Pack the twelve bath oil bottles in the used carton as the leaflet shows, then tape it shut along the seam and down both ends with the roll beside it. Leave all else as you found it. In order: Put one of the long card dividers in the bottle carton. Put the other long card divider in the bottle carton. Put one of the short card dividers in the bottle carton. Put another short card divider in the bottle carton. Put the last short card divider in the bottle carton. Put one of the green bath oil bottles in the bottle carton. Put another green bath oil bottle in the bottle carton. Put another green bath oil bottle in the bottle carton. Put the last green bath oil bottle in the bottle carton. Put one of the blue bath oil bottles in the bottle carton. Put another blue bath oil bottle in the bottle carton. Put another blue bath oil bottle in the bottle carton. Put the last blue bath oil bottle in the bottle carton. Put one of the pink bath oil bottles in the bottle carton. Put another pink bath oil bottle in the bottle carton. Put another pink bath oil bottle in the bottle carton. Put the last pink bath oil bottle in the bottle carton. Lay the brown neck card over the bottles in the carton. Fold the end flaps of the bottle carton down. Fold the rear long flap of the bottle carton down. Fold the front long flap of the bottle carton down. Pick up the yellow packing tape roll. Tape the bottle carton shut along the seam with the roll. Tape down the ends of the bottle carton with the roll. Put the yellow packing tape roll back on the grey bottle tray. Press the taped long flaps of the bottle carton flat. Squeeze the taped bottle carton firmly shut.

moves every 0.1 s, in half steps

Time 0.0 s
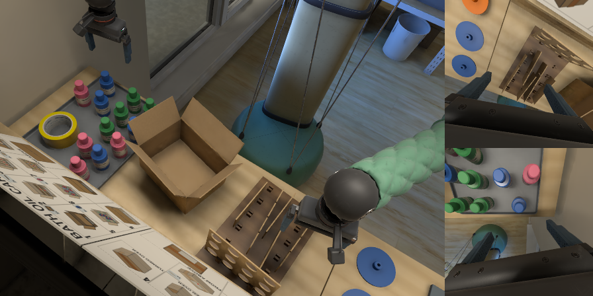C556 R437699458500600500406500534110e477664577 L569685316500600500406500534110e673643387

R504496501 L503496503
R505490497e491496487
R507482492498500501500e481488488
R512468481494500505500e467474490
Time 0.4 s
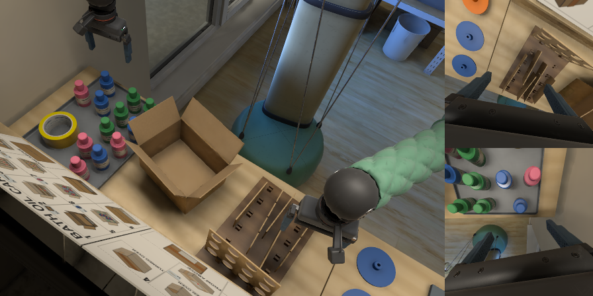C556 R437697457500600499406500534110e475662577 L569685317500600500406500534110e673643387

R520456470492500506500e470478482 L502498501
R502496501500500500500 L503496503
R504500499
hold
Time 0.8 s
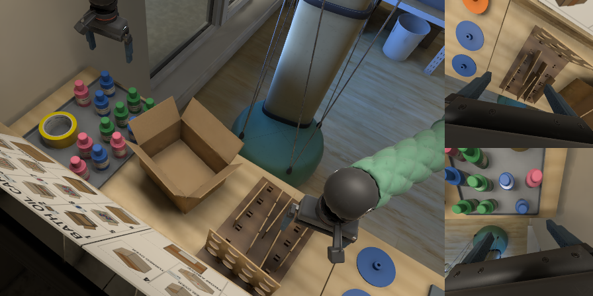C556 R438696455499600498406500534110e474661577 L569685317500600500406500534110e674643387

hold
hold
hold
Re508514481 L502498501
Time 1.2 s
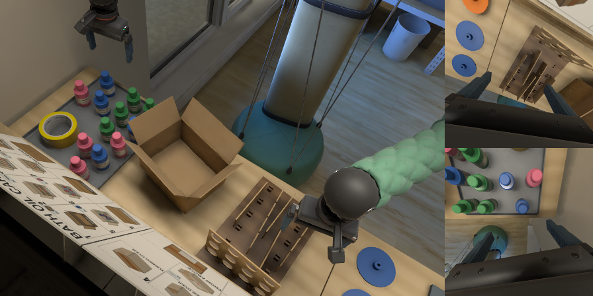C556 R438696455499600498406500534110e474661577 L569685317500600500406500534110e674643387

Re526534470
Re541548462
Re544552457 L504496501
R502496501e543548457
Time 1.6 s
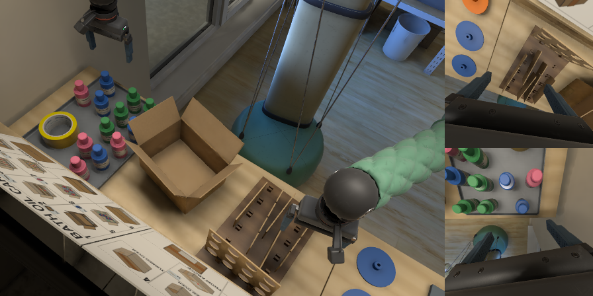C556 R438696455499600498406500534110e482669573 L569685317500600500406500534110e673643387

Re543546455
Re536536459
hold
hold
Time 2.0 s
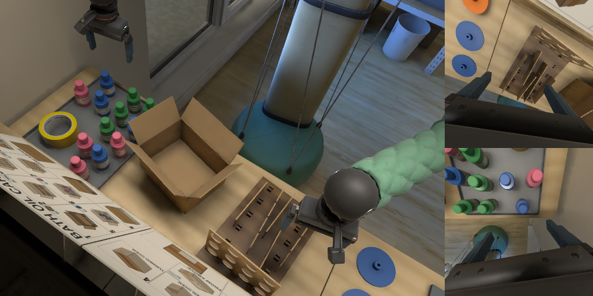C556 R438696455499600498406500534110e490677567 L569685317500600500406500534110e673643387

hold
hold
L505498504 B501501499
L509498505 B502502498
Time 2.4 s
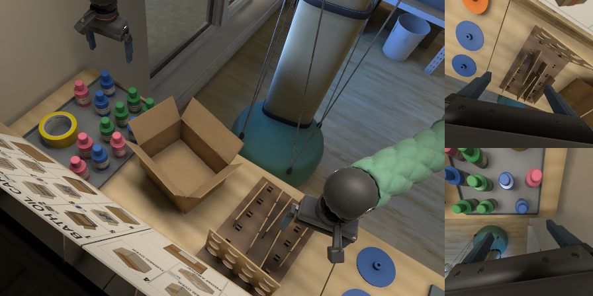C556 R438696456499600498406500534110e490677567 L569685317500600500406500534110e674643387

L511498505500498500500 B502502497
L511498505 B503502496
L512496510500498500500 B504504495
L514496510500498500500 B505505495
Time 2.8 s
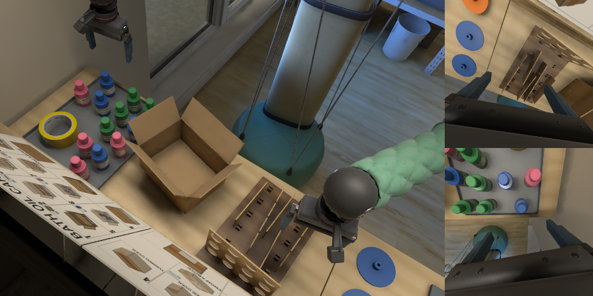C556 R438696456499600498406500535110e491677567 L569685317500600500406500534110e675644386

L520498510500498500500 B506505494
L522498511500496500500 B507505492
L521498513 B507506491
L521496515500496500500 B508507491
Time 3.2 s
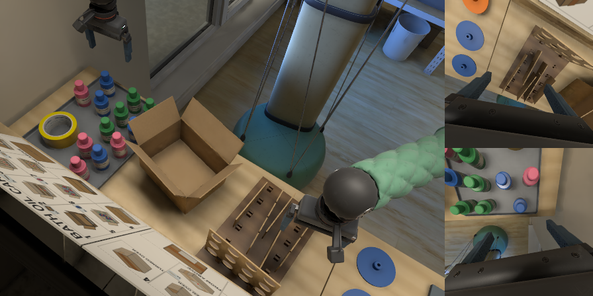C556 R437696457499600498407500537110e493677567 L569686317500600500406500534110e676646382

L524496516 B509508491
L526498516500496500500 B509508490
L529498515502494501500 B510508488
L528496517 B511509488
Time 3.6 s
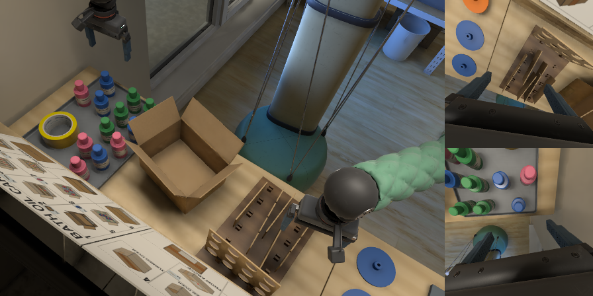C556 R437696458499600498409500540110e495677566 L569685317500600501406500534110e679648377

L528496519500496500500 B511510488
L531500520500494500500 B511510487
L533498521500494500500 B512510486
L533496521500494500500 B512510486
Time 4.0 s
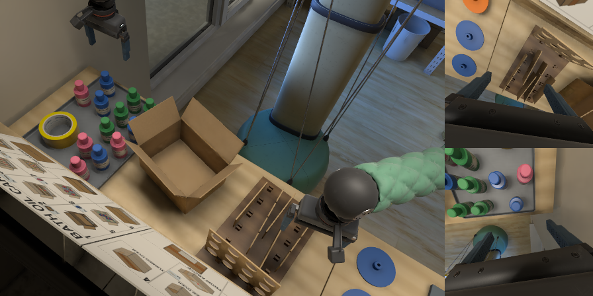C556 R436696459499600498410500544110e499677565 L569685317500600500406500534110e681650371

L533496521500494500500 B513511486
L535500521500494500500 B513511486
L535498521500494500500 B513511485
L537498524500494500500 B513511484
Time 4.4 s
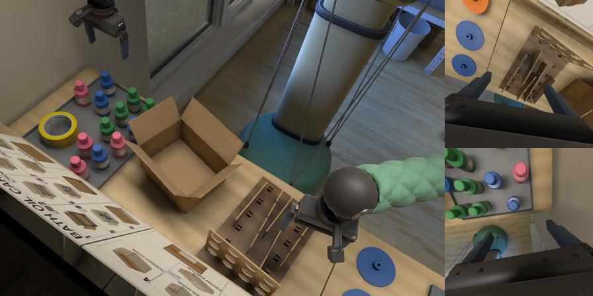C556 R435696461499600498412500548110e502677564 L569685317500600500406500534110e684653365

L537498524500494500500 B514512485
L535498521500494500500e525502506 B514512485
L537498522502494501500 B514512484
L535498521502494501500 B513511485
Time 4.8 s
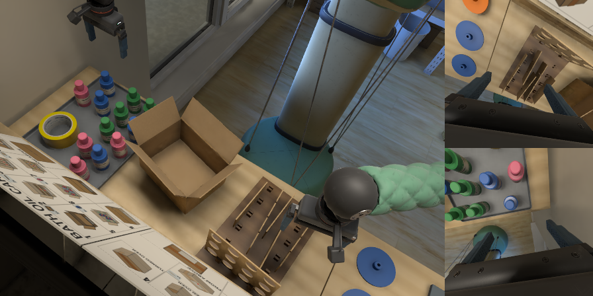C556 R435696462499600499414500552110e506676562 L569685317500600500406500534110e687654357

L535496523500496500500 B513511485
L535496523500494500500 B513511485
L533498521500494500500 B513511486
L533498521500494500500 B513511486
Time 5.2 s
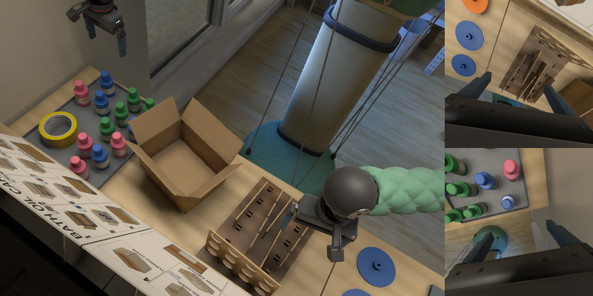C556 R434696464499600499417500555110e510676561 L569685317500600500406500534110e688656349

L534498519500496500500 B512510486
L534498519500494500500 B512510486
L531498520 B511510487
L530498520502496501500 B511510487
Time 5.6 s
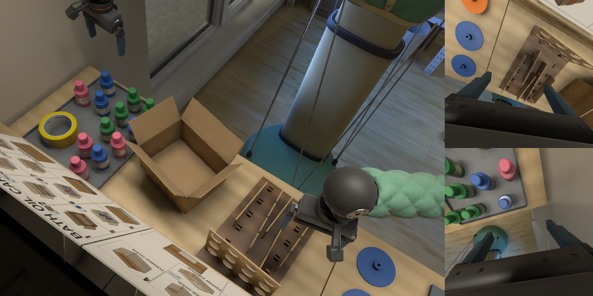C556 R433696466499600499419500559110e513676559 L569685317500600500406500535110e690657343

L528496517502494501500 B511509488
L528498517 B510509488
L527500515500496500500 B509508489
L525498514500496500500 B509508490
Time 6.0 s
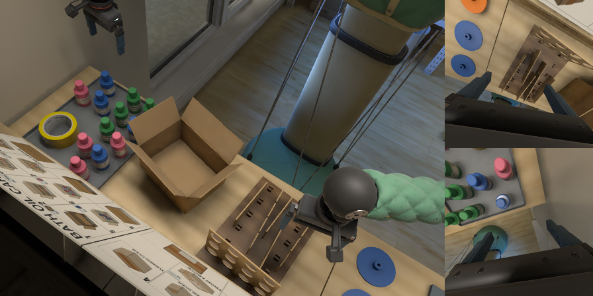C556 R433696467499600499421500561110e516676558 L568685317499600500406499535110e690658337

L523496513500496500500 B508507491
L521498513500496500500 B508506491
L519498512 B507506492
L516498509500498500500 B506505494
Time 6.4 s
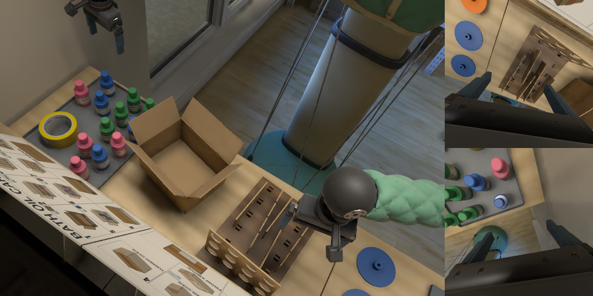C556 R433696468499600499423500563110e518676557 L568685317500600500406500535110e690659333

L517498507 B505505494
L515498507500498500500 B505504495
L512498508500498500500 B504503496
L509498505 B502502497
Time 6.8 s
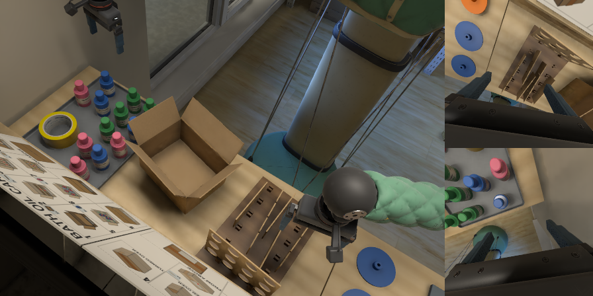C556 R433696468499600499423500564110e519676556 L568685317500600500406500535110e691659330

B502502498
L506496502
hold
hold
hold
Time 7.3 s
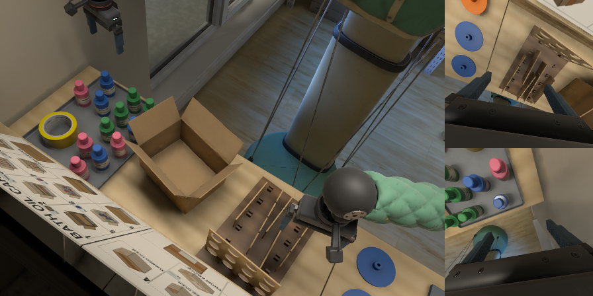C556 R433696468499600499424500564110e520676555 L568685317500600500406500535110e691659329

R505490491498498501500e485494495
R509482478497498503500e476486503
R514472462494496505500e460470513
R518466449491494508500e447456522
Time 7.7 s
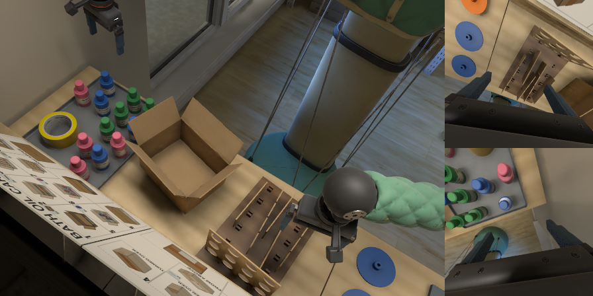C556 R434693464497600497422500563110e516673558 L568685317500600500406500535110e691659329

R523456432487490509500e439446523
R527452420484488510500e451468496
R528446416484488512500e471496466
R526444414484490512500
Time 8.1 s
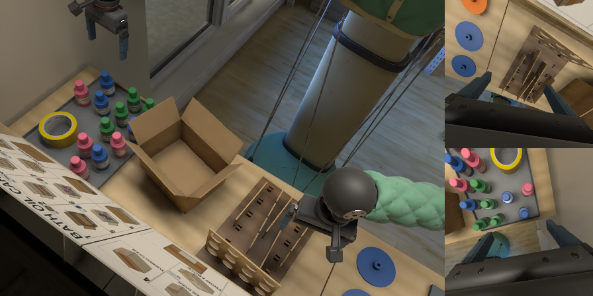C556 R438684448490599487418499557110e507667559 L568685317500600500406500535110e691659329

R522440415481490513500
R519442416481490513500
R516440415481492515500
R514438414480494517500
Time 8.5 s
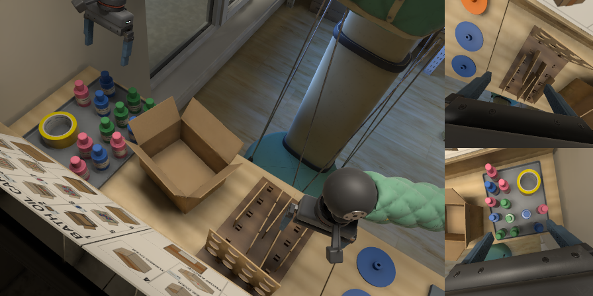C556 R442672429481595474414498552110e504669549 L568685317500600500406500535110e691659329

R511436416480494517500
R510434413480494517500
R506434412480496517500
R509436411480496517500
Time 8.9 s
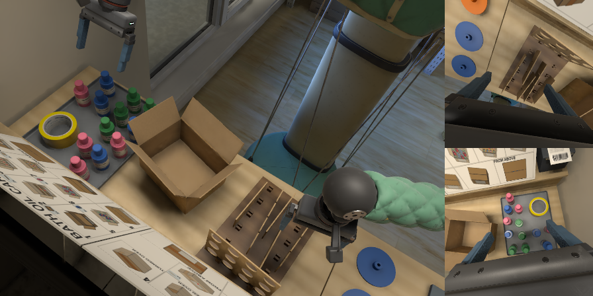C556 R443659411471587460413494549110e500671537 L568685317500600500406500535110e691659329

R510438413480494517500
R511436417480494517500e493510427
R513434418480494517500
R513432416480496519500
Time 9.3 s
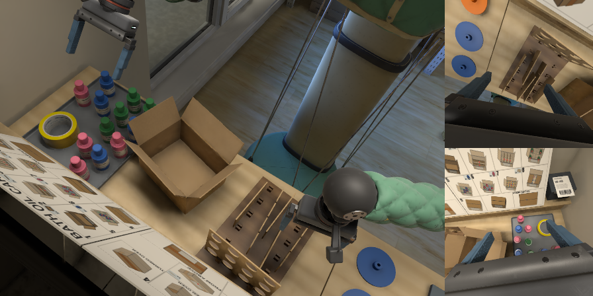C556 R444646393463577448412490547110e498672523 L568685317500600500406500535110e691659329

R514434414480496519500
R511438417480494517500
R511436417480494517500
R512432420480494517500
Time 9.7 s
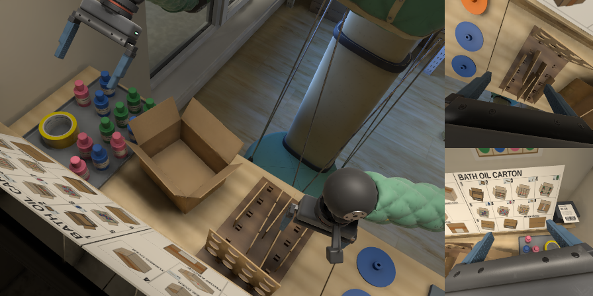C556 R446633374456563436412485545110e497672509 L568685317500600500406500535110e691659329

R512438426483496516500
R509448438483496514500
R507456450486496512500
R505464462489498509500
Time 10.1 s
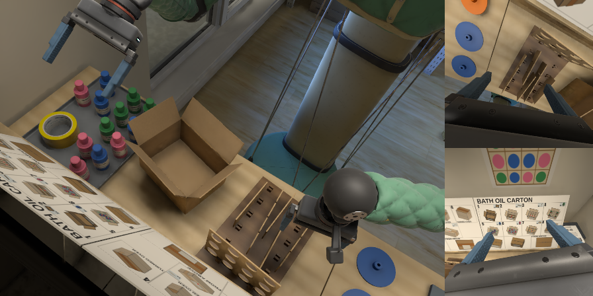C556 R447622360452551428413481544110e496672497 L569685317500600500406500535110e691659329

R504476474492498506500
R501482484
R499490496
R502494501
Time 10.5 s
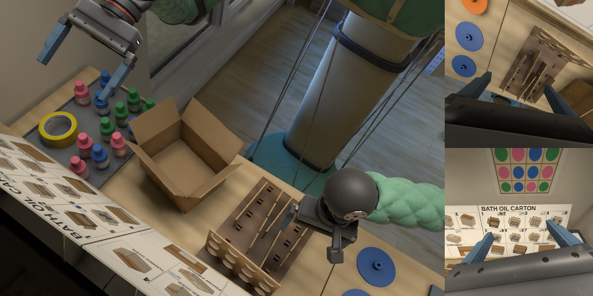C556 R448619356452547426413480544110e496671493 L569685317500600500406500535110e691659329

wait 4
R501496504
hold
R503496505
hold
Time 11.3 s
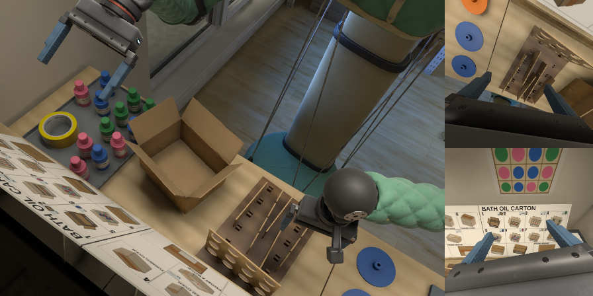C556 R448618356452547426413480544110e496671493 L569685317500600500406500535110e691659329

hold
hold
R496508501502500501500
R491520501505500497500
R484538504508500494500
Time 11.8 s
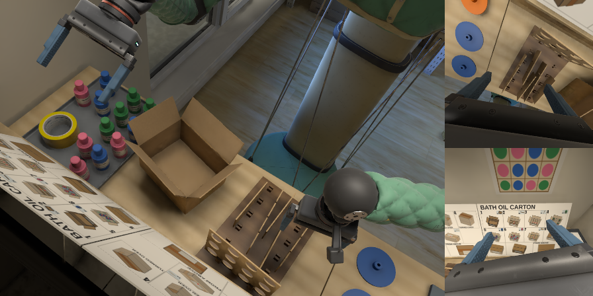C556 R447621356452549427413480544110e496671494 L569685317500600500406500535110e691659329

R479554506513500491500
R475576507518500489500
R473590506521500487500
R470596503521500486500
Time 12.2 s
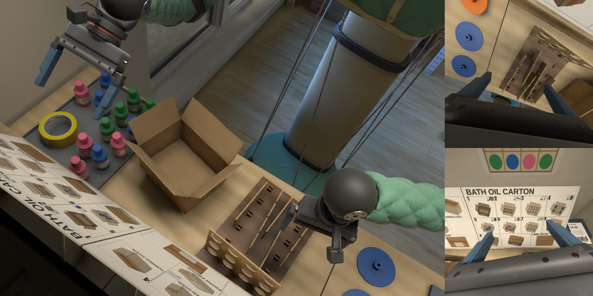C556 R442636357456561434411481542110e495671496 L569685317500600500406500535110e691659329

R468596503521500486500
R471586506521500487500
R477570506518500489500
R484554505513500491500
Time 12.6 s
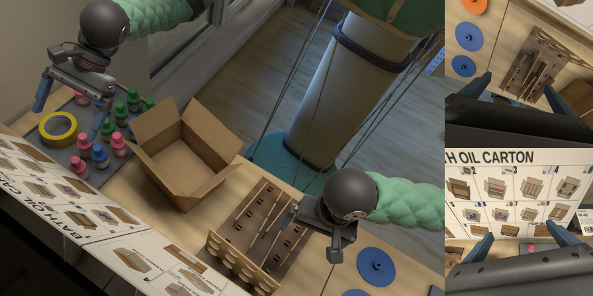C556 R435655357463573443409484539110e494670496 L568685317500600500406500535110e691659329

R488544507511500493500
R492530506507500496500
R495518503505500497500
hold
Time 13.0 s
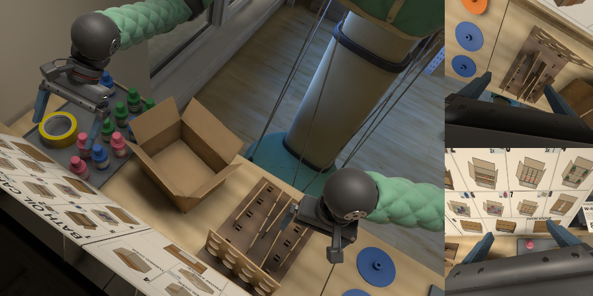C556 R433663358466578448409485538110e494670496 L569685317500600500406500535110e691659329

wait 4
R502496501
hold
hold
hold
R501500511502500499500e502500488
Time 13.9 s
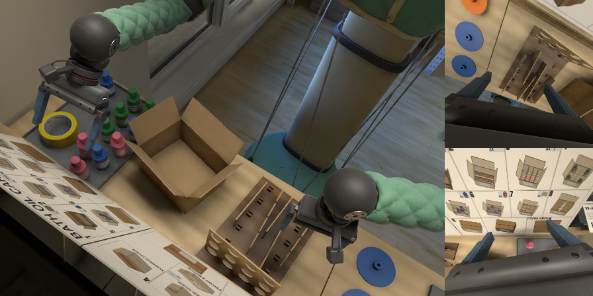C556 R433663357466578448409486538110e494670496 L569685317500600500406500535110e691659329

R499504523507500496500
R498512539513500491500
R499520552516500488500
R496528568521500486500
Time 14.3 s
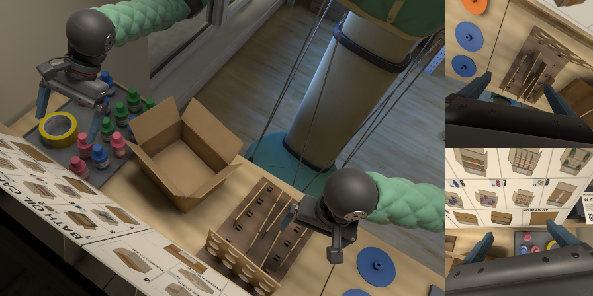C556 R432666365470584455408488537110e492669499 L569685317500600500406500535110e691659329

R496534580526500485500
R494536588528500483500
R495534586527500481500
R491530589529500482500
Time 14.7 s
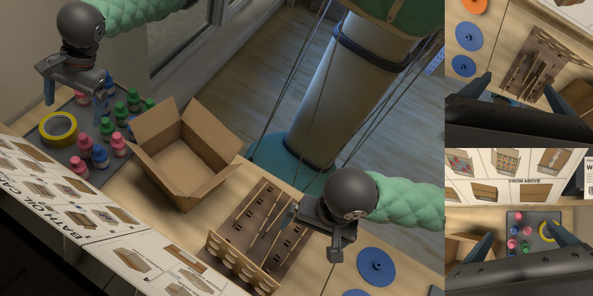C556 R431674382481594471407492535110e489666507 L569685317500600500406500535110e691659329

R493530590529500482500
R496526582526500483500
R500522569521500486500
R501516557518500489500
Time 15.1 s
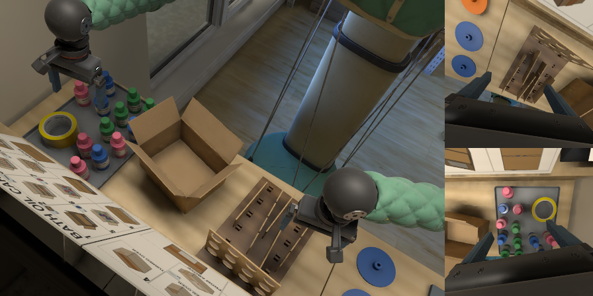C556 R430681399493599489406497534110e487663515 L568685317500600500406500535110e691659329

R502512542515500492500e483482509
R501506530510500495500e476476509
R500502519506500495500e477476508
R503498509503500497500
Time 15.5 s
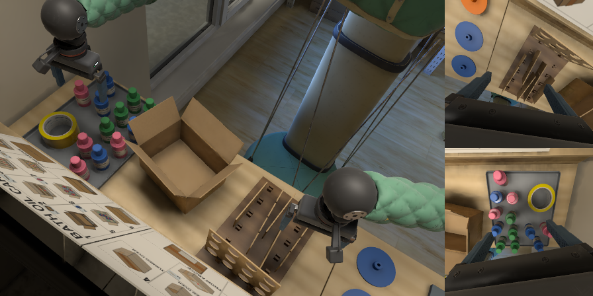C556 R430683406498600496406499534110e483659519 L568685317500600500406500535110e691659329

hold
hold
hold
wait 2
R504498499
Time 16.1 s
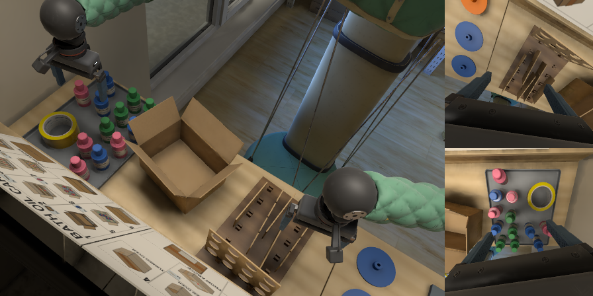C556 R430683406499600497406500534110e483659520 L568685317500600500406500535110e691659329

hold
hold
hold
R510496503499496502500e491492495 L503498505e492494493
R517494505499492502500e485482508 L503500511500502500500e494484486
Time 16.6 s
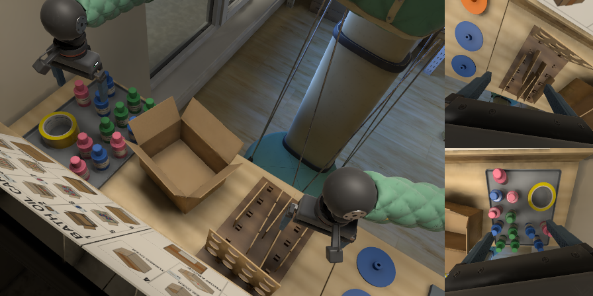C556 R430683406498600497406499533110e482658520 L568685317500600500406500535110e691659329

R528494511500484500500e478472518 L500500519500506500500e496478480
R535494515500478500500e483476520 L499502529500508500500e494486486
R547494518502470501500 L501502538500508500500
R556492521502466499500 L499502544500510500500
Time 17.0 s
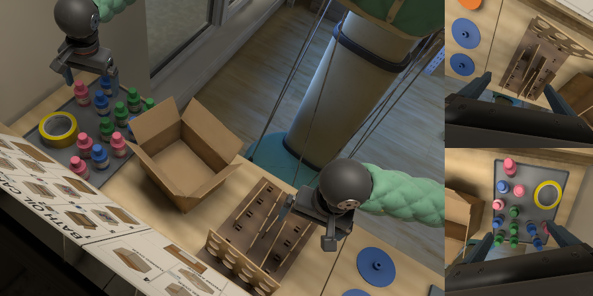C556 R438683408498600497402499517110e480654528 L568686323500600500408500540110e692656326

R558492524502464499500 L499504546502510501500e490494493
R558494524500462500500 L497504545501510502500e491480481
R558492522500462500500 L497504543500512500500e488486486
R560490523502462499500 L499506546500512500500e484502499
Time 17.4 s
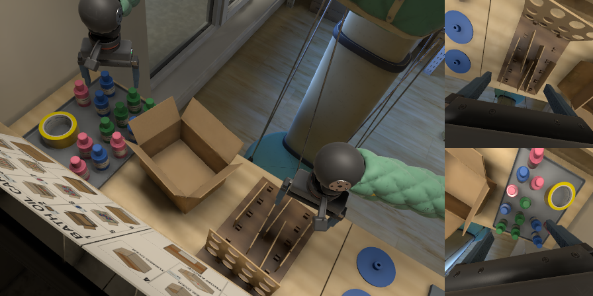C556 R449682413499600498401499490110e480651536 L567688332500600500412500547110e691654324

R558492522502462499500 L497504545500510500500
R556492521502464501500 L499504544502510501500
R552492520500468500500 L498502539502510501500
R545492518501472498500 L500502534500508500500
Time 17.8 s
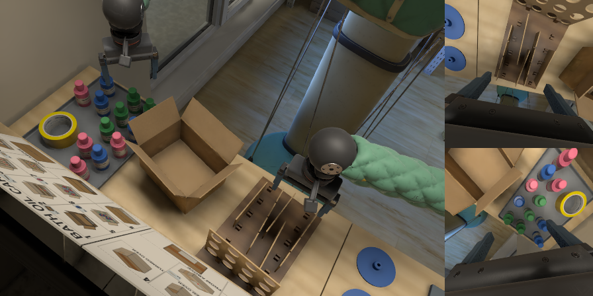C556 R461681418499600499406499465110e479648542 L566689341500600501415500553110e690655326

R537494516501476498500 L499502529500506500500
R530494511502482501500 L501502523500506500500
R520496508502488501500 L502500515
R513496504500492500500 L501498509500502500500
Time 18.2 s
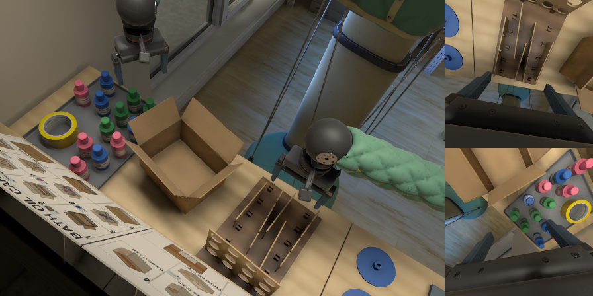C556 R467680420499600500413499452110e478646545 L566689346500600500418500557110e688657327

L503498505
hold
hold
R504496499
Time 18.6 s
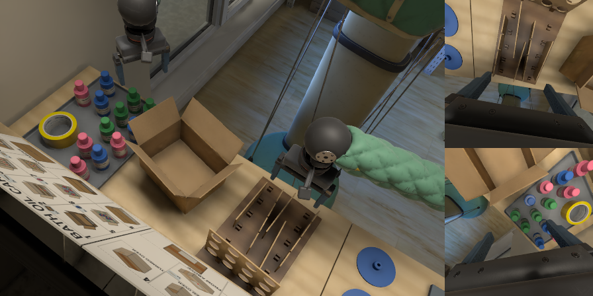C556 R467680420500600499413499450110e479646545 L566690347500600500418500557110e688657327

hold
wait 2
L506496500
hold
hold
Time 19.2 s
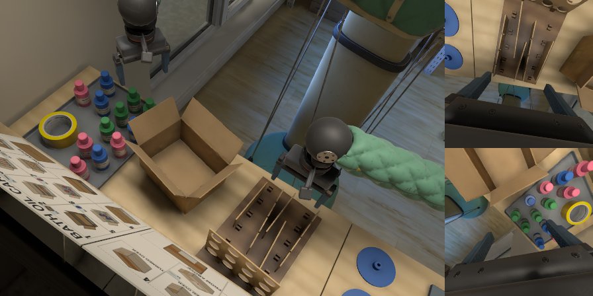C556 R468680420500600499413499450110e479646545 L566689347500600500418500557110e688657327

hold
L506504494499502502460
L511512485499502502460
L521524473500504500460
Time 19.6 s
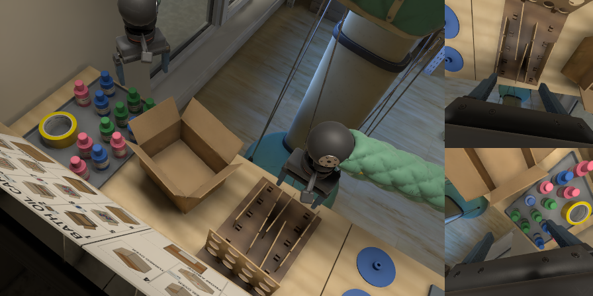C556 R468680420500600499413499450110e479646545 L567691345500600500419500558076e690656327

L529536461502504501460
L536548444500506500462
L538554436499508502500
L536556444499506502500
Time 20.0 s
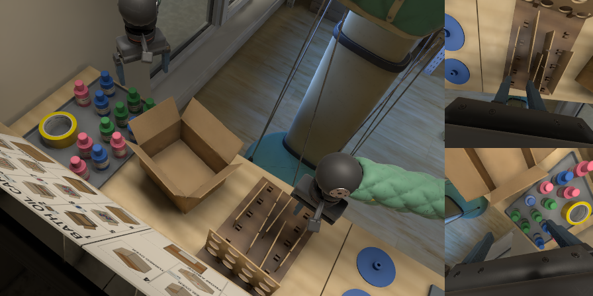C556 R468680420500600499413499450110e479646545 L574702333499600501422499562032e699654326

L527552460499504502500
L515546479
L504540493500502500500
L502532501
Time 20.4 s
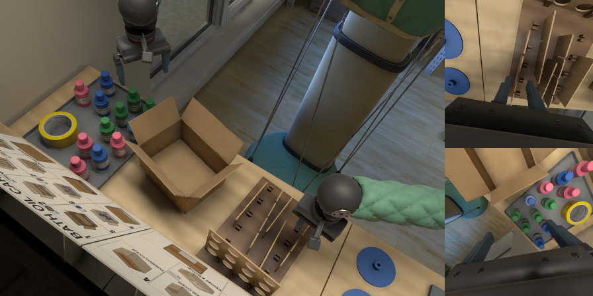C556 R468680420500600499413499450110e479646545 L576712329499600501423499563032e703654327

L502520501
hold
hold
hold
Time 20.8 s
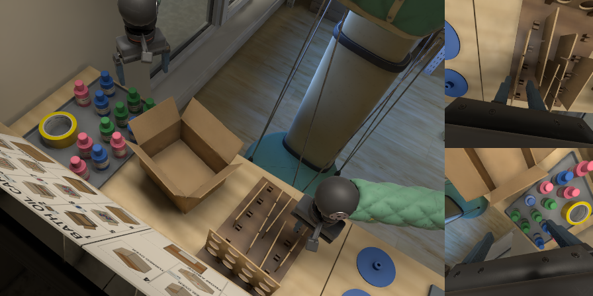C556 R468680420500600499413499450110e479646545 L577714329499600501423499563032e703655328

L504506499
L504514499
L504524501
L502530501
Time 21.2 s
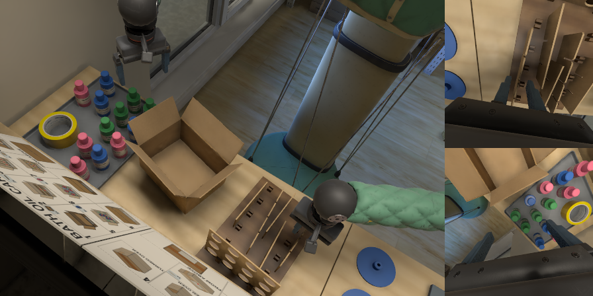C556 R468680420500600499413499450110e479646545 L577718329499600501423499563032e703656329

L502534499e489506503
L503530497
L503520497
L502512499
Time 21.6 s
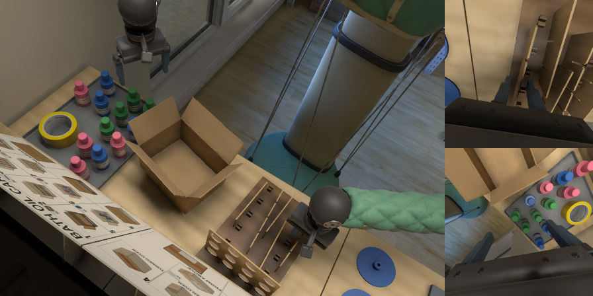C556 R468680420500600499413499450110e479646545 L577724328499600501423499563032e703657330

L502504501
L504500501
hold
L502498501498500499468
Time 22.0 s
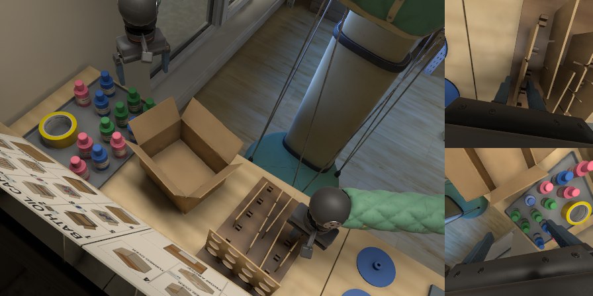C556 R468680420500600499413499450110e479646545 L577725328499600501423499563032e703657330

hold
L502498501
hold
hold
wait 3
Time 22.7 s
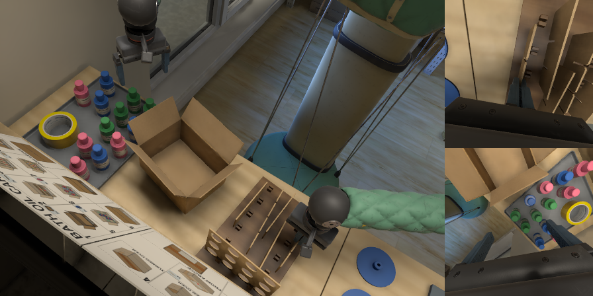C556 R468680420500600499413499450110e479646545 L577725328500600500423500563002e702657330

L502486501
L502472501
L502452501502498501500
L502436501
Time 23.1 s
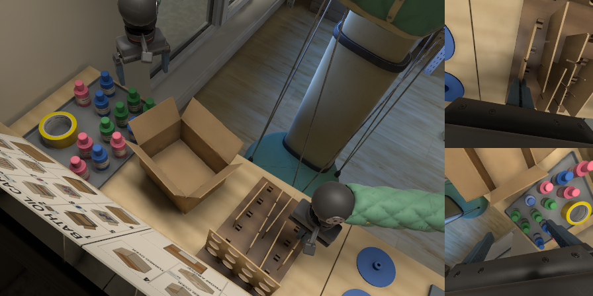C556 R468680420500600499413499450110e479646545 L577718328499600500422499563002e703656329

L499420504500504500500
L491410508500510500500
L481408515500516500500
L473410521502524501500
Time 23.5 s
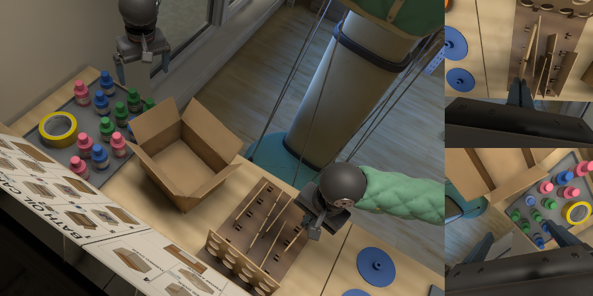C556 R468680420500600499413499450110e479646545 L574700330499600500428499569002e701652325

L467420525501532498500
L463428526501536498500e442480470
L461434526500536500500
L460438528502536501500
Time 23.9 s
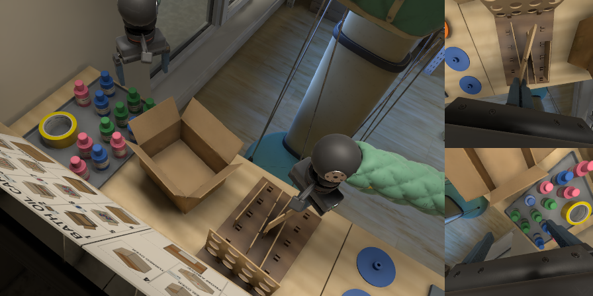C556 R467680420500600499413499450110e479646545 L565685336500600501448499586002e691647319

L455450530502536501500
L449466530500536500500
L439480534500538500500
L434490532500536500500
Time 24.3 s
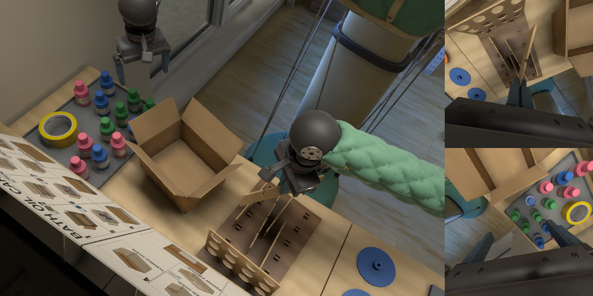C556 R468680420500600499413499450110e479646545 L553679342501600501473499596002e676646317

L434496532499536502500
L433496534499536502500
R504496501 L433496534499536502500
L431494533500538500500
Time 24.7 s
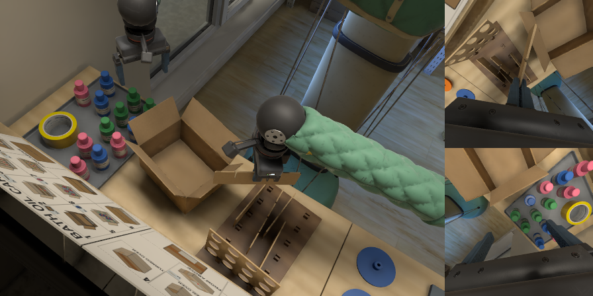C556 R468680420500600499413499450110e479646545 L538679349500600501500499600002e660645317

L431494533500536500500
L431494533499536502500
L432496531501536502500
L432496531502536501500
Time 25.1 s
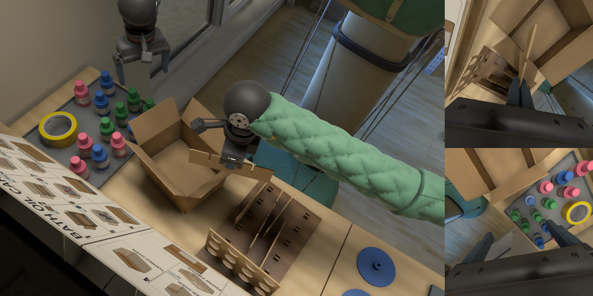C556 R468680420500600499413499450110e479646545 L523678356501600501527499596002e644643319

L431496533500536500500
L432494531499536502500
L431494533499538502500
L431494533499538502500e415474518
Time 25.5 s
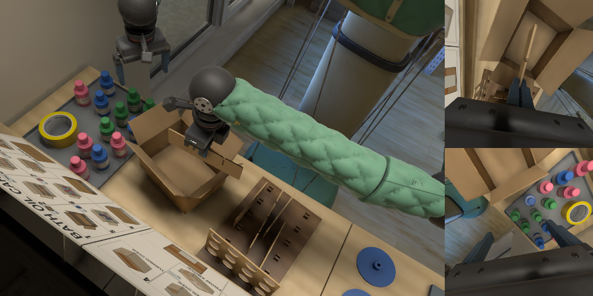C556 R468680420500600499413499450110e479646545 L508678363501600501552499586002e628640322

L433500536499534502500e420476522
L436506537500532500500
L448520539500528500500
L464532535499522502500
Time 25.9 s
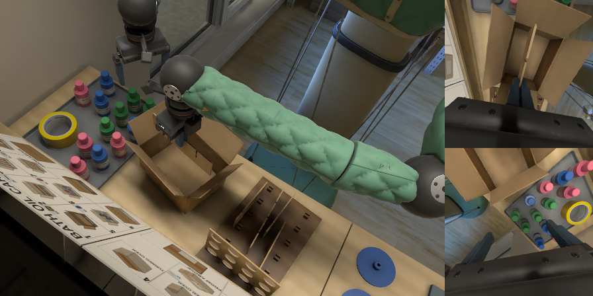C556 R467680420500600499413499450110e479646545 L495682371502600500569499572002e614636327

L482538524499512502500
L496538511
L503530503
L504520501
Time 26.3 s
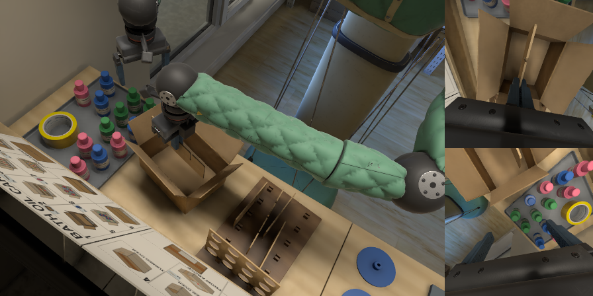C556 R468680420500600499413499450110e479646545 L493689373501600500572499570002e612639330

L502508501
hold
hold
hold
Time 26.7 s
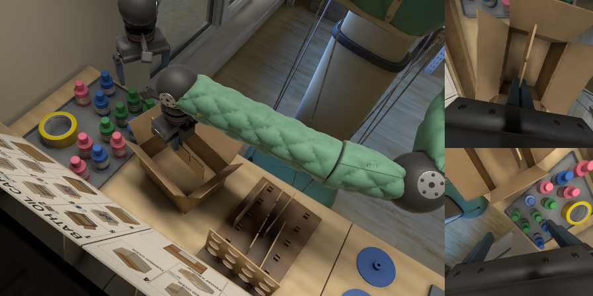C556 R467680420500600499413499450110e479646545 L493690373501600500572499570002e611639330

L504506501500502500500
L506516500
L504528499
L504532499501500502500
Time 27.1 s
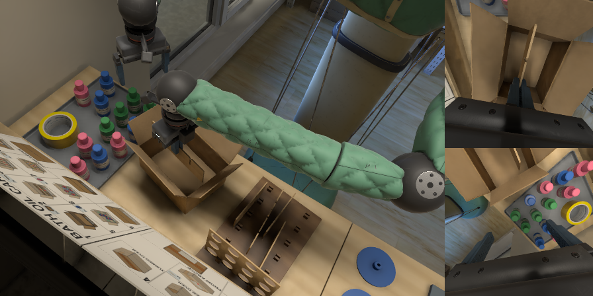C556 R468680420500600499413499450110e479646545 L493695373501600500572499569002e612641331

L502526501
L502516501
L502506501
hold
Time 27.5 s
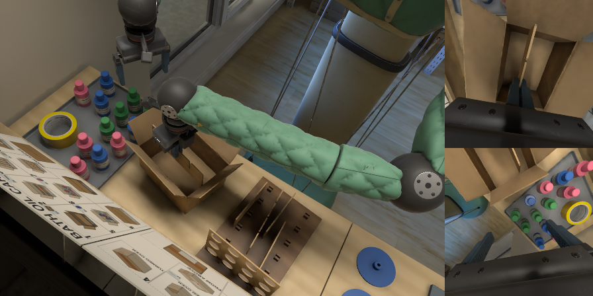C556 R468680420500600499413499450110e479646545 L493699373500600501572499569002e613643332

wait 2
L504498501
L504504501
L504508501
L504508501
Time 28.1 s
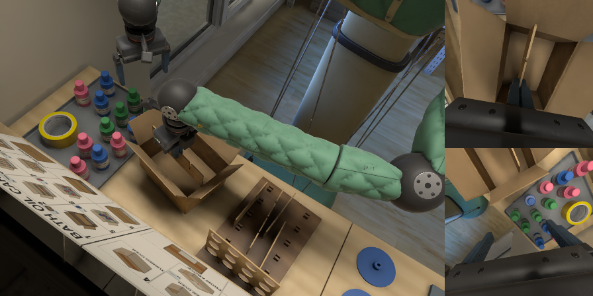C556 R468680420500600499413499450110e479646545 L493700373500600501572499569002e613643332

L504508501
L504510501
L504508501
L504506501
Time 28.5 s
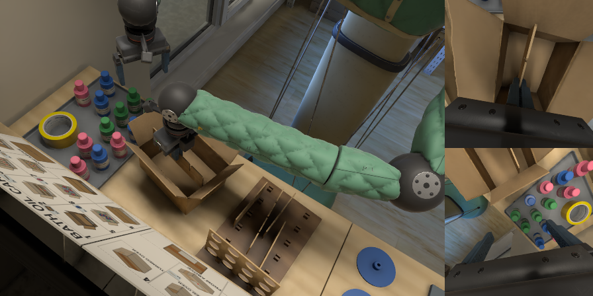C556 R468680420500600499413499450110e479646545 L493702373500600501572499569002e613644333

L504508501
L504508501
L504508501
L504508501
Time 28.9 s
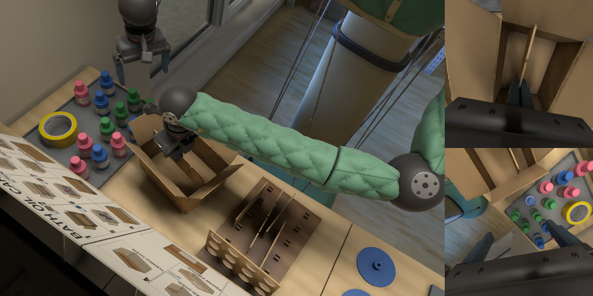C556 R468680420500600499413499450110e479646545 L493705373500600501572499569002e614645333

L504508501
L502508501
L502510501
L504510501
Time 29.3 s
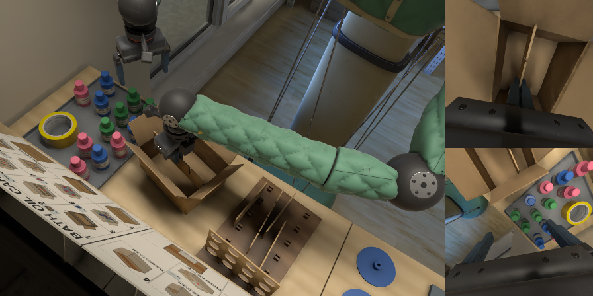C556 R468680420500600499413499450110e479646545 L493707373500600501572499569002e614646334

L504508501
L502508501
L502508501
L502508501
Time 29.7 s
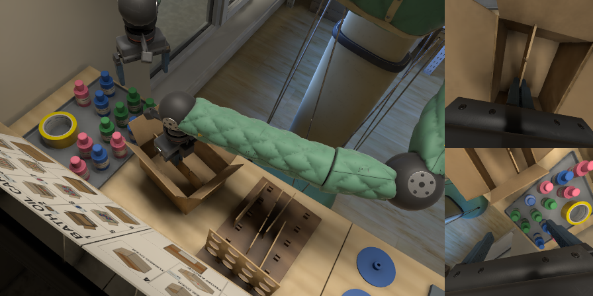C556 R468680420500600499413499450110e479646545 L493710373500600501572499569002e614647335

L504508501
L504508501
L504508501498500499500
L502508501
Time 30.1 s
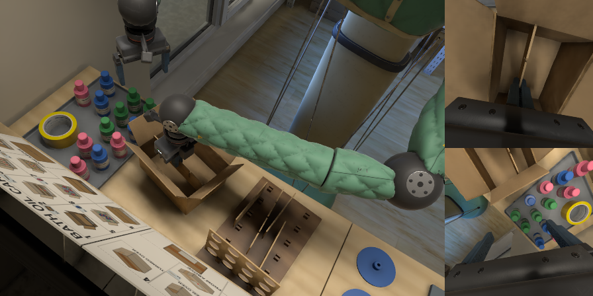C556 R468680420500600499413499450110e479646545 L493712374500600500572499569002e614648335

L502508501
L502508499
L504508499
L504506501
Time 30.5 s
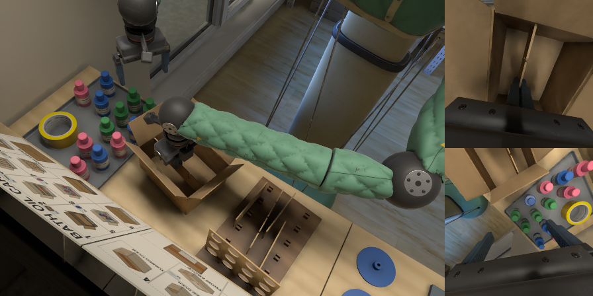C556 R468680420500600499413499450110e479646545 L493714373501600500572499569002e614648336

L502506501
L502508501
L504508499
L504508499
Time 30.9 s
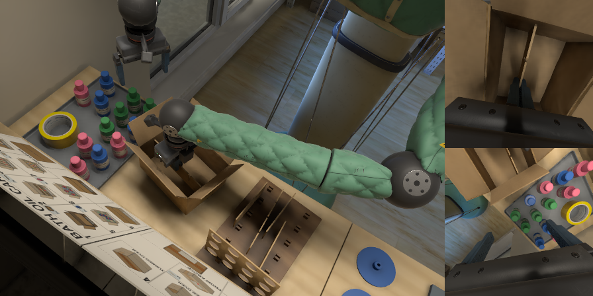C556 R468680420500600499413499450110e479646545 L494717373501600500572500569002e614649337

L502508499
L502508501
L502508501
L504508501
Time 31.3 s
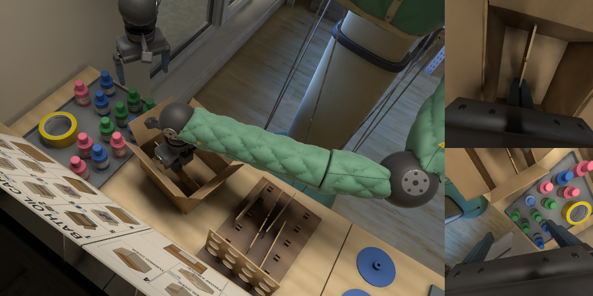C556 R468680420500600499413499450110e479646545 L493719373501600500572500569002e614650338

L504508501
L502508501e488498507
L502508501
L502508501
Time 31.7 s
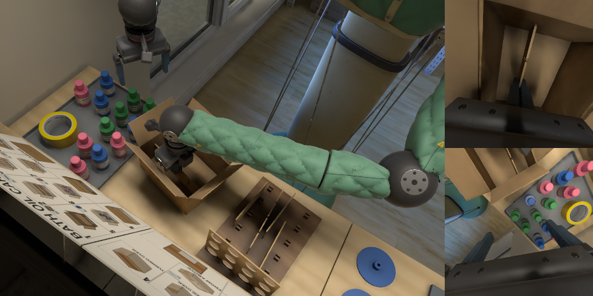C556 R468680420500600499413499450110e479646545 L493721373500600500572500569002e614650338

L504508501
L504508501
L504508501
L504508501
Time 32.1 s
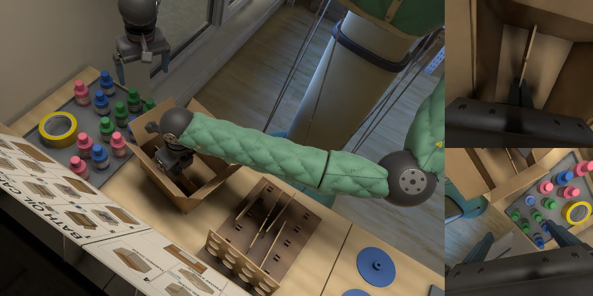C556 R468680420500600499413499450110e479646545 L494724373501600500572500569002e614651339

L502508501
L502508501
L504506501
L504496499
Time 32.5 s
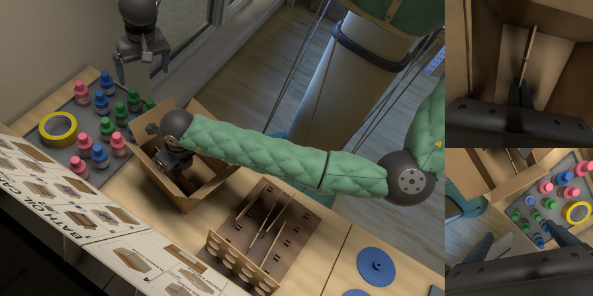C556 R468680420500600499413499450110e479646545 L493725373500600500572500569002e614651339

hold
L502496501
hold
hold
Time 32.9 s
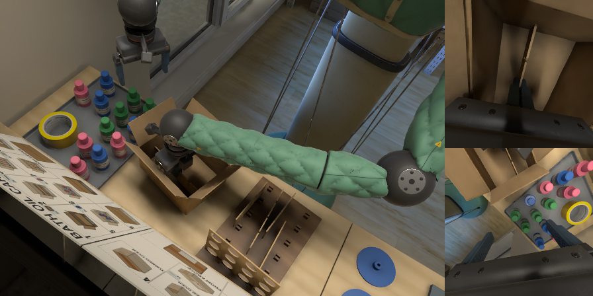C556 R468680420500600499413499450110e479646545 L493725373500600500572500569002e614651339

hold
L502494501
hold
L501494496
L502496494500498500500
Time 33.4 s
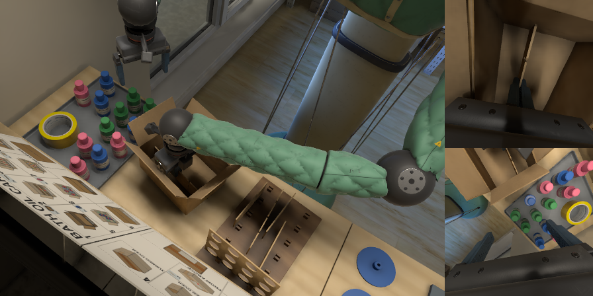C556 R468680420500600499413499450110e479646545 L493725373501600500572500569002e614651339

hold
L502500499
hold
L504498501
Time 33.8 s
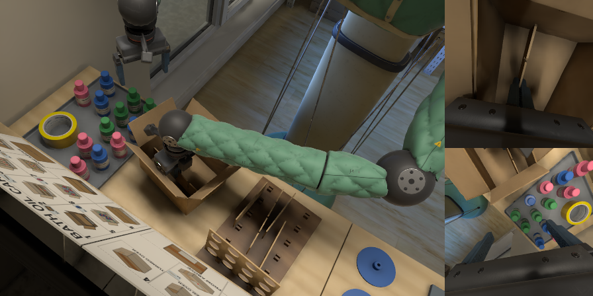C556 R468680420500600499413499450110e479646545 L493725373501600500572499570002e614651339

hold
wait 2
L502498501500500500515
L502498501500500500510
hold
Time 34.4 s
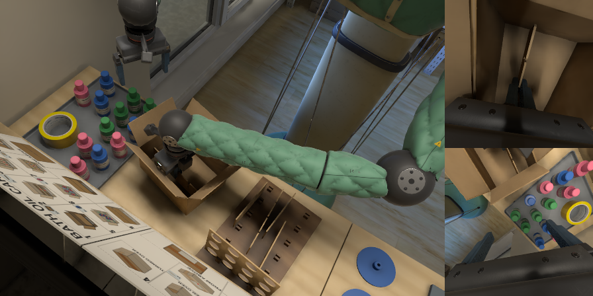C556 R468680420500600499413499450110e479646545 L493725373501600500572499570012e614651339

hold
hold
hold
hold
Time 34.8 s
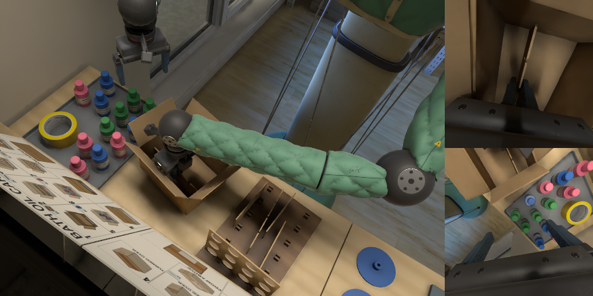C556 R468680420500600499413499450110e479646545 L493725373501600500572499570012e614651339

hold
L504490501
L504484501
L502472499
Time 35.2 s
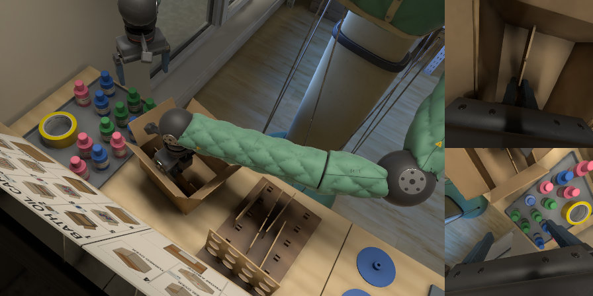C556 R468680420500600499413499450110e479646545 L493723373501600500572499570012e614651339

L502462499
L504450501
L504440501
L506428500
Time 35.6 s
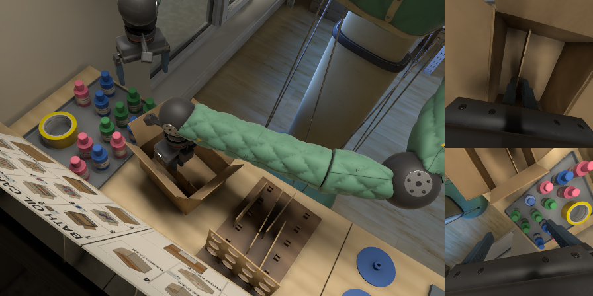C556 R468680420500600499413499450110e479646545 L493713373501600500572500570012e614648336

L509422499
L513428500
L512432502
L510438501
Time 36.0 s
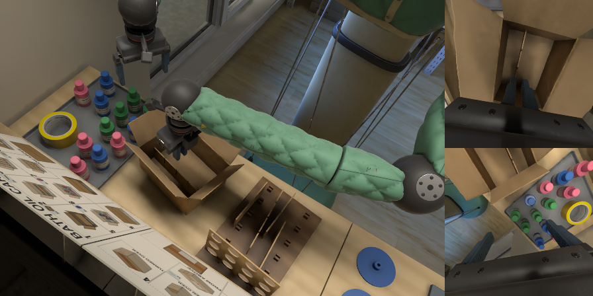C556 R468680420500600499413499450110e479646545 L495698373500600500572500570012e615644332

L508448502500500500500e488478490
L508458500
L510466501
L509474499
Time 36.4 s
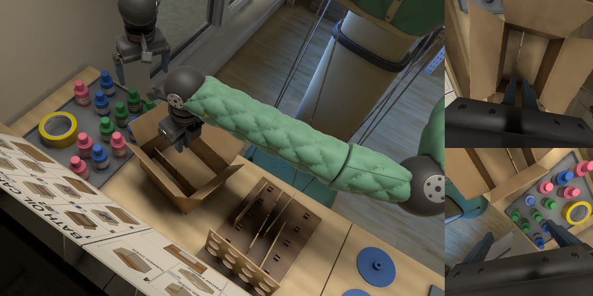C556 R468680420500600499413499450110e479646545 L497690373500600500572500570012e615640329

L506480500
hold
L504494501
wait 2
L510494495500496500500
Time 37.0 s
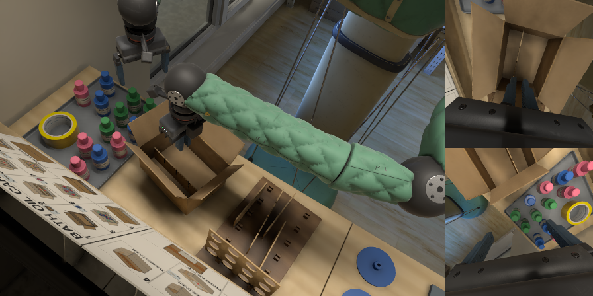C556 R468680420500600499413499450110e479646545 L497688373501600500572500570012e615640328

L519490487500490500500
L530482476500484500500
L538478470500478500500
L547474464500470500500
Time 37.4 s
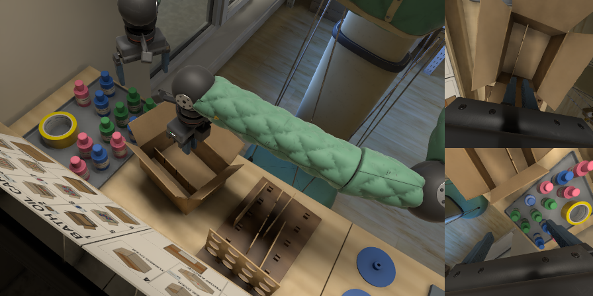C556 R468680420500600499413499450110e479646545 L501686369501600500565500576012e620640326

L549478463502466501500
L549486469500464500500
L546492479500462500500
L543498484500462500500
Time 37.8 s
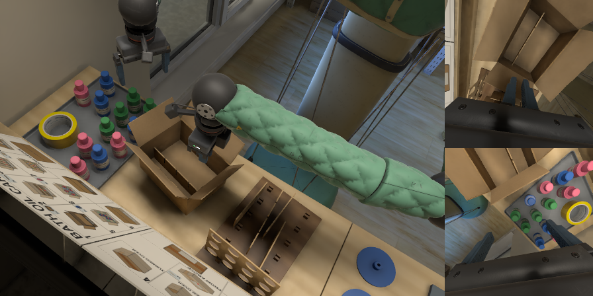C556 R468680420500600499413499450110e479646545 L512683362500600500541500591012e631643323

L541500483500462500500
L541502481500462500500
L539498483500464500500
L543500482500462500500
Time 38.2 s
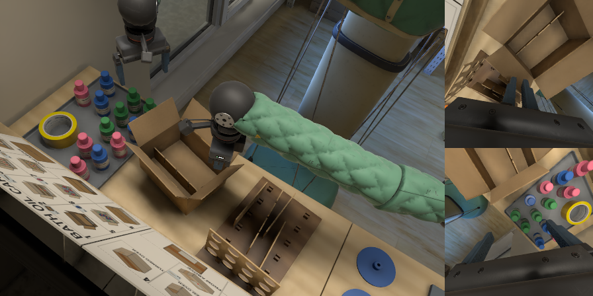C556 R468680420500600499413499450110e479646545 L520683358500600501514499599012e640647323

L543496482500462500500
L544500480500464500500e532510499
L544500480500464500500
L541502481500462500500
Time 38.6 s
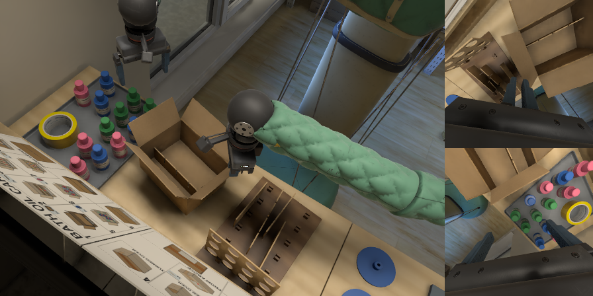C556 R468680420500600499413499450110e479646545 L528683354500600501487499599012e649650322

L541504483500462500500
L539500483500464500500
L541502481500462500500
L541500481500462500500e532494491
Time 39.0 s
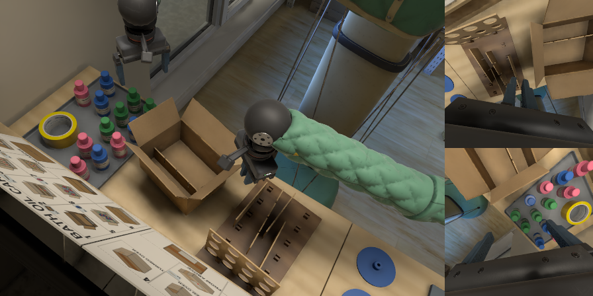C556 R468680420500600499413499450110e479646545 L536684350499600501460499592012e658653324

L543502484500464500500e532480478
L542502477498462499500e532486485
L541510481500462500500e533506502
L541524481500464500500
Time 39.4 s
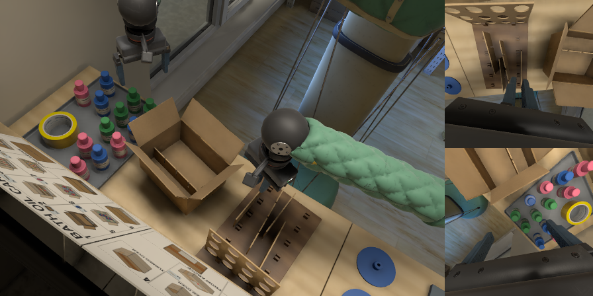C556 R468680420500600499413499450110e478646545 L544686346499600500436500577012e666652321

L546544481500462500500
L547564483500464500500
L546580485500466500500
L537582488500474500500
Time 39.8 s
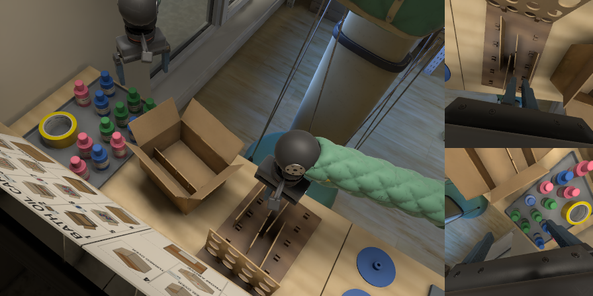C556 R468680420500600499413499450110e478646545 L553699342500600500418500558012e678657326

L523574492500484500500
L509558499
L504550501
L501534502
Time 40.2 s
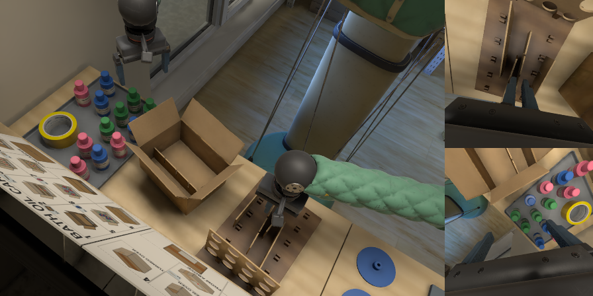C556 R468680420500600499413499450110e478646545 L556713341500600500414500552012e681661330

L504520501
L504508501
hold
L504498501
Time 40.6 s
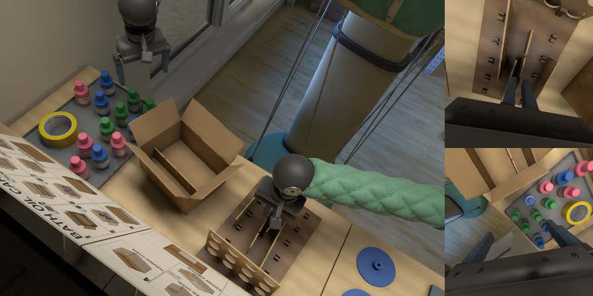C556 R468680420500600499413499450110e478646545 L556716342500600500415500552012e682662331

hold
L502498501500500500497
L501502498500500500507e490496497
L501508498e490498497
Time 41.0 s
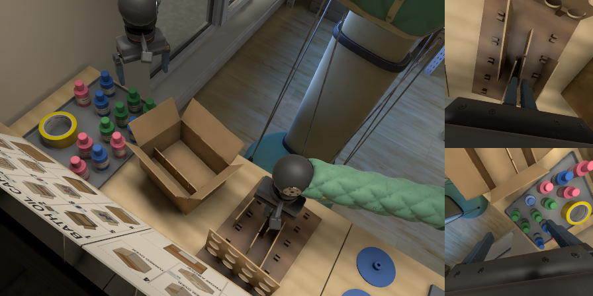C556 R468680420500600499413499450110e479646545 L556716341500600500415500552009e682662331

L501514498
L500518500
L502520501
L502522501499498502500
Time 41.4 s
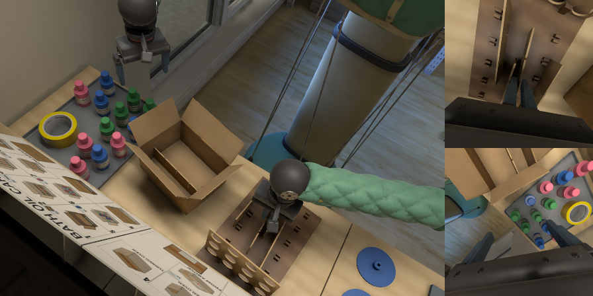C556 R468680420500600499413499450110e478646545 L556721341500600500415500552009e681663331

L502520501
L502514501
L502510501
L502508501
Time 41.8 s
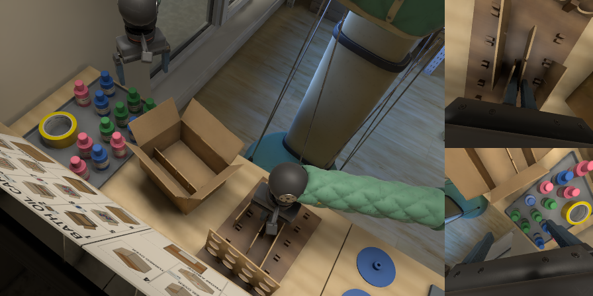C556 R468680420500600499413499450110e478646545 L555724341499600500414500551009e681664333

hold
hold
L504498499500500500491
L504498499
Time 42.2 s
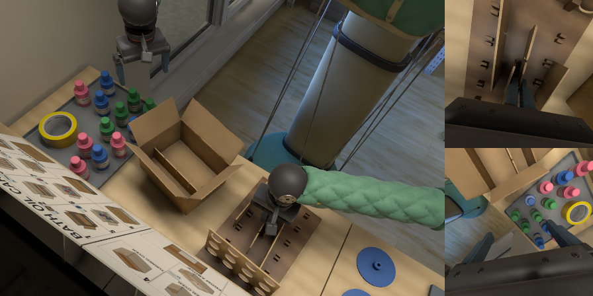C556 R468680420500600499413499450110e478646545 L555725341500600500414500551002e682664333

hold
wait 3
L502488501
L502474501
L502454499
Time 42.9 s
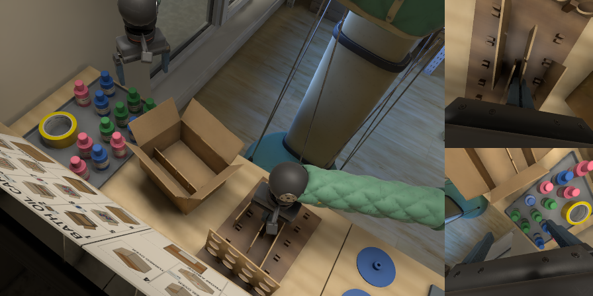C556 R468680420500600499413499450110e478646545 L555723341499600500414500551002e682664332

L505436497502502501500
L504416501e489476476
L503404503500504500500
L498406506500512500500
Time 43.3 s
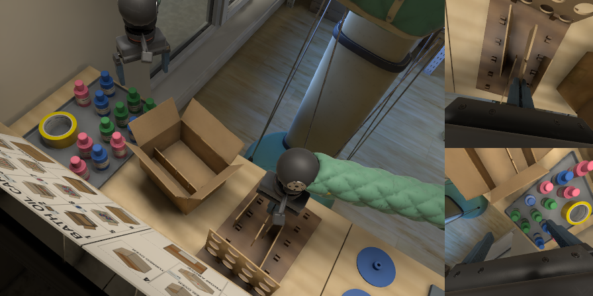C556 R468680420500600499413499450110e479646545 L556706341499600500415499553002e681659328

L494414506501518498500
L488424511501526498500
L485430516500532500500
L482434519500536500500
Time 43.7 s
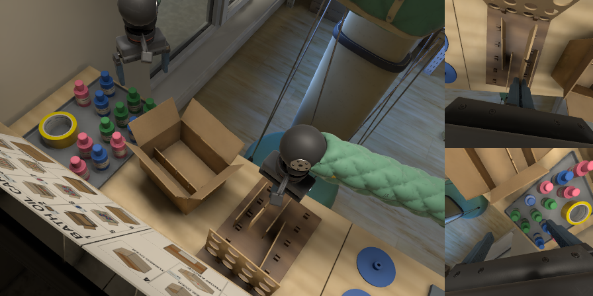C556 R467680420500600499413499450110e478646545 L553690343500600500426500567002e676654323

L481436521502538501500
L478448523502536501500
L476464524500536500500
L469476526500536500500
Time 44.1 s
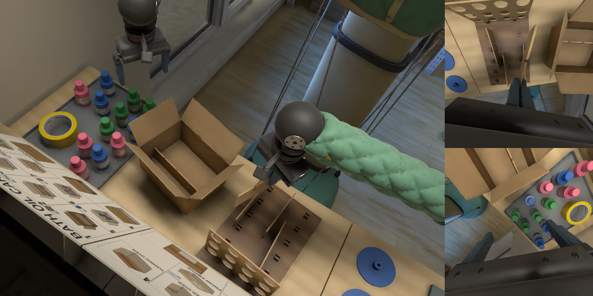C556 R468680420500600499413499450110e478646545 L548680348500600501447499585002e668649319

L465486527500536500500
L462496528500536500500
L462496528500536500500e445484496
L464496529500536500500
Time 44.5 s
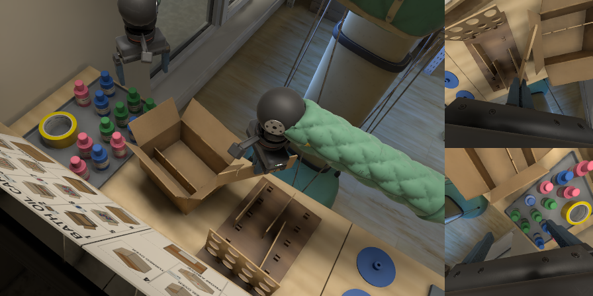C556 R467680420500600499413499450110e479646545 L540679354500600501471499596002e658647318

L464494529499536502500
L463496531501536502500
L462496528500536500500
L462498528500536500500
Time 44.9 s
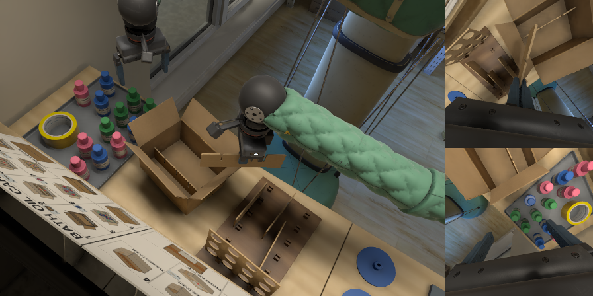C556 R468680420500600499413499450110e479646545 L531678360500600501498499600002e648644318

L462498528500536500500
L462496528500534500500
L462494528500536500500
L462494528499536502500
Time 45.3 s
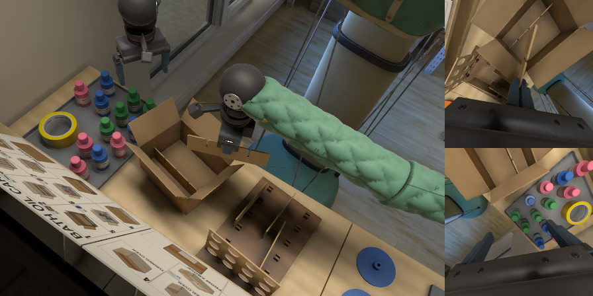C556 R467680420500600499413499450110e479646545 L522678366501600500524499597002e638641319

L462494528501536502500
L462492528502536501500
L462494528500536500500
L461496532500538500500
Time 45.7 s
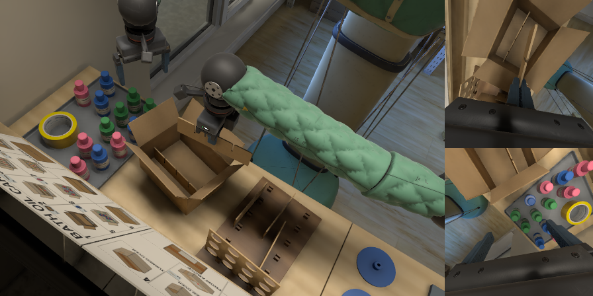C556 R468680420500600499413499450110e479646545 L514677372501600501549499587002e628638321

L461500532499536502500
L459518538499534502500
L461544540500530500500
L472558531500520500500
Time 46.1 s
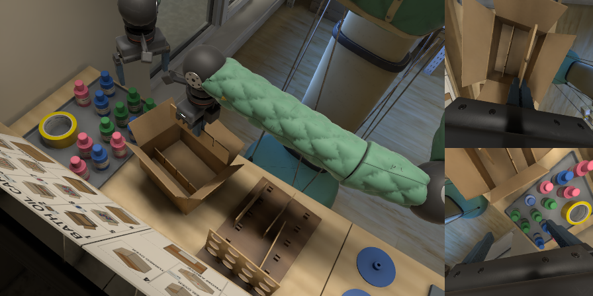C556 R468680420500600499413499450110e479646545 L504682379501600500569499573002e618637325

L486564519499510502500
L498556506
L504546501
L504530499
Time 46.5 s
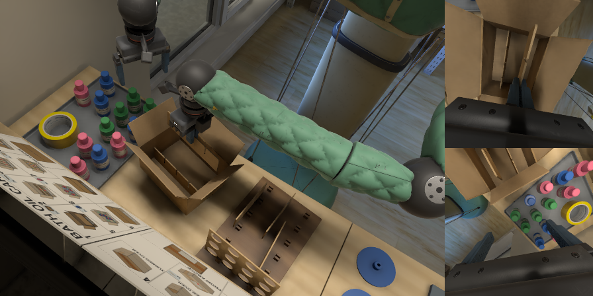C556 R468680420500600499413499450110e479646545 L502695381501600500572499569002e617642329

L502518501
L501508502
hold
hold
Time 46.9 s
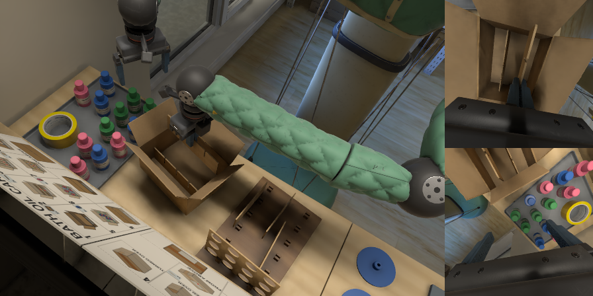C556 R468680420500600499413499450110e479646545 L502698382501600500572499569002e617643330

hold
L504498499
L504502499
L502506499e489496503
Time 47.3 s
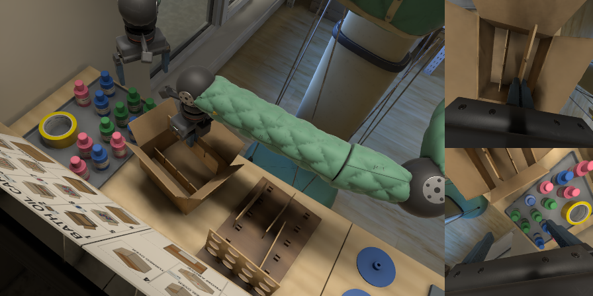C556 R468680420500600499413499450110e479646545 L502698381501600500572499570002e617643330

L502508501
L502506501
L501508502
L502508501
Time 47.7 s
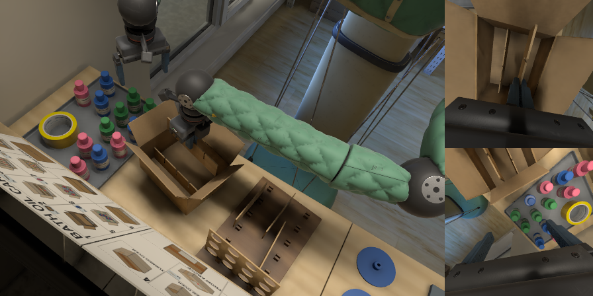C556 R468680420500600499413499450110e479646545 L502701381501600500572499570002e617643330

L504508501
L504508499
L502508499
L502508501
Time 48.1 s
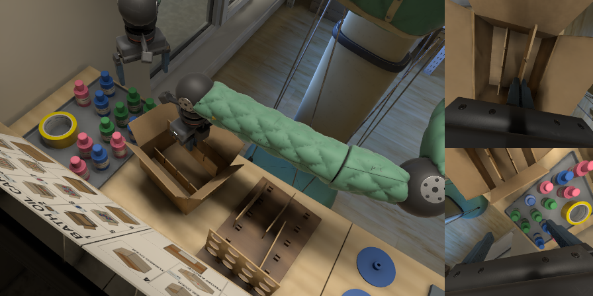C556 R468680420500600499413499450110e479646545 L502703381501600500572499569002e617644330

L502508501
L504508501
L504508501
L504508499
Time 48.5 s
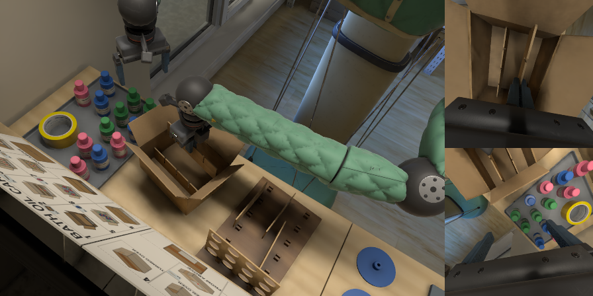C556 R468680420500600499413499450110e479646545 L502706381501600500572499569002e618645331

L502508499
L502508501
L504508501
L504508501
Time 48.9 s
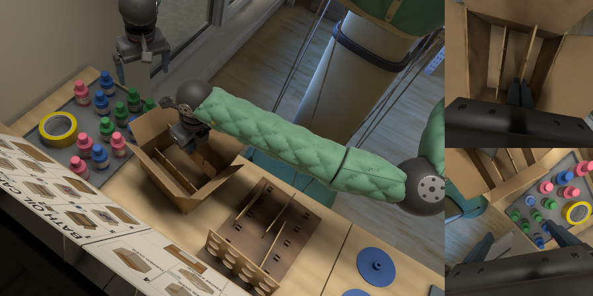C556 R468680420500600499413499450110e479646545 L502708381501600500572499570002e618646331

L504508501
L502508501
L502508501
L502508501
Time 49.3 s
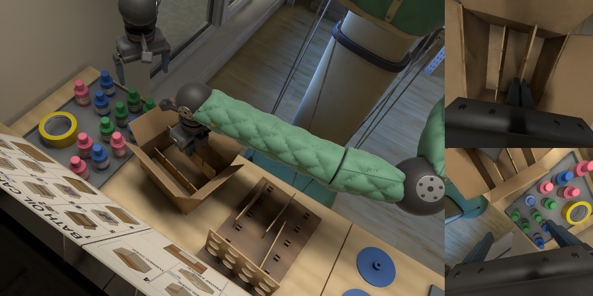C556 R468680420500600499413499450110e479646545 L502710382501600500572499570002e618646332

L502508501
L502508501
L504508501
L504508501
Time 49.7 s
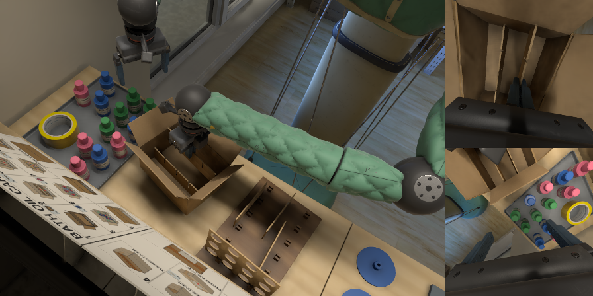C556 R468680420500600499413499450110e479646545 L502713382501600500572499570002e618647333

L502508499
L502508499
L504508501
L504508501
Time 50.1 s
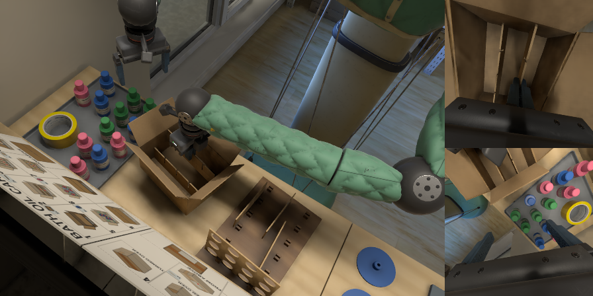C556 R468680420500600499413499450110e479646545 L502715382501600500572499569002e618648333

L502508501
L502508499
L502508499
L502508501
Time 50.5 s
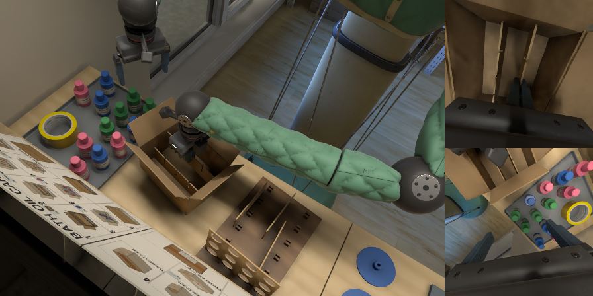C556 R468680420500600499413499450110e479646545 L502717381501600500572499570002e618649334

L504508501
L504508501
L502508501
L502508501
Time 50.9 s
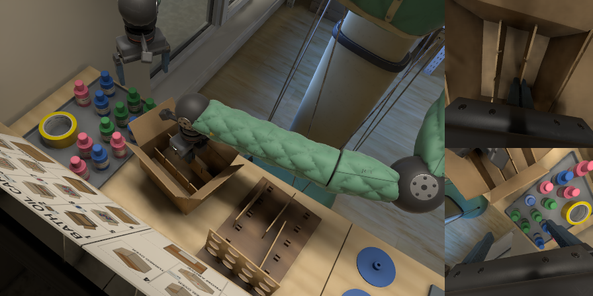C556 R468680420500600499413499450110e479646545 L502720381501600500572499569002e618650335

L502508501
L502508499
L502508499
L504508501
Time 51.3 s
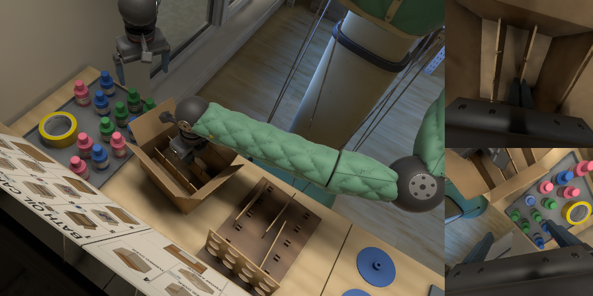C556 R468680420500600499413499450110e479646545 L502722381501600500572499570002e618651335

L504508501
L504508501
L504508501
L504506501
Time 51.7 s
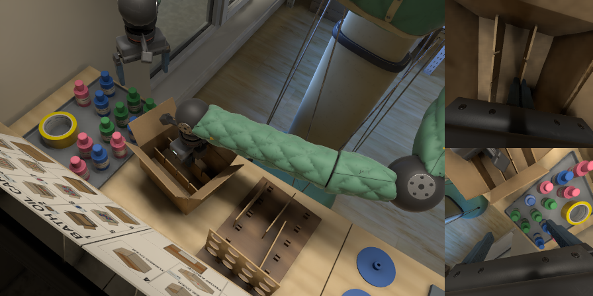C556 R468680420500600499413499450110e479646545 L502725381501600500572499570002e619652336

L502506501
L502506501
L502504501
L504496499
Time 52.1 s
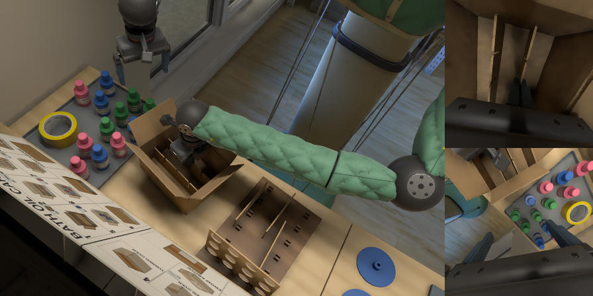C556 R468680420500600499413499450110e479646545 L502725381500600500572500570002e619652337

hold
L502496501
hold
L502496501
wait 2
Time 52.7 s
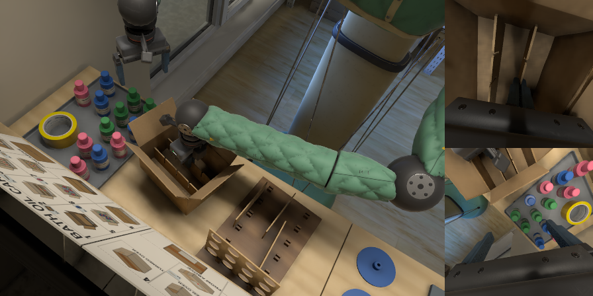C556 R468680420500600499413499450110e479646545 L502725381501600500572499570002e619652336

hold
L504498501502500501514
L504498501502500501510
hold
hold
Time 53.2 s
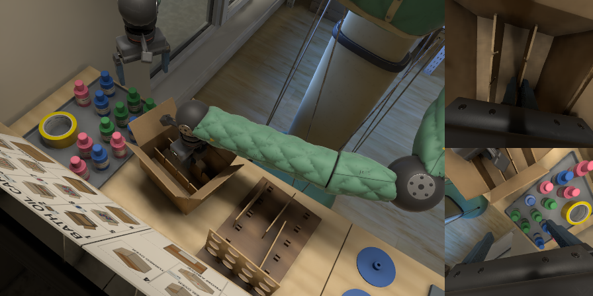C556 R468680420500600499413499450110e479646545 L502725382501600501572499570012e619652336

hold
hold
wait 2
L502490501
L502482501
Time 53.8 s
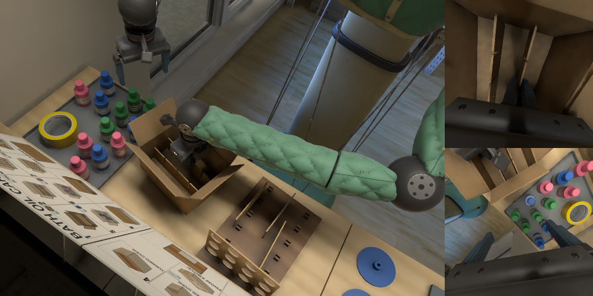C556 R468680420500600499413499450110e479646545 L502724382501600501572499570012e619652336

L502470501
L504462501
L502450501
L502442499
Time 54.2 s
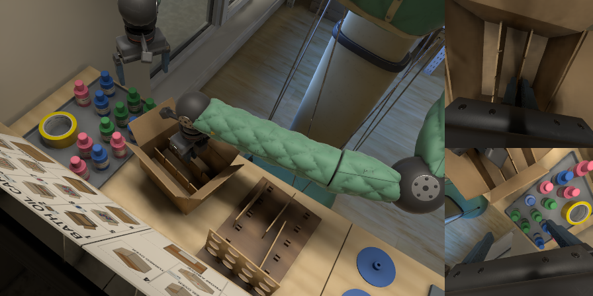C556 R468680420500600499413499450110e479646545 L502716382500600501572499569012e619650334

L504430495
L505428491
L503426490
L502436494
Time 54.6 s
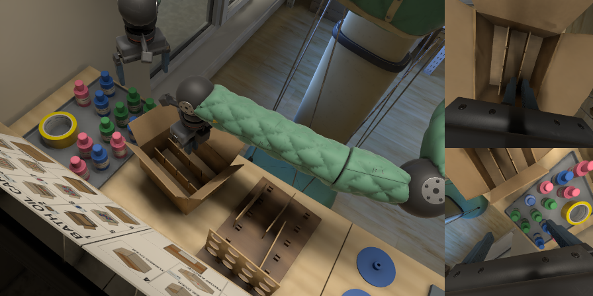C556 R468680420500600499413499450110e479646545 L502702380500600501572499569012e619645330

L502440494
L502450492
L504458493
L504466495
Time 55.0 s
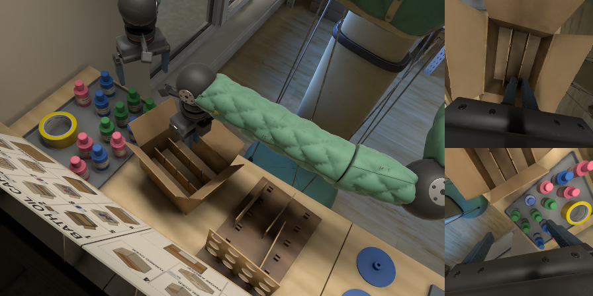C556 R468680420500600499413499450110e479646545 L502692378500600501572499570012e618641328

L503472497
L503478497
L502488499e488490498
hold
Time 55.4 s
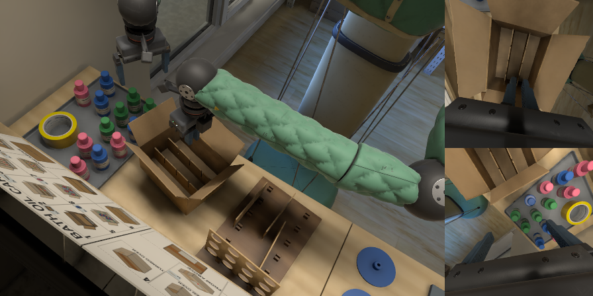C556 R468680420500600499413499450110e479646545 L502689378500600501572499570012e617639327

hold
hold
L507494498500496500500
L512490493498490499500
L521486486498484499500
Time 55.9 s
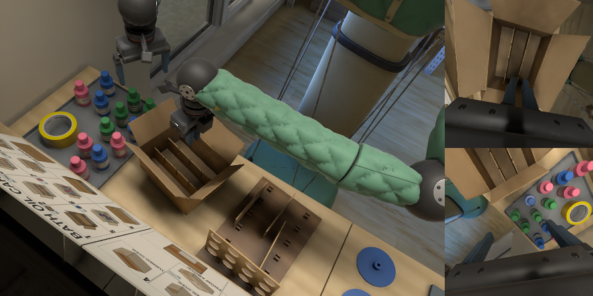C556 R468680420500600499413499450110e478646545 L503688377501600500570499572012e618639326

L527484481500478500500
L533482475499472502500
L537480469500466500508
L539484468500462500500
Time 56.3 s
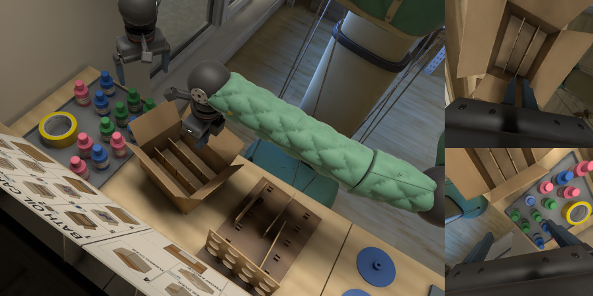C556 R468680420500600499413499450110e478646545 L509685372500600500554500584012e625640323

L537488474500462500500
L538496478500464500500
L537498482500464500500
L539500483500464500500
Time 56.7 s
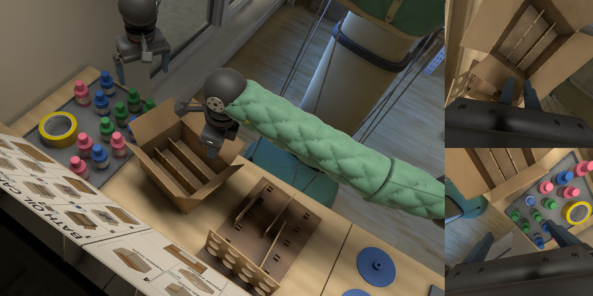C556 R468680420500600499413499450110e478646545 L516684367500600500529500596020e633644322

L538500485500464500500
L539500483498462499500
L537500482498462499500
L536500484500464500500
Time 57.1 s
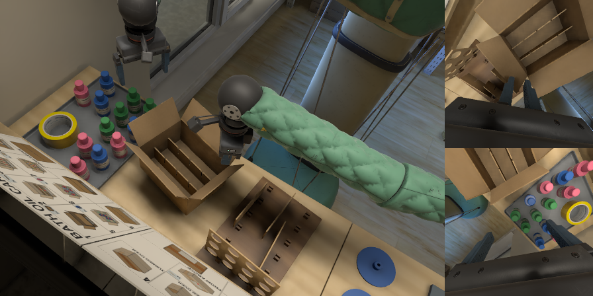C556 R468680420500600499413499450110e478646545 L524685363500600500502500600020e642648322

L539500483500464500500
L539500483500464500500
L539500483500462500500e531510501
L541502483500462500500
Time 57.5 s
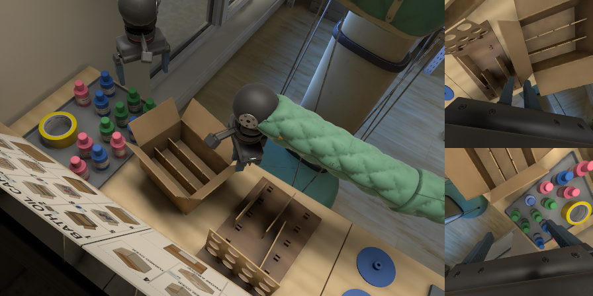C556 R468680420500600499413499450110e479646545 L532685360500600500474500597020e650651323

L540500485500464500500
L538502485500464500500
L539502483500464500500
L536508484500464500500
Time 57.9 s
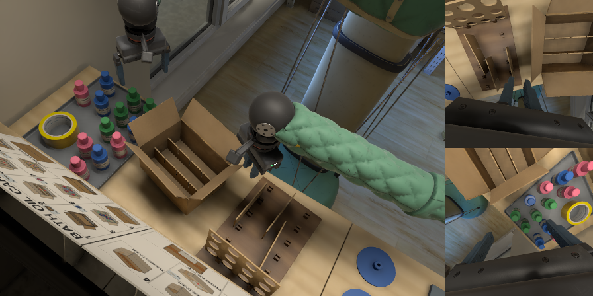C556 R468680420500600499413499450110e479646545 L539686356500600500449500586020e659654324

L534520485500464500500
L529544486500462500500
L524564489500464500500
L517574493500470500500
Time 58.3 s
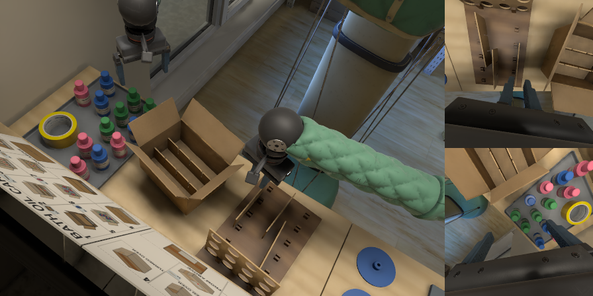C556 R468680420500600499413499450110e479646545 L545695353500600501428500569020e667660328

L509570497500480500500
L506560500500488500500
L504546501
L502530501
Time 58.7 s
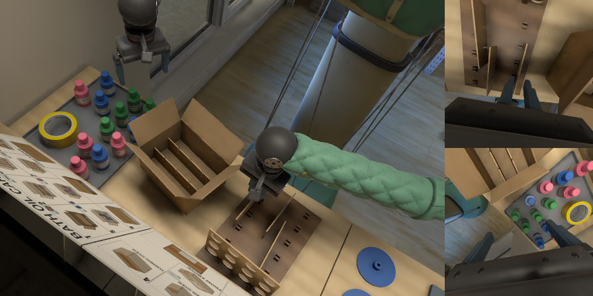C556 R468680420500600499413499450110e479646545 L546708353500600501421500562020e670664333

L504520501
L504508501
hold
hold
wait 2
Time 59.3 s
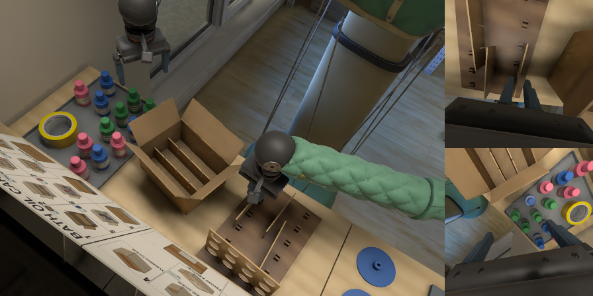C556 R468680420500600499413499450110e479646545 L546711353500600501421500562020e670665333

L502504501
L502512501e492498500
L504522501
L504528501499498502500
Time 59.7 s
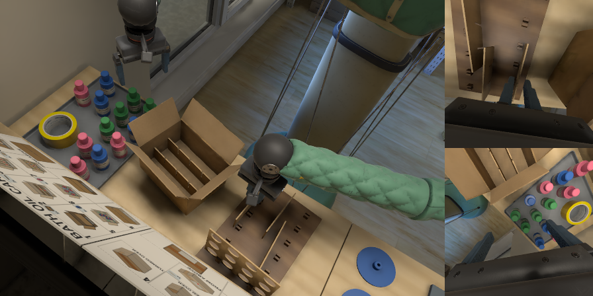C556 R468680420500600499413499450110e479646545 L546715353500600501421500562020e670665334

L504534501
L500532500
L501526498
L502522499
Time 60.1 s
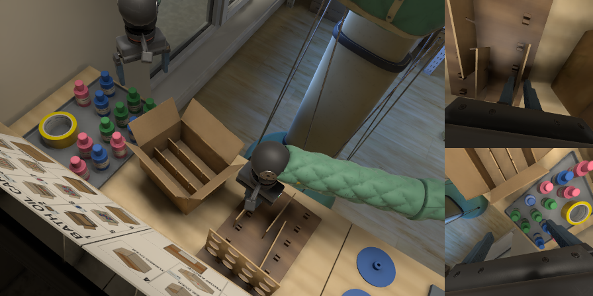C556 R468680420500600499413499450110e479646545 L546722353500600500421500561020e671667336

L504518499
L504512501
hold
hold
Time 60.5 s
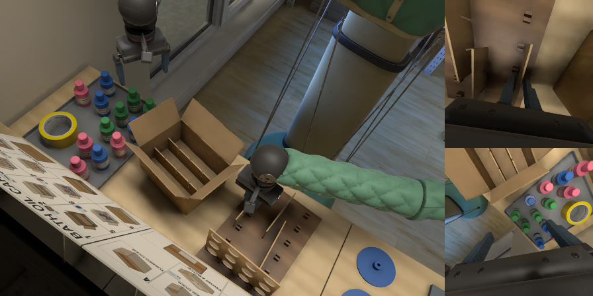C556 R468680420500600499413499450110e479646545 L546724353500600500421499561020e671668336

L502498501500500500480
hold
hold
hold
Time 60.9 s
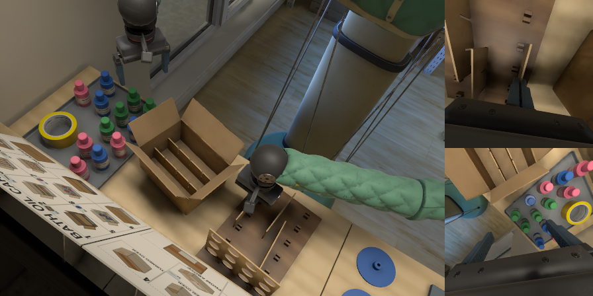C556 R468680420500600499413499450110e479646545 L546724353500600501421499561002e671668337

L504498499
hold
hold
hold
L502488501
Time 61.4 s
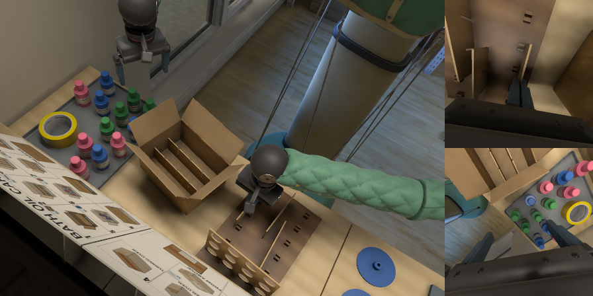C556 R468680420500600499413499450110e479646545 L546724353500600501421499561002e671668336

L503474503
L501454502
L499438502
L502420499e484478476
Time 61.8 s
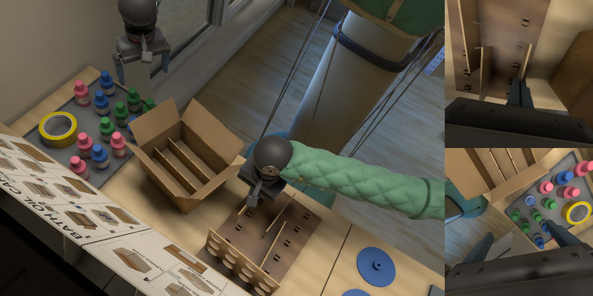C556 R468680420500600499413499450110e479646545 L546714353500600501421499561002e671666335

L504404499
L504396501
L501398504500500500500
L497402503e468466469
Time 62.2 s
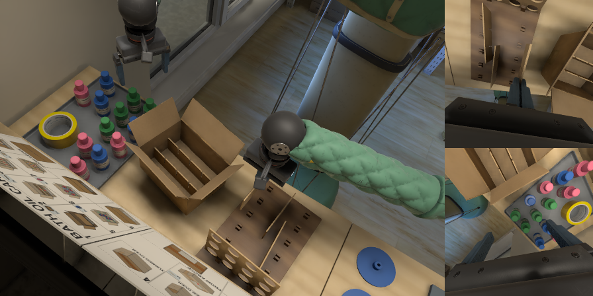C556 R468680420500600499413499450110e479646545 L546695353499600500421499561002e668661330

L492416506500502500500e463444451
L476428511e447428442
L458446521500504500500e432438456
L438466531500506500500e415444470
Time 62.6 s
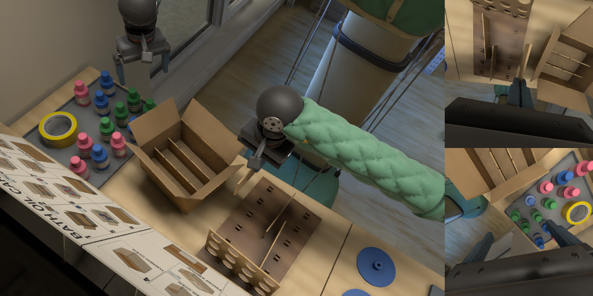C556 R468680420500600499413499450110e479646545 L539680357499600500422500563002e659649320

L426482538500506500500e405464490
L416492543500508500500e398486511
L414500549502508501500e399502528
L412496548501508502500
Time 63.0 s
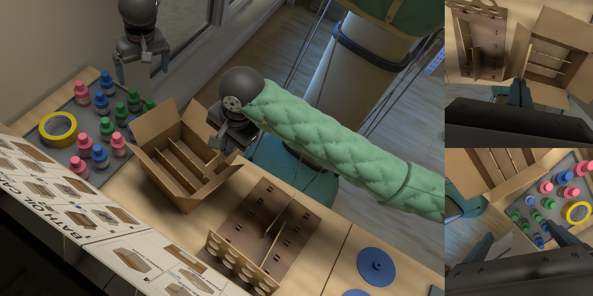C556 R467680420500600499413499450110e478646545 L520679366500600500426500567002e639644321

L413496546499508502500
L418496544499506502500
L422500543499506502500
L437518535499506502500
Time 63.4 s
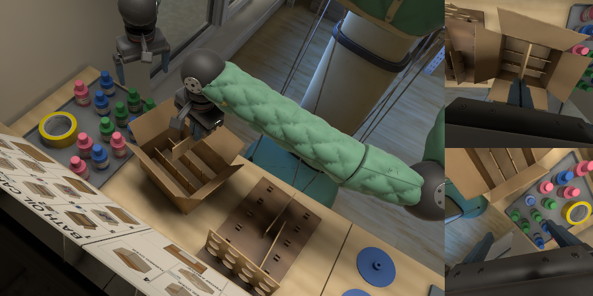C556 R468680420500600499413499450110e478646545 L502680376499600500429500571002e620644328

L456536526
L476554516500502500500e473510525
L493560504e488512517
L501554498
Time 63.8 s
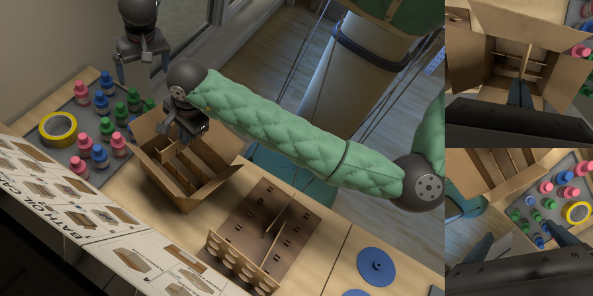C556 R468680420500600499413499450110e479646545 L497691378500600500430500572002e615646333

L504546499
L504530501
L503516503
L502506501
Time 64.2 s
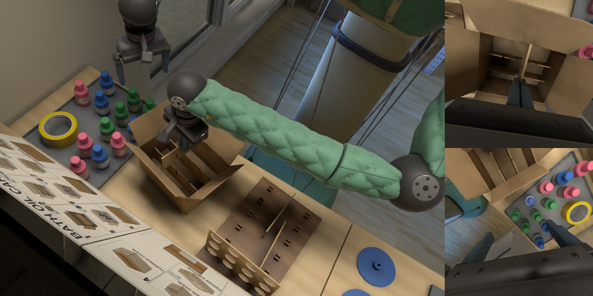C556 R468680420500600499413499450110e478646545 L498698378500600500430500572002e616649335

hold
hold
L504496501
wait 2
L504498501
L508500500
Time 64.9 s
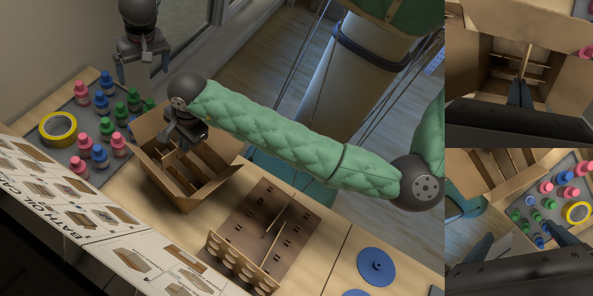C556 R468680420500600499413499450110e478646545 L498698378500600500430500572002e617649335

L508502500502500501500
L506504500
L504506501
L502508501
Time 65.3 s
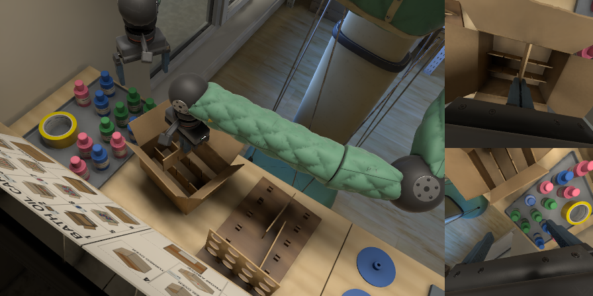C556 R468680420500600499413499450110e478646545 L498700378500600501430499572002e618650335

L502510501
L504510501
L503508503
L501508502
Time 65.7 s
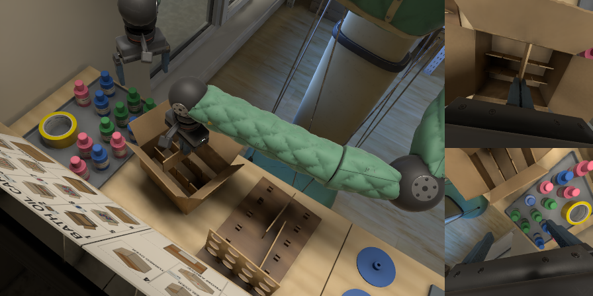C556 R468680420500600499413499450110e478646545 L498702378500600501430499572002e618651336

L502508501
L504508499
L504508499
L504508501
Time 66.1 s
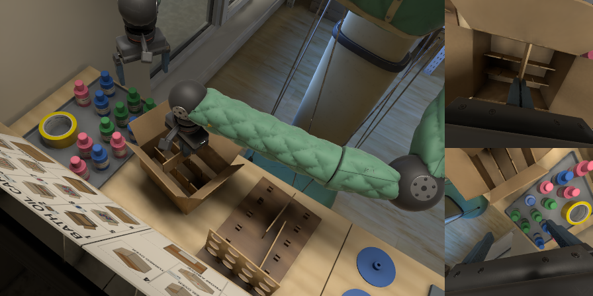C556 R468680420500600499413499450110e479646545 L498705378500600501430499572002e618652336

L502508501
L502508501
L502508501
L504510501
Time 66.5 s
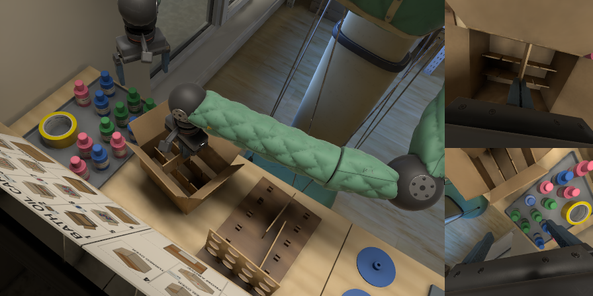C556 R468680420500600499413499450110e479646545 L498707378500600501430499572002e618652337

L504510499
L504510499
hold
L504500501
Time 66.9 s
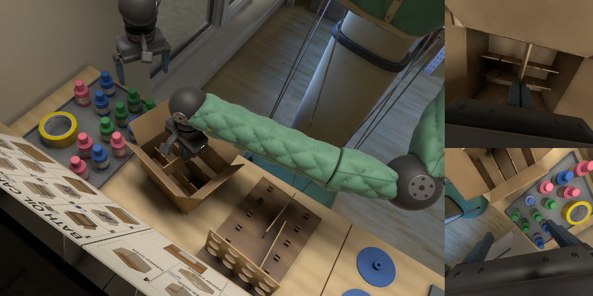C556 R468680420500600499413499450110e479646545 L498709378500600501430499572002e619653338

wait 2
L502498501
L500502500
L502504501498498499500
L502504499
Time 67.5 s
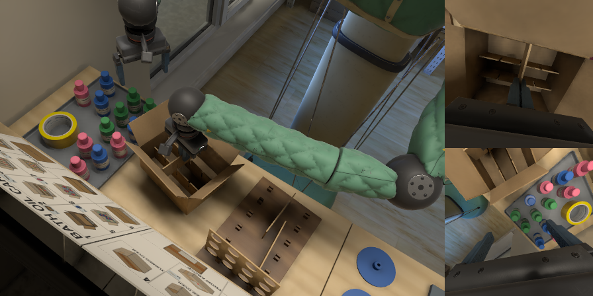C556 R468680420500600499413499450110e479646545 L498710378500600500430500571002e618654338

L502506499
L502506501e491496503
L504506501
L502506499
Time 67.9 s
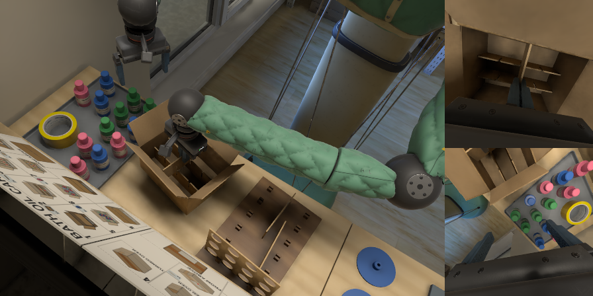C556 R468680420500600499413499450110e479646545 L498712378500600500430500571002e618653338

L502508501
L502506501
L504506501
L504506501
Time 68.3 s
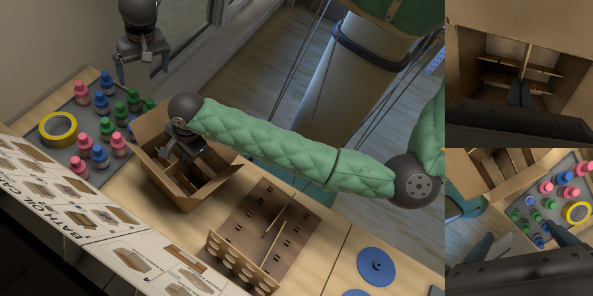C556 R468680420500600499413499450110e479646545 L498714378500600500430500571002e618654339

L504506501
L504504499
L504506499
L502506501
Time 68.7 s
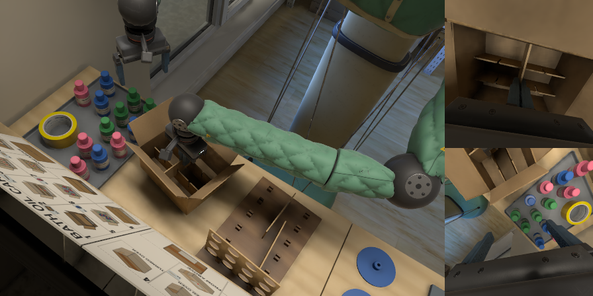C556 R468680420500600499413499450110e479646545 L498716378500600500430500571002e619655339

L502506501
L502506501
L502506501
L502506501
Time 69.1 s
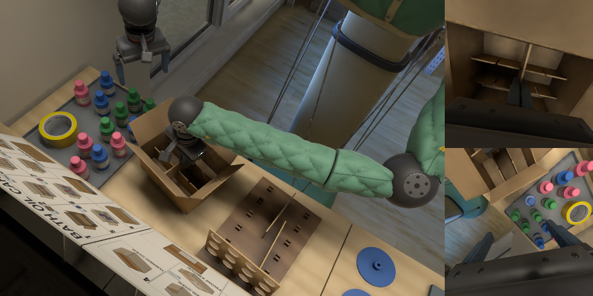C556 R468680420500600499413499450110e479646545 L498718378500600500430500571002e619655340

L502506499
L504508501
L504508501
L504506501
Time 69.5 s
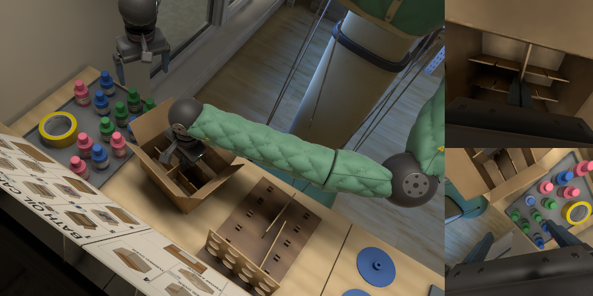C556 R468680420500600499413499450110e479646545 L498720378500600500430500571002e619656341

L502506501
L502506501
L504506501
L504506499
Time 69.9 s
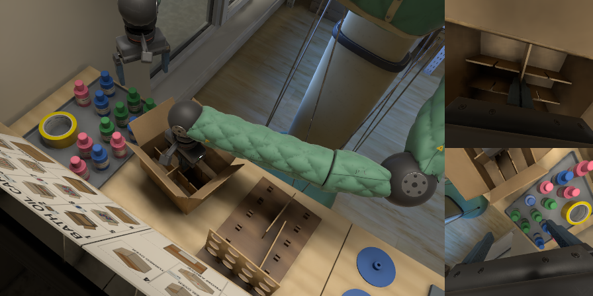C556 R468680420500600499413499450110e479646545 L498722378500600500430500571002e619657341

L504506499
L502506501
L502506501
L502506501
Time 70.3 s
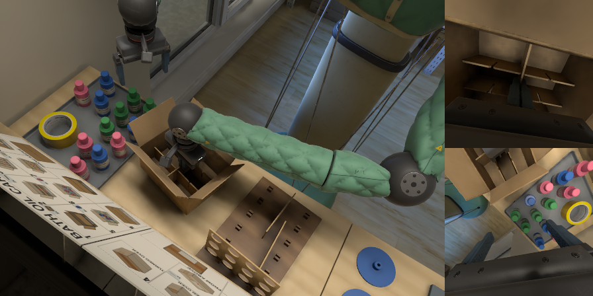C556 R468680420500600499413499450110e479646545 L498724378500600500430500571002e619657342

L502506499
L502506501
L504496501
hold
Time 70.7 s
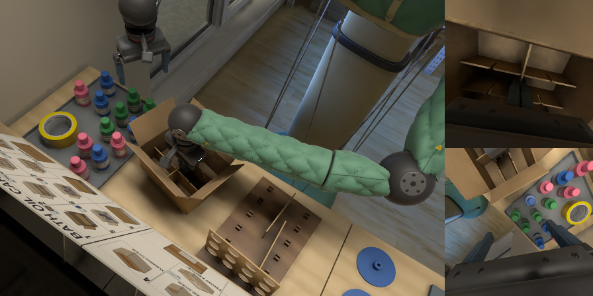C556 R468680420500600499413499450110e479646545 L498725378500600500430500571002e619658342

hold
hold
hold
hold
L502496499499500502514
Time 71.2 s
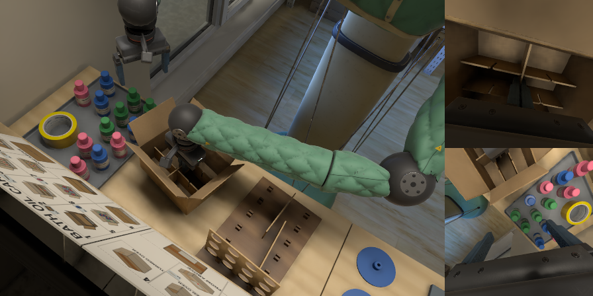C556 R468680420500600499413499450110e479646545 L498725378500600500430500571002e619658342

L502496499499500502511
hold
hold
hold
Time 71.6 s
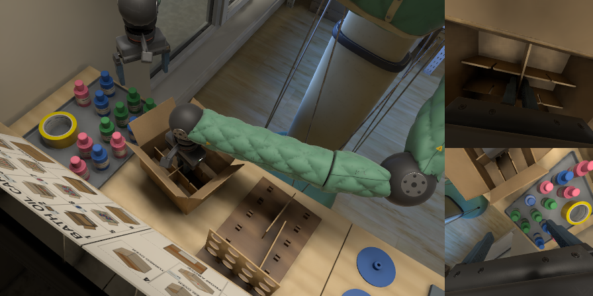C556 R468680420500600499413499450110e479646545 L498725378499600500430500571013e619658342

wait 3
L502490501
L504480501
L504466501
L504452501
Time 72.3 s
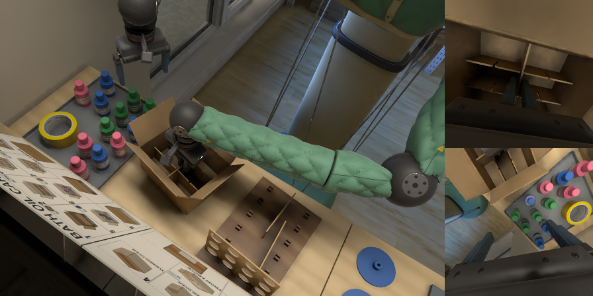C556 R468680420500600499413499450110e479646545 L498721378499600500430500571013e620657341

L504434501
L504422499501500498500
L502410499e481468482
L502402499e479464479
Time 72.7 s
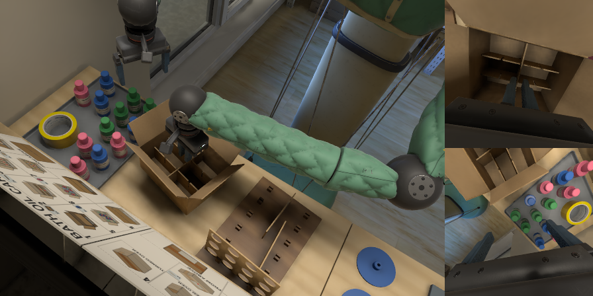C556 R468680420500600499413499450110e479646545 L499706378500600500430500571013e618653337

L509404497e486468479
L521416494e496476480
L540434485502498499500e516484476
L558454474501496498500e536490471
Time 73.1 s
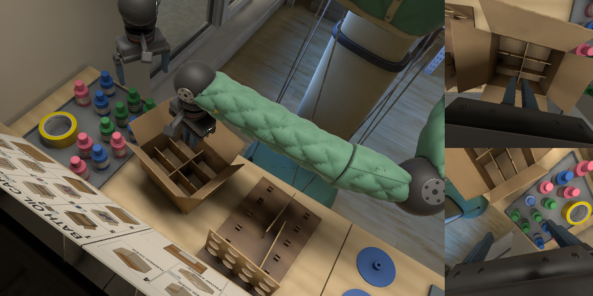C556 R467680420500600499413499450110e478646545 L503688376500600500429500571013e620647331

L576474465500496500500e557496469
L588488460500496500500e573500468
L593498457500494500500e580502470
L591500457500494500500e582502473
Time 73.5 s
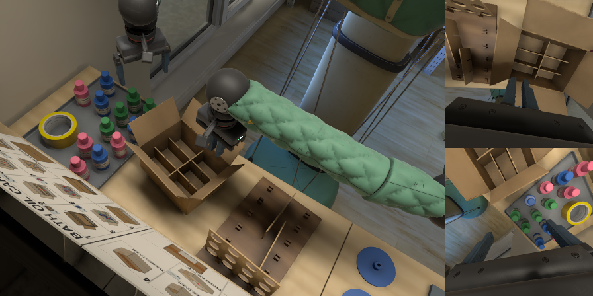C556 R468680420500600499413499450110e479646545 L519685368500600500427500568013e637647324

L591500457500494500500e585498474
L593500457501494498500e587494476
L594498458501494498500e589492477
L593494457500496500500e590488479
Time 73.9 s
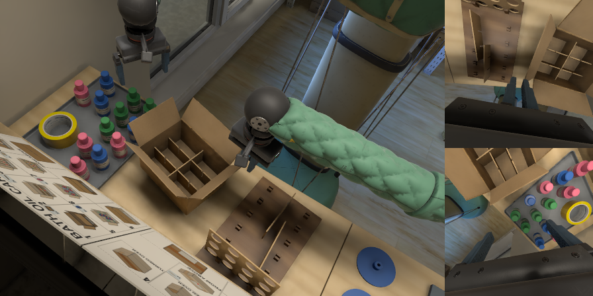C556 R468680420500600499413499450110e479646545 L538685359500600500424500565013e657646318

L591496455500496500500e589486481
L589504454500494500500e588484485
L579522459
L568538469
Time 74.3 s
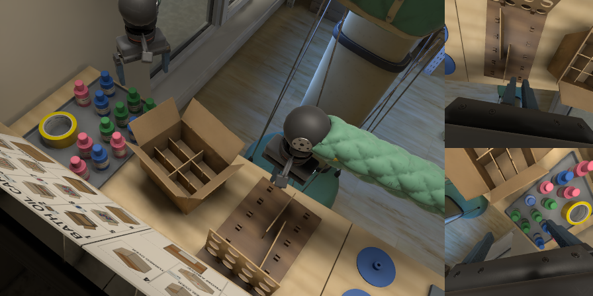C556 R468680420500600499413499450110e479646545 L556687349499600500422499563013e677643315

L553556478
L538566485500498500500
L523566492
L515562492500500500500
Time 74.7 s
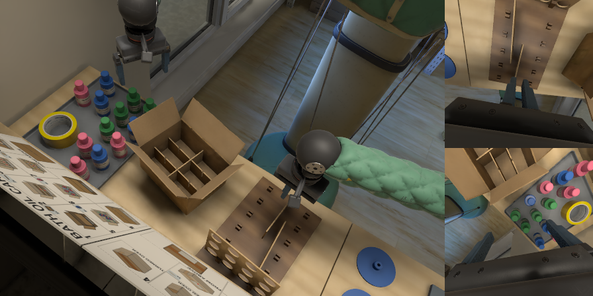C556 R468680420500600499413499450110e479646545 L564700345499600500421499562013e687645317

L509552499
L504542499
L503528503
L504518501e491502501
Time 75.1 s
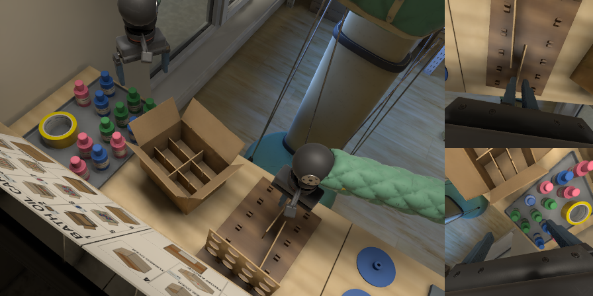C556 R468680420500600499413499450110e478646545 L565710345500600500422499562013e689648319

L504508501
hold
hold
L504506501
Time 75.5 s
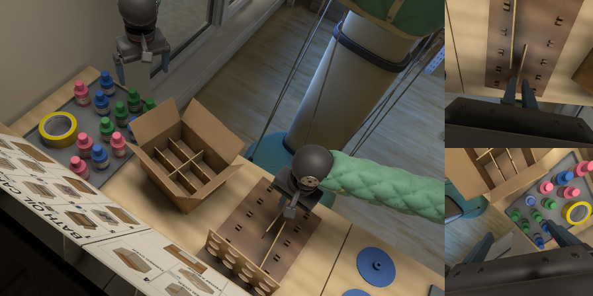C556 R468680420500600499413499450110e479646545 L565711345499600500422499562013e689648319

L504514501
L504522501
L504526501500498500500
L504530501
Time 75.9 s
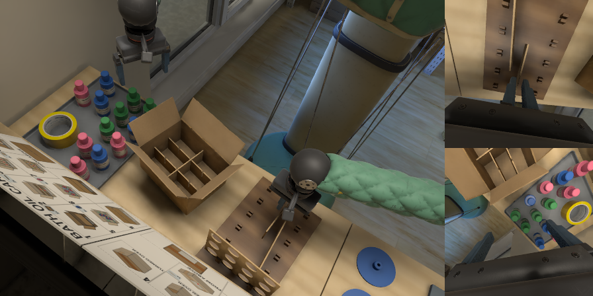C556 R468680420500600499413499450110e479646545 L565716345500600500421500562013e689649320

L505532504
L505530504
L504524501
L502516499
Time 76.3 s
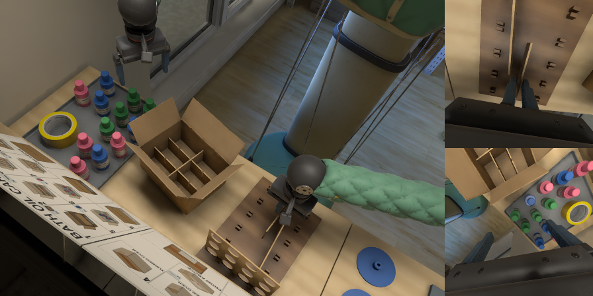C556 R468680420500600499413499450110e479646545 L566723346500600501421500561013e689652322

L502510499
hold
L502500501
L502498501500500500487
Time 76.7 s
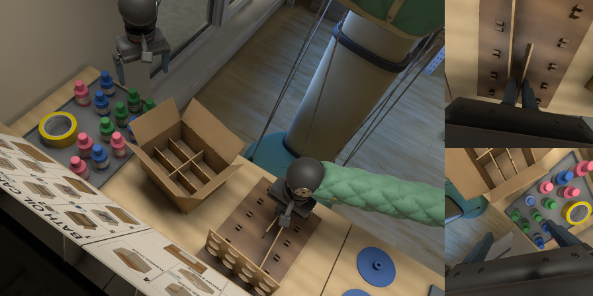C556 R468680420500600499413499450110e479646545 L566724346500600500421500561013e689652323

hold
hold
hold
hold
hold
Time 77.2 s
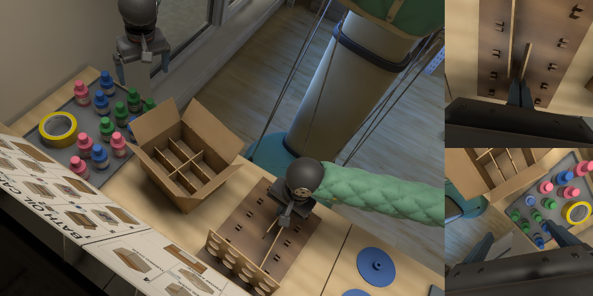C556 R468680420500600499413499450110e479646545 L566724346500600500421500561002e689652323

L504486501
L504472501
L502452501
L501434498e491478481
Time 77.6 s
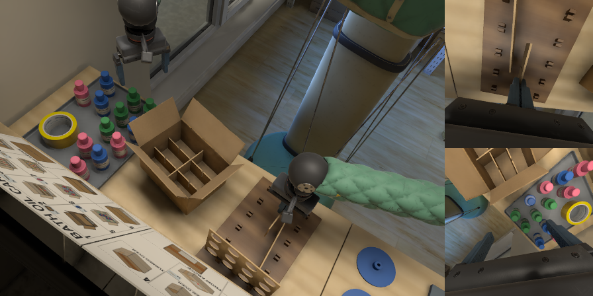C556 R468680420500600499413499450110e479646545 L566717346500600500421500561002e689651322

L501410496e491470474
L503398497e491468474
L502392499e489468476
L500392500e484470476
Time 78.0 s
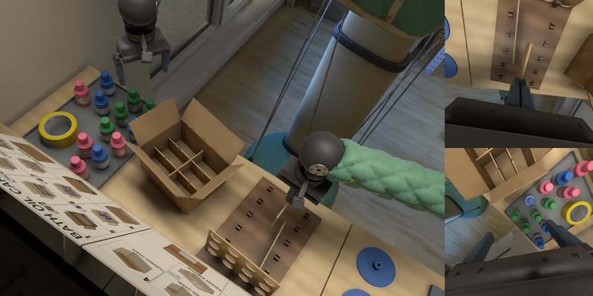C556 R468680420500600499413499450110e479646545 L566696345500600500421499561002e689644316

L491400508e473476479
L480412517e459484483
L461434526500502500500
L442456532
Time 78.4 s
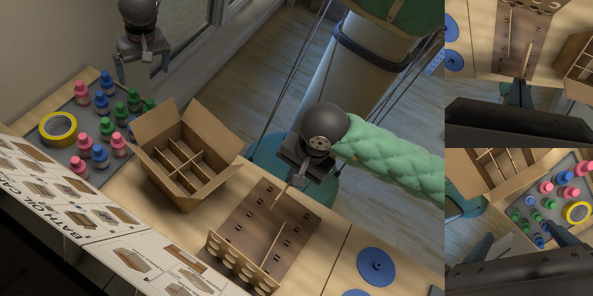C556 R468680420500600499413499450110e479645545 L559680349500600500422499562002e681640313

L425476540500504500500
L414488549500506500500
L409496552
L409500552499504502500e389512520
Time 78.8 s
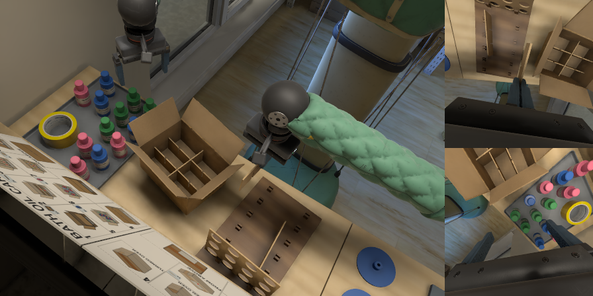C556 R467680420500600499413499450110e479645545 L540678359500600501423500564002e660644316

L409496552499506502500
L411494550
L409494552499504502500
L409494552499506502500
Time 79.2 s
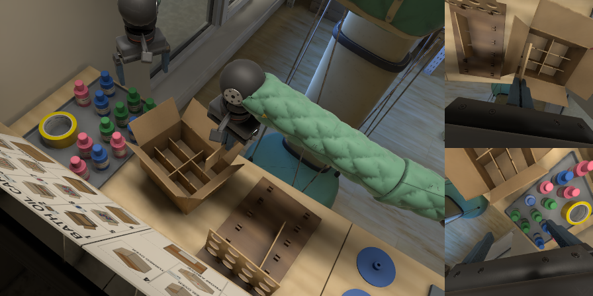C556 R468680420500600499413499450110e478646545 L521678370500600500426500567002e638646322

L406494553
L408494554500504500500e395490541
L406494553499506502500e397484544
L409498550499506502500e402486547
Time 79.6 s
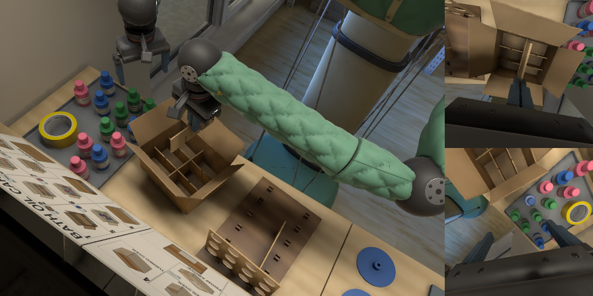C556 R467680420500600499413499450110e479646545 L500678381500600500429500570002e617644331

L424516544e421496547
L444534533501502502500
L469552518501502502500
L490560505
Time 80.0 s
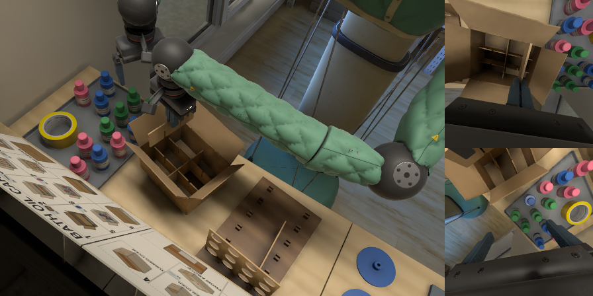C556 R467680420500600499413499450110e478646545 L489686387500600501430499571002e606645339

L502558499
L504548501
L504534499
L502520499
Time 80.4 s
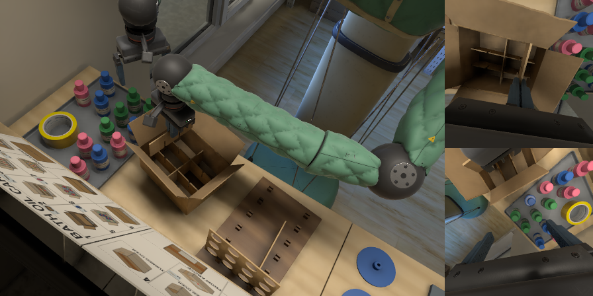C556 R468680420500600499413499450110e479646545 L489696387499600501430499571002e607649341

L502508501
hold
hold
hold
L506498500
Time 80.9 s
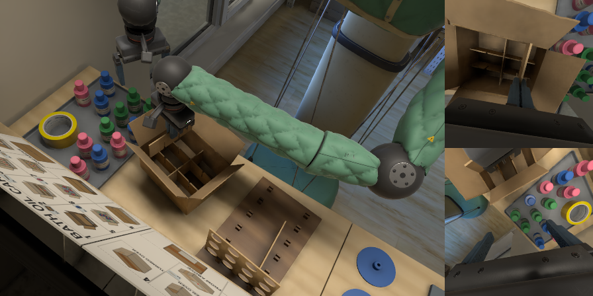C556 R468680420500600499413499450110e479646545 L489697387499600501430499571002e608649342

L508500502498502499500
L508504502
L506506502
L504508501
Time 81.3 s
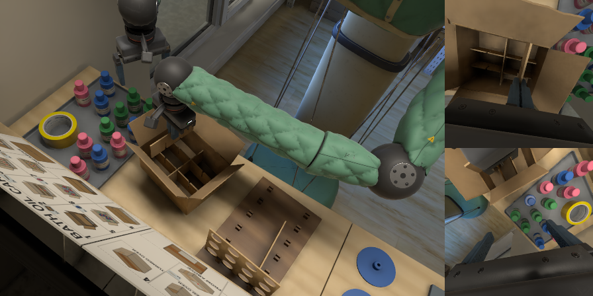C556 R468680420500600499413499450110e478646545 L490698387500600500430500572002e608650342

L502508501
L502508501
L504508501
L504508501
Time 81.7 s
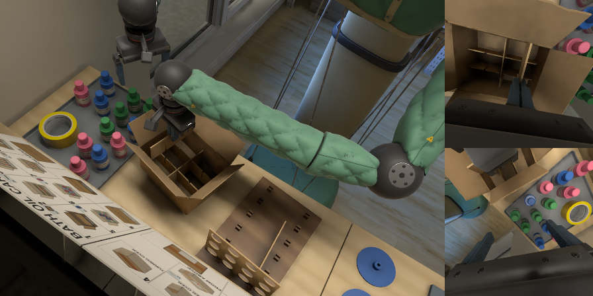C556 R468680420500600499413499450110e478646545 L490701387500600500430500572002e608651342

L504508501e490496505
L502508501
L502508501
L502508501
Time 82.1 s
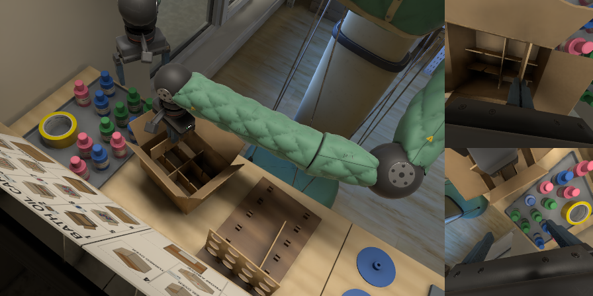C556 R468680420500600499413499450110e479646545 L490703387500600500430500572002e608651343

L502508501
L504508501
L504510501
L502510499
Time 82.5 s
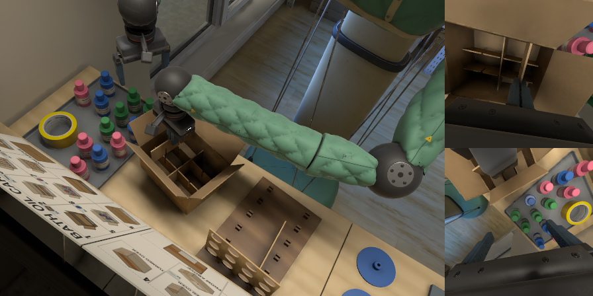C556 R468680420500600499413499450110e479646545 L490706388500600500430500572002e609652343

L502510501
L504508501
L504508501
L504508501
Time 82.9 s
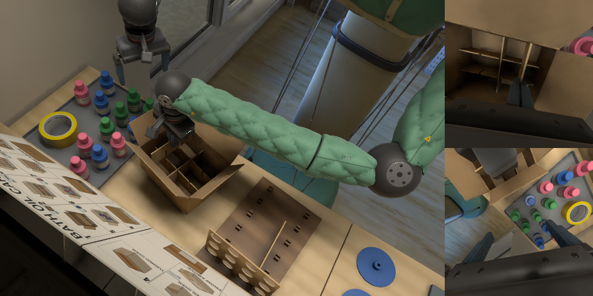C556 R468680420500600499413499450110e479646545 L490708388500600500430500572002e609653344

L503508503
L503508503
L504508501
L504508501
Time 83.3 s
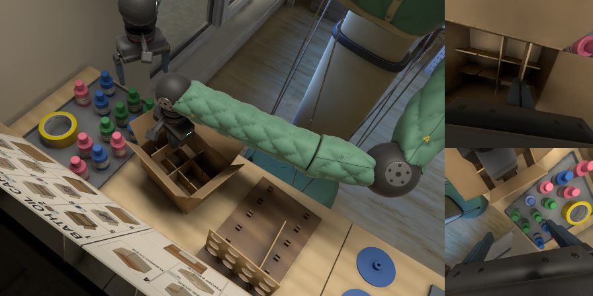C556 R468680420500600499413499450110e479646545 L490711388500600500430500572002e609653345

L504508501
L502508499
L502508499
L504508499
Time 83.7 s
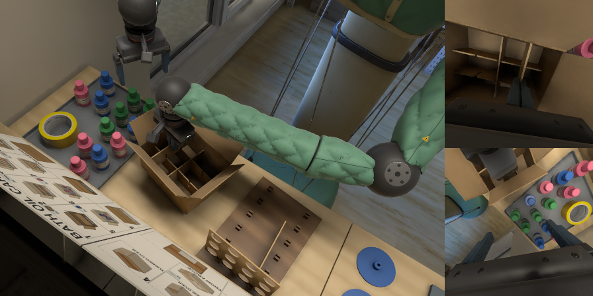C556 R468680420500600499413499450110e479646545 L490713388500600500430500572002e609654345

L504508499
L502508499
L502508501
L502508501
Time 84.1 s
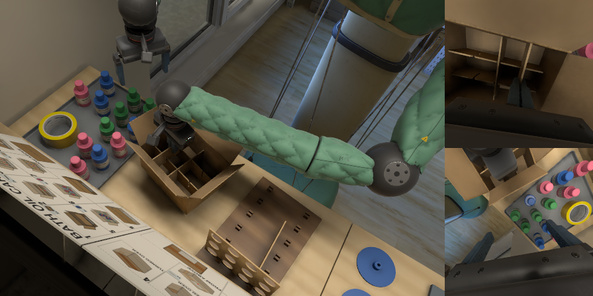C556 R468680420500600499413499450110e479646545 L490716388500600500430500572002e610655346

L504506501
L504506501
L502508501
L502508501
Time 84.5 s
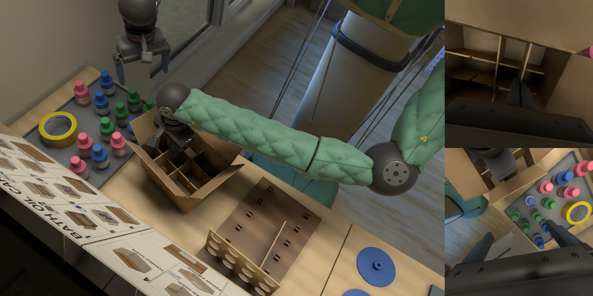C556 R468680420500600499413499450110e479646545 L490718388500600500430500572002e610656347

L502508501
L502510499e488496505
L504496501e490498505
L502488499
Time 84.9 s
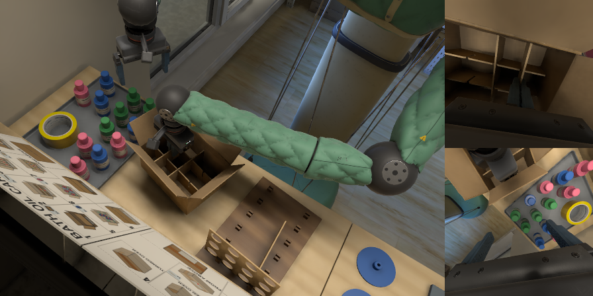C556 R468680420500600499413499450110e479646545 L490719388500600500430500572002e610656347

hold
hold
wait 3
L504496501
L506498502
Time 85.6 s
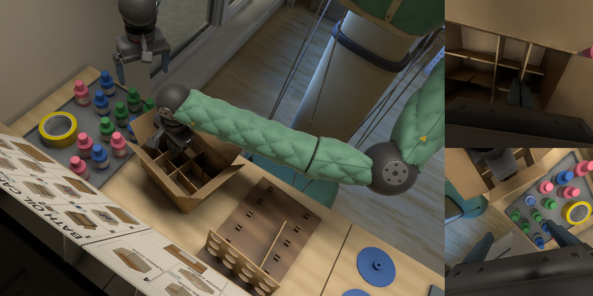C556 R468680420500600499413499450110e479646545 L490718388500600500430500572002e610656347

L506500502
L504504501
L502506501
L502508501
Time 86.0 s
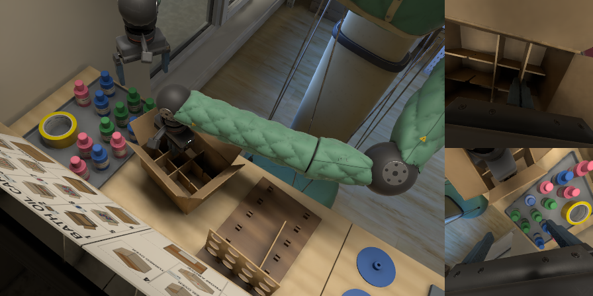C556 R468680420500600499413499450110e479646545 L490720388500600500430500572002e610656347

L502506501
L504506501
L504506501
L504506499
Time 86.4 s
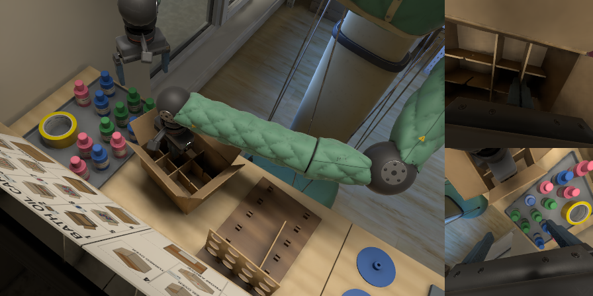C556 R468680420500600499413499450110e479646545 L490722388500600500430500572002e610657348

L504506499
L504506501
L504506501
L502506501
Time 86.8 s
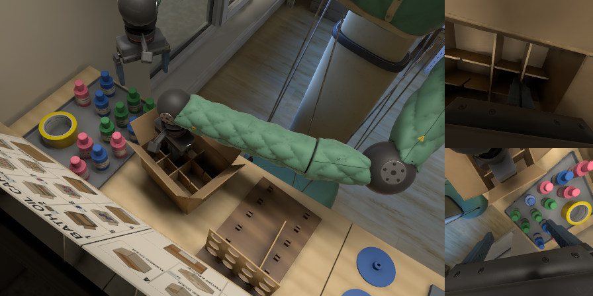C556 R468680420500600499413499450110e479646545 L491724388500600500430500572002e610658348

L502506501
L502506501
L502506501
L502508501
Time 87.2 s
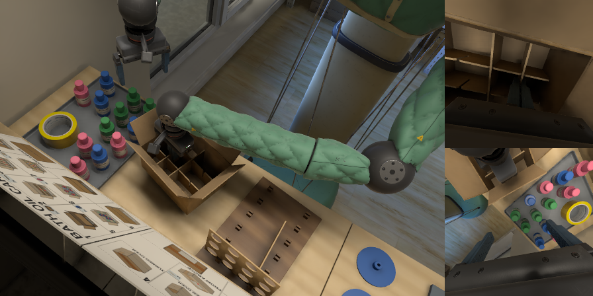C556 R468680420500600499413499450110e479646545 L490725388500600500430500572002e610658349

L502496501
hold
hold
hold
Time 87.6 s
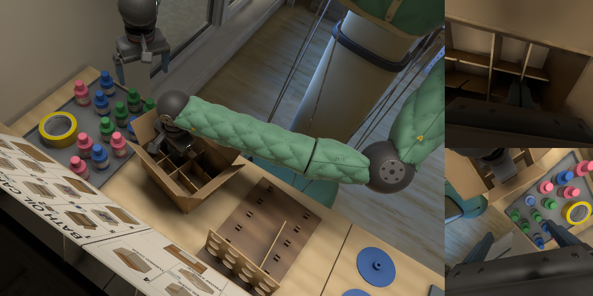C556 R467680420500600499413499450110e479646545 L490725388500600500430500572002e610658349

hold
hold
L504496499500500500515
L502496499500500500511
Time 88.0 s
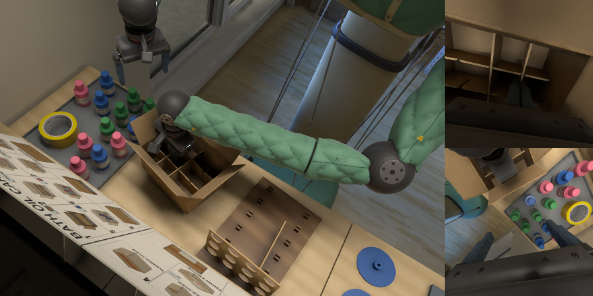C556 R468680420500600499413499450110e479646545 L491725388500600500430500572002e610658349

hold
L502496501
hold
hold
hold
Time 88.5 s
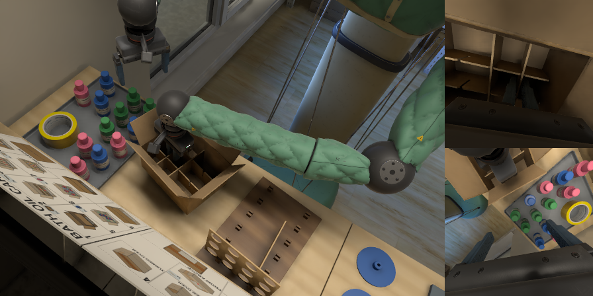C556 R468680420500600499413499450110e479646545 L490725388500600500430500572013e610658349

hold
L502490501
L502480501
L502464499
L504448499
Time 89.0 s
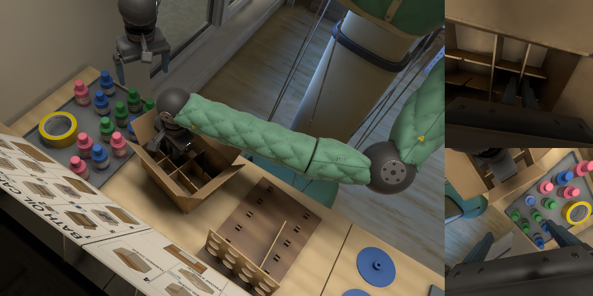C556 R468680420500600499413499450110e479646545 L490721388500600500430500572013e610657348

L502430501
L499418502e479472487
L501404502e476466482
L504394499e479466481
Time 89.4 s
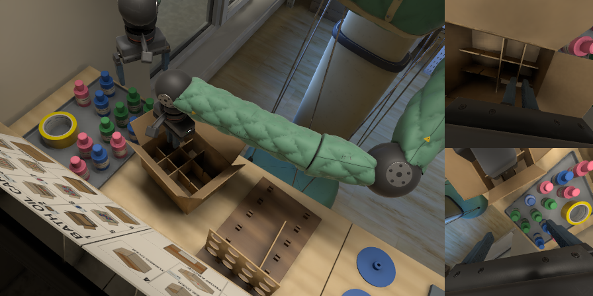C556 R468680420500600499413499450110e479646545 L490705388500600500430500572013e609652344

L514402494e487472479
L522414484501498498507e497474476
L539438468501494498500e517482472
L552456453500494500500
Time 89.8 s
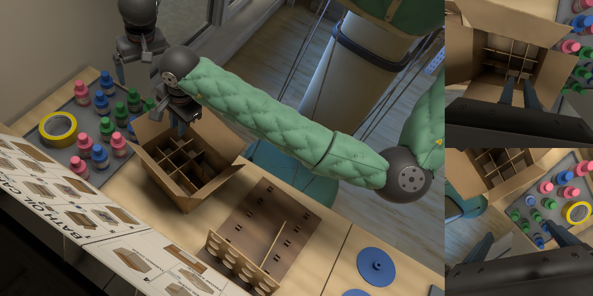C556 R467680420500600499413499450110e479646545 L494687384500600500429500570020e611647337

L569480439500494500500
L580492428500492500500
L583498427500490500500
L580496428500490500500e577496461
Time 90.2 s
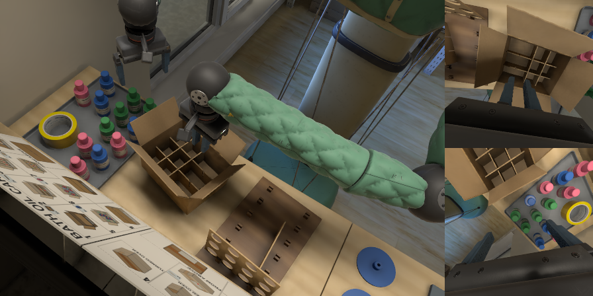C556 R468680420500600499413499450110e479646545 L509685370499600500425500566020e628648328

L580498428501492498500e577490461
L580496424501492498500e580488464
L580498424500490500500e580490470
L579498426500490500500
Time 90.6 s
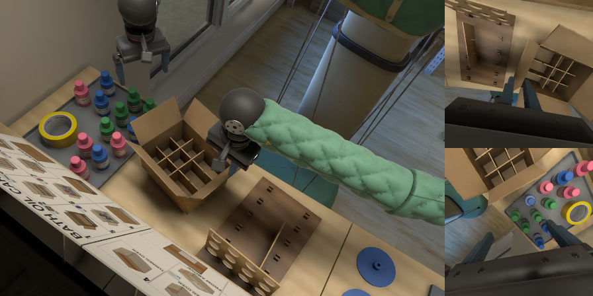C556 R468680420500600499413499450110e479645545 L526685354500600500421500561020e646646320

L580498428500490500500
L581498427500490500500
L578500430500492500500
L577506432500492500500e574480483
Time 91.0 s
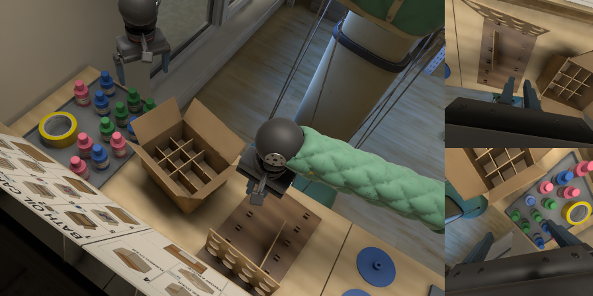C556 R468680420500600499413499450110e479645545 L542685338499600500417499555020e666643315

L569520439500494500500
L561536445500494500500
L549554456
L537564467
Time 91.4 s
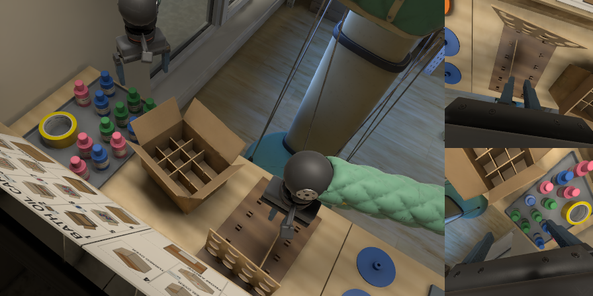C556 R468680420500600499413499450110e479645546 L554692327499600500415499552020e680642314

L526566477
L515560486
L508550494
L504540499
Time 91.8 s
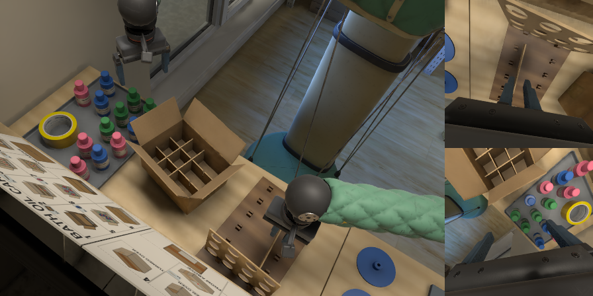C556 R468680420500600499413499450110e479645546 L558706323500600500415500552020e684645317

L502530501
L502522501
hold
L504500499500500500500
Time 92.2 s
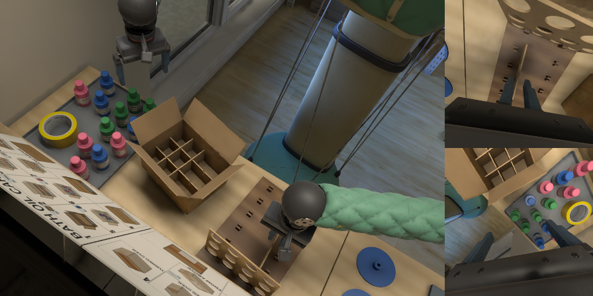C556 R468680420500600499413499450110e479645545 L558711323500600500415500552020e684647318

hold
L502498501
hold
hold
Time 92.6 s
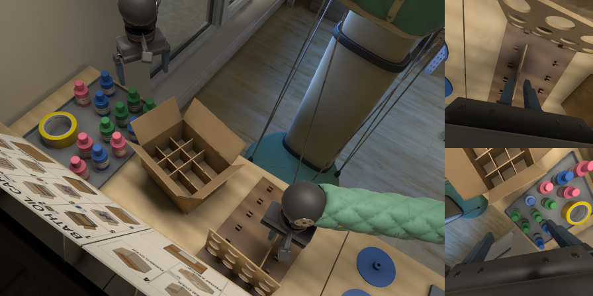C556 R468680420500600499413499450110e479645546 L558711323500600500415500552020e684647318

hold
L502498501e489496496
hold
L502498501
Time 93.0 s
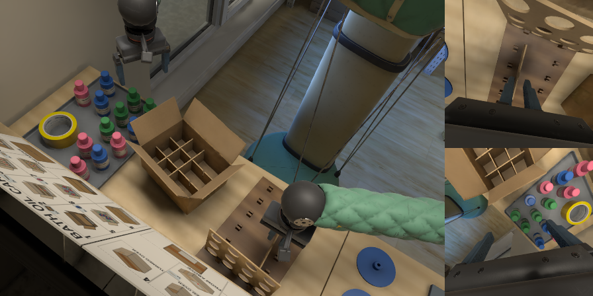C556 R468680420500600499413499450110e479645546 L557711323500600500415500552020e683646318

hold
hold
L504504501
L504512501
L504522501
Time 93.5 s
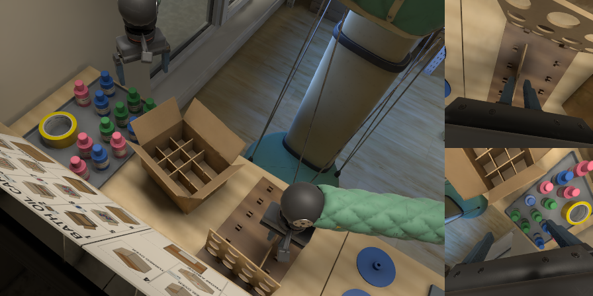C556 R468680420500600499413499450110e479645546 L558713323500600500415500552020e683647318

L504528501
L506534502
L506534502
L504530501500502500500
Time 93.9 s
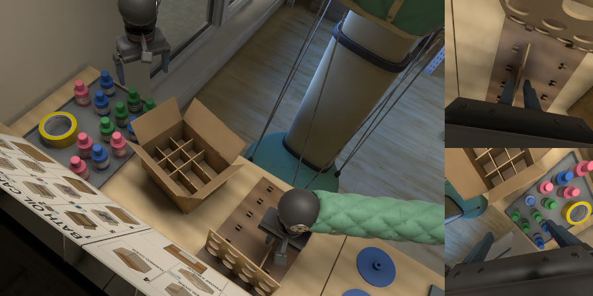C556 R468680420500600499413499450110e479645546 L558721323500600500415500552020e683649320

L504524501
L502516501
L502512501
L502506501
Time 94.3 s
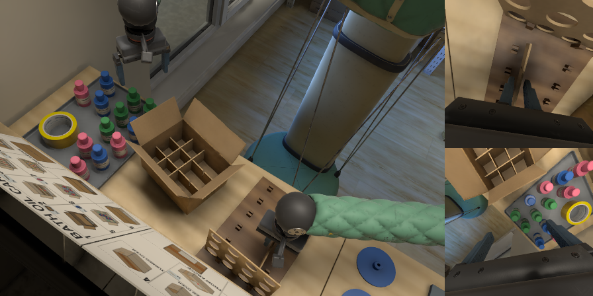C556 R468680420500600499413499450110e479645546 L558724323500600500415500553020e683651321

hold
hold
L502496501499500502480
hold
L504498499500500500500
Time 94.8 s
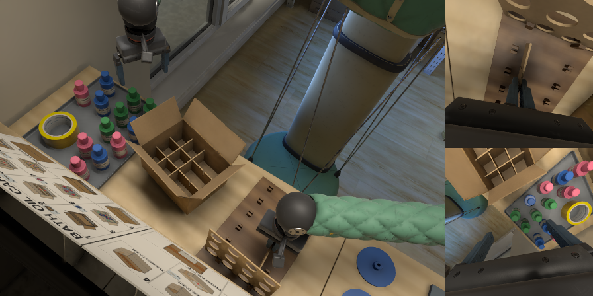C556 R468680420500600499413499450110e479645545 L558724324499600500415499553002e683651321

hold
hold
L502498501
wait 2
L502488501
L502474501
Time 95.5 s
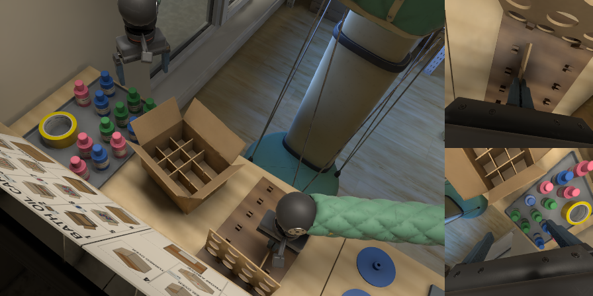C556 R468680420500600499413499450110e479645545 L558724323500600500415500553002e683650321

L504452499
L506434500e498478480
L504414501e495472475
L503402503e492470477
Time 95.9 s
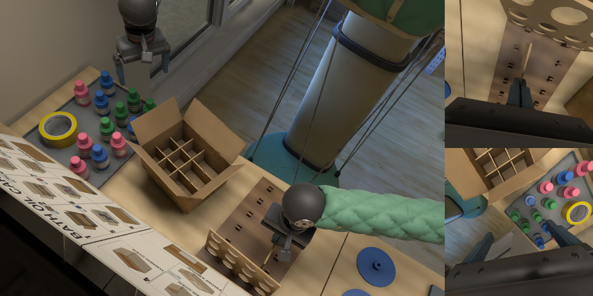C556 R468680420500600499413499450110e479646545 L558711323499600500415500553002e685646317

L501396502
L502398501
L497404503
L491412510
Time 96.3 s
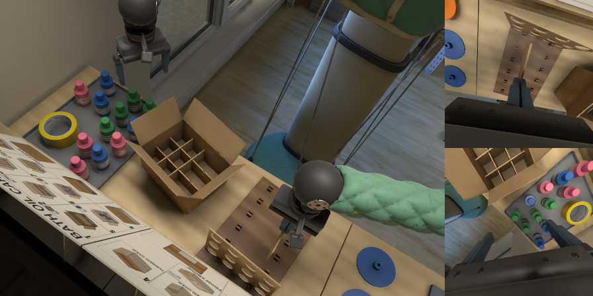C556 R468680420500600499413499450110e479645546 L558690324499600500415499553002e684640313

L476428524500504500500
L460444536500506500500
L444470552500508500500e423504499
L435486562500508500500e412510507
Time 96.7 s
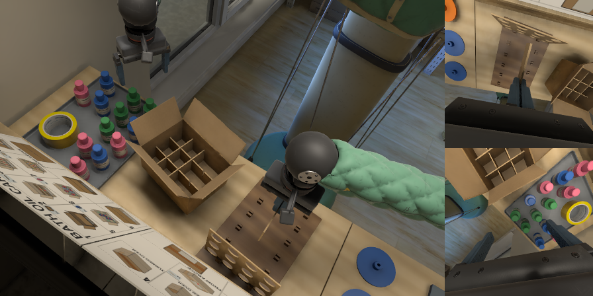C556 R468680420500600499413499450110e479645546 L549679331500600500417500556002e673639312

L430496566500510500500e408516514
L426496570500512500500e402516518
L425498569500510500500e401514522
L423496568501510502500
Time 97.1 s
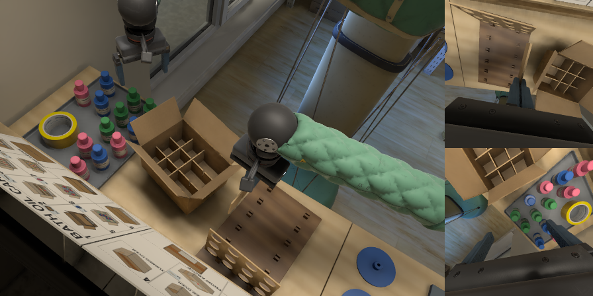C556 R467680420500600499413499450110e479645545 L534679345500600500421500562002e655642315

L423496568499510502500
L426498570500512500500
L430498571500512500500
L435500568499510502500
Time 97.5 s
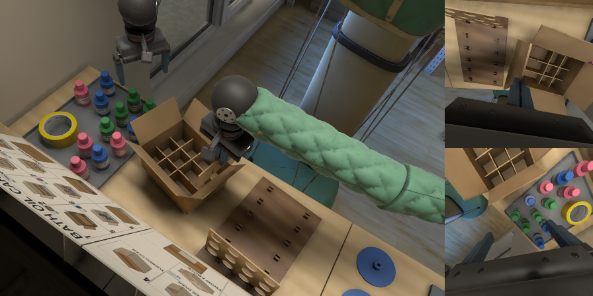C556 R468680420500600499413499450110e479645545 L517679360500600500427500568002e636644322

L447516557499508502500e430504531
L458534542
L477548522501504502500
L493558510
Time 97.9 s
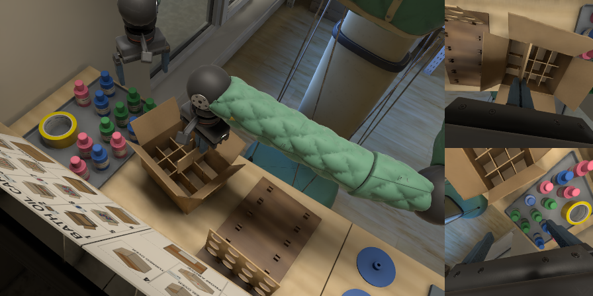C556 R467680420500600499413499450110e479645545 L508686369500600500430500571002e626646328

L499554502
L502546501500500500500
L504532499
L502518499
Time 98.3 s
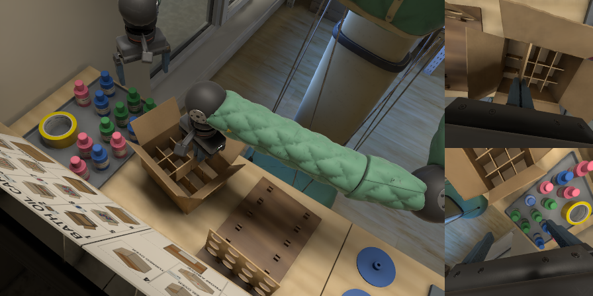C556 R468680420500600499413499450110e479645545 L507696369500600501430499572002e627650330

L502506501
L502500501
hold
hold
hold
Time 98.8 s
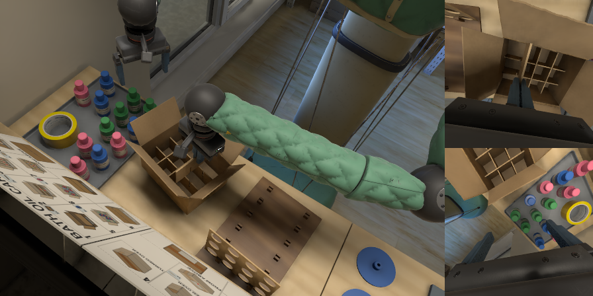C556 R468680420500600499413499450110e479645545 L507697369500600501430499572002e627650330

hold
L504496499
hold
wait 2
L506498502
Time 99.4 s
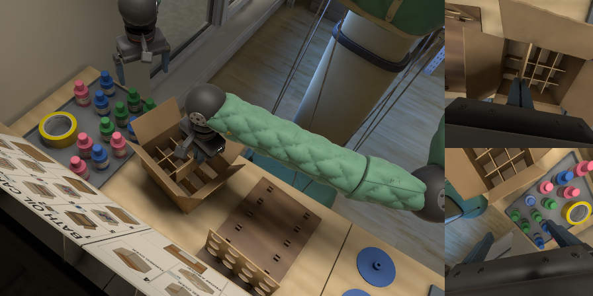C556 R468680420500600499413499450110e479645545 L507697369500600501430499572002e628650330

L507500504
L505502504
L504506501
L504510501
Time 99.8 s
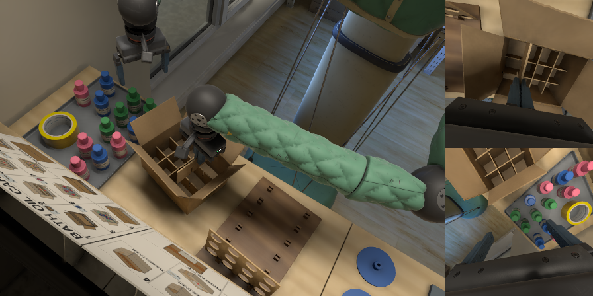C556 R468680420500600499413499450110e479645545 L508699370500600501430499572002e628651331

L504510501
L502508501
L502508501
L504508501
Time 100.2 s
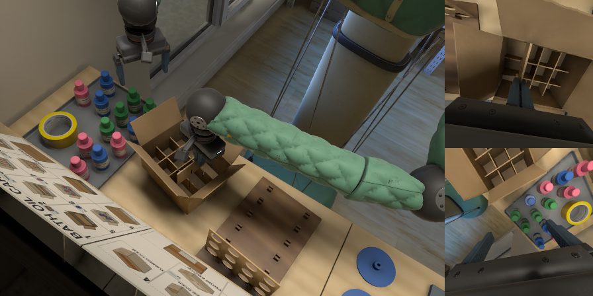C556 R468680420500600499413499450110e479645545 L508701370500600501430499572002e628652331

L504508501
L502508499
L502508499e489496501
L502508501
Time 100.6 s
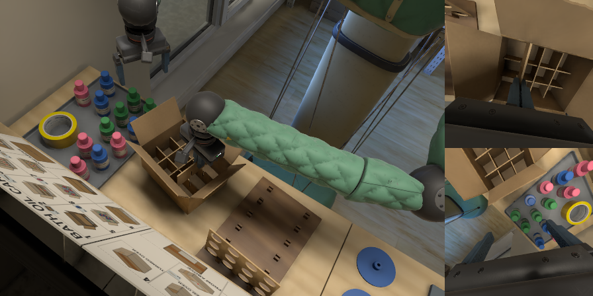C556 R468680420500600499413499450110e479646545 L508703370500600501430499572002e629652331

L502508501
L502510501
L502508501
L504506501
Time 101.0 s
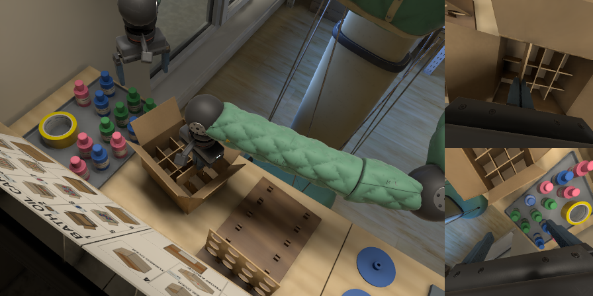C556 R468680420500600499413499450110e479646545 L508706370500600501430499572002e629652332

L504508499
L504508499
L502508501
L502508501
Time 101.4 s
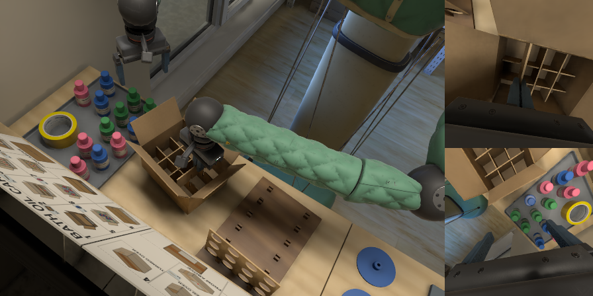C556 R468680420500600499413499450110e479646545 L508708370500600501430499572002e629653332

L502510501
L504508501
L504508501
L504508499
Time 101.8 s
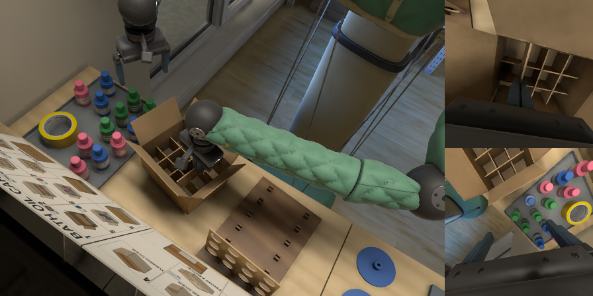C556 R468680420500600499413499450110e479646545 L508711370500600501430499572002e629654333

L502508501
L502508501
L504510501
L504510501
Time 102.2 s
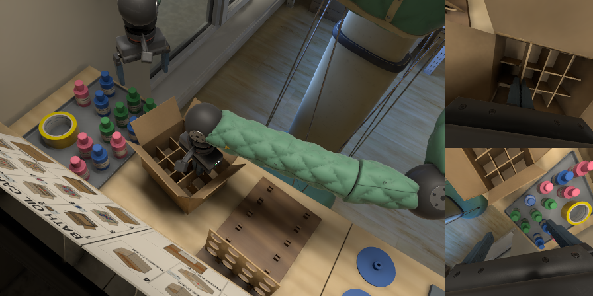C556 R468680420500600499413499450110e479646545 L508713370500600501430499572002e629655334

L504508501
L502506499
L502508499
L502508501
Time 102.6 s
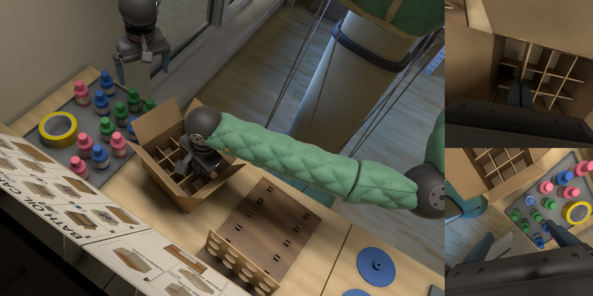C556 R468680420500600499413499450110e479646545 L508716370500600501430499571002e630656334

L504510501
L502508499
L502508499
L502508501
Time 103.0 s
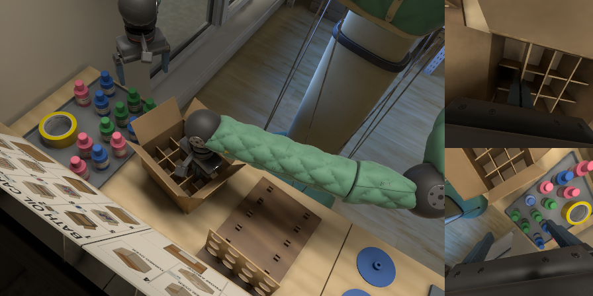C556 R468680420500600499413499450110e479646545 L508718369500600501430499572002e630656335

L502510501
L502510501
L504508501
L504508501
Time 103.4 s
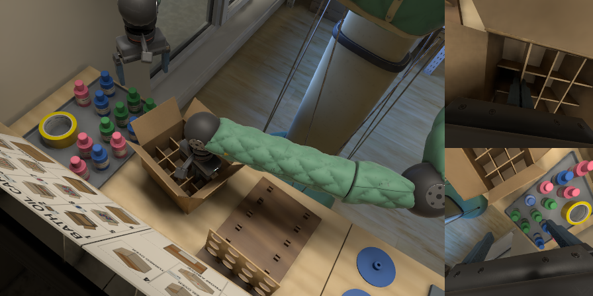C556 R468680420500600499413499450110e479646545 L508720369500600501430499572002e630657336

L504508501
L502508501
L501508502
L503508503
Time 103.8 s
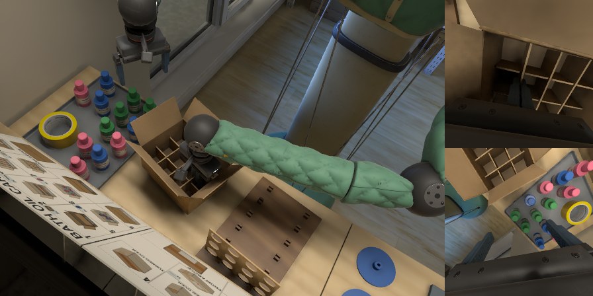C556 R468680420500600499413499450110e479646545 L508723370500600501430499572002e630658337

L504508501
L502508499
L502508499e487496502
L502506501
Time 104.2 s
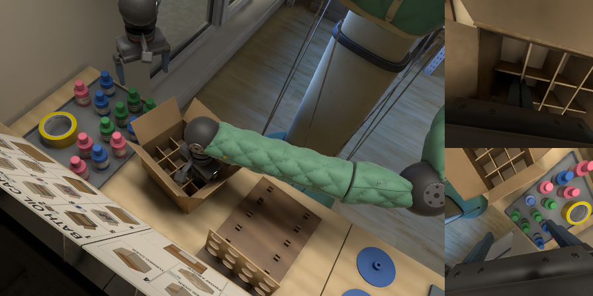C556 R468680420500600499413499450110e479646545 L508725370500600500430499572002e630658337

L504496501
hold
hold
hold
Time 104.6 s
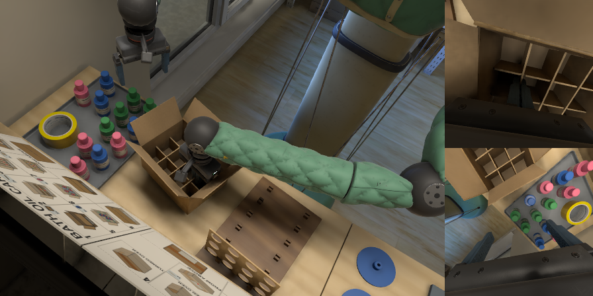C556 R467680420500600499413499450110e479646545 L508725370500600501430499572002e630658337

L502496501
hold
L502496501500500500514
L502496499500500500511
hold
L504496501
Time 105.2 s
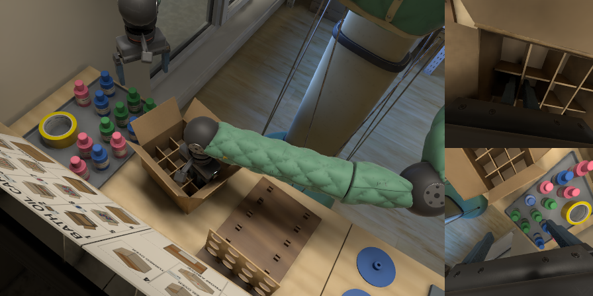C556 R468680420500600499413499450110e479646545 L508725369500600501430500572013e630658337

hold
hold
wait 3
L502490499
L502482499
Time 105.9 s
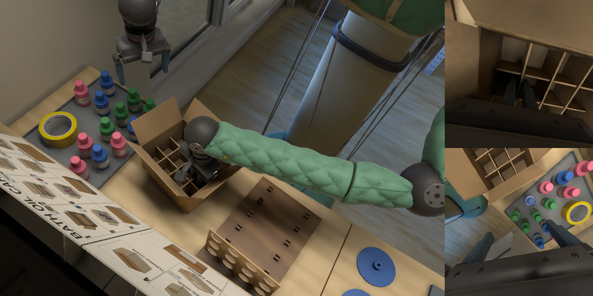C556 R468680420500600499413499450110e479646545 L508724370500600501430500572013e630658336

L502472499
L502462499
L502446501
L502432501
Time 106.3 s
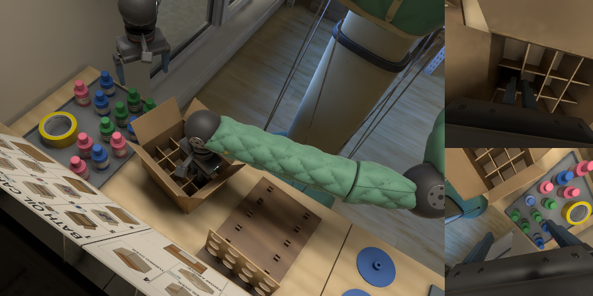C556 R468680420500600499413499450110e479646545 L508717370500600501430499572013e630656335

L500422500
L502418501
L506422502
L507428498
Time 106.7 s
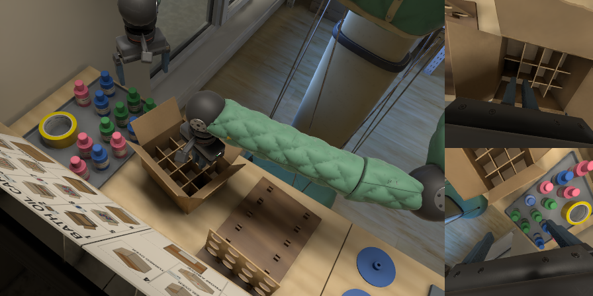C556 R468680420500600499413499450110e479646545 L508701370500600501430499572013e629652331

L507434496499500502500
L509446497
L507454496
L507460498e486482491
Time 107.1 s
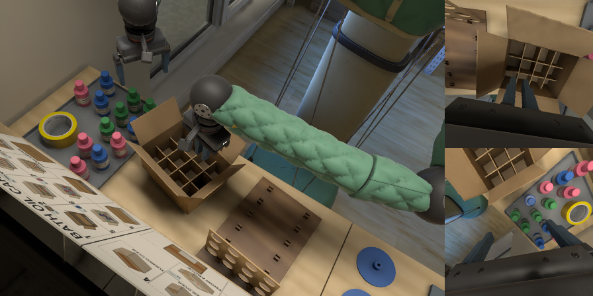C556 R468680420500600499413499450110e479646545 L509689369499600500430499572013e629649329

L507470498
L504480499
L504490499
hold
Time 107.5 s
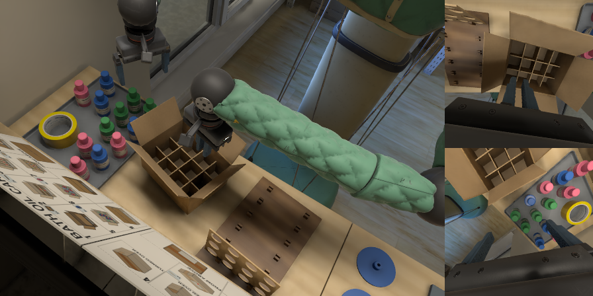C556 R468680420500600499413499450110e479645545 L509685368499600500430499572013e628647327

hold
hold
B499504495
B497517482
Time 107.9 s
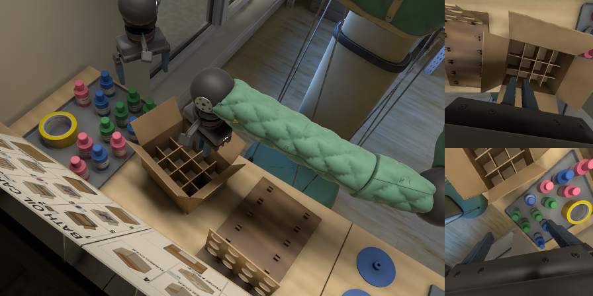C556 R468681422500600499413500451110e479645546 L509685369499600500431499572013e628647327

B494532465
L511494499500500500500 B493543452
B493546449
B494540457
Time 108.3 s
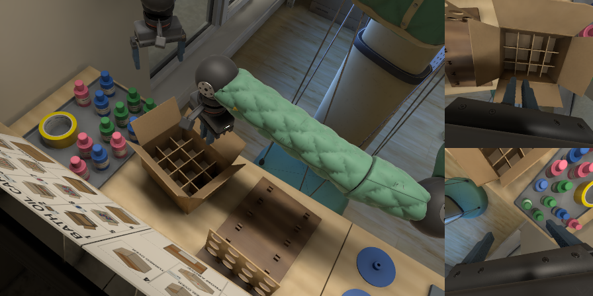C556 R478679435499600499407499463110e502646556 L512684378499600500441499581013e624647320

B495526472
hold
hold
hold
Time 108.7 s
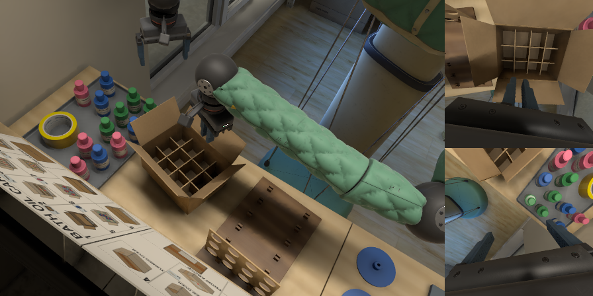C556 R478681438500600500406500466110e512645559 L511686380500600500444500583013e620647319

hold
hold
hold
hold
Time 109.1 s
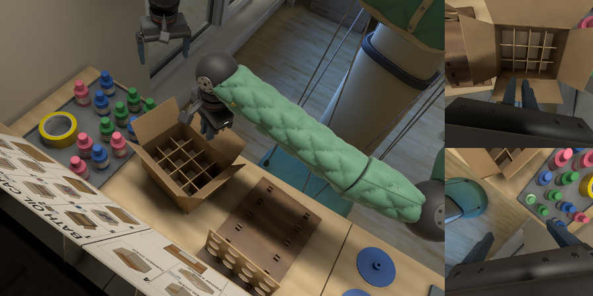C556 R480680438499600499406499466110e512646559 L512685380499600500444499583013e621647318

hold
hold
L497498503
R502498501500500500460 L502498501500500500519
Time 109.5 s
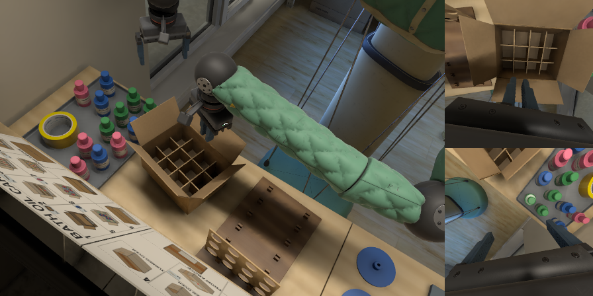C556 R479681438500600499406499466110e512645559 L511685380500600500444500583013e621647319

R505494497500502500460 L511494493498502501500
R506494495499504502460 L517494484494504500500
R502496494498508501460 L525494472487508500500
R500502494498512499468 L532496464481510500500
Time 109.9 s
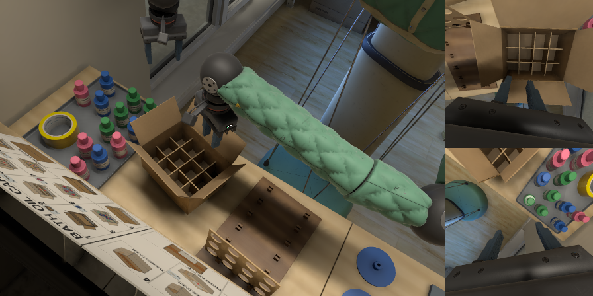C556 R479680437499600498405499470058e512646559 L515685376499600494447505585032e623645316

R496506493498518499500 L541494454477514501500
R494508492498520501500 L546496445472516502500
R494508492498522501500 L552496439468518501500
R497508491496522501500 L552494441466518500500e523460459
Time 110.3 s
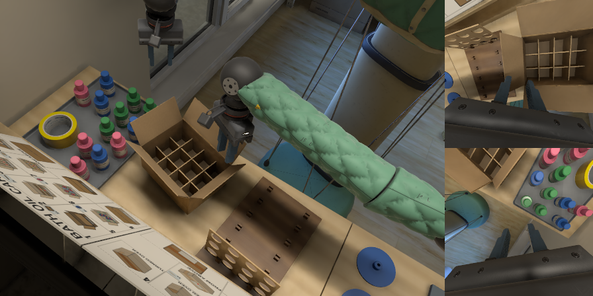C556 R477683435499600497401498485038e514649557 L524684364496596473458523588032e629640308

R497508491496522501500 L554492441466518500500e526458458
R495506490498522501500 L554490441468518501500e529462461
R493506489498522501500 L552490441468520501500e532462464
R493506488496522501500 L547490441468518501500e529462467
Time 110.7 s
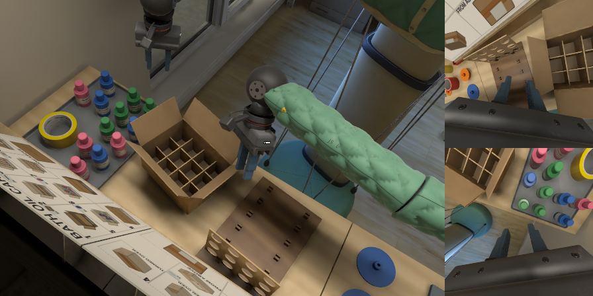C556 R475685433498600494400498501038e516653555 L534683351490587452469543585032e636631299

R495506490496520501500 L544494446469518499500e526466470
R494508492498520501500 L539500447469518499500e525470474
R492508491498522501500 L532506451468518501500e519472479
R492510491496522499500 L524512457468518501500
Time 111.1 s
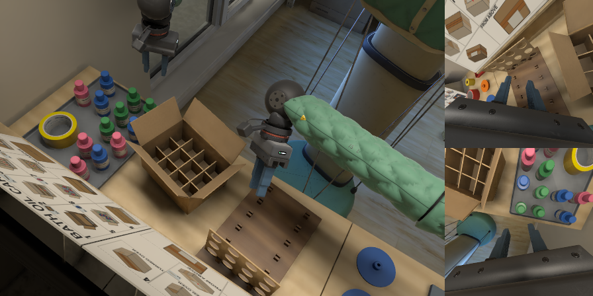C556 R473687431497600492401498517038e518656553 L541684340482574435480561576032e643624293

R492510491496522499500 L518514462468518501500
R492506491498522501500 L515516465468518501500
R495506490498522501500 L513516464468518501500
R495506490498522501500 L514516462468520501500
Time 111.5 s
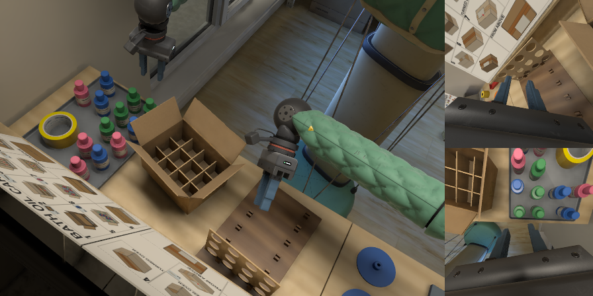C556 R471689429496599491405499532038e520660550 L544688332472558423489578562032e644621290

R494508492496522501500 L515518465468520501500
R497508491496522501500 L515518465468518503500e498484493
R497508491498520501500 L514518467470518503500
R494510492498520501500 L514516467470518501500
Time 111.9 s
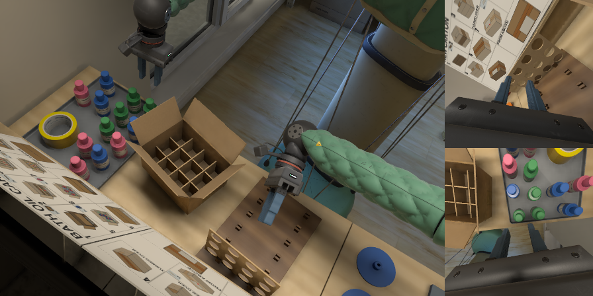C556 R469692428494599489412499547038e522663548 L546692325460539417495590544032e646617288

R494514492498522501500 L514516467468518501500
R498520493498522501500 L512516466468518501500
R501528496498522501500 L509522469468520501500
R500536500500522500500 L508528473468520501500e501512504
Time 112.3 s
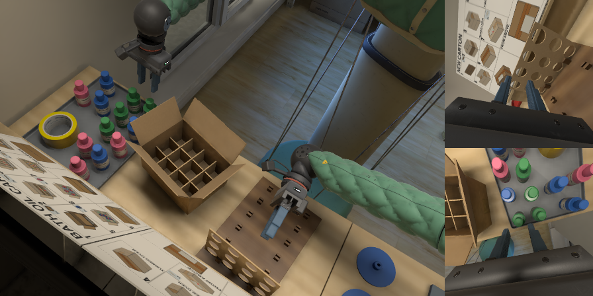C556 R468697427492599489421500561038e526667545 L548697318448518417499598522032e647616287

R501536498500520500500 L505536478472516502500e509532511
R501532498499516502500 L503542484477514501500e518548518
R502526501499514502500 L499538491481512500500e519550518
R504522501500510500500 L500534494484510499500e521550519
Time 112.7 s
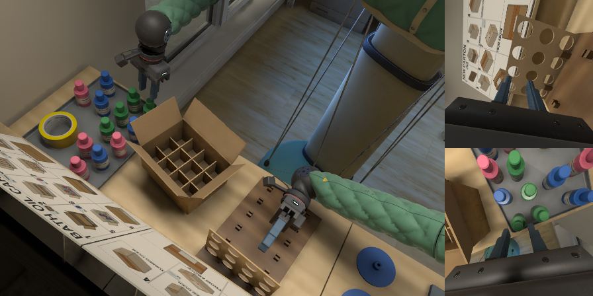C556 R468705427490599490428500570038e530670544 L547705315440504420500600505032e650624290

R504514499500508500500 L499524496489506501500e516540515
R502506501 L502516499493504502500e511528512
R502502501 L502506501e504516507
Le499506504
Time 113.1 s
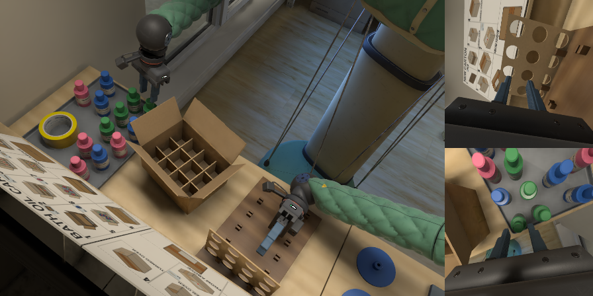C556 R468707426490599490430500572038e531672543 L547709314438500421499600501032e654630292

L502498501
hold
hold
hold
R502498501
hold
L502500501
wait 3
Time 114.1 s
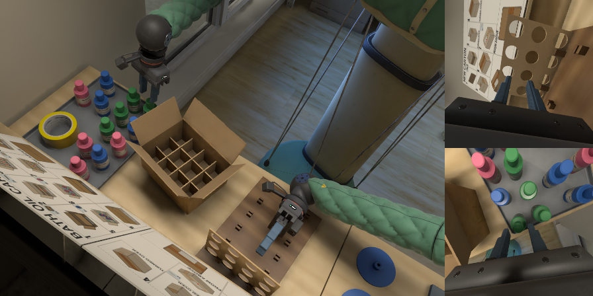C556 R468707426490599490430500571038e531672543 L547709315438500421500600501032e654630292

R504504499
R504512499500502500500
R504524499
R506530502
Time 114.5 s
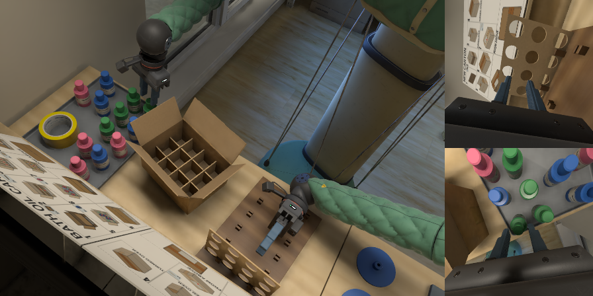C556 R468711426490599490431500572038e532672543 L547709315438500421500600501032e654630292

R506530502
R506524502
R504514499
R502506499
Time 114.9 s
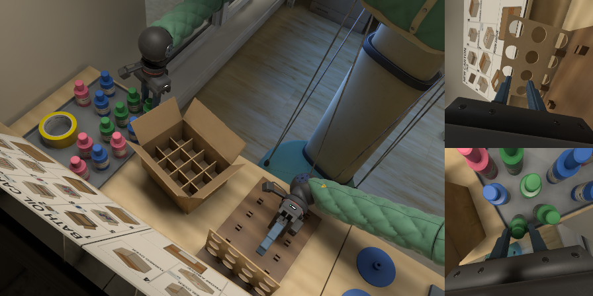C556 R469716426490599490431500572038e534674543 L547709315438500421500600501032e654630292

hold
hold
R502496501500500500462
hold
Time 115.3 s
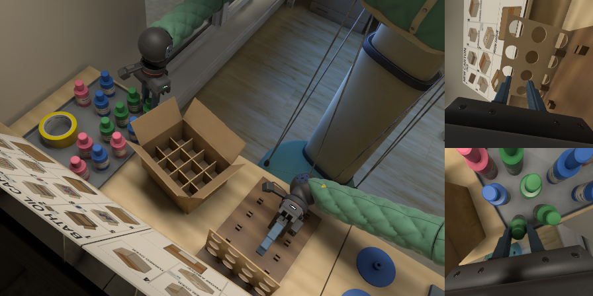C556 R468716426490599490431500572025e534674543 L547709315438500421500600501032e654630292

hold
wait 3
R502486499
R502474499
R502456501
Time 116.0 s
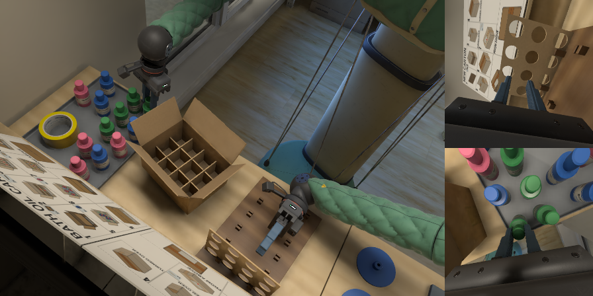C556 R468714426490599490431500572024e533673543 L547709315438500421500600501032e654630292

R504438501
R504418499
R503402497
R500392500
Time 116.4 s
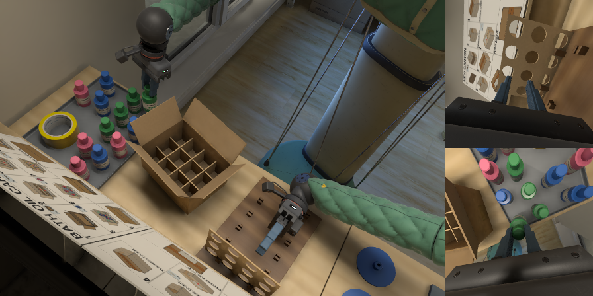C556 R468698426490599490431500572024e529670543 L547709315438500421500600501032e654630292

R499392502
R499392502e438450498
R502398501e414418515
R505404491e410408512
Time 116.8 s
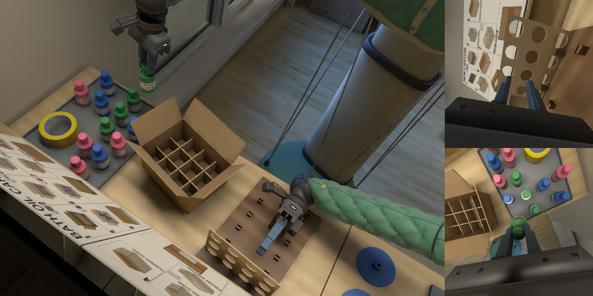C556 R468676426489599491431500572024e517660545 L547709314438500421500600501032e654630292

R513420477e423420493
R527444454e433438471
R537468434e444458449
R542488417e465490424
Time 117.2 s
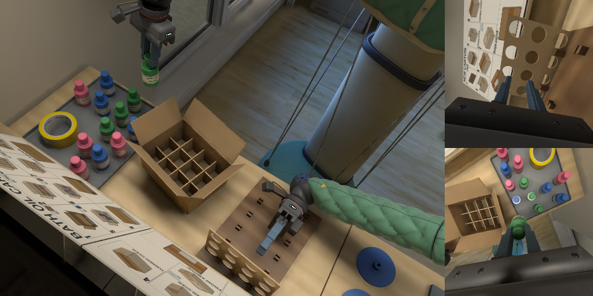C556 R472665418490599491431500572024e503646541 L547709315438500421500600501032e654630292

R545496409e472498414
R549500408e474498413
R548498410e483506407
R549498408e491516399 L504496501
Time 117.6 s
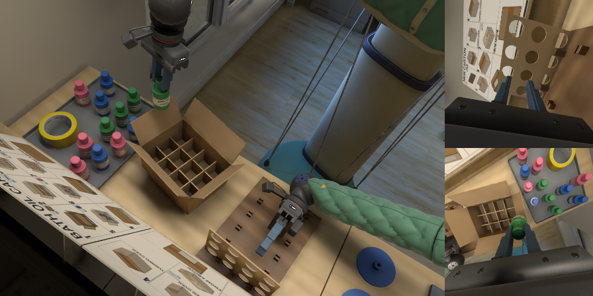C556 R480665401490599491431500572024e498646524 L547709314438500421500600501032e654630292

R550496406e482496400
R550494404e483490399
R545496407e498502399
R547500408e509514394
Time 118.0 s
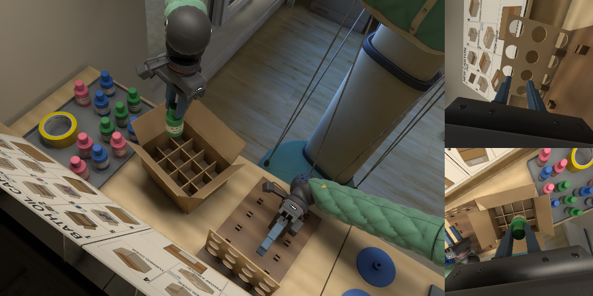C556 R491665378490599491431500572024e496646505 L547709314438500421500600501032e654630292

R545500409
R541508421
R536518431
R526546456
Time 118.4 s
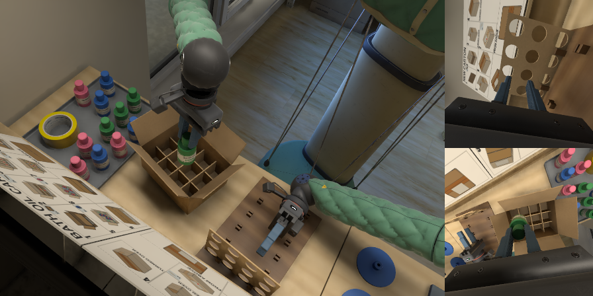C556 R499668360490599491431500572024e499649487 L547709314438500421499600501032e654630292

R518568476
R510584495
R503588505
R499580504
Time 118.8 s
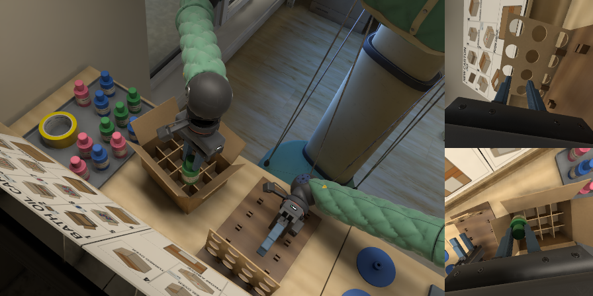C556 R501685357490599491431500572024e504655486 L548709314438500421499600501032e654630292

R499568498e513514498
R500550494
R502540494
R504524495
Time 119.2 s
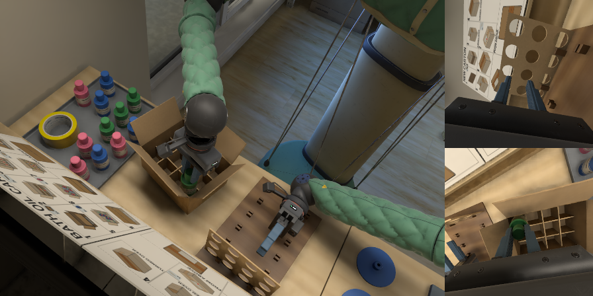C556 R501697356490599491431500572024e507658487 L547709314438500421499600501032e654630292

R503510497
R502500501
hold
hold
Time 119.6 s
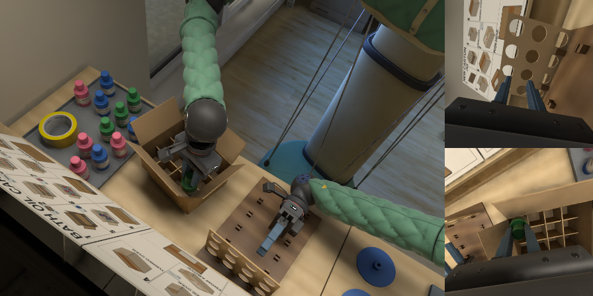C556 R501699355490599491431500572024e507658486 L548709314438500421499600501032e654630292

R501496502
hold
hold
hold
R501496504
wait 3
R499498502
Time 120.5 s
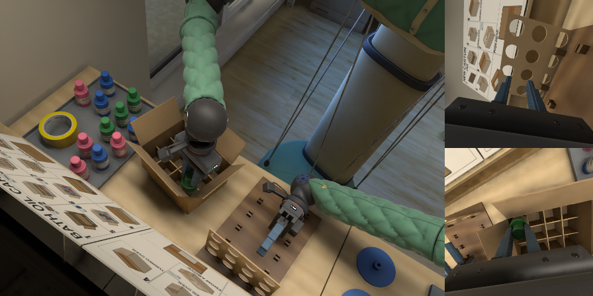C556 R501699355490599491431500572024e507658487 L547709314438500421499600501032e654630292

R499500504
R500502506
R501504504
R501506502
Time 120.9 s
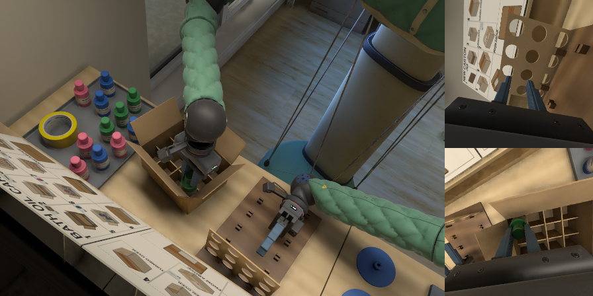C556 R501700356490599491431500572024e507658487 L547709314438500421499600501032e654630292

R501508502
R501510502
R501510502
R501508502
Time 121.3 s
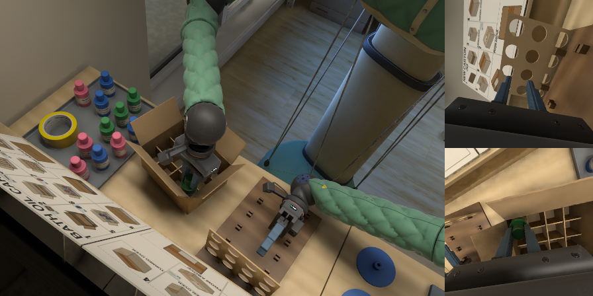C556 R501703356490599491431500572024e508659487 L547709314438500421499600501032e654630292

R501508502
R501506502
R501506502
R501506502
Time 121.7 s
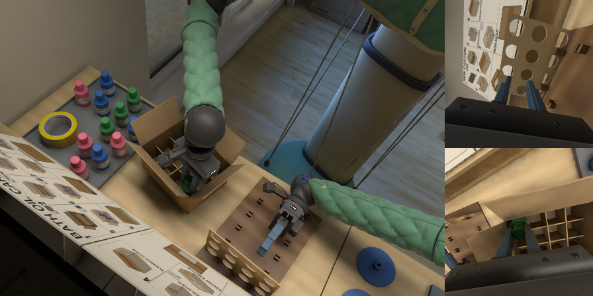C556 R501705355490599491431500572024e509660487 L547709314438500421499600501032e654630292

R501508502
R501508502
R501508502
R499508502
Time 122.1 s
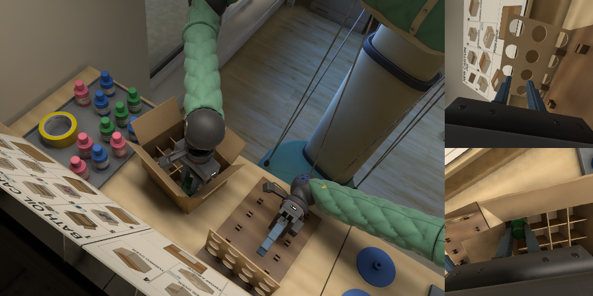C556 R501707356490599491431500572024e509661487 L547709314438500421499600501032e654630292

R499508502
R499508502
R501508502
R501508502
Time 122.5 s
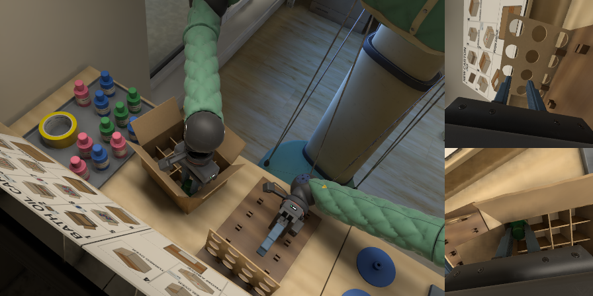C556 R501710355490599491431500572024e510661487 L547709314438500421499600501032e654630292

R501508504
R501508504
R501508502
R502508501
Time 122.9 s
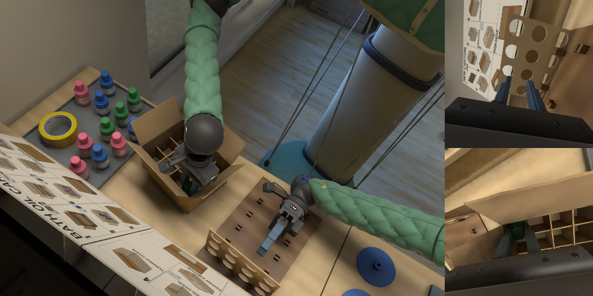C556 R501713355490599491431500572024e511662488 L547709314438500421499600501032e654630292

R501508502
R501508502
R499506502
R501506502
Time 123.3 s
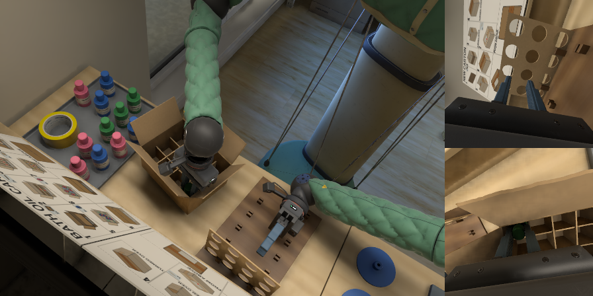C556 R501715355490599490431500572024e511663488 L547709314438500421499600501032e654630292

R501508504
R501508504
R501510502
R501496502
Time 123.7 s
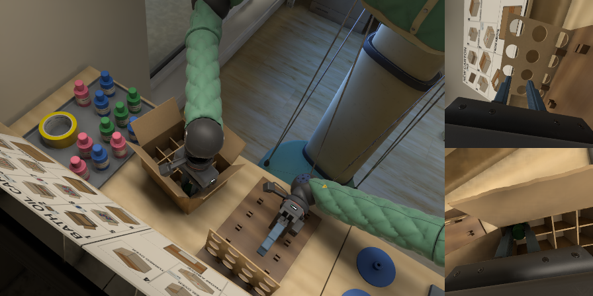C556 R501716355490599490431500572024e512663487 L548709314438500421499600501032e654630292

hold
hold
hold
hold
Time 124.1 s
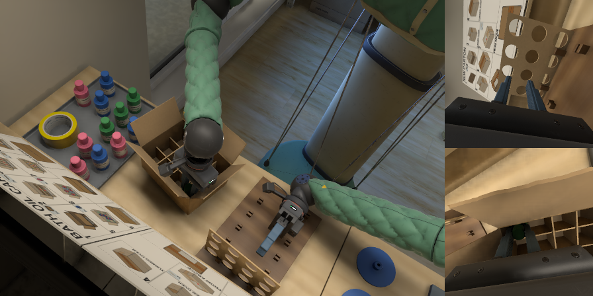C556 R501716355490599491431500572024e512663487 L547709314438501421500600501032e654630292

hold
R501494502499500502515
R501494502500500500504
R499496504
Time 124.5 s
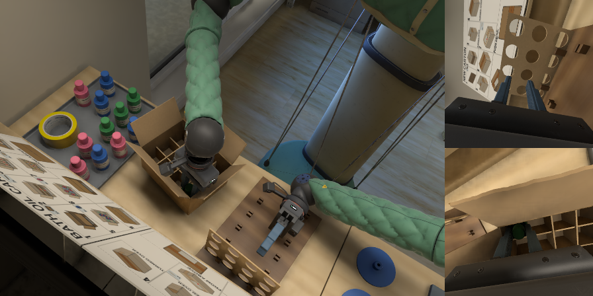C556 R502715355490599491431500572028e512663488 L548709314438500421499600501032e654630292

hold
hold
R501498502
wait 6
R499496504
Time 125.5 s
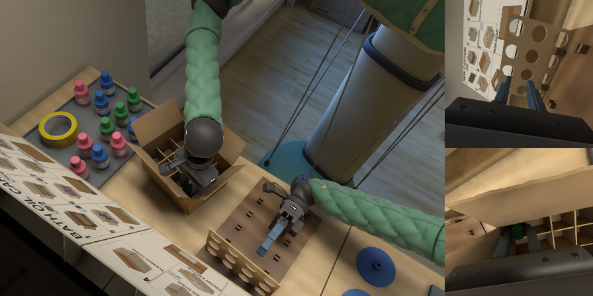C556 R501715356490599491431500572028e512663488 L547709314438500421499600501032e654630292

hold
hold
hold
R501486502
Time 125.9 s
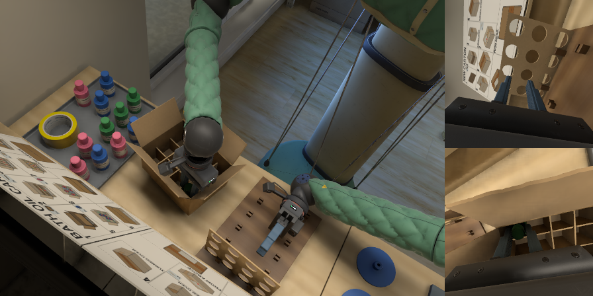C556 R501715356490599491431500572028e512663488 L547709314438500421499600501032e654630292

R501472502
R499452502
R499434502499500502510
R498410508
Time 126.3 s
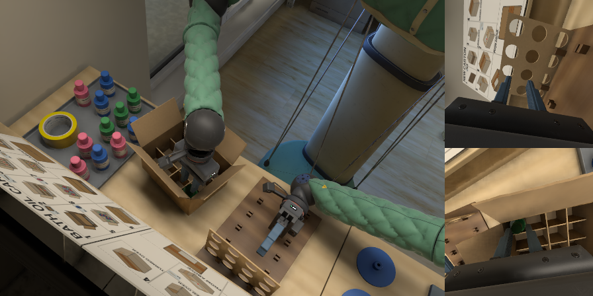C556 R501706356489599490431500572029e510661488 L547709314438500421499600501032e654630292

R493400515
R485406527e469468507
R479430542
R464456564
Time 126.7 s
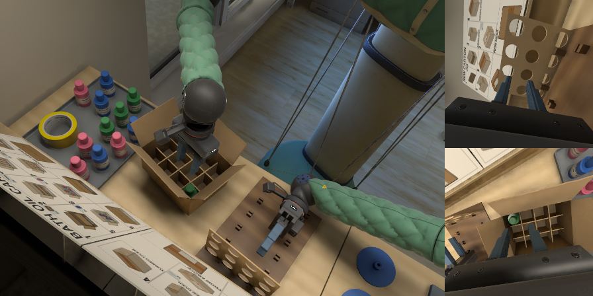C556 R498688361489599490431499572038e504655491 L548709314438500421499600501032e654630292

R454480582
R449494593
R449498593
R449500593
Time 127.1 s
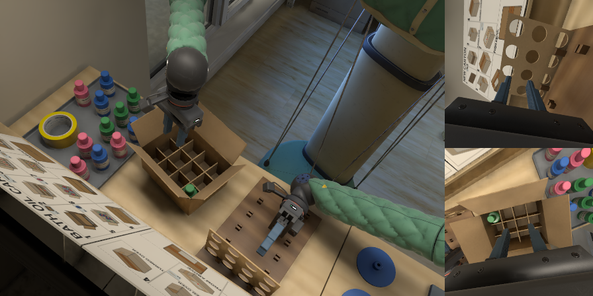C556 R488686379489599490431499572038e501652509 L547709314438500421500600501032e654630292

R446500594
R447500592500498500500e490470581
R444500594e490466581
R447498592e495466578
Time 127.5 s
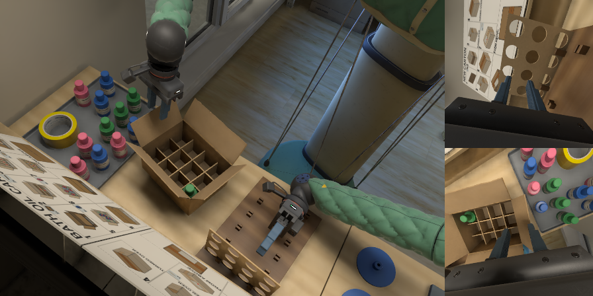C556 R476686398489599490430500571038e499645529 L547709314438500421500600501032e654630292

R449500593
R447498591
R445498592
R445498590
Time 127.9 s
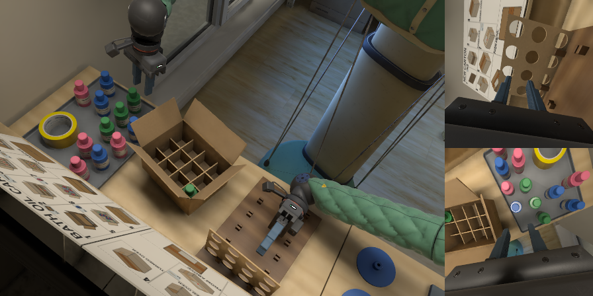C556 R465687418489599490430500571038e500637547 L547709315438500421500600501032e654630292

R446504586
R454522574
R469544553500500500500
R486566525
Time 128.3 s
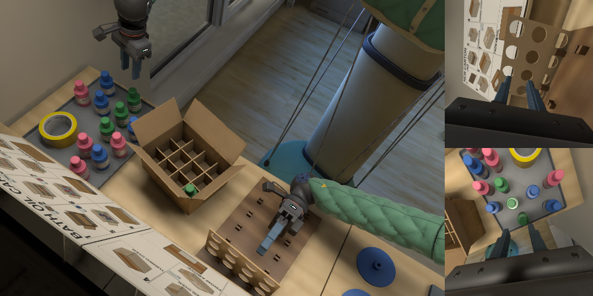C556 R455692434490599490430500571038e502632559 L547709315438500421500600501032e654630292

R495580509
R502582499
R504572499
R506558500
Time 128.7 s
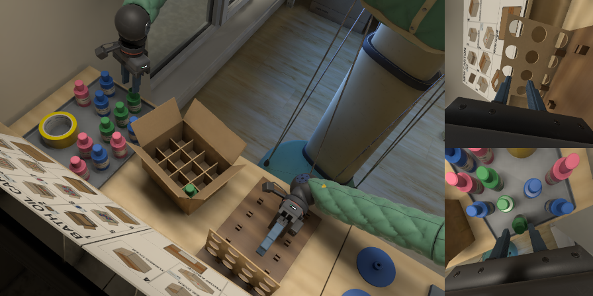C556 R454709435490599490430500571038e505638558 L547709314438500421500600501032e654630292

R504542501
R504526501
R504512501
R502502501
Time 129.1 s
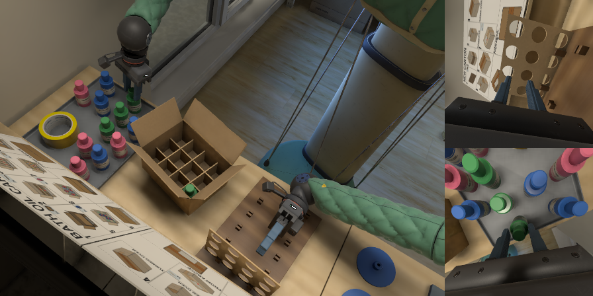C556 R454716435490599490430500571038e506640557 L547709315438500421500600501032e654630292

hold
R502496499
R502496499500500500462
hold
hold
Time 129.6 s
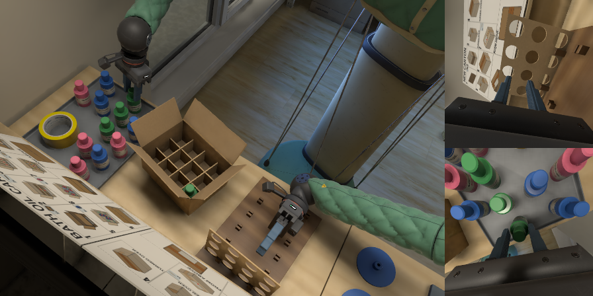C556 R454716435490599490430500571028e506640557 L547709314438500421500600501032e654630292

hold
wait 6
R504496499
hold
hold
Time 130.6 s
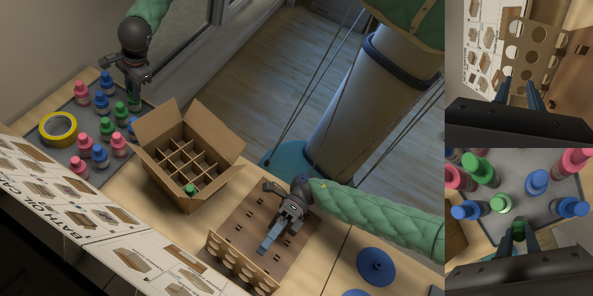C556 R454716435490599490430500571024e506640557 L547709314438500421500600501032e654630292

R504496499
Re493502488
hold
hold
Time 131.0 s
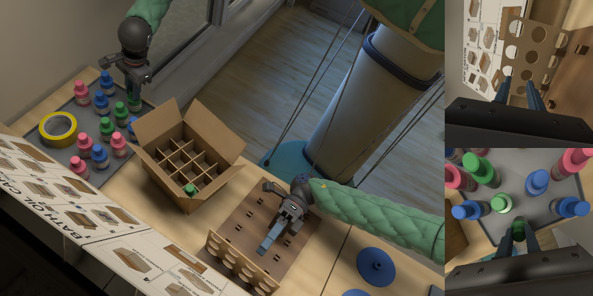C556 R454716435490599490430500571024e506640557 L547709314438500421500600501032e654630292

R502484501
R502470501
R504450501
R506432502
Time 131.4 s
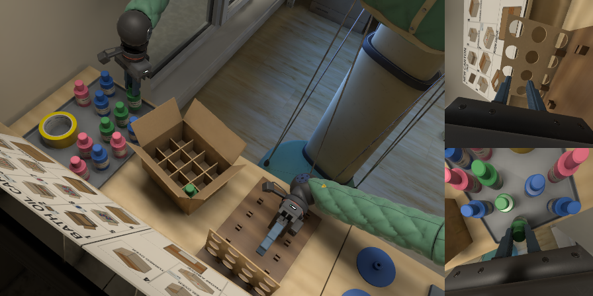C556 R455710435490599490430500571024e505638558 L547709314438500421500600501032e654630292

R503408503
R502394501
R508390494
R517396484
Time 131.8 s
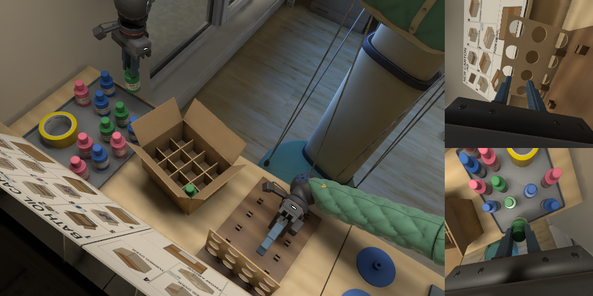C556 R455689434489599490430500571024e502631561 L547709315438500421500600501032e654630292

R533408468
R545420455
R555432444
R562440440e481516438
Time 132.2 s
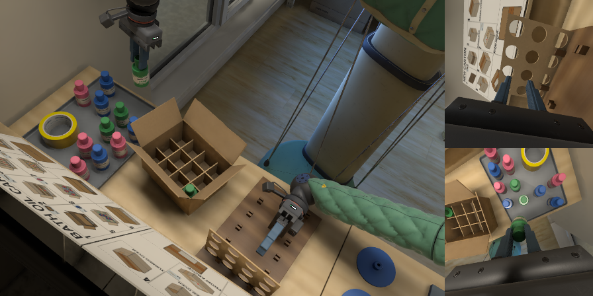C556 R465673424490599490430500571024e498631554 L547709314438500421500600501032e654630292

R570454436
R577466434
R579482432
R580488428
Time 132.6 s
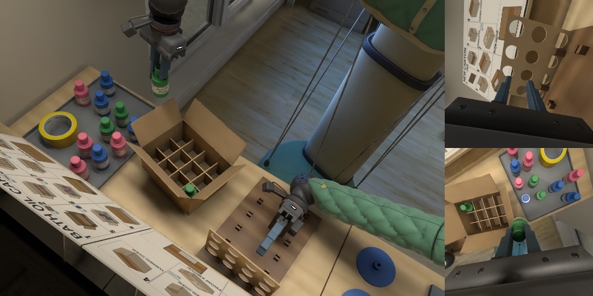C556 R480667410490599490430500571024e496636541 L547709314438500421500600501032e654630292

R582494425
R578494423
R577494425
R577496427
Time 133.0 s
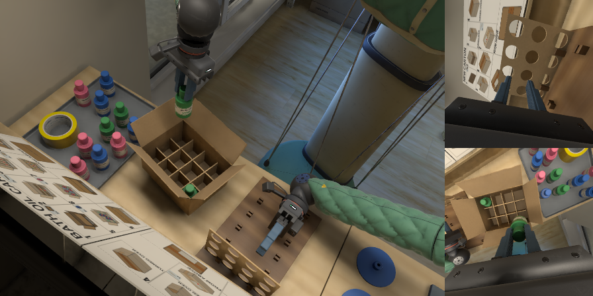C556 R496667394490599490430500571024e497644523 L547709314438500421500600501032e654630292

R579496426e495510408
R581496427e486492408
R575498431e496502411
R572508436e500502418
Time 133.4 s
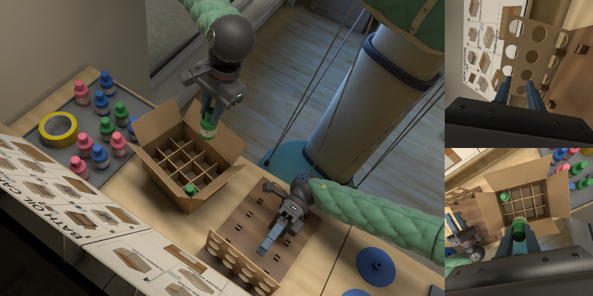C556 R512668378490599490430500571024e496646505 L547709314438500421500600501032e654630292

R553532456e496492446
R533556473e502502473
R515580492e516522496
R506592500e524530505
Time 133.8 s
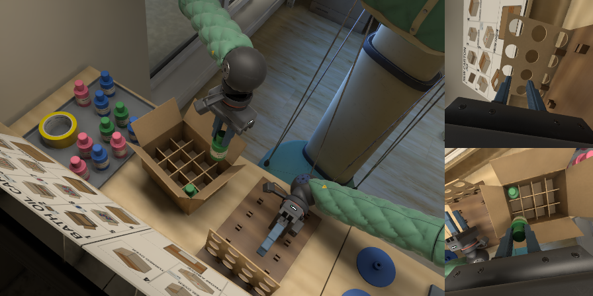C556 R518681372490599491430500571024e497647499 L548709314438500421499600501032e654630292

R503584503e521528506
R506570502e518524501
R508556500e515520498
R508538500
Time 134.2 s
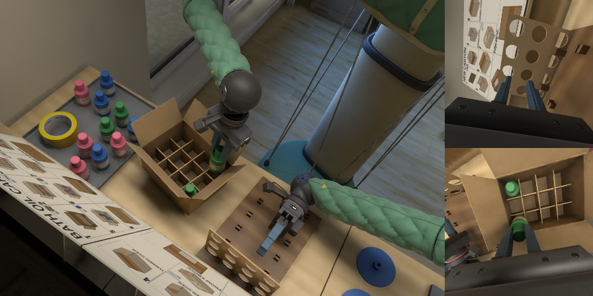C556 R519696372490599490430500571024e501652501 L547709314438500421500600501032e654630292

R508526502
R506514502
hold
hold
R501496502500502500500
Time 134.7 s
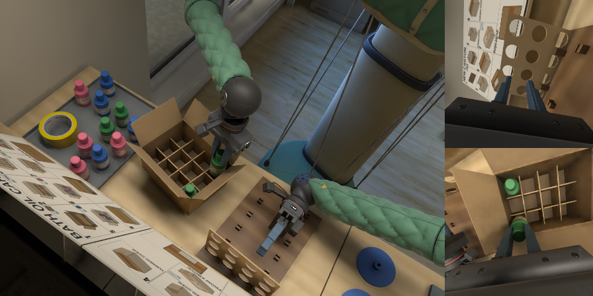C556 R520699372490599490430500571024e502654501 L547709314438500421499600501032e654630292

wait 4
R499498502
hold
hold
hold
R503498503
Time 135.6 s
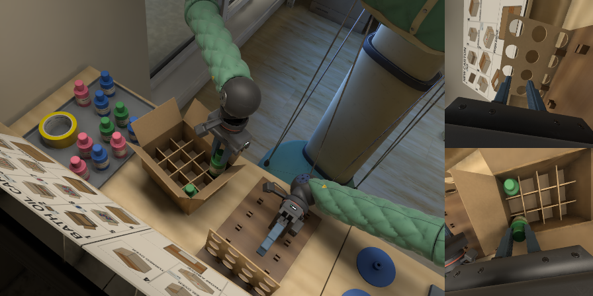C556 R520699372490599490431500572024e502654501 L547709314438500421499600501032e654630292

R503500503
R503502503
R503506503
R501508502
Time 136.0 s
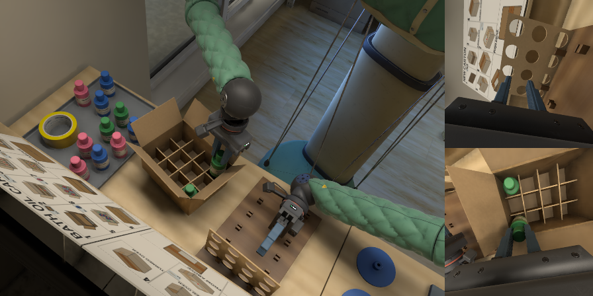C556 R520701372490599490431500572024e502654502 L547709314438500421499600501032e654630292

R501510502
R501508502
R501508504
R501508502
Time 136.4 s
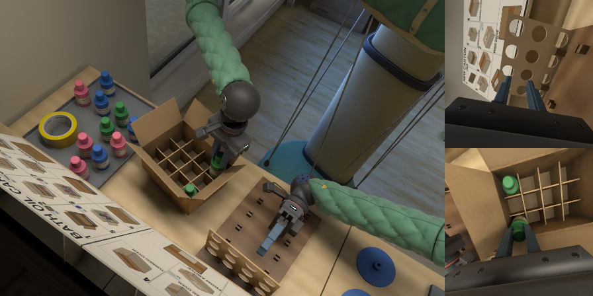C556 R520703373490599490431500572024e503655502 L547709314438500421499600501032e654630292

R501508502
R501508502
R501510502
R502510501
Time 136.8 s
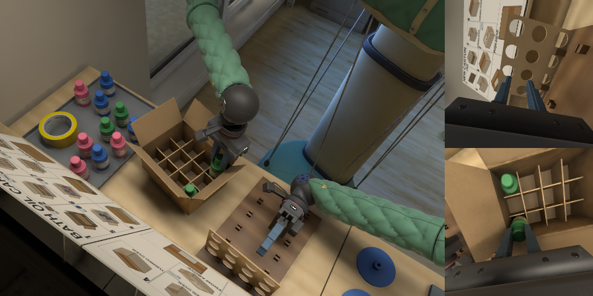C556 R520706373490599490431500572024e504656502 L547709314438500421499600501032e654630292

R502508501
R499506502
R499508504
R501508504
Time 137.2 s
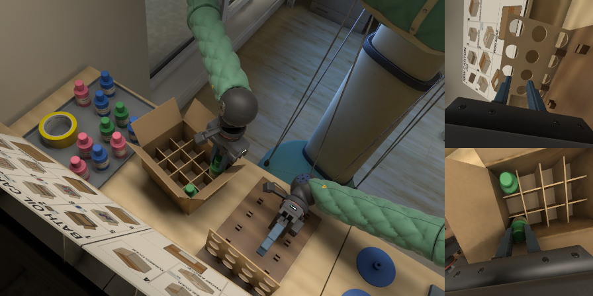C556 R520708373490599490431500572024e504656503 L547709314438500421499600501032e654630292

R501508502
R500506500
R500508500
R501508502
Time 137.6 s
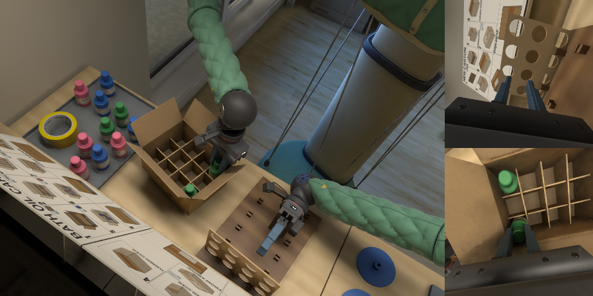C556 R520711372490599490431500572024e505657503 L547709314438500421499600501032e654630292

R503510503
R501510502
R501510502
R501508502
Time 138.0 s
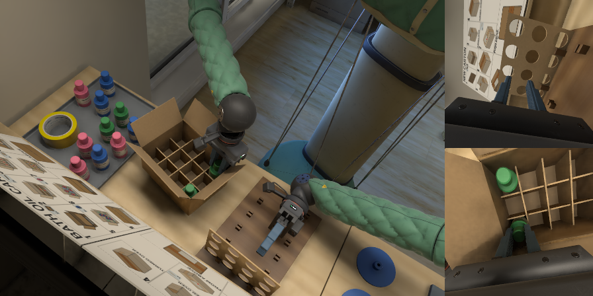C556 R520713373490599490431500572024e506658503 L547709314438500421499600501032e654630292

R504508501
R502508501
R501508502
R501508502
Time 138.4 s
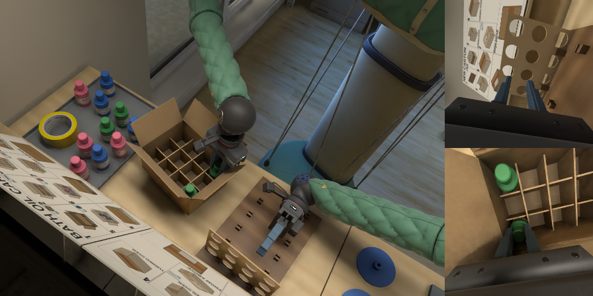C556 R520716372490599490431500572024e507659503 L547709314438500421499600501032e654630292

R501508502
R499506502
R501496502
hold
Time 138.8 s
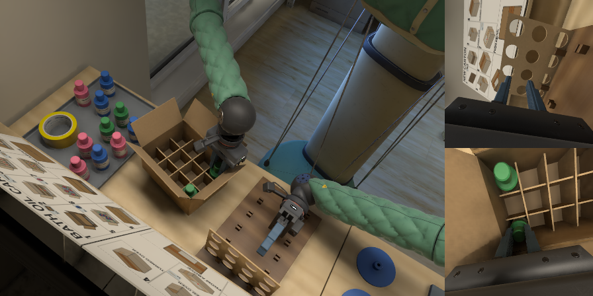C556 R520716373490599490431500572024e507659503 L548709314438500421499600501032e654630292

hold
hold
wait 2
R499496502500500500514
R499496502500500500504
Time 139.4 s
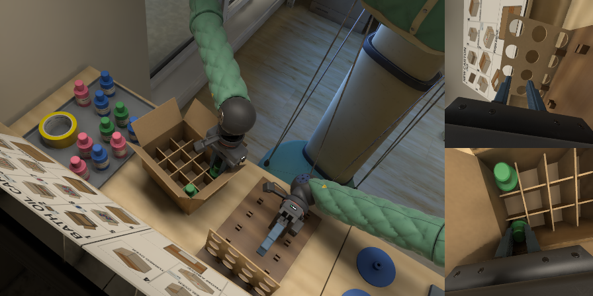C556 R520716373490599490431500572024e507659503 L547709314438500421499600501032e654630292

R499496502
hold
hold
hold
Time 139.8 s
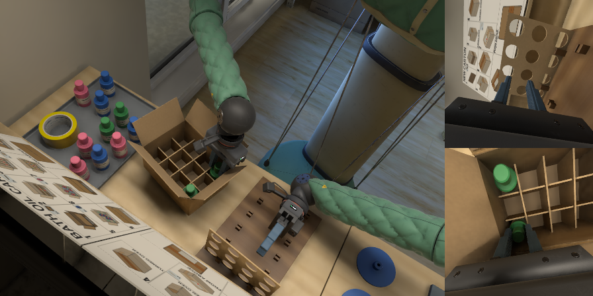C556 R520716373490599490431500572028e507659503 L547709314438500421499600501032e654630292

R499486502
R499472502
R499452502
R501436504500500500510
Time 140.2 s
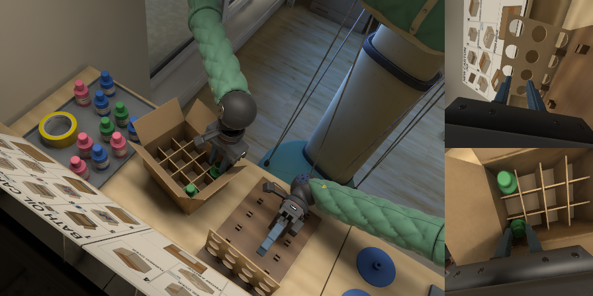C556 R520709373490599490431500572028e506658503 L547709314438500421499600501032e654630292

R497416503
R491406503
R480406511e469464493
R466424521
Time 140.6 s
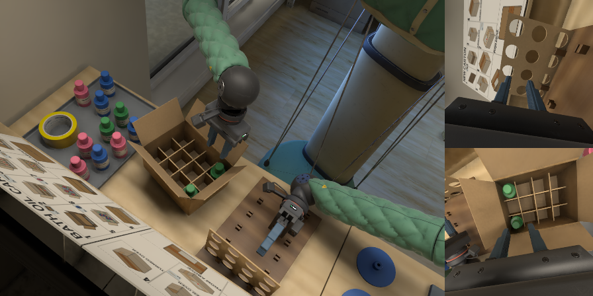C556 R516691374489599490431500572038e501652503 L547709314438500421499600501032e654630292

R446448534
R432472546
R420486555
R417494560
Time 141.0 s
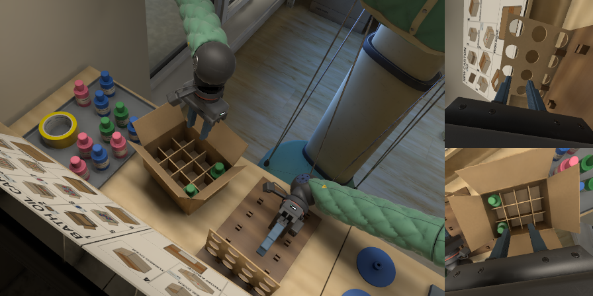C556 R502685383490599490431500572038e496645512 L547709314438500421500600501032e654630292

R414498563
R414500562e486464559
R415500560
R412498561
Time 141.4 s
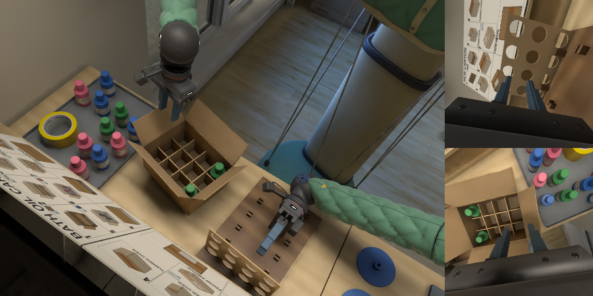C556 R483686397490599490431500572038e493638527 L547709314438500421500600501032e654630292

R415500560500498500500
R413498557
R415500558
R415498558
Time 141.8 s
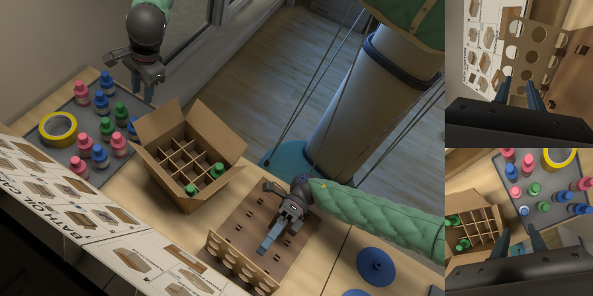C556 R464686409490599490430500571038e493631538 L547709315438500421500600501032e654630292

R416500556
R421504553e494478519
R437524541
R455544532
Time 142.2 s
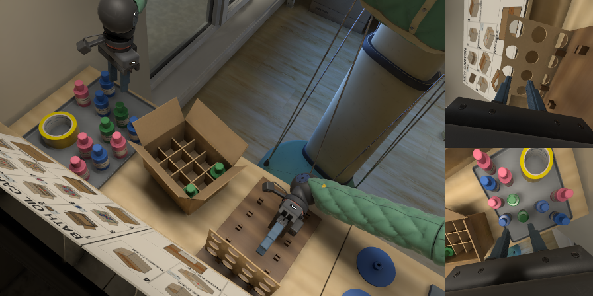C556 R449691419490599490430500571038e492626546 L547709315438500421500600501032e654630292

R478570516
R492580506
R502582501
R502570499
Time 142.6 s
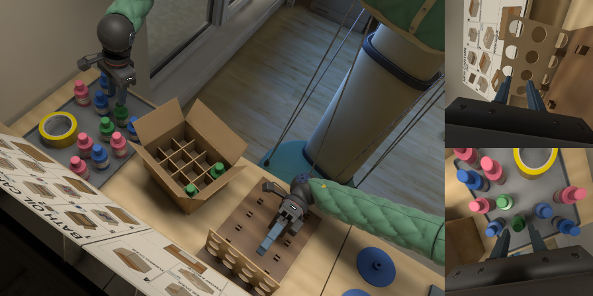C556 R446707421490599490430500571038e495632545 L547709314438500421500600501032e654630292

R504558499
R504542499
R502524501
R502512501
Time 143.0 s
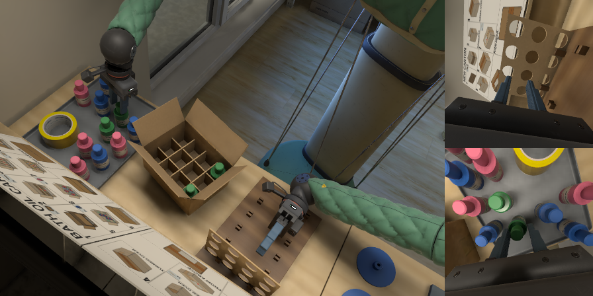C556 R446716421490599490430500571038e497636543 L547709315438500421500600501032e654630292

hold
hold
R502496501500500500462
hold
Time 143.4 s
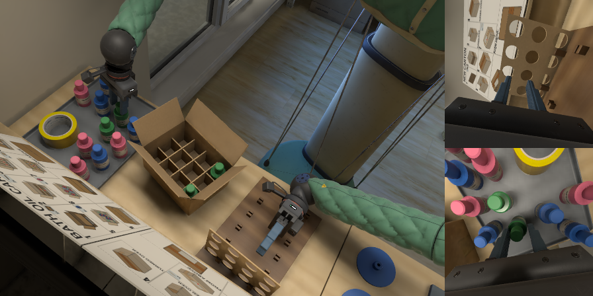C556 R446716421490599490430500571035e497636543 L547709314438500421500600501032e654630292

hold
hold
R504496499
hold
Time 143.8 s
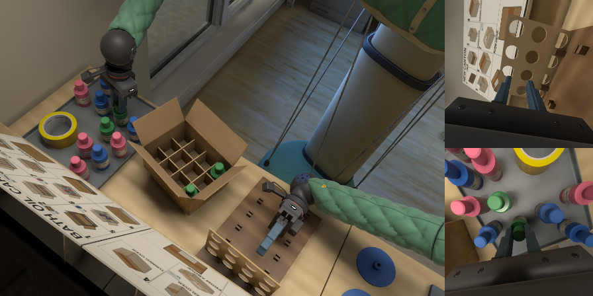C556 R446716421490599490430500571024e497636543 L547709314438500421500600501032e654630292

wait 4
R504496499
hold
hold
hold
R502484499
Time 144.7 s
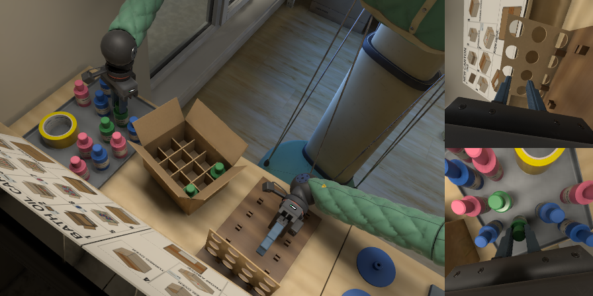C556 R447716421490599490430500571024e497636543 L547709314438500421500600501032e654630292

R504468501e490490491
R504448501e487482496
R504432501
R504414499
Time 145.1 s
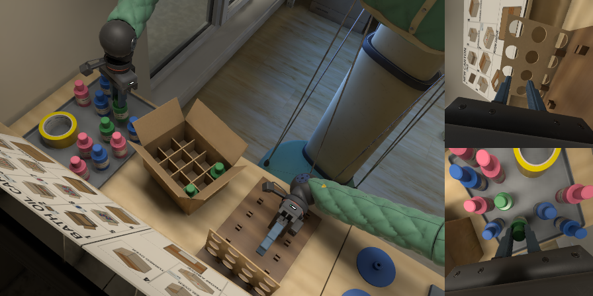C556 R447707421490599490430500571024e495632545 L547709315438500421500600501032e654630292

R502400499
R506396495
R512400489
R523410473
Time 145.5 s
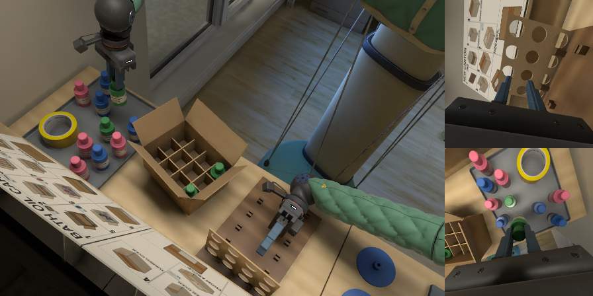C556 R448687420490599490430500571024e492626546 L547709314438500421500600501032e654630292

R534418458
R546430447e481498446
R552432441
R556448433
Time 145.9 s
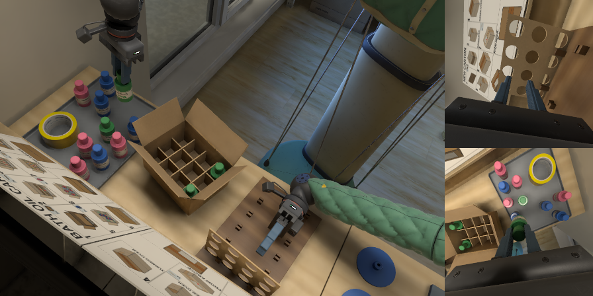C556 R455672410490599490430500571024e489624539 L547709314438500421500600501032e654630292

R561464424
R564480419
R569490419499502502500
R563500423
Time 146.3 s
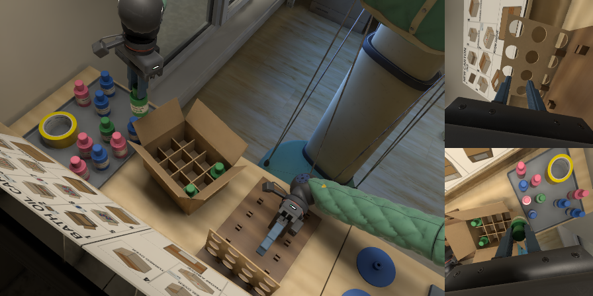C556 R468667393490599490430500572024e487629523 L547709314438500421500600501032e654630292

R557510430
R542534450e507526442
R528558471e511526464
R511578491
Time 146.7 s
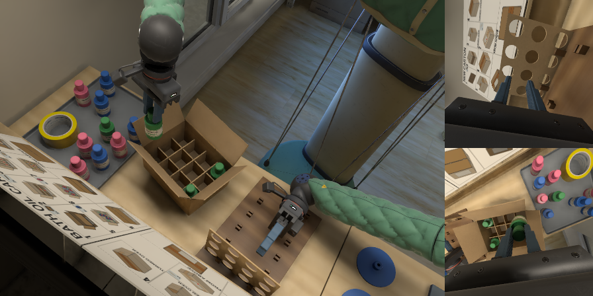C556 R477675381489599491431499572024e489634513 L547709314438500421500600501032e654630292

R502588501
R496582505
R496568505
R495552503
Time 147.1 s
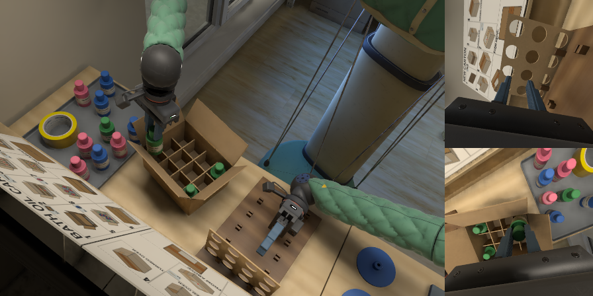C556 R476692381489599490430500572024e493640513 L547709314438500421500600501032e654630292

R495540503
R498522501
R499512502
R502504501
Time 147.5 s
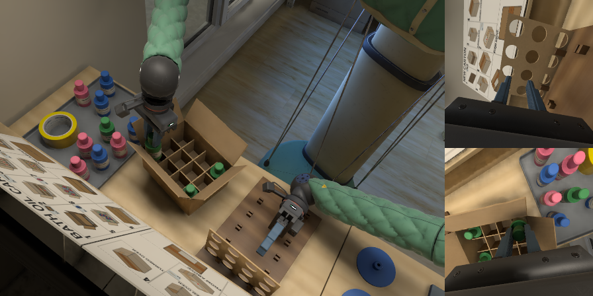C556 R475699382489599490431500572024e494643514 L547709314438500421500600501032e654630292

hold
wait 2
R504496501
R508498502
R508502500
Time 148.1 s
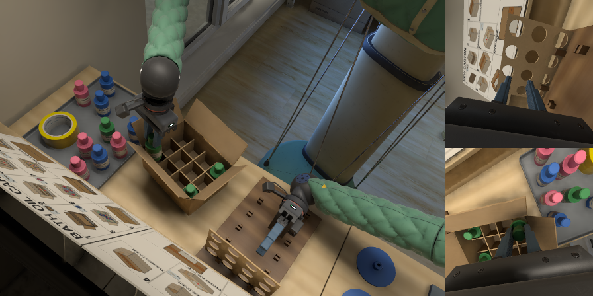C556 R476699382489599490431500572024e494643514 L547709314438500421500600501032e654630292

R506506500
R502506501
R502506501
R502508501
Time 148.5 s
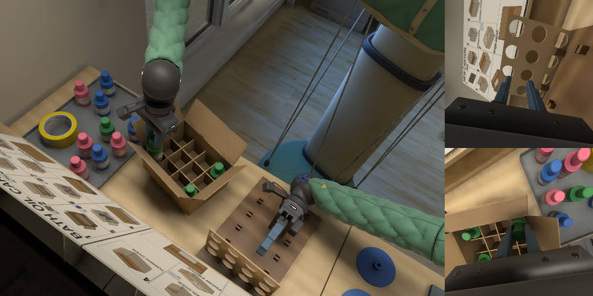C556 R476701382489599490431500572024e495644514 L547709314438500421500600501032e654630292

R504508501
R502506501
R502506501
R501508502
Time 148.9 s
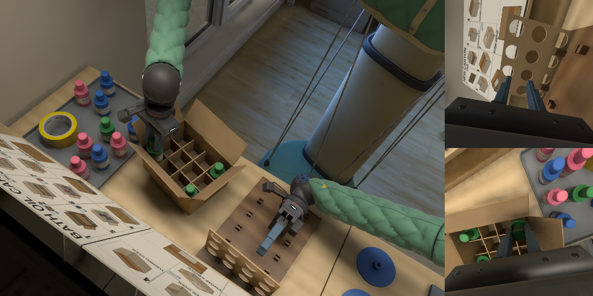C556 R476704381489599490430500572024e495645513 L547709314438500421500600501032e654630292

R501508502
R501506502
R502506501
R502508501
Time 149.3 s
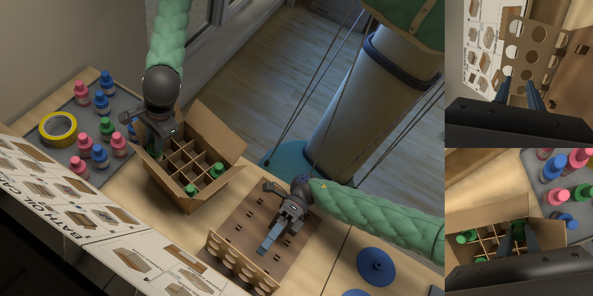C556 R476706382489599490431500572024e496645513 L547709314438500421500600501032e654630292

R502508501e500500485
R502508501
R501506502
R504508501
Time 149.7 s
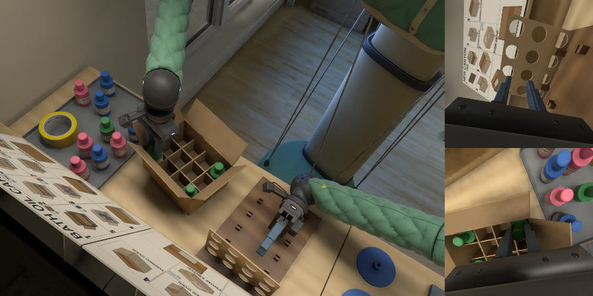C556 R476708382489599490430500572024e496645513 L547709314438500421500600501032e654630292

R502508501
R502508501
R501508502
R502508501
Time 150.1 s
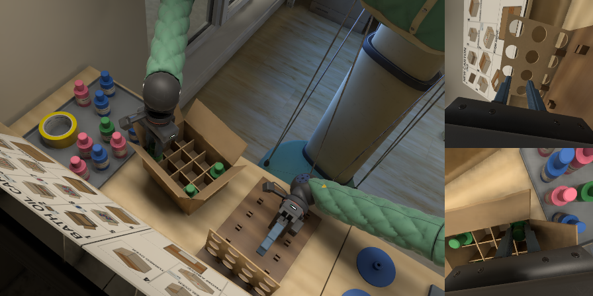C556 R476711382489599490430500572024e497646513 L547709314438500421500600501032e654630292

R504508501
R504508501
R503506503
R502506501
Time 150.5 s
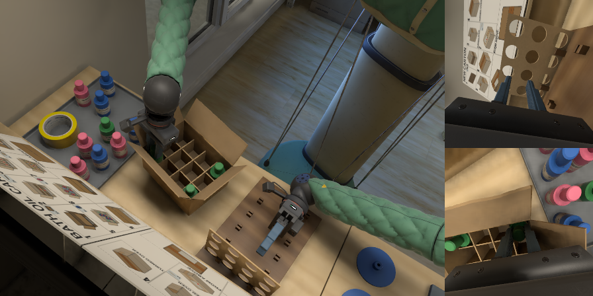C556 R476713382489599490431500572024e498647513 L547709314438500421500600501032e654630292

R502506501
R502508501
R502506501
R502496501
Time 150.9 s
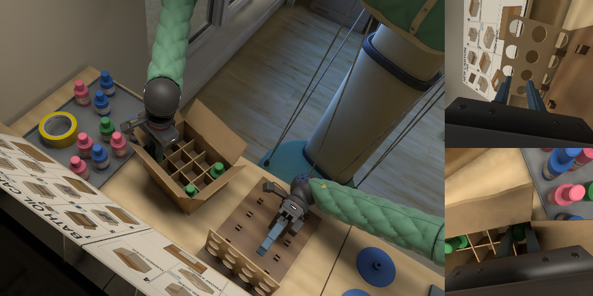C556 R476715382489599490431499572024e498648513 L547709314438500421500600501032e654630292

R502492501
hold
hold
hold
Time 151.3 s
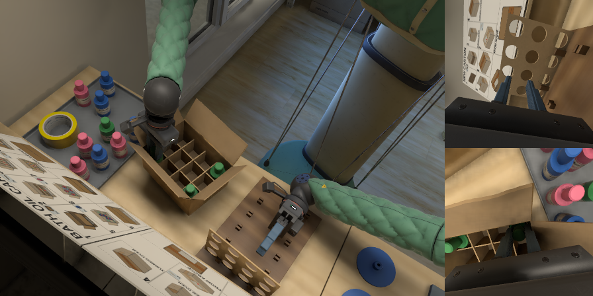C556 R476715382489599490431500572024e498648513 L547709314438500421500600501032e654630292

hold
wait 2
R501496502
R501500502
hold
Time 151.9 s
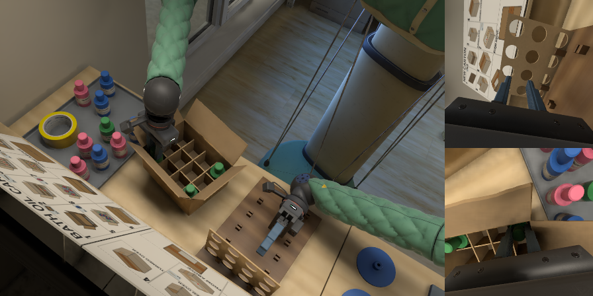C556 R476715382489599490431500572024e498648513 L547709314438500421500600501032e654630292

R502502501
R502502501
R502504501
R502504501
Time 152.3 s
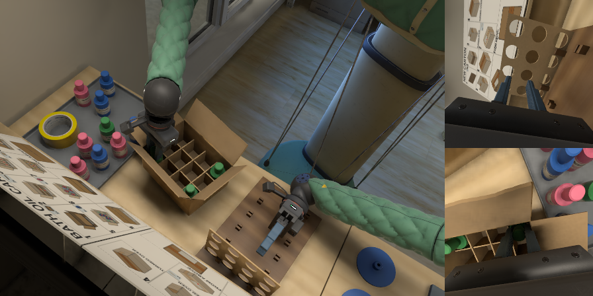C556 R476715382489599491431499572024e498648513 L547709314438500421500600501032e654630292

R502494501
hold
hold
hold
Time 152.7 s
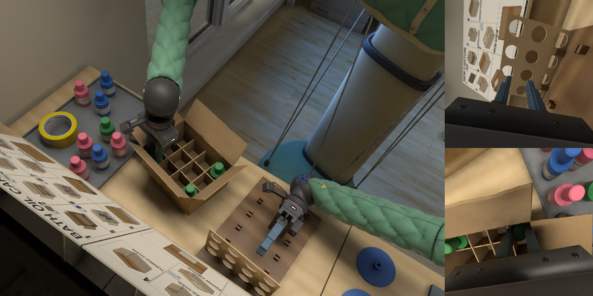C556 R476715382489599490431500572024e498648513 L547709314438500421500600501032e654630292

hold
hold
R502496501500500500514
R502494501500500500504
R502494499
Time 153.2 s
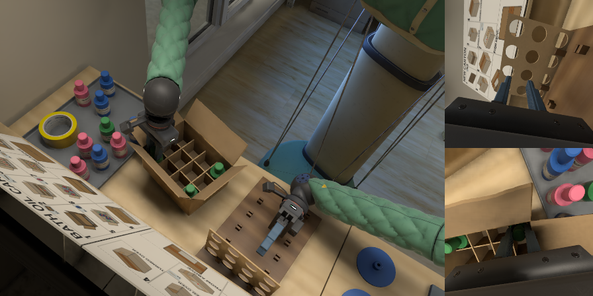C556 R476715382489599490430500572025e498648513 L547709314438500421500600501032e654630292

hold
hold
hold
hold
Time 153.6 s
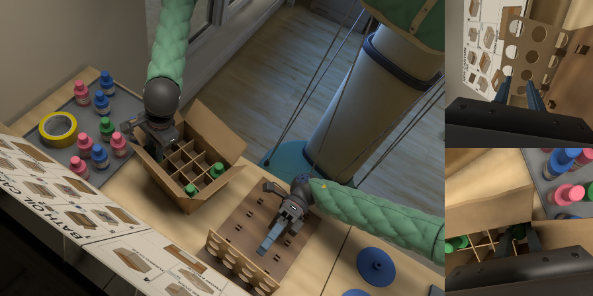C556 R476715382489599490430500572028e498648513 L547709314438500421500600501032e654630292

hold
R501498502
hold
hold
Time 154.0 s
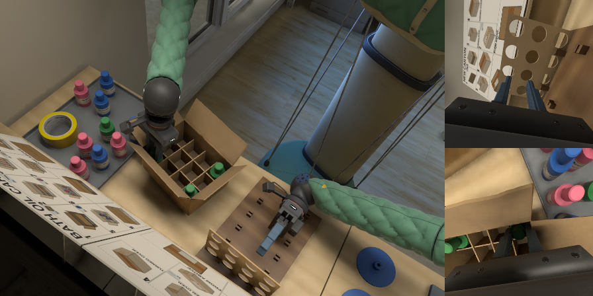C556 R476715382489599490430500572028e498648513 L547709314438500421500600501032e654630292

hold
R502488501
R502476501
R504454501
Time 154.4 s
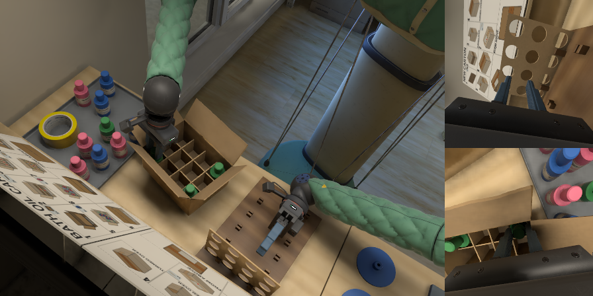C556 R476713382489599490430500572028e498647513 L547709314438500421500600501032e654630292

R508436502500500500510
R508418500
R508410500
R498410506
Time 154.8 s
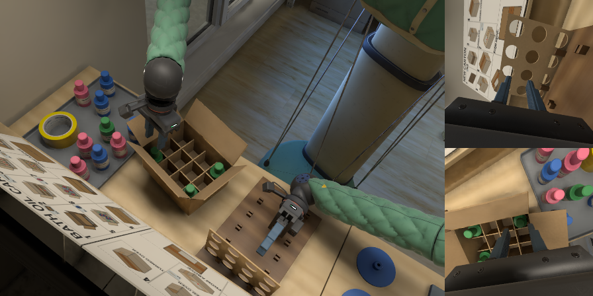C556 R477697382489599490430500572038e495643514 L547709314438500421500600501032e654630292

R486426512e480470498
R465450525
R443470535
R429488547
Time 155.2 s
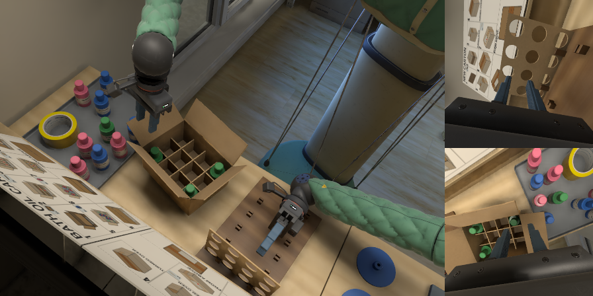C556 R470686386489599490430500572038e491637518 L547709314438500421500600501032e654630292

R417494554
R417498554
R420500549
R425504546500500500500
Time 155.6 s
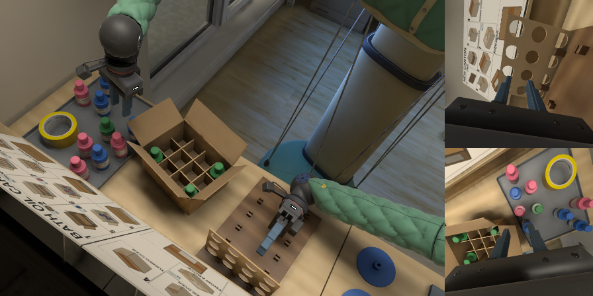C556 R452686397490599490430500572038e490632526 L547709315438500421500600501032e654630292

R430512545e493484510
R445530536
R464550522
R484572510
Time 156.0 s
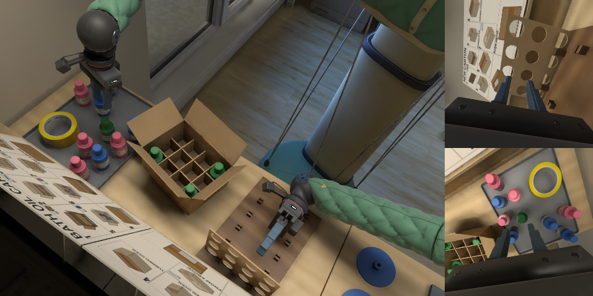C556 R440693405490599490430500572038e490631530 L547709315438500421500600501032e654630292

R495582503
R501574496
R505562497
R504550499
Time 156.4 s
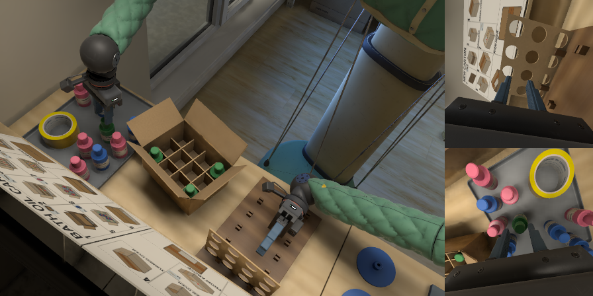C556 R439710405490599490430500572038e493637527 L547709314438500421500600501032e654630292

R502536501
R504524501
R504512501
R504502499
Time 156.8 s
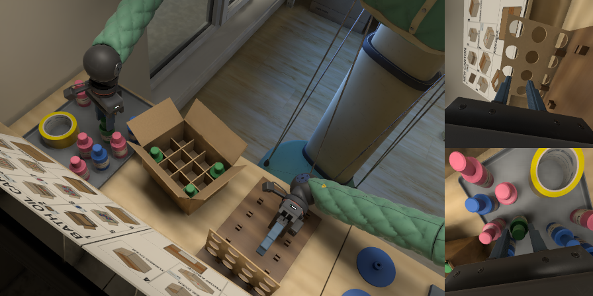C556 R439716405490599490430500572038e494639527 L547709315438500421500600501032e654630292

hold
R502496499500500500462
hold
hold
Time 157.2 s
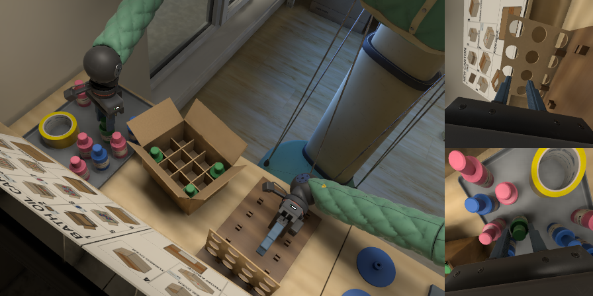C556 R439716405490599490430500572028e494639526 L547709314438500421500600501032e654630292

hold
hold
hold
R504484501
R504472501
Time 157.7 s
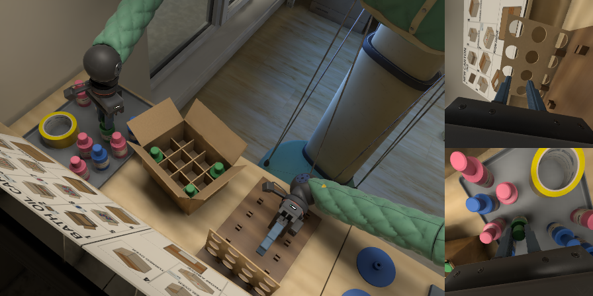C556 R439715405490599490430500572024e494639527 L547709314438500421500600501032e654630292

R504452501
R504434501e485478495
R502412501e480470496
R500400500e481468494
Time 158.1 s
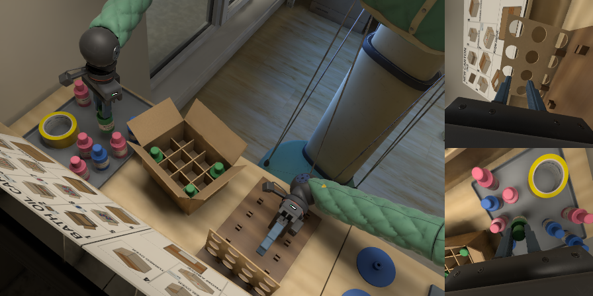C556 R439700405490599490430500572024e491634529 L547709314438500421500600501032e654630292

R502394499
R504396499
R502392501
R506398502
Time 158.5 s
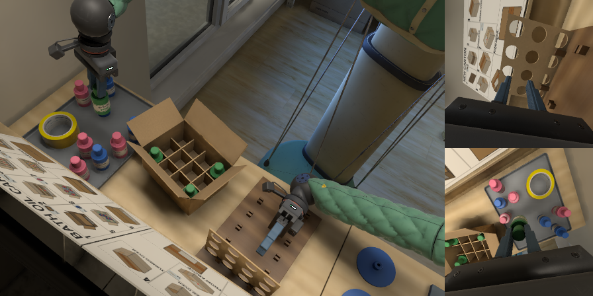C556 R439679405490599490430500572024e488627531 L547709314438500421500600501032e654630292

R515406498
R530422497
R552450493e493490488
R572470489
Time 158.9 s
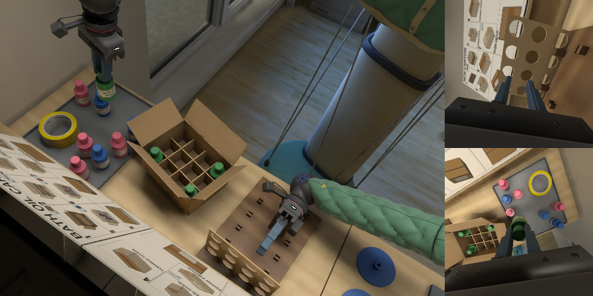C556 R447665404490599490430500572024e486622532 L547709314438500421500600501032e654630292

R588490485
R599498484
R605502486
R608502489
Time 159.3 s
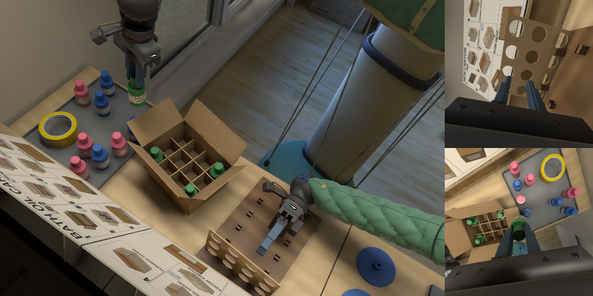C556 R467665401490599490430500572024e487625532 L547709314438500421500600501032e654630292

R604502490
R600500487
R592508486
R583522490
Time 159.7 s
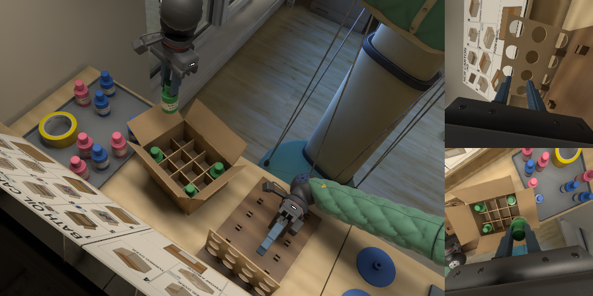C556 R487667398490599490430500572024e490631529 L547709314438500421500600501032e654630292

R560544495e511526485
R540564500
R518578501
R508584502
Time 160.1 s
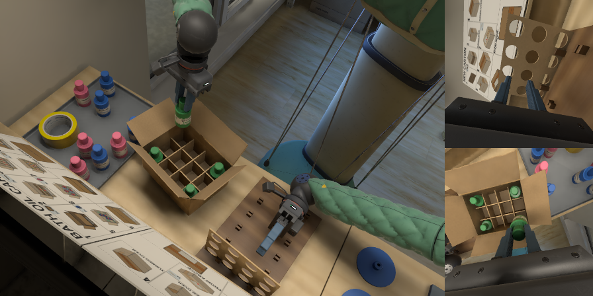C556 R494682398490599490430500572024e493636529 L547709314438500421500600501032e654630292

R501576504
R502568507
R501552509
R501540509
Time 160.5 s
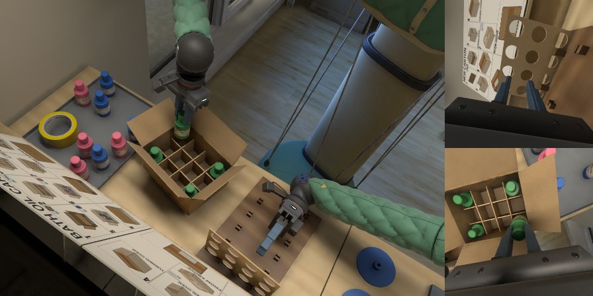C556 R494696399490599490430500572024e497641531 L547709314438500421500600501032e654630292

R502522507
R503512505
R501502502
hold
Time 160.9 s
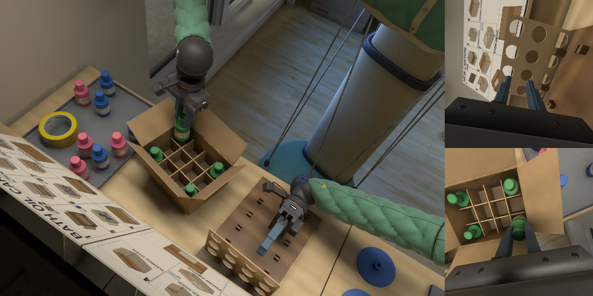C556 R494699400490599490430501572024e498642532 L547709314438500421500600501032e654630292

hold
R502498501
R504498499
R506500495
R504504495
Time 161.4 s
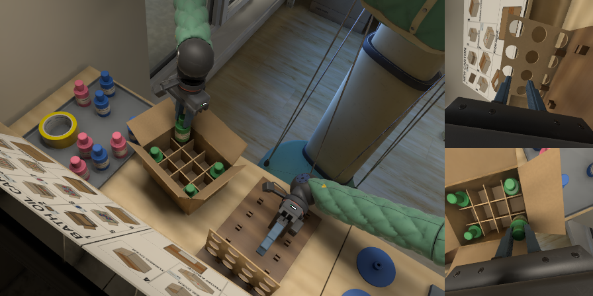C556 R494700399490599490430500572024e498643531 L547709314438500421500600501032e654630292

R502506499
R504506501
R504506501
R504508499
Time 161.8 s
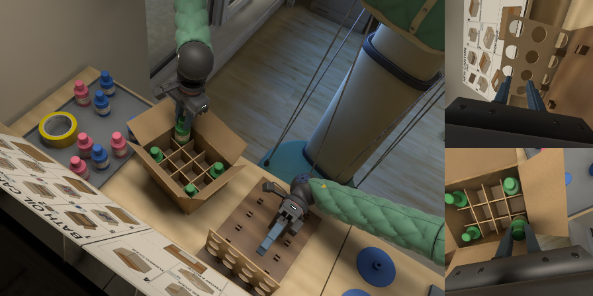C556 R494702399490599490430500572024e498644531 L547709314438500421500600501032e654630292

R502506499
R502506501
R502508501
R502510501
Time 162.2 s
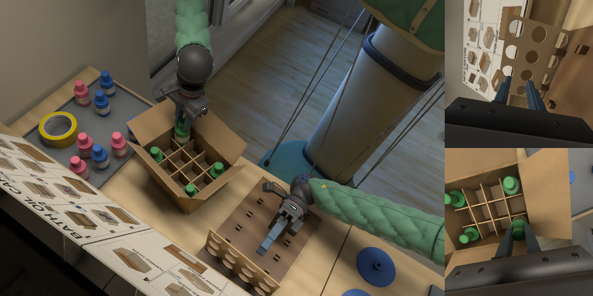C556 R494704399490599490430500572024e499644531 L547709314438500421500600501032e654630292

R504508501
R504508501
R504508501e497500489
R502508501
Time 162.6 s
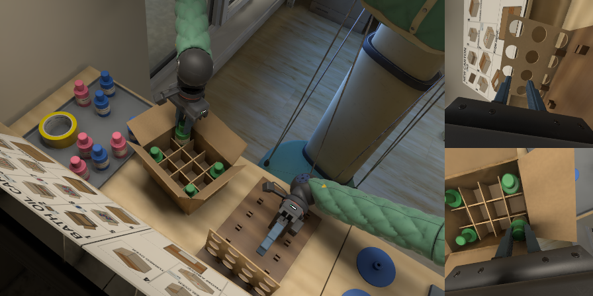C556 R495707399490599490430500572024e499645531 L547709314438500421500600501032e654630292

R502506501
R504508499
R504508499
R502508501
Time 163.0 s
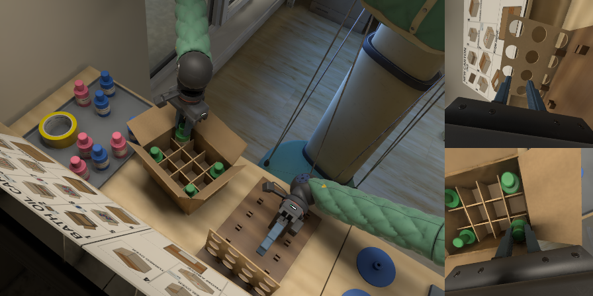C556 R495709399490599490430500572024e499645531 L547709314438500421500600501032e654630292

R502508501
R502508501
R502508501
R502508501
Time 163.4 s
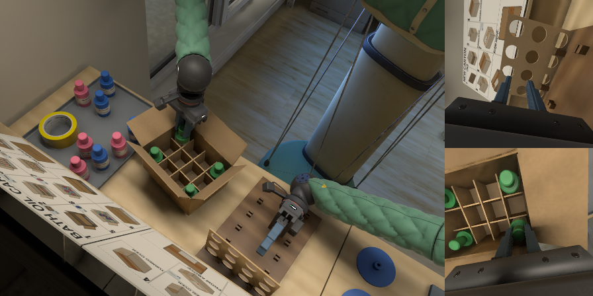C556 R494712399490599490430500572024e500646531 L547709314438500421500600501032e654630292

R502508501
R502506501
R502506501
R502506499
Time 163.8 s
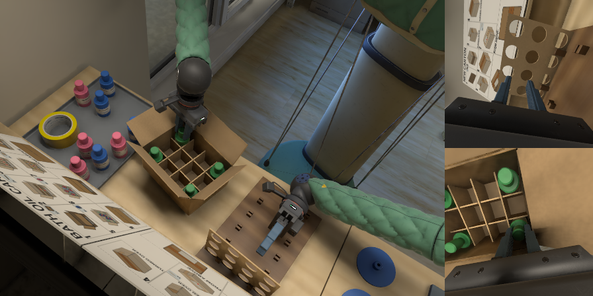C556 R494714399490599490430500572024e501647531 L547709314438500421500600501032e654630292

R502508501
R502508501
R501508502
R502496501
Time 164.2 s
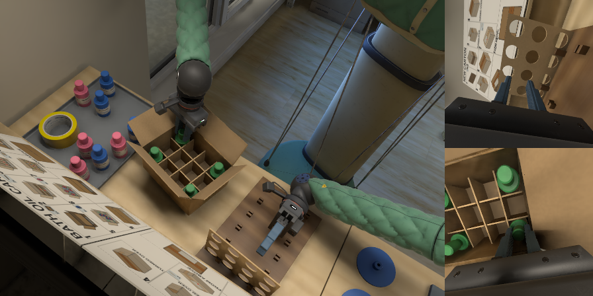C556 R495716399490599491430500572024e501648530 L547709314438500421500600501032e654630292

R502492501
hold
R501496502
hold
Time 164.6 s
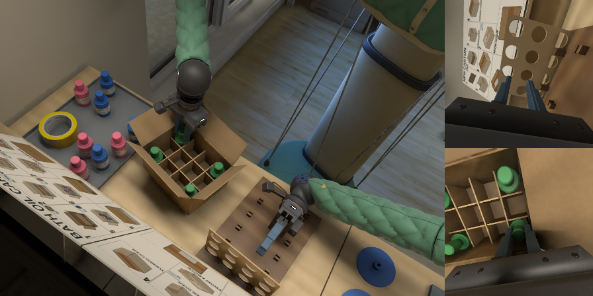C556 R494715399490599490430500572024e501647531 L547709314438500421500600501032e654630292

hold
hold
R502496501500500500514
R502496501499500502504
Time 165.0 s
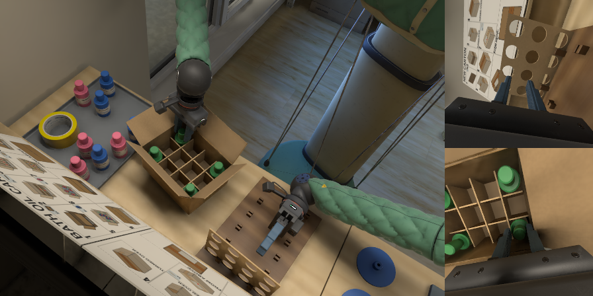C556 R494715399490599490430500572038e501647531 L547709314438500421500600501032e654630292

R504496501
R504496499
hold
hold
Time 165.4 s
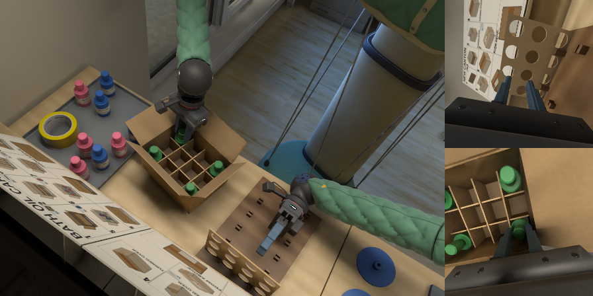C556 R495715399489599490430500572028e501647531 L547709314438500421500600501032e654630292

hold
hold
hold
R502486501
R502472501
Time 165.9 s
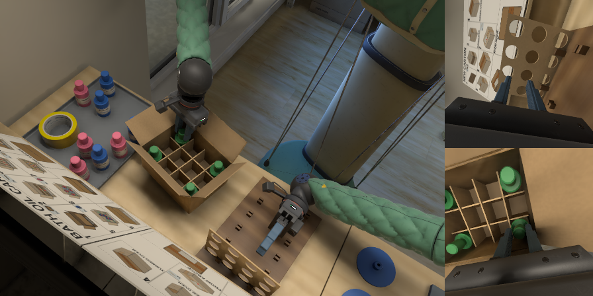C556 R495713399489599490430500572028e501647531 L547709314438500421500600501032e654630292

R501450498
R503432497500500500510
R504414495
R505404491500498500500
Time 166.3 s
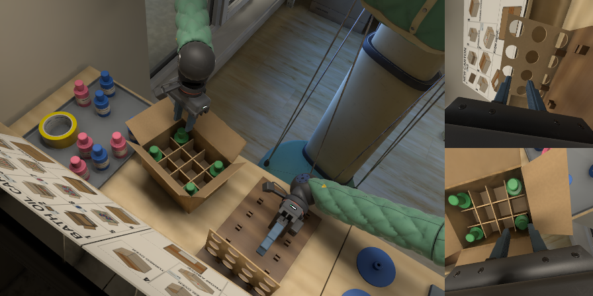C556 R495698398489599490430500572038e498644530 L547709314438500421500600501032e654630292

R500412492500494500500
R492428498501488498500e476470484
R482454503501478498500
R472476508500470500500
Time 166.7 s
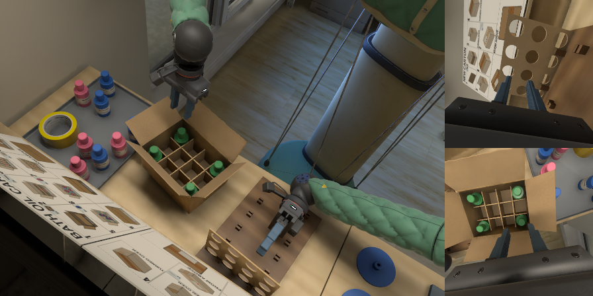C556 R492686398491599489422500563038e494637530 L547709314438500421500600501032e654630292

R468492509500466500500
R468498509500464500500
R467498511500464500500
R467500511500464500500
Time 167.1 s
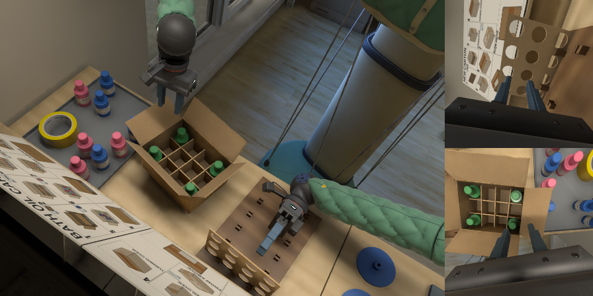C556 R485686400494599487409500541038e492632533 L547709314438500421500600501032e654630292

R468500509500464500500
R468500509500464500500
R468498509500464500500
R468496509499462502500
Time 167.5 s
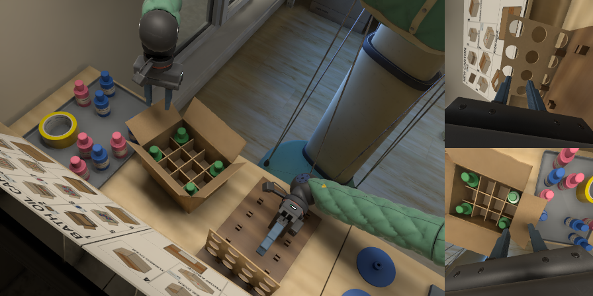C556 R477686401498599486401500515038e490628536 L547709314438500421500600501032e654630292

R468496509499464502500
R467496511500464500500
R467498513502464501500
R469498512500464500500
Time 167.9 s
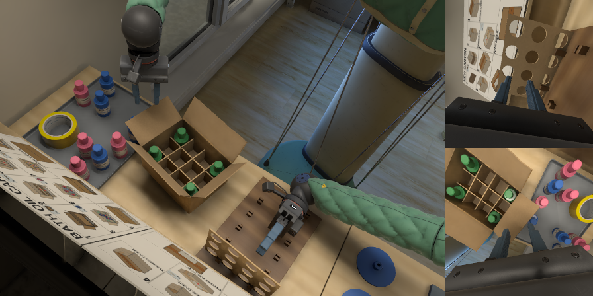C556 R470686404502599486401500488038e488625537 L547709315438500421500600501032e654630292

R470498510500464500500
R467498511500464500500e490486486
R467500511500464500500
R467504511499466502500
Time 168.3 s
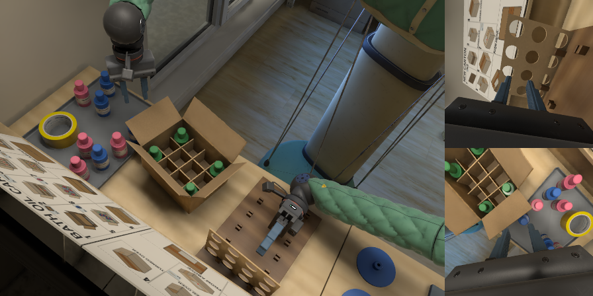C556 R463687406506599487407500462038e487621537 L547709314438500421500600501032e654630292

R476524509499474502500
R483544507500480500500
R494570505
R499584502502496501500
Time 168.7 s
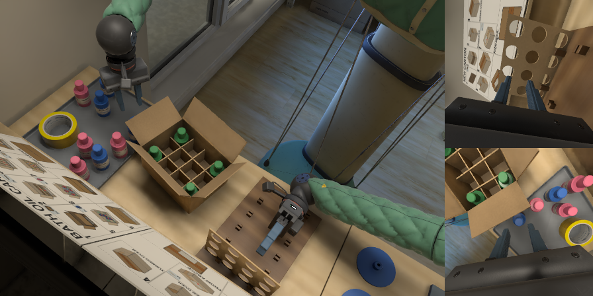C556 R459699407508599488413501451038e488623536 L547709315438500421500600501032e654630292

R504580501
R504568499499500502500
R504550499
R504538499
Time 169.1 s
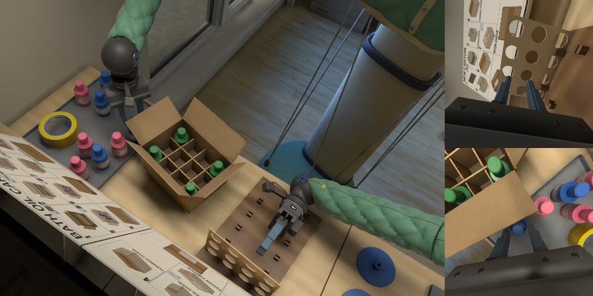C556 R459713407507599488413500451038e490630534 L547709314438500421500600501032e654630292

R502526501
R502514501
hold
hold
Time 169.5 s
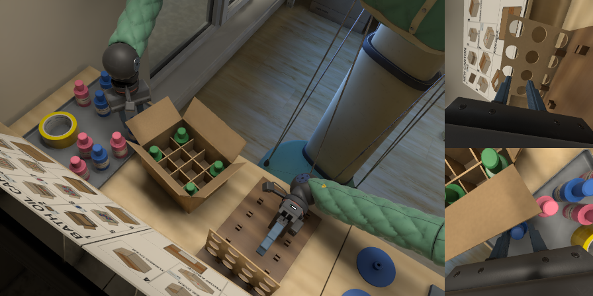C556 R459716407507599488413500451038e491631533 L547709314438500421500600501032e654630292

R504496499500500500462
hold
hold
R502496501
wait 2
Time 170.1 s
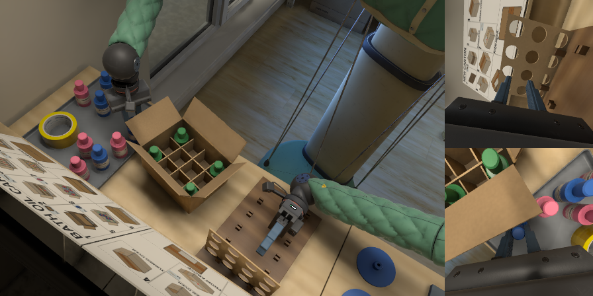C556 R460716407507599488413500451024e491631533 L547709314438500421500600501032e654630292

R502484501e494494486
R502470501
R501448498
R502432499
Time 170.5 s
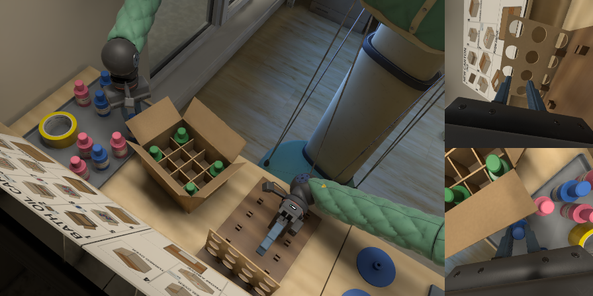C556 R459711407507599488413500451024e490629534 L547709314438500421500600501032e654630292

R500410500
R502398499
R504390501
R506388502
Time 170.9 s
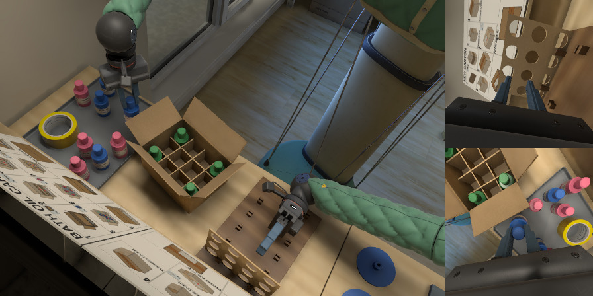C556 R459691407507599488413500451024e487622537 L547709314438500421500600501032e654630292

R504386501
R504394499500502500500e482464490
R509410492500508500500
R515432486500514500500
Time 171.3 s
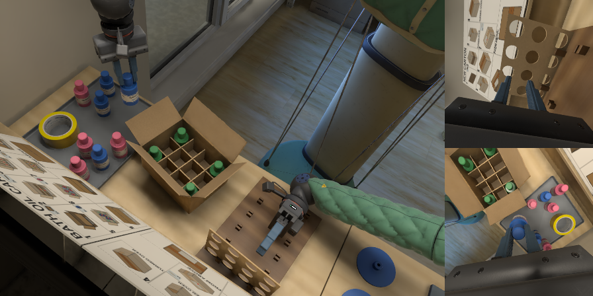C556 R460670407506599488412500453024e484614538 L547709314438500421500600501032e654630292

R522458477500522500500
R526476470500530500500
R530492465500534500500
R530496465500536500500
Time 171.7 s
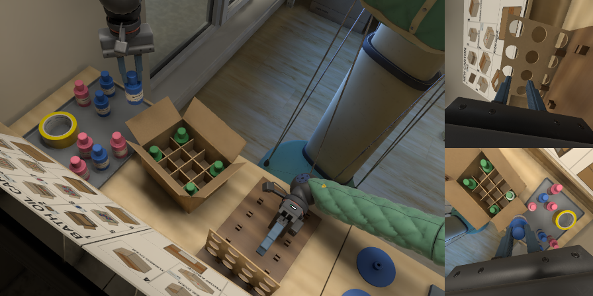C556 R464665401504599487404500471024e483615534 L547709314438500421500600501032e654630292

R530496465500538500500
R529494467500538500500
R529496467500538500500
R531500466500538500500
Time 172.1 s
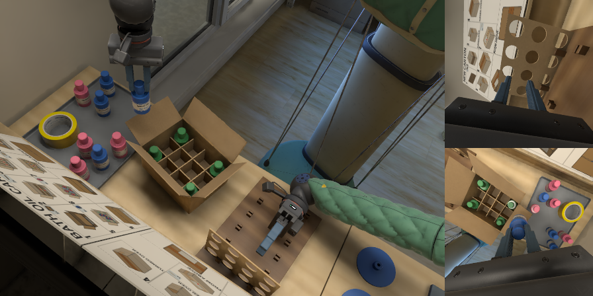C556 R469665394500599486400500499024e483619528 L547709314438500421500600501032e654630292

R531500466500536500500
R531498466499536502500
R531498466499538502500
R533498466500538500500e501520448
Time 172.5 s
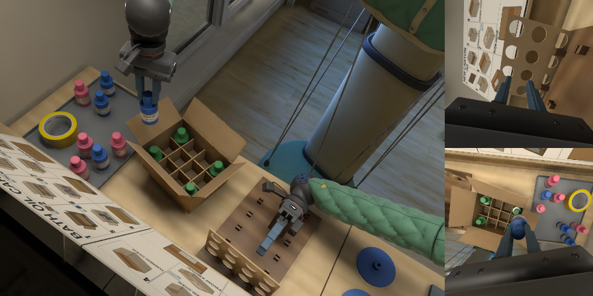C556 R475665387496599486404500526024e484623521 L547709314438500421500600501032e654630292

R531498468500536500500
R528498469500536500500
R530498470500538500500
R532500470500536500500
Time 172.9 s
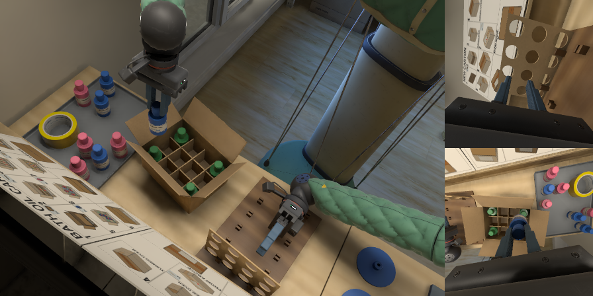C556 R481666380493599488414500552024e485627512 L547709314438500421500600501032e654630292

R530504471500534500500
R527514475500532500500
R518536481500524500500
R512558487499516502500
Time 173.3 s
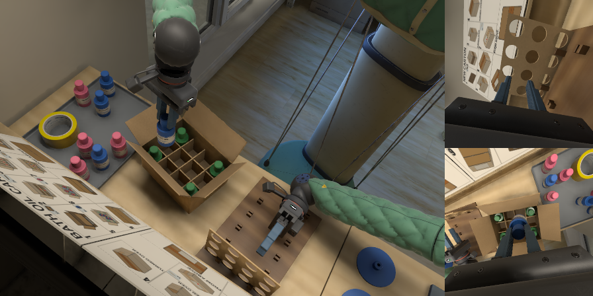C556 R486670375491599490428500569024e488633505 L547709314438500421500600501032e654630292

R508580494
R504588499e519530491
R502584499500500500500e517526491
R499570498
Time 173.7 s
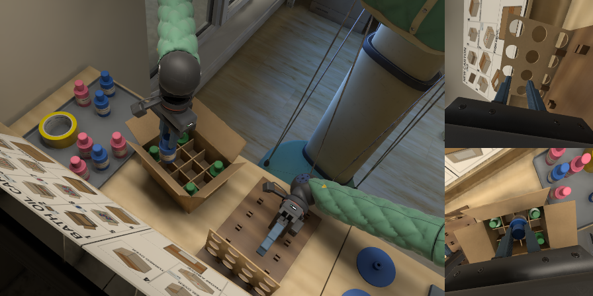C556 R486688373490599491431499572024e491639505 L547709314438500421500600501032e654630292

R499554498
R496540501
R498524501
R498510501
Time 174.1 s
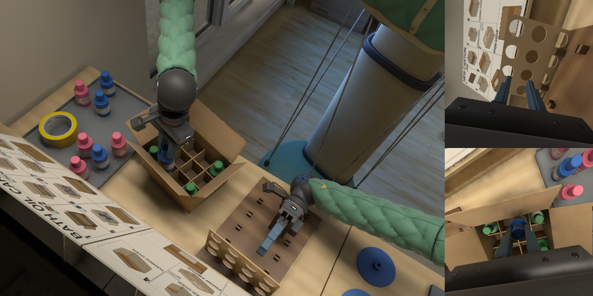C556 R485698373490599491431499572024e494642505 L547709314438500421500600501032e654630292

R502502501
R502498501
hold
hold
R501498504
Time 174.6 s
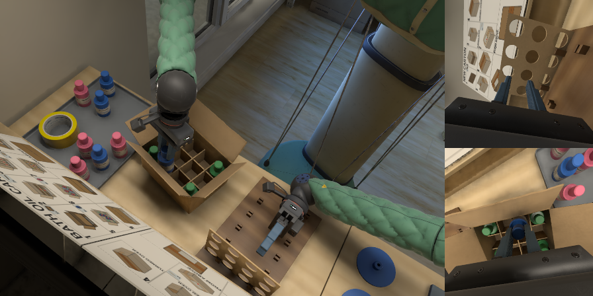C556 R485699373490599491431499572024e494643505 L547709314438500421500600501032e654630292

R498498508
R498502508
R500506506
R503508503
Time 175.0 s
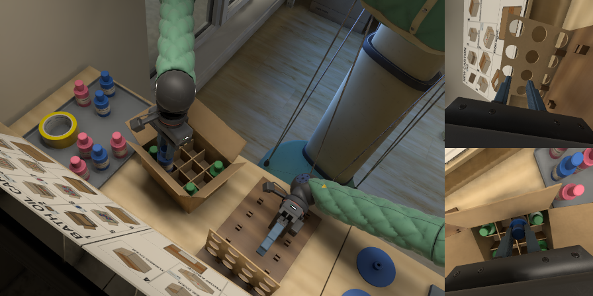C556 R485700374490599491431499572024e494643506 L547709314438500421500600501032e654630292

R501508502
R502508501
R501508502
R502508501
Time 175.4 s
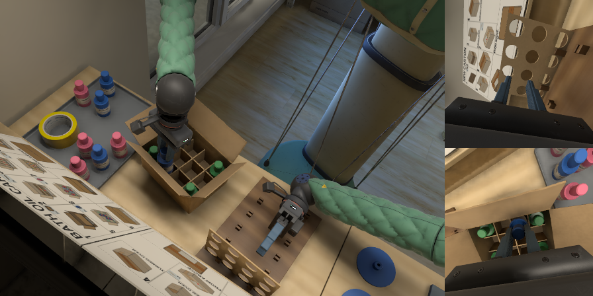C556 R485702374490599491431499572024e495644506 L547709314438500421500600501032e654630292

R502508501
R502508501
R501506502
R502506501
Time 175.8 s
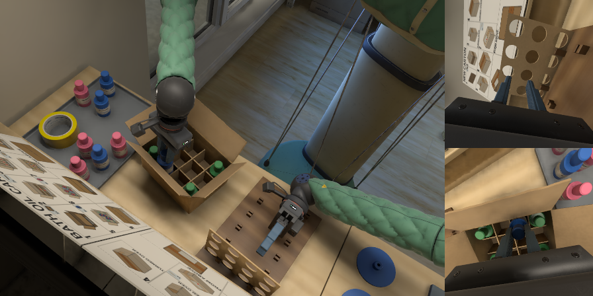C556 R485705374490599491431499572024e495645506 L547709314438500421500600501032e654630292

R502508501
R504508501
R502508501
R502508501
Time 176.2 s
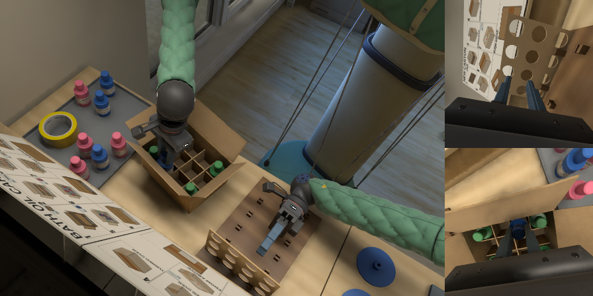C556 R485708374490599491431499572024e496646506 L547709314438500421500600501032e654630292

R501508502
R501508502
R501508502
R501508502
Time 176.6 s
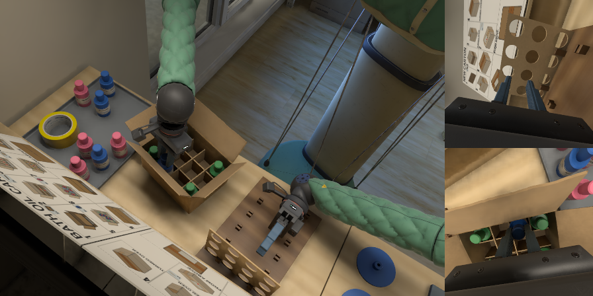C556 R485710374490599491431499572024e497646506 L547709314438500421500600501032e654630292

R501508502
R502508501
R502508501
R502506501
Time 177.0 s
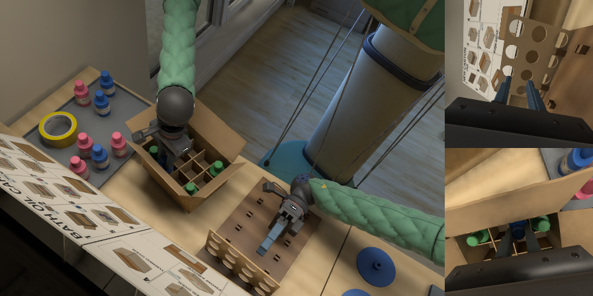C556 R485713374490599491431499572024e497647506 L547709314438500421500600501032e654630292

R501506502e500500487
R501508502e500500487
R501508502
R502508501
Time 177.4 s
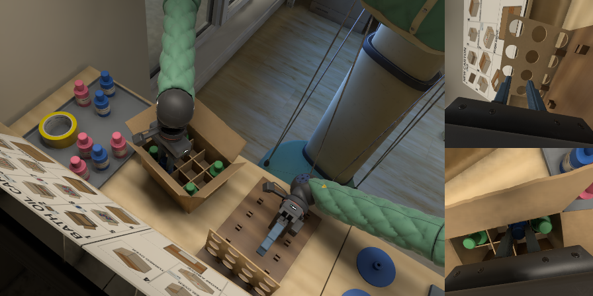C556 R485715374490599491431500572024e497647505 L547709314438500421500600501032e654630292

R502508501
R502508501
R501508502
R501494502
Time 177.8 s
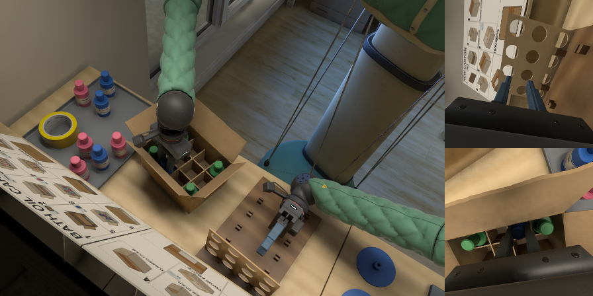C556 R485716374490599491431499572024e498648505 L548709314438500421499600501032e654630292

hold
R500496500
hold
hold
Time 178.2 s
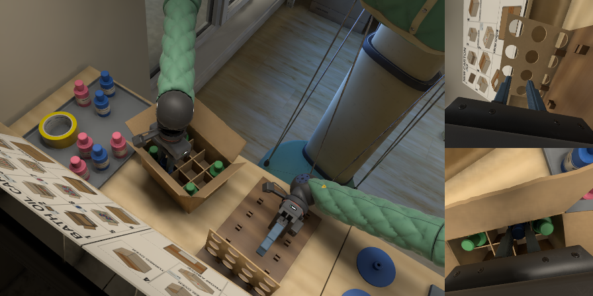C556 R485716374490599491431499572024e498648505 L547709314438500421500600501032e654630292

hold
R501494502500500500515
R501494502500500500504
hold
hold
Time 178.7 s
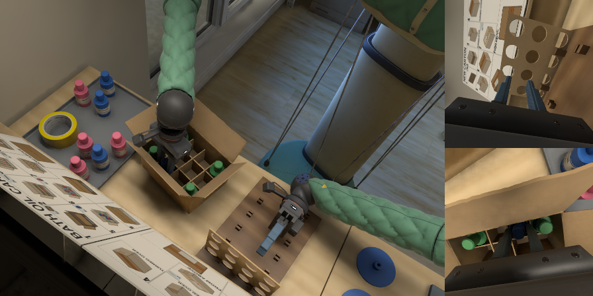C556 R485715374490599491431500572028e498648505 L547709314438500421500600501032e654630292

hold
hold
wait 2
R502486501
R502470499
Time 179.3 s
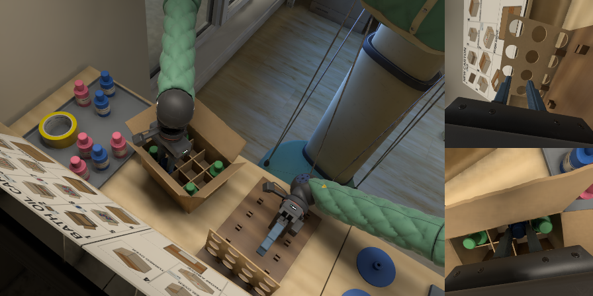C556 R485714374490599491431499572028e497648505 L547709314438500421500600501032e654630292

R500450500
R502434501500500500510
R503412503
R505402506
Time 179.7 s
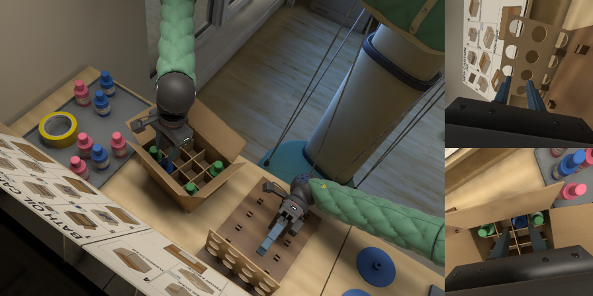C556 R485699374490599491431499572038e495644506 L547709314438500421500600501032e654630292

R493408515e477466501
R479428529e477466514
R456456547e483470535
R440480565e489474549
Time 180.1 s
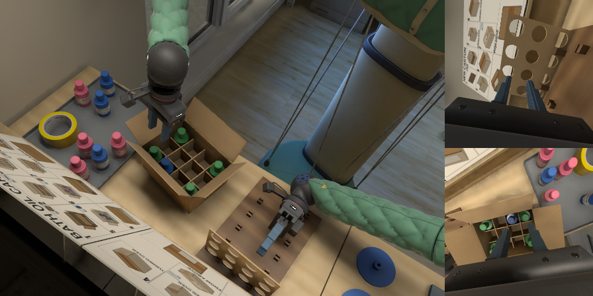C556 R478686381490599491431499572038e490637512 L547709314438500421499600501032e654630292

R430492577
R431496581
R430498579500498500500
R424498577
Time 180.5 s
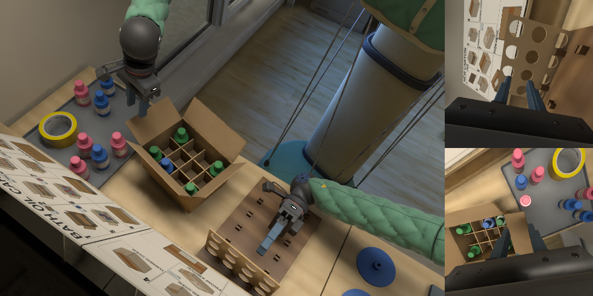C556 R463686398490599491430500571038e489631527 L547709315438500421500600501032e654630292

R426498571
R425500573e497474543
R425500575e497472543
R425498575
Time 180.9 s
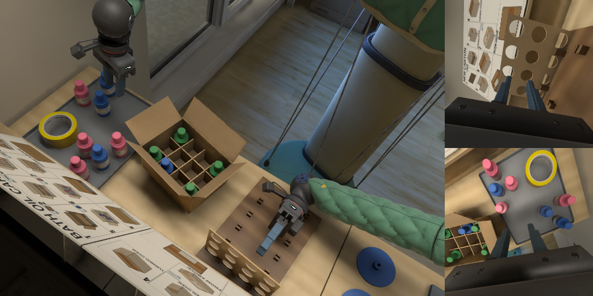C556 R446687414490599491430500571038e489624540 L547709314438500421500600501032e654630292

R427500576
R428504576499500502500
R443522562
R460542542
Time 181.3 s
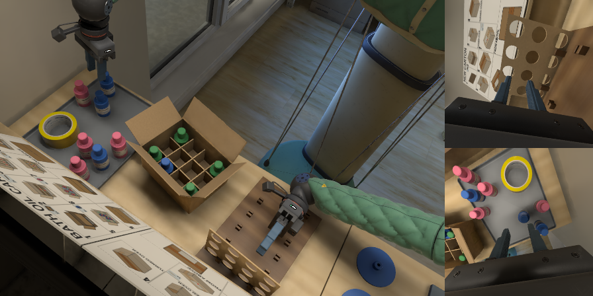C556 R432690428490599490430500571038e490620549 L547709315438500421500600501032e654630292

R481566521500498500500
R494584506
R502580499e506534468
R504572499
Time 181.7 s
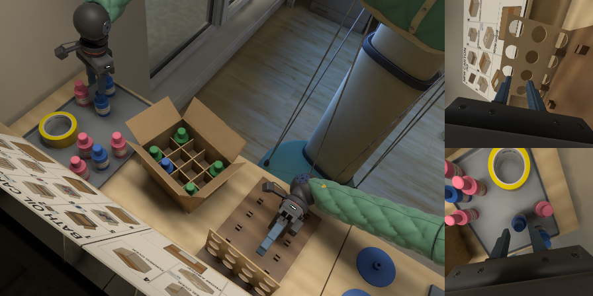C556 R430707430490599490429500571038e492625547 L547709314438500421500600501032e654630292

R504552501
R503540503
R504524501
R504512499
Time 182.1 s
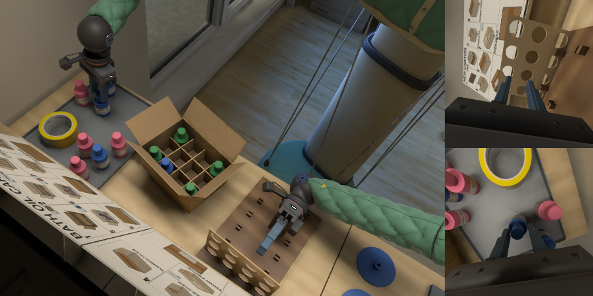C556 R431716430490599490429500571038e494629546 L547709315438500421500600501032e654630292

hold
R502498499
R502496499500500500462
hold
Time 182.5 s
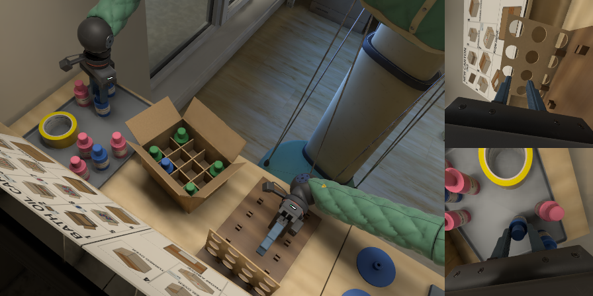C556 R431716430490599490429500571025e494629545 L547709314438500421500600501032e654630292

hold
hold
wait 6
R504482499
R504468499
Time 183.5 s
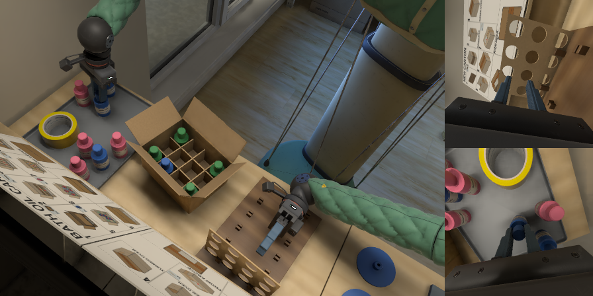C556 R431715430490599490429500571024e494629545 L547709314438500421500600501032e654630292

R502448501
R504432501
R504410499
R504396499
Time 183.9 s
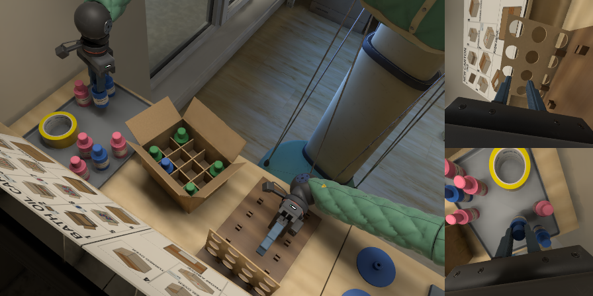C556 R431702430490599490429500571024e492624548 L547709314438500421500600501032e654630292

R509394492e482468497
R519402485e482472490
R536416471
R555432458
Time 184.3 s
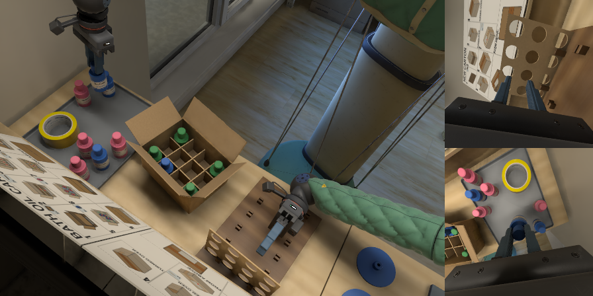C556 R435682427490599490429500571024e490618550 L547709314438500421500600501032e654630292

R570446450
R580450445
R585452440
R583456440
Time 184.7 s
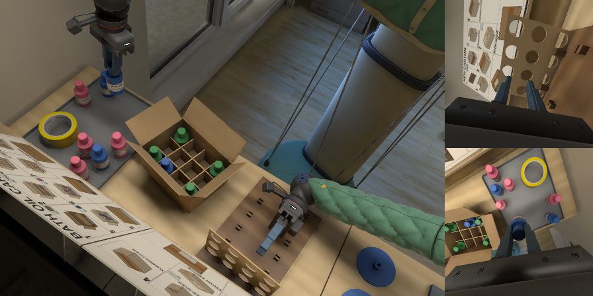C556 R450672415490599490429500571024e488619544 L547709314438500421500600501032e654630292

R584466436e490518438
R584476436
R584486436
R587492435
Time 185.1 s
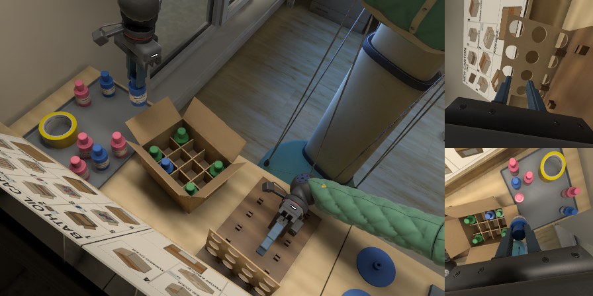C556 R467667402490599490429500571024e487623533 L547709314438500421500600501032e654630292

R591496434
R591496436
R591496436e502530419
R586496437e504526418
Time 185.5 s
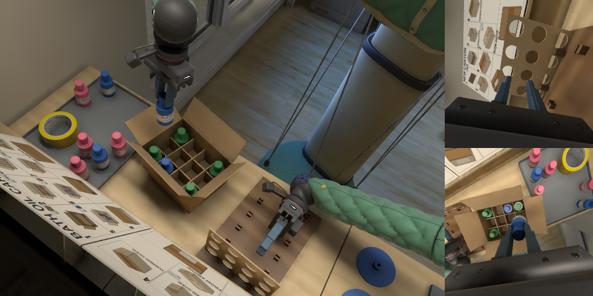C556 R485667388490599490429500571024e487629519 L547709314438500421500600501032e654630292

R584500438e509528417
R577508440e514530421
R560532454e517534438
R536556471e519534464
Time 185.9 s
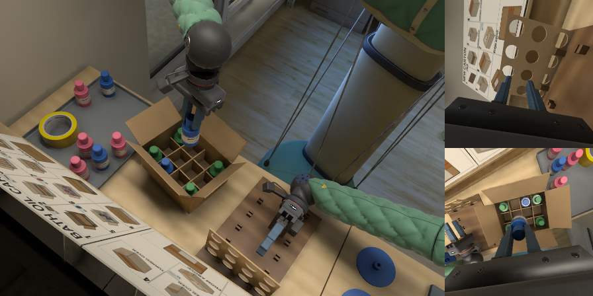C556 R500669376490599490429500571024e489635504 L547709314438500421500600501032e654630292

R518576489e521534487
R504584499e521532498
R501584504e520530502
R501572502e517526499
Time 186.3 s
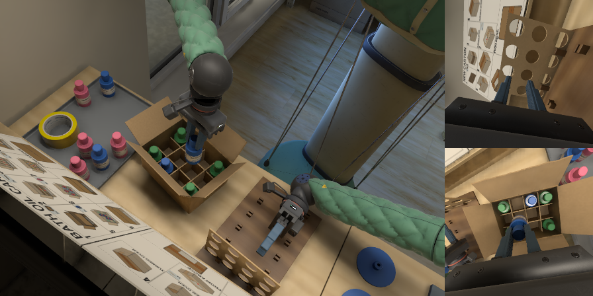C556 R503688374490599490429500571024e493642504 L547709314438500421499600501032e654630292

R502554499e512520493
R503540497
R502526499
R502514501
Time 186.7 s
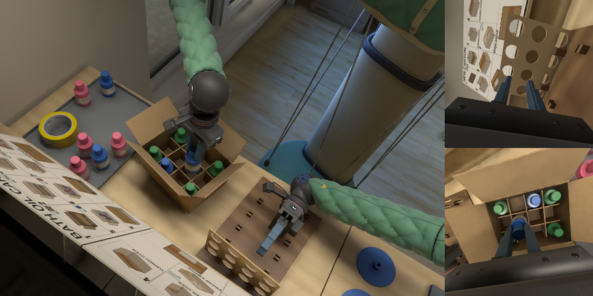C556 R503698373490599490429500570024e496645504 L547709314438500421500600501032e654630292

hold
R501498502
hold
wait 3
R501498502499502502500
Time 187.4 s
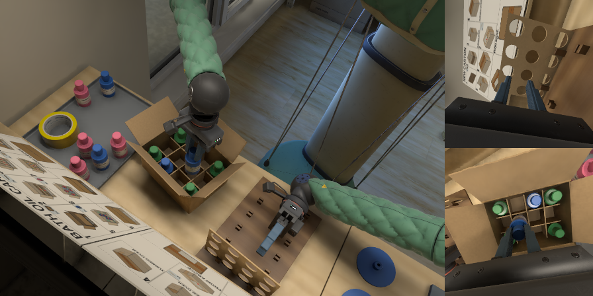C556 R503699373490599490429500571024e496646505 L547709314438500421500600501032e654630292

hold
R501498502500500500500
hold
hold
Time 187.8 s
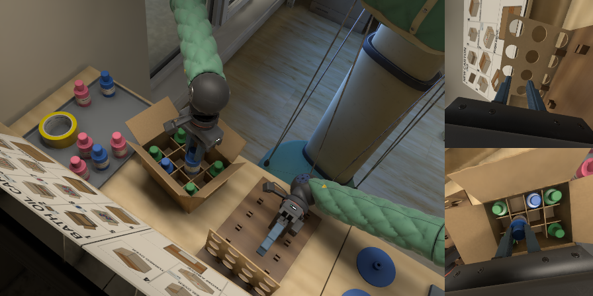C556 R503699373490599490430500571024e496646505 L547709314438500421500600501032e654630292

hold
R501498504
R501500504
R501504504
R501506502
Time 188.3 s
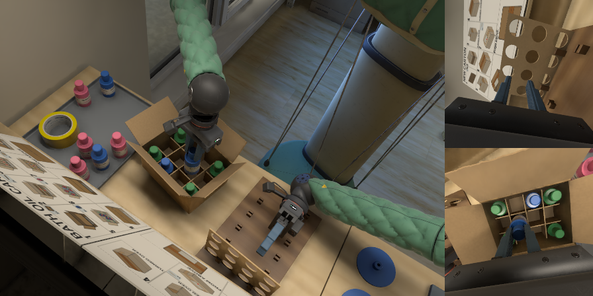C556 R502700374490599490430500571024e496646505 L547709314438500421500600501032e654630292

R502508501
R502508499
R504508501
R502508501
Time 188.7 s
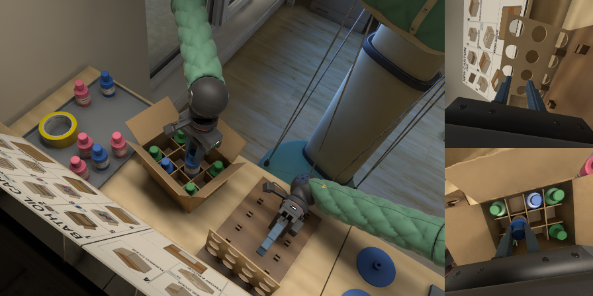C556 R503703373490599490430500571024e497647505 L547709314438500421500600501032e654630292

R501508502
R501508502
R501508502
R501508502
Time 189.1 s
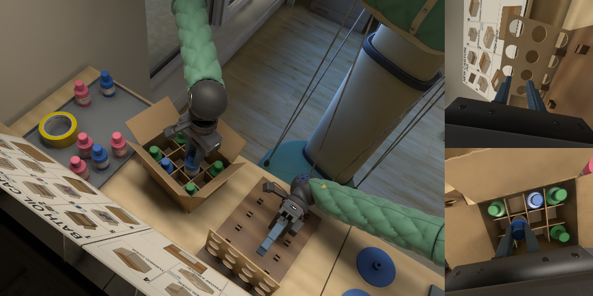C556 R503705373490599490430500571024e497648505 L547709314438500421500600501032e654630292

R501508502
R501508502
R501508502
R501508502
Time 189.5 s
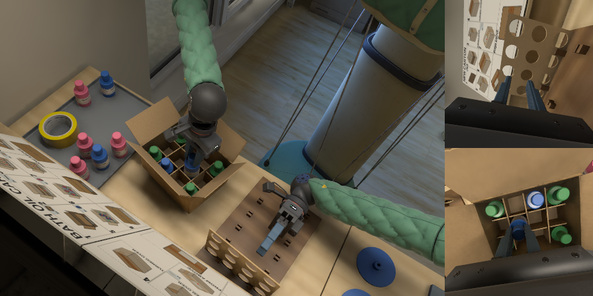C556 R502708374490599490430500571024e498648505 L547709314438500421500600501032e654630292

R502508501
R502508501
R502508501
R501508502
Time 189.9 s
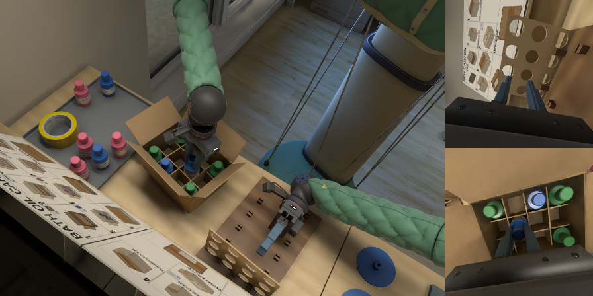C556 R502710373490599490430500571024e499649505 L547709314438500421500600501032e654630292

R501508502
R501508502
R502508501
R502510501
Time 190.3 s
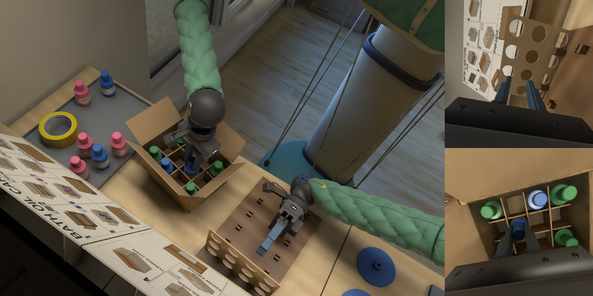C556 R502712373490599490430500571024e499650505 L547709314438500421500600501032e654630292

R502510501
R501508502
R501506502
R501508502
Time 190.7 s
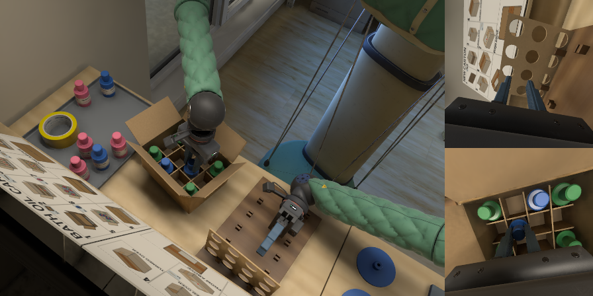C556 R502715374490599490430500571024e500651505 L547709314438500421500600501032e654630292

R502508501
R502508501
R501496502
R501494502
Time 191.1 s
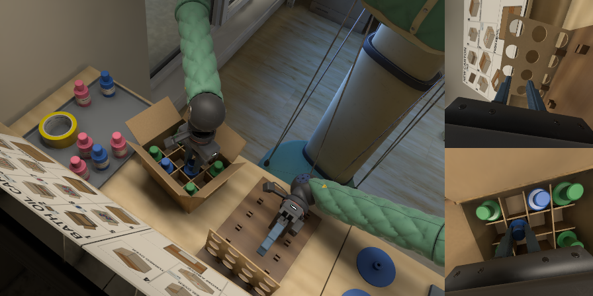C556 R502716374490599490430500571024e500651505 L547709314438500421499600501032e654630292

hold
R502496501
hold
hold
R502496501500500500514
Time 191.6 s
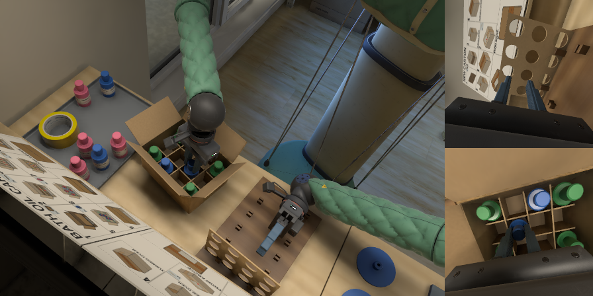C556 R502716374490599490430500571024e500651505 L547709314438500421500600501032e654630292

R502496501500500500504
hold
R501496502
hold
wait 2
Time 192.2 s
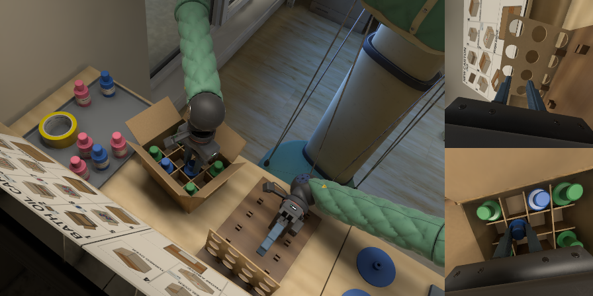C556 R502715374490599490430500571028e500651505 L547709314438500421500600501032e654630292

R502486501
R502474501
R501454502
R501440504500500500510
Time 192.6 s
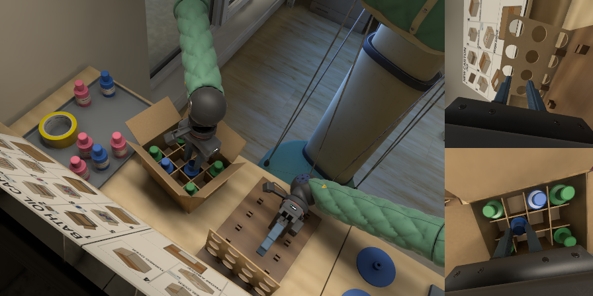C556 R503709374490599490430500571028e499650505 L547709314438500421500600501032e654630292

R499418504
R496406505
R488406513e473464498
R478424525
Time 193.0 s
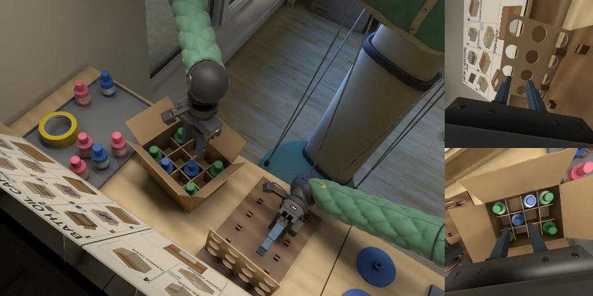C556 R501691375490599490430500571038e495644506 L547709314438500421499600501032e654630292

R461450540
R447472557
R439488569
R435496576
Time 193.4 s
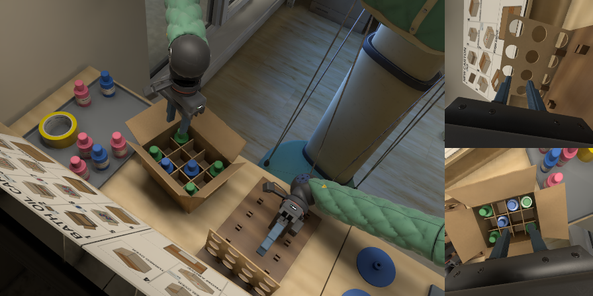C556 R491686385490599490430500571038e492638517 L547709314438500421500600501032e654630292

R431500581e493468571
R430500579e493466569
R431500575e496468561
R432500573
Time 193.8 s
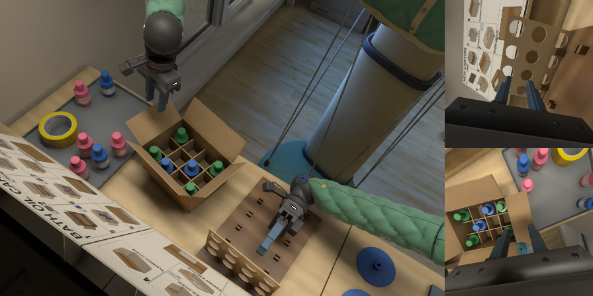C556 R474687404490599490429500571038e491631534 L547709315438500421500600501032e654630292

R432498573
R433498574
R433498576
R433496576
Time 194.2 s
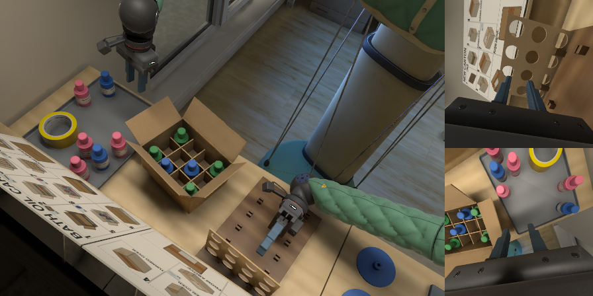C556 R459687420490599490429500571038e492624548 L547709315438500421500600501032e654630292

R431496575
R431498575e503470539
R433496574e502470534
R432494573e503472530
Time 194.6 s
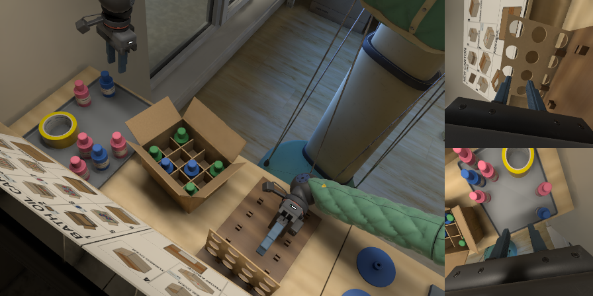C556 R444687436490599490429500571038e493616559 L547709315438500421500600501032e654630292

R434498572
R442504568
R453524557
R469546541
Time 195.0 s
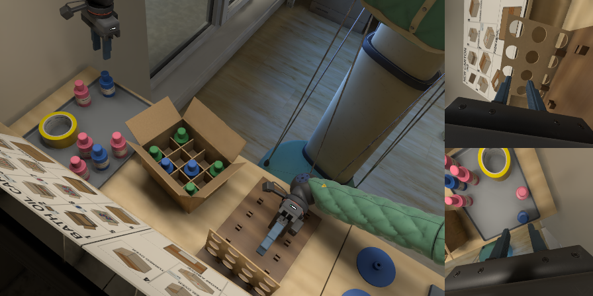C556 R433691449490599490429500571038e495611566 L547709315438500421500600501032e654630292

R485570521
R496584507
R505582497
R505570497
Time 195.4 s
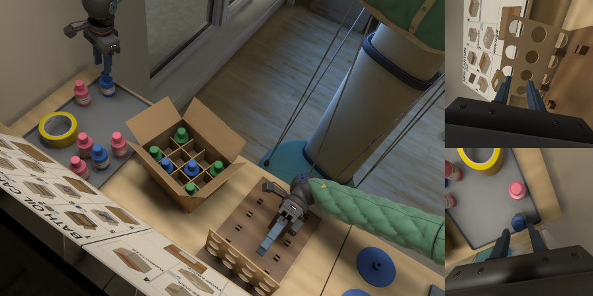C556 R431708451490599490430500571038e497617564 L547709314438500421500600501032e654630292

R504552499
R504540501
R502522501
R502512499
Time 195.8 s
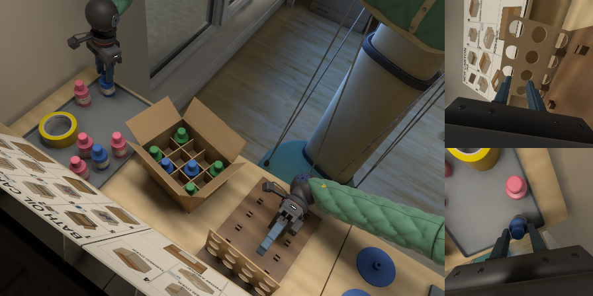C556 R431716451490599490430500571038e498622562 L547709315438500421500600501032e654630292

hold
R502498501
R502496501500498500462
hold
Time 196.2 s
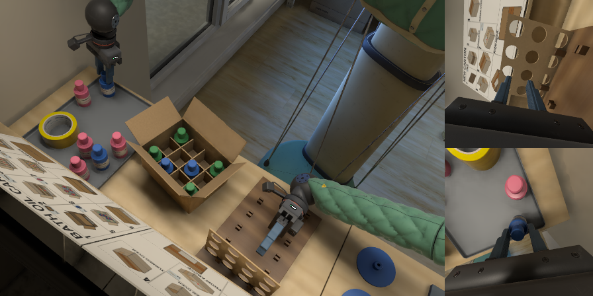C556 R431717451490599490429500570038e498622561 L547709314438500421500600501032e654630292

hold
hold
hold
hold
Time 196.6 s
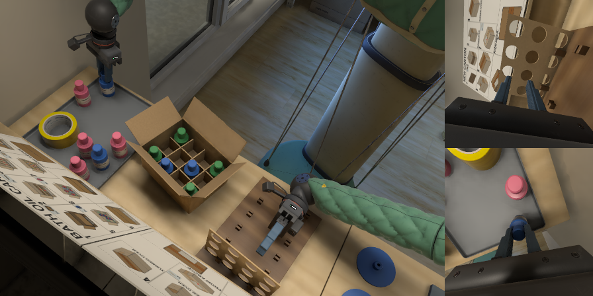C556 R431717451490599490429500570024e498622561 L547709314438500421500600501032e654630292

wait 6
R504494499
hold
hold
hold
R502484499e493498489
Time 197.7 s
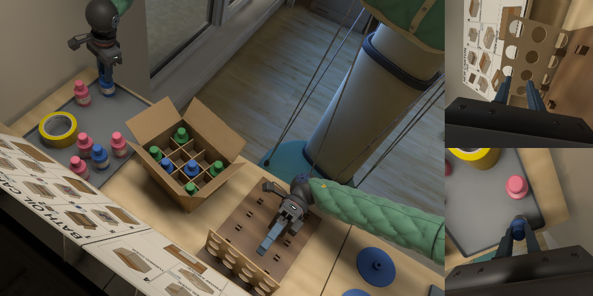C556 R431716451490599490429500570024e498622561 L547709314438500421500600501032e654630292

R502472499
R502452501
R502436501
R502414501
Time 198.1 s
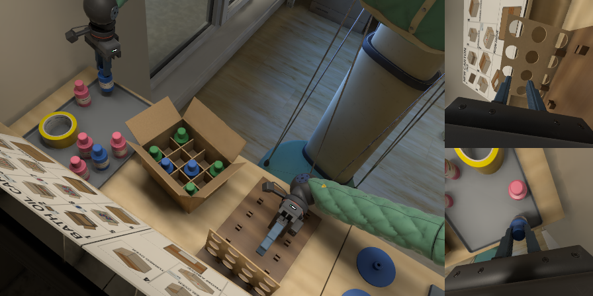C556 R431708451490599490429500570024e496618564 L547709314438500421500600501032e654630292

R502402499
R507396496
R517406493
R532420476
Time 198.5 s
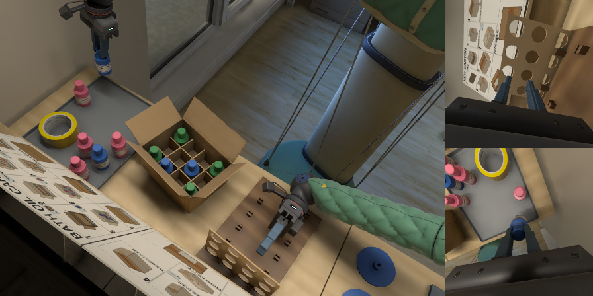C556 R433688450490599490429500570024e495611567 L547709315438500421500600501032e654630292

R546434460
R563454446e485508468
R573460439
R576466437
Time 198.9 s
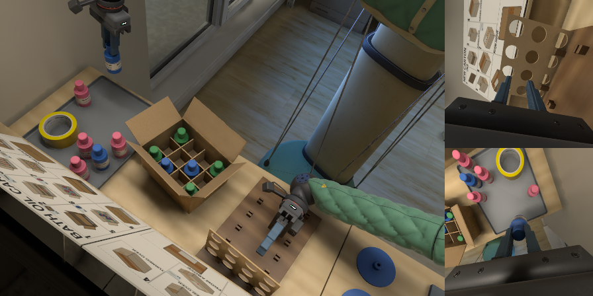C556 R444678439490599490429500570024e493610564 L547709314438500421500600501032e654630292

R576466437
R578466438
R578468438
R581470435
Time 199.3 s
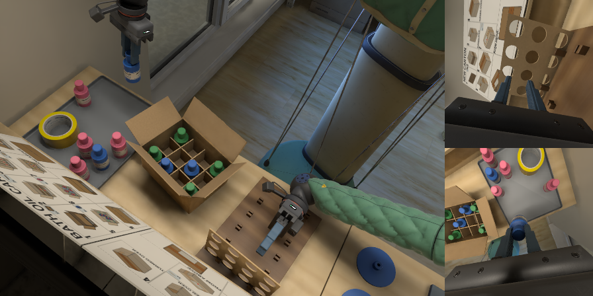C556 R458672428490599490429500570024e491615556 L547709314438500421500600501032e654630292

R576474437
R576480435e487530433
R578486436e488530429
R581490435e492536424
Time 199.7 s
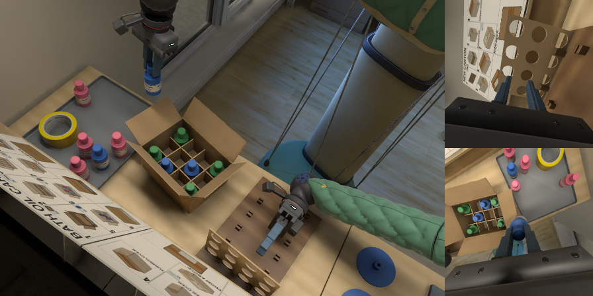C556 R475668412490599490429500570024e489620544 L547709314438500421500600501032e654630292

R583492433e495540419
R581492433e497538415
R581494433e499538414
R580494430e500538410
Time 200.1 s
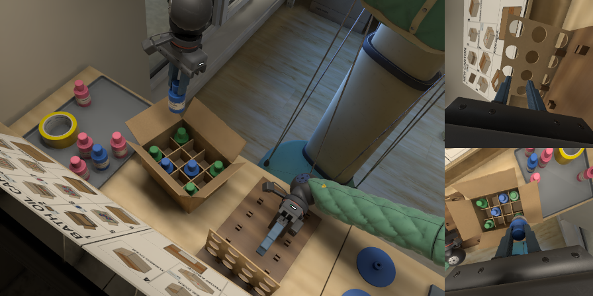C556 R492667398490599490429500570024e488628528 L547709314438500421500600501032e654630292

R577496434498502499500e502534411
R571504438
R564516447
R547538464
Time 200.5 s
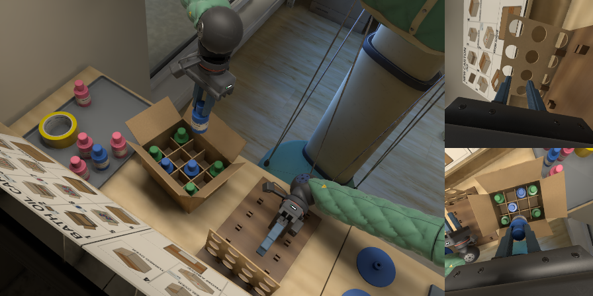C556 R507668384490599490430500571024e489635512 L547709314438500421500600501032e654630292

R532560478
R519578491
R511584499
R503580503
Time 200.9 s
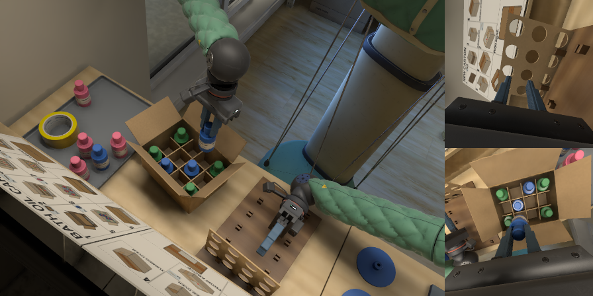C556 R511684381490599490430501571024e493642510 L547709314438500421500600501032e654630292

R503570503
R503552505e511512497
R505538506
R503522505
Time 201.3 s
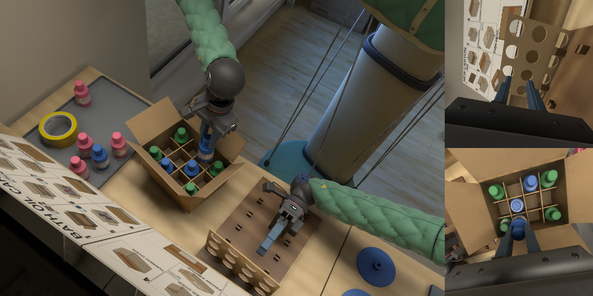C556 R511697382490599490430501571024e496645512 L547709314438500421499600501032e654630292

R503514503
hold
hold
hold
R503498503
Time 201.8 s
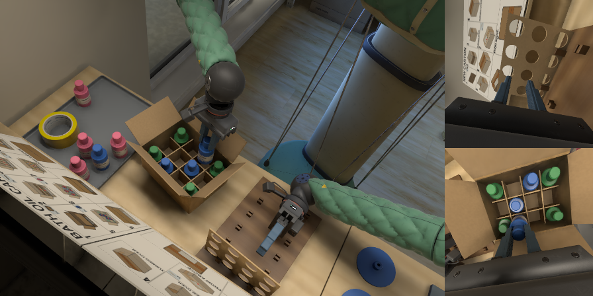C556 R511699382490599489430501571024e497646512 L547709314438500421500600501032e654630292

R505500506
R504504507
R503506505
R501508502
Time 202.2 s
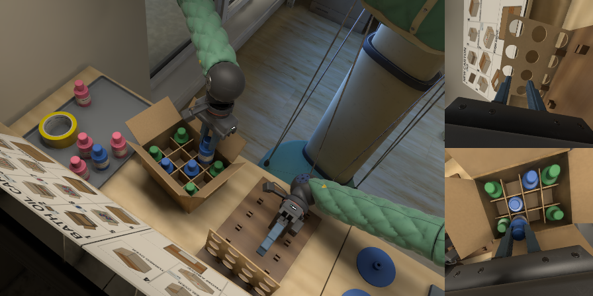C556 R512700383490599489430501571024e497647513 L547709314438500421500600501032e654630292

R502508501
R503510503
R503508503
R501508502
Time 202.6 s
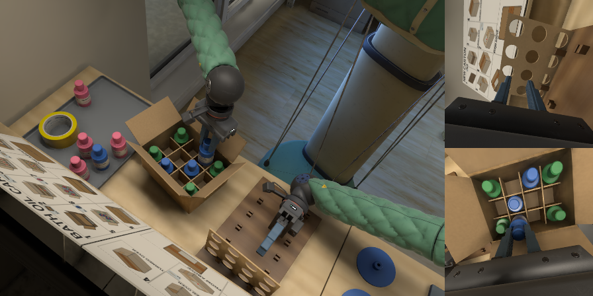C556 R512703383490599490430501571024e498648514 L547709314438500421500600501032e654630292

R502508501
R502508501
R502508501
R501508502
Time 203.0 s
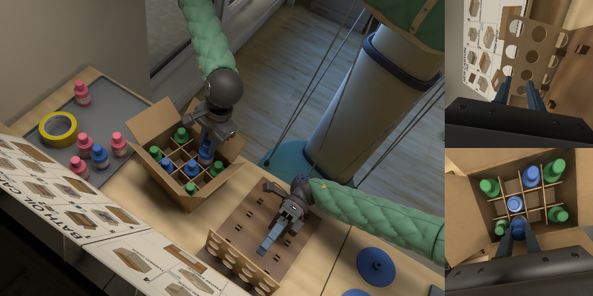C556 R512705383490599490430501571024e499648514 L547709314438500421500600501032e654630292

R501506502
R502506501
R502508501
R502508501
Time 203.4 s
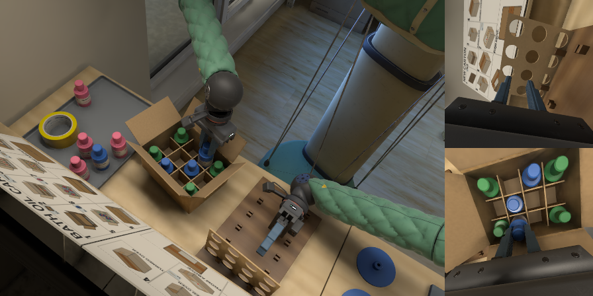C556 R512707383490599490430501571024e499649514 L547709314438500421500600501032e654630292

R502508501
R502508501
R501508502
R501508502
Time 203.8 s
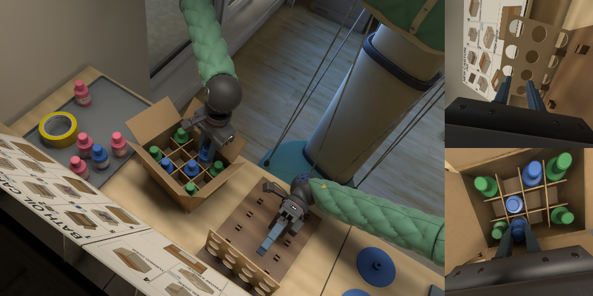C556 R512710383490599489430501571024e500650514 L547709314438500421500600501032e654630292

R501508502
R502508501
R502508501
R501508502
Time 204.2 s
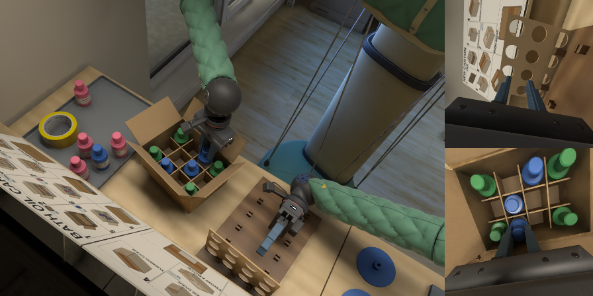C556 R512712383490599490430501571024e500651514 L547709314438500421500600501032e654630292

R501506502
R501508502
R502506501
R502506501
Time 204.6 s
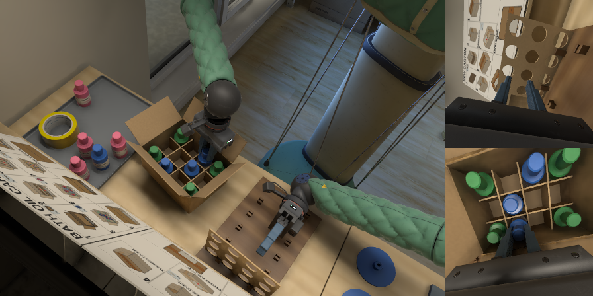C556 R512715383490599490430501571024e501652514 L547709314438500421500600501032e654630292

R502506501
R502508501
R502508501
R501496502
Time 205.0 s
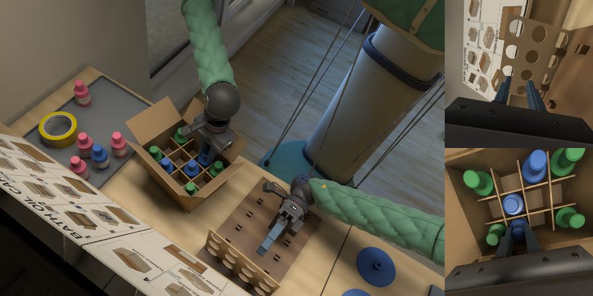C556 R512716383490599490430500571024e502652514 L547709314438500421499600501032e654630292

R501494502
hold
hold
hold
hold
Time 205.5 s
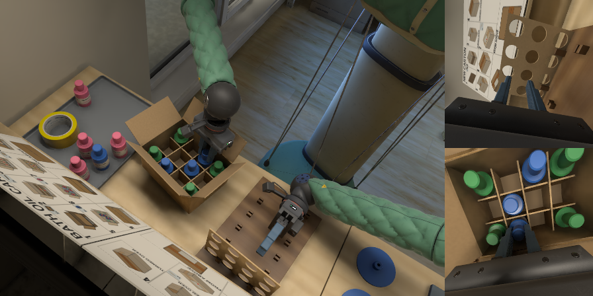C556 R512716383490599489430501571024e502652514 L547709314438500421500600501032e654630292

R501496502500500500514
R501496502501500502504
hold
R502496501500500500500
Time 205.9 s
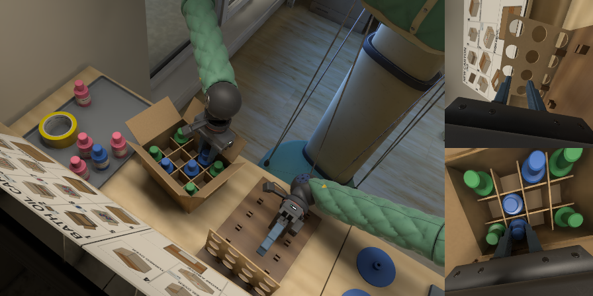C556 R512716383489599490430500571028e501652514 L547709314438500421500600501032e654630292

hold
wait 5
R501500502
hold
hold
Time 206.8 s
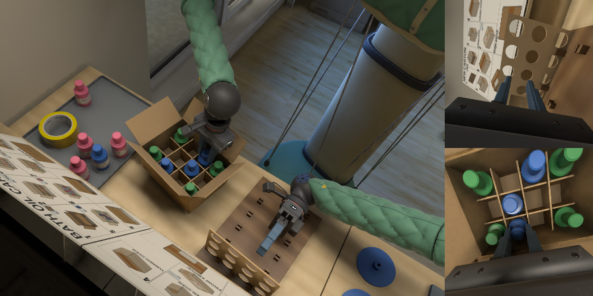C556 R512716383490599490430500571028e501652514 L547709314438500421500600501032e654630292

hold
R500486500
R500472500
R501454498
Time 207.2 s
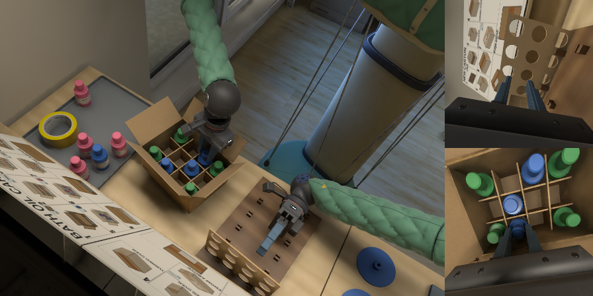C556 R512713383490599490430500571028e501651514 L547709314438500421500600501032e654630292

R501436498500500500510
R500416500
R496404501e475468486
R484408499
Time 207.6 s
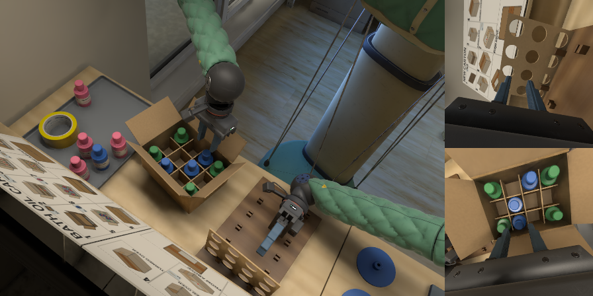C556 R511697383490599490430500571038e497646513 L547709314438500421499600501032e654630292

R469426499
R443452501
R418472500
R404488500
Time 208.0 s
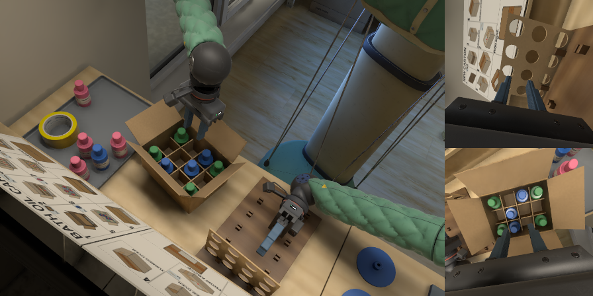C556 R499686382490599490430500571038e493640514 L547709314438500421499600501032e654630292

R404496500
R402500499
R402502499e485478489
R402498499
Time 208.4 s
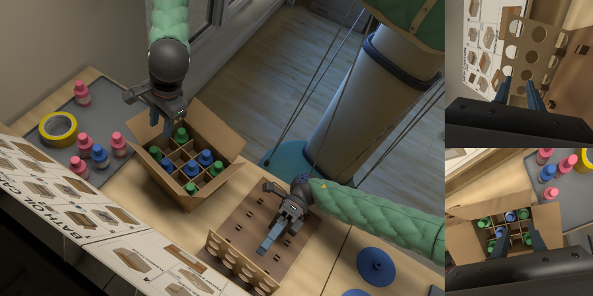C556 R478687382490599490429500571038e490635514 L547709314438500421500600501032e654630292

R399496501
R396496498
R396498498
R400502499
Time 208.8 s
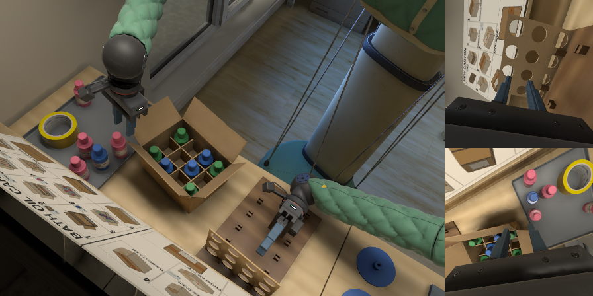C556 R456687382490599490430500571038e487632512 L547709314438500421500600501032e654630292

R406508500
R429526501
R450546499
R475568499e511518466
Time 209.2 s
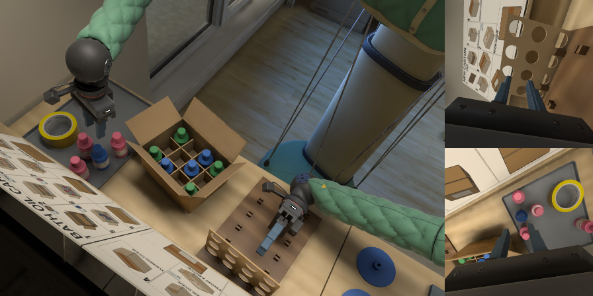C556 R439693382491599490430500571038e487631508 L547709314438500421500600501032e654630292

R494582500e514526469
R502582501
R504570501
R502552499
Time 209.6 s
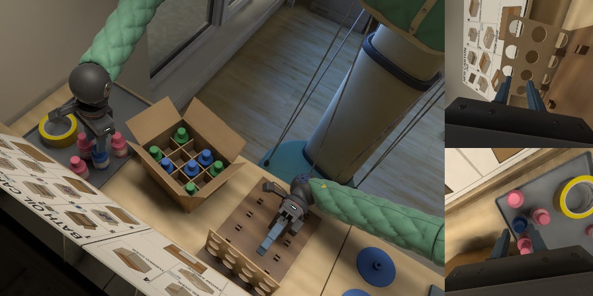C556 R438710382490599490430500571038e490636505 L547709314438500421500600501032e654630292

R502538499
R504524501
R502512501
R502504501
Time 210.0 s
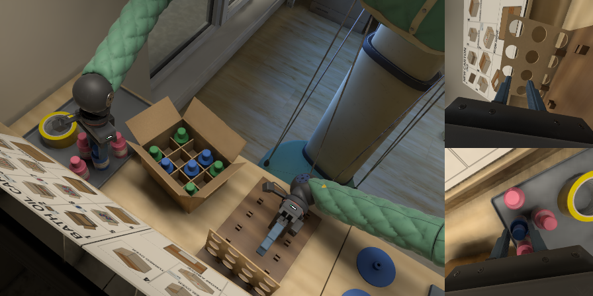C556 R438716381490599490430500571038e491639504 L547709314438500421500600501032e654630292

hold
hold
R502496499500500500462
hold
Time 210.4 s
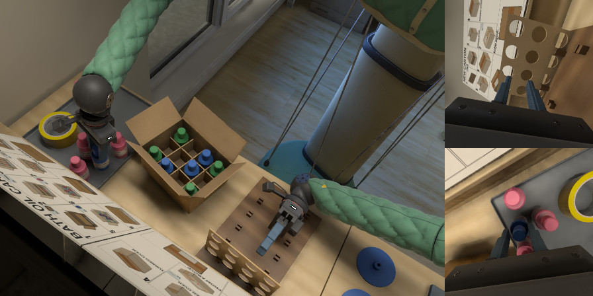C556 R438717381490599490430500571034e491639504 L547709314438500421500600501032e654630292

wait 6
R504494501
hold
hold
hold
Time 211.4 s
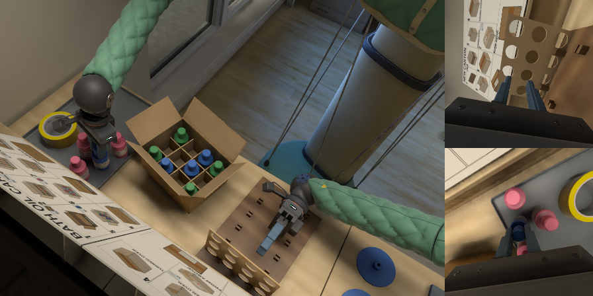C556 R438717381490599490430500571024e491639504 L547709314438500421500600501032e654630292

R502484501
R502472501
R501452498
R502434499
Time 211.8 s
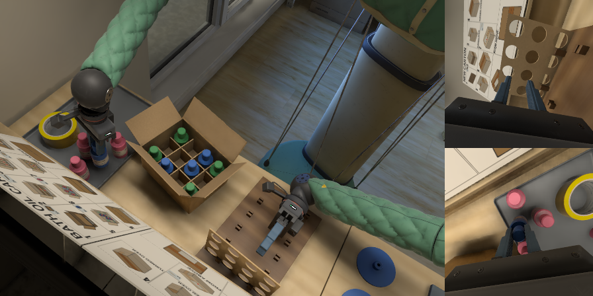C556 R438710381490599490430500571024e490638504 L547709314438500421500600501032e654630292

R502412501e481468494
R503402503
R502392501
R502392501
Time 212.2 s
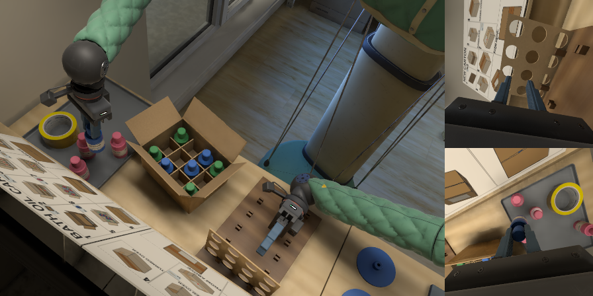C556 R438690381490599490430500571024e486630507 L547709314438500421500600501032e654630292

R501392502
R503396503
R514408502e485468489
R528422498
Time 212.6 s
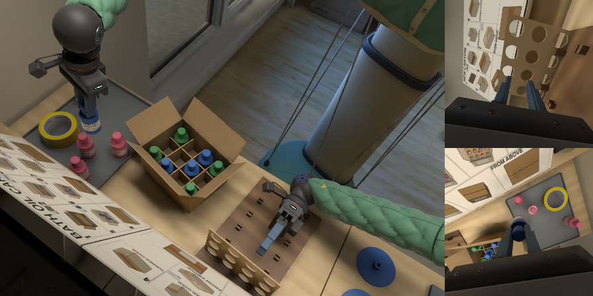C556 R440670382490599490430500571024e483623509 L547709314438500421500600501032e654630292

R552448499
R575470500
R592490501
R600498501
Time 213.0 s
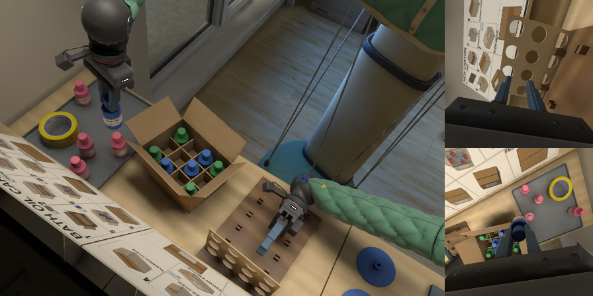C556 R455665381490599490430500571024e483623511 L547709314438500421500600501032e654630292

R606502503
R605502505
R601500506e508516494
R603502504500498500500
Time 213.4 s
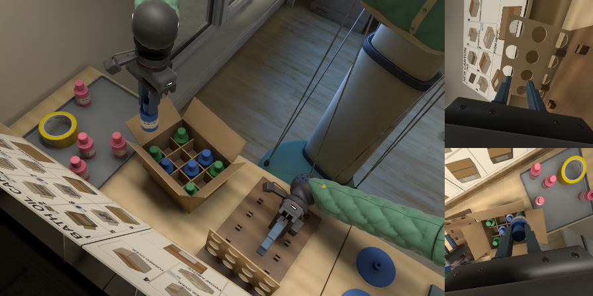C556 R477666382490599490430500571024e485627513 L547709314438500421500600501032e654630292

R597508503
R584520500
R559542499
R537564497
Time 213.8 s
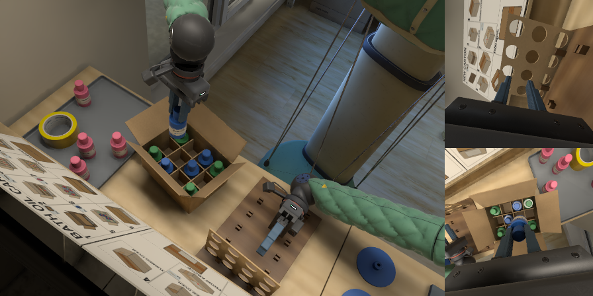C556 R492673382490599490429500570024e488632513 L547709314438500421500600501032e654630292

R517578499
R508588502
R501580504e516526496
R501566504e512520495
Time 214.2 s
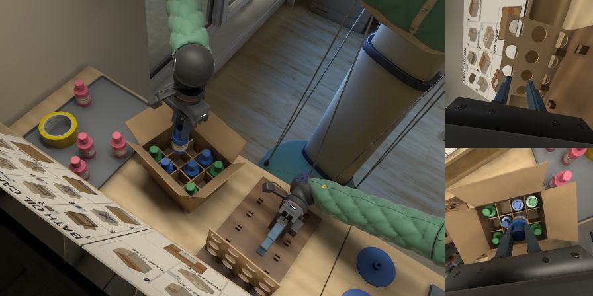C556 R493690382490599490429500571024e492639514 L547709314438500421500600501032e654630292

R499554504e510516495
R501540504
R499522502
R501510502
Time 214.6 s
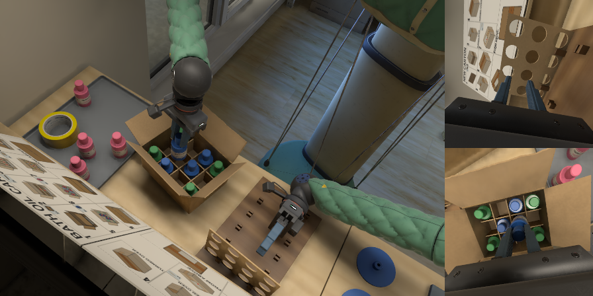C556 R493698382490599490429500570024e494641515 L547709314438500421500600501032e654630292

R502502501
hold
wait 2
R504498501
R506498502
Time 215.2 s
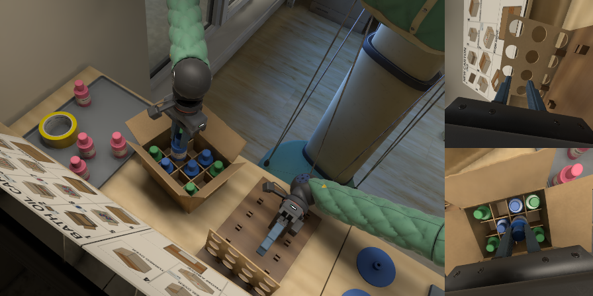C556 R493699382490599490429500570024e494642515 L547709314438500421500600501032e654630292

R508502502
R506506502
R504508501
R502508501
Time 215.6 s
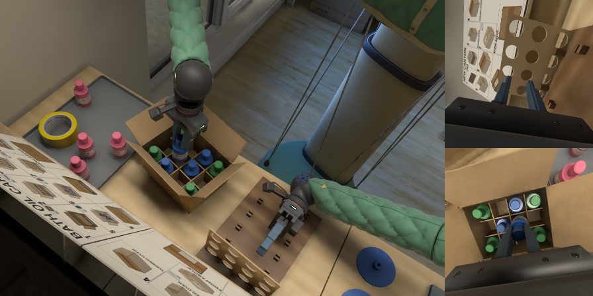C556 R494701383490599490429500570024e494642515 L547709314438500421500600501032e654630292

R502510501
R502510501
R502508501
R504506501
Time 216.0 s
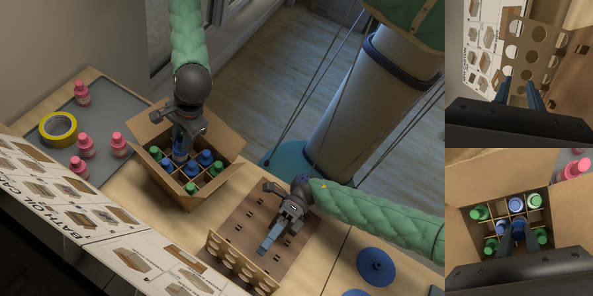C556 R494703382490599490429500570024e495643515 L547709314438500421500600501032e654630292

R504508501
R502508501
R502508501
R504508501
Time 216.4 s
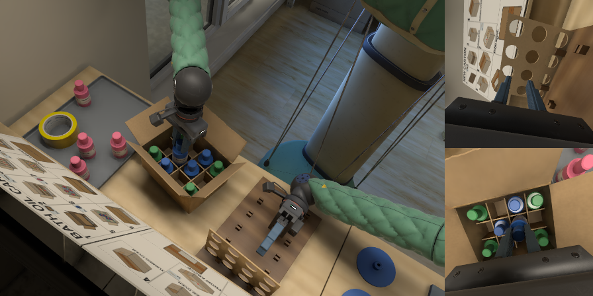C556 R494706382490599490429500570024e496644515 L547709314438500421500600501032e654630292

R503508503
R501508502
R501508502
R502508501
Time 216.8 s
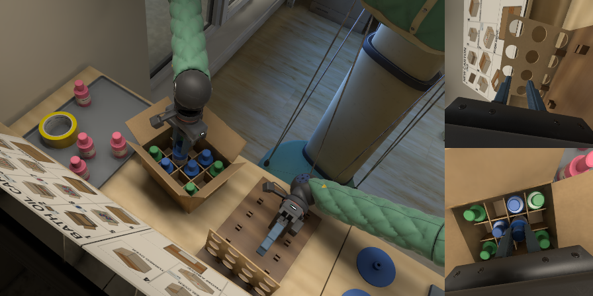C556 R494708383490599490429500570024e496645515 L547709314438500421500600501032e654630292

R502508501
R502508501
R501508502
R501506502
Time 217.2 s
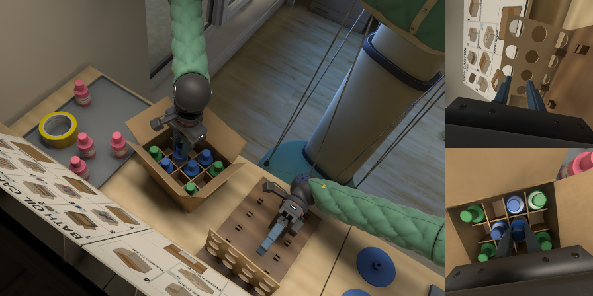C556 R494711383490599490429500570024e497646515 L547709314438500421500600501032e654630292

R502508501
R502508501
R502508501
R501508502
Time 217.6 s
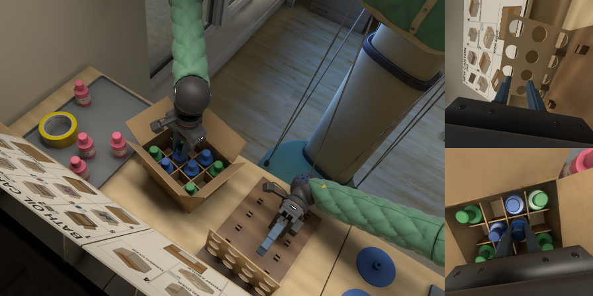C556 R494713383490599490429500570024e498647515 L547709314438500421500600501032e654630292

R501508502
R501508502
R502508501
R502508501
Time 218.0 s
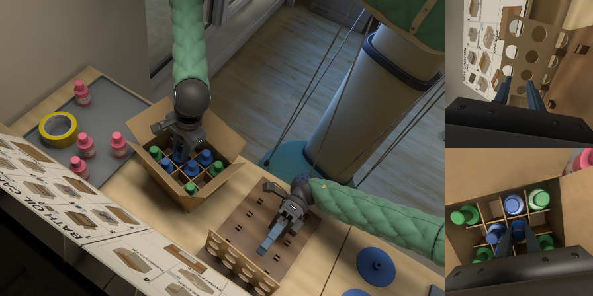C556 R494716383490599490429500570024e498648515 L547709314438500421500600501032e654630292

R502506501
R504508501
R502496501
R502494501
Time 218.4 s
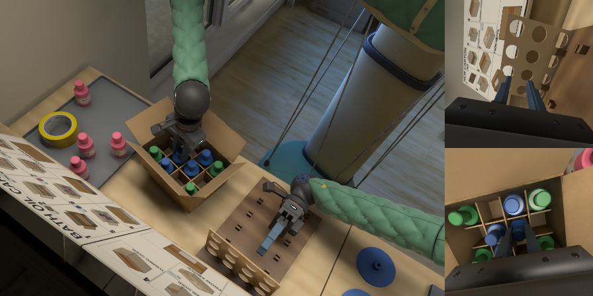C556 R494716383490599490429500570024e499648514 L547709314438500421499600501032e654630292

hold
hold
hold
hold
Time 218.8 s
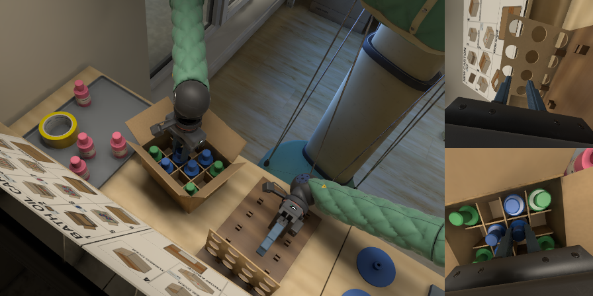C556 R494716383490599490429500570024e498648514 L547709314438500421500600501032e654630292

R503496503500500500515
R503496503500500500504
hold
hold
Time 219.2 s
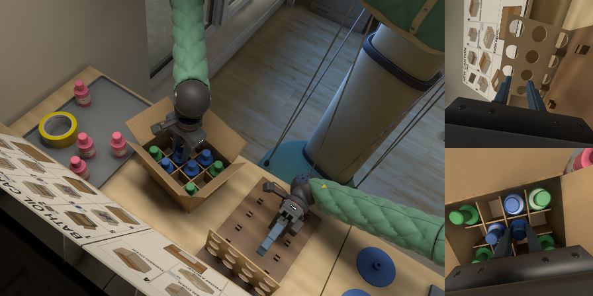C556 R494716383490599490429500570028e498648515 L547709314438500421500600501032e654630292

hold
hold
R502486501
R502472501
R500454500
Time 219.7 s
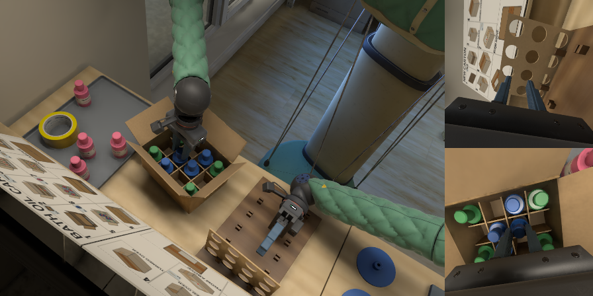C556 R494712383490599490429500570028e498647515 L547709314438500421500600501032e654630292

R498438499500500500510
R499420498
R499408498
R494408500500504500500e477470485
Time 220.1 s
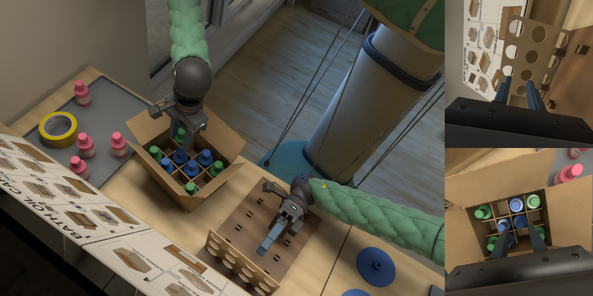C556 R493696382490599490429500571038e495643515 L547709314438500421500600501032e654630292

R482422505500508500500
R459446510500514500500
R437470516502518501500
R418488523502524501500
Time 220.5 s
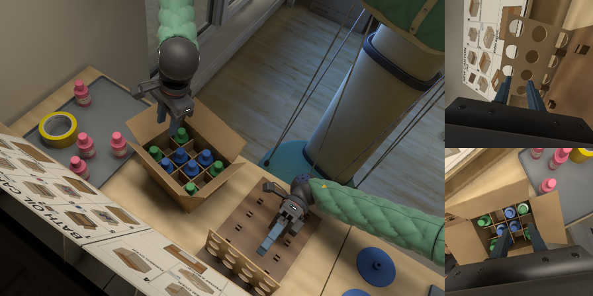C556 R483686385489599492437499578038e491638516 L547709314438500421500600501032e654630292

R409498522500526500500
R403500523500528500500
R403500523500528500500e491488495
R405502523500526500500e492488491
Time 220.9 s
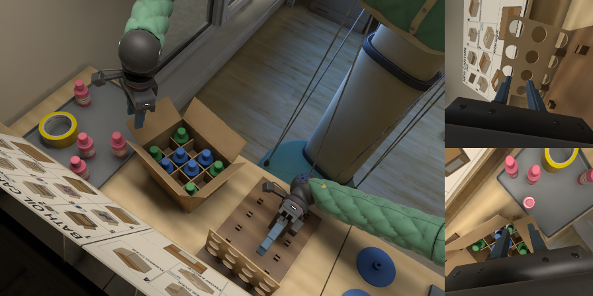C556 R462687390488599494455500589038e490635518 L547709314438500421500600501032e654630292

R414508522500524500500e495494488
R434526517499520502500
R456548514499514502500
R479572506
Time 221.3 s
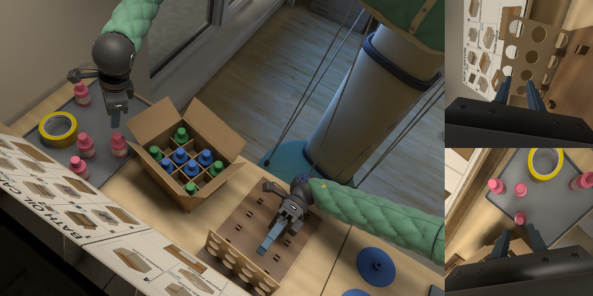C556 R449695393487599495466500594038e490635518 L547709314438500421500600501032e654630292

R493584502
R502578501
R502564499
R504550499
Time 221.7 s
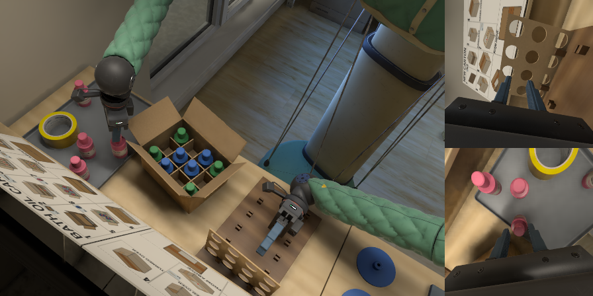C556 R448711393487599495466500594038e494641516 L547709314438500421500600501032e654630292

R504540501e507512477
R502522501
R502510501
hold
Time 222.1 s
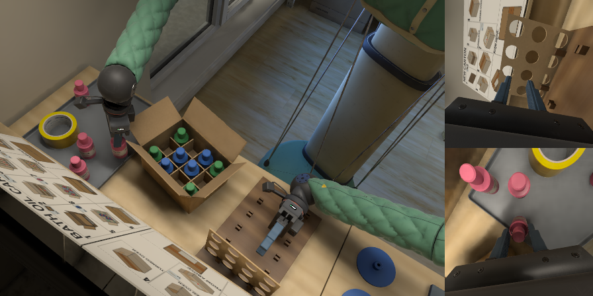C556 R448716393487599495466500594038e495643516 L547709314438500421500600501032e654630292

hold
R502496499500500500462
hold
hold
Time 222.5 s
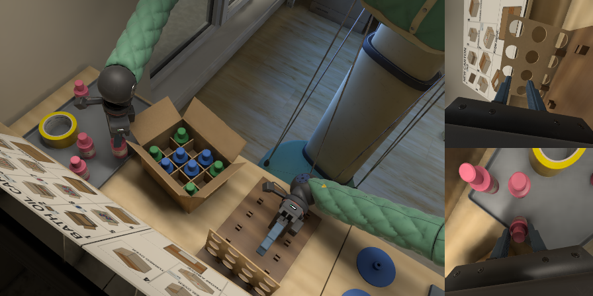C556 R448717393487599495466500594026e495643515 L547709314438500421500600501032e654630292

R504496501
hold
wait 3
R502484501
R504468501
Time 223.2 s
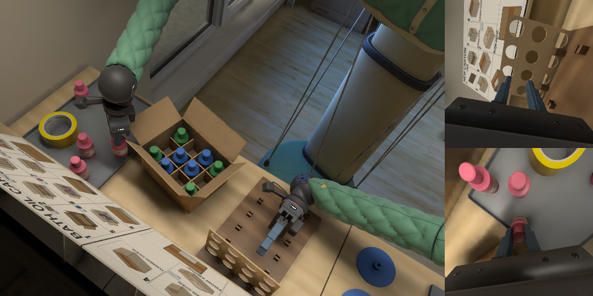C556 R448716393487599495466500594024e495643516 L547709314438500421500600501032e654630292

R504446499
R504430499
R502410501
R502396501e478468491
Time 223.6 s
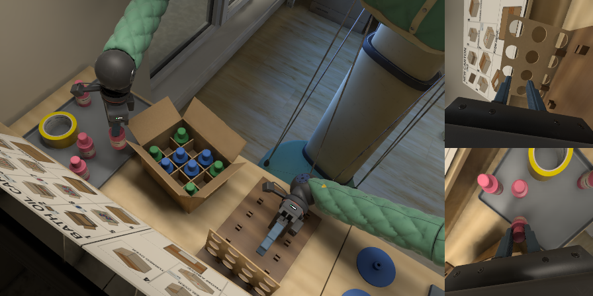C556 R449702393487599495466500594024e492639518 L547709314438500421500600501032e654630292

R504390499e476464489
R504386499e477464487
R504394499e480468483
R503394497e481470482
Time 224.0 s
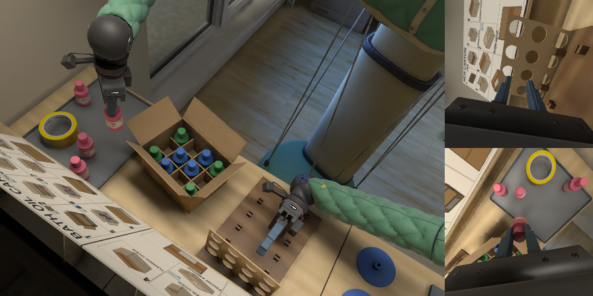C556 R449680393487599495466500594024e488630519 L547709314438500421500600501032e654630292

R517410491500496500500e484476476
R537428480500490500500
R563458465500484500500
R579484453502480501500
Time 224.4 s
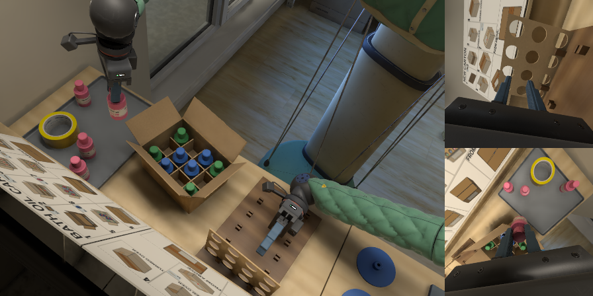C556 R456665389487599494460500592024e485627516 L547709314438500421500600501032e654630292

R592496445500476500500
R595498443500474500500
R597500444500472500500e506514439
R592498446500474500500e506512439
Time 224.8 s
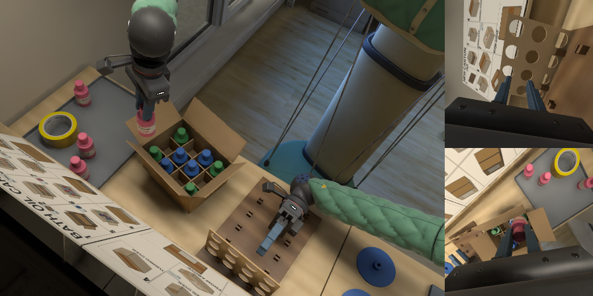C556 R475666377488599493444499583024e486630506 L547709314438500421500600501032e654630292

R589502448498476499500e509516438
R582512452500478500500e512520441
R563536465500482500500e515524457
R547562477500488500500
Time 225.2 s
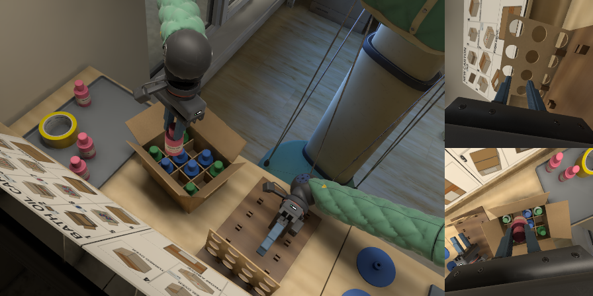C556 R491669366489599491431499572024e488634497 L547709314438500421499600501032e654630292

R523582492
R508584500
R501584502
R498572499
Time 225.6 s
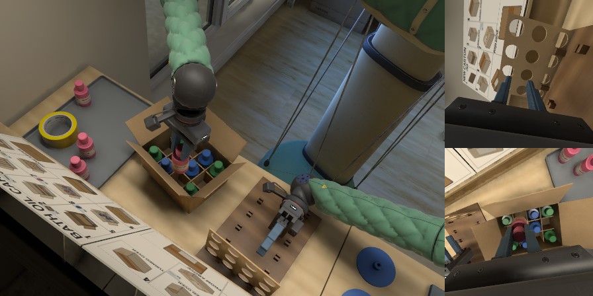C556 R494685365490599491430499571024e493641496 L547709314438500421500600501032e654630292

R499556498
R499540496
R501524496e504504487
R502512499
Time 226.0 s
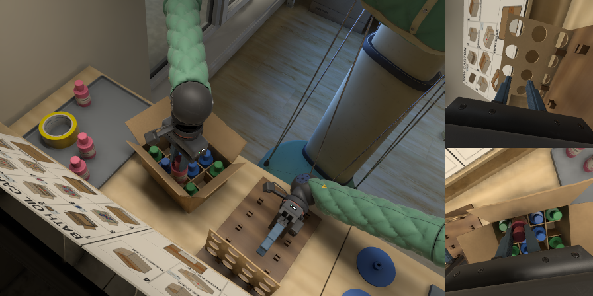C556 R494698364490599491430499571024e495644496 L547709314438500421500600501032e654630292

hold
R501500502
hold
R501496502
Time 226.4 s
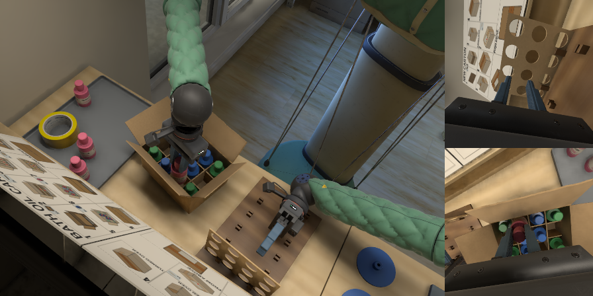C556 R493698364490599490430499571024e495644496 L547709314438500421500600501032e654630292

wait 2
R501498502
R500500506
R498504506
R499506504
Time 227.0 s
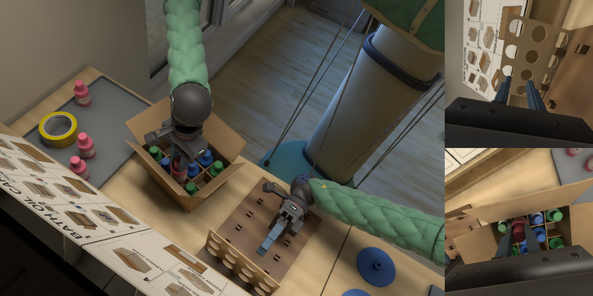C556 R493699364490599490430499571024e495644497 L547709314438500421499600501032e654630292

R501508502
R501508502
R502508501
R502506501
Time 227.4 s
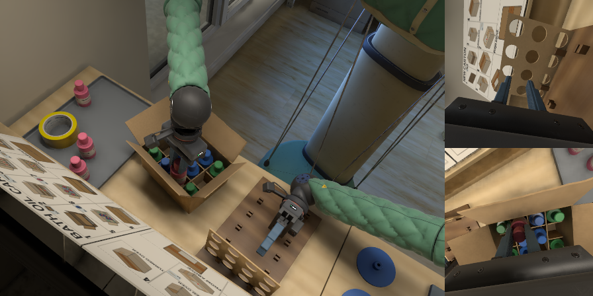C556 R493701364490599490430500571024e496645497 L547709314438500421500600501032e654630292

R502508501
R501508502
R501508502
R501506502
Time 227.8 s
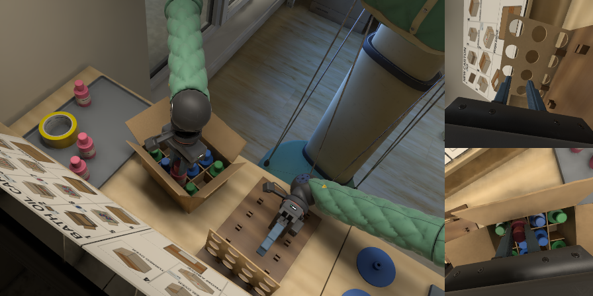C556 R493704364490599491430499571024e496646497 L547709314438500421500600501032e654630292

R502506501
R502508501
R501508502
R501508502
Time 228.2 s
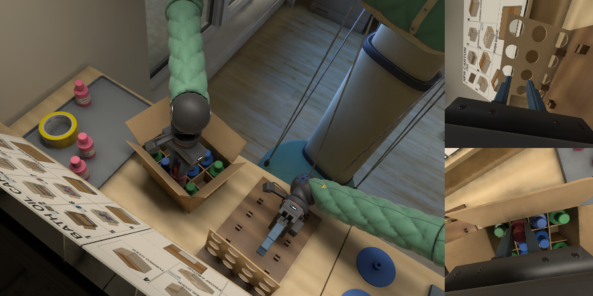C556 R493706364490599490430499571024e497647497 L547709314438500421500600501032e654630292

R501508502
R501508502
R501508504
R501508502
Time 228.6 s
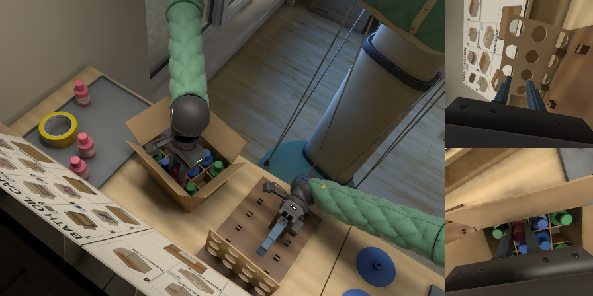C556 R493709364490599491430499571024e498648497 L547709314438500421500600501032e654630292

R501506502
R500506500
R500506500
R502508501
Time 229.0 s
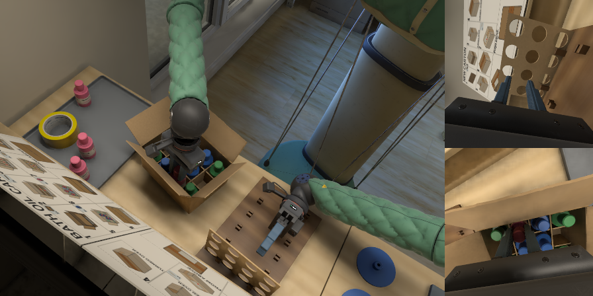C556 R493711364490599491430499571024e498648496 L547709314438500421500600501032e654630292

R501508502
R501508502
R499508502
R499508502
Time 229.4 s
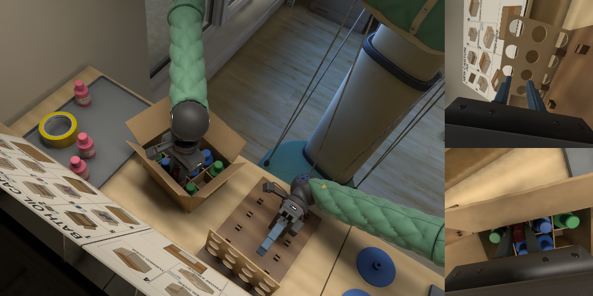C556 R493713364490599490430499571024e499649496 L547709314438500421499600501032e654630292

R501506502
R503506503
R503508503
R502508501
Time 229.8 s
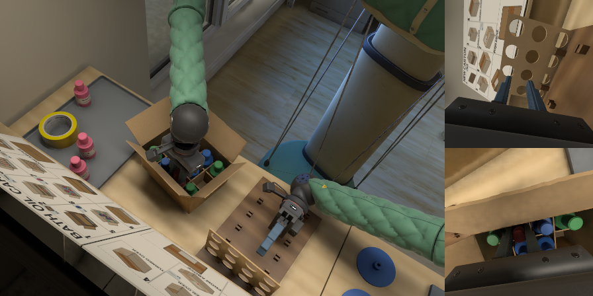C556 R493716365490599491430499571024e499650496 L547709314438500421500600501032e654630292

R502508501
R501496502
R501494502
hold
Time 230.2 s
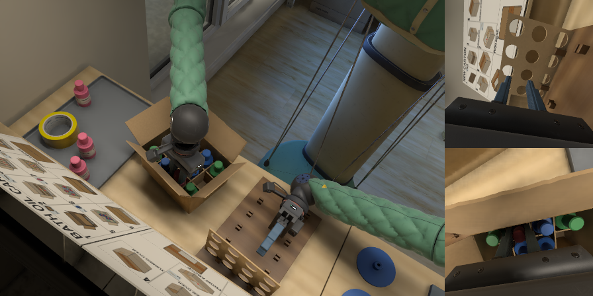C556 R493716365490599491430499571024e500650496 L547709314438500421499600501032e654630292

hold
hold
hold
R502496501500500500515
R502494501500500500504
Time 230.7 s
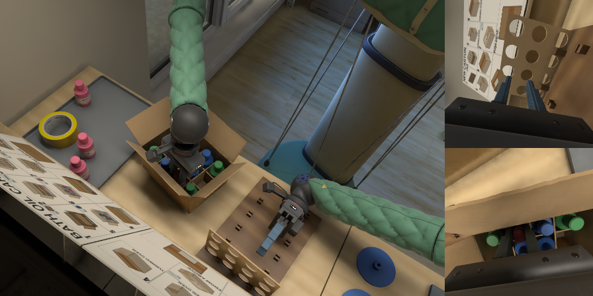C556 R493716364490599491430499571024e500650496 L547709314438500421499600501032e654630292

hold
R501496502
hold
hold
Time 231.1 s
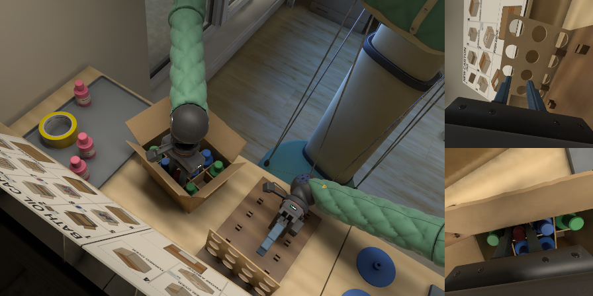C556 R493715364490599491430499571028e499650496 L547709314438500421499600501032e654630292

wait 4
R499498502
hold
R501498502
hold
hold
R501486502
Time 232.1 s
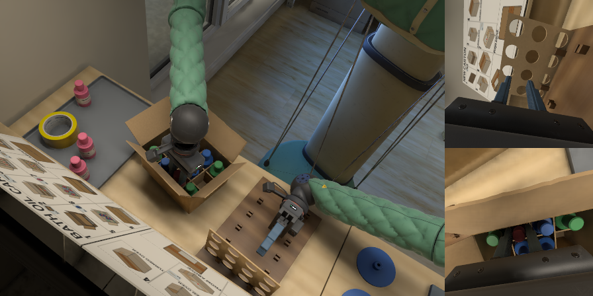C556 R493716364490599491430499571028e500650496 L547709314438500421499600501032e654630292

R501472502
R500454500
R499438502500500500510
R501416504
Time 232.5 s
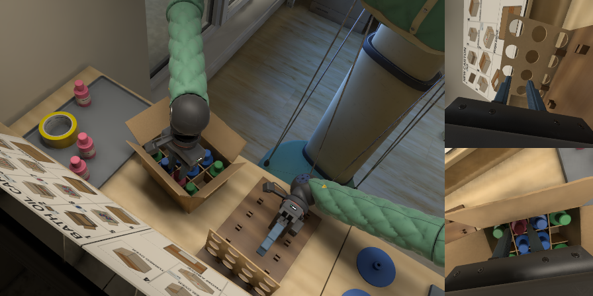C556 R493705365490599490430500571038e498648497 L547709314438500421499600501032e654630292

R500402508
R492408519e476466503
R480424530e474464515
R461452547
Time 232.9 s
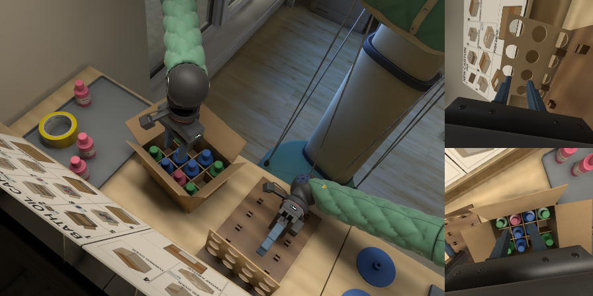C556 R490688369489599490430500571038e493641500 L547709314438500421499600501032e654630292

R443476558
R428488566
R424496571
R421498572500498500500
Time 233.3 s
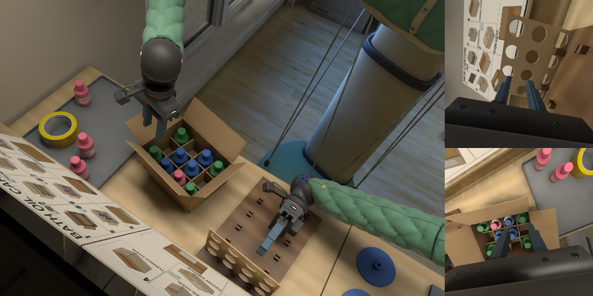C556 R475686383490599490430500571038e490636513 L547709314438500421500600501032e654630292

R421498572
R422496570e491472550
R425496569e492472546
R426496570e495476543
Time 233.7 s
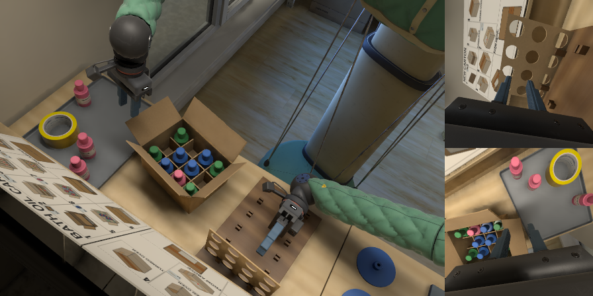C556 R458686398490599490429500570038e488629527 L547709314438500421500600501032e654630292

R430500571e498480539
R428500570e499480537
R427498574
R425498573
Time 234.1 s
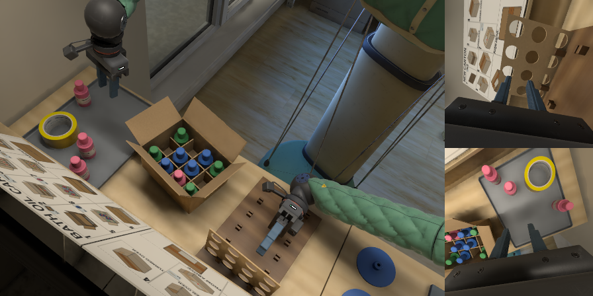C556 R442687414490599490429500570038e489624538 L547709315438500421500600501032e654630292

R421498574
R422498570
R426496570
R427496568
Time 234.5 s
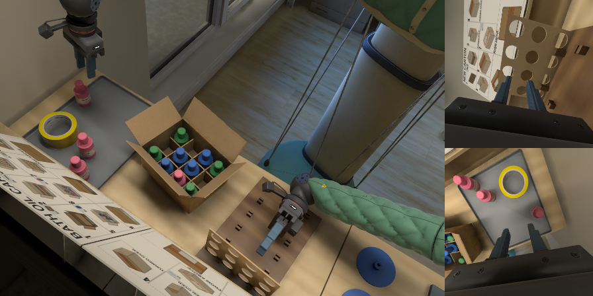C556 R425687429490599490429500570038e489620546 L547709315438500421500600501032e654630292

R431504561e496488505
R445522550500500500500
R462544536
R482568519
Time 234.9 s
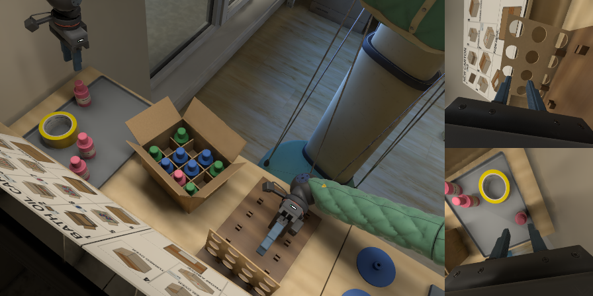C556 R414694439491599490429500570038e490618549 L547709315438500421500600501032e654630292

R494580505499500502500
R501580498
R502570499
R504554501
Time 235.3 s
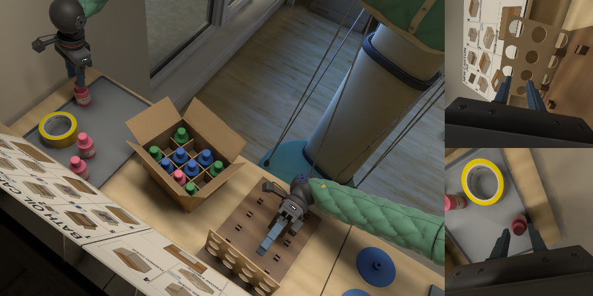C556 R413711438490599490429500570038e492625545 L547709314438500421500600501032e654630292

R503538505
R504524501
R504512499
hold
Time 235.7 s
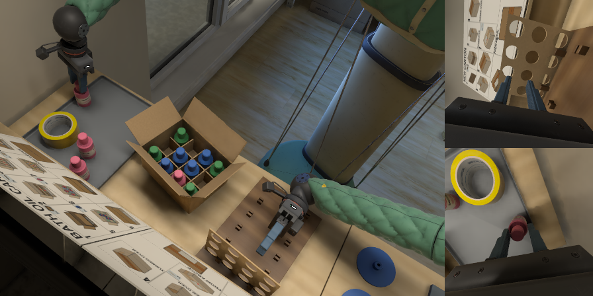C556 R414716439490599490429500570038e493628544 L547709315438500421500600501032e654630292

R502498501
R502496501500500500462
hold
hold
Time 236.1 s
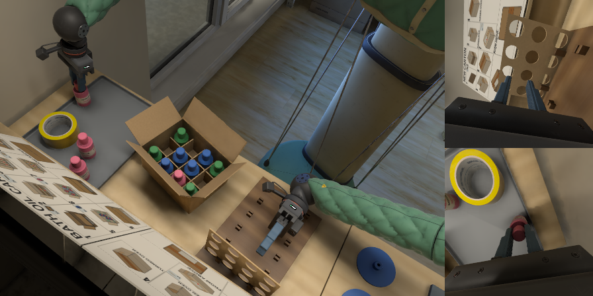C556 R413717439490599490429500570024e493628544 L547709314438500421500600501032e654630292

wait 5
R505494497
R505492497
hold
hold
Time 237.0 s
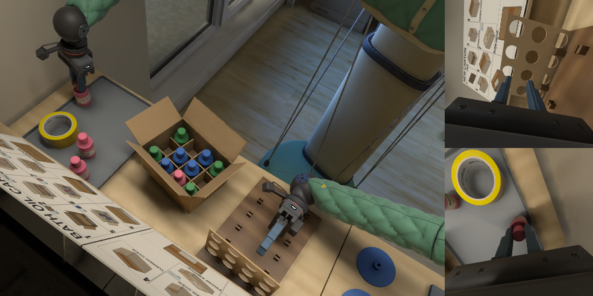C556 R414716439490599490429500570024e493628544 L547709314438500421500600501032e654630292

hold
R504486499
R504472499
R502452501e490484493
R501434502
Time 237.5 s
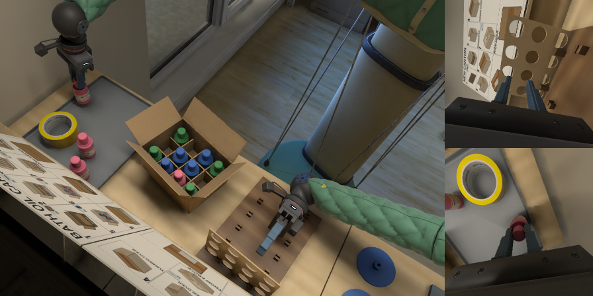C556 R414712439490599490429500570024e492626545 L547709314438500421500600501032e654630292

R503414503
R505404504
R507400496500498500500
R514404490500494500500
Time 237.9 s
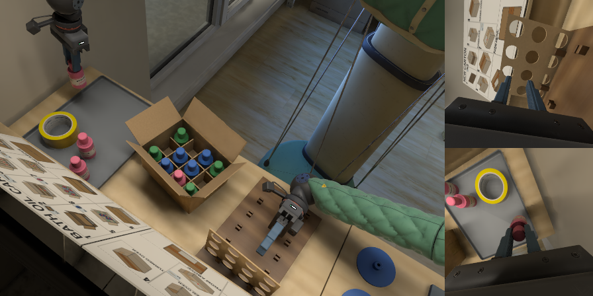C556 R414693439490599490429500570024e490618550 L547709315438500421500600501032e654630292

R530424476500486500500
R544442465500478500500
R560458454500470500500e489496476
R568464448500466500500e488498471
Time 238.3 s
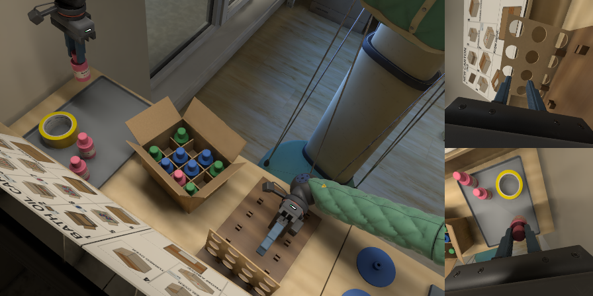C556 R423680432492599488419500558024e489615550 L547709314438500421500600501032e654630292

R572468449500464500500
R575468448500464500500
R574468449500464500500
R577468446500464500500
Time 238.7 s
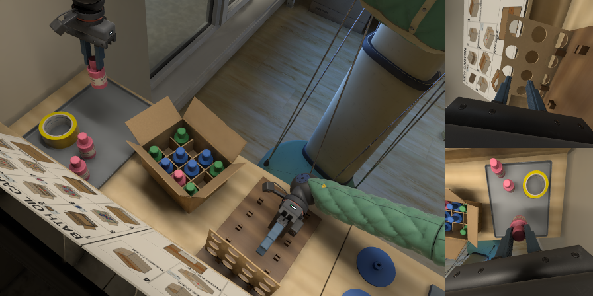C556 R437674420495599487406500535024e487615547 L547709314438500421500600501032e654630292

R575472448500464500500
R571474446501464498500
R569476446501464498500
R574476443500464500500
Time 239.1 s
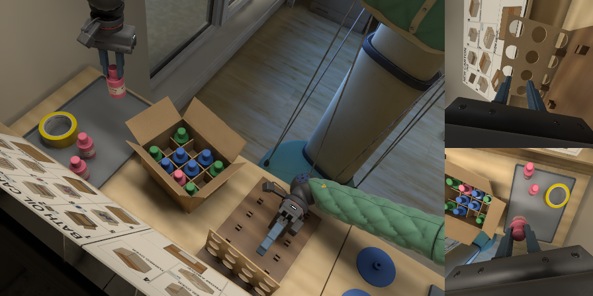C556 R452670409499599486400500509024e486616540 L547709314438500421500600501032e654630292

R578482444500464500500e489510446
R582488445500466500500e490512443
R585492442500466500500e493518439
R590494438498464499500e494522431
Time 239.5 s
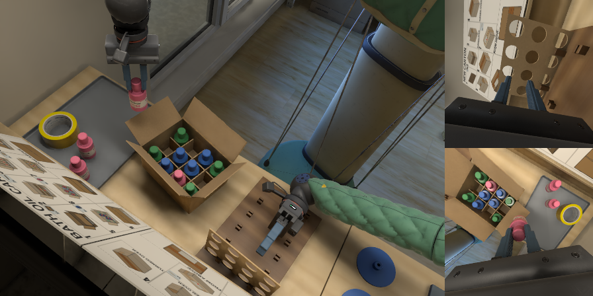C556 R469667397502599486401500483024e484618531 L547709314438500421500600501032e654630292

R588494439500464500500
R588492439500466500500
R588492439500466500500
R587494441500466500500
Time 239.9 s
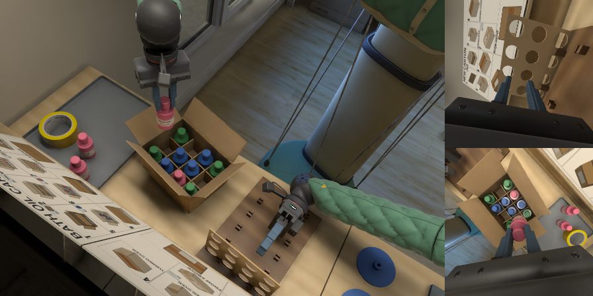C556 R487667383506599487409500458024e483622517 L547709314438500421500600501032e654630292

R587494441500466500500
R584494438500466500500
R576502442498468499500
R568516448500472500500
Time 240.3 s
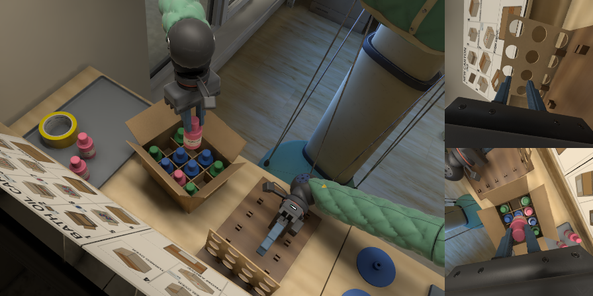C556 R504667370509599489422500437024e484626502 L547709314438500421500600501032e654630292

R550540465500480500500
R534562479500488500500e516526467
R512580495498494499500e518528489
R503586503
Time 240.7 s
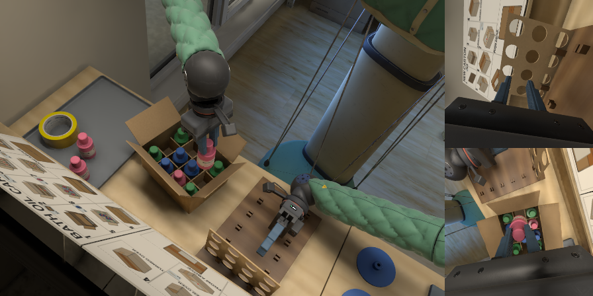C556 R511677364510599490429500430024e487631496 L547709314438500421499600501032e654630292

R501580504
R502568499
R503552497
R507538498
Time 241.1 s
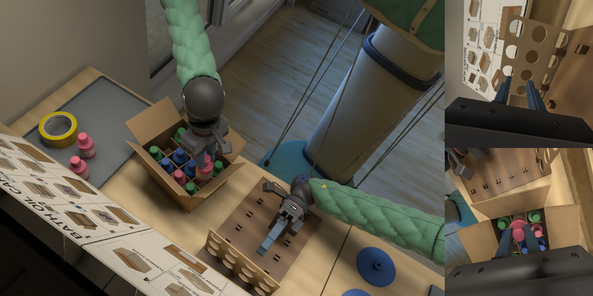C556 R512695364510599490430500429024e490637496 L547709314438500421500600501032e654630292

R506522500
R504512501
R502502501
hold
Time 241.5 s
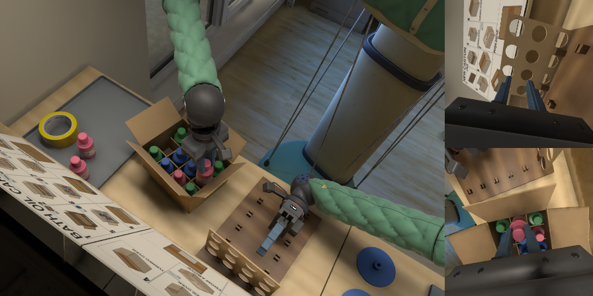C556 R512699364510599489429500429024e491638496 L547709314438500421499600501032e654630292

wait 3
R501498502
R501498504
hold
hold
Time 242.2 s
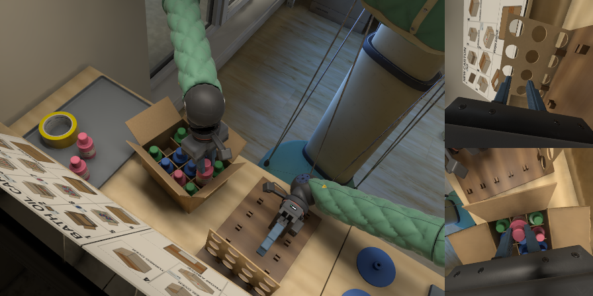C556 R512699364510599489429500429024e491638496 L547709314438500421499600501032e654630292

hold
R501498502
R503500505
R503504505
R503506505
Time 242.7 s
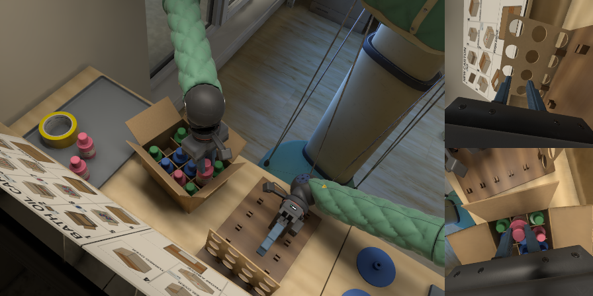C556 R512700365510599489429500429024e491639497 L547709314438500421500600501032e654630292

R501508502
R501508502
R502506501
R502506501
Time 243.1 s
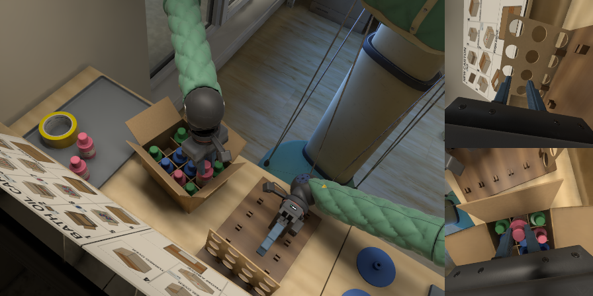C556 R512702365510599489429500429024e492640497 L547709314438500421500600501032e654630292

R501508502
R501508502
R501506502
R501506502
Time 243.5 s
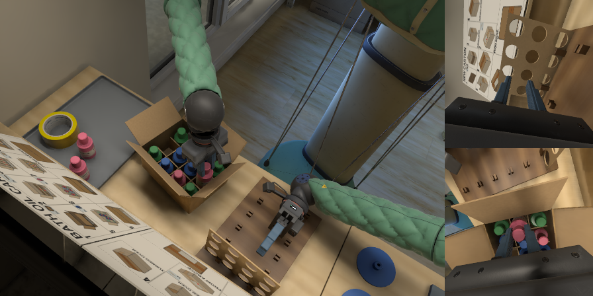C556 R513704365510599489429500429024e492640497 L547709314438500421500600501032e654630292

R501508502
R501508502
R501508502
R502508501
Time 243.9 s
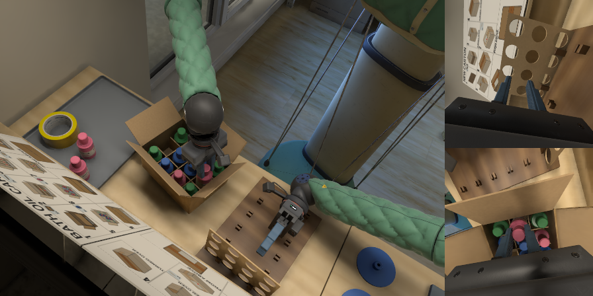C556 R512707365510599489429500429024e493641497 L547709314438500421500600501032e654630292

R502508501
R499508502
R499508502
R501506502
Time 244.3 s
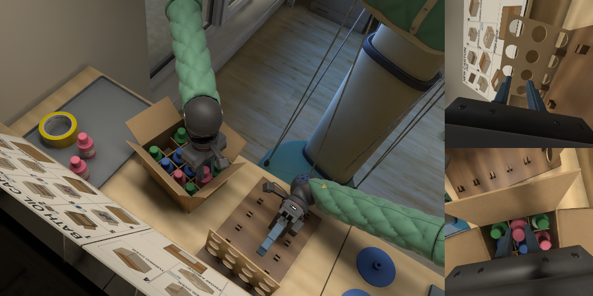C556 R512710365510599489430500429024e494642496 L547709314438500421500600501032e654630292

R501506502
R502508501
R502508501
R501506502
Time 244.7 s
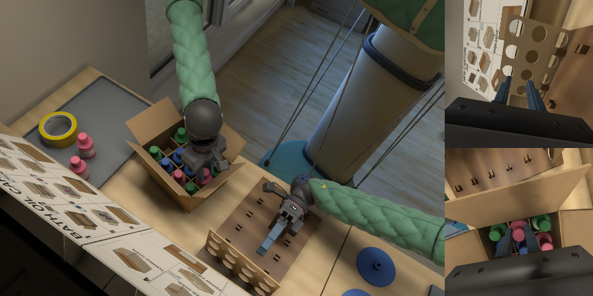C556 R512712365510599490429500429024e494643496 L547709314438500421500600501032e654630292

R501506502
R499506502
R499506502
R501508502
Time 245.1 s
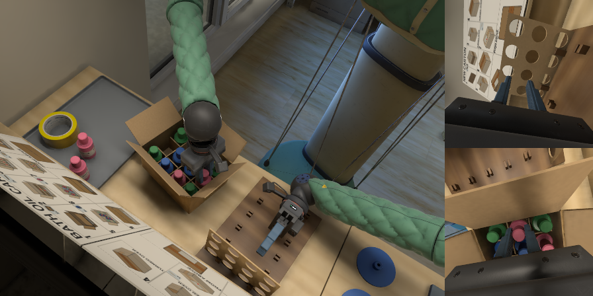C556 R512714365510599489429500429024e495644496 L547709314438500421500600501032e654630292

R503508503
R501508502
R501508502
R501510502
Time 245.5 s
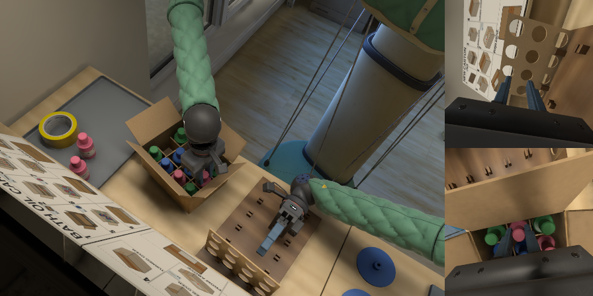C556 R512716365510599489429500429024e495645496 L547709314438500421499600501032e654630292

R501506502
R501494502
hold
hold
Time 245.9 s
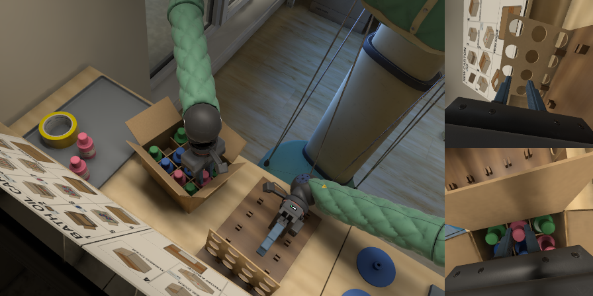C556 R512716365510599489429500429024e495645496 L547709314438500421500600501032e654630292

hold
hold
hold
R501494502500500500514
R499494502500500500504
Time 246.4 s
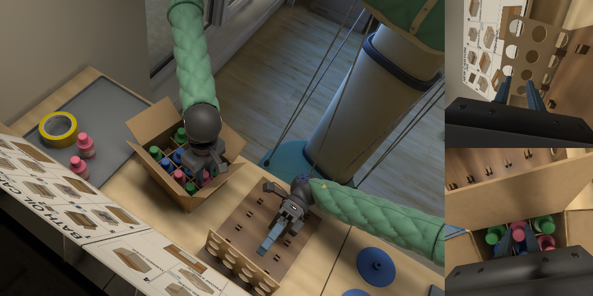C556 R512716365510599489429500429024e495644496 L547709314438500421499600501032e654630292

hold
hold
hold
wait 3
R501488502
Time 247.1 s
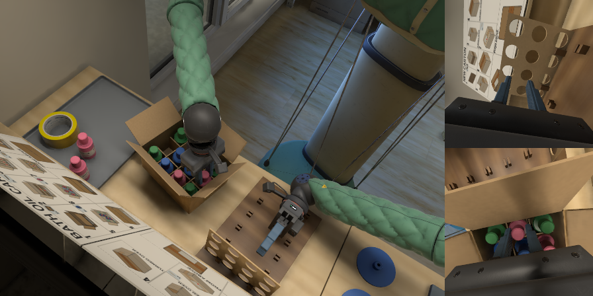C556 R512715365510599490429500429028e495644496 L547709314438500421499600501032e654630292

R501474502
R499452502
R499434502500500500510
R494412505
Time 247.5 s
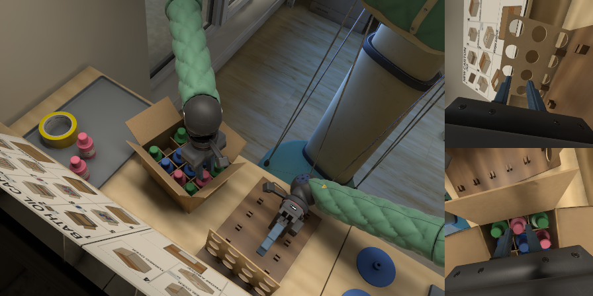C556 R512707365510599489429500429028e493641497 L547709314438500421499600501032e654630292

R492404506500502500500
R485412508500506500500
R478424510500510500500
R464452514502520501500
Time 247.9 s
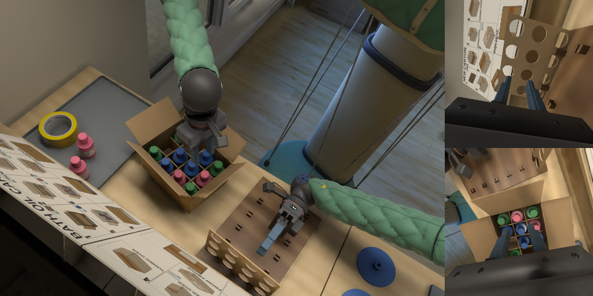C556 R509689366509599489427499432038e489635499 L547709314438500421499600501032e654630292

R449474516502528501500
R440490517500532500500
R435494520500536500500
R435496520500536500500
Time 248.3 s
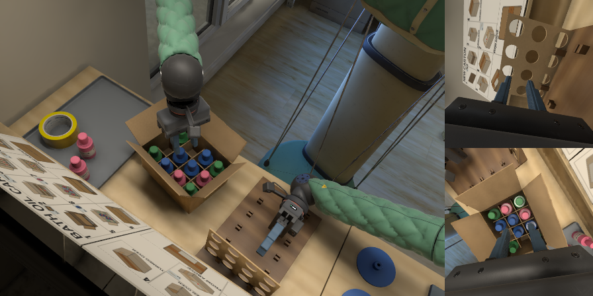C556 R496686370507599488413500451038e488633504 L547709314438500421500600501032e654630292

R435498520500536500500e496494511
R436500518500536500500
R435498520500538500500
R437498521500536500500
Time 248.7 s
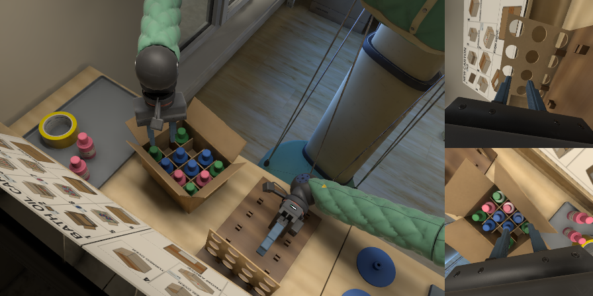C556 R482686374504599486403500476038e487632508 L547709314438500421500600501032e654630292

R437498521499536502500
R435498520499536502500
R435498520500536500500
R435498522500536500500
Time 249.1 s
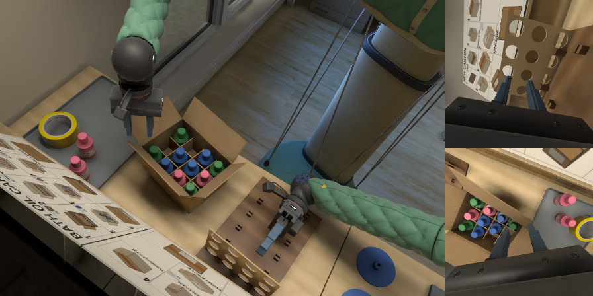C556 R467686378500599486400500502038e487632512 L547709314438500421500600501032e654630292

R437498521500536500500
R435496520499536502500
R433498521501538502500
R433498519502536501500
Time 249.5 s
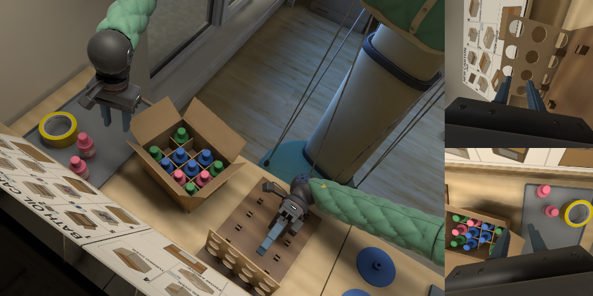C556 R453687383496599487404500529038e487631514 L547709314438500421500600501032e654630292

R434496517500536500500e495494482
R433494519499536502500
R435494520499536502500
R437498521500536500500
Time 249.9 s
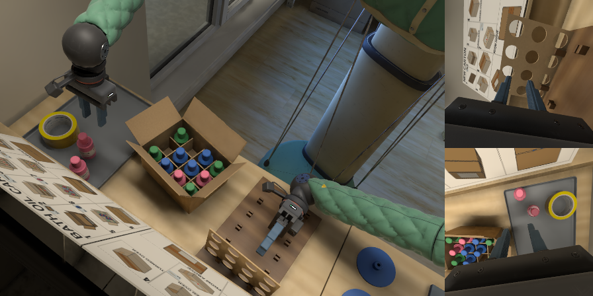C556 R440686386493599488414500550038e486630513 L547709314438500421500600501032e654630292

R440504519500534500500
R452524514502528501500
R467546511501520502500
R483570507499512502500
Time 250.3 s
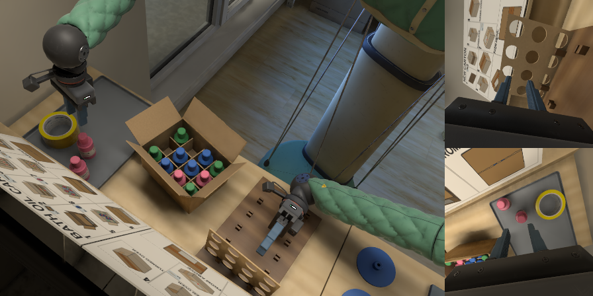C556 R427692390491599491428500570038e487631511 L547709314438500421500600501032e654630292

R494580505
R502580501e514526467
R504568499
R502550501
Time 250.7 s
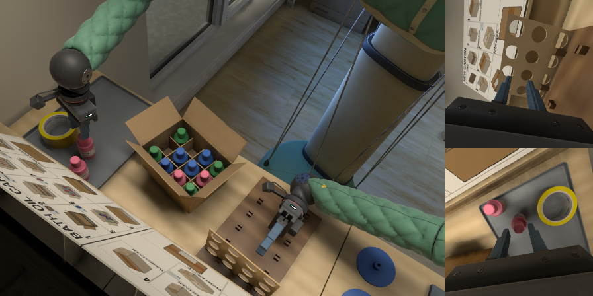C556 R426709390491599490429500571038e490636509 L547709314438500421500600501032e654630292

R504540501
R504524499
R504514499
hold
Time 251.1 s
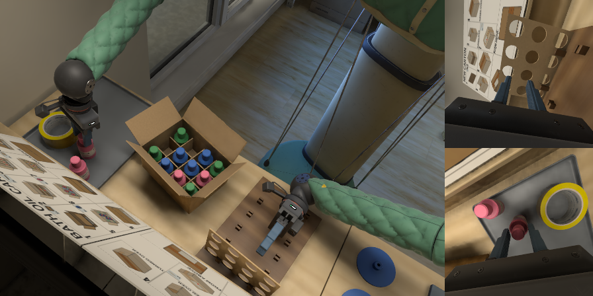C556 R426716391490599490429500571038e492639507 L547709314438500421500600501032e654630292

hold
R502494499500500500462
R502496501
hold
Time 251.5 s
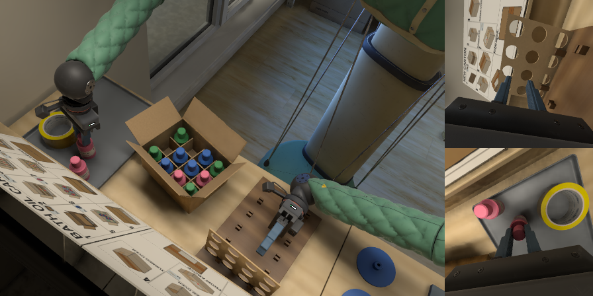C556 R426716390490599490429500571024e492639507 L547709314438500421500600501032e654630292

hold
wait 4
R504498499
hold
hold
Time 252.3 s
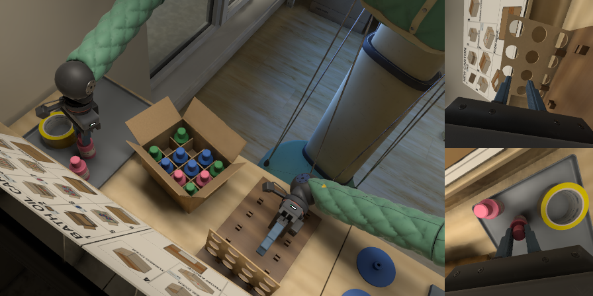C556 R426716390490599491429500571024e492639507 L547709314438500421500600501032e654630292

hold
R504486499
R504472499
R502448501
R501430502
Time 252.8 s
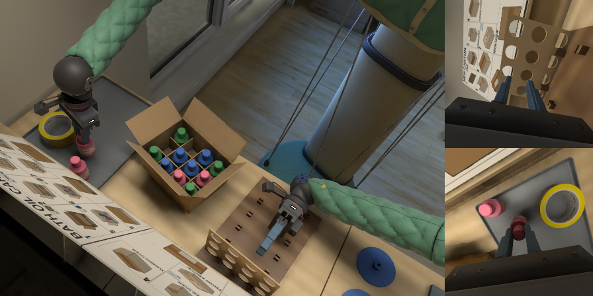C556 R427713390490599490429500571024e491638508 L547709314438500421500600501032e654630292

R503410503
R505396504e480466498
R506390502e479462494
R504392499e481464488
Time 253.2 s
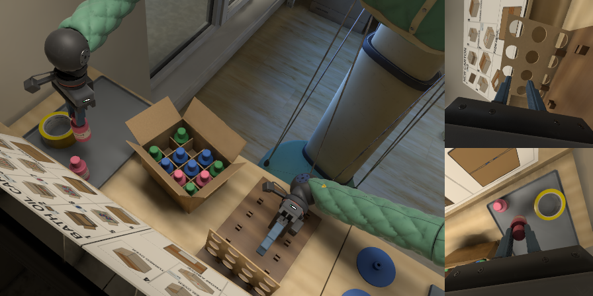C556 R427691391490599490429500571024e487631512 L547709314438500421500600501032e654630292

R501392498e482466484
R504392499e482466484
R523410501
R543428503
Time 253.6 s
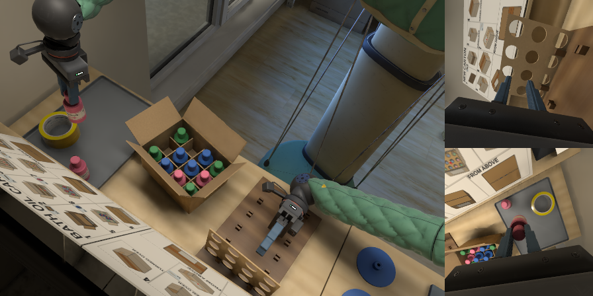C556 R428670391490599490429500571024e484624514 L547709314438500421500600501032e654630292

R569458500
R588480500
R601494499
R607496497
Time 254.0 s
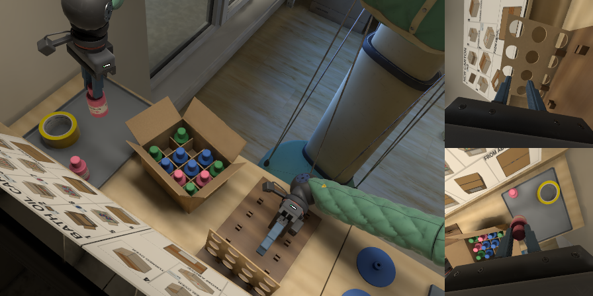C556 R445665391490599490429500571024e485625518 L547709315438500421500600501032e654630292

R609496498
R609496500e509516499
R613500499
R613500499
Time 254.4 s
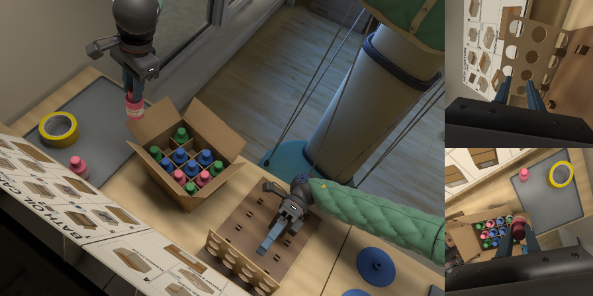C556 R468665390490599490429500571024e487628521 L547709314438500421500600501032e654630292

R616502498
R612502497
R607506497
R596516500
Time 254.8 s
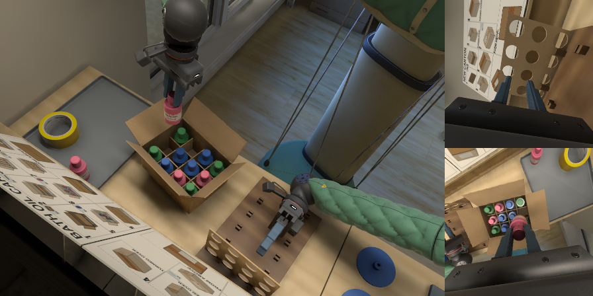C556 R491666390490599490429500571024e490634520 L547709314438500421500600501032e654630292

R575538502
R545562503
R524586503e520530502
R509592505e519526506
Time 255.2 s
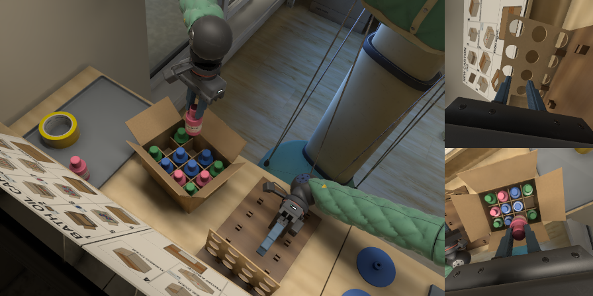C556 R502679390490599491429500571024e494641520 L547709314438500421500600501032e654630292

R503582505
R503566505
R505554506
R506540506
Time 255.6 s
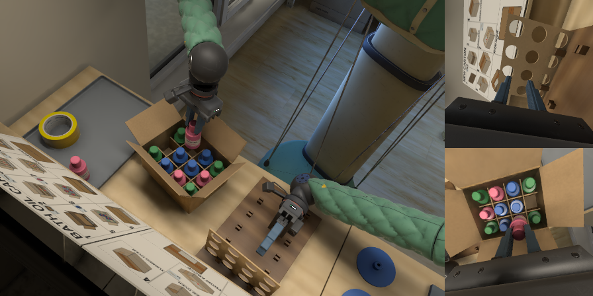C556 R502695391491599490429500571024e498645522 L547709314438500421500600501032e654630292

R505524506
R503512503
R502504501
hold
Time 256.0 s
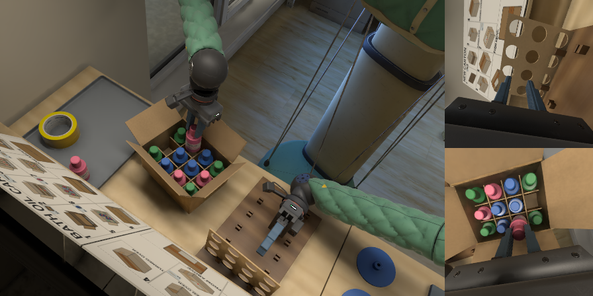C556 R502699391490599490429500571024e499647523 L547709314438500421500600501032e654630292

hold
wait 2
R501500502
R501504502
R501506502
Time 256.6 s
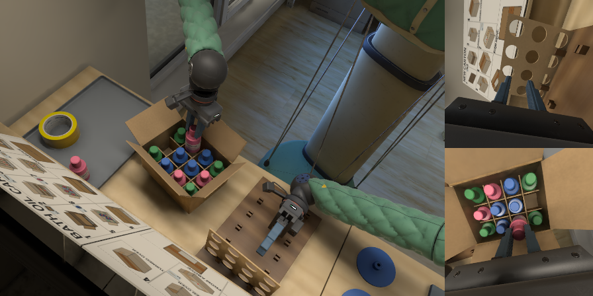C556 R502700391490599490429500571024e499647523 L547709314438500421500600501032e654630292

R502506501
R502508501
R504508501
R504508501
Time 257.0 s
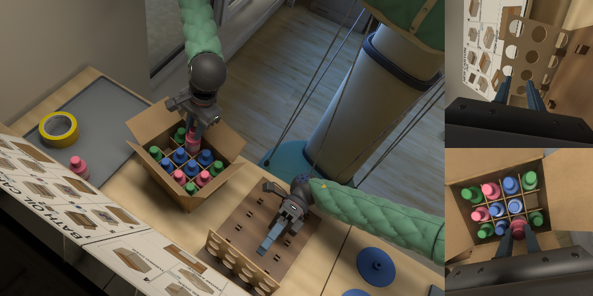C556 R502702392490599490429500571024e499647523 L547709314438500421500600501032e654630292

R504508501
R502510501
R502508501
R502508501
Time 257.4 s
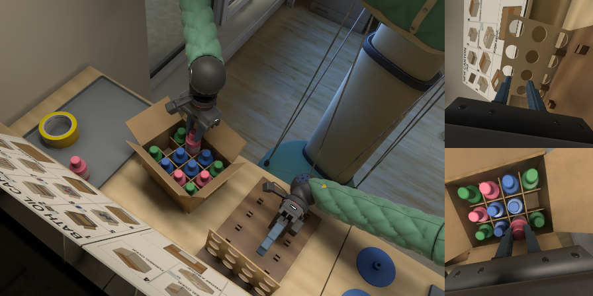C556 R502705392490599490429500571024e500648523 L547709314438500421500600501032e654630292

R502508501
R502508501
R502508501
R502508501
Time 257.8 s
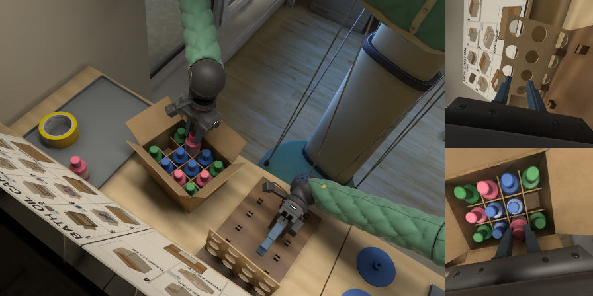C556 R502707391490599490429500571024e501649523 L547709314438500421500600501032e654630292

R502510501
R504508501
R504508501
R502508501
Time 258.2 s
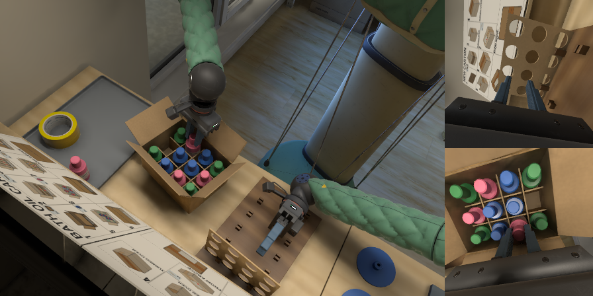C556 R502710391490599490429500571024e501650523 L547709314438500421500600501032e654630292

R502508501
R501508502
R501508502
R501508502
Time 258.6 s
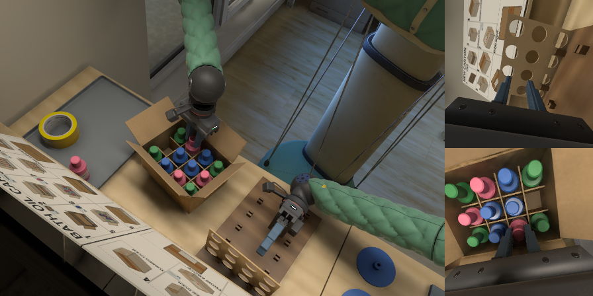C556 R502712392490599490429500571024e502651523 L547709314438500421500600501032e654630292

R502506501
R502506501
R502508499
R502508499e498500487
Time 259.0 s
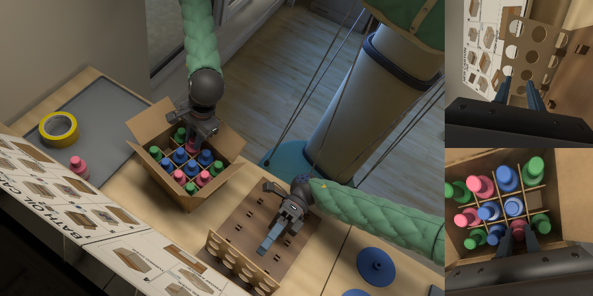C556 R502715391490599490429500571024e503652523 L547709314438500421500600501032e654630292

R500508500
R500506500
R502496501
R501494502
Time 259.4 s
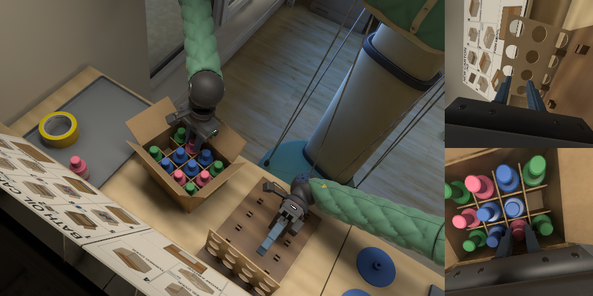C556 R502715391490599490429500571024e502651522 L547709314438500421499600501032e654630292

R501494502
hold
hold
hold
R502496501500500500514
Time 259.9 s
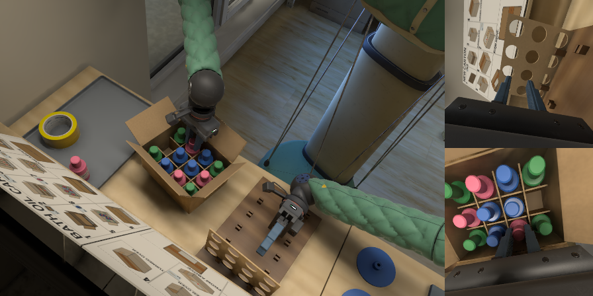C556 R502715391490599490429500571024e502651523 L547709314438500421500600501032e654630292

R502496501500500500504
hold
hold
hold
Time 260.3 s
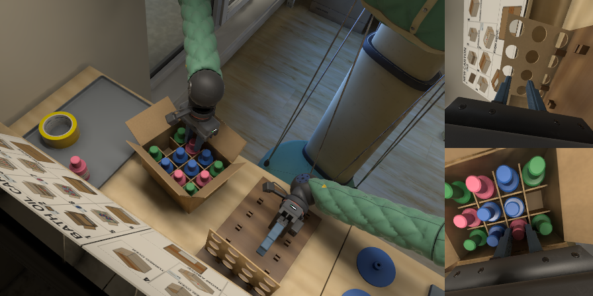C556 R502715391490599490429500571028e502651523 L547709314438500421500600501032e654630292

hold
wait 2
R501484502
R501470502
R502452501
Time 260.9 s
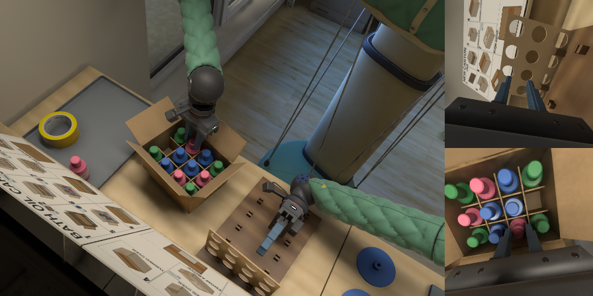C556 R502711391490599490429500571028e502650523 L547709314438500421500600501032e654630292

R504434501500500500510
R501412498
R496400493
R481410488e472470475
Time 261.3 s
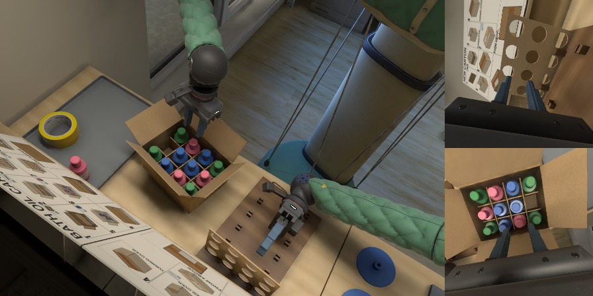C556 R501693390490599490429500571038e498646522 L547709314438500421500600501032e654630292

R460428486
R436456483
R419482479
R405494477
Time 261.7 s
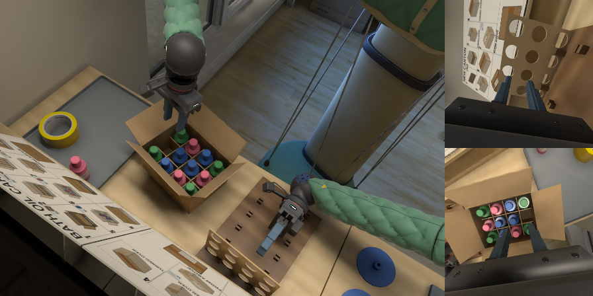C556 R486686386491599491429500571038e493640519 L547709314438500421500600501032e654630292

R401498476
R399500475499500502500
R397498473e484480455
R397498475
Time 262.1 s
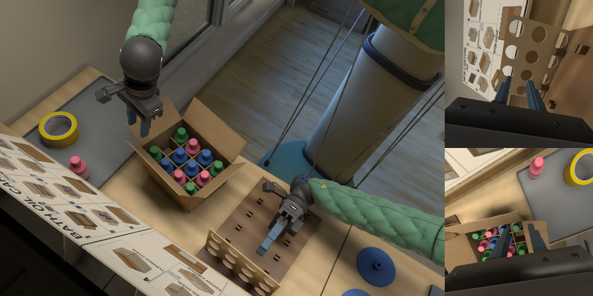C556 R464686381491599491429500571038e490637513 L547709314438500421500600501032e654630292

R392498477
R396502479
R396500477
R401500476
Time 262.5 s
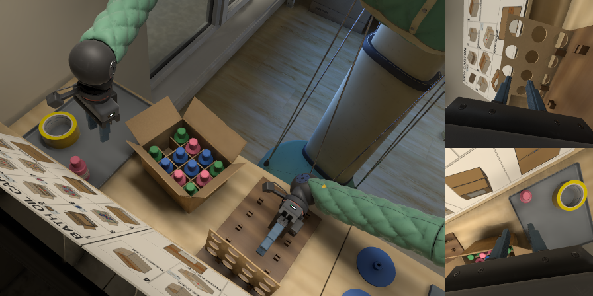C556 R442687376491599491429500571038e488633504 L547709314438500421500600501032e654630292

R406504473
R419520477
R442542484
R470566495e511512451
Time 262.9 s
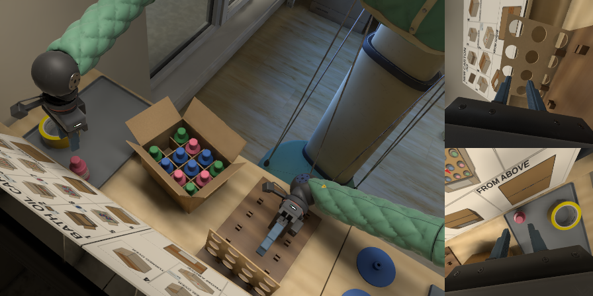C556 R426694372491599490429500571038e487631493 L547709314438500421500600501032e654630292

R492582500e517520459
R502580501
R505572497
R504556499
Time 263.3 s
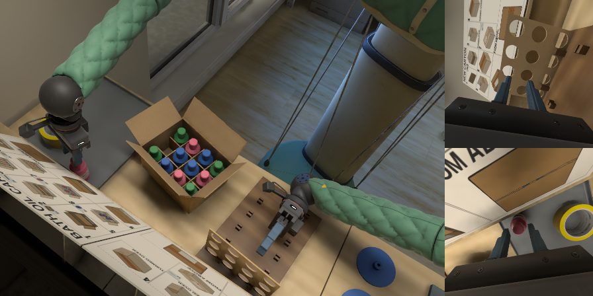C556 R425711371490599490429500571038e490636489 L547709314438500421500600501032e654630292

R504544499
R502524499
R503512503
R503502503
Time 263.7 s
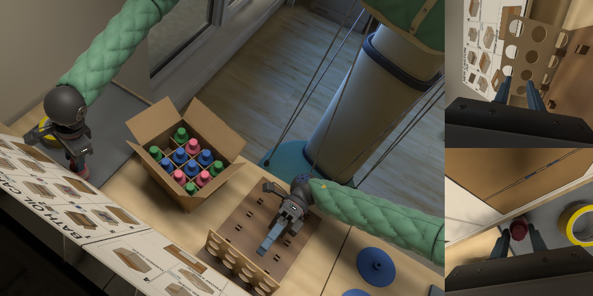C556 R425716371490599490429500571038e492639487 L547709314438500421500600501032e654630292

hold
hold
R501496502500500500462
hold
hold
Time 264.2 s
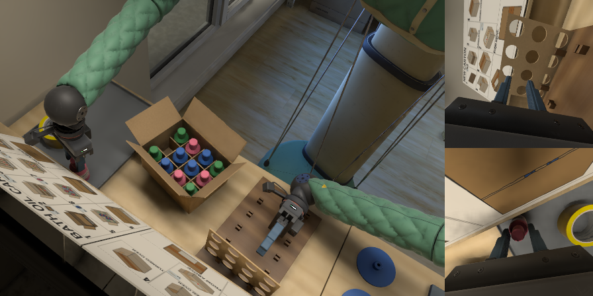C556 R425716371490599490429500571037e492639487 L547709314438500421500600501032e654630292

hold
hold
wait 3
R502484501
R502470501
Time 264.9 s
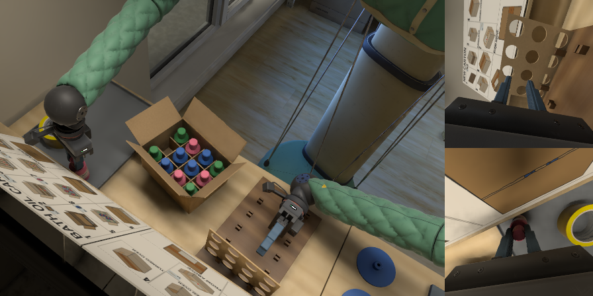C556 R426716371490599490429500571024e492638488 L547709314438500421500600501032e654630292

R504450501
R504432501
R504408501e481468494
R502392501e478462495
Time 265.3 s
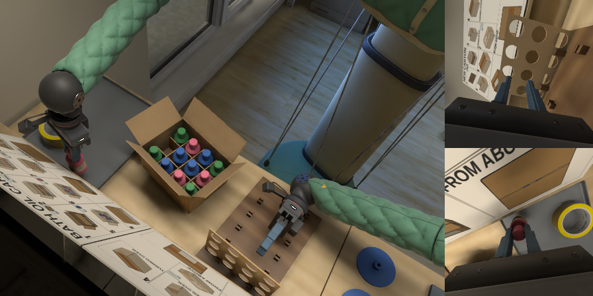C556 R426703371490599490429500571024e489634491 L547709314438500421500600501032e654630292

R501386502e479462494
R503390503e482464490
R501390502500500500500e483462488
R504394499500498500500e484462485
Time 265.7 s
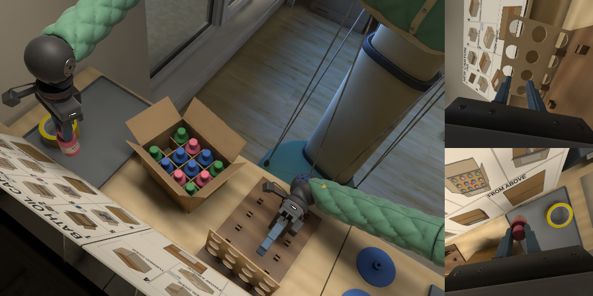C556 R426680372490599490429500571024e484626494 L547709314438500421500600501032e654630292

R510408501500494500500
R517428507500488500500
R532456512500478500500
R544478513500470500500
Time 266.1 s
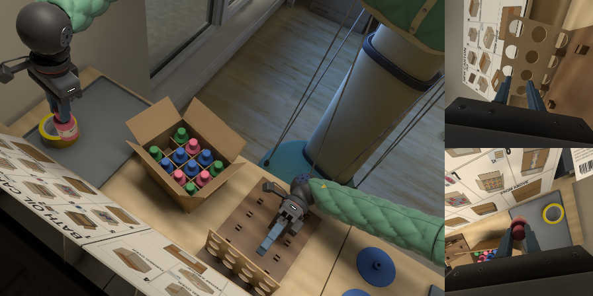C556 R429665373490599489423500564024e482621497 L547709314438500421500600501032e654630292

R550492515500466500500
R552494514501464498500
R552498514501462498500
R552498514500462500500
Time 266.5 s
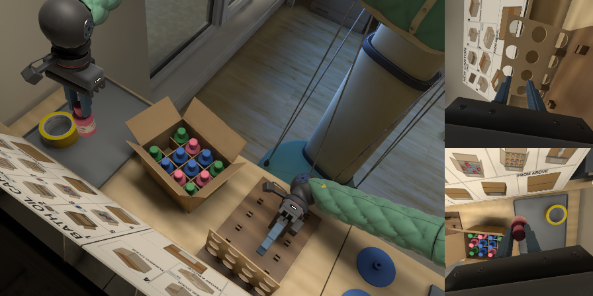C556 R440664376494599487409500541024e482622504 L547709314438500421500600501032e654630292

R552498516500464500500
R551496518500464500500
R551498518500464500500
R552498514500462500500
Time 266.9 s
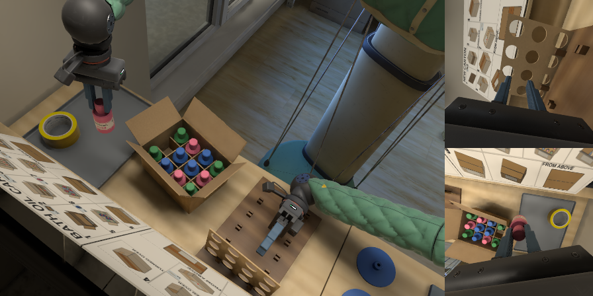C556 R450665379497599486401499516024e482622510 L547709314438500421500600501032e654630292

R554498514500462500500
R554496516501464498500e498496508
R554496516501464498500e498494506
R554494516500462500500
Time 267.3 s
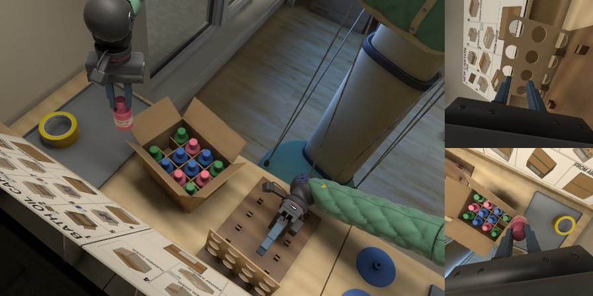C556 R461665382502599486401500488024e482621515 L547709314438500421500600501032e654630292

R552496516500462500500
R551500518500464500500
R551500518500464500500
R553500518500462500500
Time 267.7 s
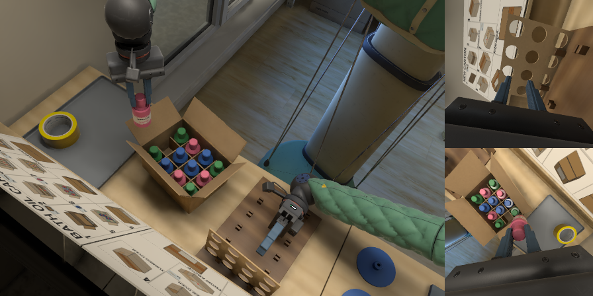C556 R472665385505599486408499462024e483621519 L547709314438500421500600501032e654630292

R551498518501462498500
R551500518501464498500
R550504515500466500500
R544514513500470500500
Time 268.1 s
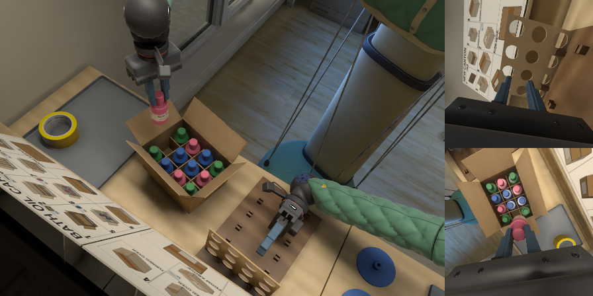C556 R482666389509599488421500439024e483621522 L547709314438500421500600501032e654630292

R534536511500476500500
R521558506500484500500
R511580504
R506590502
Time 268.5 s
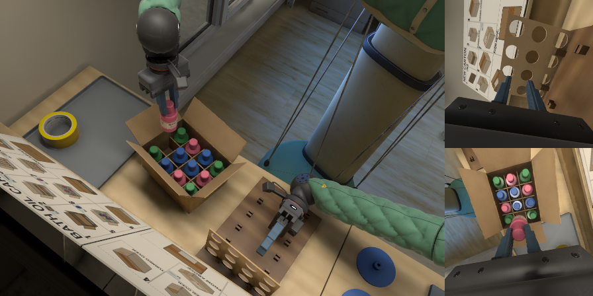C556 R487678390510599490430500429024e485625523 L547709314438500421500600501032e654630292

R501586502
R501572504
R499552504e508516488
R499540504
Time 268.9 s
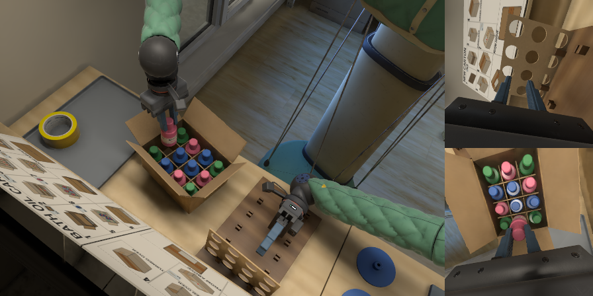C556 R487695391511599490429500429024e488630523 L547709314438500421500600501032e654630292

R497522503
R501512502
R502502501
hold
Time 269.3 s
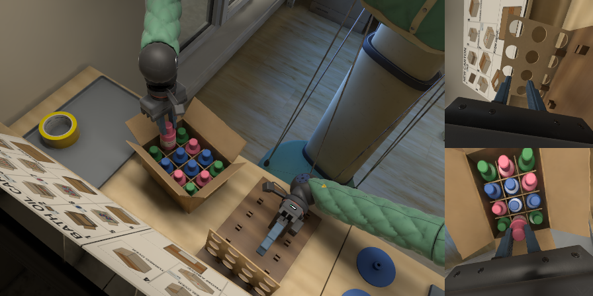C556 R486699391510599489429500429024e489631524 L547709314438500421500600501032e654630292

hold
hold
R502496499
R501498496
R499502496
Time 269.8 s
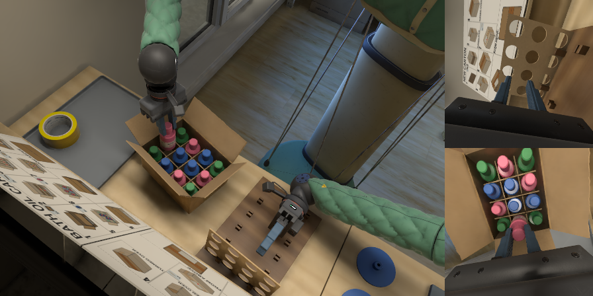C556 R486699391510599490429500429024e489631523 L547709314438500421500600501032e654630292

R501506498
R502508501
R503508503
R503508503
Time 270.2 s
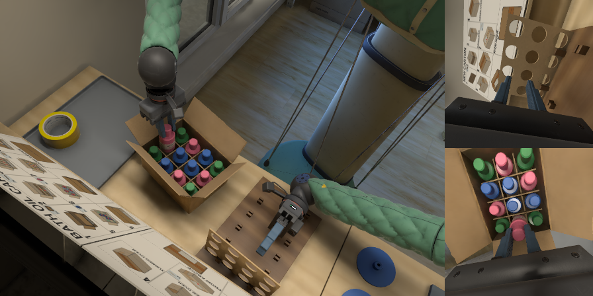C556 R486701391510599490429500429024e489632523 L547709314438500421500600501032e654630292

R504508501
R504506499
R502506499
R502508501
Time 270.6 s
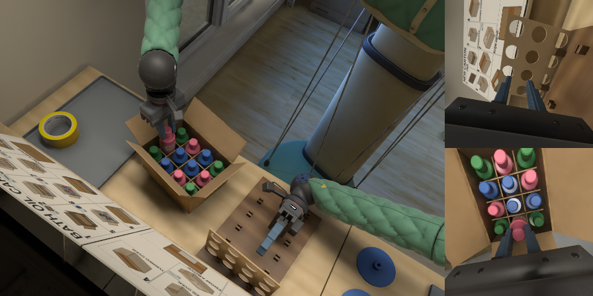C556 R486704391510599490429500429024e490633523 L547709314438500421500600501032e654630292

R504508501
R504508499
R502508499
R502508501
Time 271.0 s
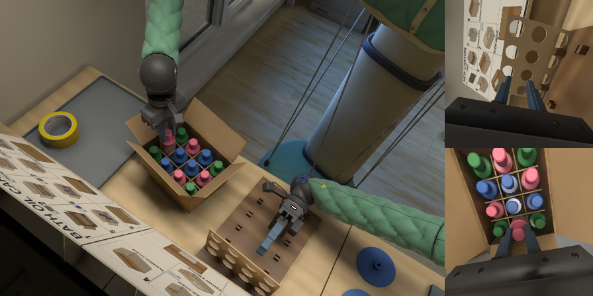C556 R486706391510599490429500429024e490634522 L547709314438500421500600501032e654630292

R502508501
R502508501
R502506501
R502506501
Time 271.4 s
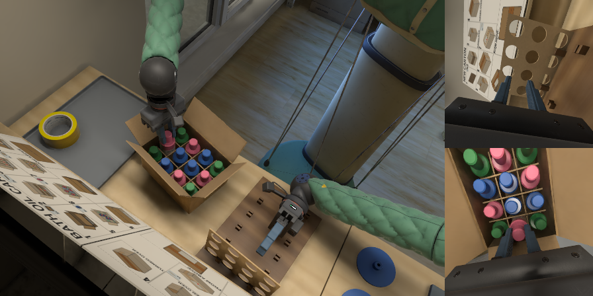C556 R486709391510599490429500429024e491635522 L547709314438500421500600501032e654630292

R504508501
R504508501
R502508501
R502508501
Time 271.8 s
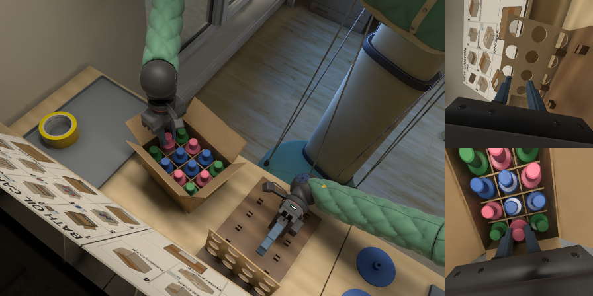C556 R486711391510599490429500429024e491636522 L547709314438500421500600501032e654630292

R502508501
R502508501
R502508501
R502508501
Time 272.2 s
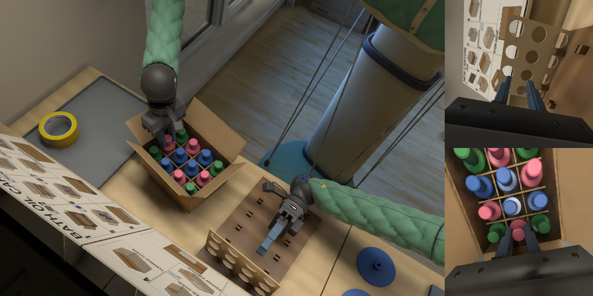C556 R486714391510599490429500429024e492637522 L547709314438500421500600501032e654630292

R502506499
R502508499
R502508501
R502508501
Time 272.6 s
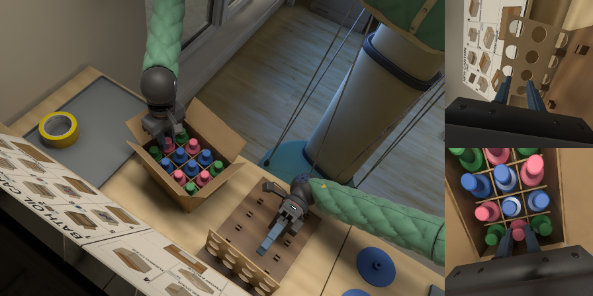C556 R486716391510599490429500429024e492638521 L547709314438500421500600501032e654630292

R502496501
R502494501
hold
hold
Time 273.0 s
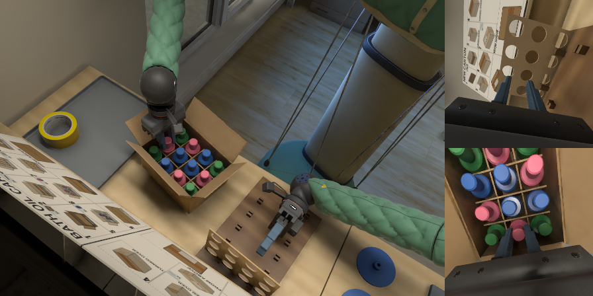C556 R486716391510599490429500429024e492638521 L547709314438500421500600501032e654630292

hold
hold
R504494501500500500514
R502494501500500500504
hold
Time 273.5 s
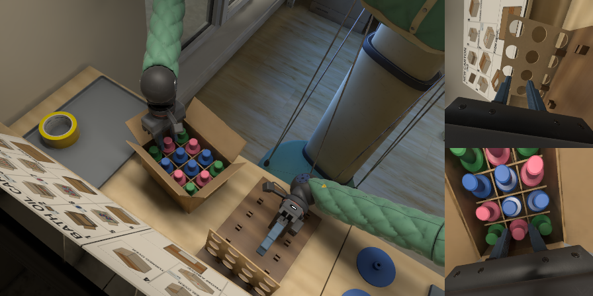C556 R486715391510599490429500429038e492638521 L547709314438500421500600501032e654630292

hold
hold
R504496499
hold
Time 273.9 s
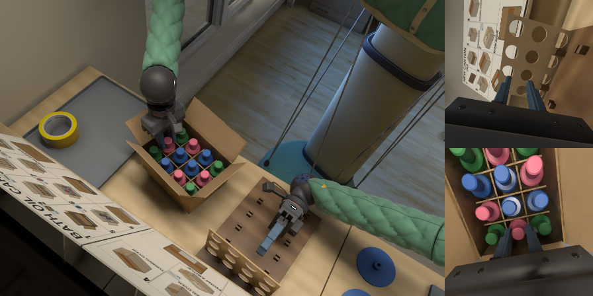C556 R486715391510599490429500429028e492638521 L547709314438500421500600501032e654630292

hold
R502496501 L502496501500500500506
R502488501 L502494499
R502474501 L501494496
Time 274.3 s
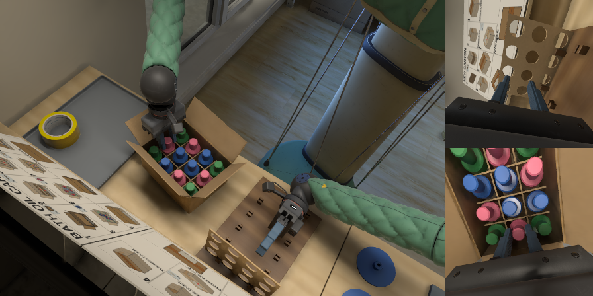C556 R486715390510599490429500429028e492638521 L547709314438501421500600501038e654630292

R502456501 L497494495
R502442501500500500472 L496496493
R502424499 L495496490
R501414498 L493496488
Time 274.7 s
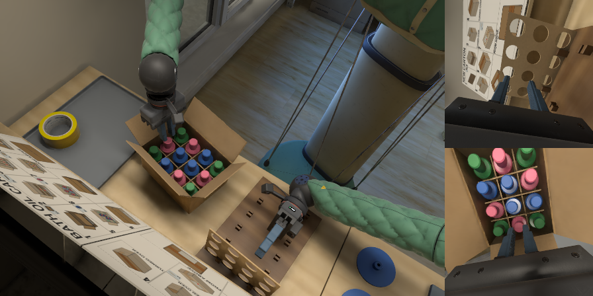C556 R486703390510599489429500429007e490634522 L546709313438501421500600501038e654629292

R492416506499500498500 L493494488
R484430518495498494500 L493496488
R468454536490498491500 L493496488
R453472551487500488500 L491494487
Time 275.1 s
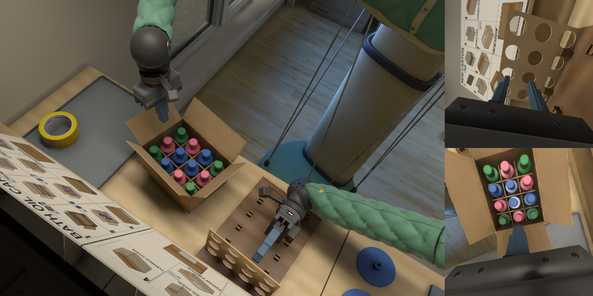C556 R482689394514598486430500429000e488628528 L544708310438501421500600501038e654629292

R443486562486500485500 L493494488
R443490564486500485500 L495496490e485494500
R447490557487500488500 L495498488
R457490545489500488500 L495498488
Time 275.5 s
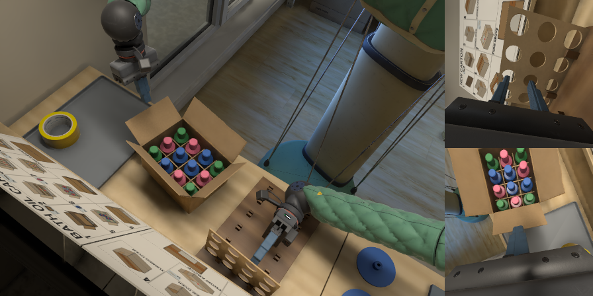C556 R470687407524594476430500429000e490624543 L542708307438500421500600501038e653627291

R469490534490500491500e502490520 L497498489
R477492528492500493500 L499498491
R485492521495500494500 L499498496
R492494512497500497500 L500498500
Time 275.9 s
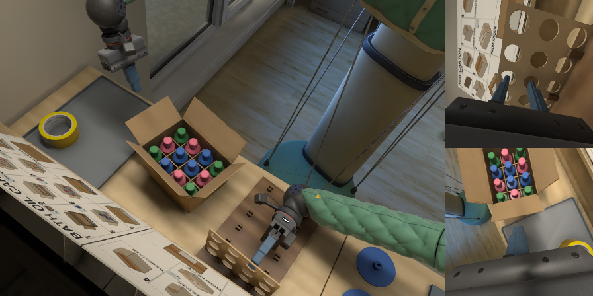C556 R464686413529591471430500429000e491621549 L541708305438500421500600501038e653627291

R496494507 L500496500
hold
hold
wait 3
L504500501
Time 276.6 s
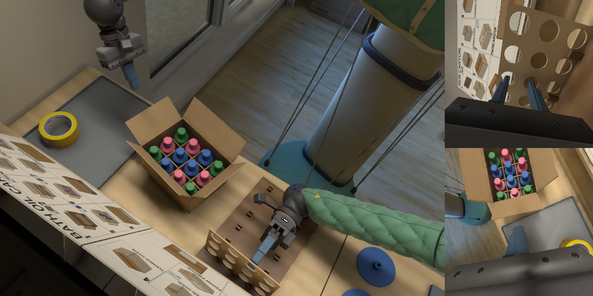C556 R463685414530591470430499429000e491621549 L541708305438501421500600501038e653627291

hold
hold
hold
L501498496
L500498494
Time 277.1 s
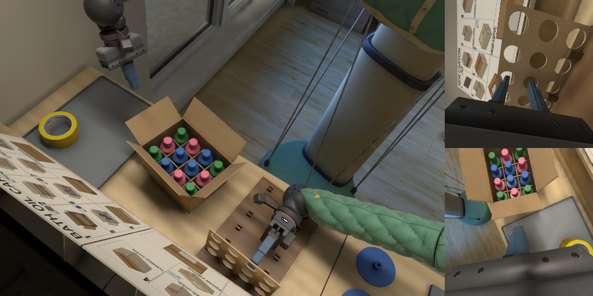C556 R463685414530591470430499429000e491621549 L541708305438501421500600501038e653627291

L498498493
L498498493
L499498491
R504496499 L499498491498500499500
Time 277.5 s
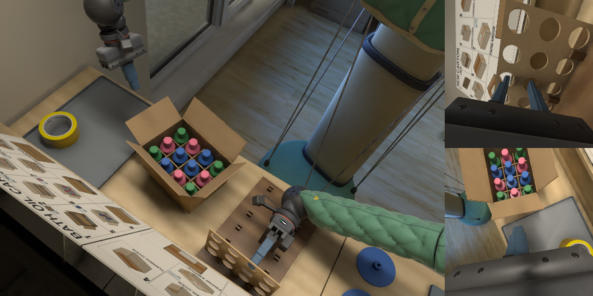C556 R463685414530591470430499429000e491621549 L540708304438500421500600501038e653627291

L499498491
L498498493
L500498494
hold
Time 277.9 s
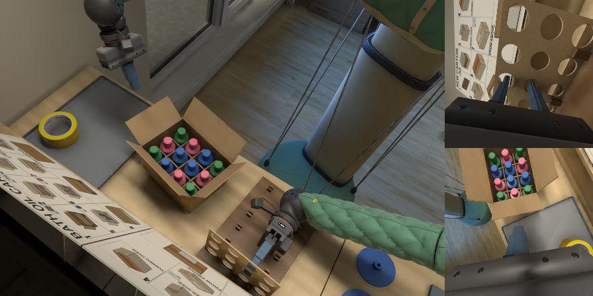C556 R463685414530591470430499429000e491621549 L539708302438500421500600500038e652627291

L502498499
hold
hold
L502498501500500500462
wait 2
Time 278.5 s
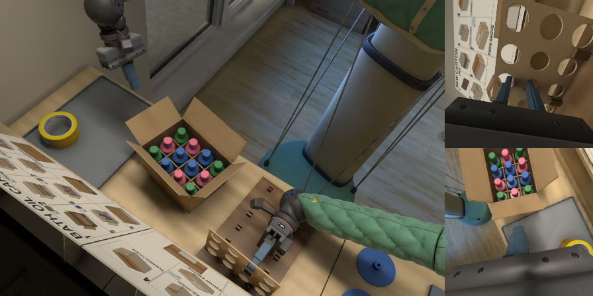C556 R463685414530591470430499429000e491621549 L539708302438500421500600500019e652627291

hold
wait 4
L504494499
L504490499
L504484501
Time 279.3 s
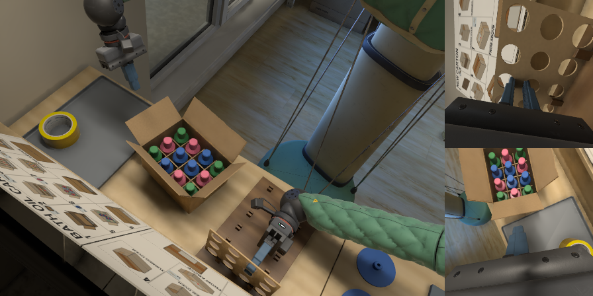C556 R463685414530591470430499429000e491621549 L539708302438500421500600500017e653626291

L503478503
L502472501e494484494
L502468501
L502466501
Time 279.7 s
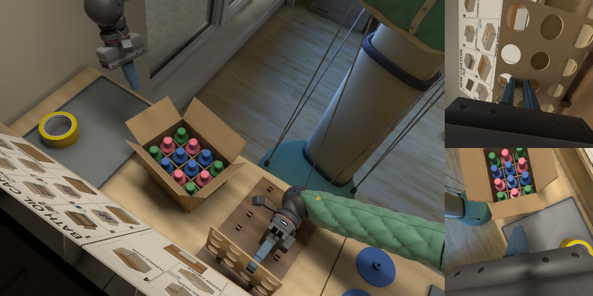C556 R463685414530591470430499429000e491621549 L539703302438500421500600500017e653623289

L502466501
L502466499
L502472499
L502482499
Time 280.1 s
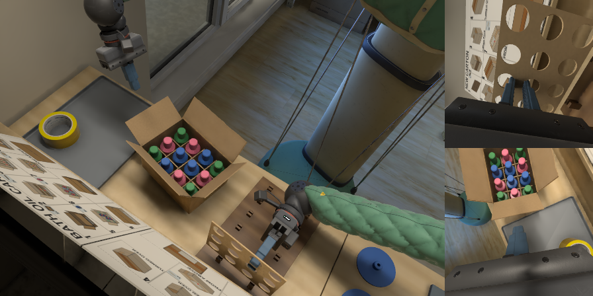C556 R463685414530591470430499429000e491621549 L539697302438500421500600500017e655620287

hold
hold
hold
L504494501503502497500e492492498
L505490504508502494500e497484495
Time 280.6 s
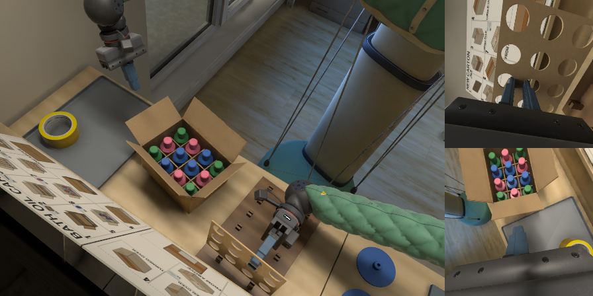C556 R463685414530591470430499429000e491621549 L539696302438501422501600501017e655619287

L507482504514502490500e505478491
L508478507517500486500e510474488
L510474507517500484500e513470485
L510474509520502483500e513468485
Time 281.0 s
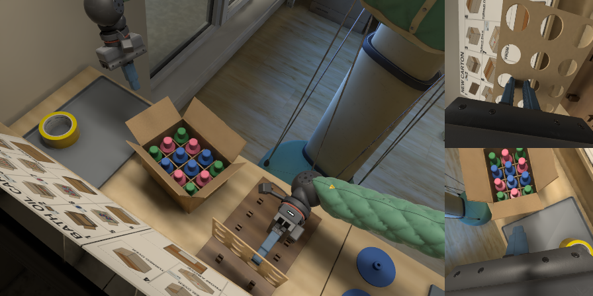C556 R463685414530591470430499429000e491621549 L540692304438516423511599512017e659614284

L508472509522502482500e513464485
L508472509522502482500e510464486
L510474509520502481500
L510472507520502481500
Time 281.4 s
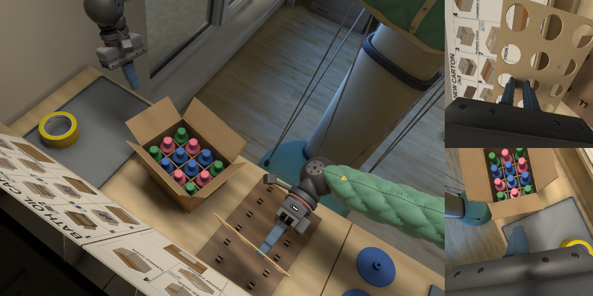C556 R463685414530591470430499429000e491621549 L541687305441536428524593526017e663606280

L510470509522502482500
L510470514522502482500
L511470512522502482500
L511470512520502481500e499460491
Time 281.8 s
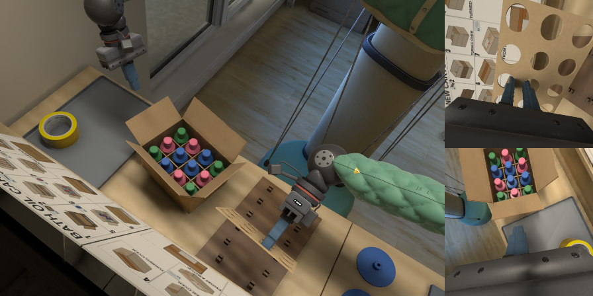C556 R463685414530591470430499429000e491621549 L543681308446554436537584540017e667598278

L511472512520500481500e494460492
L509474513522500482500e494464494
L500478519522502482500
L494484525522502482500
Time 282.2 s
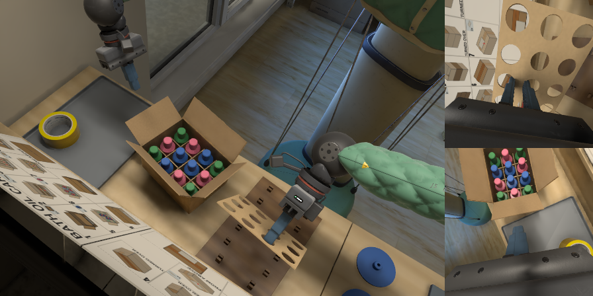C556 R463685414530591470430499429000e491621549 L544676311454570446548571552017e667590276

L484492531520502481500
L476498537520502481500
L470500543522502482500
L466502548522502482500e432492511
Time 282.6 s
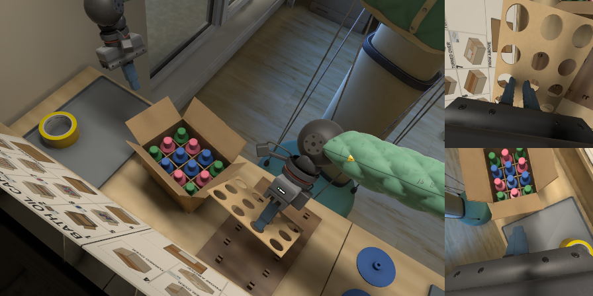C556 R463685414530591470430499429000e491621549 L539676318464583458557555561017e659588277

L464502548522502482500
L463502547522500482500
L465500546522502482500
L466502548520502481500
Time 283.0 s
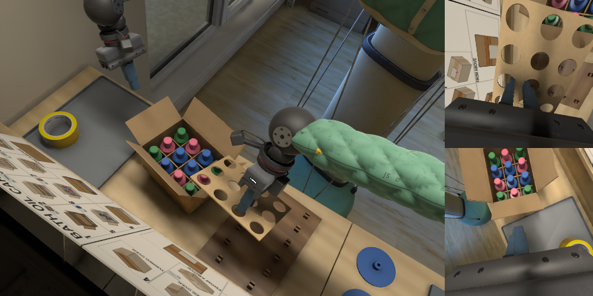C556 R463685414530591470430499429000e491621550 L531677329476593473564536567017e646587280

L465500546520502481500
L468502544520502481500e436508524
L465502546522502484500e435510526
L462502549519500485500e432516530
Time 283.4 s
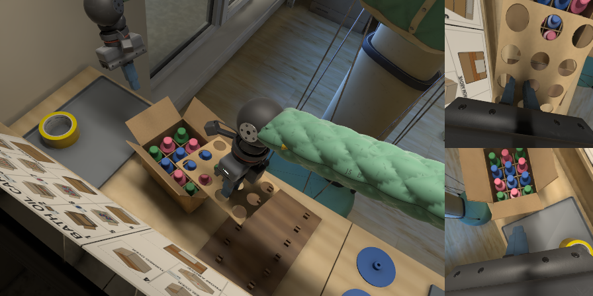C556 R463685414530591470430499429000e491620550 L523677339489599488569517570017e634587284

L461506553514500488500e431522533
L458504556511502491500e428522537
L455504559508502494500e429522541
L454508561506500495500e428524545
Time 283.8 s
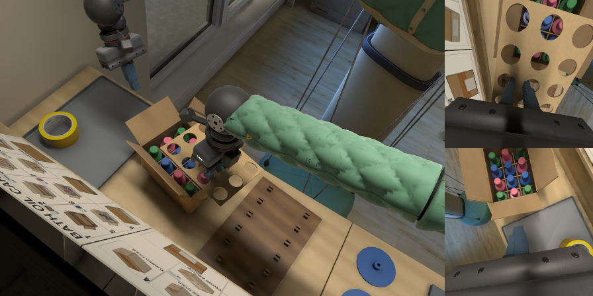C556 R463686414530591470430499429000e491621550 L513679350497600496571505571017e620591291

L454506561505500497500e427522547
L455508559505500497500e431522548
L458514556
L464524548502500499500
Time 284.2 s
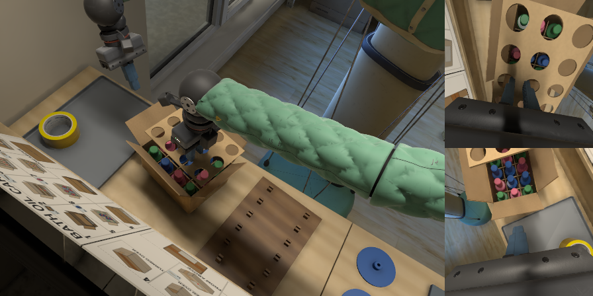C556 R463685414530591470430499429000e491620550 L503682363499600500571501571017e608594299

L475536532
L485548521502500499500
L495560509
L501566502e484540526
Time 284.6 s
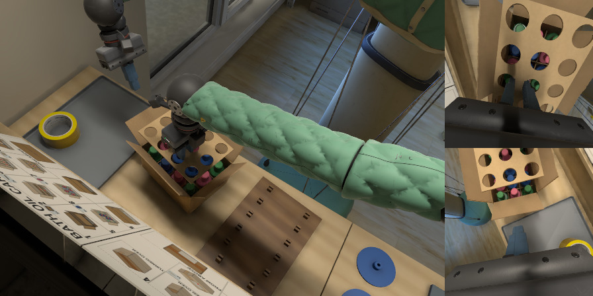C556 R463685414530591470430499429000e491621549 L498692368501600501570499571017e603601305

L506562502
L504548501
L504534501
L502518501
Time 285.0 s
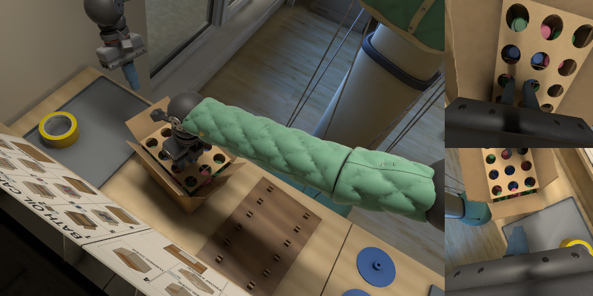C556 R463685414530591470430499429000e491621550 L499704368501600501571499571017e602607307

L504508501
hold
hold
L502496499
hold
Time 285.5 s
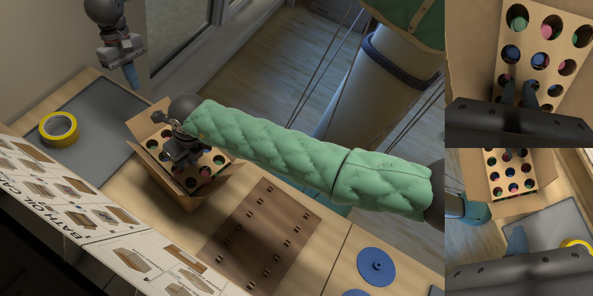C556 R463685414530591470430499429000e491621549 L499705368500600501571499571017e602608308

hold
L504498501
L506502502
L506504502
L504506501
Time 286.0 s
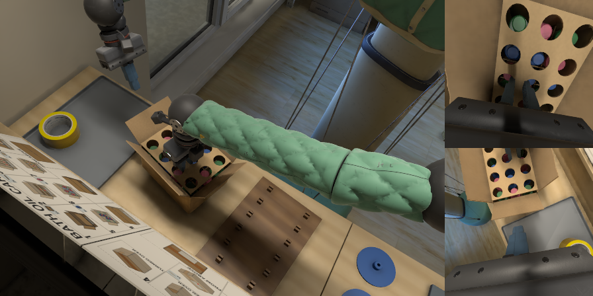C556 R463685414530591470430499429000e491621549 L499706369501600501571499571017e602608308

L504506501
L504508499
L504506499
L504506501
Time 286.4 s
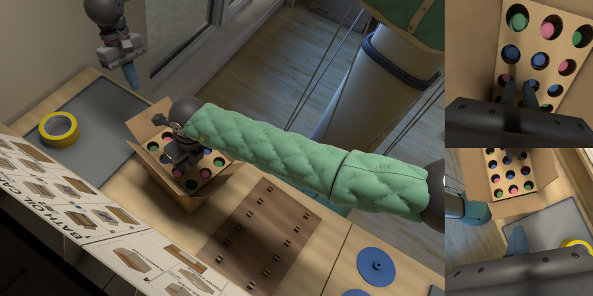C556 R463685414530591470430499429000e491621549 L499708369501600501571499571017e602610308

L504506501
L502508501
L502506501
L502506501
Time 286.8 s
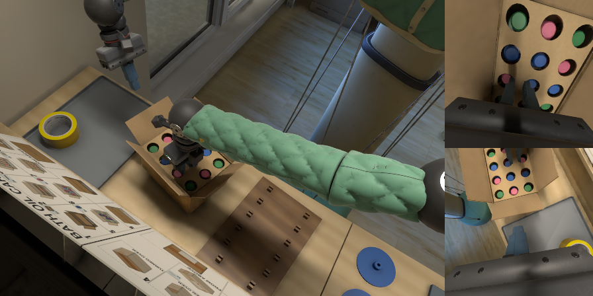C556 R463685414530591470430499429000e491621549 L499710369500600501571499571017e602611309

L504496501
L504494501
hold
hold
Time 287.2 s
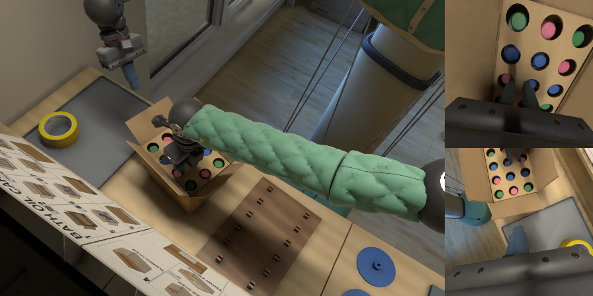C556 R463685414530591470430499429000e491621549 L499710369501600501571499571017e602611309

hold
hold
L504496499500500500516
L502496499
hold
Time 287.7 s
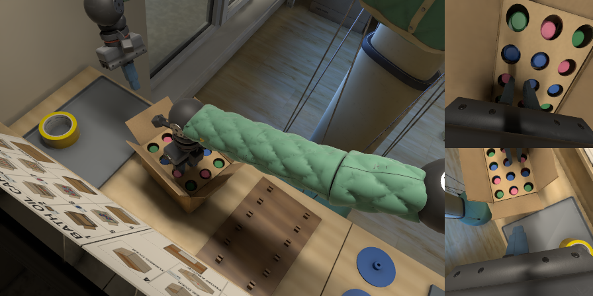C556 R463685414530591470430499429000e491621550 L499710369501600501571499571029e602611309

L502496501
hold
hold
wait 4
L504484499499500502467
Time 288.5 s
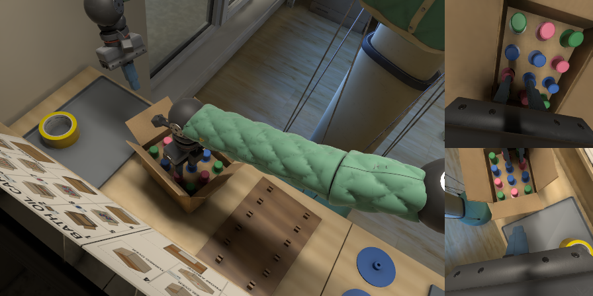C556 R463685414530591470430499429000e491621549 L499709369501600501571499571033e602611309

R504498499 L504470499
R507504498 L504452499
R507510496 L507436498502500501500
R507514496 L519420491506500506500e521468473
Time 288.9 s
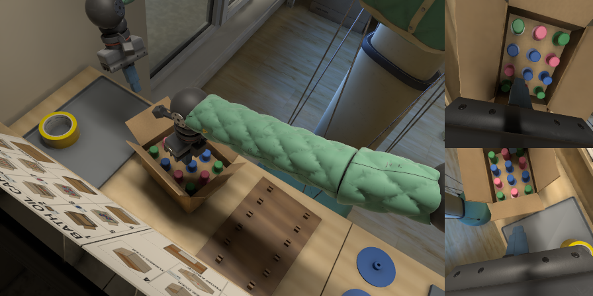C556 R464687413530591470430499429000e491621549 L500699369499600502571499571000e604607306

R507518496 L537412482509500511500e547466456
R507518496 L551420472514500515500e571476446
R508518494 L561434464518500516500
R508518494 L568460454518500518500
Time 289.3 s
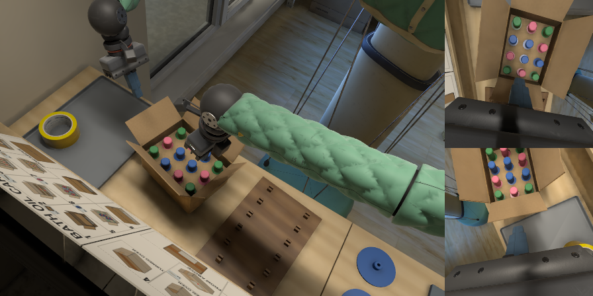C556 R465692412530591470430499429000e492623548 L510683362488599512571500571000e620600293

R509520497 L575482448518500518500
R507522498 L578500442519500518500
R505520497 L574506443519500518500e619518465
R503520497 L566518449518500518500e606518476
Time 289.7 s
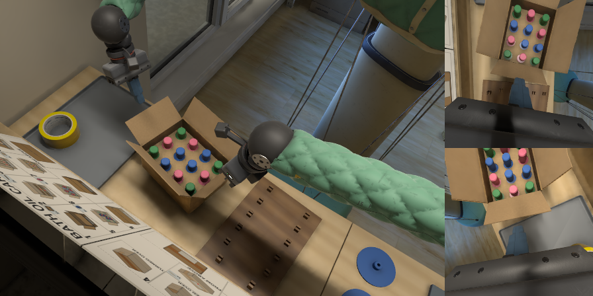C556 R466697412530591470430499429000e492626547 L526684350475594525570500571000e647603283

R502520499 L547528462514500515500
R504518499 L524544484
R505516497 L501554502503500503500
R503512497 L490554514
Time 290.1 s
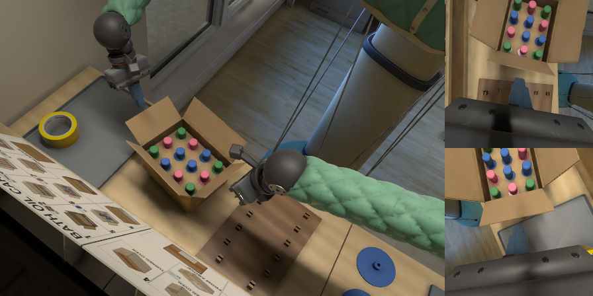C556 R466701411530591470430499429000e493628546 L529694348470591530571500571000e657608282

R504510499 L488546513
R504504499 L493530510
L500518506
L504506501
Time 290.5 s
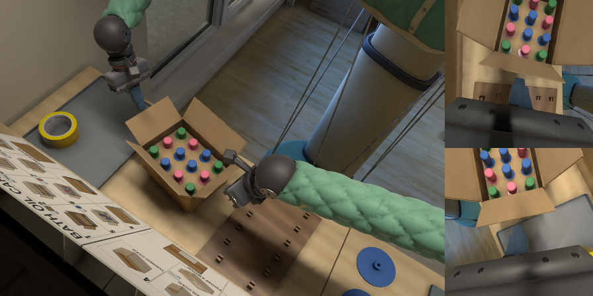C556 R466703411530591470430499429000e493628545 L527700349470591530571500571000e655613284

R504496499
hold
hold
R502498501
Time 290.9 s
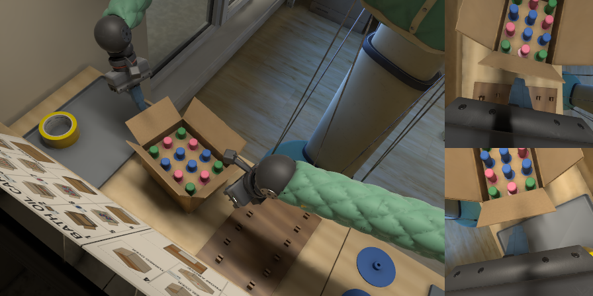C556 R466703411530591470430499429000e493628545 L527700349470591530571500571000e654613284

hold
L504498501
R504496501
hold
R502496501
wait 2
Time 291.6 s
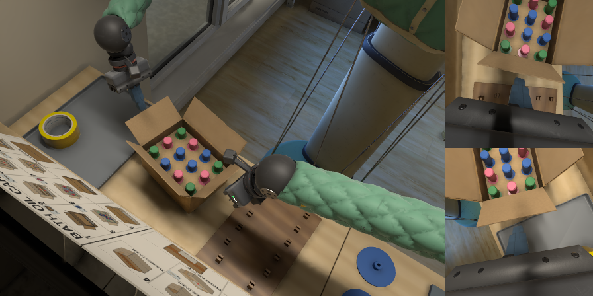C556 R466703411530591470430499429000e493628545 L527700349470591530571500571000e654613284

R511494493 L496494505
R519490485 L490492512502502501500
R522488482 L487490515
R522488484 L489488515e469498507
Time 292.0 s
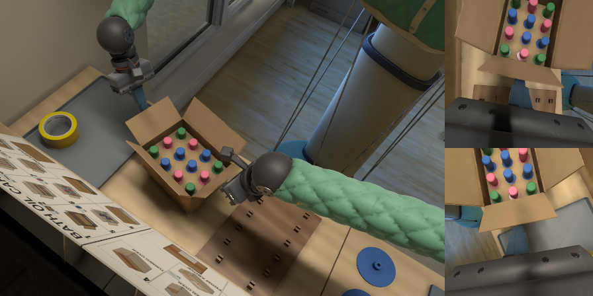C556 R469702408530591470430499429000e493629544 L525700351470590531571499570000e652613285

R522488482 L489488515
R520488481500502500500 L489488515
R520488481 L489490515
R520488481 L489488515
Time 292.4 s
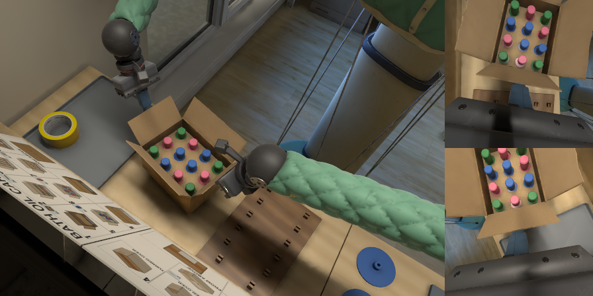C556 R472700405530591470429500429000e493630542 L522698355470590531571499570000e648612286

R521488479 L489490515
R523486480 L487490515
R520486481 L487490515
R518488482 L487492515
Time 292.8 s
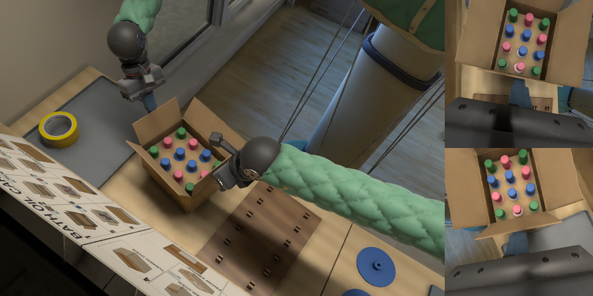C556 R476698400530591470429500429000e493631540 L519696358470590531571499570000e645613287

R520490483 L487496515
R522490484 L486496517
R522492484 L489498515
R522494482 L490500514500500500500
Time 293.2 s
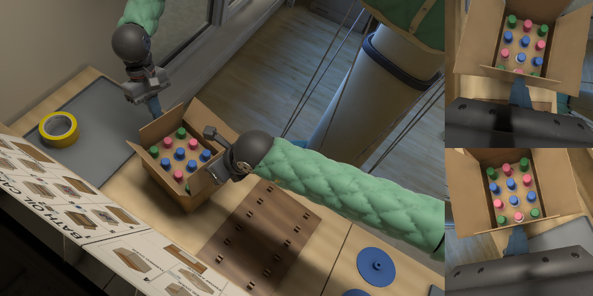C556 R480697397530591470429500429000e492632537 L516696361470590531571499570000e641614289

R523498480 L490504514
R520500481e497508470 L490504514
R520504483 L490508514
R520506483 L488510513
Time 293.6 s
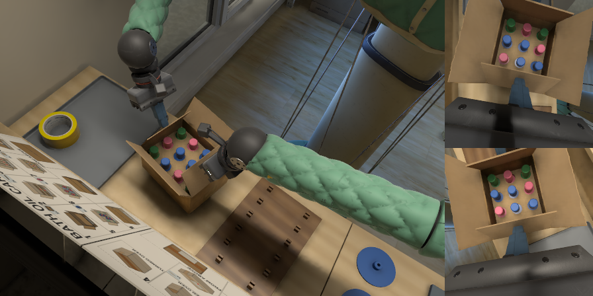C556 R484697393530591470429500429000e492633534 L513698364471590531571499570000e638615291

R519510485 L490512512
R519510485 L492512512e475508513
R519514487 L493514510
R516516488500500500500 L493514508
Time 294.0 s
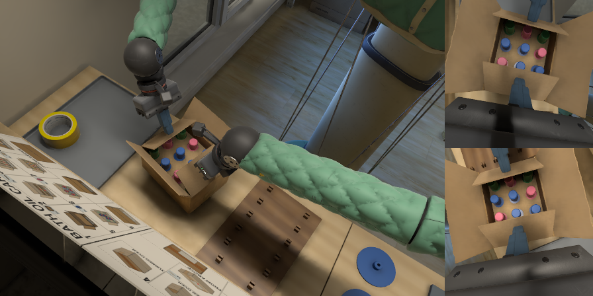C556 R487700390530591470429500429000e493635531 L510701366471590531571499570000e634617293

R512518489 L498516508
R511520491 L498516508
R511518493 L498514508
R509514497 L498510506
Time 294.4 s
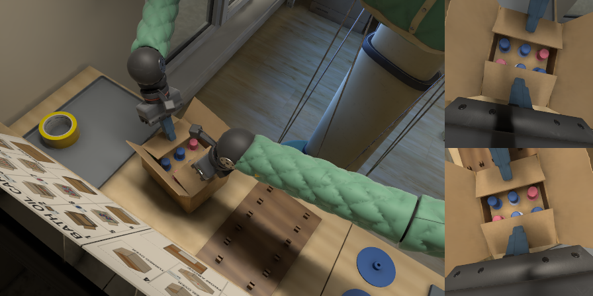C556 R489705388530591470429500429000e494638529 L509705368471590531571499570000e632619294

R505506497 L501504502
L502500501
hold
hold
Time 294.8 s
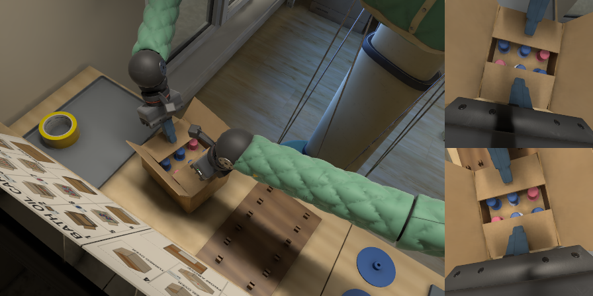C556 R489706387530591470429500429000e494639529 L509706368471590531571499570000e632620295

hold
R504498501
R504502501 L504502501
R502504501 L504504501
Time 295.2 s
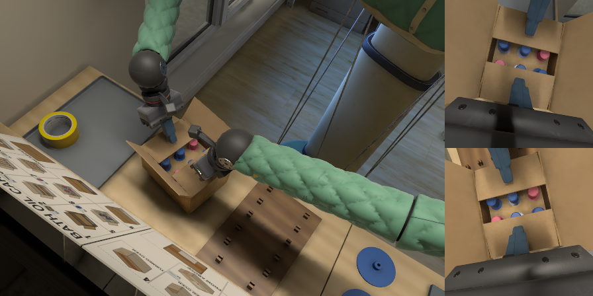C556 R489707387530591470429500429000e494639529 L509706368471590531571499570000e632620295

R502506499 L504506501
R502506499 L502506499
R504496501 L504496501
R504494499 L504492501
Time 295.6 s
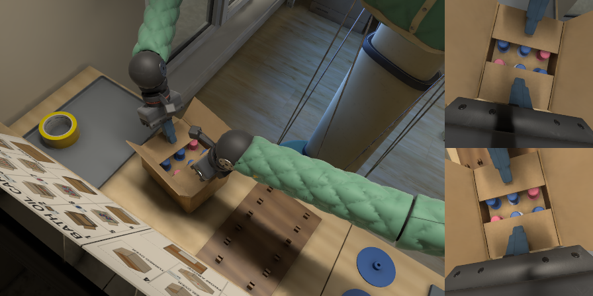C556 R489707388530591470429500429000e495639529 L509707369471590531571499570000e632620295

hold
L502496499
hold
hold
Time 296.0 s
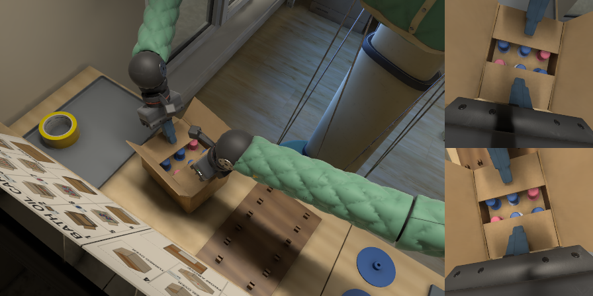C556 R489707387530591470429500429000e494639529 L509707368471590531571499570000e632620295

R502496501
hold
hold
R506484502 L501484498
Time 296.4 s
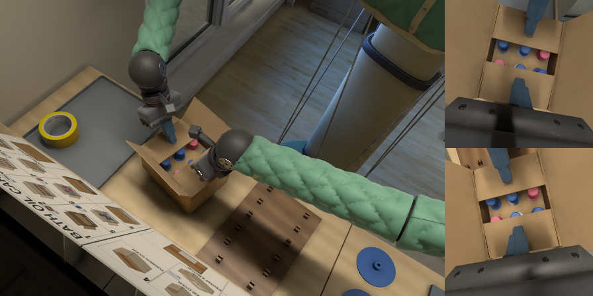C556 R489707387530591470429500429000e494639529 L509706368471590531571499570000e632620295

R507472504 L499472498
R508454507 L495456494
R512442510 L495444494
R515426511 L493428489
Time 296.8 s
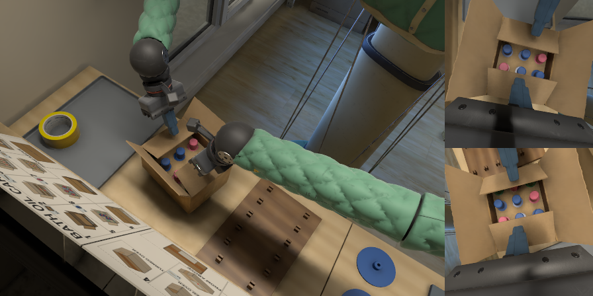C556 R491697389530591470429500429000e493636531 L507697367471590531571499570000e632617293

R521422515 L490422486e484462491
R530432526 L477434474
R541454536 L464456466
R554474548 L453476454
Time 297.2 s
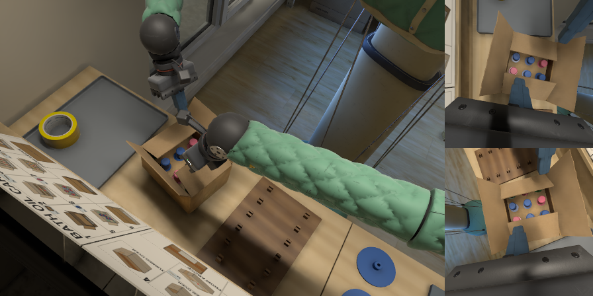C556 R498685395529591470429499429000e492631538 L501685361471591531571499570000e630609291

R563488553 L443486447
R566496558 L440492442
R565498555 L442494443e453498523
R561504552 L449500449
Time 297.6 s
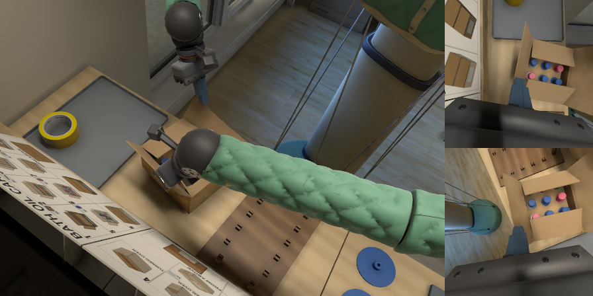C556 R510685407529591470429499429000e495628549 L488684349471590531571499570000e623608294

R552512543 L459510456
R536532526 L477534474
R518548510 L493550489
R507552498 L502552501
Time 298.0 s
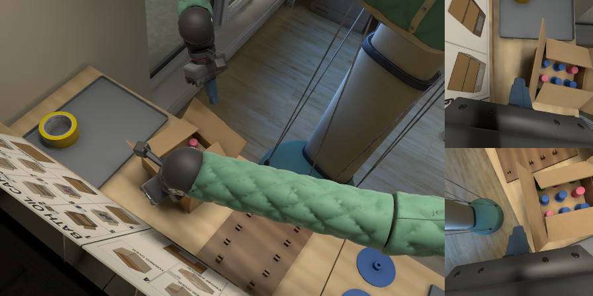C556 R517692411530591470429500429000e498629554 L483692345471590531571499570000e619612298

R501546498 L503542503e482522519
R500532500e500512485 L503528503e482514518
R502518501 L502514501e485514516
L504506501
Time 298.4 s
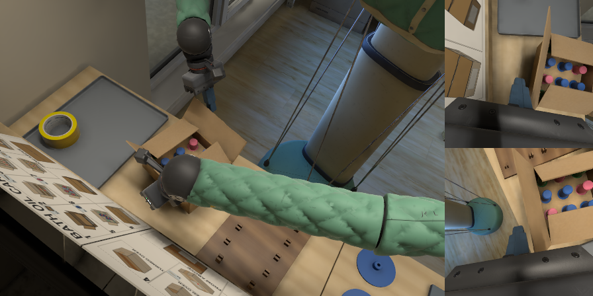C556 R516699411530591470429500429000e499631554 L483698345471590531571499570000e618615299

hold
R502496499
R502498499 L502496499
hold
hold
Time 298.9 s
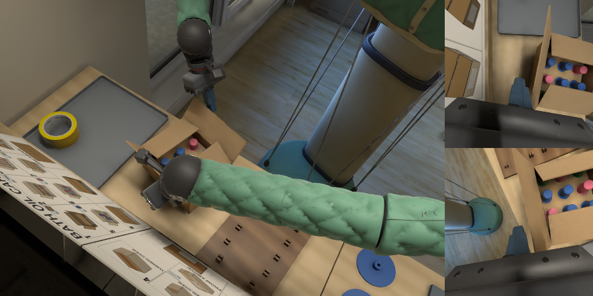C556 R516699411530591470429500429000e499632554 L483699345471590531571499570000e618615300

hold
R504498499
hold
L502496499
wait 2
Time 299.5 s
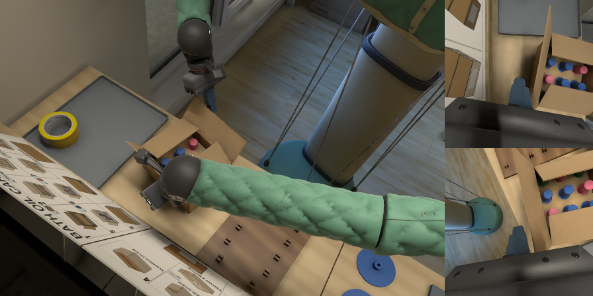C556 R516699411530591470429500429000e499632553 L483698345471590531571499570000e618615300

R501496498 L505496504
R497494495 L508494507
R496492493 L510494507
R496492493 L512494508
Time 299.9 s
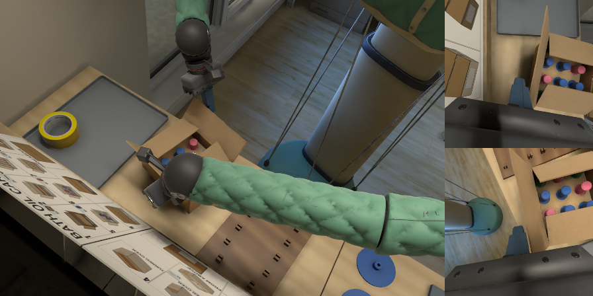C556 R515699410530591470429500429000e498632553 L484698347471590531571499570000e619615299

R494494492 L512496508498500499500
R494494492 L510496507
R494494492 L510494509
R494494494 L510494509
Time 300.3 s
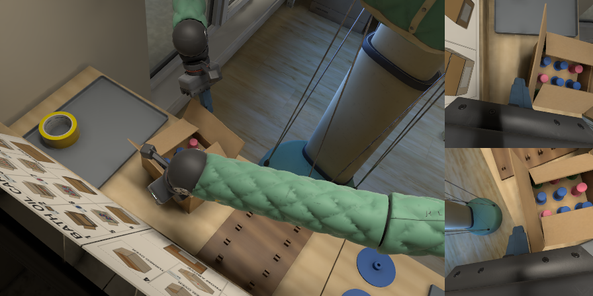C556 R513698408530591470429500429000e498632551 L486698348471591530571500570000e620615299

R494494494 L512494510
R494494494 L512494510
R494494492500498500500 L512494508
R494492492 L510494507
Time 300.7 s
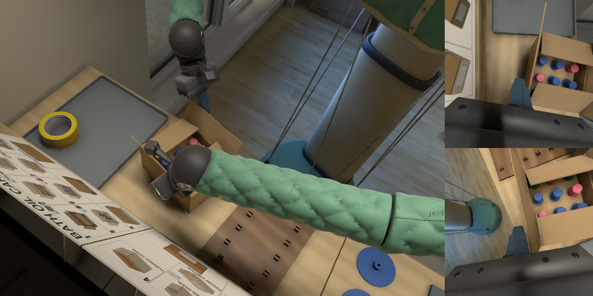C556 R511697407530590470430500429000e497632550 L487697350471591530571500570000e621614298

R494492492 L510496507
R494494492 L510496507
R496496493 L510494507500498500500
R496494493 L510494507
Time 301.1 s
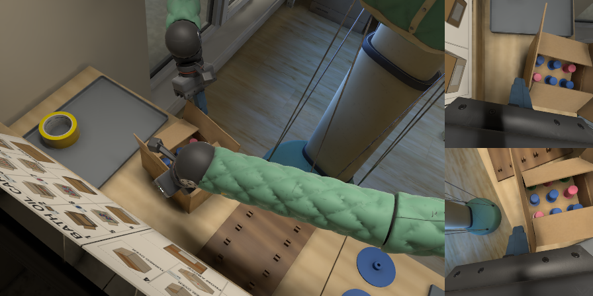C556 R509697405530590470430500429000e497632548 L489697352471591530571500571000e622614297

R494494492 L512494508
R494494492 L512494508
R495494490 L510494507
R495492490 L510494507
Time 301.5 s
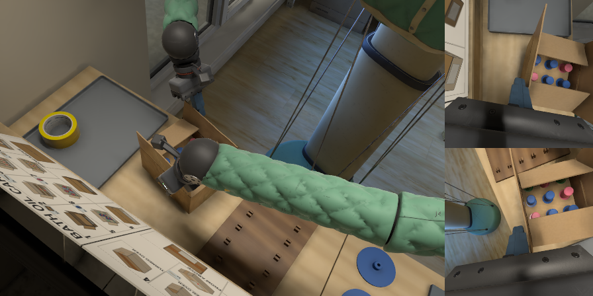C556 R508696403530590470430500429000e496633547 L490696353471591530570500571000e623614297

R494494492 L510494507
R494494494 L510494507
R495494494 L512494510e491500503
R494496492 L512494510e491500503
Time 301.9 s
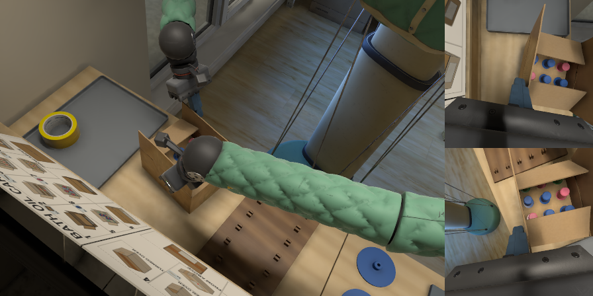C556 R506696402530590470430500429000e496633545 L492696354471591529570500571000e624614296

R504496501 L504496501e489506509
R506496500
R506498500
L502498501
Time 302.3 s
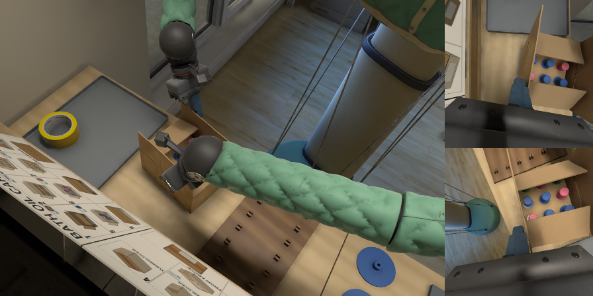C556 R506696402530590470430500429000e496633545 L492696354471591530571500571000e624614296

hold
hold
R502496501
R504492501501504502500
R504484501503508503500 L504496501
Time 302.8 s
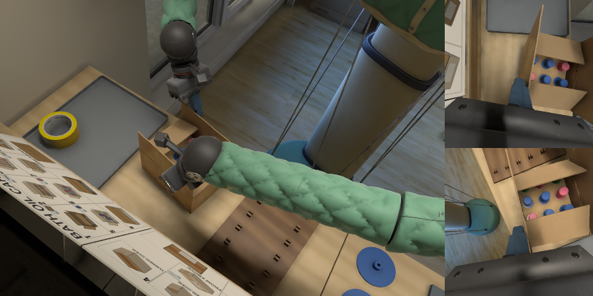C556 R506695402529591470429500430000e496633545 L492696354471591530571499571000e624614296

R506474502503514503500 L504496499
R508466502505520504500 L506496495501500502500
R508458502506526506500 L508498494
R509454499508528507540 L508498494
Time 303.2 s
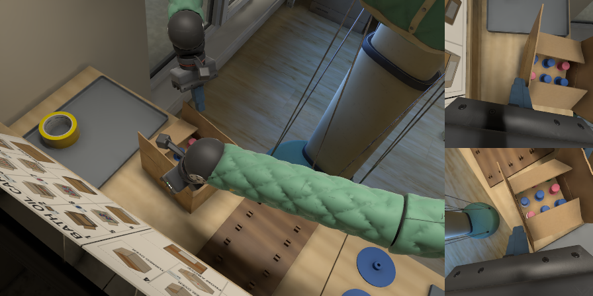C556 R507688403521593470418500442000e495631546 L492696354470590530571500571000e625614296

R506462495509528505540 L507498496502502501500
R503474490508530502540 L506498494
R500486487508530502540 L506498494
R501494484508530500540 L506496495501500502500
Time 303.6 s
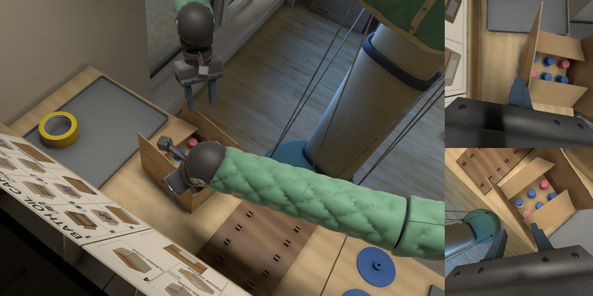C556 R507684401513595472408501461061e494631544 L493696352470590531571499570000e626614295

R501496484508528500524 L507498496
R501496484508528500500 L508498494
R501496484510530501500 L506496494
R501498484511530499500 L506496494501500502500
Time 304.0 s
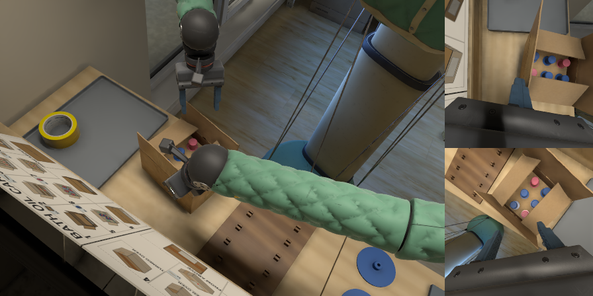C556 R506684397508597476402503482075e494634538 L494696351469590532571500570000e627615295

R501498484509530499500 L507498496
R498498485508530500500 L507498496
R498498485508530500500 L506496495502500501500
R499498483508530500500 L506496494
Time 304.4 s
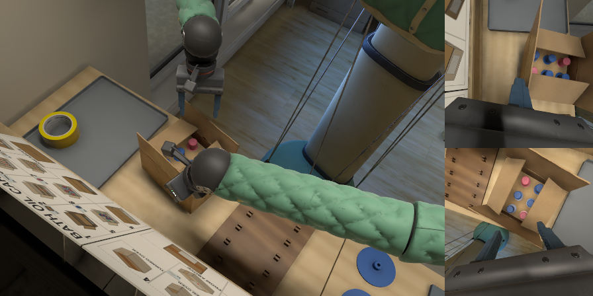C556 R505684394504598481400505505075e494638532 L495696350468589533571499570000e629615294

R501496484508530500500 L508496494501500502500
R503496484508530500500 L507496496
R501496484508530500500 L509496497
R501496484508528500500 L507496496502500501500
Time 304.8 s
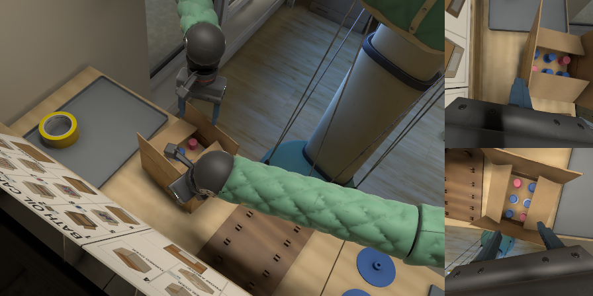C556 R504684390500599486404504527075e495641525 L496696349467588533571500570000e631616294

R500496487508528500500 L507496496
R500498487509530499500 L507496496501500502500
R500498485511530499500 L506496495501500502500
R501498484510530501500 L507498496
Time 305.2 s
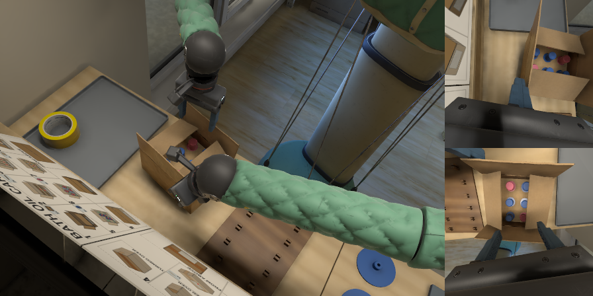C556 R504684387499600493412502547075e496644518 L496696348466588535571499570000e632616293

R503502484508528500500 L507496498501500502500
R502512486506528500500e505514462 L507496498
R503532490507524498500 L507498498
R502550494505520497500 L507498498502500501500
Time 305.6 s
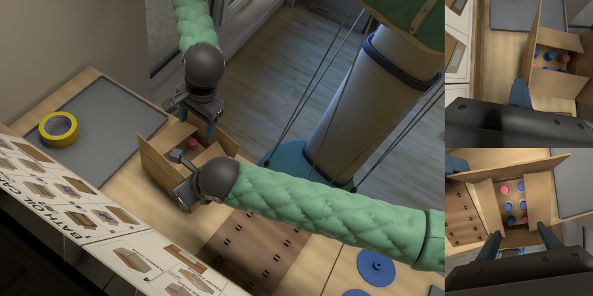C556 R504689385499600499423500563075e497647512 L497696347466587535571500570000e634616292

R504556495502518499500 L507498498
R503546497502514499500 L505498497
R505532497502508499500 L504496499
R503520497500506500500 L504498499
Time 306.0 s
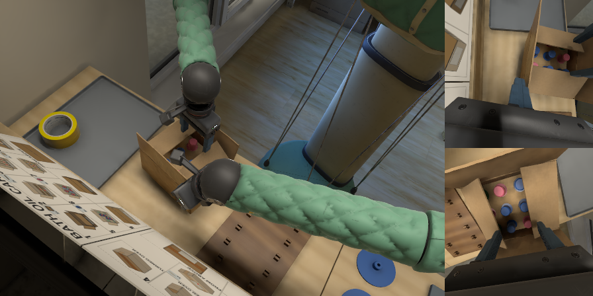C556 R504698384500600501429500570075e501652510 L498696347465587536571499570000e635617292

R502508499
hold
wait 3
L504496501
R502494501
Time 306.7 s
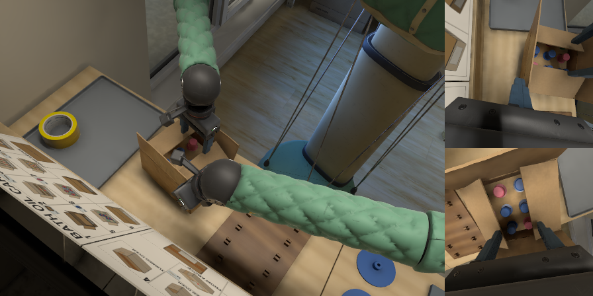C556 R504699384500600500429500571075e501652510 L498696347465587536571499570000e635617292

hold
hold
hold
R502500501
R502504501
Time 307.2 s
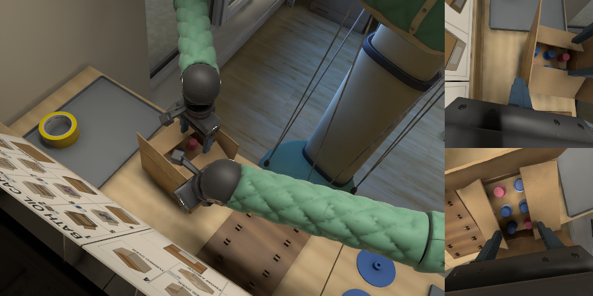C556 R504699384500600500429500571075e501652510 L498696347465587536571499570000e635617292

R502508501
R504508501
R504508501
R504508501
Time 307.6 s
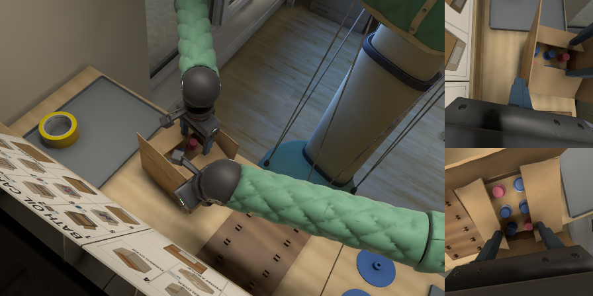C556 R504701384500600500429500571075e502653511 L498696347465587536571499570000e635617292

R504508501
R504510501
R501510502
R501508502
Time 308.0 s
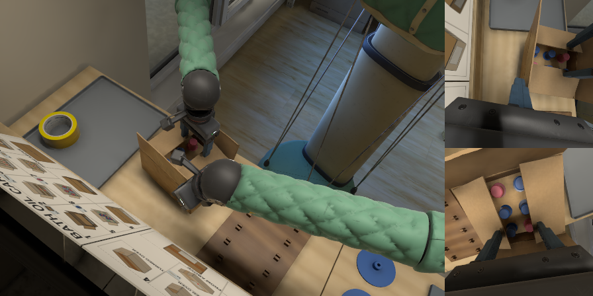C556 R504704384500600500429500571075e502654511 L498696347465587536571499570000e635617292

R500506500
R502508501
R502508501
R504508501
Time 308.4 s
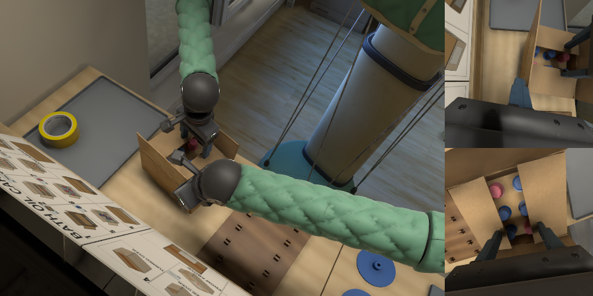C556 R504706384500600500429500571075e503654511 L498696347465587536571499570000e635617292

R502508501
R502508501
R502508501
R504508501
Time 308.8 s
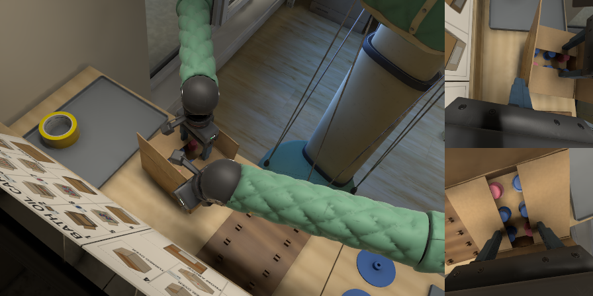C556 R504708384500600500429500571075e504655511 L498696347465587536571499570000e635617292

R504510501
R502496501
hold
R502496501
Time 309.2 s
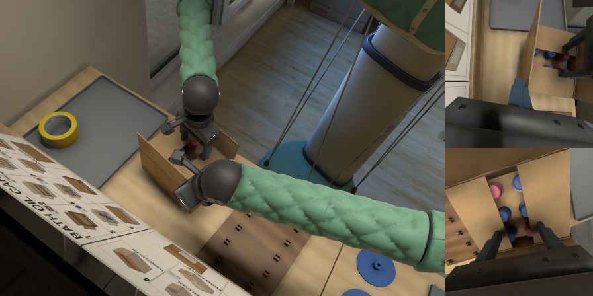C556 R504708384500600500429500571075e504655511 L498696347465587536571499570000e635617292

hold
hold
hold
L505494504
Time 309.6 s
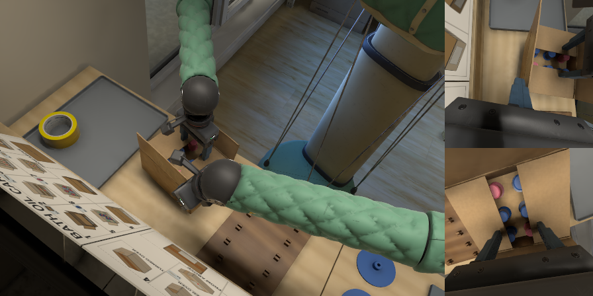C556 R504708384500600500429500571075e504655511 L498696347465587536571499570000e635617292

R502496501 L506492506
L508492509
R502496501 L507492511
L509494511
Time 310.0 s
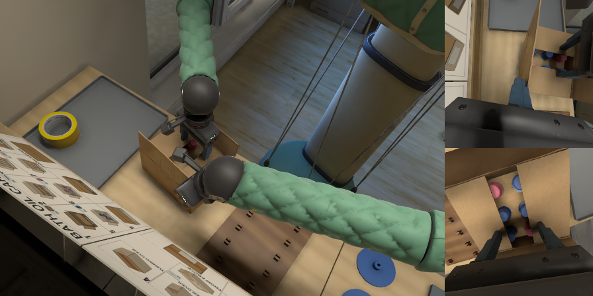C556 R504708384500600500429500571075e504655511 L499695348465587536571499570000e636616292

L511496512
L511498512
L510498509
L510498509
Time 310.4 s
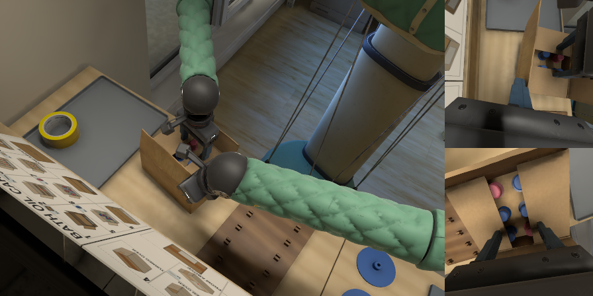C556 R504708384500600500429500571075e504655511 L501695350465587536571499570000e637617291

L512498510
L512498510
L510500509
L510502509
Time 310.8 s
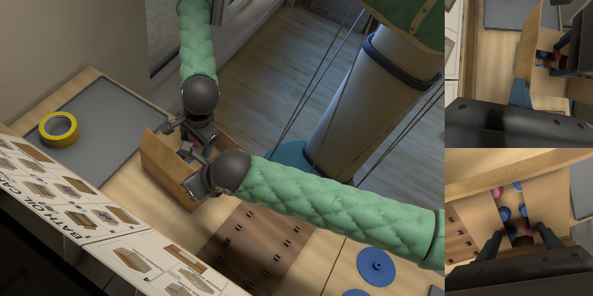C556 R504708384500600500429500571075e504655511 L502695352465587536571499570000e637617291

L510502507
L510502507
L510502507
L510502509
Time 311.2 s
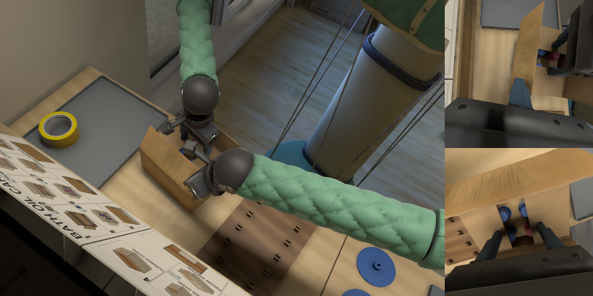C556 R504708384500600500429500571075e504655511 L504696354465587536571499570000e638618291

L510504509
L508504507
L508506507
L508506507
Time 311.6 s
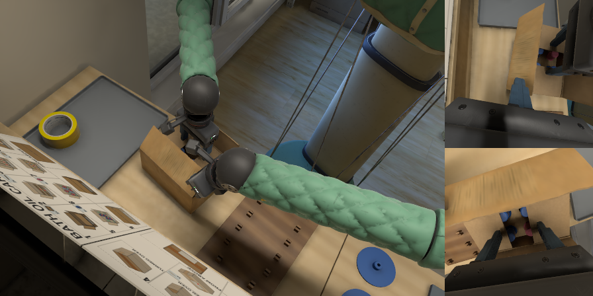C556 R504708384500600500429500571075e504655511 L505698355465587536571499570000e639619291

L510506507
L508504507
L508504507
L506506506
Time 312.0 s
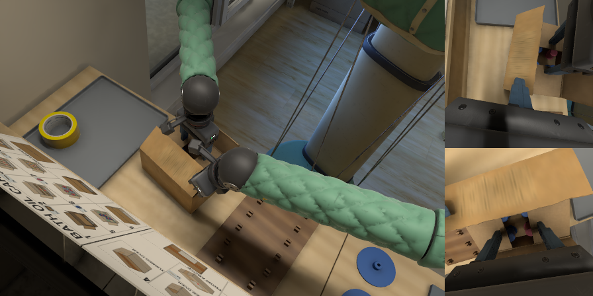C556 R504708384500600500429500571075e504655511 L507699356465587536571499570000e640620292

L507508504e492504506
L507508504
L505508504
L507510504
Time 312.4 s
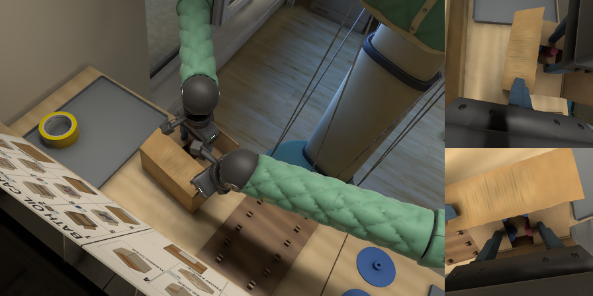C556 R504708384500600500429500571075e504655511 L508702357465587536571499570000e640620292

L505508504
L505508504
L505508504
L505508504
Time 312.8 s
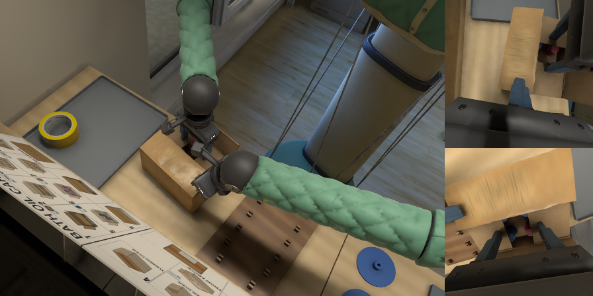C556 R504708384500600500429500571075e504655511 L508704358465587536571499570000e640622292

L503508503
L504508501
L504508501
L504508501
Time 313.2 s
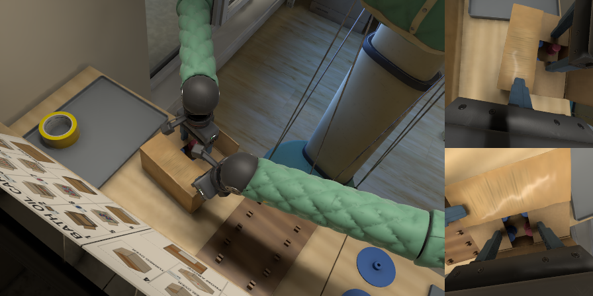C556 R504708384500600500429500571075e504655511 L508706358465587536571499570000e640623293

L502496501
L502494501
hold
hold
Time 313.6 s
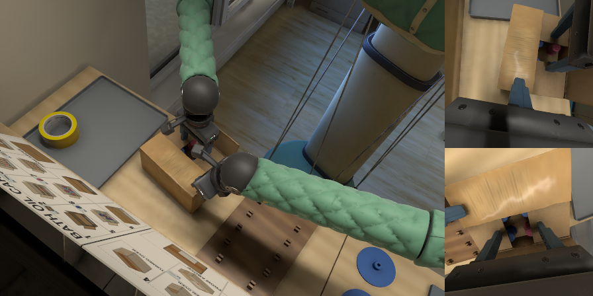C556 R504708384500600500429500571075e504655511 L508706358465587536571499570000e640623293

hold
hold
R503484503 L503494503
R503468503
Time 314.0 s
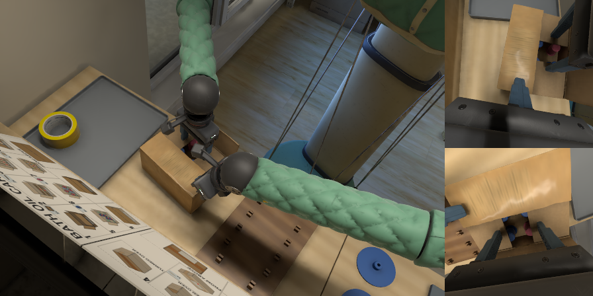C556 R504707384500600500429500571075e503655511 L508706358465587536571499570000e640622293

R504450501
R504440501
R503428503
R505420506
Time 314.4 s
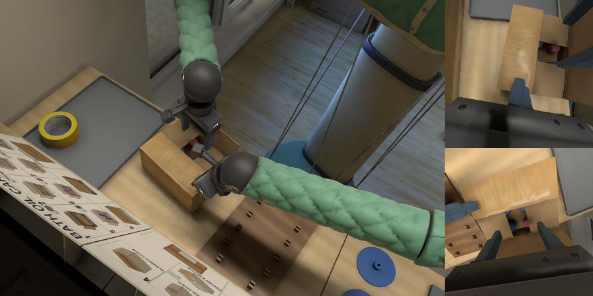C556 R504695385500600500429500571075e501652511 L508705358465587536571499570000e640622293

R509426511497500503500
R518440522494500506500
R531466541488500513500
R538486553482500518500
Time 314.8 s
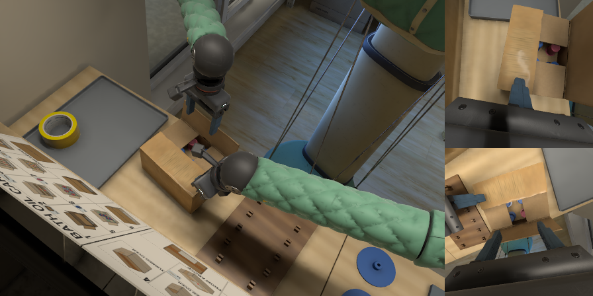C556 R506684388496600497429500571075e499649517 L508705358465587536571499570000e640622293

R543500557482500519500
R542508555482500518500e514498571
R527526535488500513500e513500548
R512542516494500506500
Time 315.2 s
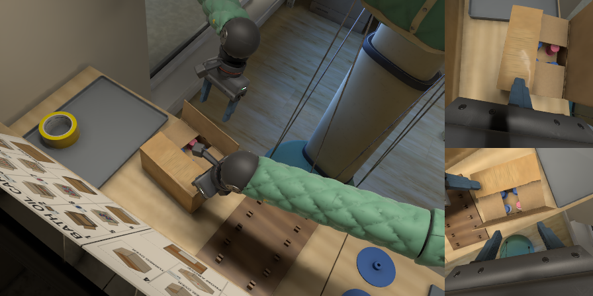C556 R515686400482597483429499571075e502648532 L509705358465587536571499570000e640622293

R502546501497500503500
R501540498
R502530499
R504518501
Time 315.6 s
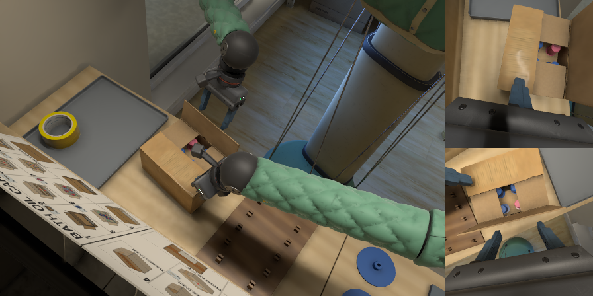C556 R515694400481596482429499571075e505651534 L508706358466587536571499570000e640622293

R504506501
hold
hold
hold
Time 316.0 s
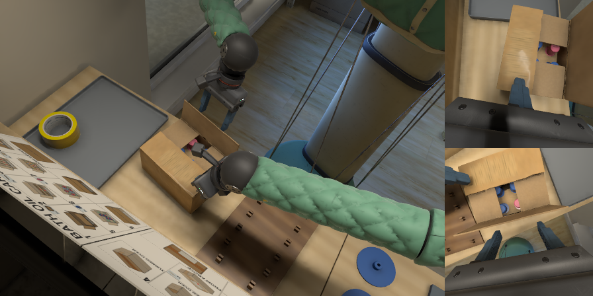C556 R515696400481596482429500571075e505651535 L508705358465587536571499570000e640622293

hold
hold
hold
R504498499
hold
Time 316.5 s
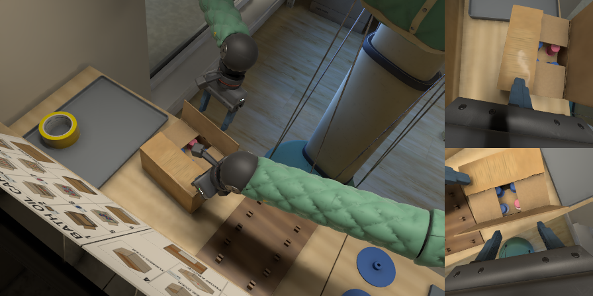C556 R515696400481596482429500571075e505651534 L508705358465587536571499570000e640622293

R502498501
R502498501
hold
hold
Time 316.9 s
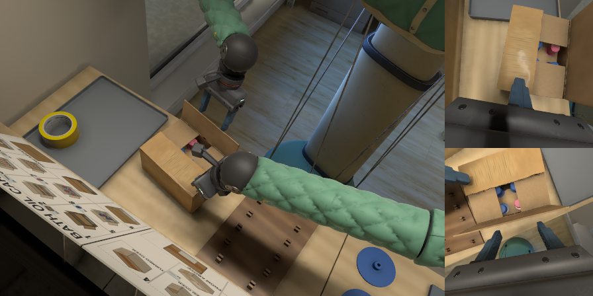C556 R515696400481596482429500571075e506651535 L508705358465587536571499570000e640622293

R501498498
R497496495
R496496493
R496496493
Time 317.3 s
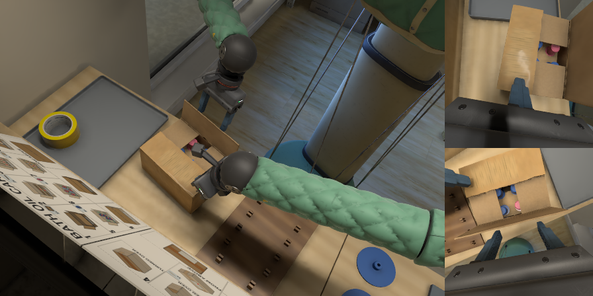C556 R514696399481596482429500571075e505651534 L508705358465587536571499570000e640622293

R494498492
R495496490
R495496490501500498500
R495496490
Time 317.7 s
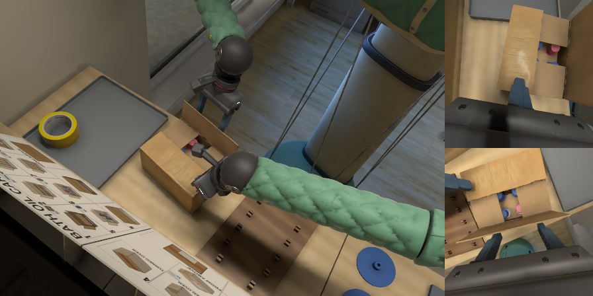C556 R512696397482597482429500571075e505652532 L508705358465587536571499570000e640622293

R494498492
R496498493
R496496493
R494496492
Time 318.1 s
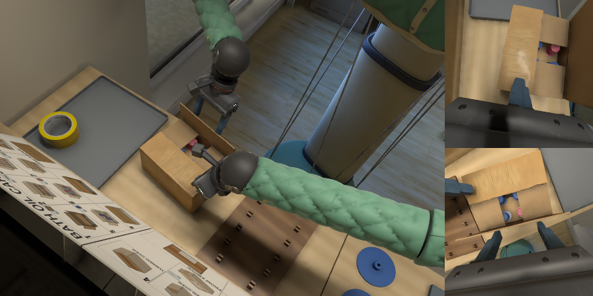C556 R510696395482597482429500571075e505652531 L508705358465587536571499570000e640622293

R494498492
R494500492
R494500492
R494498492
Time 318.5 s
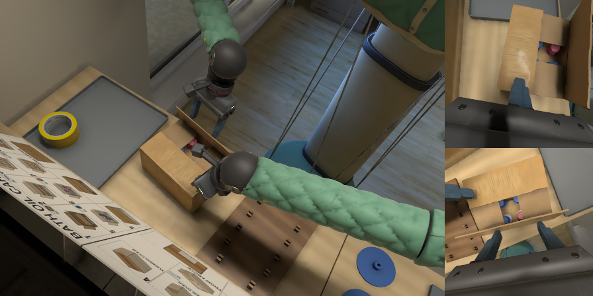C556 R508696394482597482429500571075e504652529 L508705358465587536571499570000e640622293

R494498492
R494498492
R494498492
R494500492
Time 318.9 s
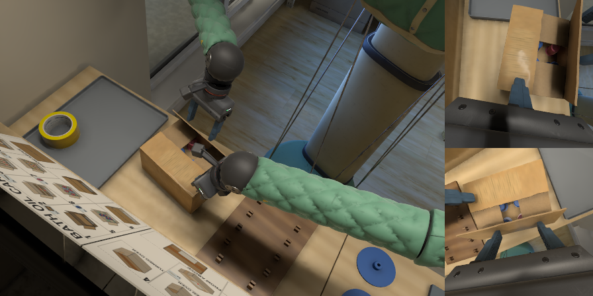C556 R507696392482597482429500571075e504652527 L508705358465587536571499570000e640622293

R495502494
R495502494
R496502493
R496502493
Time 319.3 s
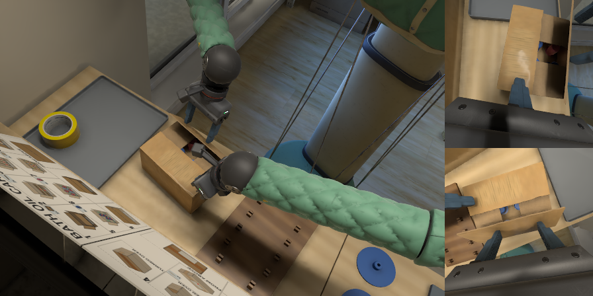C556 R505698391482597482429500571075e504652526 L508705358465587536571499570000e640622293

R496502493
R495504494
R495504494
R495504494
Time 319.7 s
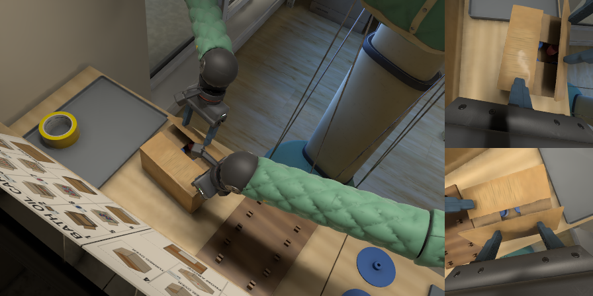C556 R504699389482597482429500571075e504653525 L508705358465587536571499570000e640622293

R496504493
R498506493
R497506495
R497506495
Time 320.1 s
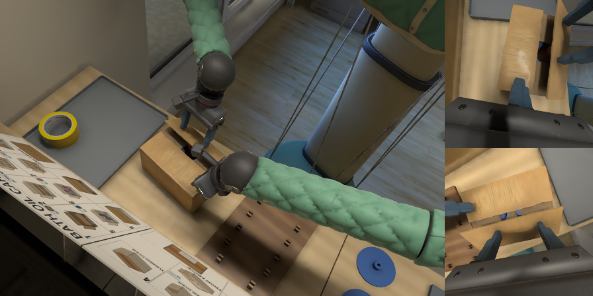C556 R502701388482597482429500571075e504653524 L508705358465587536571499570000e640622293

R497506495
R499506496
R499508498
R499508496e497498489
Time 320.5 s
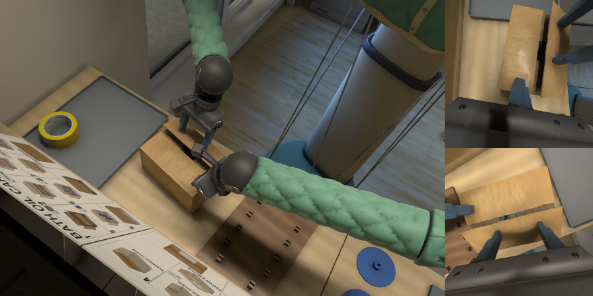C556 R502703387482597482429500571075e505654523 L508705358465587536571499570000e640622293

R499508496
R501506498
R502508499
R501508498
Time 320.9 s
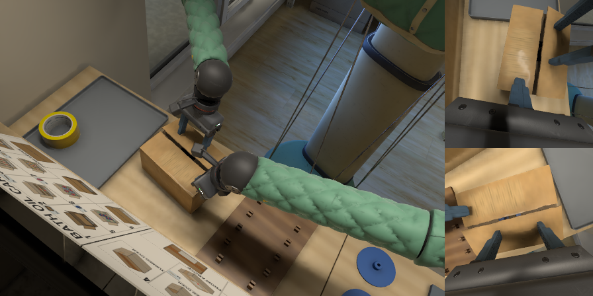C556 R501705386482597482429500571075e504654523 L508705358465587536571499570000e640622293

R501510498
R502508501
R502508501
R500508500
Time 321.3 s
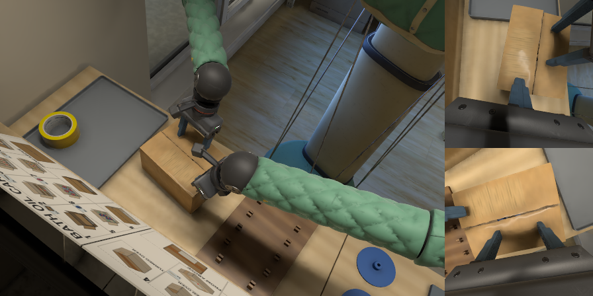C556 R501707386482597482429500571075e505654523 L508705358465587536571499570000e640622293

R500512500
R502494501
hold
hold
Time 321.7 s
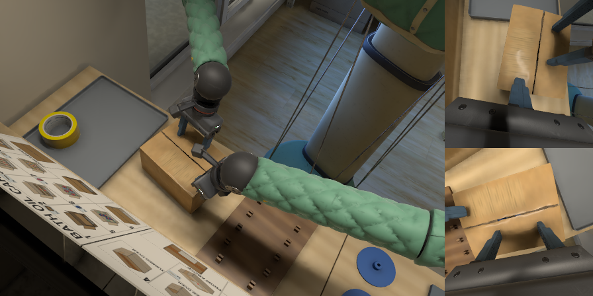C556 R501707386482597482429500571075e505654523 L508706358466587536571499570000e640623293

hold
hold
hold
hold
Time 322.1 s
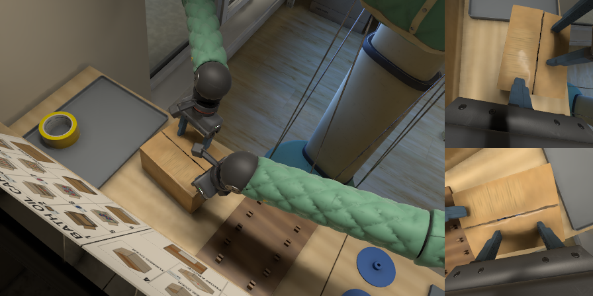C556 R501707386482597482429500571075e505654523 L508705358465587536571499570000e640622293

R502496499 L504496501500500500514
R502496499 L505496504500500500512
L508494507500500500530
R502496501 L513494512
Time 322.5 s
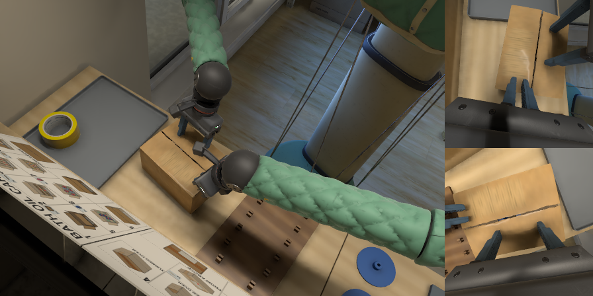C556 R501706386482597482429500571075e505654523 L509705359466587536571499570014e641622293

L516496515500500500536
L518498518
L518498518500500500512
L518498516
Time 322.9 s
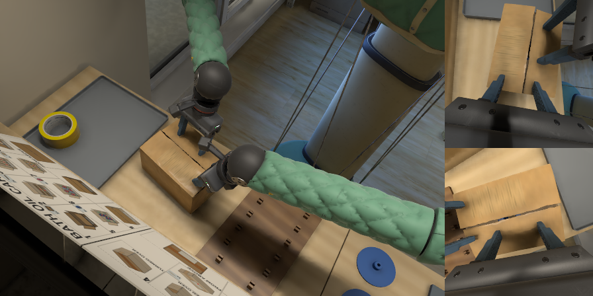C556 R501706386482597482429500571075e505654523 L512705362466587536571499570058e642623292

L515498513
L508496507
hold
hold
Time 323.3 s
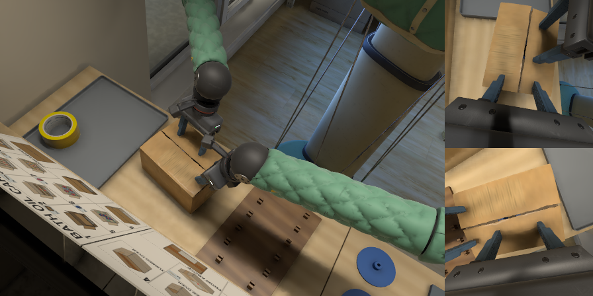C556 R501706386482597482429500571075e505654523 L514705364466587536571499570058e643623292

hold
L502500501
L502502501
L503502503
L503502503
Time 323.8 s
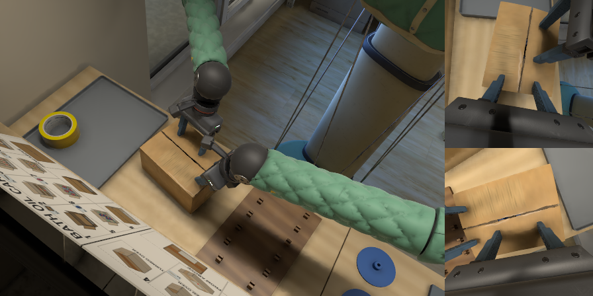C556 R501706386482597482429500571075e505654523 L514705364466587536571499570058e643624292

L501502502
L502502501
L502500501
L502502499
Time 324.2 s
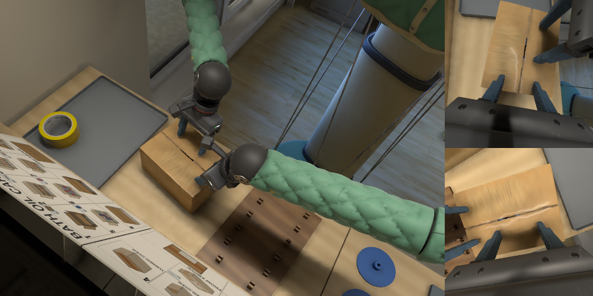C556 R501706386482597482429500571075e505654523 L513706364466587536571499570058e643624293

L502504499
L502506499
L502496501
L502494501
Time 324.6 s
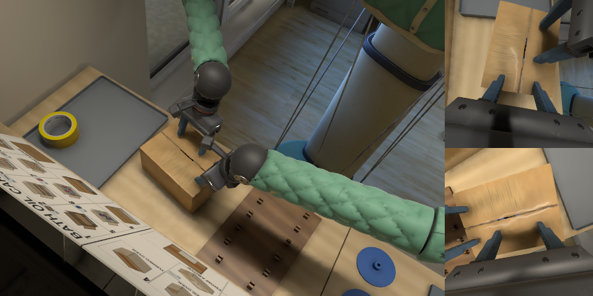C556 R501706386482597482429500571075e505654523 L513706364466587536571499570058e643624293

hold
hold
hold
hold
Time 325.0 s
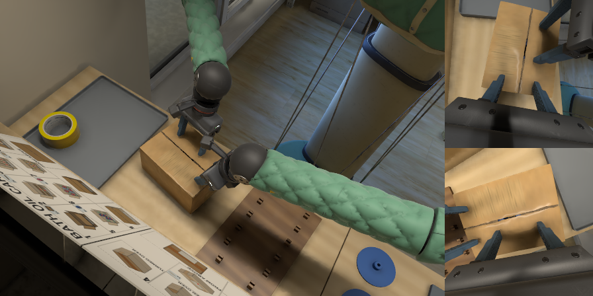C556 R501706386482597482429500571075e505654523 L513706364466587536571499570058e643624293

R498484506500504500486 L504494501
R493470508500508500500
R488456513499512498500
R482452518499516498472
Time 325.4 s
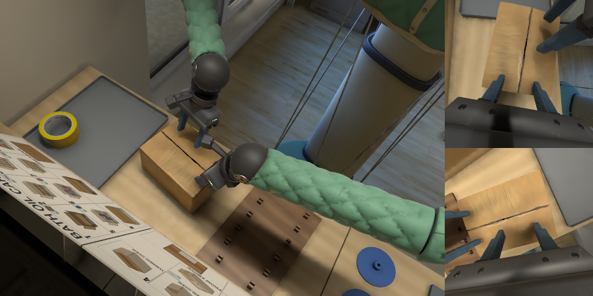C556 R499700388482597483434501575050e504653524 L513705364466587536571499570058e643624293

R468462517499524498500
R455478516499532496500
R450492512499536496500
R450500508499536496500
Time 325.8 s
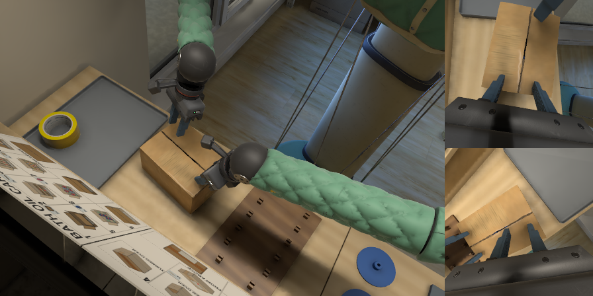C556 R489696391481597486453504588036e504652525 L513705364466587536571499570058e643624293

R448502505499534496500
R446502504499534496500
R448502507499534496500e500502481
R448502507499536498500e500502481
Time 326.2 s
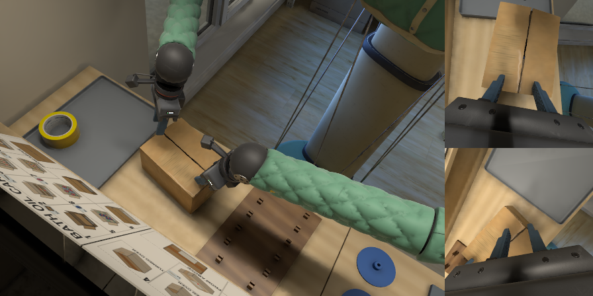C556 R477698393482598490477506597036e504653524 L513705364466587536571499570058e643624293

R450502508499536498500
R448502507497536495500
R448502505497536495500
R446502504499536498500
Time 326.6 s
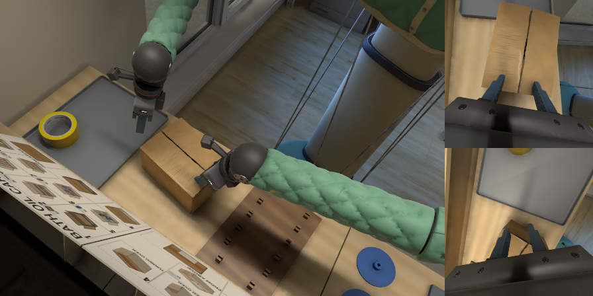C556 R466699394483598493504507600036e505654521 L513705364466587536571499570058e643624293

R448500505499534498500
R446498504499534496500
R448500505499534496500
R450502508499536498500
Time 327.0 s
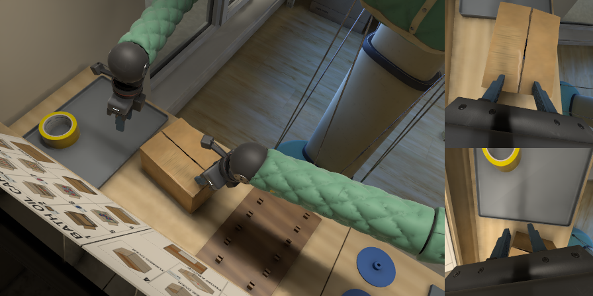C556 R454700396485599497529507595036e505655517 L513705364466587536571499570058e643624293

R450502508499536498500
R452500506497534495500e495498463
R450498506497534495500e493496462
R448500507499536498500e494496458
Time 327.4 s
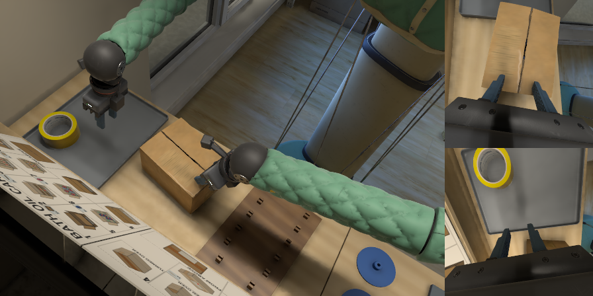C556 R443701397489599499553507584036e505656513 L513705364466587536571499570058e643624293

R448504505499536498500
R449502503499534496500
R447502503499534496500
R449500503499534498500
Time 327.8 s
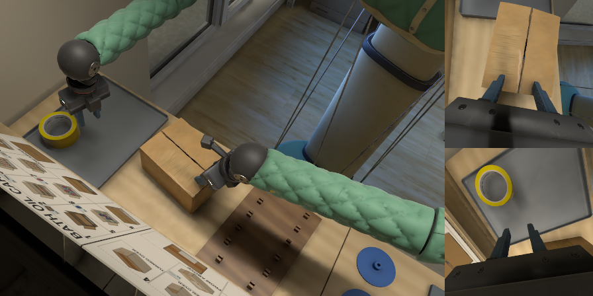C556 R431702398492600501573505568036e504655506 L513705364466587536571499570058e643624293

R449502503499536498500
R448498505499536498500
R448500505499534498500
R448502505497536495500
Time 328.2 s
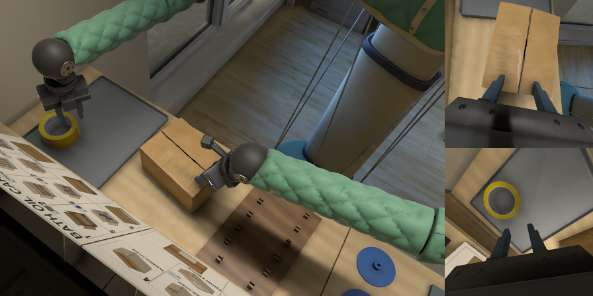C556 R419703399495600501588504547036e502654498 L513705364466587536571499570058e643624292

R451506508497534495500
R454514513499532498500
R458528521499530498500
R465538527499526498500e490484464
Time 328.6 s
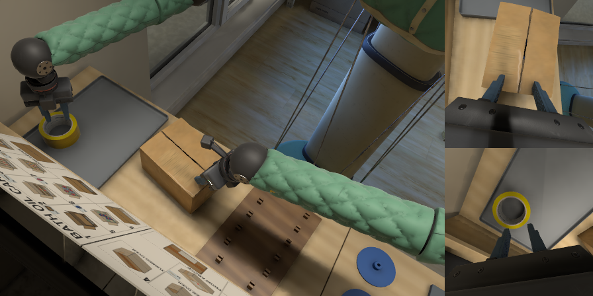C556 R410707402499600501596501527036e501652492 L513705364466587536571499570058e643624292

R475542526500520500500
R483534522500516500500
R489524515500510500500
R495514511500506500500
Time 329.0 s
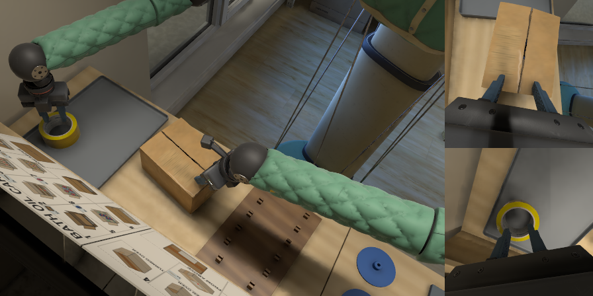C556 R405716407500600501599500515036e501651491 L513705364466587536571499570058e643624292

R499504504500504500500
hold
hold
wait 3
R504494501
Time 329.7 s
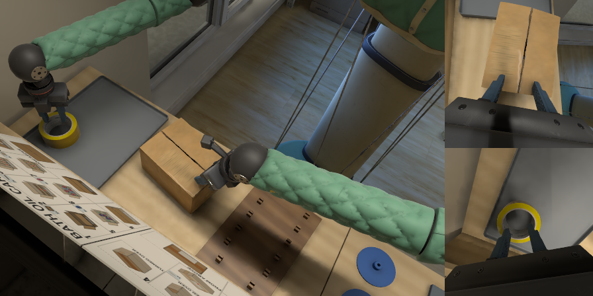C556 R405716407500600501599500513036e501651490 L513705364466587536571499570058e643624292

hold
hold
hold
R504506499499500502504
R505516497
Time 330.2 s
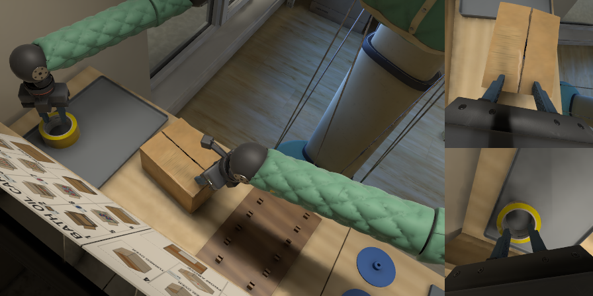C556 R405718407500600500599500513036e501652491 L513705364466587536571499570058e643624292

R506528500
R504532499
R504538501
R502536501
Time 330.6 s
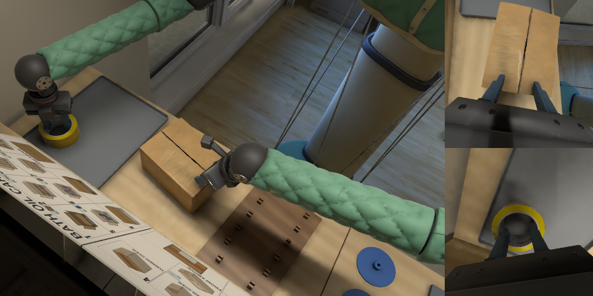C556 R405726407500600500599500513040e502653488 L513705364466587536571499570058e643624292

R504528501
R506516500500500500512
hold
hold
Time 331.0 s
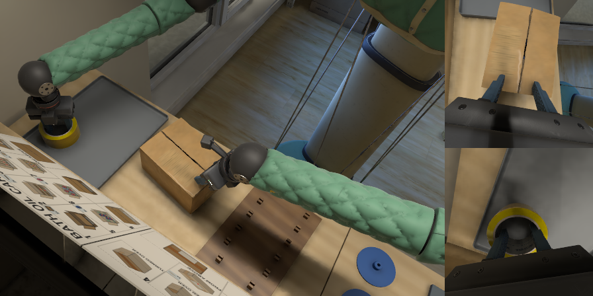C556 R406729407500600500599500513052e503653487 L513705364466587536571499570058e643624292

hold
R502496501499500502518
hold
hold
hold
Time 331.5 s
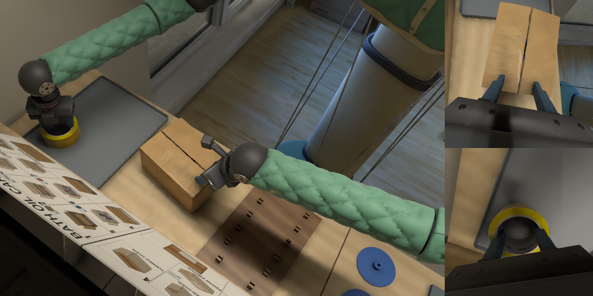C556 R406729407500600500599500513056e503653487 L513705364466587536571499570058e643624292

hold
hold
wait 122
R504486501
R504472501
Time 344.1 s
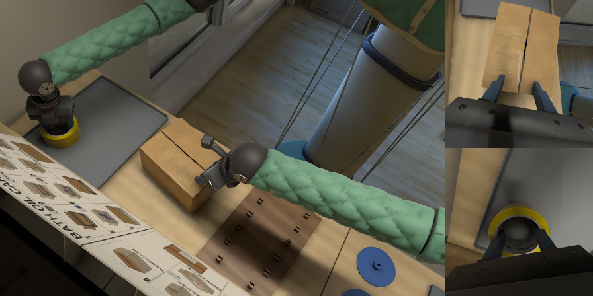C556 R406729407500600500599500514057e503654487 L513705364466587536571499570058e643624292

R502452501
R502438499e484478491
R504430501
R503428505
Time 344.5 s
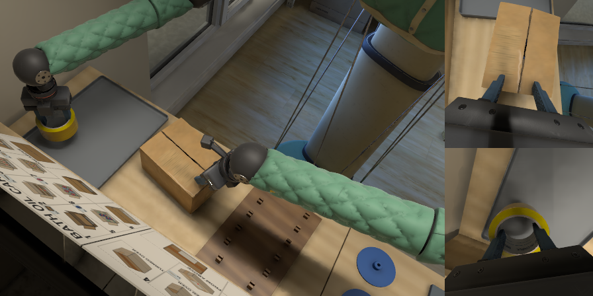C556 R406718407499600500599501514057e502652491 L513705364466587536571499570058e643624292

R506440502
R504452499
R504472499
hold
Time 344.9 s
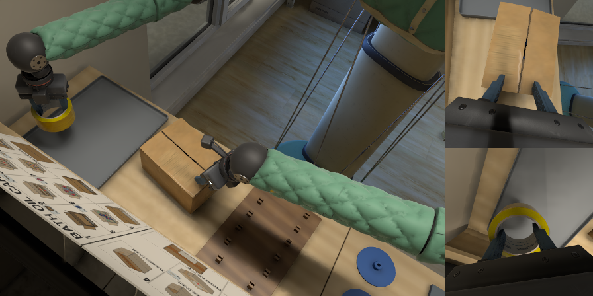C556 R406708407499600500599501514057e500651493 L513705364466587536571499570058e643624292

hold
hold
hold
hold
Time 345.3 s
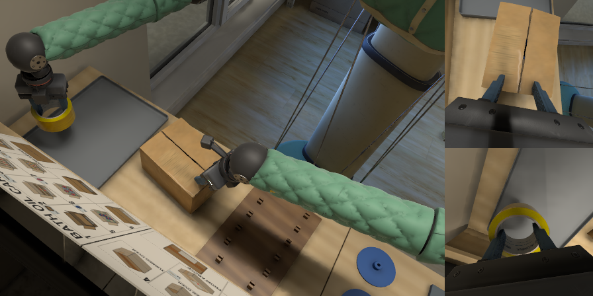C556 R406709407499600500599501514057e500651493 L513705364466587536571499570058e643624292

hold
hold
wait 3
R502496499498500501500
R504500495495500503500
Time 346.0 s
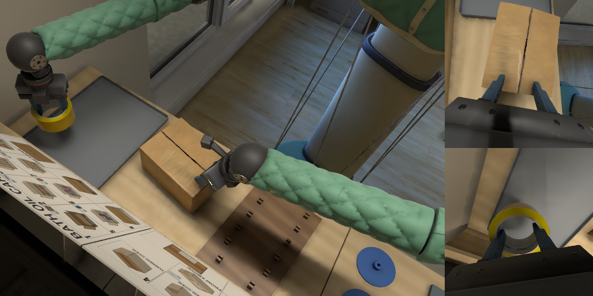C556 R406709407499600499599501514057e501651493 L513705364466587536571499570058e643624292

R505504491493498504500e496492486
R505506485488496505500e494492492
R506506481484496505500e497496495
R510510476481496509500e502504499
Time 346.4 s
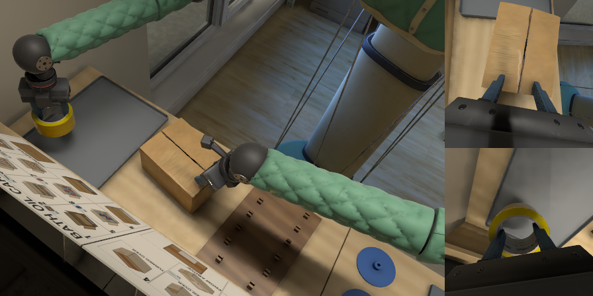C556 R406711403495599490599506516057e501652497 L513705364466587536571499570058e643624292

R511512472478494510500e505506504
R514512469476494511500e506508508
R517510464471494512500e507508512
R520508462467496511500e509510517
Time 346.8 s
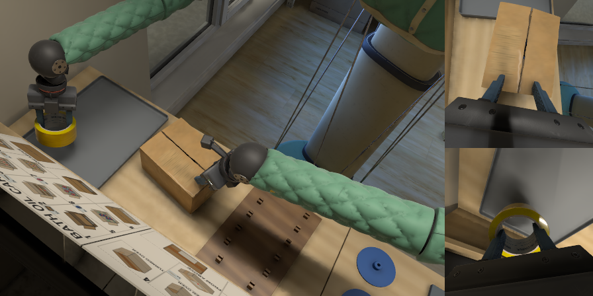C556 R409715396488595471597517518057e503654503 L513705364466587536571499570058e643624292

R527508460465496512500e512512522
R531504459463496512500e513512527
R539500460459496510500e514514529
R543494461457498510500e517514532
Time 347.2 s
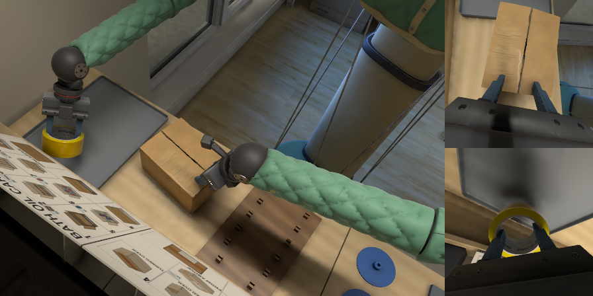C556 R414716388483585450595528515057e506657513 L513705364466587536571499570058e643624292

R548490465457500510500e519514535
R556488469455502509500e518512537
R557482478454504507500e519512539
R559478485455506505500e519510539
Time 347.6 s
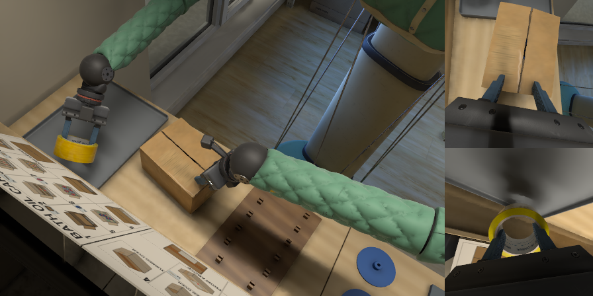C556 R426714381476561424593537501057e510660525 L513705364466587536571499570058e643624292

R561476492455508503500e519510539
R563476498456510501500e519508539
R560474510458514500500e519506539
R560472516461516498500e519504541
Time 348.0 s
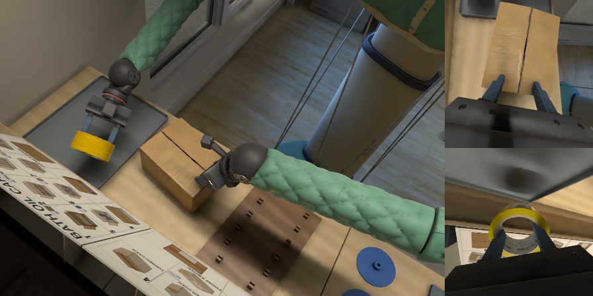C556 R438710381469536412592536482057e516661537 L513705364466587536571499570058e643624292

R562470523461516497500e514498542
R558474530464518495500e509490540
R549482538469522493500e505486537
R547484544471522491500e506486535
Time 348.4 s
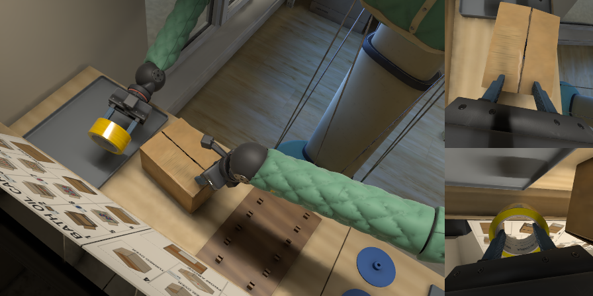C556 R448707389457515411589525461057e521661548 L513705364466587536571499570058e643624293

R542484546475522492500e507490531
R539488550477522493500e510494530
R535492550479522494500e511496524
R531496549481522492500e513498521
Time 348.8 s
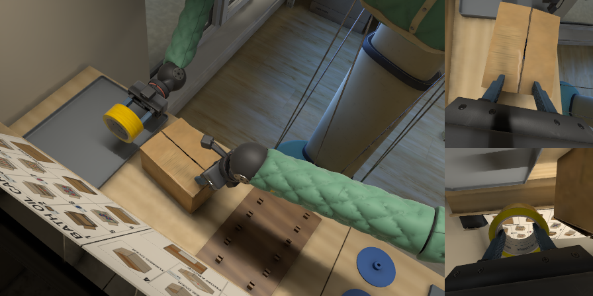C556 R455705399443504418582513444057e523659557 L513705364466587536571499570058e643624293

R527498548485520493500e509498517
R523500547489518495500e508498515
R521500540491516495500e507498512
R519502535491514495500e506500506
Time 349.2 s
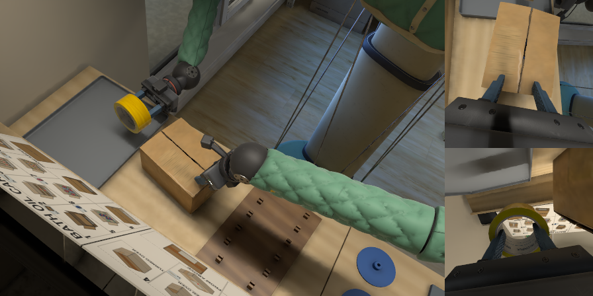C556 R459706409433501426574504433057e526657563 L513705364466587536571499570058e643624293

R514500529493512496500e505502504
R512500522497508497500e504502501
R509498513499506498500e501502496
R506498506
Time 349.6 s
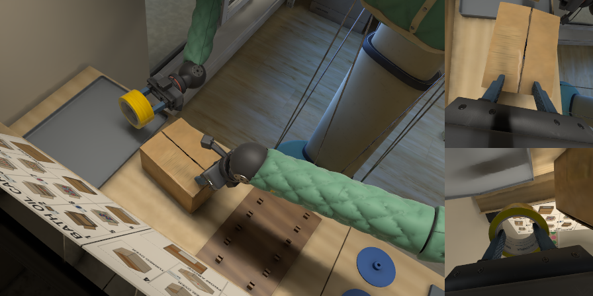C556 R461707413429501430570501429057e527656565 L513705364466587536571499570058e643624293

hold
hold
hold
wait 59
R507502496499498502500 L504498499
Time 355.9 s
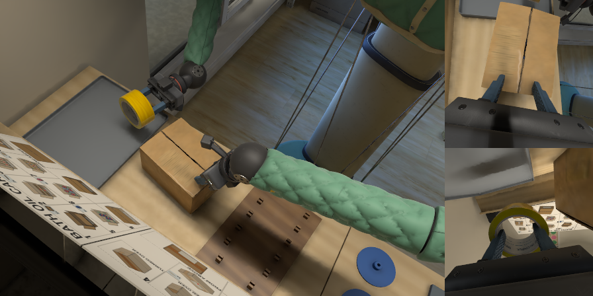C556 R461707413429501430570501429057e527656565 L513705364466587536571499570058e643624293

R514510490 L504500499
R520524483500496500500 L502500499
R525536478500496500500
R526536477499496502500 L502498501
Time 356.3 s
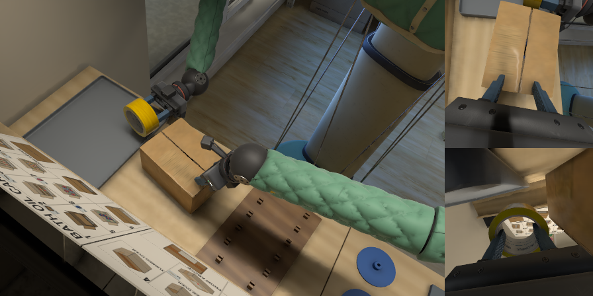C556 R465713409431500428572501431057e528659562 L513706364466587536571499570058e643624293

R528532475 L504500501
R523518480
R519508485 L504500501
R509500492
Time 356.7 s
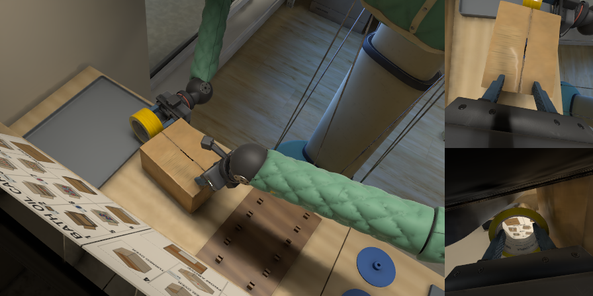C556 R469718405431500427573501431057e531664558 L513706364465587536571499570058e643624293

R505498497
hold
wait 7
R505496497
hold
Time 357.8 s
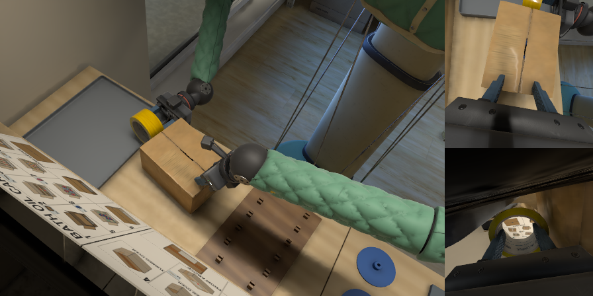C556 R469718405431500427573501431057e531664558 L513706364465587536571499570058e643624293

R505496497
R505496497
R507496496
hold
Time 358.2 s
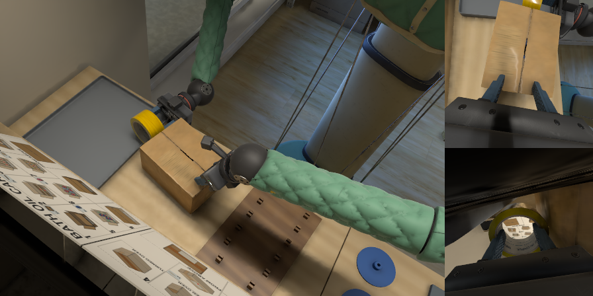C556 R470718404431500427573501431057e532665558 L513706364465587536571499570058e643624293

R507496498e493500489
R507496498
R506494495
R508494494
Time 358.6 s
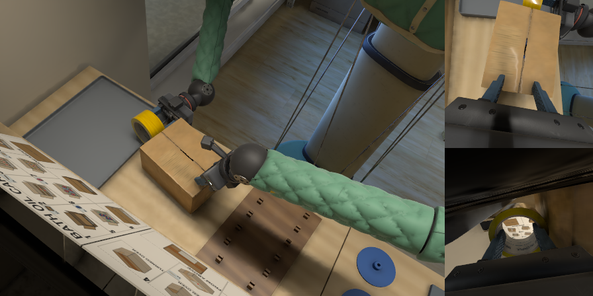C556 R470718404431500428572501431057e531665557 L513706364466587536571499570058e643624293

L504500501
R502496499 L504496501
hold
L502498501
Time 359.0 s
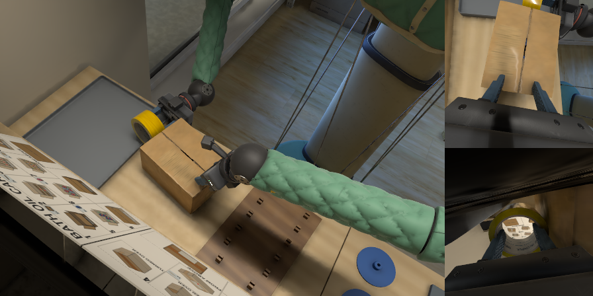C556 R470718404431500427573501431057e531665557 L514706364466587536571499570058e643624293

hold
hold
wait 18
R502492501
R502488501
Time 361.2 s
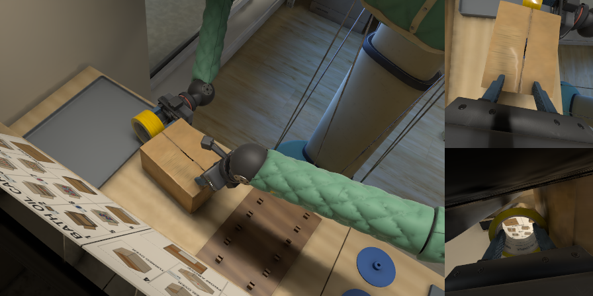C556 R470717404431500427573501431057e531665557 L513706364466587536571499570058e643624293

R502488501
R504488501
R504488499
R504488499
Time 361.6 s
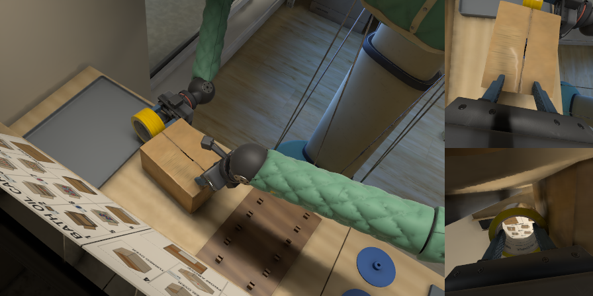C556 R470715404431500427573501431057e531664558 L513706364466587536571499570058e643624293

R504488499
R504488499
R502488499
R502486499
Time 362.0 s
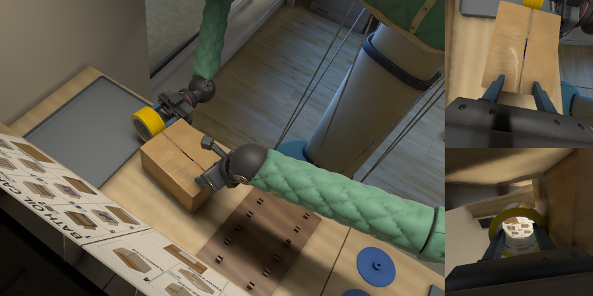C556 R470713404431500427573501431057e531664559 L513706364466587536571499570058e643624293

hold
R504494499
hold
hold
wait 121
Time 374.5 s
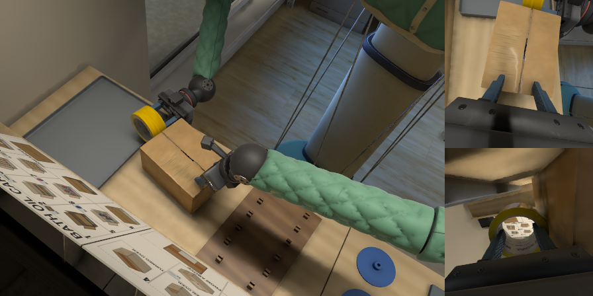C556 R470713404431500427573501431057e531663559 L513706364466587536571499570058e643624293

R502492499500498500500
R502488499
R502484499
R504484501
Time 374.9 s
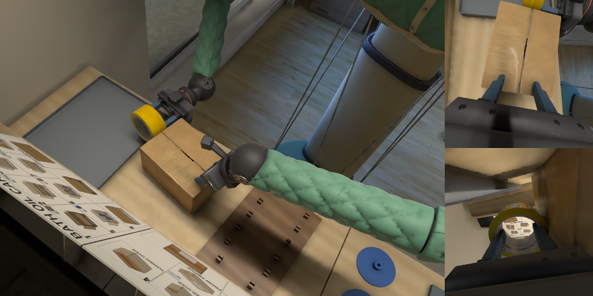C556 R470711404432500427573501432057e530663559 L513706364466587536571499570058e643624293

R502482501
R502484499
R502484499
R504482499
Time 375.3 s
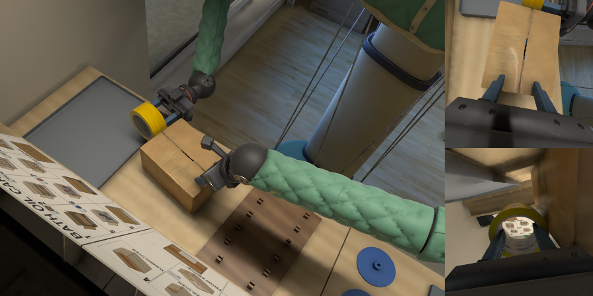C556 R470709404432500427573501432057e530662560 L513706364466587536571499570058e643624293

R504482499
R504482499
R504484499
R504486501
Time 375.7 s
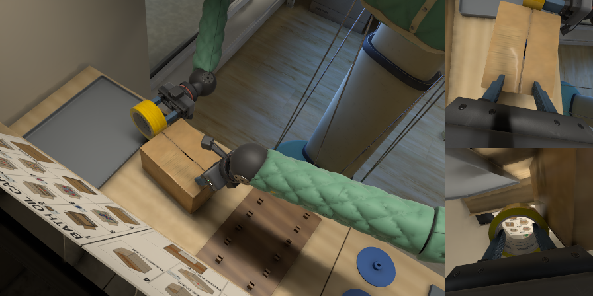C556 R470706404432500427573501432057e529661561 L513706364466587536571499570058e643624293

R502486499
R502484499e488496492
R502482499
R505482497
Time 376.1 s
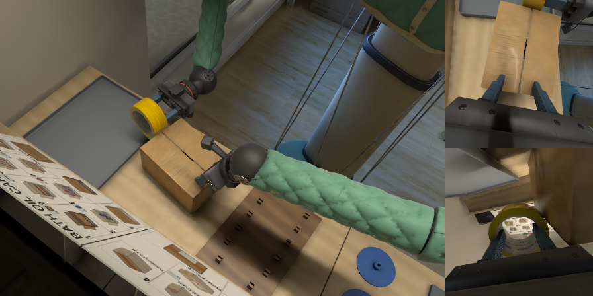C556 R471703403432500427573501432057e528660562 L513706364466587536571499570058e643624293

R505484497
R505486497500500500500
R505486497
R505484497
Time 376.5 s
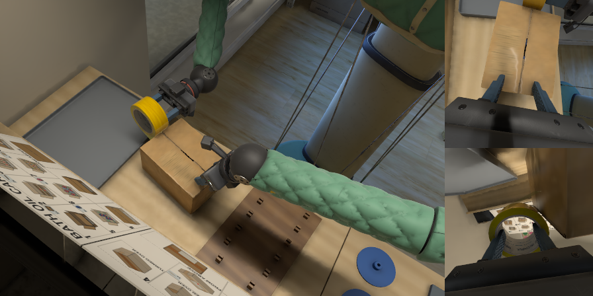C556 R471701403432500427573501432057e528659562 L513706364466587536571499570058e643624293

R505484497
R507486496
R507486496
R507486496
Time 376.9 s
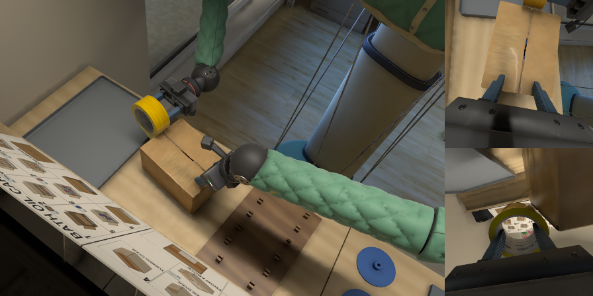C556 R472699402432500427573501432057e527659562 L513706364466587536571499570058e643624293

R507486496
R508486494
R508486494
R508488494
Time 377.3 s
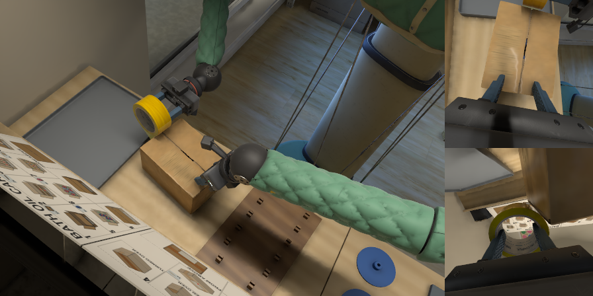C556 R474697401432500427573501432057e527659562 L513706364466587536571499570058e643624293

R510488495
R510488495
R510490495
R511490493
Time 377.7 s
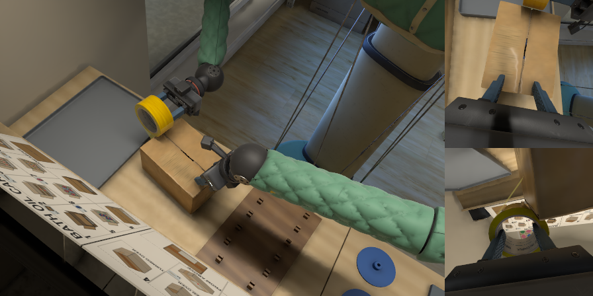C556 R475696399432500427573501432057e528660561 L513706364466587536571499570058e643624293

R511490493
R509490492
R511492493
R511492493
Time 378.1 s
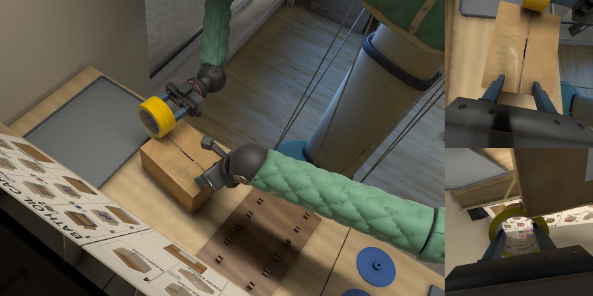C556 R477695398432500427573501432057e528661560 L513706364466587536571499570058e643624293

R511492493
R511492491
R511494491
R511494491
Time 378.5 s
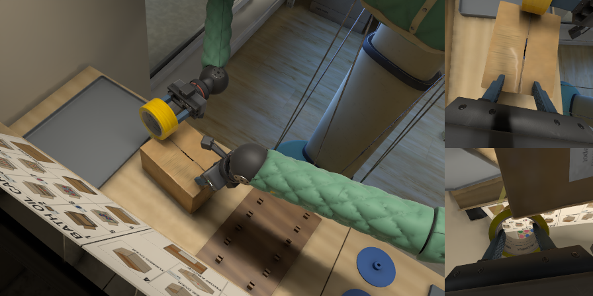C556 R479695396432500427573501432057e528662559 L513706364466587536571499570058e643624293

R511494493
R511494493e495504484
R511494493
R511496493
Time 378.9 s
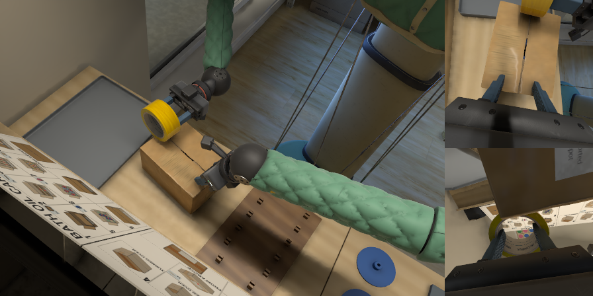C556 R480694394432500427573501432057e528662557 L513706364466587536571499570058e643624293

R510498495
R507498498
hold
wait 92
R504498499
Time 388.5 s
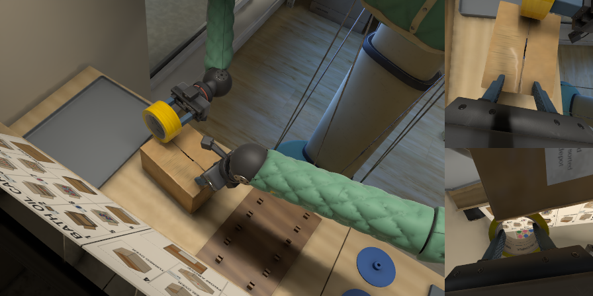C556 R481694394432500427573501432057e529663557 L513706364466587536571499570058e643624293

R507500498
R509500497
R512498493
R513500491
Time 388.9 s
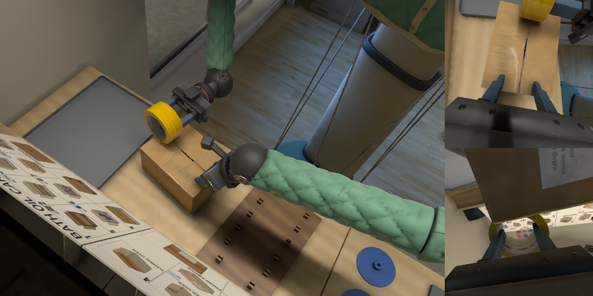C556 R482695393432500427573501432057e529664556 L513706364466587536571499570058e643624293

R513500491
R513500491
R513500491
R513498491
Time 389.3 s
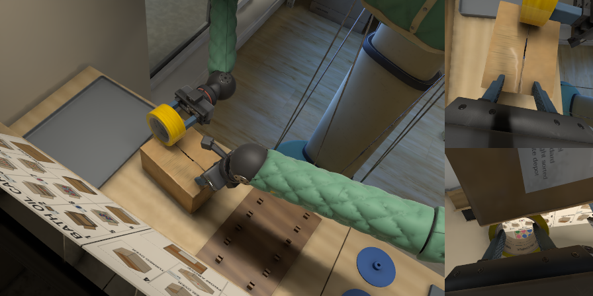C556 R484695391432500427573501432057e530665555 L513706364466587536571499570058e643624293

R513498491
R513500491
R513500491
R513500491
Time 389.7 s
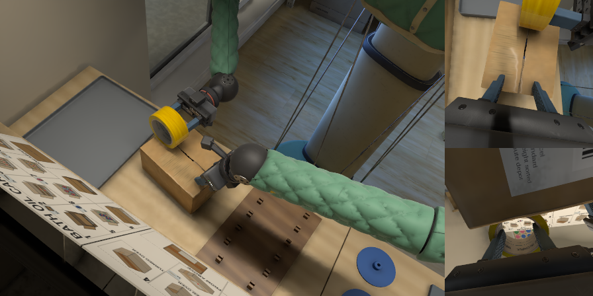C556 R486695390432500427573501432057e531667553 L513706364466587536571499570058e643624293

R513500491
R513500491
R513500491
R513500491
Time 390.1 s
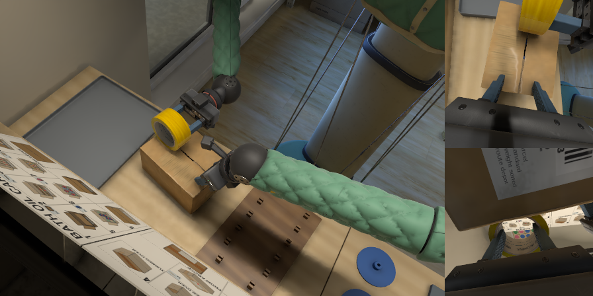C556 R487695388432500427573501432057e532668552 L513706364466587536571499570058e643624293

R514498490
R514498490
R514498490e497506482
R513498491e497506482
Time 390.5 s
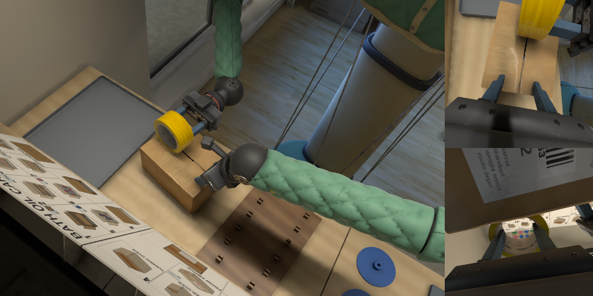C556 R489695386432500427573501432057e532669551 L513706364466587536571499570058e643624293

R513498491e499506483
R513498491e501508482
R514500490e501508482
R513500491e501508482
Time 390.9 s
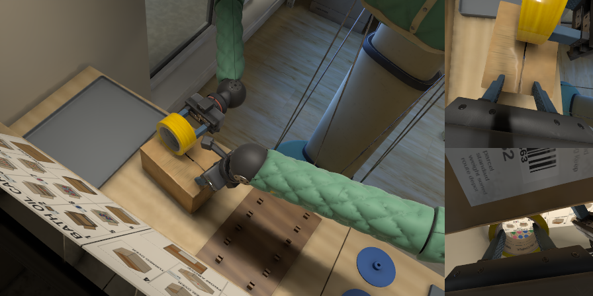C556 R491695384432500427573501432057e532670549 L513706364466587536571499570058e643624293

R513500491e501508484
R514500490e501508482
R514500490e501508482
R513500491e501508484
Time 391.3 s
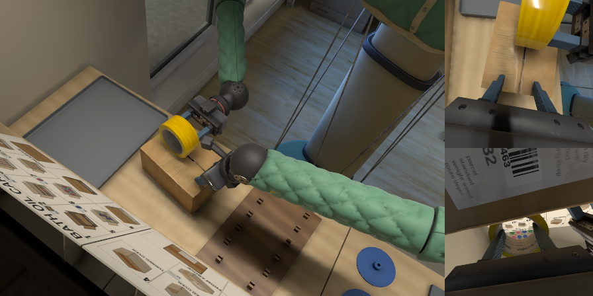C556 R493695383432500427573501432057e533671547 L513706364466587536571499570058e643624293

R514498490e501508482
R514498490e501508482
Re500506485
hold
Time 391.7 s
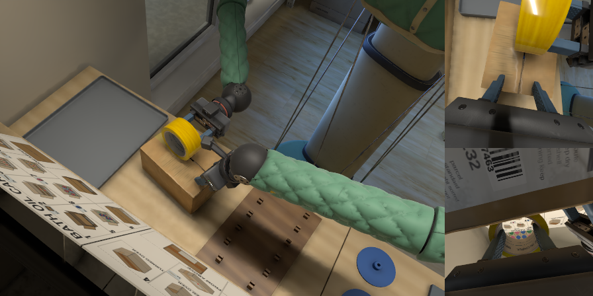C556 R495695381432500427573501432057e534672546 L513706364466587536571499570058e643624293

hold
hold
hold
hold
hold
hold
hold
hold
hold
hold
R502498499500500500500
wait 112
R505498497 L503490497500500500482
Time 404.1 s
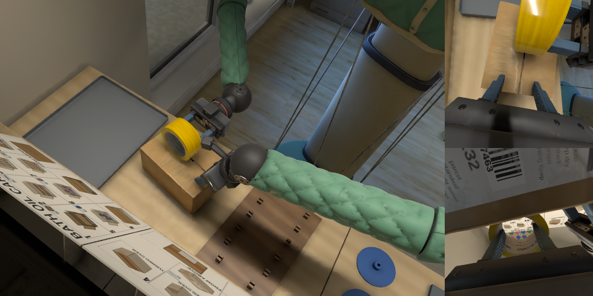C556 R495695381432500427573501432057e534672546 L513706364466587536571499570058e643624293

R507498496 L506480495
R512500493500500500500 L506470494498500499500
R516500490 L509464492497500497500
R517502486 L510458488497498497500
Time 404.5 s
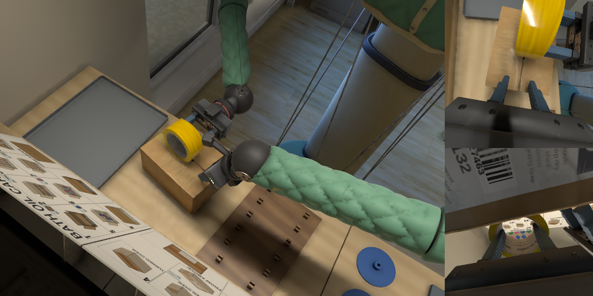C556 R496695380431500427573501431057e535673545 L514701362467588535571499570040e643621291

R519502485 L510456486497498497500
R525502480 L507452485495500496500
R528502475e506514468 L505450489495500494474e486468491
R528502475e504512468 L504450493495498494500e483468493
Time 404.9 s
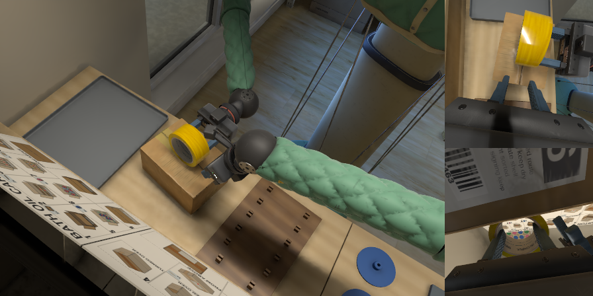C556 R500695376431500427573501431057e536676541 L515691360469590532570499571040e643615289

R530502478e507514471 L502450494495498494500e481470494
R530502478e509516471 L499452498494500494500
R530502478e509514471 L496450501494500494500
R528502477 L493452502494498494500
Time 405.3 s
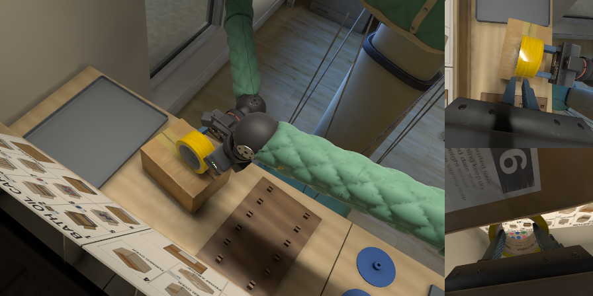C556 R505695371431500427573501431057e538678537 L515682359472592527570500572014e640609287

R528502477 L491454501494498492500
R528502477 L486460504494498492500
R530502478 L483466509494498494500
R530500478 L480472517
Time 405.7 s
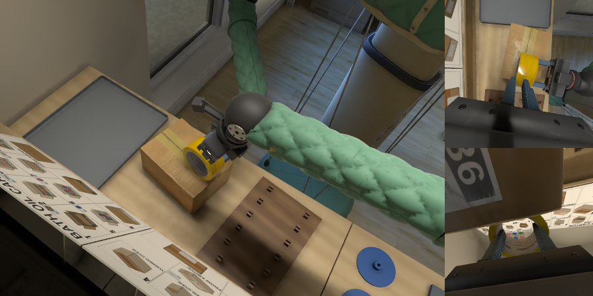C556 R510695366431500427573501431057e541681532 L512673360477595523568499573014e634603288

R527500479 L479480521496500499500
R530500478e505510470 L475488528
R530500476 L471492533
R528500477 L469496534
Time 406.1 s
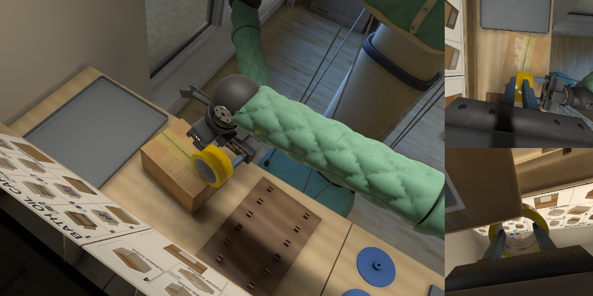C556 R515695362431500427573501431057e543683528 L506671365478595521569500573014e626603291

R530502476 L469496534500500500500
R530504478 L470496537e453504525
R527508481 L470498537e454502526
R522510484 L468498536
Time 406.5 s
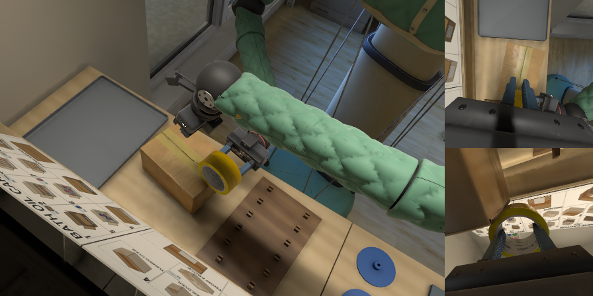C556 R520695357431499427573501431057e546686523 L499671373478595521568500573014e617603296

R521514486 L467496534
R516516488 L467498534
R514518490 L467500534
R513520491e504504480 L469504532
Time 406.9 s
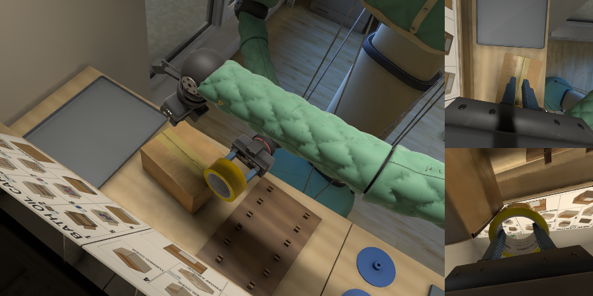C556 R523697354432499427573501432057e549688520 L492671379478595521569500573014e609604301

R511520493e501504482 L474506530
R507522496e505504485 L479512527
R507524498e507504485 L484520524
R506524500 L490530520
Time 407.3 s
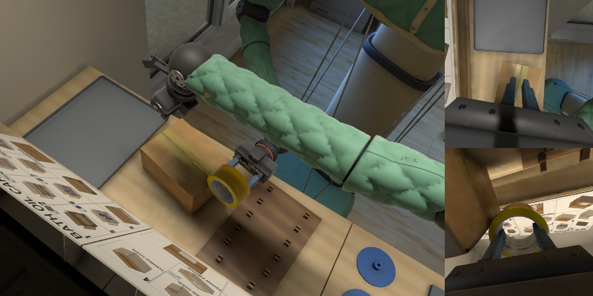C556 R526701352432499427573501432057e550689517 L486674385478595521569500573014e603606306

R504526501 L495538517
R502522499 L497542516e488524519
R502524501 L498544514e488524519
R499524502 L498546514e489528522
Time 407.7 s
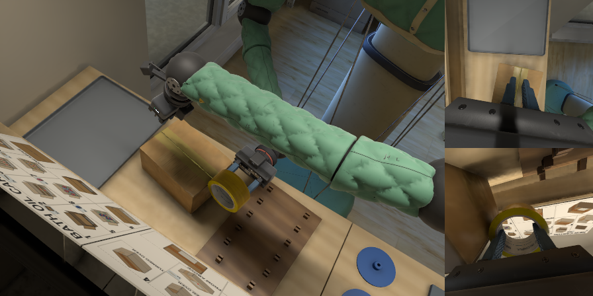C556 R527707351432500427573501432057e552690516 L485683389478595521569500573014e601611310

R497526503 L499546516e490530524
R497528503 L498544512e491528522
R499532504 L499546510e491528522
R499530504 L498542512
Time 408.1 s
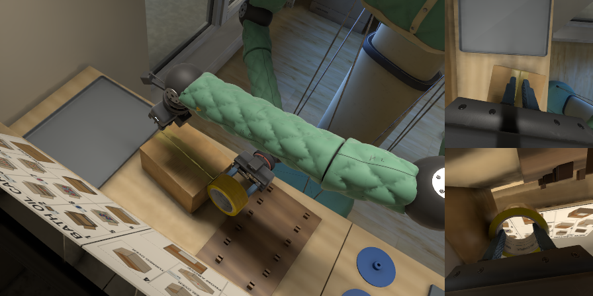C556 R527713351432500427573501432057e553690515 L484694391478595521569500573014e600616313

R499526504 L496534511
R497522503 L497528510
R498516501 L500522506
R498512501 L501516504
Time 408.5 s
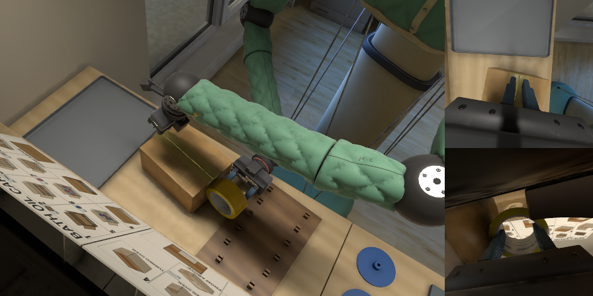C556 R527718351432500427573501432057e554690515 L483701393478595521569500573014e599620316

R497508503 L501508502
hold
L502498501
hold
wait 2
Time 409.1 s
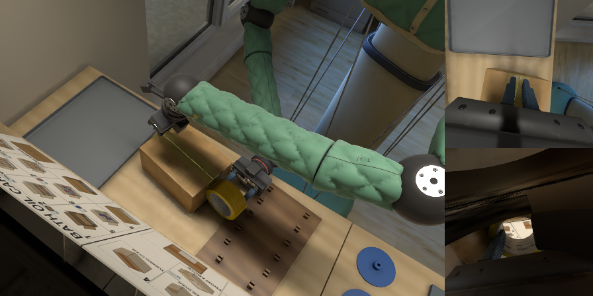C556 R527719351432500427573501432057e554691515 L483702393478595521569500573014e599621317

hold
hold
hold
hold
hold
hold
hold
hold
hold
hold
hold
hold
hold
hold
hold
hold
hold
hold
hold
hold
hold
R499498502
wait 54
L504504501
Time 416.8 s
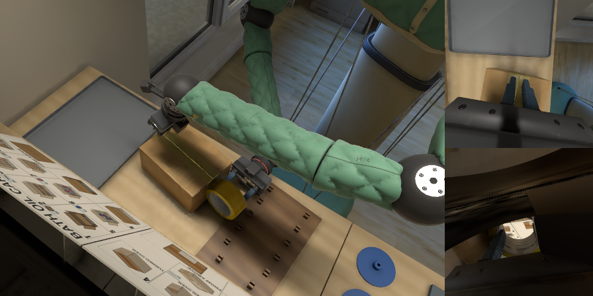C556 R527719351432500427573501432057e554691515 L483702393478595521569500573014e599621317

L506510502
L506514502
L504512499
L502508499
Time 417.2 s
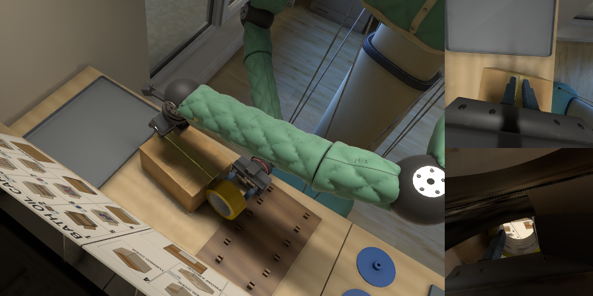C556 R527719351432500427573501432057e554691515 L483706394478595521569500573014e599622318

hold
L504498501
hold
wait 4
L502498501
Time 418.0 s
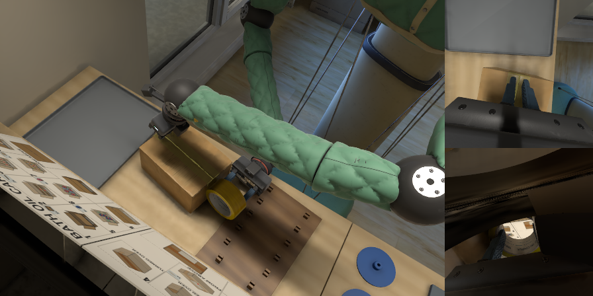C556 R527719351432500427573501432057e554691515 L483706394478595521569500573014e599623318

L501500502
L501502502
L501504502
L504504499
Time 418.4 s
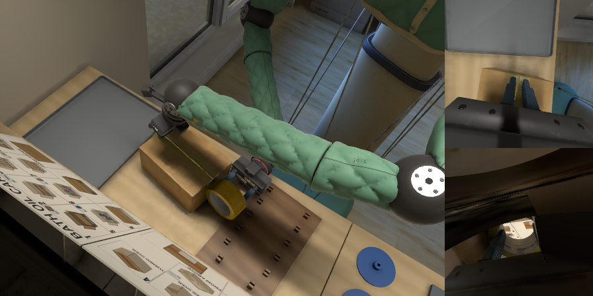C556 R527719351432500427573501432057e554691515 L483706394478595521568500573014e599623318

L507504496
L514504490
L519506485501498498500
L523508480
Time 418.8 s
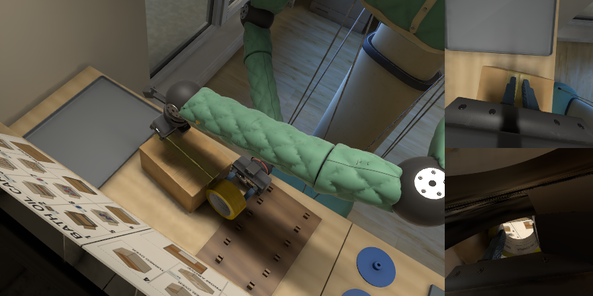C556 R527719351432500427573501432057e554691515 L484706393477595522568499573014e601623317

L526510477
L529512473
L532514472
L532516470
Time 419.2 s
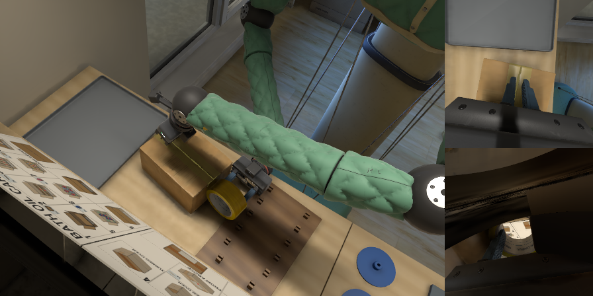C556 R527719351432500427573500432057e554691514 L488706390476594523568499573014e605624313

L532516470
L532516470
L535518469
L535520469
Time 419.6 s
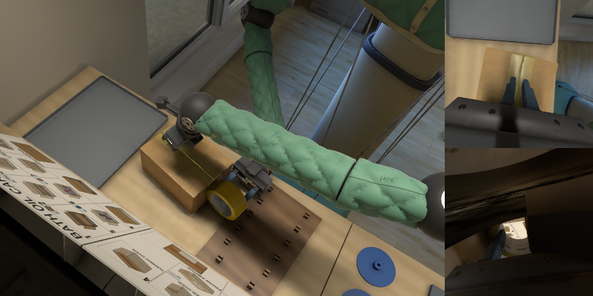C556 R527719351432500427573500432057e554691514 L492706385476594523568499573014e610624310

L535520469
L537520467495500494500
L538522466
L537522467
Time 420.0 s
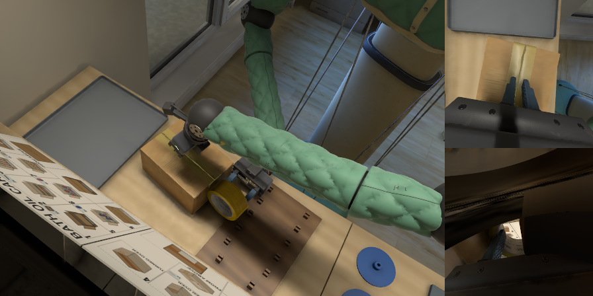C556 R528719351432500426574500432057e554691514 L496706382475594524568499573014e615624307

L538522466
L538522466
L538524464
L540524464
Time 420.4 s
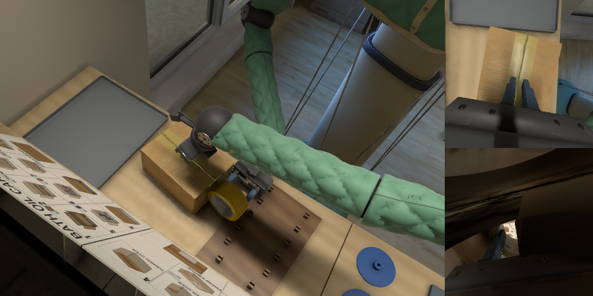C556 R528719351433500426574500433057e554691514 L500706377475594524568499573014e620624303

L540522466
L540522466
L537524467
L537524467
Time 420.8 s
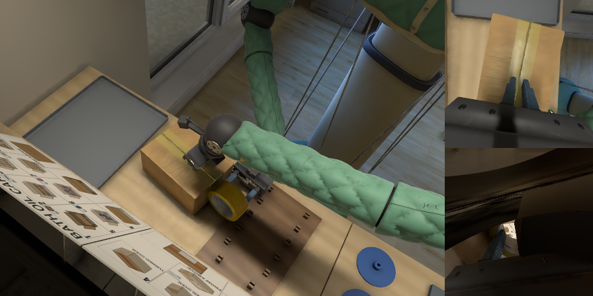C556 R528719350433500426574500433057e554691514 L505706373475594524568499573014e625623300

L537522467
L540524466
L540524466
L540524466
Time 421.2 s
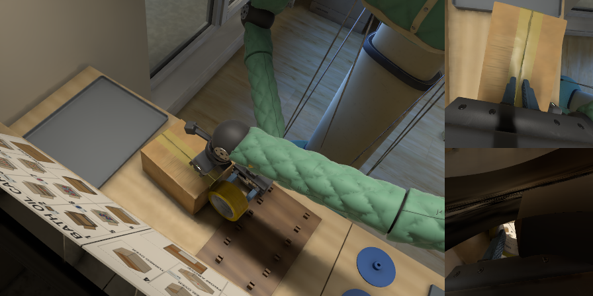C556 R528719350433500426574500433057e554691514 L509706369475594524568499573014e630623297

L537524467
L532524472
L528524477
L522524482
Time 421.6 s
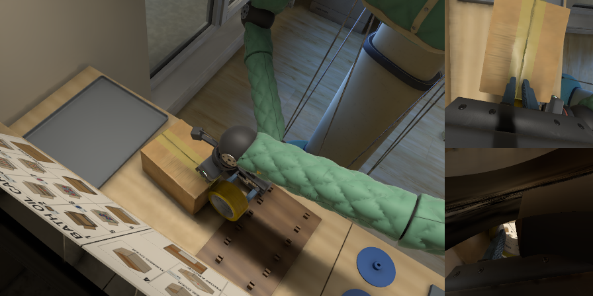C556 R528719350433500426574500433057e554691514 L513706365475594524568499573014e634622295

hold
hold
hold
hold
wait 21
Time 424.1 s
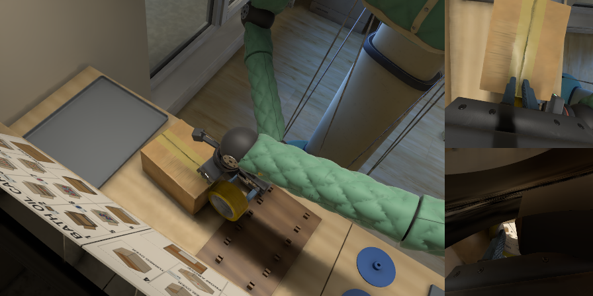C556 R528719350433500426574500433057e554691514 L514707365476594523568499573014e634622295

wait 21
R489498507 L511518493
L507514496
R493498504 L504508499
R495498503 L499502504
R497498503 L487496515
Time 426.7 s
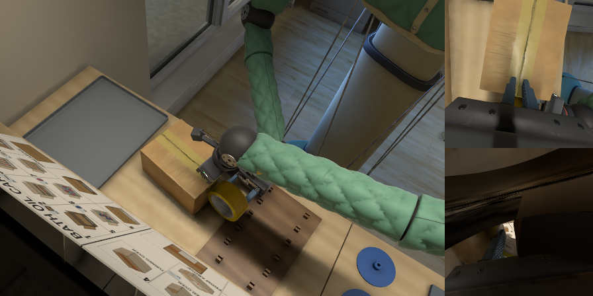C556 R528719350432500426574501432057e554691514 L514706365477595522568499573014e633622295

R499496504 L473494527
L461494540
L457494545
L456498547e443506535
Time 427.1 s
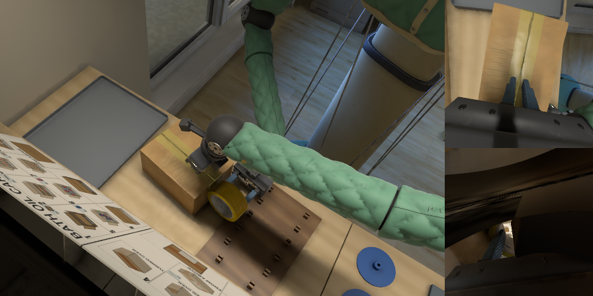C556 R528719350432500427573501432057e555691514 L506706372478595522568499573014e624623300

L462502541
L472504531
R499498502 L482506519
L492506512
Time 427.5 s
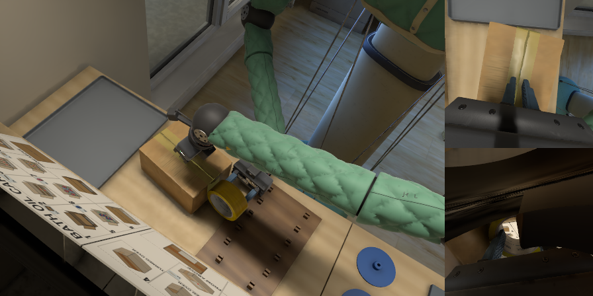C556 R527719350432500427573501432057e555691514 L499706378478595521568499573014e617624305

L498506508
hold
hold
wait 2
R499500504
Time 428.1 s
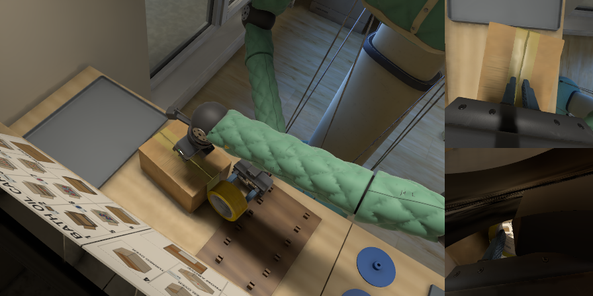C556 R527719350431500427573501431057e555691514 L499707378478595521568499573014e616624305

hold
R499500504
hold
hold
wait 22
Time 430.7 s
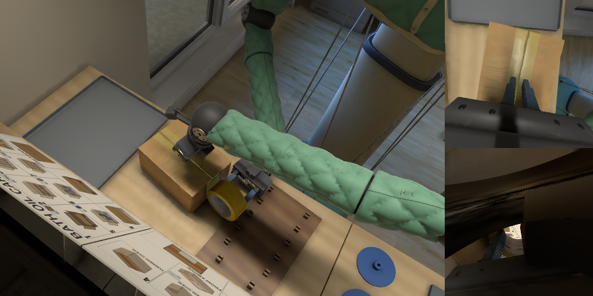C556 R527719351431500427573501431057e555691514 L499707378478595521568499573014e616624305

hold
hold
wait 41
R504498499503500497500e493498489 L501506502497500497500
R507498498506500494500 L501506502492500491500
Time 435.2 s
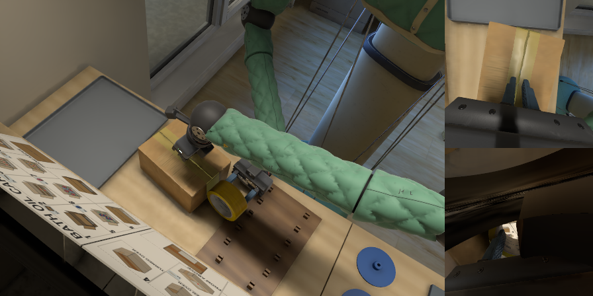C556 R527719350431502427573501431057e554691514 L499707378480596519568499573014e616624306

R505496497514500488500 L503506503489500488500
R505498497520500481500 L503506503489500488500
R506496495524500476500 L504506501488500486500
R507498496527500475500 L504506501488500486500
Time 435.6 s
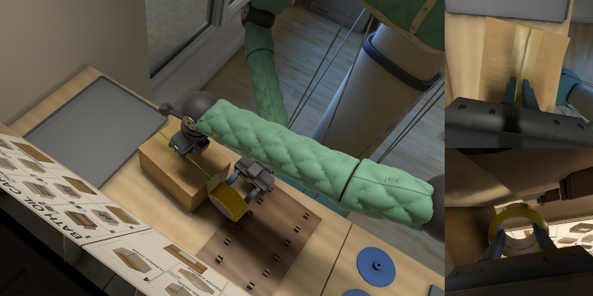C556 R528720350433523429573500431057e555691514 L499707378490599510568499573014e609621308

R507496498528500475500e472490477 L504506499491500489500
R505496497529500473500e465486472 L506504500494500492500
R505498497529500473500e464486468 L506504500495500494500
R504498499527500475500e466486467 L506504500497500497500
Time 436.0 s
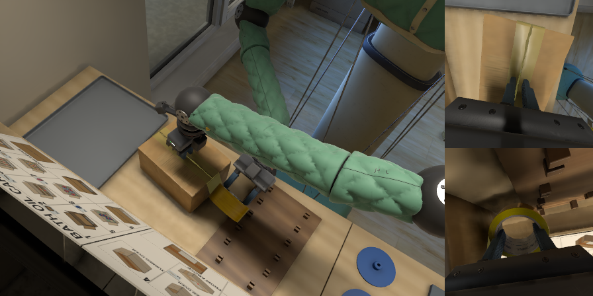C556 R529720349440549437573501431057e549689510 L499707378495600505568499573014e605619311

R504498499523500480500
R506494495518500482500e501500471
R508492494515500486500e585538474
R507492496514500488500e666564469
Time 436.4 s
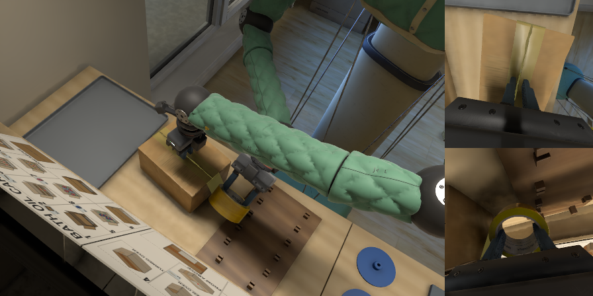C556 R530719349447564444573500432057e553691506 L499707378495600505568500573014e605618311

R507494496512500489500e704564454 L506504500
R501498502511500491500e707544438
R498504508511502493500e680524432
R498504508511502493500e639508430
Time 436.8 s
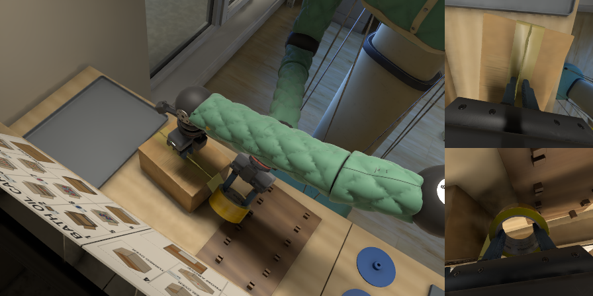C556 R530719349453572449573500432057e594701496 L499707378495600505568500573014e605619311

R499502504508502494500e602498435
R501500504e555496458
Re516498482
R499498504
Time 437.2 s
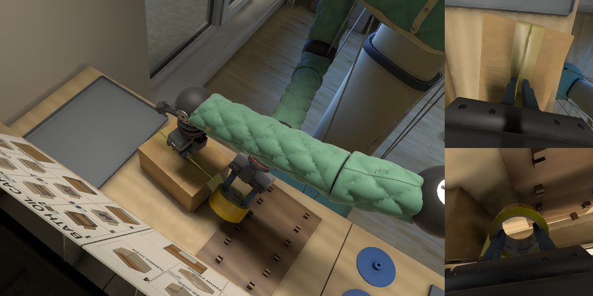C556 R530720349454574451573501432057e609701489 L499707378495600506568499573014e604619311

R499498502500500500500
hold
hold
hold
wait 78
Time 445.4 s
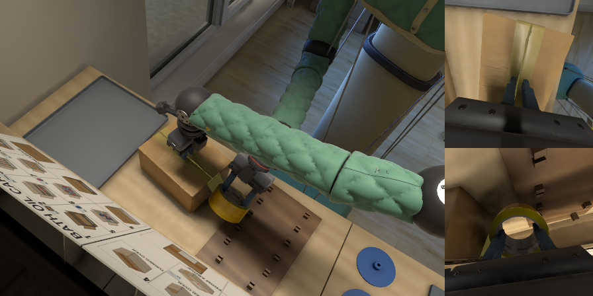C556 R529720349454574451573501432057e609701488 L499707378495600505568499573014e604619311

hold
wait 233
R500496500502502499500
R498494499505504497500
R495492494509508497500
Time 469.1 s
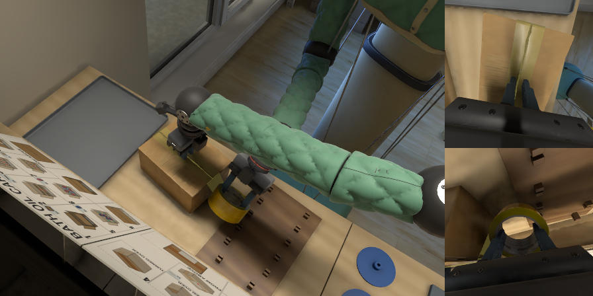C556 R529719349454576454572501430057e609700487 L499707378495600505568499573014e604619311

R494494492514512494500
R491492489519514491500e469490438
R489490488522516490500e440488442
R485490489524518489500e426486440
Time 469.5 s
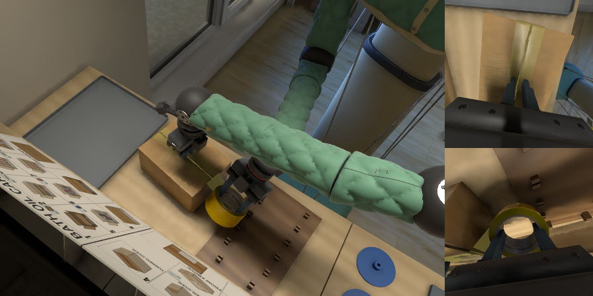C556 R527718346455584471564508423057e604699476 L499707378495600505568499573014e604619311

R486490490524520489500e427482438
R489488488524520489500e425478437
R491488489524518489500e427476438
R491488489524518489500e429472438
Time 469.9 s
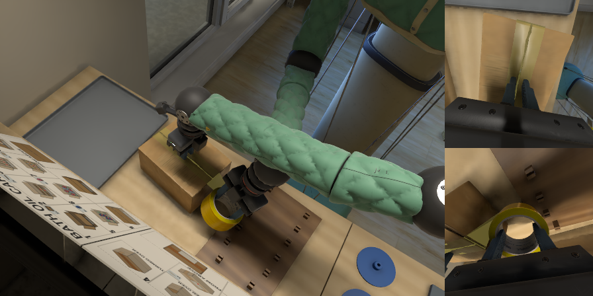C556 R524717343460591493554517417057e590695465 L499707378495600505568499573014e604619311

R491488489522518490500e433470438
R493488489520516489500e452470439
R495490490517514491500e459470443
R496492493515512492500e469474451
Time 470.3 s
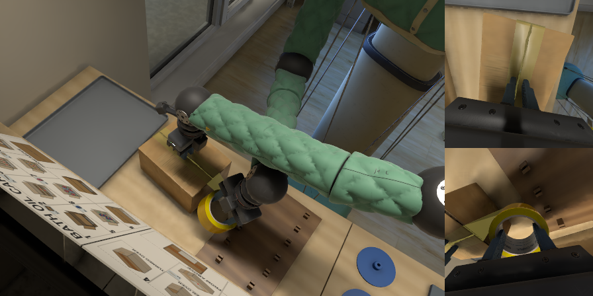C556 R522715341466593511545526415057e579690454 L499707378495600505568499573014e605619311

R497492495512508493500
R501494496507506496500
R503496497503504497500
R502496499
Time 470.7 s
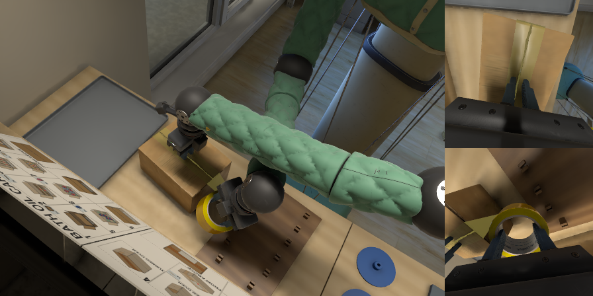C556 R522714341469593518542530414057e577687449 L499707378495600505568499573014e605619311

hold
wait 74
L501508502
R504498499 L501510502
R511502493
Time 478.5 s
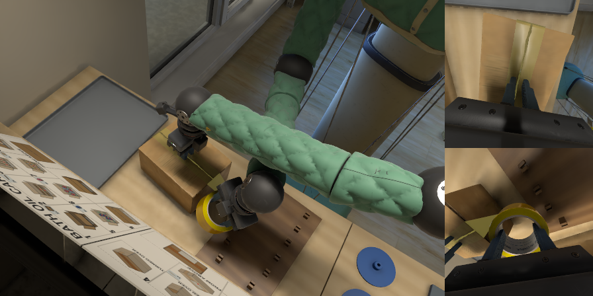C556 R522714340469593518542530414057e577687449 L499707378495600505568499573014e605619311

R516504488e495492484
R514504490
hold
hold
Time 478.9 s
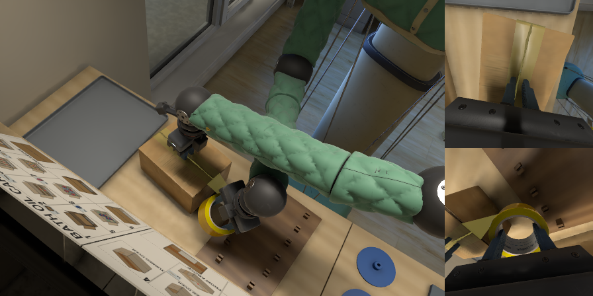C556 R523715339469593518542531414057e577687448 L499707378495600505568499573014e605619311

hold
hold
hold
hold
hold
hold
hold
hold
hold
hold
hold
hold
hold
hold
hold
hold
hold
hold
hold
hold
hold
L499510504
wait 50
L500512506
R507500498 L500514506
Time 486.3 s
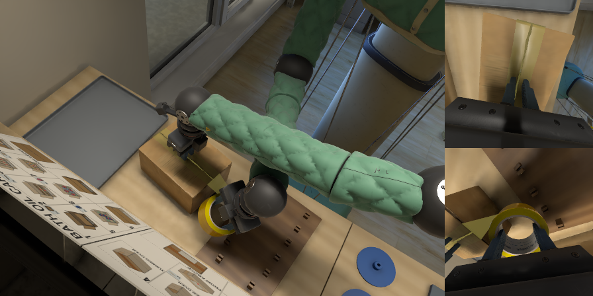C556 R523715339468593518542531414057e577687448 L500707378496600505568499574014e604618311

R510500495 L500516506
R512500493
R510500495
hold
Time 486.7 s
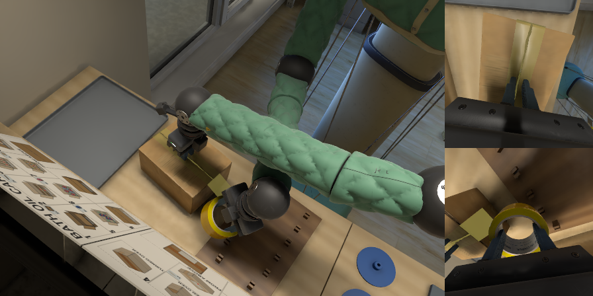C556 R525715337469593518542530414057e578687447 L499707378496600505568500574014e604619311

hold
hold
L501516504
hold
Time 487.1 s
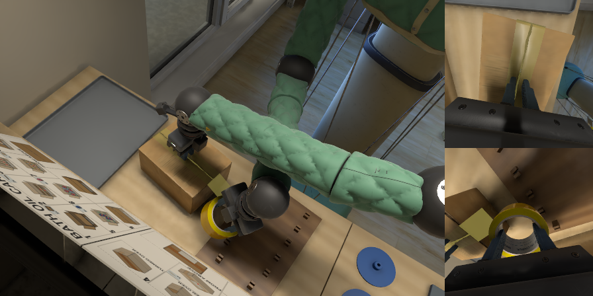C556 R525715338469594517542530414057e578687447 L499707378496600505568499574014e604619311

hold
hold
hold
hold
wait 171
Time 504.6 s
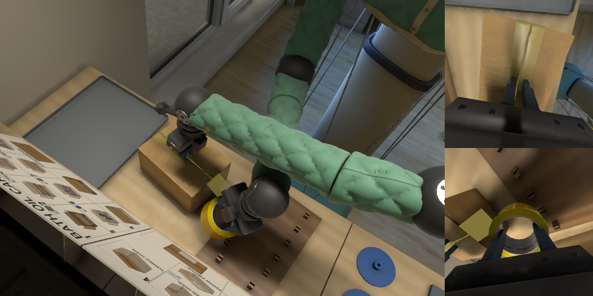C556 R525715338469594517542529414057e578687447 L499707378495600505568500573014e604619311

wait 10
L503504503
L505492504e496494501
L504466501
L502438501
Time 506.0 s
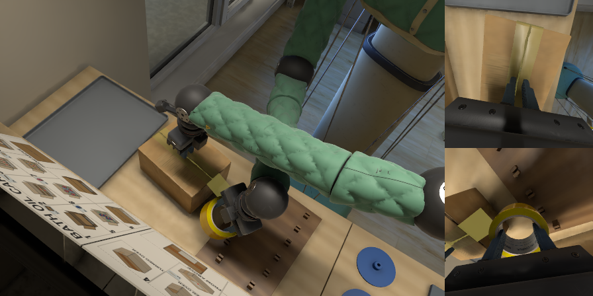C556 R524716337469594517542529414057e578687447 L499703378495600505568499574014e604617310

R503486503497498503500 L502412501
R505474506494496506500 L503402503
R505460506489494509500e490502512 L499404504e489456488
R505446506485492514500 L498422506
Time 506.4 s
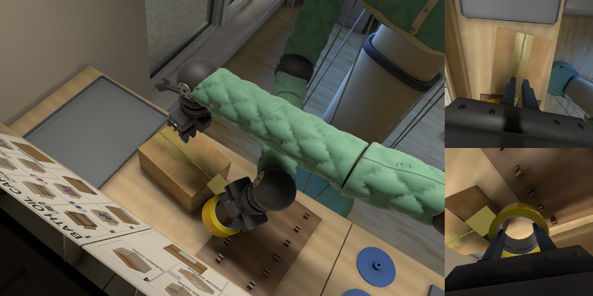C556 R525710338464593511544527414057e578688450 L499684378495600505568500573014e604608306

R505436512480490519500e508514528 L497436503
R509436519477488522500e530522538 L499450504
R513452533474488523500e541528557 L501466502
R516468543474488523500e559530568 L501478502
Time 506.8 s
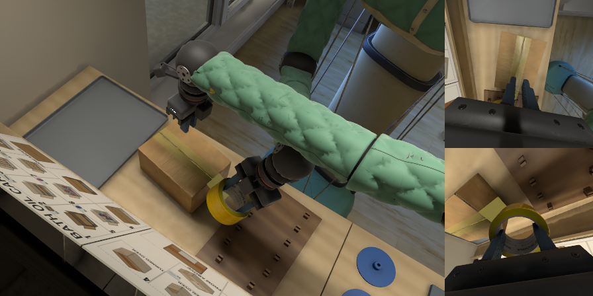C556 R527698342450586491547519414057e584693460 L499675378495600505568499573014e604602304

R519478548474488523500e581530571 L501488504
R520478550473488525500e570526580 L501494504
R518478551475488526500
R516478551475488526500
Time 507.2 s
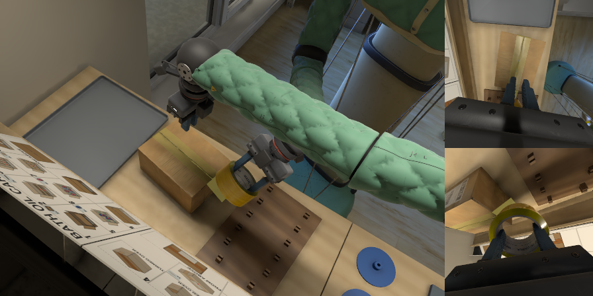C556 R531694352437572471552512416057e598699479 L499674378495600505568499573014e604602304

R516478549473488525500
R520478552473486525500
R516478557474486523500
R512480569474486523500e483498624
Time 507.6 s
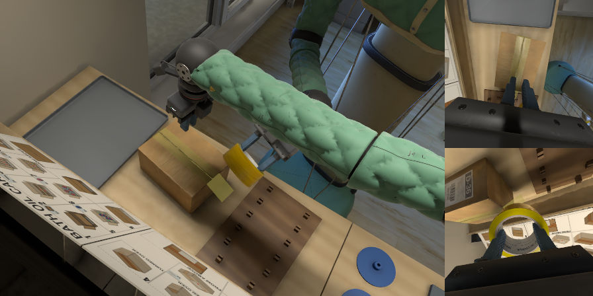C556 R534690363430553453559506419057e599701503 L499674378495600505568499573014e604602304

R500484582474488523500e475488635
R490488595473488525500e474480647
R480488600473488525500
R475486597476488524500
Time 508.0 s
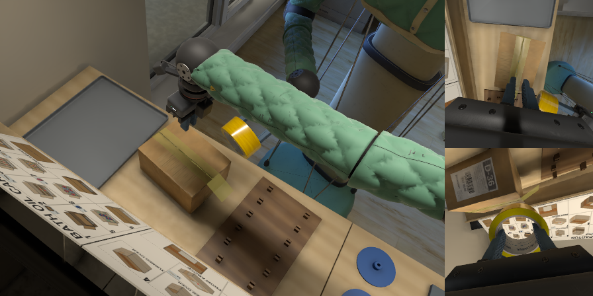C556 R532687383427530438565502424057e596697534 L499674378495600505568499573014e604602304

R460488588479490521500
R445490577482492518500e456460595
R429492568485492516500e446460582 L506500495501500502500
R419494567485492514500e458462569 L510504488505500506500
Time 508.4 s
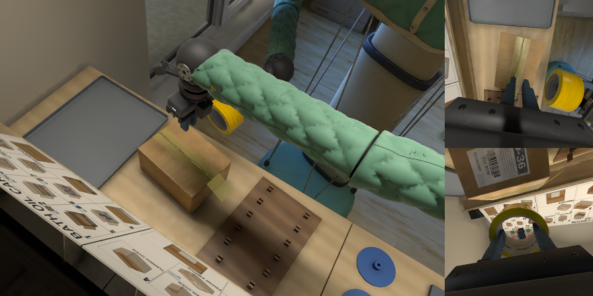C556 R519685399429513431570501429057e589688558 L499674378494600506568500573014e604602304

R417496567486494512500 L518508482511500512500
R417494565488494513500 L524510476514502515500
R416492556491494510500 L531514468519502520500
R411490544494496506500 L535518462522500525500
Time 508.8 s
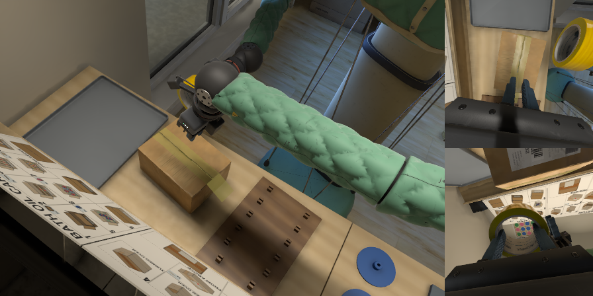C556 R500685412432502426574501432057e587682569 L504678372482597517568499573014e617607297

R405488536496496505500 L534520458525500527500
R402490533498496501500 L531522459523500526500
R398490534500496500500 L531534466521500521500
R398490534500496500500 L532546476516500517500e569538492
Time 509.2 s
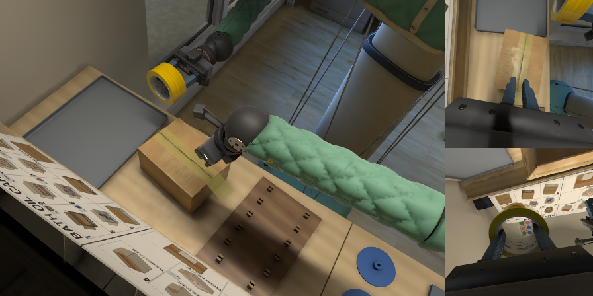C556 R479683419435501424576501435057e576678572 L510684365467589532569499573014e637616291

R402488533500496500500 L529556488509500511500
R410488527499496502500 L526560497
R424490523499496502500 L520554502
R435490520 L517544499
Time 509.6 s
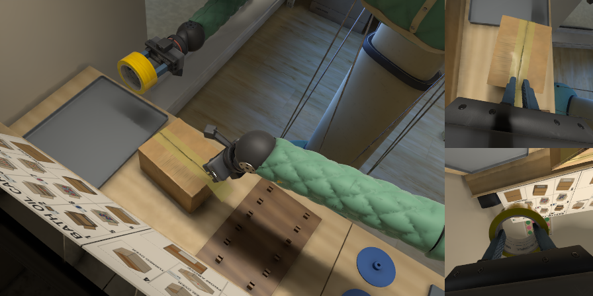C556 R460682424437500422578501437057e567675573 L514697364464587534569500573014e645623291

R452490514500498500500 L513530498
R465492510 L511518499
R484494505 L506506500
R498496501500500500500
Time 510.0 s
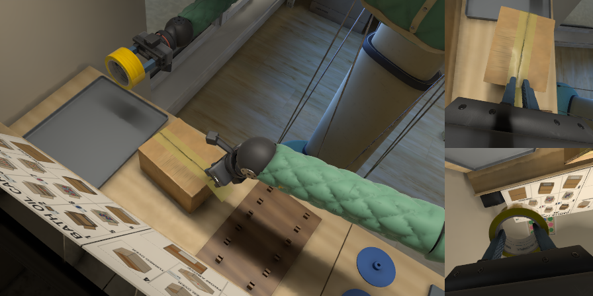C556 R454681426438500421579501438057e562673573 L515700363464587534569500573014e647625292

hold
hold
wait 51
R502496499
R501496496
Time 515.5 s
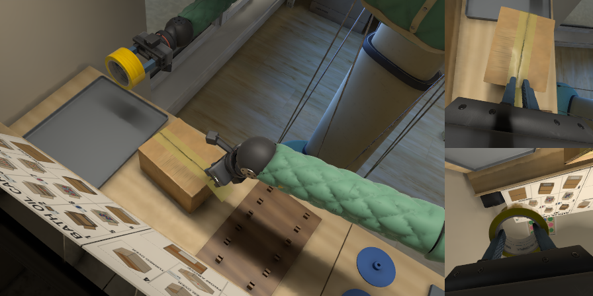C556 R454681426438500421579501438057e562673573 L515700363464587534569500573014e647625292

R500496492501496502500
R498498487503494505500
R496498480503492505500
R494500473502490507500
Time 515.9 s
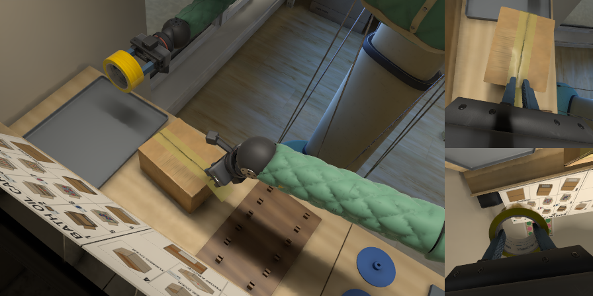C556 R453682423441500419581504441057e559673571 L515700363464587534569500573014e647625292

R492500466504486507500
R493506462508484509500e466508460
R490504457509482511500e463508455
R489514453512480510500e464512447
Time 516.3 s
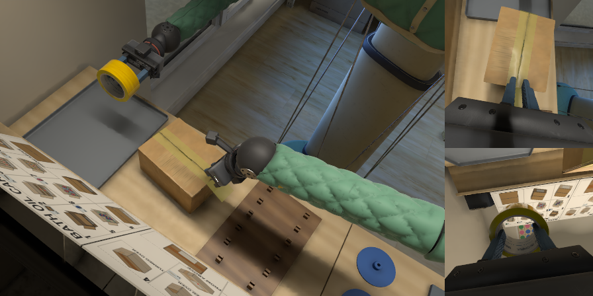C556 R450683415451501413586512451057e555675564 L515700363464587534569500573014e647625292

R487516448514478509500e457510443
R487522446517478507500e454508440
R485526445520476508500e453504435
R483532447525476508500e450502430
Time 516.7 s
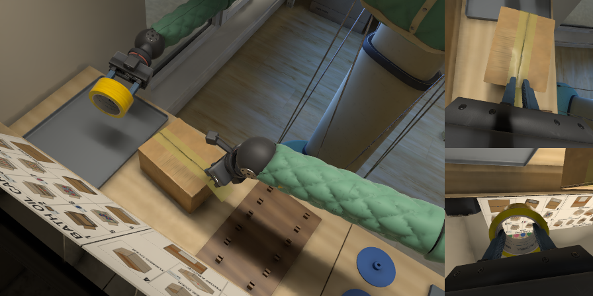C556 R447689404466509407592522468057e547677553 L515700363464587534569500573014e647625292

R480538448527476506500e448500425
R477544451530476503500e444498422 L504498501
R474546456535478502500e443494420
R471546464537480501500e444490418
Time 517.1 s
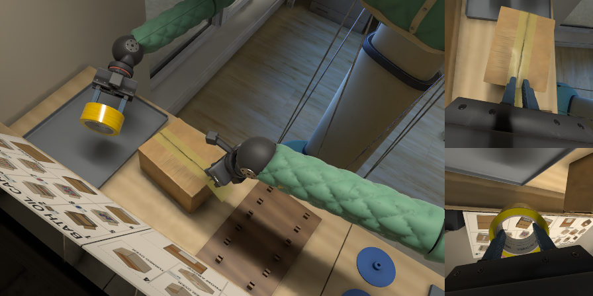C556 R441699394481529406595529490057e537676540 L515701363464587534569500573014e647625292

R469546472540482500500e444486418
R465546479542484498500e442482415
R462542488545488497500e442478415
R457538497547490496500e443474413
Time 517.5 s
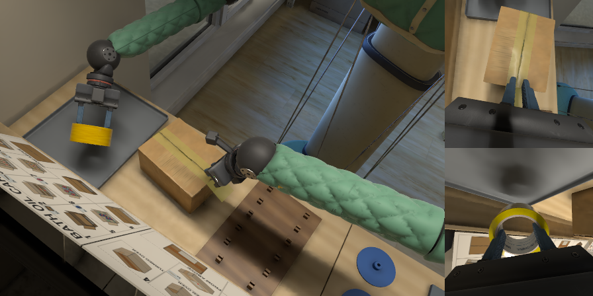C556 R433710389493556418596527510057e526673526 L515701363464587534569500573014e647625292

R455530505547494496500e445470414
R454522513547496496500e446468417
R454516519547500496500e448464417
R455508524547502496500e452462418
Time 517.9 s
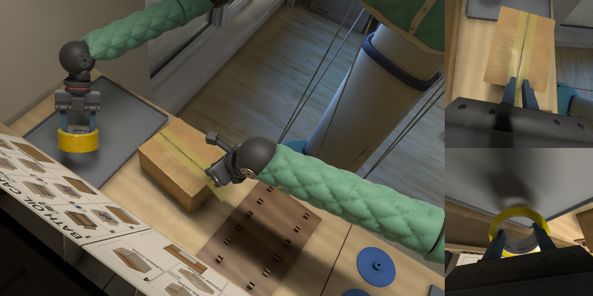C556 R423717392498581441596518522057e516667512 L515701363464587534569500573014e647625292

R458498527545504497500e454462423
R460488529543506496500e458460424
R463484531539508497500e463460430
R465478531537508497500e464460433
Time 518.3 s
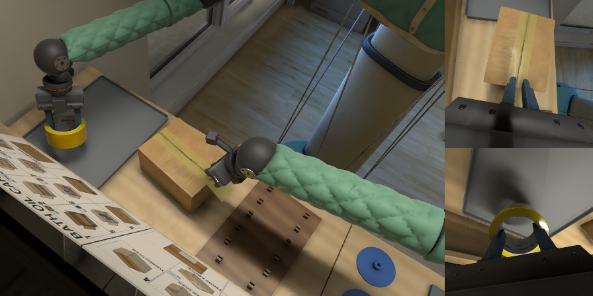C556 R414716398499595469597508522057e508660501 L515700363464587534569500573014e647625292

R470476530534508498500e469462438
R475474528530508499500e472464441
R480474523525508499500e478466449
R485474521521508500500e479470452
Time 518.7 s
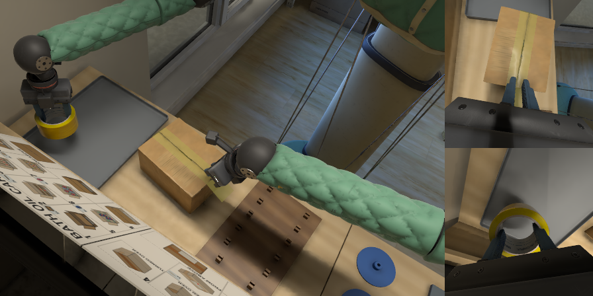C556 R407712404500600491599501517057e503654494 L515700363464587534569500573014e647625292

R489476515516506501500e484474457
R494484513511504499500e487478460
R498488506506502500500
R501492502
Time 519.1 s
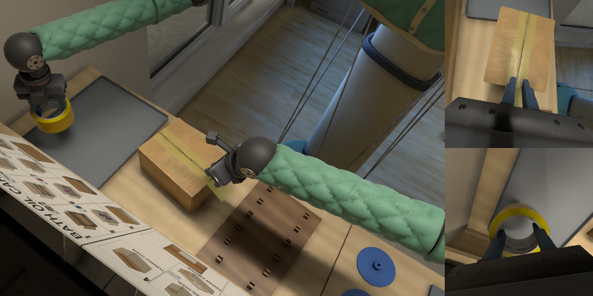C556 R405709407500600499599500513057e501652491 L515700363464587534569500573014e647625292

hold
hold
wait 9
R502500501
R502508501
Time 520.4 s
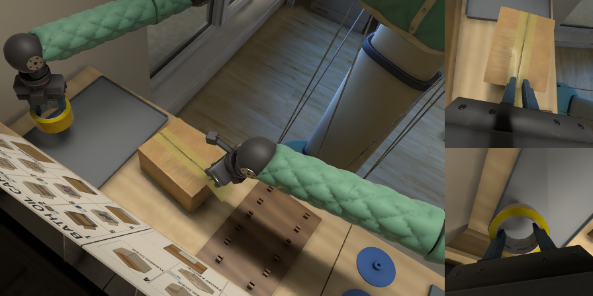C556 R405710407500600500599500513057e501652491 L515700363464587534569500573014e647625292

R504526501
R504542501
R504548501
R504546499
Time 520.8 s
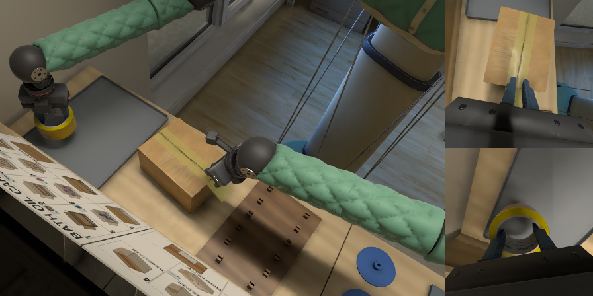C556 R405719407500600500599500513057e503653489 L515701363464587534569500573014e647625292

R506538500
R506532500
R504520499
R502512499
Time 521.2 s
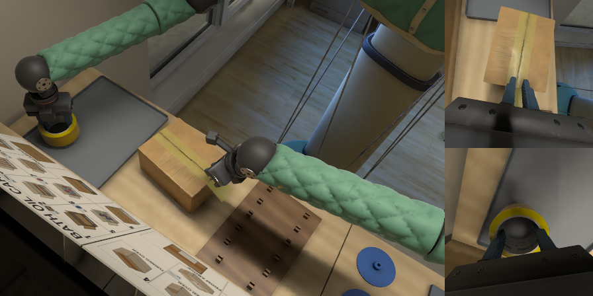C556 R405726407500600500599500513057e504654487 L515700364464587534569500573014e647625292

hold
hold
R504494501
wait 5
R504496499
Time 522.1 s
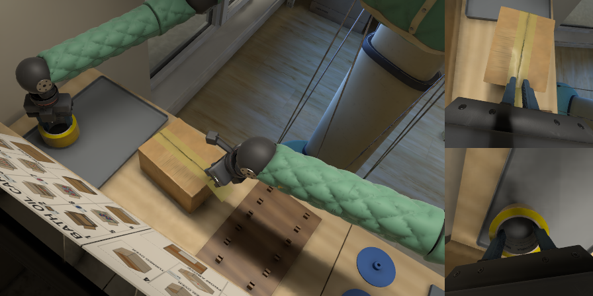C556 R405727407500600500599500513057e504654486 L515700363464587534569500573014e647625292

R502498499
R502502501
R504502501
R506500502
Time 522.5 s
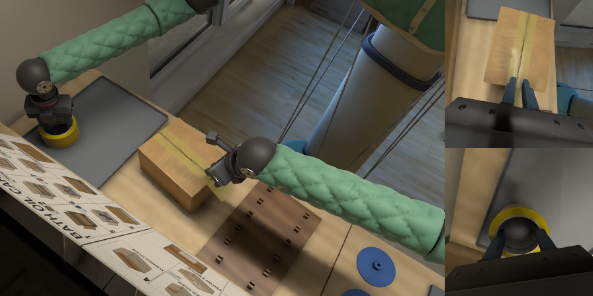C556 R405728407500600500599500513057e504654486 L515700363464587534569500573014e647625292

R504500501
R502500501
R504500499
R504500499
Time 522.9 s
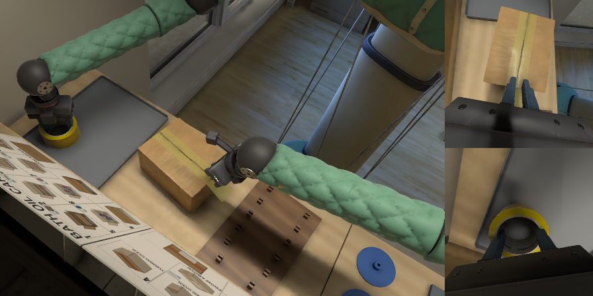C556 R405729407500600500599500513057e504654485 L515700364464587534569500573014e647625292

hold
hold
R504492501500500500500
hold
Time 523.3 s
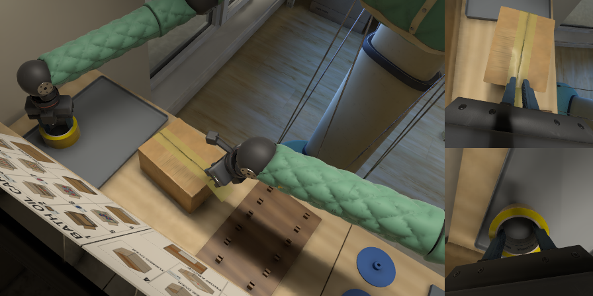C556 R405729407500600500599500514057e504654485 L515701363464587534569500573014e647625292

hold
hold
hold
hold
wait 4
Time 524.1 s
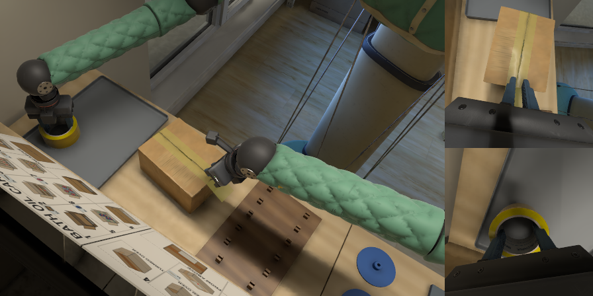C556 R405729407500600500599500514057e504654485 L515701363464587534569500573014e647625292

hold
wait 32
R502492499500500500490
R502492499500500500490
R504494501499500502490
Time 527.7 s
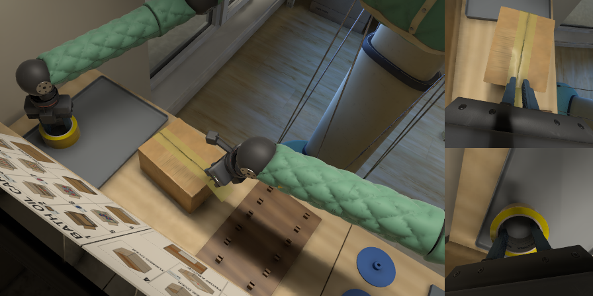C556 R405728407500600500599500514047e504654485 L515700363464587534569500573014e647625292

R506496502499500502493
R504496501
hold
hold
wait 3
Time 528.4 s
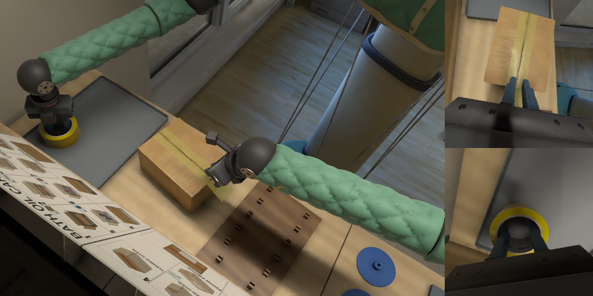C556 R405728407500600500599500514040e504654486 L515701363464587534569500573014e647625292

R506494500
R506492500
R504494499
hold
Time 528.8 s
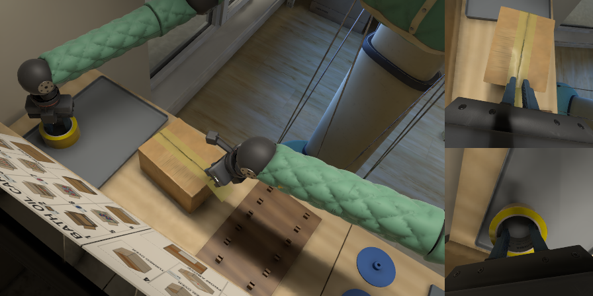C556 R406728407500600500599500514040e504655486 L515700364464587534569500573014e647625292

hold
R502484501500500500490
R502470501
R502450501
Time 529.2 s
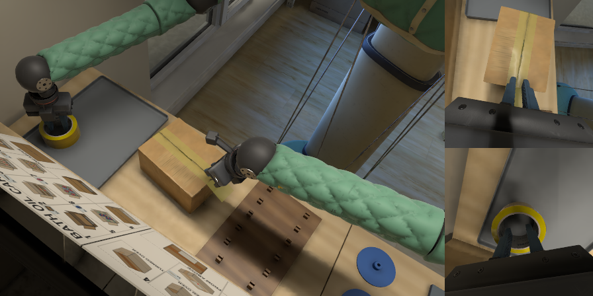C556 R405724407500600500599500514030e504654487 L515701363464587534569500573014e647625292

R504440501500498500470
R511442499498490499500
R520454498494480500500
R528470498491474501500
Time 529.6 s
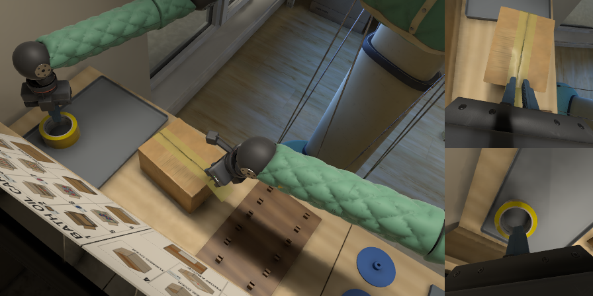C556 R408714406499600497597501523000e504655491 L515700364464587534569500573014e647625292

R534480500491468501500
R535488500491466501500
R536486498491464503500
R534486500491466503500e502502521
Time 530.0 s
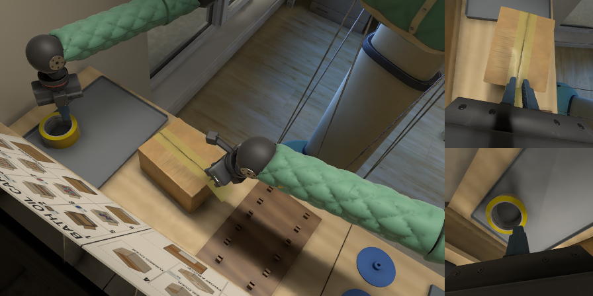C556 R414712406499600490588506547000e506658499 L515700364464587534569500573014e647625292

R534484498489466503500
R536486498489466503500
R538486499489464503500
R537486501491466501500
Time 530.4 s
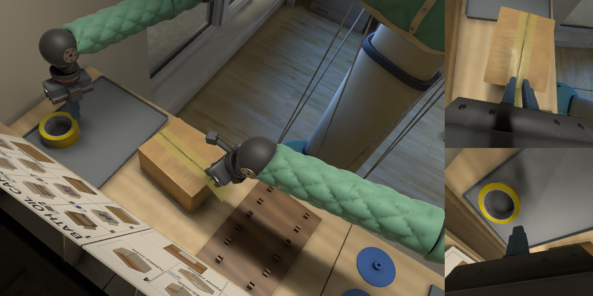C556 R421709406500598482573512567000e508660508 L515700364464587534569500573014e647625292

R535484500491466501500
R538486499491466503500
R538486499489464503500
R538486499489466501500
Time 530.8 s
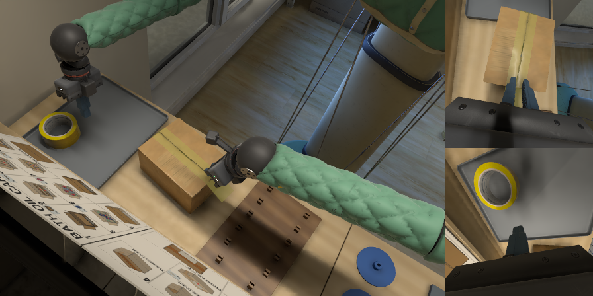C556 R428707406503597476554519582000e510661515 L515700364464587534569500573014e647625292

R538486499491466501500
R539484497491464503500
R536486498489466503500
R538486499489464503500
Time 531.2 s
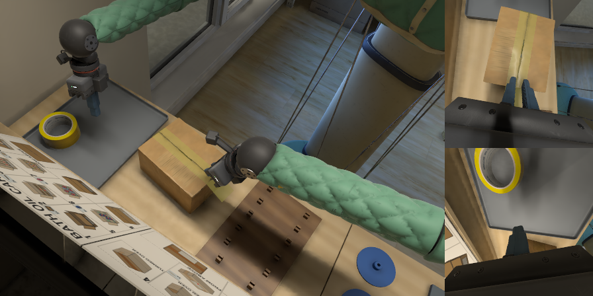C556 R436705405508595470531526591000e511661520 L515700363464587534569500573014e647625292

R540488500491464503500e497494510
R540488500491466503500
R542490498489466501500
R545494497489466501500
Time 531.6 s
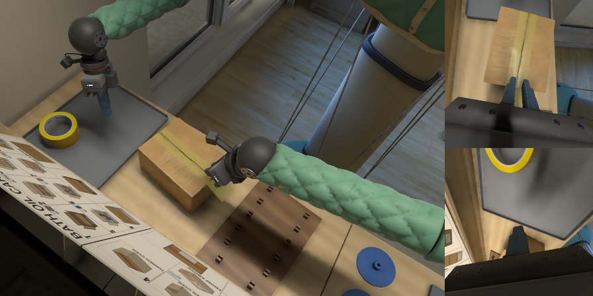C556 R444703404514593466506534594000e511661525 L515700364464587534569500573014e647625292

R547496496491464503500
R545498495491466503500
R548498494489464503500
R548498494489466503500
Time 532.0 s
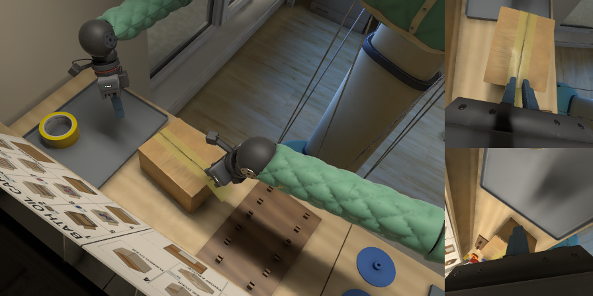C556 R453703403521591464481540590000e513661528 L515700363464587534569500573014e647625292

R548498494491466503500
R549498496491464503500
R549498496491464503500
R549498498491466501500
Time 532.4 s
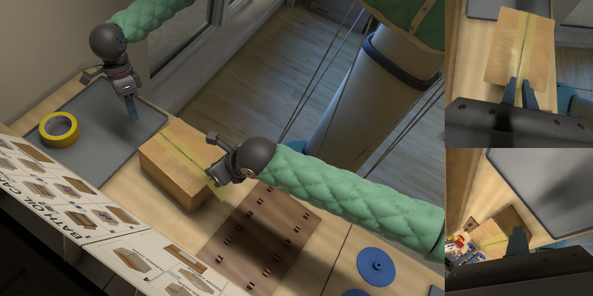C556 R463704402527589464459545579000e514662531 L515700364464587534569500573014e647625292

R549498496491466501500
R545496497491468501500
R539498497491472501500
R530498499493478502500
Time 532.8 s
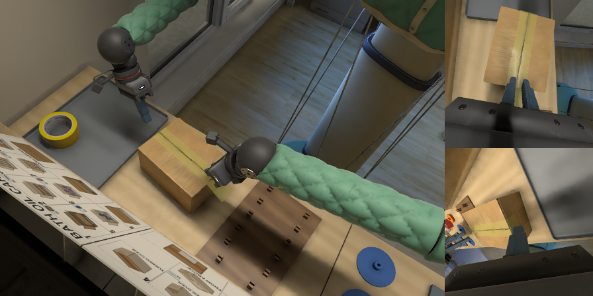C556 R471704401534587465442549565000e515662532 L515700363464587534569500573014e647625292

R526498497495484503500
R520498498498488501500
R513498500498492499500
hold
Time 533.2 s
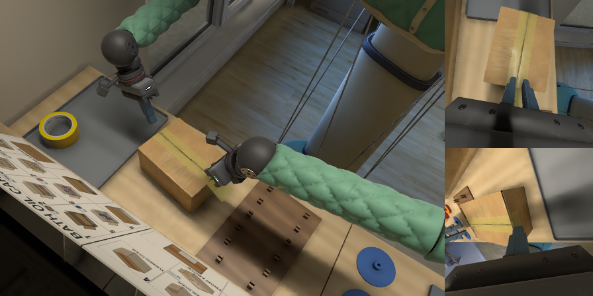C556 R474704401536587466437550559000e515662532 L515700364464587534569500573014e647625292

hold
hold
R506496494
R510494488499500502500 L501498498
R518492481 L501502498
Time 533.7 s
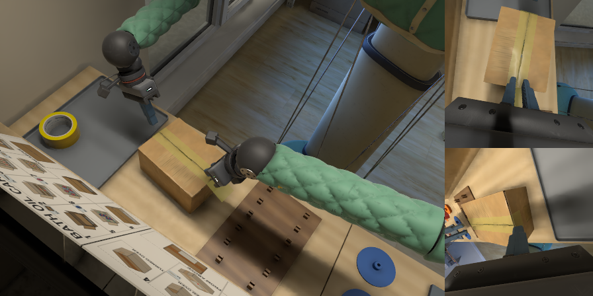C556 R475704399536587465436550559000e515662531 L515701363464587534569500573014e647625292

R526490477 L500506500
R528494475 L501508502
R527498475 L501508502
R523504480 L502508501
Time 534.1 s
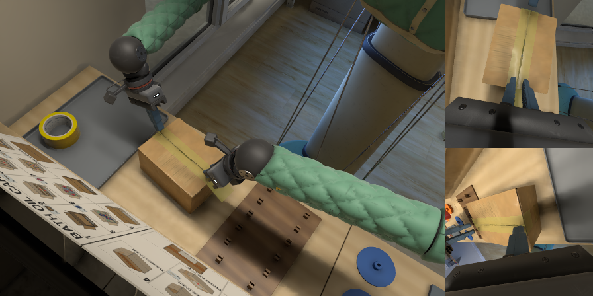C556 R480704394536587465436550559000e516664528 L515703364464587534569500573014e646626293

R519510487 L502510501
R512512493 L502508501
R509510497 L503506503
R505508497 L504506501
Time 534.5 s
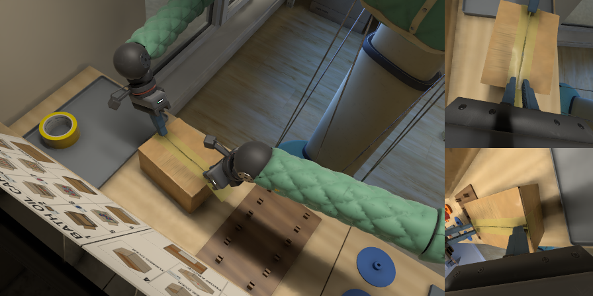C556 R482707393536587465436550559000e517665527 L515705364464587534569500573014e646627293

R502506499 L504506499
R499502502 L506502495
R496504505 L508498494
R493504508 L511498493
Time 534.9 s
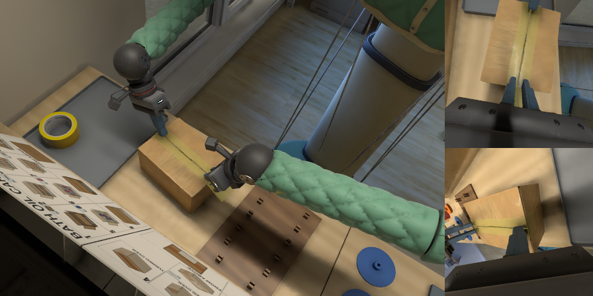C556 R482707393536586465436550558000e517666527 L516706363464587534569500573014e647628293

R490504512 L510500495
R490506512 L510502495
R490508512 L510502495
R490512514 L510504495
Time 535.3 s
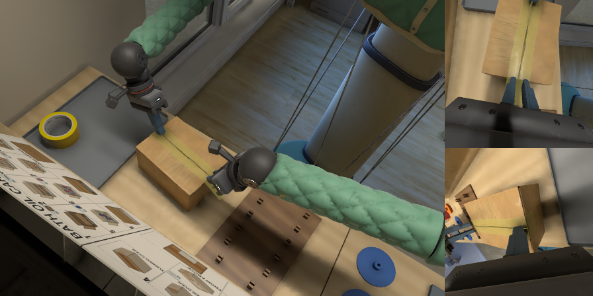C556 R480707394537586465437551558000e517665527 L518707361464587534569500573014e649628293

R490514514 L508504494
R492518512 L508506494
R492522512 L506506494
R492526512 L503508497
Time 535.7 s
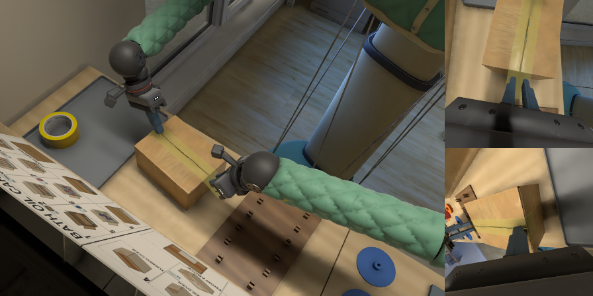C556 R480707395537586464437552558000e517665528 L519709360464587534569500573014e650628293

R492530512 L498508501
R495534511 L497510503
R495538511 L497508503
L498504501
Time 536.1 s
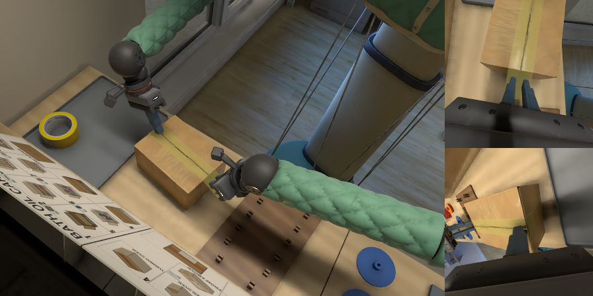C556 R479707395537585463437552557000e517665528 L519711360464587534569500573014e650629293

R495538511
hold
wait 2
L497498503
L494498505
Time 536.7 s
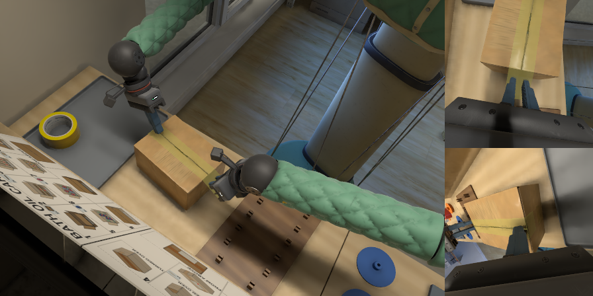C556 R479707395538585463437552557000e517665527 L519711360464587534569500573014e650630294

hold
hold
L499498504
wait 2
R498528508
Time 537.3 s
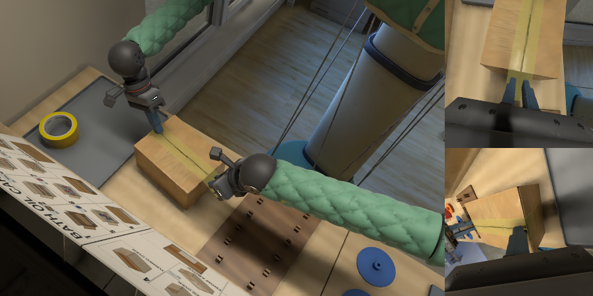C556 R479707395538585463437553557000e517665527 L518711360464587534569500573014e649630294

R500518506
R503506505
R503494505
R500484506
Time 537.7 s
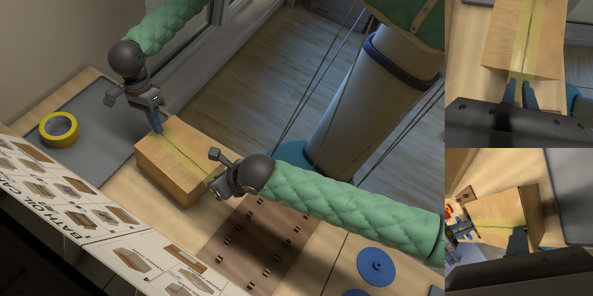C556 R479707395537586465437551558000e517665528 L518711360464587535569499573014e649630294

R499478510
R501480509 L506494502
hold
hold
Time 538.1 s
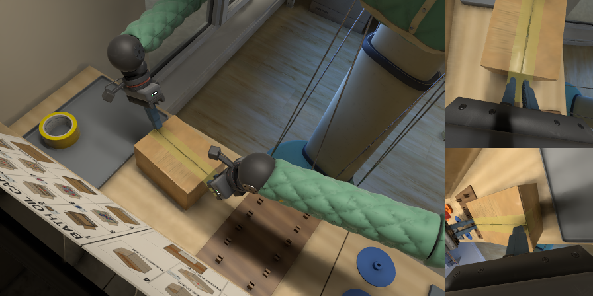C556 R479704396536587465436550559000e516664529 L518711360464587534569500573014e650629293

R502498499
hold
hold
hold
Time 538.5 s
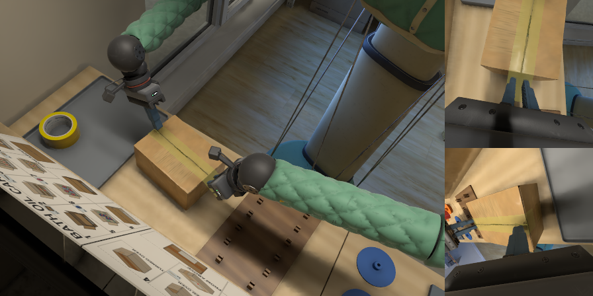C556 R479704396536587465436550559000e516664529 L518711360464587534569500573014e650630293

R502500501
hold
hold
R502498499
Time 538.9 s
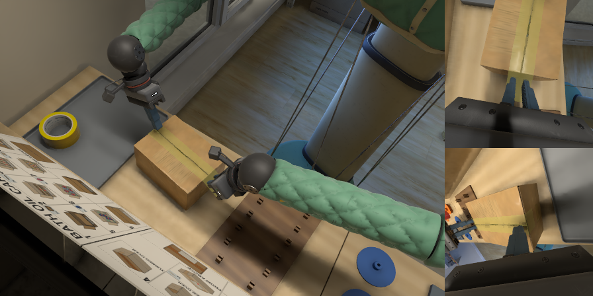C556 R478704396536587465436550559000e516664529 L518711360464587534569500573014e650630293

hold
R500498500 L504498501500498500500
R493496504500496500500 L506498500502496501500
R483496507500494500500 L506498500502494501500
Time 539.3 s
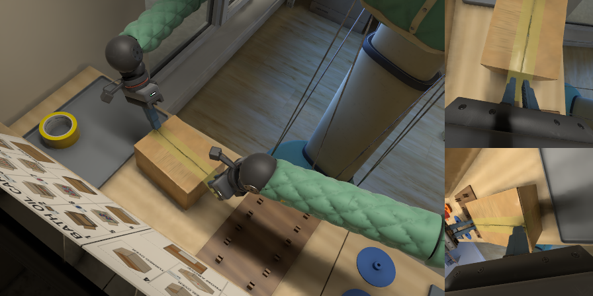C556 R477704397537587466435550558000e515663529 L518711360463586534567499574014e650630293

R479498514 L504498501
R478500518 L501498504
R482506519 L501496504
R488514513 L499496504
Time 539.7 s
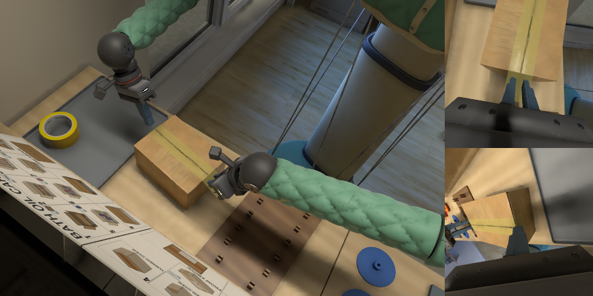C556 R472706400537587466435550557000e514662530 L518711361463586534566499575014e650630294

R496520505 L499496504
R502520499 L499496504
R507516496 L499498504
R510512495
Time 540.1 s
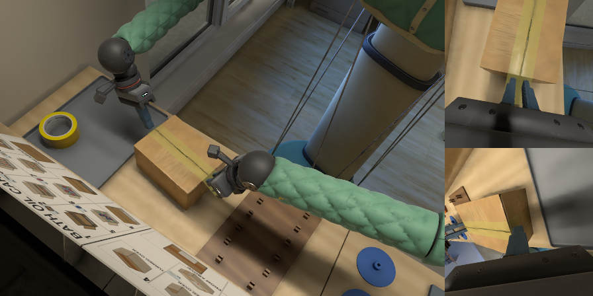C556 R472710400537587466435550557000e515663530 L517711362463586534566499575014e649630294

R510506495 L499498502
R510500495 L499498502
R508498494
R507498496 L501498502e485496502
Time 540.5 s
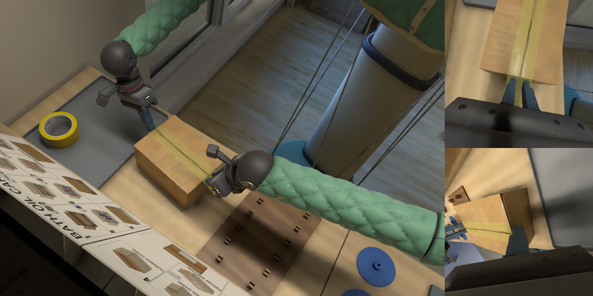C556 R474711399537587466435550557000e516664529 L516711362463586534566499575014e649631294

Le485496502
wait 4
R504496501
hold
hold
hold
R504496499
L499496502
R507496498 L499496504
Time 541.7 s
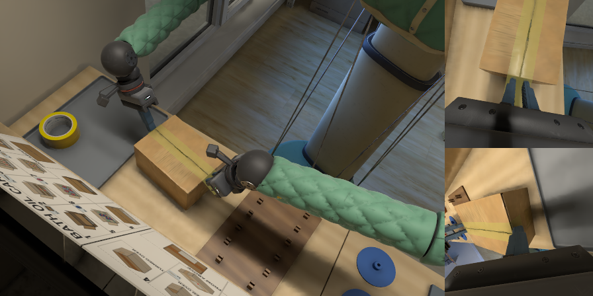C556 R474711399537587466435550557000e516664529 L516711362463587534566499575014e648630294

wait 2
R507498498 L499496504
R507496496 L498496506
hold
R507496496 L496496505
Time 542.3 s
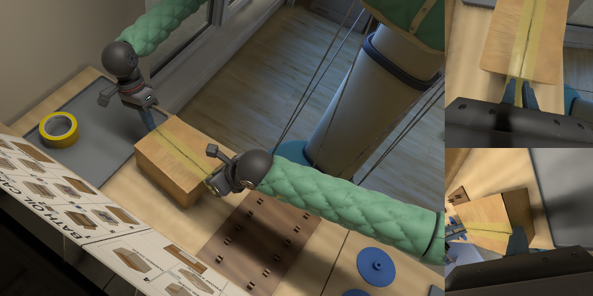C556 R474711399537587467435549557000e516664529 L516711362463587534566499575014e648630294

L494496506
R507498496
R504496501500500500500 L504496501500500500500
hold
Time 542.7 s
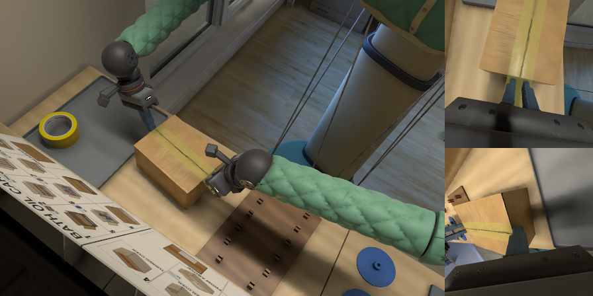C556 R474711399536587467435549558000e516664529 L516711362464587533566499575014e648629294

R504498499 L502498499501500502500
hold
L502496501
hold
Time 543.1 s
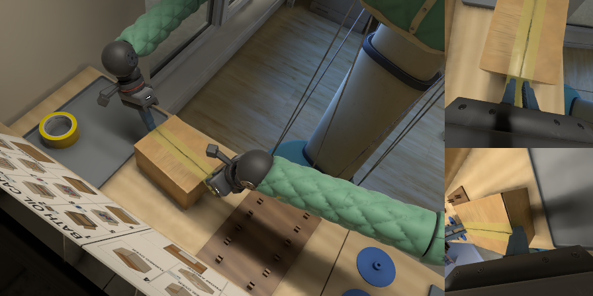C556 R474711399536587467435549558000e516664529 L516711362463587534566499575014e648630294

hold
R505498497 L499494502
R507500496 L499492504
hold
L499496504
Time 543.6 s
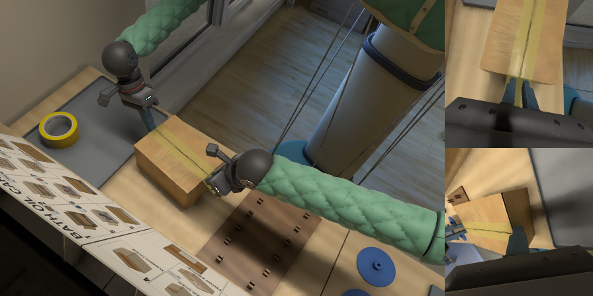C556 R474711399536587467435549558000e516664529 L516710362463587534566499575014e648630294

R507504498 L499502504
R507508498 L499506504
R507514498 L499508504
R505516497 L499508502
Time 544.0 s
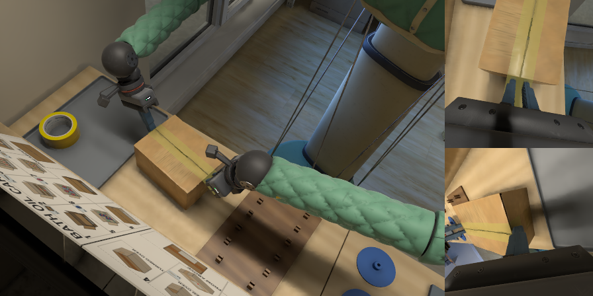C556 R474712399536587467435549558000e516664529 L516712362463587534566499575014e648630294

R507518496501500498500 L499508502
R507516496 L499508504
R507514496 L501508504
R509514499 L501508504
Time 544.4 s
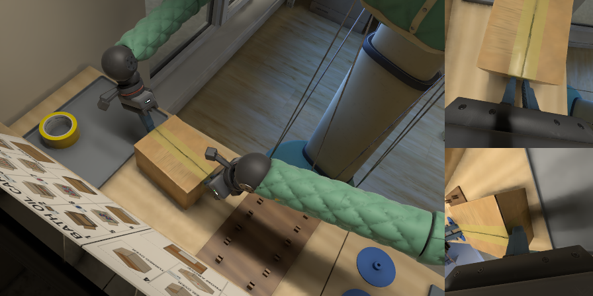C556 R474714399537587467435550558000e516665528 L516715362463587534566499575014e648631295

R509516499 L501510504
R507516496 L501510504
hold
R507506496
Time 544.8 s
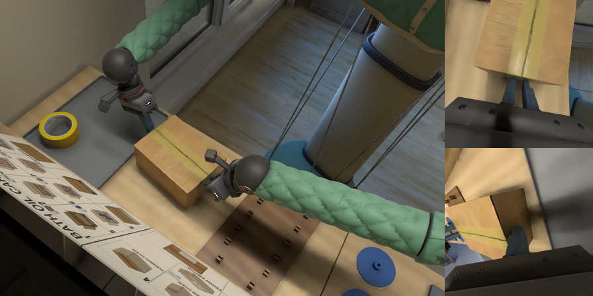C556 R474716399537587467435550558000e517665528 L516717362463587534566499575014e648632296

hold
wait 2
R509502497 L498496506
L498498506
R510506495 L498502506
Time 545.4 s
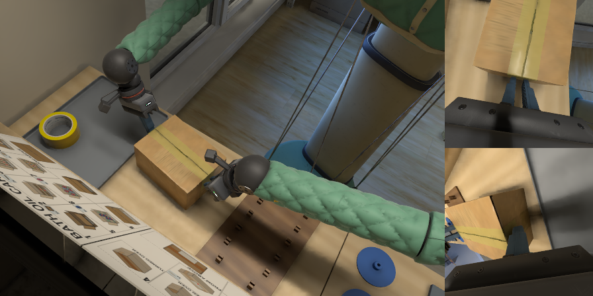C556 R474717399537587467435550558000e517665528 L516717362463587533566499575014e648632296

R510512495 L498506506
R509518497 L498508508
R510520495 L498510508
R510520495 L498512508
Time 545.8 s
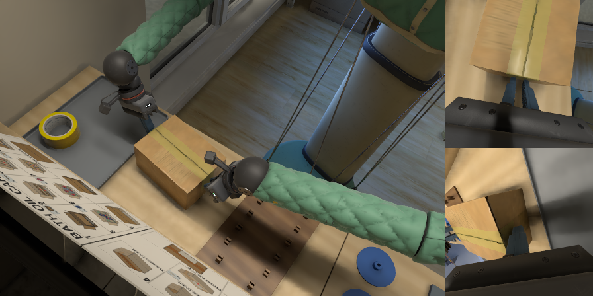C556 R474719399537587467435550558000e517665527 L516719362464587533566499575014e647634296

R511520493 L496510505
R510520495 L496510505
R510518495 L498508506
R512518495 L498508506
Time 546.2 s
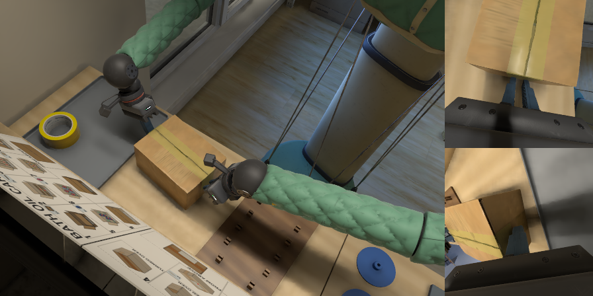C556 R474721399537587467435550558000e518666527 L516722362464587533566499575014e647635297

R512516495 L498510506
R512518495 L498510506
R512518495 L500508508
R510518495 L500506508
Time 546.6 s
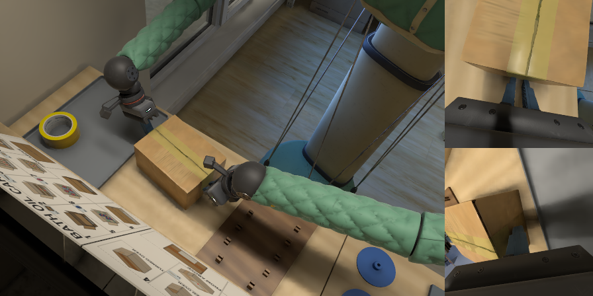C556 R474723399537587467435550558000e518667527 L516724362464587533566499575014e647636298

R510516495 L500504506
L498500506
hold
hold
R509504499 L498496506501500502516
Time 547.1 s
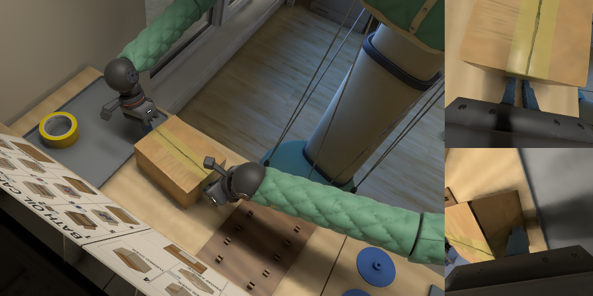C556 R474724398537587467435550558000e518667526 L516725362464587533566499575014e647636298

R503502505 L504494501
R495496511500498500500 L509490497
R483480522 L519482487e509488490
R470462529498500501540 L527470479501500502540e518480482
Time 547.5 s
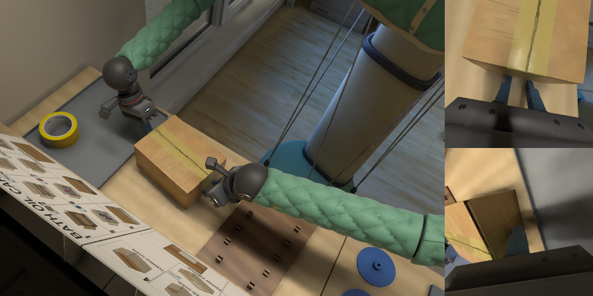C556 R472724401538587467435550557000e518666528 L517723361463587534566499575030e649635297

R468454530498500501540 L527462479501502502540
R470452529500500500540 L524462484500502500540
R471450527500500500540 L519458485500500500540
R473454525500500500540 L517460486
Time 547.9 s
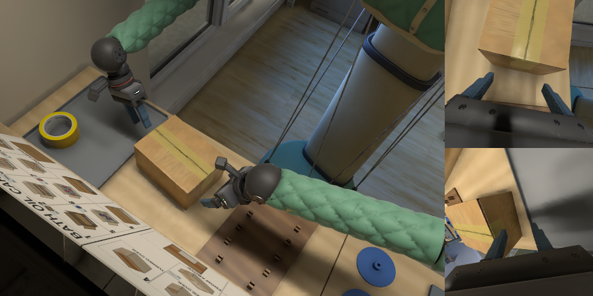C556 R465714407537586466435550557059e514662532 L522715357462586534567500574110e655630292

R478458523500500500540 L516468488
R484462518500500500531 L516472490
R490472514 L513478491
R495482509 L508484494
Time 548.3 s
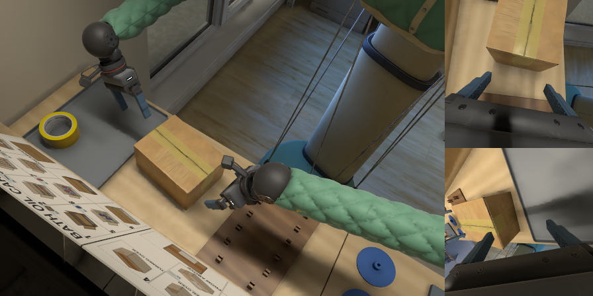C556 R461707411537586466435550557110e512659535 L525710355462586534567500575110e658627290

R498488506
hold
hold
hold
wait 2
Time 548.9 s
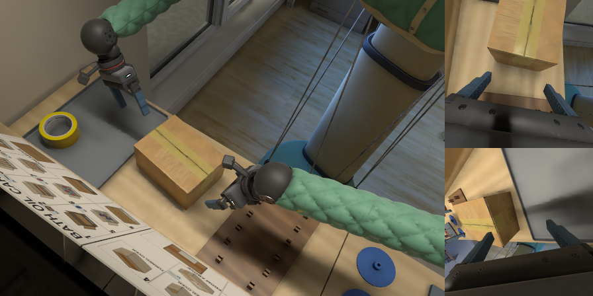C556 R460706412537586466435550557110e512658536 L525709354462586534567500575110e658627290

R502496499 L506496500
L509496499
hold
hold
hold
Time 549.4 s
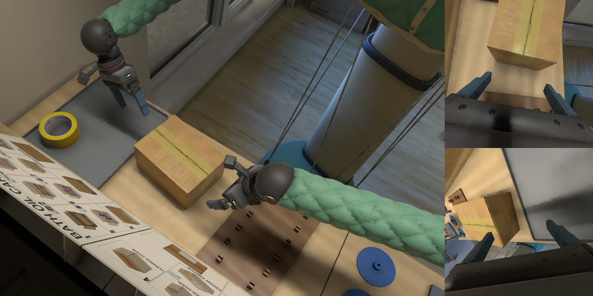C556 R460706411537586466435550557110e512658536 L525709354462586534567500575110e659627290

R505488506502500501500 L506490500
R507478511503500503500 L513480500499500498500
R510468516506500506500 L523466499495500496500
R514460523508500509500 L532456497495500494500
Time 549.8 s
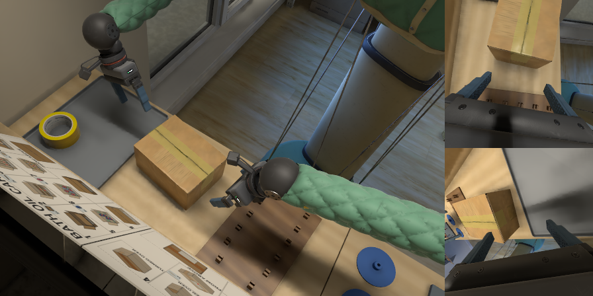C556 R461702414535588469433547558110e511656538 L528704354464587532567500575110e660625288

R518446531509500511500 L539442495494500492500e508464481
R518436537509500511500 L545434497492500491500e508458480
R517432539511500512500 L547428498492500491500e512458481
R515432540511500512500 L549428498492500491500e514460483
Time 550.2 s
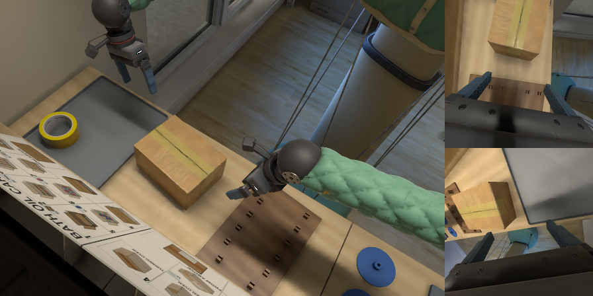C556 R465689422526593476430536561110e509650546 L537690353469591528566500575110e665616284

R514436536512500510500 L544434494494500492500e511462485
R512446531510500507500 L537448497496502493500
R509454524508500507500 L530454497496500493500
R507466519505500506500 L525464499495500494500
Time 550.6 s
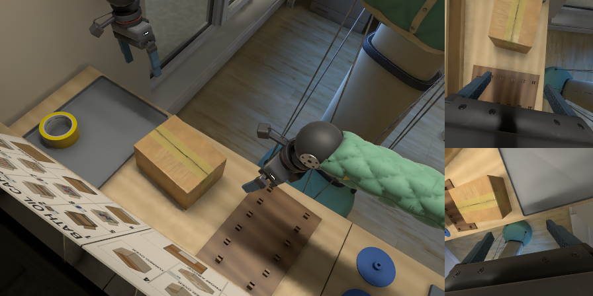C556 R466679428521596482428528564110e507644552 L544680352474593524566499575110e668609281

R507476512503500503500 L518474501
R506484508503500503500 L512482502
R505490504
hold
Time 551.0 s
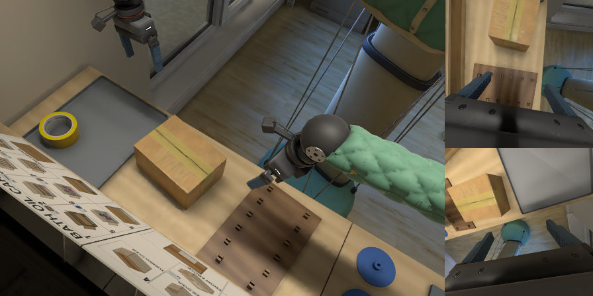C556 R467676429519597483428525564110e506642554 L546677353474594523567500575110e669607280

R502496501
hold
hold
hold
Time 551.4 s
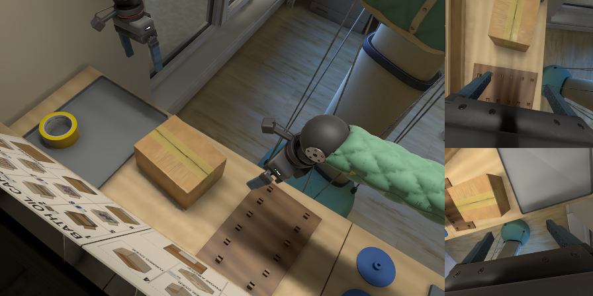C556 R467676429519597483428526564110e506642554 L546677352475594523567499575110e669607280

hold
hold
hold
hold
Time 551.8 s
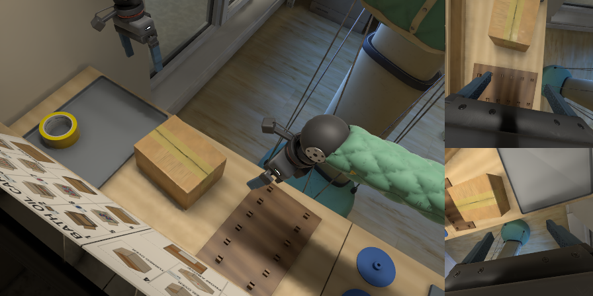C556 R467676429519597483428526564110e506642554 L546677353475594523567499575110e669607280

hold
hold
hold
hold
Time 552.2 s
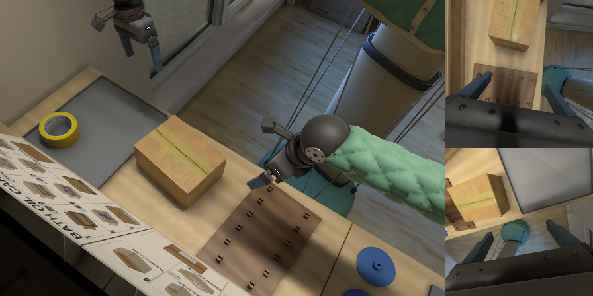C556 R467676429519597483428526564110e506642554 L546677352475594523567499575110e669607280

done
